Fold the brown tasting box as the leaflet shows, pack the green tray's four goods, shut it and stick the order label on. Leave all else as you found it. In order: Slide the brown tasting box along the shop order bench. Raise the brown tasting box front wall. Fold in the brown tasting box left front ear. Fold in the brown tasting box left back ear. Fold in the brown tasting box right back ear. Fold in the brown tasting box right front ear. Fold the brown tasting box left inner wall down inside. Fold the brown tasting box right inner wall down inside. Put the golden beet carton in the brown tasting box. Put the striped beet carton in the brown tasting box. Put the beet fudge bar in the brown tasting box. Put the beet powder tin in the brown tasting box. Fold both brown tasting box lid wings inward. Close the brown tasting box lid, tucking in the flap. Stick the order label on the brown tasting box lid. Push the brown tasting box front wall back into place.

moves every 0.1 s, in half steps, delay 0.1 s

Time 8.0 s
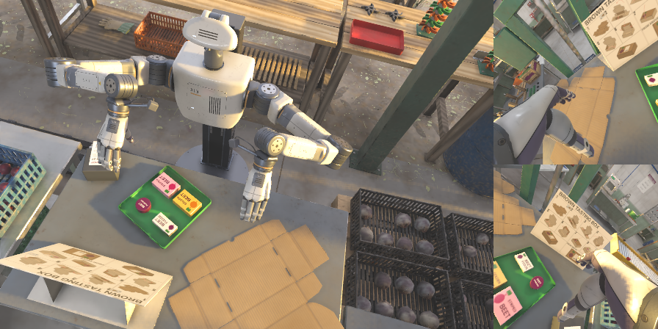C556 R425735405500600500475500403096t515488623i521606624m504606625r487607622l472604602e366717472 L527747373500600500525500597096t515512623i521394624m504394625r487393622l472396602e603738421

hold
R500494500 L500494500
R500482500e500482500 L500480500e500482500
R500462500e500464500 L500462500e500464500
R500446500e501450498 L500446500e498450499
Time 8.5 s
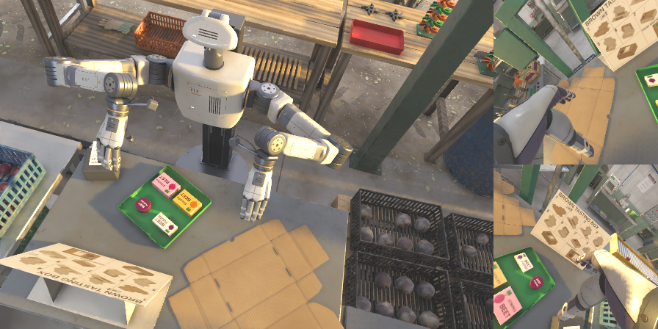C556 R425733405500600500475500403096t515488623i521606624m504606625r487607622l472604602e366716472 L527744373500600500525500597096t515512623i521394624m504394625r487393622l472396602e602737420

R500440500e503446499 L500442500e496446498
R500448500e502450501 L500448500e498450499
R500458500e500456500 L500458500e500456500
R500468500e497460501 L500468500e504460502
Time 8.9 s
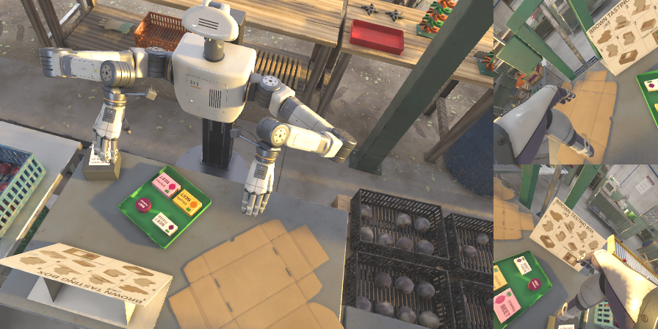C556 R425722405500600500475500403096t515488623i521606624m504606625r487607622l472604602e366704471 L527733373500600500525500597096t515512623i521394624m504394625r487393622l472396602e602725420

R500480500e497472501 L500480500e503472503
hold
hold
hold
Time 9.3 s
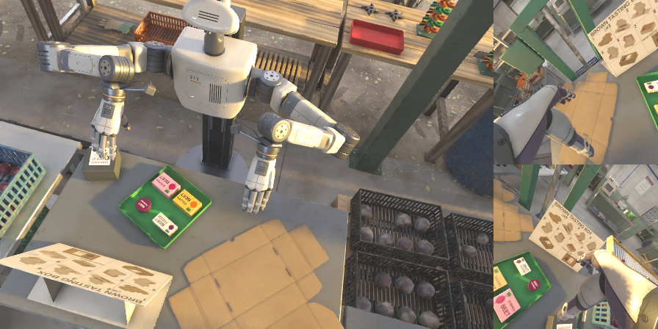C556 R425719405500600500475500403096t515488623i521606624m504606625r487607622l472604602e366700472 L527731373500600500525500597096t515512623i521394624m504394625r487393622l472396602e603722421

hold
hold
B500500502
B500498508
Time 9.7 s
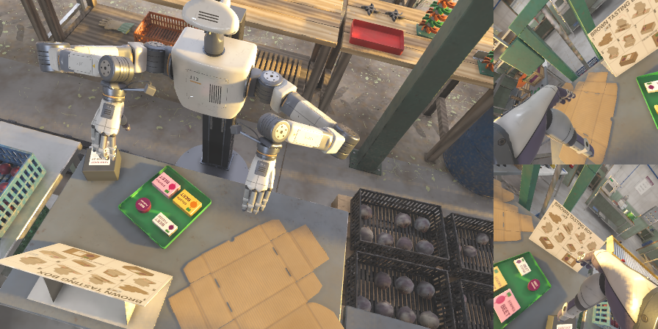C556 R425719405500600500475500403096t515488623i521606624m504606625r487607622l472604602e366701472 L527731373500600500525500597096t515512623i521394624m504394625r487393622l472396602e603722421

B500496517
B500493527
B500491537
B500489546
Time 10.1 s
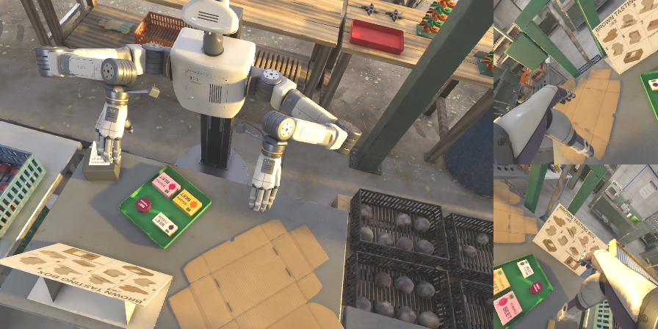C556 R431719400500600500482500402096t515488623i521606624m504606625r487607622l472604602e367701463 L535731376500600500518500598096t515512623i521394624m504394625r487393622l472396602e607722429

B499487554
B498485562
B498483569
B497481575
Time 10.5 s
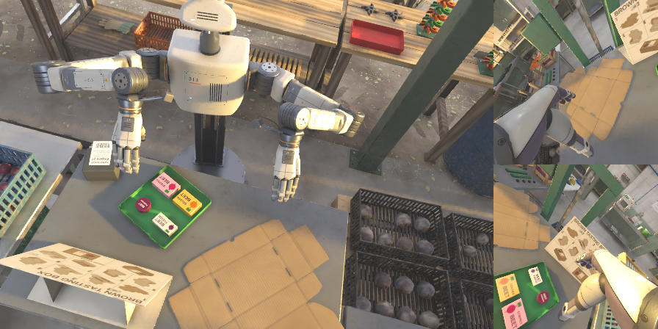C556 R446719393500600500499500400096t515488623i521606624m504606625r487607622l472604602e372701444 L552731387500600500501500600096t515512623i521394624m504394625r487393622l472396602e614722451

B495480578
B493480581
B492479584
B492479587
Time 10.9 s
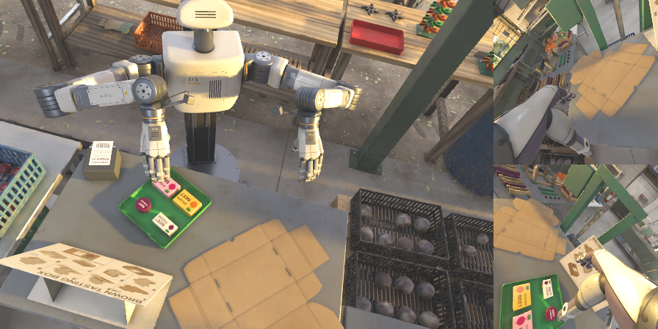C556 R464719389500600500519500402096t515488623i521606624m504606625r487607622l472604602e380701427 L569731405500600500481500598096t515512623i521394624m504394625r487393622l472396602e617722476

B490480585
B489482584
B488483581
B488484578
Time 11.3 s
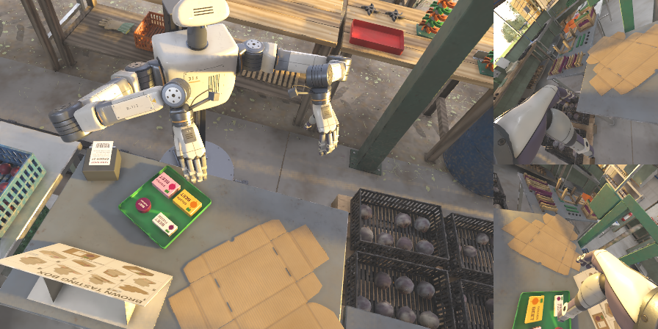C556 R489719392500600500545500411096t515488623i521606624m504606625r487607622l472604602e401700403 L587731436500600500455500589096t515512623i521394624m504394625r487393622l472396602e613722521

B488485574
B489488567
B489491560
B490492552
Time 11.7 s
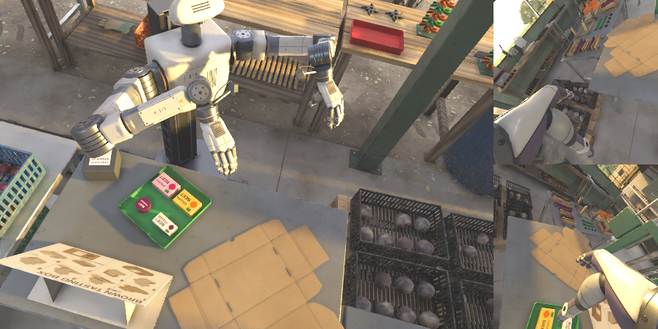C556 R506719399500600500560500420096t515488623i521606624m504606625r487607622l472604602e415700395 L594731459500600500440500580096t515512623i521394624m504394625r487393622l472396602e605722545

B492493544
B493495536
B495497526
B497498516
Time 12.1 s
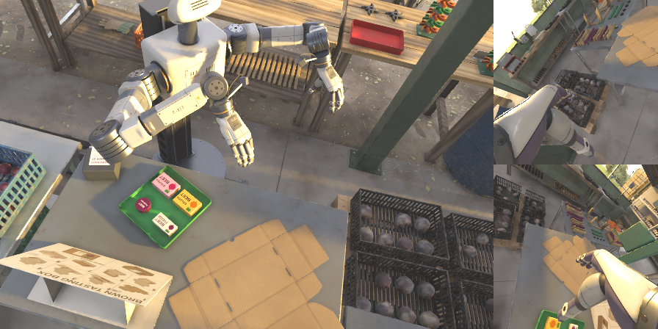C556 R517719407500600500570500428096t515488623i521606624m504606625r487607622l472604602e429701391 L596731478500600500430500571096t515512623i521394624m504394625r487393622l472396602e595722567

hold
hold
hold
hold
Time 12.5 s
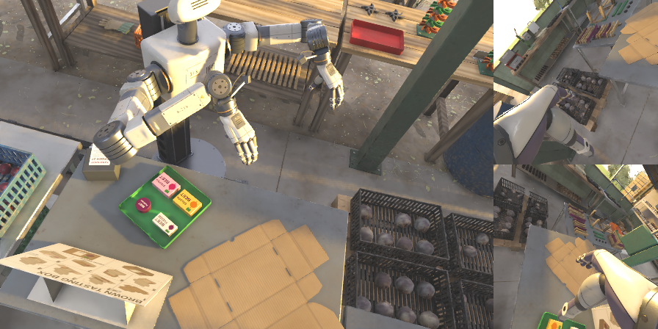C556 R518719407500600500571500429096t515488623i521606624m504606625r487607622l472604602e430701390 L597731479500600500429500571096t515512623i521394624m504394625r487393622l472396602e594722568

hold
hold
Rt507504501i500503499m500501500
Rt537527501i501509496m500509499r500504499
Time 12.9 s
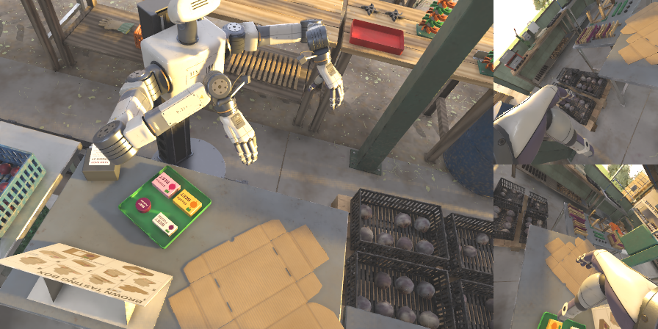C556 R518719407500600500571500429096t516489623i521606624m504606625r487607622l472604602e430701390 L597731479500600500429500571096t515512623i521394624m504394625r487393622l472396602e594722568

Rt558557487i503525486m500522495r499513495l497504497
Rt551582467i505530479m500539482r496528485l494509493
Rt511588453i505530475m500536479r495531480l490516486
Rt486563463i503516485l491516485
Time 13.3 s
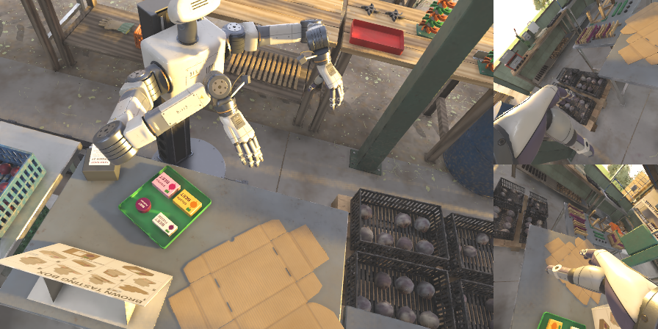C556 R518719407500600500571500429065t579554604i525631610m504638615r485627613l468608600e430701390 L597731479500600500429500571096t515512623i521394624m504394625r487393622l472396602e594722568

Ri501508491m501509491r498512489l493513486
Rt486512493l497505493
Rt492505498i500503496
Rl499502497
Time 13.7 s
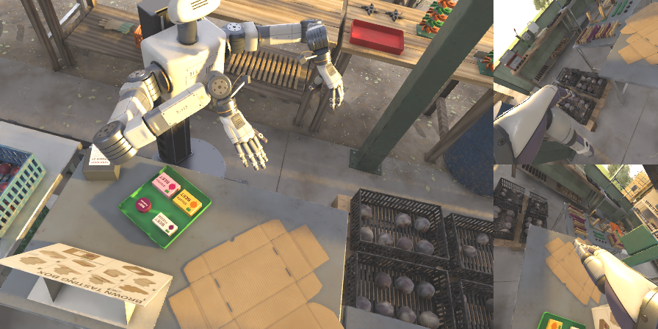C556 R518719407500600500571500429029t559602575i526640601m505653602r482645598l461620588e430701390 L597731479500600500429500571096t515512623i521394624m504394625r487393622l472396602e594722568

Li501500500r500511501l500502501
Li502500500m501500500r500542494l502524507
Rt501500500 Li502500500m502500500r502564467l506554496
Lr503552448l507562468
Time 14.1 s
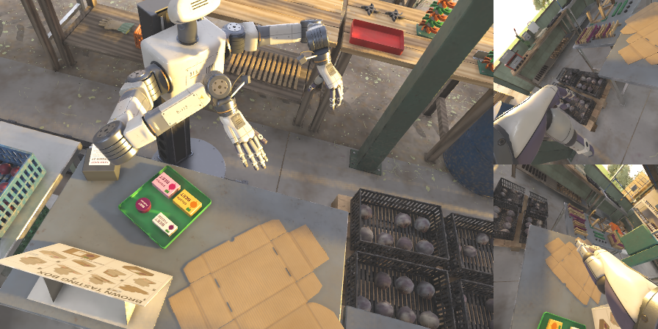C556 R518719407500600500571500429028t556604574i526641600m505653602r482645598l461620589e430701390 L597731479500600500429500571096t515512623i522395624m504394625r487422620l473410608e594722568

Rt499500500 Lr502524453l504538454
Rt497501500 Li501500500l502512463
Ll500499483
Rt496501500 Lt500499500i500501500m500501500r500500497
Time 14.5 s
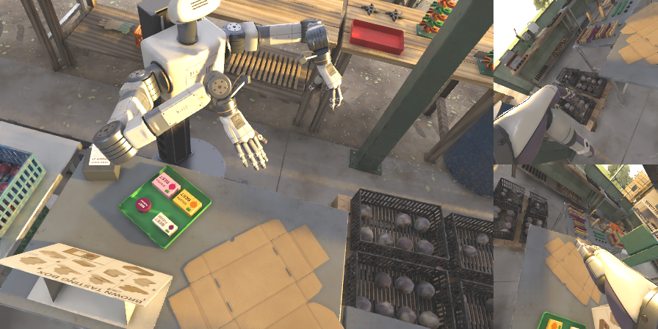C556 R518719407500600500571500429028t555604574i526641600m505653602r482645598l461620588e430701390 L597731479500600500429500571096t515512623i524395624m506394625r490460568l478461563e594722568

R501520478500496500500t501500500 L483518490495502496500t500488501i500515501m500512500
R502548446499488497500 L457546474487506490500i500515501l501500499
R501574418499484497500 L434572462479510484500t500486501i500513500m500512500
R502582407497482497500 L428580455477510483500t500488500i500511500m500512500
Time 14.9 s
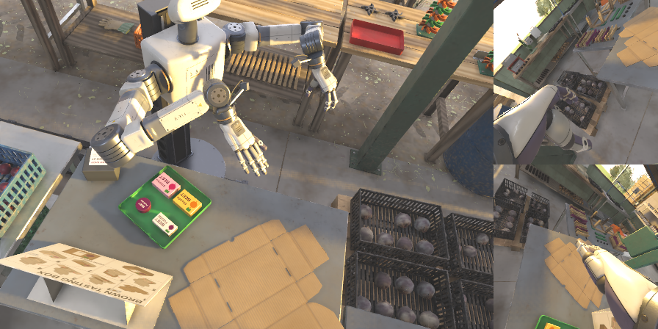C556 R518725401501600500574499433028t555604574i526641600m505653602r482645598l461620588e428704389 L592736476504600495431506572080t515501624i524409625m506405625r490460566l479461560e594724569

R502584407497482497500 L427580457475510482500t500487500i500512500m500512500
R505584408497480497500 L428582460477510483500t500487500i500511500m500512500
R505584410499480497500 L428582460477510483500t500495500i500505500m500505500
R504582408498480495500e469538501 L427582457477510483500t500497500i500503500m500505500
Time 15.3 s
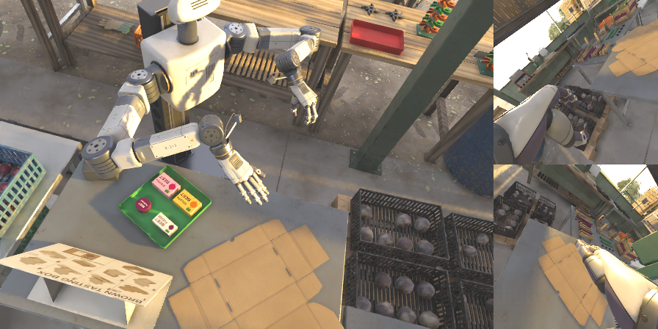C556 R519741384502600499582497443028t556604574i526641600m505653602r482645598l461620588e419716388 L579751467515597479438526574052t515486624i524422625m506419625r490460566l479461560e594732568

R502582407498482495500 L428580455476510481500t500502500i500501500m500501500
R502582407498482495500 L427580457476512481500t500493499i500504499m500504499r500499499l500500499e492570448
R503582409497482497500 L429582458476510481500t500499500i500501500m500501500r500499500l500500499e489578447
R504584408497482497500 L431584459477510483500t500489499i500505500m500506499r500500499l500500499
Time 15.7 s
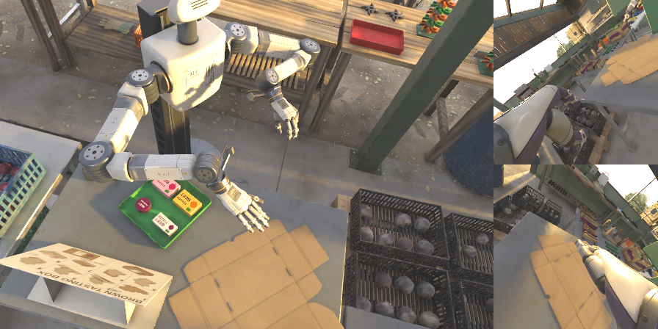C556 R520756366505600498588495453028t556604574i526641600m505653602r482645598l461620588e415723388 L565766458524590463447544573046t515484624i524425625m506422625r490460565l479461559e594744559

R505584410497482497500 L435588460477510483500t500501500i500498500m501501500r500500501l500500501
R505586410498482495500 L438590462479510484500t500501500i500498500l500500501
R504588417497482497500 L443596466480508485500e463584470
R502596422497484497500 L445596467480508487500e460576471
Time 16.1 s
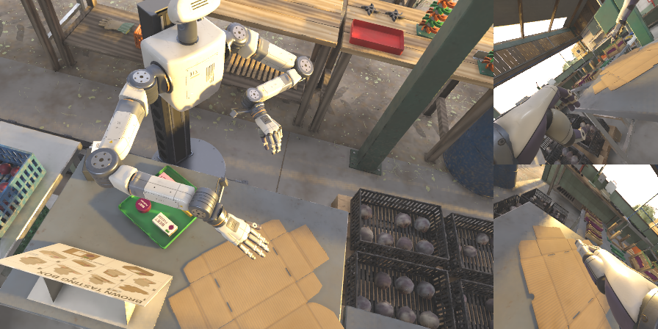C556 R521772349507600498593492464028t556604574i526641600m505653602r482645598l461620588e417730387 L553783450530581449457559568044t515482624i524424625m507424625r490460566l478461560e589761551

R502602431497484497500 L459576475485506489500
R502606435499486497500 L478540486
R503606440499488497500
R504606443496488498500
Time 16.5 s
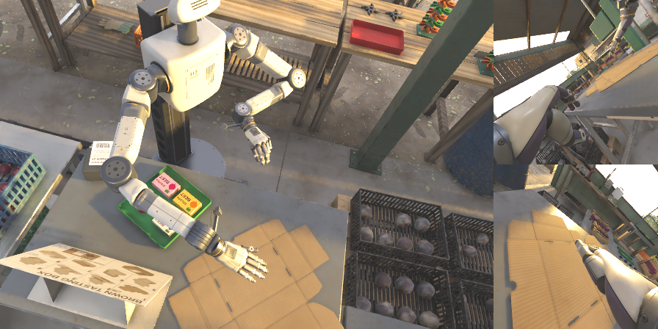C556 R521792336509600499596491474028t556604574i526641600m505653602r482645598l461620588e425739387 L546795446533574442463567565045t515483624i524423625m507423625r490460566l478461560e583772547

R502584455496490498500
R500546476
hold
hold
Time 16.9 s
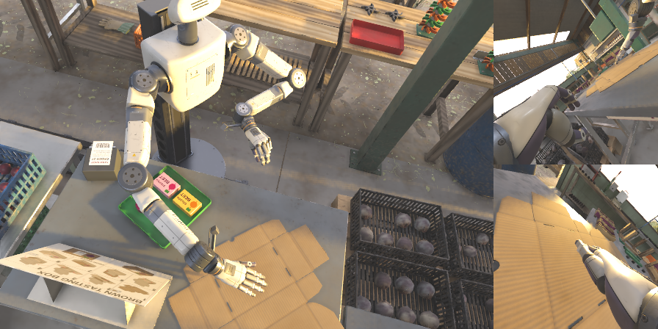C556 R521805329510599498597490479028t556604574i526641600m505653602r482645598l461620588e436748389 L547795446533575442463567565045t515483624i524423625m507423625r490460566l478461560e583772547

R500498500
hold
hold
R504528502e510506502 L507526488
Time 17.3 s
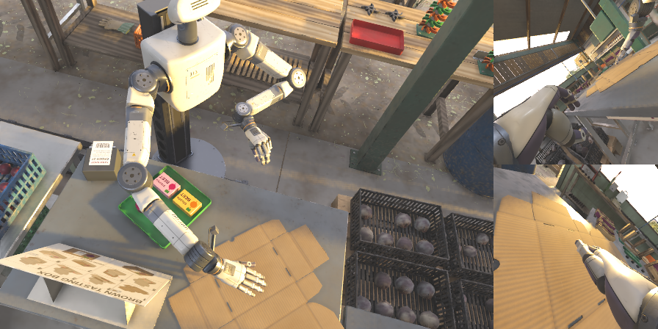C556 R522805329510599498597490479028t556604574i526641600m505653602r482645598l461620588e436748389 L547795446533575442463567565045t515483624i524423625m507423625r490460566l478461560e583772547

R505552504 L515550476
R505560504 L521570468
R502546501 L521564468498502499500
R500532500 L512544479e494508493
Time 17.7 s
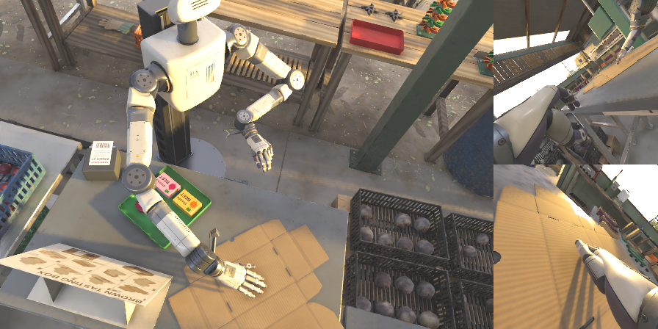C556 R522814329510599498597490479028t556604574i526641600m505653601r482645598l461620588e439752390 L550805441533574442463567565045t515483624i524423625m507423625r490460566l478461560e581775546

R499524502 L504518491
R499522502m499499502
Ri501501498m499499502r500499500
Ri501501498
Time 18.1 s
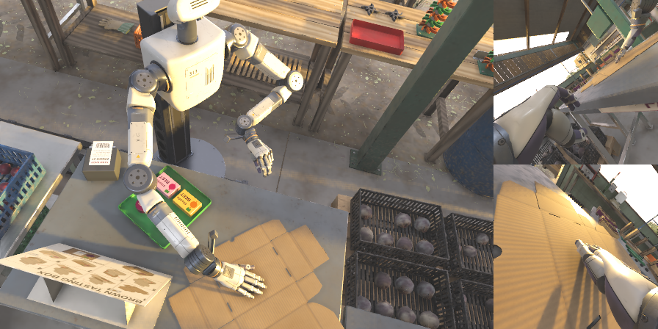C556 R522816329513599497597487479031t556604574i526643597m505656599r482646597l461620588e439753391 L550807440533574441464568564045t515483624i524423625m507423625r490460566l478461560e581775545

Rm499496505r500499500
Rr500499501
Ri501500498
Ri502500497m500495506
Rr501499502 L503502497
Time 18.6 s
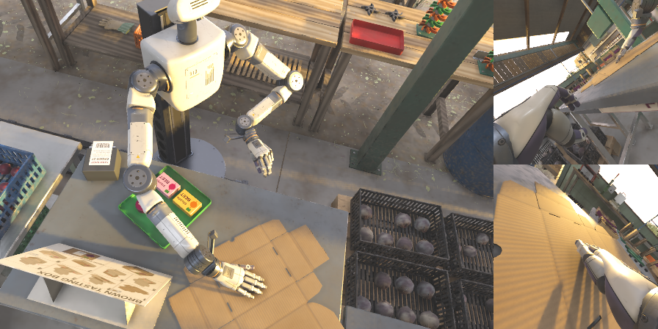C556 R522816329513599497597486479031t556604574i526644596m504656599r482645597l461621588e438754391 L550807440533574441464568564045t515483624i524423625m507423625r490460566l478461560e581775545

Ri501499499 L504502495
Ri501500497m499494507
Ri499499502
Ri499499503m499493508
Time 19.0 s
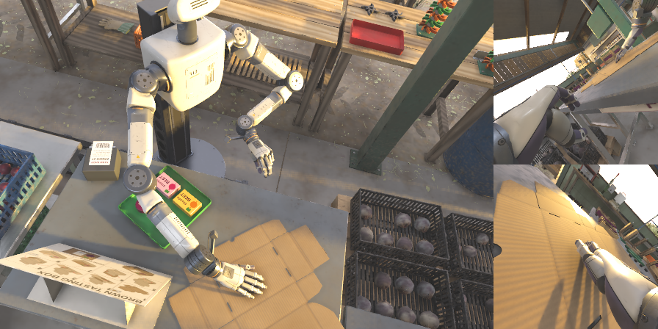C556 R522816329513599496597486479031t556604574i528643594m505656599r482645597l461621588e438754391 L551807440533574441464568564045t515483624i524423625m507423625r490460566l478461560e581775545

Ri499499503
R507516514i499499502m499492509
R523520537
R532524560i500499502m500492509
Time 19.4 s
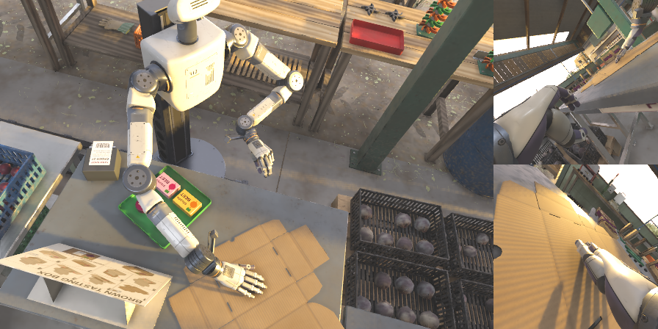C556 R523816330514599496597486479030t556604574i526643596m503655600r482645597l460621588e438754391 L551807439533574441464568564045t515483624i524423625m507423625r490460566l478461560e581775545

R535526574i501499502m503491510
R526526579i501499502
R522528580i501499502m504490510
R519528581m505490511r500498502 L501502498
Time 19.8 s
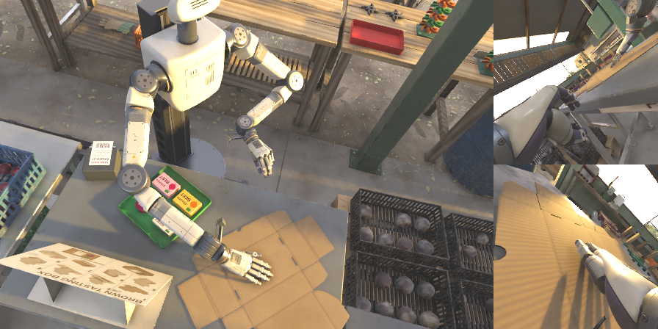C556 R530817342515599496596484478031t556604574i526645596m501656599r483646596l460621588e433754391 L551807440533574441464568564045t515483624i524423625m507423625r490460566l478461560e581775545

R520530583m506489512
R520528583i501496504r500497504
R522530584m507487514r501496504
R523530582i502496504r501495505
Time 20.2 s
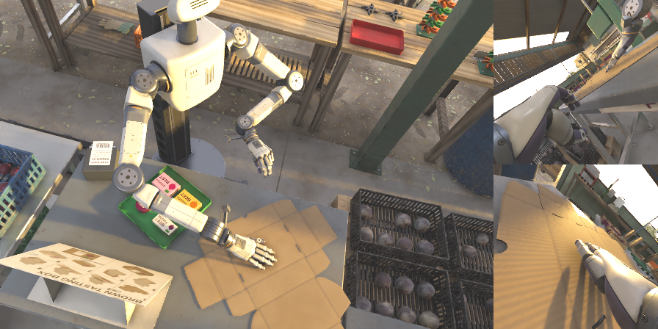C556 R534817356516599496596483478032t555604574i526645595m501657598r482647595l460621588e429752390 L550807440533574441464568564045t515483624i524423625m507423625r490460566l478461560e581775545

R523532582m508486515r501496504
R523532582m509485515r501495505
R522534584
R525534583i501496504m510484516
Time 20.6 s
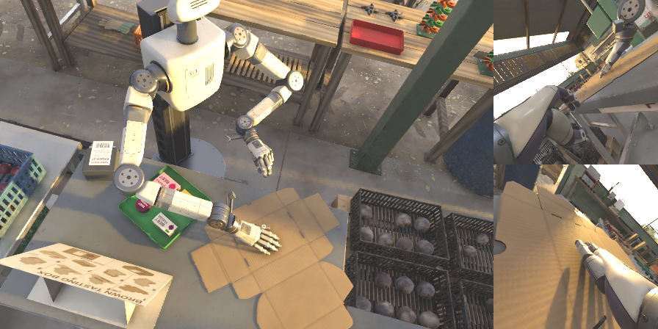C556 R539817370517598495596482478031t555604574i527645595m502656598r483646596l460621588e430753390 L550807440533574441464568564045t515483624i524423625m507423625r490460566l478461560e581775545

R524534580i501496505m509484516r499495505
R524536579505498518500i500496505r498495506
R524536579i499496505m508483517l500502497
R524536580m508482517r498495506
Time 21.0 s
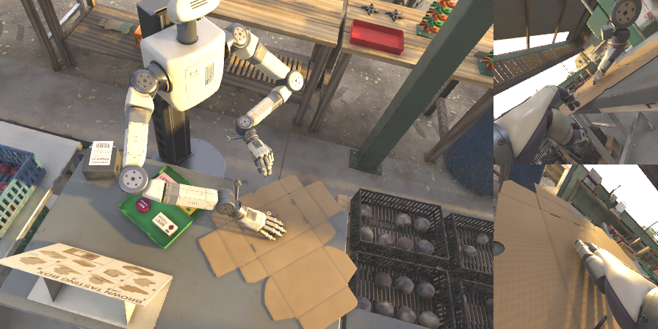C556 R545818384518598495596481478031t556604574i528645595m504656598r484646596l460621587e432756391 L550807440533574441464568564045t515483624i524423625m507423625r490460566l478461560e581775545

R519536581m508481518
R510536561505488519500i499495505m508480518r498495506
R497536521505474519500m508480519
R489536486505462519500i499495505m509479519
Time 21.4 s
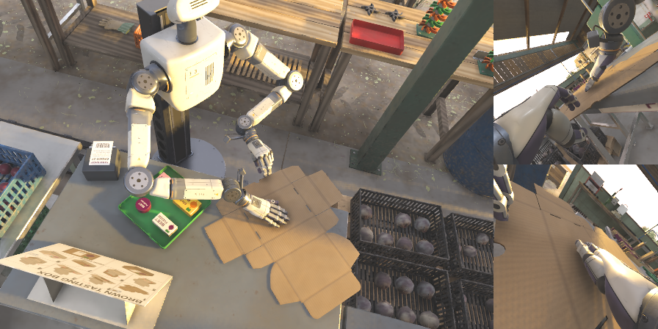C556 R549817395519598496597481484031t556604574i527644596m503655600r482645597l461621588e436759393 L550807440533574441464568564045t515483624i524423625m507423625r490460566l478461560e581775545

R487538470505456519500
R489536467502454521500i499495506m510479519r498495505
R490536467501454522500m510478519
R493536466501452522500
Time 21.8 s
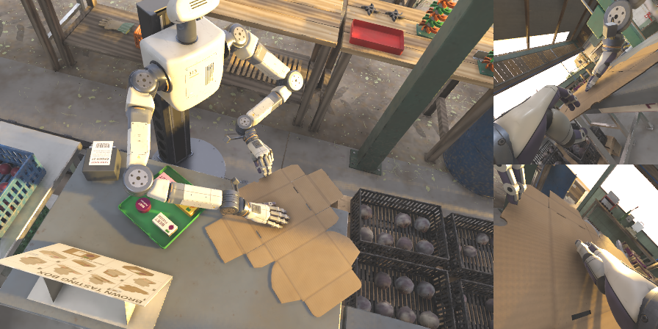C556 R548817388519598499598481510030t556604574i528644596m503655600r483644598l461621588e437754391 L550807440533574441464568564045t515483624i524423625m507423625r490460566l478461560e581775545

R497536468504452521500m510478519
R499538469502452521500r498497503
R503538469501452522500i498495505
R502538477499460522500m509478518
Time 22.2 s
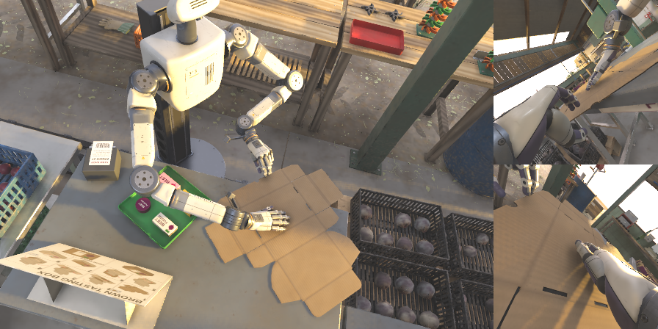C556 R549817381519598504591481536030t556604574i527643597m504654601r482643599l461621588e445758393 L550807440533574441464568564045t515483624i524423625m507423625r490460566l478461560e581775545

R498538490499474522500m509478519r498498502
hold
Rm509478519
Rm509477519r499499502
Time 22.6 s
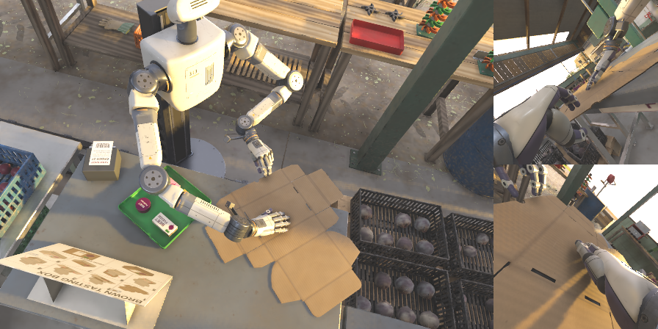C556 R550817379518598507588481544030t555604574i527643597m504654601r482644598l461621588e449759395 L550807440533574441464568564045t515483624i524423625m507423625r490460566l478461560e581775545

R493536506i498496504 L505502493502498501500
Rr499499502 L511504474502496501500
L520504454502494501500
R493538506494494519500m509477519r500498502 L528504442
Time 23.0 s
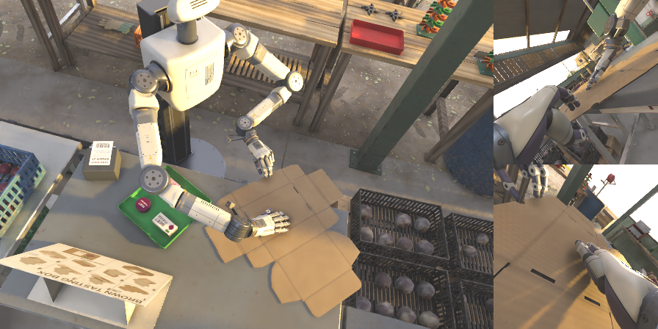C556 R550817379518598507588481543029t555604574i526642598m504654601r481644599l461621588e450759395 L551807437534574442463567564045t515483624i524423625m507423625r490460566l478461560e581775544

Rr500499501 L529498445501498503500e502490466
Ri499497504r500499500 L521484463505500504500e509480474
Rm509477519l499502497 L513466481508500506500e514472482
Rr500500499 L509452489514500508500e518466484
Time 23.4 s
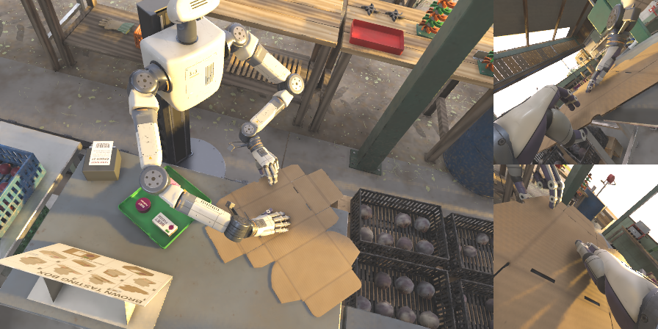C556 R550817379518598507588481544029t555604574i527643598m505654602r482644599l461621587e449759395 L555806429534576444461565565046t515484624i524423625m507423625r490460566l478461560e581774537

Ri499497503 L514444482517500510500e521456477
Ri499498503r500500498 L518444473521500512500
Rm508476519r500500498 L522446466522500514500t499495500
R492538508i499498503r501500498 L528452458520500513500t499493500
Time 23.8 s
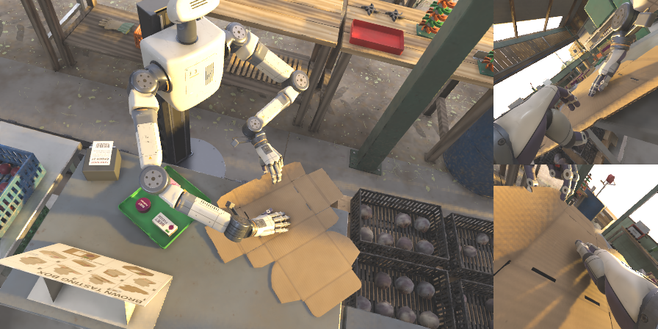C556 R550817379518598507588480544030t555604574i527643597m505654601r482644599l460621588e449759395 L558795426528585455456553573051t515489624i524423625m507423625r490460566l478461560e585765532

Rr501501497 L530460452519500513500t499492500
Ri499497503r501502495 L532470447517500510500t499490499
Ri499498502r500503494 L536478444516500509500t499489499e501460454
R493536506i499497502r500502494 L537488440514500508500t500488499e499464458
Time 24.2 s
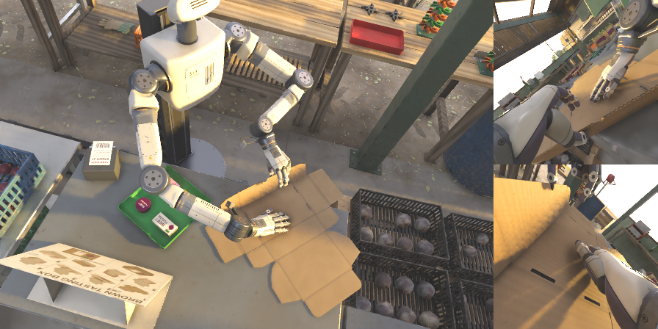C556 R550817379518598507588481543029t555604574i526643598m505653602r483645597l460621588e449759395 L562789418522591464453542578051t515489625i524423625m507423625r490460566l478461560e586759526

Ri499499501r500501499 L539498441514500508500t500488499e494470458
Rr500498503 L537510442512500507500t500487499e489484460
Ri499499500r500497505 L535520446512500507500t500487499e487488461
Ri500499500m508477519r500498503 L533528451510500507500e486492463
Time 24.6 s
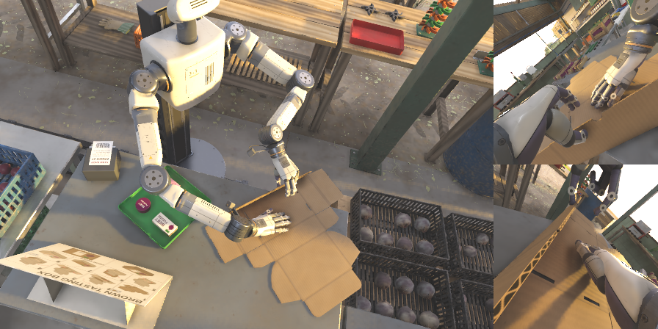C556 R550817379518598507588481544029t555604574i526642599m505653602r482645596l460621588e450759395 L568789409517594472451533581047t514485625i524423625m507423625r490460566l478461560e585754518

Ri500499499 L529530460508500506500t501489498
Ri500500499r500501500 L518526473505500502500t501491499
Ri500500497
Ri500501496 Lt501493499
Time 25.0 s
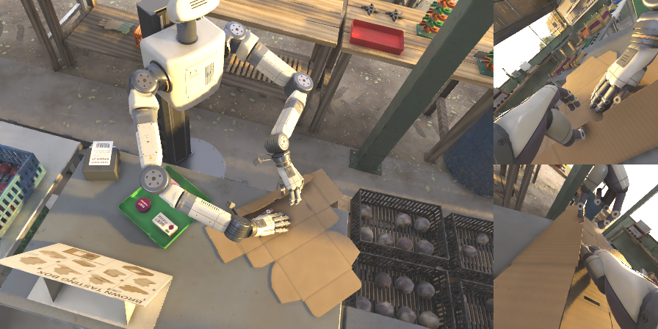C556 R550817379517598507588481544029t555604574i527643598m505654601r482645597l460621588e450759395 L571793403514596477451527583044t514482624i524423625m507423625r490460566l478461560e583752513

Ri500501496 Lt502492499
Ri500500497
Ri500499502m507475521 L505506504502498501500i500505500m500504500
Ri500500502 L498502519505498504500t501494500
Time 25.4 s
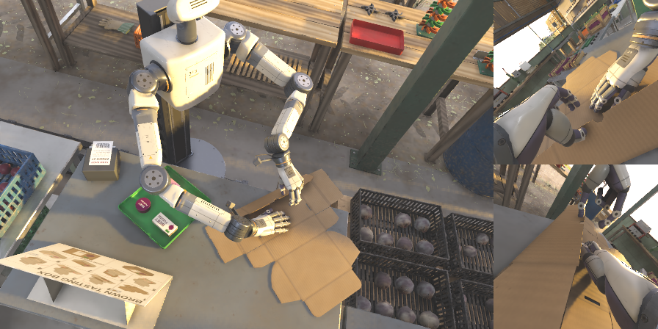C556 R550817379517598507588482543030t555604574i527643594m505654601r482646597l460621587e450759395 L571793403514596477451527583044t514482624i524423625m507423625r490460566l478461560e583752512

Ri500500503r500499500 L494496533508500506500m500504500
Ri500498503m507474522 L490492542510500507500t500501500i500504500m500504500
Ri500499502 L492494542511500505500i500504500m500504500
Rm507473522 L494500539509500504500i500504500m500504500
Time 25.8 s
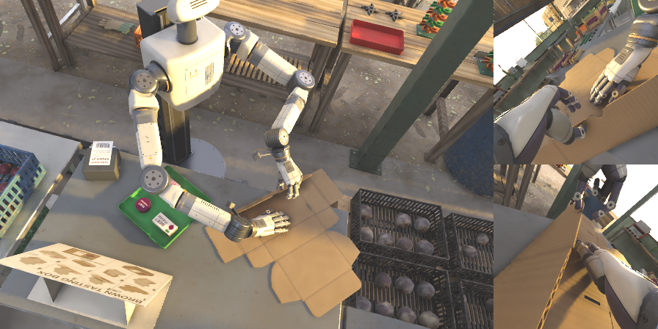C556 R550817379517598507588481544030t555604574i527644596m505655601r483645597l460621587e450759395 L569790410510598482449520584035t516480624i524430625m507430625r490460566l478461560e585751516

L497506536509500504500i500504500m500504500
Rr500500501 L501510533507500505500i500504500m500504500
L501510533507500505500i500504500m500504500
Rm506472522 L501510533507500505500i500504500m500504500
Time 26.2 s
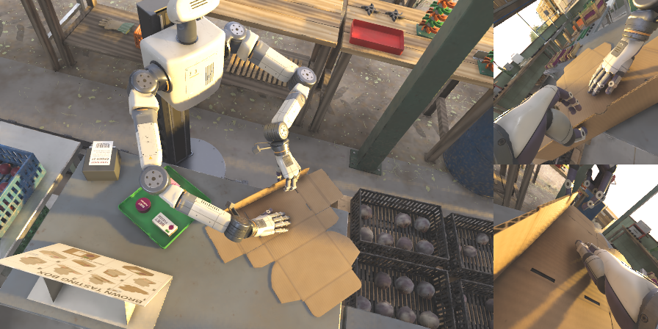C556 R550817379517598507588481544030t555604574i527644597m505654601r482645597l460622587e450759395 L568791417508599486449516585032t515481624i524434625m507434625r490460566l478461560e587750519

L499508532507500503500i500504500m500504500e511492520
L499508532507500503500i500504500m500504500
L500506524505500502500i500505500m500504500
L501504513i500505500m500504500
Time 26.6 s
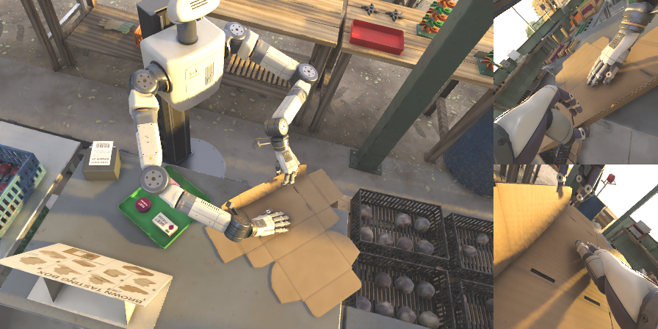C556 R550817379518598507588481544030t555604574i527644597m505654601r483645597l460622587e450759394 L567792424506599491449511585026t515480624i524440625m507439625r490460566l478461560e589750525

Li500505500m500504500
Li500505500m500504500
Rm506472522 Li500505500m500505500
Li500505500m500505500
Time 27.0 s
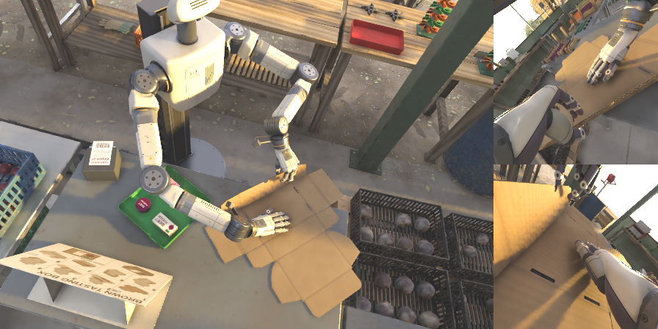C556 R550817379518598507588481544030t555604574i527644597m505654601r483645597l460622587e450759394 L567792425506599491449510585020t515480624i524446626m507444625r490460566l478461560e589750525

L503504497m500505500
Ri501500500 Lt500493499i499502499m499501499l501500499
Lt501483497i498506497m499504497r500500498l501500498
L503504497t500493500i500501500m500501500r500501500l501500500
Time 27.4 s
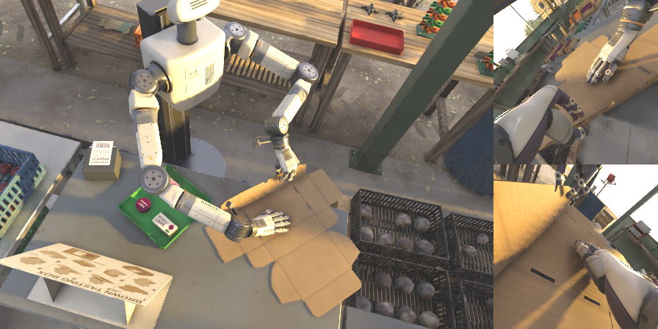C556 R550817379518598507588481544030t555604574i527644597m505654601r483645597l460622587e450759394 L567792425506599491449510585010t515474623i523451624m506449624r490460566l479461559e589750525

L503506497t500499501i501498501m500498501r500500501
Lt500493498i500502499m500502499r500500499l500500499
Lt502479493i497510495m499510495r500500497l500500497
Lt503473490i496514494m499513493r500500497
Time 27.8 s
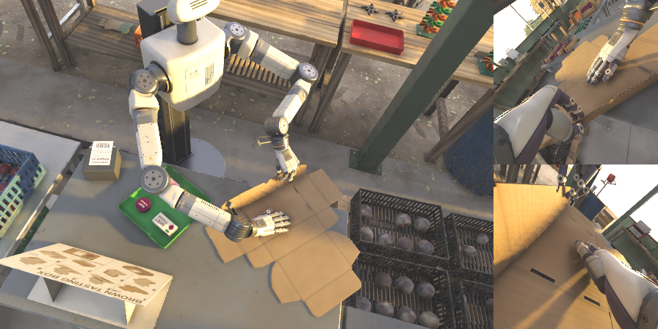C556 R550817379518598507588481544030t555604574i527644597m505654601r483645597l460622587e450759394 L567792425506599491449510585000t516467622i523453624m506452623r490460565l479461558e589750525

Lt502478492m499510496r500500497l501500497
R490536507i500500499 L502502496t502478492i497512495r500500497
R485536504494490519500 L487502494502494501500t503477491i497513494m500509495l501499498
R478536499494486519500i500499500 L470504493502486501500m499509495r500500497l500500498
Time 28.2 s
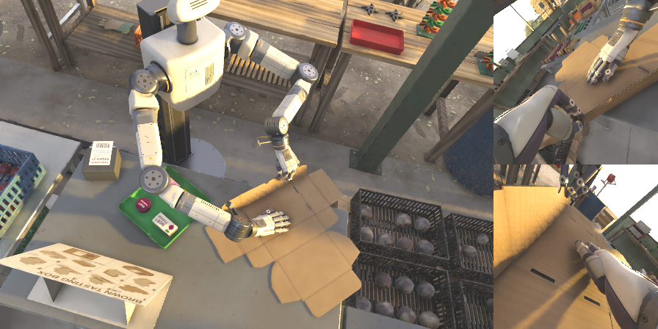C556 R550817379518598507588481544030t555604574i527644596m504654601r482645597l460622587e449759394 L567792425506599491448510585000t515467623i522454624m506454623r490460561l479461555e589750524

R469536495494482519500 L447504492499480502500t503476491l500500498
R463536490494480519500i500500501 L433504488500474500500
R459536489494478519500m504471522 L426504485502472501500r500499498l500499498
R458536486494478519500i499499501 L425504482502472501500e458510427
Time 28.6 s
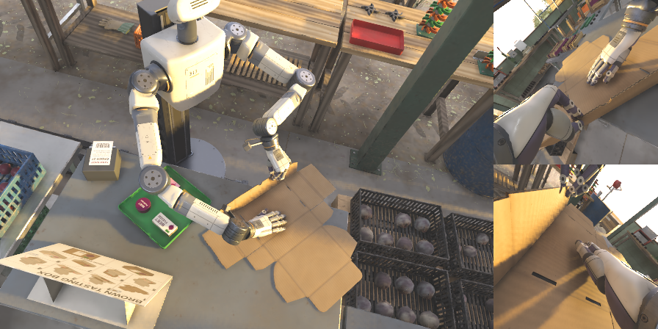C556 R546817378517598508584482552030t555604574i527644596m506654601r483645597l460622587e449759394 L557792424507599492437511577000t515467623i522454624m507454623r490460559l479460553e586752518

R458536486494478519500i499499501 L427504481500472500500e454510427
R460536487492478518500l500502497 L427504481500472500500t503476490i497512494r500499499l500499499e447510426
R459536489492478518500 L426506478500472500500e439514425
R464534488492478518500m503471523r500500499 L431504478502472501500
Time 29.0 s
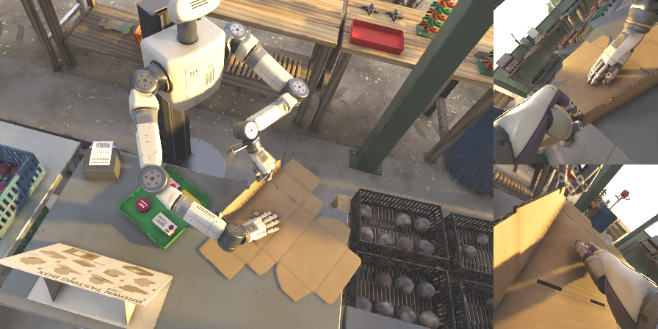C556 R540817375516598510577481561030t556604574i526644596m505654601r482645597l460622587e449759394 L544792422508599493424511564000t515467623i523454624m507454623r490459557l478459552e577754505

R480536491492480518500 L453504482502476501500i496510495r499499499l500499499
R502534496492482518500r500499500 L480504487502480501500
R508534501490488517500i501499502r500500501l499502497 L497504492500488500500
R505532504 L501504494499494502500
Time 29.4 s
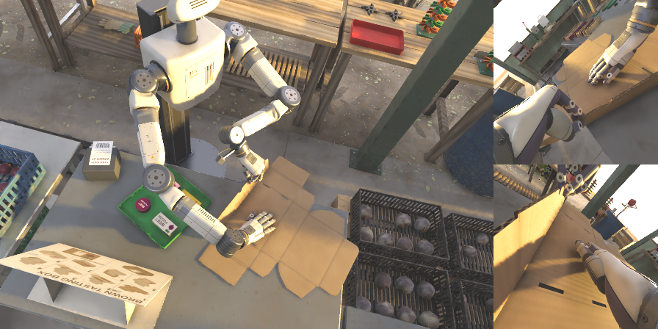C556 R538817374515598512570481569030t556604574i526644596m506654601r483645597l461622587e453758395 L536792420509599495415510552000t515467623i525455624m507454623r490458556l478458551e569756495

R498518504m502472522
R498502504i500500499
R498488504i500502497m502473520 Lt504475490r500499499
R496478500i500501498m502476517r500500499
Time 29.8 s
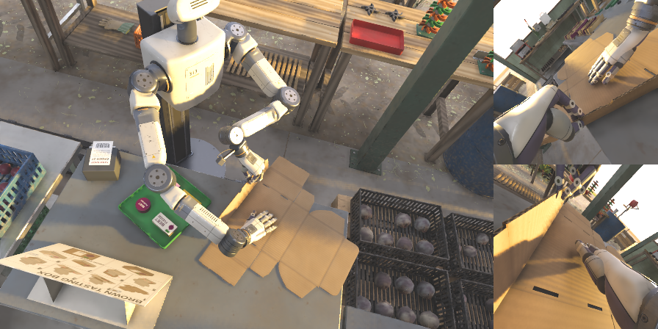C556 R538815374514598511569482570026t555604574i527643598m505647608r483645598l460621587e454757395 L536792420509599495415510551000t515467623i525455624m507454623r490458556l478458551e568756495

R493466497i499500500m502480513
R489452495i500499501m502486509r500500499e485464485 L500504496
R487440494m501495504e481460483
R491436496m499510494r500500501
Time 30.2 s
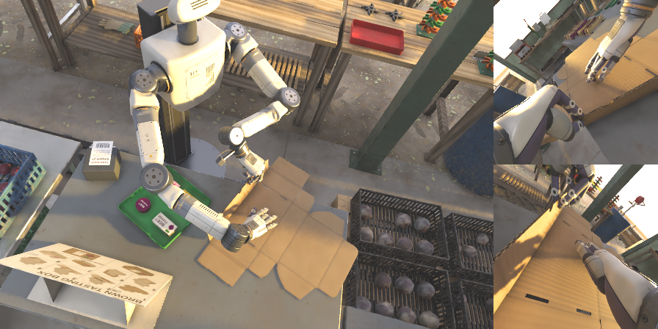C556 R537807374509599508570488571017t555604574i527643597m507629621r483645597l460621587e451753393 L536792419509600495415510551000t516467623i525455624m507454623r490457556l478458550e568756494

R495456498m498521484
R498482499m498520483
hold
Rm499506494
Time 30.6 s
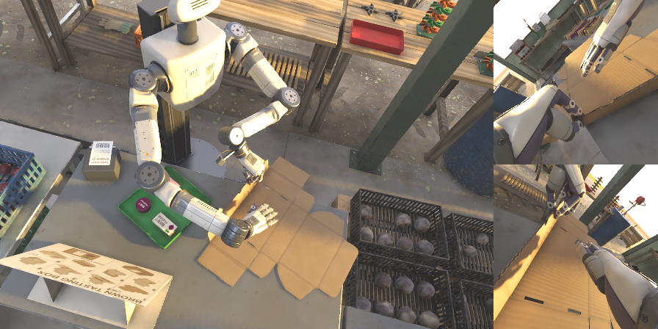C556 R536800374508599507569489571028t556604574i527643597m505650606r483645598l460621587e449748391 L536792419509600495415510551000t516467623i525455624m507454623r490457556l478458550e568756494

hold
hold
Lt505475489m498509494
R501504498
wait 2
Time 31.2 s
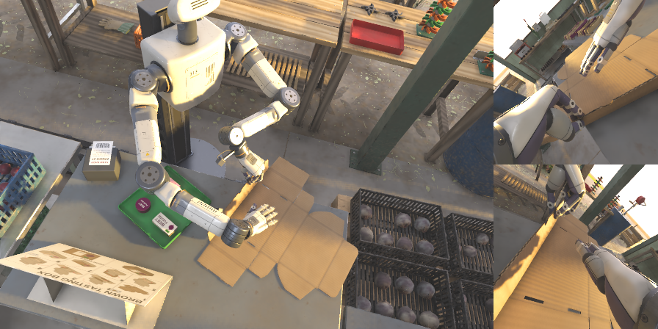C556 R536800373507599507569490571029t555604574i527643597m504654602r483645598l460621587e449748391 L536792419509600495415510551000t516467623i525455624m505454623r490457556l478458550e568756494

hold
Rr500501498l500501499
Rt511492504i499495505m500497502r500500499
Rt523467520i499486514m501487511r500478516l501491507
Rt514437538i497472523m501471519r504427520l506457518
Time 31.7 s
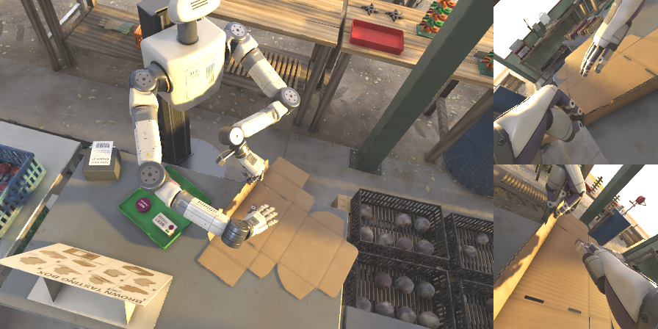C556 R536800373507599507569490571030t557603575i527642598m504653603r483645597l460622587e449748391 L536792419509600495415510551000t516467623i525455624m505454623r490457556l478458550e568756494

Rt480414545i498469521m502467518r507401486l515425499
Rt442413531i498480513m501467512r507423455l516431470 Lt504475490i494510495m500509495
Rt449446514i499487506r504466450l507459460
Rt465471500m500489502l505490472
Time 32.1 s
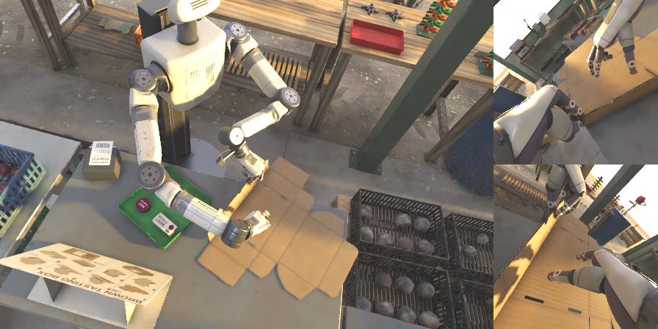C556 R536800373507599507569490571081t552518624i524611622m506617623r489546592l472549590e449748391 L536792419509600495415510551000t516467623i525455624m505454623r490457556l478458550e568756494

Rt488488497l504500489
R502500501498500499500t493503499i500491501m500493500l501501495
R511500509490502493500t497513500i500485501m500488500
R522502519478502486500i500486501m500488500l501500498 Li494511494
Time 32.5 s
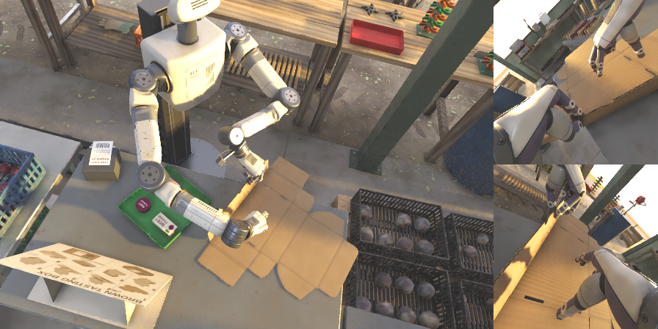C556 R536800373508599507569490571096t517490624i524604625m506605625r490540566l478539561e449748391 L536792419509600495415510551000t516467623i525455624m506454623r490457556l478458550e568756494

R530506526471502483500t499512500i500488500m500488500
R530508526471502481500t499513500i500488500m500488500
R521514518481502487500t500508500i500490500m500488500
R509518509t500506500i500495500m500494500
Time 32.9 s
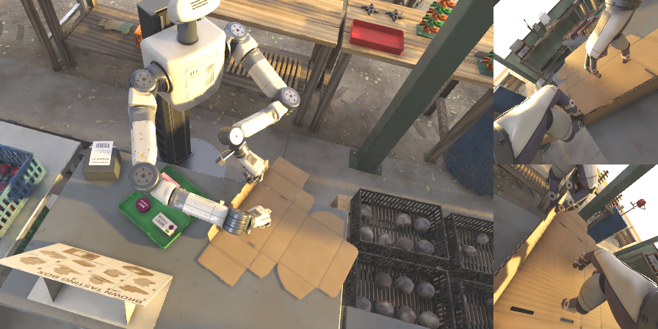C556 R542801377519598489570495572060t515510624i524583625m506587625r490540566l479539560e442750390 L536792419508600495415510551000t515467623i522455624m506454623r490457556l478458550e568756494

R504520502i500497500m500495500
R502524501t500503500m500499500
R501526498t501512499i500494499m500494499r500500498l500500498
R501530498498500499500t500503500i500498500m500498500r500500499l501500500
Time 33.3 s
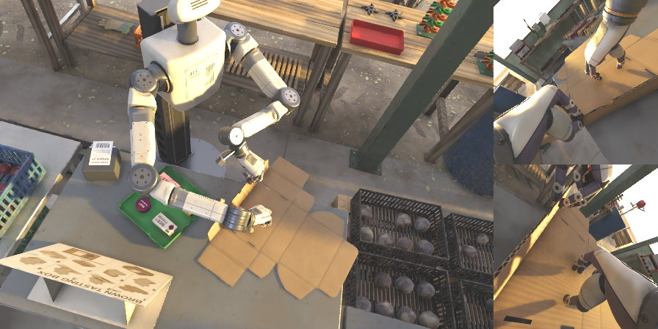C556 R543804378520597487570495571052t515514624i523579625m506581625r490540566l479539560e442751391 L536792419508600495415510551000t515467623i522455624m506454623r490457556l478458550e568756494

R500530500t500500501i500501500r500500501l500500501
R502530501t500498500r500500501l500500501
hold
Rt501500500i501504500
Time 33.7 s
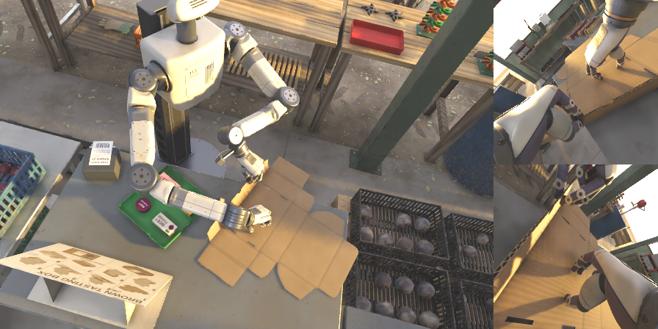C556 R543805378520597485570496571049t514514624i523577625m506579625r490540566l479539560e442752391 L536792419509599495415510551000t516467623i522455624m506454624r490457556l478458550e567756494

hold
R499532497t502500501i501505501
R501536498 Li497511495m499510494
R501540498t502500501i501505501
R501542498i501506501
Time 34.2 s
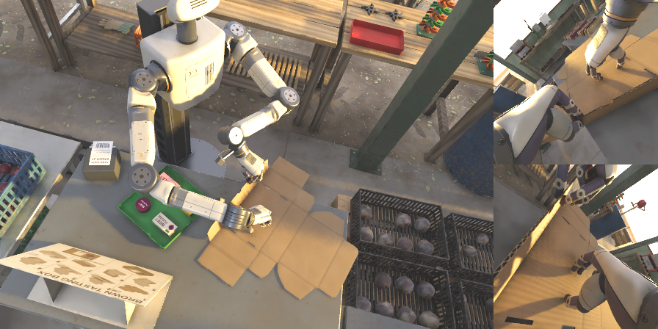C556 R543805378520597485570496571049t514514624i524577625m506579625r490540566l479539560e442752391 L535792419509599495415510551000t516467623i522454624m506453624r490457556l478458550e568756494

R499544497
Rt502501501i501507501
R499546497i501508501
hold
R501546498t503500501
Ri501509500 Lm500511493
hold
Lt503482494i499509496m500508495
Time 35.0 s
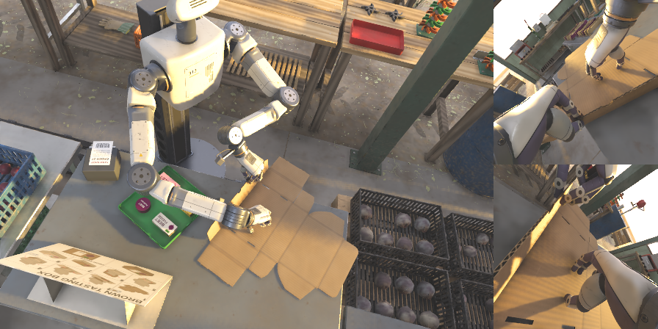C556 R542805378521597485570496571049t514514624i524577625m506579625r490540566l479539560e442752391 L535792419509599495415510551000t515467623i521455624m505453624r490457556l478458550e567756494

Ri501507501 L509502500t501493498i500503499m500503498
Rt504500501i501506501 L515500506502500501500t500501500i499499500m500499500
L525504518503504503500t500502500i498496501m500496501
L537512530506510507500t499504499i499494501m500495500
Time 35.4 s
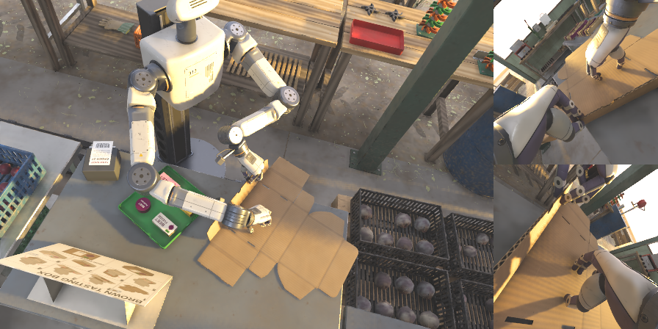C556 R543805378521597485570496571050t514514624i524580625m506579625r490540566l479539560e442752391 L536792420509599495415510551000t517469624i522454624m505453624r490457556l478458550e568756495

L547520538507516510500t499515500i500471502m500480501r500501504l500502504
Rt504500501i501505500 L549524542509518510500t499520500i501466499m501477501l501503504e553502569
L549528543506522511500t499514500i502477499m501480501r500502507l500501504e555500579
L547532543502526510500t500501501r500501503l500500502
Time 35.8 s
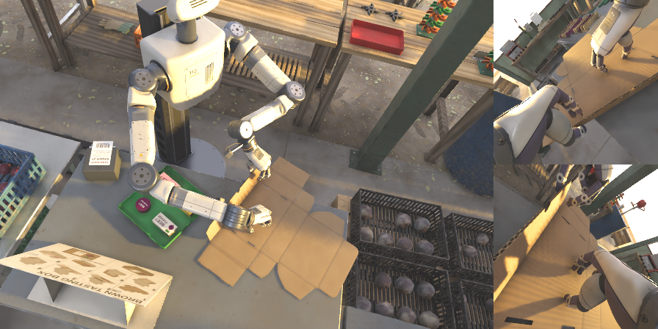C556 R543805378521597485570496571050t514514624i524580626m506579625r490540566l479539560e442752391 L542794428504600497419505559032t515482624i521434626m505436625r490458559l478460553e576757505

L542538543498532510500t500494501i502500501r500500502l500500502
L538542539494536508500r500500502
L541536520493538506500t500496500l501500502
Rt505501501 L546522501495540502500r500500502
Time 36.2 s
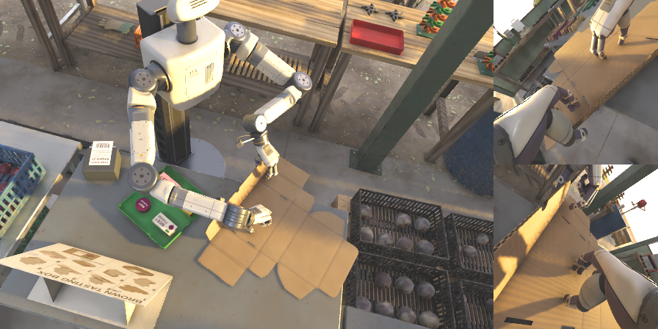C556 R543805378520597484570497571051t514514625i524580625m506579625r490540566l479539560e442752391 L550800437497600496432501573042t515483625i523425625m506426625r490459562l478460556e585759523

L547506477497540501500r500500502l500500502
L544496460498542499500r500500502l500500502
Ri501505501 L536492448498542499500e510468498
L527492444498542499500
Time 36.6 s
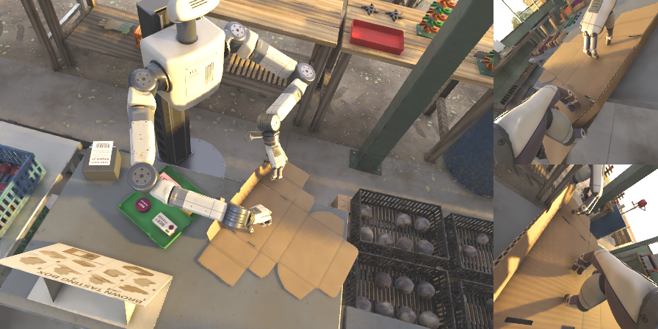C556 R543805378520597484570497571051t515514625i524580625m506579625r490540566l479539560e442752391 L557802435496600494454503589041t515481624i524425625m506426625r490459565l478460558e589756532

L518494440498540499500t499499500l501501501
Rt505501500 L508496438499540497500
Ri501505500 L499498434499536497500t499498500
L489500432498532499500
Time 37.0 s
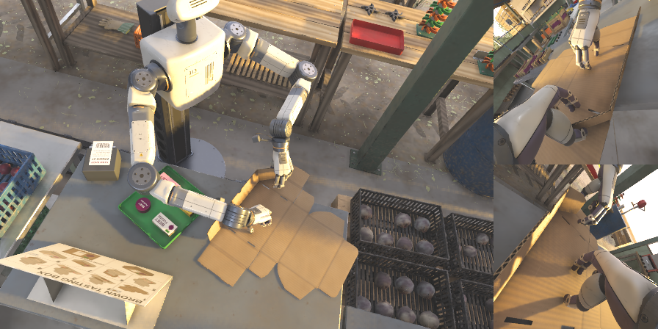C556 R543805378520597484570497571050t515514625i524580626m506579625r490540566l479539560e442752391 L560799425496600494479505598042t515482625i524425625m506426625r490459566l479461560e590751528

L477502433500526500500t499497499
Rt505502501i501504500 L467504437500520500500
L456508446t500497499
L450510454e477500453
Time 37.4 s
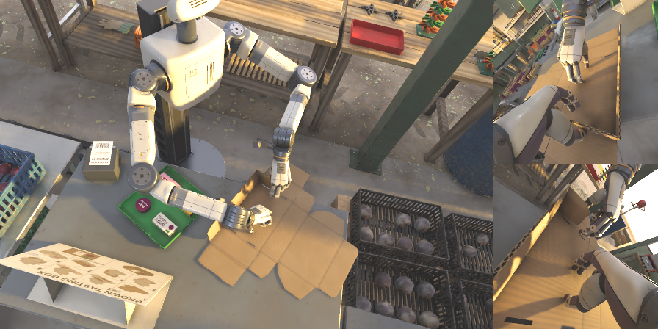C556 R543805378521597485570496571051t515514624i524580625m506579625r490540566l479539560e442752391 L556798414496600495498505600041t514481624i524425625m506426625r490459566l479461560e586750518

L445512467
L444514478t501498500
L448516490
Ri500503501 L460508497500500500500t501498501
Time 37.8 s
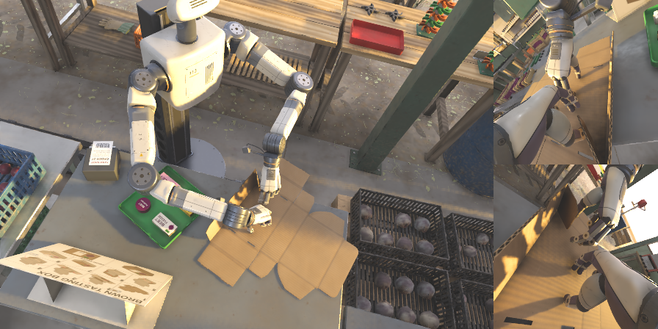C556 R543805378520597484570497571051t515514624i524580625m506579625r490540566l479539560e443752391 L544800408496600494499506600040t514480624i524425625m506426625r490459566l479461560e581751509

L479472502496504500500
L494430504491510500500t502500501
L507402505487512501500
Rt506503500 L508406506488512501500t502501500e525452522
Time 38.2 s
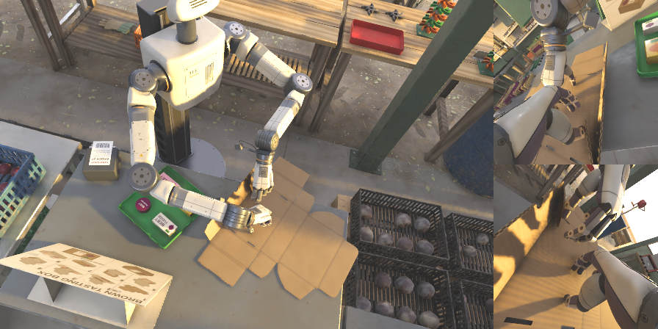C556 R543805378521597485570496571051t515514625i524580626m506579625r490540566l479539560e442752391 L539791409496599490503510599038t515479625i524425625m506426625r490459566l479461560e583748511

L505440502493508501500t501501500e516466514
Lt500502499
L505502493
Lt499501500
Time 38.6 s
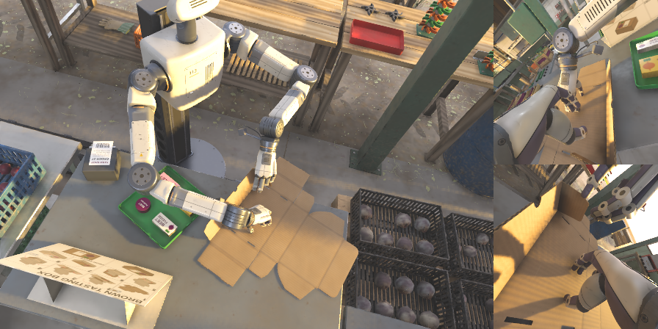C556 R543805378521597485570496571051t515514624i524580626m506579625r490540566l479539560e442752391 L539780410495599485508515599039t516480625i524425625m506426625r490459566l479461560e585743512

hold
R499546497504500502500i501502500 L505506493
hold
Rt506503501 L506508492
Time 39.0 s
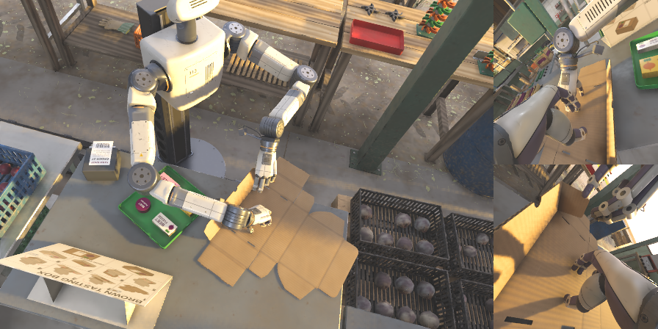C556 R543805378521597485570496571051t515514624i524580626m506579625r490540566l479539560e442752391 L539780410495599485508515599041t515481625i524425625m506426625r490459566l479461560e585743513

Ri500502500 L507508490
hold
hold
Rt506504501
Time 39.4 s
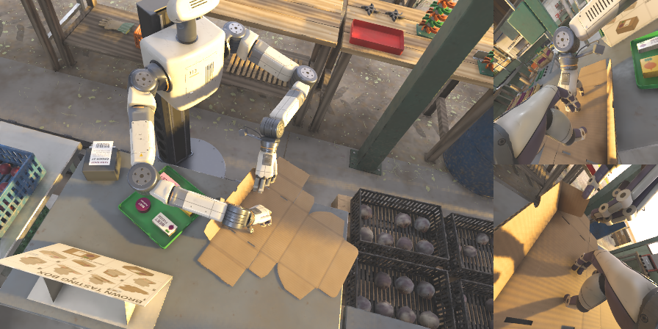C556 R543805378520597484570497571051t515514624i524580625m506579625r490540566l479539560e442752391 L540780410495599486507515599040t515481625i524425625m506426625r490459566l479461560e585743512

Ri500501500
L521508498497500501500
L562514508488502501500
Rt507504500 L604520517479502502500
Rt507503500 L627524523473502501500
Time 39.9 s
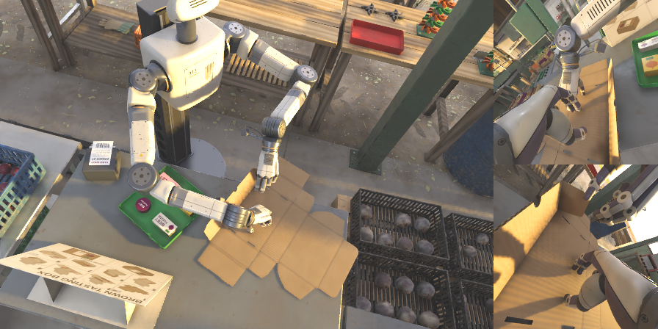C556 R543805378520597484570497571050t515515625i524581625m506579625r490540566l479539560e442752391 L546781411495598481508519598040t515481625i524425625m506426625r490459566l479461560e588746520

L627524523473502501500
Ri500500501 L627524523473502501500e520512592
L626524523473502501500e516504583
R499546497 L626526523473502501500
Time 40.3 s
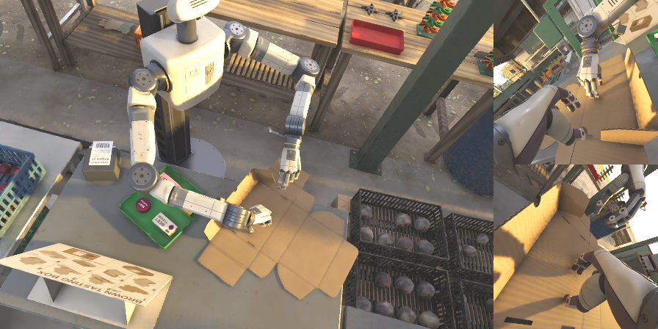C556 R543805378520597484570497571051t515514624i524580625m506579625r490540566l479539560e442752391 L566784416494594466509535593040t515481625i524425625m506426625r490459566l479461560e592749534

Rt507504501 L620532520473502501500
L608546513476500500500
Rt507505501 L591562503476500500500
L564578493479500502500
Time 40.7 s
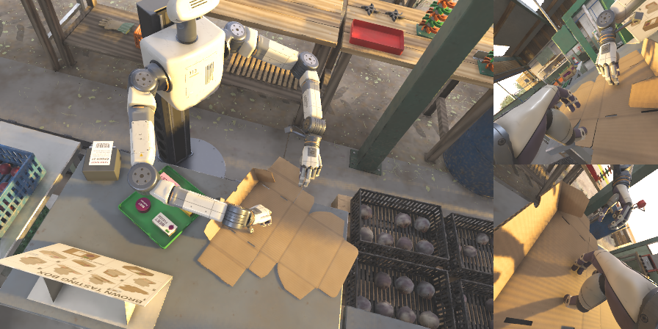C556 R543805378521597485570496571051t515513624i524579626m506579625r490540566l479539560e442752391 L588788420493586450510551586040t515481625i524425625m506426625r490459566l479461560e592753545

L546588485481500503500
Rt507505500 L531586479484500502500
L521576472487500501500
L504550460
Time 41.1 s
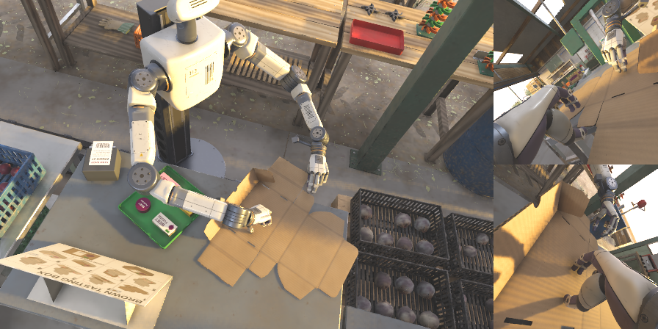C556 R543805378520597484570497571051t515514625i524579626m506579625r490540566l479539560e442752391 L598804418492578438509563578040t515481625i524425625m506426625r490459566l479461560e580776541

Rt507506500 L491522452
L483504449
L486492457
L491474470503502497500e520470485
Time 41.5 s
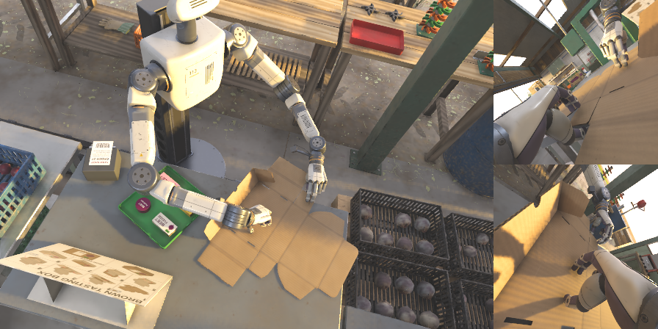C556 R543805378521597485570496571051t515514624i524580626m506579625r490540566l479539560e442752391 L596807412492577436509564576040t515481625i524425625m506426625r490459566l479461560e577778535

L494456480507504494500
Rt508506500 L491448481510506493500
L483446473511506494500
Ri500499500 L477450463512506492500t500498499
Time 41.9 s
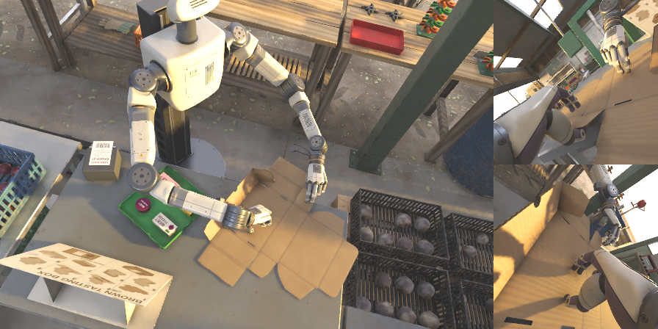C556 R543805378521597485570496571051t515514624i524580626m506579625r490540566l479539560e442752391 L594800408493579439513562578041t515482625i524425625m506426625r490459566l479461560e582771533

L470458454512506492500
L466470448510504491500e512442453
L462482442510504491500t501498500e505448445
Rt508507500 L459496438510504491500e494460440
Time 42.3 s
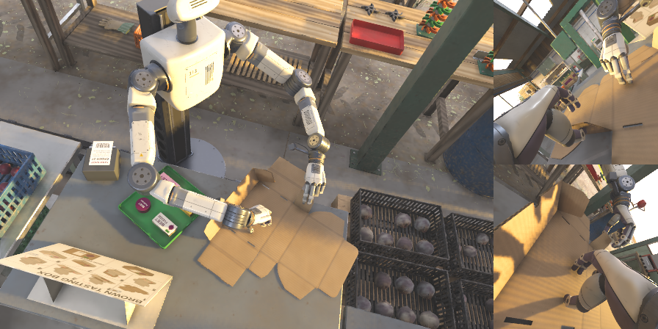C556 R543805378521597485570496571051t515514624i524580625m506579625r490540566l479539560e443752391 L587790400496584445519555582041t514482624i524425625m506426625r490459566l479461560e586757524

Ri499499500 L458510438512506492500t501497500e484472438
L461524439512506492500e474486434
L465536445510504491500t502498500e472492440
L472548450510504491500t502498500e468502444
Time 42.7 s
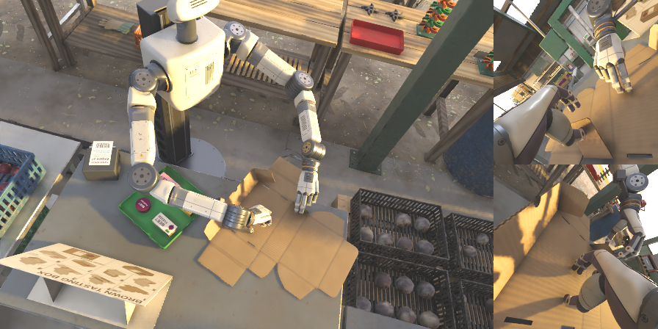C556 R543805378521597485570496571051t515514624i524580625m506579625r490540566l479539560e443752391 L580790391499587451525548584040t514481624i524425625m506426625r490459566l479461560e583754515

L477550457510504493500e468506453
L486552468509504495500
L492542479506502496500
Rt508507501 L499528487503500497500
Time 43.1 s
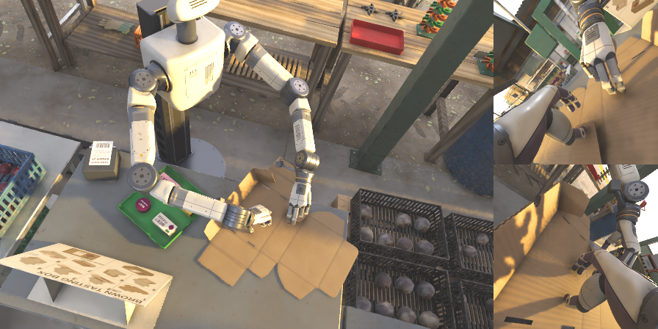C556 R543805378520597484570497571050t515514624i523580625m506579625r490540566l479539560e443752391 L575798384502590456529542586039t516480624i524425625m506426625r490459566l479461560e578755505

Ri500498500
Lt500501500
Ri501498500
Lt499497500i500504500m501503500
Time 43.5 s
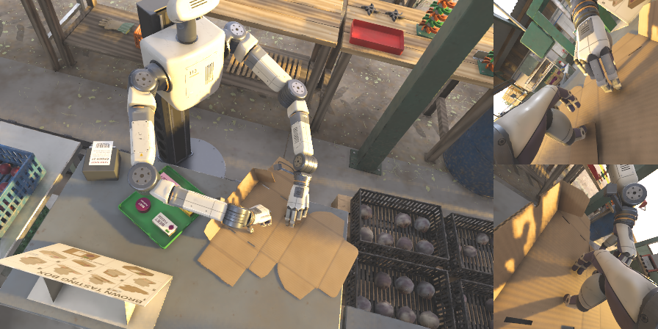C556 R543805378520597484570497571050t515514625i523579625m506579625r490540566l479539560e443752391 L574800383503590457530540586039t516479624i524425625m506426625r490459566l479461560e576755504

L513500501504506495500t499489500i500512500m501511500
L523488512512514488500i500512500m500511500
Rt507508500 L533474519516520483500t500493500i500508500
L532472521518522484500t500495499i500503499m500502499l500500499
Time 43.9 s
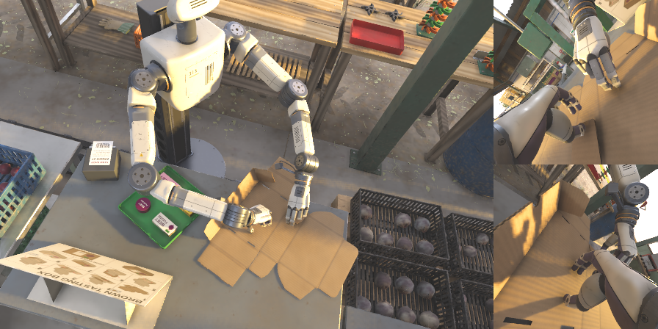C556 R543805378520597484571497571050t515514625i524579625m506579625r490540566l479539560e443752391 L576799385505591459534537586022t515471624i524435626m507435625r490459566l479461560e577754504

L532478521516518483500t501487496i499507498m500506498r500500497l500500498
L533488523514516482500t502477492i498512496m500511496l501500497
Ri500498501 L534498526513514480500t503477491i498512496m499511495r500500497
Rt507508499 L535504529513512480500t502485494i498510496m499509496r500500497l501499497
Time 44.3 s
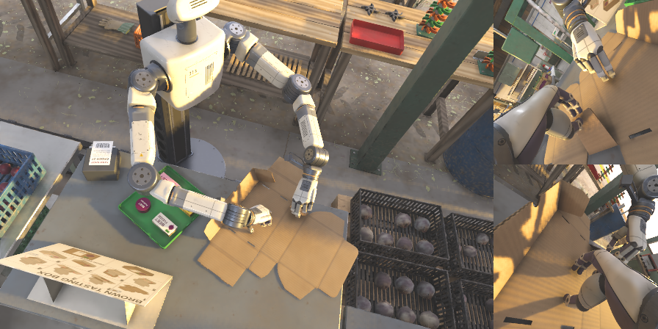C556 R543805378520597484571497571050t515514625i524580625m506579625r490540566l479539560e443752391 L581793390511594468549523584003t516459621i523442624m506441623r490460564l479461558e579748504

L538512532513510480500t501494498i499510497m499507498e518476514
L542520534515510480500t501498500i499509497m500505500r500500497l500500498
Ri501497500 L539526526512506488500t501500500i499508497m500503500r500500497l500500498
R500548500t507506500 L529534513i499503499m500501501l500500498
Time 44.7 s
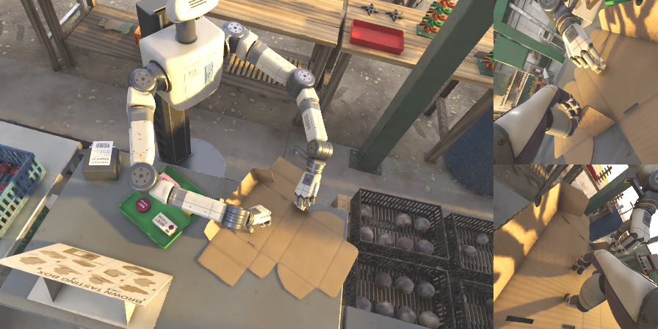C556 R542805378521596485570496571050t515515624i523581626m506579625r490540566l479539560e442752391 L586789396522593472558511581000t516455620i523443624m506443622r490460561l479460555e583742507

R501550498t508506500 Lt500501501i500501500m500499502r500499497l500499498
R501550498i501497499 L515536496504498500500l500499498
L506518492m500502500
Lt500501500i500501500r500499499l500499499
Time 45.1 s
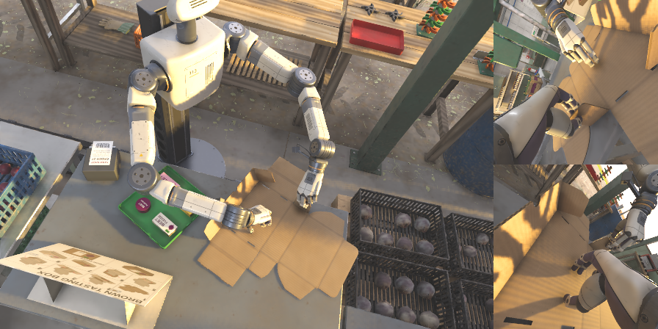C556 R543805378521597485570496571051t515514624i524579626m506579625r490540566l479539560e442752391 L589792399524594475559507580001t516458622i523443624m506443623r490459557l479460552e583742508

Lt500502501i500500501m500501500r499498499
Lt500503501r499499501l500500501
Lt500504502m501499501r500500502l501501502
Rt507508501i500497501 Li500498500m501497501r500501504l501501503
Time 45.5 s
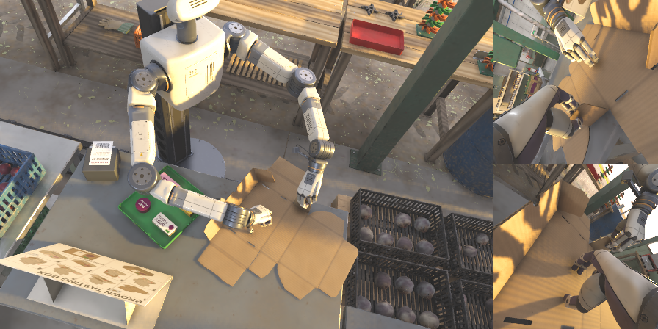C556 R543805378520597484571497571051t515514624i524580625m506579625r490540566l479539560e443752391 L589793399524594475559506581003t516461623i523443625m506443624r490458557l478459552e583742508

L503510493t499505501i500497500m500496501r500502509l501502507
Lm500497501
Ri500497500 Lr500501505
Rt506508500
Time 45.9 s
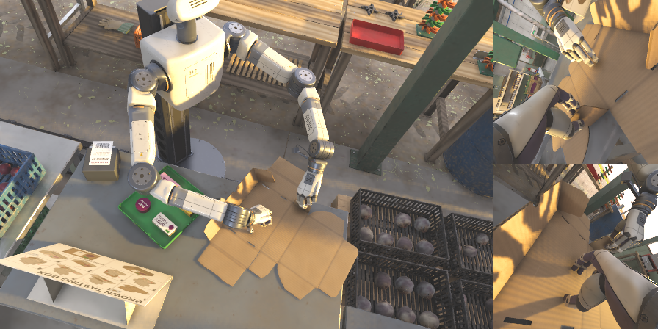C556 R543805378521597484570497571050t515514625i524579626m506579625r490540566l479539560e443752391 L589793399524594475559507581011t515466624i523441625m506440625r490460565l479461558e583743508

hold
hold
Rt506509500 L505506493
L507506494
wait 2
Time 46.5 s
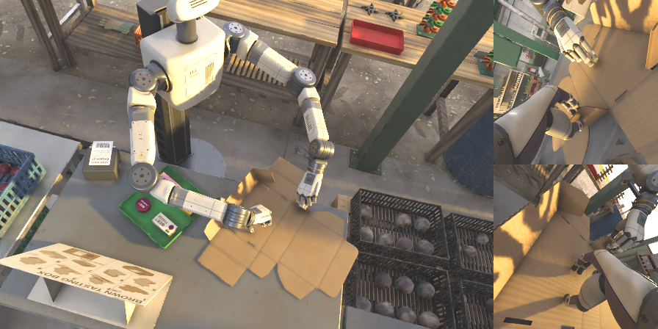C556 R543805378520597484571497571050t515514625i524579625m506579625r490540566l479539560e443752391 L589793399524594475559507581012t515467624i523440625m506439625r490460566l479461559e583743508

hold
hold
Rt506509499 L506508492
hold
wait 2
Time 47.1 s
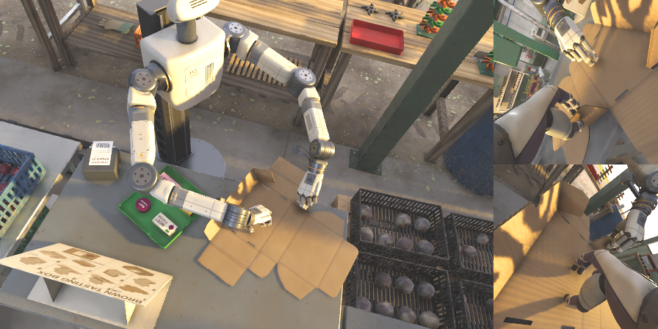C556 R543805378521597484570496571050t515514624i524579625m506579625r490540566l479539560e443752391 L589793399524594475559507581012t515467624i523440625m506439625r490460566l479461559e583743508

Lt500495500i500504500m500505500
hold
Lt500495500i500504500m500505500
Rt506510500 Lt500495500i500504500m500505500
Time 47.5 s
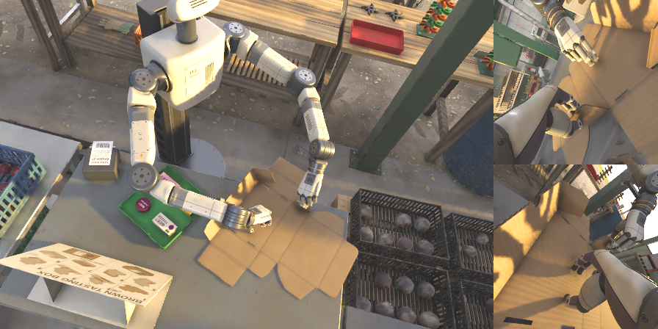C556 R543805378521597485570496571050t515514624i524580625m506579625r490540566l479539560e443752391 L589793399524594475559507581005t515463624i523443625m506444625r490460566l479461559e583743508

R498548499 Lt500496500i500504500m500505500
Lt500501500i500505500m500501500
Lt501496498i500501499m500502498
Lt501489496i499503498m499504497r500500498l500499498
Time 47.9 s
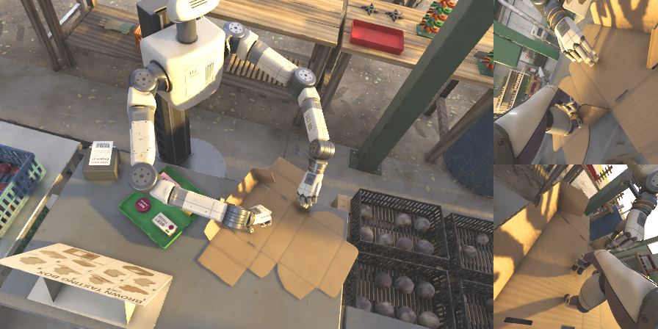C556 R543805378521597485570496571050t515514624i524579625m506579625r490540566l479539560e442752391 L589793398524594475559507581001t515463625i524447626m506446626r490460566l479461559e583743508

Lt502482494i499504498m499507497r500500497l500500497
Li499506498m499507497l501500497
Rt506510501 Lr500500497l501499497
Lt501486495i498507497m500508496r500500497l501499498
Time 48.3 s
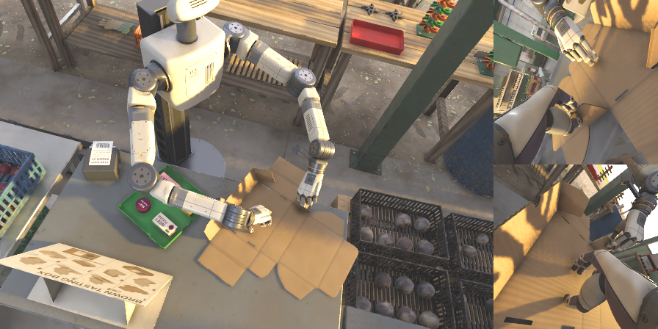C556 R543805378521597484571496571050t515514624i524579625m506579625r490540566l479539560e442752391 L589793399524594475559507581000t515459624i524446625m506446625r490460563l479461556e583743508

Ll500500498
Rt506510500 Lr500500497l500500498
hold
Lr500499497l500499498
Rt506510499 L498502499
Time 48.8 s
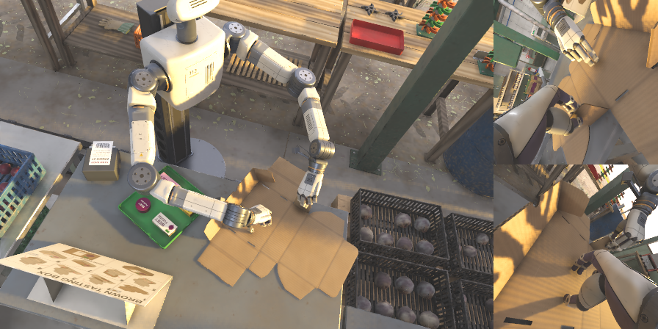C556 R543805378520597484571497571050t515514625i524579625m506579625r490540566l479539560e442752391 L589793399524594475559507581000t515460624i523446625m507446625r490460559l479460553e583743508

L486494507
L476488514500500500500r500499498l500499499
L469486517499500497500
L467492520495500491500
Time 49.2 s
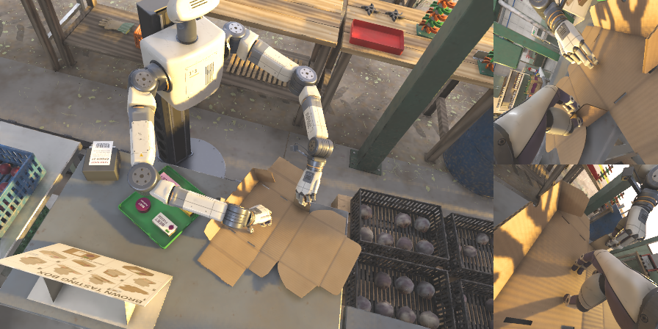C556 R543805378520597484571497571050t515514624i524579625m506579625r490540566l479539560e442752391 L586791401525593474559507581000t514460624i523447625m507447625r490459557l478459552e586741512

L462496521491500485500t503485494i499506498m499507497r499498499
L459502523488500482500
L456506524487502481500e519484541
L456514524487502481500
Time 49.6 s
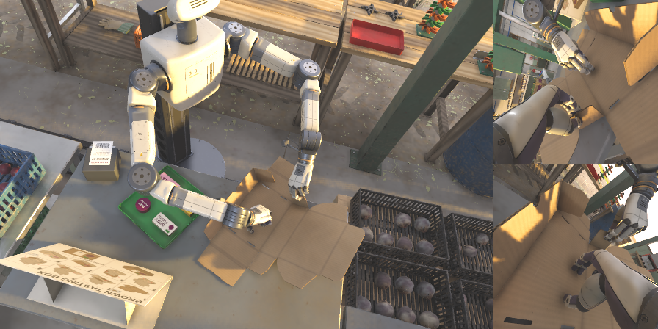C556 R543805378520597484571497571050t515514624i524579625m506579625r490540566l479539560e442752391 L581789405533589469559506581000t514460624i523447625m507447625r490457556l478459551e589739518

Rt505511499 L457518523488502482500
L461522520490500487500
Ri501496499 L466524518495498496500
L471524511502494510500
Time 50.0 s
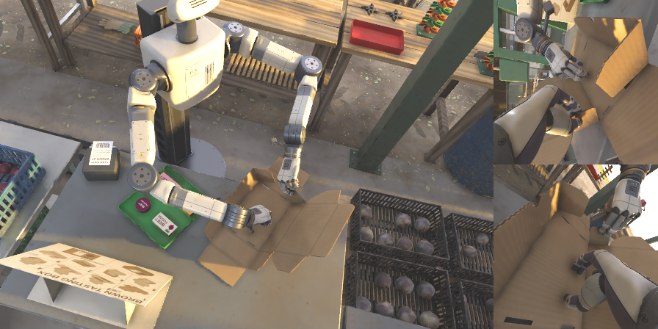C556 R543805378521597484571496571050t515514624i524580625m506579625r490540566l479539560e442752391 L574790409544581461560505580000t513460624i523447625m507447625r490457556l478459551e591739523

L477522503509488524500
Ri500496500 L483520495512484532500t505484494
Rt505511500 L485520489510480533500
L486520487503474528500
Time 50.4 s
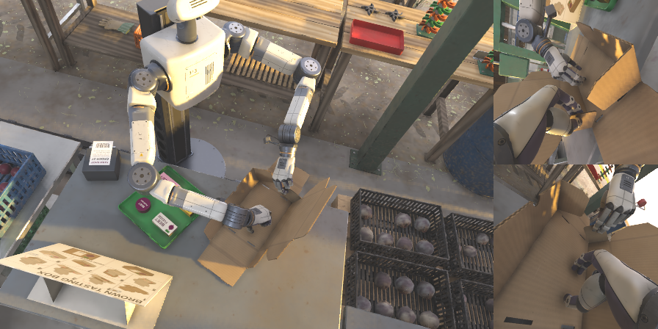C556 R543805378520597484571497571050t515514624i524580625m506579625r490540566l479539560e442752391 L569792412538586466554509584000t513460624i523447625m507447625r490457556l478459551e590742524

L483522484495468522500e489536491
Ri500496501 L488520484492470514500t507485494
hold
hold
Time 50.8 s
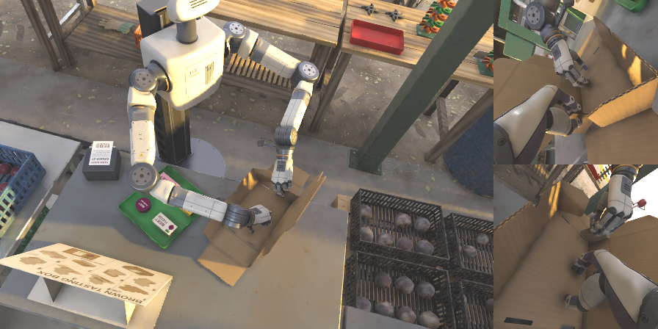C556 R543805378520597484571497571050t515514624i524579625m506579625r490540566l479539560e442752391 L566794410531590470536518591000t513460624i523447625m507446625r490457556l478459551e589747522

Rt506511500
hold
R497542497t506508500i501500500m500503500 Lt507482493i498508496m499510495
R490508489504502502500t506507500i501501500 Lt508473487i497513494m498514492
R479472478504508500500i501501500 Lt509472486m498515491
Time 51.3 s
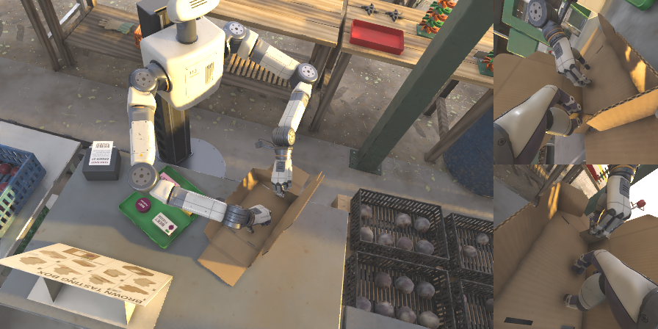C556 R543805378520597485570496571050t515515624i524580626m506581625r490540566l479539560e442752391 L565794409531590470534519592000t513459624i523447625m507446625r490457556l478459551e588749522

R466460463510520498500t506504500i501500500 Lt509471486i497513494m500515492
R459460454514530493500t499496500i499502500 Li497514493
R455482447518536495500t496492500
R458496446519538495500t495492500e452494499
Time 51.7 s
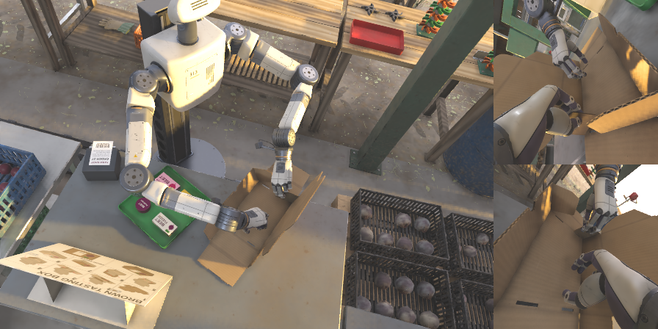C556 R537799372520597487578492562047t520520625i524581626m506582625r490540566l479539560e435750389 L565794409531590470534519592000t513459623i523447625m502446625r490457556l478459551e588748522

R460502443519538495500
R458502446519538497500 L502510501502498501500
R458500446519538497500
R458500446519538497500
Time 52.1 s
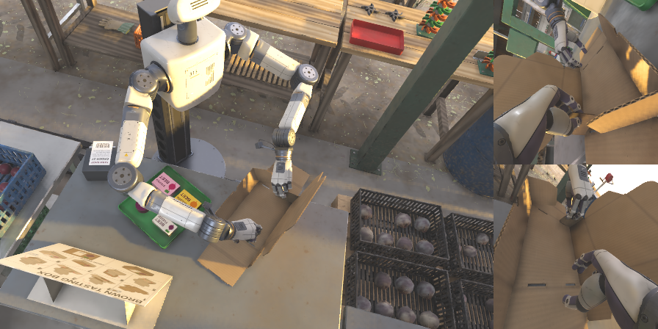C556 R528798361520598495591483537055t516512625i523582626m506582625r490540566l479539560e425750390 L565794409531590470534519592000t512459623i523447625m501447625r490457556l478459551e588748522

R457502444519538497500
R460502447517538497500
R460500447517538497500 Lt510472486i497515493m504516491
R460502447517538497500
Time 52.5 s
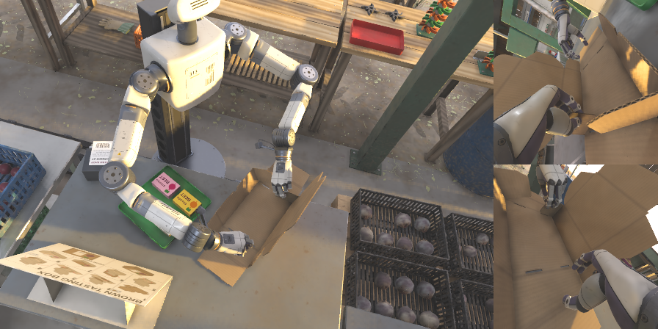C556 R521798352522598501597478514055t516512625i523582626m506582625r490540566l479539560e420750390 L565794409531590470533519592000t512459623i523447625m501447625r490457556l478459551e588748522

R470502445518538495500e482494501
R486504443517536497500e501492498 Lt508472486i494515492m501515491
R520504445514534498500
R550506450512530499500 Li493516492m500515492
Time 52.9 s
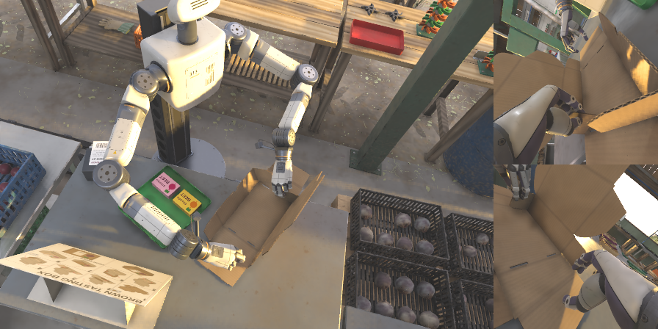C556 R515798342525597507596476487055t516512625i523582626m506582625r490540566l479539560e417749390 L566794409531590470533519592000t514459624i527448625m505447625r490457556l478459551e588748522

R568510465512524497500
R569510482516518494500
R557510510519508491500 Li500514494
R537506534520500489500
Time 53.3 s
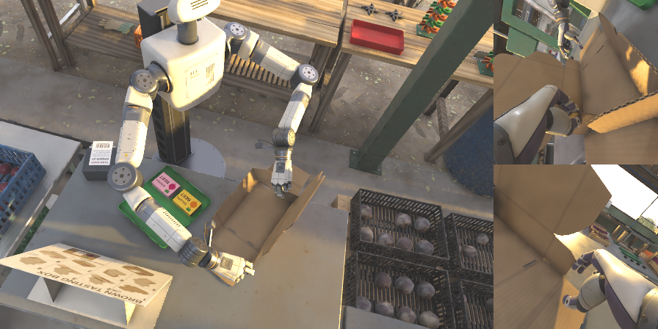C556 R527799335530595513591476467055t515512625i523582626m506582625r490540566l479539560e432751390 L565795409531590470533519592000t513458623i518447625m505447625r490457556l478459551e588748522

R503502547515496491500
R473496551506498496500i502501500 Lt507473487i499518492m500513492
R458492556499498502500e417482500
R460492561496498505500i503502500
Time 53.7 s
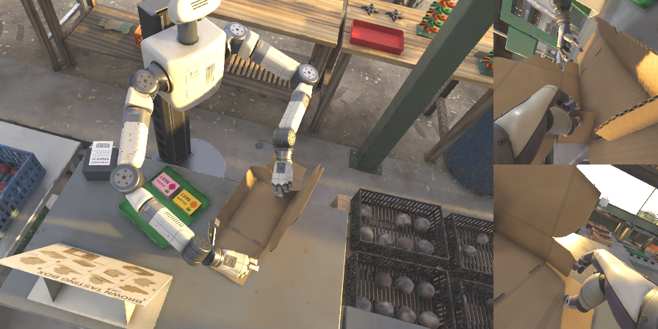C556 R528799341534592520590474465055t515512625i522581626m506582625r490540566l479539560e427752390 L566795409531590471533518593000t516458623i520444626m505449624r490457556l478459551e588748522

R472492568493498506500 Lt505473487
R486492572490500509500 L498506499
R500494574486502511500
R513494574483504514500i501502499
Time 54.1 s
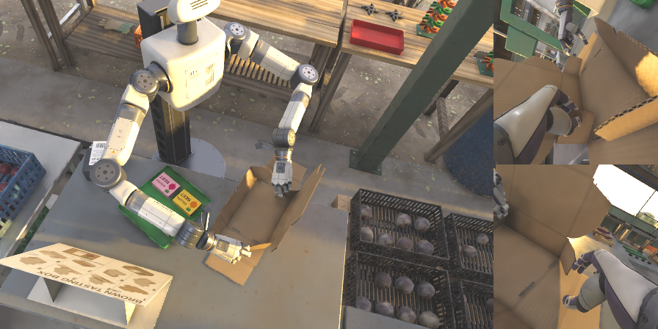C556 R522797353531594515591475465055t515512625i524581626m506582625r490540566l479539560e413747391 L566795409531590471533518593000t515458623i517444625m504448624r490457556l478459551e588748522

R526496570480504515500
R534498561480504515500i501502500 Lt505474488m501512493
R527500538487502510500
R513500515i500501500
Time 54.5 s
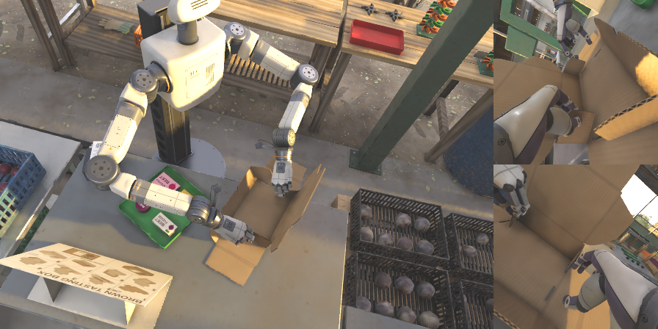C556 R525796366523597503592480466056t515512625i525583625m506582625r490540566l479539560e413742390 L566795409531590471533518593000t514458623i517444625m504448624r490457556l478459551e588748522

Lt504474487
R501500498500500500500i499500500
hold
Lt503474487i502519491
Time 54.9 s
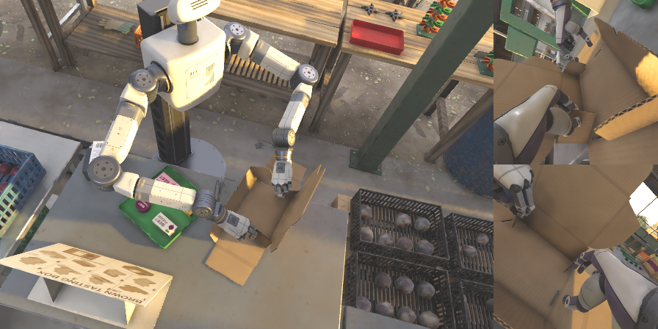C556 R527796368521598500592480466056t515512625i524583625m506582625r490540566l479539560e414742389 L566795409531590471533518593000t514458623i518444625m505448625r490457556l478459551e588748522

hold
L496512500497502497500
L492520503493500486500t501474488
Ri500500501 L488528503490500478500
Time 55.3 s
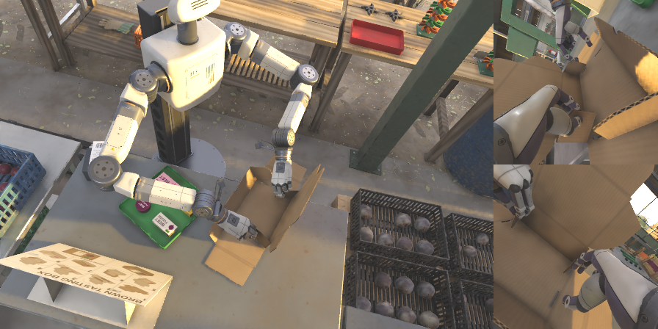C556 R527796368521598500592480466056t515512625i524583625m506582625r490540566l479539560e414742389 L565795409533590470533519592000t515458623i521444625m506448624r490457556l478459551e588749522

L488532503487500475500
R509504504499498502500 L492532503489500480500
R525506513497492503500 L497534503
R540508524493488506500i500500499 L500530500t500474488m499511494
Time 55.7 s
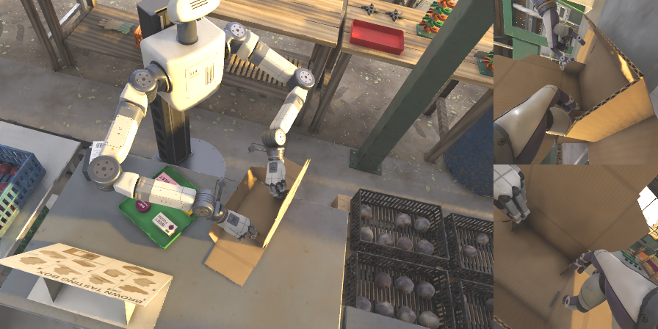C556 R527796368521598500592481466055t515512625i523582626m506582625r490540566l479539560e414742389 L564797410546581463535521591000t515458623i521444625m506448624r490457556l478459551e586756523

R549512528491486505500 L503530499502502501500
R551516529493490506500 Lt504472486i499516493m500512493
R549516524i502503500e544504495
R542512514499498502500
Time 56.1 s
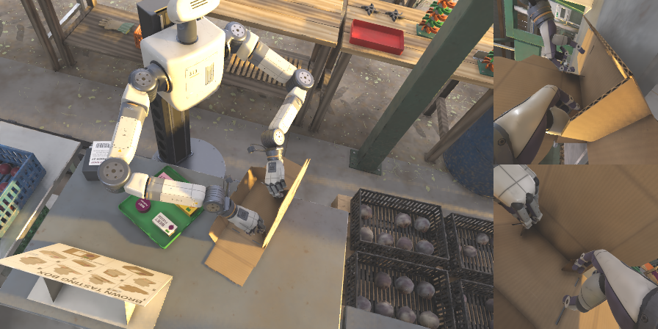C556 R536798374518598496595482474055t515512625i524582625m506582625r490540566l479539560e423744388 L564798410546580462536522591000t515458623i522443626m502449624r490457556l478459551e586757524

R539508506i500501500
R524490500497492497500m501501500
R501462494489480491500i499499500
R471440492486474487500
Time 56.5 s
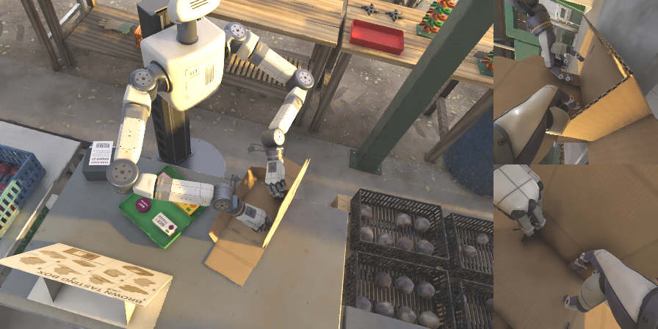C556 R541797375519598495595480477056t515512625i524583625m506582625r490540566l479539560e427744388 L564798410546580462536522591000t515457623i523443626m501449624r490457556l478459551e586757524

R446436489487474490500
R423454490496482498500
R402480489506496511500
R387500489515506520500
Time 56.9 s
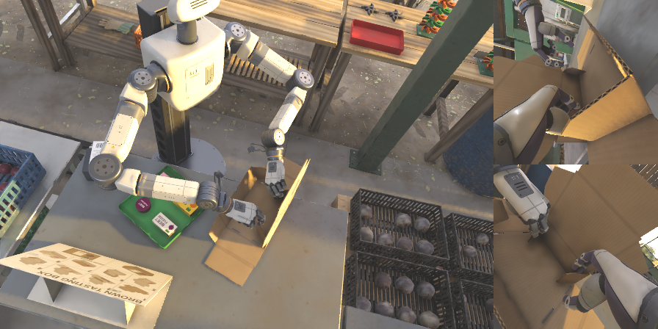C556 R530786374525597492596475493056t515512625i523582625m507582625r490540566l479539560e416739389 L564798410546580462536522591000t515457623i523443626m501449624r490457556l478459551e586757524

R380508489519512526500
R387514489520512524500
R397524485518512523500
R432540481513508519500e471490511
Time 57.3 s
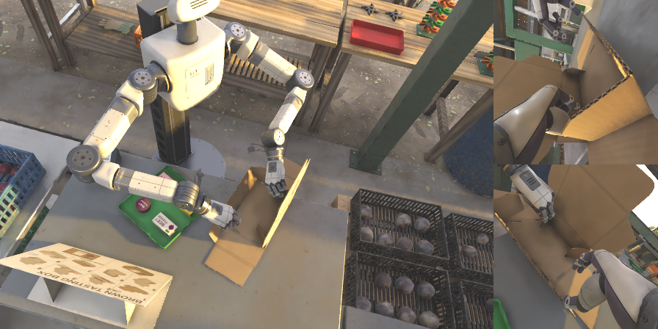C556 R507787373510599501598490484056t515512625i523582625m507582625r490540566l479539560e401735392 L564798410546580462536522591000t515457623i523443626m501449624r490457556l478459551e586757524

R480556476508504512500
R523560473
R543556473502494501500
R548534471500484500500
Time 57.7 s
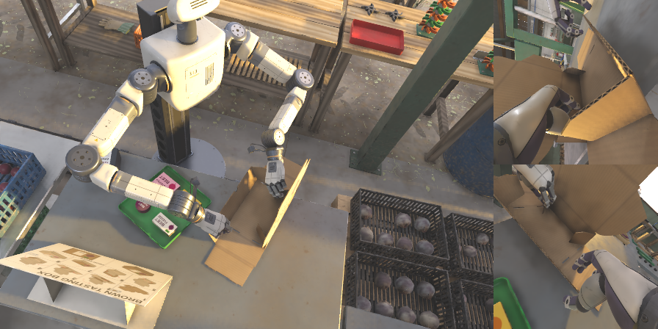C556 R503796369504600506598498481055t515512625i523582625m507582625r490540566l479539560e399735393 L564798410546580462536522591000t515457623i523443626m501449624r490457556l478459551e586757524

R553506473498470499500
R557486479499462497500
R559482489499458497500
R561488501499456497500
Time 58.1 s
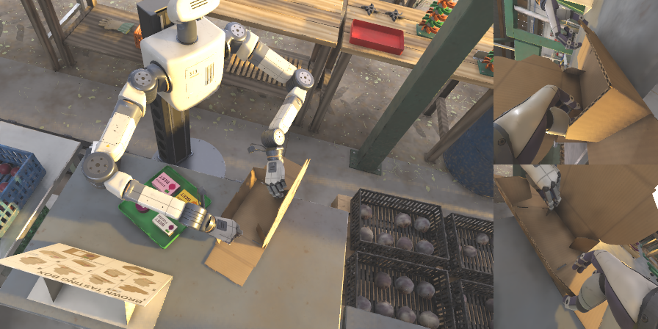C556 R512797365503600506600497501056t515511625i523582625m507582625r490540566l479539560e411739390 L564798410546580462536522591000t515457623i523443626m501449624r490457556l478459551e586757524

R561492511499456497500
R560496522499458497500t500501500
R560502533499462497500e565506496
R556504542499468497500
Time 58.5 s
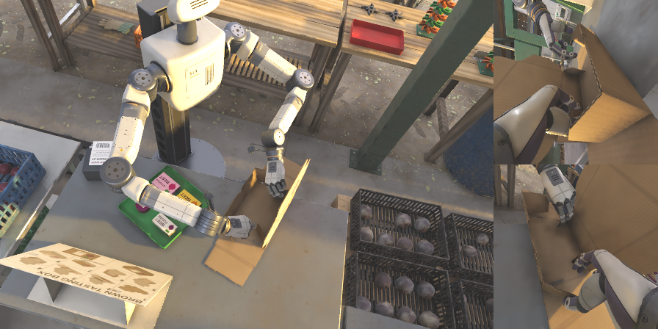C556 R523794368503600506596495529057t515510624i523582625m507582625r490540566l479539560e424742388 L564798410546580462536522591000t515457623i523443626m501449624r490457556l478459551e586757524

R547506551498476499500t500502500
R535508559500484500500
R523512562500492500500t500503500
R512518562
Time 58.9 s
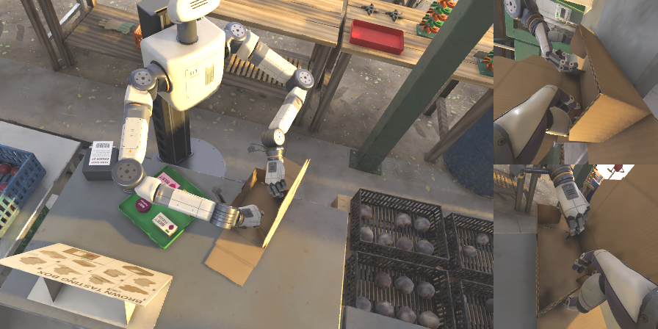C556 R531795379503600506590494543057t514510624i523582625m507582625r490540566l479539560e433743388 L564798410546580462536522591000t515457623i523443626m501449624r490457556l478459551e586757524

R499522561t501503500
R490526552e478504501
R484524541t502502500e476498500
R479500528503498497500
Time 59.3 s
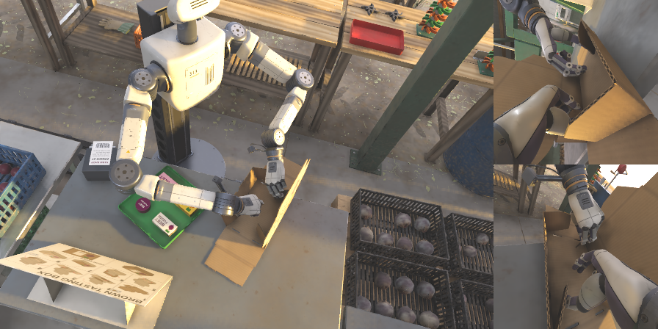C556 R531798391503600506590494543055t514512624i523582625m507582625r490540566l479539560e430744388 L564798410546580462536522591000t515457623i523443626m501449624r490457556l478459551e586757524

R473458517505492493500
R470422504505490489500t502500500
R472406494502488486500
R490420474497488483500t501499500
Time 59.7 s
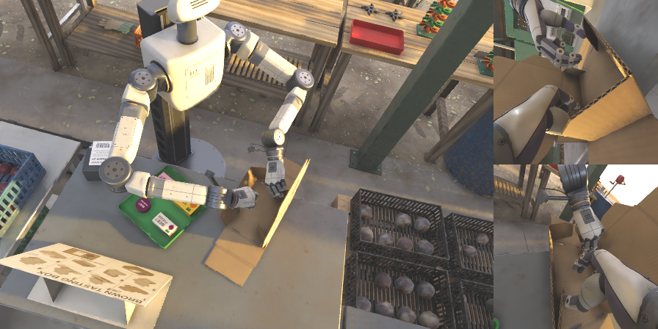C556 R525787394510599508587488548054t516513624i523582625m507582625r490540566l479539560e421741388 L564798410546580462536522591000t515457623i523443626m501449624r490457556l478459551e586757524

R518450445488490477500t501498500
R541478417481494474500t499498500e519500497
R552494407475496472500
R554498403474498471500
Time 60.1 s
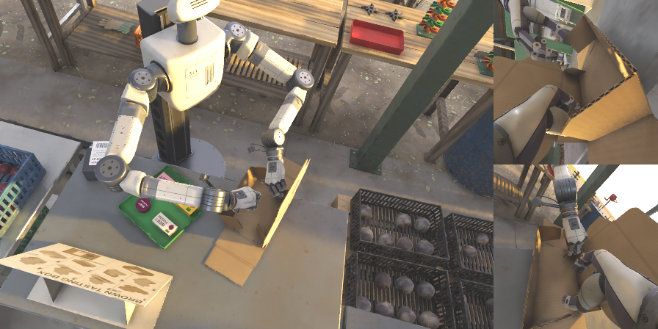C556 R529779384523597500582481554055t516512624i523582625m507582625r490540566l479539560e421740388 L564798410546580462536522591000t515457623i523443626m501449624r490457556l478459551e586757524

R555500406474498471500
R546502422479498478500
R527502455488498488500
hold
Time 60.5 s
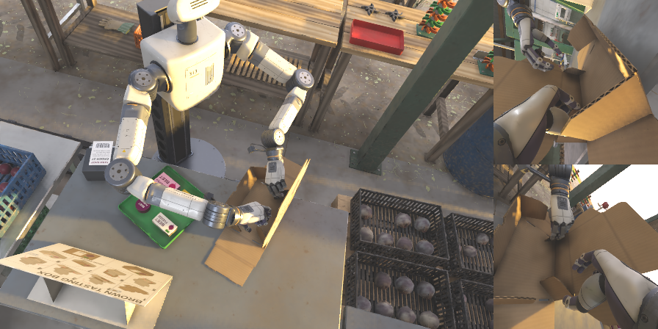C556 R539778368539591486577476559056t515511624i523582625m507582625r490540566l479539560e428743388 L564798410546580462536522591000t515457623i523443626m501449624r490457556l478459551e586757524

hold
hold
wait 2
R504506495
R505506493
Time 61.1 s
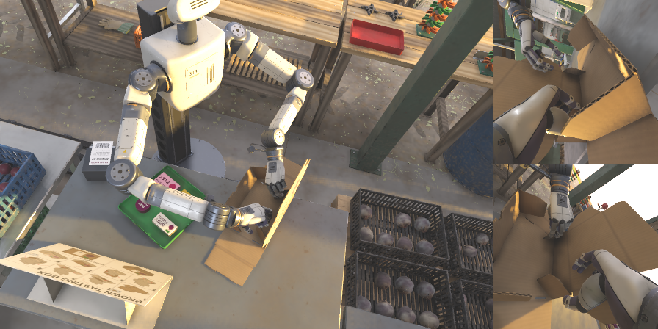C556 R539778367540590485577476559056t515511624i523582625m507582625r490540566l479539560e429744388 L564798410546580462536522591000t515457623i523443626m501449624r490457556l478459551e586757524

hold
hold
hold
R512518503505512498500t500505500i500495500m500495500
R520532509509524495500
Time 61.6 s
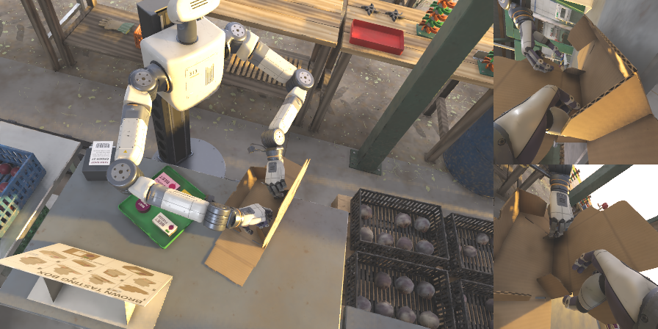C556 R540779367540590485577476559056t515511624i523582625m507582625r490540566l479539560e429744388 L564798410546580462536522591000t515457623i523443626m501449624r490457556l478459551e586757524

R524546515511530494500t500505500i500495500m500495500e488512503
R521548512511528496500t500504500i500496500m500495500e490506502
R513554506508518497500i500499500m500498500
R506556501t500513498i500494499m499494498r500501498l500500498
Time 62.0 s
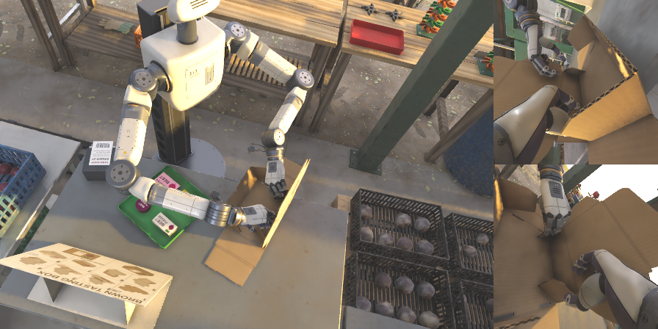C556 R543786370540590484586470542043t515517624i523576625m507576625r490540566l479539560e427746389 L564798410546580462536522591000t515457623i523443626m501449624r490457556l478459551e586757524

R502556496t500504500i500498500m500497500r500500499l501500500
R501552498t501512498i500493499m500493499r500500498l500500498
R501538498t500495501i500502501m500502501r500500501l500500501
Rl500500501
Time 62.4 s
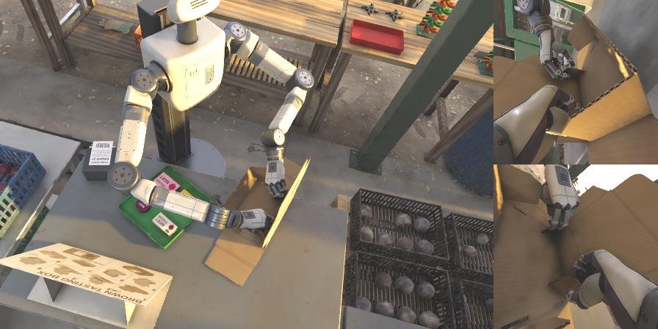C556 R543795370540590484586469540032t515525624i523572625m506571625r490540565l479539559e428750390 L564798410546580462536522591000t515457623i523443626m501449624r490457556l478459551e586757524

Rt499492501
hold
hold
R501504494499496502500t500513500i500487500m500488500
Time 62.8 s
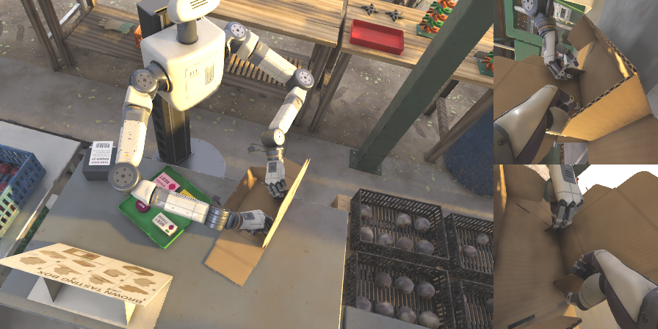C556 R543797370540590484586469541040t515519624i523574626m506574625r490540566l479539560e428751390 L564798410546580462536522591000t515457623i523443626m501449624r490457556l478459551e586757524

R498506490497492503500t500513500
R498506490497492503500t500513500i500486499m500488500
Rt500504500
Rt500504500m500496500
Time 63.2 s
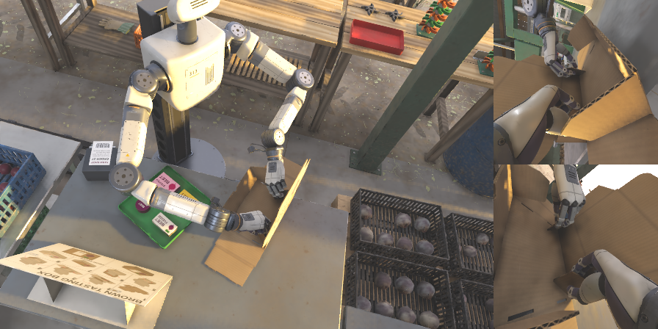C556 R543797369540590484585471545013t515532625i523560626m506562625r490540566l479539560e428752390 L564798410546580462536522591000t515457623i523443626m501449624r490457556l478459551e586757524

Rt500503499i500498499m500498499
Rt501511497i499495499m500495498r500500498l500500498
Rt500505500i500496500m500495500r500500501l501500500
Rt500502501i500502501r500500501
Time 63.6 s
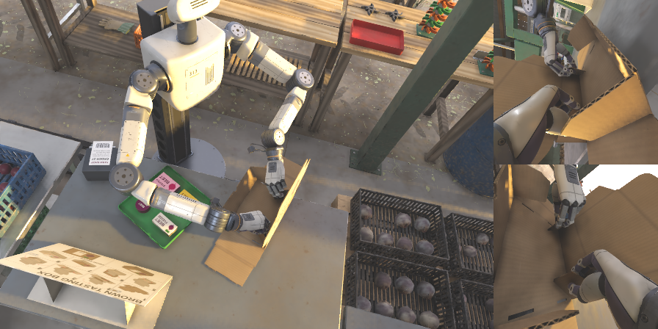C556 R543797369540590484585471545001t516540623i523556625m506557625r490540565l479539559e428752390 L564798410546580462536522591000t515457623i523443626m501449624r490457556l478459551e586757524

R502504496t499496501i500501500m500501500r500500501l500500501
Rt501508496i499495498m500496497r500500498l500500499
Rt502520490i498488495m499491494r500500497l500500497
Rt503526487i498486494m499487493r500500497
Rt503523489r500500497l501500497
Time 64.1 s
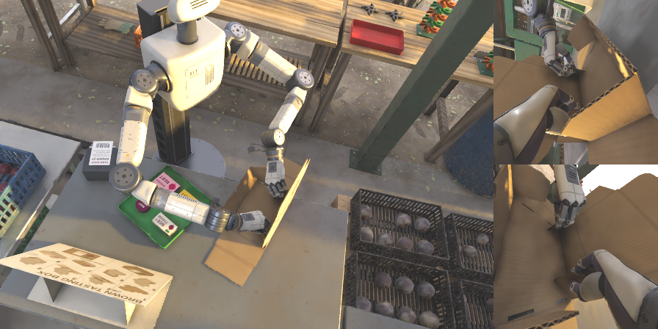C556 R543797369540590484585471545000t515543622i523555624m506556624r490540564l479539557e428752390 L564798410546580462536522591000t515457623i523443626m501449624r490457556l478459551e586757524

Rr500500497
Ri497487495r500500497l501501498
Rr500500497l500501498
Ri497487494l500500498
Rr500501497l500500498
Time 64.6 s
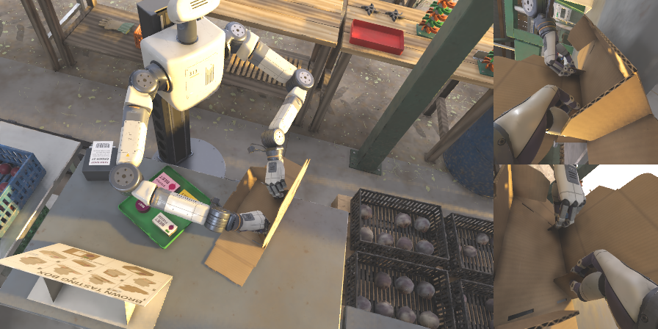C556 R543797369540590484585471545000t516543622i523555625m506555624r490540560l479540554e428752390 L564798410546580462536522591000t515457623i523443626m501449624r490457556l478459551e586757524

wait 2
R502508496r499501498l500501499
R502514496
R502520496
R502524496r500502499l500501499
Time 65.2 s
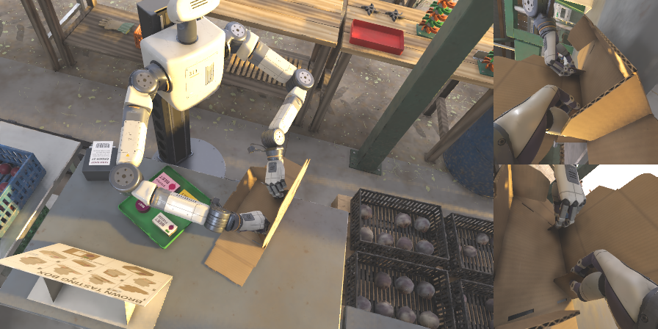C556 R543797369540590483585470545000t516543622i524555624m506555624r490542556l479541552e428752390 L564798410546580462536522591000t515457623i523443626m501449624r490457556l478459551e586757524

R502528496
R502530496
hold
hold
R502530496 L503516508504504502500
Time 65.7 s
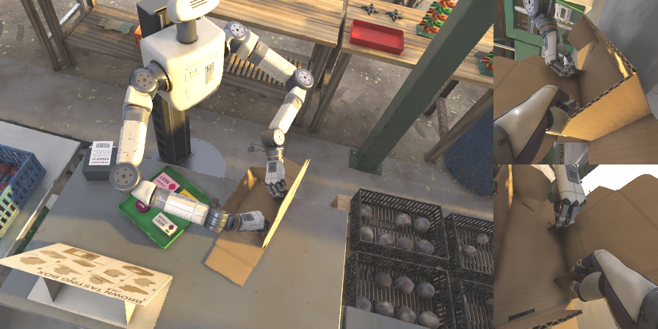C556 R543797369541590483584470544000t515543622i524555624m506556624r490543556l478542551e428753390 L564798410546580462536522591000t515457623i523443626m501448624r490457556l478459551e586757524

R502534496 L505508518502510501500
L509504530502514501500
R499534497 L512502538502514501500t503476488i497519492m504514492
L517502540502514501500
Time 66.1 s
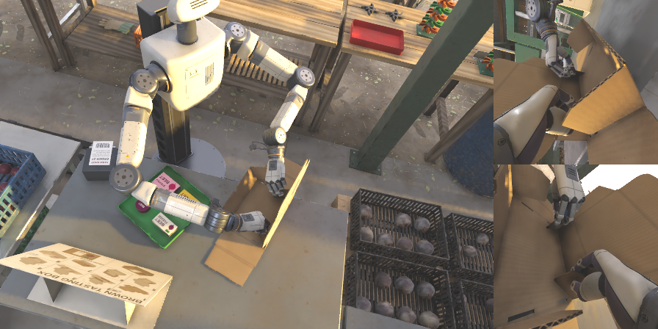C556 R543798369541590483584469545000t516544621i524556625m506556624r490543556l478542551e428753390 L564798413544580460541522588000t515456622i523443626m501446625r490457556l478459551e589755529

L521504536500514500500i497517493m503516491
L518504523500510500500m502518490
R499534497
Lt503474487i497513494m496520488
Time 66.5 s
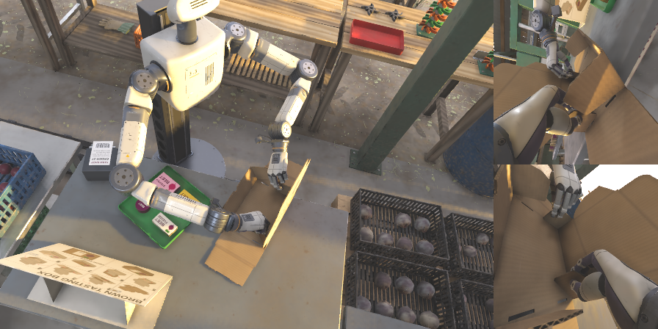C556 R543798369541589483584469545000t515545621i524556625m506556624r490543556l478542551e428753390 L566797419541580456548522585000t516457623i524445625m508445626r490457556l478459551e591752535

R499536497
hold
L505498502t501486495i498506498m498511495
L504486506t499500500i499500500m500501500
L501458512501498503500t500502500i500498500m500498500e511466509
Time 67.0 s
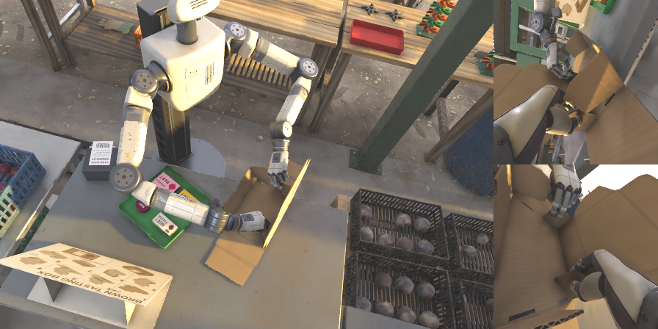C556 R543798369542589483584469545000t515545621i524556625m507557624r490543556l478542551e428753390 L566797419541580456549522585000t516457623i525445625m507444626r490457556l478459551e591752535

L494420519t500505500i500497500m501497499
L491414535496494509500t500512500i500492499m500490499r500501502l500501502
L497446556490486517500t499521501i499484499m499483497r501503503l500501504
L503490567486478527500m499486499r500501505l500501503
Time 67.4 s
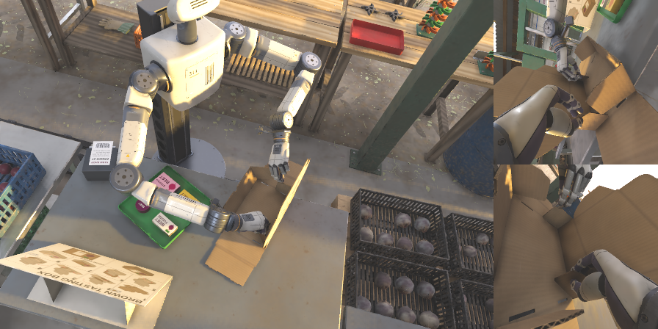C556 R543798369542589483584469545000t515545621i524556625m507557624r490543556l478542551e428753390 L564783425539581456546525585013t516464623i525438625m508436627r490458557l478459552e594745542

L509510574484476532500t499512501i499491500m499493499r500501503l501501505
R499536497 L508516571484476532500t500505500r500500502
L508518571484476530500r500499504l501501504
L506518570484476530500r500499504
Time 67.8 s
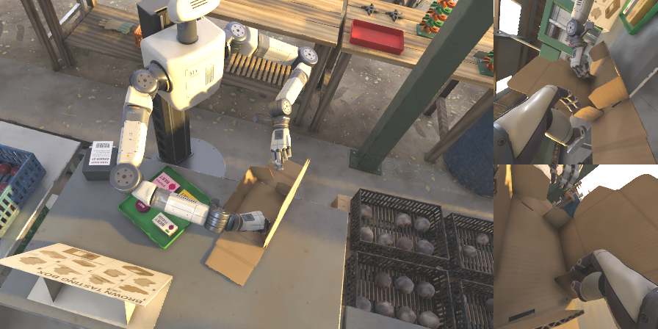C556 R543798369542589483584469545000t515545621i524556625m507557624r490543556l478542551e428753390 L565784438531582452528540587039t515479624i524426625m507425625r490459561l478460557e592752556

L508518571484476530500t500501500
L508518571482478531500r500500501
L508518571482478531500r500501501
L509528569484478530500e460508591
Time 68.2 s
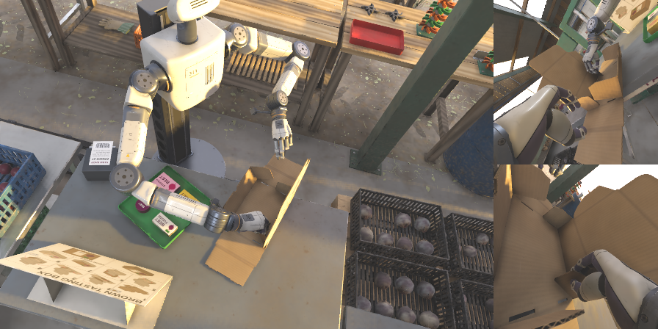C556 R543798369542589483584469544000t515545621i524556625m507557624r490543556l478542551e428753390 L565786452522582447505553585040t515480624i524426625m507425625r490458565l479461559e586759575

L508544565485478528500e455510581
L507566549488482521500r500501501
L503586528494490513500
L504592502
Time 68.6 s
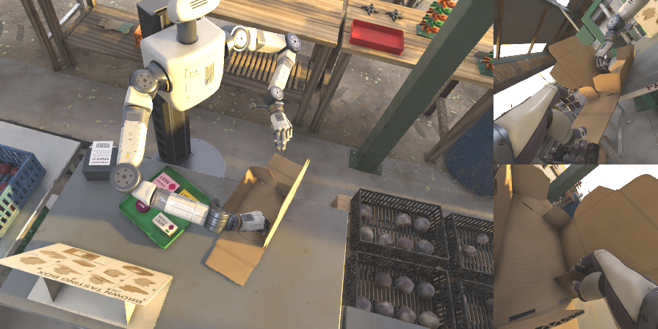C556 R543798369542589483584469544000t515545621i524556625m506557624r490543556l478542551e428753390 L566793465515579441484561578040t515480624i524426625m507425625r490459566l479461559e578761591

L505584485
L508558471
L513528462
L513506456
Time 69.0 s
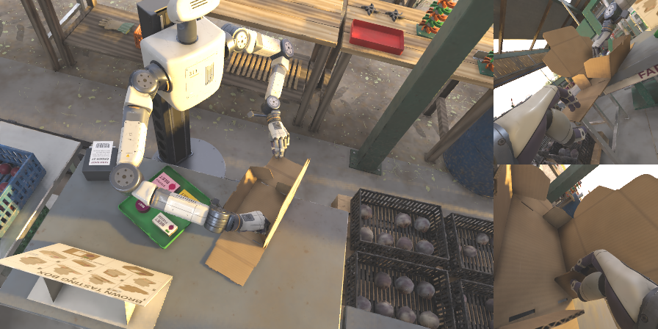C556 R543798369542589483584469544000t515545621i524556625m506557624r490543556l478542551e428753390 L566809463515579441481561577040t515480624i524426625m507425625r490460566l479461559e573772589

L515498452
L511486459
L510466472504500502500e529476474
L505444483505500502500e538458479
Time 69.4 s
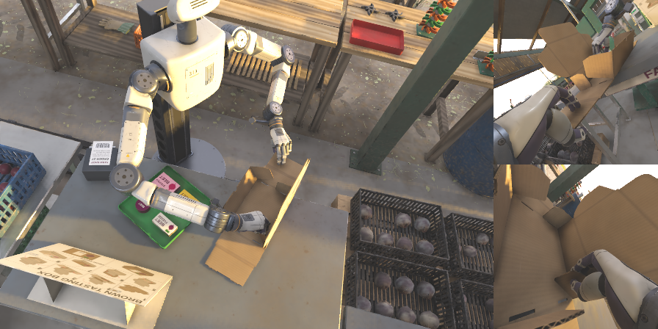C556 R543798369542589483584469544000t515545621i524556625m506557624r490543556l478542551e428753390 L568808456515579441481561577041t515481624i524426625m507425625r490460566l479461559e575773584

L502428486507500503500e541448477
L496424479510498502500e540454469
L491424472510500502500e538458458
L486426463512500503500
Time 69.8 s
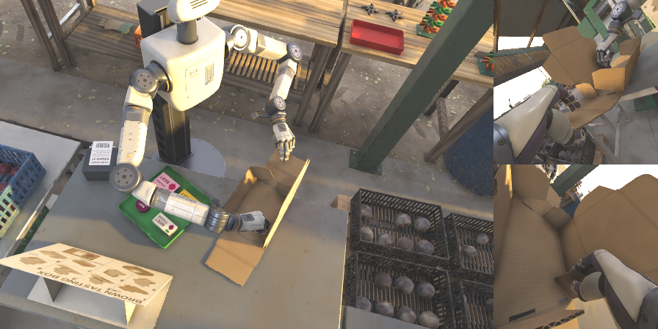C556 R543798369542589483584469544000t515545621i524556625m506557624r490543556l478542551e428753390 L568795454514582444480558579041t515481624i524426625m507425625r490460566l479461559e582765579

L482430457512500503500
L477434448512500503500t501498501
L475442443512500503500
L472448435510500502500
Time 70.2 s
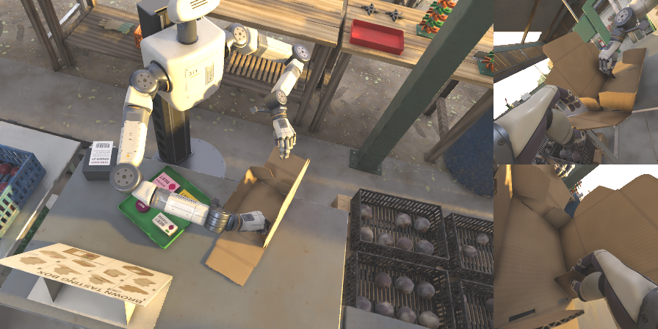C556 R543798369542589483584469544000t515545621i524556625m506557624r490543556l478542551e428753390 L565781447512586450479552583041t515482624i524426625m507425625r490460566l479461559e588760567

L470454430510500502500t501498500
L468464429510500502500
L469474432510500502500t501498499e500486402
L474484445507500503500t502495499e498486425
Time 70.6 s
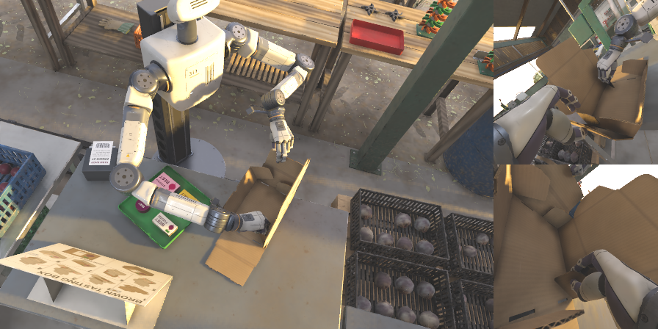C556 R543798369542589483584469544000t515545621i524556625m506557624r490543556l478542551e428753390 L559772436511589456479546586043t514484625i524426625m507425625r490460566l479461559e590758548

L488494464t504489499
Lt507482499
R498540504 Lt508479499
Lt508477499
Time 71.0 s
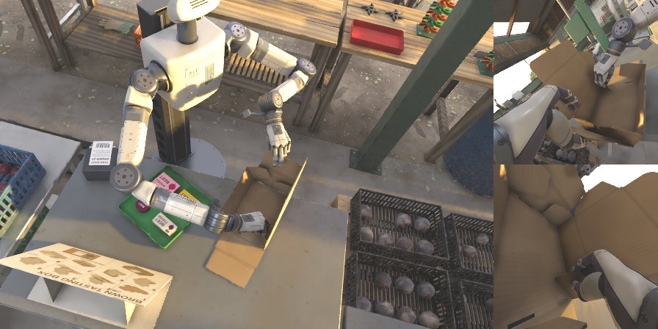C556 R543797368542589483584469544000t514545621i524557625m506556624r490543556l478542551e428753390 L555769430510591459478542588053t510493624i524426625m507425625r490460566l479461559e590756539

L504506486t508476498
Lt509475498
Lt509476497
L503506488t508477497
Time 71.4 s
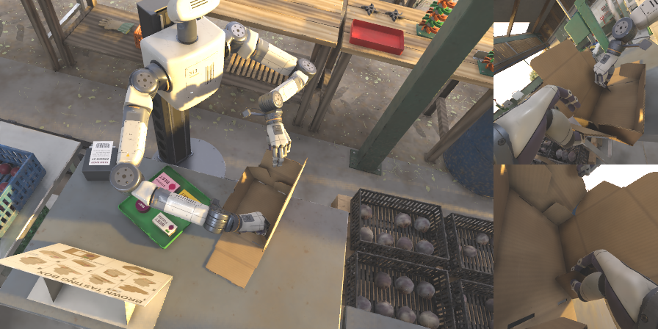C556 R543797368542589483584469544000t514545621i524557625m506556624r490543556l478542551e428753390 L555770430510591459479542588044t513484624i524426625m507425625r490460566l479461559e590756539

Lt508479497
L508508497
L514512508496500500500t508480496
L519516517494500499500
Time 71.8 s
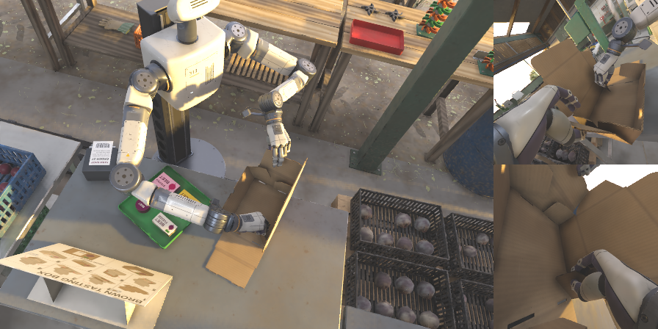C556 R543797368542589483584469544000t514545621i524557625m506557624r490543556l478542551e428753390 L555770431510591459479542588039t516479624i524426625m507425625r490460566l479461559e591756541

L522516520494500499500
L523516523494498499500t503489498
L522516525494498499500t501493499
R498538504 L519518526t500497499
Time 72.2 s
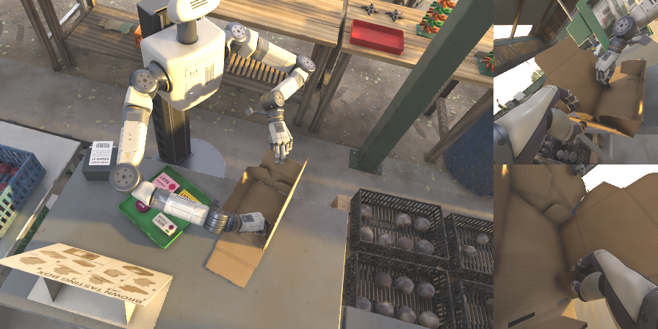C556 R543798368542589483584469544000t514546621i524557625m506557624r490543556l478542551e428753390 L558772436511589456479545587029t520469623i524426625m507425625r490460566l479461559e590758549

L519518526496500500500t499500500
L514516517t498503500
Lt497506501
R499536502 L503504497500500500500t497507501
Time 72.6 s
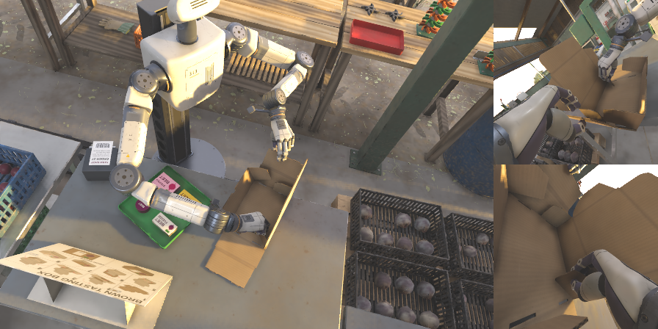C556 R543798369542589483584469544000t514546621i524557625m506557624r490543556l478542551e428753390 L561775440511588454479548585029t519469623i524426625m507425625r490460566l479461559e590758556

Lt497507501
Lt498506501
Lt498505500
Lt499504500
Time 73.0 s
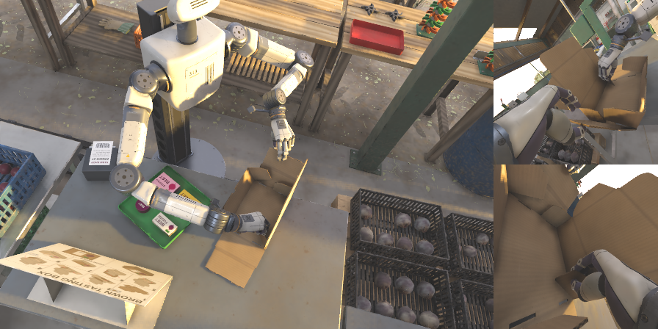C556 R543798369542589483584469544000t514546621i524557625m506557624r490543556l478542551e428753390 L561775441511588453479548585038t515478624i524426625m507425625r490460566l479461559e590759556

L503502497t500503500
L503500499
hold
L503500497
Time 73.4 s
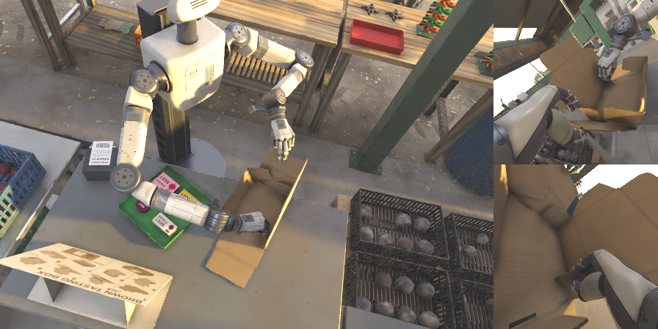C556 R543798369542589483584469544000t514546621i524557625m506557624r490543556l478542551e428753390 L561774441511588453479548585042t514482624i524426625m507425625r490460566l479461559e590758556

Lt501500500
Lt501499500
L504502495
L525498478t501498500
L550492456
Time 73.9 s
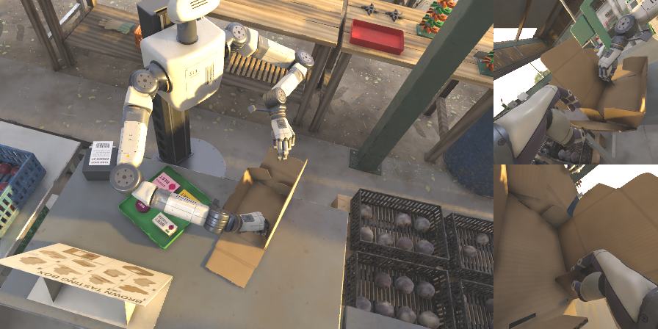C556 R543798369542589483584469544000t514546621i524557625m506557624r490543556l478542551e428753390 L561774441511588453479548585042t515482624i524426625m507425625r490460566l479461559e590758556

L571486439e511472470
L574486436t501498500
L564490450
L548498466t501498500
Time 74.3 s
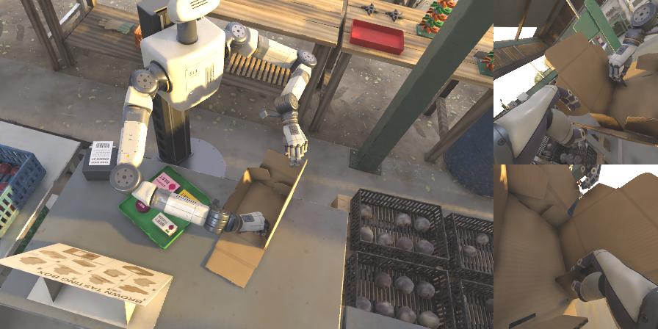C556 R543798369542589483584469544000t514546620i524557625m506557624r490543556l478542551e428753390 L573771431511588453479548585041t515482624i524426625m507425625r490460566l479461559e592754552

L537502477
L532504481t500498500
L503506503m499500500
L463508534
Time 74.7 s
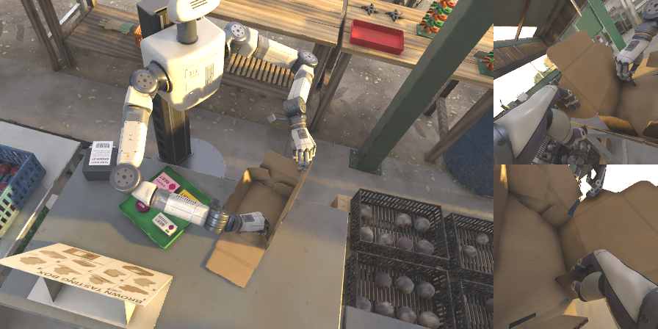C556 R543798369542589483584469544000t514546620i524557625m506557624r490543556l478542551e428753390 L580771427511588453479548585040t516481624i524426625m507426625r490460566l479461559e592752549

L432510560
L426510564
L447508545
L474506519
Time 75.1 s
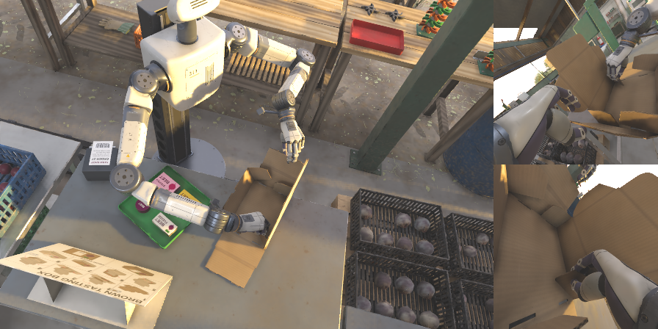C556 R543798369542589483584469544000t514546620i524557625m506557624r490543556l478542551e428753390 L568772438511588453479548585039t515480624i524426625m506426625r490460566l479461559e591755555

hold
L502504495t500500501
Lt500501500
L511502485e503492493
L531498464e505486478
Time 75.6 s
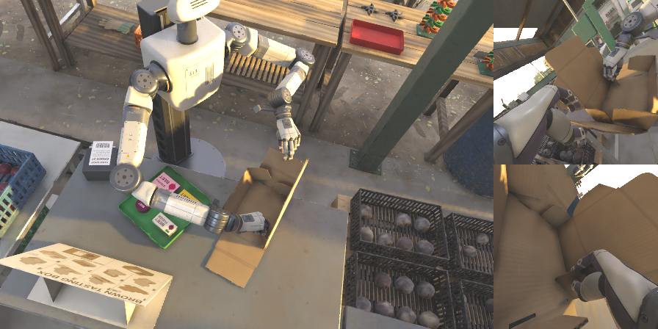C556 R543798369542589483584469544000t514546620i524557625m506557624r490543556l478542551e428753390 L566772440511588453479548585040t515480625i524426625m506426625r490460566l479461559e591756557

R499538502 L552494442e508482466
L561494437t500499500
L559496445
L553500460
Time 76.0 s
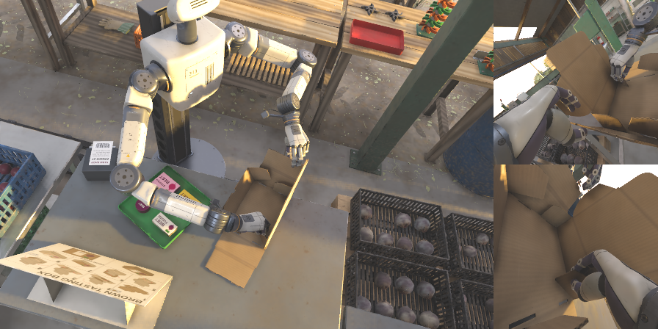C556 R543798369542589483584469544000t514546620i524557625m506557624r490543556l478542551e429753391 L575770430511588454479548585041t515482625i524426625m506426625r490460566l479461559e592753552

L546502470
L544502474t500498500
L540504478m500499500
L526504485
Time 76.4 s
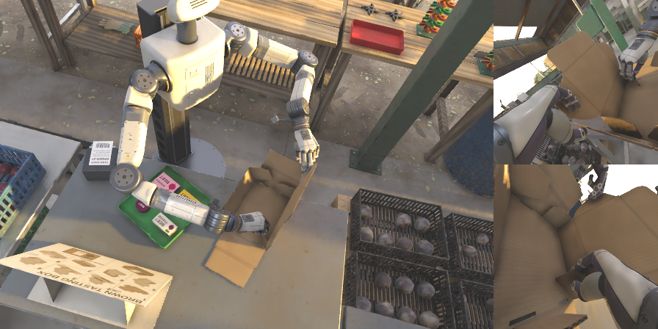C556 R543798369542589483584469544000t514546620i524557625m506557624r490543556l478542551e429753390 L583770425511588453479548585040t515481625i524426625m506427625r490460566l479461559e593752548

hold
L505504493m500498500
L493504506
L465502535
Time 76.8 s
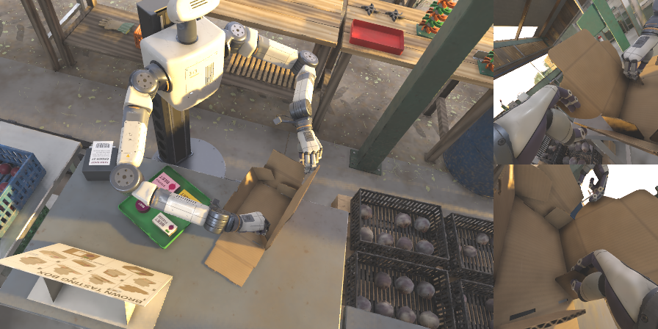C556 R543798369542589483584469544000t514546620i524557625m506557624r490543556l478542551e429753390 L585770424511588453479548585040t515481625i524426625m506427625r490460566l479461559e593751548

L437500564t500499499
L421500579e496504557
L428502584504500502500
L444512593510502502500t501500500m500501500
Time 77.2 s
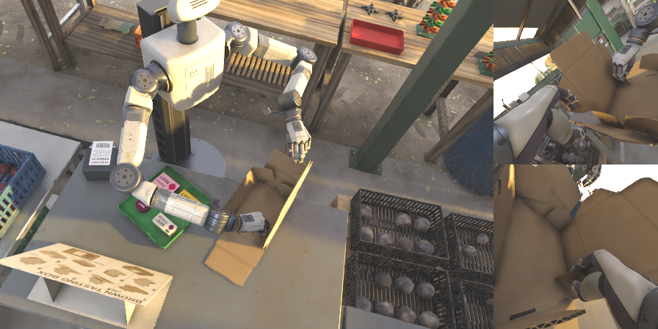C556 R543798369542589483584469544000t514546620i524557625m506557624r490543556l478542551e429753390 L573769437512588453479548585040t514480624i524426625m506425625r490460566l479461559e592753555

L462522606518502504500
L477528612522502505500t501501500
L486532616525502507500
L488534615525504507500t500501500
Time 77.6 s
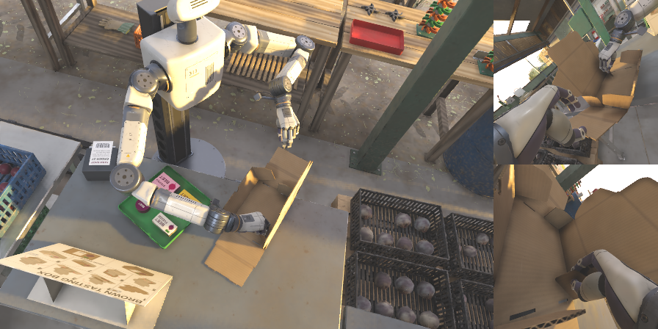C556 R543798369542589483584469544000t514546620i524557625m506557624r490543556l478542551e429753391 L565774460509593464479537590040t515480624i524426625m506426625r490460566l479461559e590747575

L491530599524504506500
L496520559
hold
hold
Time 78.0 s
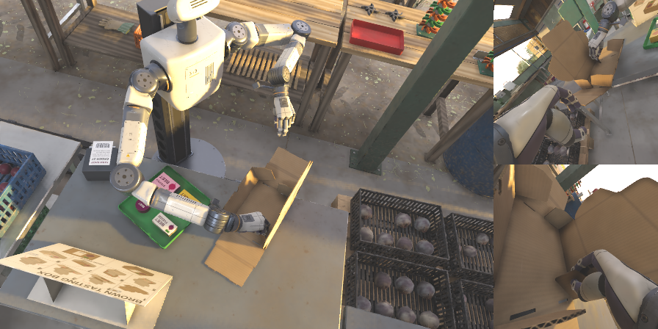C556 R543798369542589483584469544000t514546620i524557625m506557624r490543556l478542551e429753391 L563777475506596473479528594040t515481624i524426625m506426625r490460566l479461559e587741587

hold
L522532499502508501500t500504500i500496500m500496500
L542564503502518501500t500516500i500484500m500484500
L558586508502524501500t500527500i500473500m500473500
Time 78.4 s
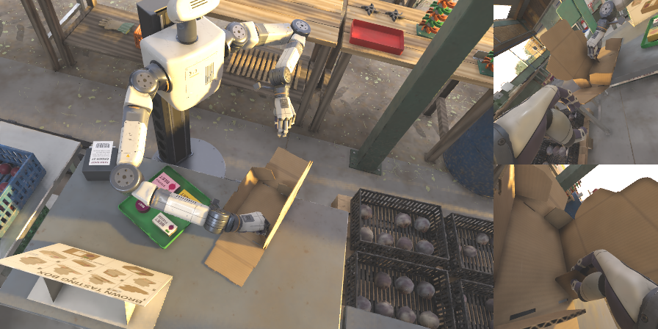C556 R543798369542589483584469544000t514546620i524557625m506557624r490543556l478542551e429753391 L565780475505596473482527595044t515482624i524424625m506424625r490460566l479461559e586741588

L551582503499526502500t500524500i500474499m500474500
L528558477499522502500t500517499
L499528452500518500500i500495499
L481488439e525518443
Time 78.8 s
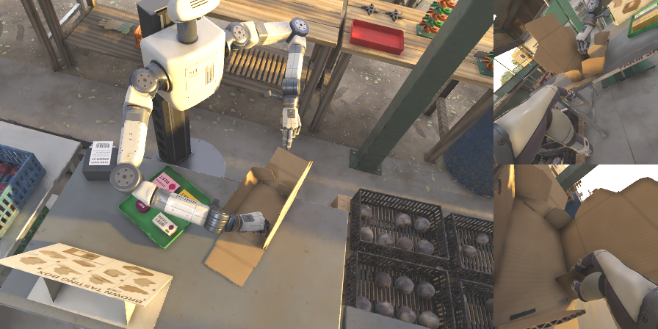C556 R543798369542589483584469544000t514546620i524557625m506557624r490543556l478542551e429753391 L572793474500596473497527596096t515510624i524395624m506396625r490460566l479461559e584741592

L477462444
L475448447
L472448448499498502500
L470456445497494501500
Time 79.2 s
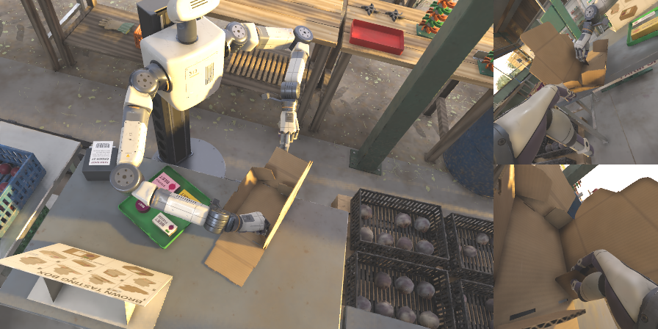C556 R543798369542589483584469544000t514546620i524557625m506557624r490543556l478542551e429753391 L567786464500596473500527596096t515511623i524395624m506395625r490460566l479461559e589744581

L466464439494490499500m500499500
L460478437490484498500
L456488437484476497500
L454498440479470497500
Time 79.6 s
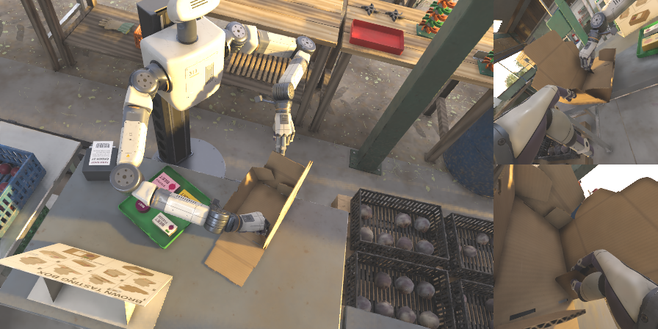C556 R543798369542589483584469544000t514546620i524557625m506557624r490543556l478542551e429753391 L560780453503595468493532594096t515512623i524396625m506394625r490460566l479461559e591749569

L456502441477468497500e482576418
L460508443476468494500e473580418
L463516446475468491500e461584419
L466518452475468491500i500498499e451584428
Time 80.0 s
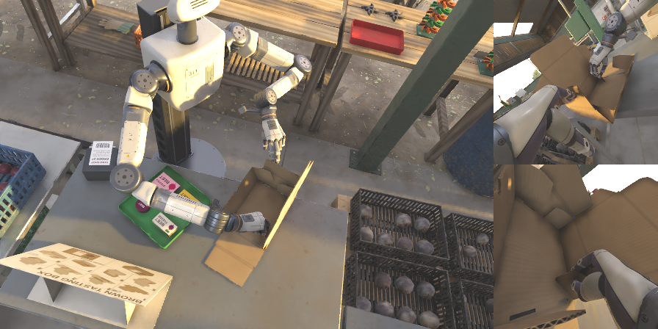C556 R543798369542589483584469544000t514546620i524557625m506557624r490543556l478542551e429753390 L552780443513589456475546585096t515512623i523397625m506394625r490460566l479461559e589762553

L470520458478466490500i501497499e445580432
L477520468481464489500e442570437
L482522477485464489500i502495498e442562439
L485522480487462490500i502496499e444554444
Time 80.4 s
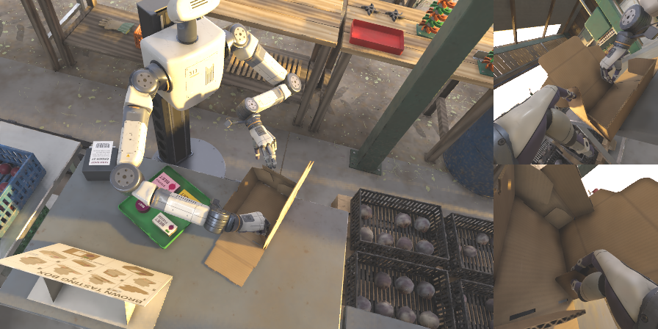C556 R543798369542589483584469544000t514546620i524557625m506557624r490543556l478542551e429753391 L547782436529580448460560570096t515512623i523396625m506394625r490460566l479461559e579777540

L487522481487462490500e442548444
L487520479491462490500i502497499
L487518479495460491500
L487516481499460493500i502499500
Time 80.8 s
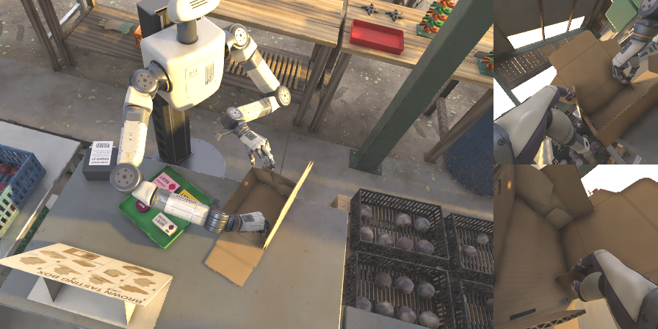C556 R543798369542589483584469544000t514546620i524557625m506557624r490543556l478542551e429753391 L545784434547574451448568552096t515512623i523393624m506394625r490460566l479461559e568787529

L487516481499460493500e426530439
L487514479501460494500i502501500e417532446
L487514479501462494500i502502501e413532455
L493512486502474496500i502503501e440520471
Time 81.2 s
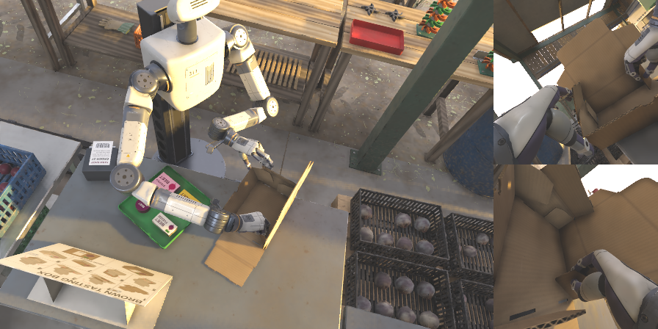C556 R543798369542589483584469544000t514546620i524557625m506557624r490543556l478542551e429753390 L542785432561570463439571535096t515512623i523391623m506394625r490460566l479461559e554793518

Li502504502e473508488
Li502506502
Li502506502
L502508495i501507503
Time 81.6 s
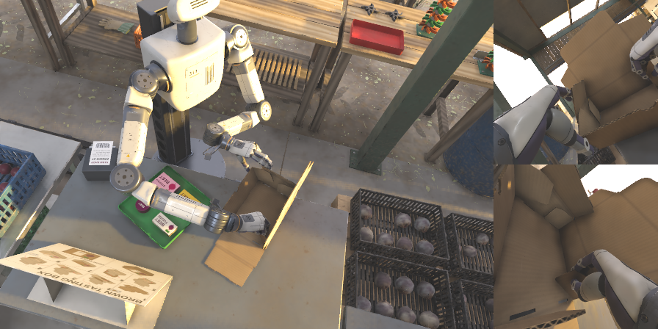C556 R543798369542589483584469544000t514546620i524557625m506557624r490543556l478542551e429753390 L541786431565569468437572529096t515512623i524392623m506394625r490460566l479461559e546795514

L506508492t500489501i500518502m500512500
L512508488503502497500e499504506
L519506487t500486500i500516501m500512500e496506509
L519504487504502500500t500498500i500503501m500501500e493508512
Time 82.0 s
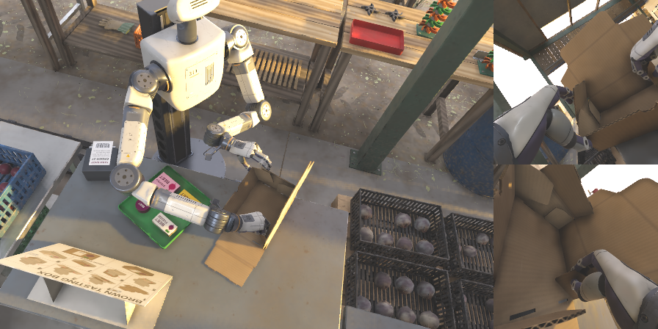C556 R543798369542589483584469544000t514546620i524557625m506557624r490543556l478542551e429753390 L542786430565569468438573529083t515502624i524403625m506405625r490460566l479461559e546796514

L519502487505504502500t500488502i500506502m500503500r500500498l500500499e496506509
L521502487505504504500t501477501i500511502m500509500r500500497l500500497
L521502487504504502500t501469499i500515501m500513499l501500497
L519504487502504501500t501482500i500509501m500507500r500500497
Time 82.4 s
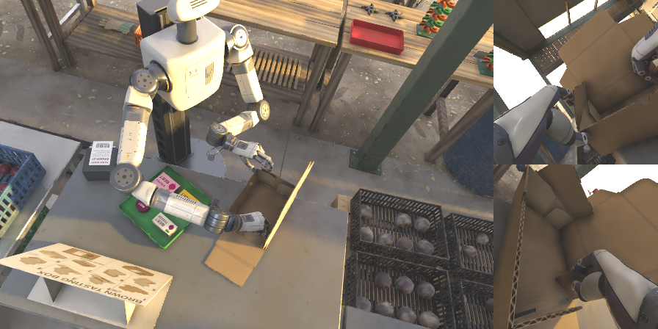C556 R543798369542589483584469544000t514546620i524557625m506557624r490543556l478542551e429753391 L545785429564570468437572530062t516488626i522410626m506412625r490460564l478461557e545797516

L516506488503506499500t500486496i501516498m500512498r500500497l501499498
L516506489503506499500t500494497i501515498m500511499l500500498
L517506490503506497500t500498498i501511498m500507499r500500497l500500498
L516506489502508496500t500501500i501506500m500501501r500499498l500499498
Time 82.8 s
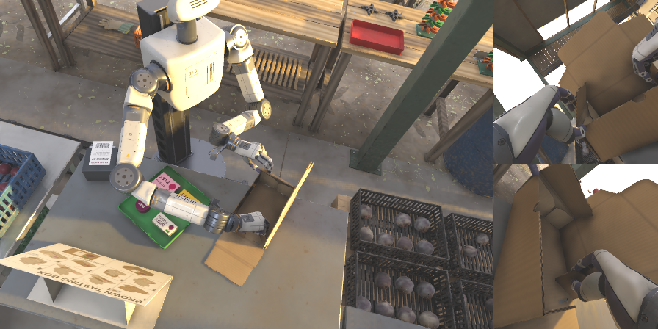C556 R543798369542589483584469544000t514546620i524557625m506557624r490543556l478542551e429753391 L547784428564569466439572532039t515478624i523421625m506427624r490460561l479461555e547796517

L513506490500508496500t500499500i501505500m500498501l500499499
L509508491498508495500t500499500i501503500r500499499l500499499
Lt500499500m500498501r500499499
L506510492502504496500t500501500i501501500m500498500r500499500l500500501
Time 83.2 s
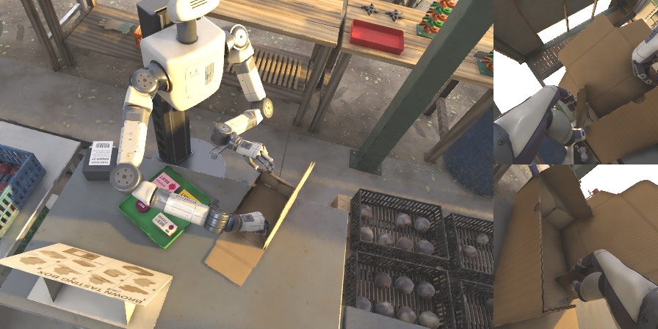C556 R543798368542589483584469544000t514546620i524557625m506557624r490543556l478542551e429753391 L548784428564567462442574533043t515481624i523423626m506425625r490459559l479459553e548796518

Lr500500502
Lt500501500m500499500l500501503
Lt500501500m500499500r500501503
L509510491t500502500i501500499
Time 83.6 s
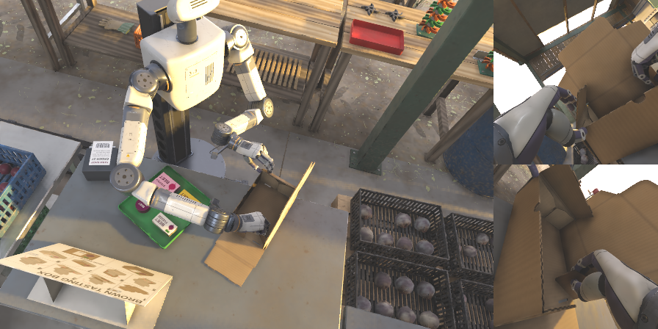C556 R543798368542589483584469544000t514546620i524557625m506557624r490543556l478542551e429753391 L548784428564567462442575533044t515482624i523422626m506423625r490459561l478460555e549796519

L514508489507506505500t500505501i501497500m500496501r500500502l501500502
L521508487509508509500t500510500i501492500m500491500r500500502
L518508488508508508500t500513500i501488500m500488500l500500502
L515510491t500511500i501489500r500500502l500500502
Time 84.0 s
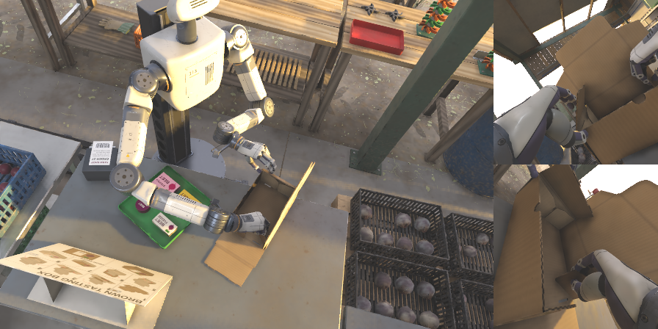C556 R543798368542589483584469544000t514546620i524557625m506557624r490543556l478542551e429753391 L549784427560570462441572537057t515489624i523418625m506417625r490459563l479460557e550796519

Lt500508500i501492500r500500502
Li501495500
hold
Li501498500
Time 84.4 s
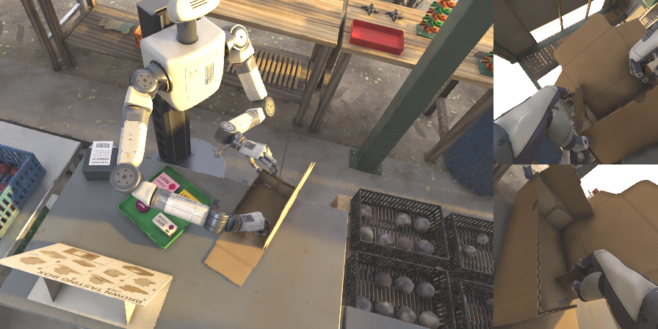C556 R543798368542589483584469544000t514546620i524557625m506557624r490543556l478542551e429753391 L550784427560570461441571538075t515499624i523408625m506410625r490459566l479460559e551796520

Lt500499500
L503506493504506502500i502500500
L505506489508518508500t500498501i501499500
L506508487512530512500t500493501i501502500m500503500e537488525
L506508485513536515500t501491501i500504501m500504500r500500497l500500498
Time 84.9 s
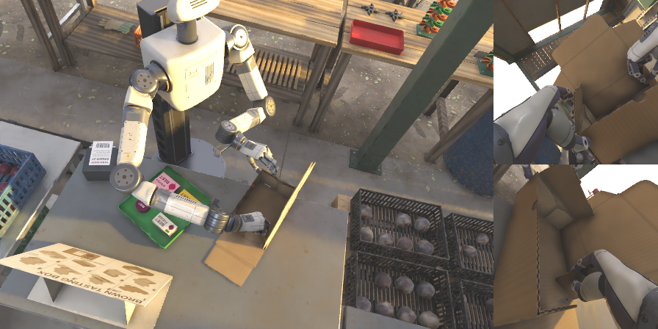C556 R543798368542589483584469544000t514546620i524557625m506557624r490543556l478542551e429753391 L550784427557572460441570541076t515499624i523407625m506410625r490459566l479460559e552796521

L506510485515536515500
L505510483519534517500t500493500l500500497
L505512483521534516500t500494500i501503500m500501500r499500497
L504514482523532517500m500501500l501499498
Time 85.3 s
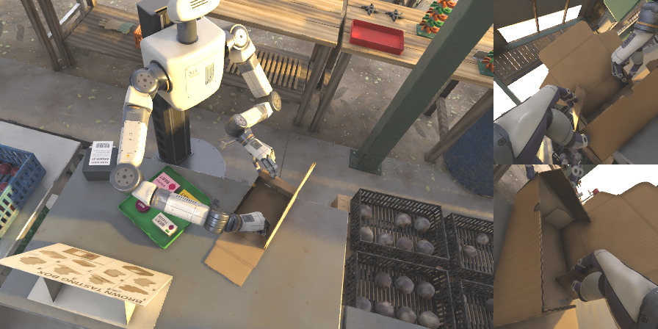C556 R543798368542589483584469544000t514546620i524557625m506557624r490543556l478542551e429753391 L549786425538582456446558562068t515494625i522410626m506414625r491460563l478460557e560792526

L504514482523532517500r500500497l501499498
L504516480526530516500t500497500r500499498l500499498
L504518480528528515500t501498500i501501500m500499500r500499499l500500499e533466489
L502520481530526516500t501499500i501500500r500499501l500500501e531466483
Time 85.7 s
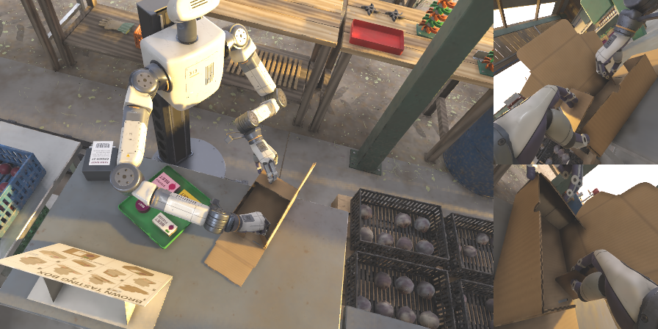C556 R543798368542589483584469544000t514546620i524557625m506557624r490543556l478542551e429753391 L549787423523589462454545576067t514494625i523410626m506415625r490459560l479459554e564789527

L502522481530524516500t501499500m501498500r500500502l501501502
L503524484532522516500r500500502
L505524485537516516500t499500500i500499500r500501502l500501502
L505526485539512515500t499500500m500500501r500501502
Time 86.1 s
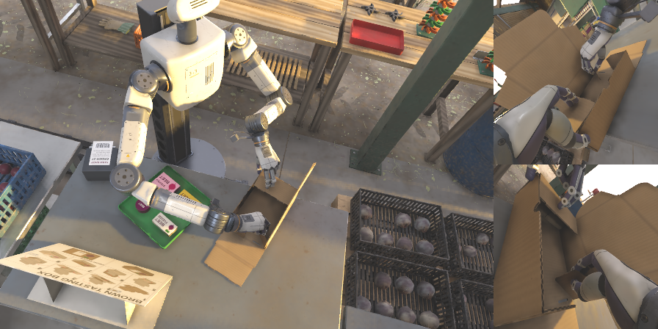C556 R543798368542589483584469544000t514546620i524557625m506557624r490543556l478542551e429753390 L548789421510597476463526589069t516495625i524410626m506412624r490459561l479460556e569783522

L504522486534508513500t499500500l500500502
Lr500500502
hold
hold
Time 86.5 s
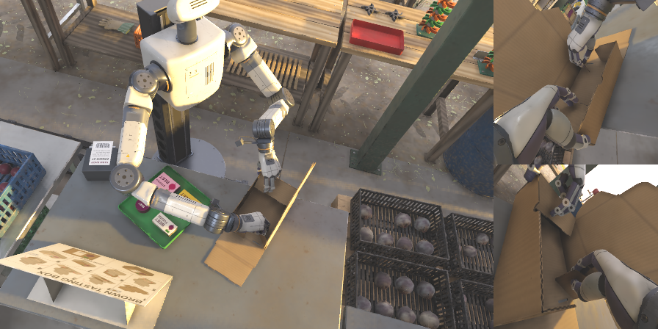C556 R543798368542589483584469544000t514546620i524557625m506557624r490543556l478542551e429753390 L548792420501600495467505594071t515496624i523410626m506411625r490460564l478460558e569778515

hold
L509504500506510501500t499500500i500499500
L512504503510520502500t500502500i500498500m500498500r500500501l500501501
L514502504514526504500t499504500i500496500m500495500
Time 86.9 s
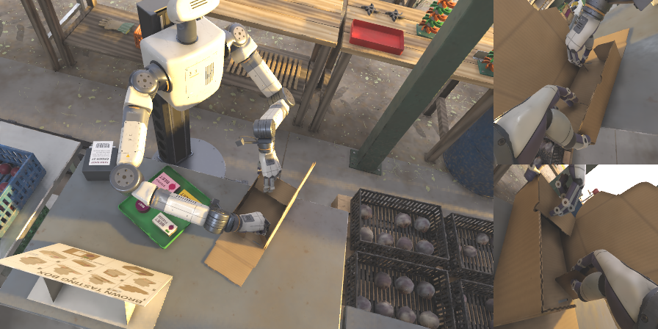C556 R543798368542589483584469544000t514546620i524557625m506557624r490543556l478542551e429753390 L548792421501600498473502596073t517497625i524409626m507410625r490460565l479461558e570777516

L515502505514526504500t498505500i500496500m500494500r500500502
L517502501510526502500r500500501
L518502499504526502500t496502500m499497501l501500501
L516504498502526501500m499499500
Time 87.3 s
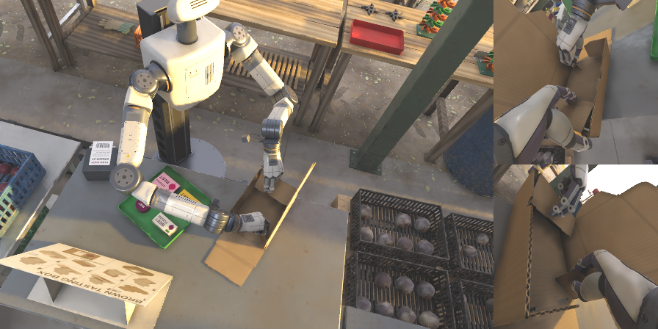C556 R543798368542589483584469544000t514546620i524557625m506557624r490543556l478542551e429753390 L550792422500600504487496599082t515502625i524405626m507404625r490460566l478461559e572775516

L514504498500526500500t500499500m499499500
L513504495500526500500t501499500
L513506495502526501500m499501500
L515506496502526501500m500501500
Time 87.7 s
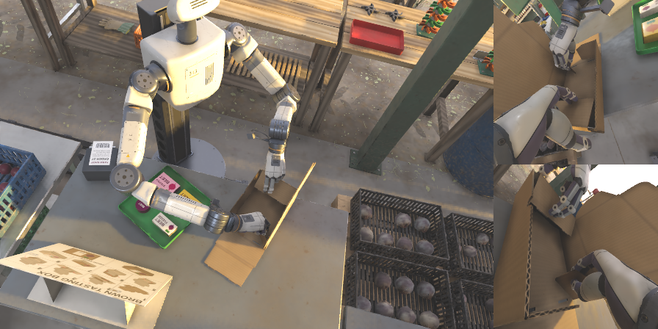C556 R543798368542589483584469544000t514546620i524557625m506557624r490543556l478542551e429753390 L552792422500600503504497600083t515501625i524405626m506403625r490460566l479461560e574773517

L513504495502524501500
L511504496499516502500
Lm500501501
hold
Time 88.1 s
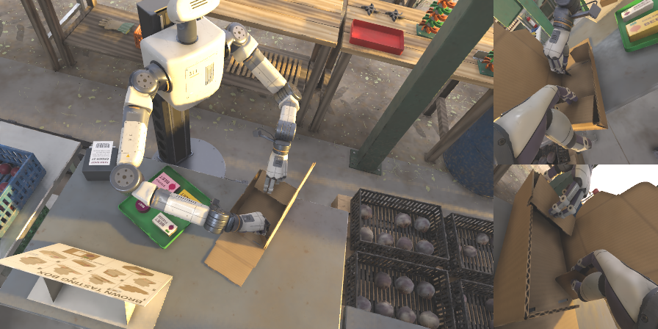C556 R543798368542589483584469544000t514546620i524557625m506557624r490543556l478542551e429753390 L553792422500600503518497598082t515501625i524405626m506404625r490460566l479461560e576772518

hold
Lm500502500
hold
L502506496
L502508496
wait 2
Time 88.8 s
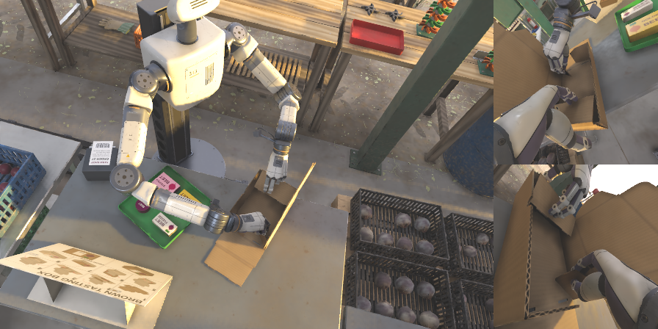C556 R543798368542589483584469544000t514546620i524557625m506557624r490543556l478542551e429753390 L553792422500600503518497598082t515501625i524405626m506404625r490460566l479461560e576772518

Lm500502500
hold
L503504497501500498500t500496500i500503500m500506500
L503504497495506487500m500505500
L504506495487512475500t500496500i500503500
L503506493482518466500t500496500i500503500m500505500
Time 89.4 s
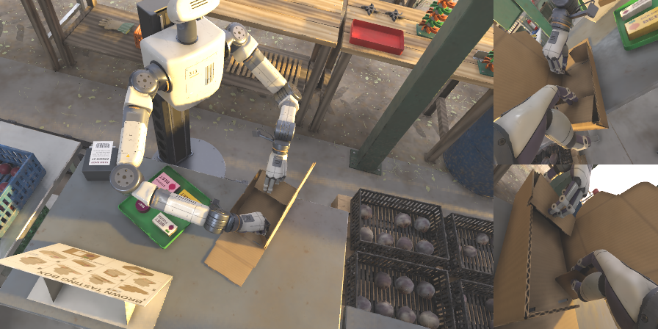C556 R543798368542589483584469544000t514546620i524557625m506557624r490543556l478542551e429753390 L554792421508600499521499598075t515498625i524408626m506407625r490460566l479461560e576772519

L504506491481520468500t500496500i500504500m500505500
L507504490486524478500t500496500m500505500
L509506489493528490500t500496500i500504500m500505500
L512504488499532497500t500496500i500504500m500505500
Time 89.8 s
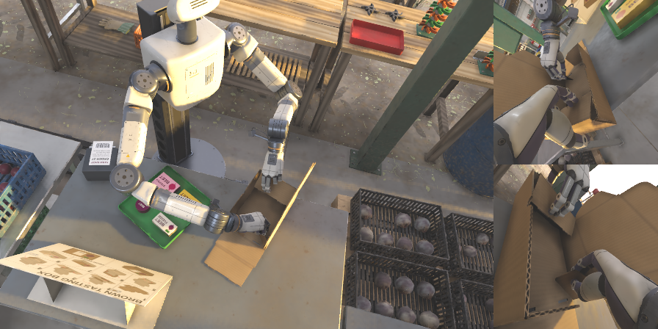C556 R543798368542589483584469544000t514546620i524557625m506557624r490543556l478542551e429753390 L555792420522597488534504594067t515494625i524411626m506412625r490460566l479461560e577772521

L512506488502532501500t500496500i500499500m500505500
L507508488502522501500t500497500m500505500
L504510491t500496500m500500499
L502512496m500499500
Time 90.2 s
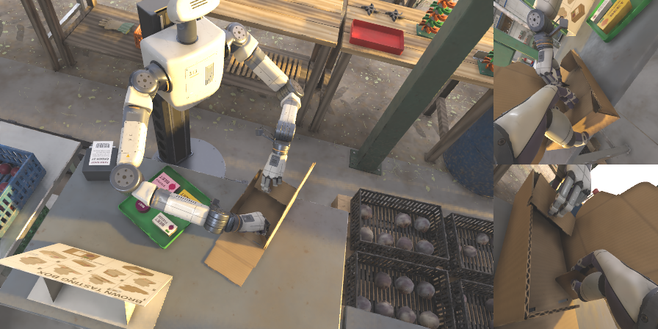C556 R543798368542589483584469544000t514546620i524557625m506557624r490543556l478542551e429753390 L556793418520597484550504587060t515490625i524411626m506418625r490460566l479461560e578770521

L504512502t500496500i500499500
L505514504
L505514502t500496500
L505514502i500499500
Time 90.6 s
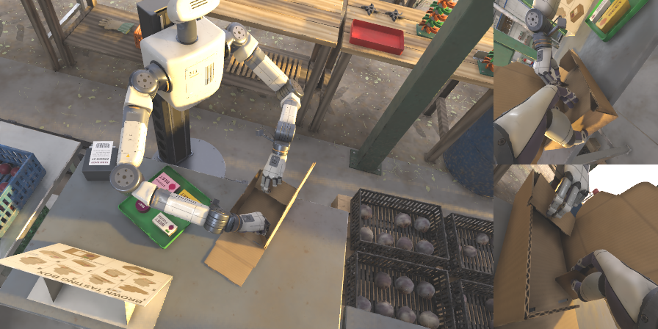C556 R543798368542589483584469544000t514546620i524557625m506557624r490543556l478542551e429753390 L556794419520597484550504587058t515486625i524410626m506415625r490460566l479461560e578771522

L505514504t500497500
L505514504t500497500
L505514504t500497500i500499500m501500500
L505512502t500497500
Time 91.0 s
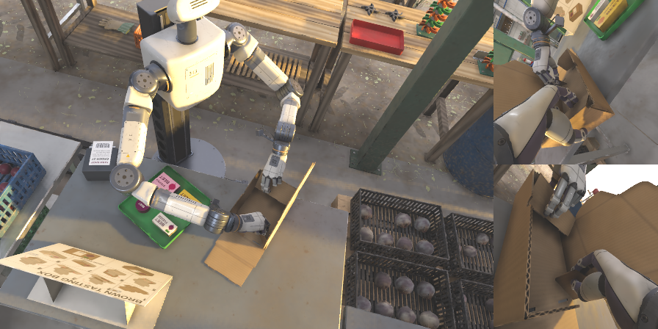C556 R543798368542589483584469544000t514546620i524557625m506557624r490543556l478542551e429753390 L556796421520597484550504587055t515482625i524409626m506415625r490460566l479461560e578772524

L507512503t500497500
L507510503i500499500m500501500
L507508503t500497500m500501500
L507506503i500499500m500501500
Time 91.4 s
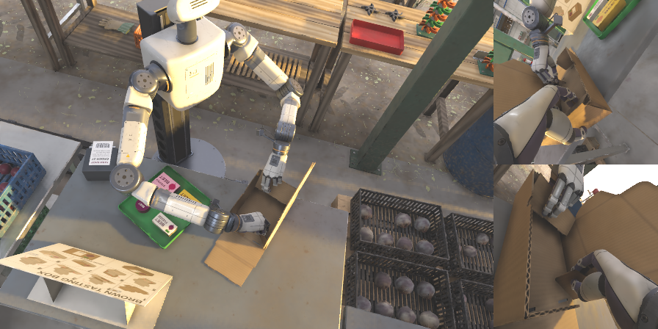C556 R543798368542589483584469544000t514546620i524557625m506557624r490543556l478542551e429753390 L557797422520597484550504587054t515479625i524408626m506413625r490459566l479461560e578772525

L508506506t500497500i500499500m500501500
L508508506t499497500m500501500
L508508506i500499500m500501500
Lt500497500m500501500
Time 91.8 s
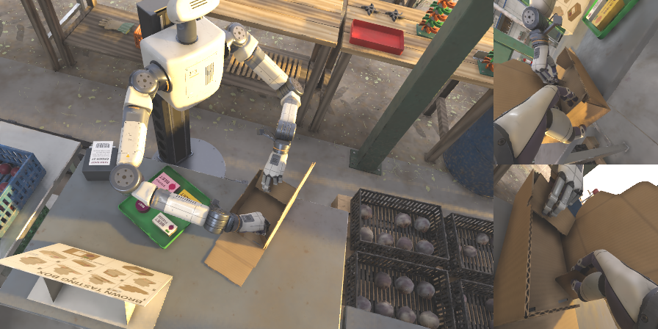C556 R543798368542589483584469544000t514546620i524557625m506557624r490543556l478542551e429753390 L557797423521597484550504587053t515476625i524406626m506410625r490459566l479461560e579772526

L508508501t500497500m500501500
Li500499500m500500499
Lt500497500
Lt500497500
Lt500497500m500501501
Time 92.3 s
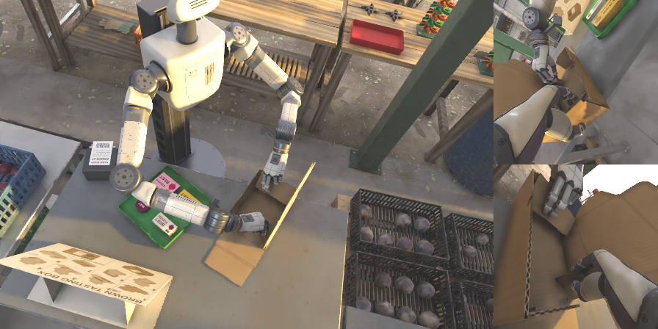C556 R543798368542589483584469544000t514546620i524557625m506557624r490543556l478542551e429753390 L558797423521597484550504587052t515472625i524404625m506408625r490459566l479461560e579772527

Lt500497500m500501501
hold
Lt500498500m500500499
Lt500498500m500500499
Lm500501500
Lt500499499i500503501m500503501
Lt500497498i500504501m500505501r500500499l500499498
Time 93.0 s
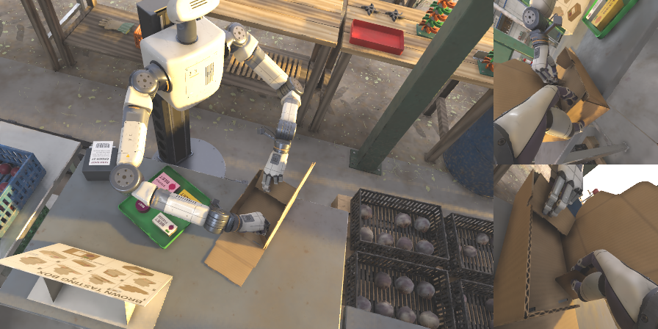C556 R543798368542589483584469544000t514546620i524557625m506557624r490543556l478542551e429753390 L558797423520597484550504587047t515467625i524403625m506407625r490459566l479461560e579772527

Lt500496498i500505501m500505500r500500498
hold
Lr500500498l500500499
Ll500500499
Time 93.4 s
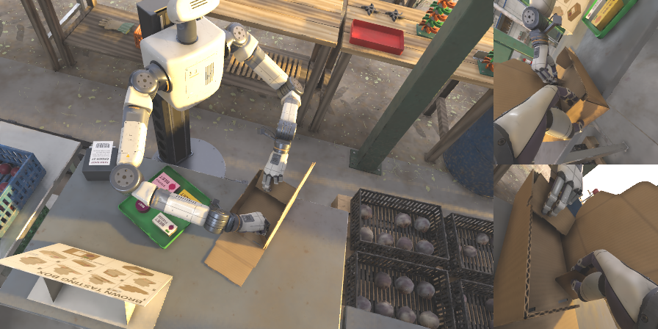C556 R543798368542589483584469544000t514546620i524557625m506557624r490543556l478542551e429753390 L558797423520597484550504587043t515466623i524406626m506410625r490459564l479460558e579772527

hold
hold
Li497506500m498510500
Li497511500
hold
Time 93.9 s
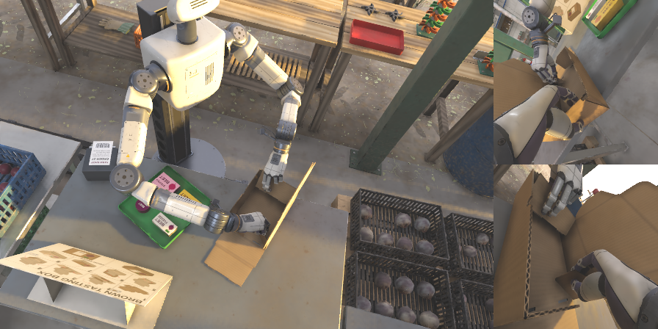C556 R543798368542589483584469544000t514546620i524557625m506557624r490543556l478542551e429753390 L558797423520597484550504587042t515465623i523407626m506411625r490459563l479460557e579772527

Li500504500m499504500
Lt500497499i500500501m500501500
hold
Li500501500r500501500
hold
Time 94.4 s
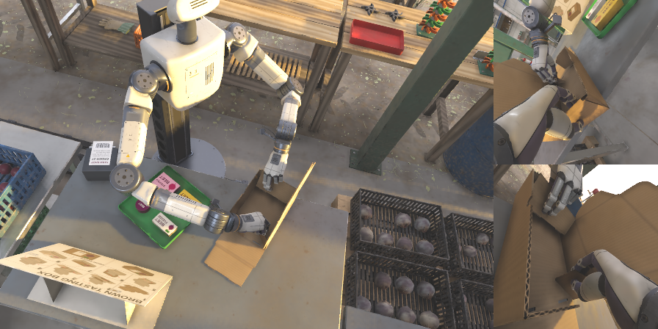C556 R543798368542589483584469544000t514546620i524557625m506557624r490543556l478542551e429753390 L558797423520597484550504587036t515465623i521412627m504415626r490459563l479460557e579772527

hold
L503502497i502498500m502506499r500500502l500500502
L503500497t502486494i501504500m502511497r500499500l500500499
L503498497t503477490i501511500m501516496r500499497l500500498
Lt503479491i500510500r500500497
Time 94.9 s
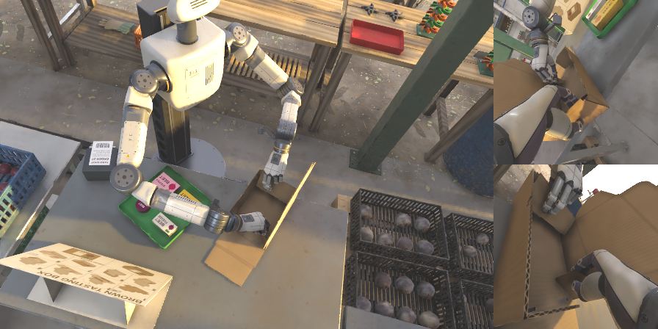C556 R543798368542589483584469544000t514546620i524557625m506557624r490543556l478542551e429753390 L558797424521597485550503587028t516462622i523416626m506421624r490459562l478460557e579772527

L501498494t502478490i500509499m499513497r500500497l501499498
Lt502477491i500507499m499512498r500500497l501499498
L500498491t502477490i500507499m500512498l501499498
Lt502476490i500506499m500512498r500499497l500500498
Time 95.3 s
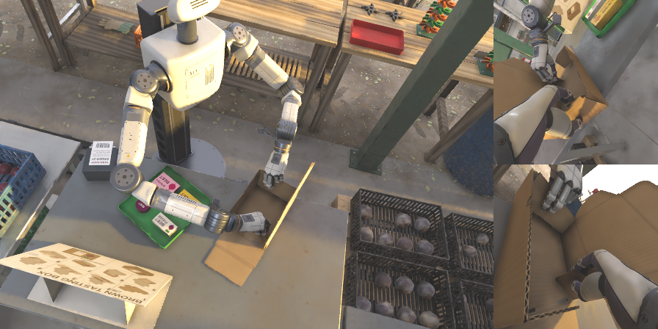C556 R543798369542589483584469544000t514546620i524557625m506557624r490543556l478542551e429753390 L558797424520597485550503587020t517459622i523423626m506426624r490459559l479459554e579772527

Lt502475489m500512497l500500498
Lr499499498
Lt502475488l500499499
L500500491m499512496r499499499l500499499
L501500494
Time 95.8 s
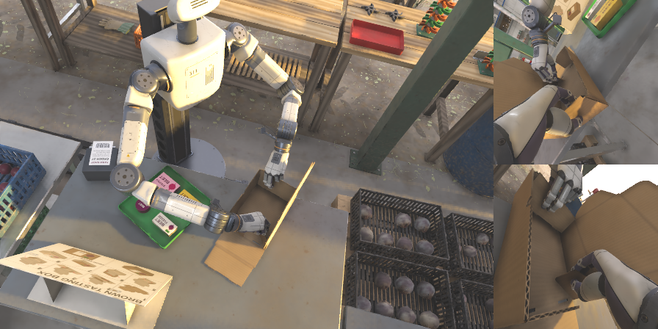C556 R543798369542589483584469544000t514546620i524557625m506557624r490543556l478542551e429753390 L559797425520597485550503587017t517458623i523424625m506426625r490458556l479459552e579772527

L503500497
L503500497
L503502497t502478488i500505499m500513496
Lt502476488i500508498m500517495
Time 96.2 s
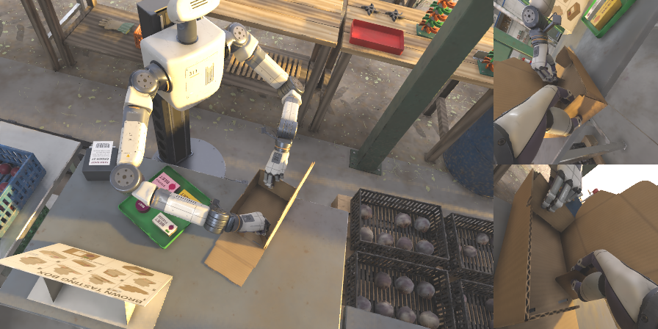C556 R543798368542589483584469544000t514546620i524557625m506557624r490543556l478542551e428753390 L559797425520597485550503587016t517455622i523424625m506425625r490457556l478458551e580772528

hold
hold
hold
L505504493510500513500
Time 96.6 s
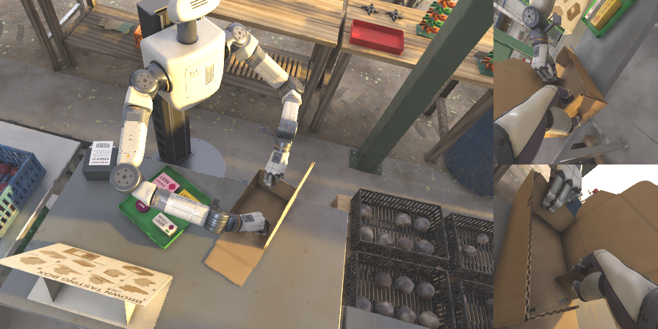C556 R543798368542589483584469544000t514546620i524557625m506557624r490543556l478542551e429753390 L559797425520597484550503587014t517454622i524425625m506426625r490457556l478458551e580772529

L506506492517500525500
L509514491522498534500
L510522491520498533500
L512532492519498530500t502474486i500503500m499514495
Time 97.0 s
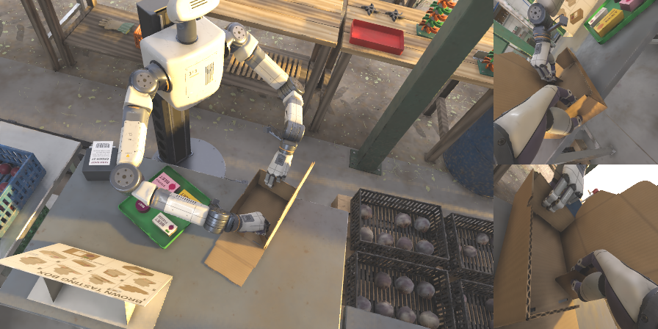C556 R543798368542589483584469544000t514546620i524557625m506557624r490543556l478542551e429753391 L559796425507600493550503587014t516457623i523427624m506428625r489457555l478458551e579771526

L513540495518498528500t503472485
R501538503 L513546495516498523500t503473486i499504500m500512495e493504490
R503540503 L515550496516496518500
L515552496513496515500
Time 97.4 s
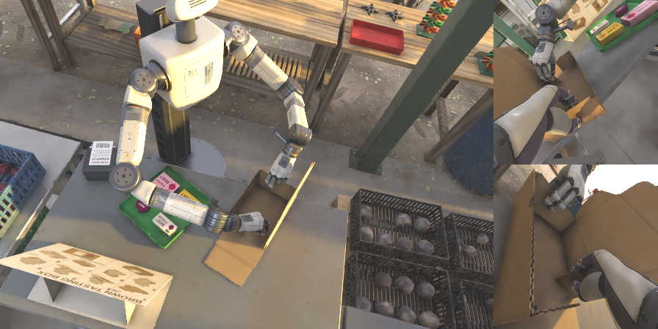C556 R543798368542589482584469544000t513546620i524557625m506557624r490543556l478542551e429753391 L558796424495600498551504586013t514460624i523431624m505433624r489457554l478458551e579770522

R503542503 Lm500509497
R504542502
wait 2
Lt504473487i500498500m500506497
R504542502 Lt504477490i500496500m500504498
Lt503480492i500495501m500503499
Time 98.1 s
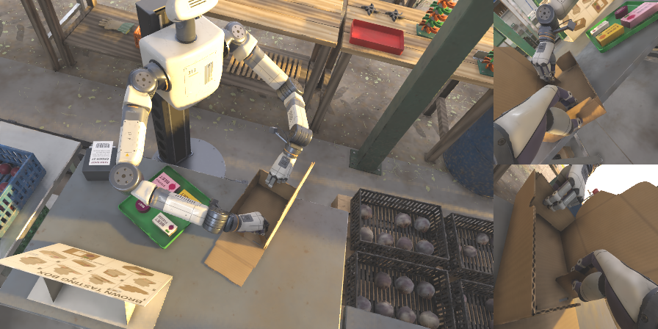C556 R543798368542589482584469544000t513546620i524557625m506557624r490543556l478542551e429754391 L558796424494600498551504586012t514460624i522432624m506434624r489457554l478458551e579769522

Lt503483493i501495501m500502500
Lt503484494i501496501m500501500
Lt502485494i500497500
Lt502486495i500497500m500501500
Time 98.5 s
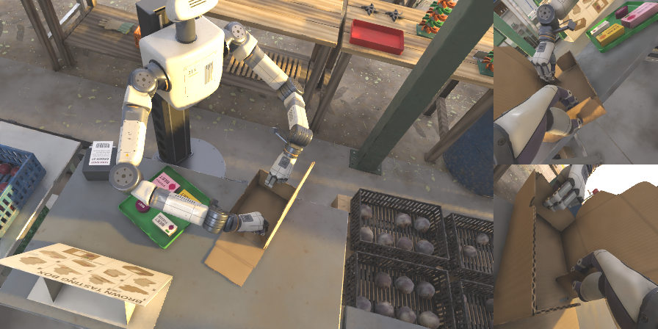C556 R543798368542589482584469544000t513546620i524557625m506557624r490543556l478542551e429754391 L558796424494600498550504586017t514461624i523426625m506433624r489457554l478458551e579770522

hold
Lt502487495m500500499
Li500499500
hold
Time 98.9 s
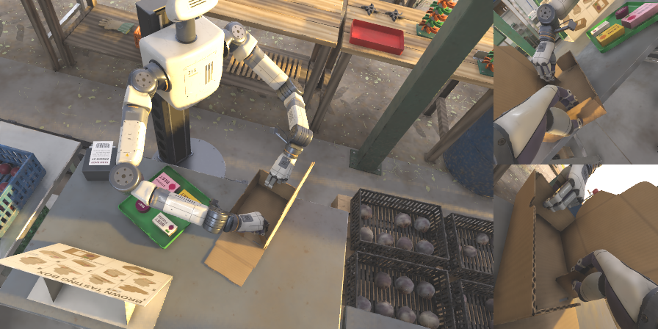C556 R543798368542589482584469544000t513546620i524557625m506557624r490543556l478542551e429754391 L558796424494600498550504586019t514462624i523423625m506433624r489457554l478458551e579770522

Lt502487496
Lm500500501
hold
hold
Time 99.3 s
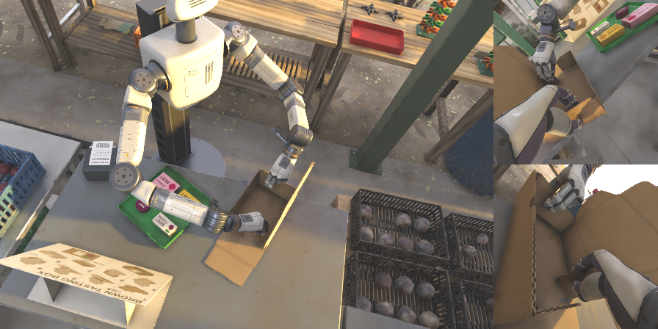C556 R543798368542589482584469544000t513546620i524557625m506557624r490543556l478542551e429754391 L558796424493600499550504586020t514462624i523423625m506432623r489457554l478458551e579770522

L512536499508498506500
L508524497505498502500t502488496i500499500
L503512497498498495500
L500500496491498485500
L496500494486496476500t501490496
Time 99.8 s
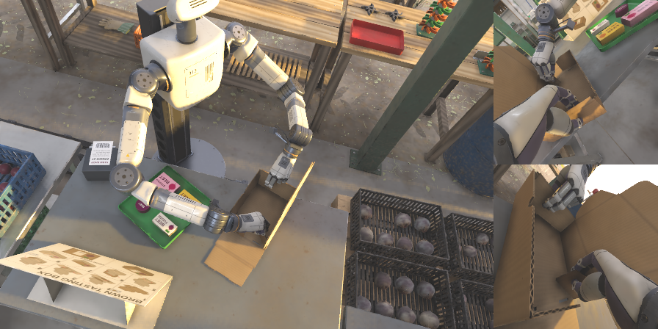C556 R543798369542589483584469544000t513546620i524557625m506557624r490543556l478542551e428754391 L558796424496600498550504586019t515461624i523422625m506431625r489457555l478458551e579770522

L494502493483496473500t500491497m500502499
L494502493483496473500
R499540502 L494500493486498476500
L496500494491500485500
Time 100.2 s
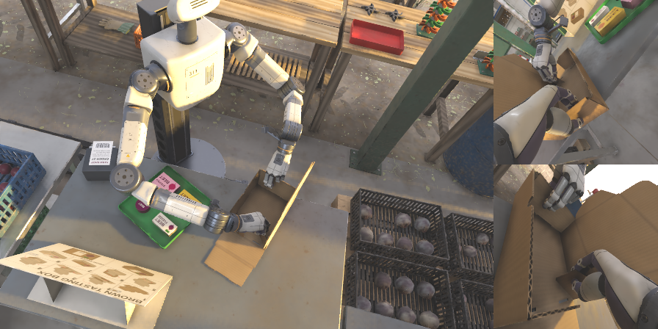C556 R543798369542589483584469544000t513546620i524557625m506557624r490543556l478542551e428754391 L558796424513598488549504587021t515461624i523422625m506430625r489457556l478458551e580771526

L499500493496500494500
hold
hold
R493510490500486504500
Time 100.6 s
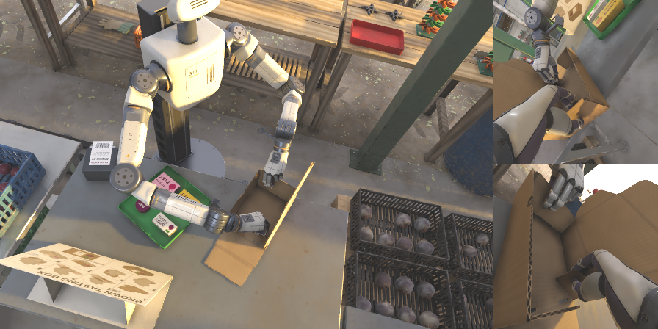C556 R543798369542589483584469544000t513546620i524558625m506557624r490543556l478542551e428754391 L558796424520597484549504587021t516462625i523422625m506430625r489457556l478458551e580771527

R484514486501472503500
R480512480502462501500
R479508482500458500500 Lt499489496i500501500m500504499
R479508478500456500500
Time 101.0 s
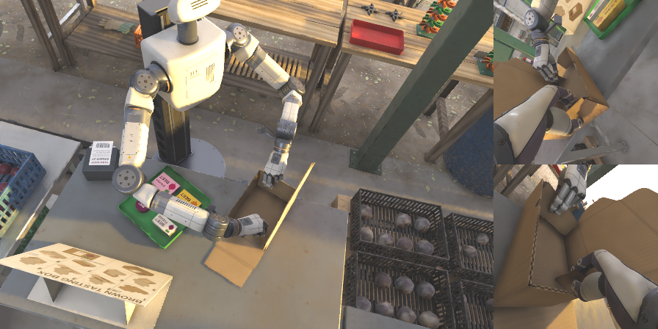C556 R541798366544589490576469558000t514546620i524557625m507557625r490543556l478542551e432755391 L558796423520597484549504587020t516461624i523422625m506430624r489457556l478458551e580771527

R482508477500456500500 Lt499490497
R483508475502456501500
R485508476501458503500
R490508483499470502500 Lt499496498i500498500m500503499
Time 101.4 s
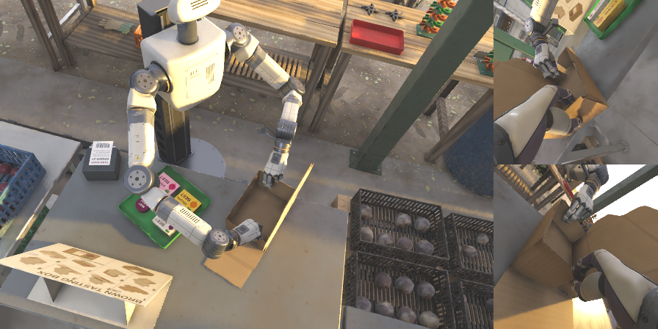C556 R537798363546589501559469574000t514546621i524557625m507557625r490543556l478542551e441755392 L558795423520597484549504587017t515458624i523423625m506430625r489457556l478458551e580771527

Ri497486495 Lt499498499i500497500m500502500r500501501l500500501
Lr500501503l501501502
hold
Lr500501503l501501502
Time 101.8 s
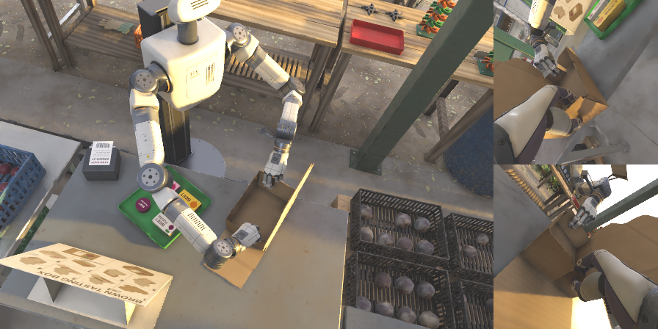C556 R536798361545589507549469581000t514546621i524556625m507558625r490543556l478542551e451752392 L558795423520597484549504587020t515459624i523420625m506429625r490458557l478459552e580771527

Rt504518492i497488495m499487494
R498498499t502508497i498495498m499494498
R498484499t500499500i500501500m500501500
R500460500t500498500i500503500m500502500
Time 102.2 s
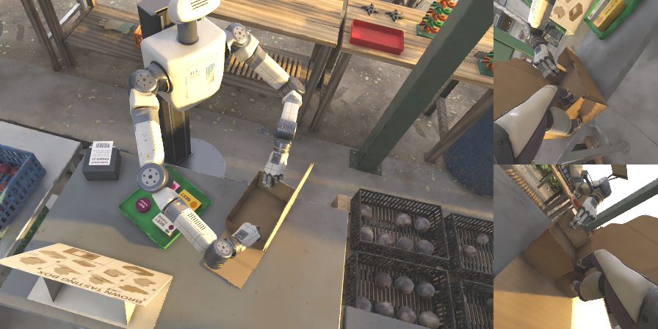C556 R536798361545589507549469581000t514545621i524557625m507558625r490543556l478542551e450752392 L558796423520597484549504587020t515459624i523420625m506429625r490459560l478460554e580771527

R500438500t500496500i501504500m500504499e486470487
R499424502502500501500t500489501i500509499m500509499r500499502l500499501
R498424505505502504500t501486502i500507500r500498506l501498505
R495446515513504510500i499505500m500504500r500498504l500499504
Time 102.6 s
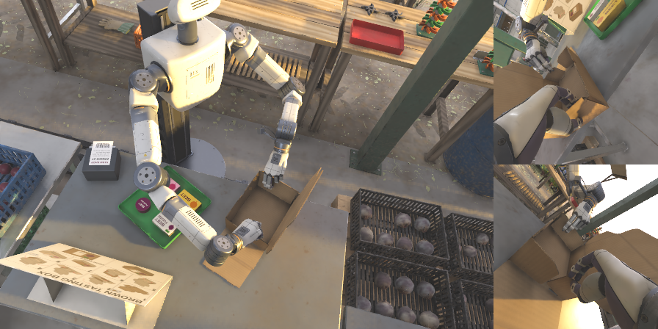C556 R536787361544589507549469581007t514540621i525562625m507563625r490543556l478541551e448748390 L558796423520597484549504587021t514460624i523420625m506429625r490459560l478460554e580771527

R493474525521506518500t501493502r500497504l500499503
R490494533527508523500r500498504l500500502
R486502536529510524500 Lt501497499m500503499l501500501
R486502536529510524500l501500502
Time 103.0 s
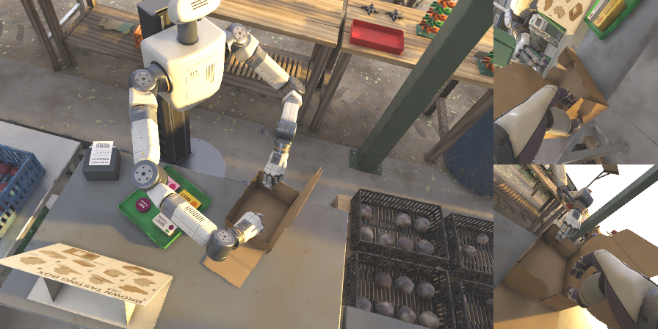C556 R535780365536592516555465576024t515528624i524566625m507567625r490540562l478540555e447745390 L558796423520597484549504587021t514460624i523420625m506429625r490459560l478460554e580771527

R486504536529508524500r500500502
R489502535529508524500l500500502
R489504535527508523500r500501501l500500502e494504499
R491502525521508518500r500501501e489500500
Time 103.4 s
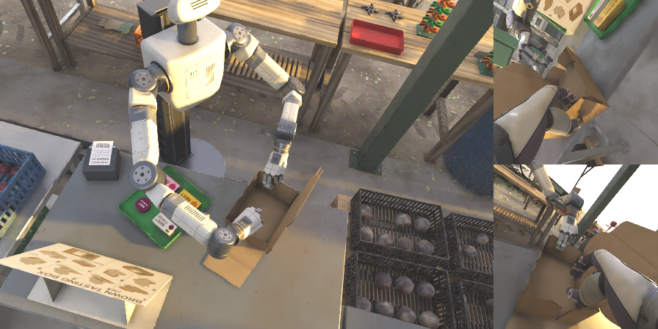C556 R532781373522592532565462565024t515528624i524567625m507567625r490539565l479540558e446747390 L558796423520597484549504587021t515460624i523420625m506429625r490459560l479460555e580771527

R494502513e495498498
hold
R500500500
hold
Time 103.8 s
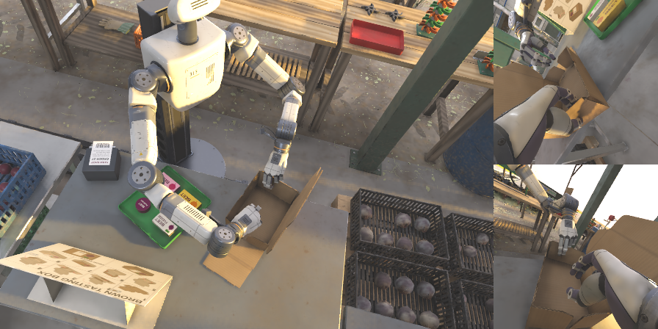C556 R530781376516590540571461559024t515528624i524567625m507567625r490540566l478540559e444746389 L558796423520597484549504587021t515460624i523420625m507429625r490459560l479460555e580771527

Rt501500500i500501500
Rt520504500i501512502m500508503r500500502l500499501
Rt542526490i503543496m500525505r499503524l501498508
Rt549546474i503561483m499557498r495536552l495512535
Rt531559459i501557475m498569482r493589540l484552542
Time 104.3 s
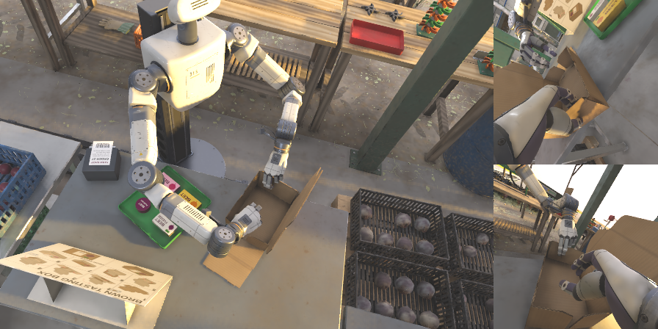C556 R530781376517590539571461559036t555549616i527606623m507594630r489543593l480538571e444746389 L558796423520597484549504587021t515460624i523420625m507429625r490459560l479460555e580771527

Rt503554458i500532480m497559472r494595510l477579519
Rt489536471i499514489m498532477l483568494
Rt488516487i500507493m499513488
Rt492505498i500506494r499509493l501511491
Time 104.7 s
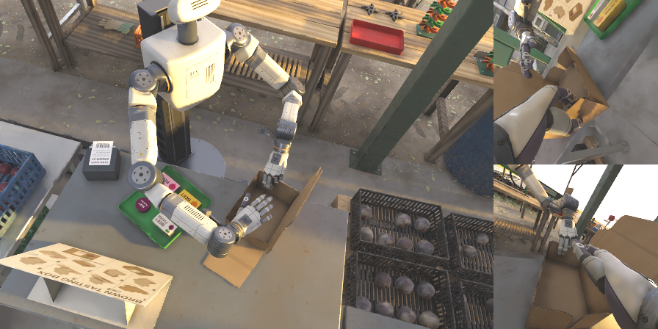C556 R530781376517590539571461559029t561602574i526639602m504651604r483636605l458615593e444746389 L558796423520597484549504587021t515460624i523420625m507429625r490459560l479460555e580771527

R498512499l502506495
R495544498r500504496
R488576497i500502498r500503497
R486594496
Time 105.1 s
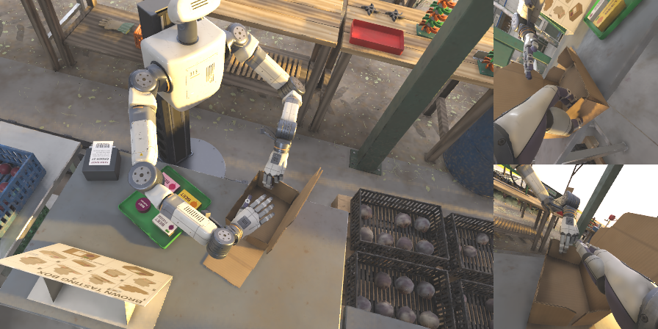C556 R529786376516590539571461559030t556604574i527644597m504654602r483643600l460623585e444748390 L558796423520597484549504587021t515460624i523420625m507429625r490459560l479460555e580771527

R489594495501500498500
R496580494
R502564495
R512542499
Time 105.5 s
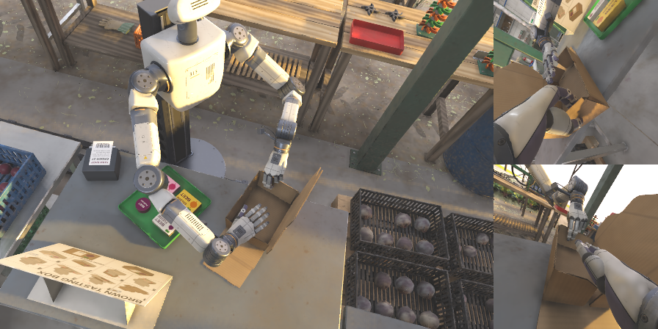C556 R528802375517590540570460559030t556604574i526644596m504654602r482645598l460623585e447755392 L558796423520597484549504587021t515460624i523420625m507429625r490459560l479460555e580771527

R516530503
R518522504
R514526504
R502528505
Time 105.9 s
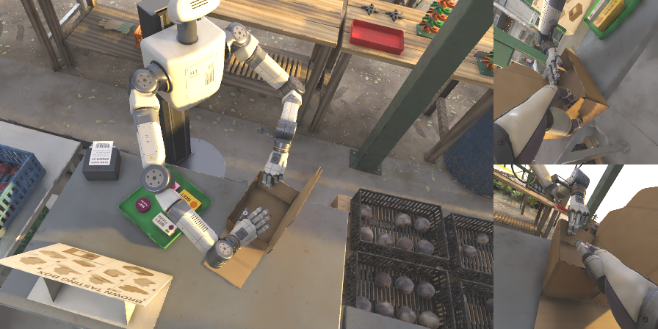C556 R531806375519590538570460560030t556604574i526644596m504654602r482645598l460623585e453757395 L557795423520597484549504587021t515460624i523420625m506428625r490459560l479460555e580771527

R492530508l501497503e488504501
R484532511l501500500e481508498
R483532510l500501499
hold
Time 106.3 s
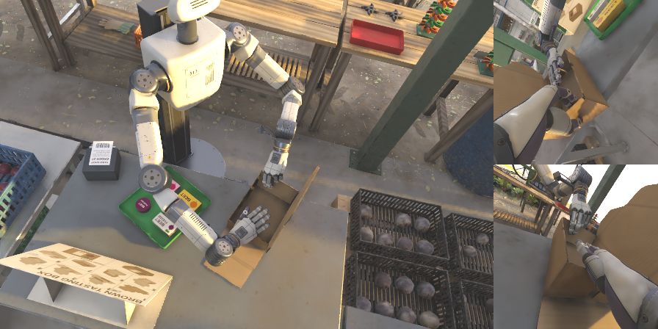C556 R530807376518591537570461560029t554605574i526644596m504654602r482645598l460623586e449757394 L558795423520597484549504587021t515460624i523420625m506428625r490459560l479460555e580771527

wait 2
Rt502499500
hold
Rt503499500
hold
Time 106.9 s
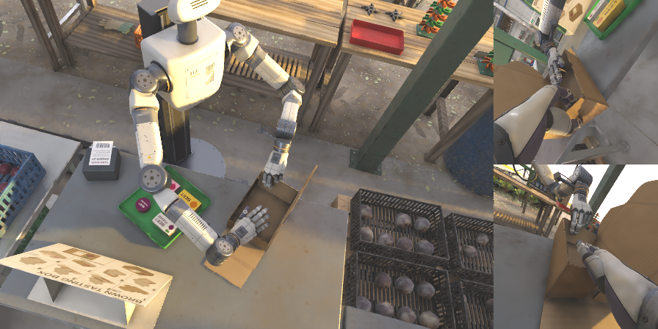C556 R530807377517591538570462560030t555604574i526644596m504654602r482645598l460623585e449757394 L558795423520597484549504587021t515460624i523420625m507428625r490459560l479460555e580771527

Rt503498500 L502506496t500493498i500502500m500507498
Rt503498500 L502510496t501489496i500505500m499509497r500499498l500499498
L503512497t501489496
Lt501490497r500499497
Rt505498501 L501506494t502488496i500503500m500508497l500499498
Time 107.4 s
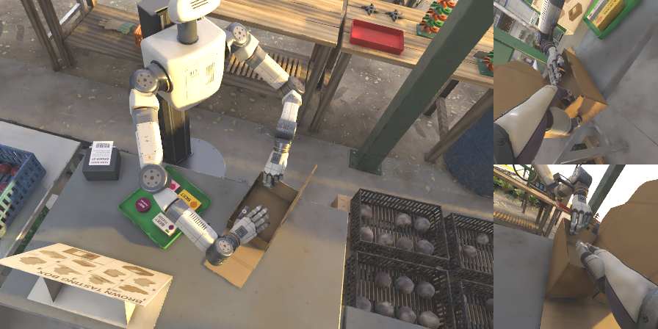C556 R530807377517591538570462560031t556603574i526644596m504654602r482645598l460623585e450757394 L558796424520597484549504587013t515456623i523425625m506431624r490458558l478459553e580771527

Rt505498501 Lt502486494i500504499m500510496r500499498
Rt503499501 Lt502483493i500505499m500511496
Rt498501500 Lt503480491i499505499m499513495
Rt498501500 Lt503478489i499505499m499514494
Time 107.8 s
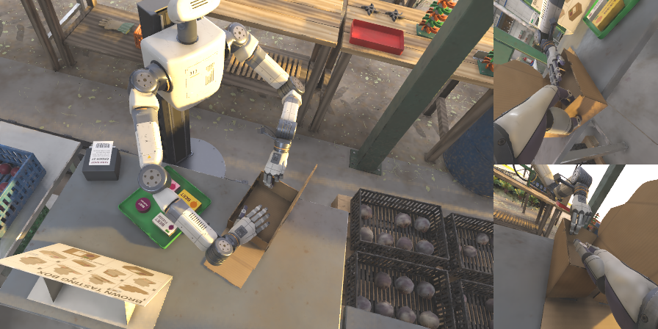C556 R529807377517591538570462560032t560602575i526644596m504654602r482645598l460623585e449757394 L558796424520597484549504587010t515455623i523429624m506431624r490457556l478458551e580771527

Lt503478489i499504499m499515494
Lt503476489i500506499m500517494
hold
Rt499500500
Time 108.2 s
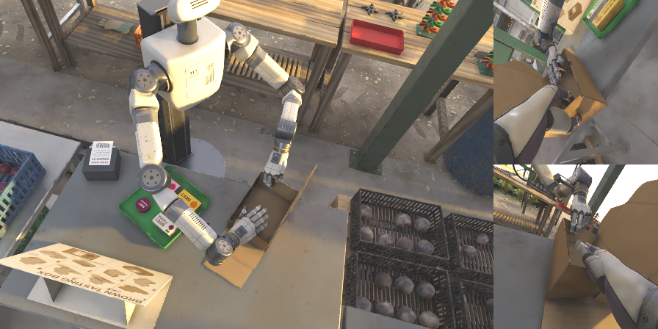C556 R529807377517591538570462560031t558603574i526644596m504654602r482645598l460623585e449757394 L558796424520597484549504587007t515454623i523432624m506432624r490457556l478458551e580771527

Li500504499
Rt498501501 L501506494t503476488
L503504499
L504504500
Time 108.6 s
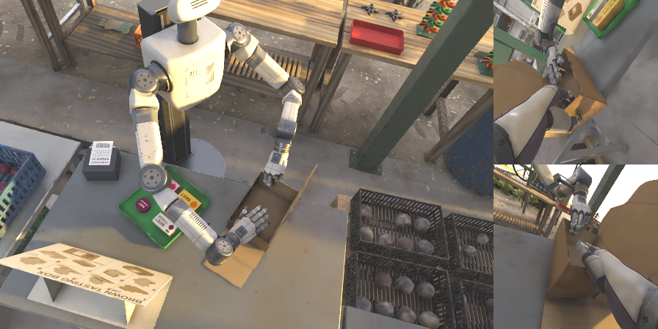C556 R529807377517591538570462560030t556604574i526644596m504654602r482645598l460623585e449757394 L558796424520597484549504587007t515453623i523431624m507432625r490457556l478458551e580771528

hold
Lt503478489i499506498m498518492
hold
hold
L506504496510498513500
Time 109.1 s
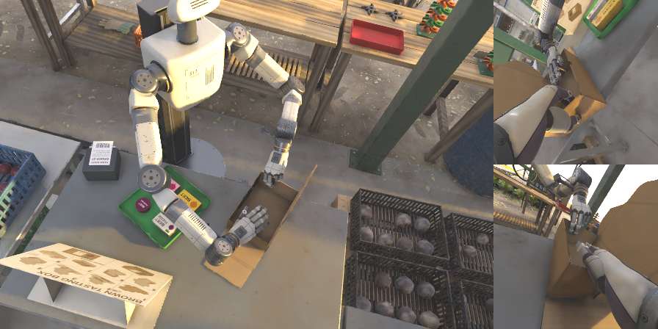C556 R529807377517591538570462560030t555604575i526644596m504654602r482645598l460623585e449757394 L558796425520597484549504587006t515452623i523431624m506431625r490457556l478458551e580771528

L509508495515500524500
L511512494520500533500t504480490i500506499
L511520494520498533500
L511532494519498530500
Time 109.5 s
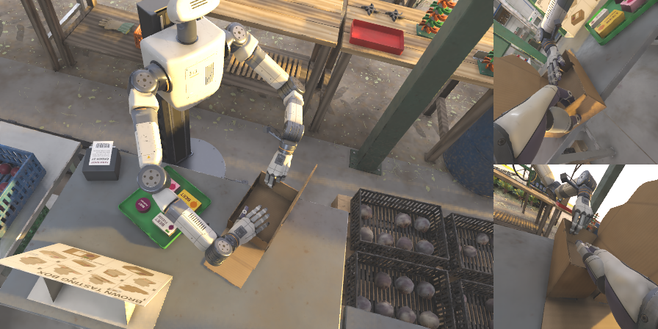C556 R529807377517591538570462560030t555604575i526644596m504654602r482645598l460623585e449757394 L558796424506599492550504587006t514453623i523432624m505432625r490457556l478458551e580770526

L513542495517498525500t505473486i500504499m501513495
Rt501499500 L514550498516498523500
R498530499 L514556498516496518500
Rt503499500
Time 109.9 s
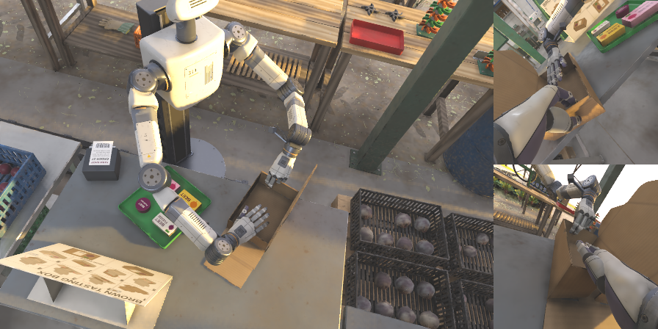C556 R529807377516591538570462560029t553605575i526644596m504654602r482645598l460623585e450757394 L557796424495600497550506586005t513456624i523435623m506437624r489456555l478458551e579770523

Rt502499500
Rt502499500 L516556498
Rt502499500 Lt506471485
hold
Rt502499500 L514556498514494513500
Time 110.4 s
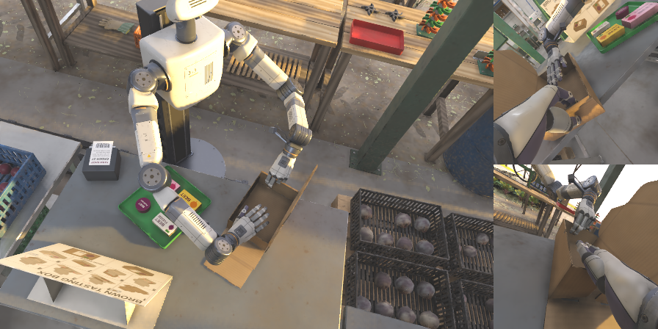C556 R529807377516591539571462560030t555604574i526644596m504654602r482645598l460623585e450757394 L558796424494600497550506586005t512456624i523435623m507437624r489456555l478458551e579770522

Rt502499500
L513556499517494512500
Rt504499500 L513558501520494509500
L511560500524494506500
Rt502500500 L510560502524494506500
Rt501500500
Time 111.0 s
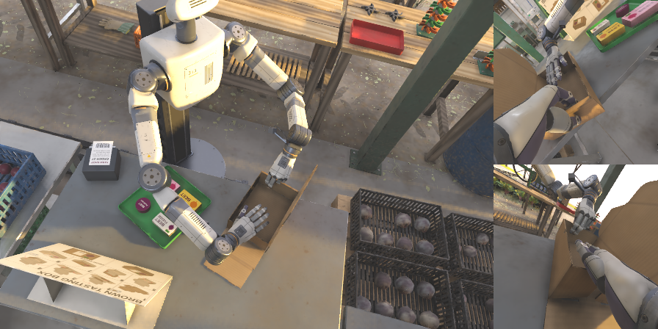C556 R528807377516591538571462560030t557604574i526644596m504654602r482645598l460623585e450757394 L557796424497600500549501587005t512456624i523435623m507437624r490457555l478458551e579769520

Rt503499500 L509562504517496510500
Rt502499500
Rt503499500
hold
Rt499500500
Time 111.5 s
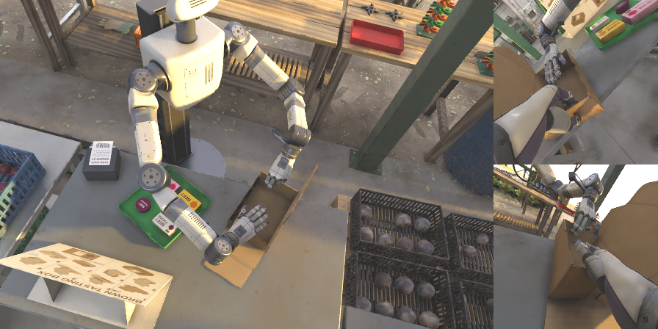C556 R529807377516591538570462560031t558603574i526644596m504654602r482645598l460623585e450757394 L557796424497600502549499587005t512455624i523435623m507436624r490457554l478458551e579768520

Rt500500501
Rt498500500 L509560504
L509550504512496512500
Rt500499501 L509538504511496514500
Rt497501501 L508526501508496517500
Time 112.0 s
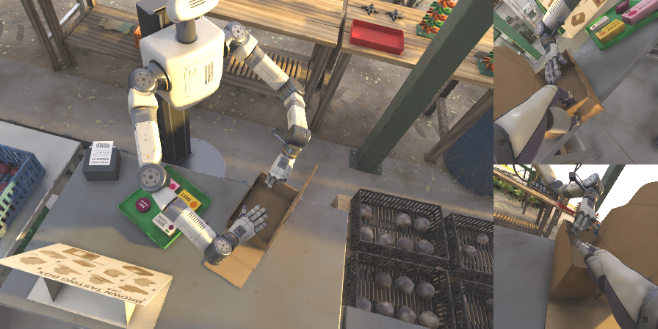C556 R528807377517591538570462560031t558603574i526644596m504654602r482645598l460623585e449757394 L557796424497600502549500587005t512455624i523435623m507436624r490457555l478458551e579768520

Rt498500501 L508516501506496516500
Rt498500500 L508514501
Lt507469486i499504499m499513495
Rt502499500
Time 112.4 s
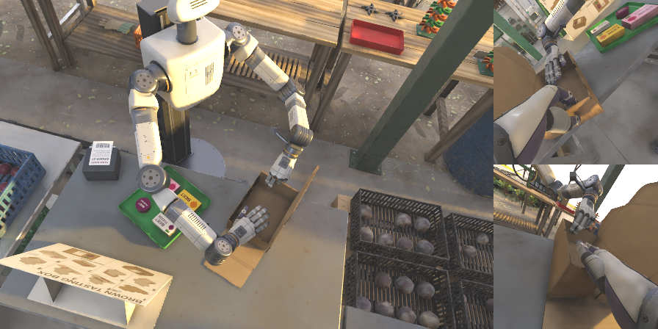C556 R529807377517591538570462560030t554604574i526644596m504654602r482645598l460623585e449757394 L557795425493600502549501587005t512454623i523434623m506435624r489456556l478458551e579769521

Rt504498500 Lt507470486
hold
Lm500515494
Rt503499500 L507516499504496506500
Rt498501500
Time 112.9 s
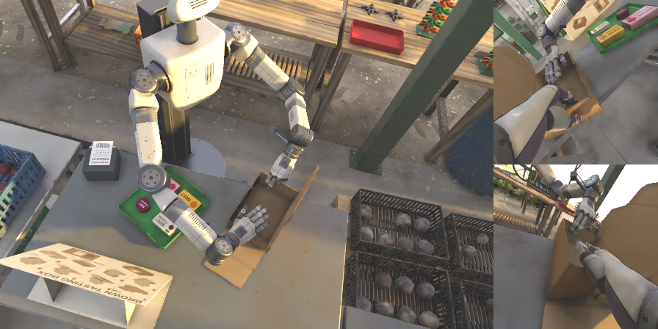C556 R529807377517591538570462560031t556603574i526644596m504654602r482645598l460623585e449757394 L558795425492600503549501587004t512453624i522434624m507435625r489456556l478458551e579769521

Rt497502500
L505514498503498503500t506476489i500502499m499511495
R493532501507502503500t502500500 L503510497501498498500t505480492i501500500m499509496
R493532501508502506500t501500500 L503508497499496497500t505483494i500498501m499508497
R492534503509500509500t499500501 Lt504486495i500498501m500507498
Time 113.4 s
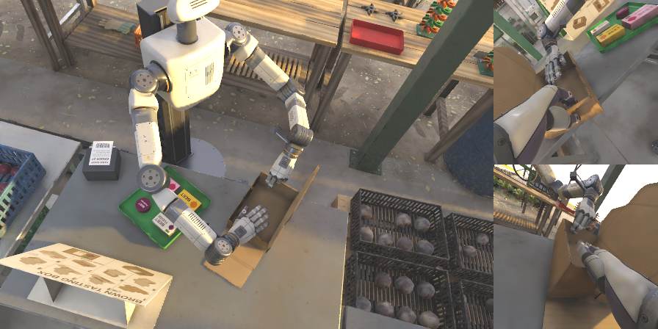C556 R529807377517591538571462560029t554605574i526644596m504654602r482645598l460623585e449757394 L558795425494600502549501587005t512453624i523433624m506434625r490456557l478458551e579769521

R491536505509500509500t499500501 Lt503488495
R491536505510500511500 Lt503489496i500498500
Lt503490496i500497500
R495538502 Lt503491497
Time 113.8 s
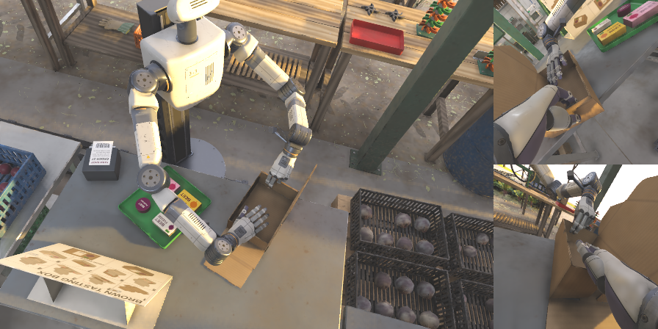C556 R528807377514591540572464559029t554604574i526644596m504654602r482645598l460623585e449757393 L558795425495600501548501588006t512453624i523431625m507433625r490456557l478458551e579769522

hold
Rt501499501 Lm499507497
R495536502510498507500 Lt502491497
Lt502489497i500501500m500509497
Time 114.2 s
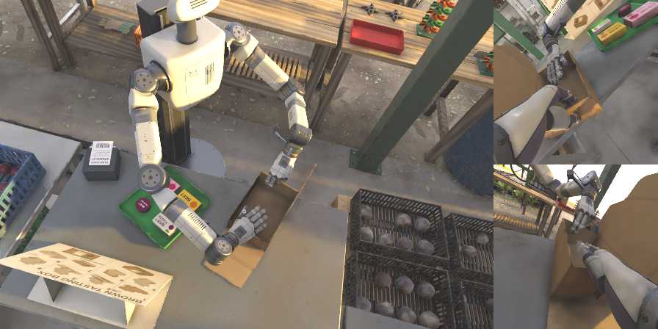C556 R528807377513591539573464559030t555604575i526644596m504654602r482645598l460623585e449757393 L558795425495600501548502588008t512454624i523429625m506433625r490457557l478458551e579769522

hold
Rt501500500
hold
Lt503487496i500502500m499510497
L503510497t504477490i500507499m499515494r500501500
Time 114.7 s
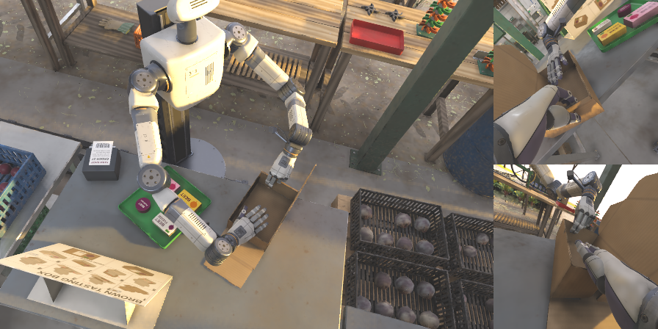C556 R528807377513591540572464559030t556604575i526644596m504654602r482645598l460623585e449757394 L558795425495600501548502588007t512453624i523430624m507433625r490457557l478458551e579769522

Rt501500500 L503512497502500501500t505470485i499510497m499518492
Lt505470485m499519492
Li499508498m498520491r500500499
Rt498501500
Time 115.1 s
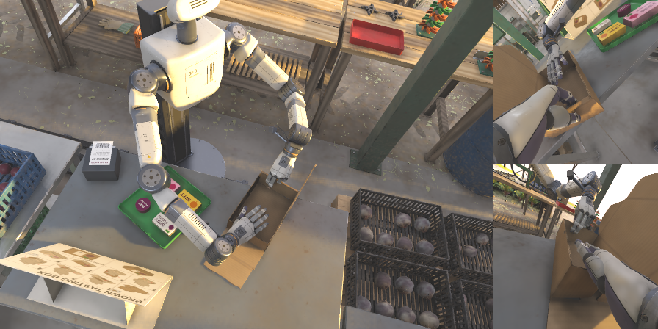C556 R528807377513591540572464559031t557603574i526644596m504654602r482645598l460623585e449757394 L558795425495600501548502588004t512452624i523433624m507433625r490457557l478458551e579769522

Rt497501500
Rt496501500
Rt499500500
Rt502499500
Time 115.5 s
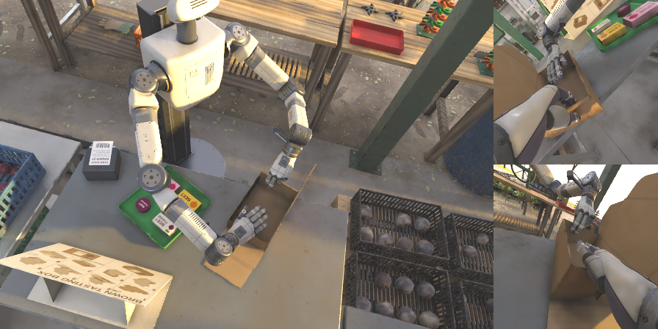C556 R528807377513591540572464559029t553605574i526644596m504654602r482645598l460623585e450757394 L558795425495600501548502588004t512452624i523433624m505433625r490457557l478458551e579769522

Rt502499500
hold
L504514495
Rt503499500 L505516498503498503500
L505522498504498506500
L506528496506500507500
Rt503499500 L506538496508500508500
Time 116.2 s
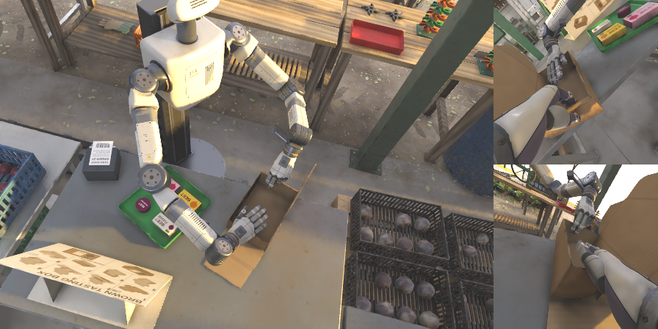C556 R528807377513591540572464559030t554604574i526644596m504654602r482645598l460623585e450757394 L558795425494600501548502588004t512452624i522434624m505434625r490457557l478458551e579769522

Rt501500500 L508548497509498510500
L507556499510498511500t507468484m500517493
Rt501499500 L507562499513498510500
L507566499
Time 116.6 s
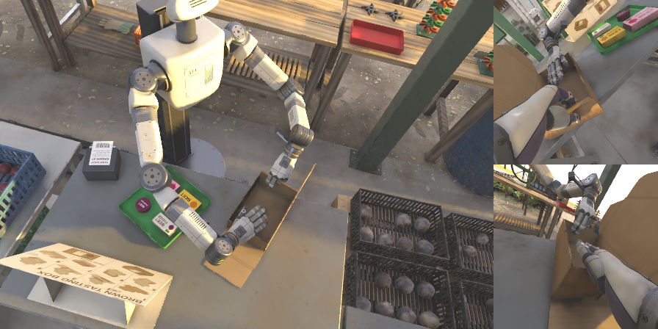C556 R527807378512591540573464559030t555604574i526644596m504654602r482645598l460623585e451757394 L558795425491600500549504587004t512454624i522435624m505435625r490457556l478458551e579769521

Rt502499500
L509566500513496510500
Rt504499501
Rt501500500
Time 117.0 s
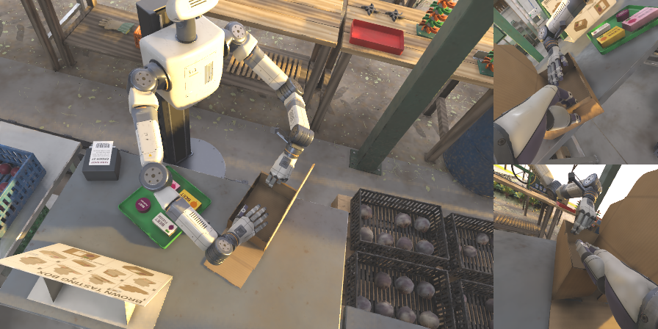C556 R527807378511591541573465559030t556604574i526644596m504654602r482645598l460623585e451757394 L558795425491600500549505587004t512454625i522435624m506435625r489457556l478458551e579770521

Rt501499501
Rt499500501
Rt501499501 L507560499514496508500t505475489i500505498m500512495
R499530497505500502500t499500500 L505534498508498506500t502491497i500502499m500504498
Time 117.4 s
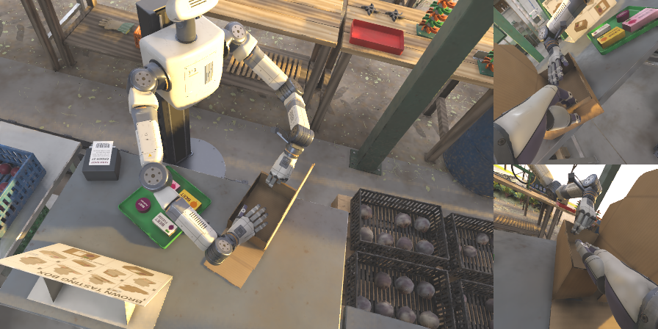C556 R527807378511591541573465559030t557603574i526644596m504654602r482645598l460623585e451757394 L558795425491600500549505587004t512454625i522435624m506435625r489457556l478458551e579770521

R501522498504500502500t501500500 L503506497502500501500t500501500i500499500m500499500
R500516500t499500500 L499500497492500488500t500503500i500497500m500497500
R497508501504500502500 L496498498486498478500t500505500i500495501m500496500
R496498505504500502500 L496498500487498481500t501516499i500492501m500495500r500501502l501502502
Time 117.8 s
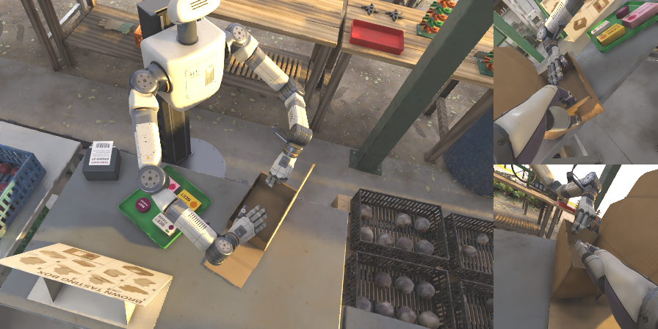C556 R527807378511591540573465559030t557603574i526644596m504654602r482645598l460623585e448757393 L558795424497600497550504587009t512457625i523432624m506432626r490457556l478458551e579770523

R498484504t499500500 Lt502516498i501495501m500499500r500502506l500501503
R498454504503500499500t499501500 Lt502510500i501500501m500503500r500501505l501502505
R500422500t500501500 Li501505500m500507499
R497404501e475458482 Lt501499501i500508500m500506500r500500502l500500502
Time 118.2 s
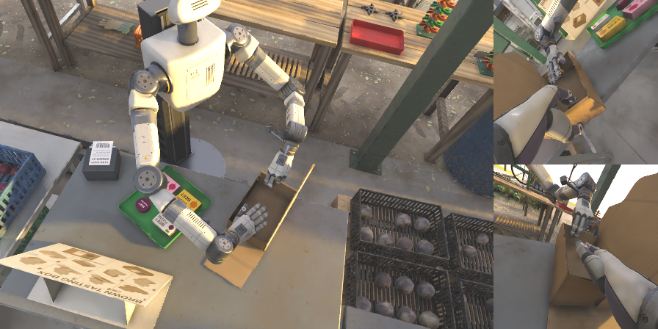C556 R527802378511591541573465559030t555604574i526644596m504654602r482645598l460623585e446756392 L558795424503600493549505587027t514471624i524428625m506432626r490459561l478460555e580771525

R499402502 Li500508500r500500502l500500502
R500404500 Lr500500502
R500410500 Lr500500502
R500440500 Ll500500502
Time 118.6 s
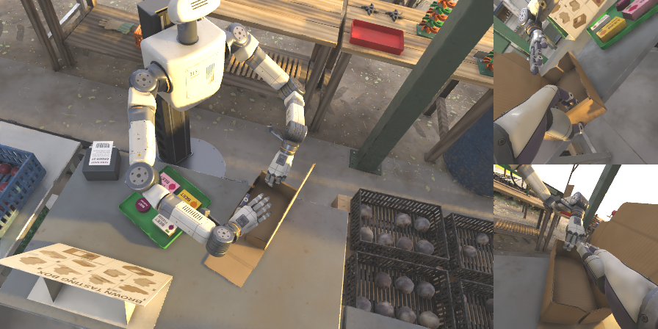C556 R527781378511591541573465559030t555604574i526644596m504654602r482645598l460623585e441746389 L558795424503600493549505587019t515470625i524436625m506436626r490458564l478460558e580770525

hold
R500498500 Lr500501501
Ll501500501
Lr500501501
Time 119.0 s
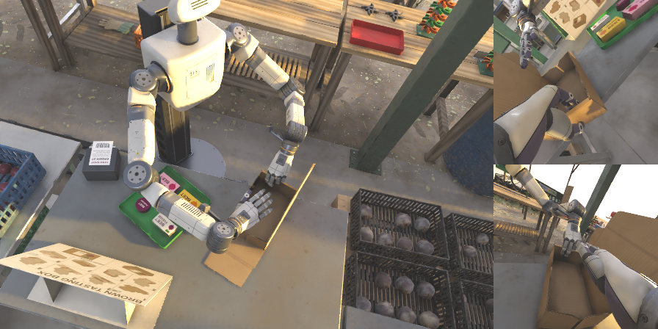C556 R527777378511591541573464559030t555604574i526644596m504654602r482645598l460623585e441745389 L558795424503600493549505587019t515470625i524437625m506436626r490460566l479461560e580770525

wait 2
R499500502 L499500502
R498500504 L498498504
hold
R497500501
hold
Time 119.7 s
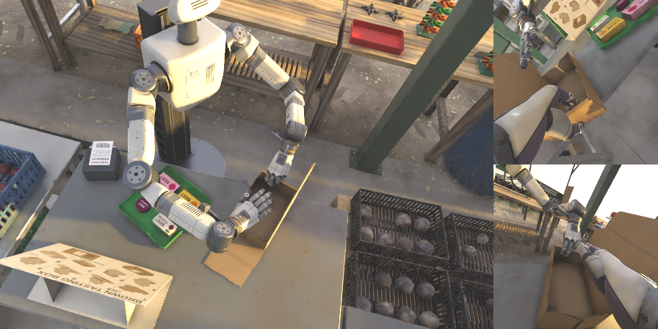C556 R527777379511591541573465559030t555604574i526644596m504654602r482645598l460623585e441745389 L557795425503600493549505587019t515470625i524437625m506436626r490460566l479461560e580770525

hold
Rt501500500
Rt512490505i500495505m500497503r500498502
Rt523465522i499483516m501488511r501476517l501490509
Rt512435540i498473522m502473519r504424517l507453519
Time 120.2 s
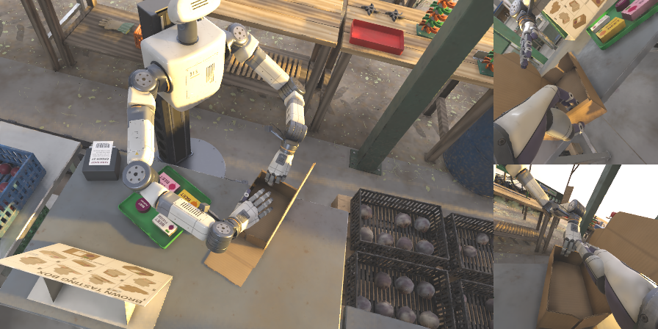C556 R527777379511590541573464559032t562599577i526640601m504652604r483643599l460623585e441745389 L557795425503600493549505587019t515470625i524437625m506436626r490460566l479461560e580770525

Rt476413545i498474517m502461519r507402481l516422497
Rt442415530i499481510m501469512r506424453l516430468
Rt447444511i499488505m500481505l519465460
Rt471472499m500491501r501495480l509494476
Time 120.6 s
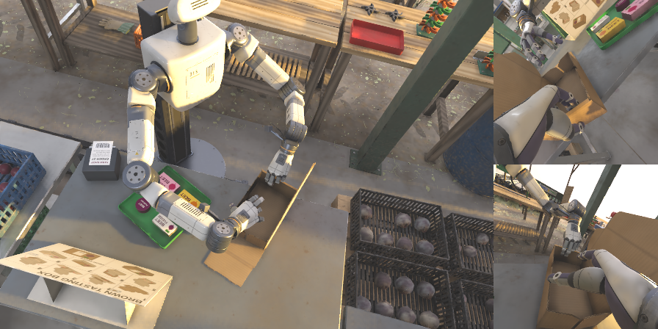C556 R527777379511591541573464559082t549516624i524612622m506615624r489544590l471544587e441745389 L557795425503600493549505587019t515470625i524437625m506436626r490460566l479461560e580770525

Rt492489497l500500491
Rt494496499i500499501m500498500r500501495l501500495
R498500499500502500500t495507501i500490502m500493500r500501496l500501497 Lt500494500i500505500m500506500
R488502493497516501500t496513501i500483501m500488500
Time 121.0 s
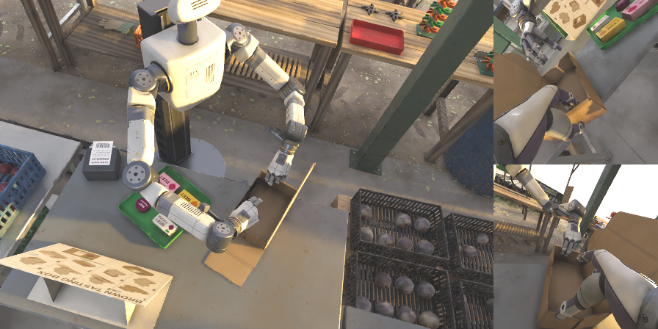C556 R527777379511590541573464559096t519488623i524606624m506606625r490540569l478539562e441745389 L557795425503600493549505587019t515470625i524437625m506436626r490460566l479461560e580770525

R478504486494532504500t499514501i500486501m500488500 Lt500494500i500505500m500501500
R469506480493542506500i500490499m500488500e409492497 Lt500494500i500505500
R468504479493544506500i500488500m500488500 Lt500499500i500505500
R469504480494544504500i500488500m500488500 Lt501496498i500502499m500504499
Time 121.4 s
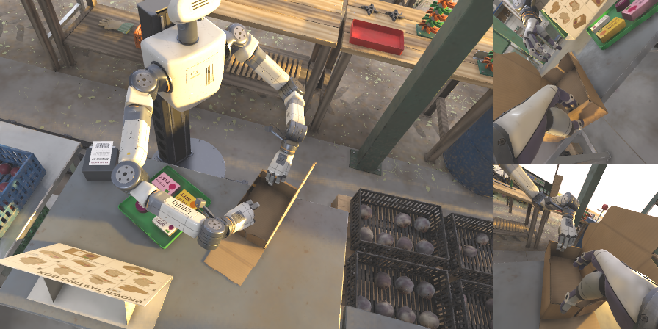C556 R524778376515592536582468547074t515502626i524589625m506593625r490540566l478539560e430745388 L557795425503600493549505587009t515464625i524442626m506439626r490460566l479461560e580770525

R471506481494544504500t499502498i500493500m500488500 Lt501490496i499505498m500507498r500500498l500500498
R471506481494542504500t499508499i500495500m500495500 Lt502483494i498506497m500509497r500500497
R471506483493542506500t500511500m500495500 Li498507497l501500497
R471504483493542506500t500511500i500497500m500496500 Li498508497m499507497r500500497
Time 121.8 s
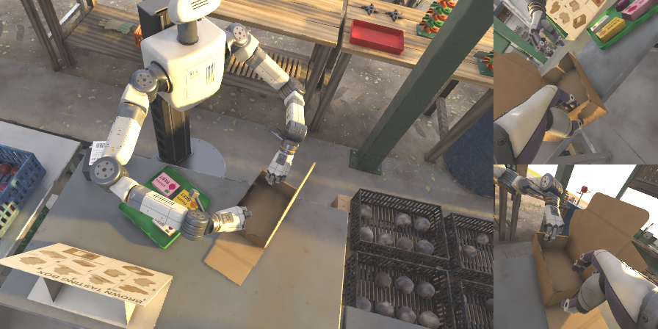C556 R518779372522594527593472523057t515506624i523578625m506579625r490540566l478539560e415743389 L557795425503600493549505587006t515463624i524443625m507442625r490460564l479460558e580770525

R471504483493542506500t500502500i500498500l500500499 Lr500500497l501500498
R471504481494542504500t500506499i500495499m500494499r500500498l500500498 Ll500500498
R471506481494544504500t500501500i500499500m500499500r500500499l501500500 Lr500500497l500500498
R471504481494544504500t500508499i500497499m500497499r500500499l501500499
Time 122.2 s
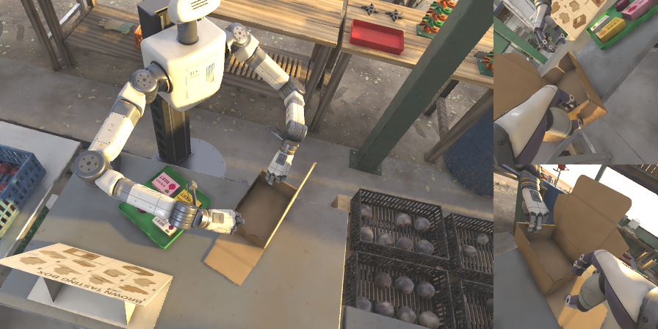C556 R513780368524596517597476497044t515515624i523574625m506574625r490540566l478539559e403739392 L557795425503600493549505587005t515462624i523443625m506442625r490460561l479460556e580770525

R471506481493542506500t500501500i500503500m500503500r500500501l500500501 Lr500499497l500499498
R471504481493542506500 L500496500
R473504482493542506500i500503501 L501494498500498500500
R473506482493544506500m500501501 L501496498500490500500r500499498l500499498
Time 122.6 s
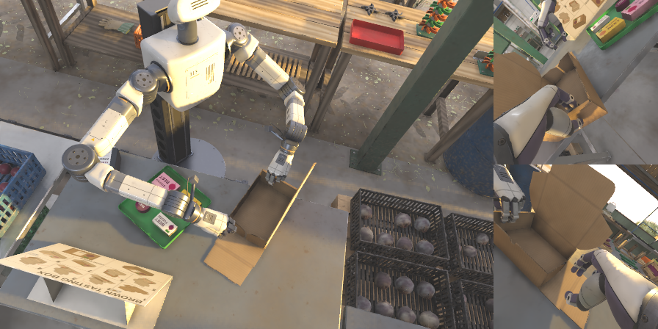C556 R507781364524597505593478471040t515519624i523575625m506575625r490540566l478539559e396736395 L557795425503600493549505587005t515462624i523443625m506442625r490459558l479460553e580770525

R473506482493544506500 L501498498502484501500
R473508482493544506500 L505492498505488509500
R472508479492544503500e489490504 L511482494510494517500r499499499
R472510479491542500500e491496505 L517474490512498523500e504478476
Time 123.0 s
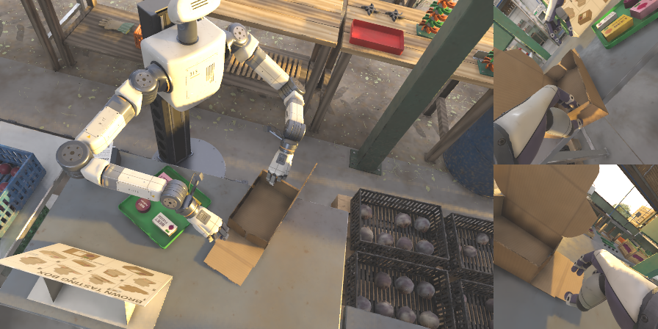C556 R502782360521598495582480447042t515518624i523576626m506576626r490540566l478539560e392734397 L558794424501600494543505590005t514462624i523444625m506442625r490458556l478459551e580770525

R472512479486540496500 L518474488514500524500
R471520481482538492500 L520474489512500523500
R473526482477532488500 L517478490511500520500
R476530485471524481500 L511486494508500512500
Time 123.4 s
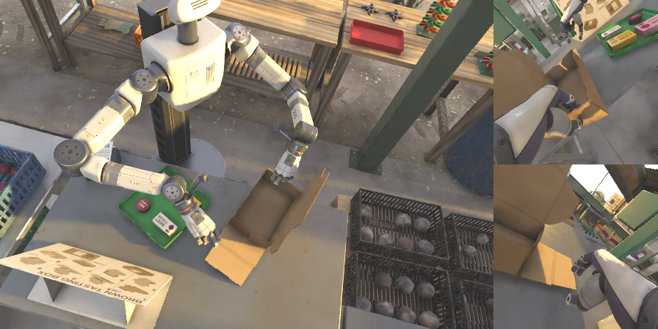C556 R496785355520596479563471428042t515518624i523576626m506576626r490540566l478539560e389735398 L561788423485599503542504591005t514462624i523444625m506442625r490458556l478459551e580766519

R480536487467516477500
R482538492465508476500
R485536494467504477500
R493522497479502484500
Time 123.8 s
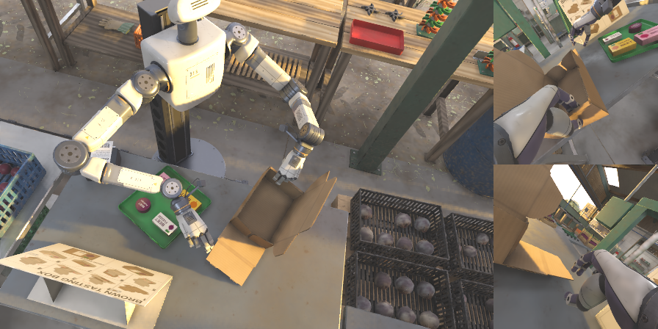C556 R493791353528587460551451429042t515518624i523576626m506576626r490540566l478539560e387738400 L562787422481598506542503591005t514462624i523444625m506442625r490458556l478459551e580765518

hold
hold
hold
hold
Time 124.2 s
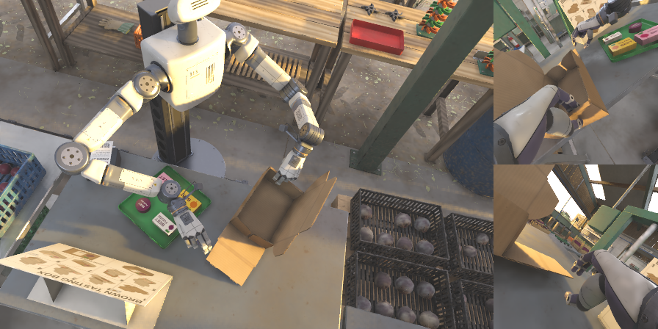C556 R492793352534581452547441434042t515518624i523576626m506576626r490540566l478539560e386740401 L562787422481598506542503591005t514462624i523444625m506442625r490458556l478459551e580765518

hold
R498500499
R498498499
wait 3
Rt501508500i498507500m498505500
Rt500507501m498507501
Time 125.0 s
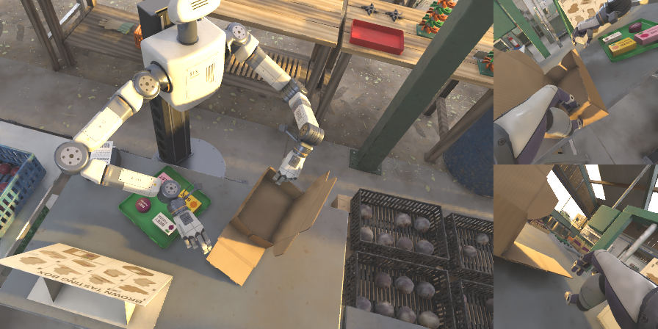C556 R492793352534581452547441434042t515518624i523576626m506576626r490540566l478539560e386740401 L562787422481598506542503591005t514462624i523444625m506442625r490458556l478459551e580765518

Rt501513499i498507500m499507501
Rt501513498i499507500m500507501
Rt502514498i500507500m500507501 Lt503485495i499506498m500508496r500499500
Rt502512498i500507500m500507501
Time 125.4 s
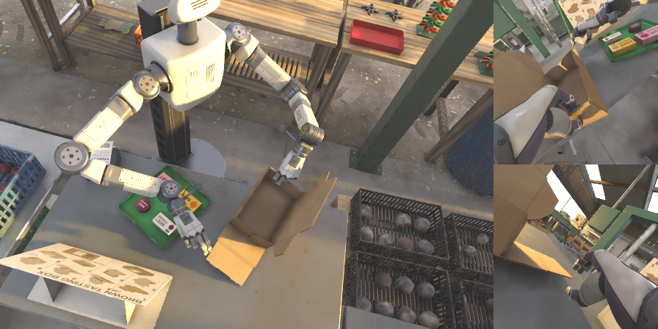C556 R492793352534581452547441434038t516531624i521584626m504584627r490540566l478539560e386740401 L562787422481598505542503591005t514462624i523444625m506442625r490458556l478459551e580765518

Rt502511497i500507499m500507500
Rt502512496i500507499m500507500
Rt502511496i500507499m500507500
Rt502510497i500507499m500507500
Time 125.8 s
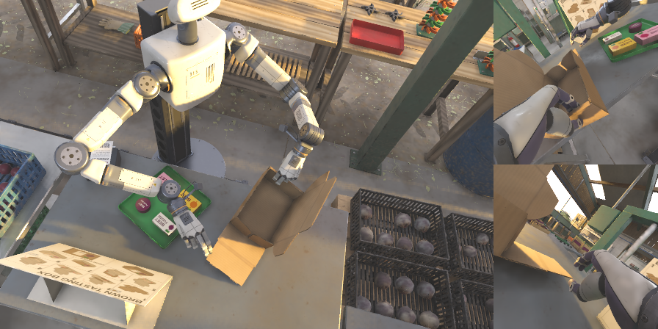C556 R492793352534581452547441434033t518545620i521593625m504593627r490540566l478539560e386740401 L562787422481598506542503591005t514462624i523443625m507442625r490457556l478459551e580765518

Rt501509497i501507498m500507499
Rt501506498i501507498m500507499
Ri501507498m500507499
R500516500496504498500i500507498m500507499
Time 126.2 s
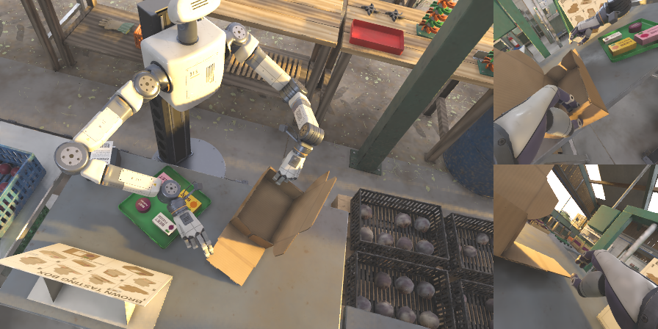C556 R492793352534581452547441434030t520556617i522602623m504601627r490540566l478539560e386740401 L562787422481598506542503591005t514462624i523443625m507442625r490457556l478459551e580765518

R501542503493508495500i500507498m500507499
R504562500492512494500i500506498m500507498
R512560492492512494500i500505498m500507498
R520544480493510495500i500504499m500507498e541536487
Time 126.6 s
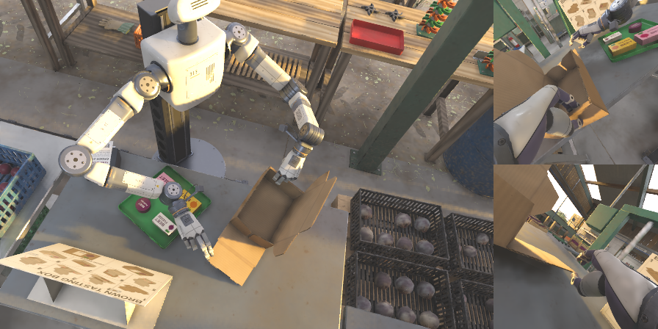C556 R492801351533578447541437434039t521558616i522611620m504611625r490540566l478539560e390747400 L562787422481598506542503591005t514462624i523443625m507442625r490457556l478459551e580765518

R527530473495506498500i500503499m500507498
R530518467i500502499m500507497
R532516466498502499500i500503499m500506498
R526510472t500501499i500502499m500505498 L497504503497498497500
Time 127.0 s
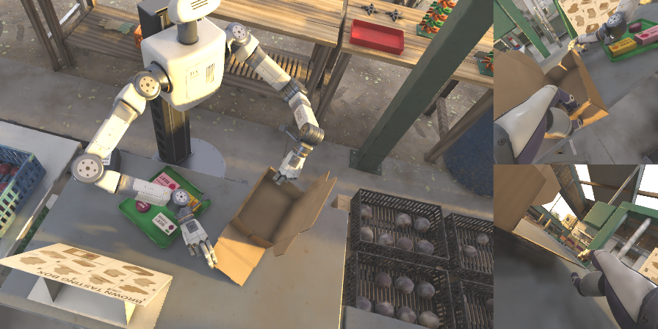C556 R497806346533576443538435434045t521558616i522615619m504620622r490540566l478539560e397752397 L562787422481598506542503591005t514462624i523443625m507442625r490457556l478459551e580765518

R515506485 L489512506492498488500
R504500495i500502499m500503499 L484520511488500482500
Ri500501500m500502500 L484520511487500479500
L490516509491500485500
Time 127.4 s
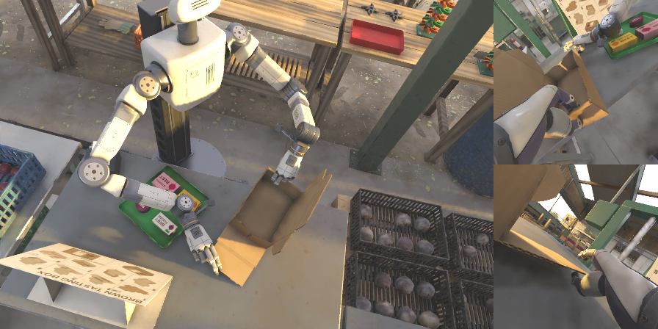C556 R500807343533575443537434434047t521559615i522617618m504624621r490540566l478539560e400753397 L560789423487599501542504591005t514462624i523443625m507442625r490457556l478459551e580767521

Ri500502499m500501500
Rt500501499i500503498m500501500
L500500500
Lt504485495m499509496
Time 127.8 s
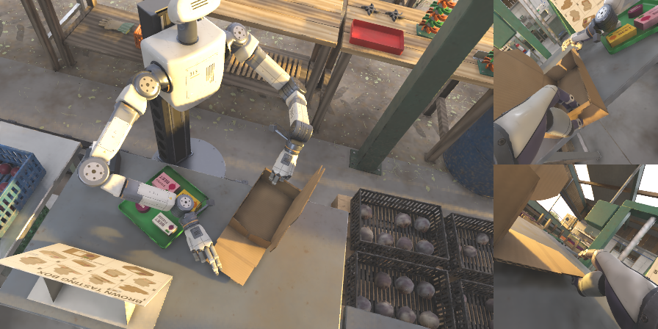C556 R500807343533575443537434434049t521558615i523620617m504626621r490540566l478539560e399753397 L559791424494600498542505591005t514462624i523443625m507442625r490457556l478459551e580768523

Ri500499501
Rt500500499
Ri500499501
Rt500501499i501502499 L498498499
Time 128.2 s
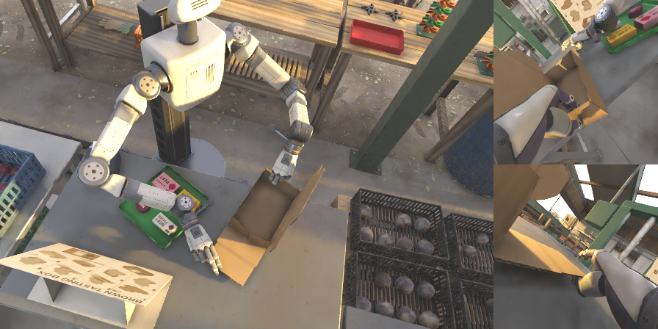C556 R500807343533575443537434434049t521559614i523620617m504627621r490540566l478539560e399753397 L559791424494600498542505591005t515462624i523443625m506442625r490457556l478459551e580768523

hold
Rt500502500
Rt501502500 L500500500
hold
Rt501501501 Lt503489496i499505498m499507497
Rt500500501 Lt501496499i500502499m500502499
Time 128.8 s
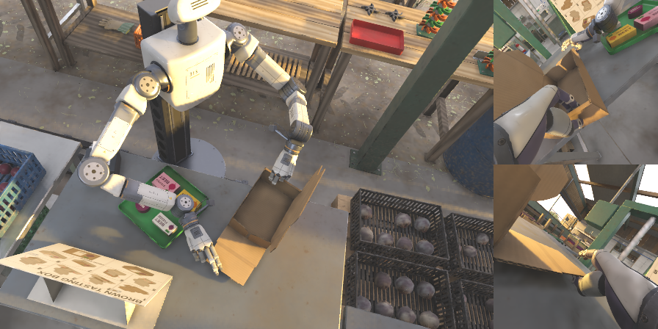C556 R500807343533575443537434434049t521560614i523622616m504627621r490540566l478539560e399753397 L559791424494600498542505591005t515462624i523443625m506442625r490457556l478459551e580768523

Rt500498501 L500498500t500501500i500499500m500499500
Rt499497501 Lt500503500i500497500m500497500
Rt499495502 Lt500505500i500495500m500495500
Rt500499500 Lt501513500i500488500m500488500r500502503l500501501
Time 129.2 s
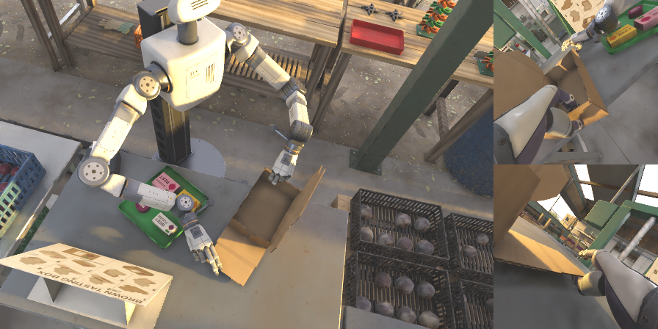C556 R500807343533575443537434434051t521559616i523622616m504627621r490540566l478539560e399753397 L559791424494600498542505591009t514465625i524442625m506440625r490457556l478459551e580768523

Rt500501499 Lt501511500i500490500m500491500r500502506l501502506
Lt500507500m500495500r500500505
Lr500500503l500501503
Lr500500502l500500502
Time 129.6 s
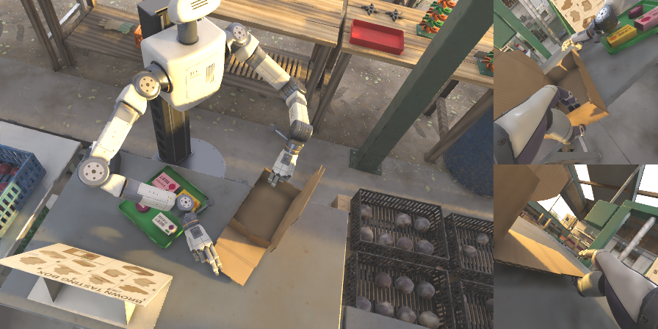C556 R500807343533575443537434434052t521558616i523622616m504627621r490540566l478539560e399753397 L559791424494600498542505591031t515476625i524431625m506430625r490459561l479461556e580768523

Rt500500501 L500494500r500500502l500500502
L500464500r500500502
L499430497r500500502l501500502
L494418480499502497500
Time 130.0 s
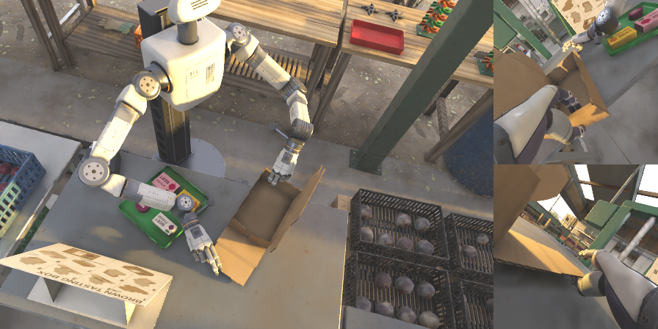C556 R500807343533575443537434434052t521558617i523622616m504627621r490540566l478539560e399753397 L559785424494600498542505591031t515476625i524431625m506430625r490459564l478461559e581765522

Rt500500499 L486432457502504496500
L475466423503508493500r500501501
Rt500501499 L470498399504510491500
L468534399504510491500r500501501
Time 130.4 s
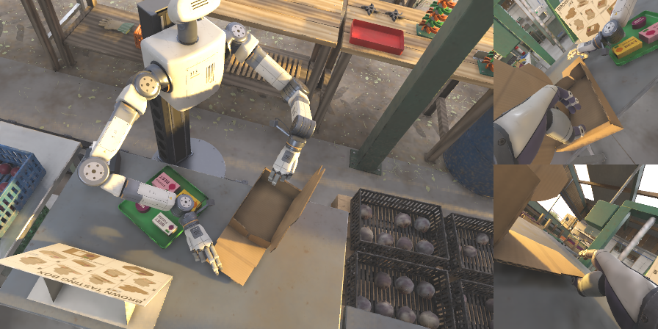C556 R500807343533575443537434434052t521558616i523622616m504627621r490540566l478539560e399753397 L555777411497600499546502589031t515476625i524431625m506430625r490459565l479461560e578758508

L475556417501506492500
L486580452501504494500
L495594481
Rt500500501 L501594498
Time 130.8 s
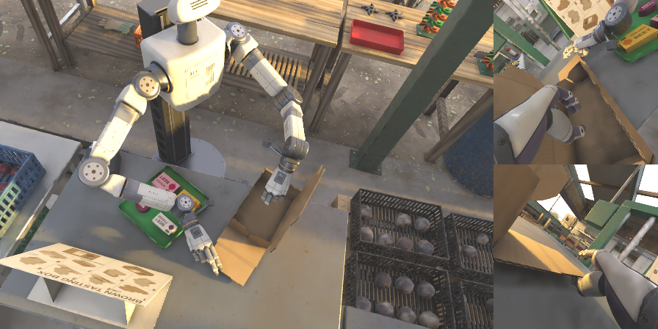C556 R500807343533575443537434434051t521558616i523622616m504627621r490540566l478539560e399753397 L552787400501600501549499587031t515476625i524431625m506430625r490460566l479461560e571757498

L502580501
Rt500501499 L500558500
Rt500499500 L498538499e498512505
Rt500496501 L500526500
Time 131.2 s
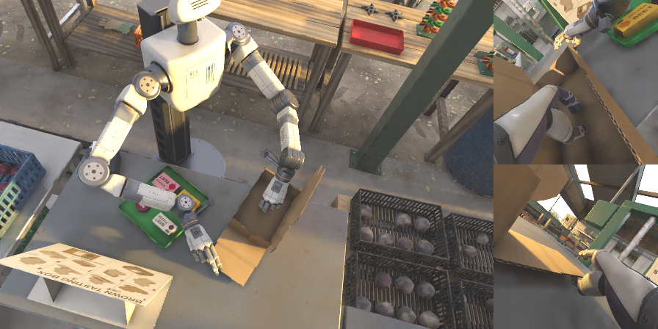C556 R500807343533575443537434434051t521558616i523622616m504627621r490540566l478539560e399753397 L552802400501600501549499587031t515476625i523431625m506430625r490460566l479461560e568765500

Rt500498500 L502524501
L500530500
Rt500502499 L500536500
Rt501505497 L500532500
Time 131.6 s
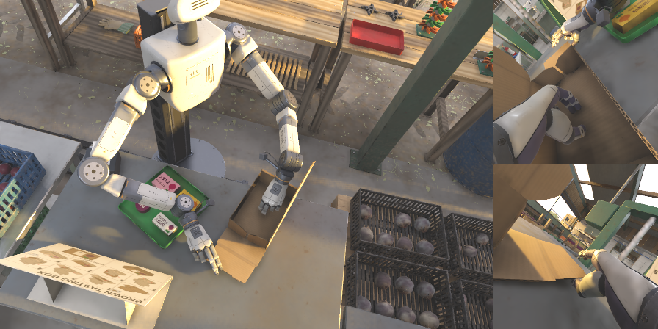C556 R500807343533575443537434434054t520556616i523622616m504627621r490540566l478539560e399753397 L552805400501600500549499587031t515477625i523431625m506431625r490460566l479461560e568766500

Rt501508496 Lt501498500
Rt502509495 L502532501i501499501
Rt502508496
Rt501504498 Lt501493499i500501500m500502499r500500499l500500499
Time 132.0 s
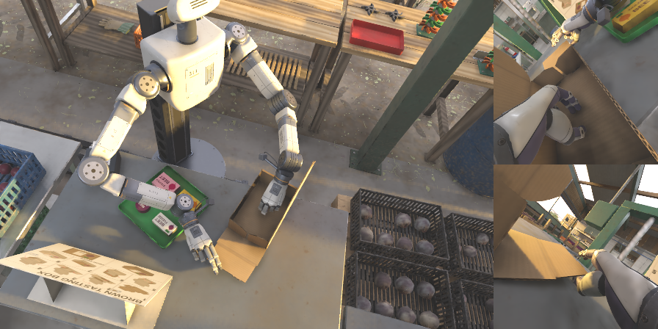C556 R499807344533575443537434435047t522562613i523622616m504627621r490540566l478539560e399753397 L552805400502600500549499587032t515478624i523432625m506431625r490460566l479461560e567766500

Rt500499501 Lt501489498i500502500m500504499r500500497l500500497
Rt499494503 L503536503
Rt499492504 L501542503t501490499r500500497
L503546503t501493499r500500497l501499498
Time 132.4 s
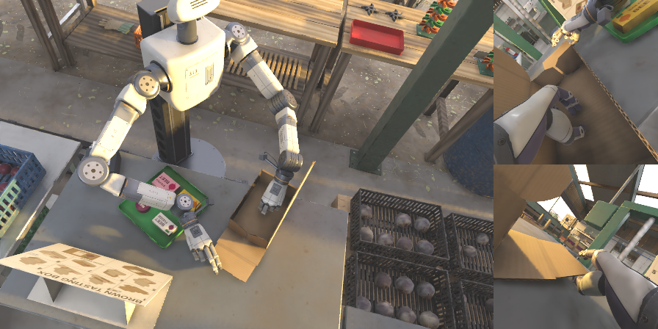C556 R499807344533575443537434435049t521560614i523622616m504627621r490540566l478539560e399753397 L552805400501600499549500587027t515475624i523433625m506434624r490460563l479461557e567766500

Rt499494502 L503548503t501496500i500501500m500499500l501499498
Lt501499500i500499500m500498500r500499497l500499498
Rt500500499 Lt500501501m500498501r500499499
Rt501506497 L504548506t500502501m500498501r500499500
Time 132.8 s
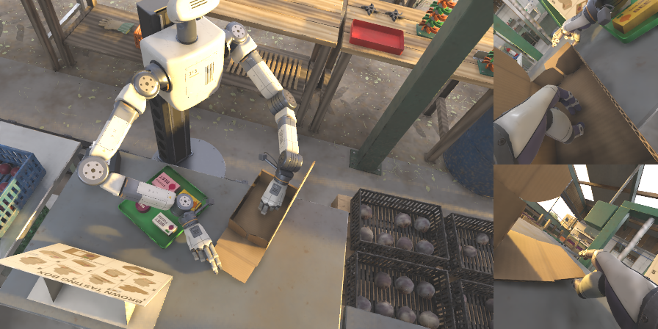C556 R499807344533575443537434435056t520553617i523622616m504627621r490540566l478539560e399753397 L552805399501600499549501587022t515471623i523434624m506433624r490459560l479460555e567766500

Rt502511495 Lr500500502l500501501
Ll501501502
Rt501508497
L504552506r500500501
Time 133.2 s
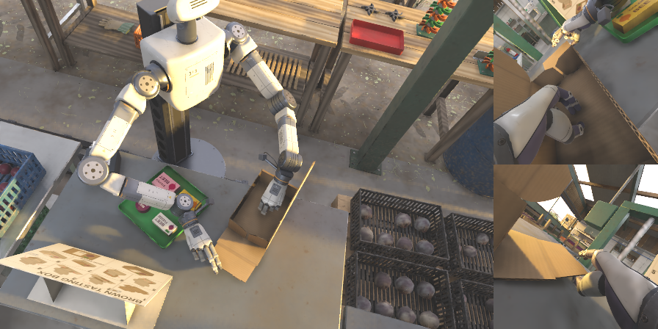C556 R499807344533575443537434435047t522562613i523622616m504627621r490540566l478539560e399753397 L552805399501600499549500587023t515471623i523433624m506433624r490459562l479460556e567766500

Rt500501501
Rt499496503
R506494492502498501500t499492504 Lt501501501
R510476487501494503500t499494502 Lr500500499
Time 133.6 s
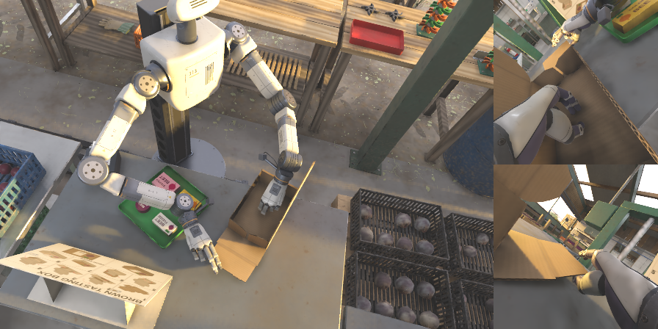C556 R499807344533575443537434435048t521561615i523622616m504627621r490540566l478539560e399753397 L552805399501600498549501587023t515471623i523433624m506433624r490459562l479461556e567766500

R516456489505492504500t500494502 Li500499501m500499500l500500499
R521444498510490507500t499494502
R524440511517490510500t500497501 Li500500501r500499499l500499499
R528436517522492514500t501502499 Lt501500501m500501500
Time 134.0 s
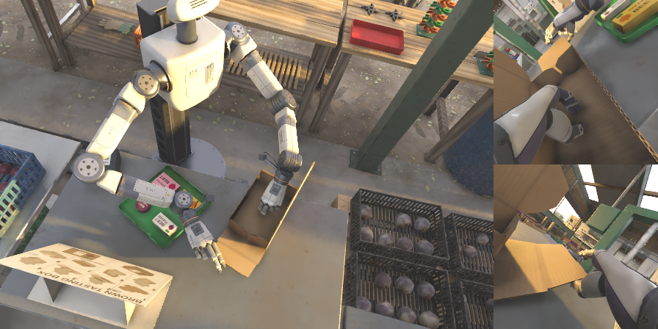C556 R501798344534578447542437434059t519551619i523622616m504627621r490540566l478539560e398749396 L552805399501600498549501587023t515471623i523433624m506433624r490459561l479460556e567766500

R535438524525496518500t502508497e514458484 Lt501499501r500499498l500499499
R540440529529500519500 Ll500500499
R546448534532504521500
R549456537533510519500t501503498 Lt501501501i501499501m500499500
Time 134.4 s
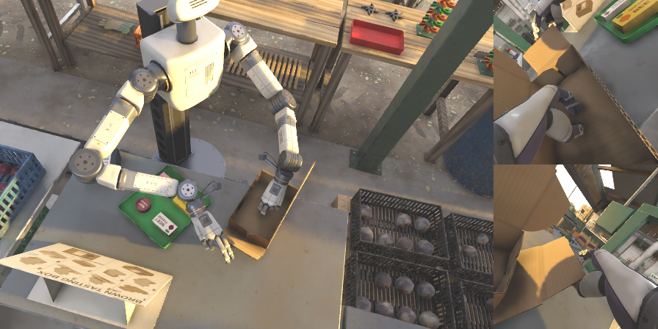C556 R507785350526588461549453427054t520555617i523622616m504627621r490540566l478539560e399742394 L552805399501600498549501587022t514470623i523434624m506434624r490458560l478460554e567766500

R551464538531516518500 L505552504t501502501r500500501l500500501
R552472536530522516500 Lt501503501i501498501m500498501r500501502
R543482526523520512500 Ll501501502
R527496512t501502499 Lr500501502
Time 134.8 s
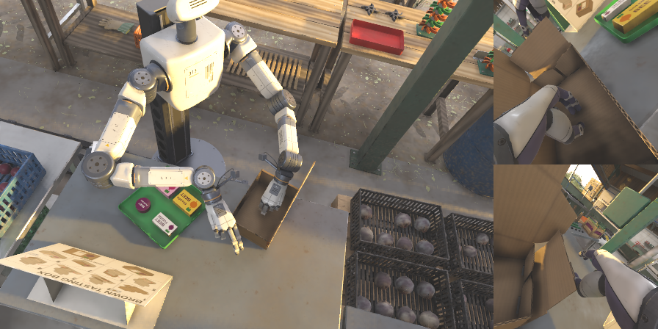C556 R514778359514596477545473415052t520557616i523622616m504627621r490540566l478539560e411739390 L552805399501600498549501587023t515471623i523434624m506433625r490459561l478460555e567766500

Rt501503499
R503508493502502501500t501503498 Lt500501501i500499501m501500500
Lt500500501r499499499
Rt501502499 Ll500499499
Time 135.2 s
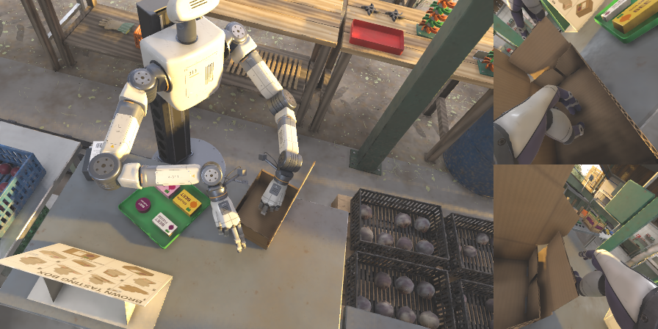C556 R516777360511597480542477412049t521560614i523622616m504627621r490540566l478539560e417739388 L552805399501600498549501587023t515471623i523434624m506433625r491460562l479461556e567766500

R510502493502504501500t496470510i500472509m502465505
R528486486507516499500t493433509i501469510m502464506 Lm499500500r500500499
R544472480510528498500t493429504m502471503e566486490 Lt501501501
R548470486511538494500t496446495i500487501m501488499
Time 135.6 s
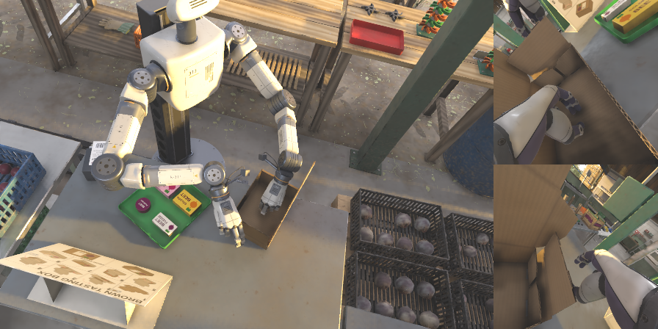C556 R518775359511598482537479409061t516520625i524596625m506595626r490540566l478539560e419739388 L552805399501600498549501587023t514471623i523434624m506433625r490459561l479460555e567766500

R539482500508540492500m500495499 Li501498501
R526498516507542490500t501492497 Lt501502501m500499500r500500501l500500501
R518510523505542489500t502502500
R515520526502540486500t503505501
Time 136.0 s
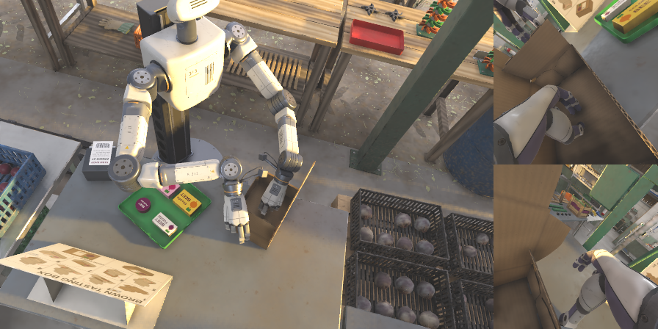C556 R524771361512598484510483402088t512485619i524587625m506588625r490540566l478539560e432738387 L552805399501600498549501587023t515471623i523434624m506432624r490459561l479460556e567766500

R513528525499540487500t504507501 Lt501500501m500501500
R509536524497542488500t504507501 Lt501498501i500500501r500500499l501500499
R508540521495544491500t504504501 Lm500502500r500500498l501500498
R508544517493542495500t504502501e550522511 L504554506m500501500r500499497
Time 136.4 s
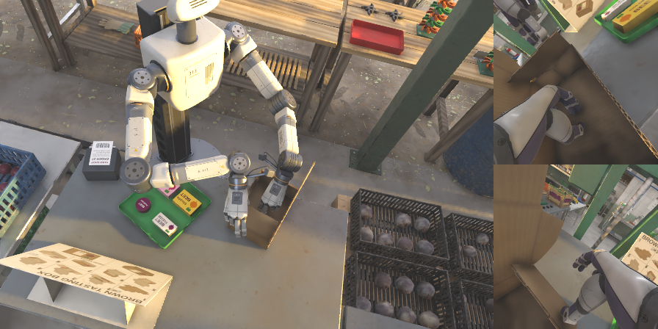C556 R525775366516596479483482403077t513495621i524587625m506588625r490540566l478539560e440742388 L552805399501600498549501587023t515471623i523434624m506433624r490459561l479460556e567766500

R508548512492542499500t503499500 Lt501500500i501499500
R508552508488538503500t502499500 Lt501501501i501499501m500499501r500499500
R508556506484532506500t501501500e557506514 Lt501502501i501498501r500500501l500500501
R508558497481520509500e545500511 Lt500503501m500498500r500501502
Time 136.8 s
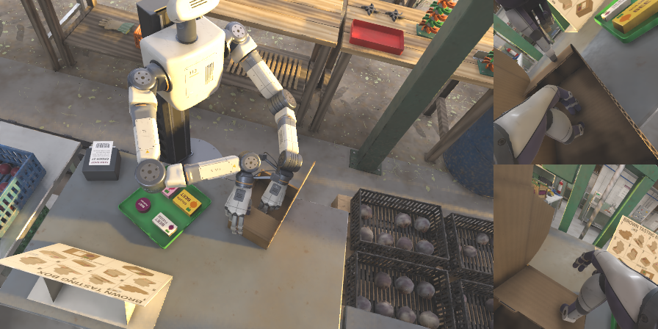C556 R526782369511595470458477412076t515497622i524587625m506588625r490540566l478539560e449746390 L552805399501600498549501587022t515471623i523434624m506434625r490458560l479460554e567766500

R504556486481512509500t501502501e532496507 Lr500501502l500501502
R500552480485506509500t501503501e516512507 Lr500501503l500501502
R499546478490504507500
R501544483t501503500 Lt501499501i500499501m500501500r500500501
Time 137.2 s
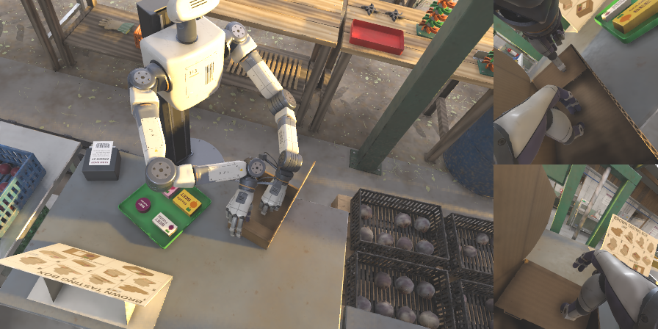C556 R526791368503591458453464419073t515500622i524587625m506588625r490540566l478539560e456747392 L552805399501600498549501587023t515471622i523434624m506432624r490460563l478461557e567766500

R501542487t501503500 Lt501497501i500500501m500502500r500499498l501499498
R498532484t500503500 Lr500500497
R493522477t499503501 Lr500500497l501499498
R490514469 Lt501500500r500499497l500499498
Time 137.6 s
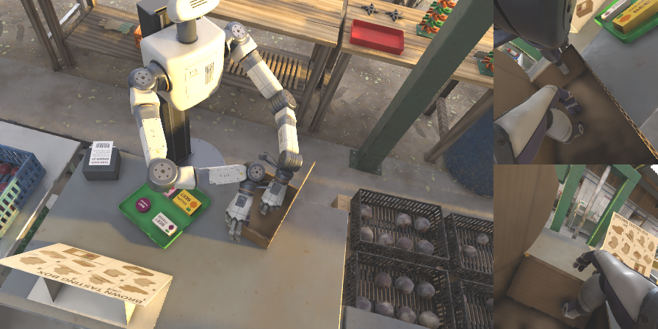C556 R525794367503590457453464420070t516502623i524587625m506588625r490540564l478539560e456749393 L552805400501600498549501587022t515470623i523433625m506434624r490459561l479460555e567766500

R489510467t499503501 Lt501501500i501500500m500499500r499499499
R490506469t499504500r500500503 Lt501503501i501499500m500498500l500500501
R489504471t498507500 Lr500501502l500501502
Rt498509500 Lr500501502
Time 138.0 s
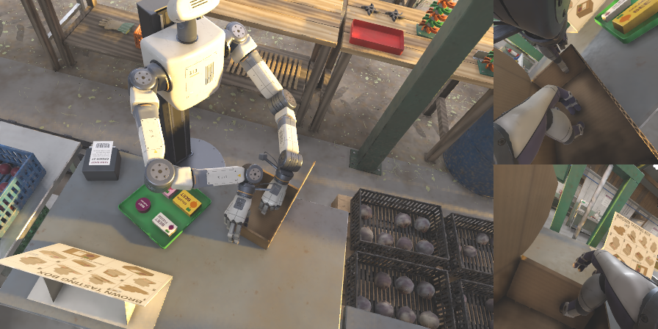C556 R524794365503591458453464419074t516498624i524587625m506588625r490540566l478539560e454749392 L552805400501600498549502587022t515470622i523433624m506433624r490458560l479459554e567766500

Rt498511500 Lt501499501i500502501m500501500r500500501
Rt498513500 L503554503t501497501i500503501m500503500r500499498l500499498
Rt497514500 Lt501496500l501499498
R493510477t497515500 Lt501498500i500502500m500501500r500499497l501499498
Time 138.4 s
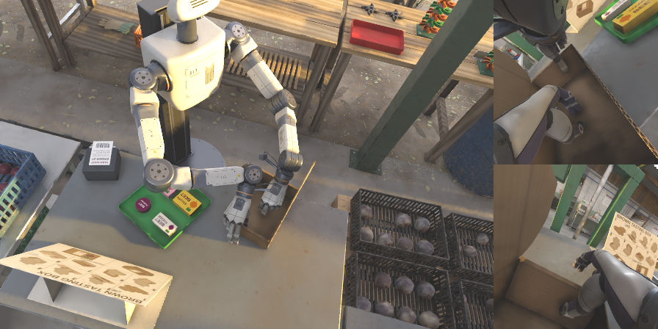C556 R524793364504591458453465419076t516496624i524587625m506588625r490540566l478539560e453748392 L552805400501600498549502587021t515470623i523433625m506434624r490459560l478459554e567766500

Rt497516500 Lt501501500i500501500m500499500l500500498
Rt497516500 Lt500502501i500501500m500498500r500500499l500500499
Rt497517500 Lr500500501l500501501
R496512485t496518500 Lt500504502i501501501m500498501r500501502l501501502
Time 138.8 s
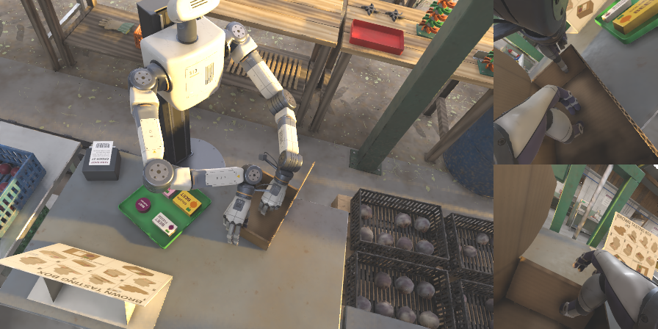C556 R524794364504591458453465419075t516498624i524587625m506588625r490540566l478539560e453748392 L551805399500600497549502587021t515469622i523431624m506434624r490458558l478459552e567767500

R497518488t496518500 L506556507r500501503l501501503
R496518485t496519500
R491508476t496519500 Lt500505502r500500502
R487504470498500504500 Lt500506502i500501501l500500501
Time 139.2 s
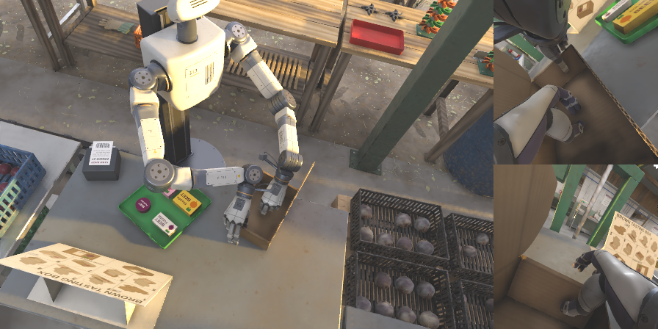C556 R524794364504591458453465419072t515500624i524587625m506588625r490540566l478539560e454749392 L552805399500600497549502587021t515468622i523431625m506433625r490459561l479460555e567767500

Rt496519500 Lm500499500r500500502l500500501
R489506475t497522500 Li500500501l500500502
Rt497524500
R490508478t497525499 Lt500507502r500500501
Rt496526499
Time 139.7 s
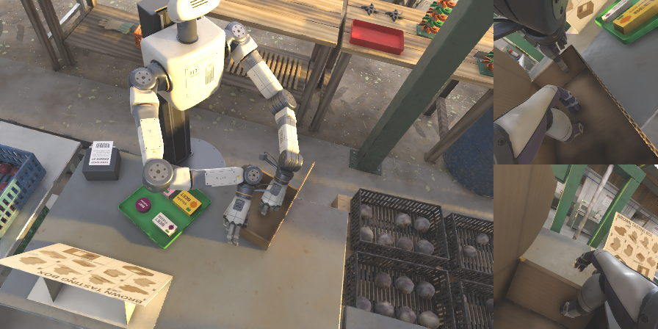C556 R524793363504591458454465419075t515497624i524587625m506588625r490540566l478539560e453748392 L552805399500600497549503587022t515468622i523431625m506432625r490459564l479460558e567767500

Rt496527499 Lr500501501l500500501
Rt496528499
Rt496529499
Rt496530499 Lr500500501
Rt496531499
Rt496532498
Rt497533498
Rt497534498
Lm500499500
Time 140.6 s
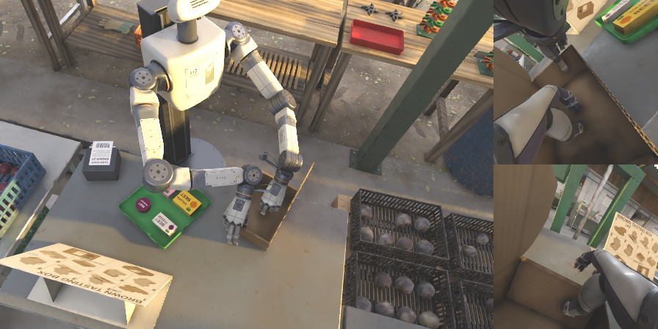C556 R524794363504591458454465419073t514500624i524587625m506588625r490540566l478539560e453748392 L551805399500600497549503587021t515467622i523430625m506432625r490460565l478460559e567767500

R494514484t497533497
R494520489t497534497e498498499
R489514480
R481506468t498532497 Lt500508502
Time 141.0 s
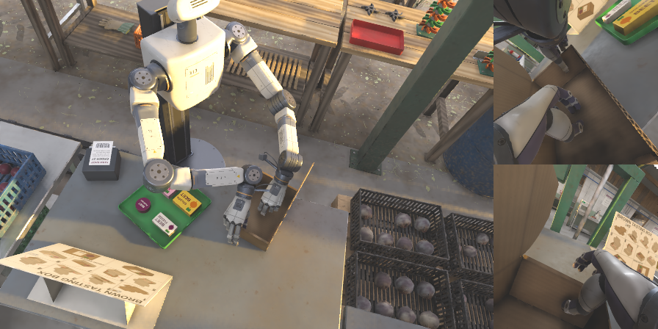C556 R524794364504591458453464419069t514503624i524587625m506588625r490541567l478539560e453749392 L551805399500600496549504587022t515466622i523429625m506431625r490460565l478460559e567767500

R480504465t498532497r500499499 L507558510m500501500r500500499
Rt498534496 Lt500508502i501503500
Lt500506502i500506500l501500499
Rt499535496 Lt500504501i500509499m500502499r500499498l501500498
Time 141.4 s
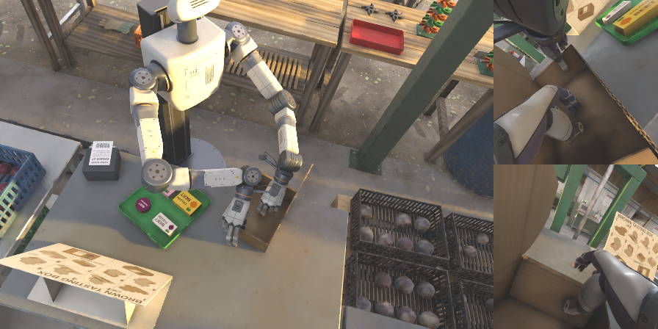C556 R523794362504591458454465419069t514503624i524587625m506588625r490540566l478539560e452748391 L551805399499600495549504587023t516466622i524424626m506432625r490460564l478460559e567767500

Lt500502501i499510499m500503499r500500497
Rr500501501 Ll500500498
Rt500528496 L513558510r500500497l500500498
Rt501525496 Lt499505502r500500497l500500498
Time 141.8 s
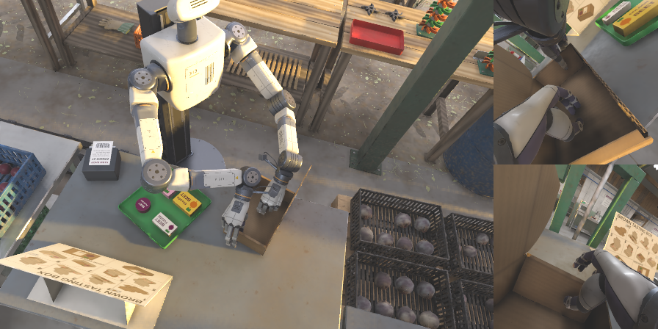C556 R522794362503591458454464419060t513512625i524587625m506588625r490540566l478539560e452748391 L551806399499600495549505587018t516463621i524427625m506434624r490460562l479460556e567767501

Rt501522496 Lt499506502m500499500l500499498
Rt501520496 Lt499508503i500504501m500498501r499499498l500499498
Rt501517497 Lt499510503r499498499l500499499
Rt501515498 Lr500499501l500500501
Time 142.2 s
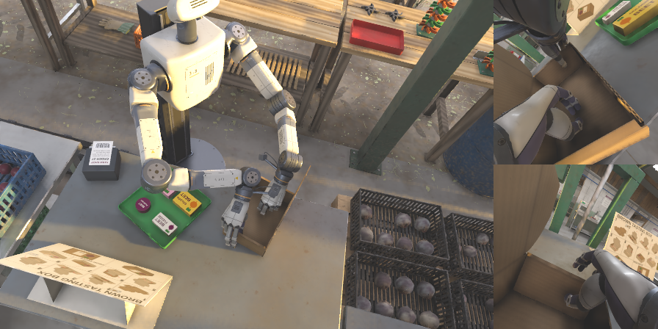C556 R522794361503590458454464419057t514516624i524587625m506588625r490541566l478539560e452747391 L551806399499600496549504587014t516462621i524432624m506434624r490459559l478459554e567767500

Rt501512498 Lt499511503i500499501r500500502
Rt501511499 Lt499511503m500498501r500501503l501501502
R498504486t501509499 Ll501501502
Rt501507499 Lt499512503r500500502
Rt501506499 Lr500500502l500500502
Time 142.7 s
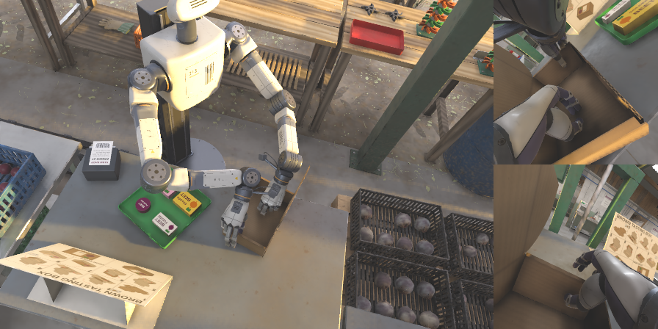C556 R522794361503590457453463419057t514515624i524587625m506588625r490541566l478539560e452747391 L551806399500600496549503587014t516463621i524434624m506433624r490459561l479460556e567767500

Rt501505500
Rt501504500 Lr500500502l500500501
Rt501504500 Li500497502
R500508489t501503500 Ll500501501
R496514485t500502500
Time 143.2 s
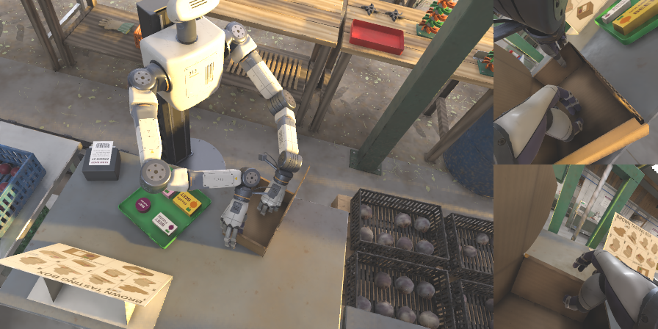C556 R521794361503590457453463420061t515512624i524587625m506588625r490541566l478539560e451747391 L551806399500600496549503587014t516463621i524434624m506434624r490459564l479460558e567767500

R490520478502498501500t500501500
R483514469t500501500
R480506461
R484506462t499505500r500499500 L509558509r500500501
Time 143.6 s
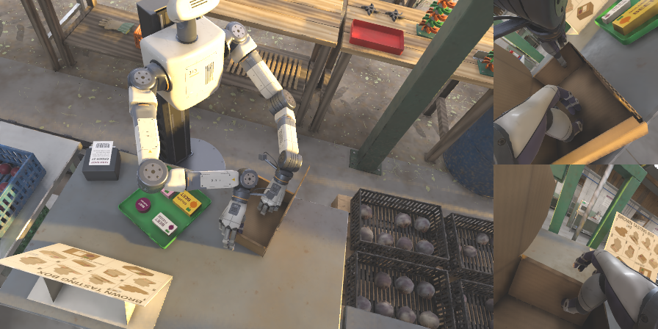C556 R520793359504591458454464419069t517504624i524587625m506588625r490541566l478539560e449747391 L551806399500600496549504587016t515464621i524433624m506433624r490459564l478461558e567767500

R489510471t498511501 Lt500511503
Rt497515501
Rt497518500
Rt497520500
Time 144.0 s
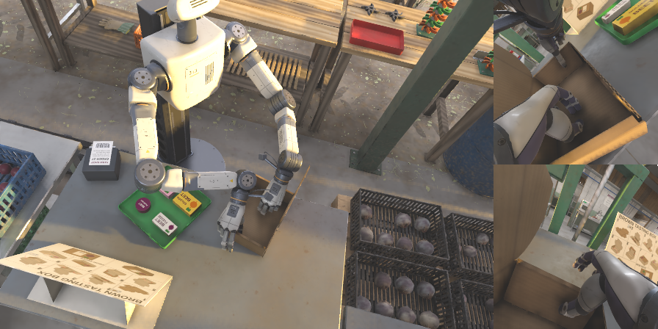C556 R519793357505591459454465418075t517497624i524587625m506588625r490540566l478539560e447746390 L551806399500600496549503587018t515465622i524432624m506432625r490459565l478461558e567767500

Rt497522500
Rt497523500
Rt496525499
R499514488499502508500t498508501i500495500m500495500
R513514506500502515500t498504501
R520516515502500521500t498503501i500495500m500495500
R520518515503500523500t498502500i500495500m500495500
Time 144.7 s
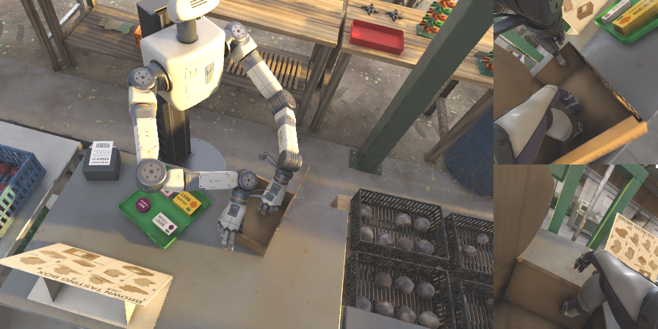C556 R519793358502591459455464419070t517499624i524584625m506584625r490540566l478539560e449747390 L551806399500600496549503587018t515466622i524433624m506432625r490459565l478461558e567767500

R514514508503502523500t499500500i500495500m500495500 L509560509
R511512505504504521500i500495500m500495500
R509514504504502521500i500495500m500495500e534490508
R511514505504502521500i500495500m500495500e538480508 L509558509
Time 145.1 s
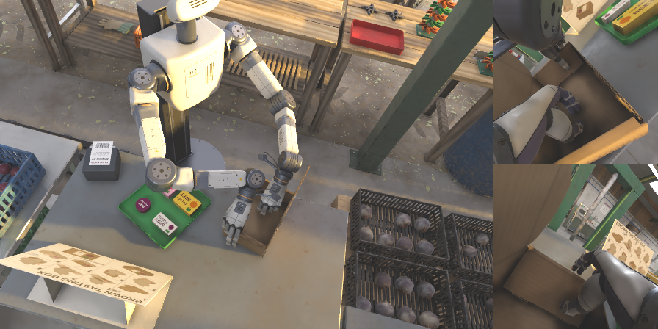C556 R521794362488591460459459418063t516500624i524578625m506578625r490540566l478539560e456747392 L551806399500600497549503587018t515466622i524433624m506433624r490459565l478461558e567767500

R510512502503502517500i500495500m500495500e530480507
R508512501i500495500m500495500e520490504
R505512498i500495500m500495500
R505512498i500495500m500495500
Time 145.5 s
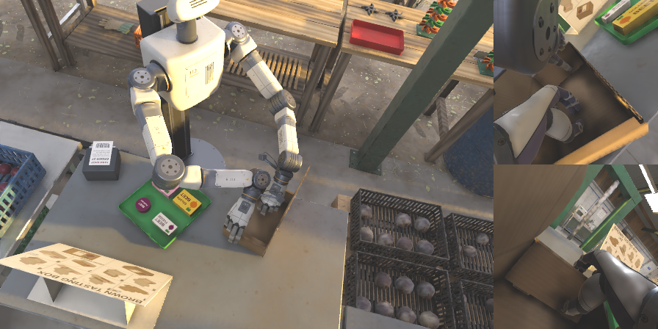C556 R522795363479590462462457418057t515500624i524572625m506572625r490540566l478539560e462744394 L551806399500600497549503587018t515466622i524433624m506433624r490459565l478461558e567767500

R505510498i500495500m500495500
R507510499i500495500m500495500
R505510498i500495500m500495500
R506510496i500495500m500495500
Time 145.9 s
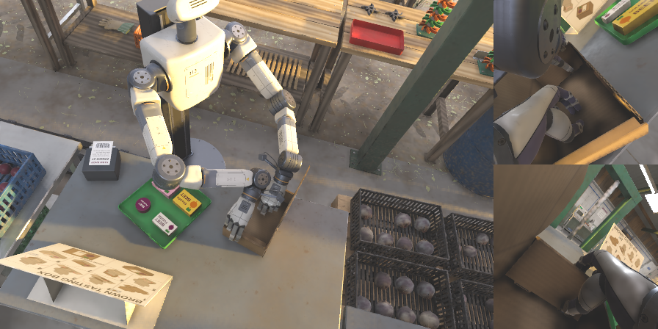C556 R522796364479590462463457418051t515500624i524566626m506566626r490540566l478539560e462744394 L551806399500600497549503587018t515466622i524433624m506433624r490459565l478461558e567767500

Ri500499500m500495500
Rm500494500
Rm500494500
R503508493t500512500i499493498m500495497r500501499l501500499
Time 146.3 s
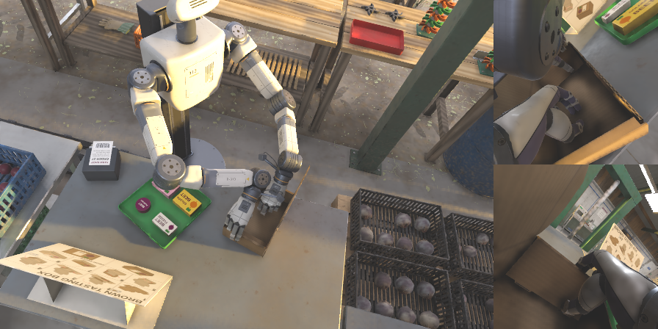C556 R522796364479590462462457418047t515500624i524563626m506560626r490540566l478539560e462745394 L551806399500600497549503587018t515466622i524433624m506433624r490459565l478461558e567767500

Rt501525499i498487496m500490494r500500497l501500497
Rt502535497i498484494m499486491
Rt501526498i498486495r500500497
Rt501523494i496478493m498478491r500500497l501500498
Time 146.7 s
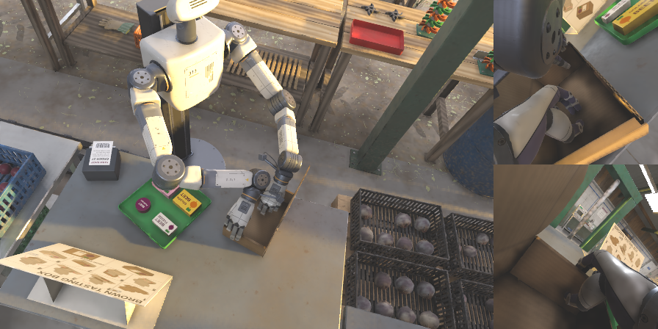C556 R521796364479590462462457418024t516518624i523557624m506557624r490540564l479539557e462745394 L551806399500600497549503587018t515467622i524434624m506433624r490459565l478461558e567767500

Rt501523494i496477494m498477492r500500497l501500498
Ri495477493m498477491r500500497l500500498
Rr500500497l500500498
R510512507t502523494i497481491m498483490l500500498
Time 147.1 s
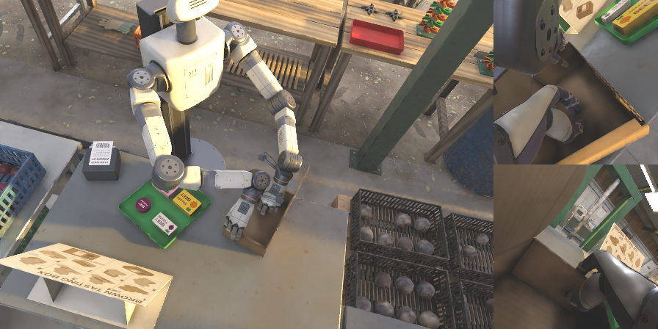C556 R521796362479590463462457418014t515521624i522551625m507549625r490540560l479540554e461744394 L551806399500600497549502587019t515467622i524434624m506434624r490459565l478461558e567767500

Rt503524494i497484493m498486492r500501497l500501498
Ri497487494m498488493l500501498
Rt502521494
Ri495488494r499501499l500501499
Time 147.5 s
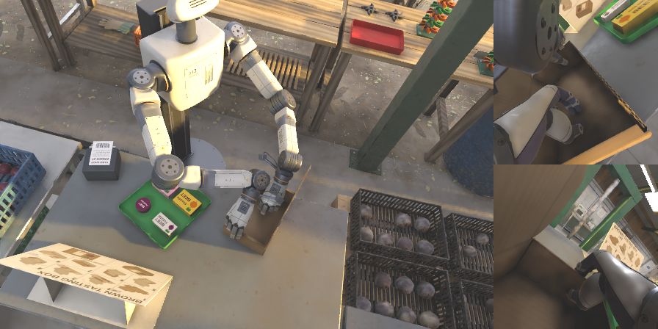C556 R521796363479590463462457418006t516526623i525548624m507546623r491541557l479541552e462744394 L551806400501600498549501587019t515469622i523436624m506434624r490459565l478461558e567766500

Rl500501499
Rr499502499
Rm498490494
hold
hold
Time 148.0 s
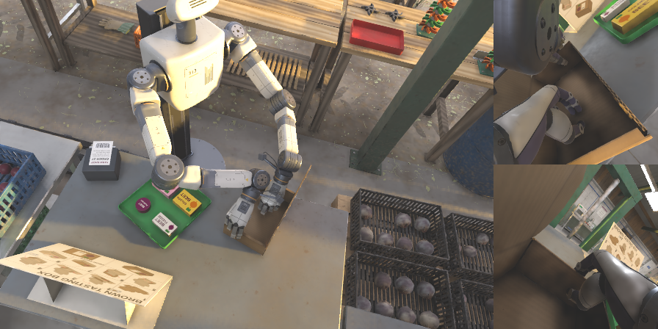C556 R521796363479590463462457418006t516526623i525547624m507546623r490542556l478542551e462745394 L551806400501600499549501587020t517469622i523437624m506434624r490459565l478461558e567766500

hold
hold
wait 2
Ri494487494
hold
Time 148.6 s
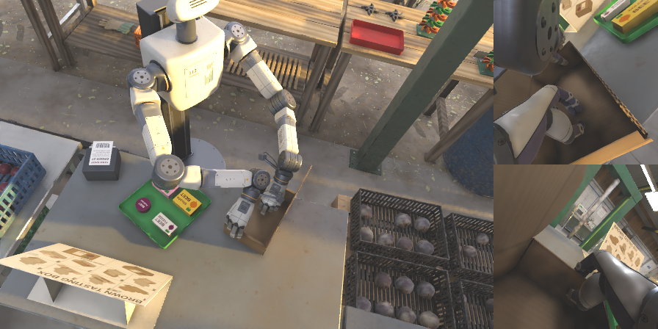C556 R521796364479590463462457418006t516525623i525547624m505546623r490542556l478542551e462745394 L551806399501600499549501587019t516469622i523437624m506434624r490459565l478461558e567766500

hold
R505508493504500502500
R501506487507500499500
R498500484511500496500
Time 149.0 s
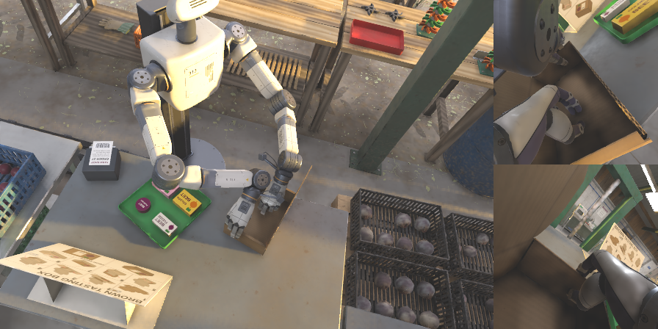C556 R521796364479591463462458418006t515526623i520547624m505546623r490542556l478542551e462744394 L551806400501600499549501587019t516469622i523437624m506434624r490459565l478461558e567766500

R495496481511500494500t503528491i498487494m499488494 L507556505
R496492479512500492500
R496490479512500492500t503530490m499491495
R496490479510502493500
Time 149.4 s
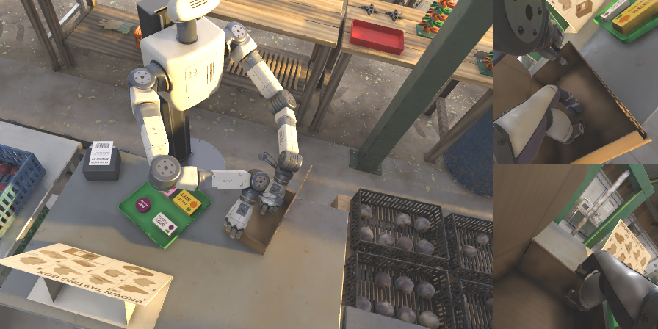C556 R521796363483594471461466414005t515523624i522544623m506542623r490542556l478542551e458744392 L551806400501600498549501587019t516469622i523437624m506433624r490459565l478461558e567766500

R497488481506502496500t502532489m499494496 L508556506
hold
Rt502531490m498491494
hold
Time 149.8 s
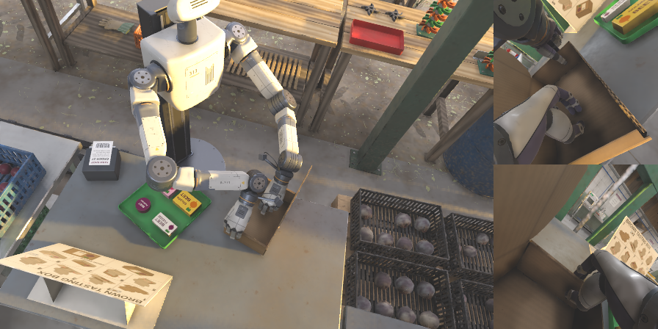C556 R521795362485596476460472413005t516522624i523542623m506541623r490542556l478542551e456743392 L551805399501600498549501587019t516469622i523436624m506433624r490459565l478461558e567766500

hold
R500498489496502498500e501490498
R501506492495502498500
R502514495492500499500
R502522495490500498500
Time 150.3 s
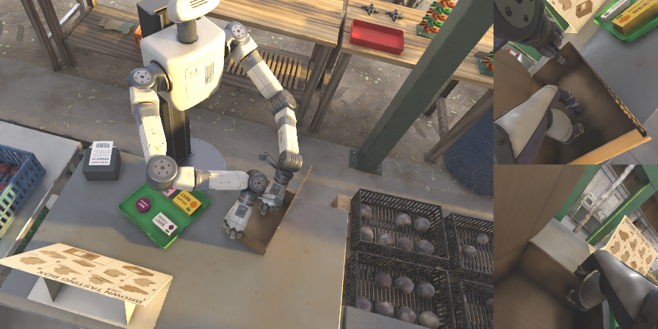C556 R521796362487595473459470414005t515522624i523542623m506541623r490542556l478542551e457743392 L551805399501600498549501587019t516469622i523436624m506433624r490459565l478461558e567766500

R501530494487500499500t503531490 L507556505
R501538494487502499500
R501546494489502500500
R500552491491500500500
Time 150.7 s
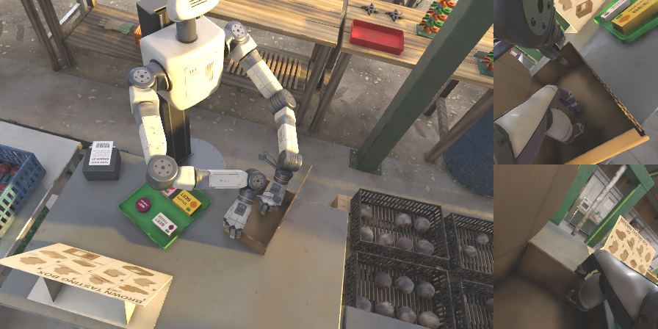C556 R521796362489594467458465416005t515524623i523544623m506543623r490542556l478542551e457744392 L551805400501600498549502587019t516468622i523436624m506432624r490459565l478461558e567766500

R500552489495500502500 L505558502
hold
L505560502
hold
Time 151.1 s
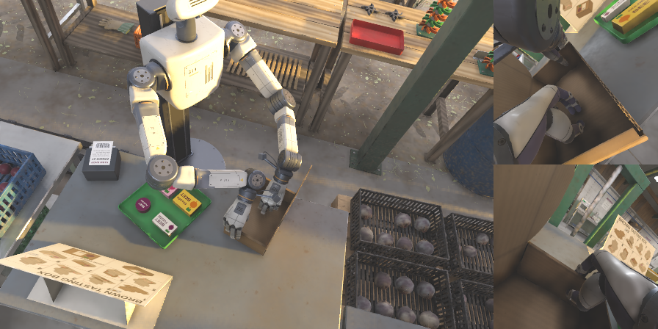C556 R521797363490593464457464417005t514524623i524545624m506543623r490544555l478542551e457745392 L551805400501600497549502587019t516468622i523435624m506432624r490459565l478461558e567767500

hold
R501528492499500502500t503525493i495490495m498491494 L507534505506500501500m500498501
R505510493t503523494m498492495 L508506508504500500500t499510503i501493502m500496501l501500501
R505506493499502502500t502521495i495491496 L508480508503500499500t499513502i501491501m501494500r500500501
Rt502521495i495492497m499493496 L507452510498500499500t499513502i501491501m500494501
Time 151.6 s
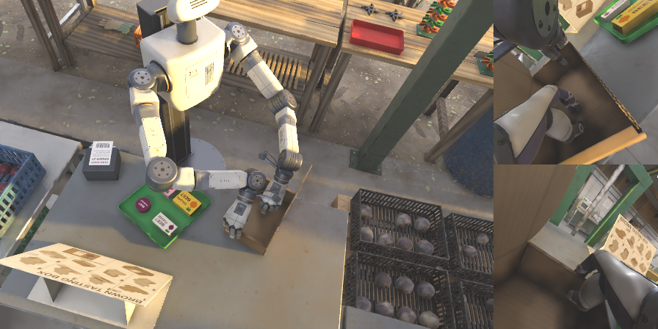C556 R521796362490594466457465417005t515524623i525544624m506543623r490543556l478542551e456745392 L552805401501600498549501587026t515471624i523432625m506429625r490459565l479461559e567767501

Rt502520495 L508418512t500508500m500496500
L509402519t500503500
Rt503519496 L513400530
Rt502518496 L519406546500500500500
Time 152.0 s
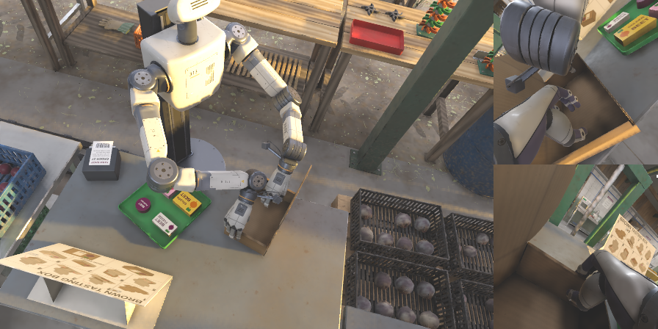C556 R522796362490594466457465417006t514524623i522546624m505544624r490543556l478542551e457745392 L554788404502600497549502587042t515482624i524425626m506425625r490459566l479461559e573761504

R500506500 L525426572
R496506500 L527450593500498500500e549494576
R475506502497506501500 L526472605499490502500e548506594
R452506505497512501500e475496491 L521484601499478502500
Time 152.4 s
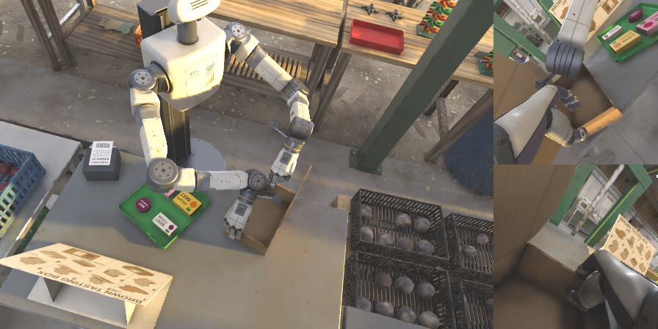C556 R521796362490594466456465417006t514523624i522545624m505543624r490543556l478542551e456745392 L558777418502600496548502588043t515482624i524425626m506425625r490459566l479461559e580759512

R434506506497518501500i498492496m500494496e469478486 L514494587498468504500
R428506505497520501500e470458484 L506502570498462504500
R428506505497520503500e473450486 L505506559498460504500
R430504506498518504500t500517496i498493497m498493496e473450488 L505508553498460504500
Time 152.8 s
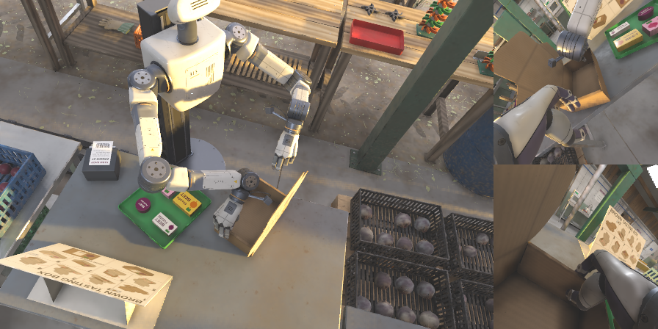C556 R510796363487593467447465422006t515524624i523545624m507544624r490543556l478542551e451741390 L560775434501600495528505596043t515482624i524425626m506425625r490459566l479461559e586762529

R430506506499518502500e472454490 L505508553499460502500
R434506506499518502500e473464492 L504508550497460501500
R453508503499514502500i496493497e485470495 L502508551497460501500
Re498484499 L502508549497462503500
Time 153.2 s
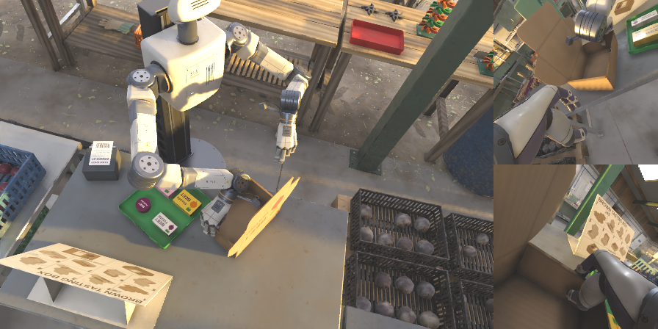C556 R497796365483593468439465429006t515524624i525546624m506544624r490543556l478542551e446732388 L561776444501600493502507600043t515482624i524425626m506425625r490459566l479461559e587764540

R494508499 L501506531498474504500
L503502512
hold
hold
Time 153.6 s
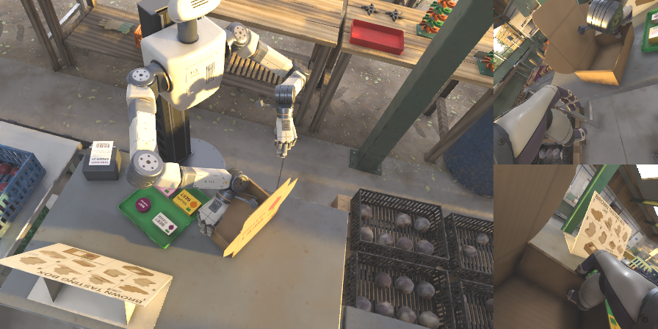C556 R496796365482593469438465430006t514524624i524546624m506544624r490543556l478542551e445730387 L561777449501600492487508599043t515482624i524425626m506425625r490459566l479461559e586766547

hold
hold
hold
L501502498
L501504498
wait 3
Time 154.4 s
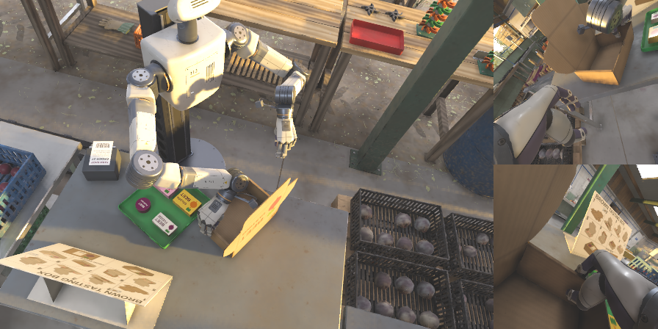C556 R496796365482593469438465430006t515524624i524546624m506544624r490543556l478542551e445730387 L561777449501600492487508599043t515482624i524425626m506425625r490459566l479461559e586766547

R502506501t500512498i497494498m499494497e513496501
R504506502499500502500t500504499i499498499m500498499e514490502
R507504503t500499500i500501500m500501500e514488502
R509500504502500501500t500497500i501503501m500503500e514486502
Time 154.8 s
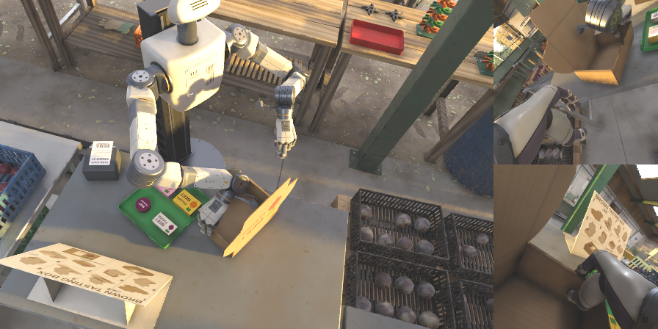C556 R496796365482594469438465430008t514522624i524547625m506544624r490543556l478542551e446728388 L561777449501600492487508599043t515482624i524425626m506425625r490459566l479461559e587766546

R508488506t500496500i501505501m500505500e510488502
R506470507503500497500t501488500i500525500m500524501r500500503l500499504e492488499
R500444509505500493500t501488500i500526498m500521501r500499504l500499503e477480497
R498428510508498492500t501495500i499520499r500498507l501498506e467460496
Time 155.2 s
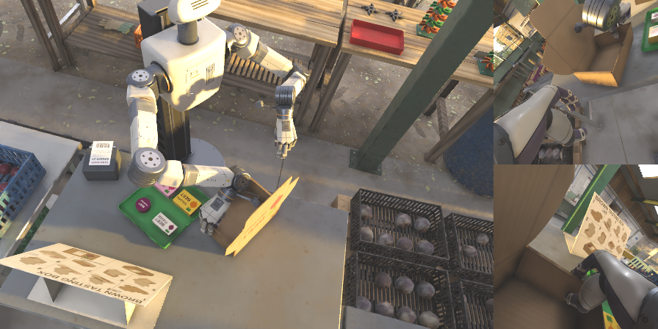C556 R497793366483594471437467429029t515515624i525559627m507558625r490543558l478541553e447726388 L561777449501600492487508599043t515482624i524425626m506425625r490459566l479461559e587766546

R500422511507488494500t500505500i499508499m500508500l501500503e466450498
R506432511503474497500t500510500i500500501r500500503l500500503
R511448509500464500500t500510500r500500502l500500502
R514462508497460501500r500500502
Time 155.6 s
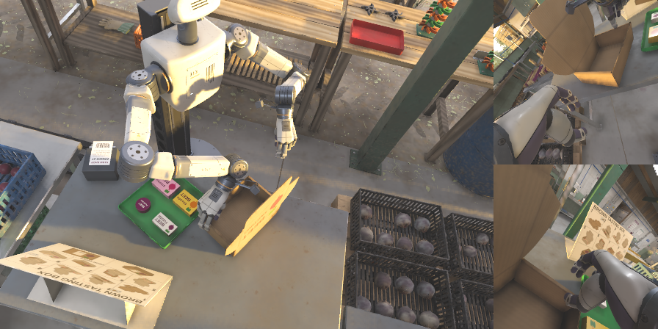C556 R498779369489596473444472422038t515518624i524572625m507571625r490541563l478540557e441719387 L561777449501600492487508599043t515482624i524425626m506425625r490459566l479461559e587766546

R515472506497460501500
R515476506497458501500l501500501
R515476505497458501500r500499501
R515476506497458503500e464480502
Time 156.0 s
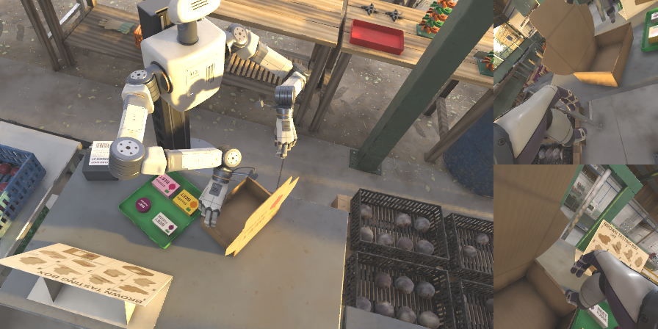C556 R502773370497595469471470409034t515522624i524571625m507571625r490541565l479540559e433714387 L561777449501600492487508599043t515482624i524425626m506425625r490459566l479461559e587766546

R514474504497460503500e462480503
R513476506497460501500e461482505
R514476504497458501500l500499501
R515476505497458501500
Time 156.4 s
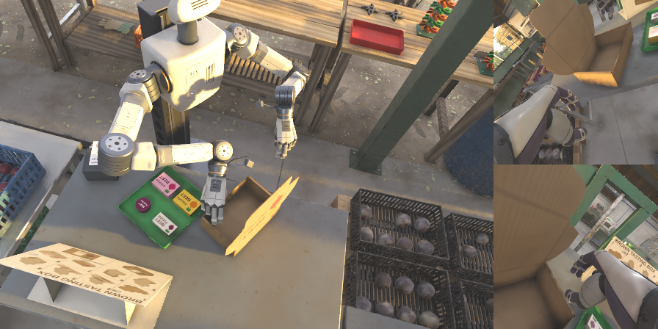C556 R504769371503595468493468406034t515522624i524571625m507571625r490540566l479540559e428711388 L561777449501600492487508599043t515482624i524425626m506425625r490459566l479461559e587766546

R514476504496458500500
R513476506496460500500
R514476504497460501500
R515474505497460503500
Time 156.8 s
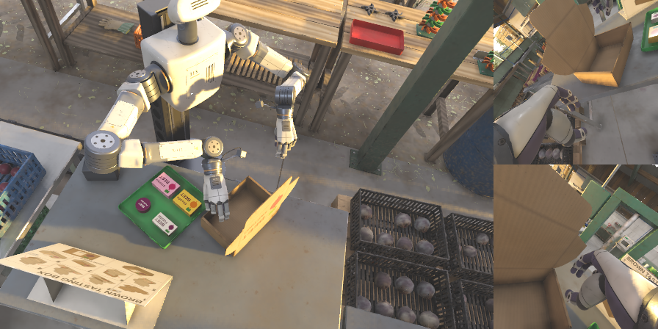C556 R507764372511594467519466408034t515522624i524571625m507571625r490540566l478539560e419710389 L561777449501600492487508599043t515482624i524425626m506425625r490459566l479461559e587766546

R515474505497458501500e451496511
R514476504497458501500
R514476504497458501500
R514476504497458501500
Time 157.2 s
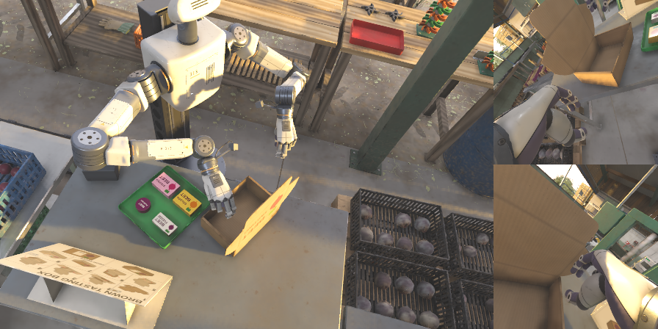C556 R510760372519593470543464417034t515522624i524571625m507571625r490540566l478539560e410710391 L561777449501600492487508599043t515482624i524425626m506425625r490459566l479461559e587766546

R514474502497460501500
R513476501497462501500 L500500500
R510484502497474501500
hold
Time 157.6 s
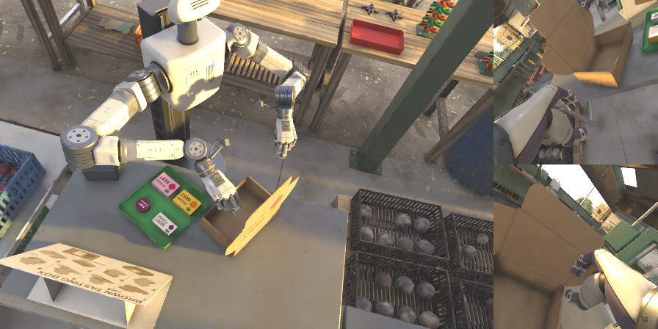C556 R513755373525593473564464432034t515522624i524571625m507571625r490540566l478539560e403711393 L561777449501600492487508599043t515482624i524425626m506425625r490459566l479461559e587766546

hold
hold
hold
B500500494
B500500484
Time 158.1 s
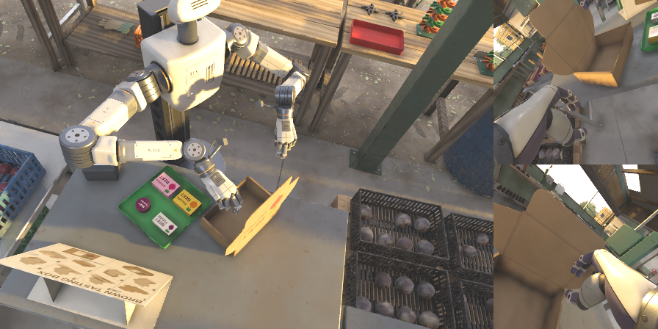C556 R513755373526593474565463434034t515522624i524571625m507571625r490540566l478539560e402712393 L561777449501600492487508599043t515482624i524425626m506425625r490459566l479461559e587766546

B500500472
B500500461
B500500451
B500500441
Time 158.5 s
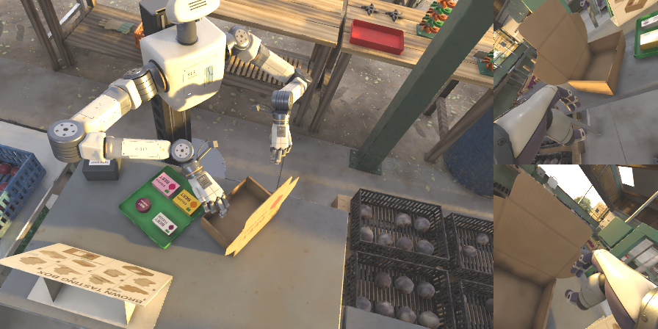C556 R500755369523593472559463428034t515522624i524571625m507571625r490540566l478539560e393712397 L554777440500600492496508600043t515482624i524425626m506425625r490459566l479461559e588766537

B500500433
B500500427
B500500423
B500500419
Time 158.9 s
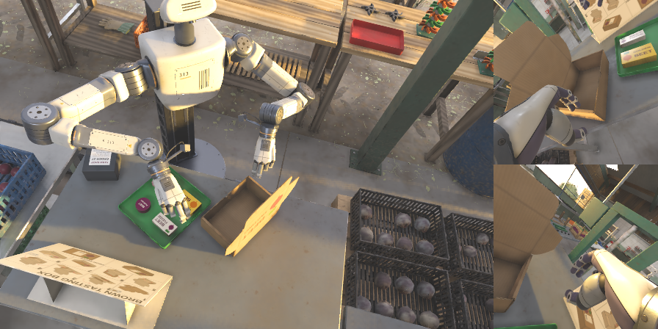C556 R469755364517593468544463418034t515522624i524571625m507571625r490540566l478539560e371712412 L536777423499600492515508599043t515482624i524425626m506425625r490459566l479461559e588766513

B500500417
B500500417
B500500419
B500500423
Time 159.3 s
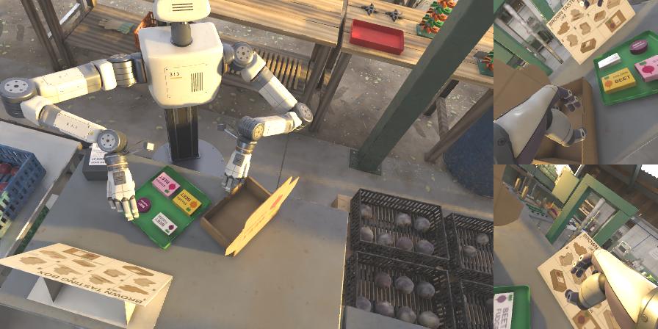C556 R427755367508593464521463409034t515522624i524571625m507571625r490540566l478539560e342712442 L507777406497600493541508591043t515482624i524425626m506425625r490459566l479461559e579766476

B500500430
B500500435
B500500445
B500500453
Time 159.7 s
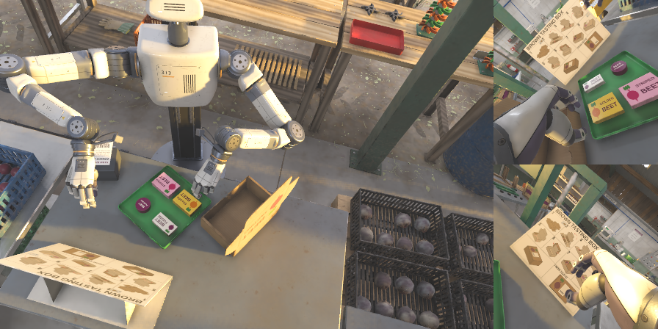C556 R401755375502593463505463407034t515522624i524571625m507571625r490540566l478539560e331712461 L486777400496600494556508583043t515482624i524425626m506425625r490459566l479461559e571766459

B500500464
B500500475
B500500488
hold
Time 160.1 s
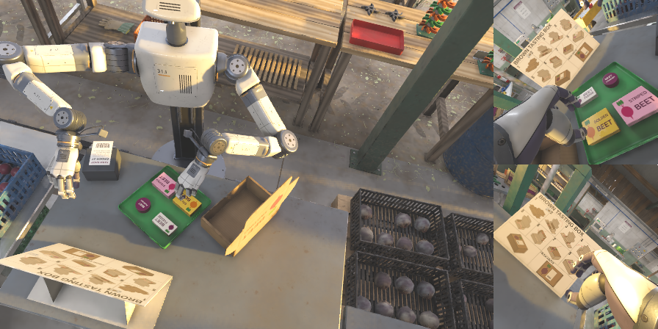C556 R387755381499593463496463407034t515522624i524571625m507571625r490540566l478539560e325712475 L474777398495600494563508577043t515482624i524425626m506425625r490459566l479461559e563766446

hold
R500500500
hold
hold
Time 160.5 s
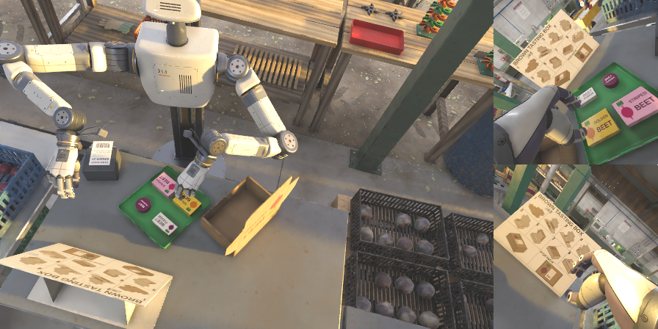C556 R387755381498593463496463407034t515522624i524571625m507571625r490540566l478539560e325712476 L475777398495600494563508577043t515482624i524425626m506425625r490459566l479461559e563766446

hold
hold
L499538502t500507500i500493500m500493500
L497574501t500519500i500481500m500481500
L497596503501500498500t500521500i500480500m500479500
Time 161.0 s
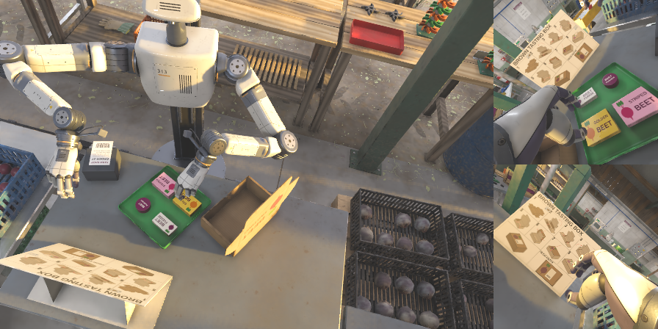C556 R386755381498593463496463407034t515522624i524571625m507571625r490540566l478539560e325712476 L474779398495600494563508577045t515483624i524423626m506423625r490459566l479461559e563767447

L497588501501500498500i500485500
L499576502
L500562500
L500548500
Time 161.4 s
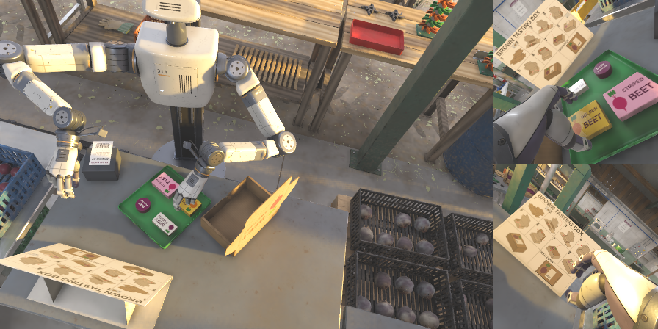C556 R386755381498593463496463407034t515522624i524571625m507571625r490540566l478539560e325712476 L474797398496600495564507577087t515504624i524402626m506403625r490459566l479461559e564775454

L500538500
L500522500
hold
hold
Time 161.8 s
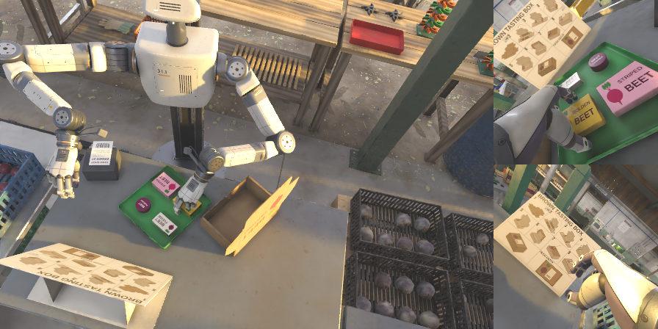C556 R386755381498593463496463407034t515522624i524571625m507571625r490540566l478539560e325712476 L474804398496600495563507577087t515504624i524402626m506402625r490459566l479461559e564777456

hold
hold
hold
L500498500
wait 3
Lt500495500i500503499m500505500
hold
Lt500495500i500503500m500505500
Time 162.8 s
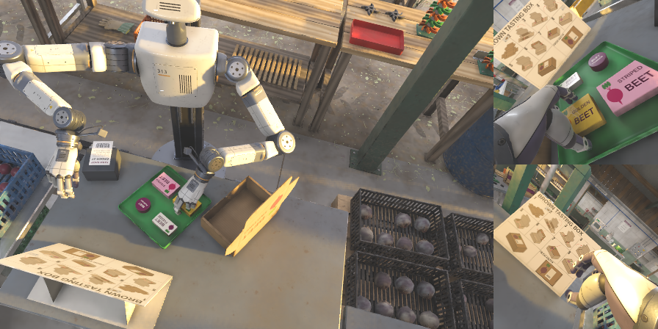C556 R386755381498593463496463407034t515522624i524571625m507571625r490540566l478539560e325712476 L474803398496600495563507577080t515500624i524405625m506406625r490459566l479461559e564776455

Lt500496500i500505500m500505500
Lt500495500i500506500m500505500
Lm500505500
Lt500496500i500505500m500505500
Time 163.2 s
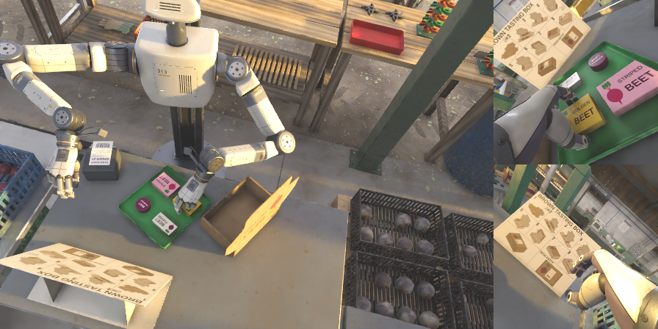C556 R386755381498593463496463407034t515522624i524571625m507571625r490540566l478539560e325712476 L474803398496600495563507577069t515495624i524411625m506412625r490459566l479461559e564776455

Lt500496500i500506500m500505500
Lt500496500i500506500m500505500
Lt501500500i500505500m501500500
Lt500498500i500501500m500501500
Lt500493500i500502500m500503499r500500499l500500499
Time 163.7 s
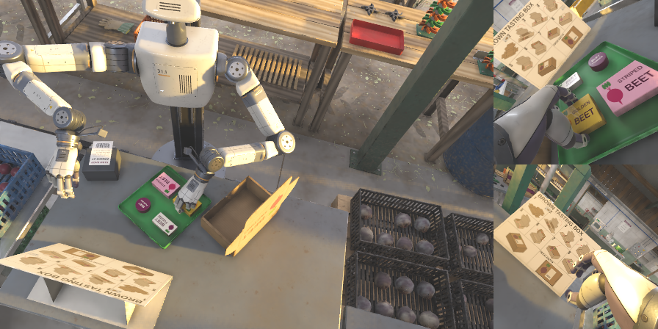C556 R386755381498593463496463407034t515522624i524571625m507571625r490540566l478539560e325712476 L474803398496600495563507577063t515494624i524416625m506415625r490459566l479461559e564776455

Lt500488500i499504500m500505499r500500497l500500497
Lt501487500i499505500m500505499l501500497
Li499507500m500506499r500500497
Lr500500497l501499497
hold
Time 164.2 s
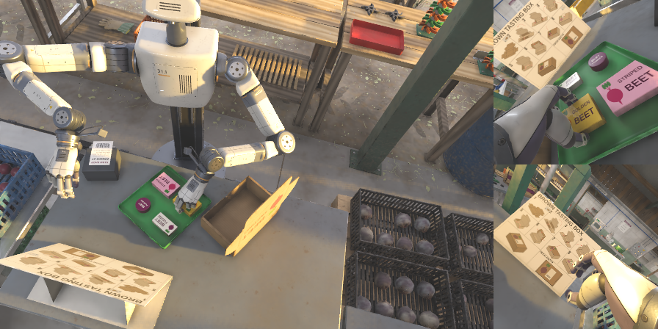C556 R386755381498593463496463407034t515522624i524571625m507571625r490540566l478539560e325712476 L474803398496600495563507577061t515491625i524416625m506416625r490460563l479461556e564776455

Lt500488499r500500497
Lr500500497l500500498
hold
L502486501r500499497l500500498
L503464499500498500500
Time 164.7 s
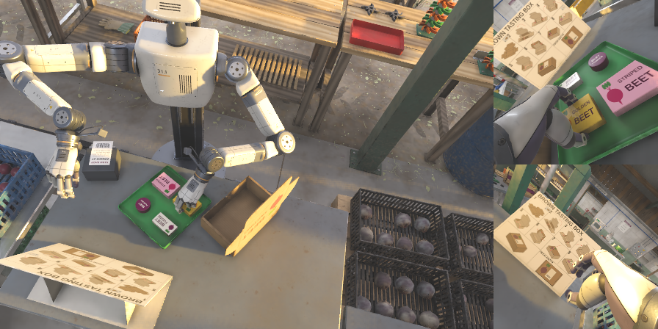C556 R386755381498593463496463407034t515522624i524571625m507571625r490540566l478539560e325712476 L474803398496600495563507577060t515491624i524416625m506416625r490460559l479460553e564776455

L511436494500490500500
L524416486500476500500r499499499l500499499
L536410479500466500500
L542414475500460500500
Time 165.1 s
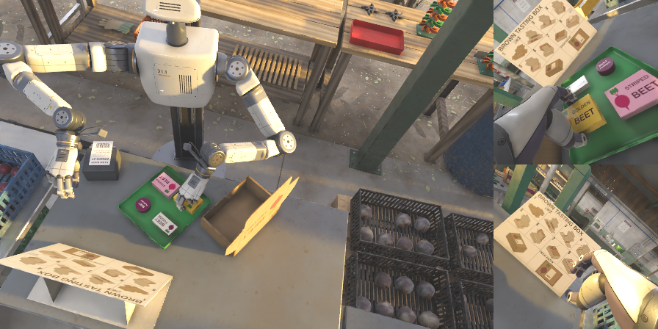C556 R386755381498593463496463407034t515522624i524571625m507571625r490540566l478539560e325712476 L477791397496600494556507583060t515491624i524416625m506416625r490458557l479460551e564772451

L544430476500458500500r500499499l500499500
L544448476500458500500
L542468475500460500500
L543480473500460500500
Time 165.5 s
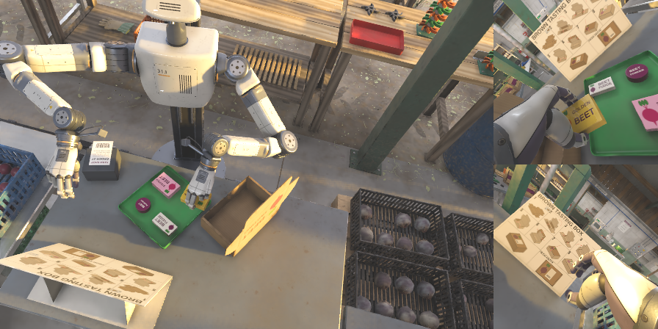C556 R386755381498593463496463407034t515522624i524571625m507571625r490540566l478539560e325712476 L484780392497600494535507594060t515491624i524416625m506416625r490457556l478459551e563769448

L543488473500458500500
L543494473500458500500e501492494
L542498475500460500500
L544500476501460498500
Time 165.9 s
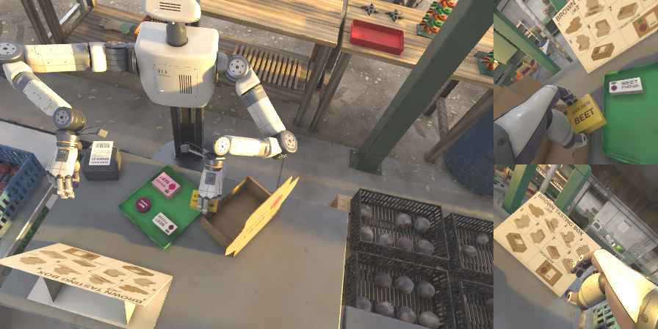C556 R386755381498593463496463407034t515522624i524571625m507571625r490540566l478539560e325712476 L493777387499600493505507600060t515491624i524416625m506416625r490457556l478459551e563767447

L544500476501460498500
L542500475498458499500
L543498473498458499500
L542498475500458500500
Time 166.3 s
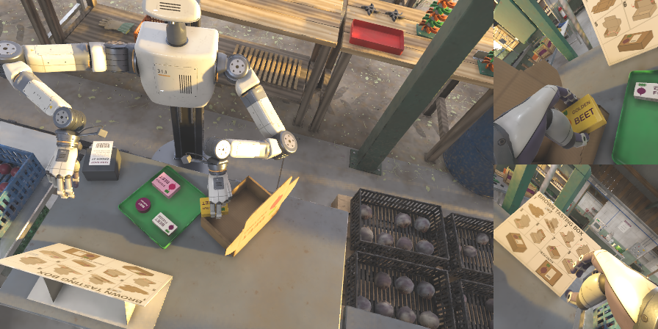C556 R387755381498593463496463407034t515522624i524571625m507571625r490540566l478539560e325712476 L501777383501600493481507598060t515491624i524416625m506416625r490457556l478459551e562767446

L542498475500460500500
L542502475500460500500
L543504473501460498500
L543508473501458498500
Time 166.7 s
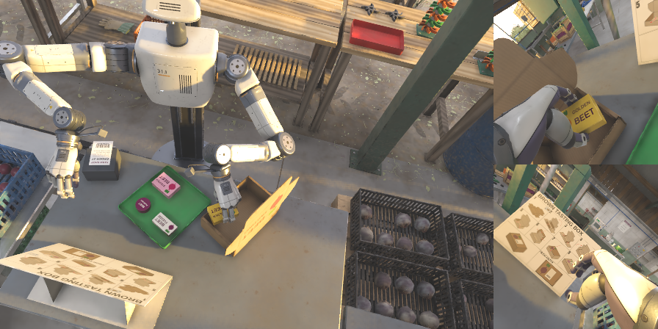C556 R386755381498593463496463407034t515522624i524571625m507571625r490540566l478539560e325712476 L509777378502600494456507589060t515491624i524416625m506416625r490457556l478459551e560767444

L542514475500458500500
L544520476500458500500
L535518480500468500500e493498495
L520510489499482497500
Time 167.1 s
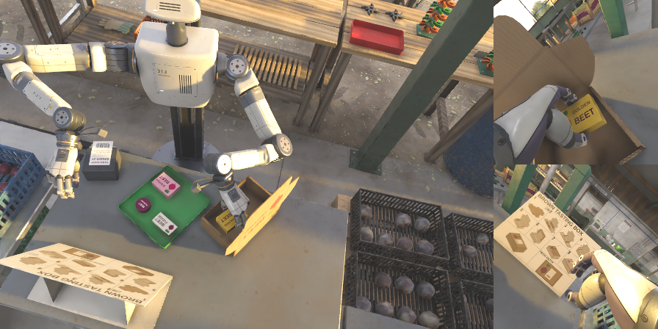C556 R386755381498593463496463407034t515522624i524571625m507571625r490540566l478539560e325712476 L517780373504600495433506574060t515491624i524416625m506416625r490457556l478459551e557767442

hold
hold
hold
L504528502500500500500
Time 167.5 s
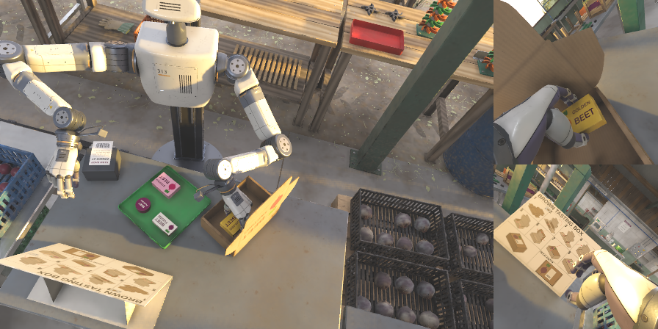C556 R387755381498593463496463407034t515522624i524571625m507571625r490540566l478539560e325712476 L520781371505600495427507568060t515491624i524416625m506416625r490457556l478459551e557767442

L507558503500498500500
L507578503
L502572501
L500568500
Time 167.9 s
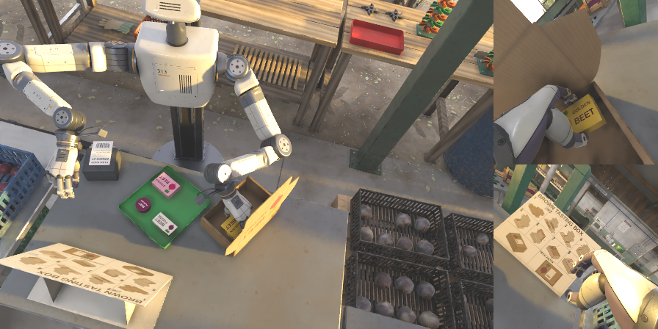C556 R387755381498593463496463407034t515522624i524571625m507571625r490540566l478539560e325712476 L521790372505600495427507568060t515491624i524416625m506416625r490457556l478459551e558770445

L499564502
L499548502
L499532502e503508508
L498516499e504500502
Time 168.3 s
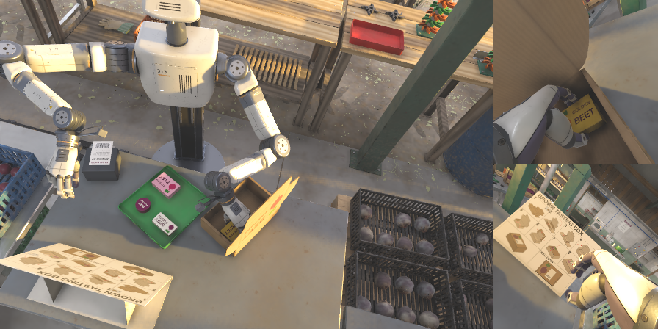C556 R387755381498593463496463407034t515522624i524571625m507571625r490540566l478539560e325712476 L521803372505600495427507568060t515491624i524416625m506416625r490457556l478459551e557775449

L500506500
hold
hold
hold
L500486500t501494500i500503500m500503500
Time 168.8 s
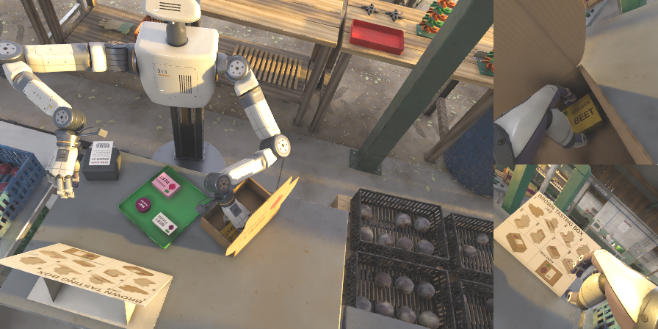C556 R386755381498593463496463407034t515522624i524571625m507571625r490540566l478539560e325712476 L521804372505600495427507568060t514491624i524416625m506416625r490457556l478459551e558775449

L500468500t500499500i500500501m500501500
L501434498499500502500t500502500i500498500m500498500
L498410499t500504500i500496500m500496500
L491396505500506500500t500506500i500493499m500493500r500501502l500501501
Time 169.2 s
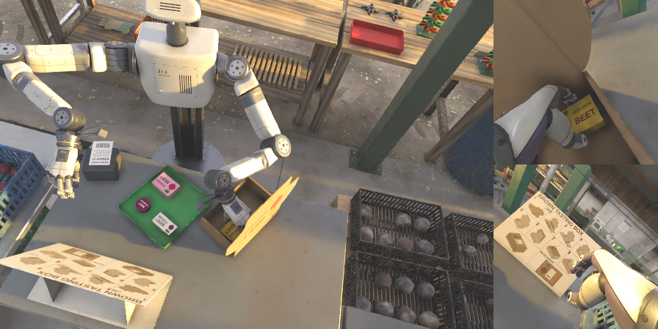C556 R387755381498593463496463407034t515522624i524571625m507571625r490540566l478539560e325712476 L521794372505600495427507568065t514494624i524414626m506414625r490457556l478459551e558772446

L478404514500514500500t500505500i500495500r500503503l500501504
L459436528500526500500t500502500m500497500r500502506l500501503e504476486
L442472538502536501500r500501504l501501506
L432498544503542499500l501501504
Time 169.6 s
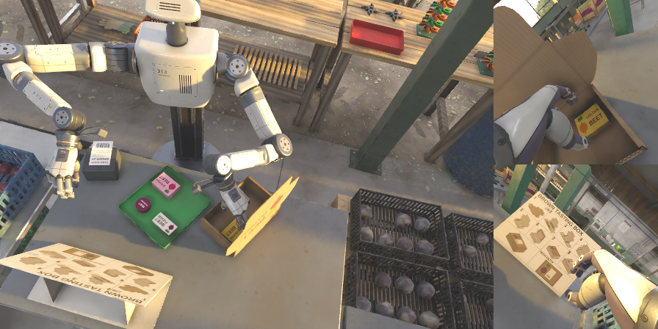C556 R386755381498593463496463407034t515522624i524571625m507571625r490540566l478539560e325712476 L515780375504600494435507575075t514498624i524409626m506409625r490460561l478460554e558768443

L431502546500544500500r500500502l501501504
L430502545500546500500t501500500r500500502l500500502
L431502546500544500500r500500502
L430502545502544501500r500500502l500500501
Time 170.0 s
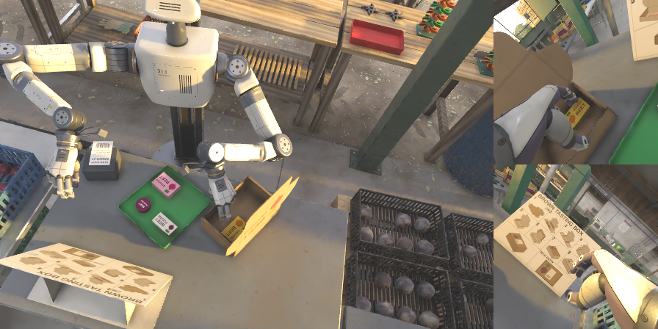C556 R386755381498593463496463407034t515522624i524571625m507571625r490540566l478539560e325712476 L502781384503600494459507591074t515498624i524409626m506409625r490460563l479461559e558769444

L430502545500544500500r500500502
L430500545499544502500r500500502
L432500544499544502500e495502498
L432500544502544501500
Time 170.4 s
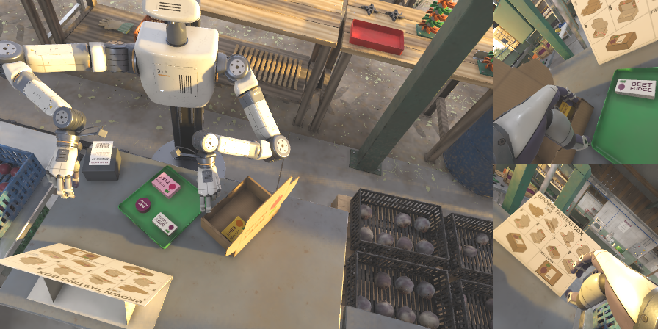C556 R386755381498593463496463407034t515522624i524571625m507571625r490540566l478539560e325712476 L489781392501600493487507599074t515498624i524409626m506409625r490460566l479461560e556771445

L432502544502544501500
L430504545502544501500
L429506547499544502500
L430510545500544500500
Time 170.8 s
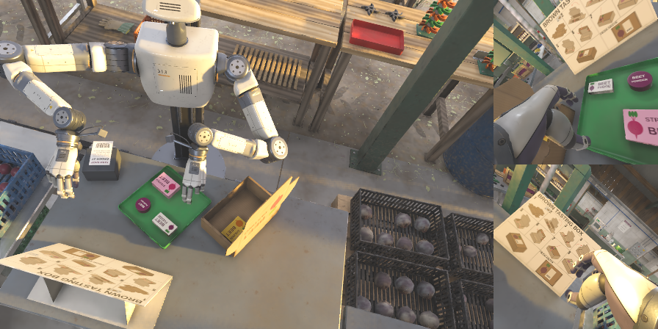C556 R386755381498593463496463407034t515522624i524571625m507571625r490540566l478539560e325712476 L474781402498600493520507598074t515498624i524409626m506409625r490460566l479461560e553772443

L432514544500544500500
L432518544500544500500
L432520544499544502500
L430520545501544503500
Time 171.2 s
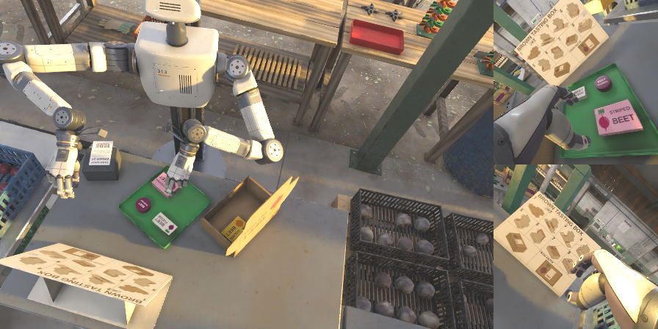C556 R386755381498593463496463407034t515522624i524571625m507571625r490540566l478539560e325712476 L462784410497600494544507590074t515498624i524409626m506409625r490460566l479461560e550774442

L436520542502540501500e477506492
L457512529500528500500
L482506512
hold
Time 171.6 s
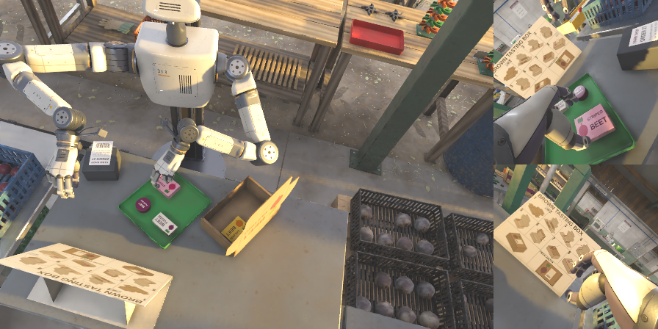C556 R386755381498593463496463407034t515522624i524571625m507571625r490540566l478539560e325712476 L452787416495600495563507577074t515498624i524409626m506409625r490460566l479461560e545775441

hold
hold
L499532502t500506500i500493500m500494500
L499560502
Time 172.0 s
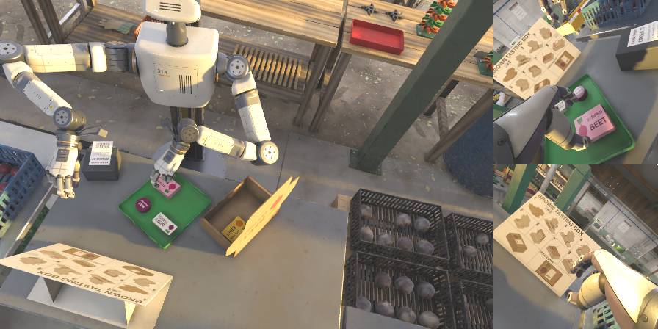C556 R386755381498593463496463407034t515522624i524571625m507571625r490540566l478539560e325712476 L452788416495600494563507577077t515499624i524407626m506408625r490460566l479461560e546776442

L499574502
L500564500m500498500
L500550500
L500538500
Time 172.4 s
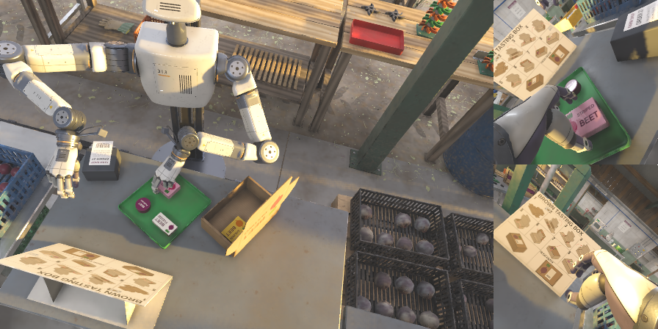C556 R387755381498593463496463407034t515522624i524571625m507571625r490540566l478539560e325712476 L452800417495600495563507577087t515504624i524402626m506403625r490460566l479461560e547780447

L500520500500500500500
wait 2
L500500500
hold
Lt500495500i500504500m500505500
hold
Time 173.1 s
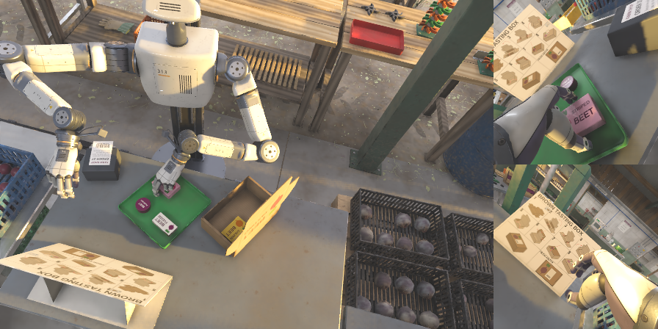C556 R386755381498593463496463407034t515522624i524571625m507571625r490540566l478539560e325712476 L452804417495600495563507577087t515504624i524402626m506403625r490460566l479461560e548782449

Lt500495500m500505500
Lt500495500i500503500m500505500
Lt500495500i500503500m500505500
Lt500495500i500503500m500505500
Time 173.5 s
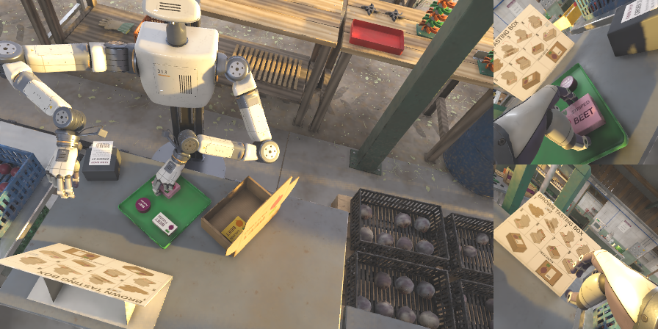C556 R386755381498593463496463407034t515522624i524571625m507571625r490540566l478539560e325712476 L452804417495600495563507577074t515497624i524407626m506410625r490460566l479461560e548782449

Lt500496500i500503500m500505500
Lt500496500i500503500m500505500
Lt500496500i500504500m500505500
Lt500501500m500500499
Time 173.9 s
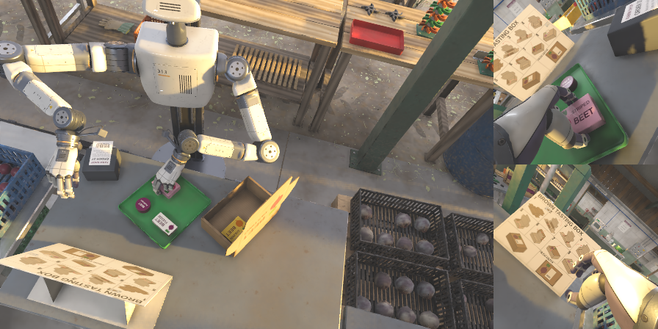C556 R386755381498593463496463407034t515522624i524571625m507571625r490540566l478539560e325712476 L452804417495600495563507577065t515493624i524411626m506415625r490460566l479461560e548782449

Li500504500m500499500
Li500504500
Li500504500
Li500499500
Lt500495500i500501500m500502500r500500499
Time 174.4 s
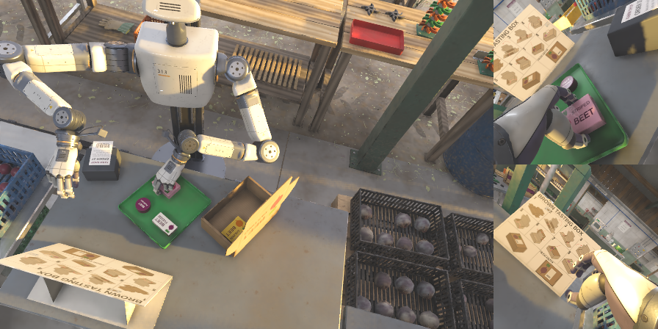C556 R387755381498593463496463407034t515522624i524571625m507571625r490540566l478539560e325712476 L452804417495600495563507577064t515493624i524415626m506415625r490460566l479461560e548782449

Lt500490500i500503500m500505500r500500497l500500497
Lt500487500i500505500m500506499l501500497
Lr500500497
Lt500488499i499506499m500507499r500500497l501499497
hold
Lr500500497
Li500506500r500500497l500500498
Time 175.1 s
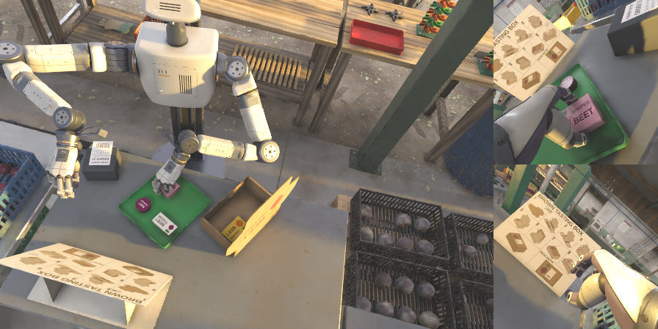C556 R386755381498593463496463407034t515522624i524571625m507571625r490540566l478539560e325712476 L452804417495600495563507577061t515491624i523416625m506416625r490460561l479460555e548782449

hold
L500496500
L503476499t501489500r500499498l500499498
L510452498500496500500
L533426490500484500500
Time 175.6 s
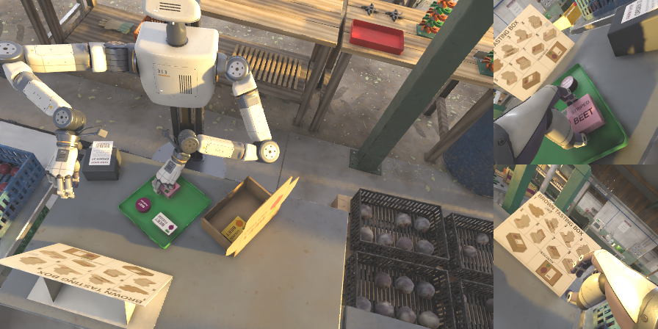C556 R386755381498593463496463407034t515522624i524571625m507571625r490540566l478539560e325712476 L452803417495600495563507577061t515491624i524416625m506416625r490460558l479460553e548782448

L555414485500472500500t501488499r499499499l500499499
L573408478500462500500e524458480
L578416477500460500500e525458483
L580434476500460500500m500505499r500498499e528464491
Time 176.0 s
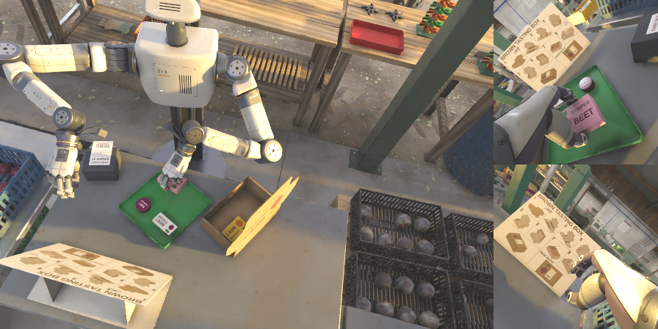C556 R386755381498593463496463407034t515522624i524571625m507571625r490540566l478539560e325712476 L460788414496600494551507586060t515491624i524416625m507416625r490459556l478458551e550776445

L582454477501460498500
L583474475501458498500
L583488475501458498500
L583498475500458500500
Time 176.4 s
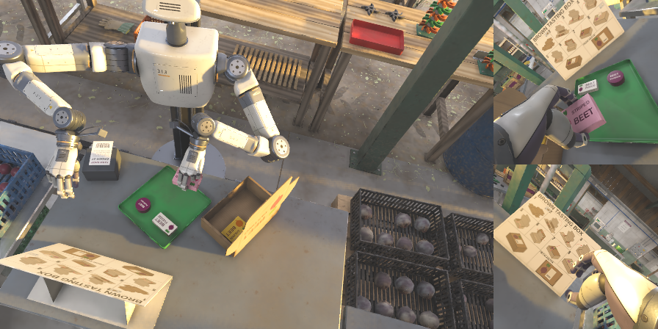C556 R386755381498593463496463407034t515522624i524571625m507571625r490540566l478539560e325712476 L476777410498600493526507596060t516491624i524416625m507416625r490457556l478458551e557771445

L585498476500458500500
L585498476500458500500
L583500475501458498500
L581500475501458498500
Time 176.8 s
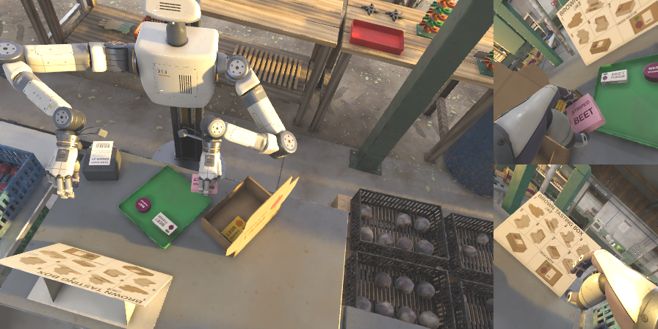C556 R387755381498593463496463407034t515522624i524571625m507571625r490540566l478539560e325712476 L492777405499600493498507600060t516491624i524416625m507416625r490457556l478458551e564770450

L583500475501458498500e535482520
L583500475500458500500e542466519
L585498476500458500500e542460519
L583500475500458500500e534468517
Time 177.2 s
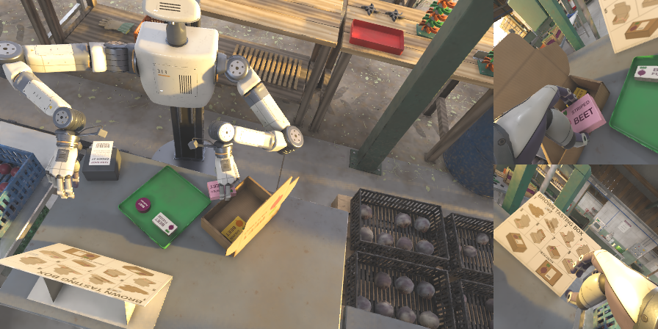C556 R386755381498593463496463407034t515522624i524571625m507571625r490540566l478539560e325712476 L510777400501600494468506595060t516491624i524416625m507416625r490457556l478458551e573764455

L583500475501458498500e525482518
L583506475499458497500
L583510475499458497500
L582518477500458500500
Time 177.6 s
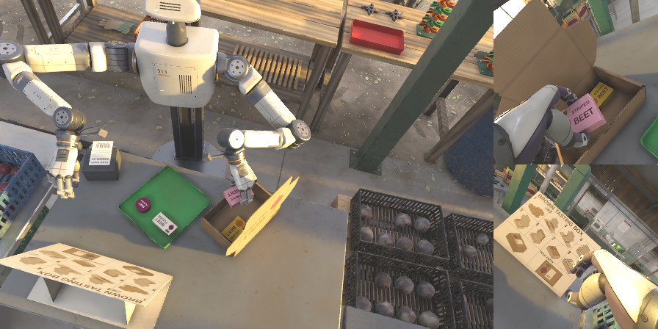C556 R386755381498593463496463407034t515522624i524571625m507571625r490540566l478539560e325712476 L524778396503600495446506584060t516491624i524416625m507416625r490457556l478458551e576762457

L578520477500462500500
L553516484500474500500
hold
L503500499
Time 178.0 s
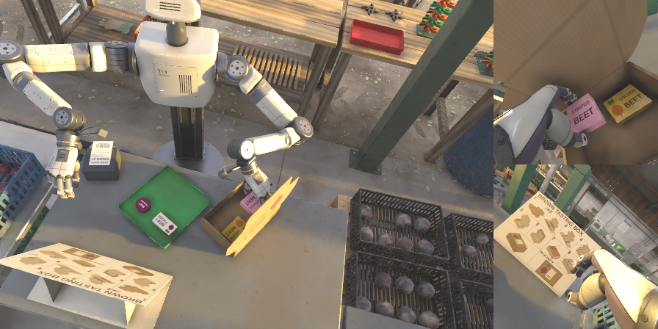C556 R387755381498593463496463407034t515522624i524571625m507571625r490540566l478539560e325712476 L538781392504600496427506568060t516491624i524416625m507416625r490457556l478458551e579762461

hold
hold
L500528500499498497500
L501556498
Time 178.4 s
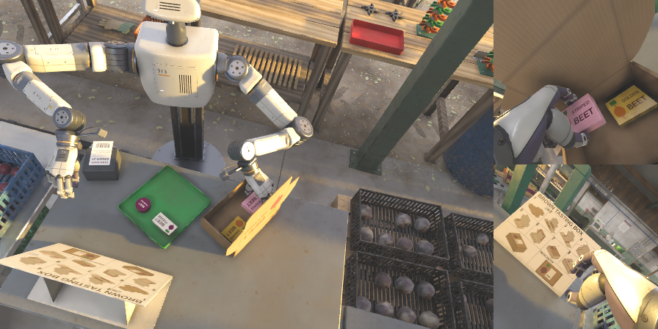C556 R386755381498593463496463407034t515522624i524571625m507571625r490540566l478539560e325712476 L539781391505600496427506568060t516491624i524416625m507416625r490457556l478458551e579762461

L500576500
L503572499e505516519
L502568501
L500562500
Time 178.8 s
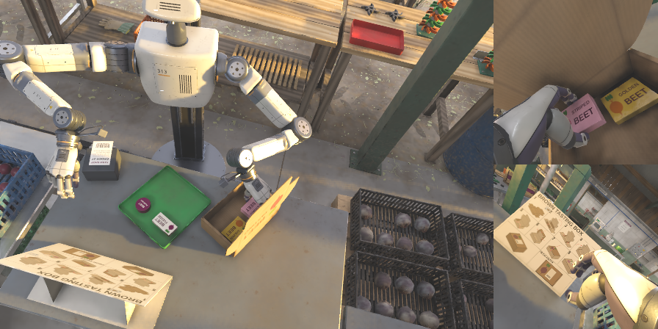C556 R387755381498593463496463407034t515522624i524571625m507571625r490540566l478539560e325712476 L539795391506600495426507567060t516491624i524416625m507416625r490457556l478458551e579766465

L499548502
L500532500
L500516500
hold
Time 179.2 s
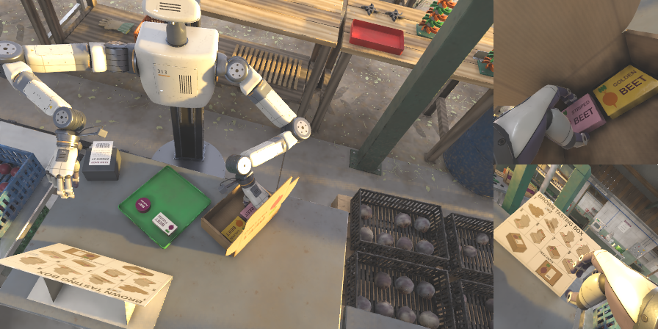C556 R387755381498593463496463407034t515522624i524571625m507571625r490540566l478539560e325712476 L539803391506600495426507567060t516491624i524416625m507416625r490457556l478458551e579768466

hold
hold
L500484500t500494500i500503500m500503500
L500466500t500501500i500501500m500501500
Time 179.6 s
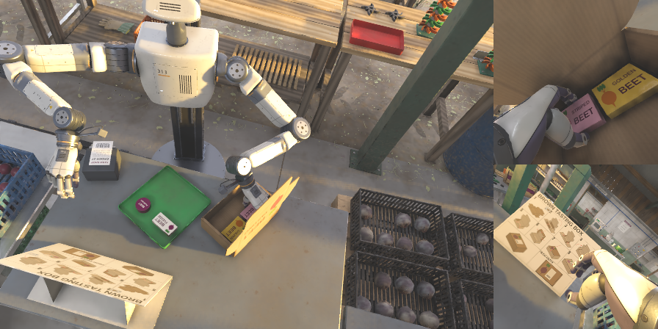C556 R386755381498593463496463407034t515522624i524571625m507571625r490540566l478539560e325712476 L539804391506600495426507567061t516491624i524416625m507416625r490457556l478458551e579769467

L500434500t500502500i500498500m500498500
L500412500t500504500i500495500m500496500
L494398499500506500500t500505500i500492500m500493500r500501502l500501501e503464473
L486404496500514500500i500494500r500503503l501503503
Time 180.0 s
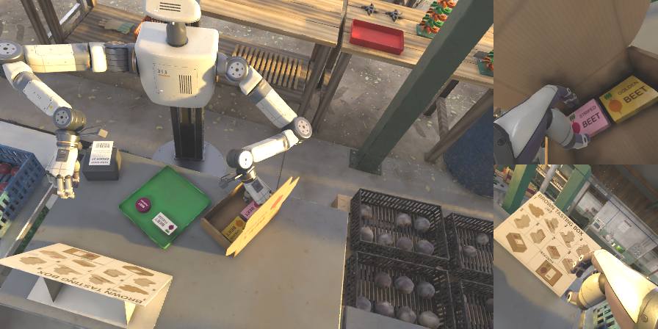C556 R386755381498593463496463407034t515522624i524571625m507571625r490540566l478539560e325712476 L539791391506600495426508567067t515495624i524413625m507413625r490457556l478458551e579766464

L476436496500528500500t500502500i500498500r500501505l500501504
L467470494503536499500r500501503l500501503
L461494494503542499500r500499505l500499504
L458500490500544500500r500501505l501501504
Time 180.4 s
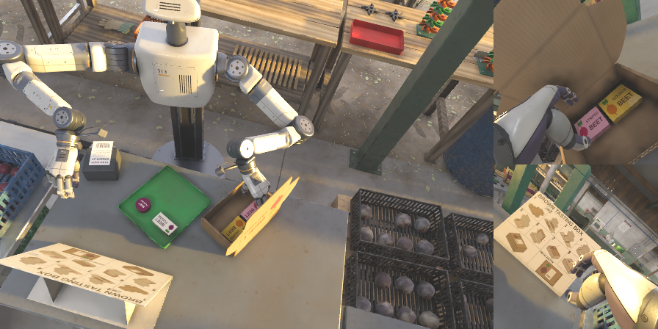C556 R387755381498593463496463407034t515522624i524571625m507571625r490540566l478539560e325712476 L534780390505600495440507579074t515498624i524409625m507409625r490459560l478460555e579761461

L458502492500544500500r500501505l501501504
L459502493500544500500
L459500493500544500500
L459500493500544500500
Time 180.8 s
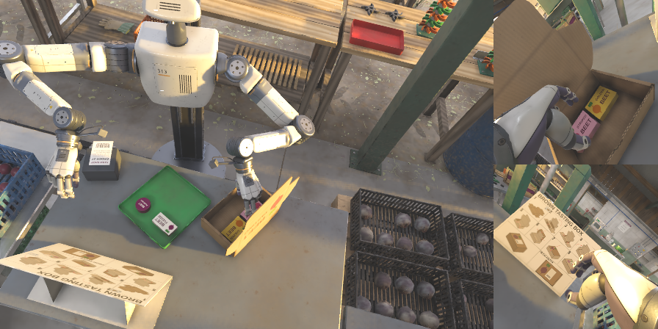C556 R386755381498593463496463407034t515522624i524571625m507571625r490540566l478539560e325712476 L526780389504600494465507593074t515498624i524409625m507409625r490460566l479461559e580760461

L459500493500544500500
L460500491500544500500
L460502491502544501500
L459500493502542501500
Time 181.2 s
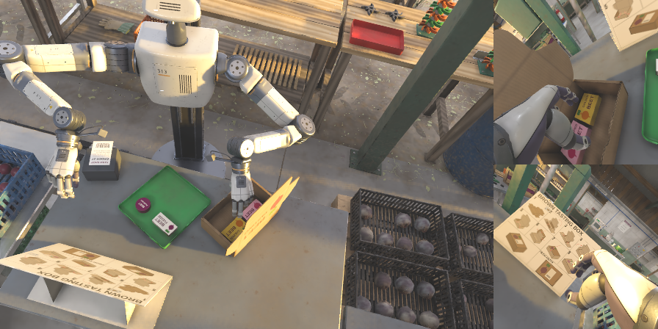C556 R386755381498593463496463407034t515522624i524571625m507571625r490540566l478539560e325712476 L518780387502600493497507600074t515498624i524409625m507409625r490460566l479461559e580760461

L458500492500544500500
L458500492500544500500
L459502493500544500500
L459502493502542501500e495494487
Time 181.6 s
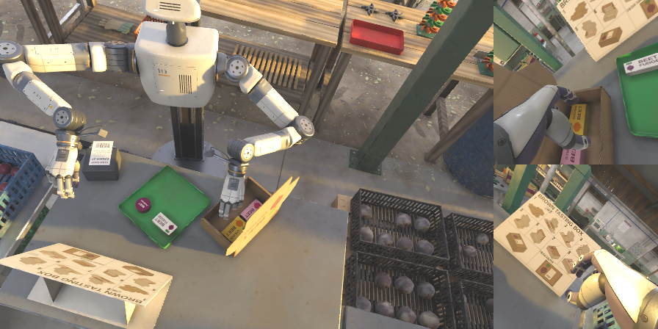C556 R386755381498593463496463407034t515522624i524571625m507571625r490540566l478539560e325712476 L509780386501600494526506596074t515498624i524409625m507409625r490460566l479461559e579760459

L460502491500542500500
L460500491500544500500
L459500493500544500500
L459500493502544501500
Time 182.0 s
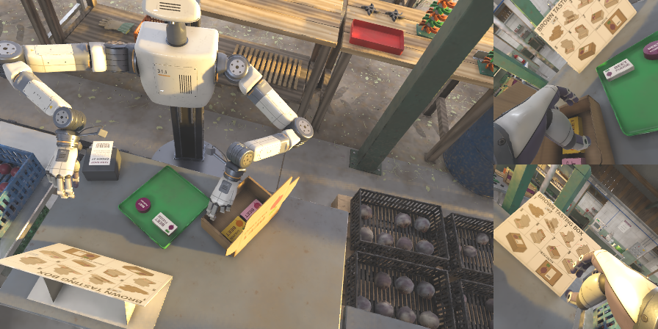C556 R386755381498593463496463407034t515522624i524571625m507571625r490540566l478539560e325712476 L503781384500600494549506587074t515498624i524409625m507409625r490460566l479461559e578759457

L459500493502544501500
L458500490500544500500
L460500491500544500500
L459502493500544500500
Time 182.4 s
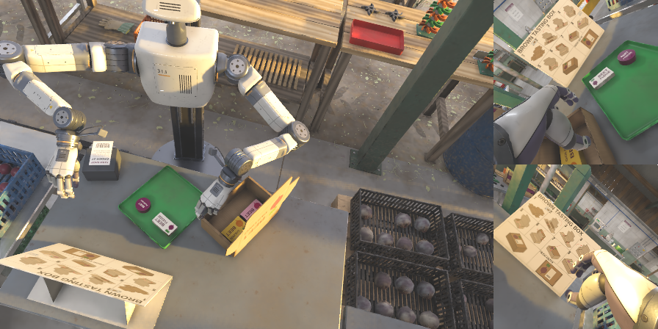C556 R386755381498593463496463407034t515522624i524571625m507571625r490540566l478539560e325712476 L494781383498600495574505567074t515498624i524409625m507409625r490460566l479461559e572760451

L459500493500544500500
L458502492500544500500
L458500490500544500500
L459502493500542500500
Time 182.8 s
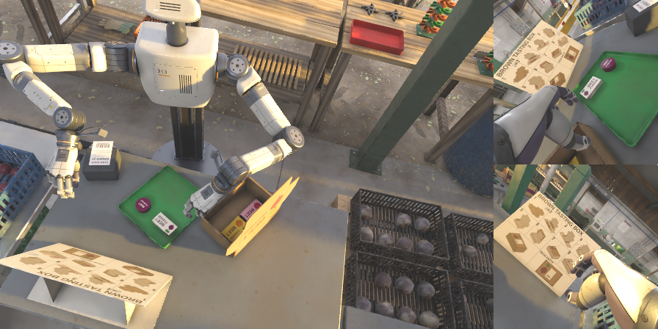C556 R387755381498593463496463407034t515522624i524571625m507571625r490540566l478539560e325712476 L487781381497600496589505546074t515498624i524409625m507409625r490460566l479461559e568760446

L459504493500542500500
L459506493501542498500
L458506490503544499500
L458506490500544500500
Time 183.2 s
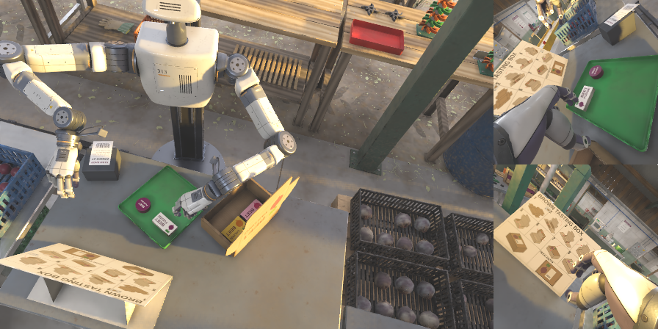C556 R387755381498593463496463407034t515522624i524571625m507571625r490540566l478539560e325712476 L478782380496600498599504516074t515498624i524409625m507409625r490460566l479461559e557760438

L460508491500544500500
L459510493500544500500
L459510493501544498500
L458510492501542498500
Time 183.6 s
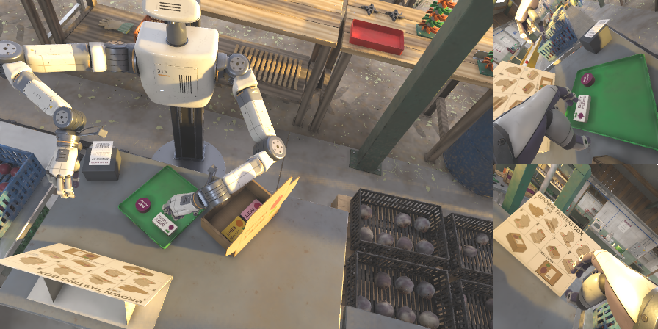C556 R387755381498593463496463407034t515522624i524571625m507571625r490540566l478539560e325712476 L470784378496600499599504486074t515498624i524409625m507409625r490460566l479461559e545759431

L458510492501542498500
L459510493500542500500
L459510493500544500500
L460508491500544500500
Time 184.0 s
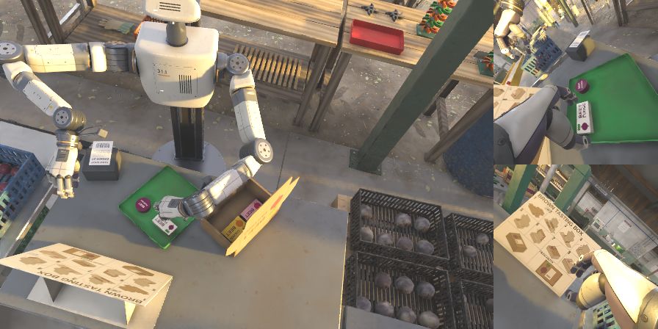C556 R386755381498593463496463407034t515522624i524571625m507571625r490540566l478539560e325712476 L463785377496600501593504463074t515498624i524409625m507409625r490460566l479461559e536756427

L458510490501544498500
L460508491501540498500
L473506497500528500500
L489502500
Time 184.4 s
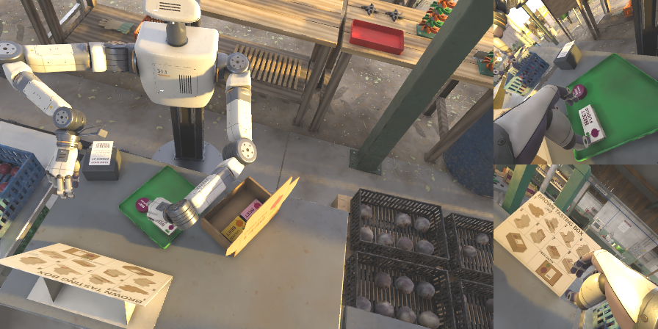C556 R386755381498593463496463407034t515522624i524571625m507571625r490540566l478539560e325712476 L456787376497600503579504439074t515498624i524409625m507409625r490460566l479461559e520751423

hold
hold
hold
L497534501t500512500i500488500m500488500
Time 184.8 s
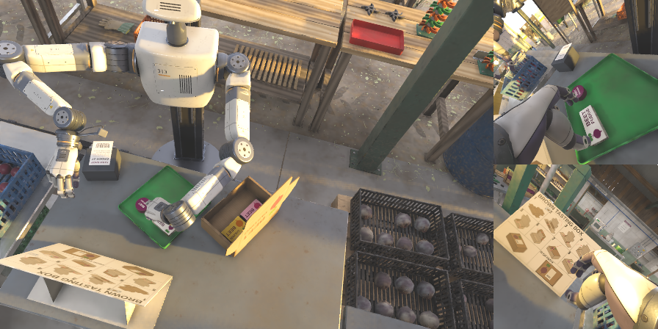C556 R387755381498593463496463407034t515522624i524571625m507571625r490540566l478539560e325712476 L455787376497600502577504436074t515498624i524409625m507409625r490460566l479461559e517750422

L497564503t500514499m500485500
L497580503501500498500i499491499
L498564499t500505499i500495499
L498552499i500497499
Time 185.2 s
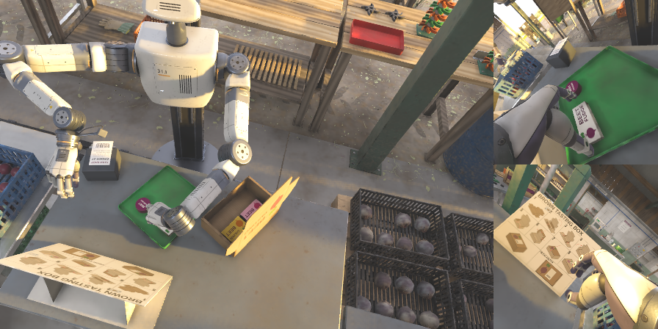C556 R387755381498593463496463407034t515522624i524571625m507571625r490540566l478539560e325712476 L455798376497600503577504436096t515511623i524397625m507394626r490460566l479461559e516754423

L500538500
L502522501
L504520500
Lt500496501
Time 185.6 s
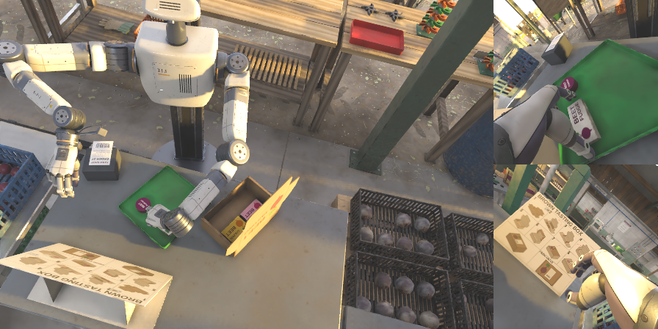C556 R386754382498593463496463407034t515522624i524571625m507571625r490540566l478539560e325712476 L454802376499600501577502436096t515516622i524395625m507394625r490460566l479461559e514756424

hold
Lt499494502
Lt499487503i500505501m500505500
Lt500486503i500505501
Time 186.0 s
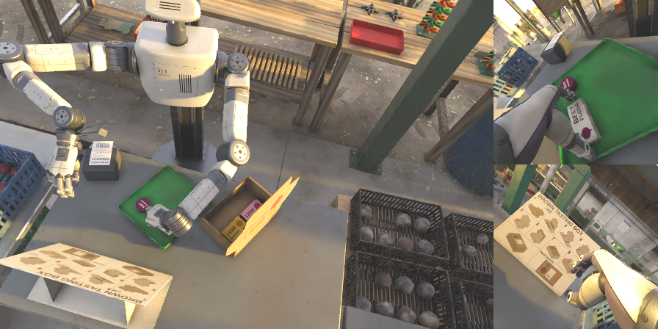C556 R386754382498593463496463407034t515522624i524571625m507571625r490540566l478539560e325712476 L454802376499600500577501436096t515515622i524395625m507394625r490460566l479461559e514756424

Lt500492502i500504500
Lt500488502i500499499m500505500
Li500493498m500505500
Lm500505500
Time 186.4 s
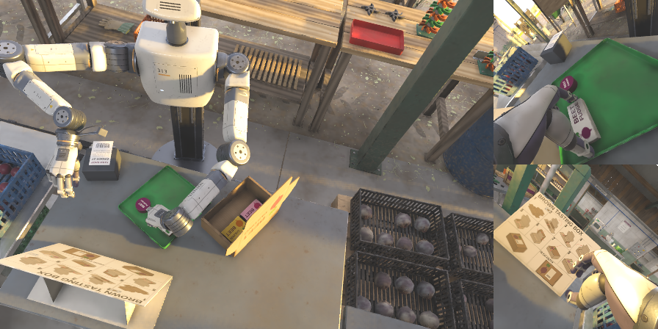C556 R387754382498593463496463407034t515522624i524571625m507571625r490540566l478539560e325712476 L455802376500600500577500436095t515512623i523403627m507402625r490460566l479461559e515756424

Lt500489502m500505500
Lm500505500
Lm500505500
Lt500494502m500505500
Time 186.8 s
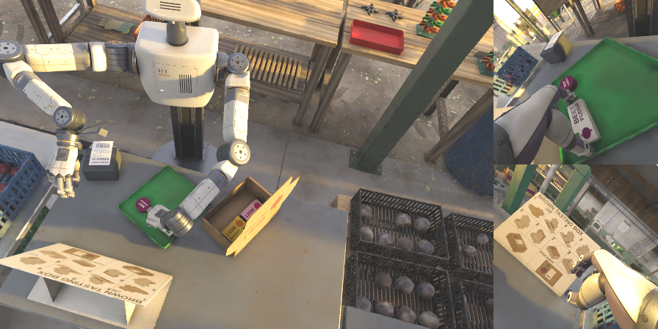C556 R387754382498593463496463407034t515522624i524571625m507571625r490540566l478539560e325712476 L455802376500600499577500436095t515512623i523398625m507407625r490460566l479461559e515756424

Lm500505500
Lm500505500
Lt500493502m500505500
Lt500490503i500499500m500501500
Lt500485504i500502501m500502500r500500498l500500499
Lt500480504i500504501m500504499r500500497l501500497
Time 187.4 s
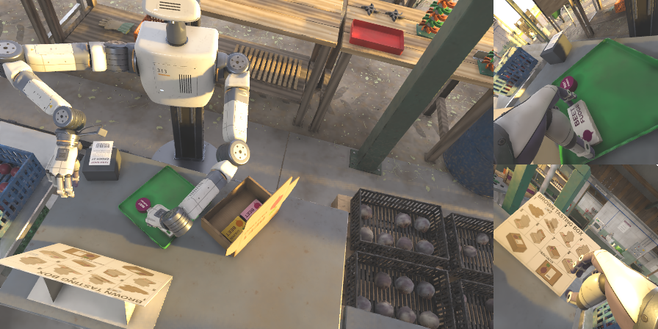C556 R386754382498593463496463407034t515522624i524571625m507571625r490540566l478539560e325712476 L454802376500600500577500436095t515515622i523397625m507412626r490460566l479461559e514756424

Li500505501
Lr500500497l501499497
Lt500481504m500505500r500500497l501500497
hold
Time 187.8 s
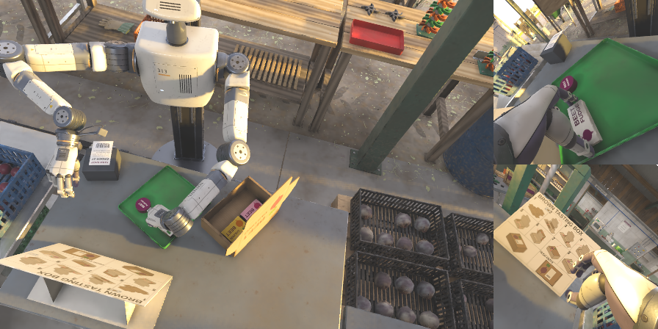C556 R387754382498593463496463407034t515522624i524571625m507571625r490540566l478539560e325712476 L455802376500600500577500436089t515513623i523406628m507412625r490460563l479461556e515756424

Lr500500497l500500498
L503516499t500486503i500497499m500504499
L502508501t500495501i500499500m500501500r500499500l500499500e504498500
L502502501t500501500m500499500r500500502l500500501
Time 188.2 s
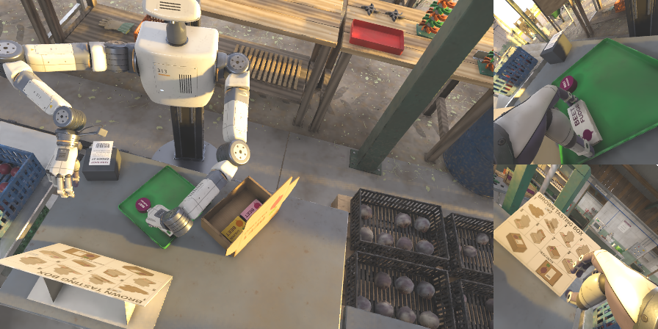C556 R386754382498593463496463407034t515522624i524571625m507571625r490540566l478539560e325712476 L455802376500600500577500436089t515513623i523408628m507412625r490460559l479460553e515755424

L502500501t500503499i500497499m500497500
Li500499500
L502504501i500503500
L502506501l501500500
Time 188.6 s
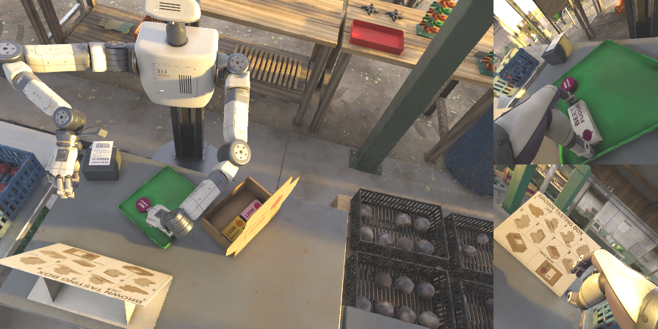C556 R386754381498593463496463407034t515522624i524571625m507571625r490540566l478539560e325712476 L455802376498600502577502436091t515514622i523407628m507409625r491460561l479461555e515755424

L503512499i500501500
L503516497
L503518497
hold
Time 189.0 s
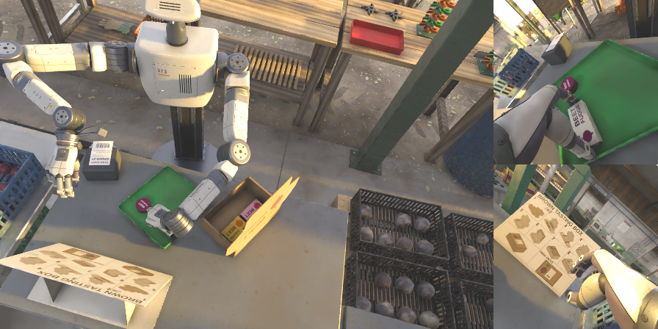C556 R386754382498593463496463407034t515522624i524571625m507571625r490540566l478539560e325712476 L454802376498600501577502436093t515516622i523408628m507409625r491460561l479461555e515755424

L505518498
hold
hold
Lt500498500
hold
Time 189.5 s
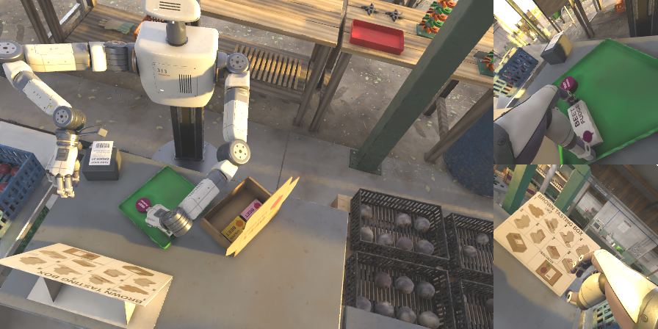C556 R386754382498593463496463407034t515522624i524571625m507571625r490540566l478539560e325712476 L454803376499600500577501436094t516517621i523408628m507409625r491460561l479461555e515755424

L505510498
L502502501t500496502
L498498504t500494502
L492498508t500493502
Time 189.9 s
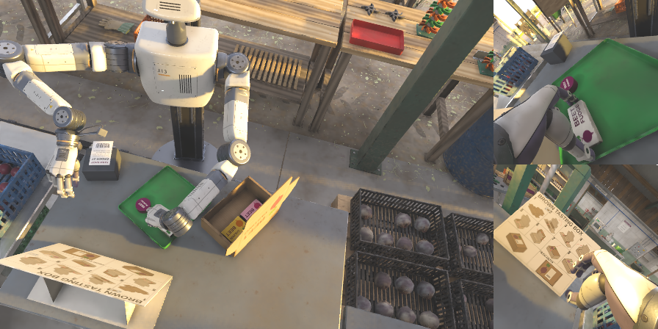C556 R386754381498593463496463407034t515522624i524571625m507571625r490540566l478539560e325712476 L454802376499600500577501436094t515517621i523408628m507409625r491460561l479461555e515755424

L491500509
L492504508t501494502
L497506503
L500510500i500501500
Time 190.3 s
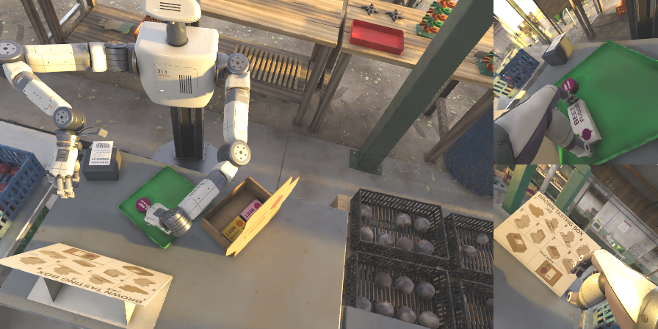C556 R387754381498593463496463407034t515522624i524571625m507571625r490540566l478539560e325712476 L453802377498600502577503436089t515512622i523408628m507409625r491460561l479461555e515756424

L500512500
L500510500t500497500
L500508500t500498500
Lt500499499
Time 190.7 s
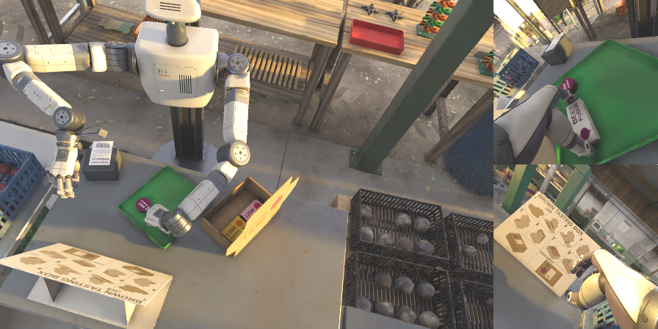C556 R387754381498593463496463407034t515522624i524571625m507571625r490540566l478539560e325712476 L453804378498600502577503436089t516512623i523408628m507408625r491460561l479461555e515757424

Lt500499500
Li500502501
hold
hold
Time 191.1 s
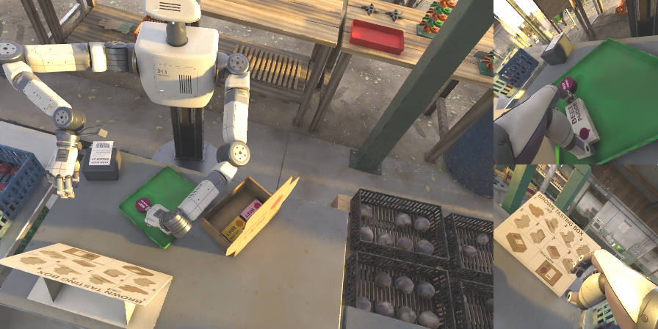C556 R386755381498593463496463407034t515522624i524571625m507571625r490540566l478539560e325712476 L453804378498600502577503436089t516512622i523408628m507408625r491460561l479461555e515757424

Lt499490503i501490497m500505500r499500505l500500505
Lt499491503i501489497
Lm500501500
Lt500488502i500499500m500503500r500499500l500500501
Lt500485502i500504501m500506499r500500497l500500498
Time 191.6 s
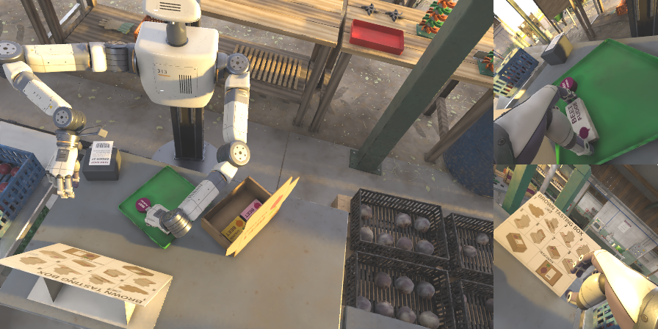C556 R387755381498593463496463407034t515522624i524571625m507571625r490540566l478539560e325712476 L453804377498600502577503436092t515510623i524397625m507408625r490460566l479461559e515757424

Lt500484502i499506501m500509499
Lt500487502i500504501m499511499r500500497l501500497
Lr500500497
Ll501499498
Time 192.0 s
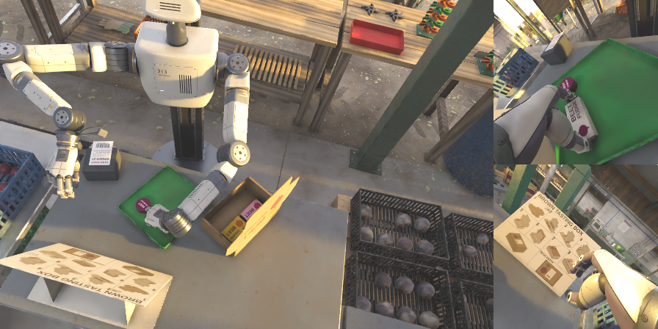C556 R387755381498593463496463407034t515522624i524571625m507571625r490540566l478539560e325712476 L453804377498600502577503436086t516505624i523402626m506406625r490460563l479461557e515757424

Lr500500497l500500498
hold
Lr500499497l500500498
L500484500500498500500
L504462500r500499498l500499498
L518432499500486500500
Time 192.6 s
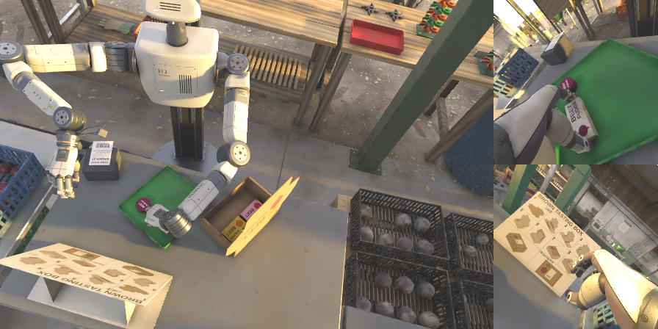C556 R386755381498593463496463407034t515522624i524571625m507571625r490540566l478539560e325712476 L453804378498600502577503437086t516505624i524402627m506406625r490460559l479460553e515757424

L536410503500474500500
L550402507500462500500i499501500m501510500r500499499l500499499
L558410508500460500500e594488511
L558430508500458500500
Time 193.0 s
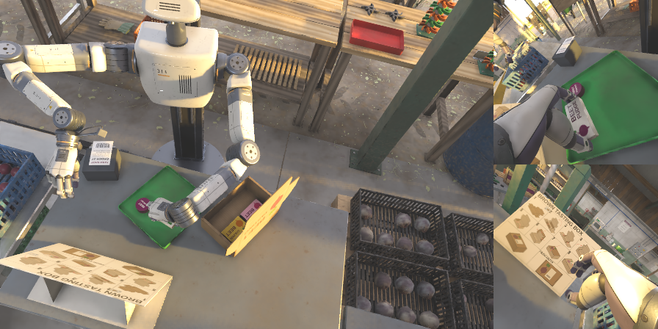C556 R386755381498593463496463407034t515522624i524571625m507571625r490540566l478539560e325712476 L458789378498600502585503448086t516505624i524402627m506406625r490459557l478459552e526755424

L556450507500458500500t499489501m500512499r500499499l500499499
L553470508502458501500
L555484509502458501500
L556492507499458502500
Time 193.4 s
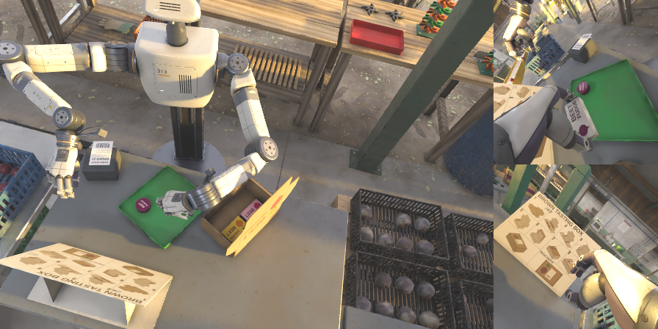C556 R386755381498593463496463407034t515522624i524571625m507571625r490540566l478539560e325712476 L469778379498600501596502474086t516505624i523403627m506406625r490458556l478458551e542754428

L556498507500458500500
L556498507500460500500
L556500507500460500500
L556500507500460500500
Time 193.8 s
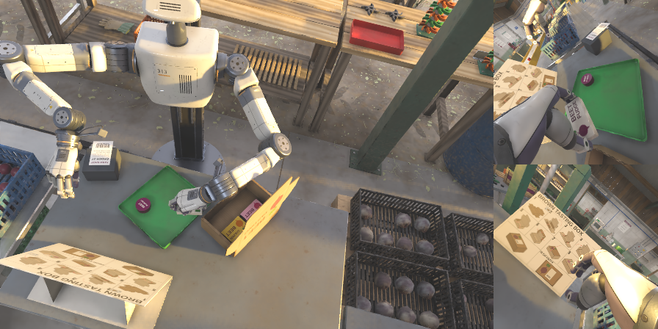C556 R387755381498593463496463407034t515522624i524571625m507571625r490540566l478539560e325712476 L480777381497600500600503501086t516505624i523403627m506406625r490458556l478458551e555757435

L556500507500458500500
L556500507500458500500
L556498507500458500500
L556500507500460500500
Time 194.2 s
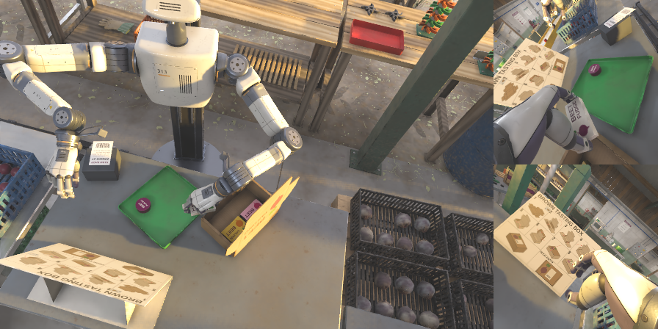C556 R387755381498593463496463407034t515522624i524571625m507571625r490540566l478539560e325712476 L490777382497600499596503528086t516505624i523403627m506406625r490458556l478458551e566758444

L556500507500458500500
L554506506500460500500e551488549
L553510508500458500500
L555516509500458500500t498489502i501501501m500511500r499499500
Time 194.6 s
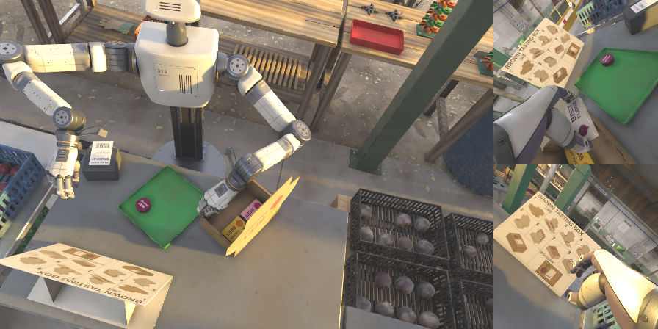C556 R387755381498593463496463407034t515522624i524571625m507571625r490540566l478539560e325712476 L501777383497600498585503553086t516505624i523403627m506406625r490458556l478458551e575756452

L556518507500460500500
L541516505500470500500
L521510503
hold
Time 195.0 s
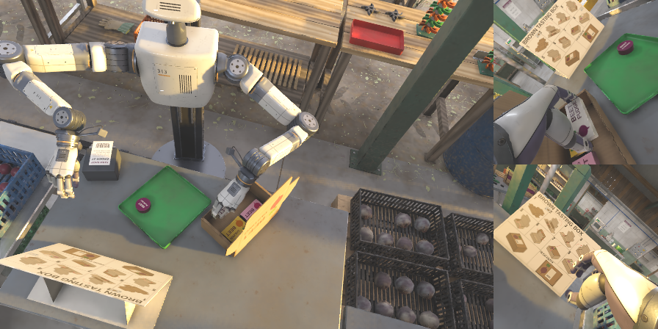C556 R387755381498593463496463407034t515522624i524571625m507571625r490540566l478539560e325712476 L511781385498600498568503573086t515505624i524403627m506406626r490457556l478458551e583755461

hold
Lt500489501i499502500
L500508500
L500536500
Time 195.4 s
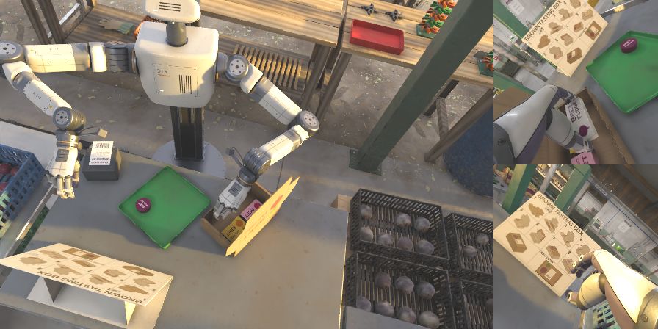C556 R386755381498593463496463407034t515522624i524571625m507571625r490540566l478539560e325712476 L511781385498600498567503574086t515505624i524403627m506406626r489457556l478458551e583755462

L498564499
L498578499
L499574497
L500570500
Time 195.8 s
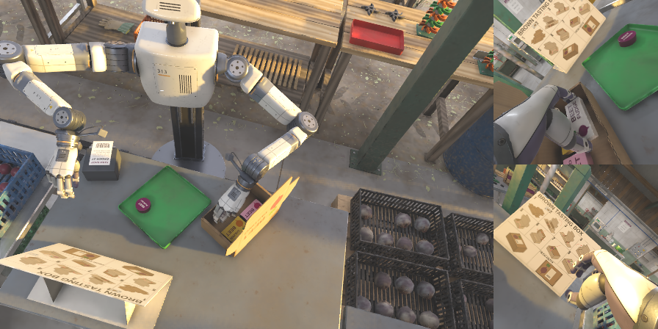C556 R386755381498593463496463407034t515522624i524571625m507571625r490540566l478539560e325712476 L511791385498600498567503574085t515505624i523404627m506406626r489457556l478458551e583758463

L500562500
L499548502
L500530500t501488502
L500514500
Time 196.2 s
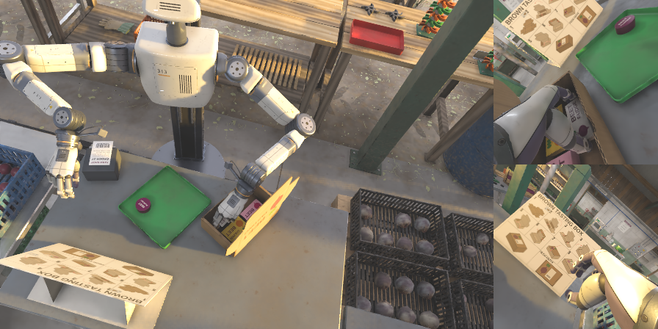C556 R387755381498593463496463407034t515522624i524571625m507571625r490540566l478539560e325712476 L511803385498600498567503574085t515505624i523404627m506406626r489457556l478458551e582762465

hold
hold
L500488500t500493501i500500501m500507500
L500472500t500498500m500502500
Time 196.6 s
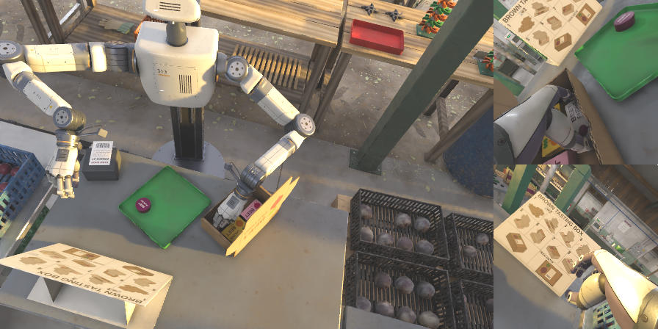C556 R386755381498593463496463407034t515522624i524571625m507571625r490540566l478539560e325712476 L511804385498600498567503574085t516505624i523403627m506406626r489457556l478458551e582763466

L500442500t500502500i500499500m500499500
L499420502t500503500i500497499m500496500
L496398500t500504500i500496499m500492500r500500501l500501501
L487396501i500494499m500491500r500502503l501502503
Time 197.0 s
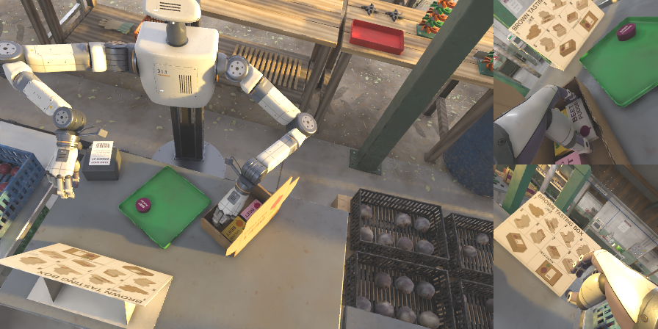C556 R387755381498593463496463407034t515522624i524571625m507571625r490540566l478539560e325712476 L511793385498600497567503574091t516508624i523401626m506403626r489457556l478458551e582760464

L452424505t499501500i500497500m500494500r501503505l501502506
L415462510r500501505l501501503
L389492514500500500500r500500503l501502503
L382500514i501499500r500500502l501501503
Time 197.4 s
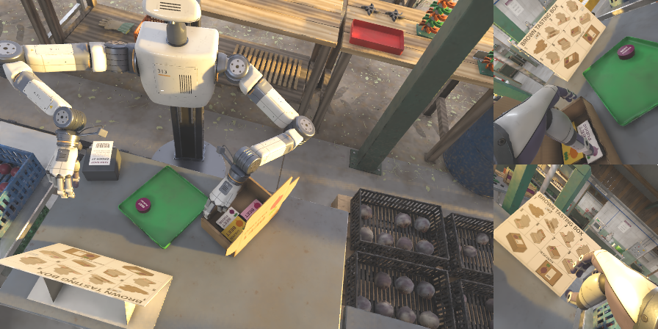C556 R387755381498593463496463407034t515522624i524571625m507571625r490540566l478539560e325712476 L501781386498600498567503574096t515510624i523398625m506396626r490459561l478460556e579757457

L380502515r500500502l500501504
L380502515500498500500r500500502l500500502e425516438
L382502515r500500502l500500502
L384504514r500500502
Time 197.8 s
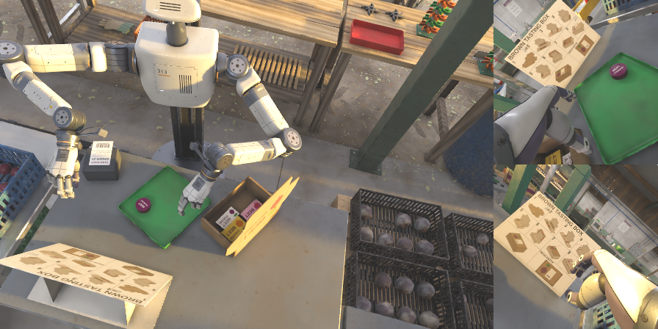C556 R387754381498593463496463407034t515522624i524571625m507571625r490540566l478539560e325712476 L475781389498600497566503575096t515510624i524397625m506396626r490459564l478461559e562762443

L382506514
L382508514r500501501
L382516514
L386522515
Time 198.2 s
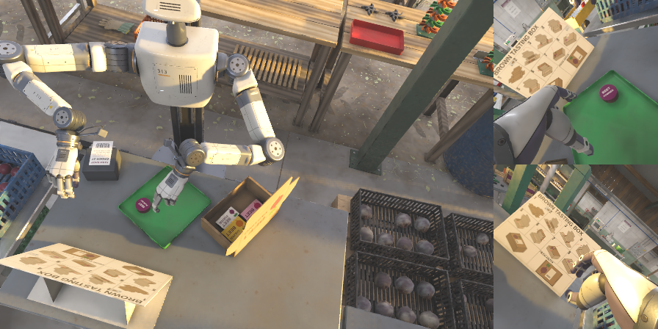C556 R387755381498593463496463407034t515522624i524571625m507571625r490540566l478539560e325712476 L456782391498600498566503575096t515510624i524397625m506396626r490460566l478461560e549764436

L386528515500498500500
L393528514
L426520509
hold
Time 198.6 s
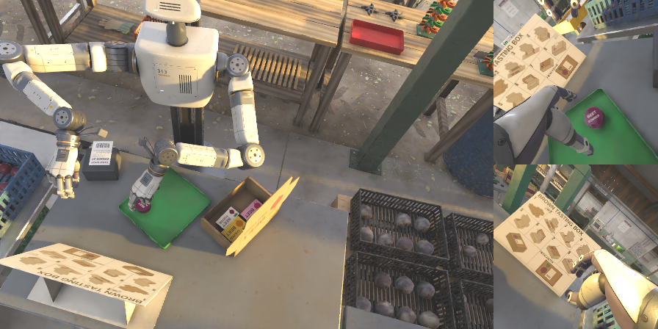C556 R386755381498593463496463407034t515522624i524571625m507571625r490540566l478539560e325712476 L435787394499600498566503575096t515510624i524397625m506396626r490460566l478461560e530767431

hold
hold
hold
hold
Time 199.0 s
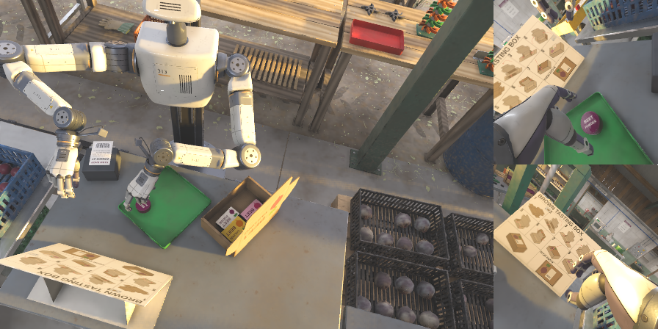C556 R387755381498593463496463407034t515522624i524571625m507571625r490540566l478539560e325712476 L433788394498600498566503575096t515510624i524397625m506396626r490460566l478461560e527768431

L498530499499500502500t500493500i500505500m500505499
L498560499i500510500m500511499
L500574500i500504500
L500562500t500495500i500503499e509522515
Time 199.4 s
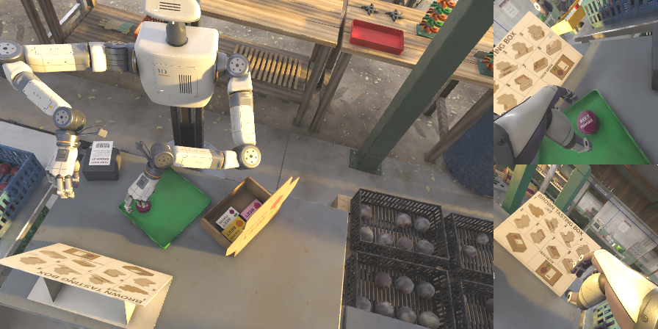C556 R386755381498593463496463407034t515522624i524571625m507571625r490540566l478539560e325712476 L433795394497600497566504575085t515504624i524405626m506404625r490460566l478461560e527771432

L500548500t500494501i500501500l500500499
L500536500t500489501i499505500m500503500r500499498l501499498
L500522500t500499500i500501500m500500501r500499500l501500500
Lr500500501
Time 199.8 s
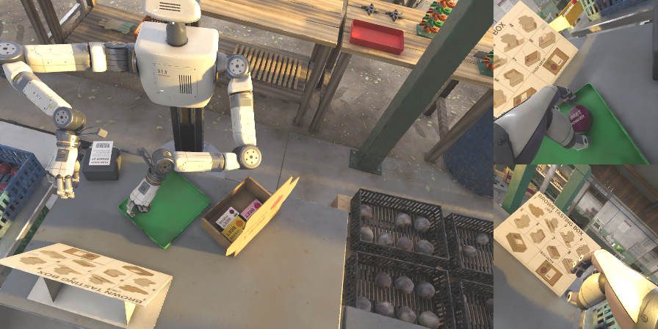C556 R386755381498593463496463407034t515522624i524571625m507571625r490540566l478539560e325712476 L433803394498600497566504575073t515495625i524407625m506408625r490460565l479461559e528774435

Ll500500501
hold
Lt500501500
Lt500494500i500506500m500504499
Lt500494500
Li500506500m500505500
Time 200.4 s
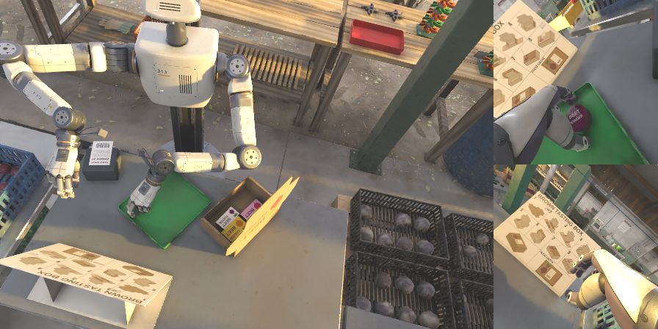C556 R386755381498593463496463407034t515522624i524571625m507571625r490540566l478539560e325712476 L433804394497600497566504575073t515497624i524410625m506409625r490460566l479461560e528775435

Lt500495500i500506500m500505500
Lt500495500i500506500m500505500
Lt500495500i500505500m500505500
Lt500495500i500505500m500505500
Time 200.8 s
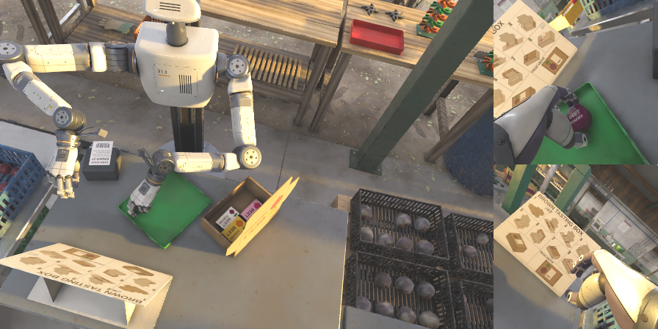C556 R386755381498593463496463407034t515522624i524571625m507571625r490540566l478539560e325712476 L433804394497600497566504575060t515490624i524417625m506415625r490460566l479461560e528775435

Lt500496500i500505500m500505500
Lt500496500i500505500m500505500
Lt500501500i499500500m500505500
Li500499500m500505500
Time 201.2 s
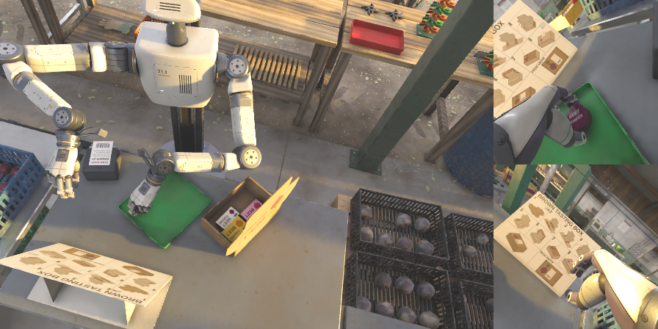C556 R386755381498593463496463407034t515522624i524571625m507571625r490540566l478539560e325712476 L433804394497600497566504575052t515488624i524421625m506421625r490460566l479461560e528775435

Lt500497500i500502500m500501500
Lt500490500i500504500m500501500r500500498l500500498
Lt501485499i500506500m500503499r500500497
Lt501487499l501500497
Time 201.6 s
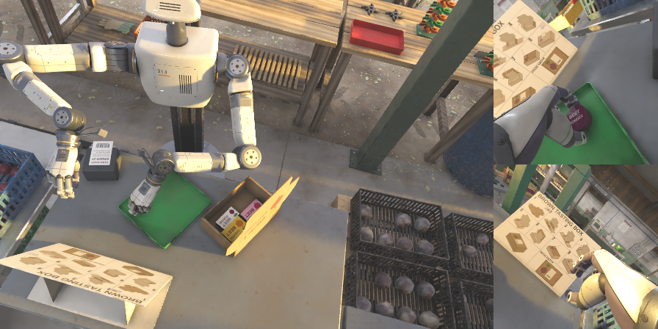C556 R386755381498593463496463407034t515522624i524571625m507571625r490540566l478539560e325712476 L433804394497600497566504575051t515487625i524421625m506421626r490460565l479461559e528775435

Li499508499m500507498r500500497
Lr500500497l501499497
Lr500500497
Lt500488498m500506499r500500497l500500498
L500496500r500500497l500500498
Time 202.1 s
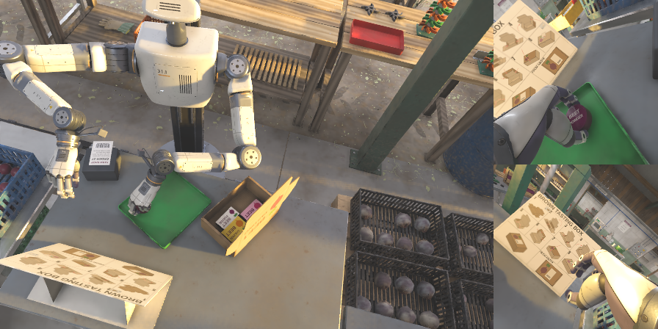C556 R386755381498593463496463407034t515522624i524571625m507571625r490540566l478539560e325712476 L433804394497600497566504575050t515486625i524422625m506422625r490460561l479460555e528775435

L503476499
L509452500r500499498l500499498
L534428502
L560418507
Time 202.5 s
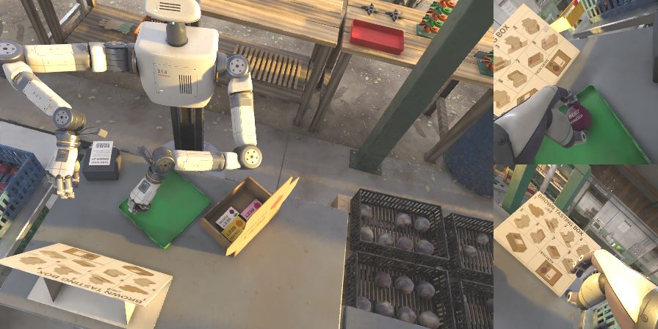C556 R386755381498593463496463407034t515522624i524571625m507571625r490540566l478539560e325712476 L434798394497600497566504575050t515487624i524422625m506422625r490460558l479460553e529773434

L578412506r499499499l500499499
L586416509
L594430509
L605450509t501487499r500499499e592470523
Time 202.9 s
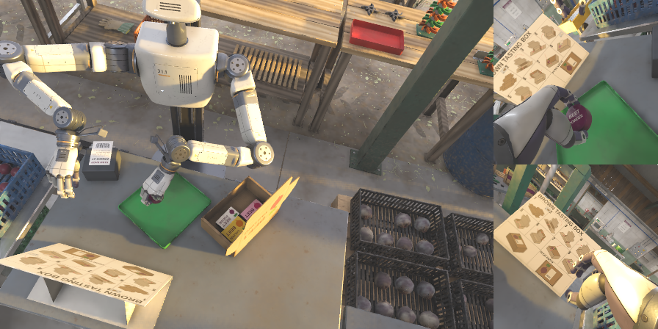C556 R387755381498593463496463407034t515522624i524571625m507571625r490540566l478539560e325712476 L448782395497600497566504575050t515487624i524422625m506422625r490459557l478458552e539767433

L614472509500502500500
L619488509
L620498511
L620502511
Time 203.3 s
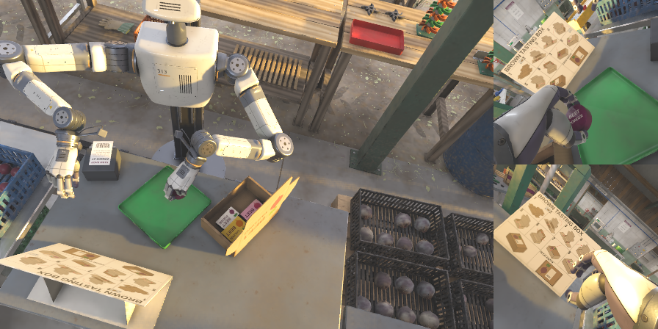C556 R387755381498593463496463407034t515522624i524571625m507571625r490540566l478539560e325712476 L473777397497600496566505575050t515487624i524422625m506422625r490458556l478458551e562762443

L620500511
L622500510501502498500
L620500509
L620502509
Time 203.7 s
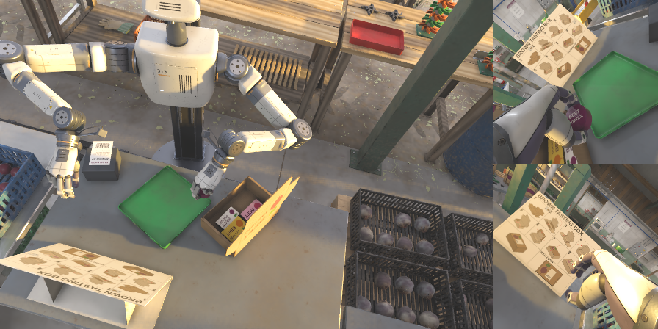C556 R386755381498593463496463407034t515522624i524571625m507571625r490540566l478539560e325712476 L493777399497600497567504574050t515487624i524422625m506422625r490458556l478458551e576759455

L618504511
L620508509
L618518511
L610524509
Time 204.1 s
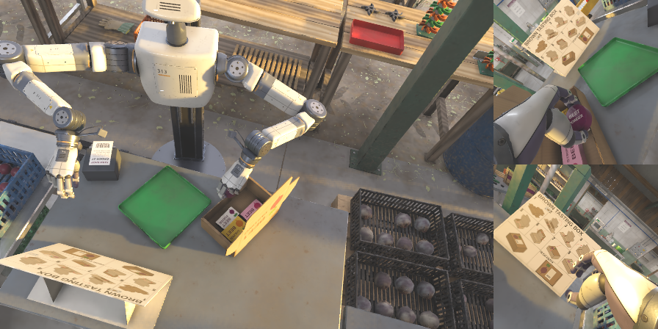C556 R386755381498593463496463407034t515522624i524571625m507571625r490540566l478539560e325712476 L515778401498600497567504574050t515487624i524422625m506422625r490458556l478458551e590750473

L574518506
hold
L504502500
hold
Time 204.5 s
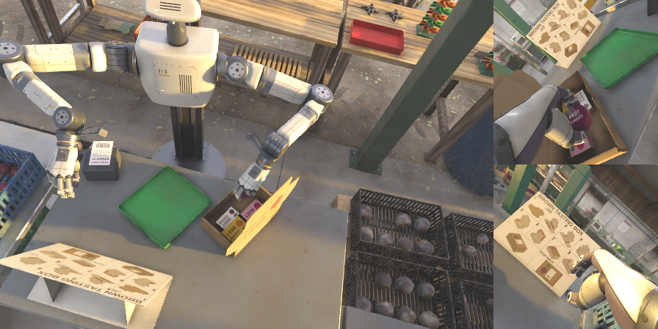C556 R387754381498593463496463407034t515522624i524571625m507571625r490540566l478539560e325712476 L528781402497600497567504574050t515487624i524422625m506422625r490458556l478458551e596741485

hold
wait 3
L497502501
hold
hold
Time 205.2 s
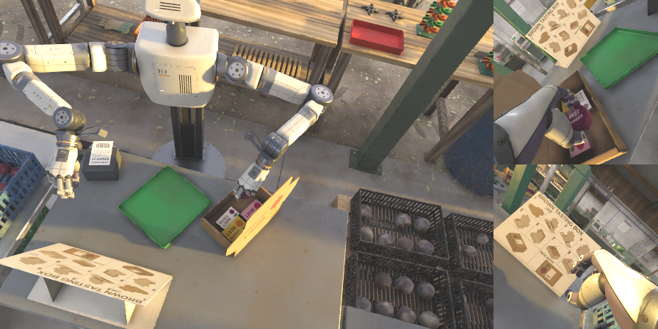C556 R386755381498593463496463407034t515522624i524571625m507571625r490540566l478539560e325712476 L528781402498600497567504574050t515487624i524422625m506422625r490458556l478458551e596741485

hold
L501528498502502501500
L499556497
L499576497
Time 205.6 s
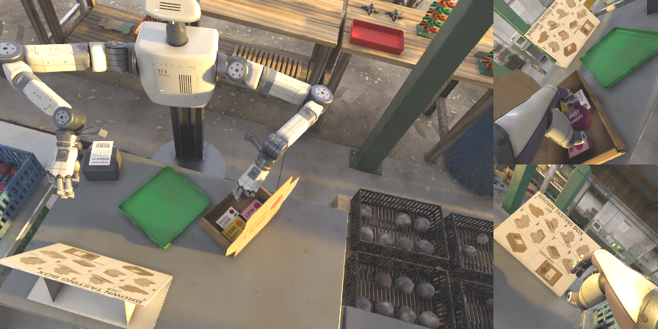C556 R386755381498593463496463407034t515522624i524571625m507571625r490540566l478539560e325712476 L527784402498600498568503574050t515487624i524422625m506422625r490458556l478458551e596742485

L500574500
L500568500
L499562502
L500548500
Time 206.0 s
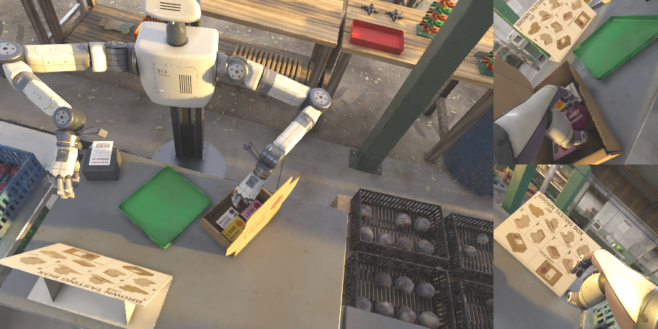C556 R387755381498593463496463407034t515522624i524571625m507571625r490540566l478539560e325712476 L527798402497600498568503574050t515487624i524422625m506422625r490458556l478458551e595746485

L500532500
L501516498
L500506500
hold
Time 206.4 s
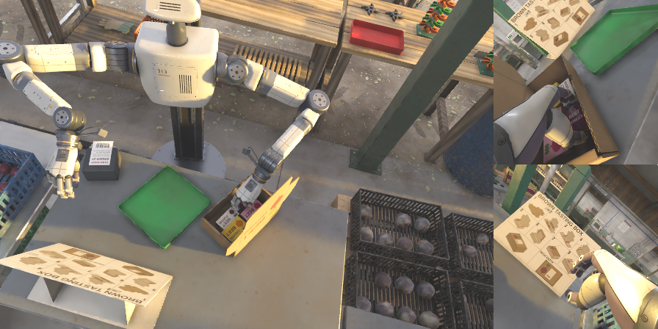C556 R386754381498593463496463407034t515522624i524571625m507571625r490540566l478539560e325712476 L527804402497600497568504573050t515487624i524422625m506422625r490458556l478458551e595748485

hold
L500490500t501490499i499505499m500504499r500499499
L502474501t500497500i500502500m500501500r500499500
L500446500t500501500i500499500m500499500r500501500
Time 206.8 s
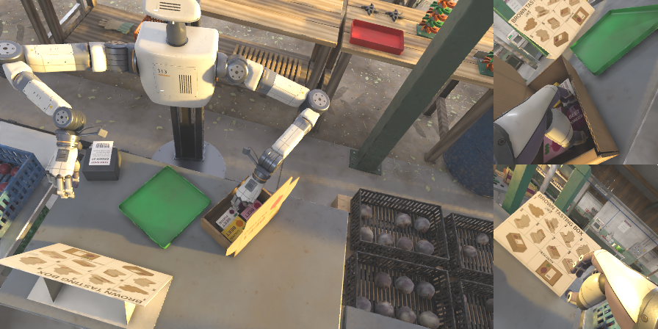C556 R387755381498593463496463407034t515522624i524571625m507571625r490540566l478539560e325712476 L527803402497600497568504573050t515487624i524422625m506422625r490458556l478458551e595748485

L500422500t500503500i500497500m500497500r500501500
L497400501t500505500i500495500m500495500
L490394498501496503500t500507500i500492500m500493500r500500503l500501501e503472488
L462412496501488512500t500504500i500494500r500501504l501502505e493494475
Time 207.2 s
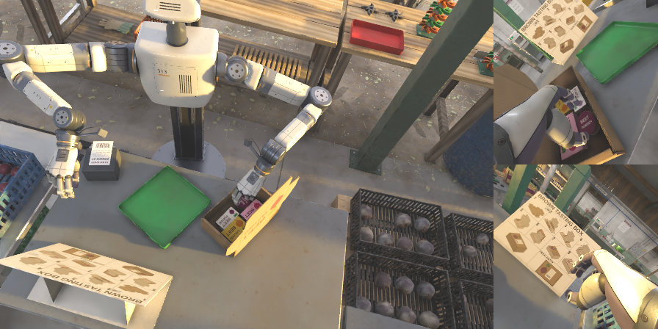C556 R386755381498593463496463407034t515522624i524571625m507571625r490540566l478539560e325712476 L527785402497600497567504574061t515492625i524417625m506416625r490459557l478459552e596743485

L433436492503478519500r500501508l500501504e488516464
L413460490504474526500l500501503
L407466487503472528500l500500502
L406470489503470528500r500500502
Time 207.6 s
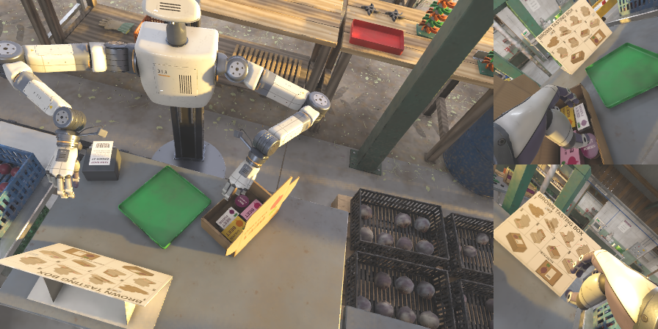C556 R386755381498593463496463407034t515522624i524571625m507571625r490540566l478539560e325712476 L514776401485599498556510582066t515494624i524413625m506413625r490460564l478460556e594745479

L406470491503470528500r500500502l500500502
L406470491503470528500
L406468491503470528500l500500502
L406470491503470528500
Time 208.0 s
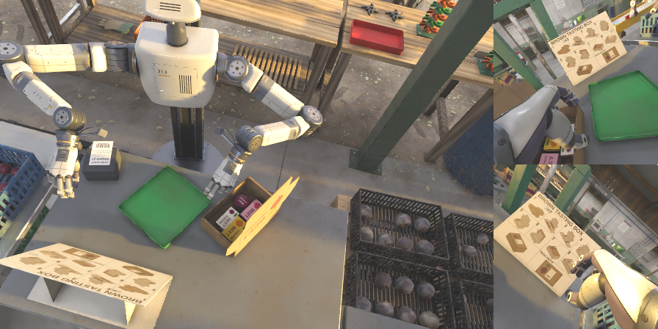C556 R387754381498593463496463407034t515522624i524571625m507571625r490540566l478539560e325712476 L496770399469595495536517592066t515494624i524413625m506413625r490460566l478460558e587754469

L412470492504472526500l501500501
L439480495503480519500
Ll501501501
hold
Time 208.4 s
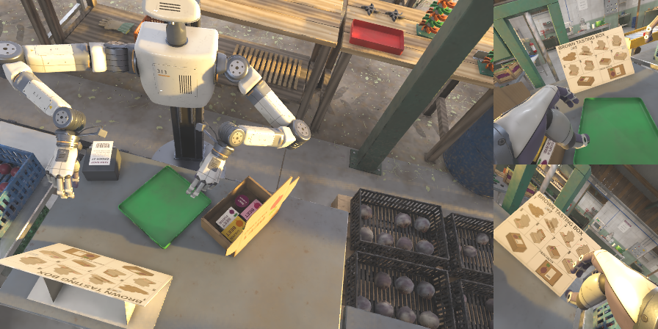C556 R386755381498593463496463407034t515522624i524571625m507571625r490540566l478539560e325712476 L481765397456589491519519596066t515494624i524413625m506413625r490460566l479460559e576762457

hold
hold
hold
hold
R500492500e500492500 L500492500e500492500
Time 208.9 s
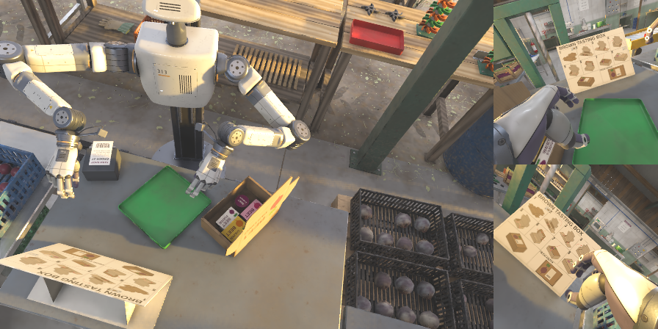C556 R386755381498593463496463407034t515522624i524571625m507571625r490540566l478539560e325712476 L481765397456589491518519596066t515494624i524413625m506413625r490460566l479461560e576763457

R500480500e500478500 L500480500e500478500
R500464500e500462500 L500464500e500462500
R500450500e500454500 L500450500e499452497
R500442500e500450500 L500442500e498448495
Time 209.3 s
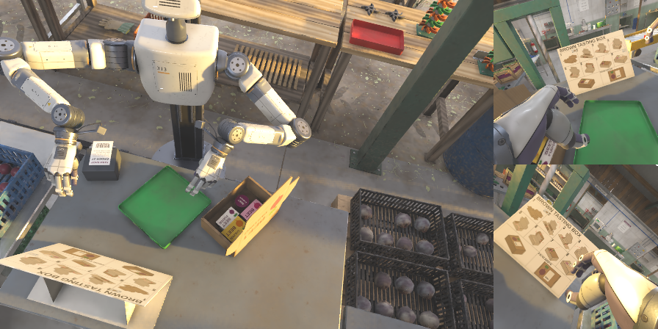C556 R386750381498593463496463407034t515522624i524571625m507571625r490540566l478539560e325708476 L481760397456589491518519596066t515494624i524413625m506413625r490460566l479461560e576759457

R500442500e500450500 L500442500e498450495
R500450500e500452500 L500450500e499452497
R500452500e500454500 L500454500e500454500
R500454500e500454500 L500456500e500454500
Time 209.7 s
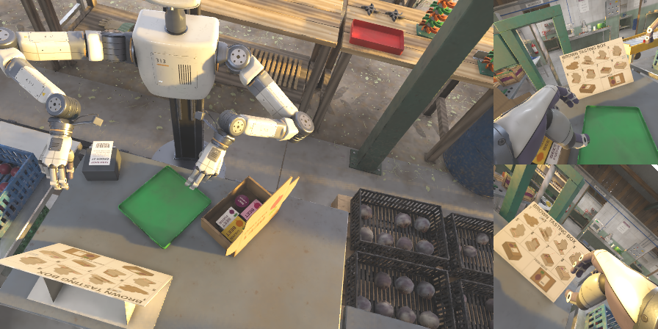C556 R386739381498593463496463407034t515522624i524571625m507571625r490540566l478539560e325699476 L481749397456589491518519596066t515494624i524413625m506413625r490460566l479461560e575750456

R500458500e500456500 L500458500e501456503
R500458500e500456500 L500458500e499456502
R500454500e500454500 L500454500e500454500
R500454500e500454500 L500454500e500454500
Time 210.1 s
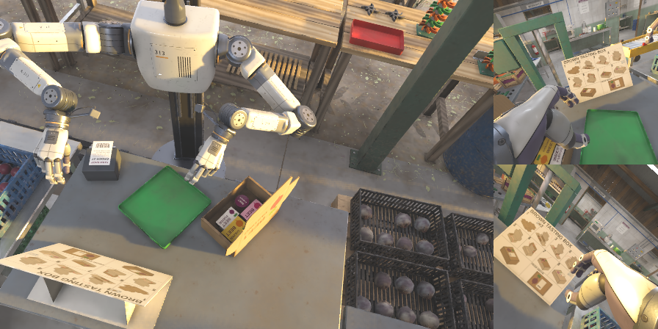C556 R386730381498593463496463407034t515522624i524571625m507571625r490540566l478539560e325688476 L481740397456589491518519596066t515494624i524413625m506413625r490460566l479461560e575739456

R500456500e500454500 L500454500e500454500
R500462500e501456498 L500462500e500458504
R500472500e501464498 L500474500e502464505
Le502480505
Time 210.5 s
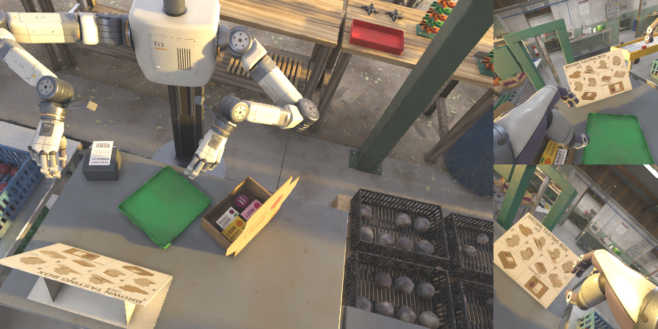C556 R386723381498593463496463407034t515522624i524571625m507571625r490540566l478539560e325682476 L481733397456589491518519596066t515494624i524413625m506413625r490460566l479461560e575732456

hold
hold
hold
hold
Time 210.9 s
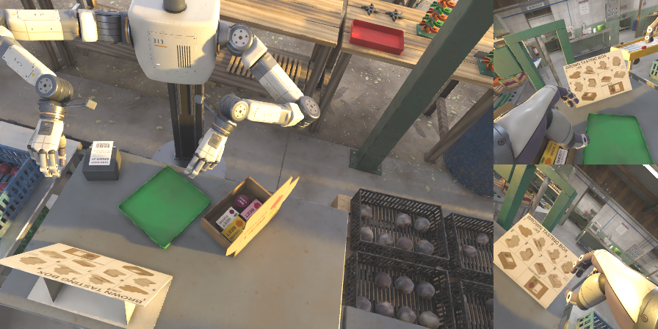C556 R386722381498593463496463407034t515522624i524571625m507571625r490540566l478539560e325679476 L481733397456589491518519596066t515494624i524413625m506413625r490460566l479461560e576730457

hold
B500500504
B500500514
B500500527
B500500539
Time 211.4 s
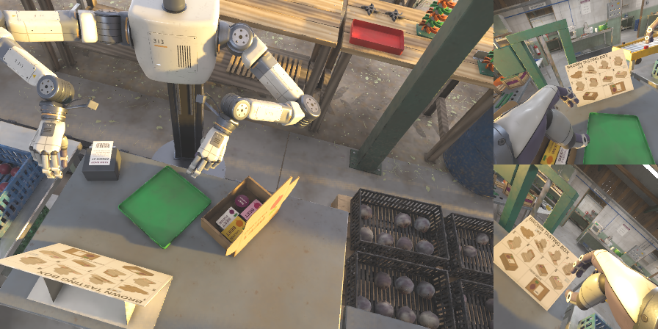C556 R390722379499593463498463407034t515522624i524571625m507571625r490540566l478539560e325679474 L484732398456589490516519597066t515494624i524413625m506413625r490460566l479461560e577730459

B500500551
B500500561
B500500570
B500500574
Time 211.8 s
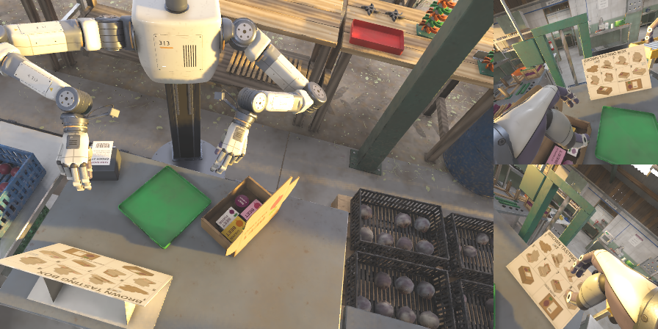C556 R416722369506593464515463408034t515522624i524571625m507571625r490540566l478539560e337679450 L506732404459589482499519598066t515494624i524413625m506413625r490460566l479461560e587730482

B500500579
B500500581
B500500582
B500500578
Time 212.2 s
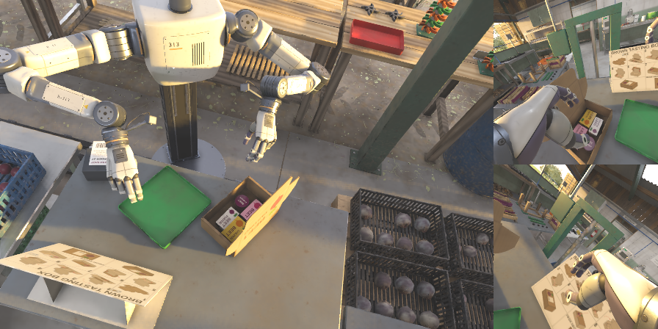C556 R448722364513593466533463413034t515522624i524571625m507571625r490540566l478539560e351679430 L529732416463589474479519596066t515494624i524413625m506413625r490460566l479461560e592730504

B500500572
B500500567
B500500558
B500500547
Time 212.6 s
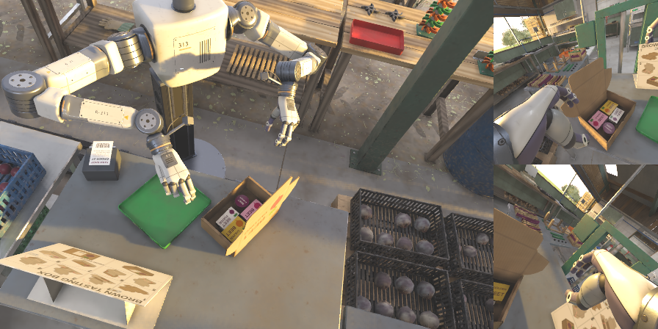C556 R481722365519593469550463422034t515522624i524571625m507571625r490540566l478539560e374679409 L550732433469589467460519590066t515494624i524413625m506413625r490460566l479461560e593730533

B500500536
B500500524
B500500511
hold
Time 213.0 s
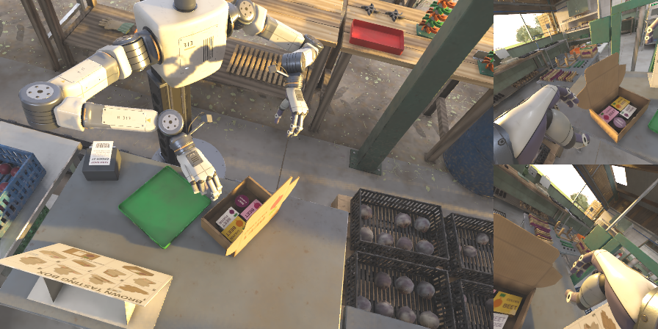C556 R496722368522593471557463427034t515522624i524571625m507571625r490540566l478539560e387679401 L558732442472589464452519585066t515494624i524413625m506413625r490460566l479461560e591730548

hold
hold
hold
hold
R541498501497488497500 L512516483494488508500t500489500i500511500m500511500
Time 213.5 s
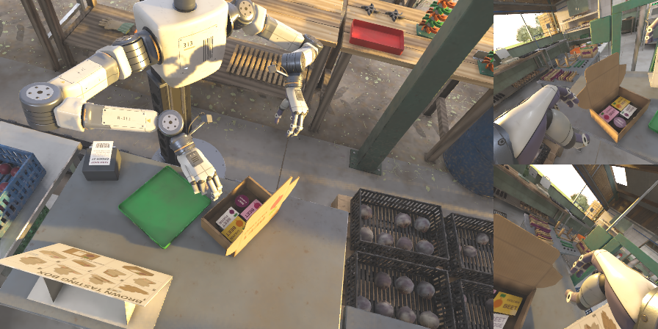C556 R496722368523593471557463427034t515522624i524571625m507571625r490540566l478539560e387679400 L557732441472589465452519585066t515494624i524413625m506413625r490460566l479461560e591730548

R582498501493478495500 L523530467486476518500t500488500i500512500m500512500
R614498500493476495500 L532544457482468525500t500489500i500512500m500512500
R619502498495482496500e599480469 L535544454481468524500t500491500m500505500
R616502494497490497500 L535544456481468522500t500497500i500505500m500505500
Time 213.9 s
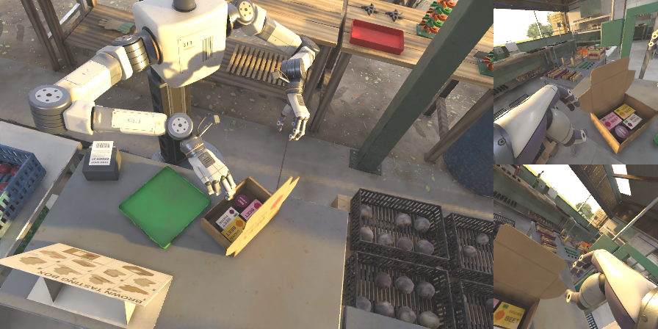C556 R508722368528592471564460434034t515522624i524571625m507571625r490540566l478539560e396678397 L561737436469584455440519577044t515483625i524425625m506425625r490460566l479461560e588736549

R614502494497494497500 L530542456481468522500t500497500
R612504493499496497500 L528542458481466524500m500502500
R607504495e609494491 L528542456481466524500t500494499i500504499m500503499r500500498l500500498
R571504497 L531542455481468522500t500498500i500502500m500501500r500500499l500500499
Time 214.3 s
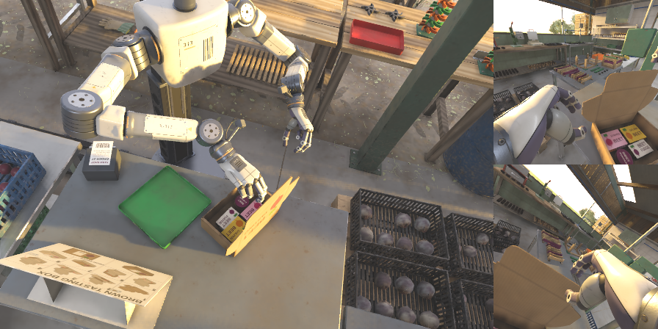C556 R530722367531591471567458438034t515522624i524571625m507571625r490540566l478539560e417675392 L567744427468573439422517561035t515479625i524429625m506429625r490460566l479461560e581746547

R533500499 L530542456481468522500i500499500r499500500
L528542458481468522500i500498500r500500501l500500501
L524542456481466524500
L527542453481466522500e433550459
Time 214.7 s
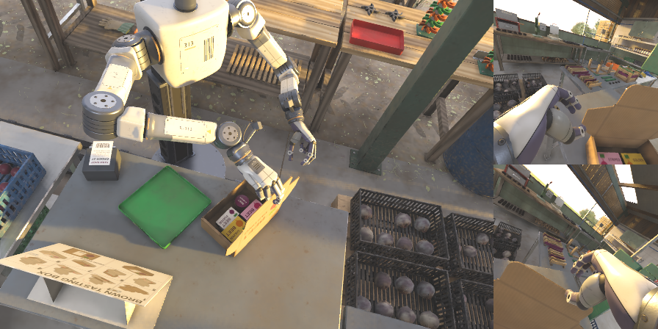C556 R540723367531591472567458439034t515522624i524571625m507571625r490540566l478539560e426674392 L573752418472560425409510541032t515477625i524430625m506430625r490460566l479461559e571758542

L526542457484468521500
L519528471489480515500
hold
hold
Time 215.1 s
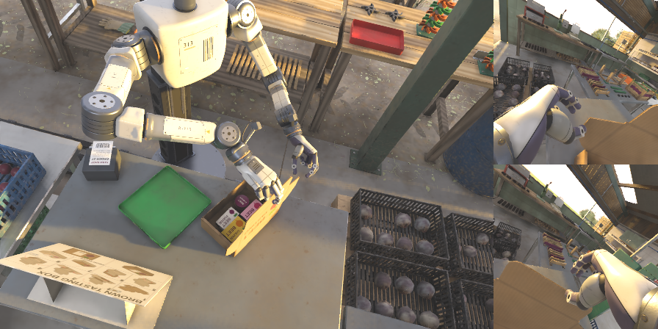C556 R540723366531591471567458439034t515522624i524571625m507571625r490540566l478539560e426675392 L578759410480548414403500523032t515477625i524430625m506430625r490460566l479461560e559766535

hold
hold
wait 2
L501498498
hold
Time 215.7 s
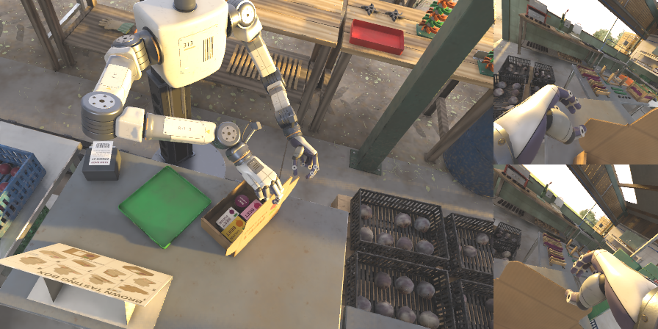C556 R540723367531591471567458439034t515522624i524571625m507571625r490540566l478539560e426675392 L578759410481547414402500522032t515477625i524430625m506430625r490460566l479461560e559766535

L501498498
hold
hold
R500514500t500504500i500496500m500495500 L490500489t500494500i500504500m500505500
R498530499500498500500 L481500479
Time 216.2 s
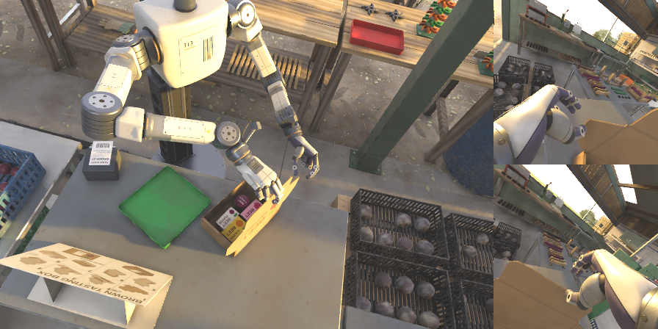C556 R540723367531591471567458439034t515522624i524571625m507571625r490540566l478539560e426675392 L578759410481547414402500522032t515477625i524430625m506430625r490460566l479461560e559766534

R498540499i500495500m500495500 L474500471t500494500m500505500
R496540498t500503500i500495500m500495500 L474500469500498500500t500495500i500504500m500505500
R498540499i500495500m500495500 L474500471t500495500m500505500
R499538502t500503500i500495500m500495500 L475500473t500495500i500504500m500505500
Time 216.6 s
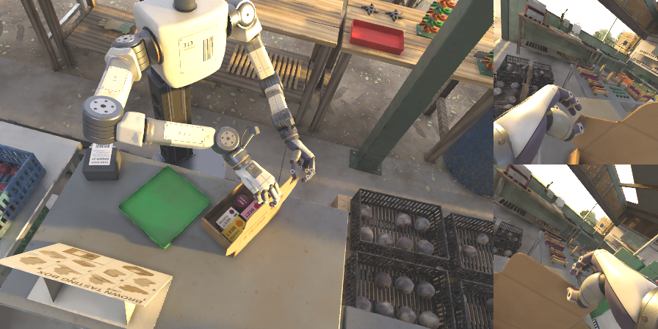C556 R539730366531591472567458439023t515527624i524565625m507564625r490540566l478539560e426680391 L573759404481547414402500521019t515469625i524435625m506437625r490460566l479461560e554767528

R500526500t499503500i500495500m500495500 L484500482t500495500i500504500m500505500
Ri500495500m500495500 Lt500495500i500504500m500505500
Rt500503500i500495500m500495500 Lt500495500i500504500m500505500
Rt500503500i500495500m500495500 Lt500500499i500504501m500505500
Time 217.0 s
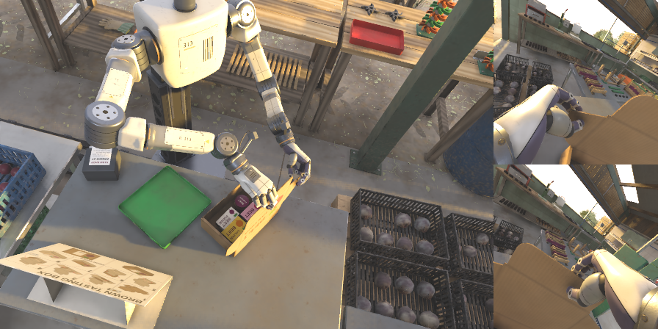C556 R539734366531591472567458439014t515530624i524559625m507558625r490540566l478539560e426682391 L571759401481547414402500521008t515464625i524440625m506443626r490460566l479461560e553767525

Rt500504500i500495500m500495500 Li500504500m500500499
Ri500495500m500495500 Lt500500499i500505500
Rt500504501i500495500m500496500 Li500506500
Rt500504501 Lt500501500i500505500
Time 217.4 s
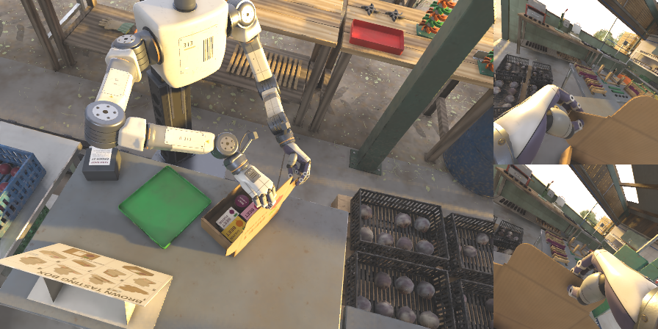C556 R539734366531591472567458439005t515533624i524554626m507553626r490540566l478539560e426682391 L571759401481547414402500521007t515465624i524444625m506444625r490460566l479461560e553767525

Rt500502500i499499499 Lt501497499i499501499m500501500
Rt501506498i498495498m499497498l500501499 Lt501491498i499502498m500504499r500500498l500500498
Rt501513495i498493497m499494497r500500497l501500497 Lt502486495i498504497m500506497r500500497l501500497
Rt502517493i498491496m499491495 L500500500t501486495m500506497
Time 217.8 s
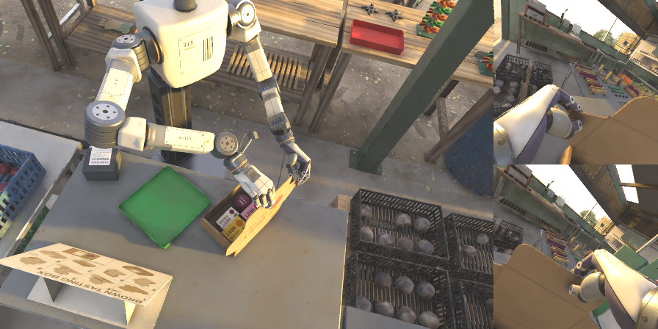C556 R539734367531591472567458439002t515535625i524552625m506551626r490540566l478539560e426682391 L571759401481547414402500521004t515464624i523448625m506444625r490460566l479461559e553767525

Rt502516494i498492497r500500497l501501497 Li499505498m500507497r500500497l501499497
Rt502516494i498492497r500500497l501501497 Lt502487496r500500497
Ll500500498
Rr500500497l500500498 Li499505498m499507497r500500497l500500498
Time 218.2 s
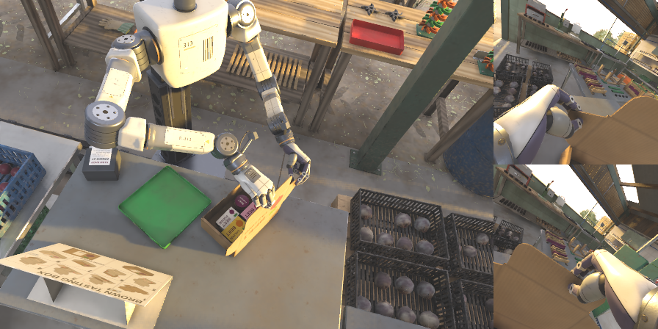C556 R539734366531591472567458439000t515536624i524550625m507550625r490540562l479540556e426682391 L571759401481547414402500521000t515462623i523448624m507445625r490460562l479460555e553767525

Lt502486495i499506498m499508496l500500498
Rr500501497l500500498 Lr500499497l500499498
Lt502485495l500499498
Rt501517494m499492496r500501498l500501498 Lr500499498
R499500502498500499500t502518494i497492497r500501498
R495502507491500491500t502521492i496490496m499490495
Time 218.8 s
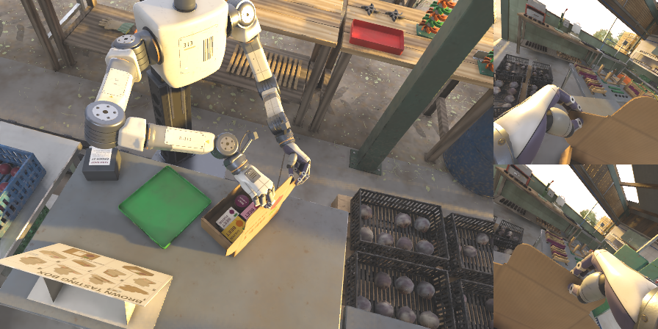C556 R539734366531591472567458439000t515536624i524550625m507550625r490541558l478540552e426682391 L571759401481547414402500521000t515462624i524449624m507445625r491459557l479459552e553767525

R487504514480502480500t502522491r500501499l500501499e476538496 Lr499499499l500499499
R483506519474502471500r500501499e465552495
R480508520471500467500m497490494e464562497
R480512520471500467500e470568500 Lr500498499e506498501
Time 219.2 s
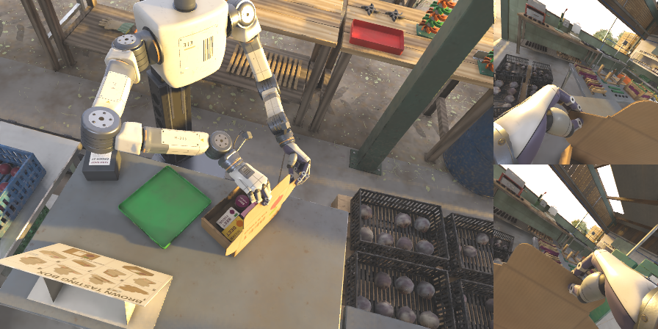C556 R537734369544580459559440446000t515536624i523550625m508549625r490542556l478542551e421690390 L571759401481547414402500521000t515462624i524449624m507445625r490458556l478458551e553767525

R480514520471500467500e471570502
R479520519471500467500e476570505
R478526521472500470500e484564506
R478534521475500473500
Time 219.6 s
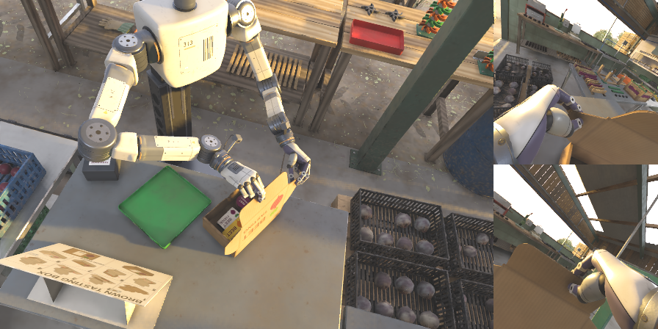C556 R534735372557563447546422457000t515536624i523551626m508549625r490542556l478542551e417699390 L571759401481547414402500521000t514462624i524449624m507445625r490457556l478458551e554767526

R478542521476498474500
R480552515478498475500
R484560512479500478500t502519492m496488493r499501500 Lt504485494m499509496
R490564509481500479500
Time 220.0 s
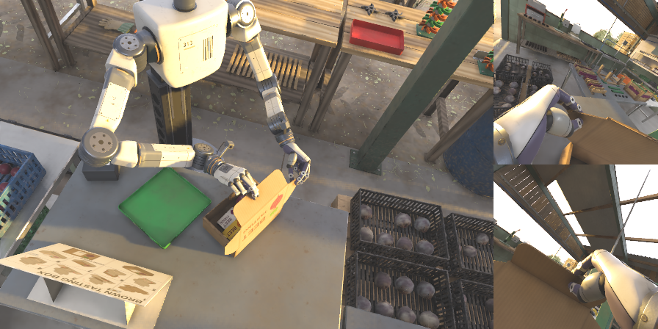C556 R530740375566543439532410471000t515539623i523551626m509551625r490542556l478542551e415710392 L570759402481547414402500521000t514462624i524450624m507445625r490457556l478458551e554767526

R497564503482500481500e526552511
R500550500488500488500e523534508
R501530498495500496500
hold
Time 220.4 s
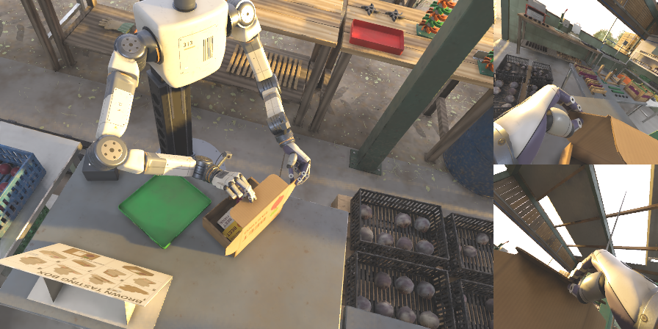C556 R529747376571528435521404481000t515536624i523550625m509550625r489543556l478542551e419719394 L571759401481547414402500521000t515462624i524449624m506445625r490457556l478458551e554767526

Rt502522491i499491496m496488494
hold
R501514498t501513496i499495498m497492497
R500510500501500503500t500502500i498499500m499499500
R497504503t500498500i499501500m500502500
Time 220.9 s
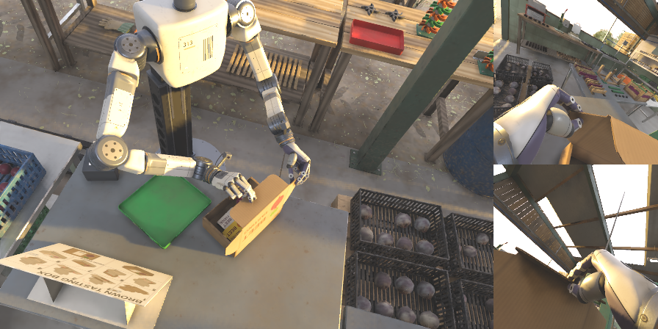C556 R529748376571527435520404481000t515536624i525550625m508551625r489543556l478542551e419720394 L571759401481547414402500521000t515462624i524449624m506445625r490457556l478458551e554767526

R493498506500500500500t500496499i499504500m501504499
R481494509t500492499i499509499m502511499r500499501l500499501
R453492517504500500500t500486500i499518499m500521500r500499504l500500503
R435492513512498499500t500491501i500519498m499517499l500499503
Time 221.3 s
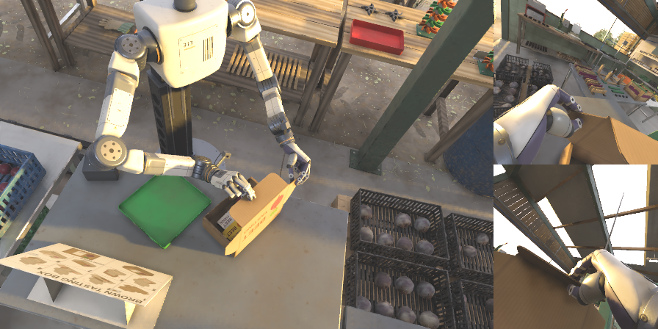C556 R527747377571527435519404482009t515532623i523557626m509557625r490542556l478541551e418720394 L571759401481547414402500521000t515462624i524450624m506445625r490457556l478458551e554767526

R433496492526498496500i500515497m496515499r500499507l501497504e432474505
R448502468536496494500i500508498m497503500l501498505e441470505
R460506456541496492500i500499501m498498501r500499505l501500503
R464508453543494493500i501495502m500495501l501501503
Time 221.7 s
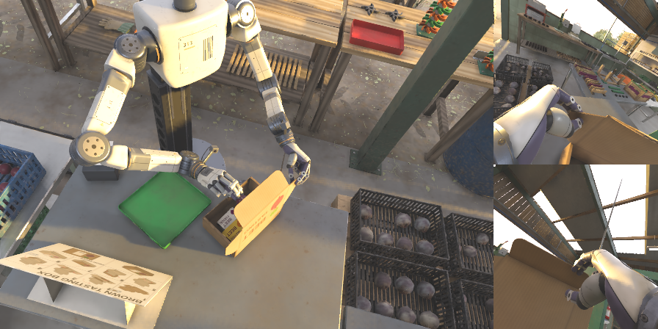C556 R516746377573534440518407468038t515523624i523577623m506576624r490541563l478539556e406715395 L571759401481547414402500521000t515462623i524449624m506445625r490457556l478458551e554767526

R462506453543494493500i501493502m500496501l501500502
R462506453543494493500m500497500l500500501
R462506453543496493500i500498500l500500501
R462508453542496494500e457472514
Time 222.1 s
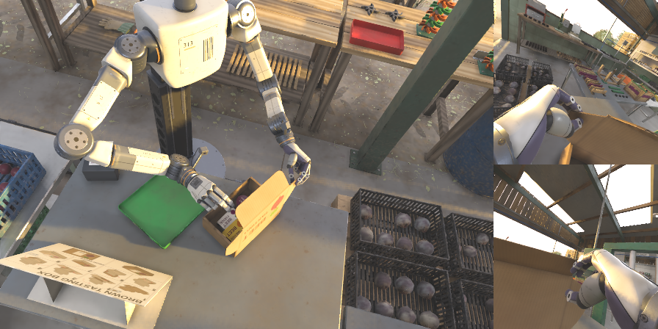C556 R509748368577545454515418444033t515523624i524571626m506571626r490540566l479539559e395711397 L571759401481547414402500521000t515462623i524449624m506445625r490457556l478458551e554767526

R463508451540496494500e457470514
R463508451540496494500
R463510451543496493500
R465510452543496493500
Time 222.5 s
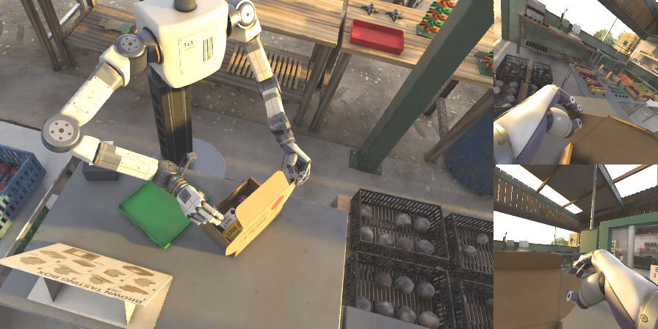C556 R503750360580552470514436425032t515523624i524570625m506570625r490540566l478539560e387706400 L571759401481547414402500521000t515462623i524449624m506445625r490457556l478458551e554767526

R471512452543494493500e473504517
R481512450540494494500e484510511
R491516446542496494500e498516504
R505516443542496494500e516520494
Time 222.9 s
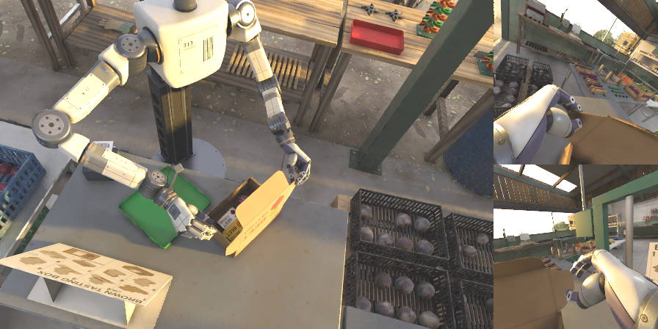C556 R497752351583554488514459410032t515523624i524570625m506570625r490540566l478539560e382706403 L571759401481547414402500521000t515462623i524449624m506445625r490457556l478458551e554767526

R522522440543496493500e535524485
R536524437541494492500e555518474 Lt504485495m499509495
R546526435541496492500e574504465
R544522445536496494500e574496467
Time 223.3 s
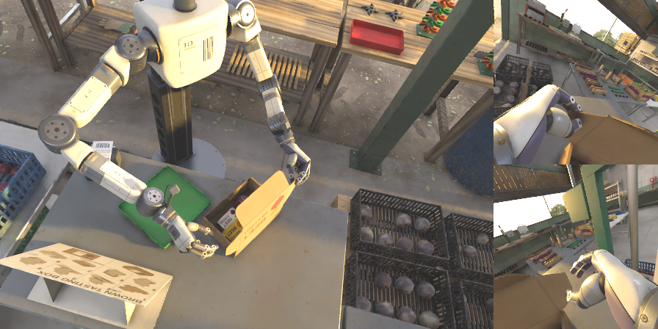C556 R500756341586551506516484403032t515523624i524570625m506570625r490540566l478539560e388710400 L571759401481547414402500521000t515462623i524449624m506445625r490457556l478458551e554767525

R528512466
R510502487507500499500
hold
hold
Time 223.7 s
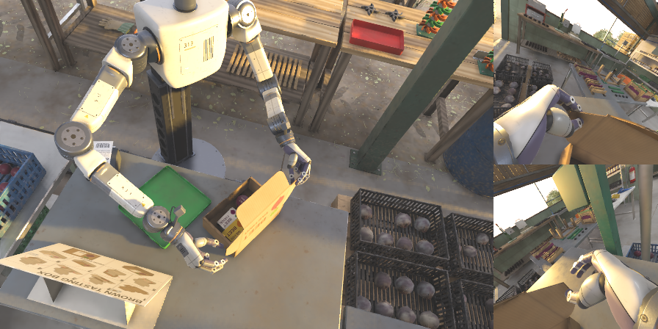C556 R506759333587547515518500402032t515523624i524570625m506570625r490540566l478539560e398710396 L571759401481547414402500521000t515462624i524449624m506445625r490457556l478458551e554767525

hold
hold
R509500510t500505500i500495500m500495500
R520500520
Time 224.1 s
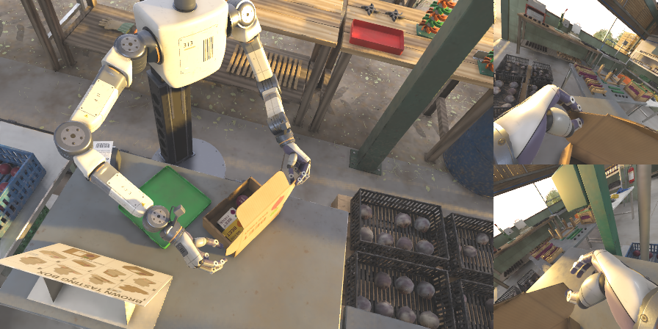C556 R506759333587547515517500401032t515523624i524570625m506570625r490540566l478539560e398709396 L571759401481547414402500521000t515462624i524449624m506446625r490457556l478458551e554767526

R528502526500498500500i500495500m500495500
R528502526t500504500i500495500m500495500
R528502526t500504500i500495500m500495500
R524500524t500504500i500495500m500495500
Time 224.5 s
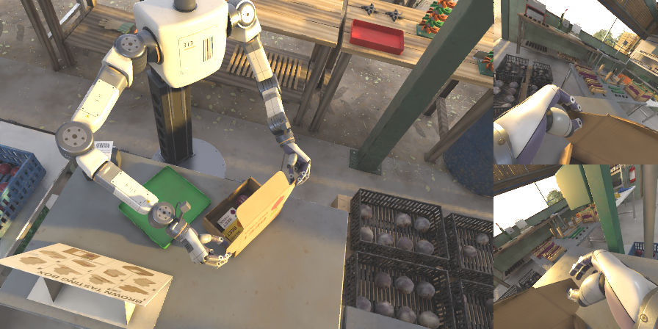C556 R510759337587547516518500402021t515528624i524564625m506564625r490540566l478539560e399709395 L571759401481547414402500521000t515462624i524449624m506446625r490457556l478458551e554767526

R517500516t500504500i500495500m500495500
Rt500504500i500495500m500495500
Rt499504500i500495500m500495500
Rt499505500i500494500m500495500
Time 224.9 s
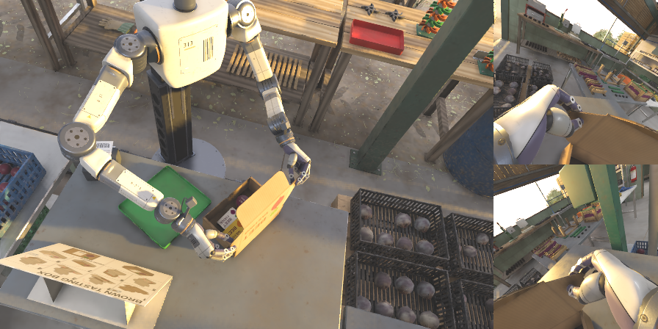C556 R514759341587547516518500402010t516533624i524558626m506558626r490540566l478539560e400709395 L571759401481547414402500521000t515462624i524449624m506446625r490457556l478458551e554767526

R500500500t500505500i500494500m500500499
Rt500503499i499499499m500498498
Rt501508497i498497498m500495497r500500498l500500498
Rt502513495i498495497m500492497r500500497l501500497
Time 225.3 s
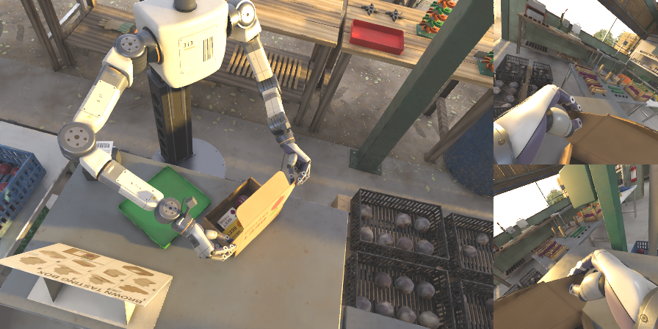C556 R514759341587547516518500402004t515536625i524553626m506557625r490540566l478539560e400709395 L571759401481547414402500521000t515462624i524449624m506446625r490457556l478458551e554767526

Rt502514495
Rm499492497r500500497l501501497
Rr500500497
R497500503502502501500l500500498 L497500501500494500500t503486495m500507496
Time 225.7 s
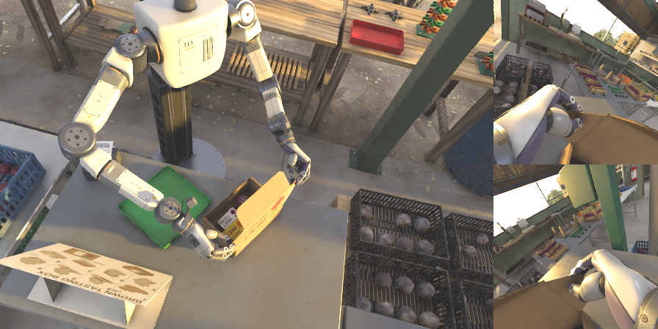C556 R514759341587547516518500402001t515537624i523552624m506555625r490540562l479540556e400709395 L571759401481547414402500521000t515462624i524449624m506446625r490457556l478458551e554767525

R493500510502506501500r500501497l500500498 L492500503500480500500t503487495i498505498e471512487
R489500519502516501500 L484500506500468500500t503488496m500507497e459514480
R488500527500530500500t502512496r500501497l500501498e475514511 L474500510500460500500i498504498e459512473
R489500535500538500500e476528514 L467500510500460500500t503489496e462506468
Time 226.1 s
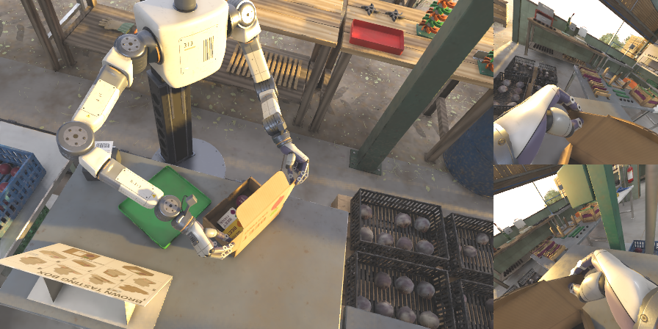C556 R513759342587547512514500401001t515538624i523552624m506555625r490541559l478540554e399708395 L570759402490547412401500511000t515462624i523449625m507445625r490457556l478458551e550769524

R492500538500538500500e485536513 L462500507500460500500e467502461
R497500542500534500500t502510497m500491496r500501498l500501498e495538511 L458500501500464500500e473496457
R501500547500530500500e502540510 L455500498498468499500t504491497m499509495e471494457
R509500548500526500500t503507498m499489495r500501499e509542509 L453500492497474501500e464496458
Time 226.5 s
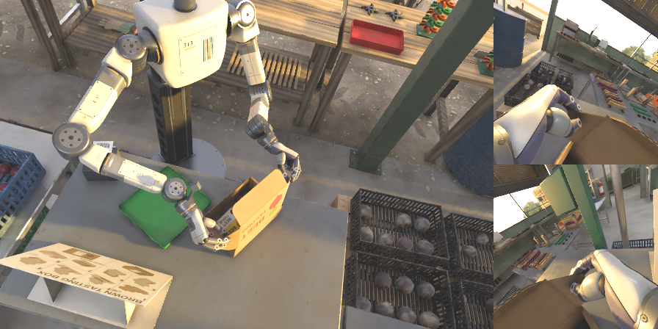C556 R510759347587548490489500401000t514540623i523553625m506557626r490541557l478541552e395714398 L565759404513547413401500485000t515460623i523448625m507444626r490457556l478458551e544769518

R515500546500520500500e516542507 L456500487499480502500i499506498
R519500541501516498500i499494498m499492496r500501500e519544506 L460500482500484500500t502492497m499506497e468492458
R522502538501512498500e521544507 L463500479500488500500e485486459
R521504536500508500500t501509497m500496498e520542509 L466502478500490500500e496482463
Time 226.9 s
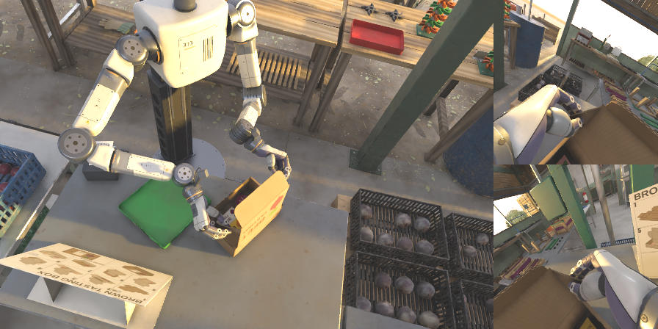C556 R511759355585547476473500404000t515539624i524554625m505552624r490542556l478542551e398723400 L557759402527546416405500469000t516461623i523447625m506447623r490457556l478458551e537768508

R520506535500506500500i499495498e520538509 L467504481i499506498m500502499e499482469
R512512538e508534512 L466510492502496501500e502488481
R498520543e492534518 L462520507e503500499
R486530546e479530523 L458530516t498491497e498510514
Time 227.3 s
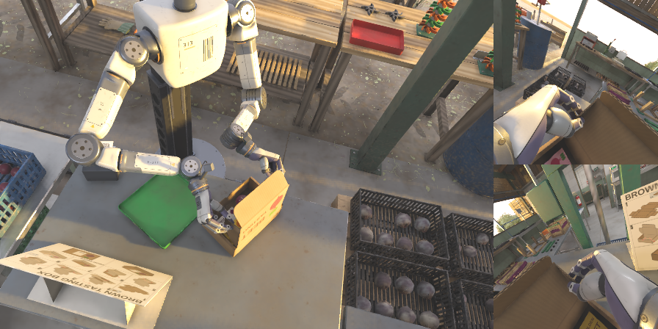C556 R512759359583547471467499406002t517539624i525558626m506555625r490543556l478542551e400728401 L553759400532546417407500464002t518462624i523444626m506446624r490457556l478458551e537766505

R480538546t498508497i497489497m500492496e473528525 L459540523
R481546544e473528527 L462546522
R483552538e475532531 L467552520
R484556532e477536533 L470556518
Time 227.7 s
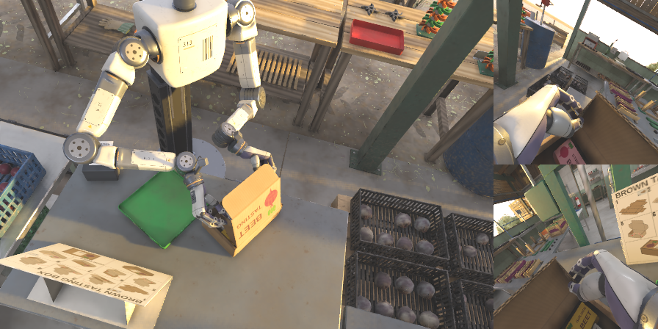C556 R506765366583547470467499406004t516539624i525561627m506556626r490543556l478542551e393735407 L545765406533546417407500463004t517462623i524441627m506445624r490457556l478458551e535769509

R485560528e478538536 L476560515
R486560522e479538537 L482560516
R485558513i498488496m500495497e482534536 L490558517t498491497i498512495m500502499
R488546508e485526528 L495544515
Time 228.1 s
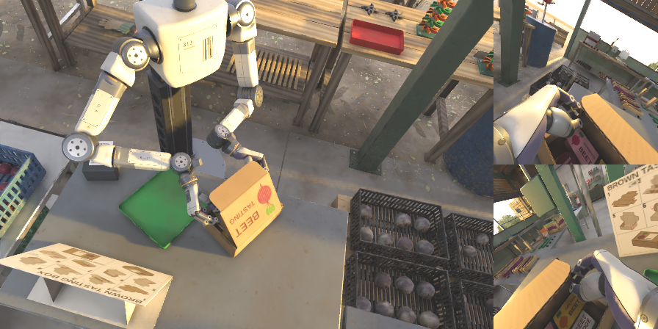C556 R503773370584547471468499405003t515538624i524559627m506554625r490543556l478542551e390740412 L541774410533546417407500463003t517462624i524441627m506447624r490457556l478458551e533771513

L498528505502504501500
hold
Rt501510497m500497499
R505506502
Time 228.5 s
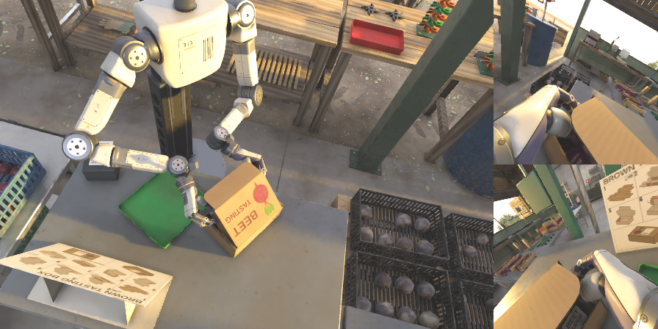C556 R500778371584547472468500405002t515538624i525557626m506553624r490543556l478542551e388743416 L540779413532546417407500464002t515462624i524443626m506447623r490457556l478458551e533772517

Rt501507498i498492498m500498500 L500504496t501491497i497511497m500501500
R504504500t500503499i499497499m500499499 L502502496500500500500
R503502499502498501500t500499500i500501500m500501500e499508508 L503500499
R501502498t500497500i500503500m500503500e497512512 L501502498500500500500
R497502501500500500500t500495500i500505500m500506500e495512515
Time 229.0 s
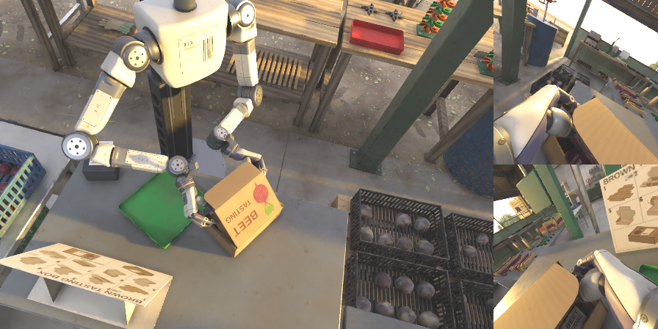C556 R500778371584547472468500405005t515536624i525559627m506554624r490543556l478542551e388744417 L541778413533545417407500463002t515462624i524444626m506447624r490457556l478458551e533772517

R487498505t500483500i500518499m500514500r500499502l501498504e487510519 Lt501490497i498511495
R476496514t500480500i499520498m500522500r500498506l500499503e475508526 Li498512495m500500501
R463498525i498518498m500522500r500499504l501498506e464504532 Li497513495
R452494529499498502500t500491500i499507499m500512501r500499503l500499503e453492532 L499502497
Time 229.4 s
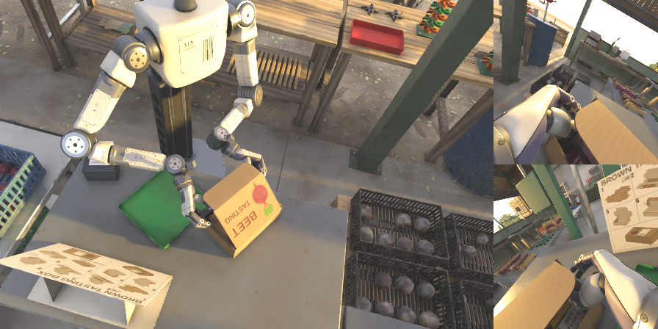C556 R496778374584547472468500405045t515518624i524579625m506576624r490541561l478540555e383745422 L541779413533545417407500463001t515462624i524445626m506447625r490457556l478458551e533772517

R442486518498490510500i500501500r500500502l500500503e440456513
R434476501495480517500i500498501l500500502e432414490
R433466483494474524500r500500502
R435464478492470527500r500500502
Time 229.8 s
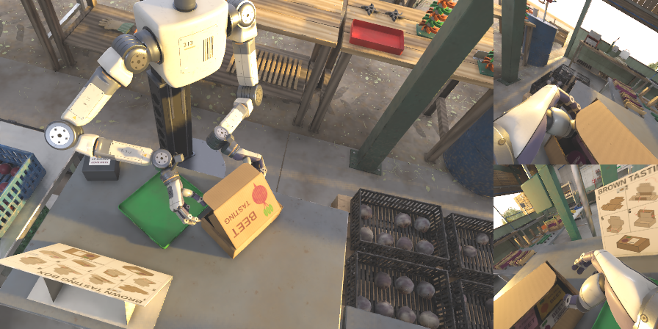C556 R484774375581554479479494402051t515514624i524580625m507580625r490541563l478540558e371732421 L541778413533545417407500463001t515462624i523445626m506447625r490457556l478458551e533772517

R452456481492470527500r500500502l501500501
R470450489492468527500r500500502
R494440499492468527500l500500501
R510434507492468529500r500499501
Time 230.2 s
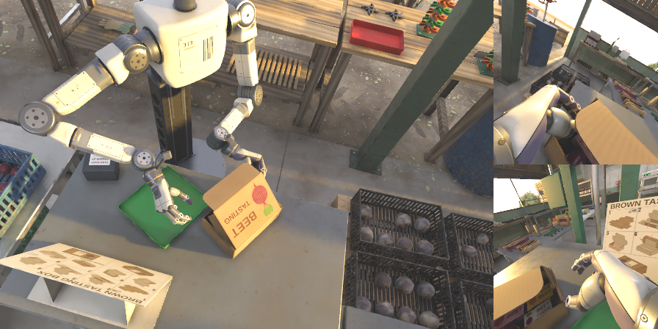C556 R477765373573568492500487401050t515514624i524580626m507580625r490541565l479540559e365711418 L541778413533545417407500463001t515462624i523445626m506447625r490457556l478458551e533772517

R523430512492470527500
R527430514492470527500
R527428514492468527500
R528434515493468530500
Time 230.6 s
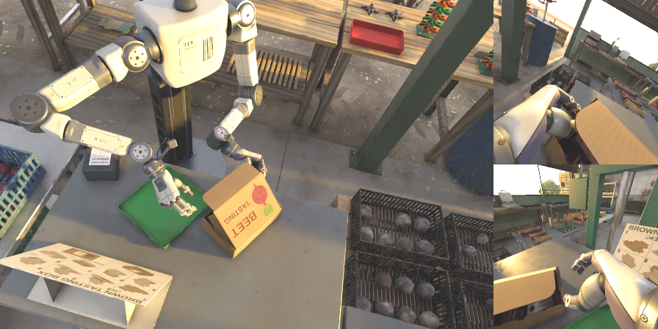C556 R481752376560580501523484404050t515514624i524580626m507580625r490540566l478539559e366705415 L541778413533545417407500463001t515462624i523445626m506447625r490457556l478458551e533772517

R538444519493468530500
R549458524494468528500
R566482529492468527500
R579502533492468527500
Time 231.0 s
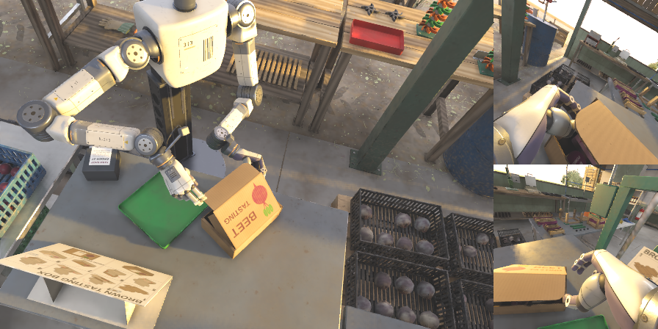C556 R488744380546589507542486410050t515514624i524580626m507580625r490540566l478539559e371709411 L541779413533545417407500463001t515462624i523445626m506447625r490457556l478458551e533772517

R591516536492468529500
R596522536492468529500e623550449 Lt503491497
R595524538492468527500e626538457
R595524538492468527500e627528464
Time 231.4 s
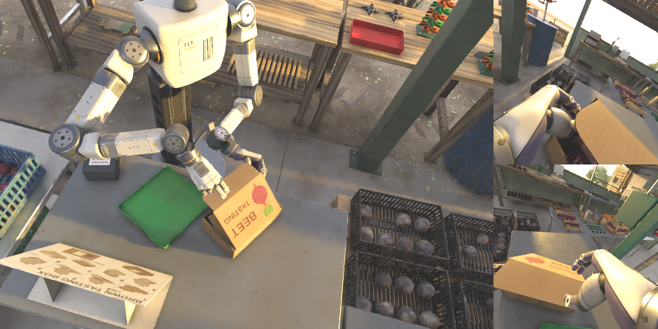C556 R504747387526596510562491422050t515514624i524580626m507580625r490540566l478539559e391721402 L541779413533545417407500463001t515462624i523446626m506447625r490457556l478458551e533772517

R595524538492470527500e630520472
R597524538491470526500
R596526540491470526500
R588530543491472525500
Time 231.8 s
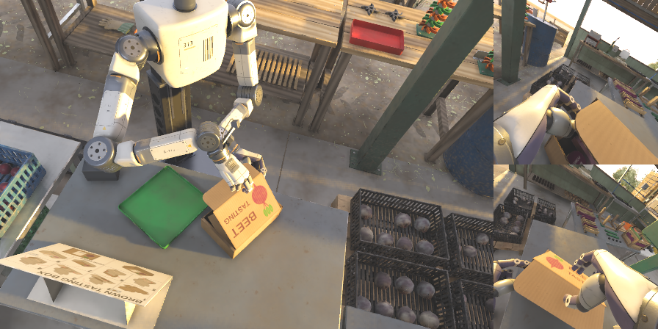C556 R524753396504600508579501439050t515514624i524580626m507580625r490540566l478539559e422726396 L541779413533546417407500463001t515462624i523446626m506447625r490457556l478458551e533772517

R556536547490480513500
R521542546488490501500
R489546539490496493500
R478540530491500490500
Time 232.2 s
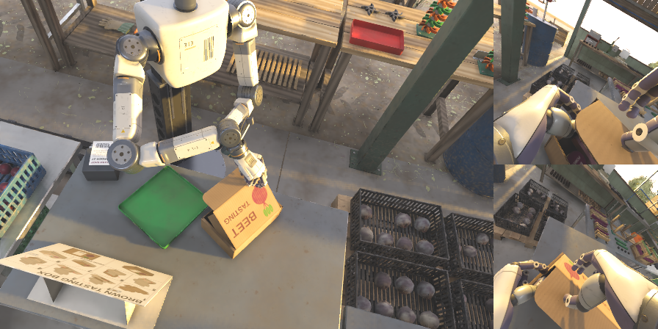C556 R530759403498600502584502446050t515514624i524580626m507580625r490540566l478540559e431728397 L541779413532546417407500464001t515462624i523446626m506447625r490457556l478458551e533772517

R485526515494500493500
Lt502490497i499510496
hold
R497506501i500498500 Lt502491497m499503497
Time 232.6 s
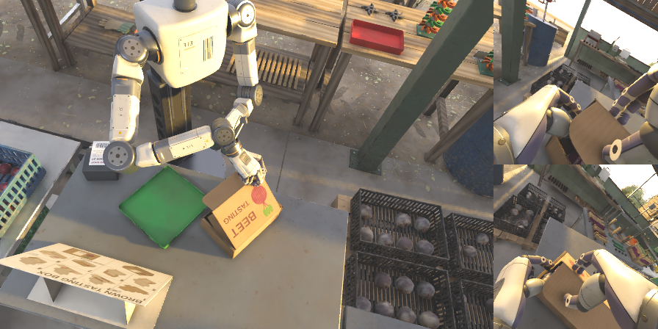C556 R528763406502600498584497446051t515514624i523581626m506580625r490540566l478539559e427731398 L541779413532546417407500464001t515463624i523446625m506447625r490457556l478458551e533772517

hold
Rm500499500 L501496498t501495498i499505498m500501499
Ri501497500 L503498499500500500500t500499500i499500500m501498502
L496498509t500502500i500497500m501496502
L482498527t500504500i500495500m500494501
Ri500497499 L472496544t500510500i501489501m500487501r500501502l500501501
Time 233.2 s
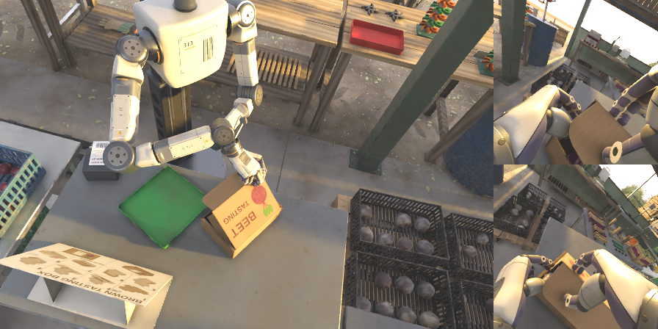C556 R528763406503600498584497446051t515514624i524580626m506580625r490540566l478540559e427731398 L541779413532546417407500463004t514465624i523445626m507447624r490457556l478458551e533773517

Ri500497499 L469492556503504497500t500524499i500477500m500482500r500504504l501503503
L479486556508514492500t500532500i500472500m500471501r500501505l501502505e524506545
Ri499497500 L496478553514524489500t501532500i499466500m500467501r500501503e552500551
L514472548517530486500m500474501r500499505l500500502e571490553
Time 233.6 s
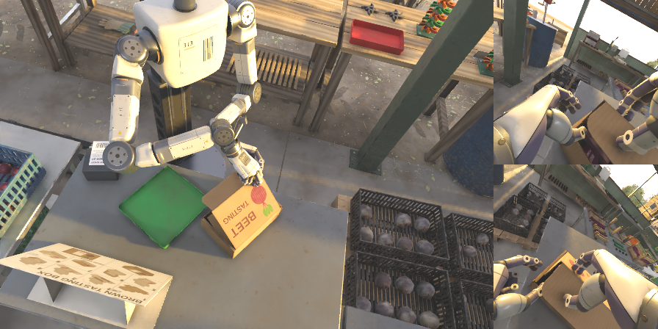C556 R528763406502600498584497446050t515514624i524579625m506579625r490540566l478540559e427731398 L535778422530547417406503467046t515486624i524424626m507427625r490459559l479461554e533775525

L519470546520534485500t500511499m500483499l500500503
L520472539520534485500i500495499
L521476531518534484500r500500502l500500503
Rt500501501 L523482517518534484500t500501500
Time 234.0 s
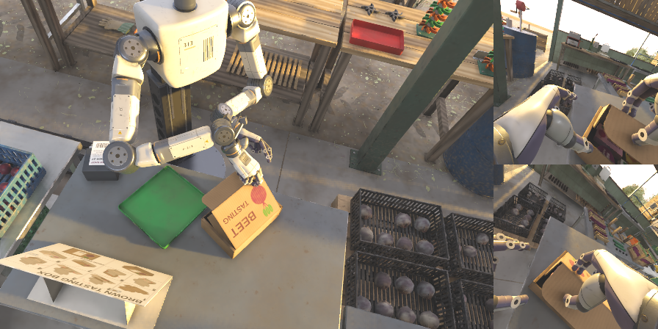C556 R528763406502600498584497446050t515514624i524579625m506579625r490540566l478540559e427731398 L538773431518555418402514488093t515507624i523400626m507399626r490458564l478461557e546772535

Ri500498500 L525488507521534483500r500501501e574464526
L527490499521534483500r500501501e573458519
Rt500501500 L527494492520534485500e570456515
L526494490520534485500e566454514
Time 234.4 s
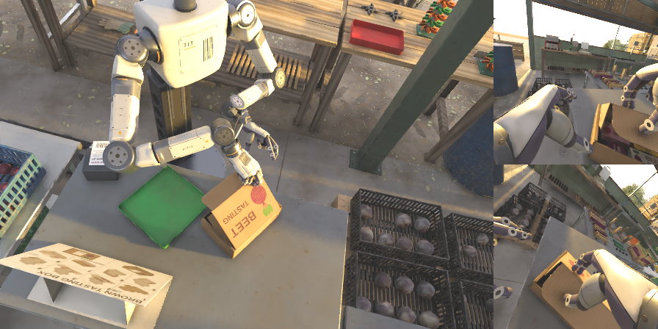C556 R528763406502600498584497446050t515514625i524579625m506579625r490540566l478540559e427731398 L542770434507564423404525513096t515508624i523398626m507398625r490459566l478461559e560766540

Rt500501499i500499500 L527496488520534485500
L527496488520534485500
L528496486520534485500
L528494486518534484500
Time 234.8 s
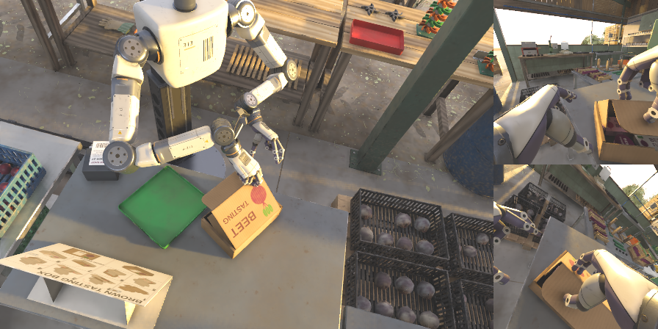C556 R528763406502600498584497446049t515514625i524579625m506579625r490540566l478539559e427731398 L546770432497573432413531537096t515508624i523398626m507398625r490460566l478461559e571757542

L528496486518534484500
L527498483520536485500
L526498481520534485500e547440492
Ri500499500 L525498478520534485500
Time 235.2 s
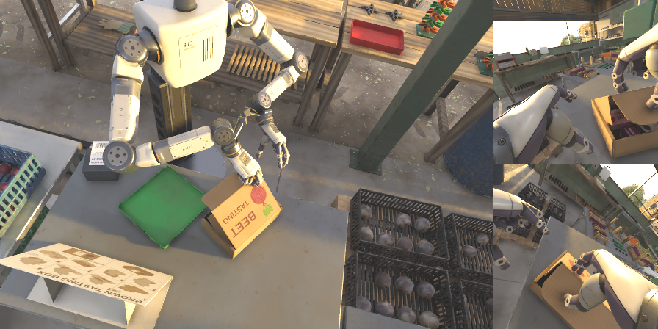C556 R528763406502600498584497446049t515514624i524579625m506579625r490540566l478540559e427731398 L551769430491582443427534560096t515508624i523398626m507398625r490460566l478461559e581747543

L524500476520534485500
Ri500500501 L524502471520534485500
L522504464520534485500
L518510453520534485500
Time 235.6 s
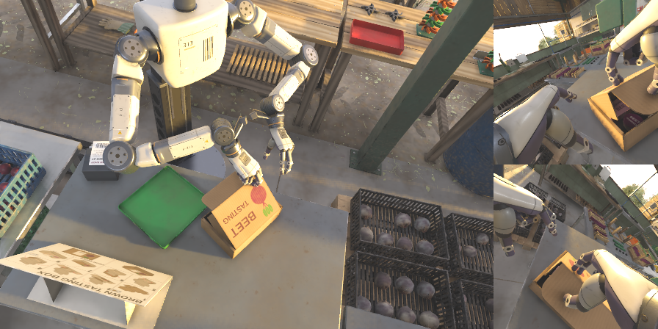C556 R528763406502600498584497446050t515514624i524579626m506579625r490540566l478540559e427731398 L556770426489590457446531579096t515508624i523398626m507398625r490460566l478461559e588736540

L516516439520534485500
Ri500500499 L514522428520534485500
L511524422518534484500e498454410
L510524419518536484500
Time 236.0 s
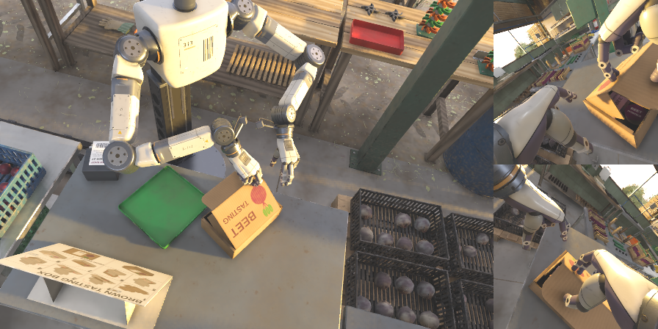C556 R528763406502600498584497446050t515514624i524579626m506579625r490540566l478539559e427731398 L559773416490595472468524592096t515508624i523398626m507398625r490460566l478461559e590728528

L510526417520534485500
L511528420520532485500
L508536423518532484500
L502544435513526486500
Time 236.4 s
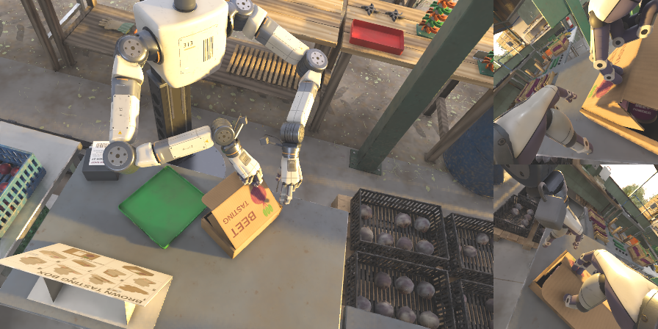C556 R528763406502600498584497446050t515514624i524579625m506579625r490540566l478540559e427731398 L561778401495599486492513599096t515508624i523398626m507398625r490460566l478461559e587720509

L496554459508516492500
L492560479
L491564491
L492550494
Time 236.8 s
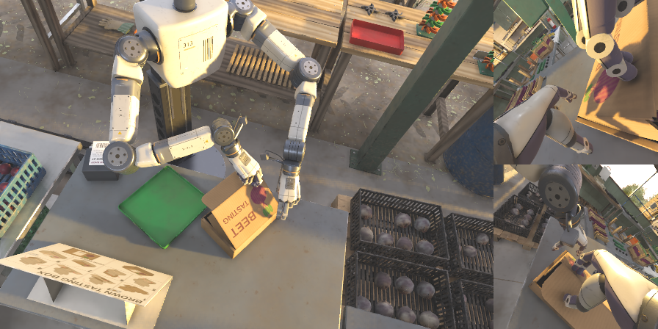C556 R528763406502600498584497446050t515514624i524579625m506579625r490540566l478539559e427731398 L561788392499600493505507600096t515508624i523398626m507398625r490460566l478461559e579721497

L496528498
hold
L500502500
hold
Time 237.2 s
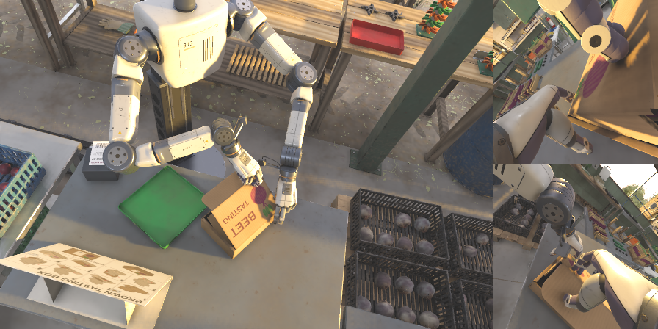C556 R528763406502600498584497446050t515514624i524579625m506579625r490540566l478540559e427731398 L560794391500600493505507600096t515508624i523398626m507398625r490460566l478461559e577724496

R500502500499500497500
R496506498492500488500 L497500501
R492510499485500476500 L497500503
R489514500479502469500 L496500505
R489514500480502467500t499500501 L496500505
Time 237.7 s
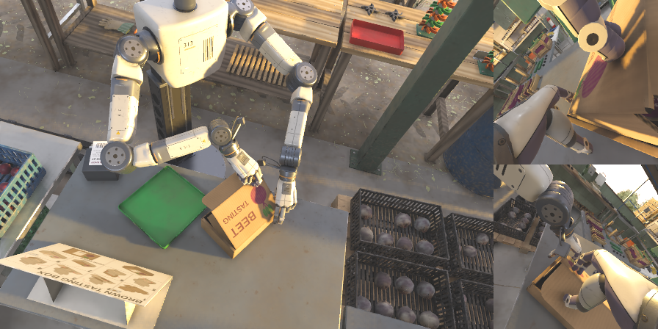C556 R528764405509599494584489447050t516514624i524579625m506579625r490540566l478540559e423733399 L560794391499600493505507600096t515508624i523398626m507398625r490460566l478461559e577725496

R490516498478502466500 L494500504
R491516496478500466500e444530528 L496502505
R495516498478500466500t498501500e449530530 L496502505
R495516498478500466500 L496502505
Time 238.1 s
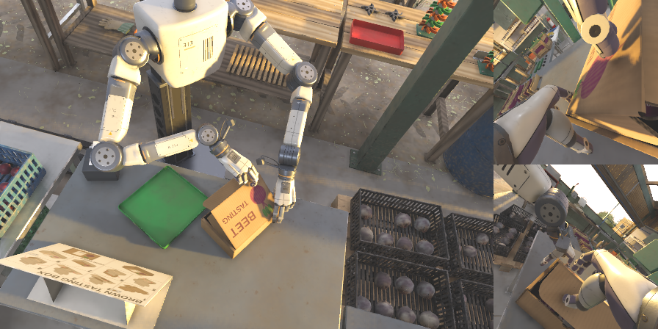C556 R527766405532592479577462450051t516513625i524579625m506579625r490540566l478540559e411740405 L559794392500600493505507600096t515508624i523397625m507398625r490460566l478461559e578725497

R497516497478500466500 L494500504i501502500
R498516495478500466500t498502499 L494500504
R501518492476500465500 L494500504
R504522491476500465500 L495500502i502502500
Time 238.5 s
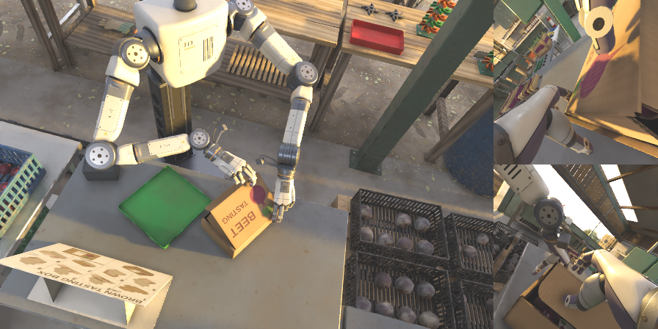C556 R527768404549581468568442455051t516513625i524579625m506579625r490540566l478540559e405746411 L559794393500600493504507600096t515508624i522398625m507398625r490460566l478461559e578725497

R506526487476500465500e483554558
R508528486480500467500t498501500 Li503502501e503494499
R507522490486500478500 Li503502501
hold
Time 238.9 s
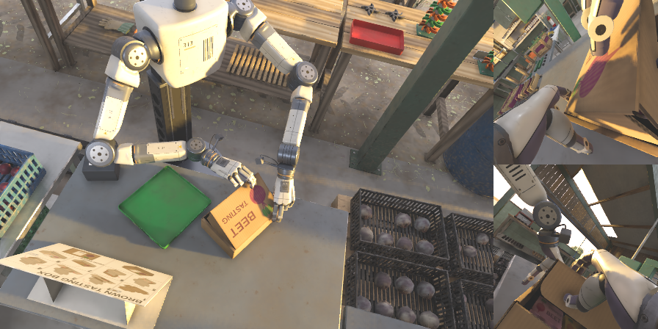C556 R528771402566562457552421466049t514515624i524579625m506579625r490540566l478540559e401757423 L559794393500600493504507600096t515508624i523397625m507398625r490460566l478461559e578724497

R502502496497500497500
Li503503501
Rt501500500 Li503504501
hold
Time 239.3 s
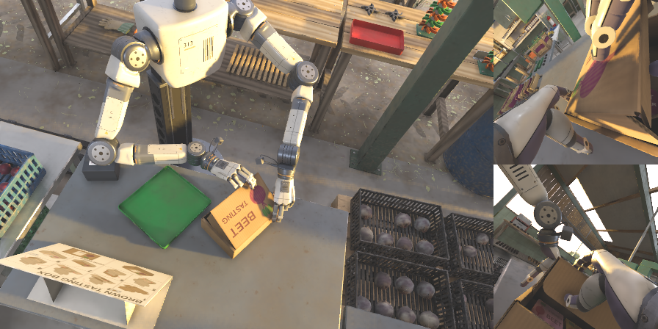C556 R529772402567560456550420467049t514515624i524579625m506579625r490540566l478540559e401757423 L559794393499600493504507600095t515508624i523399625m507398625r490460566l478461559e578724497

R502502496
Rt501500500 Li503503501
R499508502502500505500
R498514505508500512500
R496518505510500517500t501499501
R497522503513500519500 Li502502501
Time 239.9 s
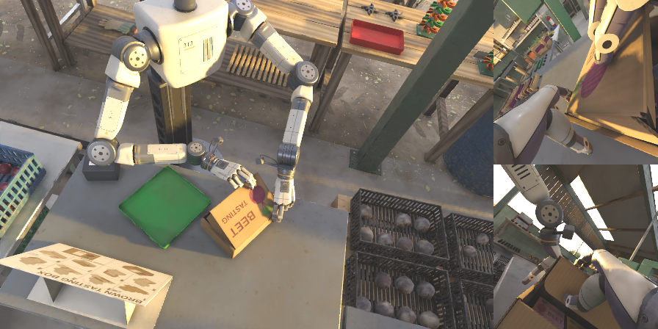C556 R528774403564564458554423465050t515515624i524579625m506579625r490540566l478540559e401756422 L559794393499600493504507600095t515508624i524399625m507398625r490460566l478461559e578724497

R498526499514500522500
R501530498516500523500r500501501
R498528499514500522500t500501500
R497526503513500521500t499504499m500499499
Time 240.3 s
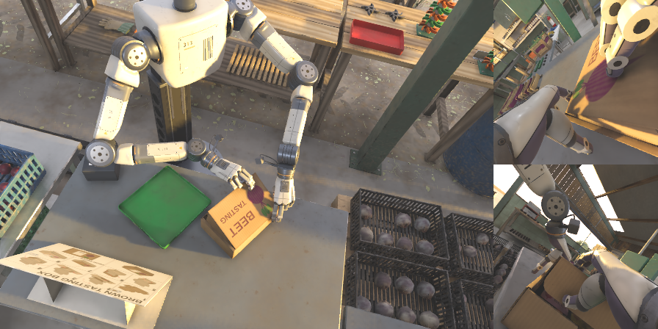C556 R527777404556574463562433460053t516512625i524580625m506579625r490540564l478539559e402753418 L558794393500600493504507600096t515508624i524397625m507398625r490460566l478461559e578724497

R490522507510500517500t499510499i500497500m500497499r499500500l501500499
R483520514510500513500r500500497l501500498 Li502505501
R479526519507500510500i500496500m500496500
R478530521t500504500i499495500m500495500r500500497l500500498 Li500503501
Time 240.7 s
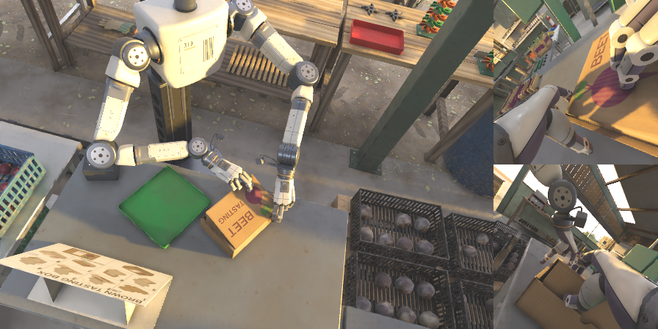C556 R524782406548582469569443455047t515517624i524580625m506579625r490540564l479540558e402751416 L558794393499600493504507600094t515508624i525401626m507398625r490460566l478461559e578724497

R484536517502500505500t501503500m500494500r500500497l500500498 Li499499500
R488542512504500506500i500495500l500500498e494506508 Li499498500
R492546508t501492502r500501498l500501498e499506506 Li499499500
R496548505504500506500t502487503i500498500 Li499499500
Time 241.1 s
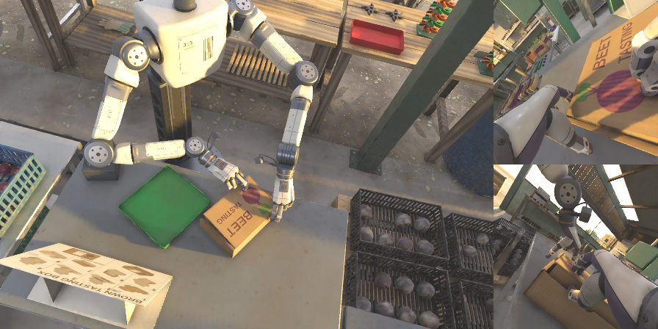C556 R522785409546583470570445455029t513533621i523576625m506577625r490540561l479540556e401752417 L558794393500600493505507600095t515508624i525400626m507398625r490460566l478461559e578724497

R499544502t502482504i500499500r500501501l501500500 Li499500500
Rr500500502l501499501
R502538501t502478506m500496500r500500503l500499502
Ri500498500
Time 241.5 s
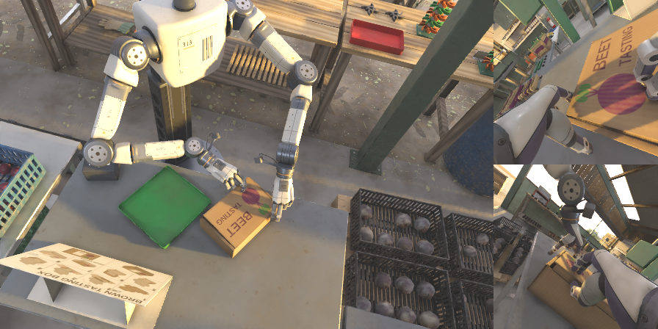C556 R521787409545584470570446455022t513541618i524577626m506579626r490541561l479540555e400752418 L558794393500600493505507600096t515508624i523398626m507398625r490460566l478461559e578724497

Rr500500502l500500502
Li501501499
hold
R504532500t502476507r500500501l500500501
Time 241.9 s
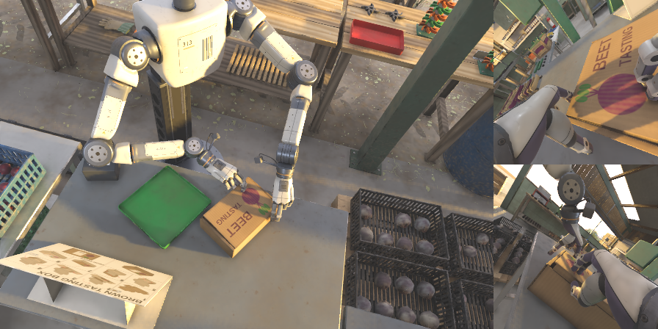C556 R521787409545584470570445454022t513541618i524577626m506579626r490541564l479540558e400752418 L557794393500600493505507600095t515508624i523400626m507398625r490460566l478461559e578724497

R505514498506498507500i500498500 Li500499500
R509490495506496507500
R515478491507496510500 Li500499501
R517474486507498510500t502482504m500501499r500500502l500500501
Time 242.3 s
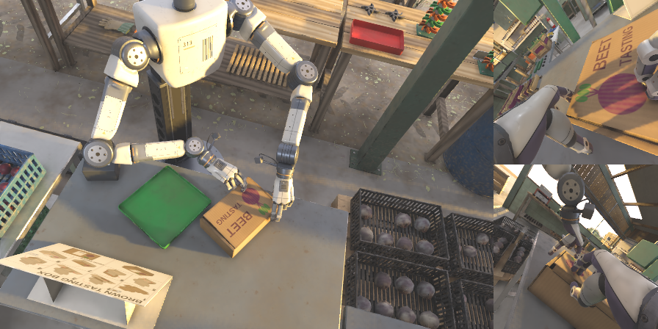C556 R521786409544585472572448454024t513537620i524576626m506576626r490541564l478539558e401751416 L558794393500600493505507600095t515508624i524399625m507398625r490460566l478461559e578724497

R514478489508498512500t502479503i500504500m500505500
R508478492508500512500t501488501r500499501
R498486505509500515500t500495500m500503500
R487496514511500516500t499501500e508478482
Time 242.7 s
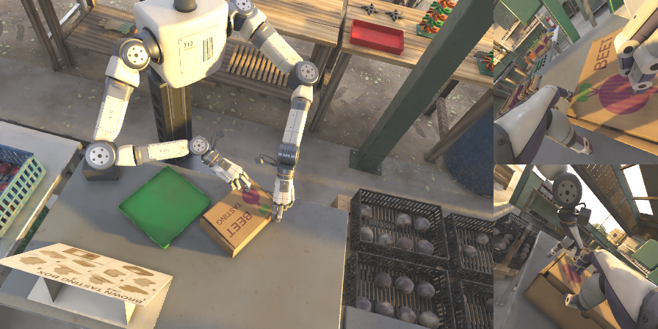C556 R523781407538589476576455453051t516513625i524578626m506579626r490541566l478539559e405747411 L558794393500600493505507600096t515508624i524398626m507398625r490460566l478461559e578724497

R483510514509500515500
R483522508506500511500
R486532507503500503500t500501500
R489534506499500497500
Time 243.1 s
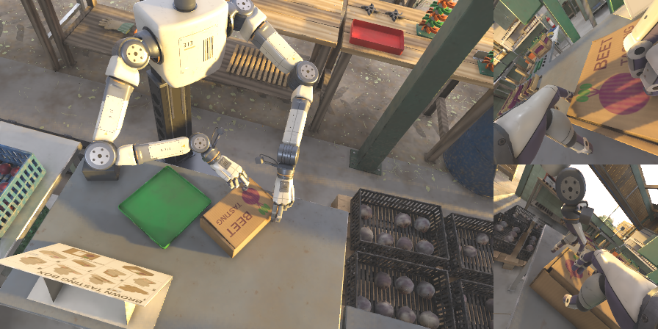C556 R520783410529594482580466451051t515514625i524580626m506579625r490540566l478539559e405744409 L558794393500600493505507600096t515508624i524398626m507398625r490460566l478461559e578724497

R493536506495500491500
R497534503495500491500
R499526502496500494500
Rm500498500
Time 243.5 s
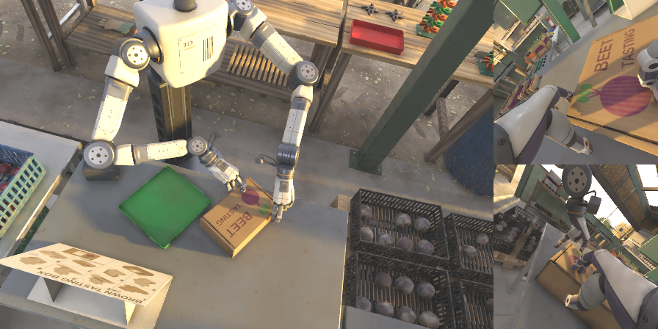C556 R519789410533592480578461451051t515514625i524580626m506581625r490540566l478539559e403747412 L558794393499600493505507600096t515508624i524398626m507398625r490460566l478461559e578724497

R500506500
Rm500497500
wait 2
R495476502t500510500i500490500m500489500 L505474498t500488500i500508500m500511500
R485450504500502500500t500504500i500498500m500498500 L510444498t500487500i500510500m500512500
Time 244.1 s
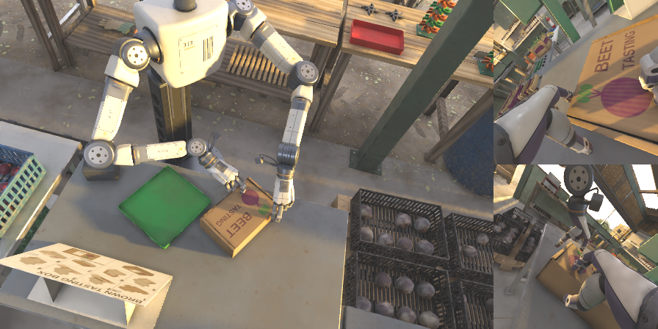C556 R519790410534591479578460452051t515514625i524580626m506581625r490540566l478539559e402748413 L558794393499600493505507600095t515508624i524398626m507398625r490460566l478461559e578724498

R454442510492508494500t501509499i500495499m500497499r500501498l501500499e459478499 L514422502t500488500i500509499m500512500
R418460518481514487500t501513497i499493498m500495498r500500497l501500497e425484521 L519424517501498498500t500489500i500509499m500512500
R390476526475518482500t500504500i500494500m500495500r500500501l500500501e400486543 L535444548501492494500t500486500i500511500m500512500
R382480524474520480500e396482552 L551464577501486492500t500487500i500512500m500512500
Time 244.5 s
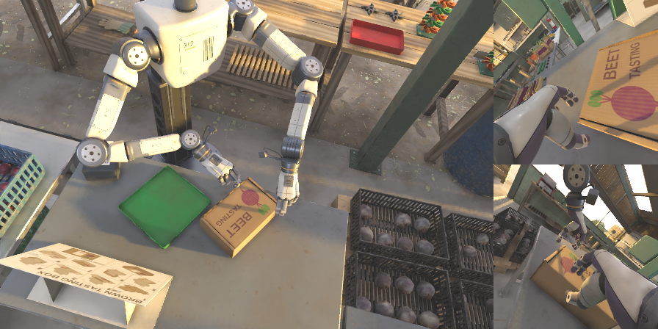C556 R511782412536589473574455450034t516524624i524573625m506574625r491540564l479539558e395745414 L561782394500600493505507600068t515494624i524410625m507413625r490460566l478461559e582718500

R379484525472522479500i500502501m500501501e400472552 L564480598501484492500t500489500i500512500m500512500
R379486525472522479500t500505499i500498499m500498499r499500499l500500499 L566484603501484492500t500491500i500512500m500512500
R379488527472522479500t500499500i500499500m500498500r499500500l501500500 L565486605501484492500t500492500i500511500m500505500
R380490530476520481500t500499500i500499500 L565488605502484490500t500498500i500505500m500504500
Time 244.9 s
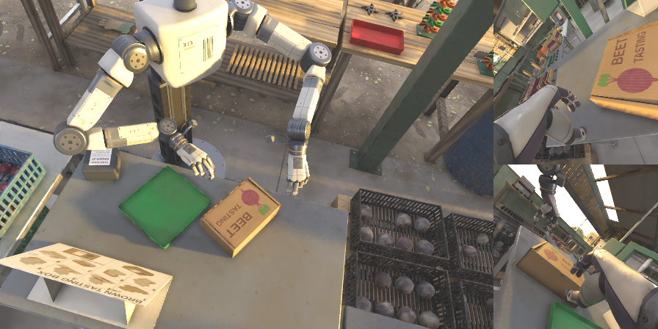C556 R486777416543576450558435451028t515527624i524569625m506571625r490540566l478539559e372738425 L573776413507600494494507600034t515478625i524427625m507430625r490460566l478461559e593714520

R382494535477518483500r500500501 L563486604502484490500t500497500i500504500m500502500e528480600
R384496540480516485500 L566486603502484490500t500497499m500504499e522476599
R385500543481514487500 L565486601501484492500t500500499i500501500m500501500e515476599
R387502544483512488500 L566488603501482492500t500499500
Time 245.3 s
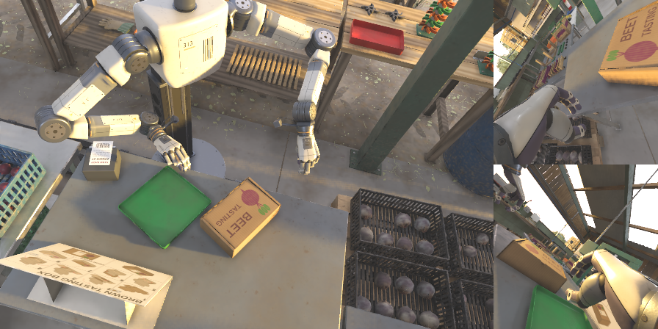C556 R467776421544564437546424455029t515525624i524569625m506570625r490540566l479539560e364732429 L584774430513599495485507599027t515474624i524432626m506433625r490460566l478461559e597711535

R386504546483512488500 L564488603502482490500
R385504548485512489500 L564486603502484490500
R385504548485512489500 L566486603502484490500
R391504544487512490500 L564488598501484492500
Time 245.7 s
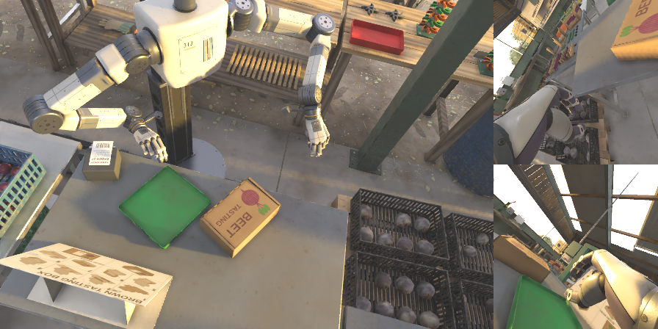C556 R445775429543554428537416460030t515525624i524569625m506570625r490540566l479539560e359726433 L596771450520598498475508596026t515474624i524432625m507433625r490460566l478461559e598708554

R427502531490508493500 L541492566502490495500
hold
R493502501 L502500501
L502502496
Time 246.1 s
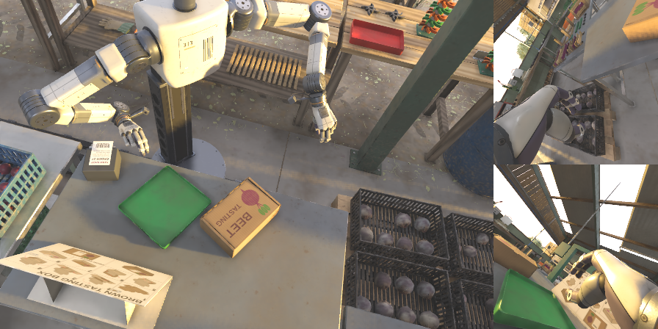C556 R431775436542547422531412464030t515525624i524569625m506570625r490540566l479539560e356724436 L605769464524597500468508594026t515473624i524432625m506433625r490460566l478461559e595705567

hold
hold
hold
L499500502
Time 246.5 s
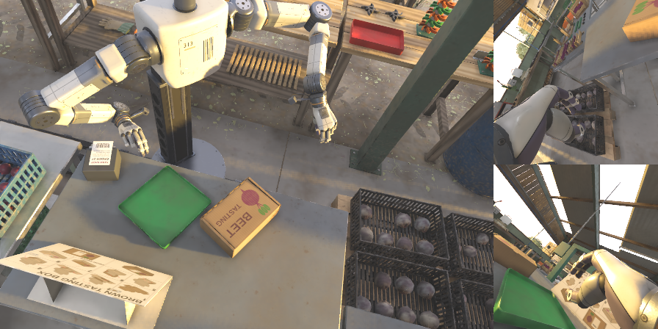C556 R430775435542547422531412464030t515525624i524569625m506570625r490540566l479539560e356724436 L605769463524597500468508595026t515473624i524432625m506433625r490460566l478461559e595705567

R500502500
hold
hold
hold
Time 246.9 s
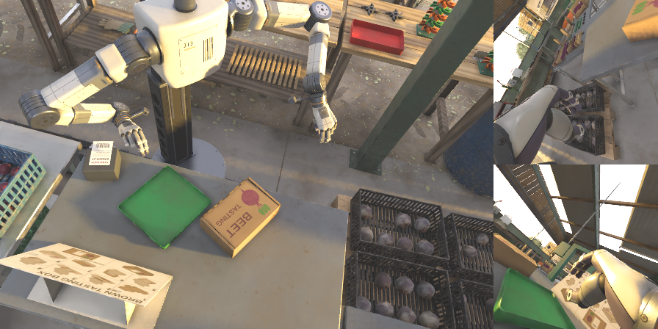C556 R430776435542547422531412464030t515525624i524569625m506570625r490540566l479539560e356724436 L605769464524597500468507595026t515473624i524432625m506433625r490460566l478461559e595705567

hold
L500502500 B500500497
B500500488
B500500474
R500500500 B500500460
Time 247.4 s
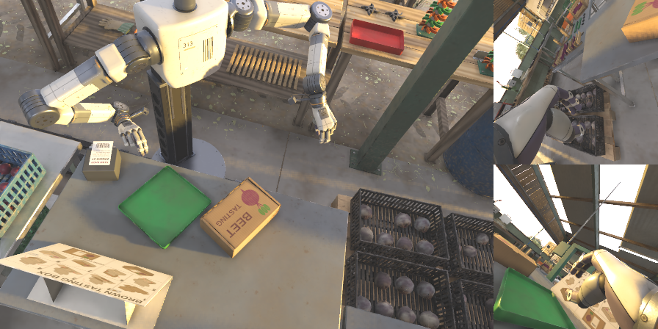C556 R429775436541547422530412463030t515525624i524569625m506570625r490540566l479539560e355724437 L604770462524597500469507595026t515473624i524432625m506433625r490460566l478461559e596705565

B500500448
B500500437
B500500430
B499500425
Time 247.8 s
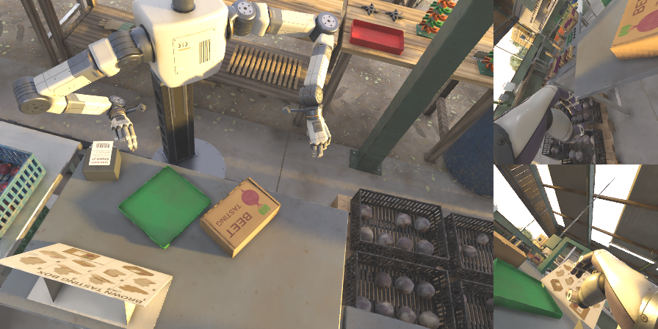C556 R417775441529547417525412459030t515525624i524569625m506570625r490540566l479539560e344724453 L594770442523597497483507598026t515473624i524432625m506433625r490460566l478461559e600705546

B500500421
B500499421
B500500424
B500500429
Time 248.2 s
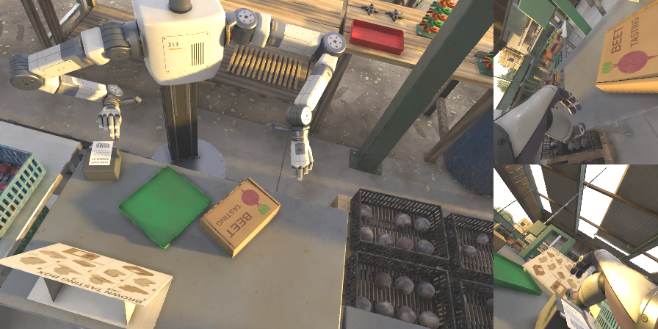C556 R400775452510547412515412455030t515525624i524569625m506570625r490540566l479539560e331724480 L573769414522597492505507600026t515473624i524432625m506433625r490460566l478461559e602705514

B500500437
B500500446
B500500458
B500501472
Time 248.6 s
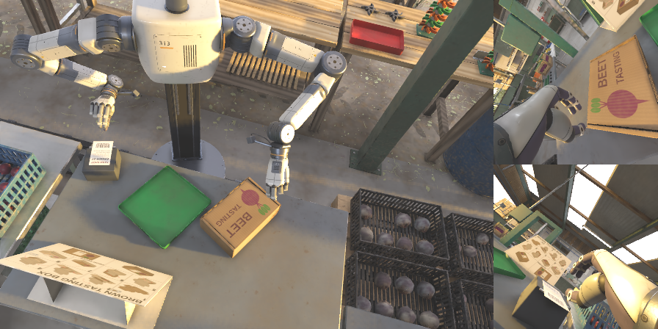C556 R388775464494547412507412453030t515525624i524569625m506570625r490540566l479539560e325724504 L551770395520597488523507597026t515473624i524432625m506433625r490460566l478461559e598705488

B500500486
hold
hold
hold
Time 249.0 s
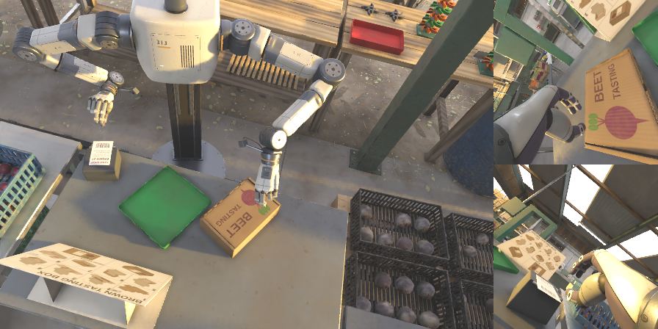C556 R385775468489547412504412453030t515525624i524569625m506570625r490540566l479539560e324724511 L544770390520597487529507596026t515473624i524432625m507433625r490460566l478461559e595705480

hold
R503524493
R506548487
R506564481498500499500
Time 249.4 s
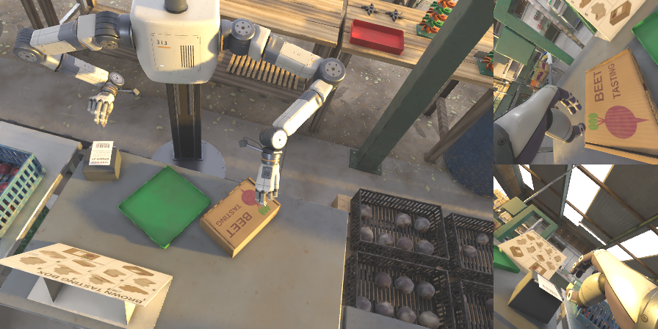C556 R385780467489547412504412453030t515525624i524569625m506570625r490540566l479539560e326727512 L544770390519597487529507596026t515473624i524432625m507433625r490460566l478461559e595705481

R505562478
R506548472
R505530465
R504514462
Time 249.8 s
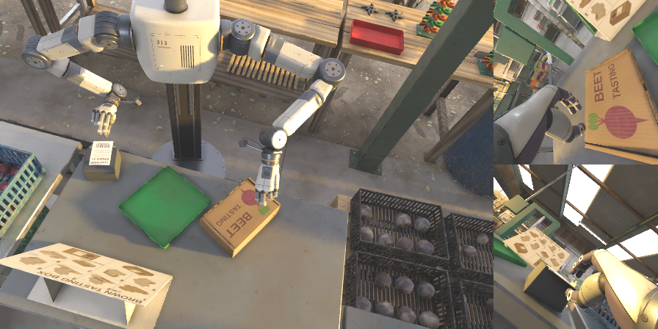C556 R386789463489546412504412454030t515525624i524569625m506570625r490540566l479539560e329733513 L544769390519597487529507596026t515473624i524432625m506433625r490460566l478461559e595705481

R503506464
R503504464
R503500469
R503500479
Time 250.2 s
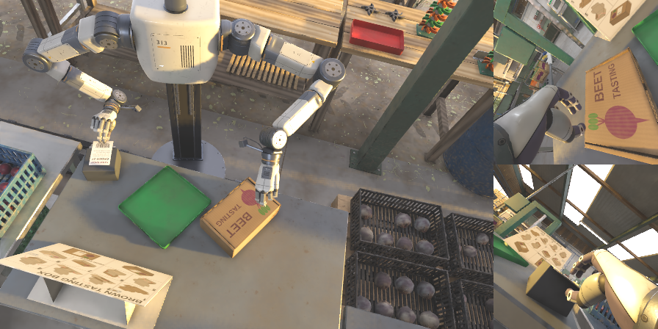C556 R387790456489546412504412453030t515525624i524569625m506570625r490540566l479539560e329735511 L544770390519597487529507596026t515473624i524432625m507433625r490460566l478461559e595705481

hold
hold
R500500500
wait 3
R499500497
hold
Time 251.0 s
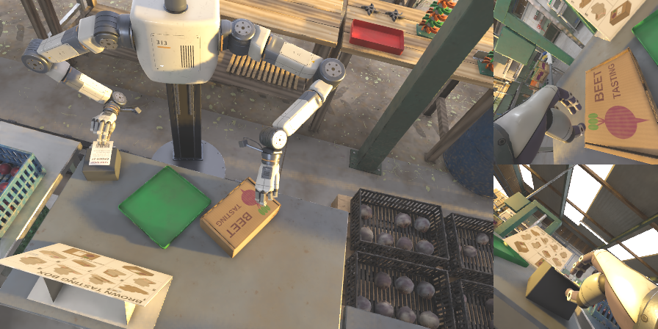C556 R387790454489546412504412453030t515525624i524569625m506570625r490540566l479539560e329735510 L544770390519597487529507596026t515473624i524432625m506433625r490460566l478461559e595705481

hold
hold
Rt500505500i500495500m500495500
hold
Rt500505500i500495500m500495500
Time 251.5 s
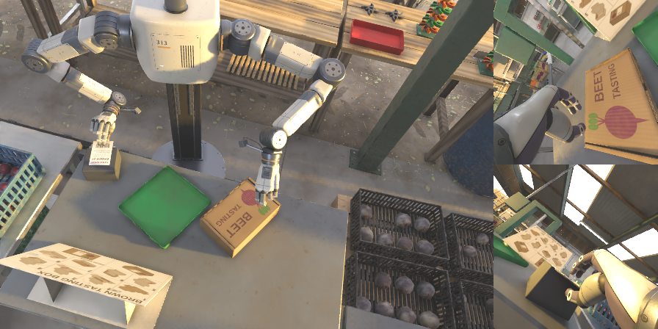C556 R387790453489546412504412453028t515525624i524568625m506569625r490540566l479539560e329735510 L544770390519597487529507596026t515473624i524432625m507433625r490460566l478461559e595705481

Rt500504500i500495500m500495500
Rt500504500i500495500m500495500
Rt500504500i500495500m500495500
Rt500504500i500495500m500495500
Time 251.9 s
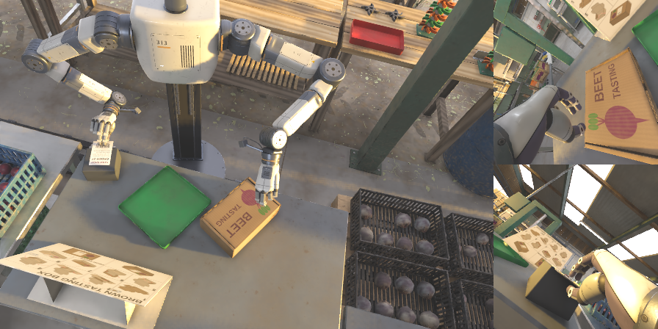C556 R387790453489546412504412453014t515532624i524560625m506561625r490540566l479539560e329735510 L544770390519597487529507596026t515473624i524432625m506433625r490460566l478461559e595705481

Rt500504500i500495500m500495500
Rt500504500i500494500m500495500
Rt500505500i500494500m500495500
Rt500505500i500499499m500495500
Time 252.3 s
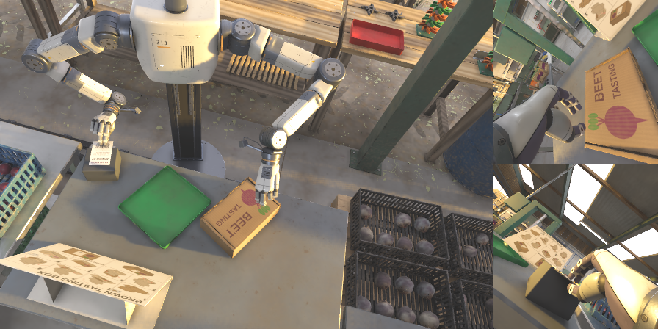C556 R387790453489546412504412453003t515537624i524555626m506555625r490540566l479539560e329735510 L544770390519597487529507596026t515473624i524432625m506433625r490460566l478461559e595705481

Rt500501500i499497499m500499500
Rt501510496i498492497m499496497r500500498l500500499
Rt502519492i497488496m499491495r500500497l500500497
Rt503525489i497485494m499488493
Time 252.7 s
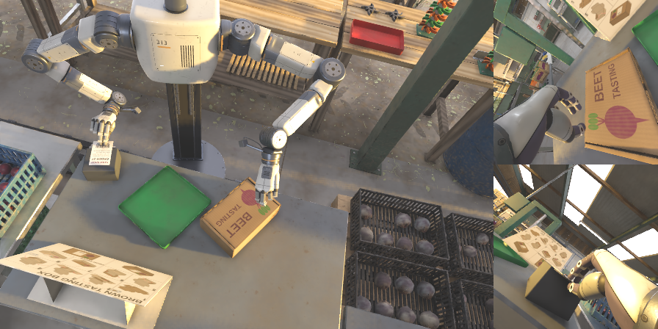C556 R387790454489546412504412453001t515538625i524555626m506554626r490540566l479539560e329735510 L544769390519597487529507596026t515473624i524432625m506433625r490460566l478461559e595705481

R500502500t503522490r500500497l501500497
Rm499488493r500500497l501501498
Rt502520491i495485494l501501498
Rr500500497l500500498
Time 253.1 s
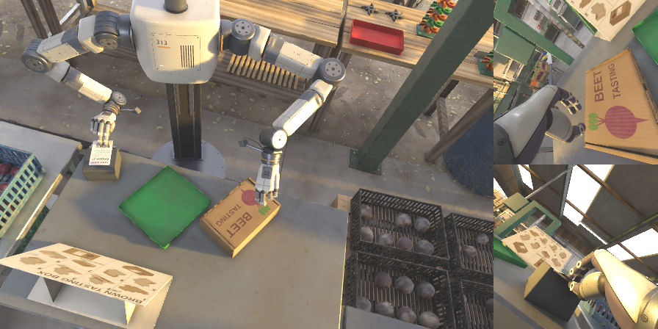C556 R387789453489546412504411454000t516541623i526553626m507553625r490540562l479540556e329735510 L544769391519597487529507596026t515473624i524432625m507433625r490460566l478461559e595705480

Rl500500498
Rr500501497l500500498
hold
Ri496485493r500501498l500501498
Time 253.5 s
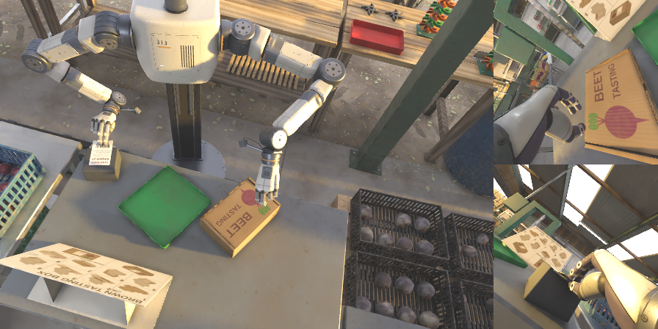C556 R387789453489545412504411454000t516541623i524553626m506553625r490540559l479540554e329735510 L544770391519597487529507596026t515473624i524432625m506433625r490460566l478461559e595705480

hold
hold
R500498509r500501499l500501499
R501490518
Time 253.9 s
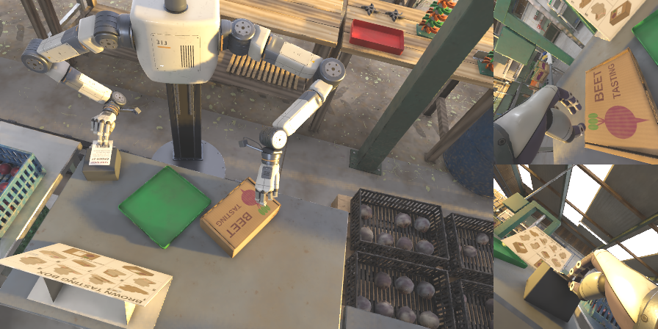C556 R387789453489545412503411454000t516541623i526553626m506553625r490541557l478541552e329735510 L544769390519597487529507596026t515473624i524432625m507433625r490460566l478461559e595705480

R499484526
R501480533r499501499
R498478530
R503478523
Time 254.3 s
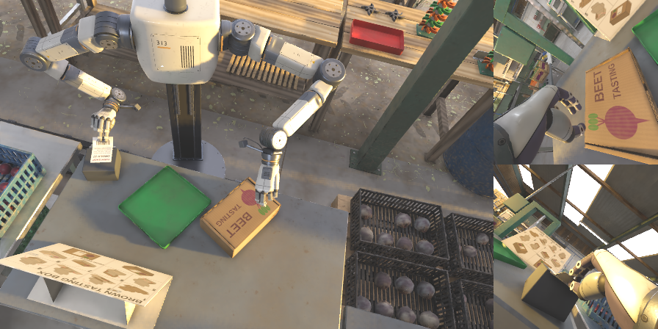C556 R387787457489546412504412453000t516542623i526551625m506552624r490542556l478542551e328733511 L544770390519597487529507596026t515473624i524432625m506433625r490460566l478461559e596705480

R520470513498496499500
R544460504498492499500
R562454499496490498500
R570454494496488498500
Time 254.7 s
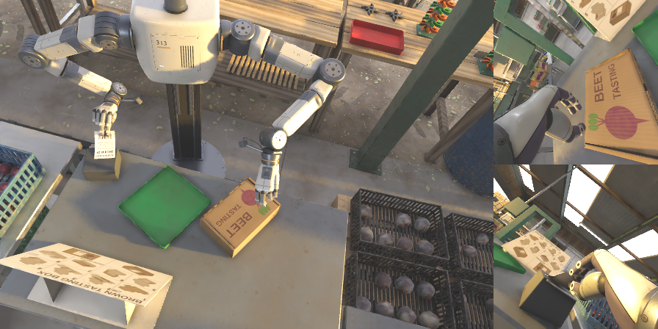C556 R390781460492546412505412454000t516542623i526551625m506552624r490542556l478542551e327731511 L544770390520597487529507596026t515473624i524432625m506433625r490460566l478461559e595705481

R577458484495486498500
R583462471496484498500
R590472455495484498500
R595482444496484498500e534558478
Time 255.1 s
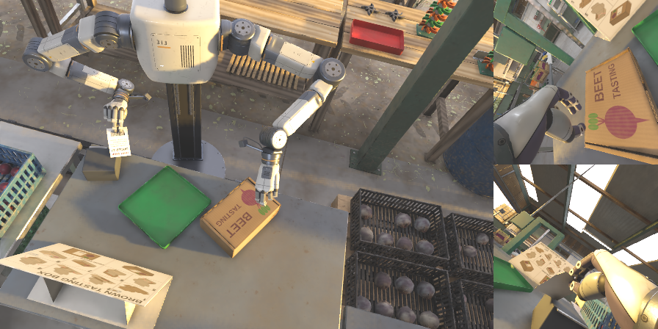C556 R407772456500544410508410457000t516542623i526551625m506552624r490542556l478542551e331738511 L544769390520597487529507596026t515473624i524432625m507433625r490460566l478461559e595705480

R599490434495484498500
R601492431497482497500
R599494430497482497500
R599494430496482498500
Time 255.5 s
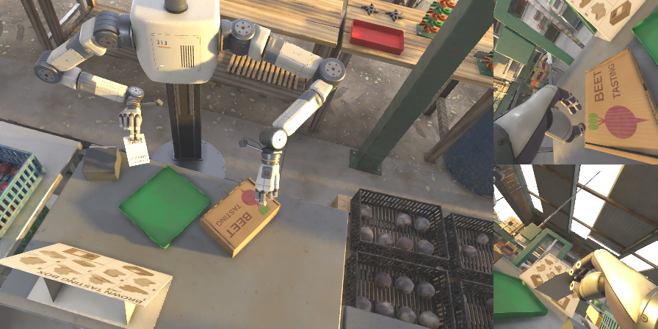C556 R426770444510541409511409460000t516542623i526551625m506552624r490542556l478542551e340751506 L544770390520597487529507596026t515473624i524432625m507433625r490460566l478461559e595705480

R599494430495482498500
R599494430495482498500
R597494429496482498500
R598494427496484498500
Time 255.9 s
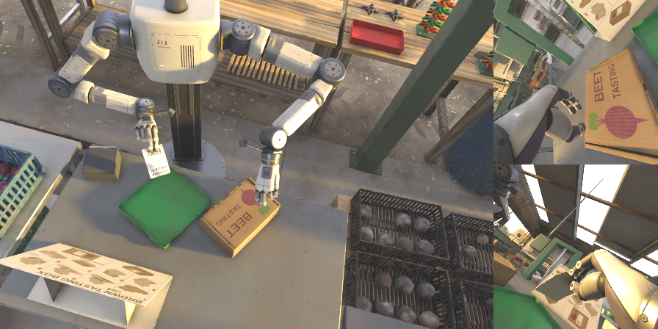C556 R443768433520538410513408464000t516542623i526551625m506552624r490542556l478542551e349759500 L544769390520597487529507596026t515473624i524432625m506433625r490460566l478461559e595705480

R597494429497484497500e570538435
R599494430497484497500
R601494429496482498500
R601496429496482498500
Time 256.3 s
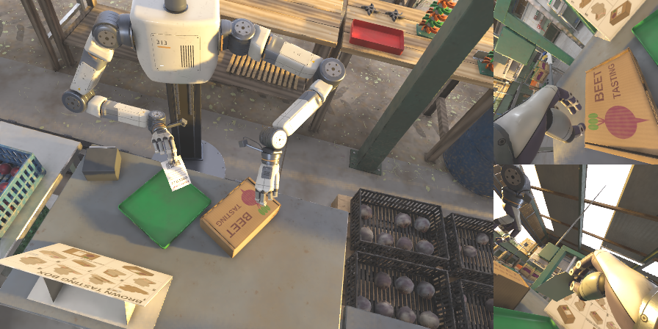C556 R462767420530535411515406468000t516542623i526551625m506552624r490542556l478542551e362767489 L544769390520597487529507596026t515473624i524432625m507433625r490460566l478461559e595705480

R601500431496482498500t503520491i494487494r500501500
R602504433496482498500
R603508436496482498500
R604510437497482497500
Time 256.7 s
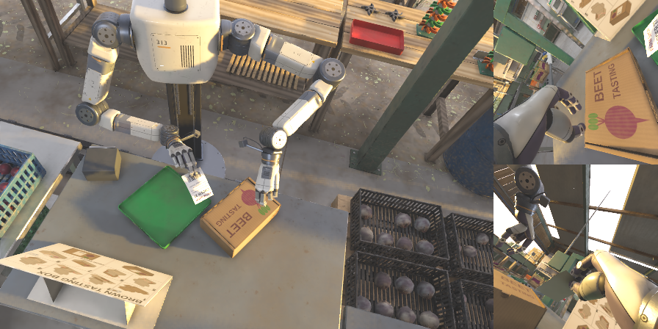C556 R482766407540532414518405473000t515542623i523551625m506552624r490543556l478542551e377771476 L544770390520597487529507596026t515473624i524432625m507433625r490460566l478461559e595705480

R603512436497482497500e584488428
R603512436496484498500e587480427
R603510436496484498500
R598510443496484498500
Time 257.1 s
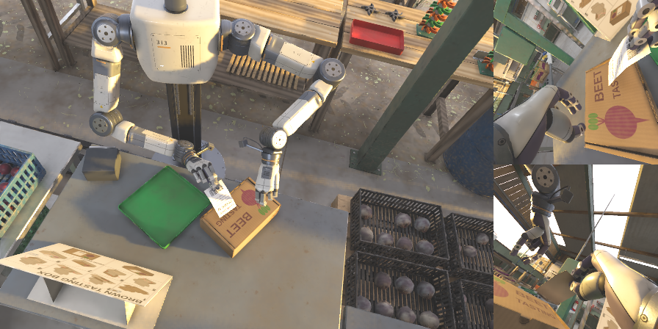C556 R502768395550529418519404478000t515542623i522552625m506552624r490543556l478542551e394769463 L544770390520597487529507596026t515473624i524432625m506433625r490460566l478461559e595705480

R564506463498488499500
R529504484
hold
R497498501t502513495i499490496m499494497
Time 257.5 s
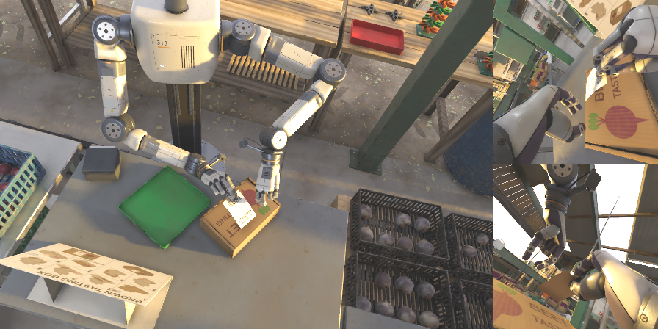C556 R516769387556527422520404481000t515542623i522552625m506552624r490543556l478542551e406765455 L544770390519597487529507596026t515473624i524432625m506433625r490460566l478461559e596705480

Rt502512495
hold
R501504498 L498504495
R503514497496498498500 L482514477
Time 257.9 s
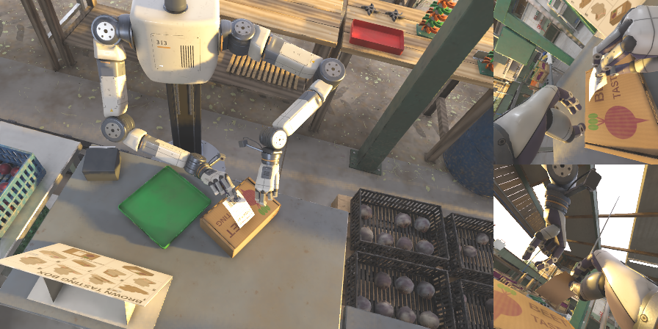C556 R516769387556527422520404481000t515541623i523551625m505552624r490543556l478542551e406765455 L544770390519597487529507596026t515473624i524432625m507433625r490460566l478461559e595705480

R507526494493496497500 L464528453
R508534492493496497500 L453536438
R506536492496496498500 L453540433
R502530496504498506500 L456540441
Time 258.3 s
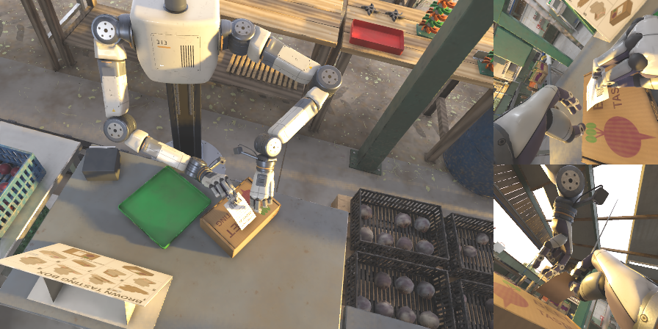C556 R517773386558524422519403485000t515541623i523551625m505552624r490543556l478542551e409763453 L538774383519597487529507596026t515473624i524432625m507433625r490460566l478461559e591709472

R497526503510500511500 L462542453500498500500
R492524508513500515500 L474540471
R492522508513500515500 L482538486500500500500
R496514505 L493538497
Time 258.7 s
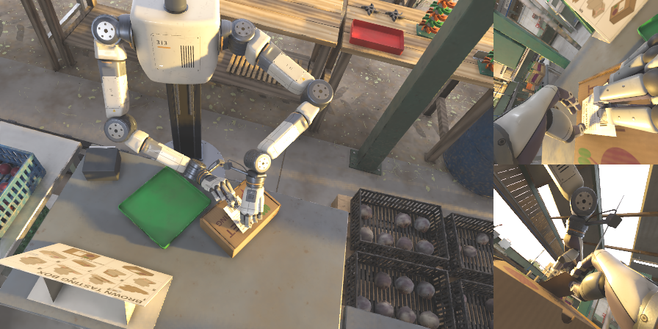C556 R516779387557530424524405480000t515541623i523551625m505552624r490543556l478542551e408764454 L531782374520597487528507596026t515473624i524432625m507433625r490460566l478461559e584714462

R498508504505500504500 L496532498e493508495
L499522502
Rt501516494m500493497 Lt502500500
Rt501518492i498489495m500492495
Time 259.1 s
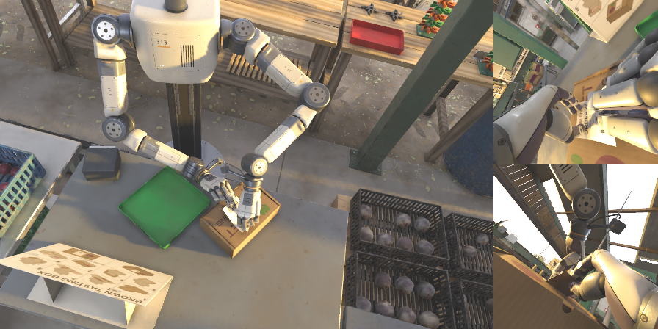C556 R516781387556536425528407477000t515541623i523551625m505552624r490543556l478542551e407765455 L530785373519597487528507596027t513474624i524432625m507433625r490460566l478461559e582716460

Rt502521491i498488494m500491495
Lt504499501
Rt501510496i498494498m499495498 Lt505499501
Rt499500500i498500500m499500500
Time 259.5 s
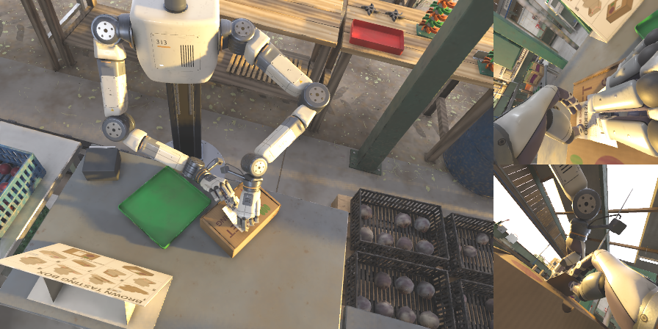C556 R516781387556536425528407476000t516541623i525550625m507551624r490543556l478542551e407765455 L529785373519597487528507596027t512474624i524433625m506433625r490460566l478461559e582716460

Rt499498500i499502500m500502500 Lt506499501
R501502498t500496500i499505500m500504500 Li500501500
Rt500492500i501511500m500509500r500499502l500499501 Lt507500500
Rt500491500i500510500r500500504l501498505 Lt507500500
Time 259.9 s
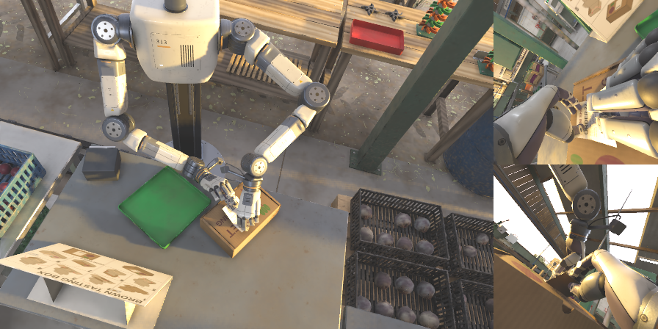C556 R516781388556536425528407477000t515538624i524552625m506553624r490543556l478542551e407765455 L529785373520597487528507596026t513473624i524432625m507433625r490460566l478461559e582716460

Rt500491501m500506501r500499504l500499503
Rt500493501r500498506l501499505 Lt508500500
Rr500498505l501499504
Rt501497500r500499504 Lt508499501
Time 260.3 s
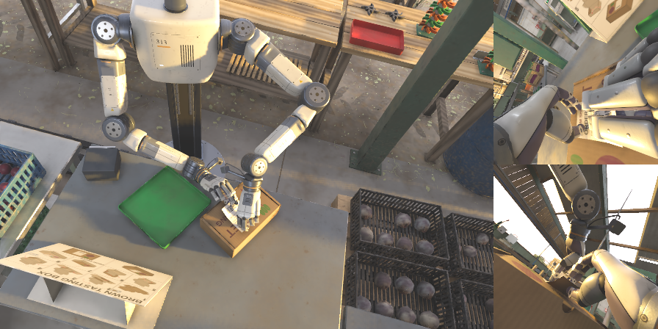C556 R516781388556536425528407477019t515528624i524562625m506562625r490541561l478540555e407765455 L530785373519597487528507596027t513474624i524433625m507433625r490460566l478461559e582716460

Rt501499500r500500502l500499502 Lt508500501
R502502495t501500500r500500502l500500502 Lt509499501
R502504495t501502500l500500501 Lt509500501
R502504495
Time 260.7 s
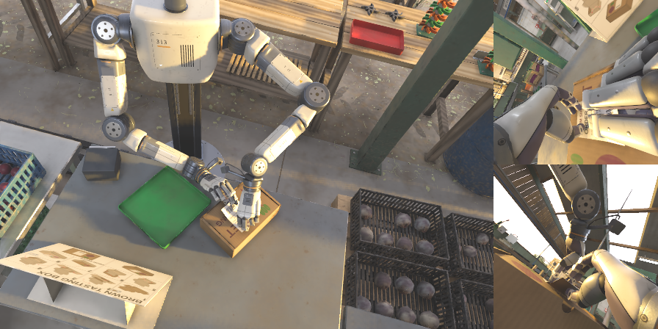C556 R516781388556536425528407477022t515525624i524562625m506562625r490540565l478539559e407765455 L530785373520597487528507596026t514473624i524433625m507433625r490460566l478461559e582716460

Rt501503500
Li500499500
Rt500502500
Rt500502500m500501500 Lt509501500
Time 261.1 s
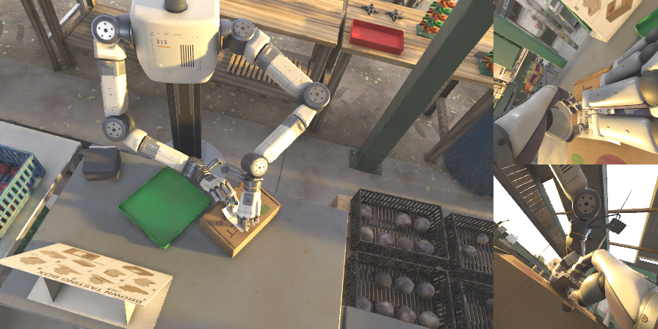C556 R516781387556536425528407477019t515528624i524562625m506562625r490540566l478539560e407765455 L530785373520597487528507596025t514473624i524433625m507433625r490460566l478461559e582716460

hold
R501502498
R497500503 Lt509501501
R493500506
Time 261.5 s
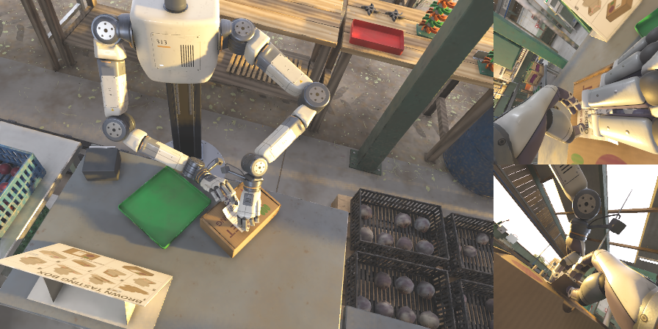C556 R516781387556536425528407477018t515530624i524562625m506563625r490540566l478539560e407765455 L530785373520597487528507596026t514473624i524432625m507433625r490460566l478461559e582716460

R491500509
R491500511t500501500 Lt510501501
R488502512t500502500
R487502514t500501500
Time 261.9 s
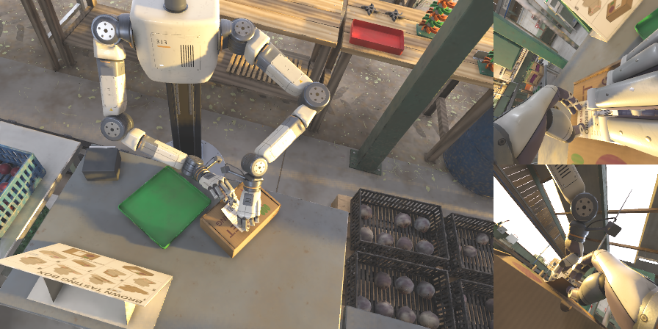C556 R514780390556536425528407477017t515530624i524562625m506563625r490540566l478539560e404765456 L530785373520597487528507596026t515473624i524432625m506433625r490460566l478461559e582716460

R486500516
R476494520
R458490521
R443482521500502500500
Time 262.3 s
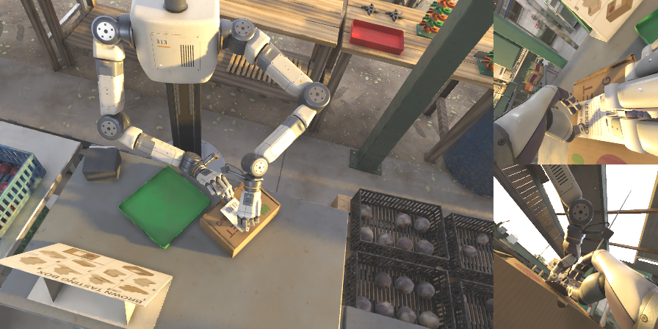C556 R511780393556536425528407477016t515531624i524562625m506563625r490540566l478539560e400767458 L530785373520597487529507596026t515473625i524432625m506433625r490460566l478461559e582716460

R435476517
R433462512500506500500
R429444502500510500500
R427430492500512500500 Lt510502500
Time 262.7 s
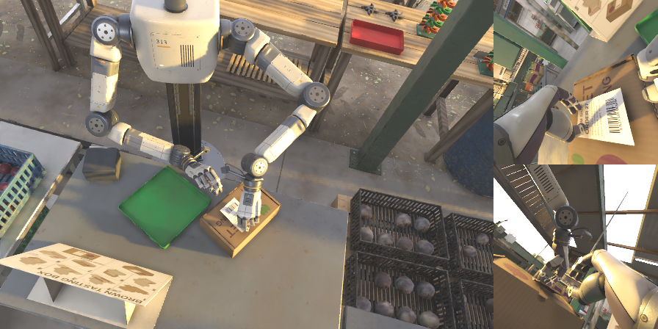C556 R499775397555536424528407476016t515531624i524562625m506563625r490540566l478539560e388768462 L530785373520597487529507596026t515473625i524432625m507433625r490460566l478461559e582716460

R425426487500514500500
R441442489500512500500
R470470493
hold
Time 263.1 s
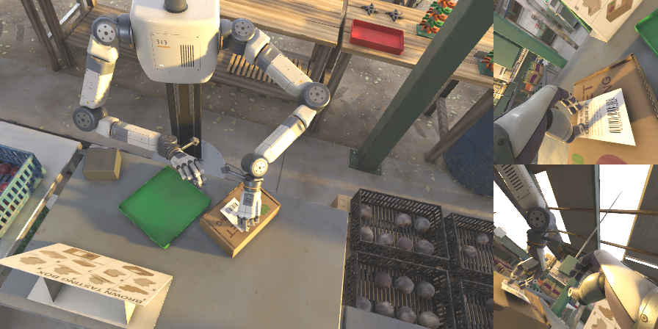C556 R485762396548536420526407474016t515531624i524562625m506563625r490540566l478539560e377766466 L530785373520597487529507596027t515474624i524432625m507433625r490460566l478461559e582716460

hold
hold
L490518513
L478514525
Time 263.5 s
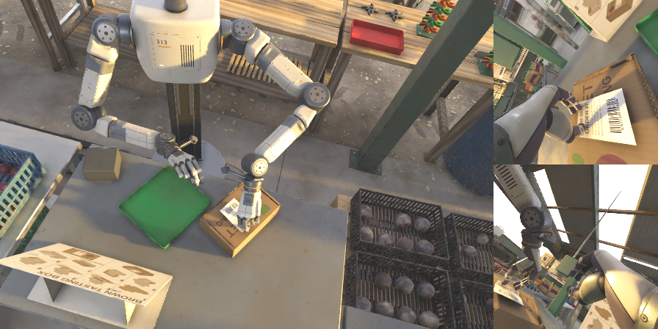C556 R484760396547536419526407474016t515531624i524562625m506563625r490540566l478539560e376766467 L530785373520597487528507596026t515474624i524432625m507433625r490460566l478461559e582716460

L465512535
L463512538
L463512538t507505501
L464512537t507506502
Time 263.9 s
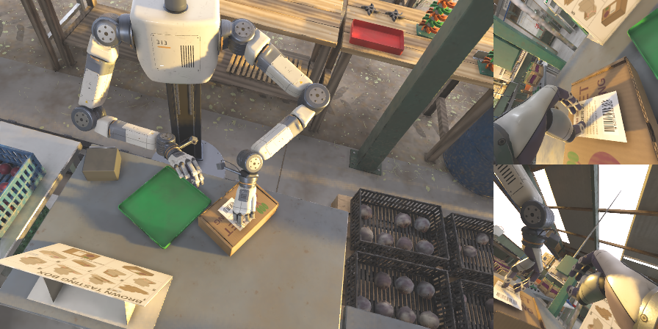C556 R485761396547536420526407474016t515531624i524562625m506563625r490540566l478539560e376766467 L525785378520597487528507596023t517471624i524432625m506433625r490460566l478461559e582717461

L467512536t506507502
L468512534t506508502
L468512534t506509502
L468512532t506510502
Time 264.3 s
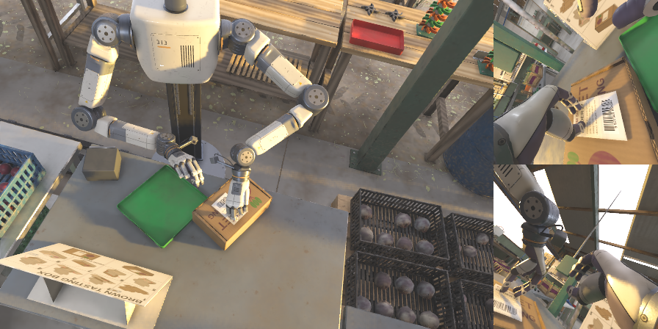C556 R485760396547536420526407474016t515531624i524562625m506563625r490540566l478539560e376766467 L520785383520597487528507596023t516470624i524432625m506433625r490460566l478461559e582719461

L479512523
Lt506510501
hold
hold
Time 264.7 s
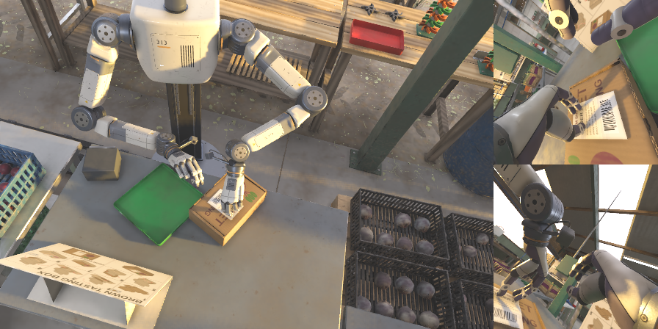C556 R484760396547536419526407474016t515531624i524562625m506563625r490540566l478539560e376766467 L516785387520597487528507596025t515472624i524432625m506433625r490460566l478461559e581720461

R485490485 L498508505
R470482469 L501504503500500500500t507510502
R460474456e467474477 L502500501
R460474456 L503496499500498500500
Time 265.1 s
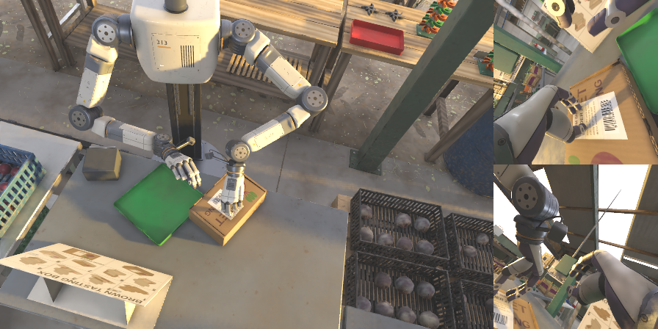C556 R481758392547536420526407474016t515531624i524562625m506563625r490540566l478539560e374765466 L516785387520597487528507596028t517475625i524432625m507433625r490460566l478461559e581720461

R462474457 L497486507503494499500t503506500
R462476461 L488476517505488498500t501503500e493490486
R474482475 L474474528503488497500t496496499e488494482
L463484534503490499500t494493499e484502482
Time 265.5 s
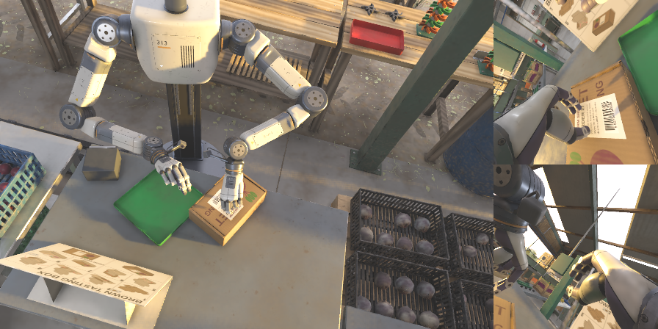C556 R474754384547536420526407474016t515531624i524562625m506563625r490540566l478539560e369760462 L515782389521597490524505597035t521482625i524432625m507433625r490460566l478461559e581719460

L458496536t495493499e482514486
L459502534e480514485
L465510530
L472516525
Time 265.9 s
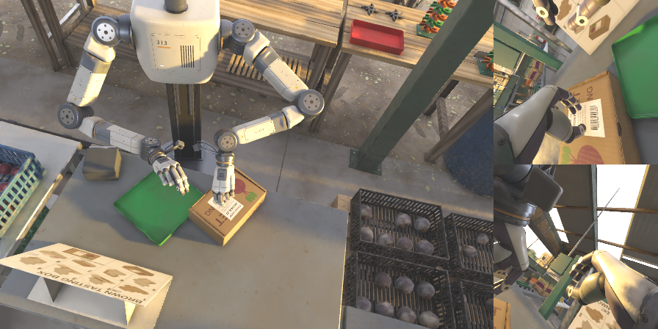C556 R473753384547536420526407474016t515531624i524562625m506563625r490540566l478539560e368759461 L507781395522597491521504598028t515475624i524432625m507433625r490460566l478461559e578720457

L483524514
L493528506
L500528500
L500526500
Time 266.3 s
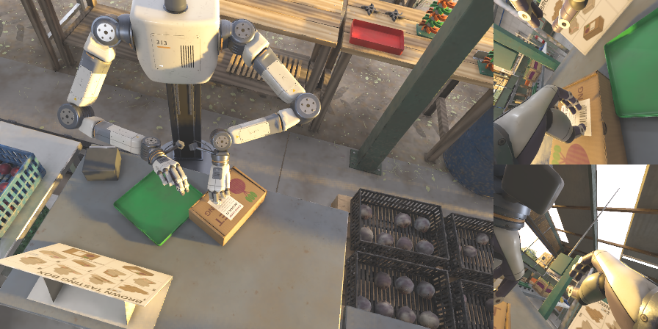C556 R473753384547536420526407474016t515531624i524562625m506563625r490540566l478539560e368760461 L504785398522597491521504598027t515475624i524432625m506433625r490460566l478461559e576723456

L500520500t500499500
hold
hold
R501504494 Lt502498500
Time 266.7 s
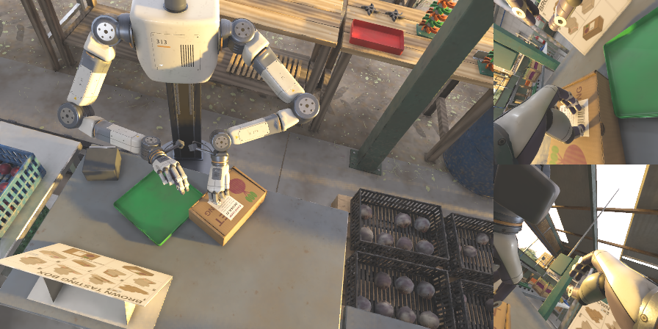C556 R473753384547536419526407474016t515531624i524562625m506563625r490540566l478539560e368759462 L503786398522597491521505598027t513475624i523433625m506433625r490460566l478461559e575725456

hold
Lt503497500i501499501
hold
L506518496503500497500t504497500
L509516491506500496500i501498501
L516516483t504496500
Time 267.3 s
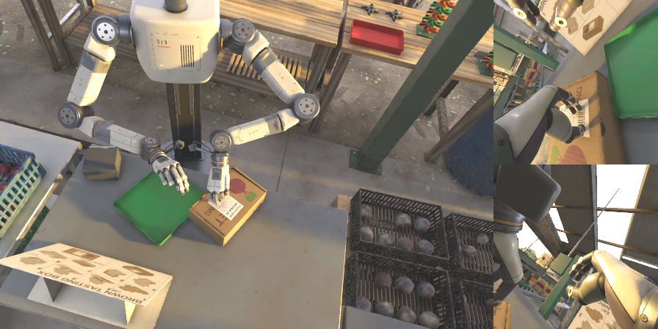C556 R473753384547536419526407474016t515531624i524562625m506563625r490540566l478539560e368760462 L503786397522597491521504598027t514475625i523434625m507433625r490460566l478461559e575725456

L528516477i501496501
L538514473
L542516470i501494501
L542516470t499497499i501494501
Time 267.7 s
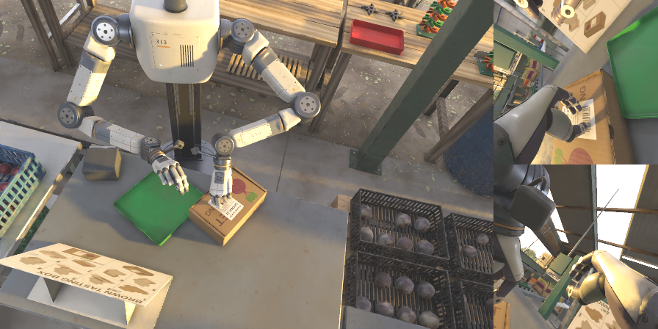C556 R473753384547536419526407474016t515531624i524562625m506563625r490540566l478539560e368760462 L507786394522597493521503598024t518473625i524435625m506433625r490460566l478461559e576723456

L541516472t498498500
L541514472t497499500i500494502e510488507
L539514476t497500500i500493502
L533514480t497501500i500492502
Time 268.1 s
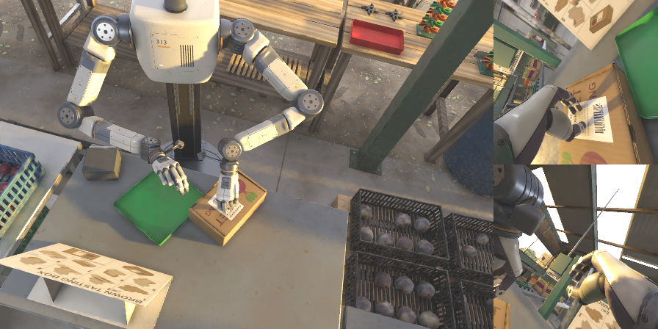C556 R473753384547536419526407474016t515531624i524562625m506563625r490540566l478539560e368759461 L513786389522597492521503598023t516471624i524435625m507433625r490460566l478461559e578721457

Lt499502500i500492502
Lt500502500i500491502
hold
L510516498
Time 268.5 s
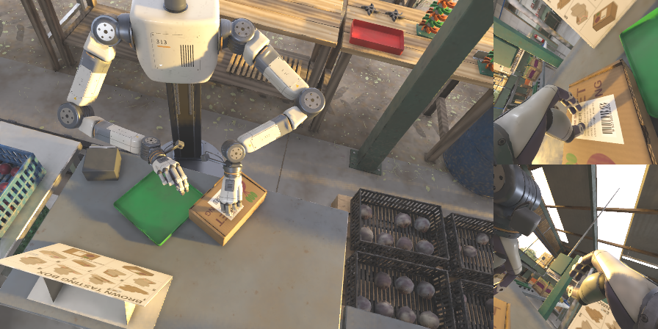C556 R473753384547536419526407474016t515531624i524562625m506563625r490540566l478539560e368759462 L515785387522597492521504598025t515473624i523433625m506433625r490460566l478461559e579720458

Lt500506500i500486501m500495500
L506510501t500513500i500478500m500488500
L504502502503500499500i500477499
L498496504502506501500i500478499
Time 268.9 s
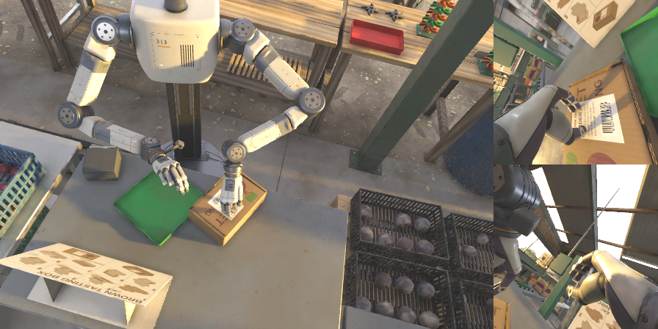C556 R473753384547536419526407474016t515531624i524562625m506563625r490540566l478539560e368759462 L515785387522597492521503598048t515483624i523418626m507423625r490460566l478461559e579720458

L492490508502514501500
L487486520503524499500i501506500
L484486532503534499500i501512501
L486488537504540500500i501512501
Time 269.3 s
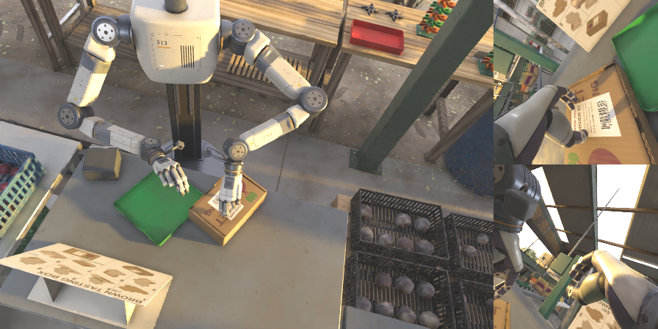C556 R473753384547536420526407474016t515531624i524562625m506563625r490540566l478539560e368759462 L513784391521597490534502594054t515486624i524415625m507421625r490460566l478461559e581718460

L485488535504542500500
L485490535504540500500
L482490536504540500500e517472512
L477490542506540501500
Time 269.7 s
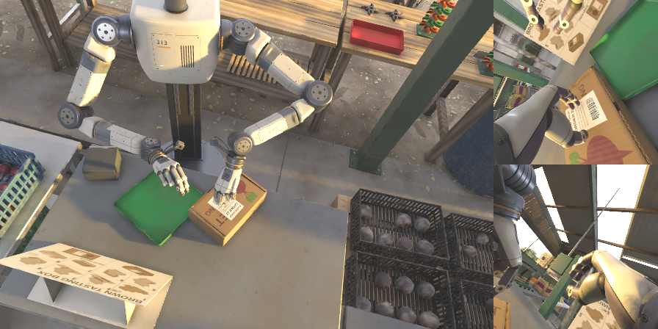C556 R473753384547536420526407474016t515531624i524562625m506563625r490540566l478539560e368759462 L511782396519597488556499583051t515486624i524420626m507421625r490460566l478461559e584715463

L466490548506540501500
L449498556504528500500
L434502560
R500500500 L428510560500504500500
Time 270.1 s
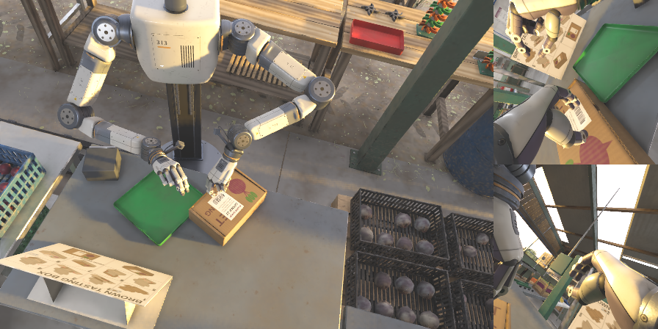C556 R473753384547536420526407474016t515531624i524562625m506563625r490540566l478539560e368760461 L501781407516598487573497568051t515486624i524421626m507421625r490460566l478461559e585713463

L432518555
L455540537
L482558516
L505560498
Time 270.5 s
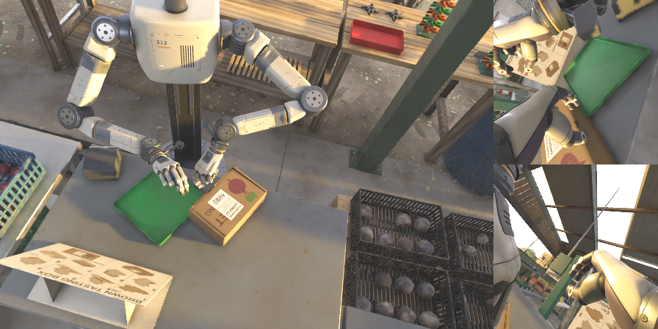C556 R473753384547536420526407474016t515531624i524562625m506563625r490540566l478539560e368760461 L492785415516598486573497568051t515486624i524421626m507421625r490460566l478461559e581718460

L516548488e500508504
L524528480e507494505
L528512475
L534502471
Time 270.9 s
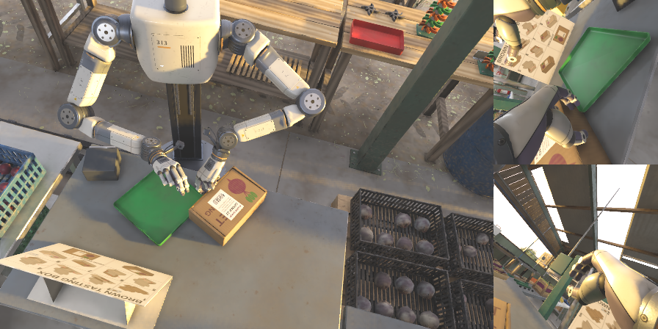C556 R473753384547536420526407474016t515531624i524562625m506563625r490540566l478539560e368759461 L495793412516598487573497568051t515486624i524421626m507421625r490460566l478461559e580721460

L541500468
L544500465t498499500
L543502467
L541500468
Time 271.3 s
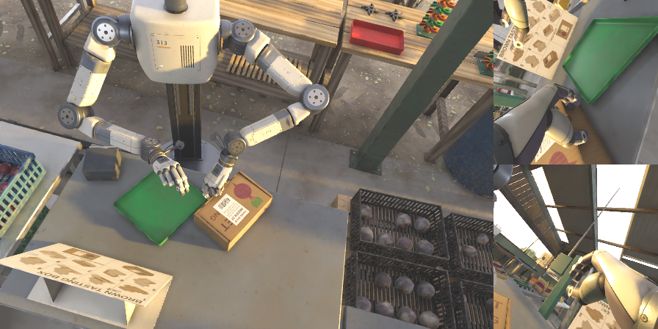C556 R473753384547536420526407474016t515531624i524562625m506563625r490540566l478539560e368760461 L502793407516598487573497568051t516486624i524421626m507421625r490460566l478461559e583718462

L541500468
L541500466m499500500
L539500467
L525500478
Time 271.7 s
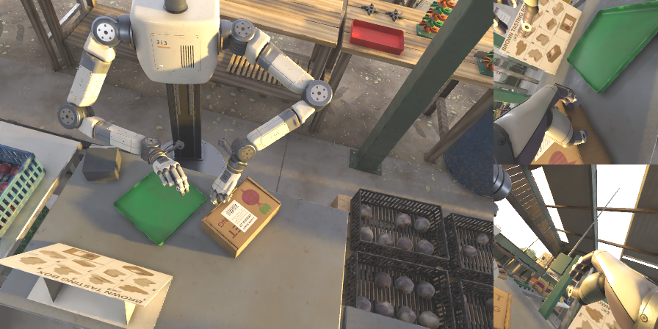C556 R473753384547536420526407474016t515531624i524562625m506563625r490540566l478539560e368760461 L510793400516598487573497568050t515486624i524421626m506420625r490460566l478461559e585715464

L511500490t499500500
hold
Lm500501500
hold
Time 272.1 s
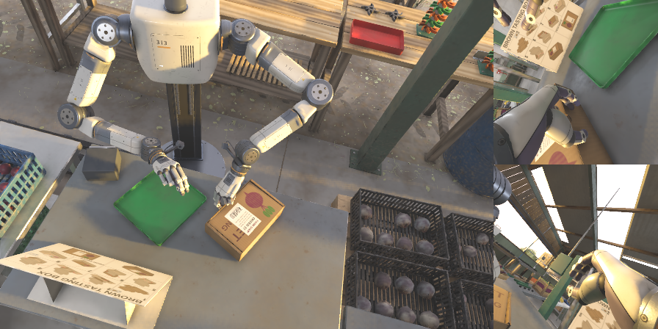C556 R473753384547536420526407474016t515531624i524562625m506563625r490540566l478539560e368760461 L512793398516598487573497568050t515486624i524421626m506420625r490460566l478461559e586714464

Rt500488500i500512500m500512500 L495496507t500511500i500490500m500490500
Rt500478500i500520501m500522500 L483486519t500513500m500487500
Ri500520500m500519500 L479464528
Rm500511500 L486434531t500503500m500497500
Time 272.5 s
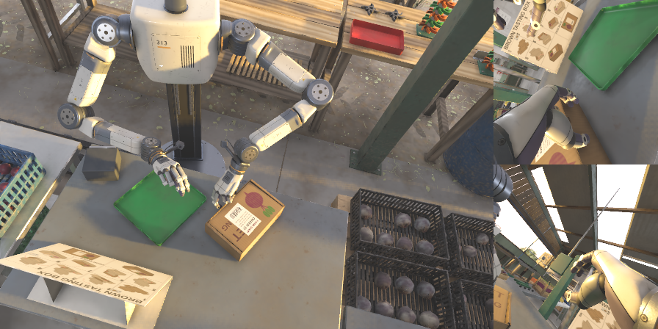C556 R473753384547536420526407474045t515517625i524577626m506578626r490540566l478539560e368760461 L510792400516598487573497568070t515496625i524412626m506410626r490460566l478461559e586714464

L502414536499496502500t500499500m500501500
Ri500501500 L515408546500490504500m500502500e533456543
L532416562499480508500e542460569
L545426577499472513500e549462596
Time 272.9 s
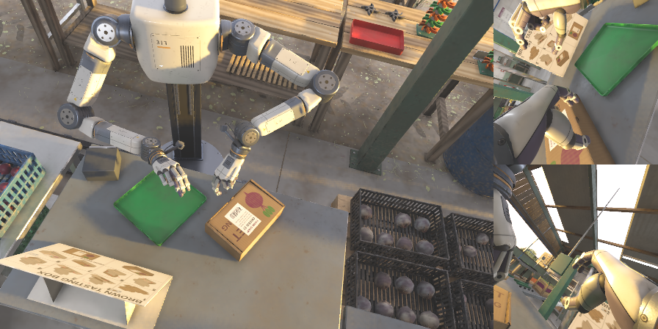C556 R473753384547536420526407474060t515509624i524584625m506584625r490540566l478539560e368760461 L511776408515598487570499571071t515496624i524411626m506410625r490460566l478461559e590709469

L555434588497466516500e549468622
L559436589496464518500e541460634
L548450574496470514500e527470617
L526474540499482508500e513480565
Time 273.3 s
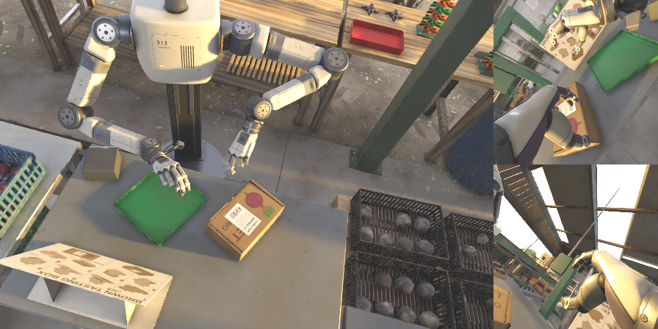C556 R473753384548536420526407474060t515509624i524584625m506584625r490540566l478539560e368760461 L521763424508599486553508585071t515496624i524411626m506410625r490460566l478461559e599701491

L506494511e503496519
hold
hold
hold
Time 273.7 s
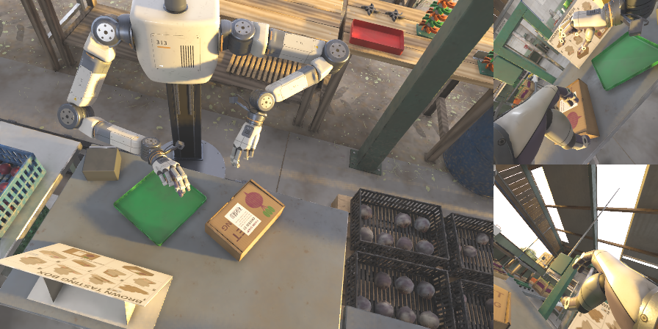C556 R473753384547536420526407474060t515509624i524584625m506584625r490540566l478539560e368759462 L523761427506599487548509587071t515496624i524411626m506410625r490460566l478461559e600699499

hold
hold
R499500502
L502500496
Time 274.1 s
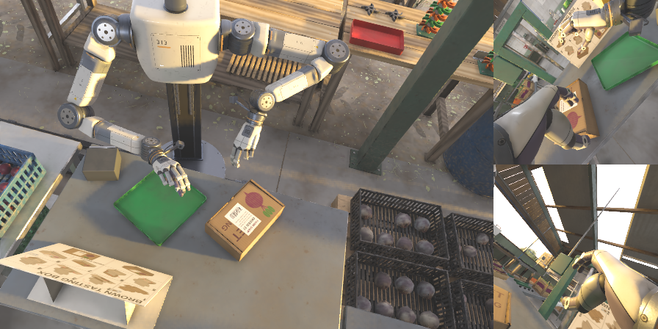C556 R473753384547536420526407474060t515509624i524584625m506584625r490540566l478539560e368759462 L523761427506599487548509587071t515496624i524411626m506410625r490460566l478461559e600699499

R498498504
hold
hold
hold
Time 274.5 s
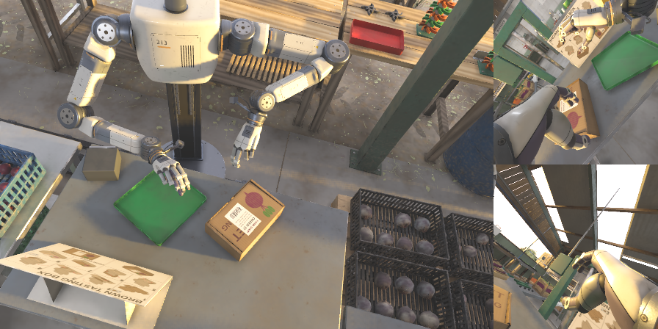C556 R473753384547536420526407474060t515509624i524584625m506584625r490540566l478539560e367759462 L523761427506599487548509587071t515496624i524411626m506410625r490460566l478461559e600699499

hold
hold
hold
hold
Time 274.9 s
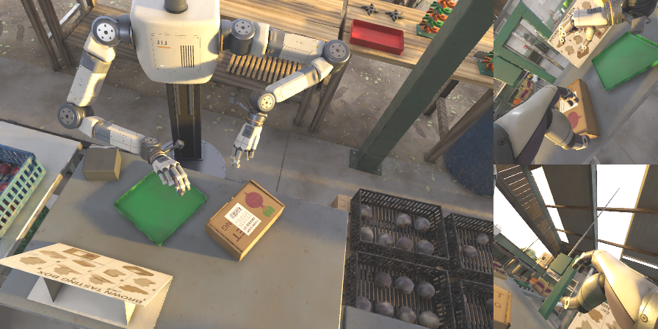C556 R473753384547536420526407474060t515509624i524584625m506584625r490540566l478539560e367759462 L523761427506599487548509587071t515496624i524411626m506410625r490460566l478461559e600699499

hold
hold
hold
hold
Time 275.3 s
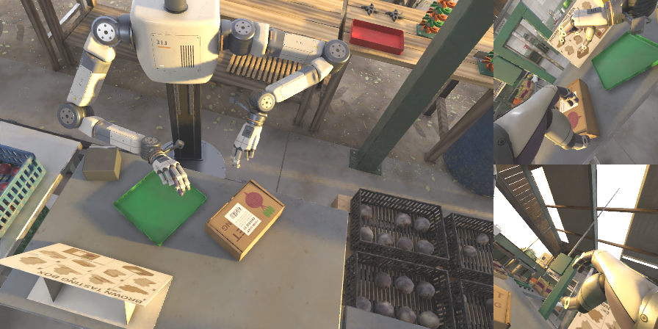C556 R473753384547536420526407474060t515509624i524584625m506584625r490540566l478539560e367759462 L523761427506599487548509587071t515496624i524411626m506410625r490460566l478461559e600699499

done
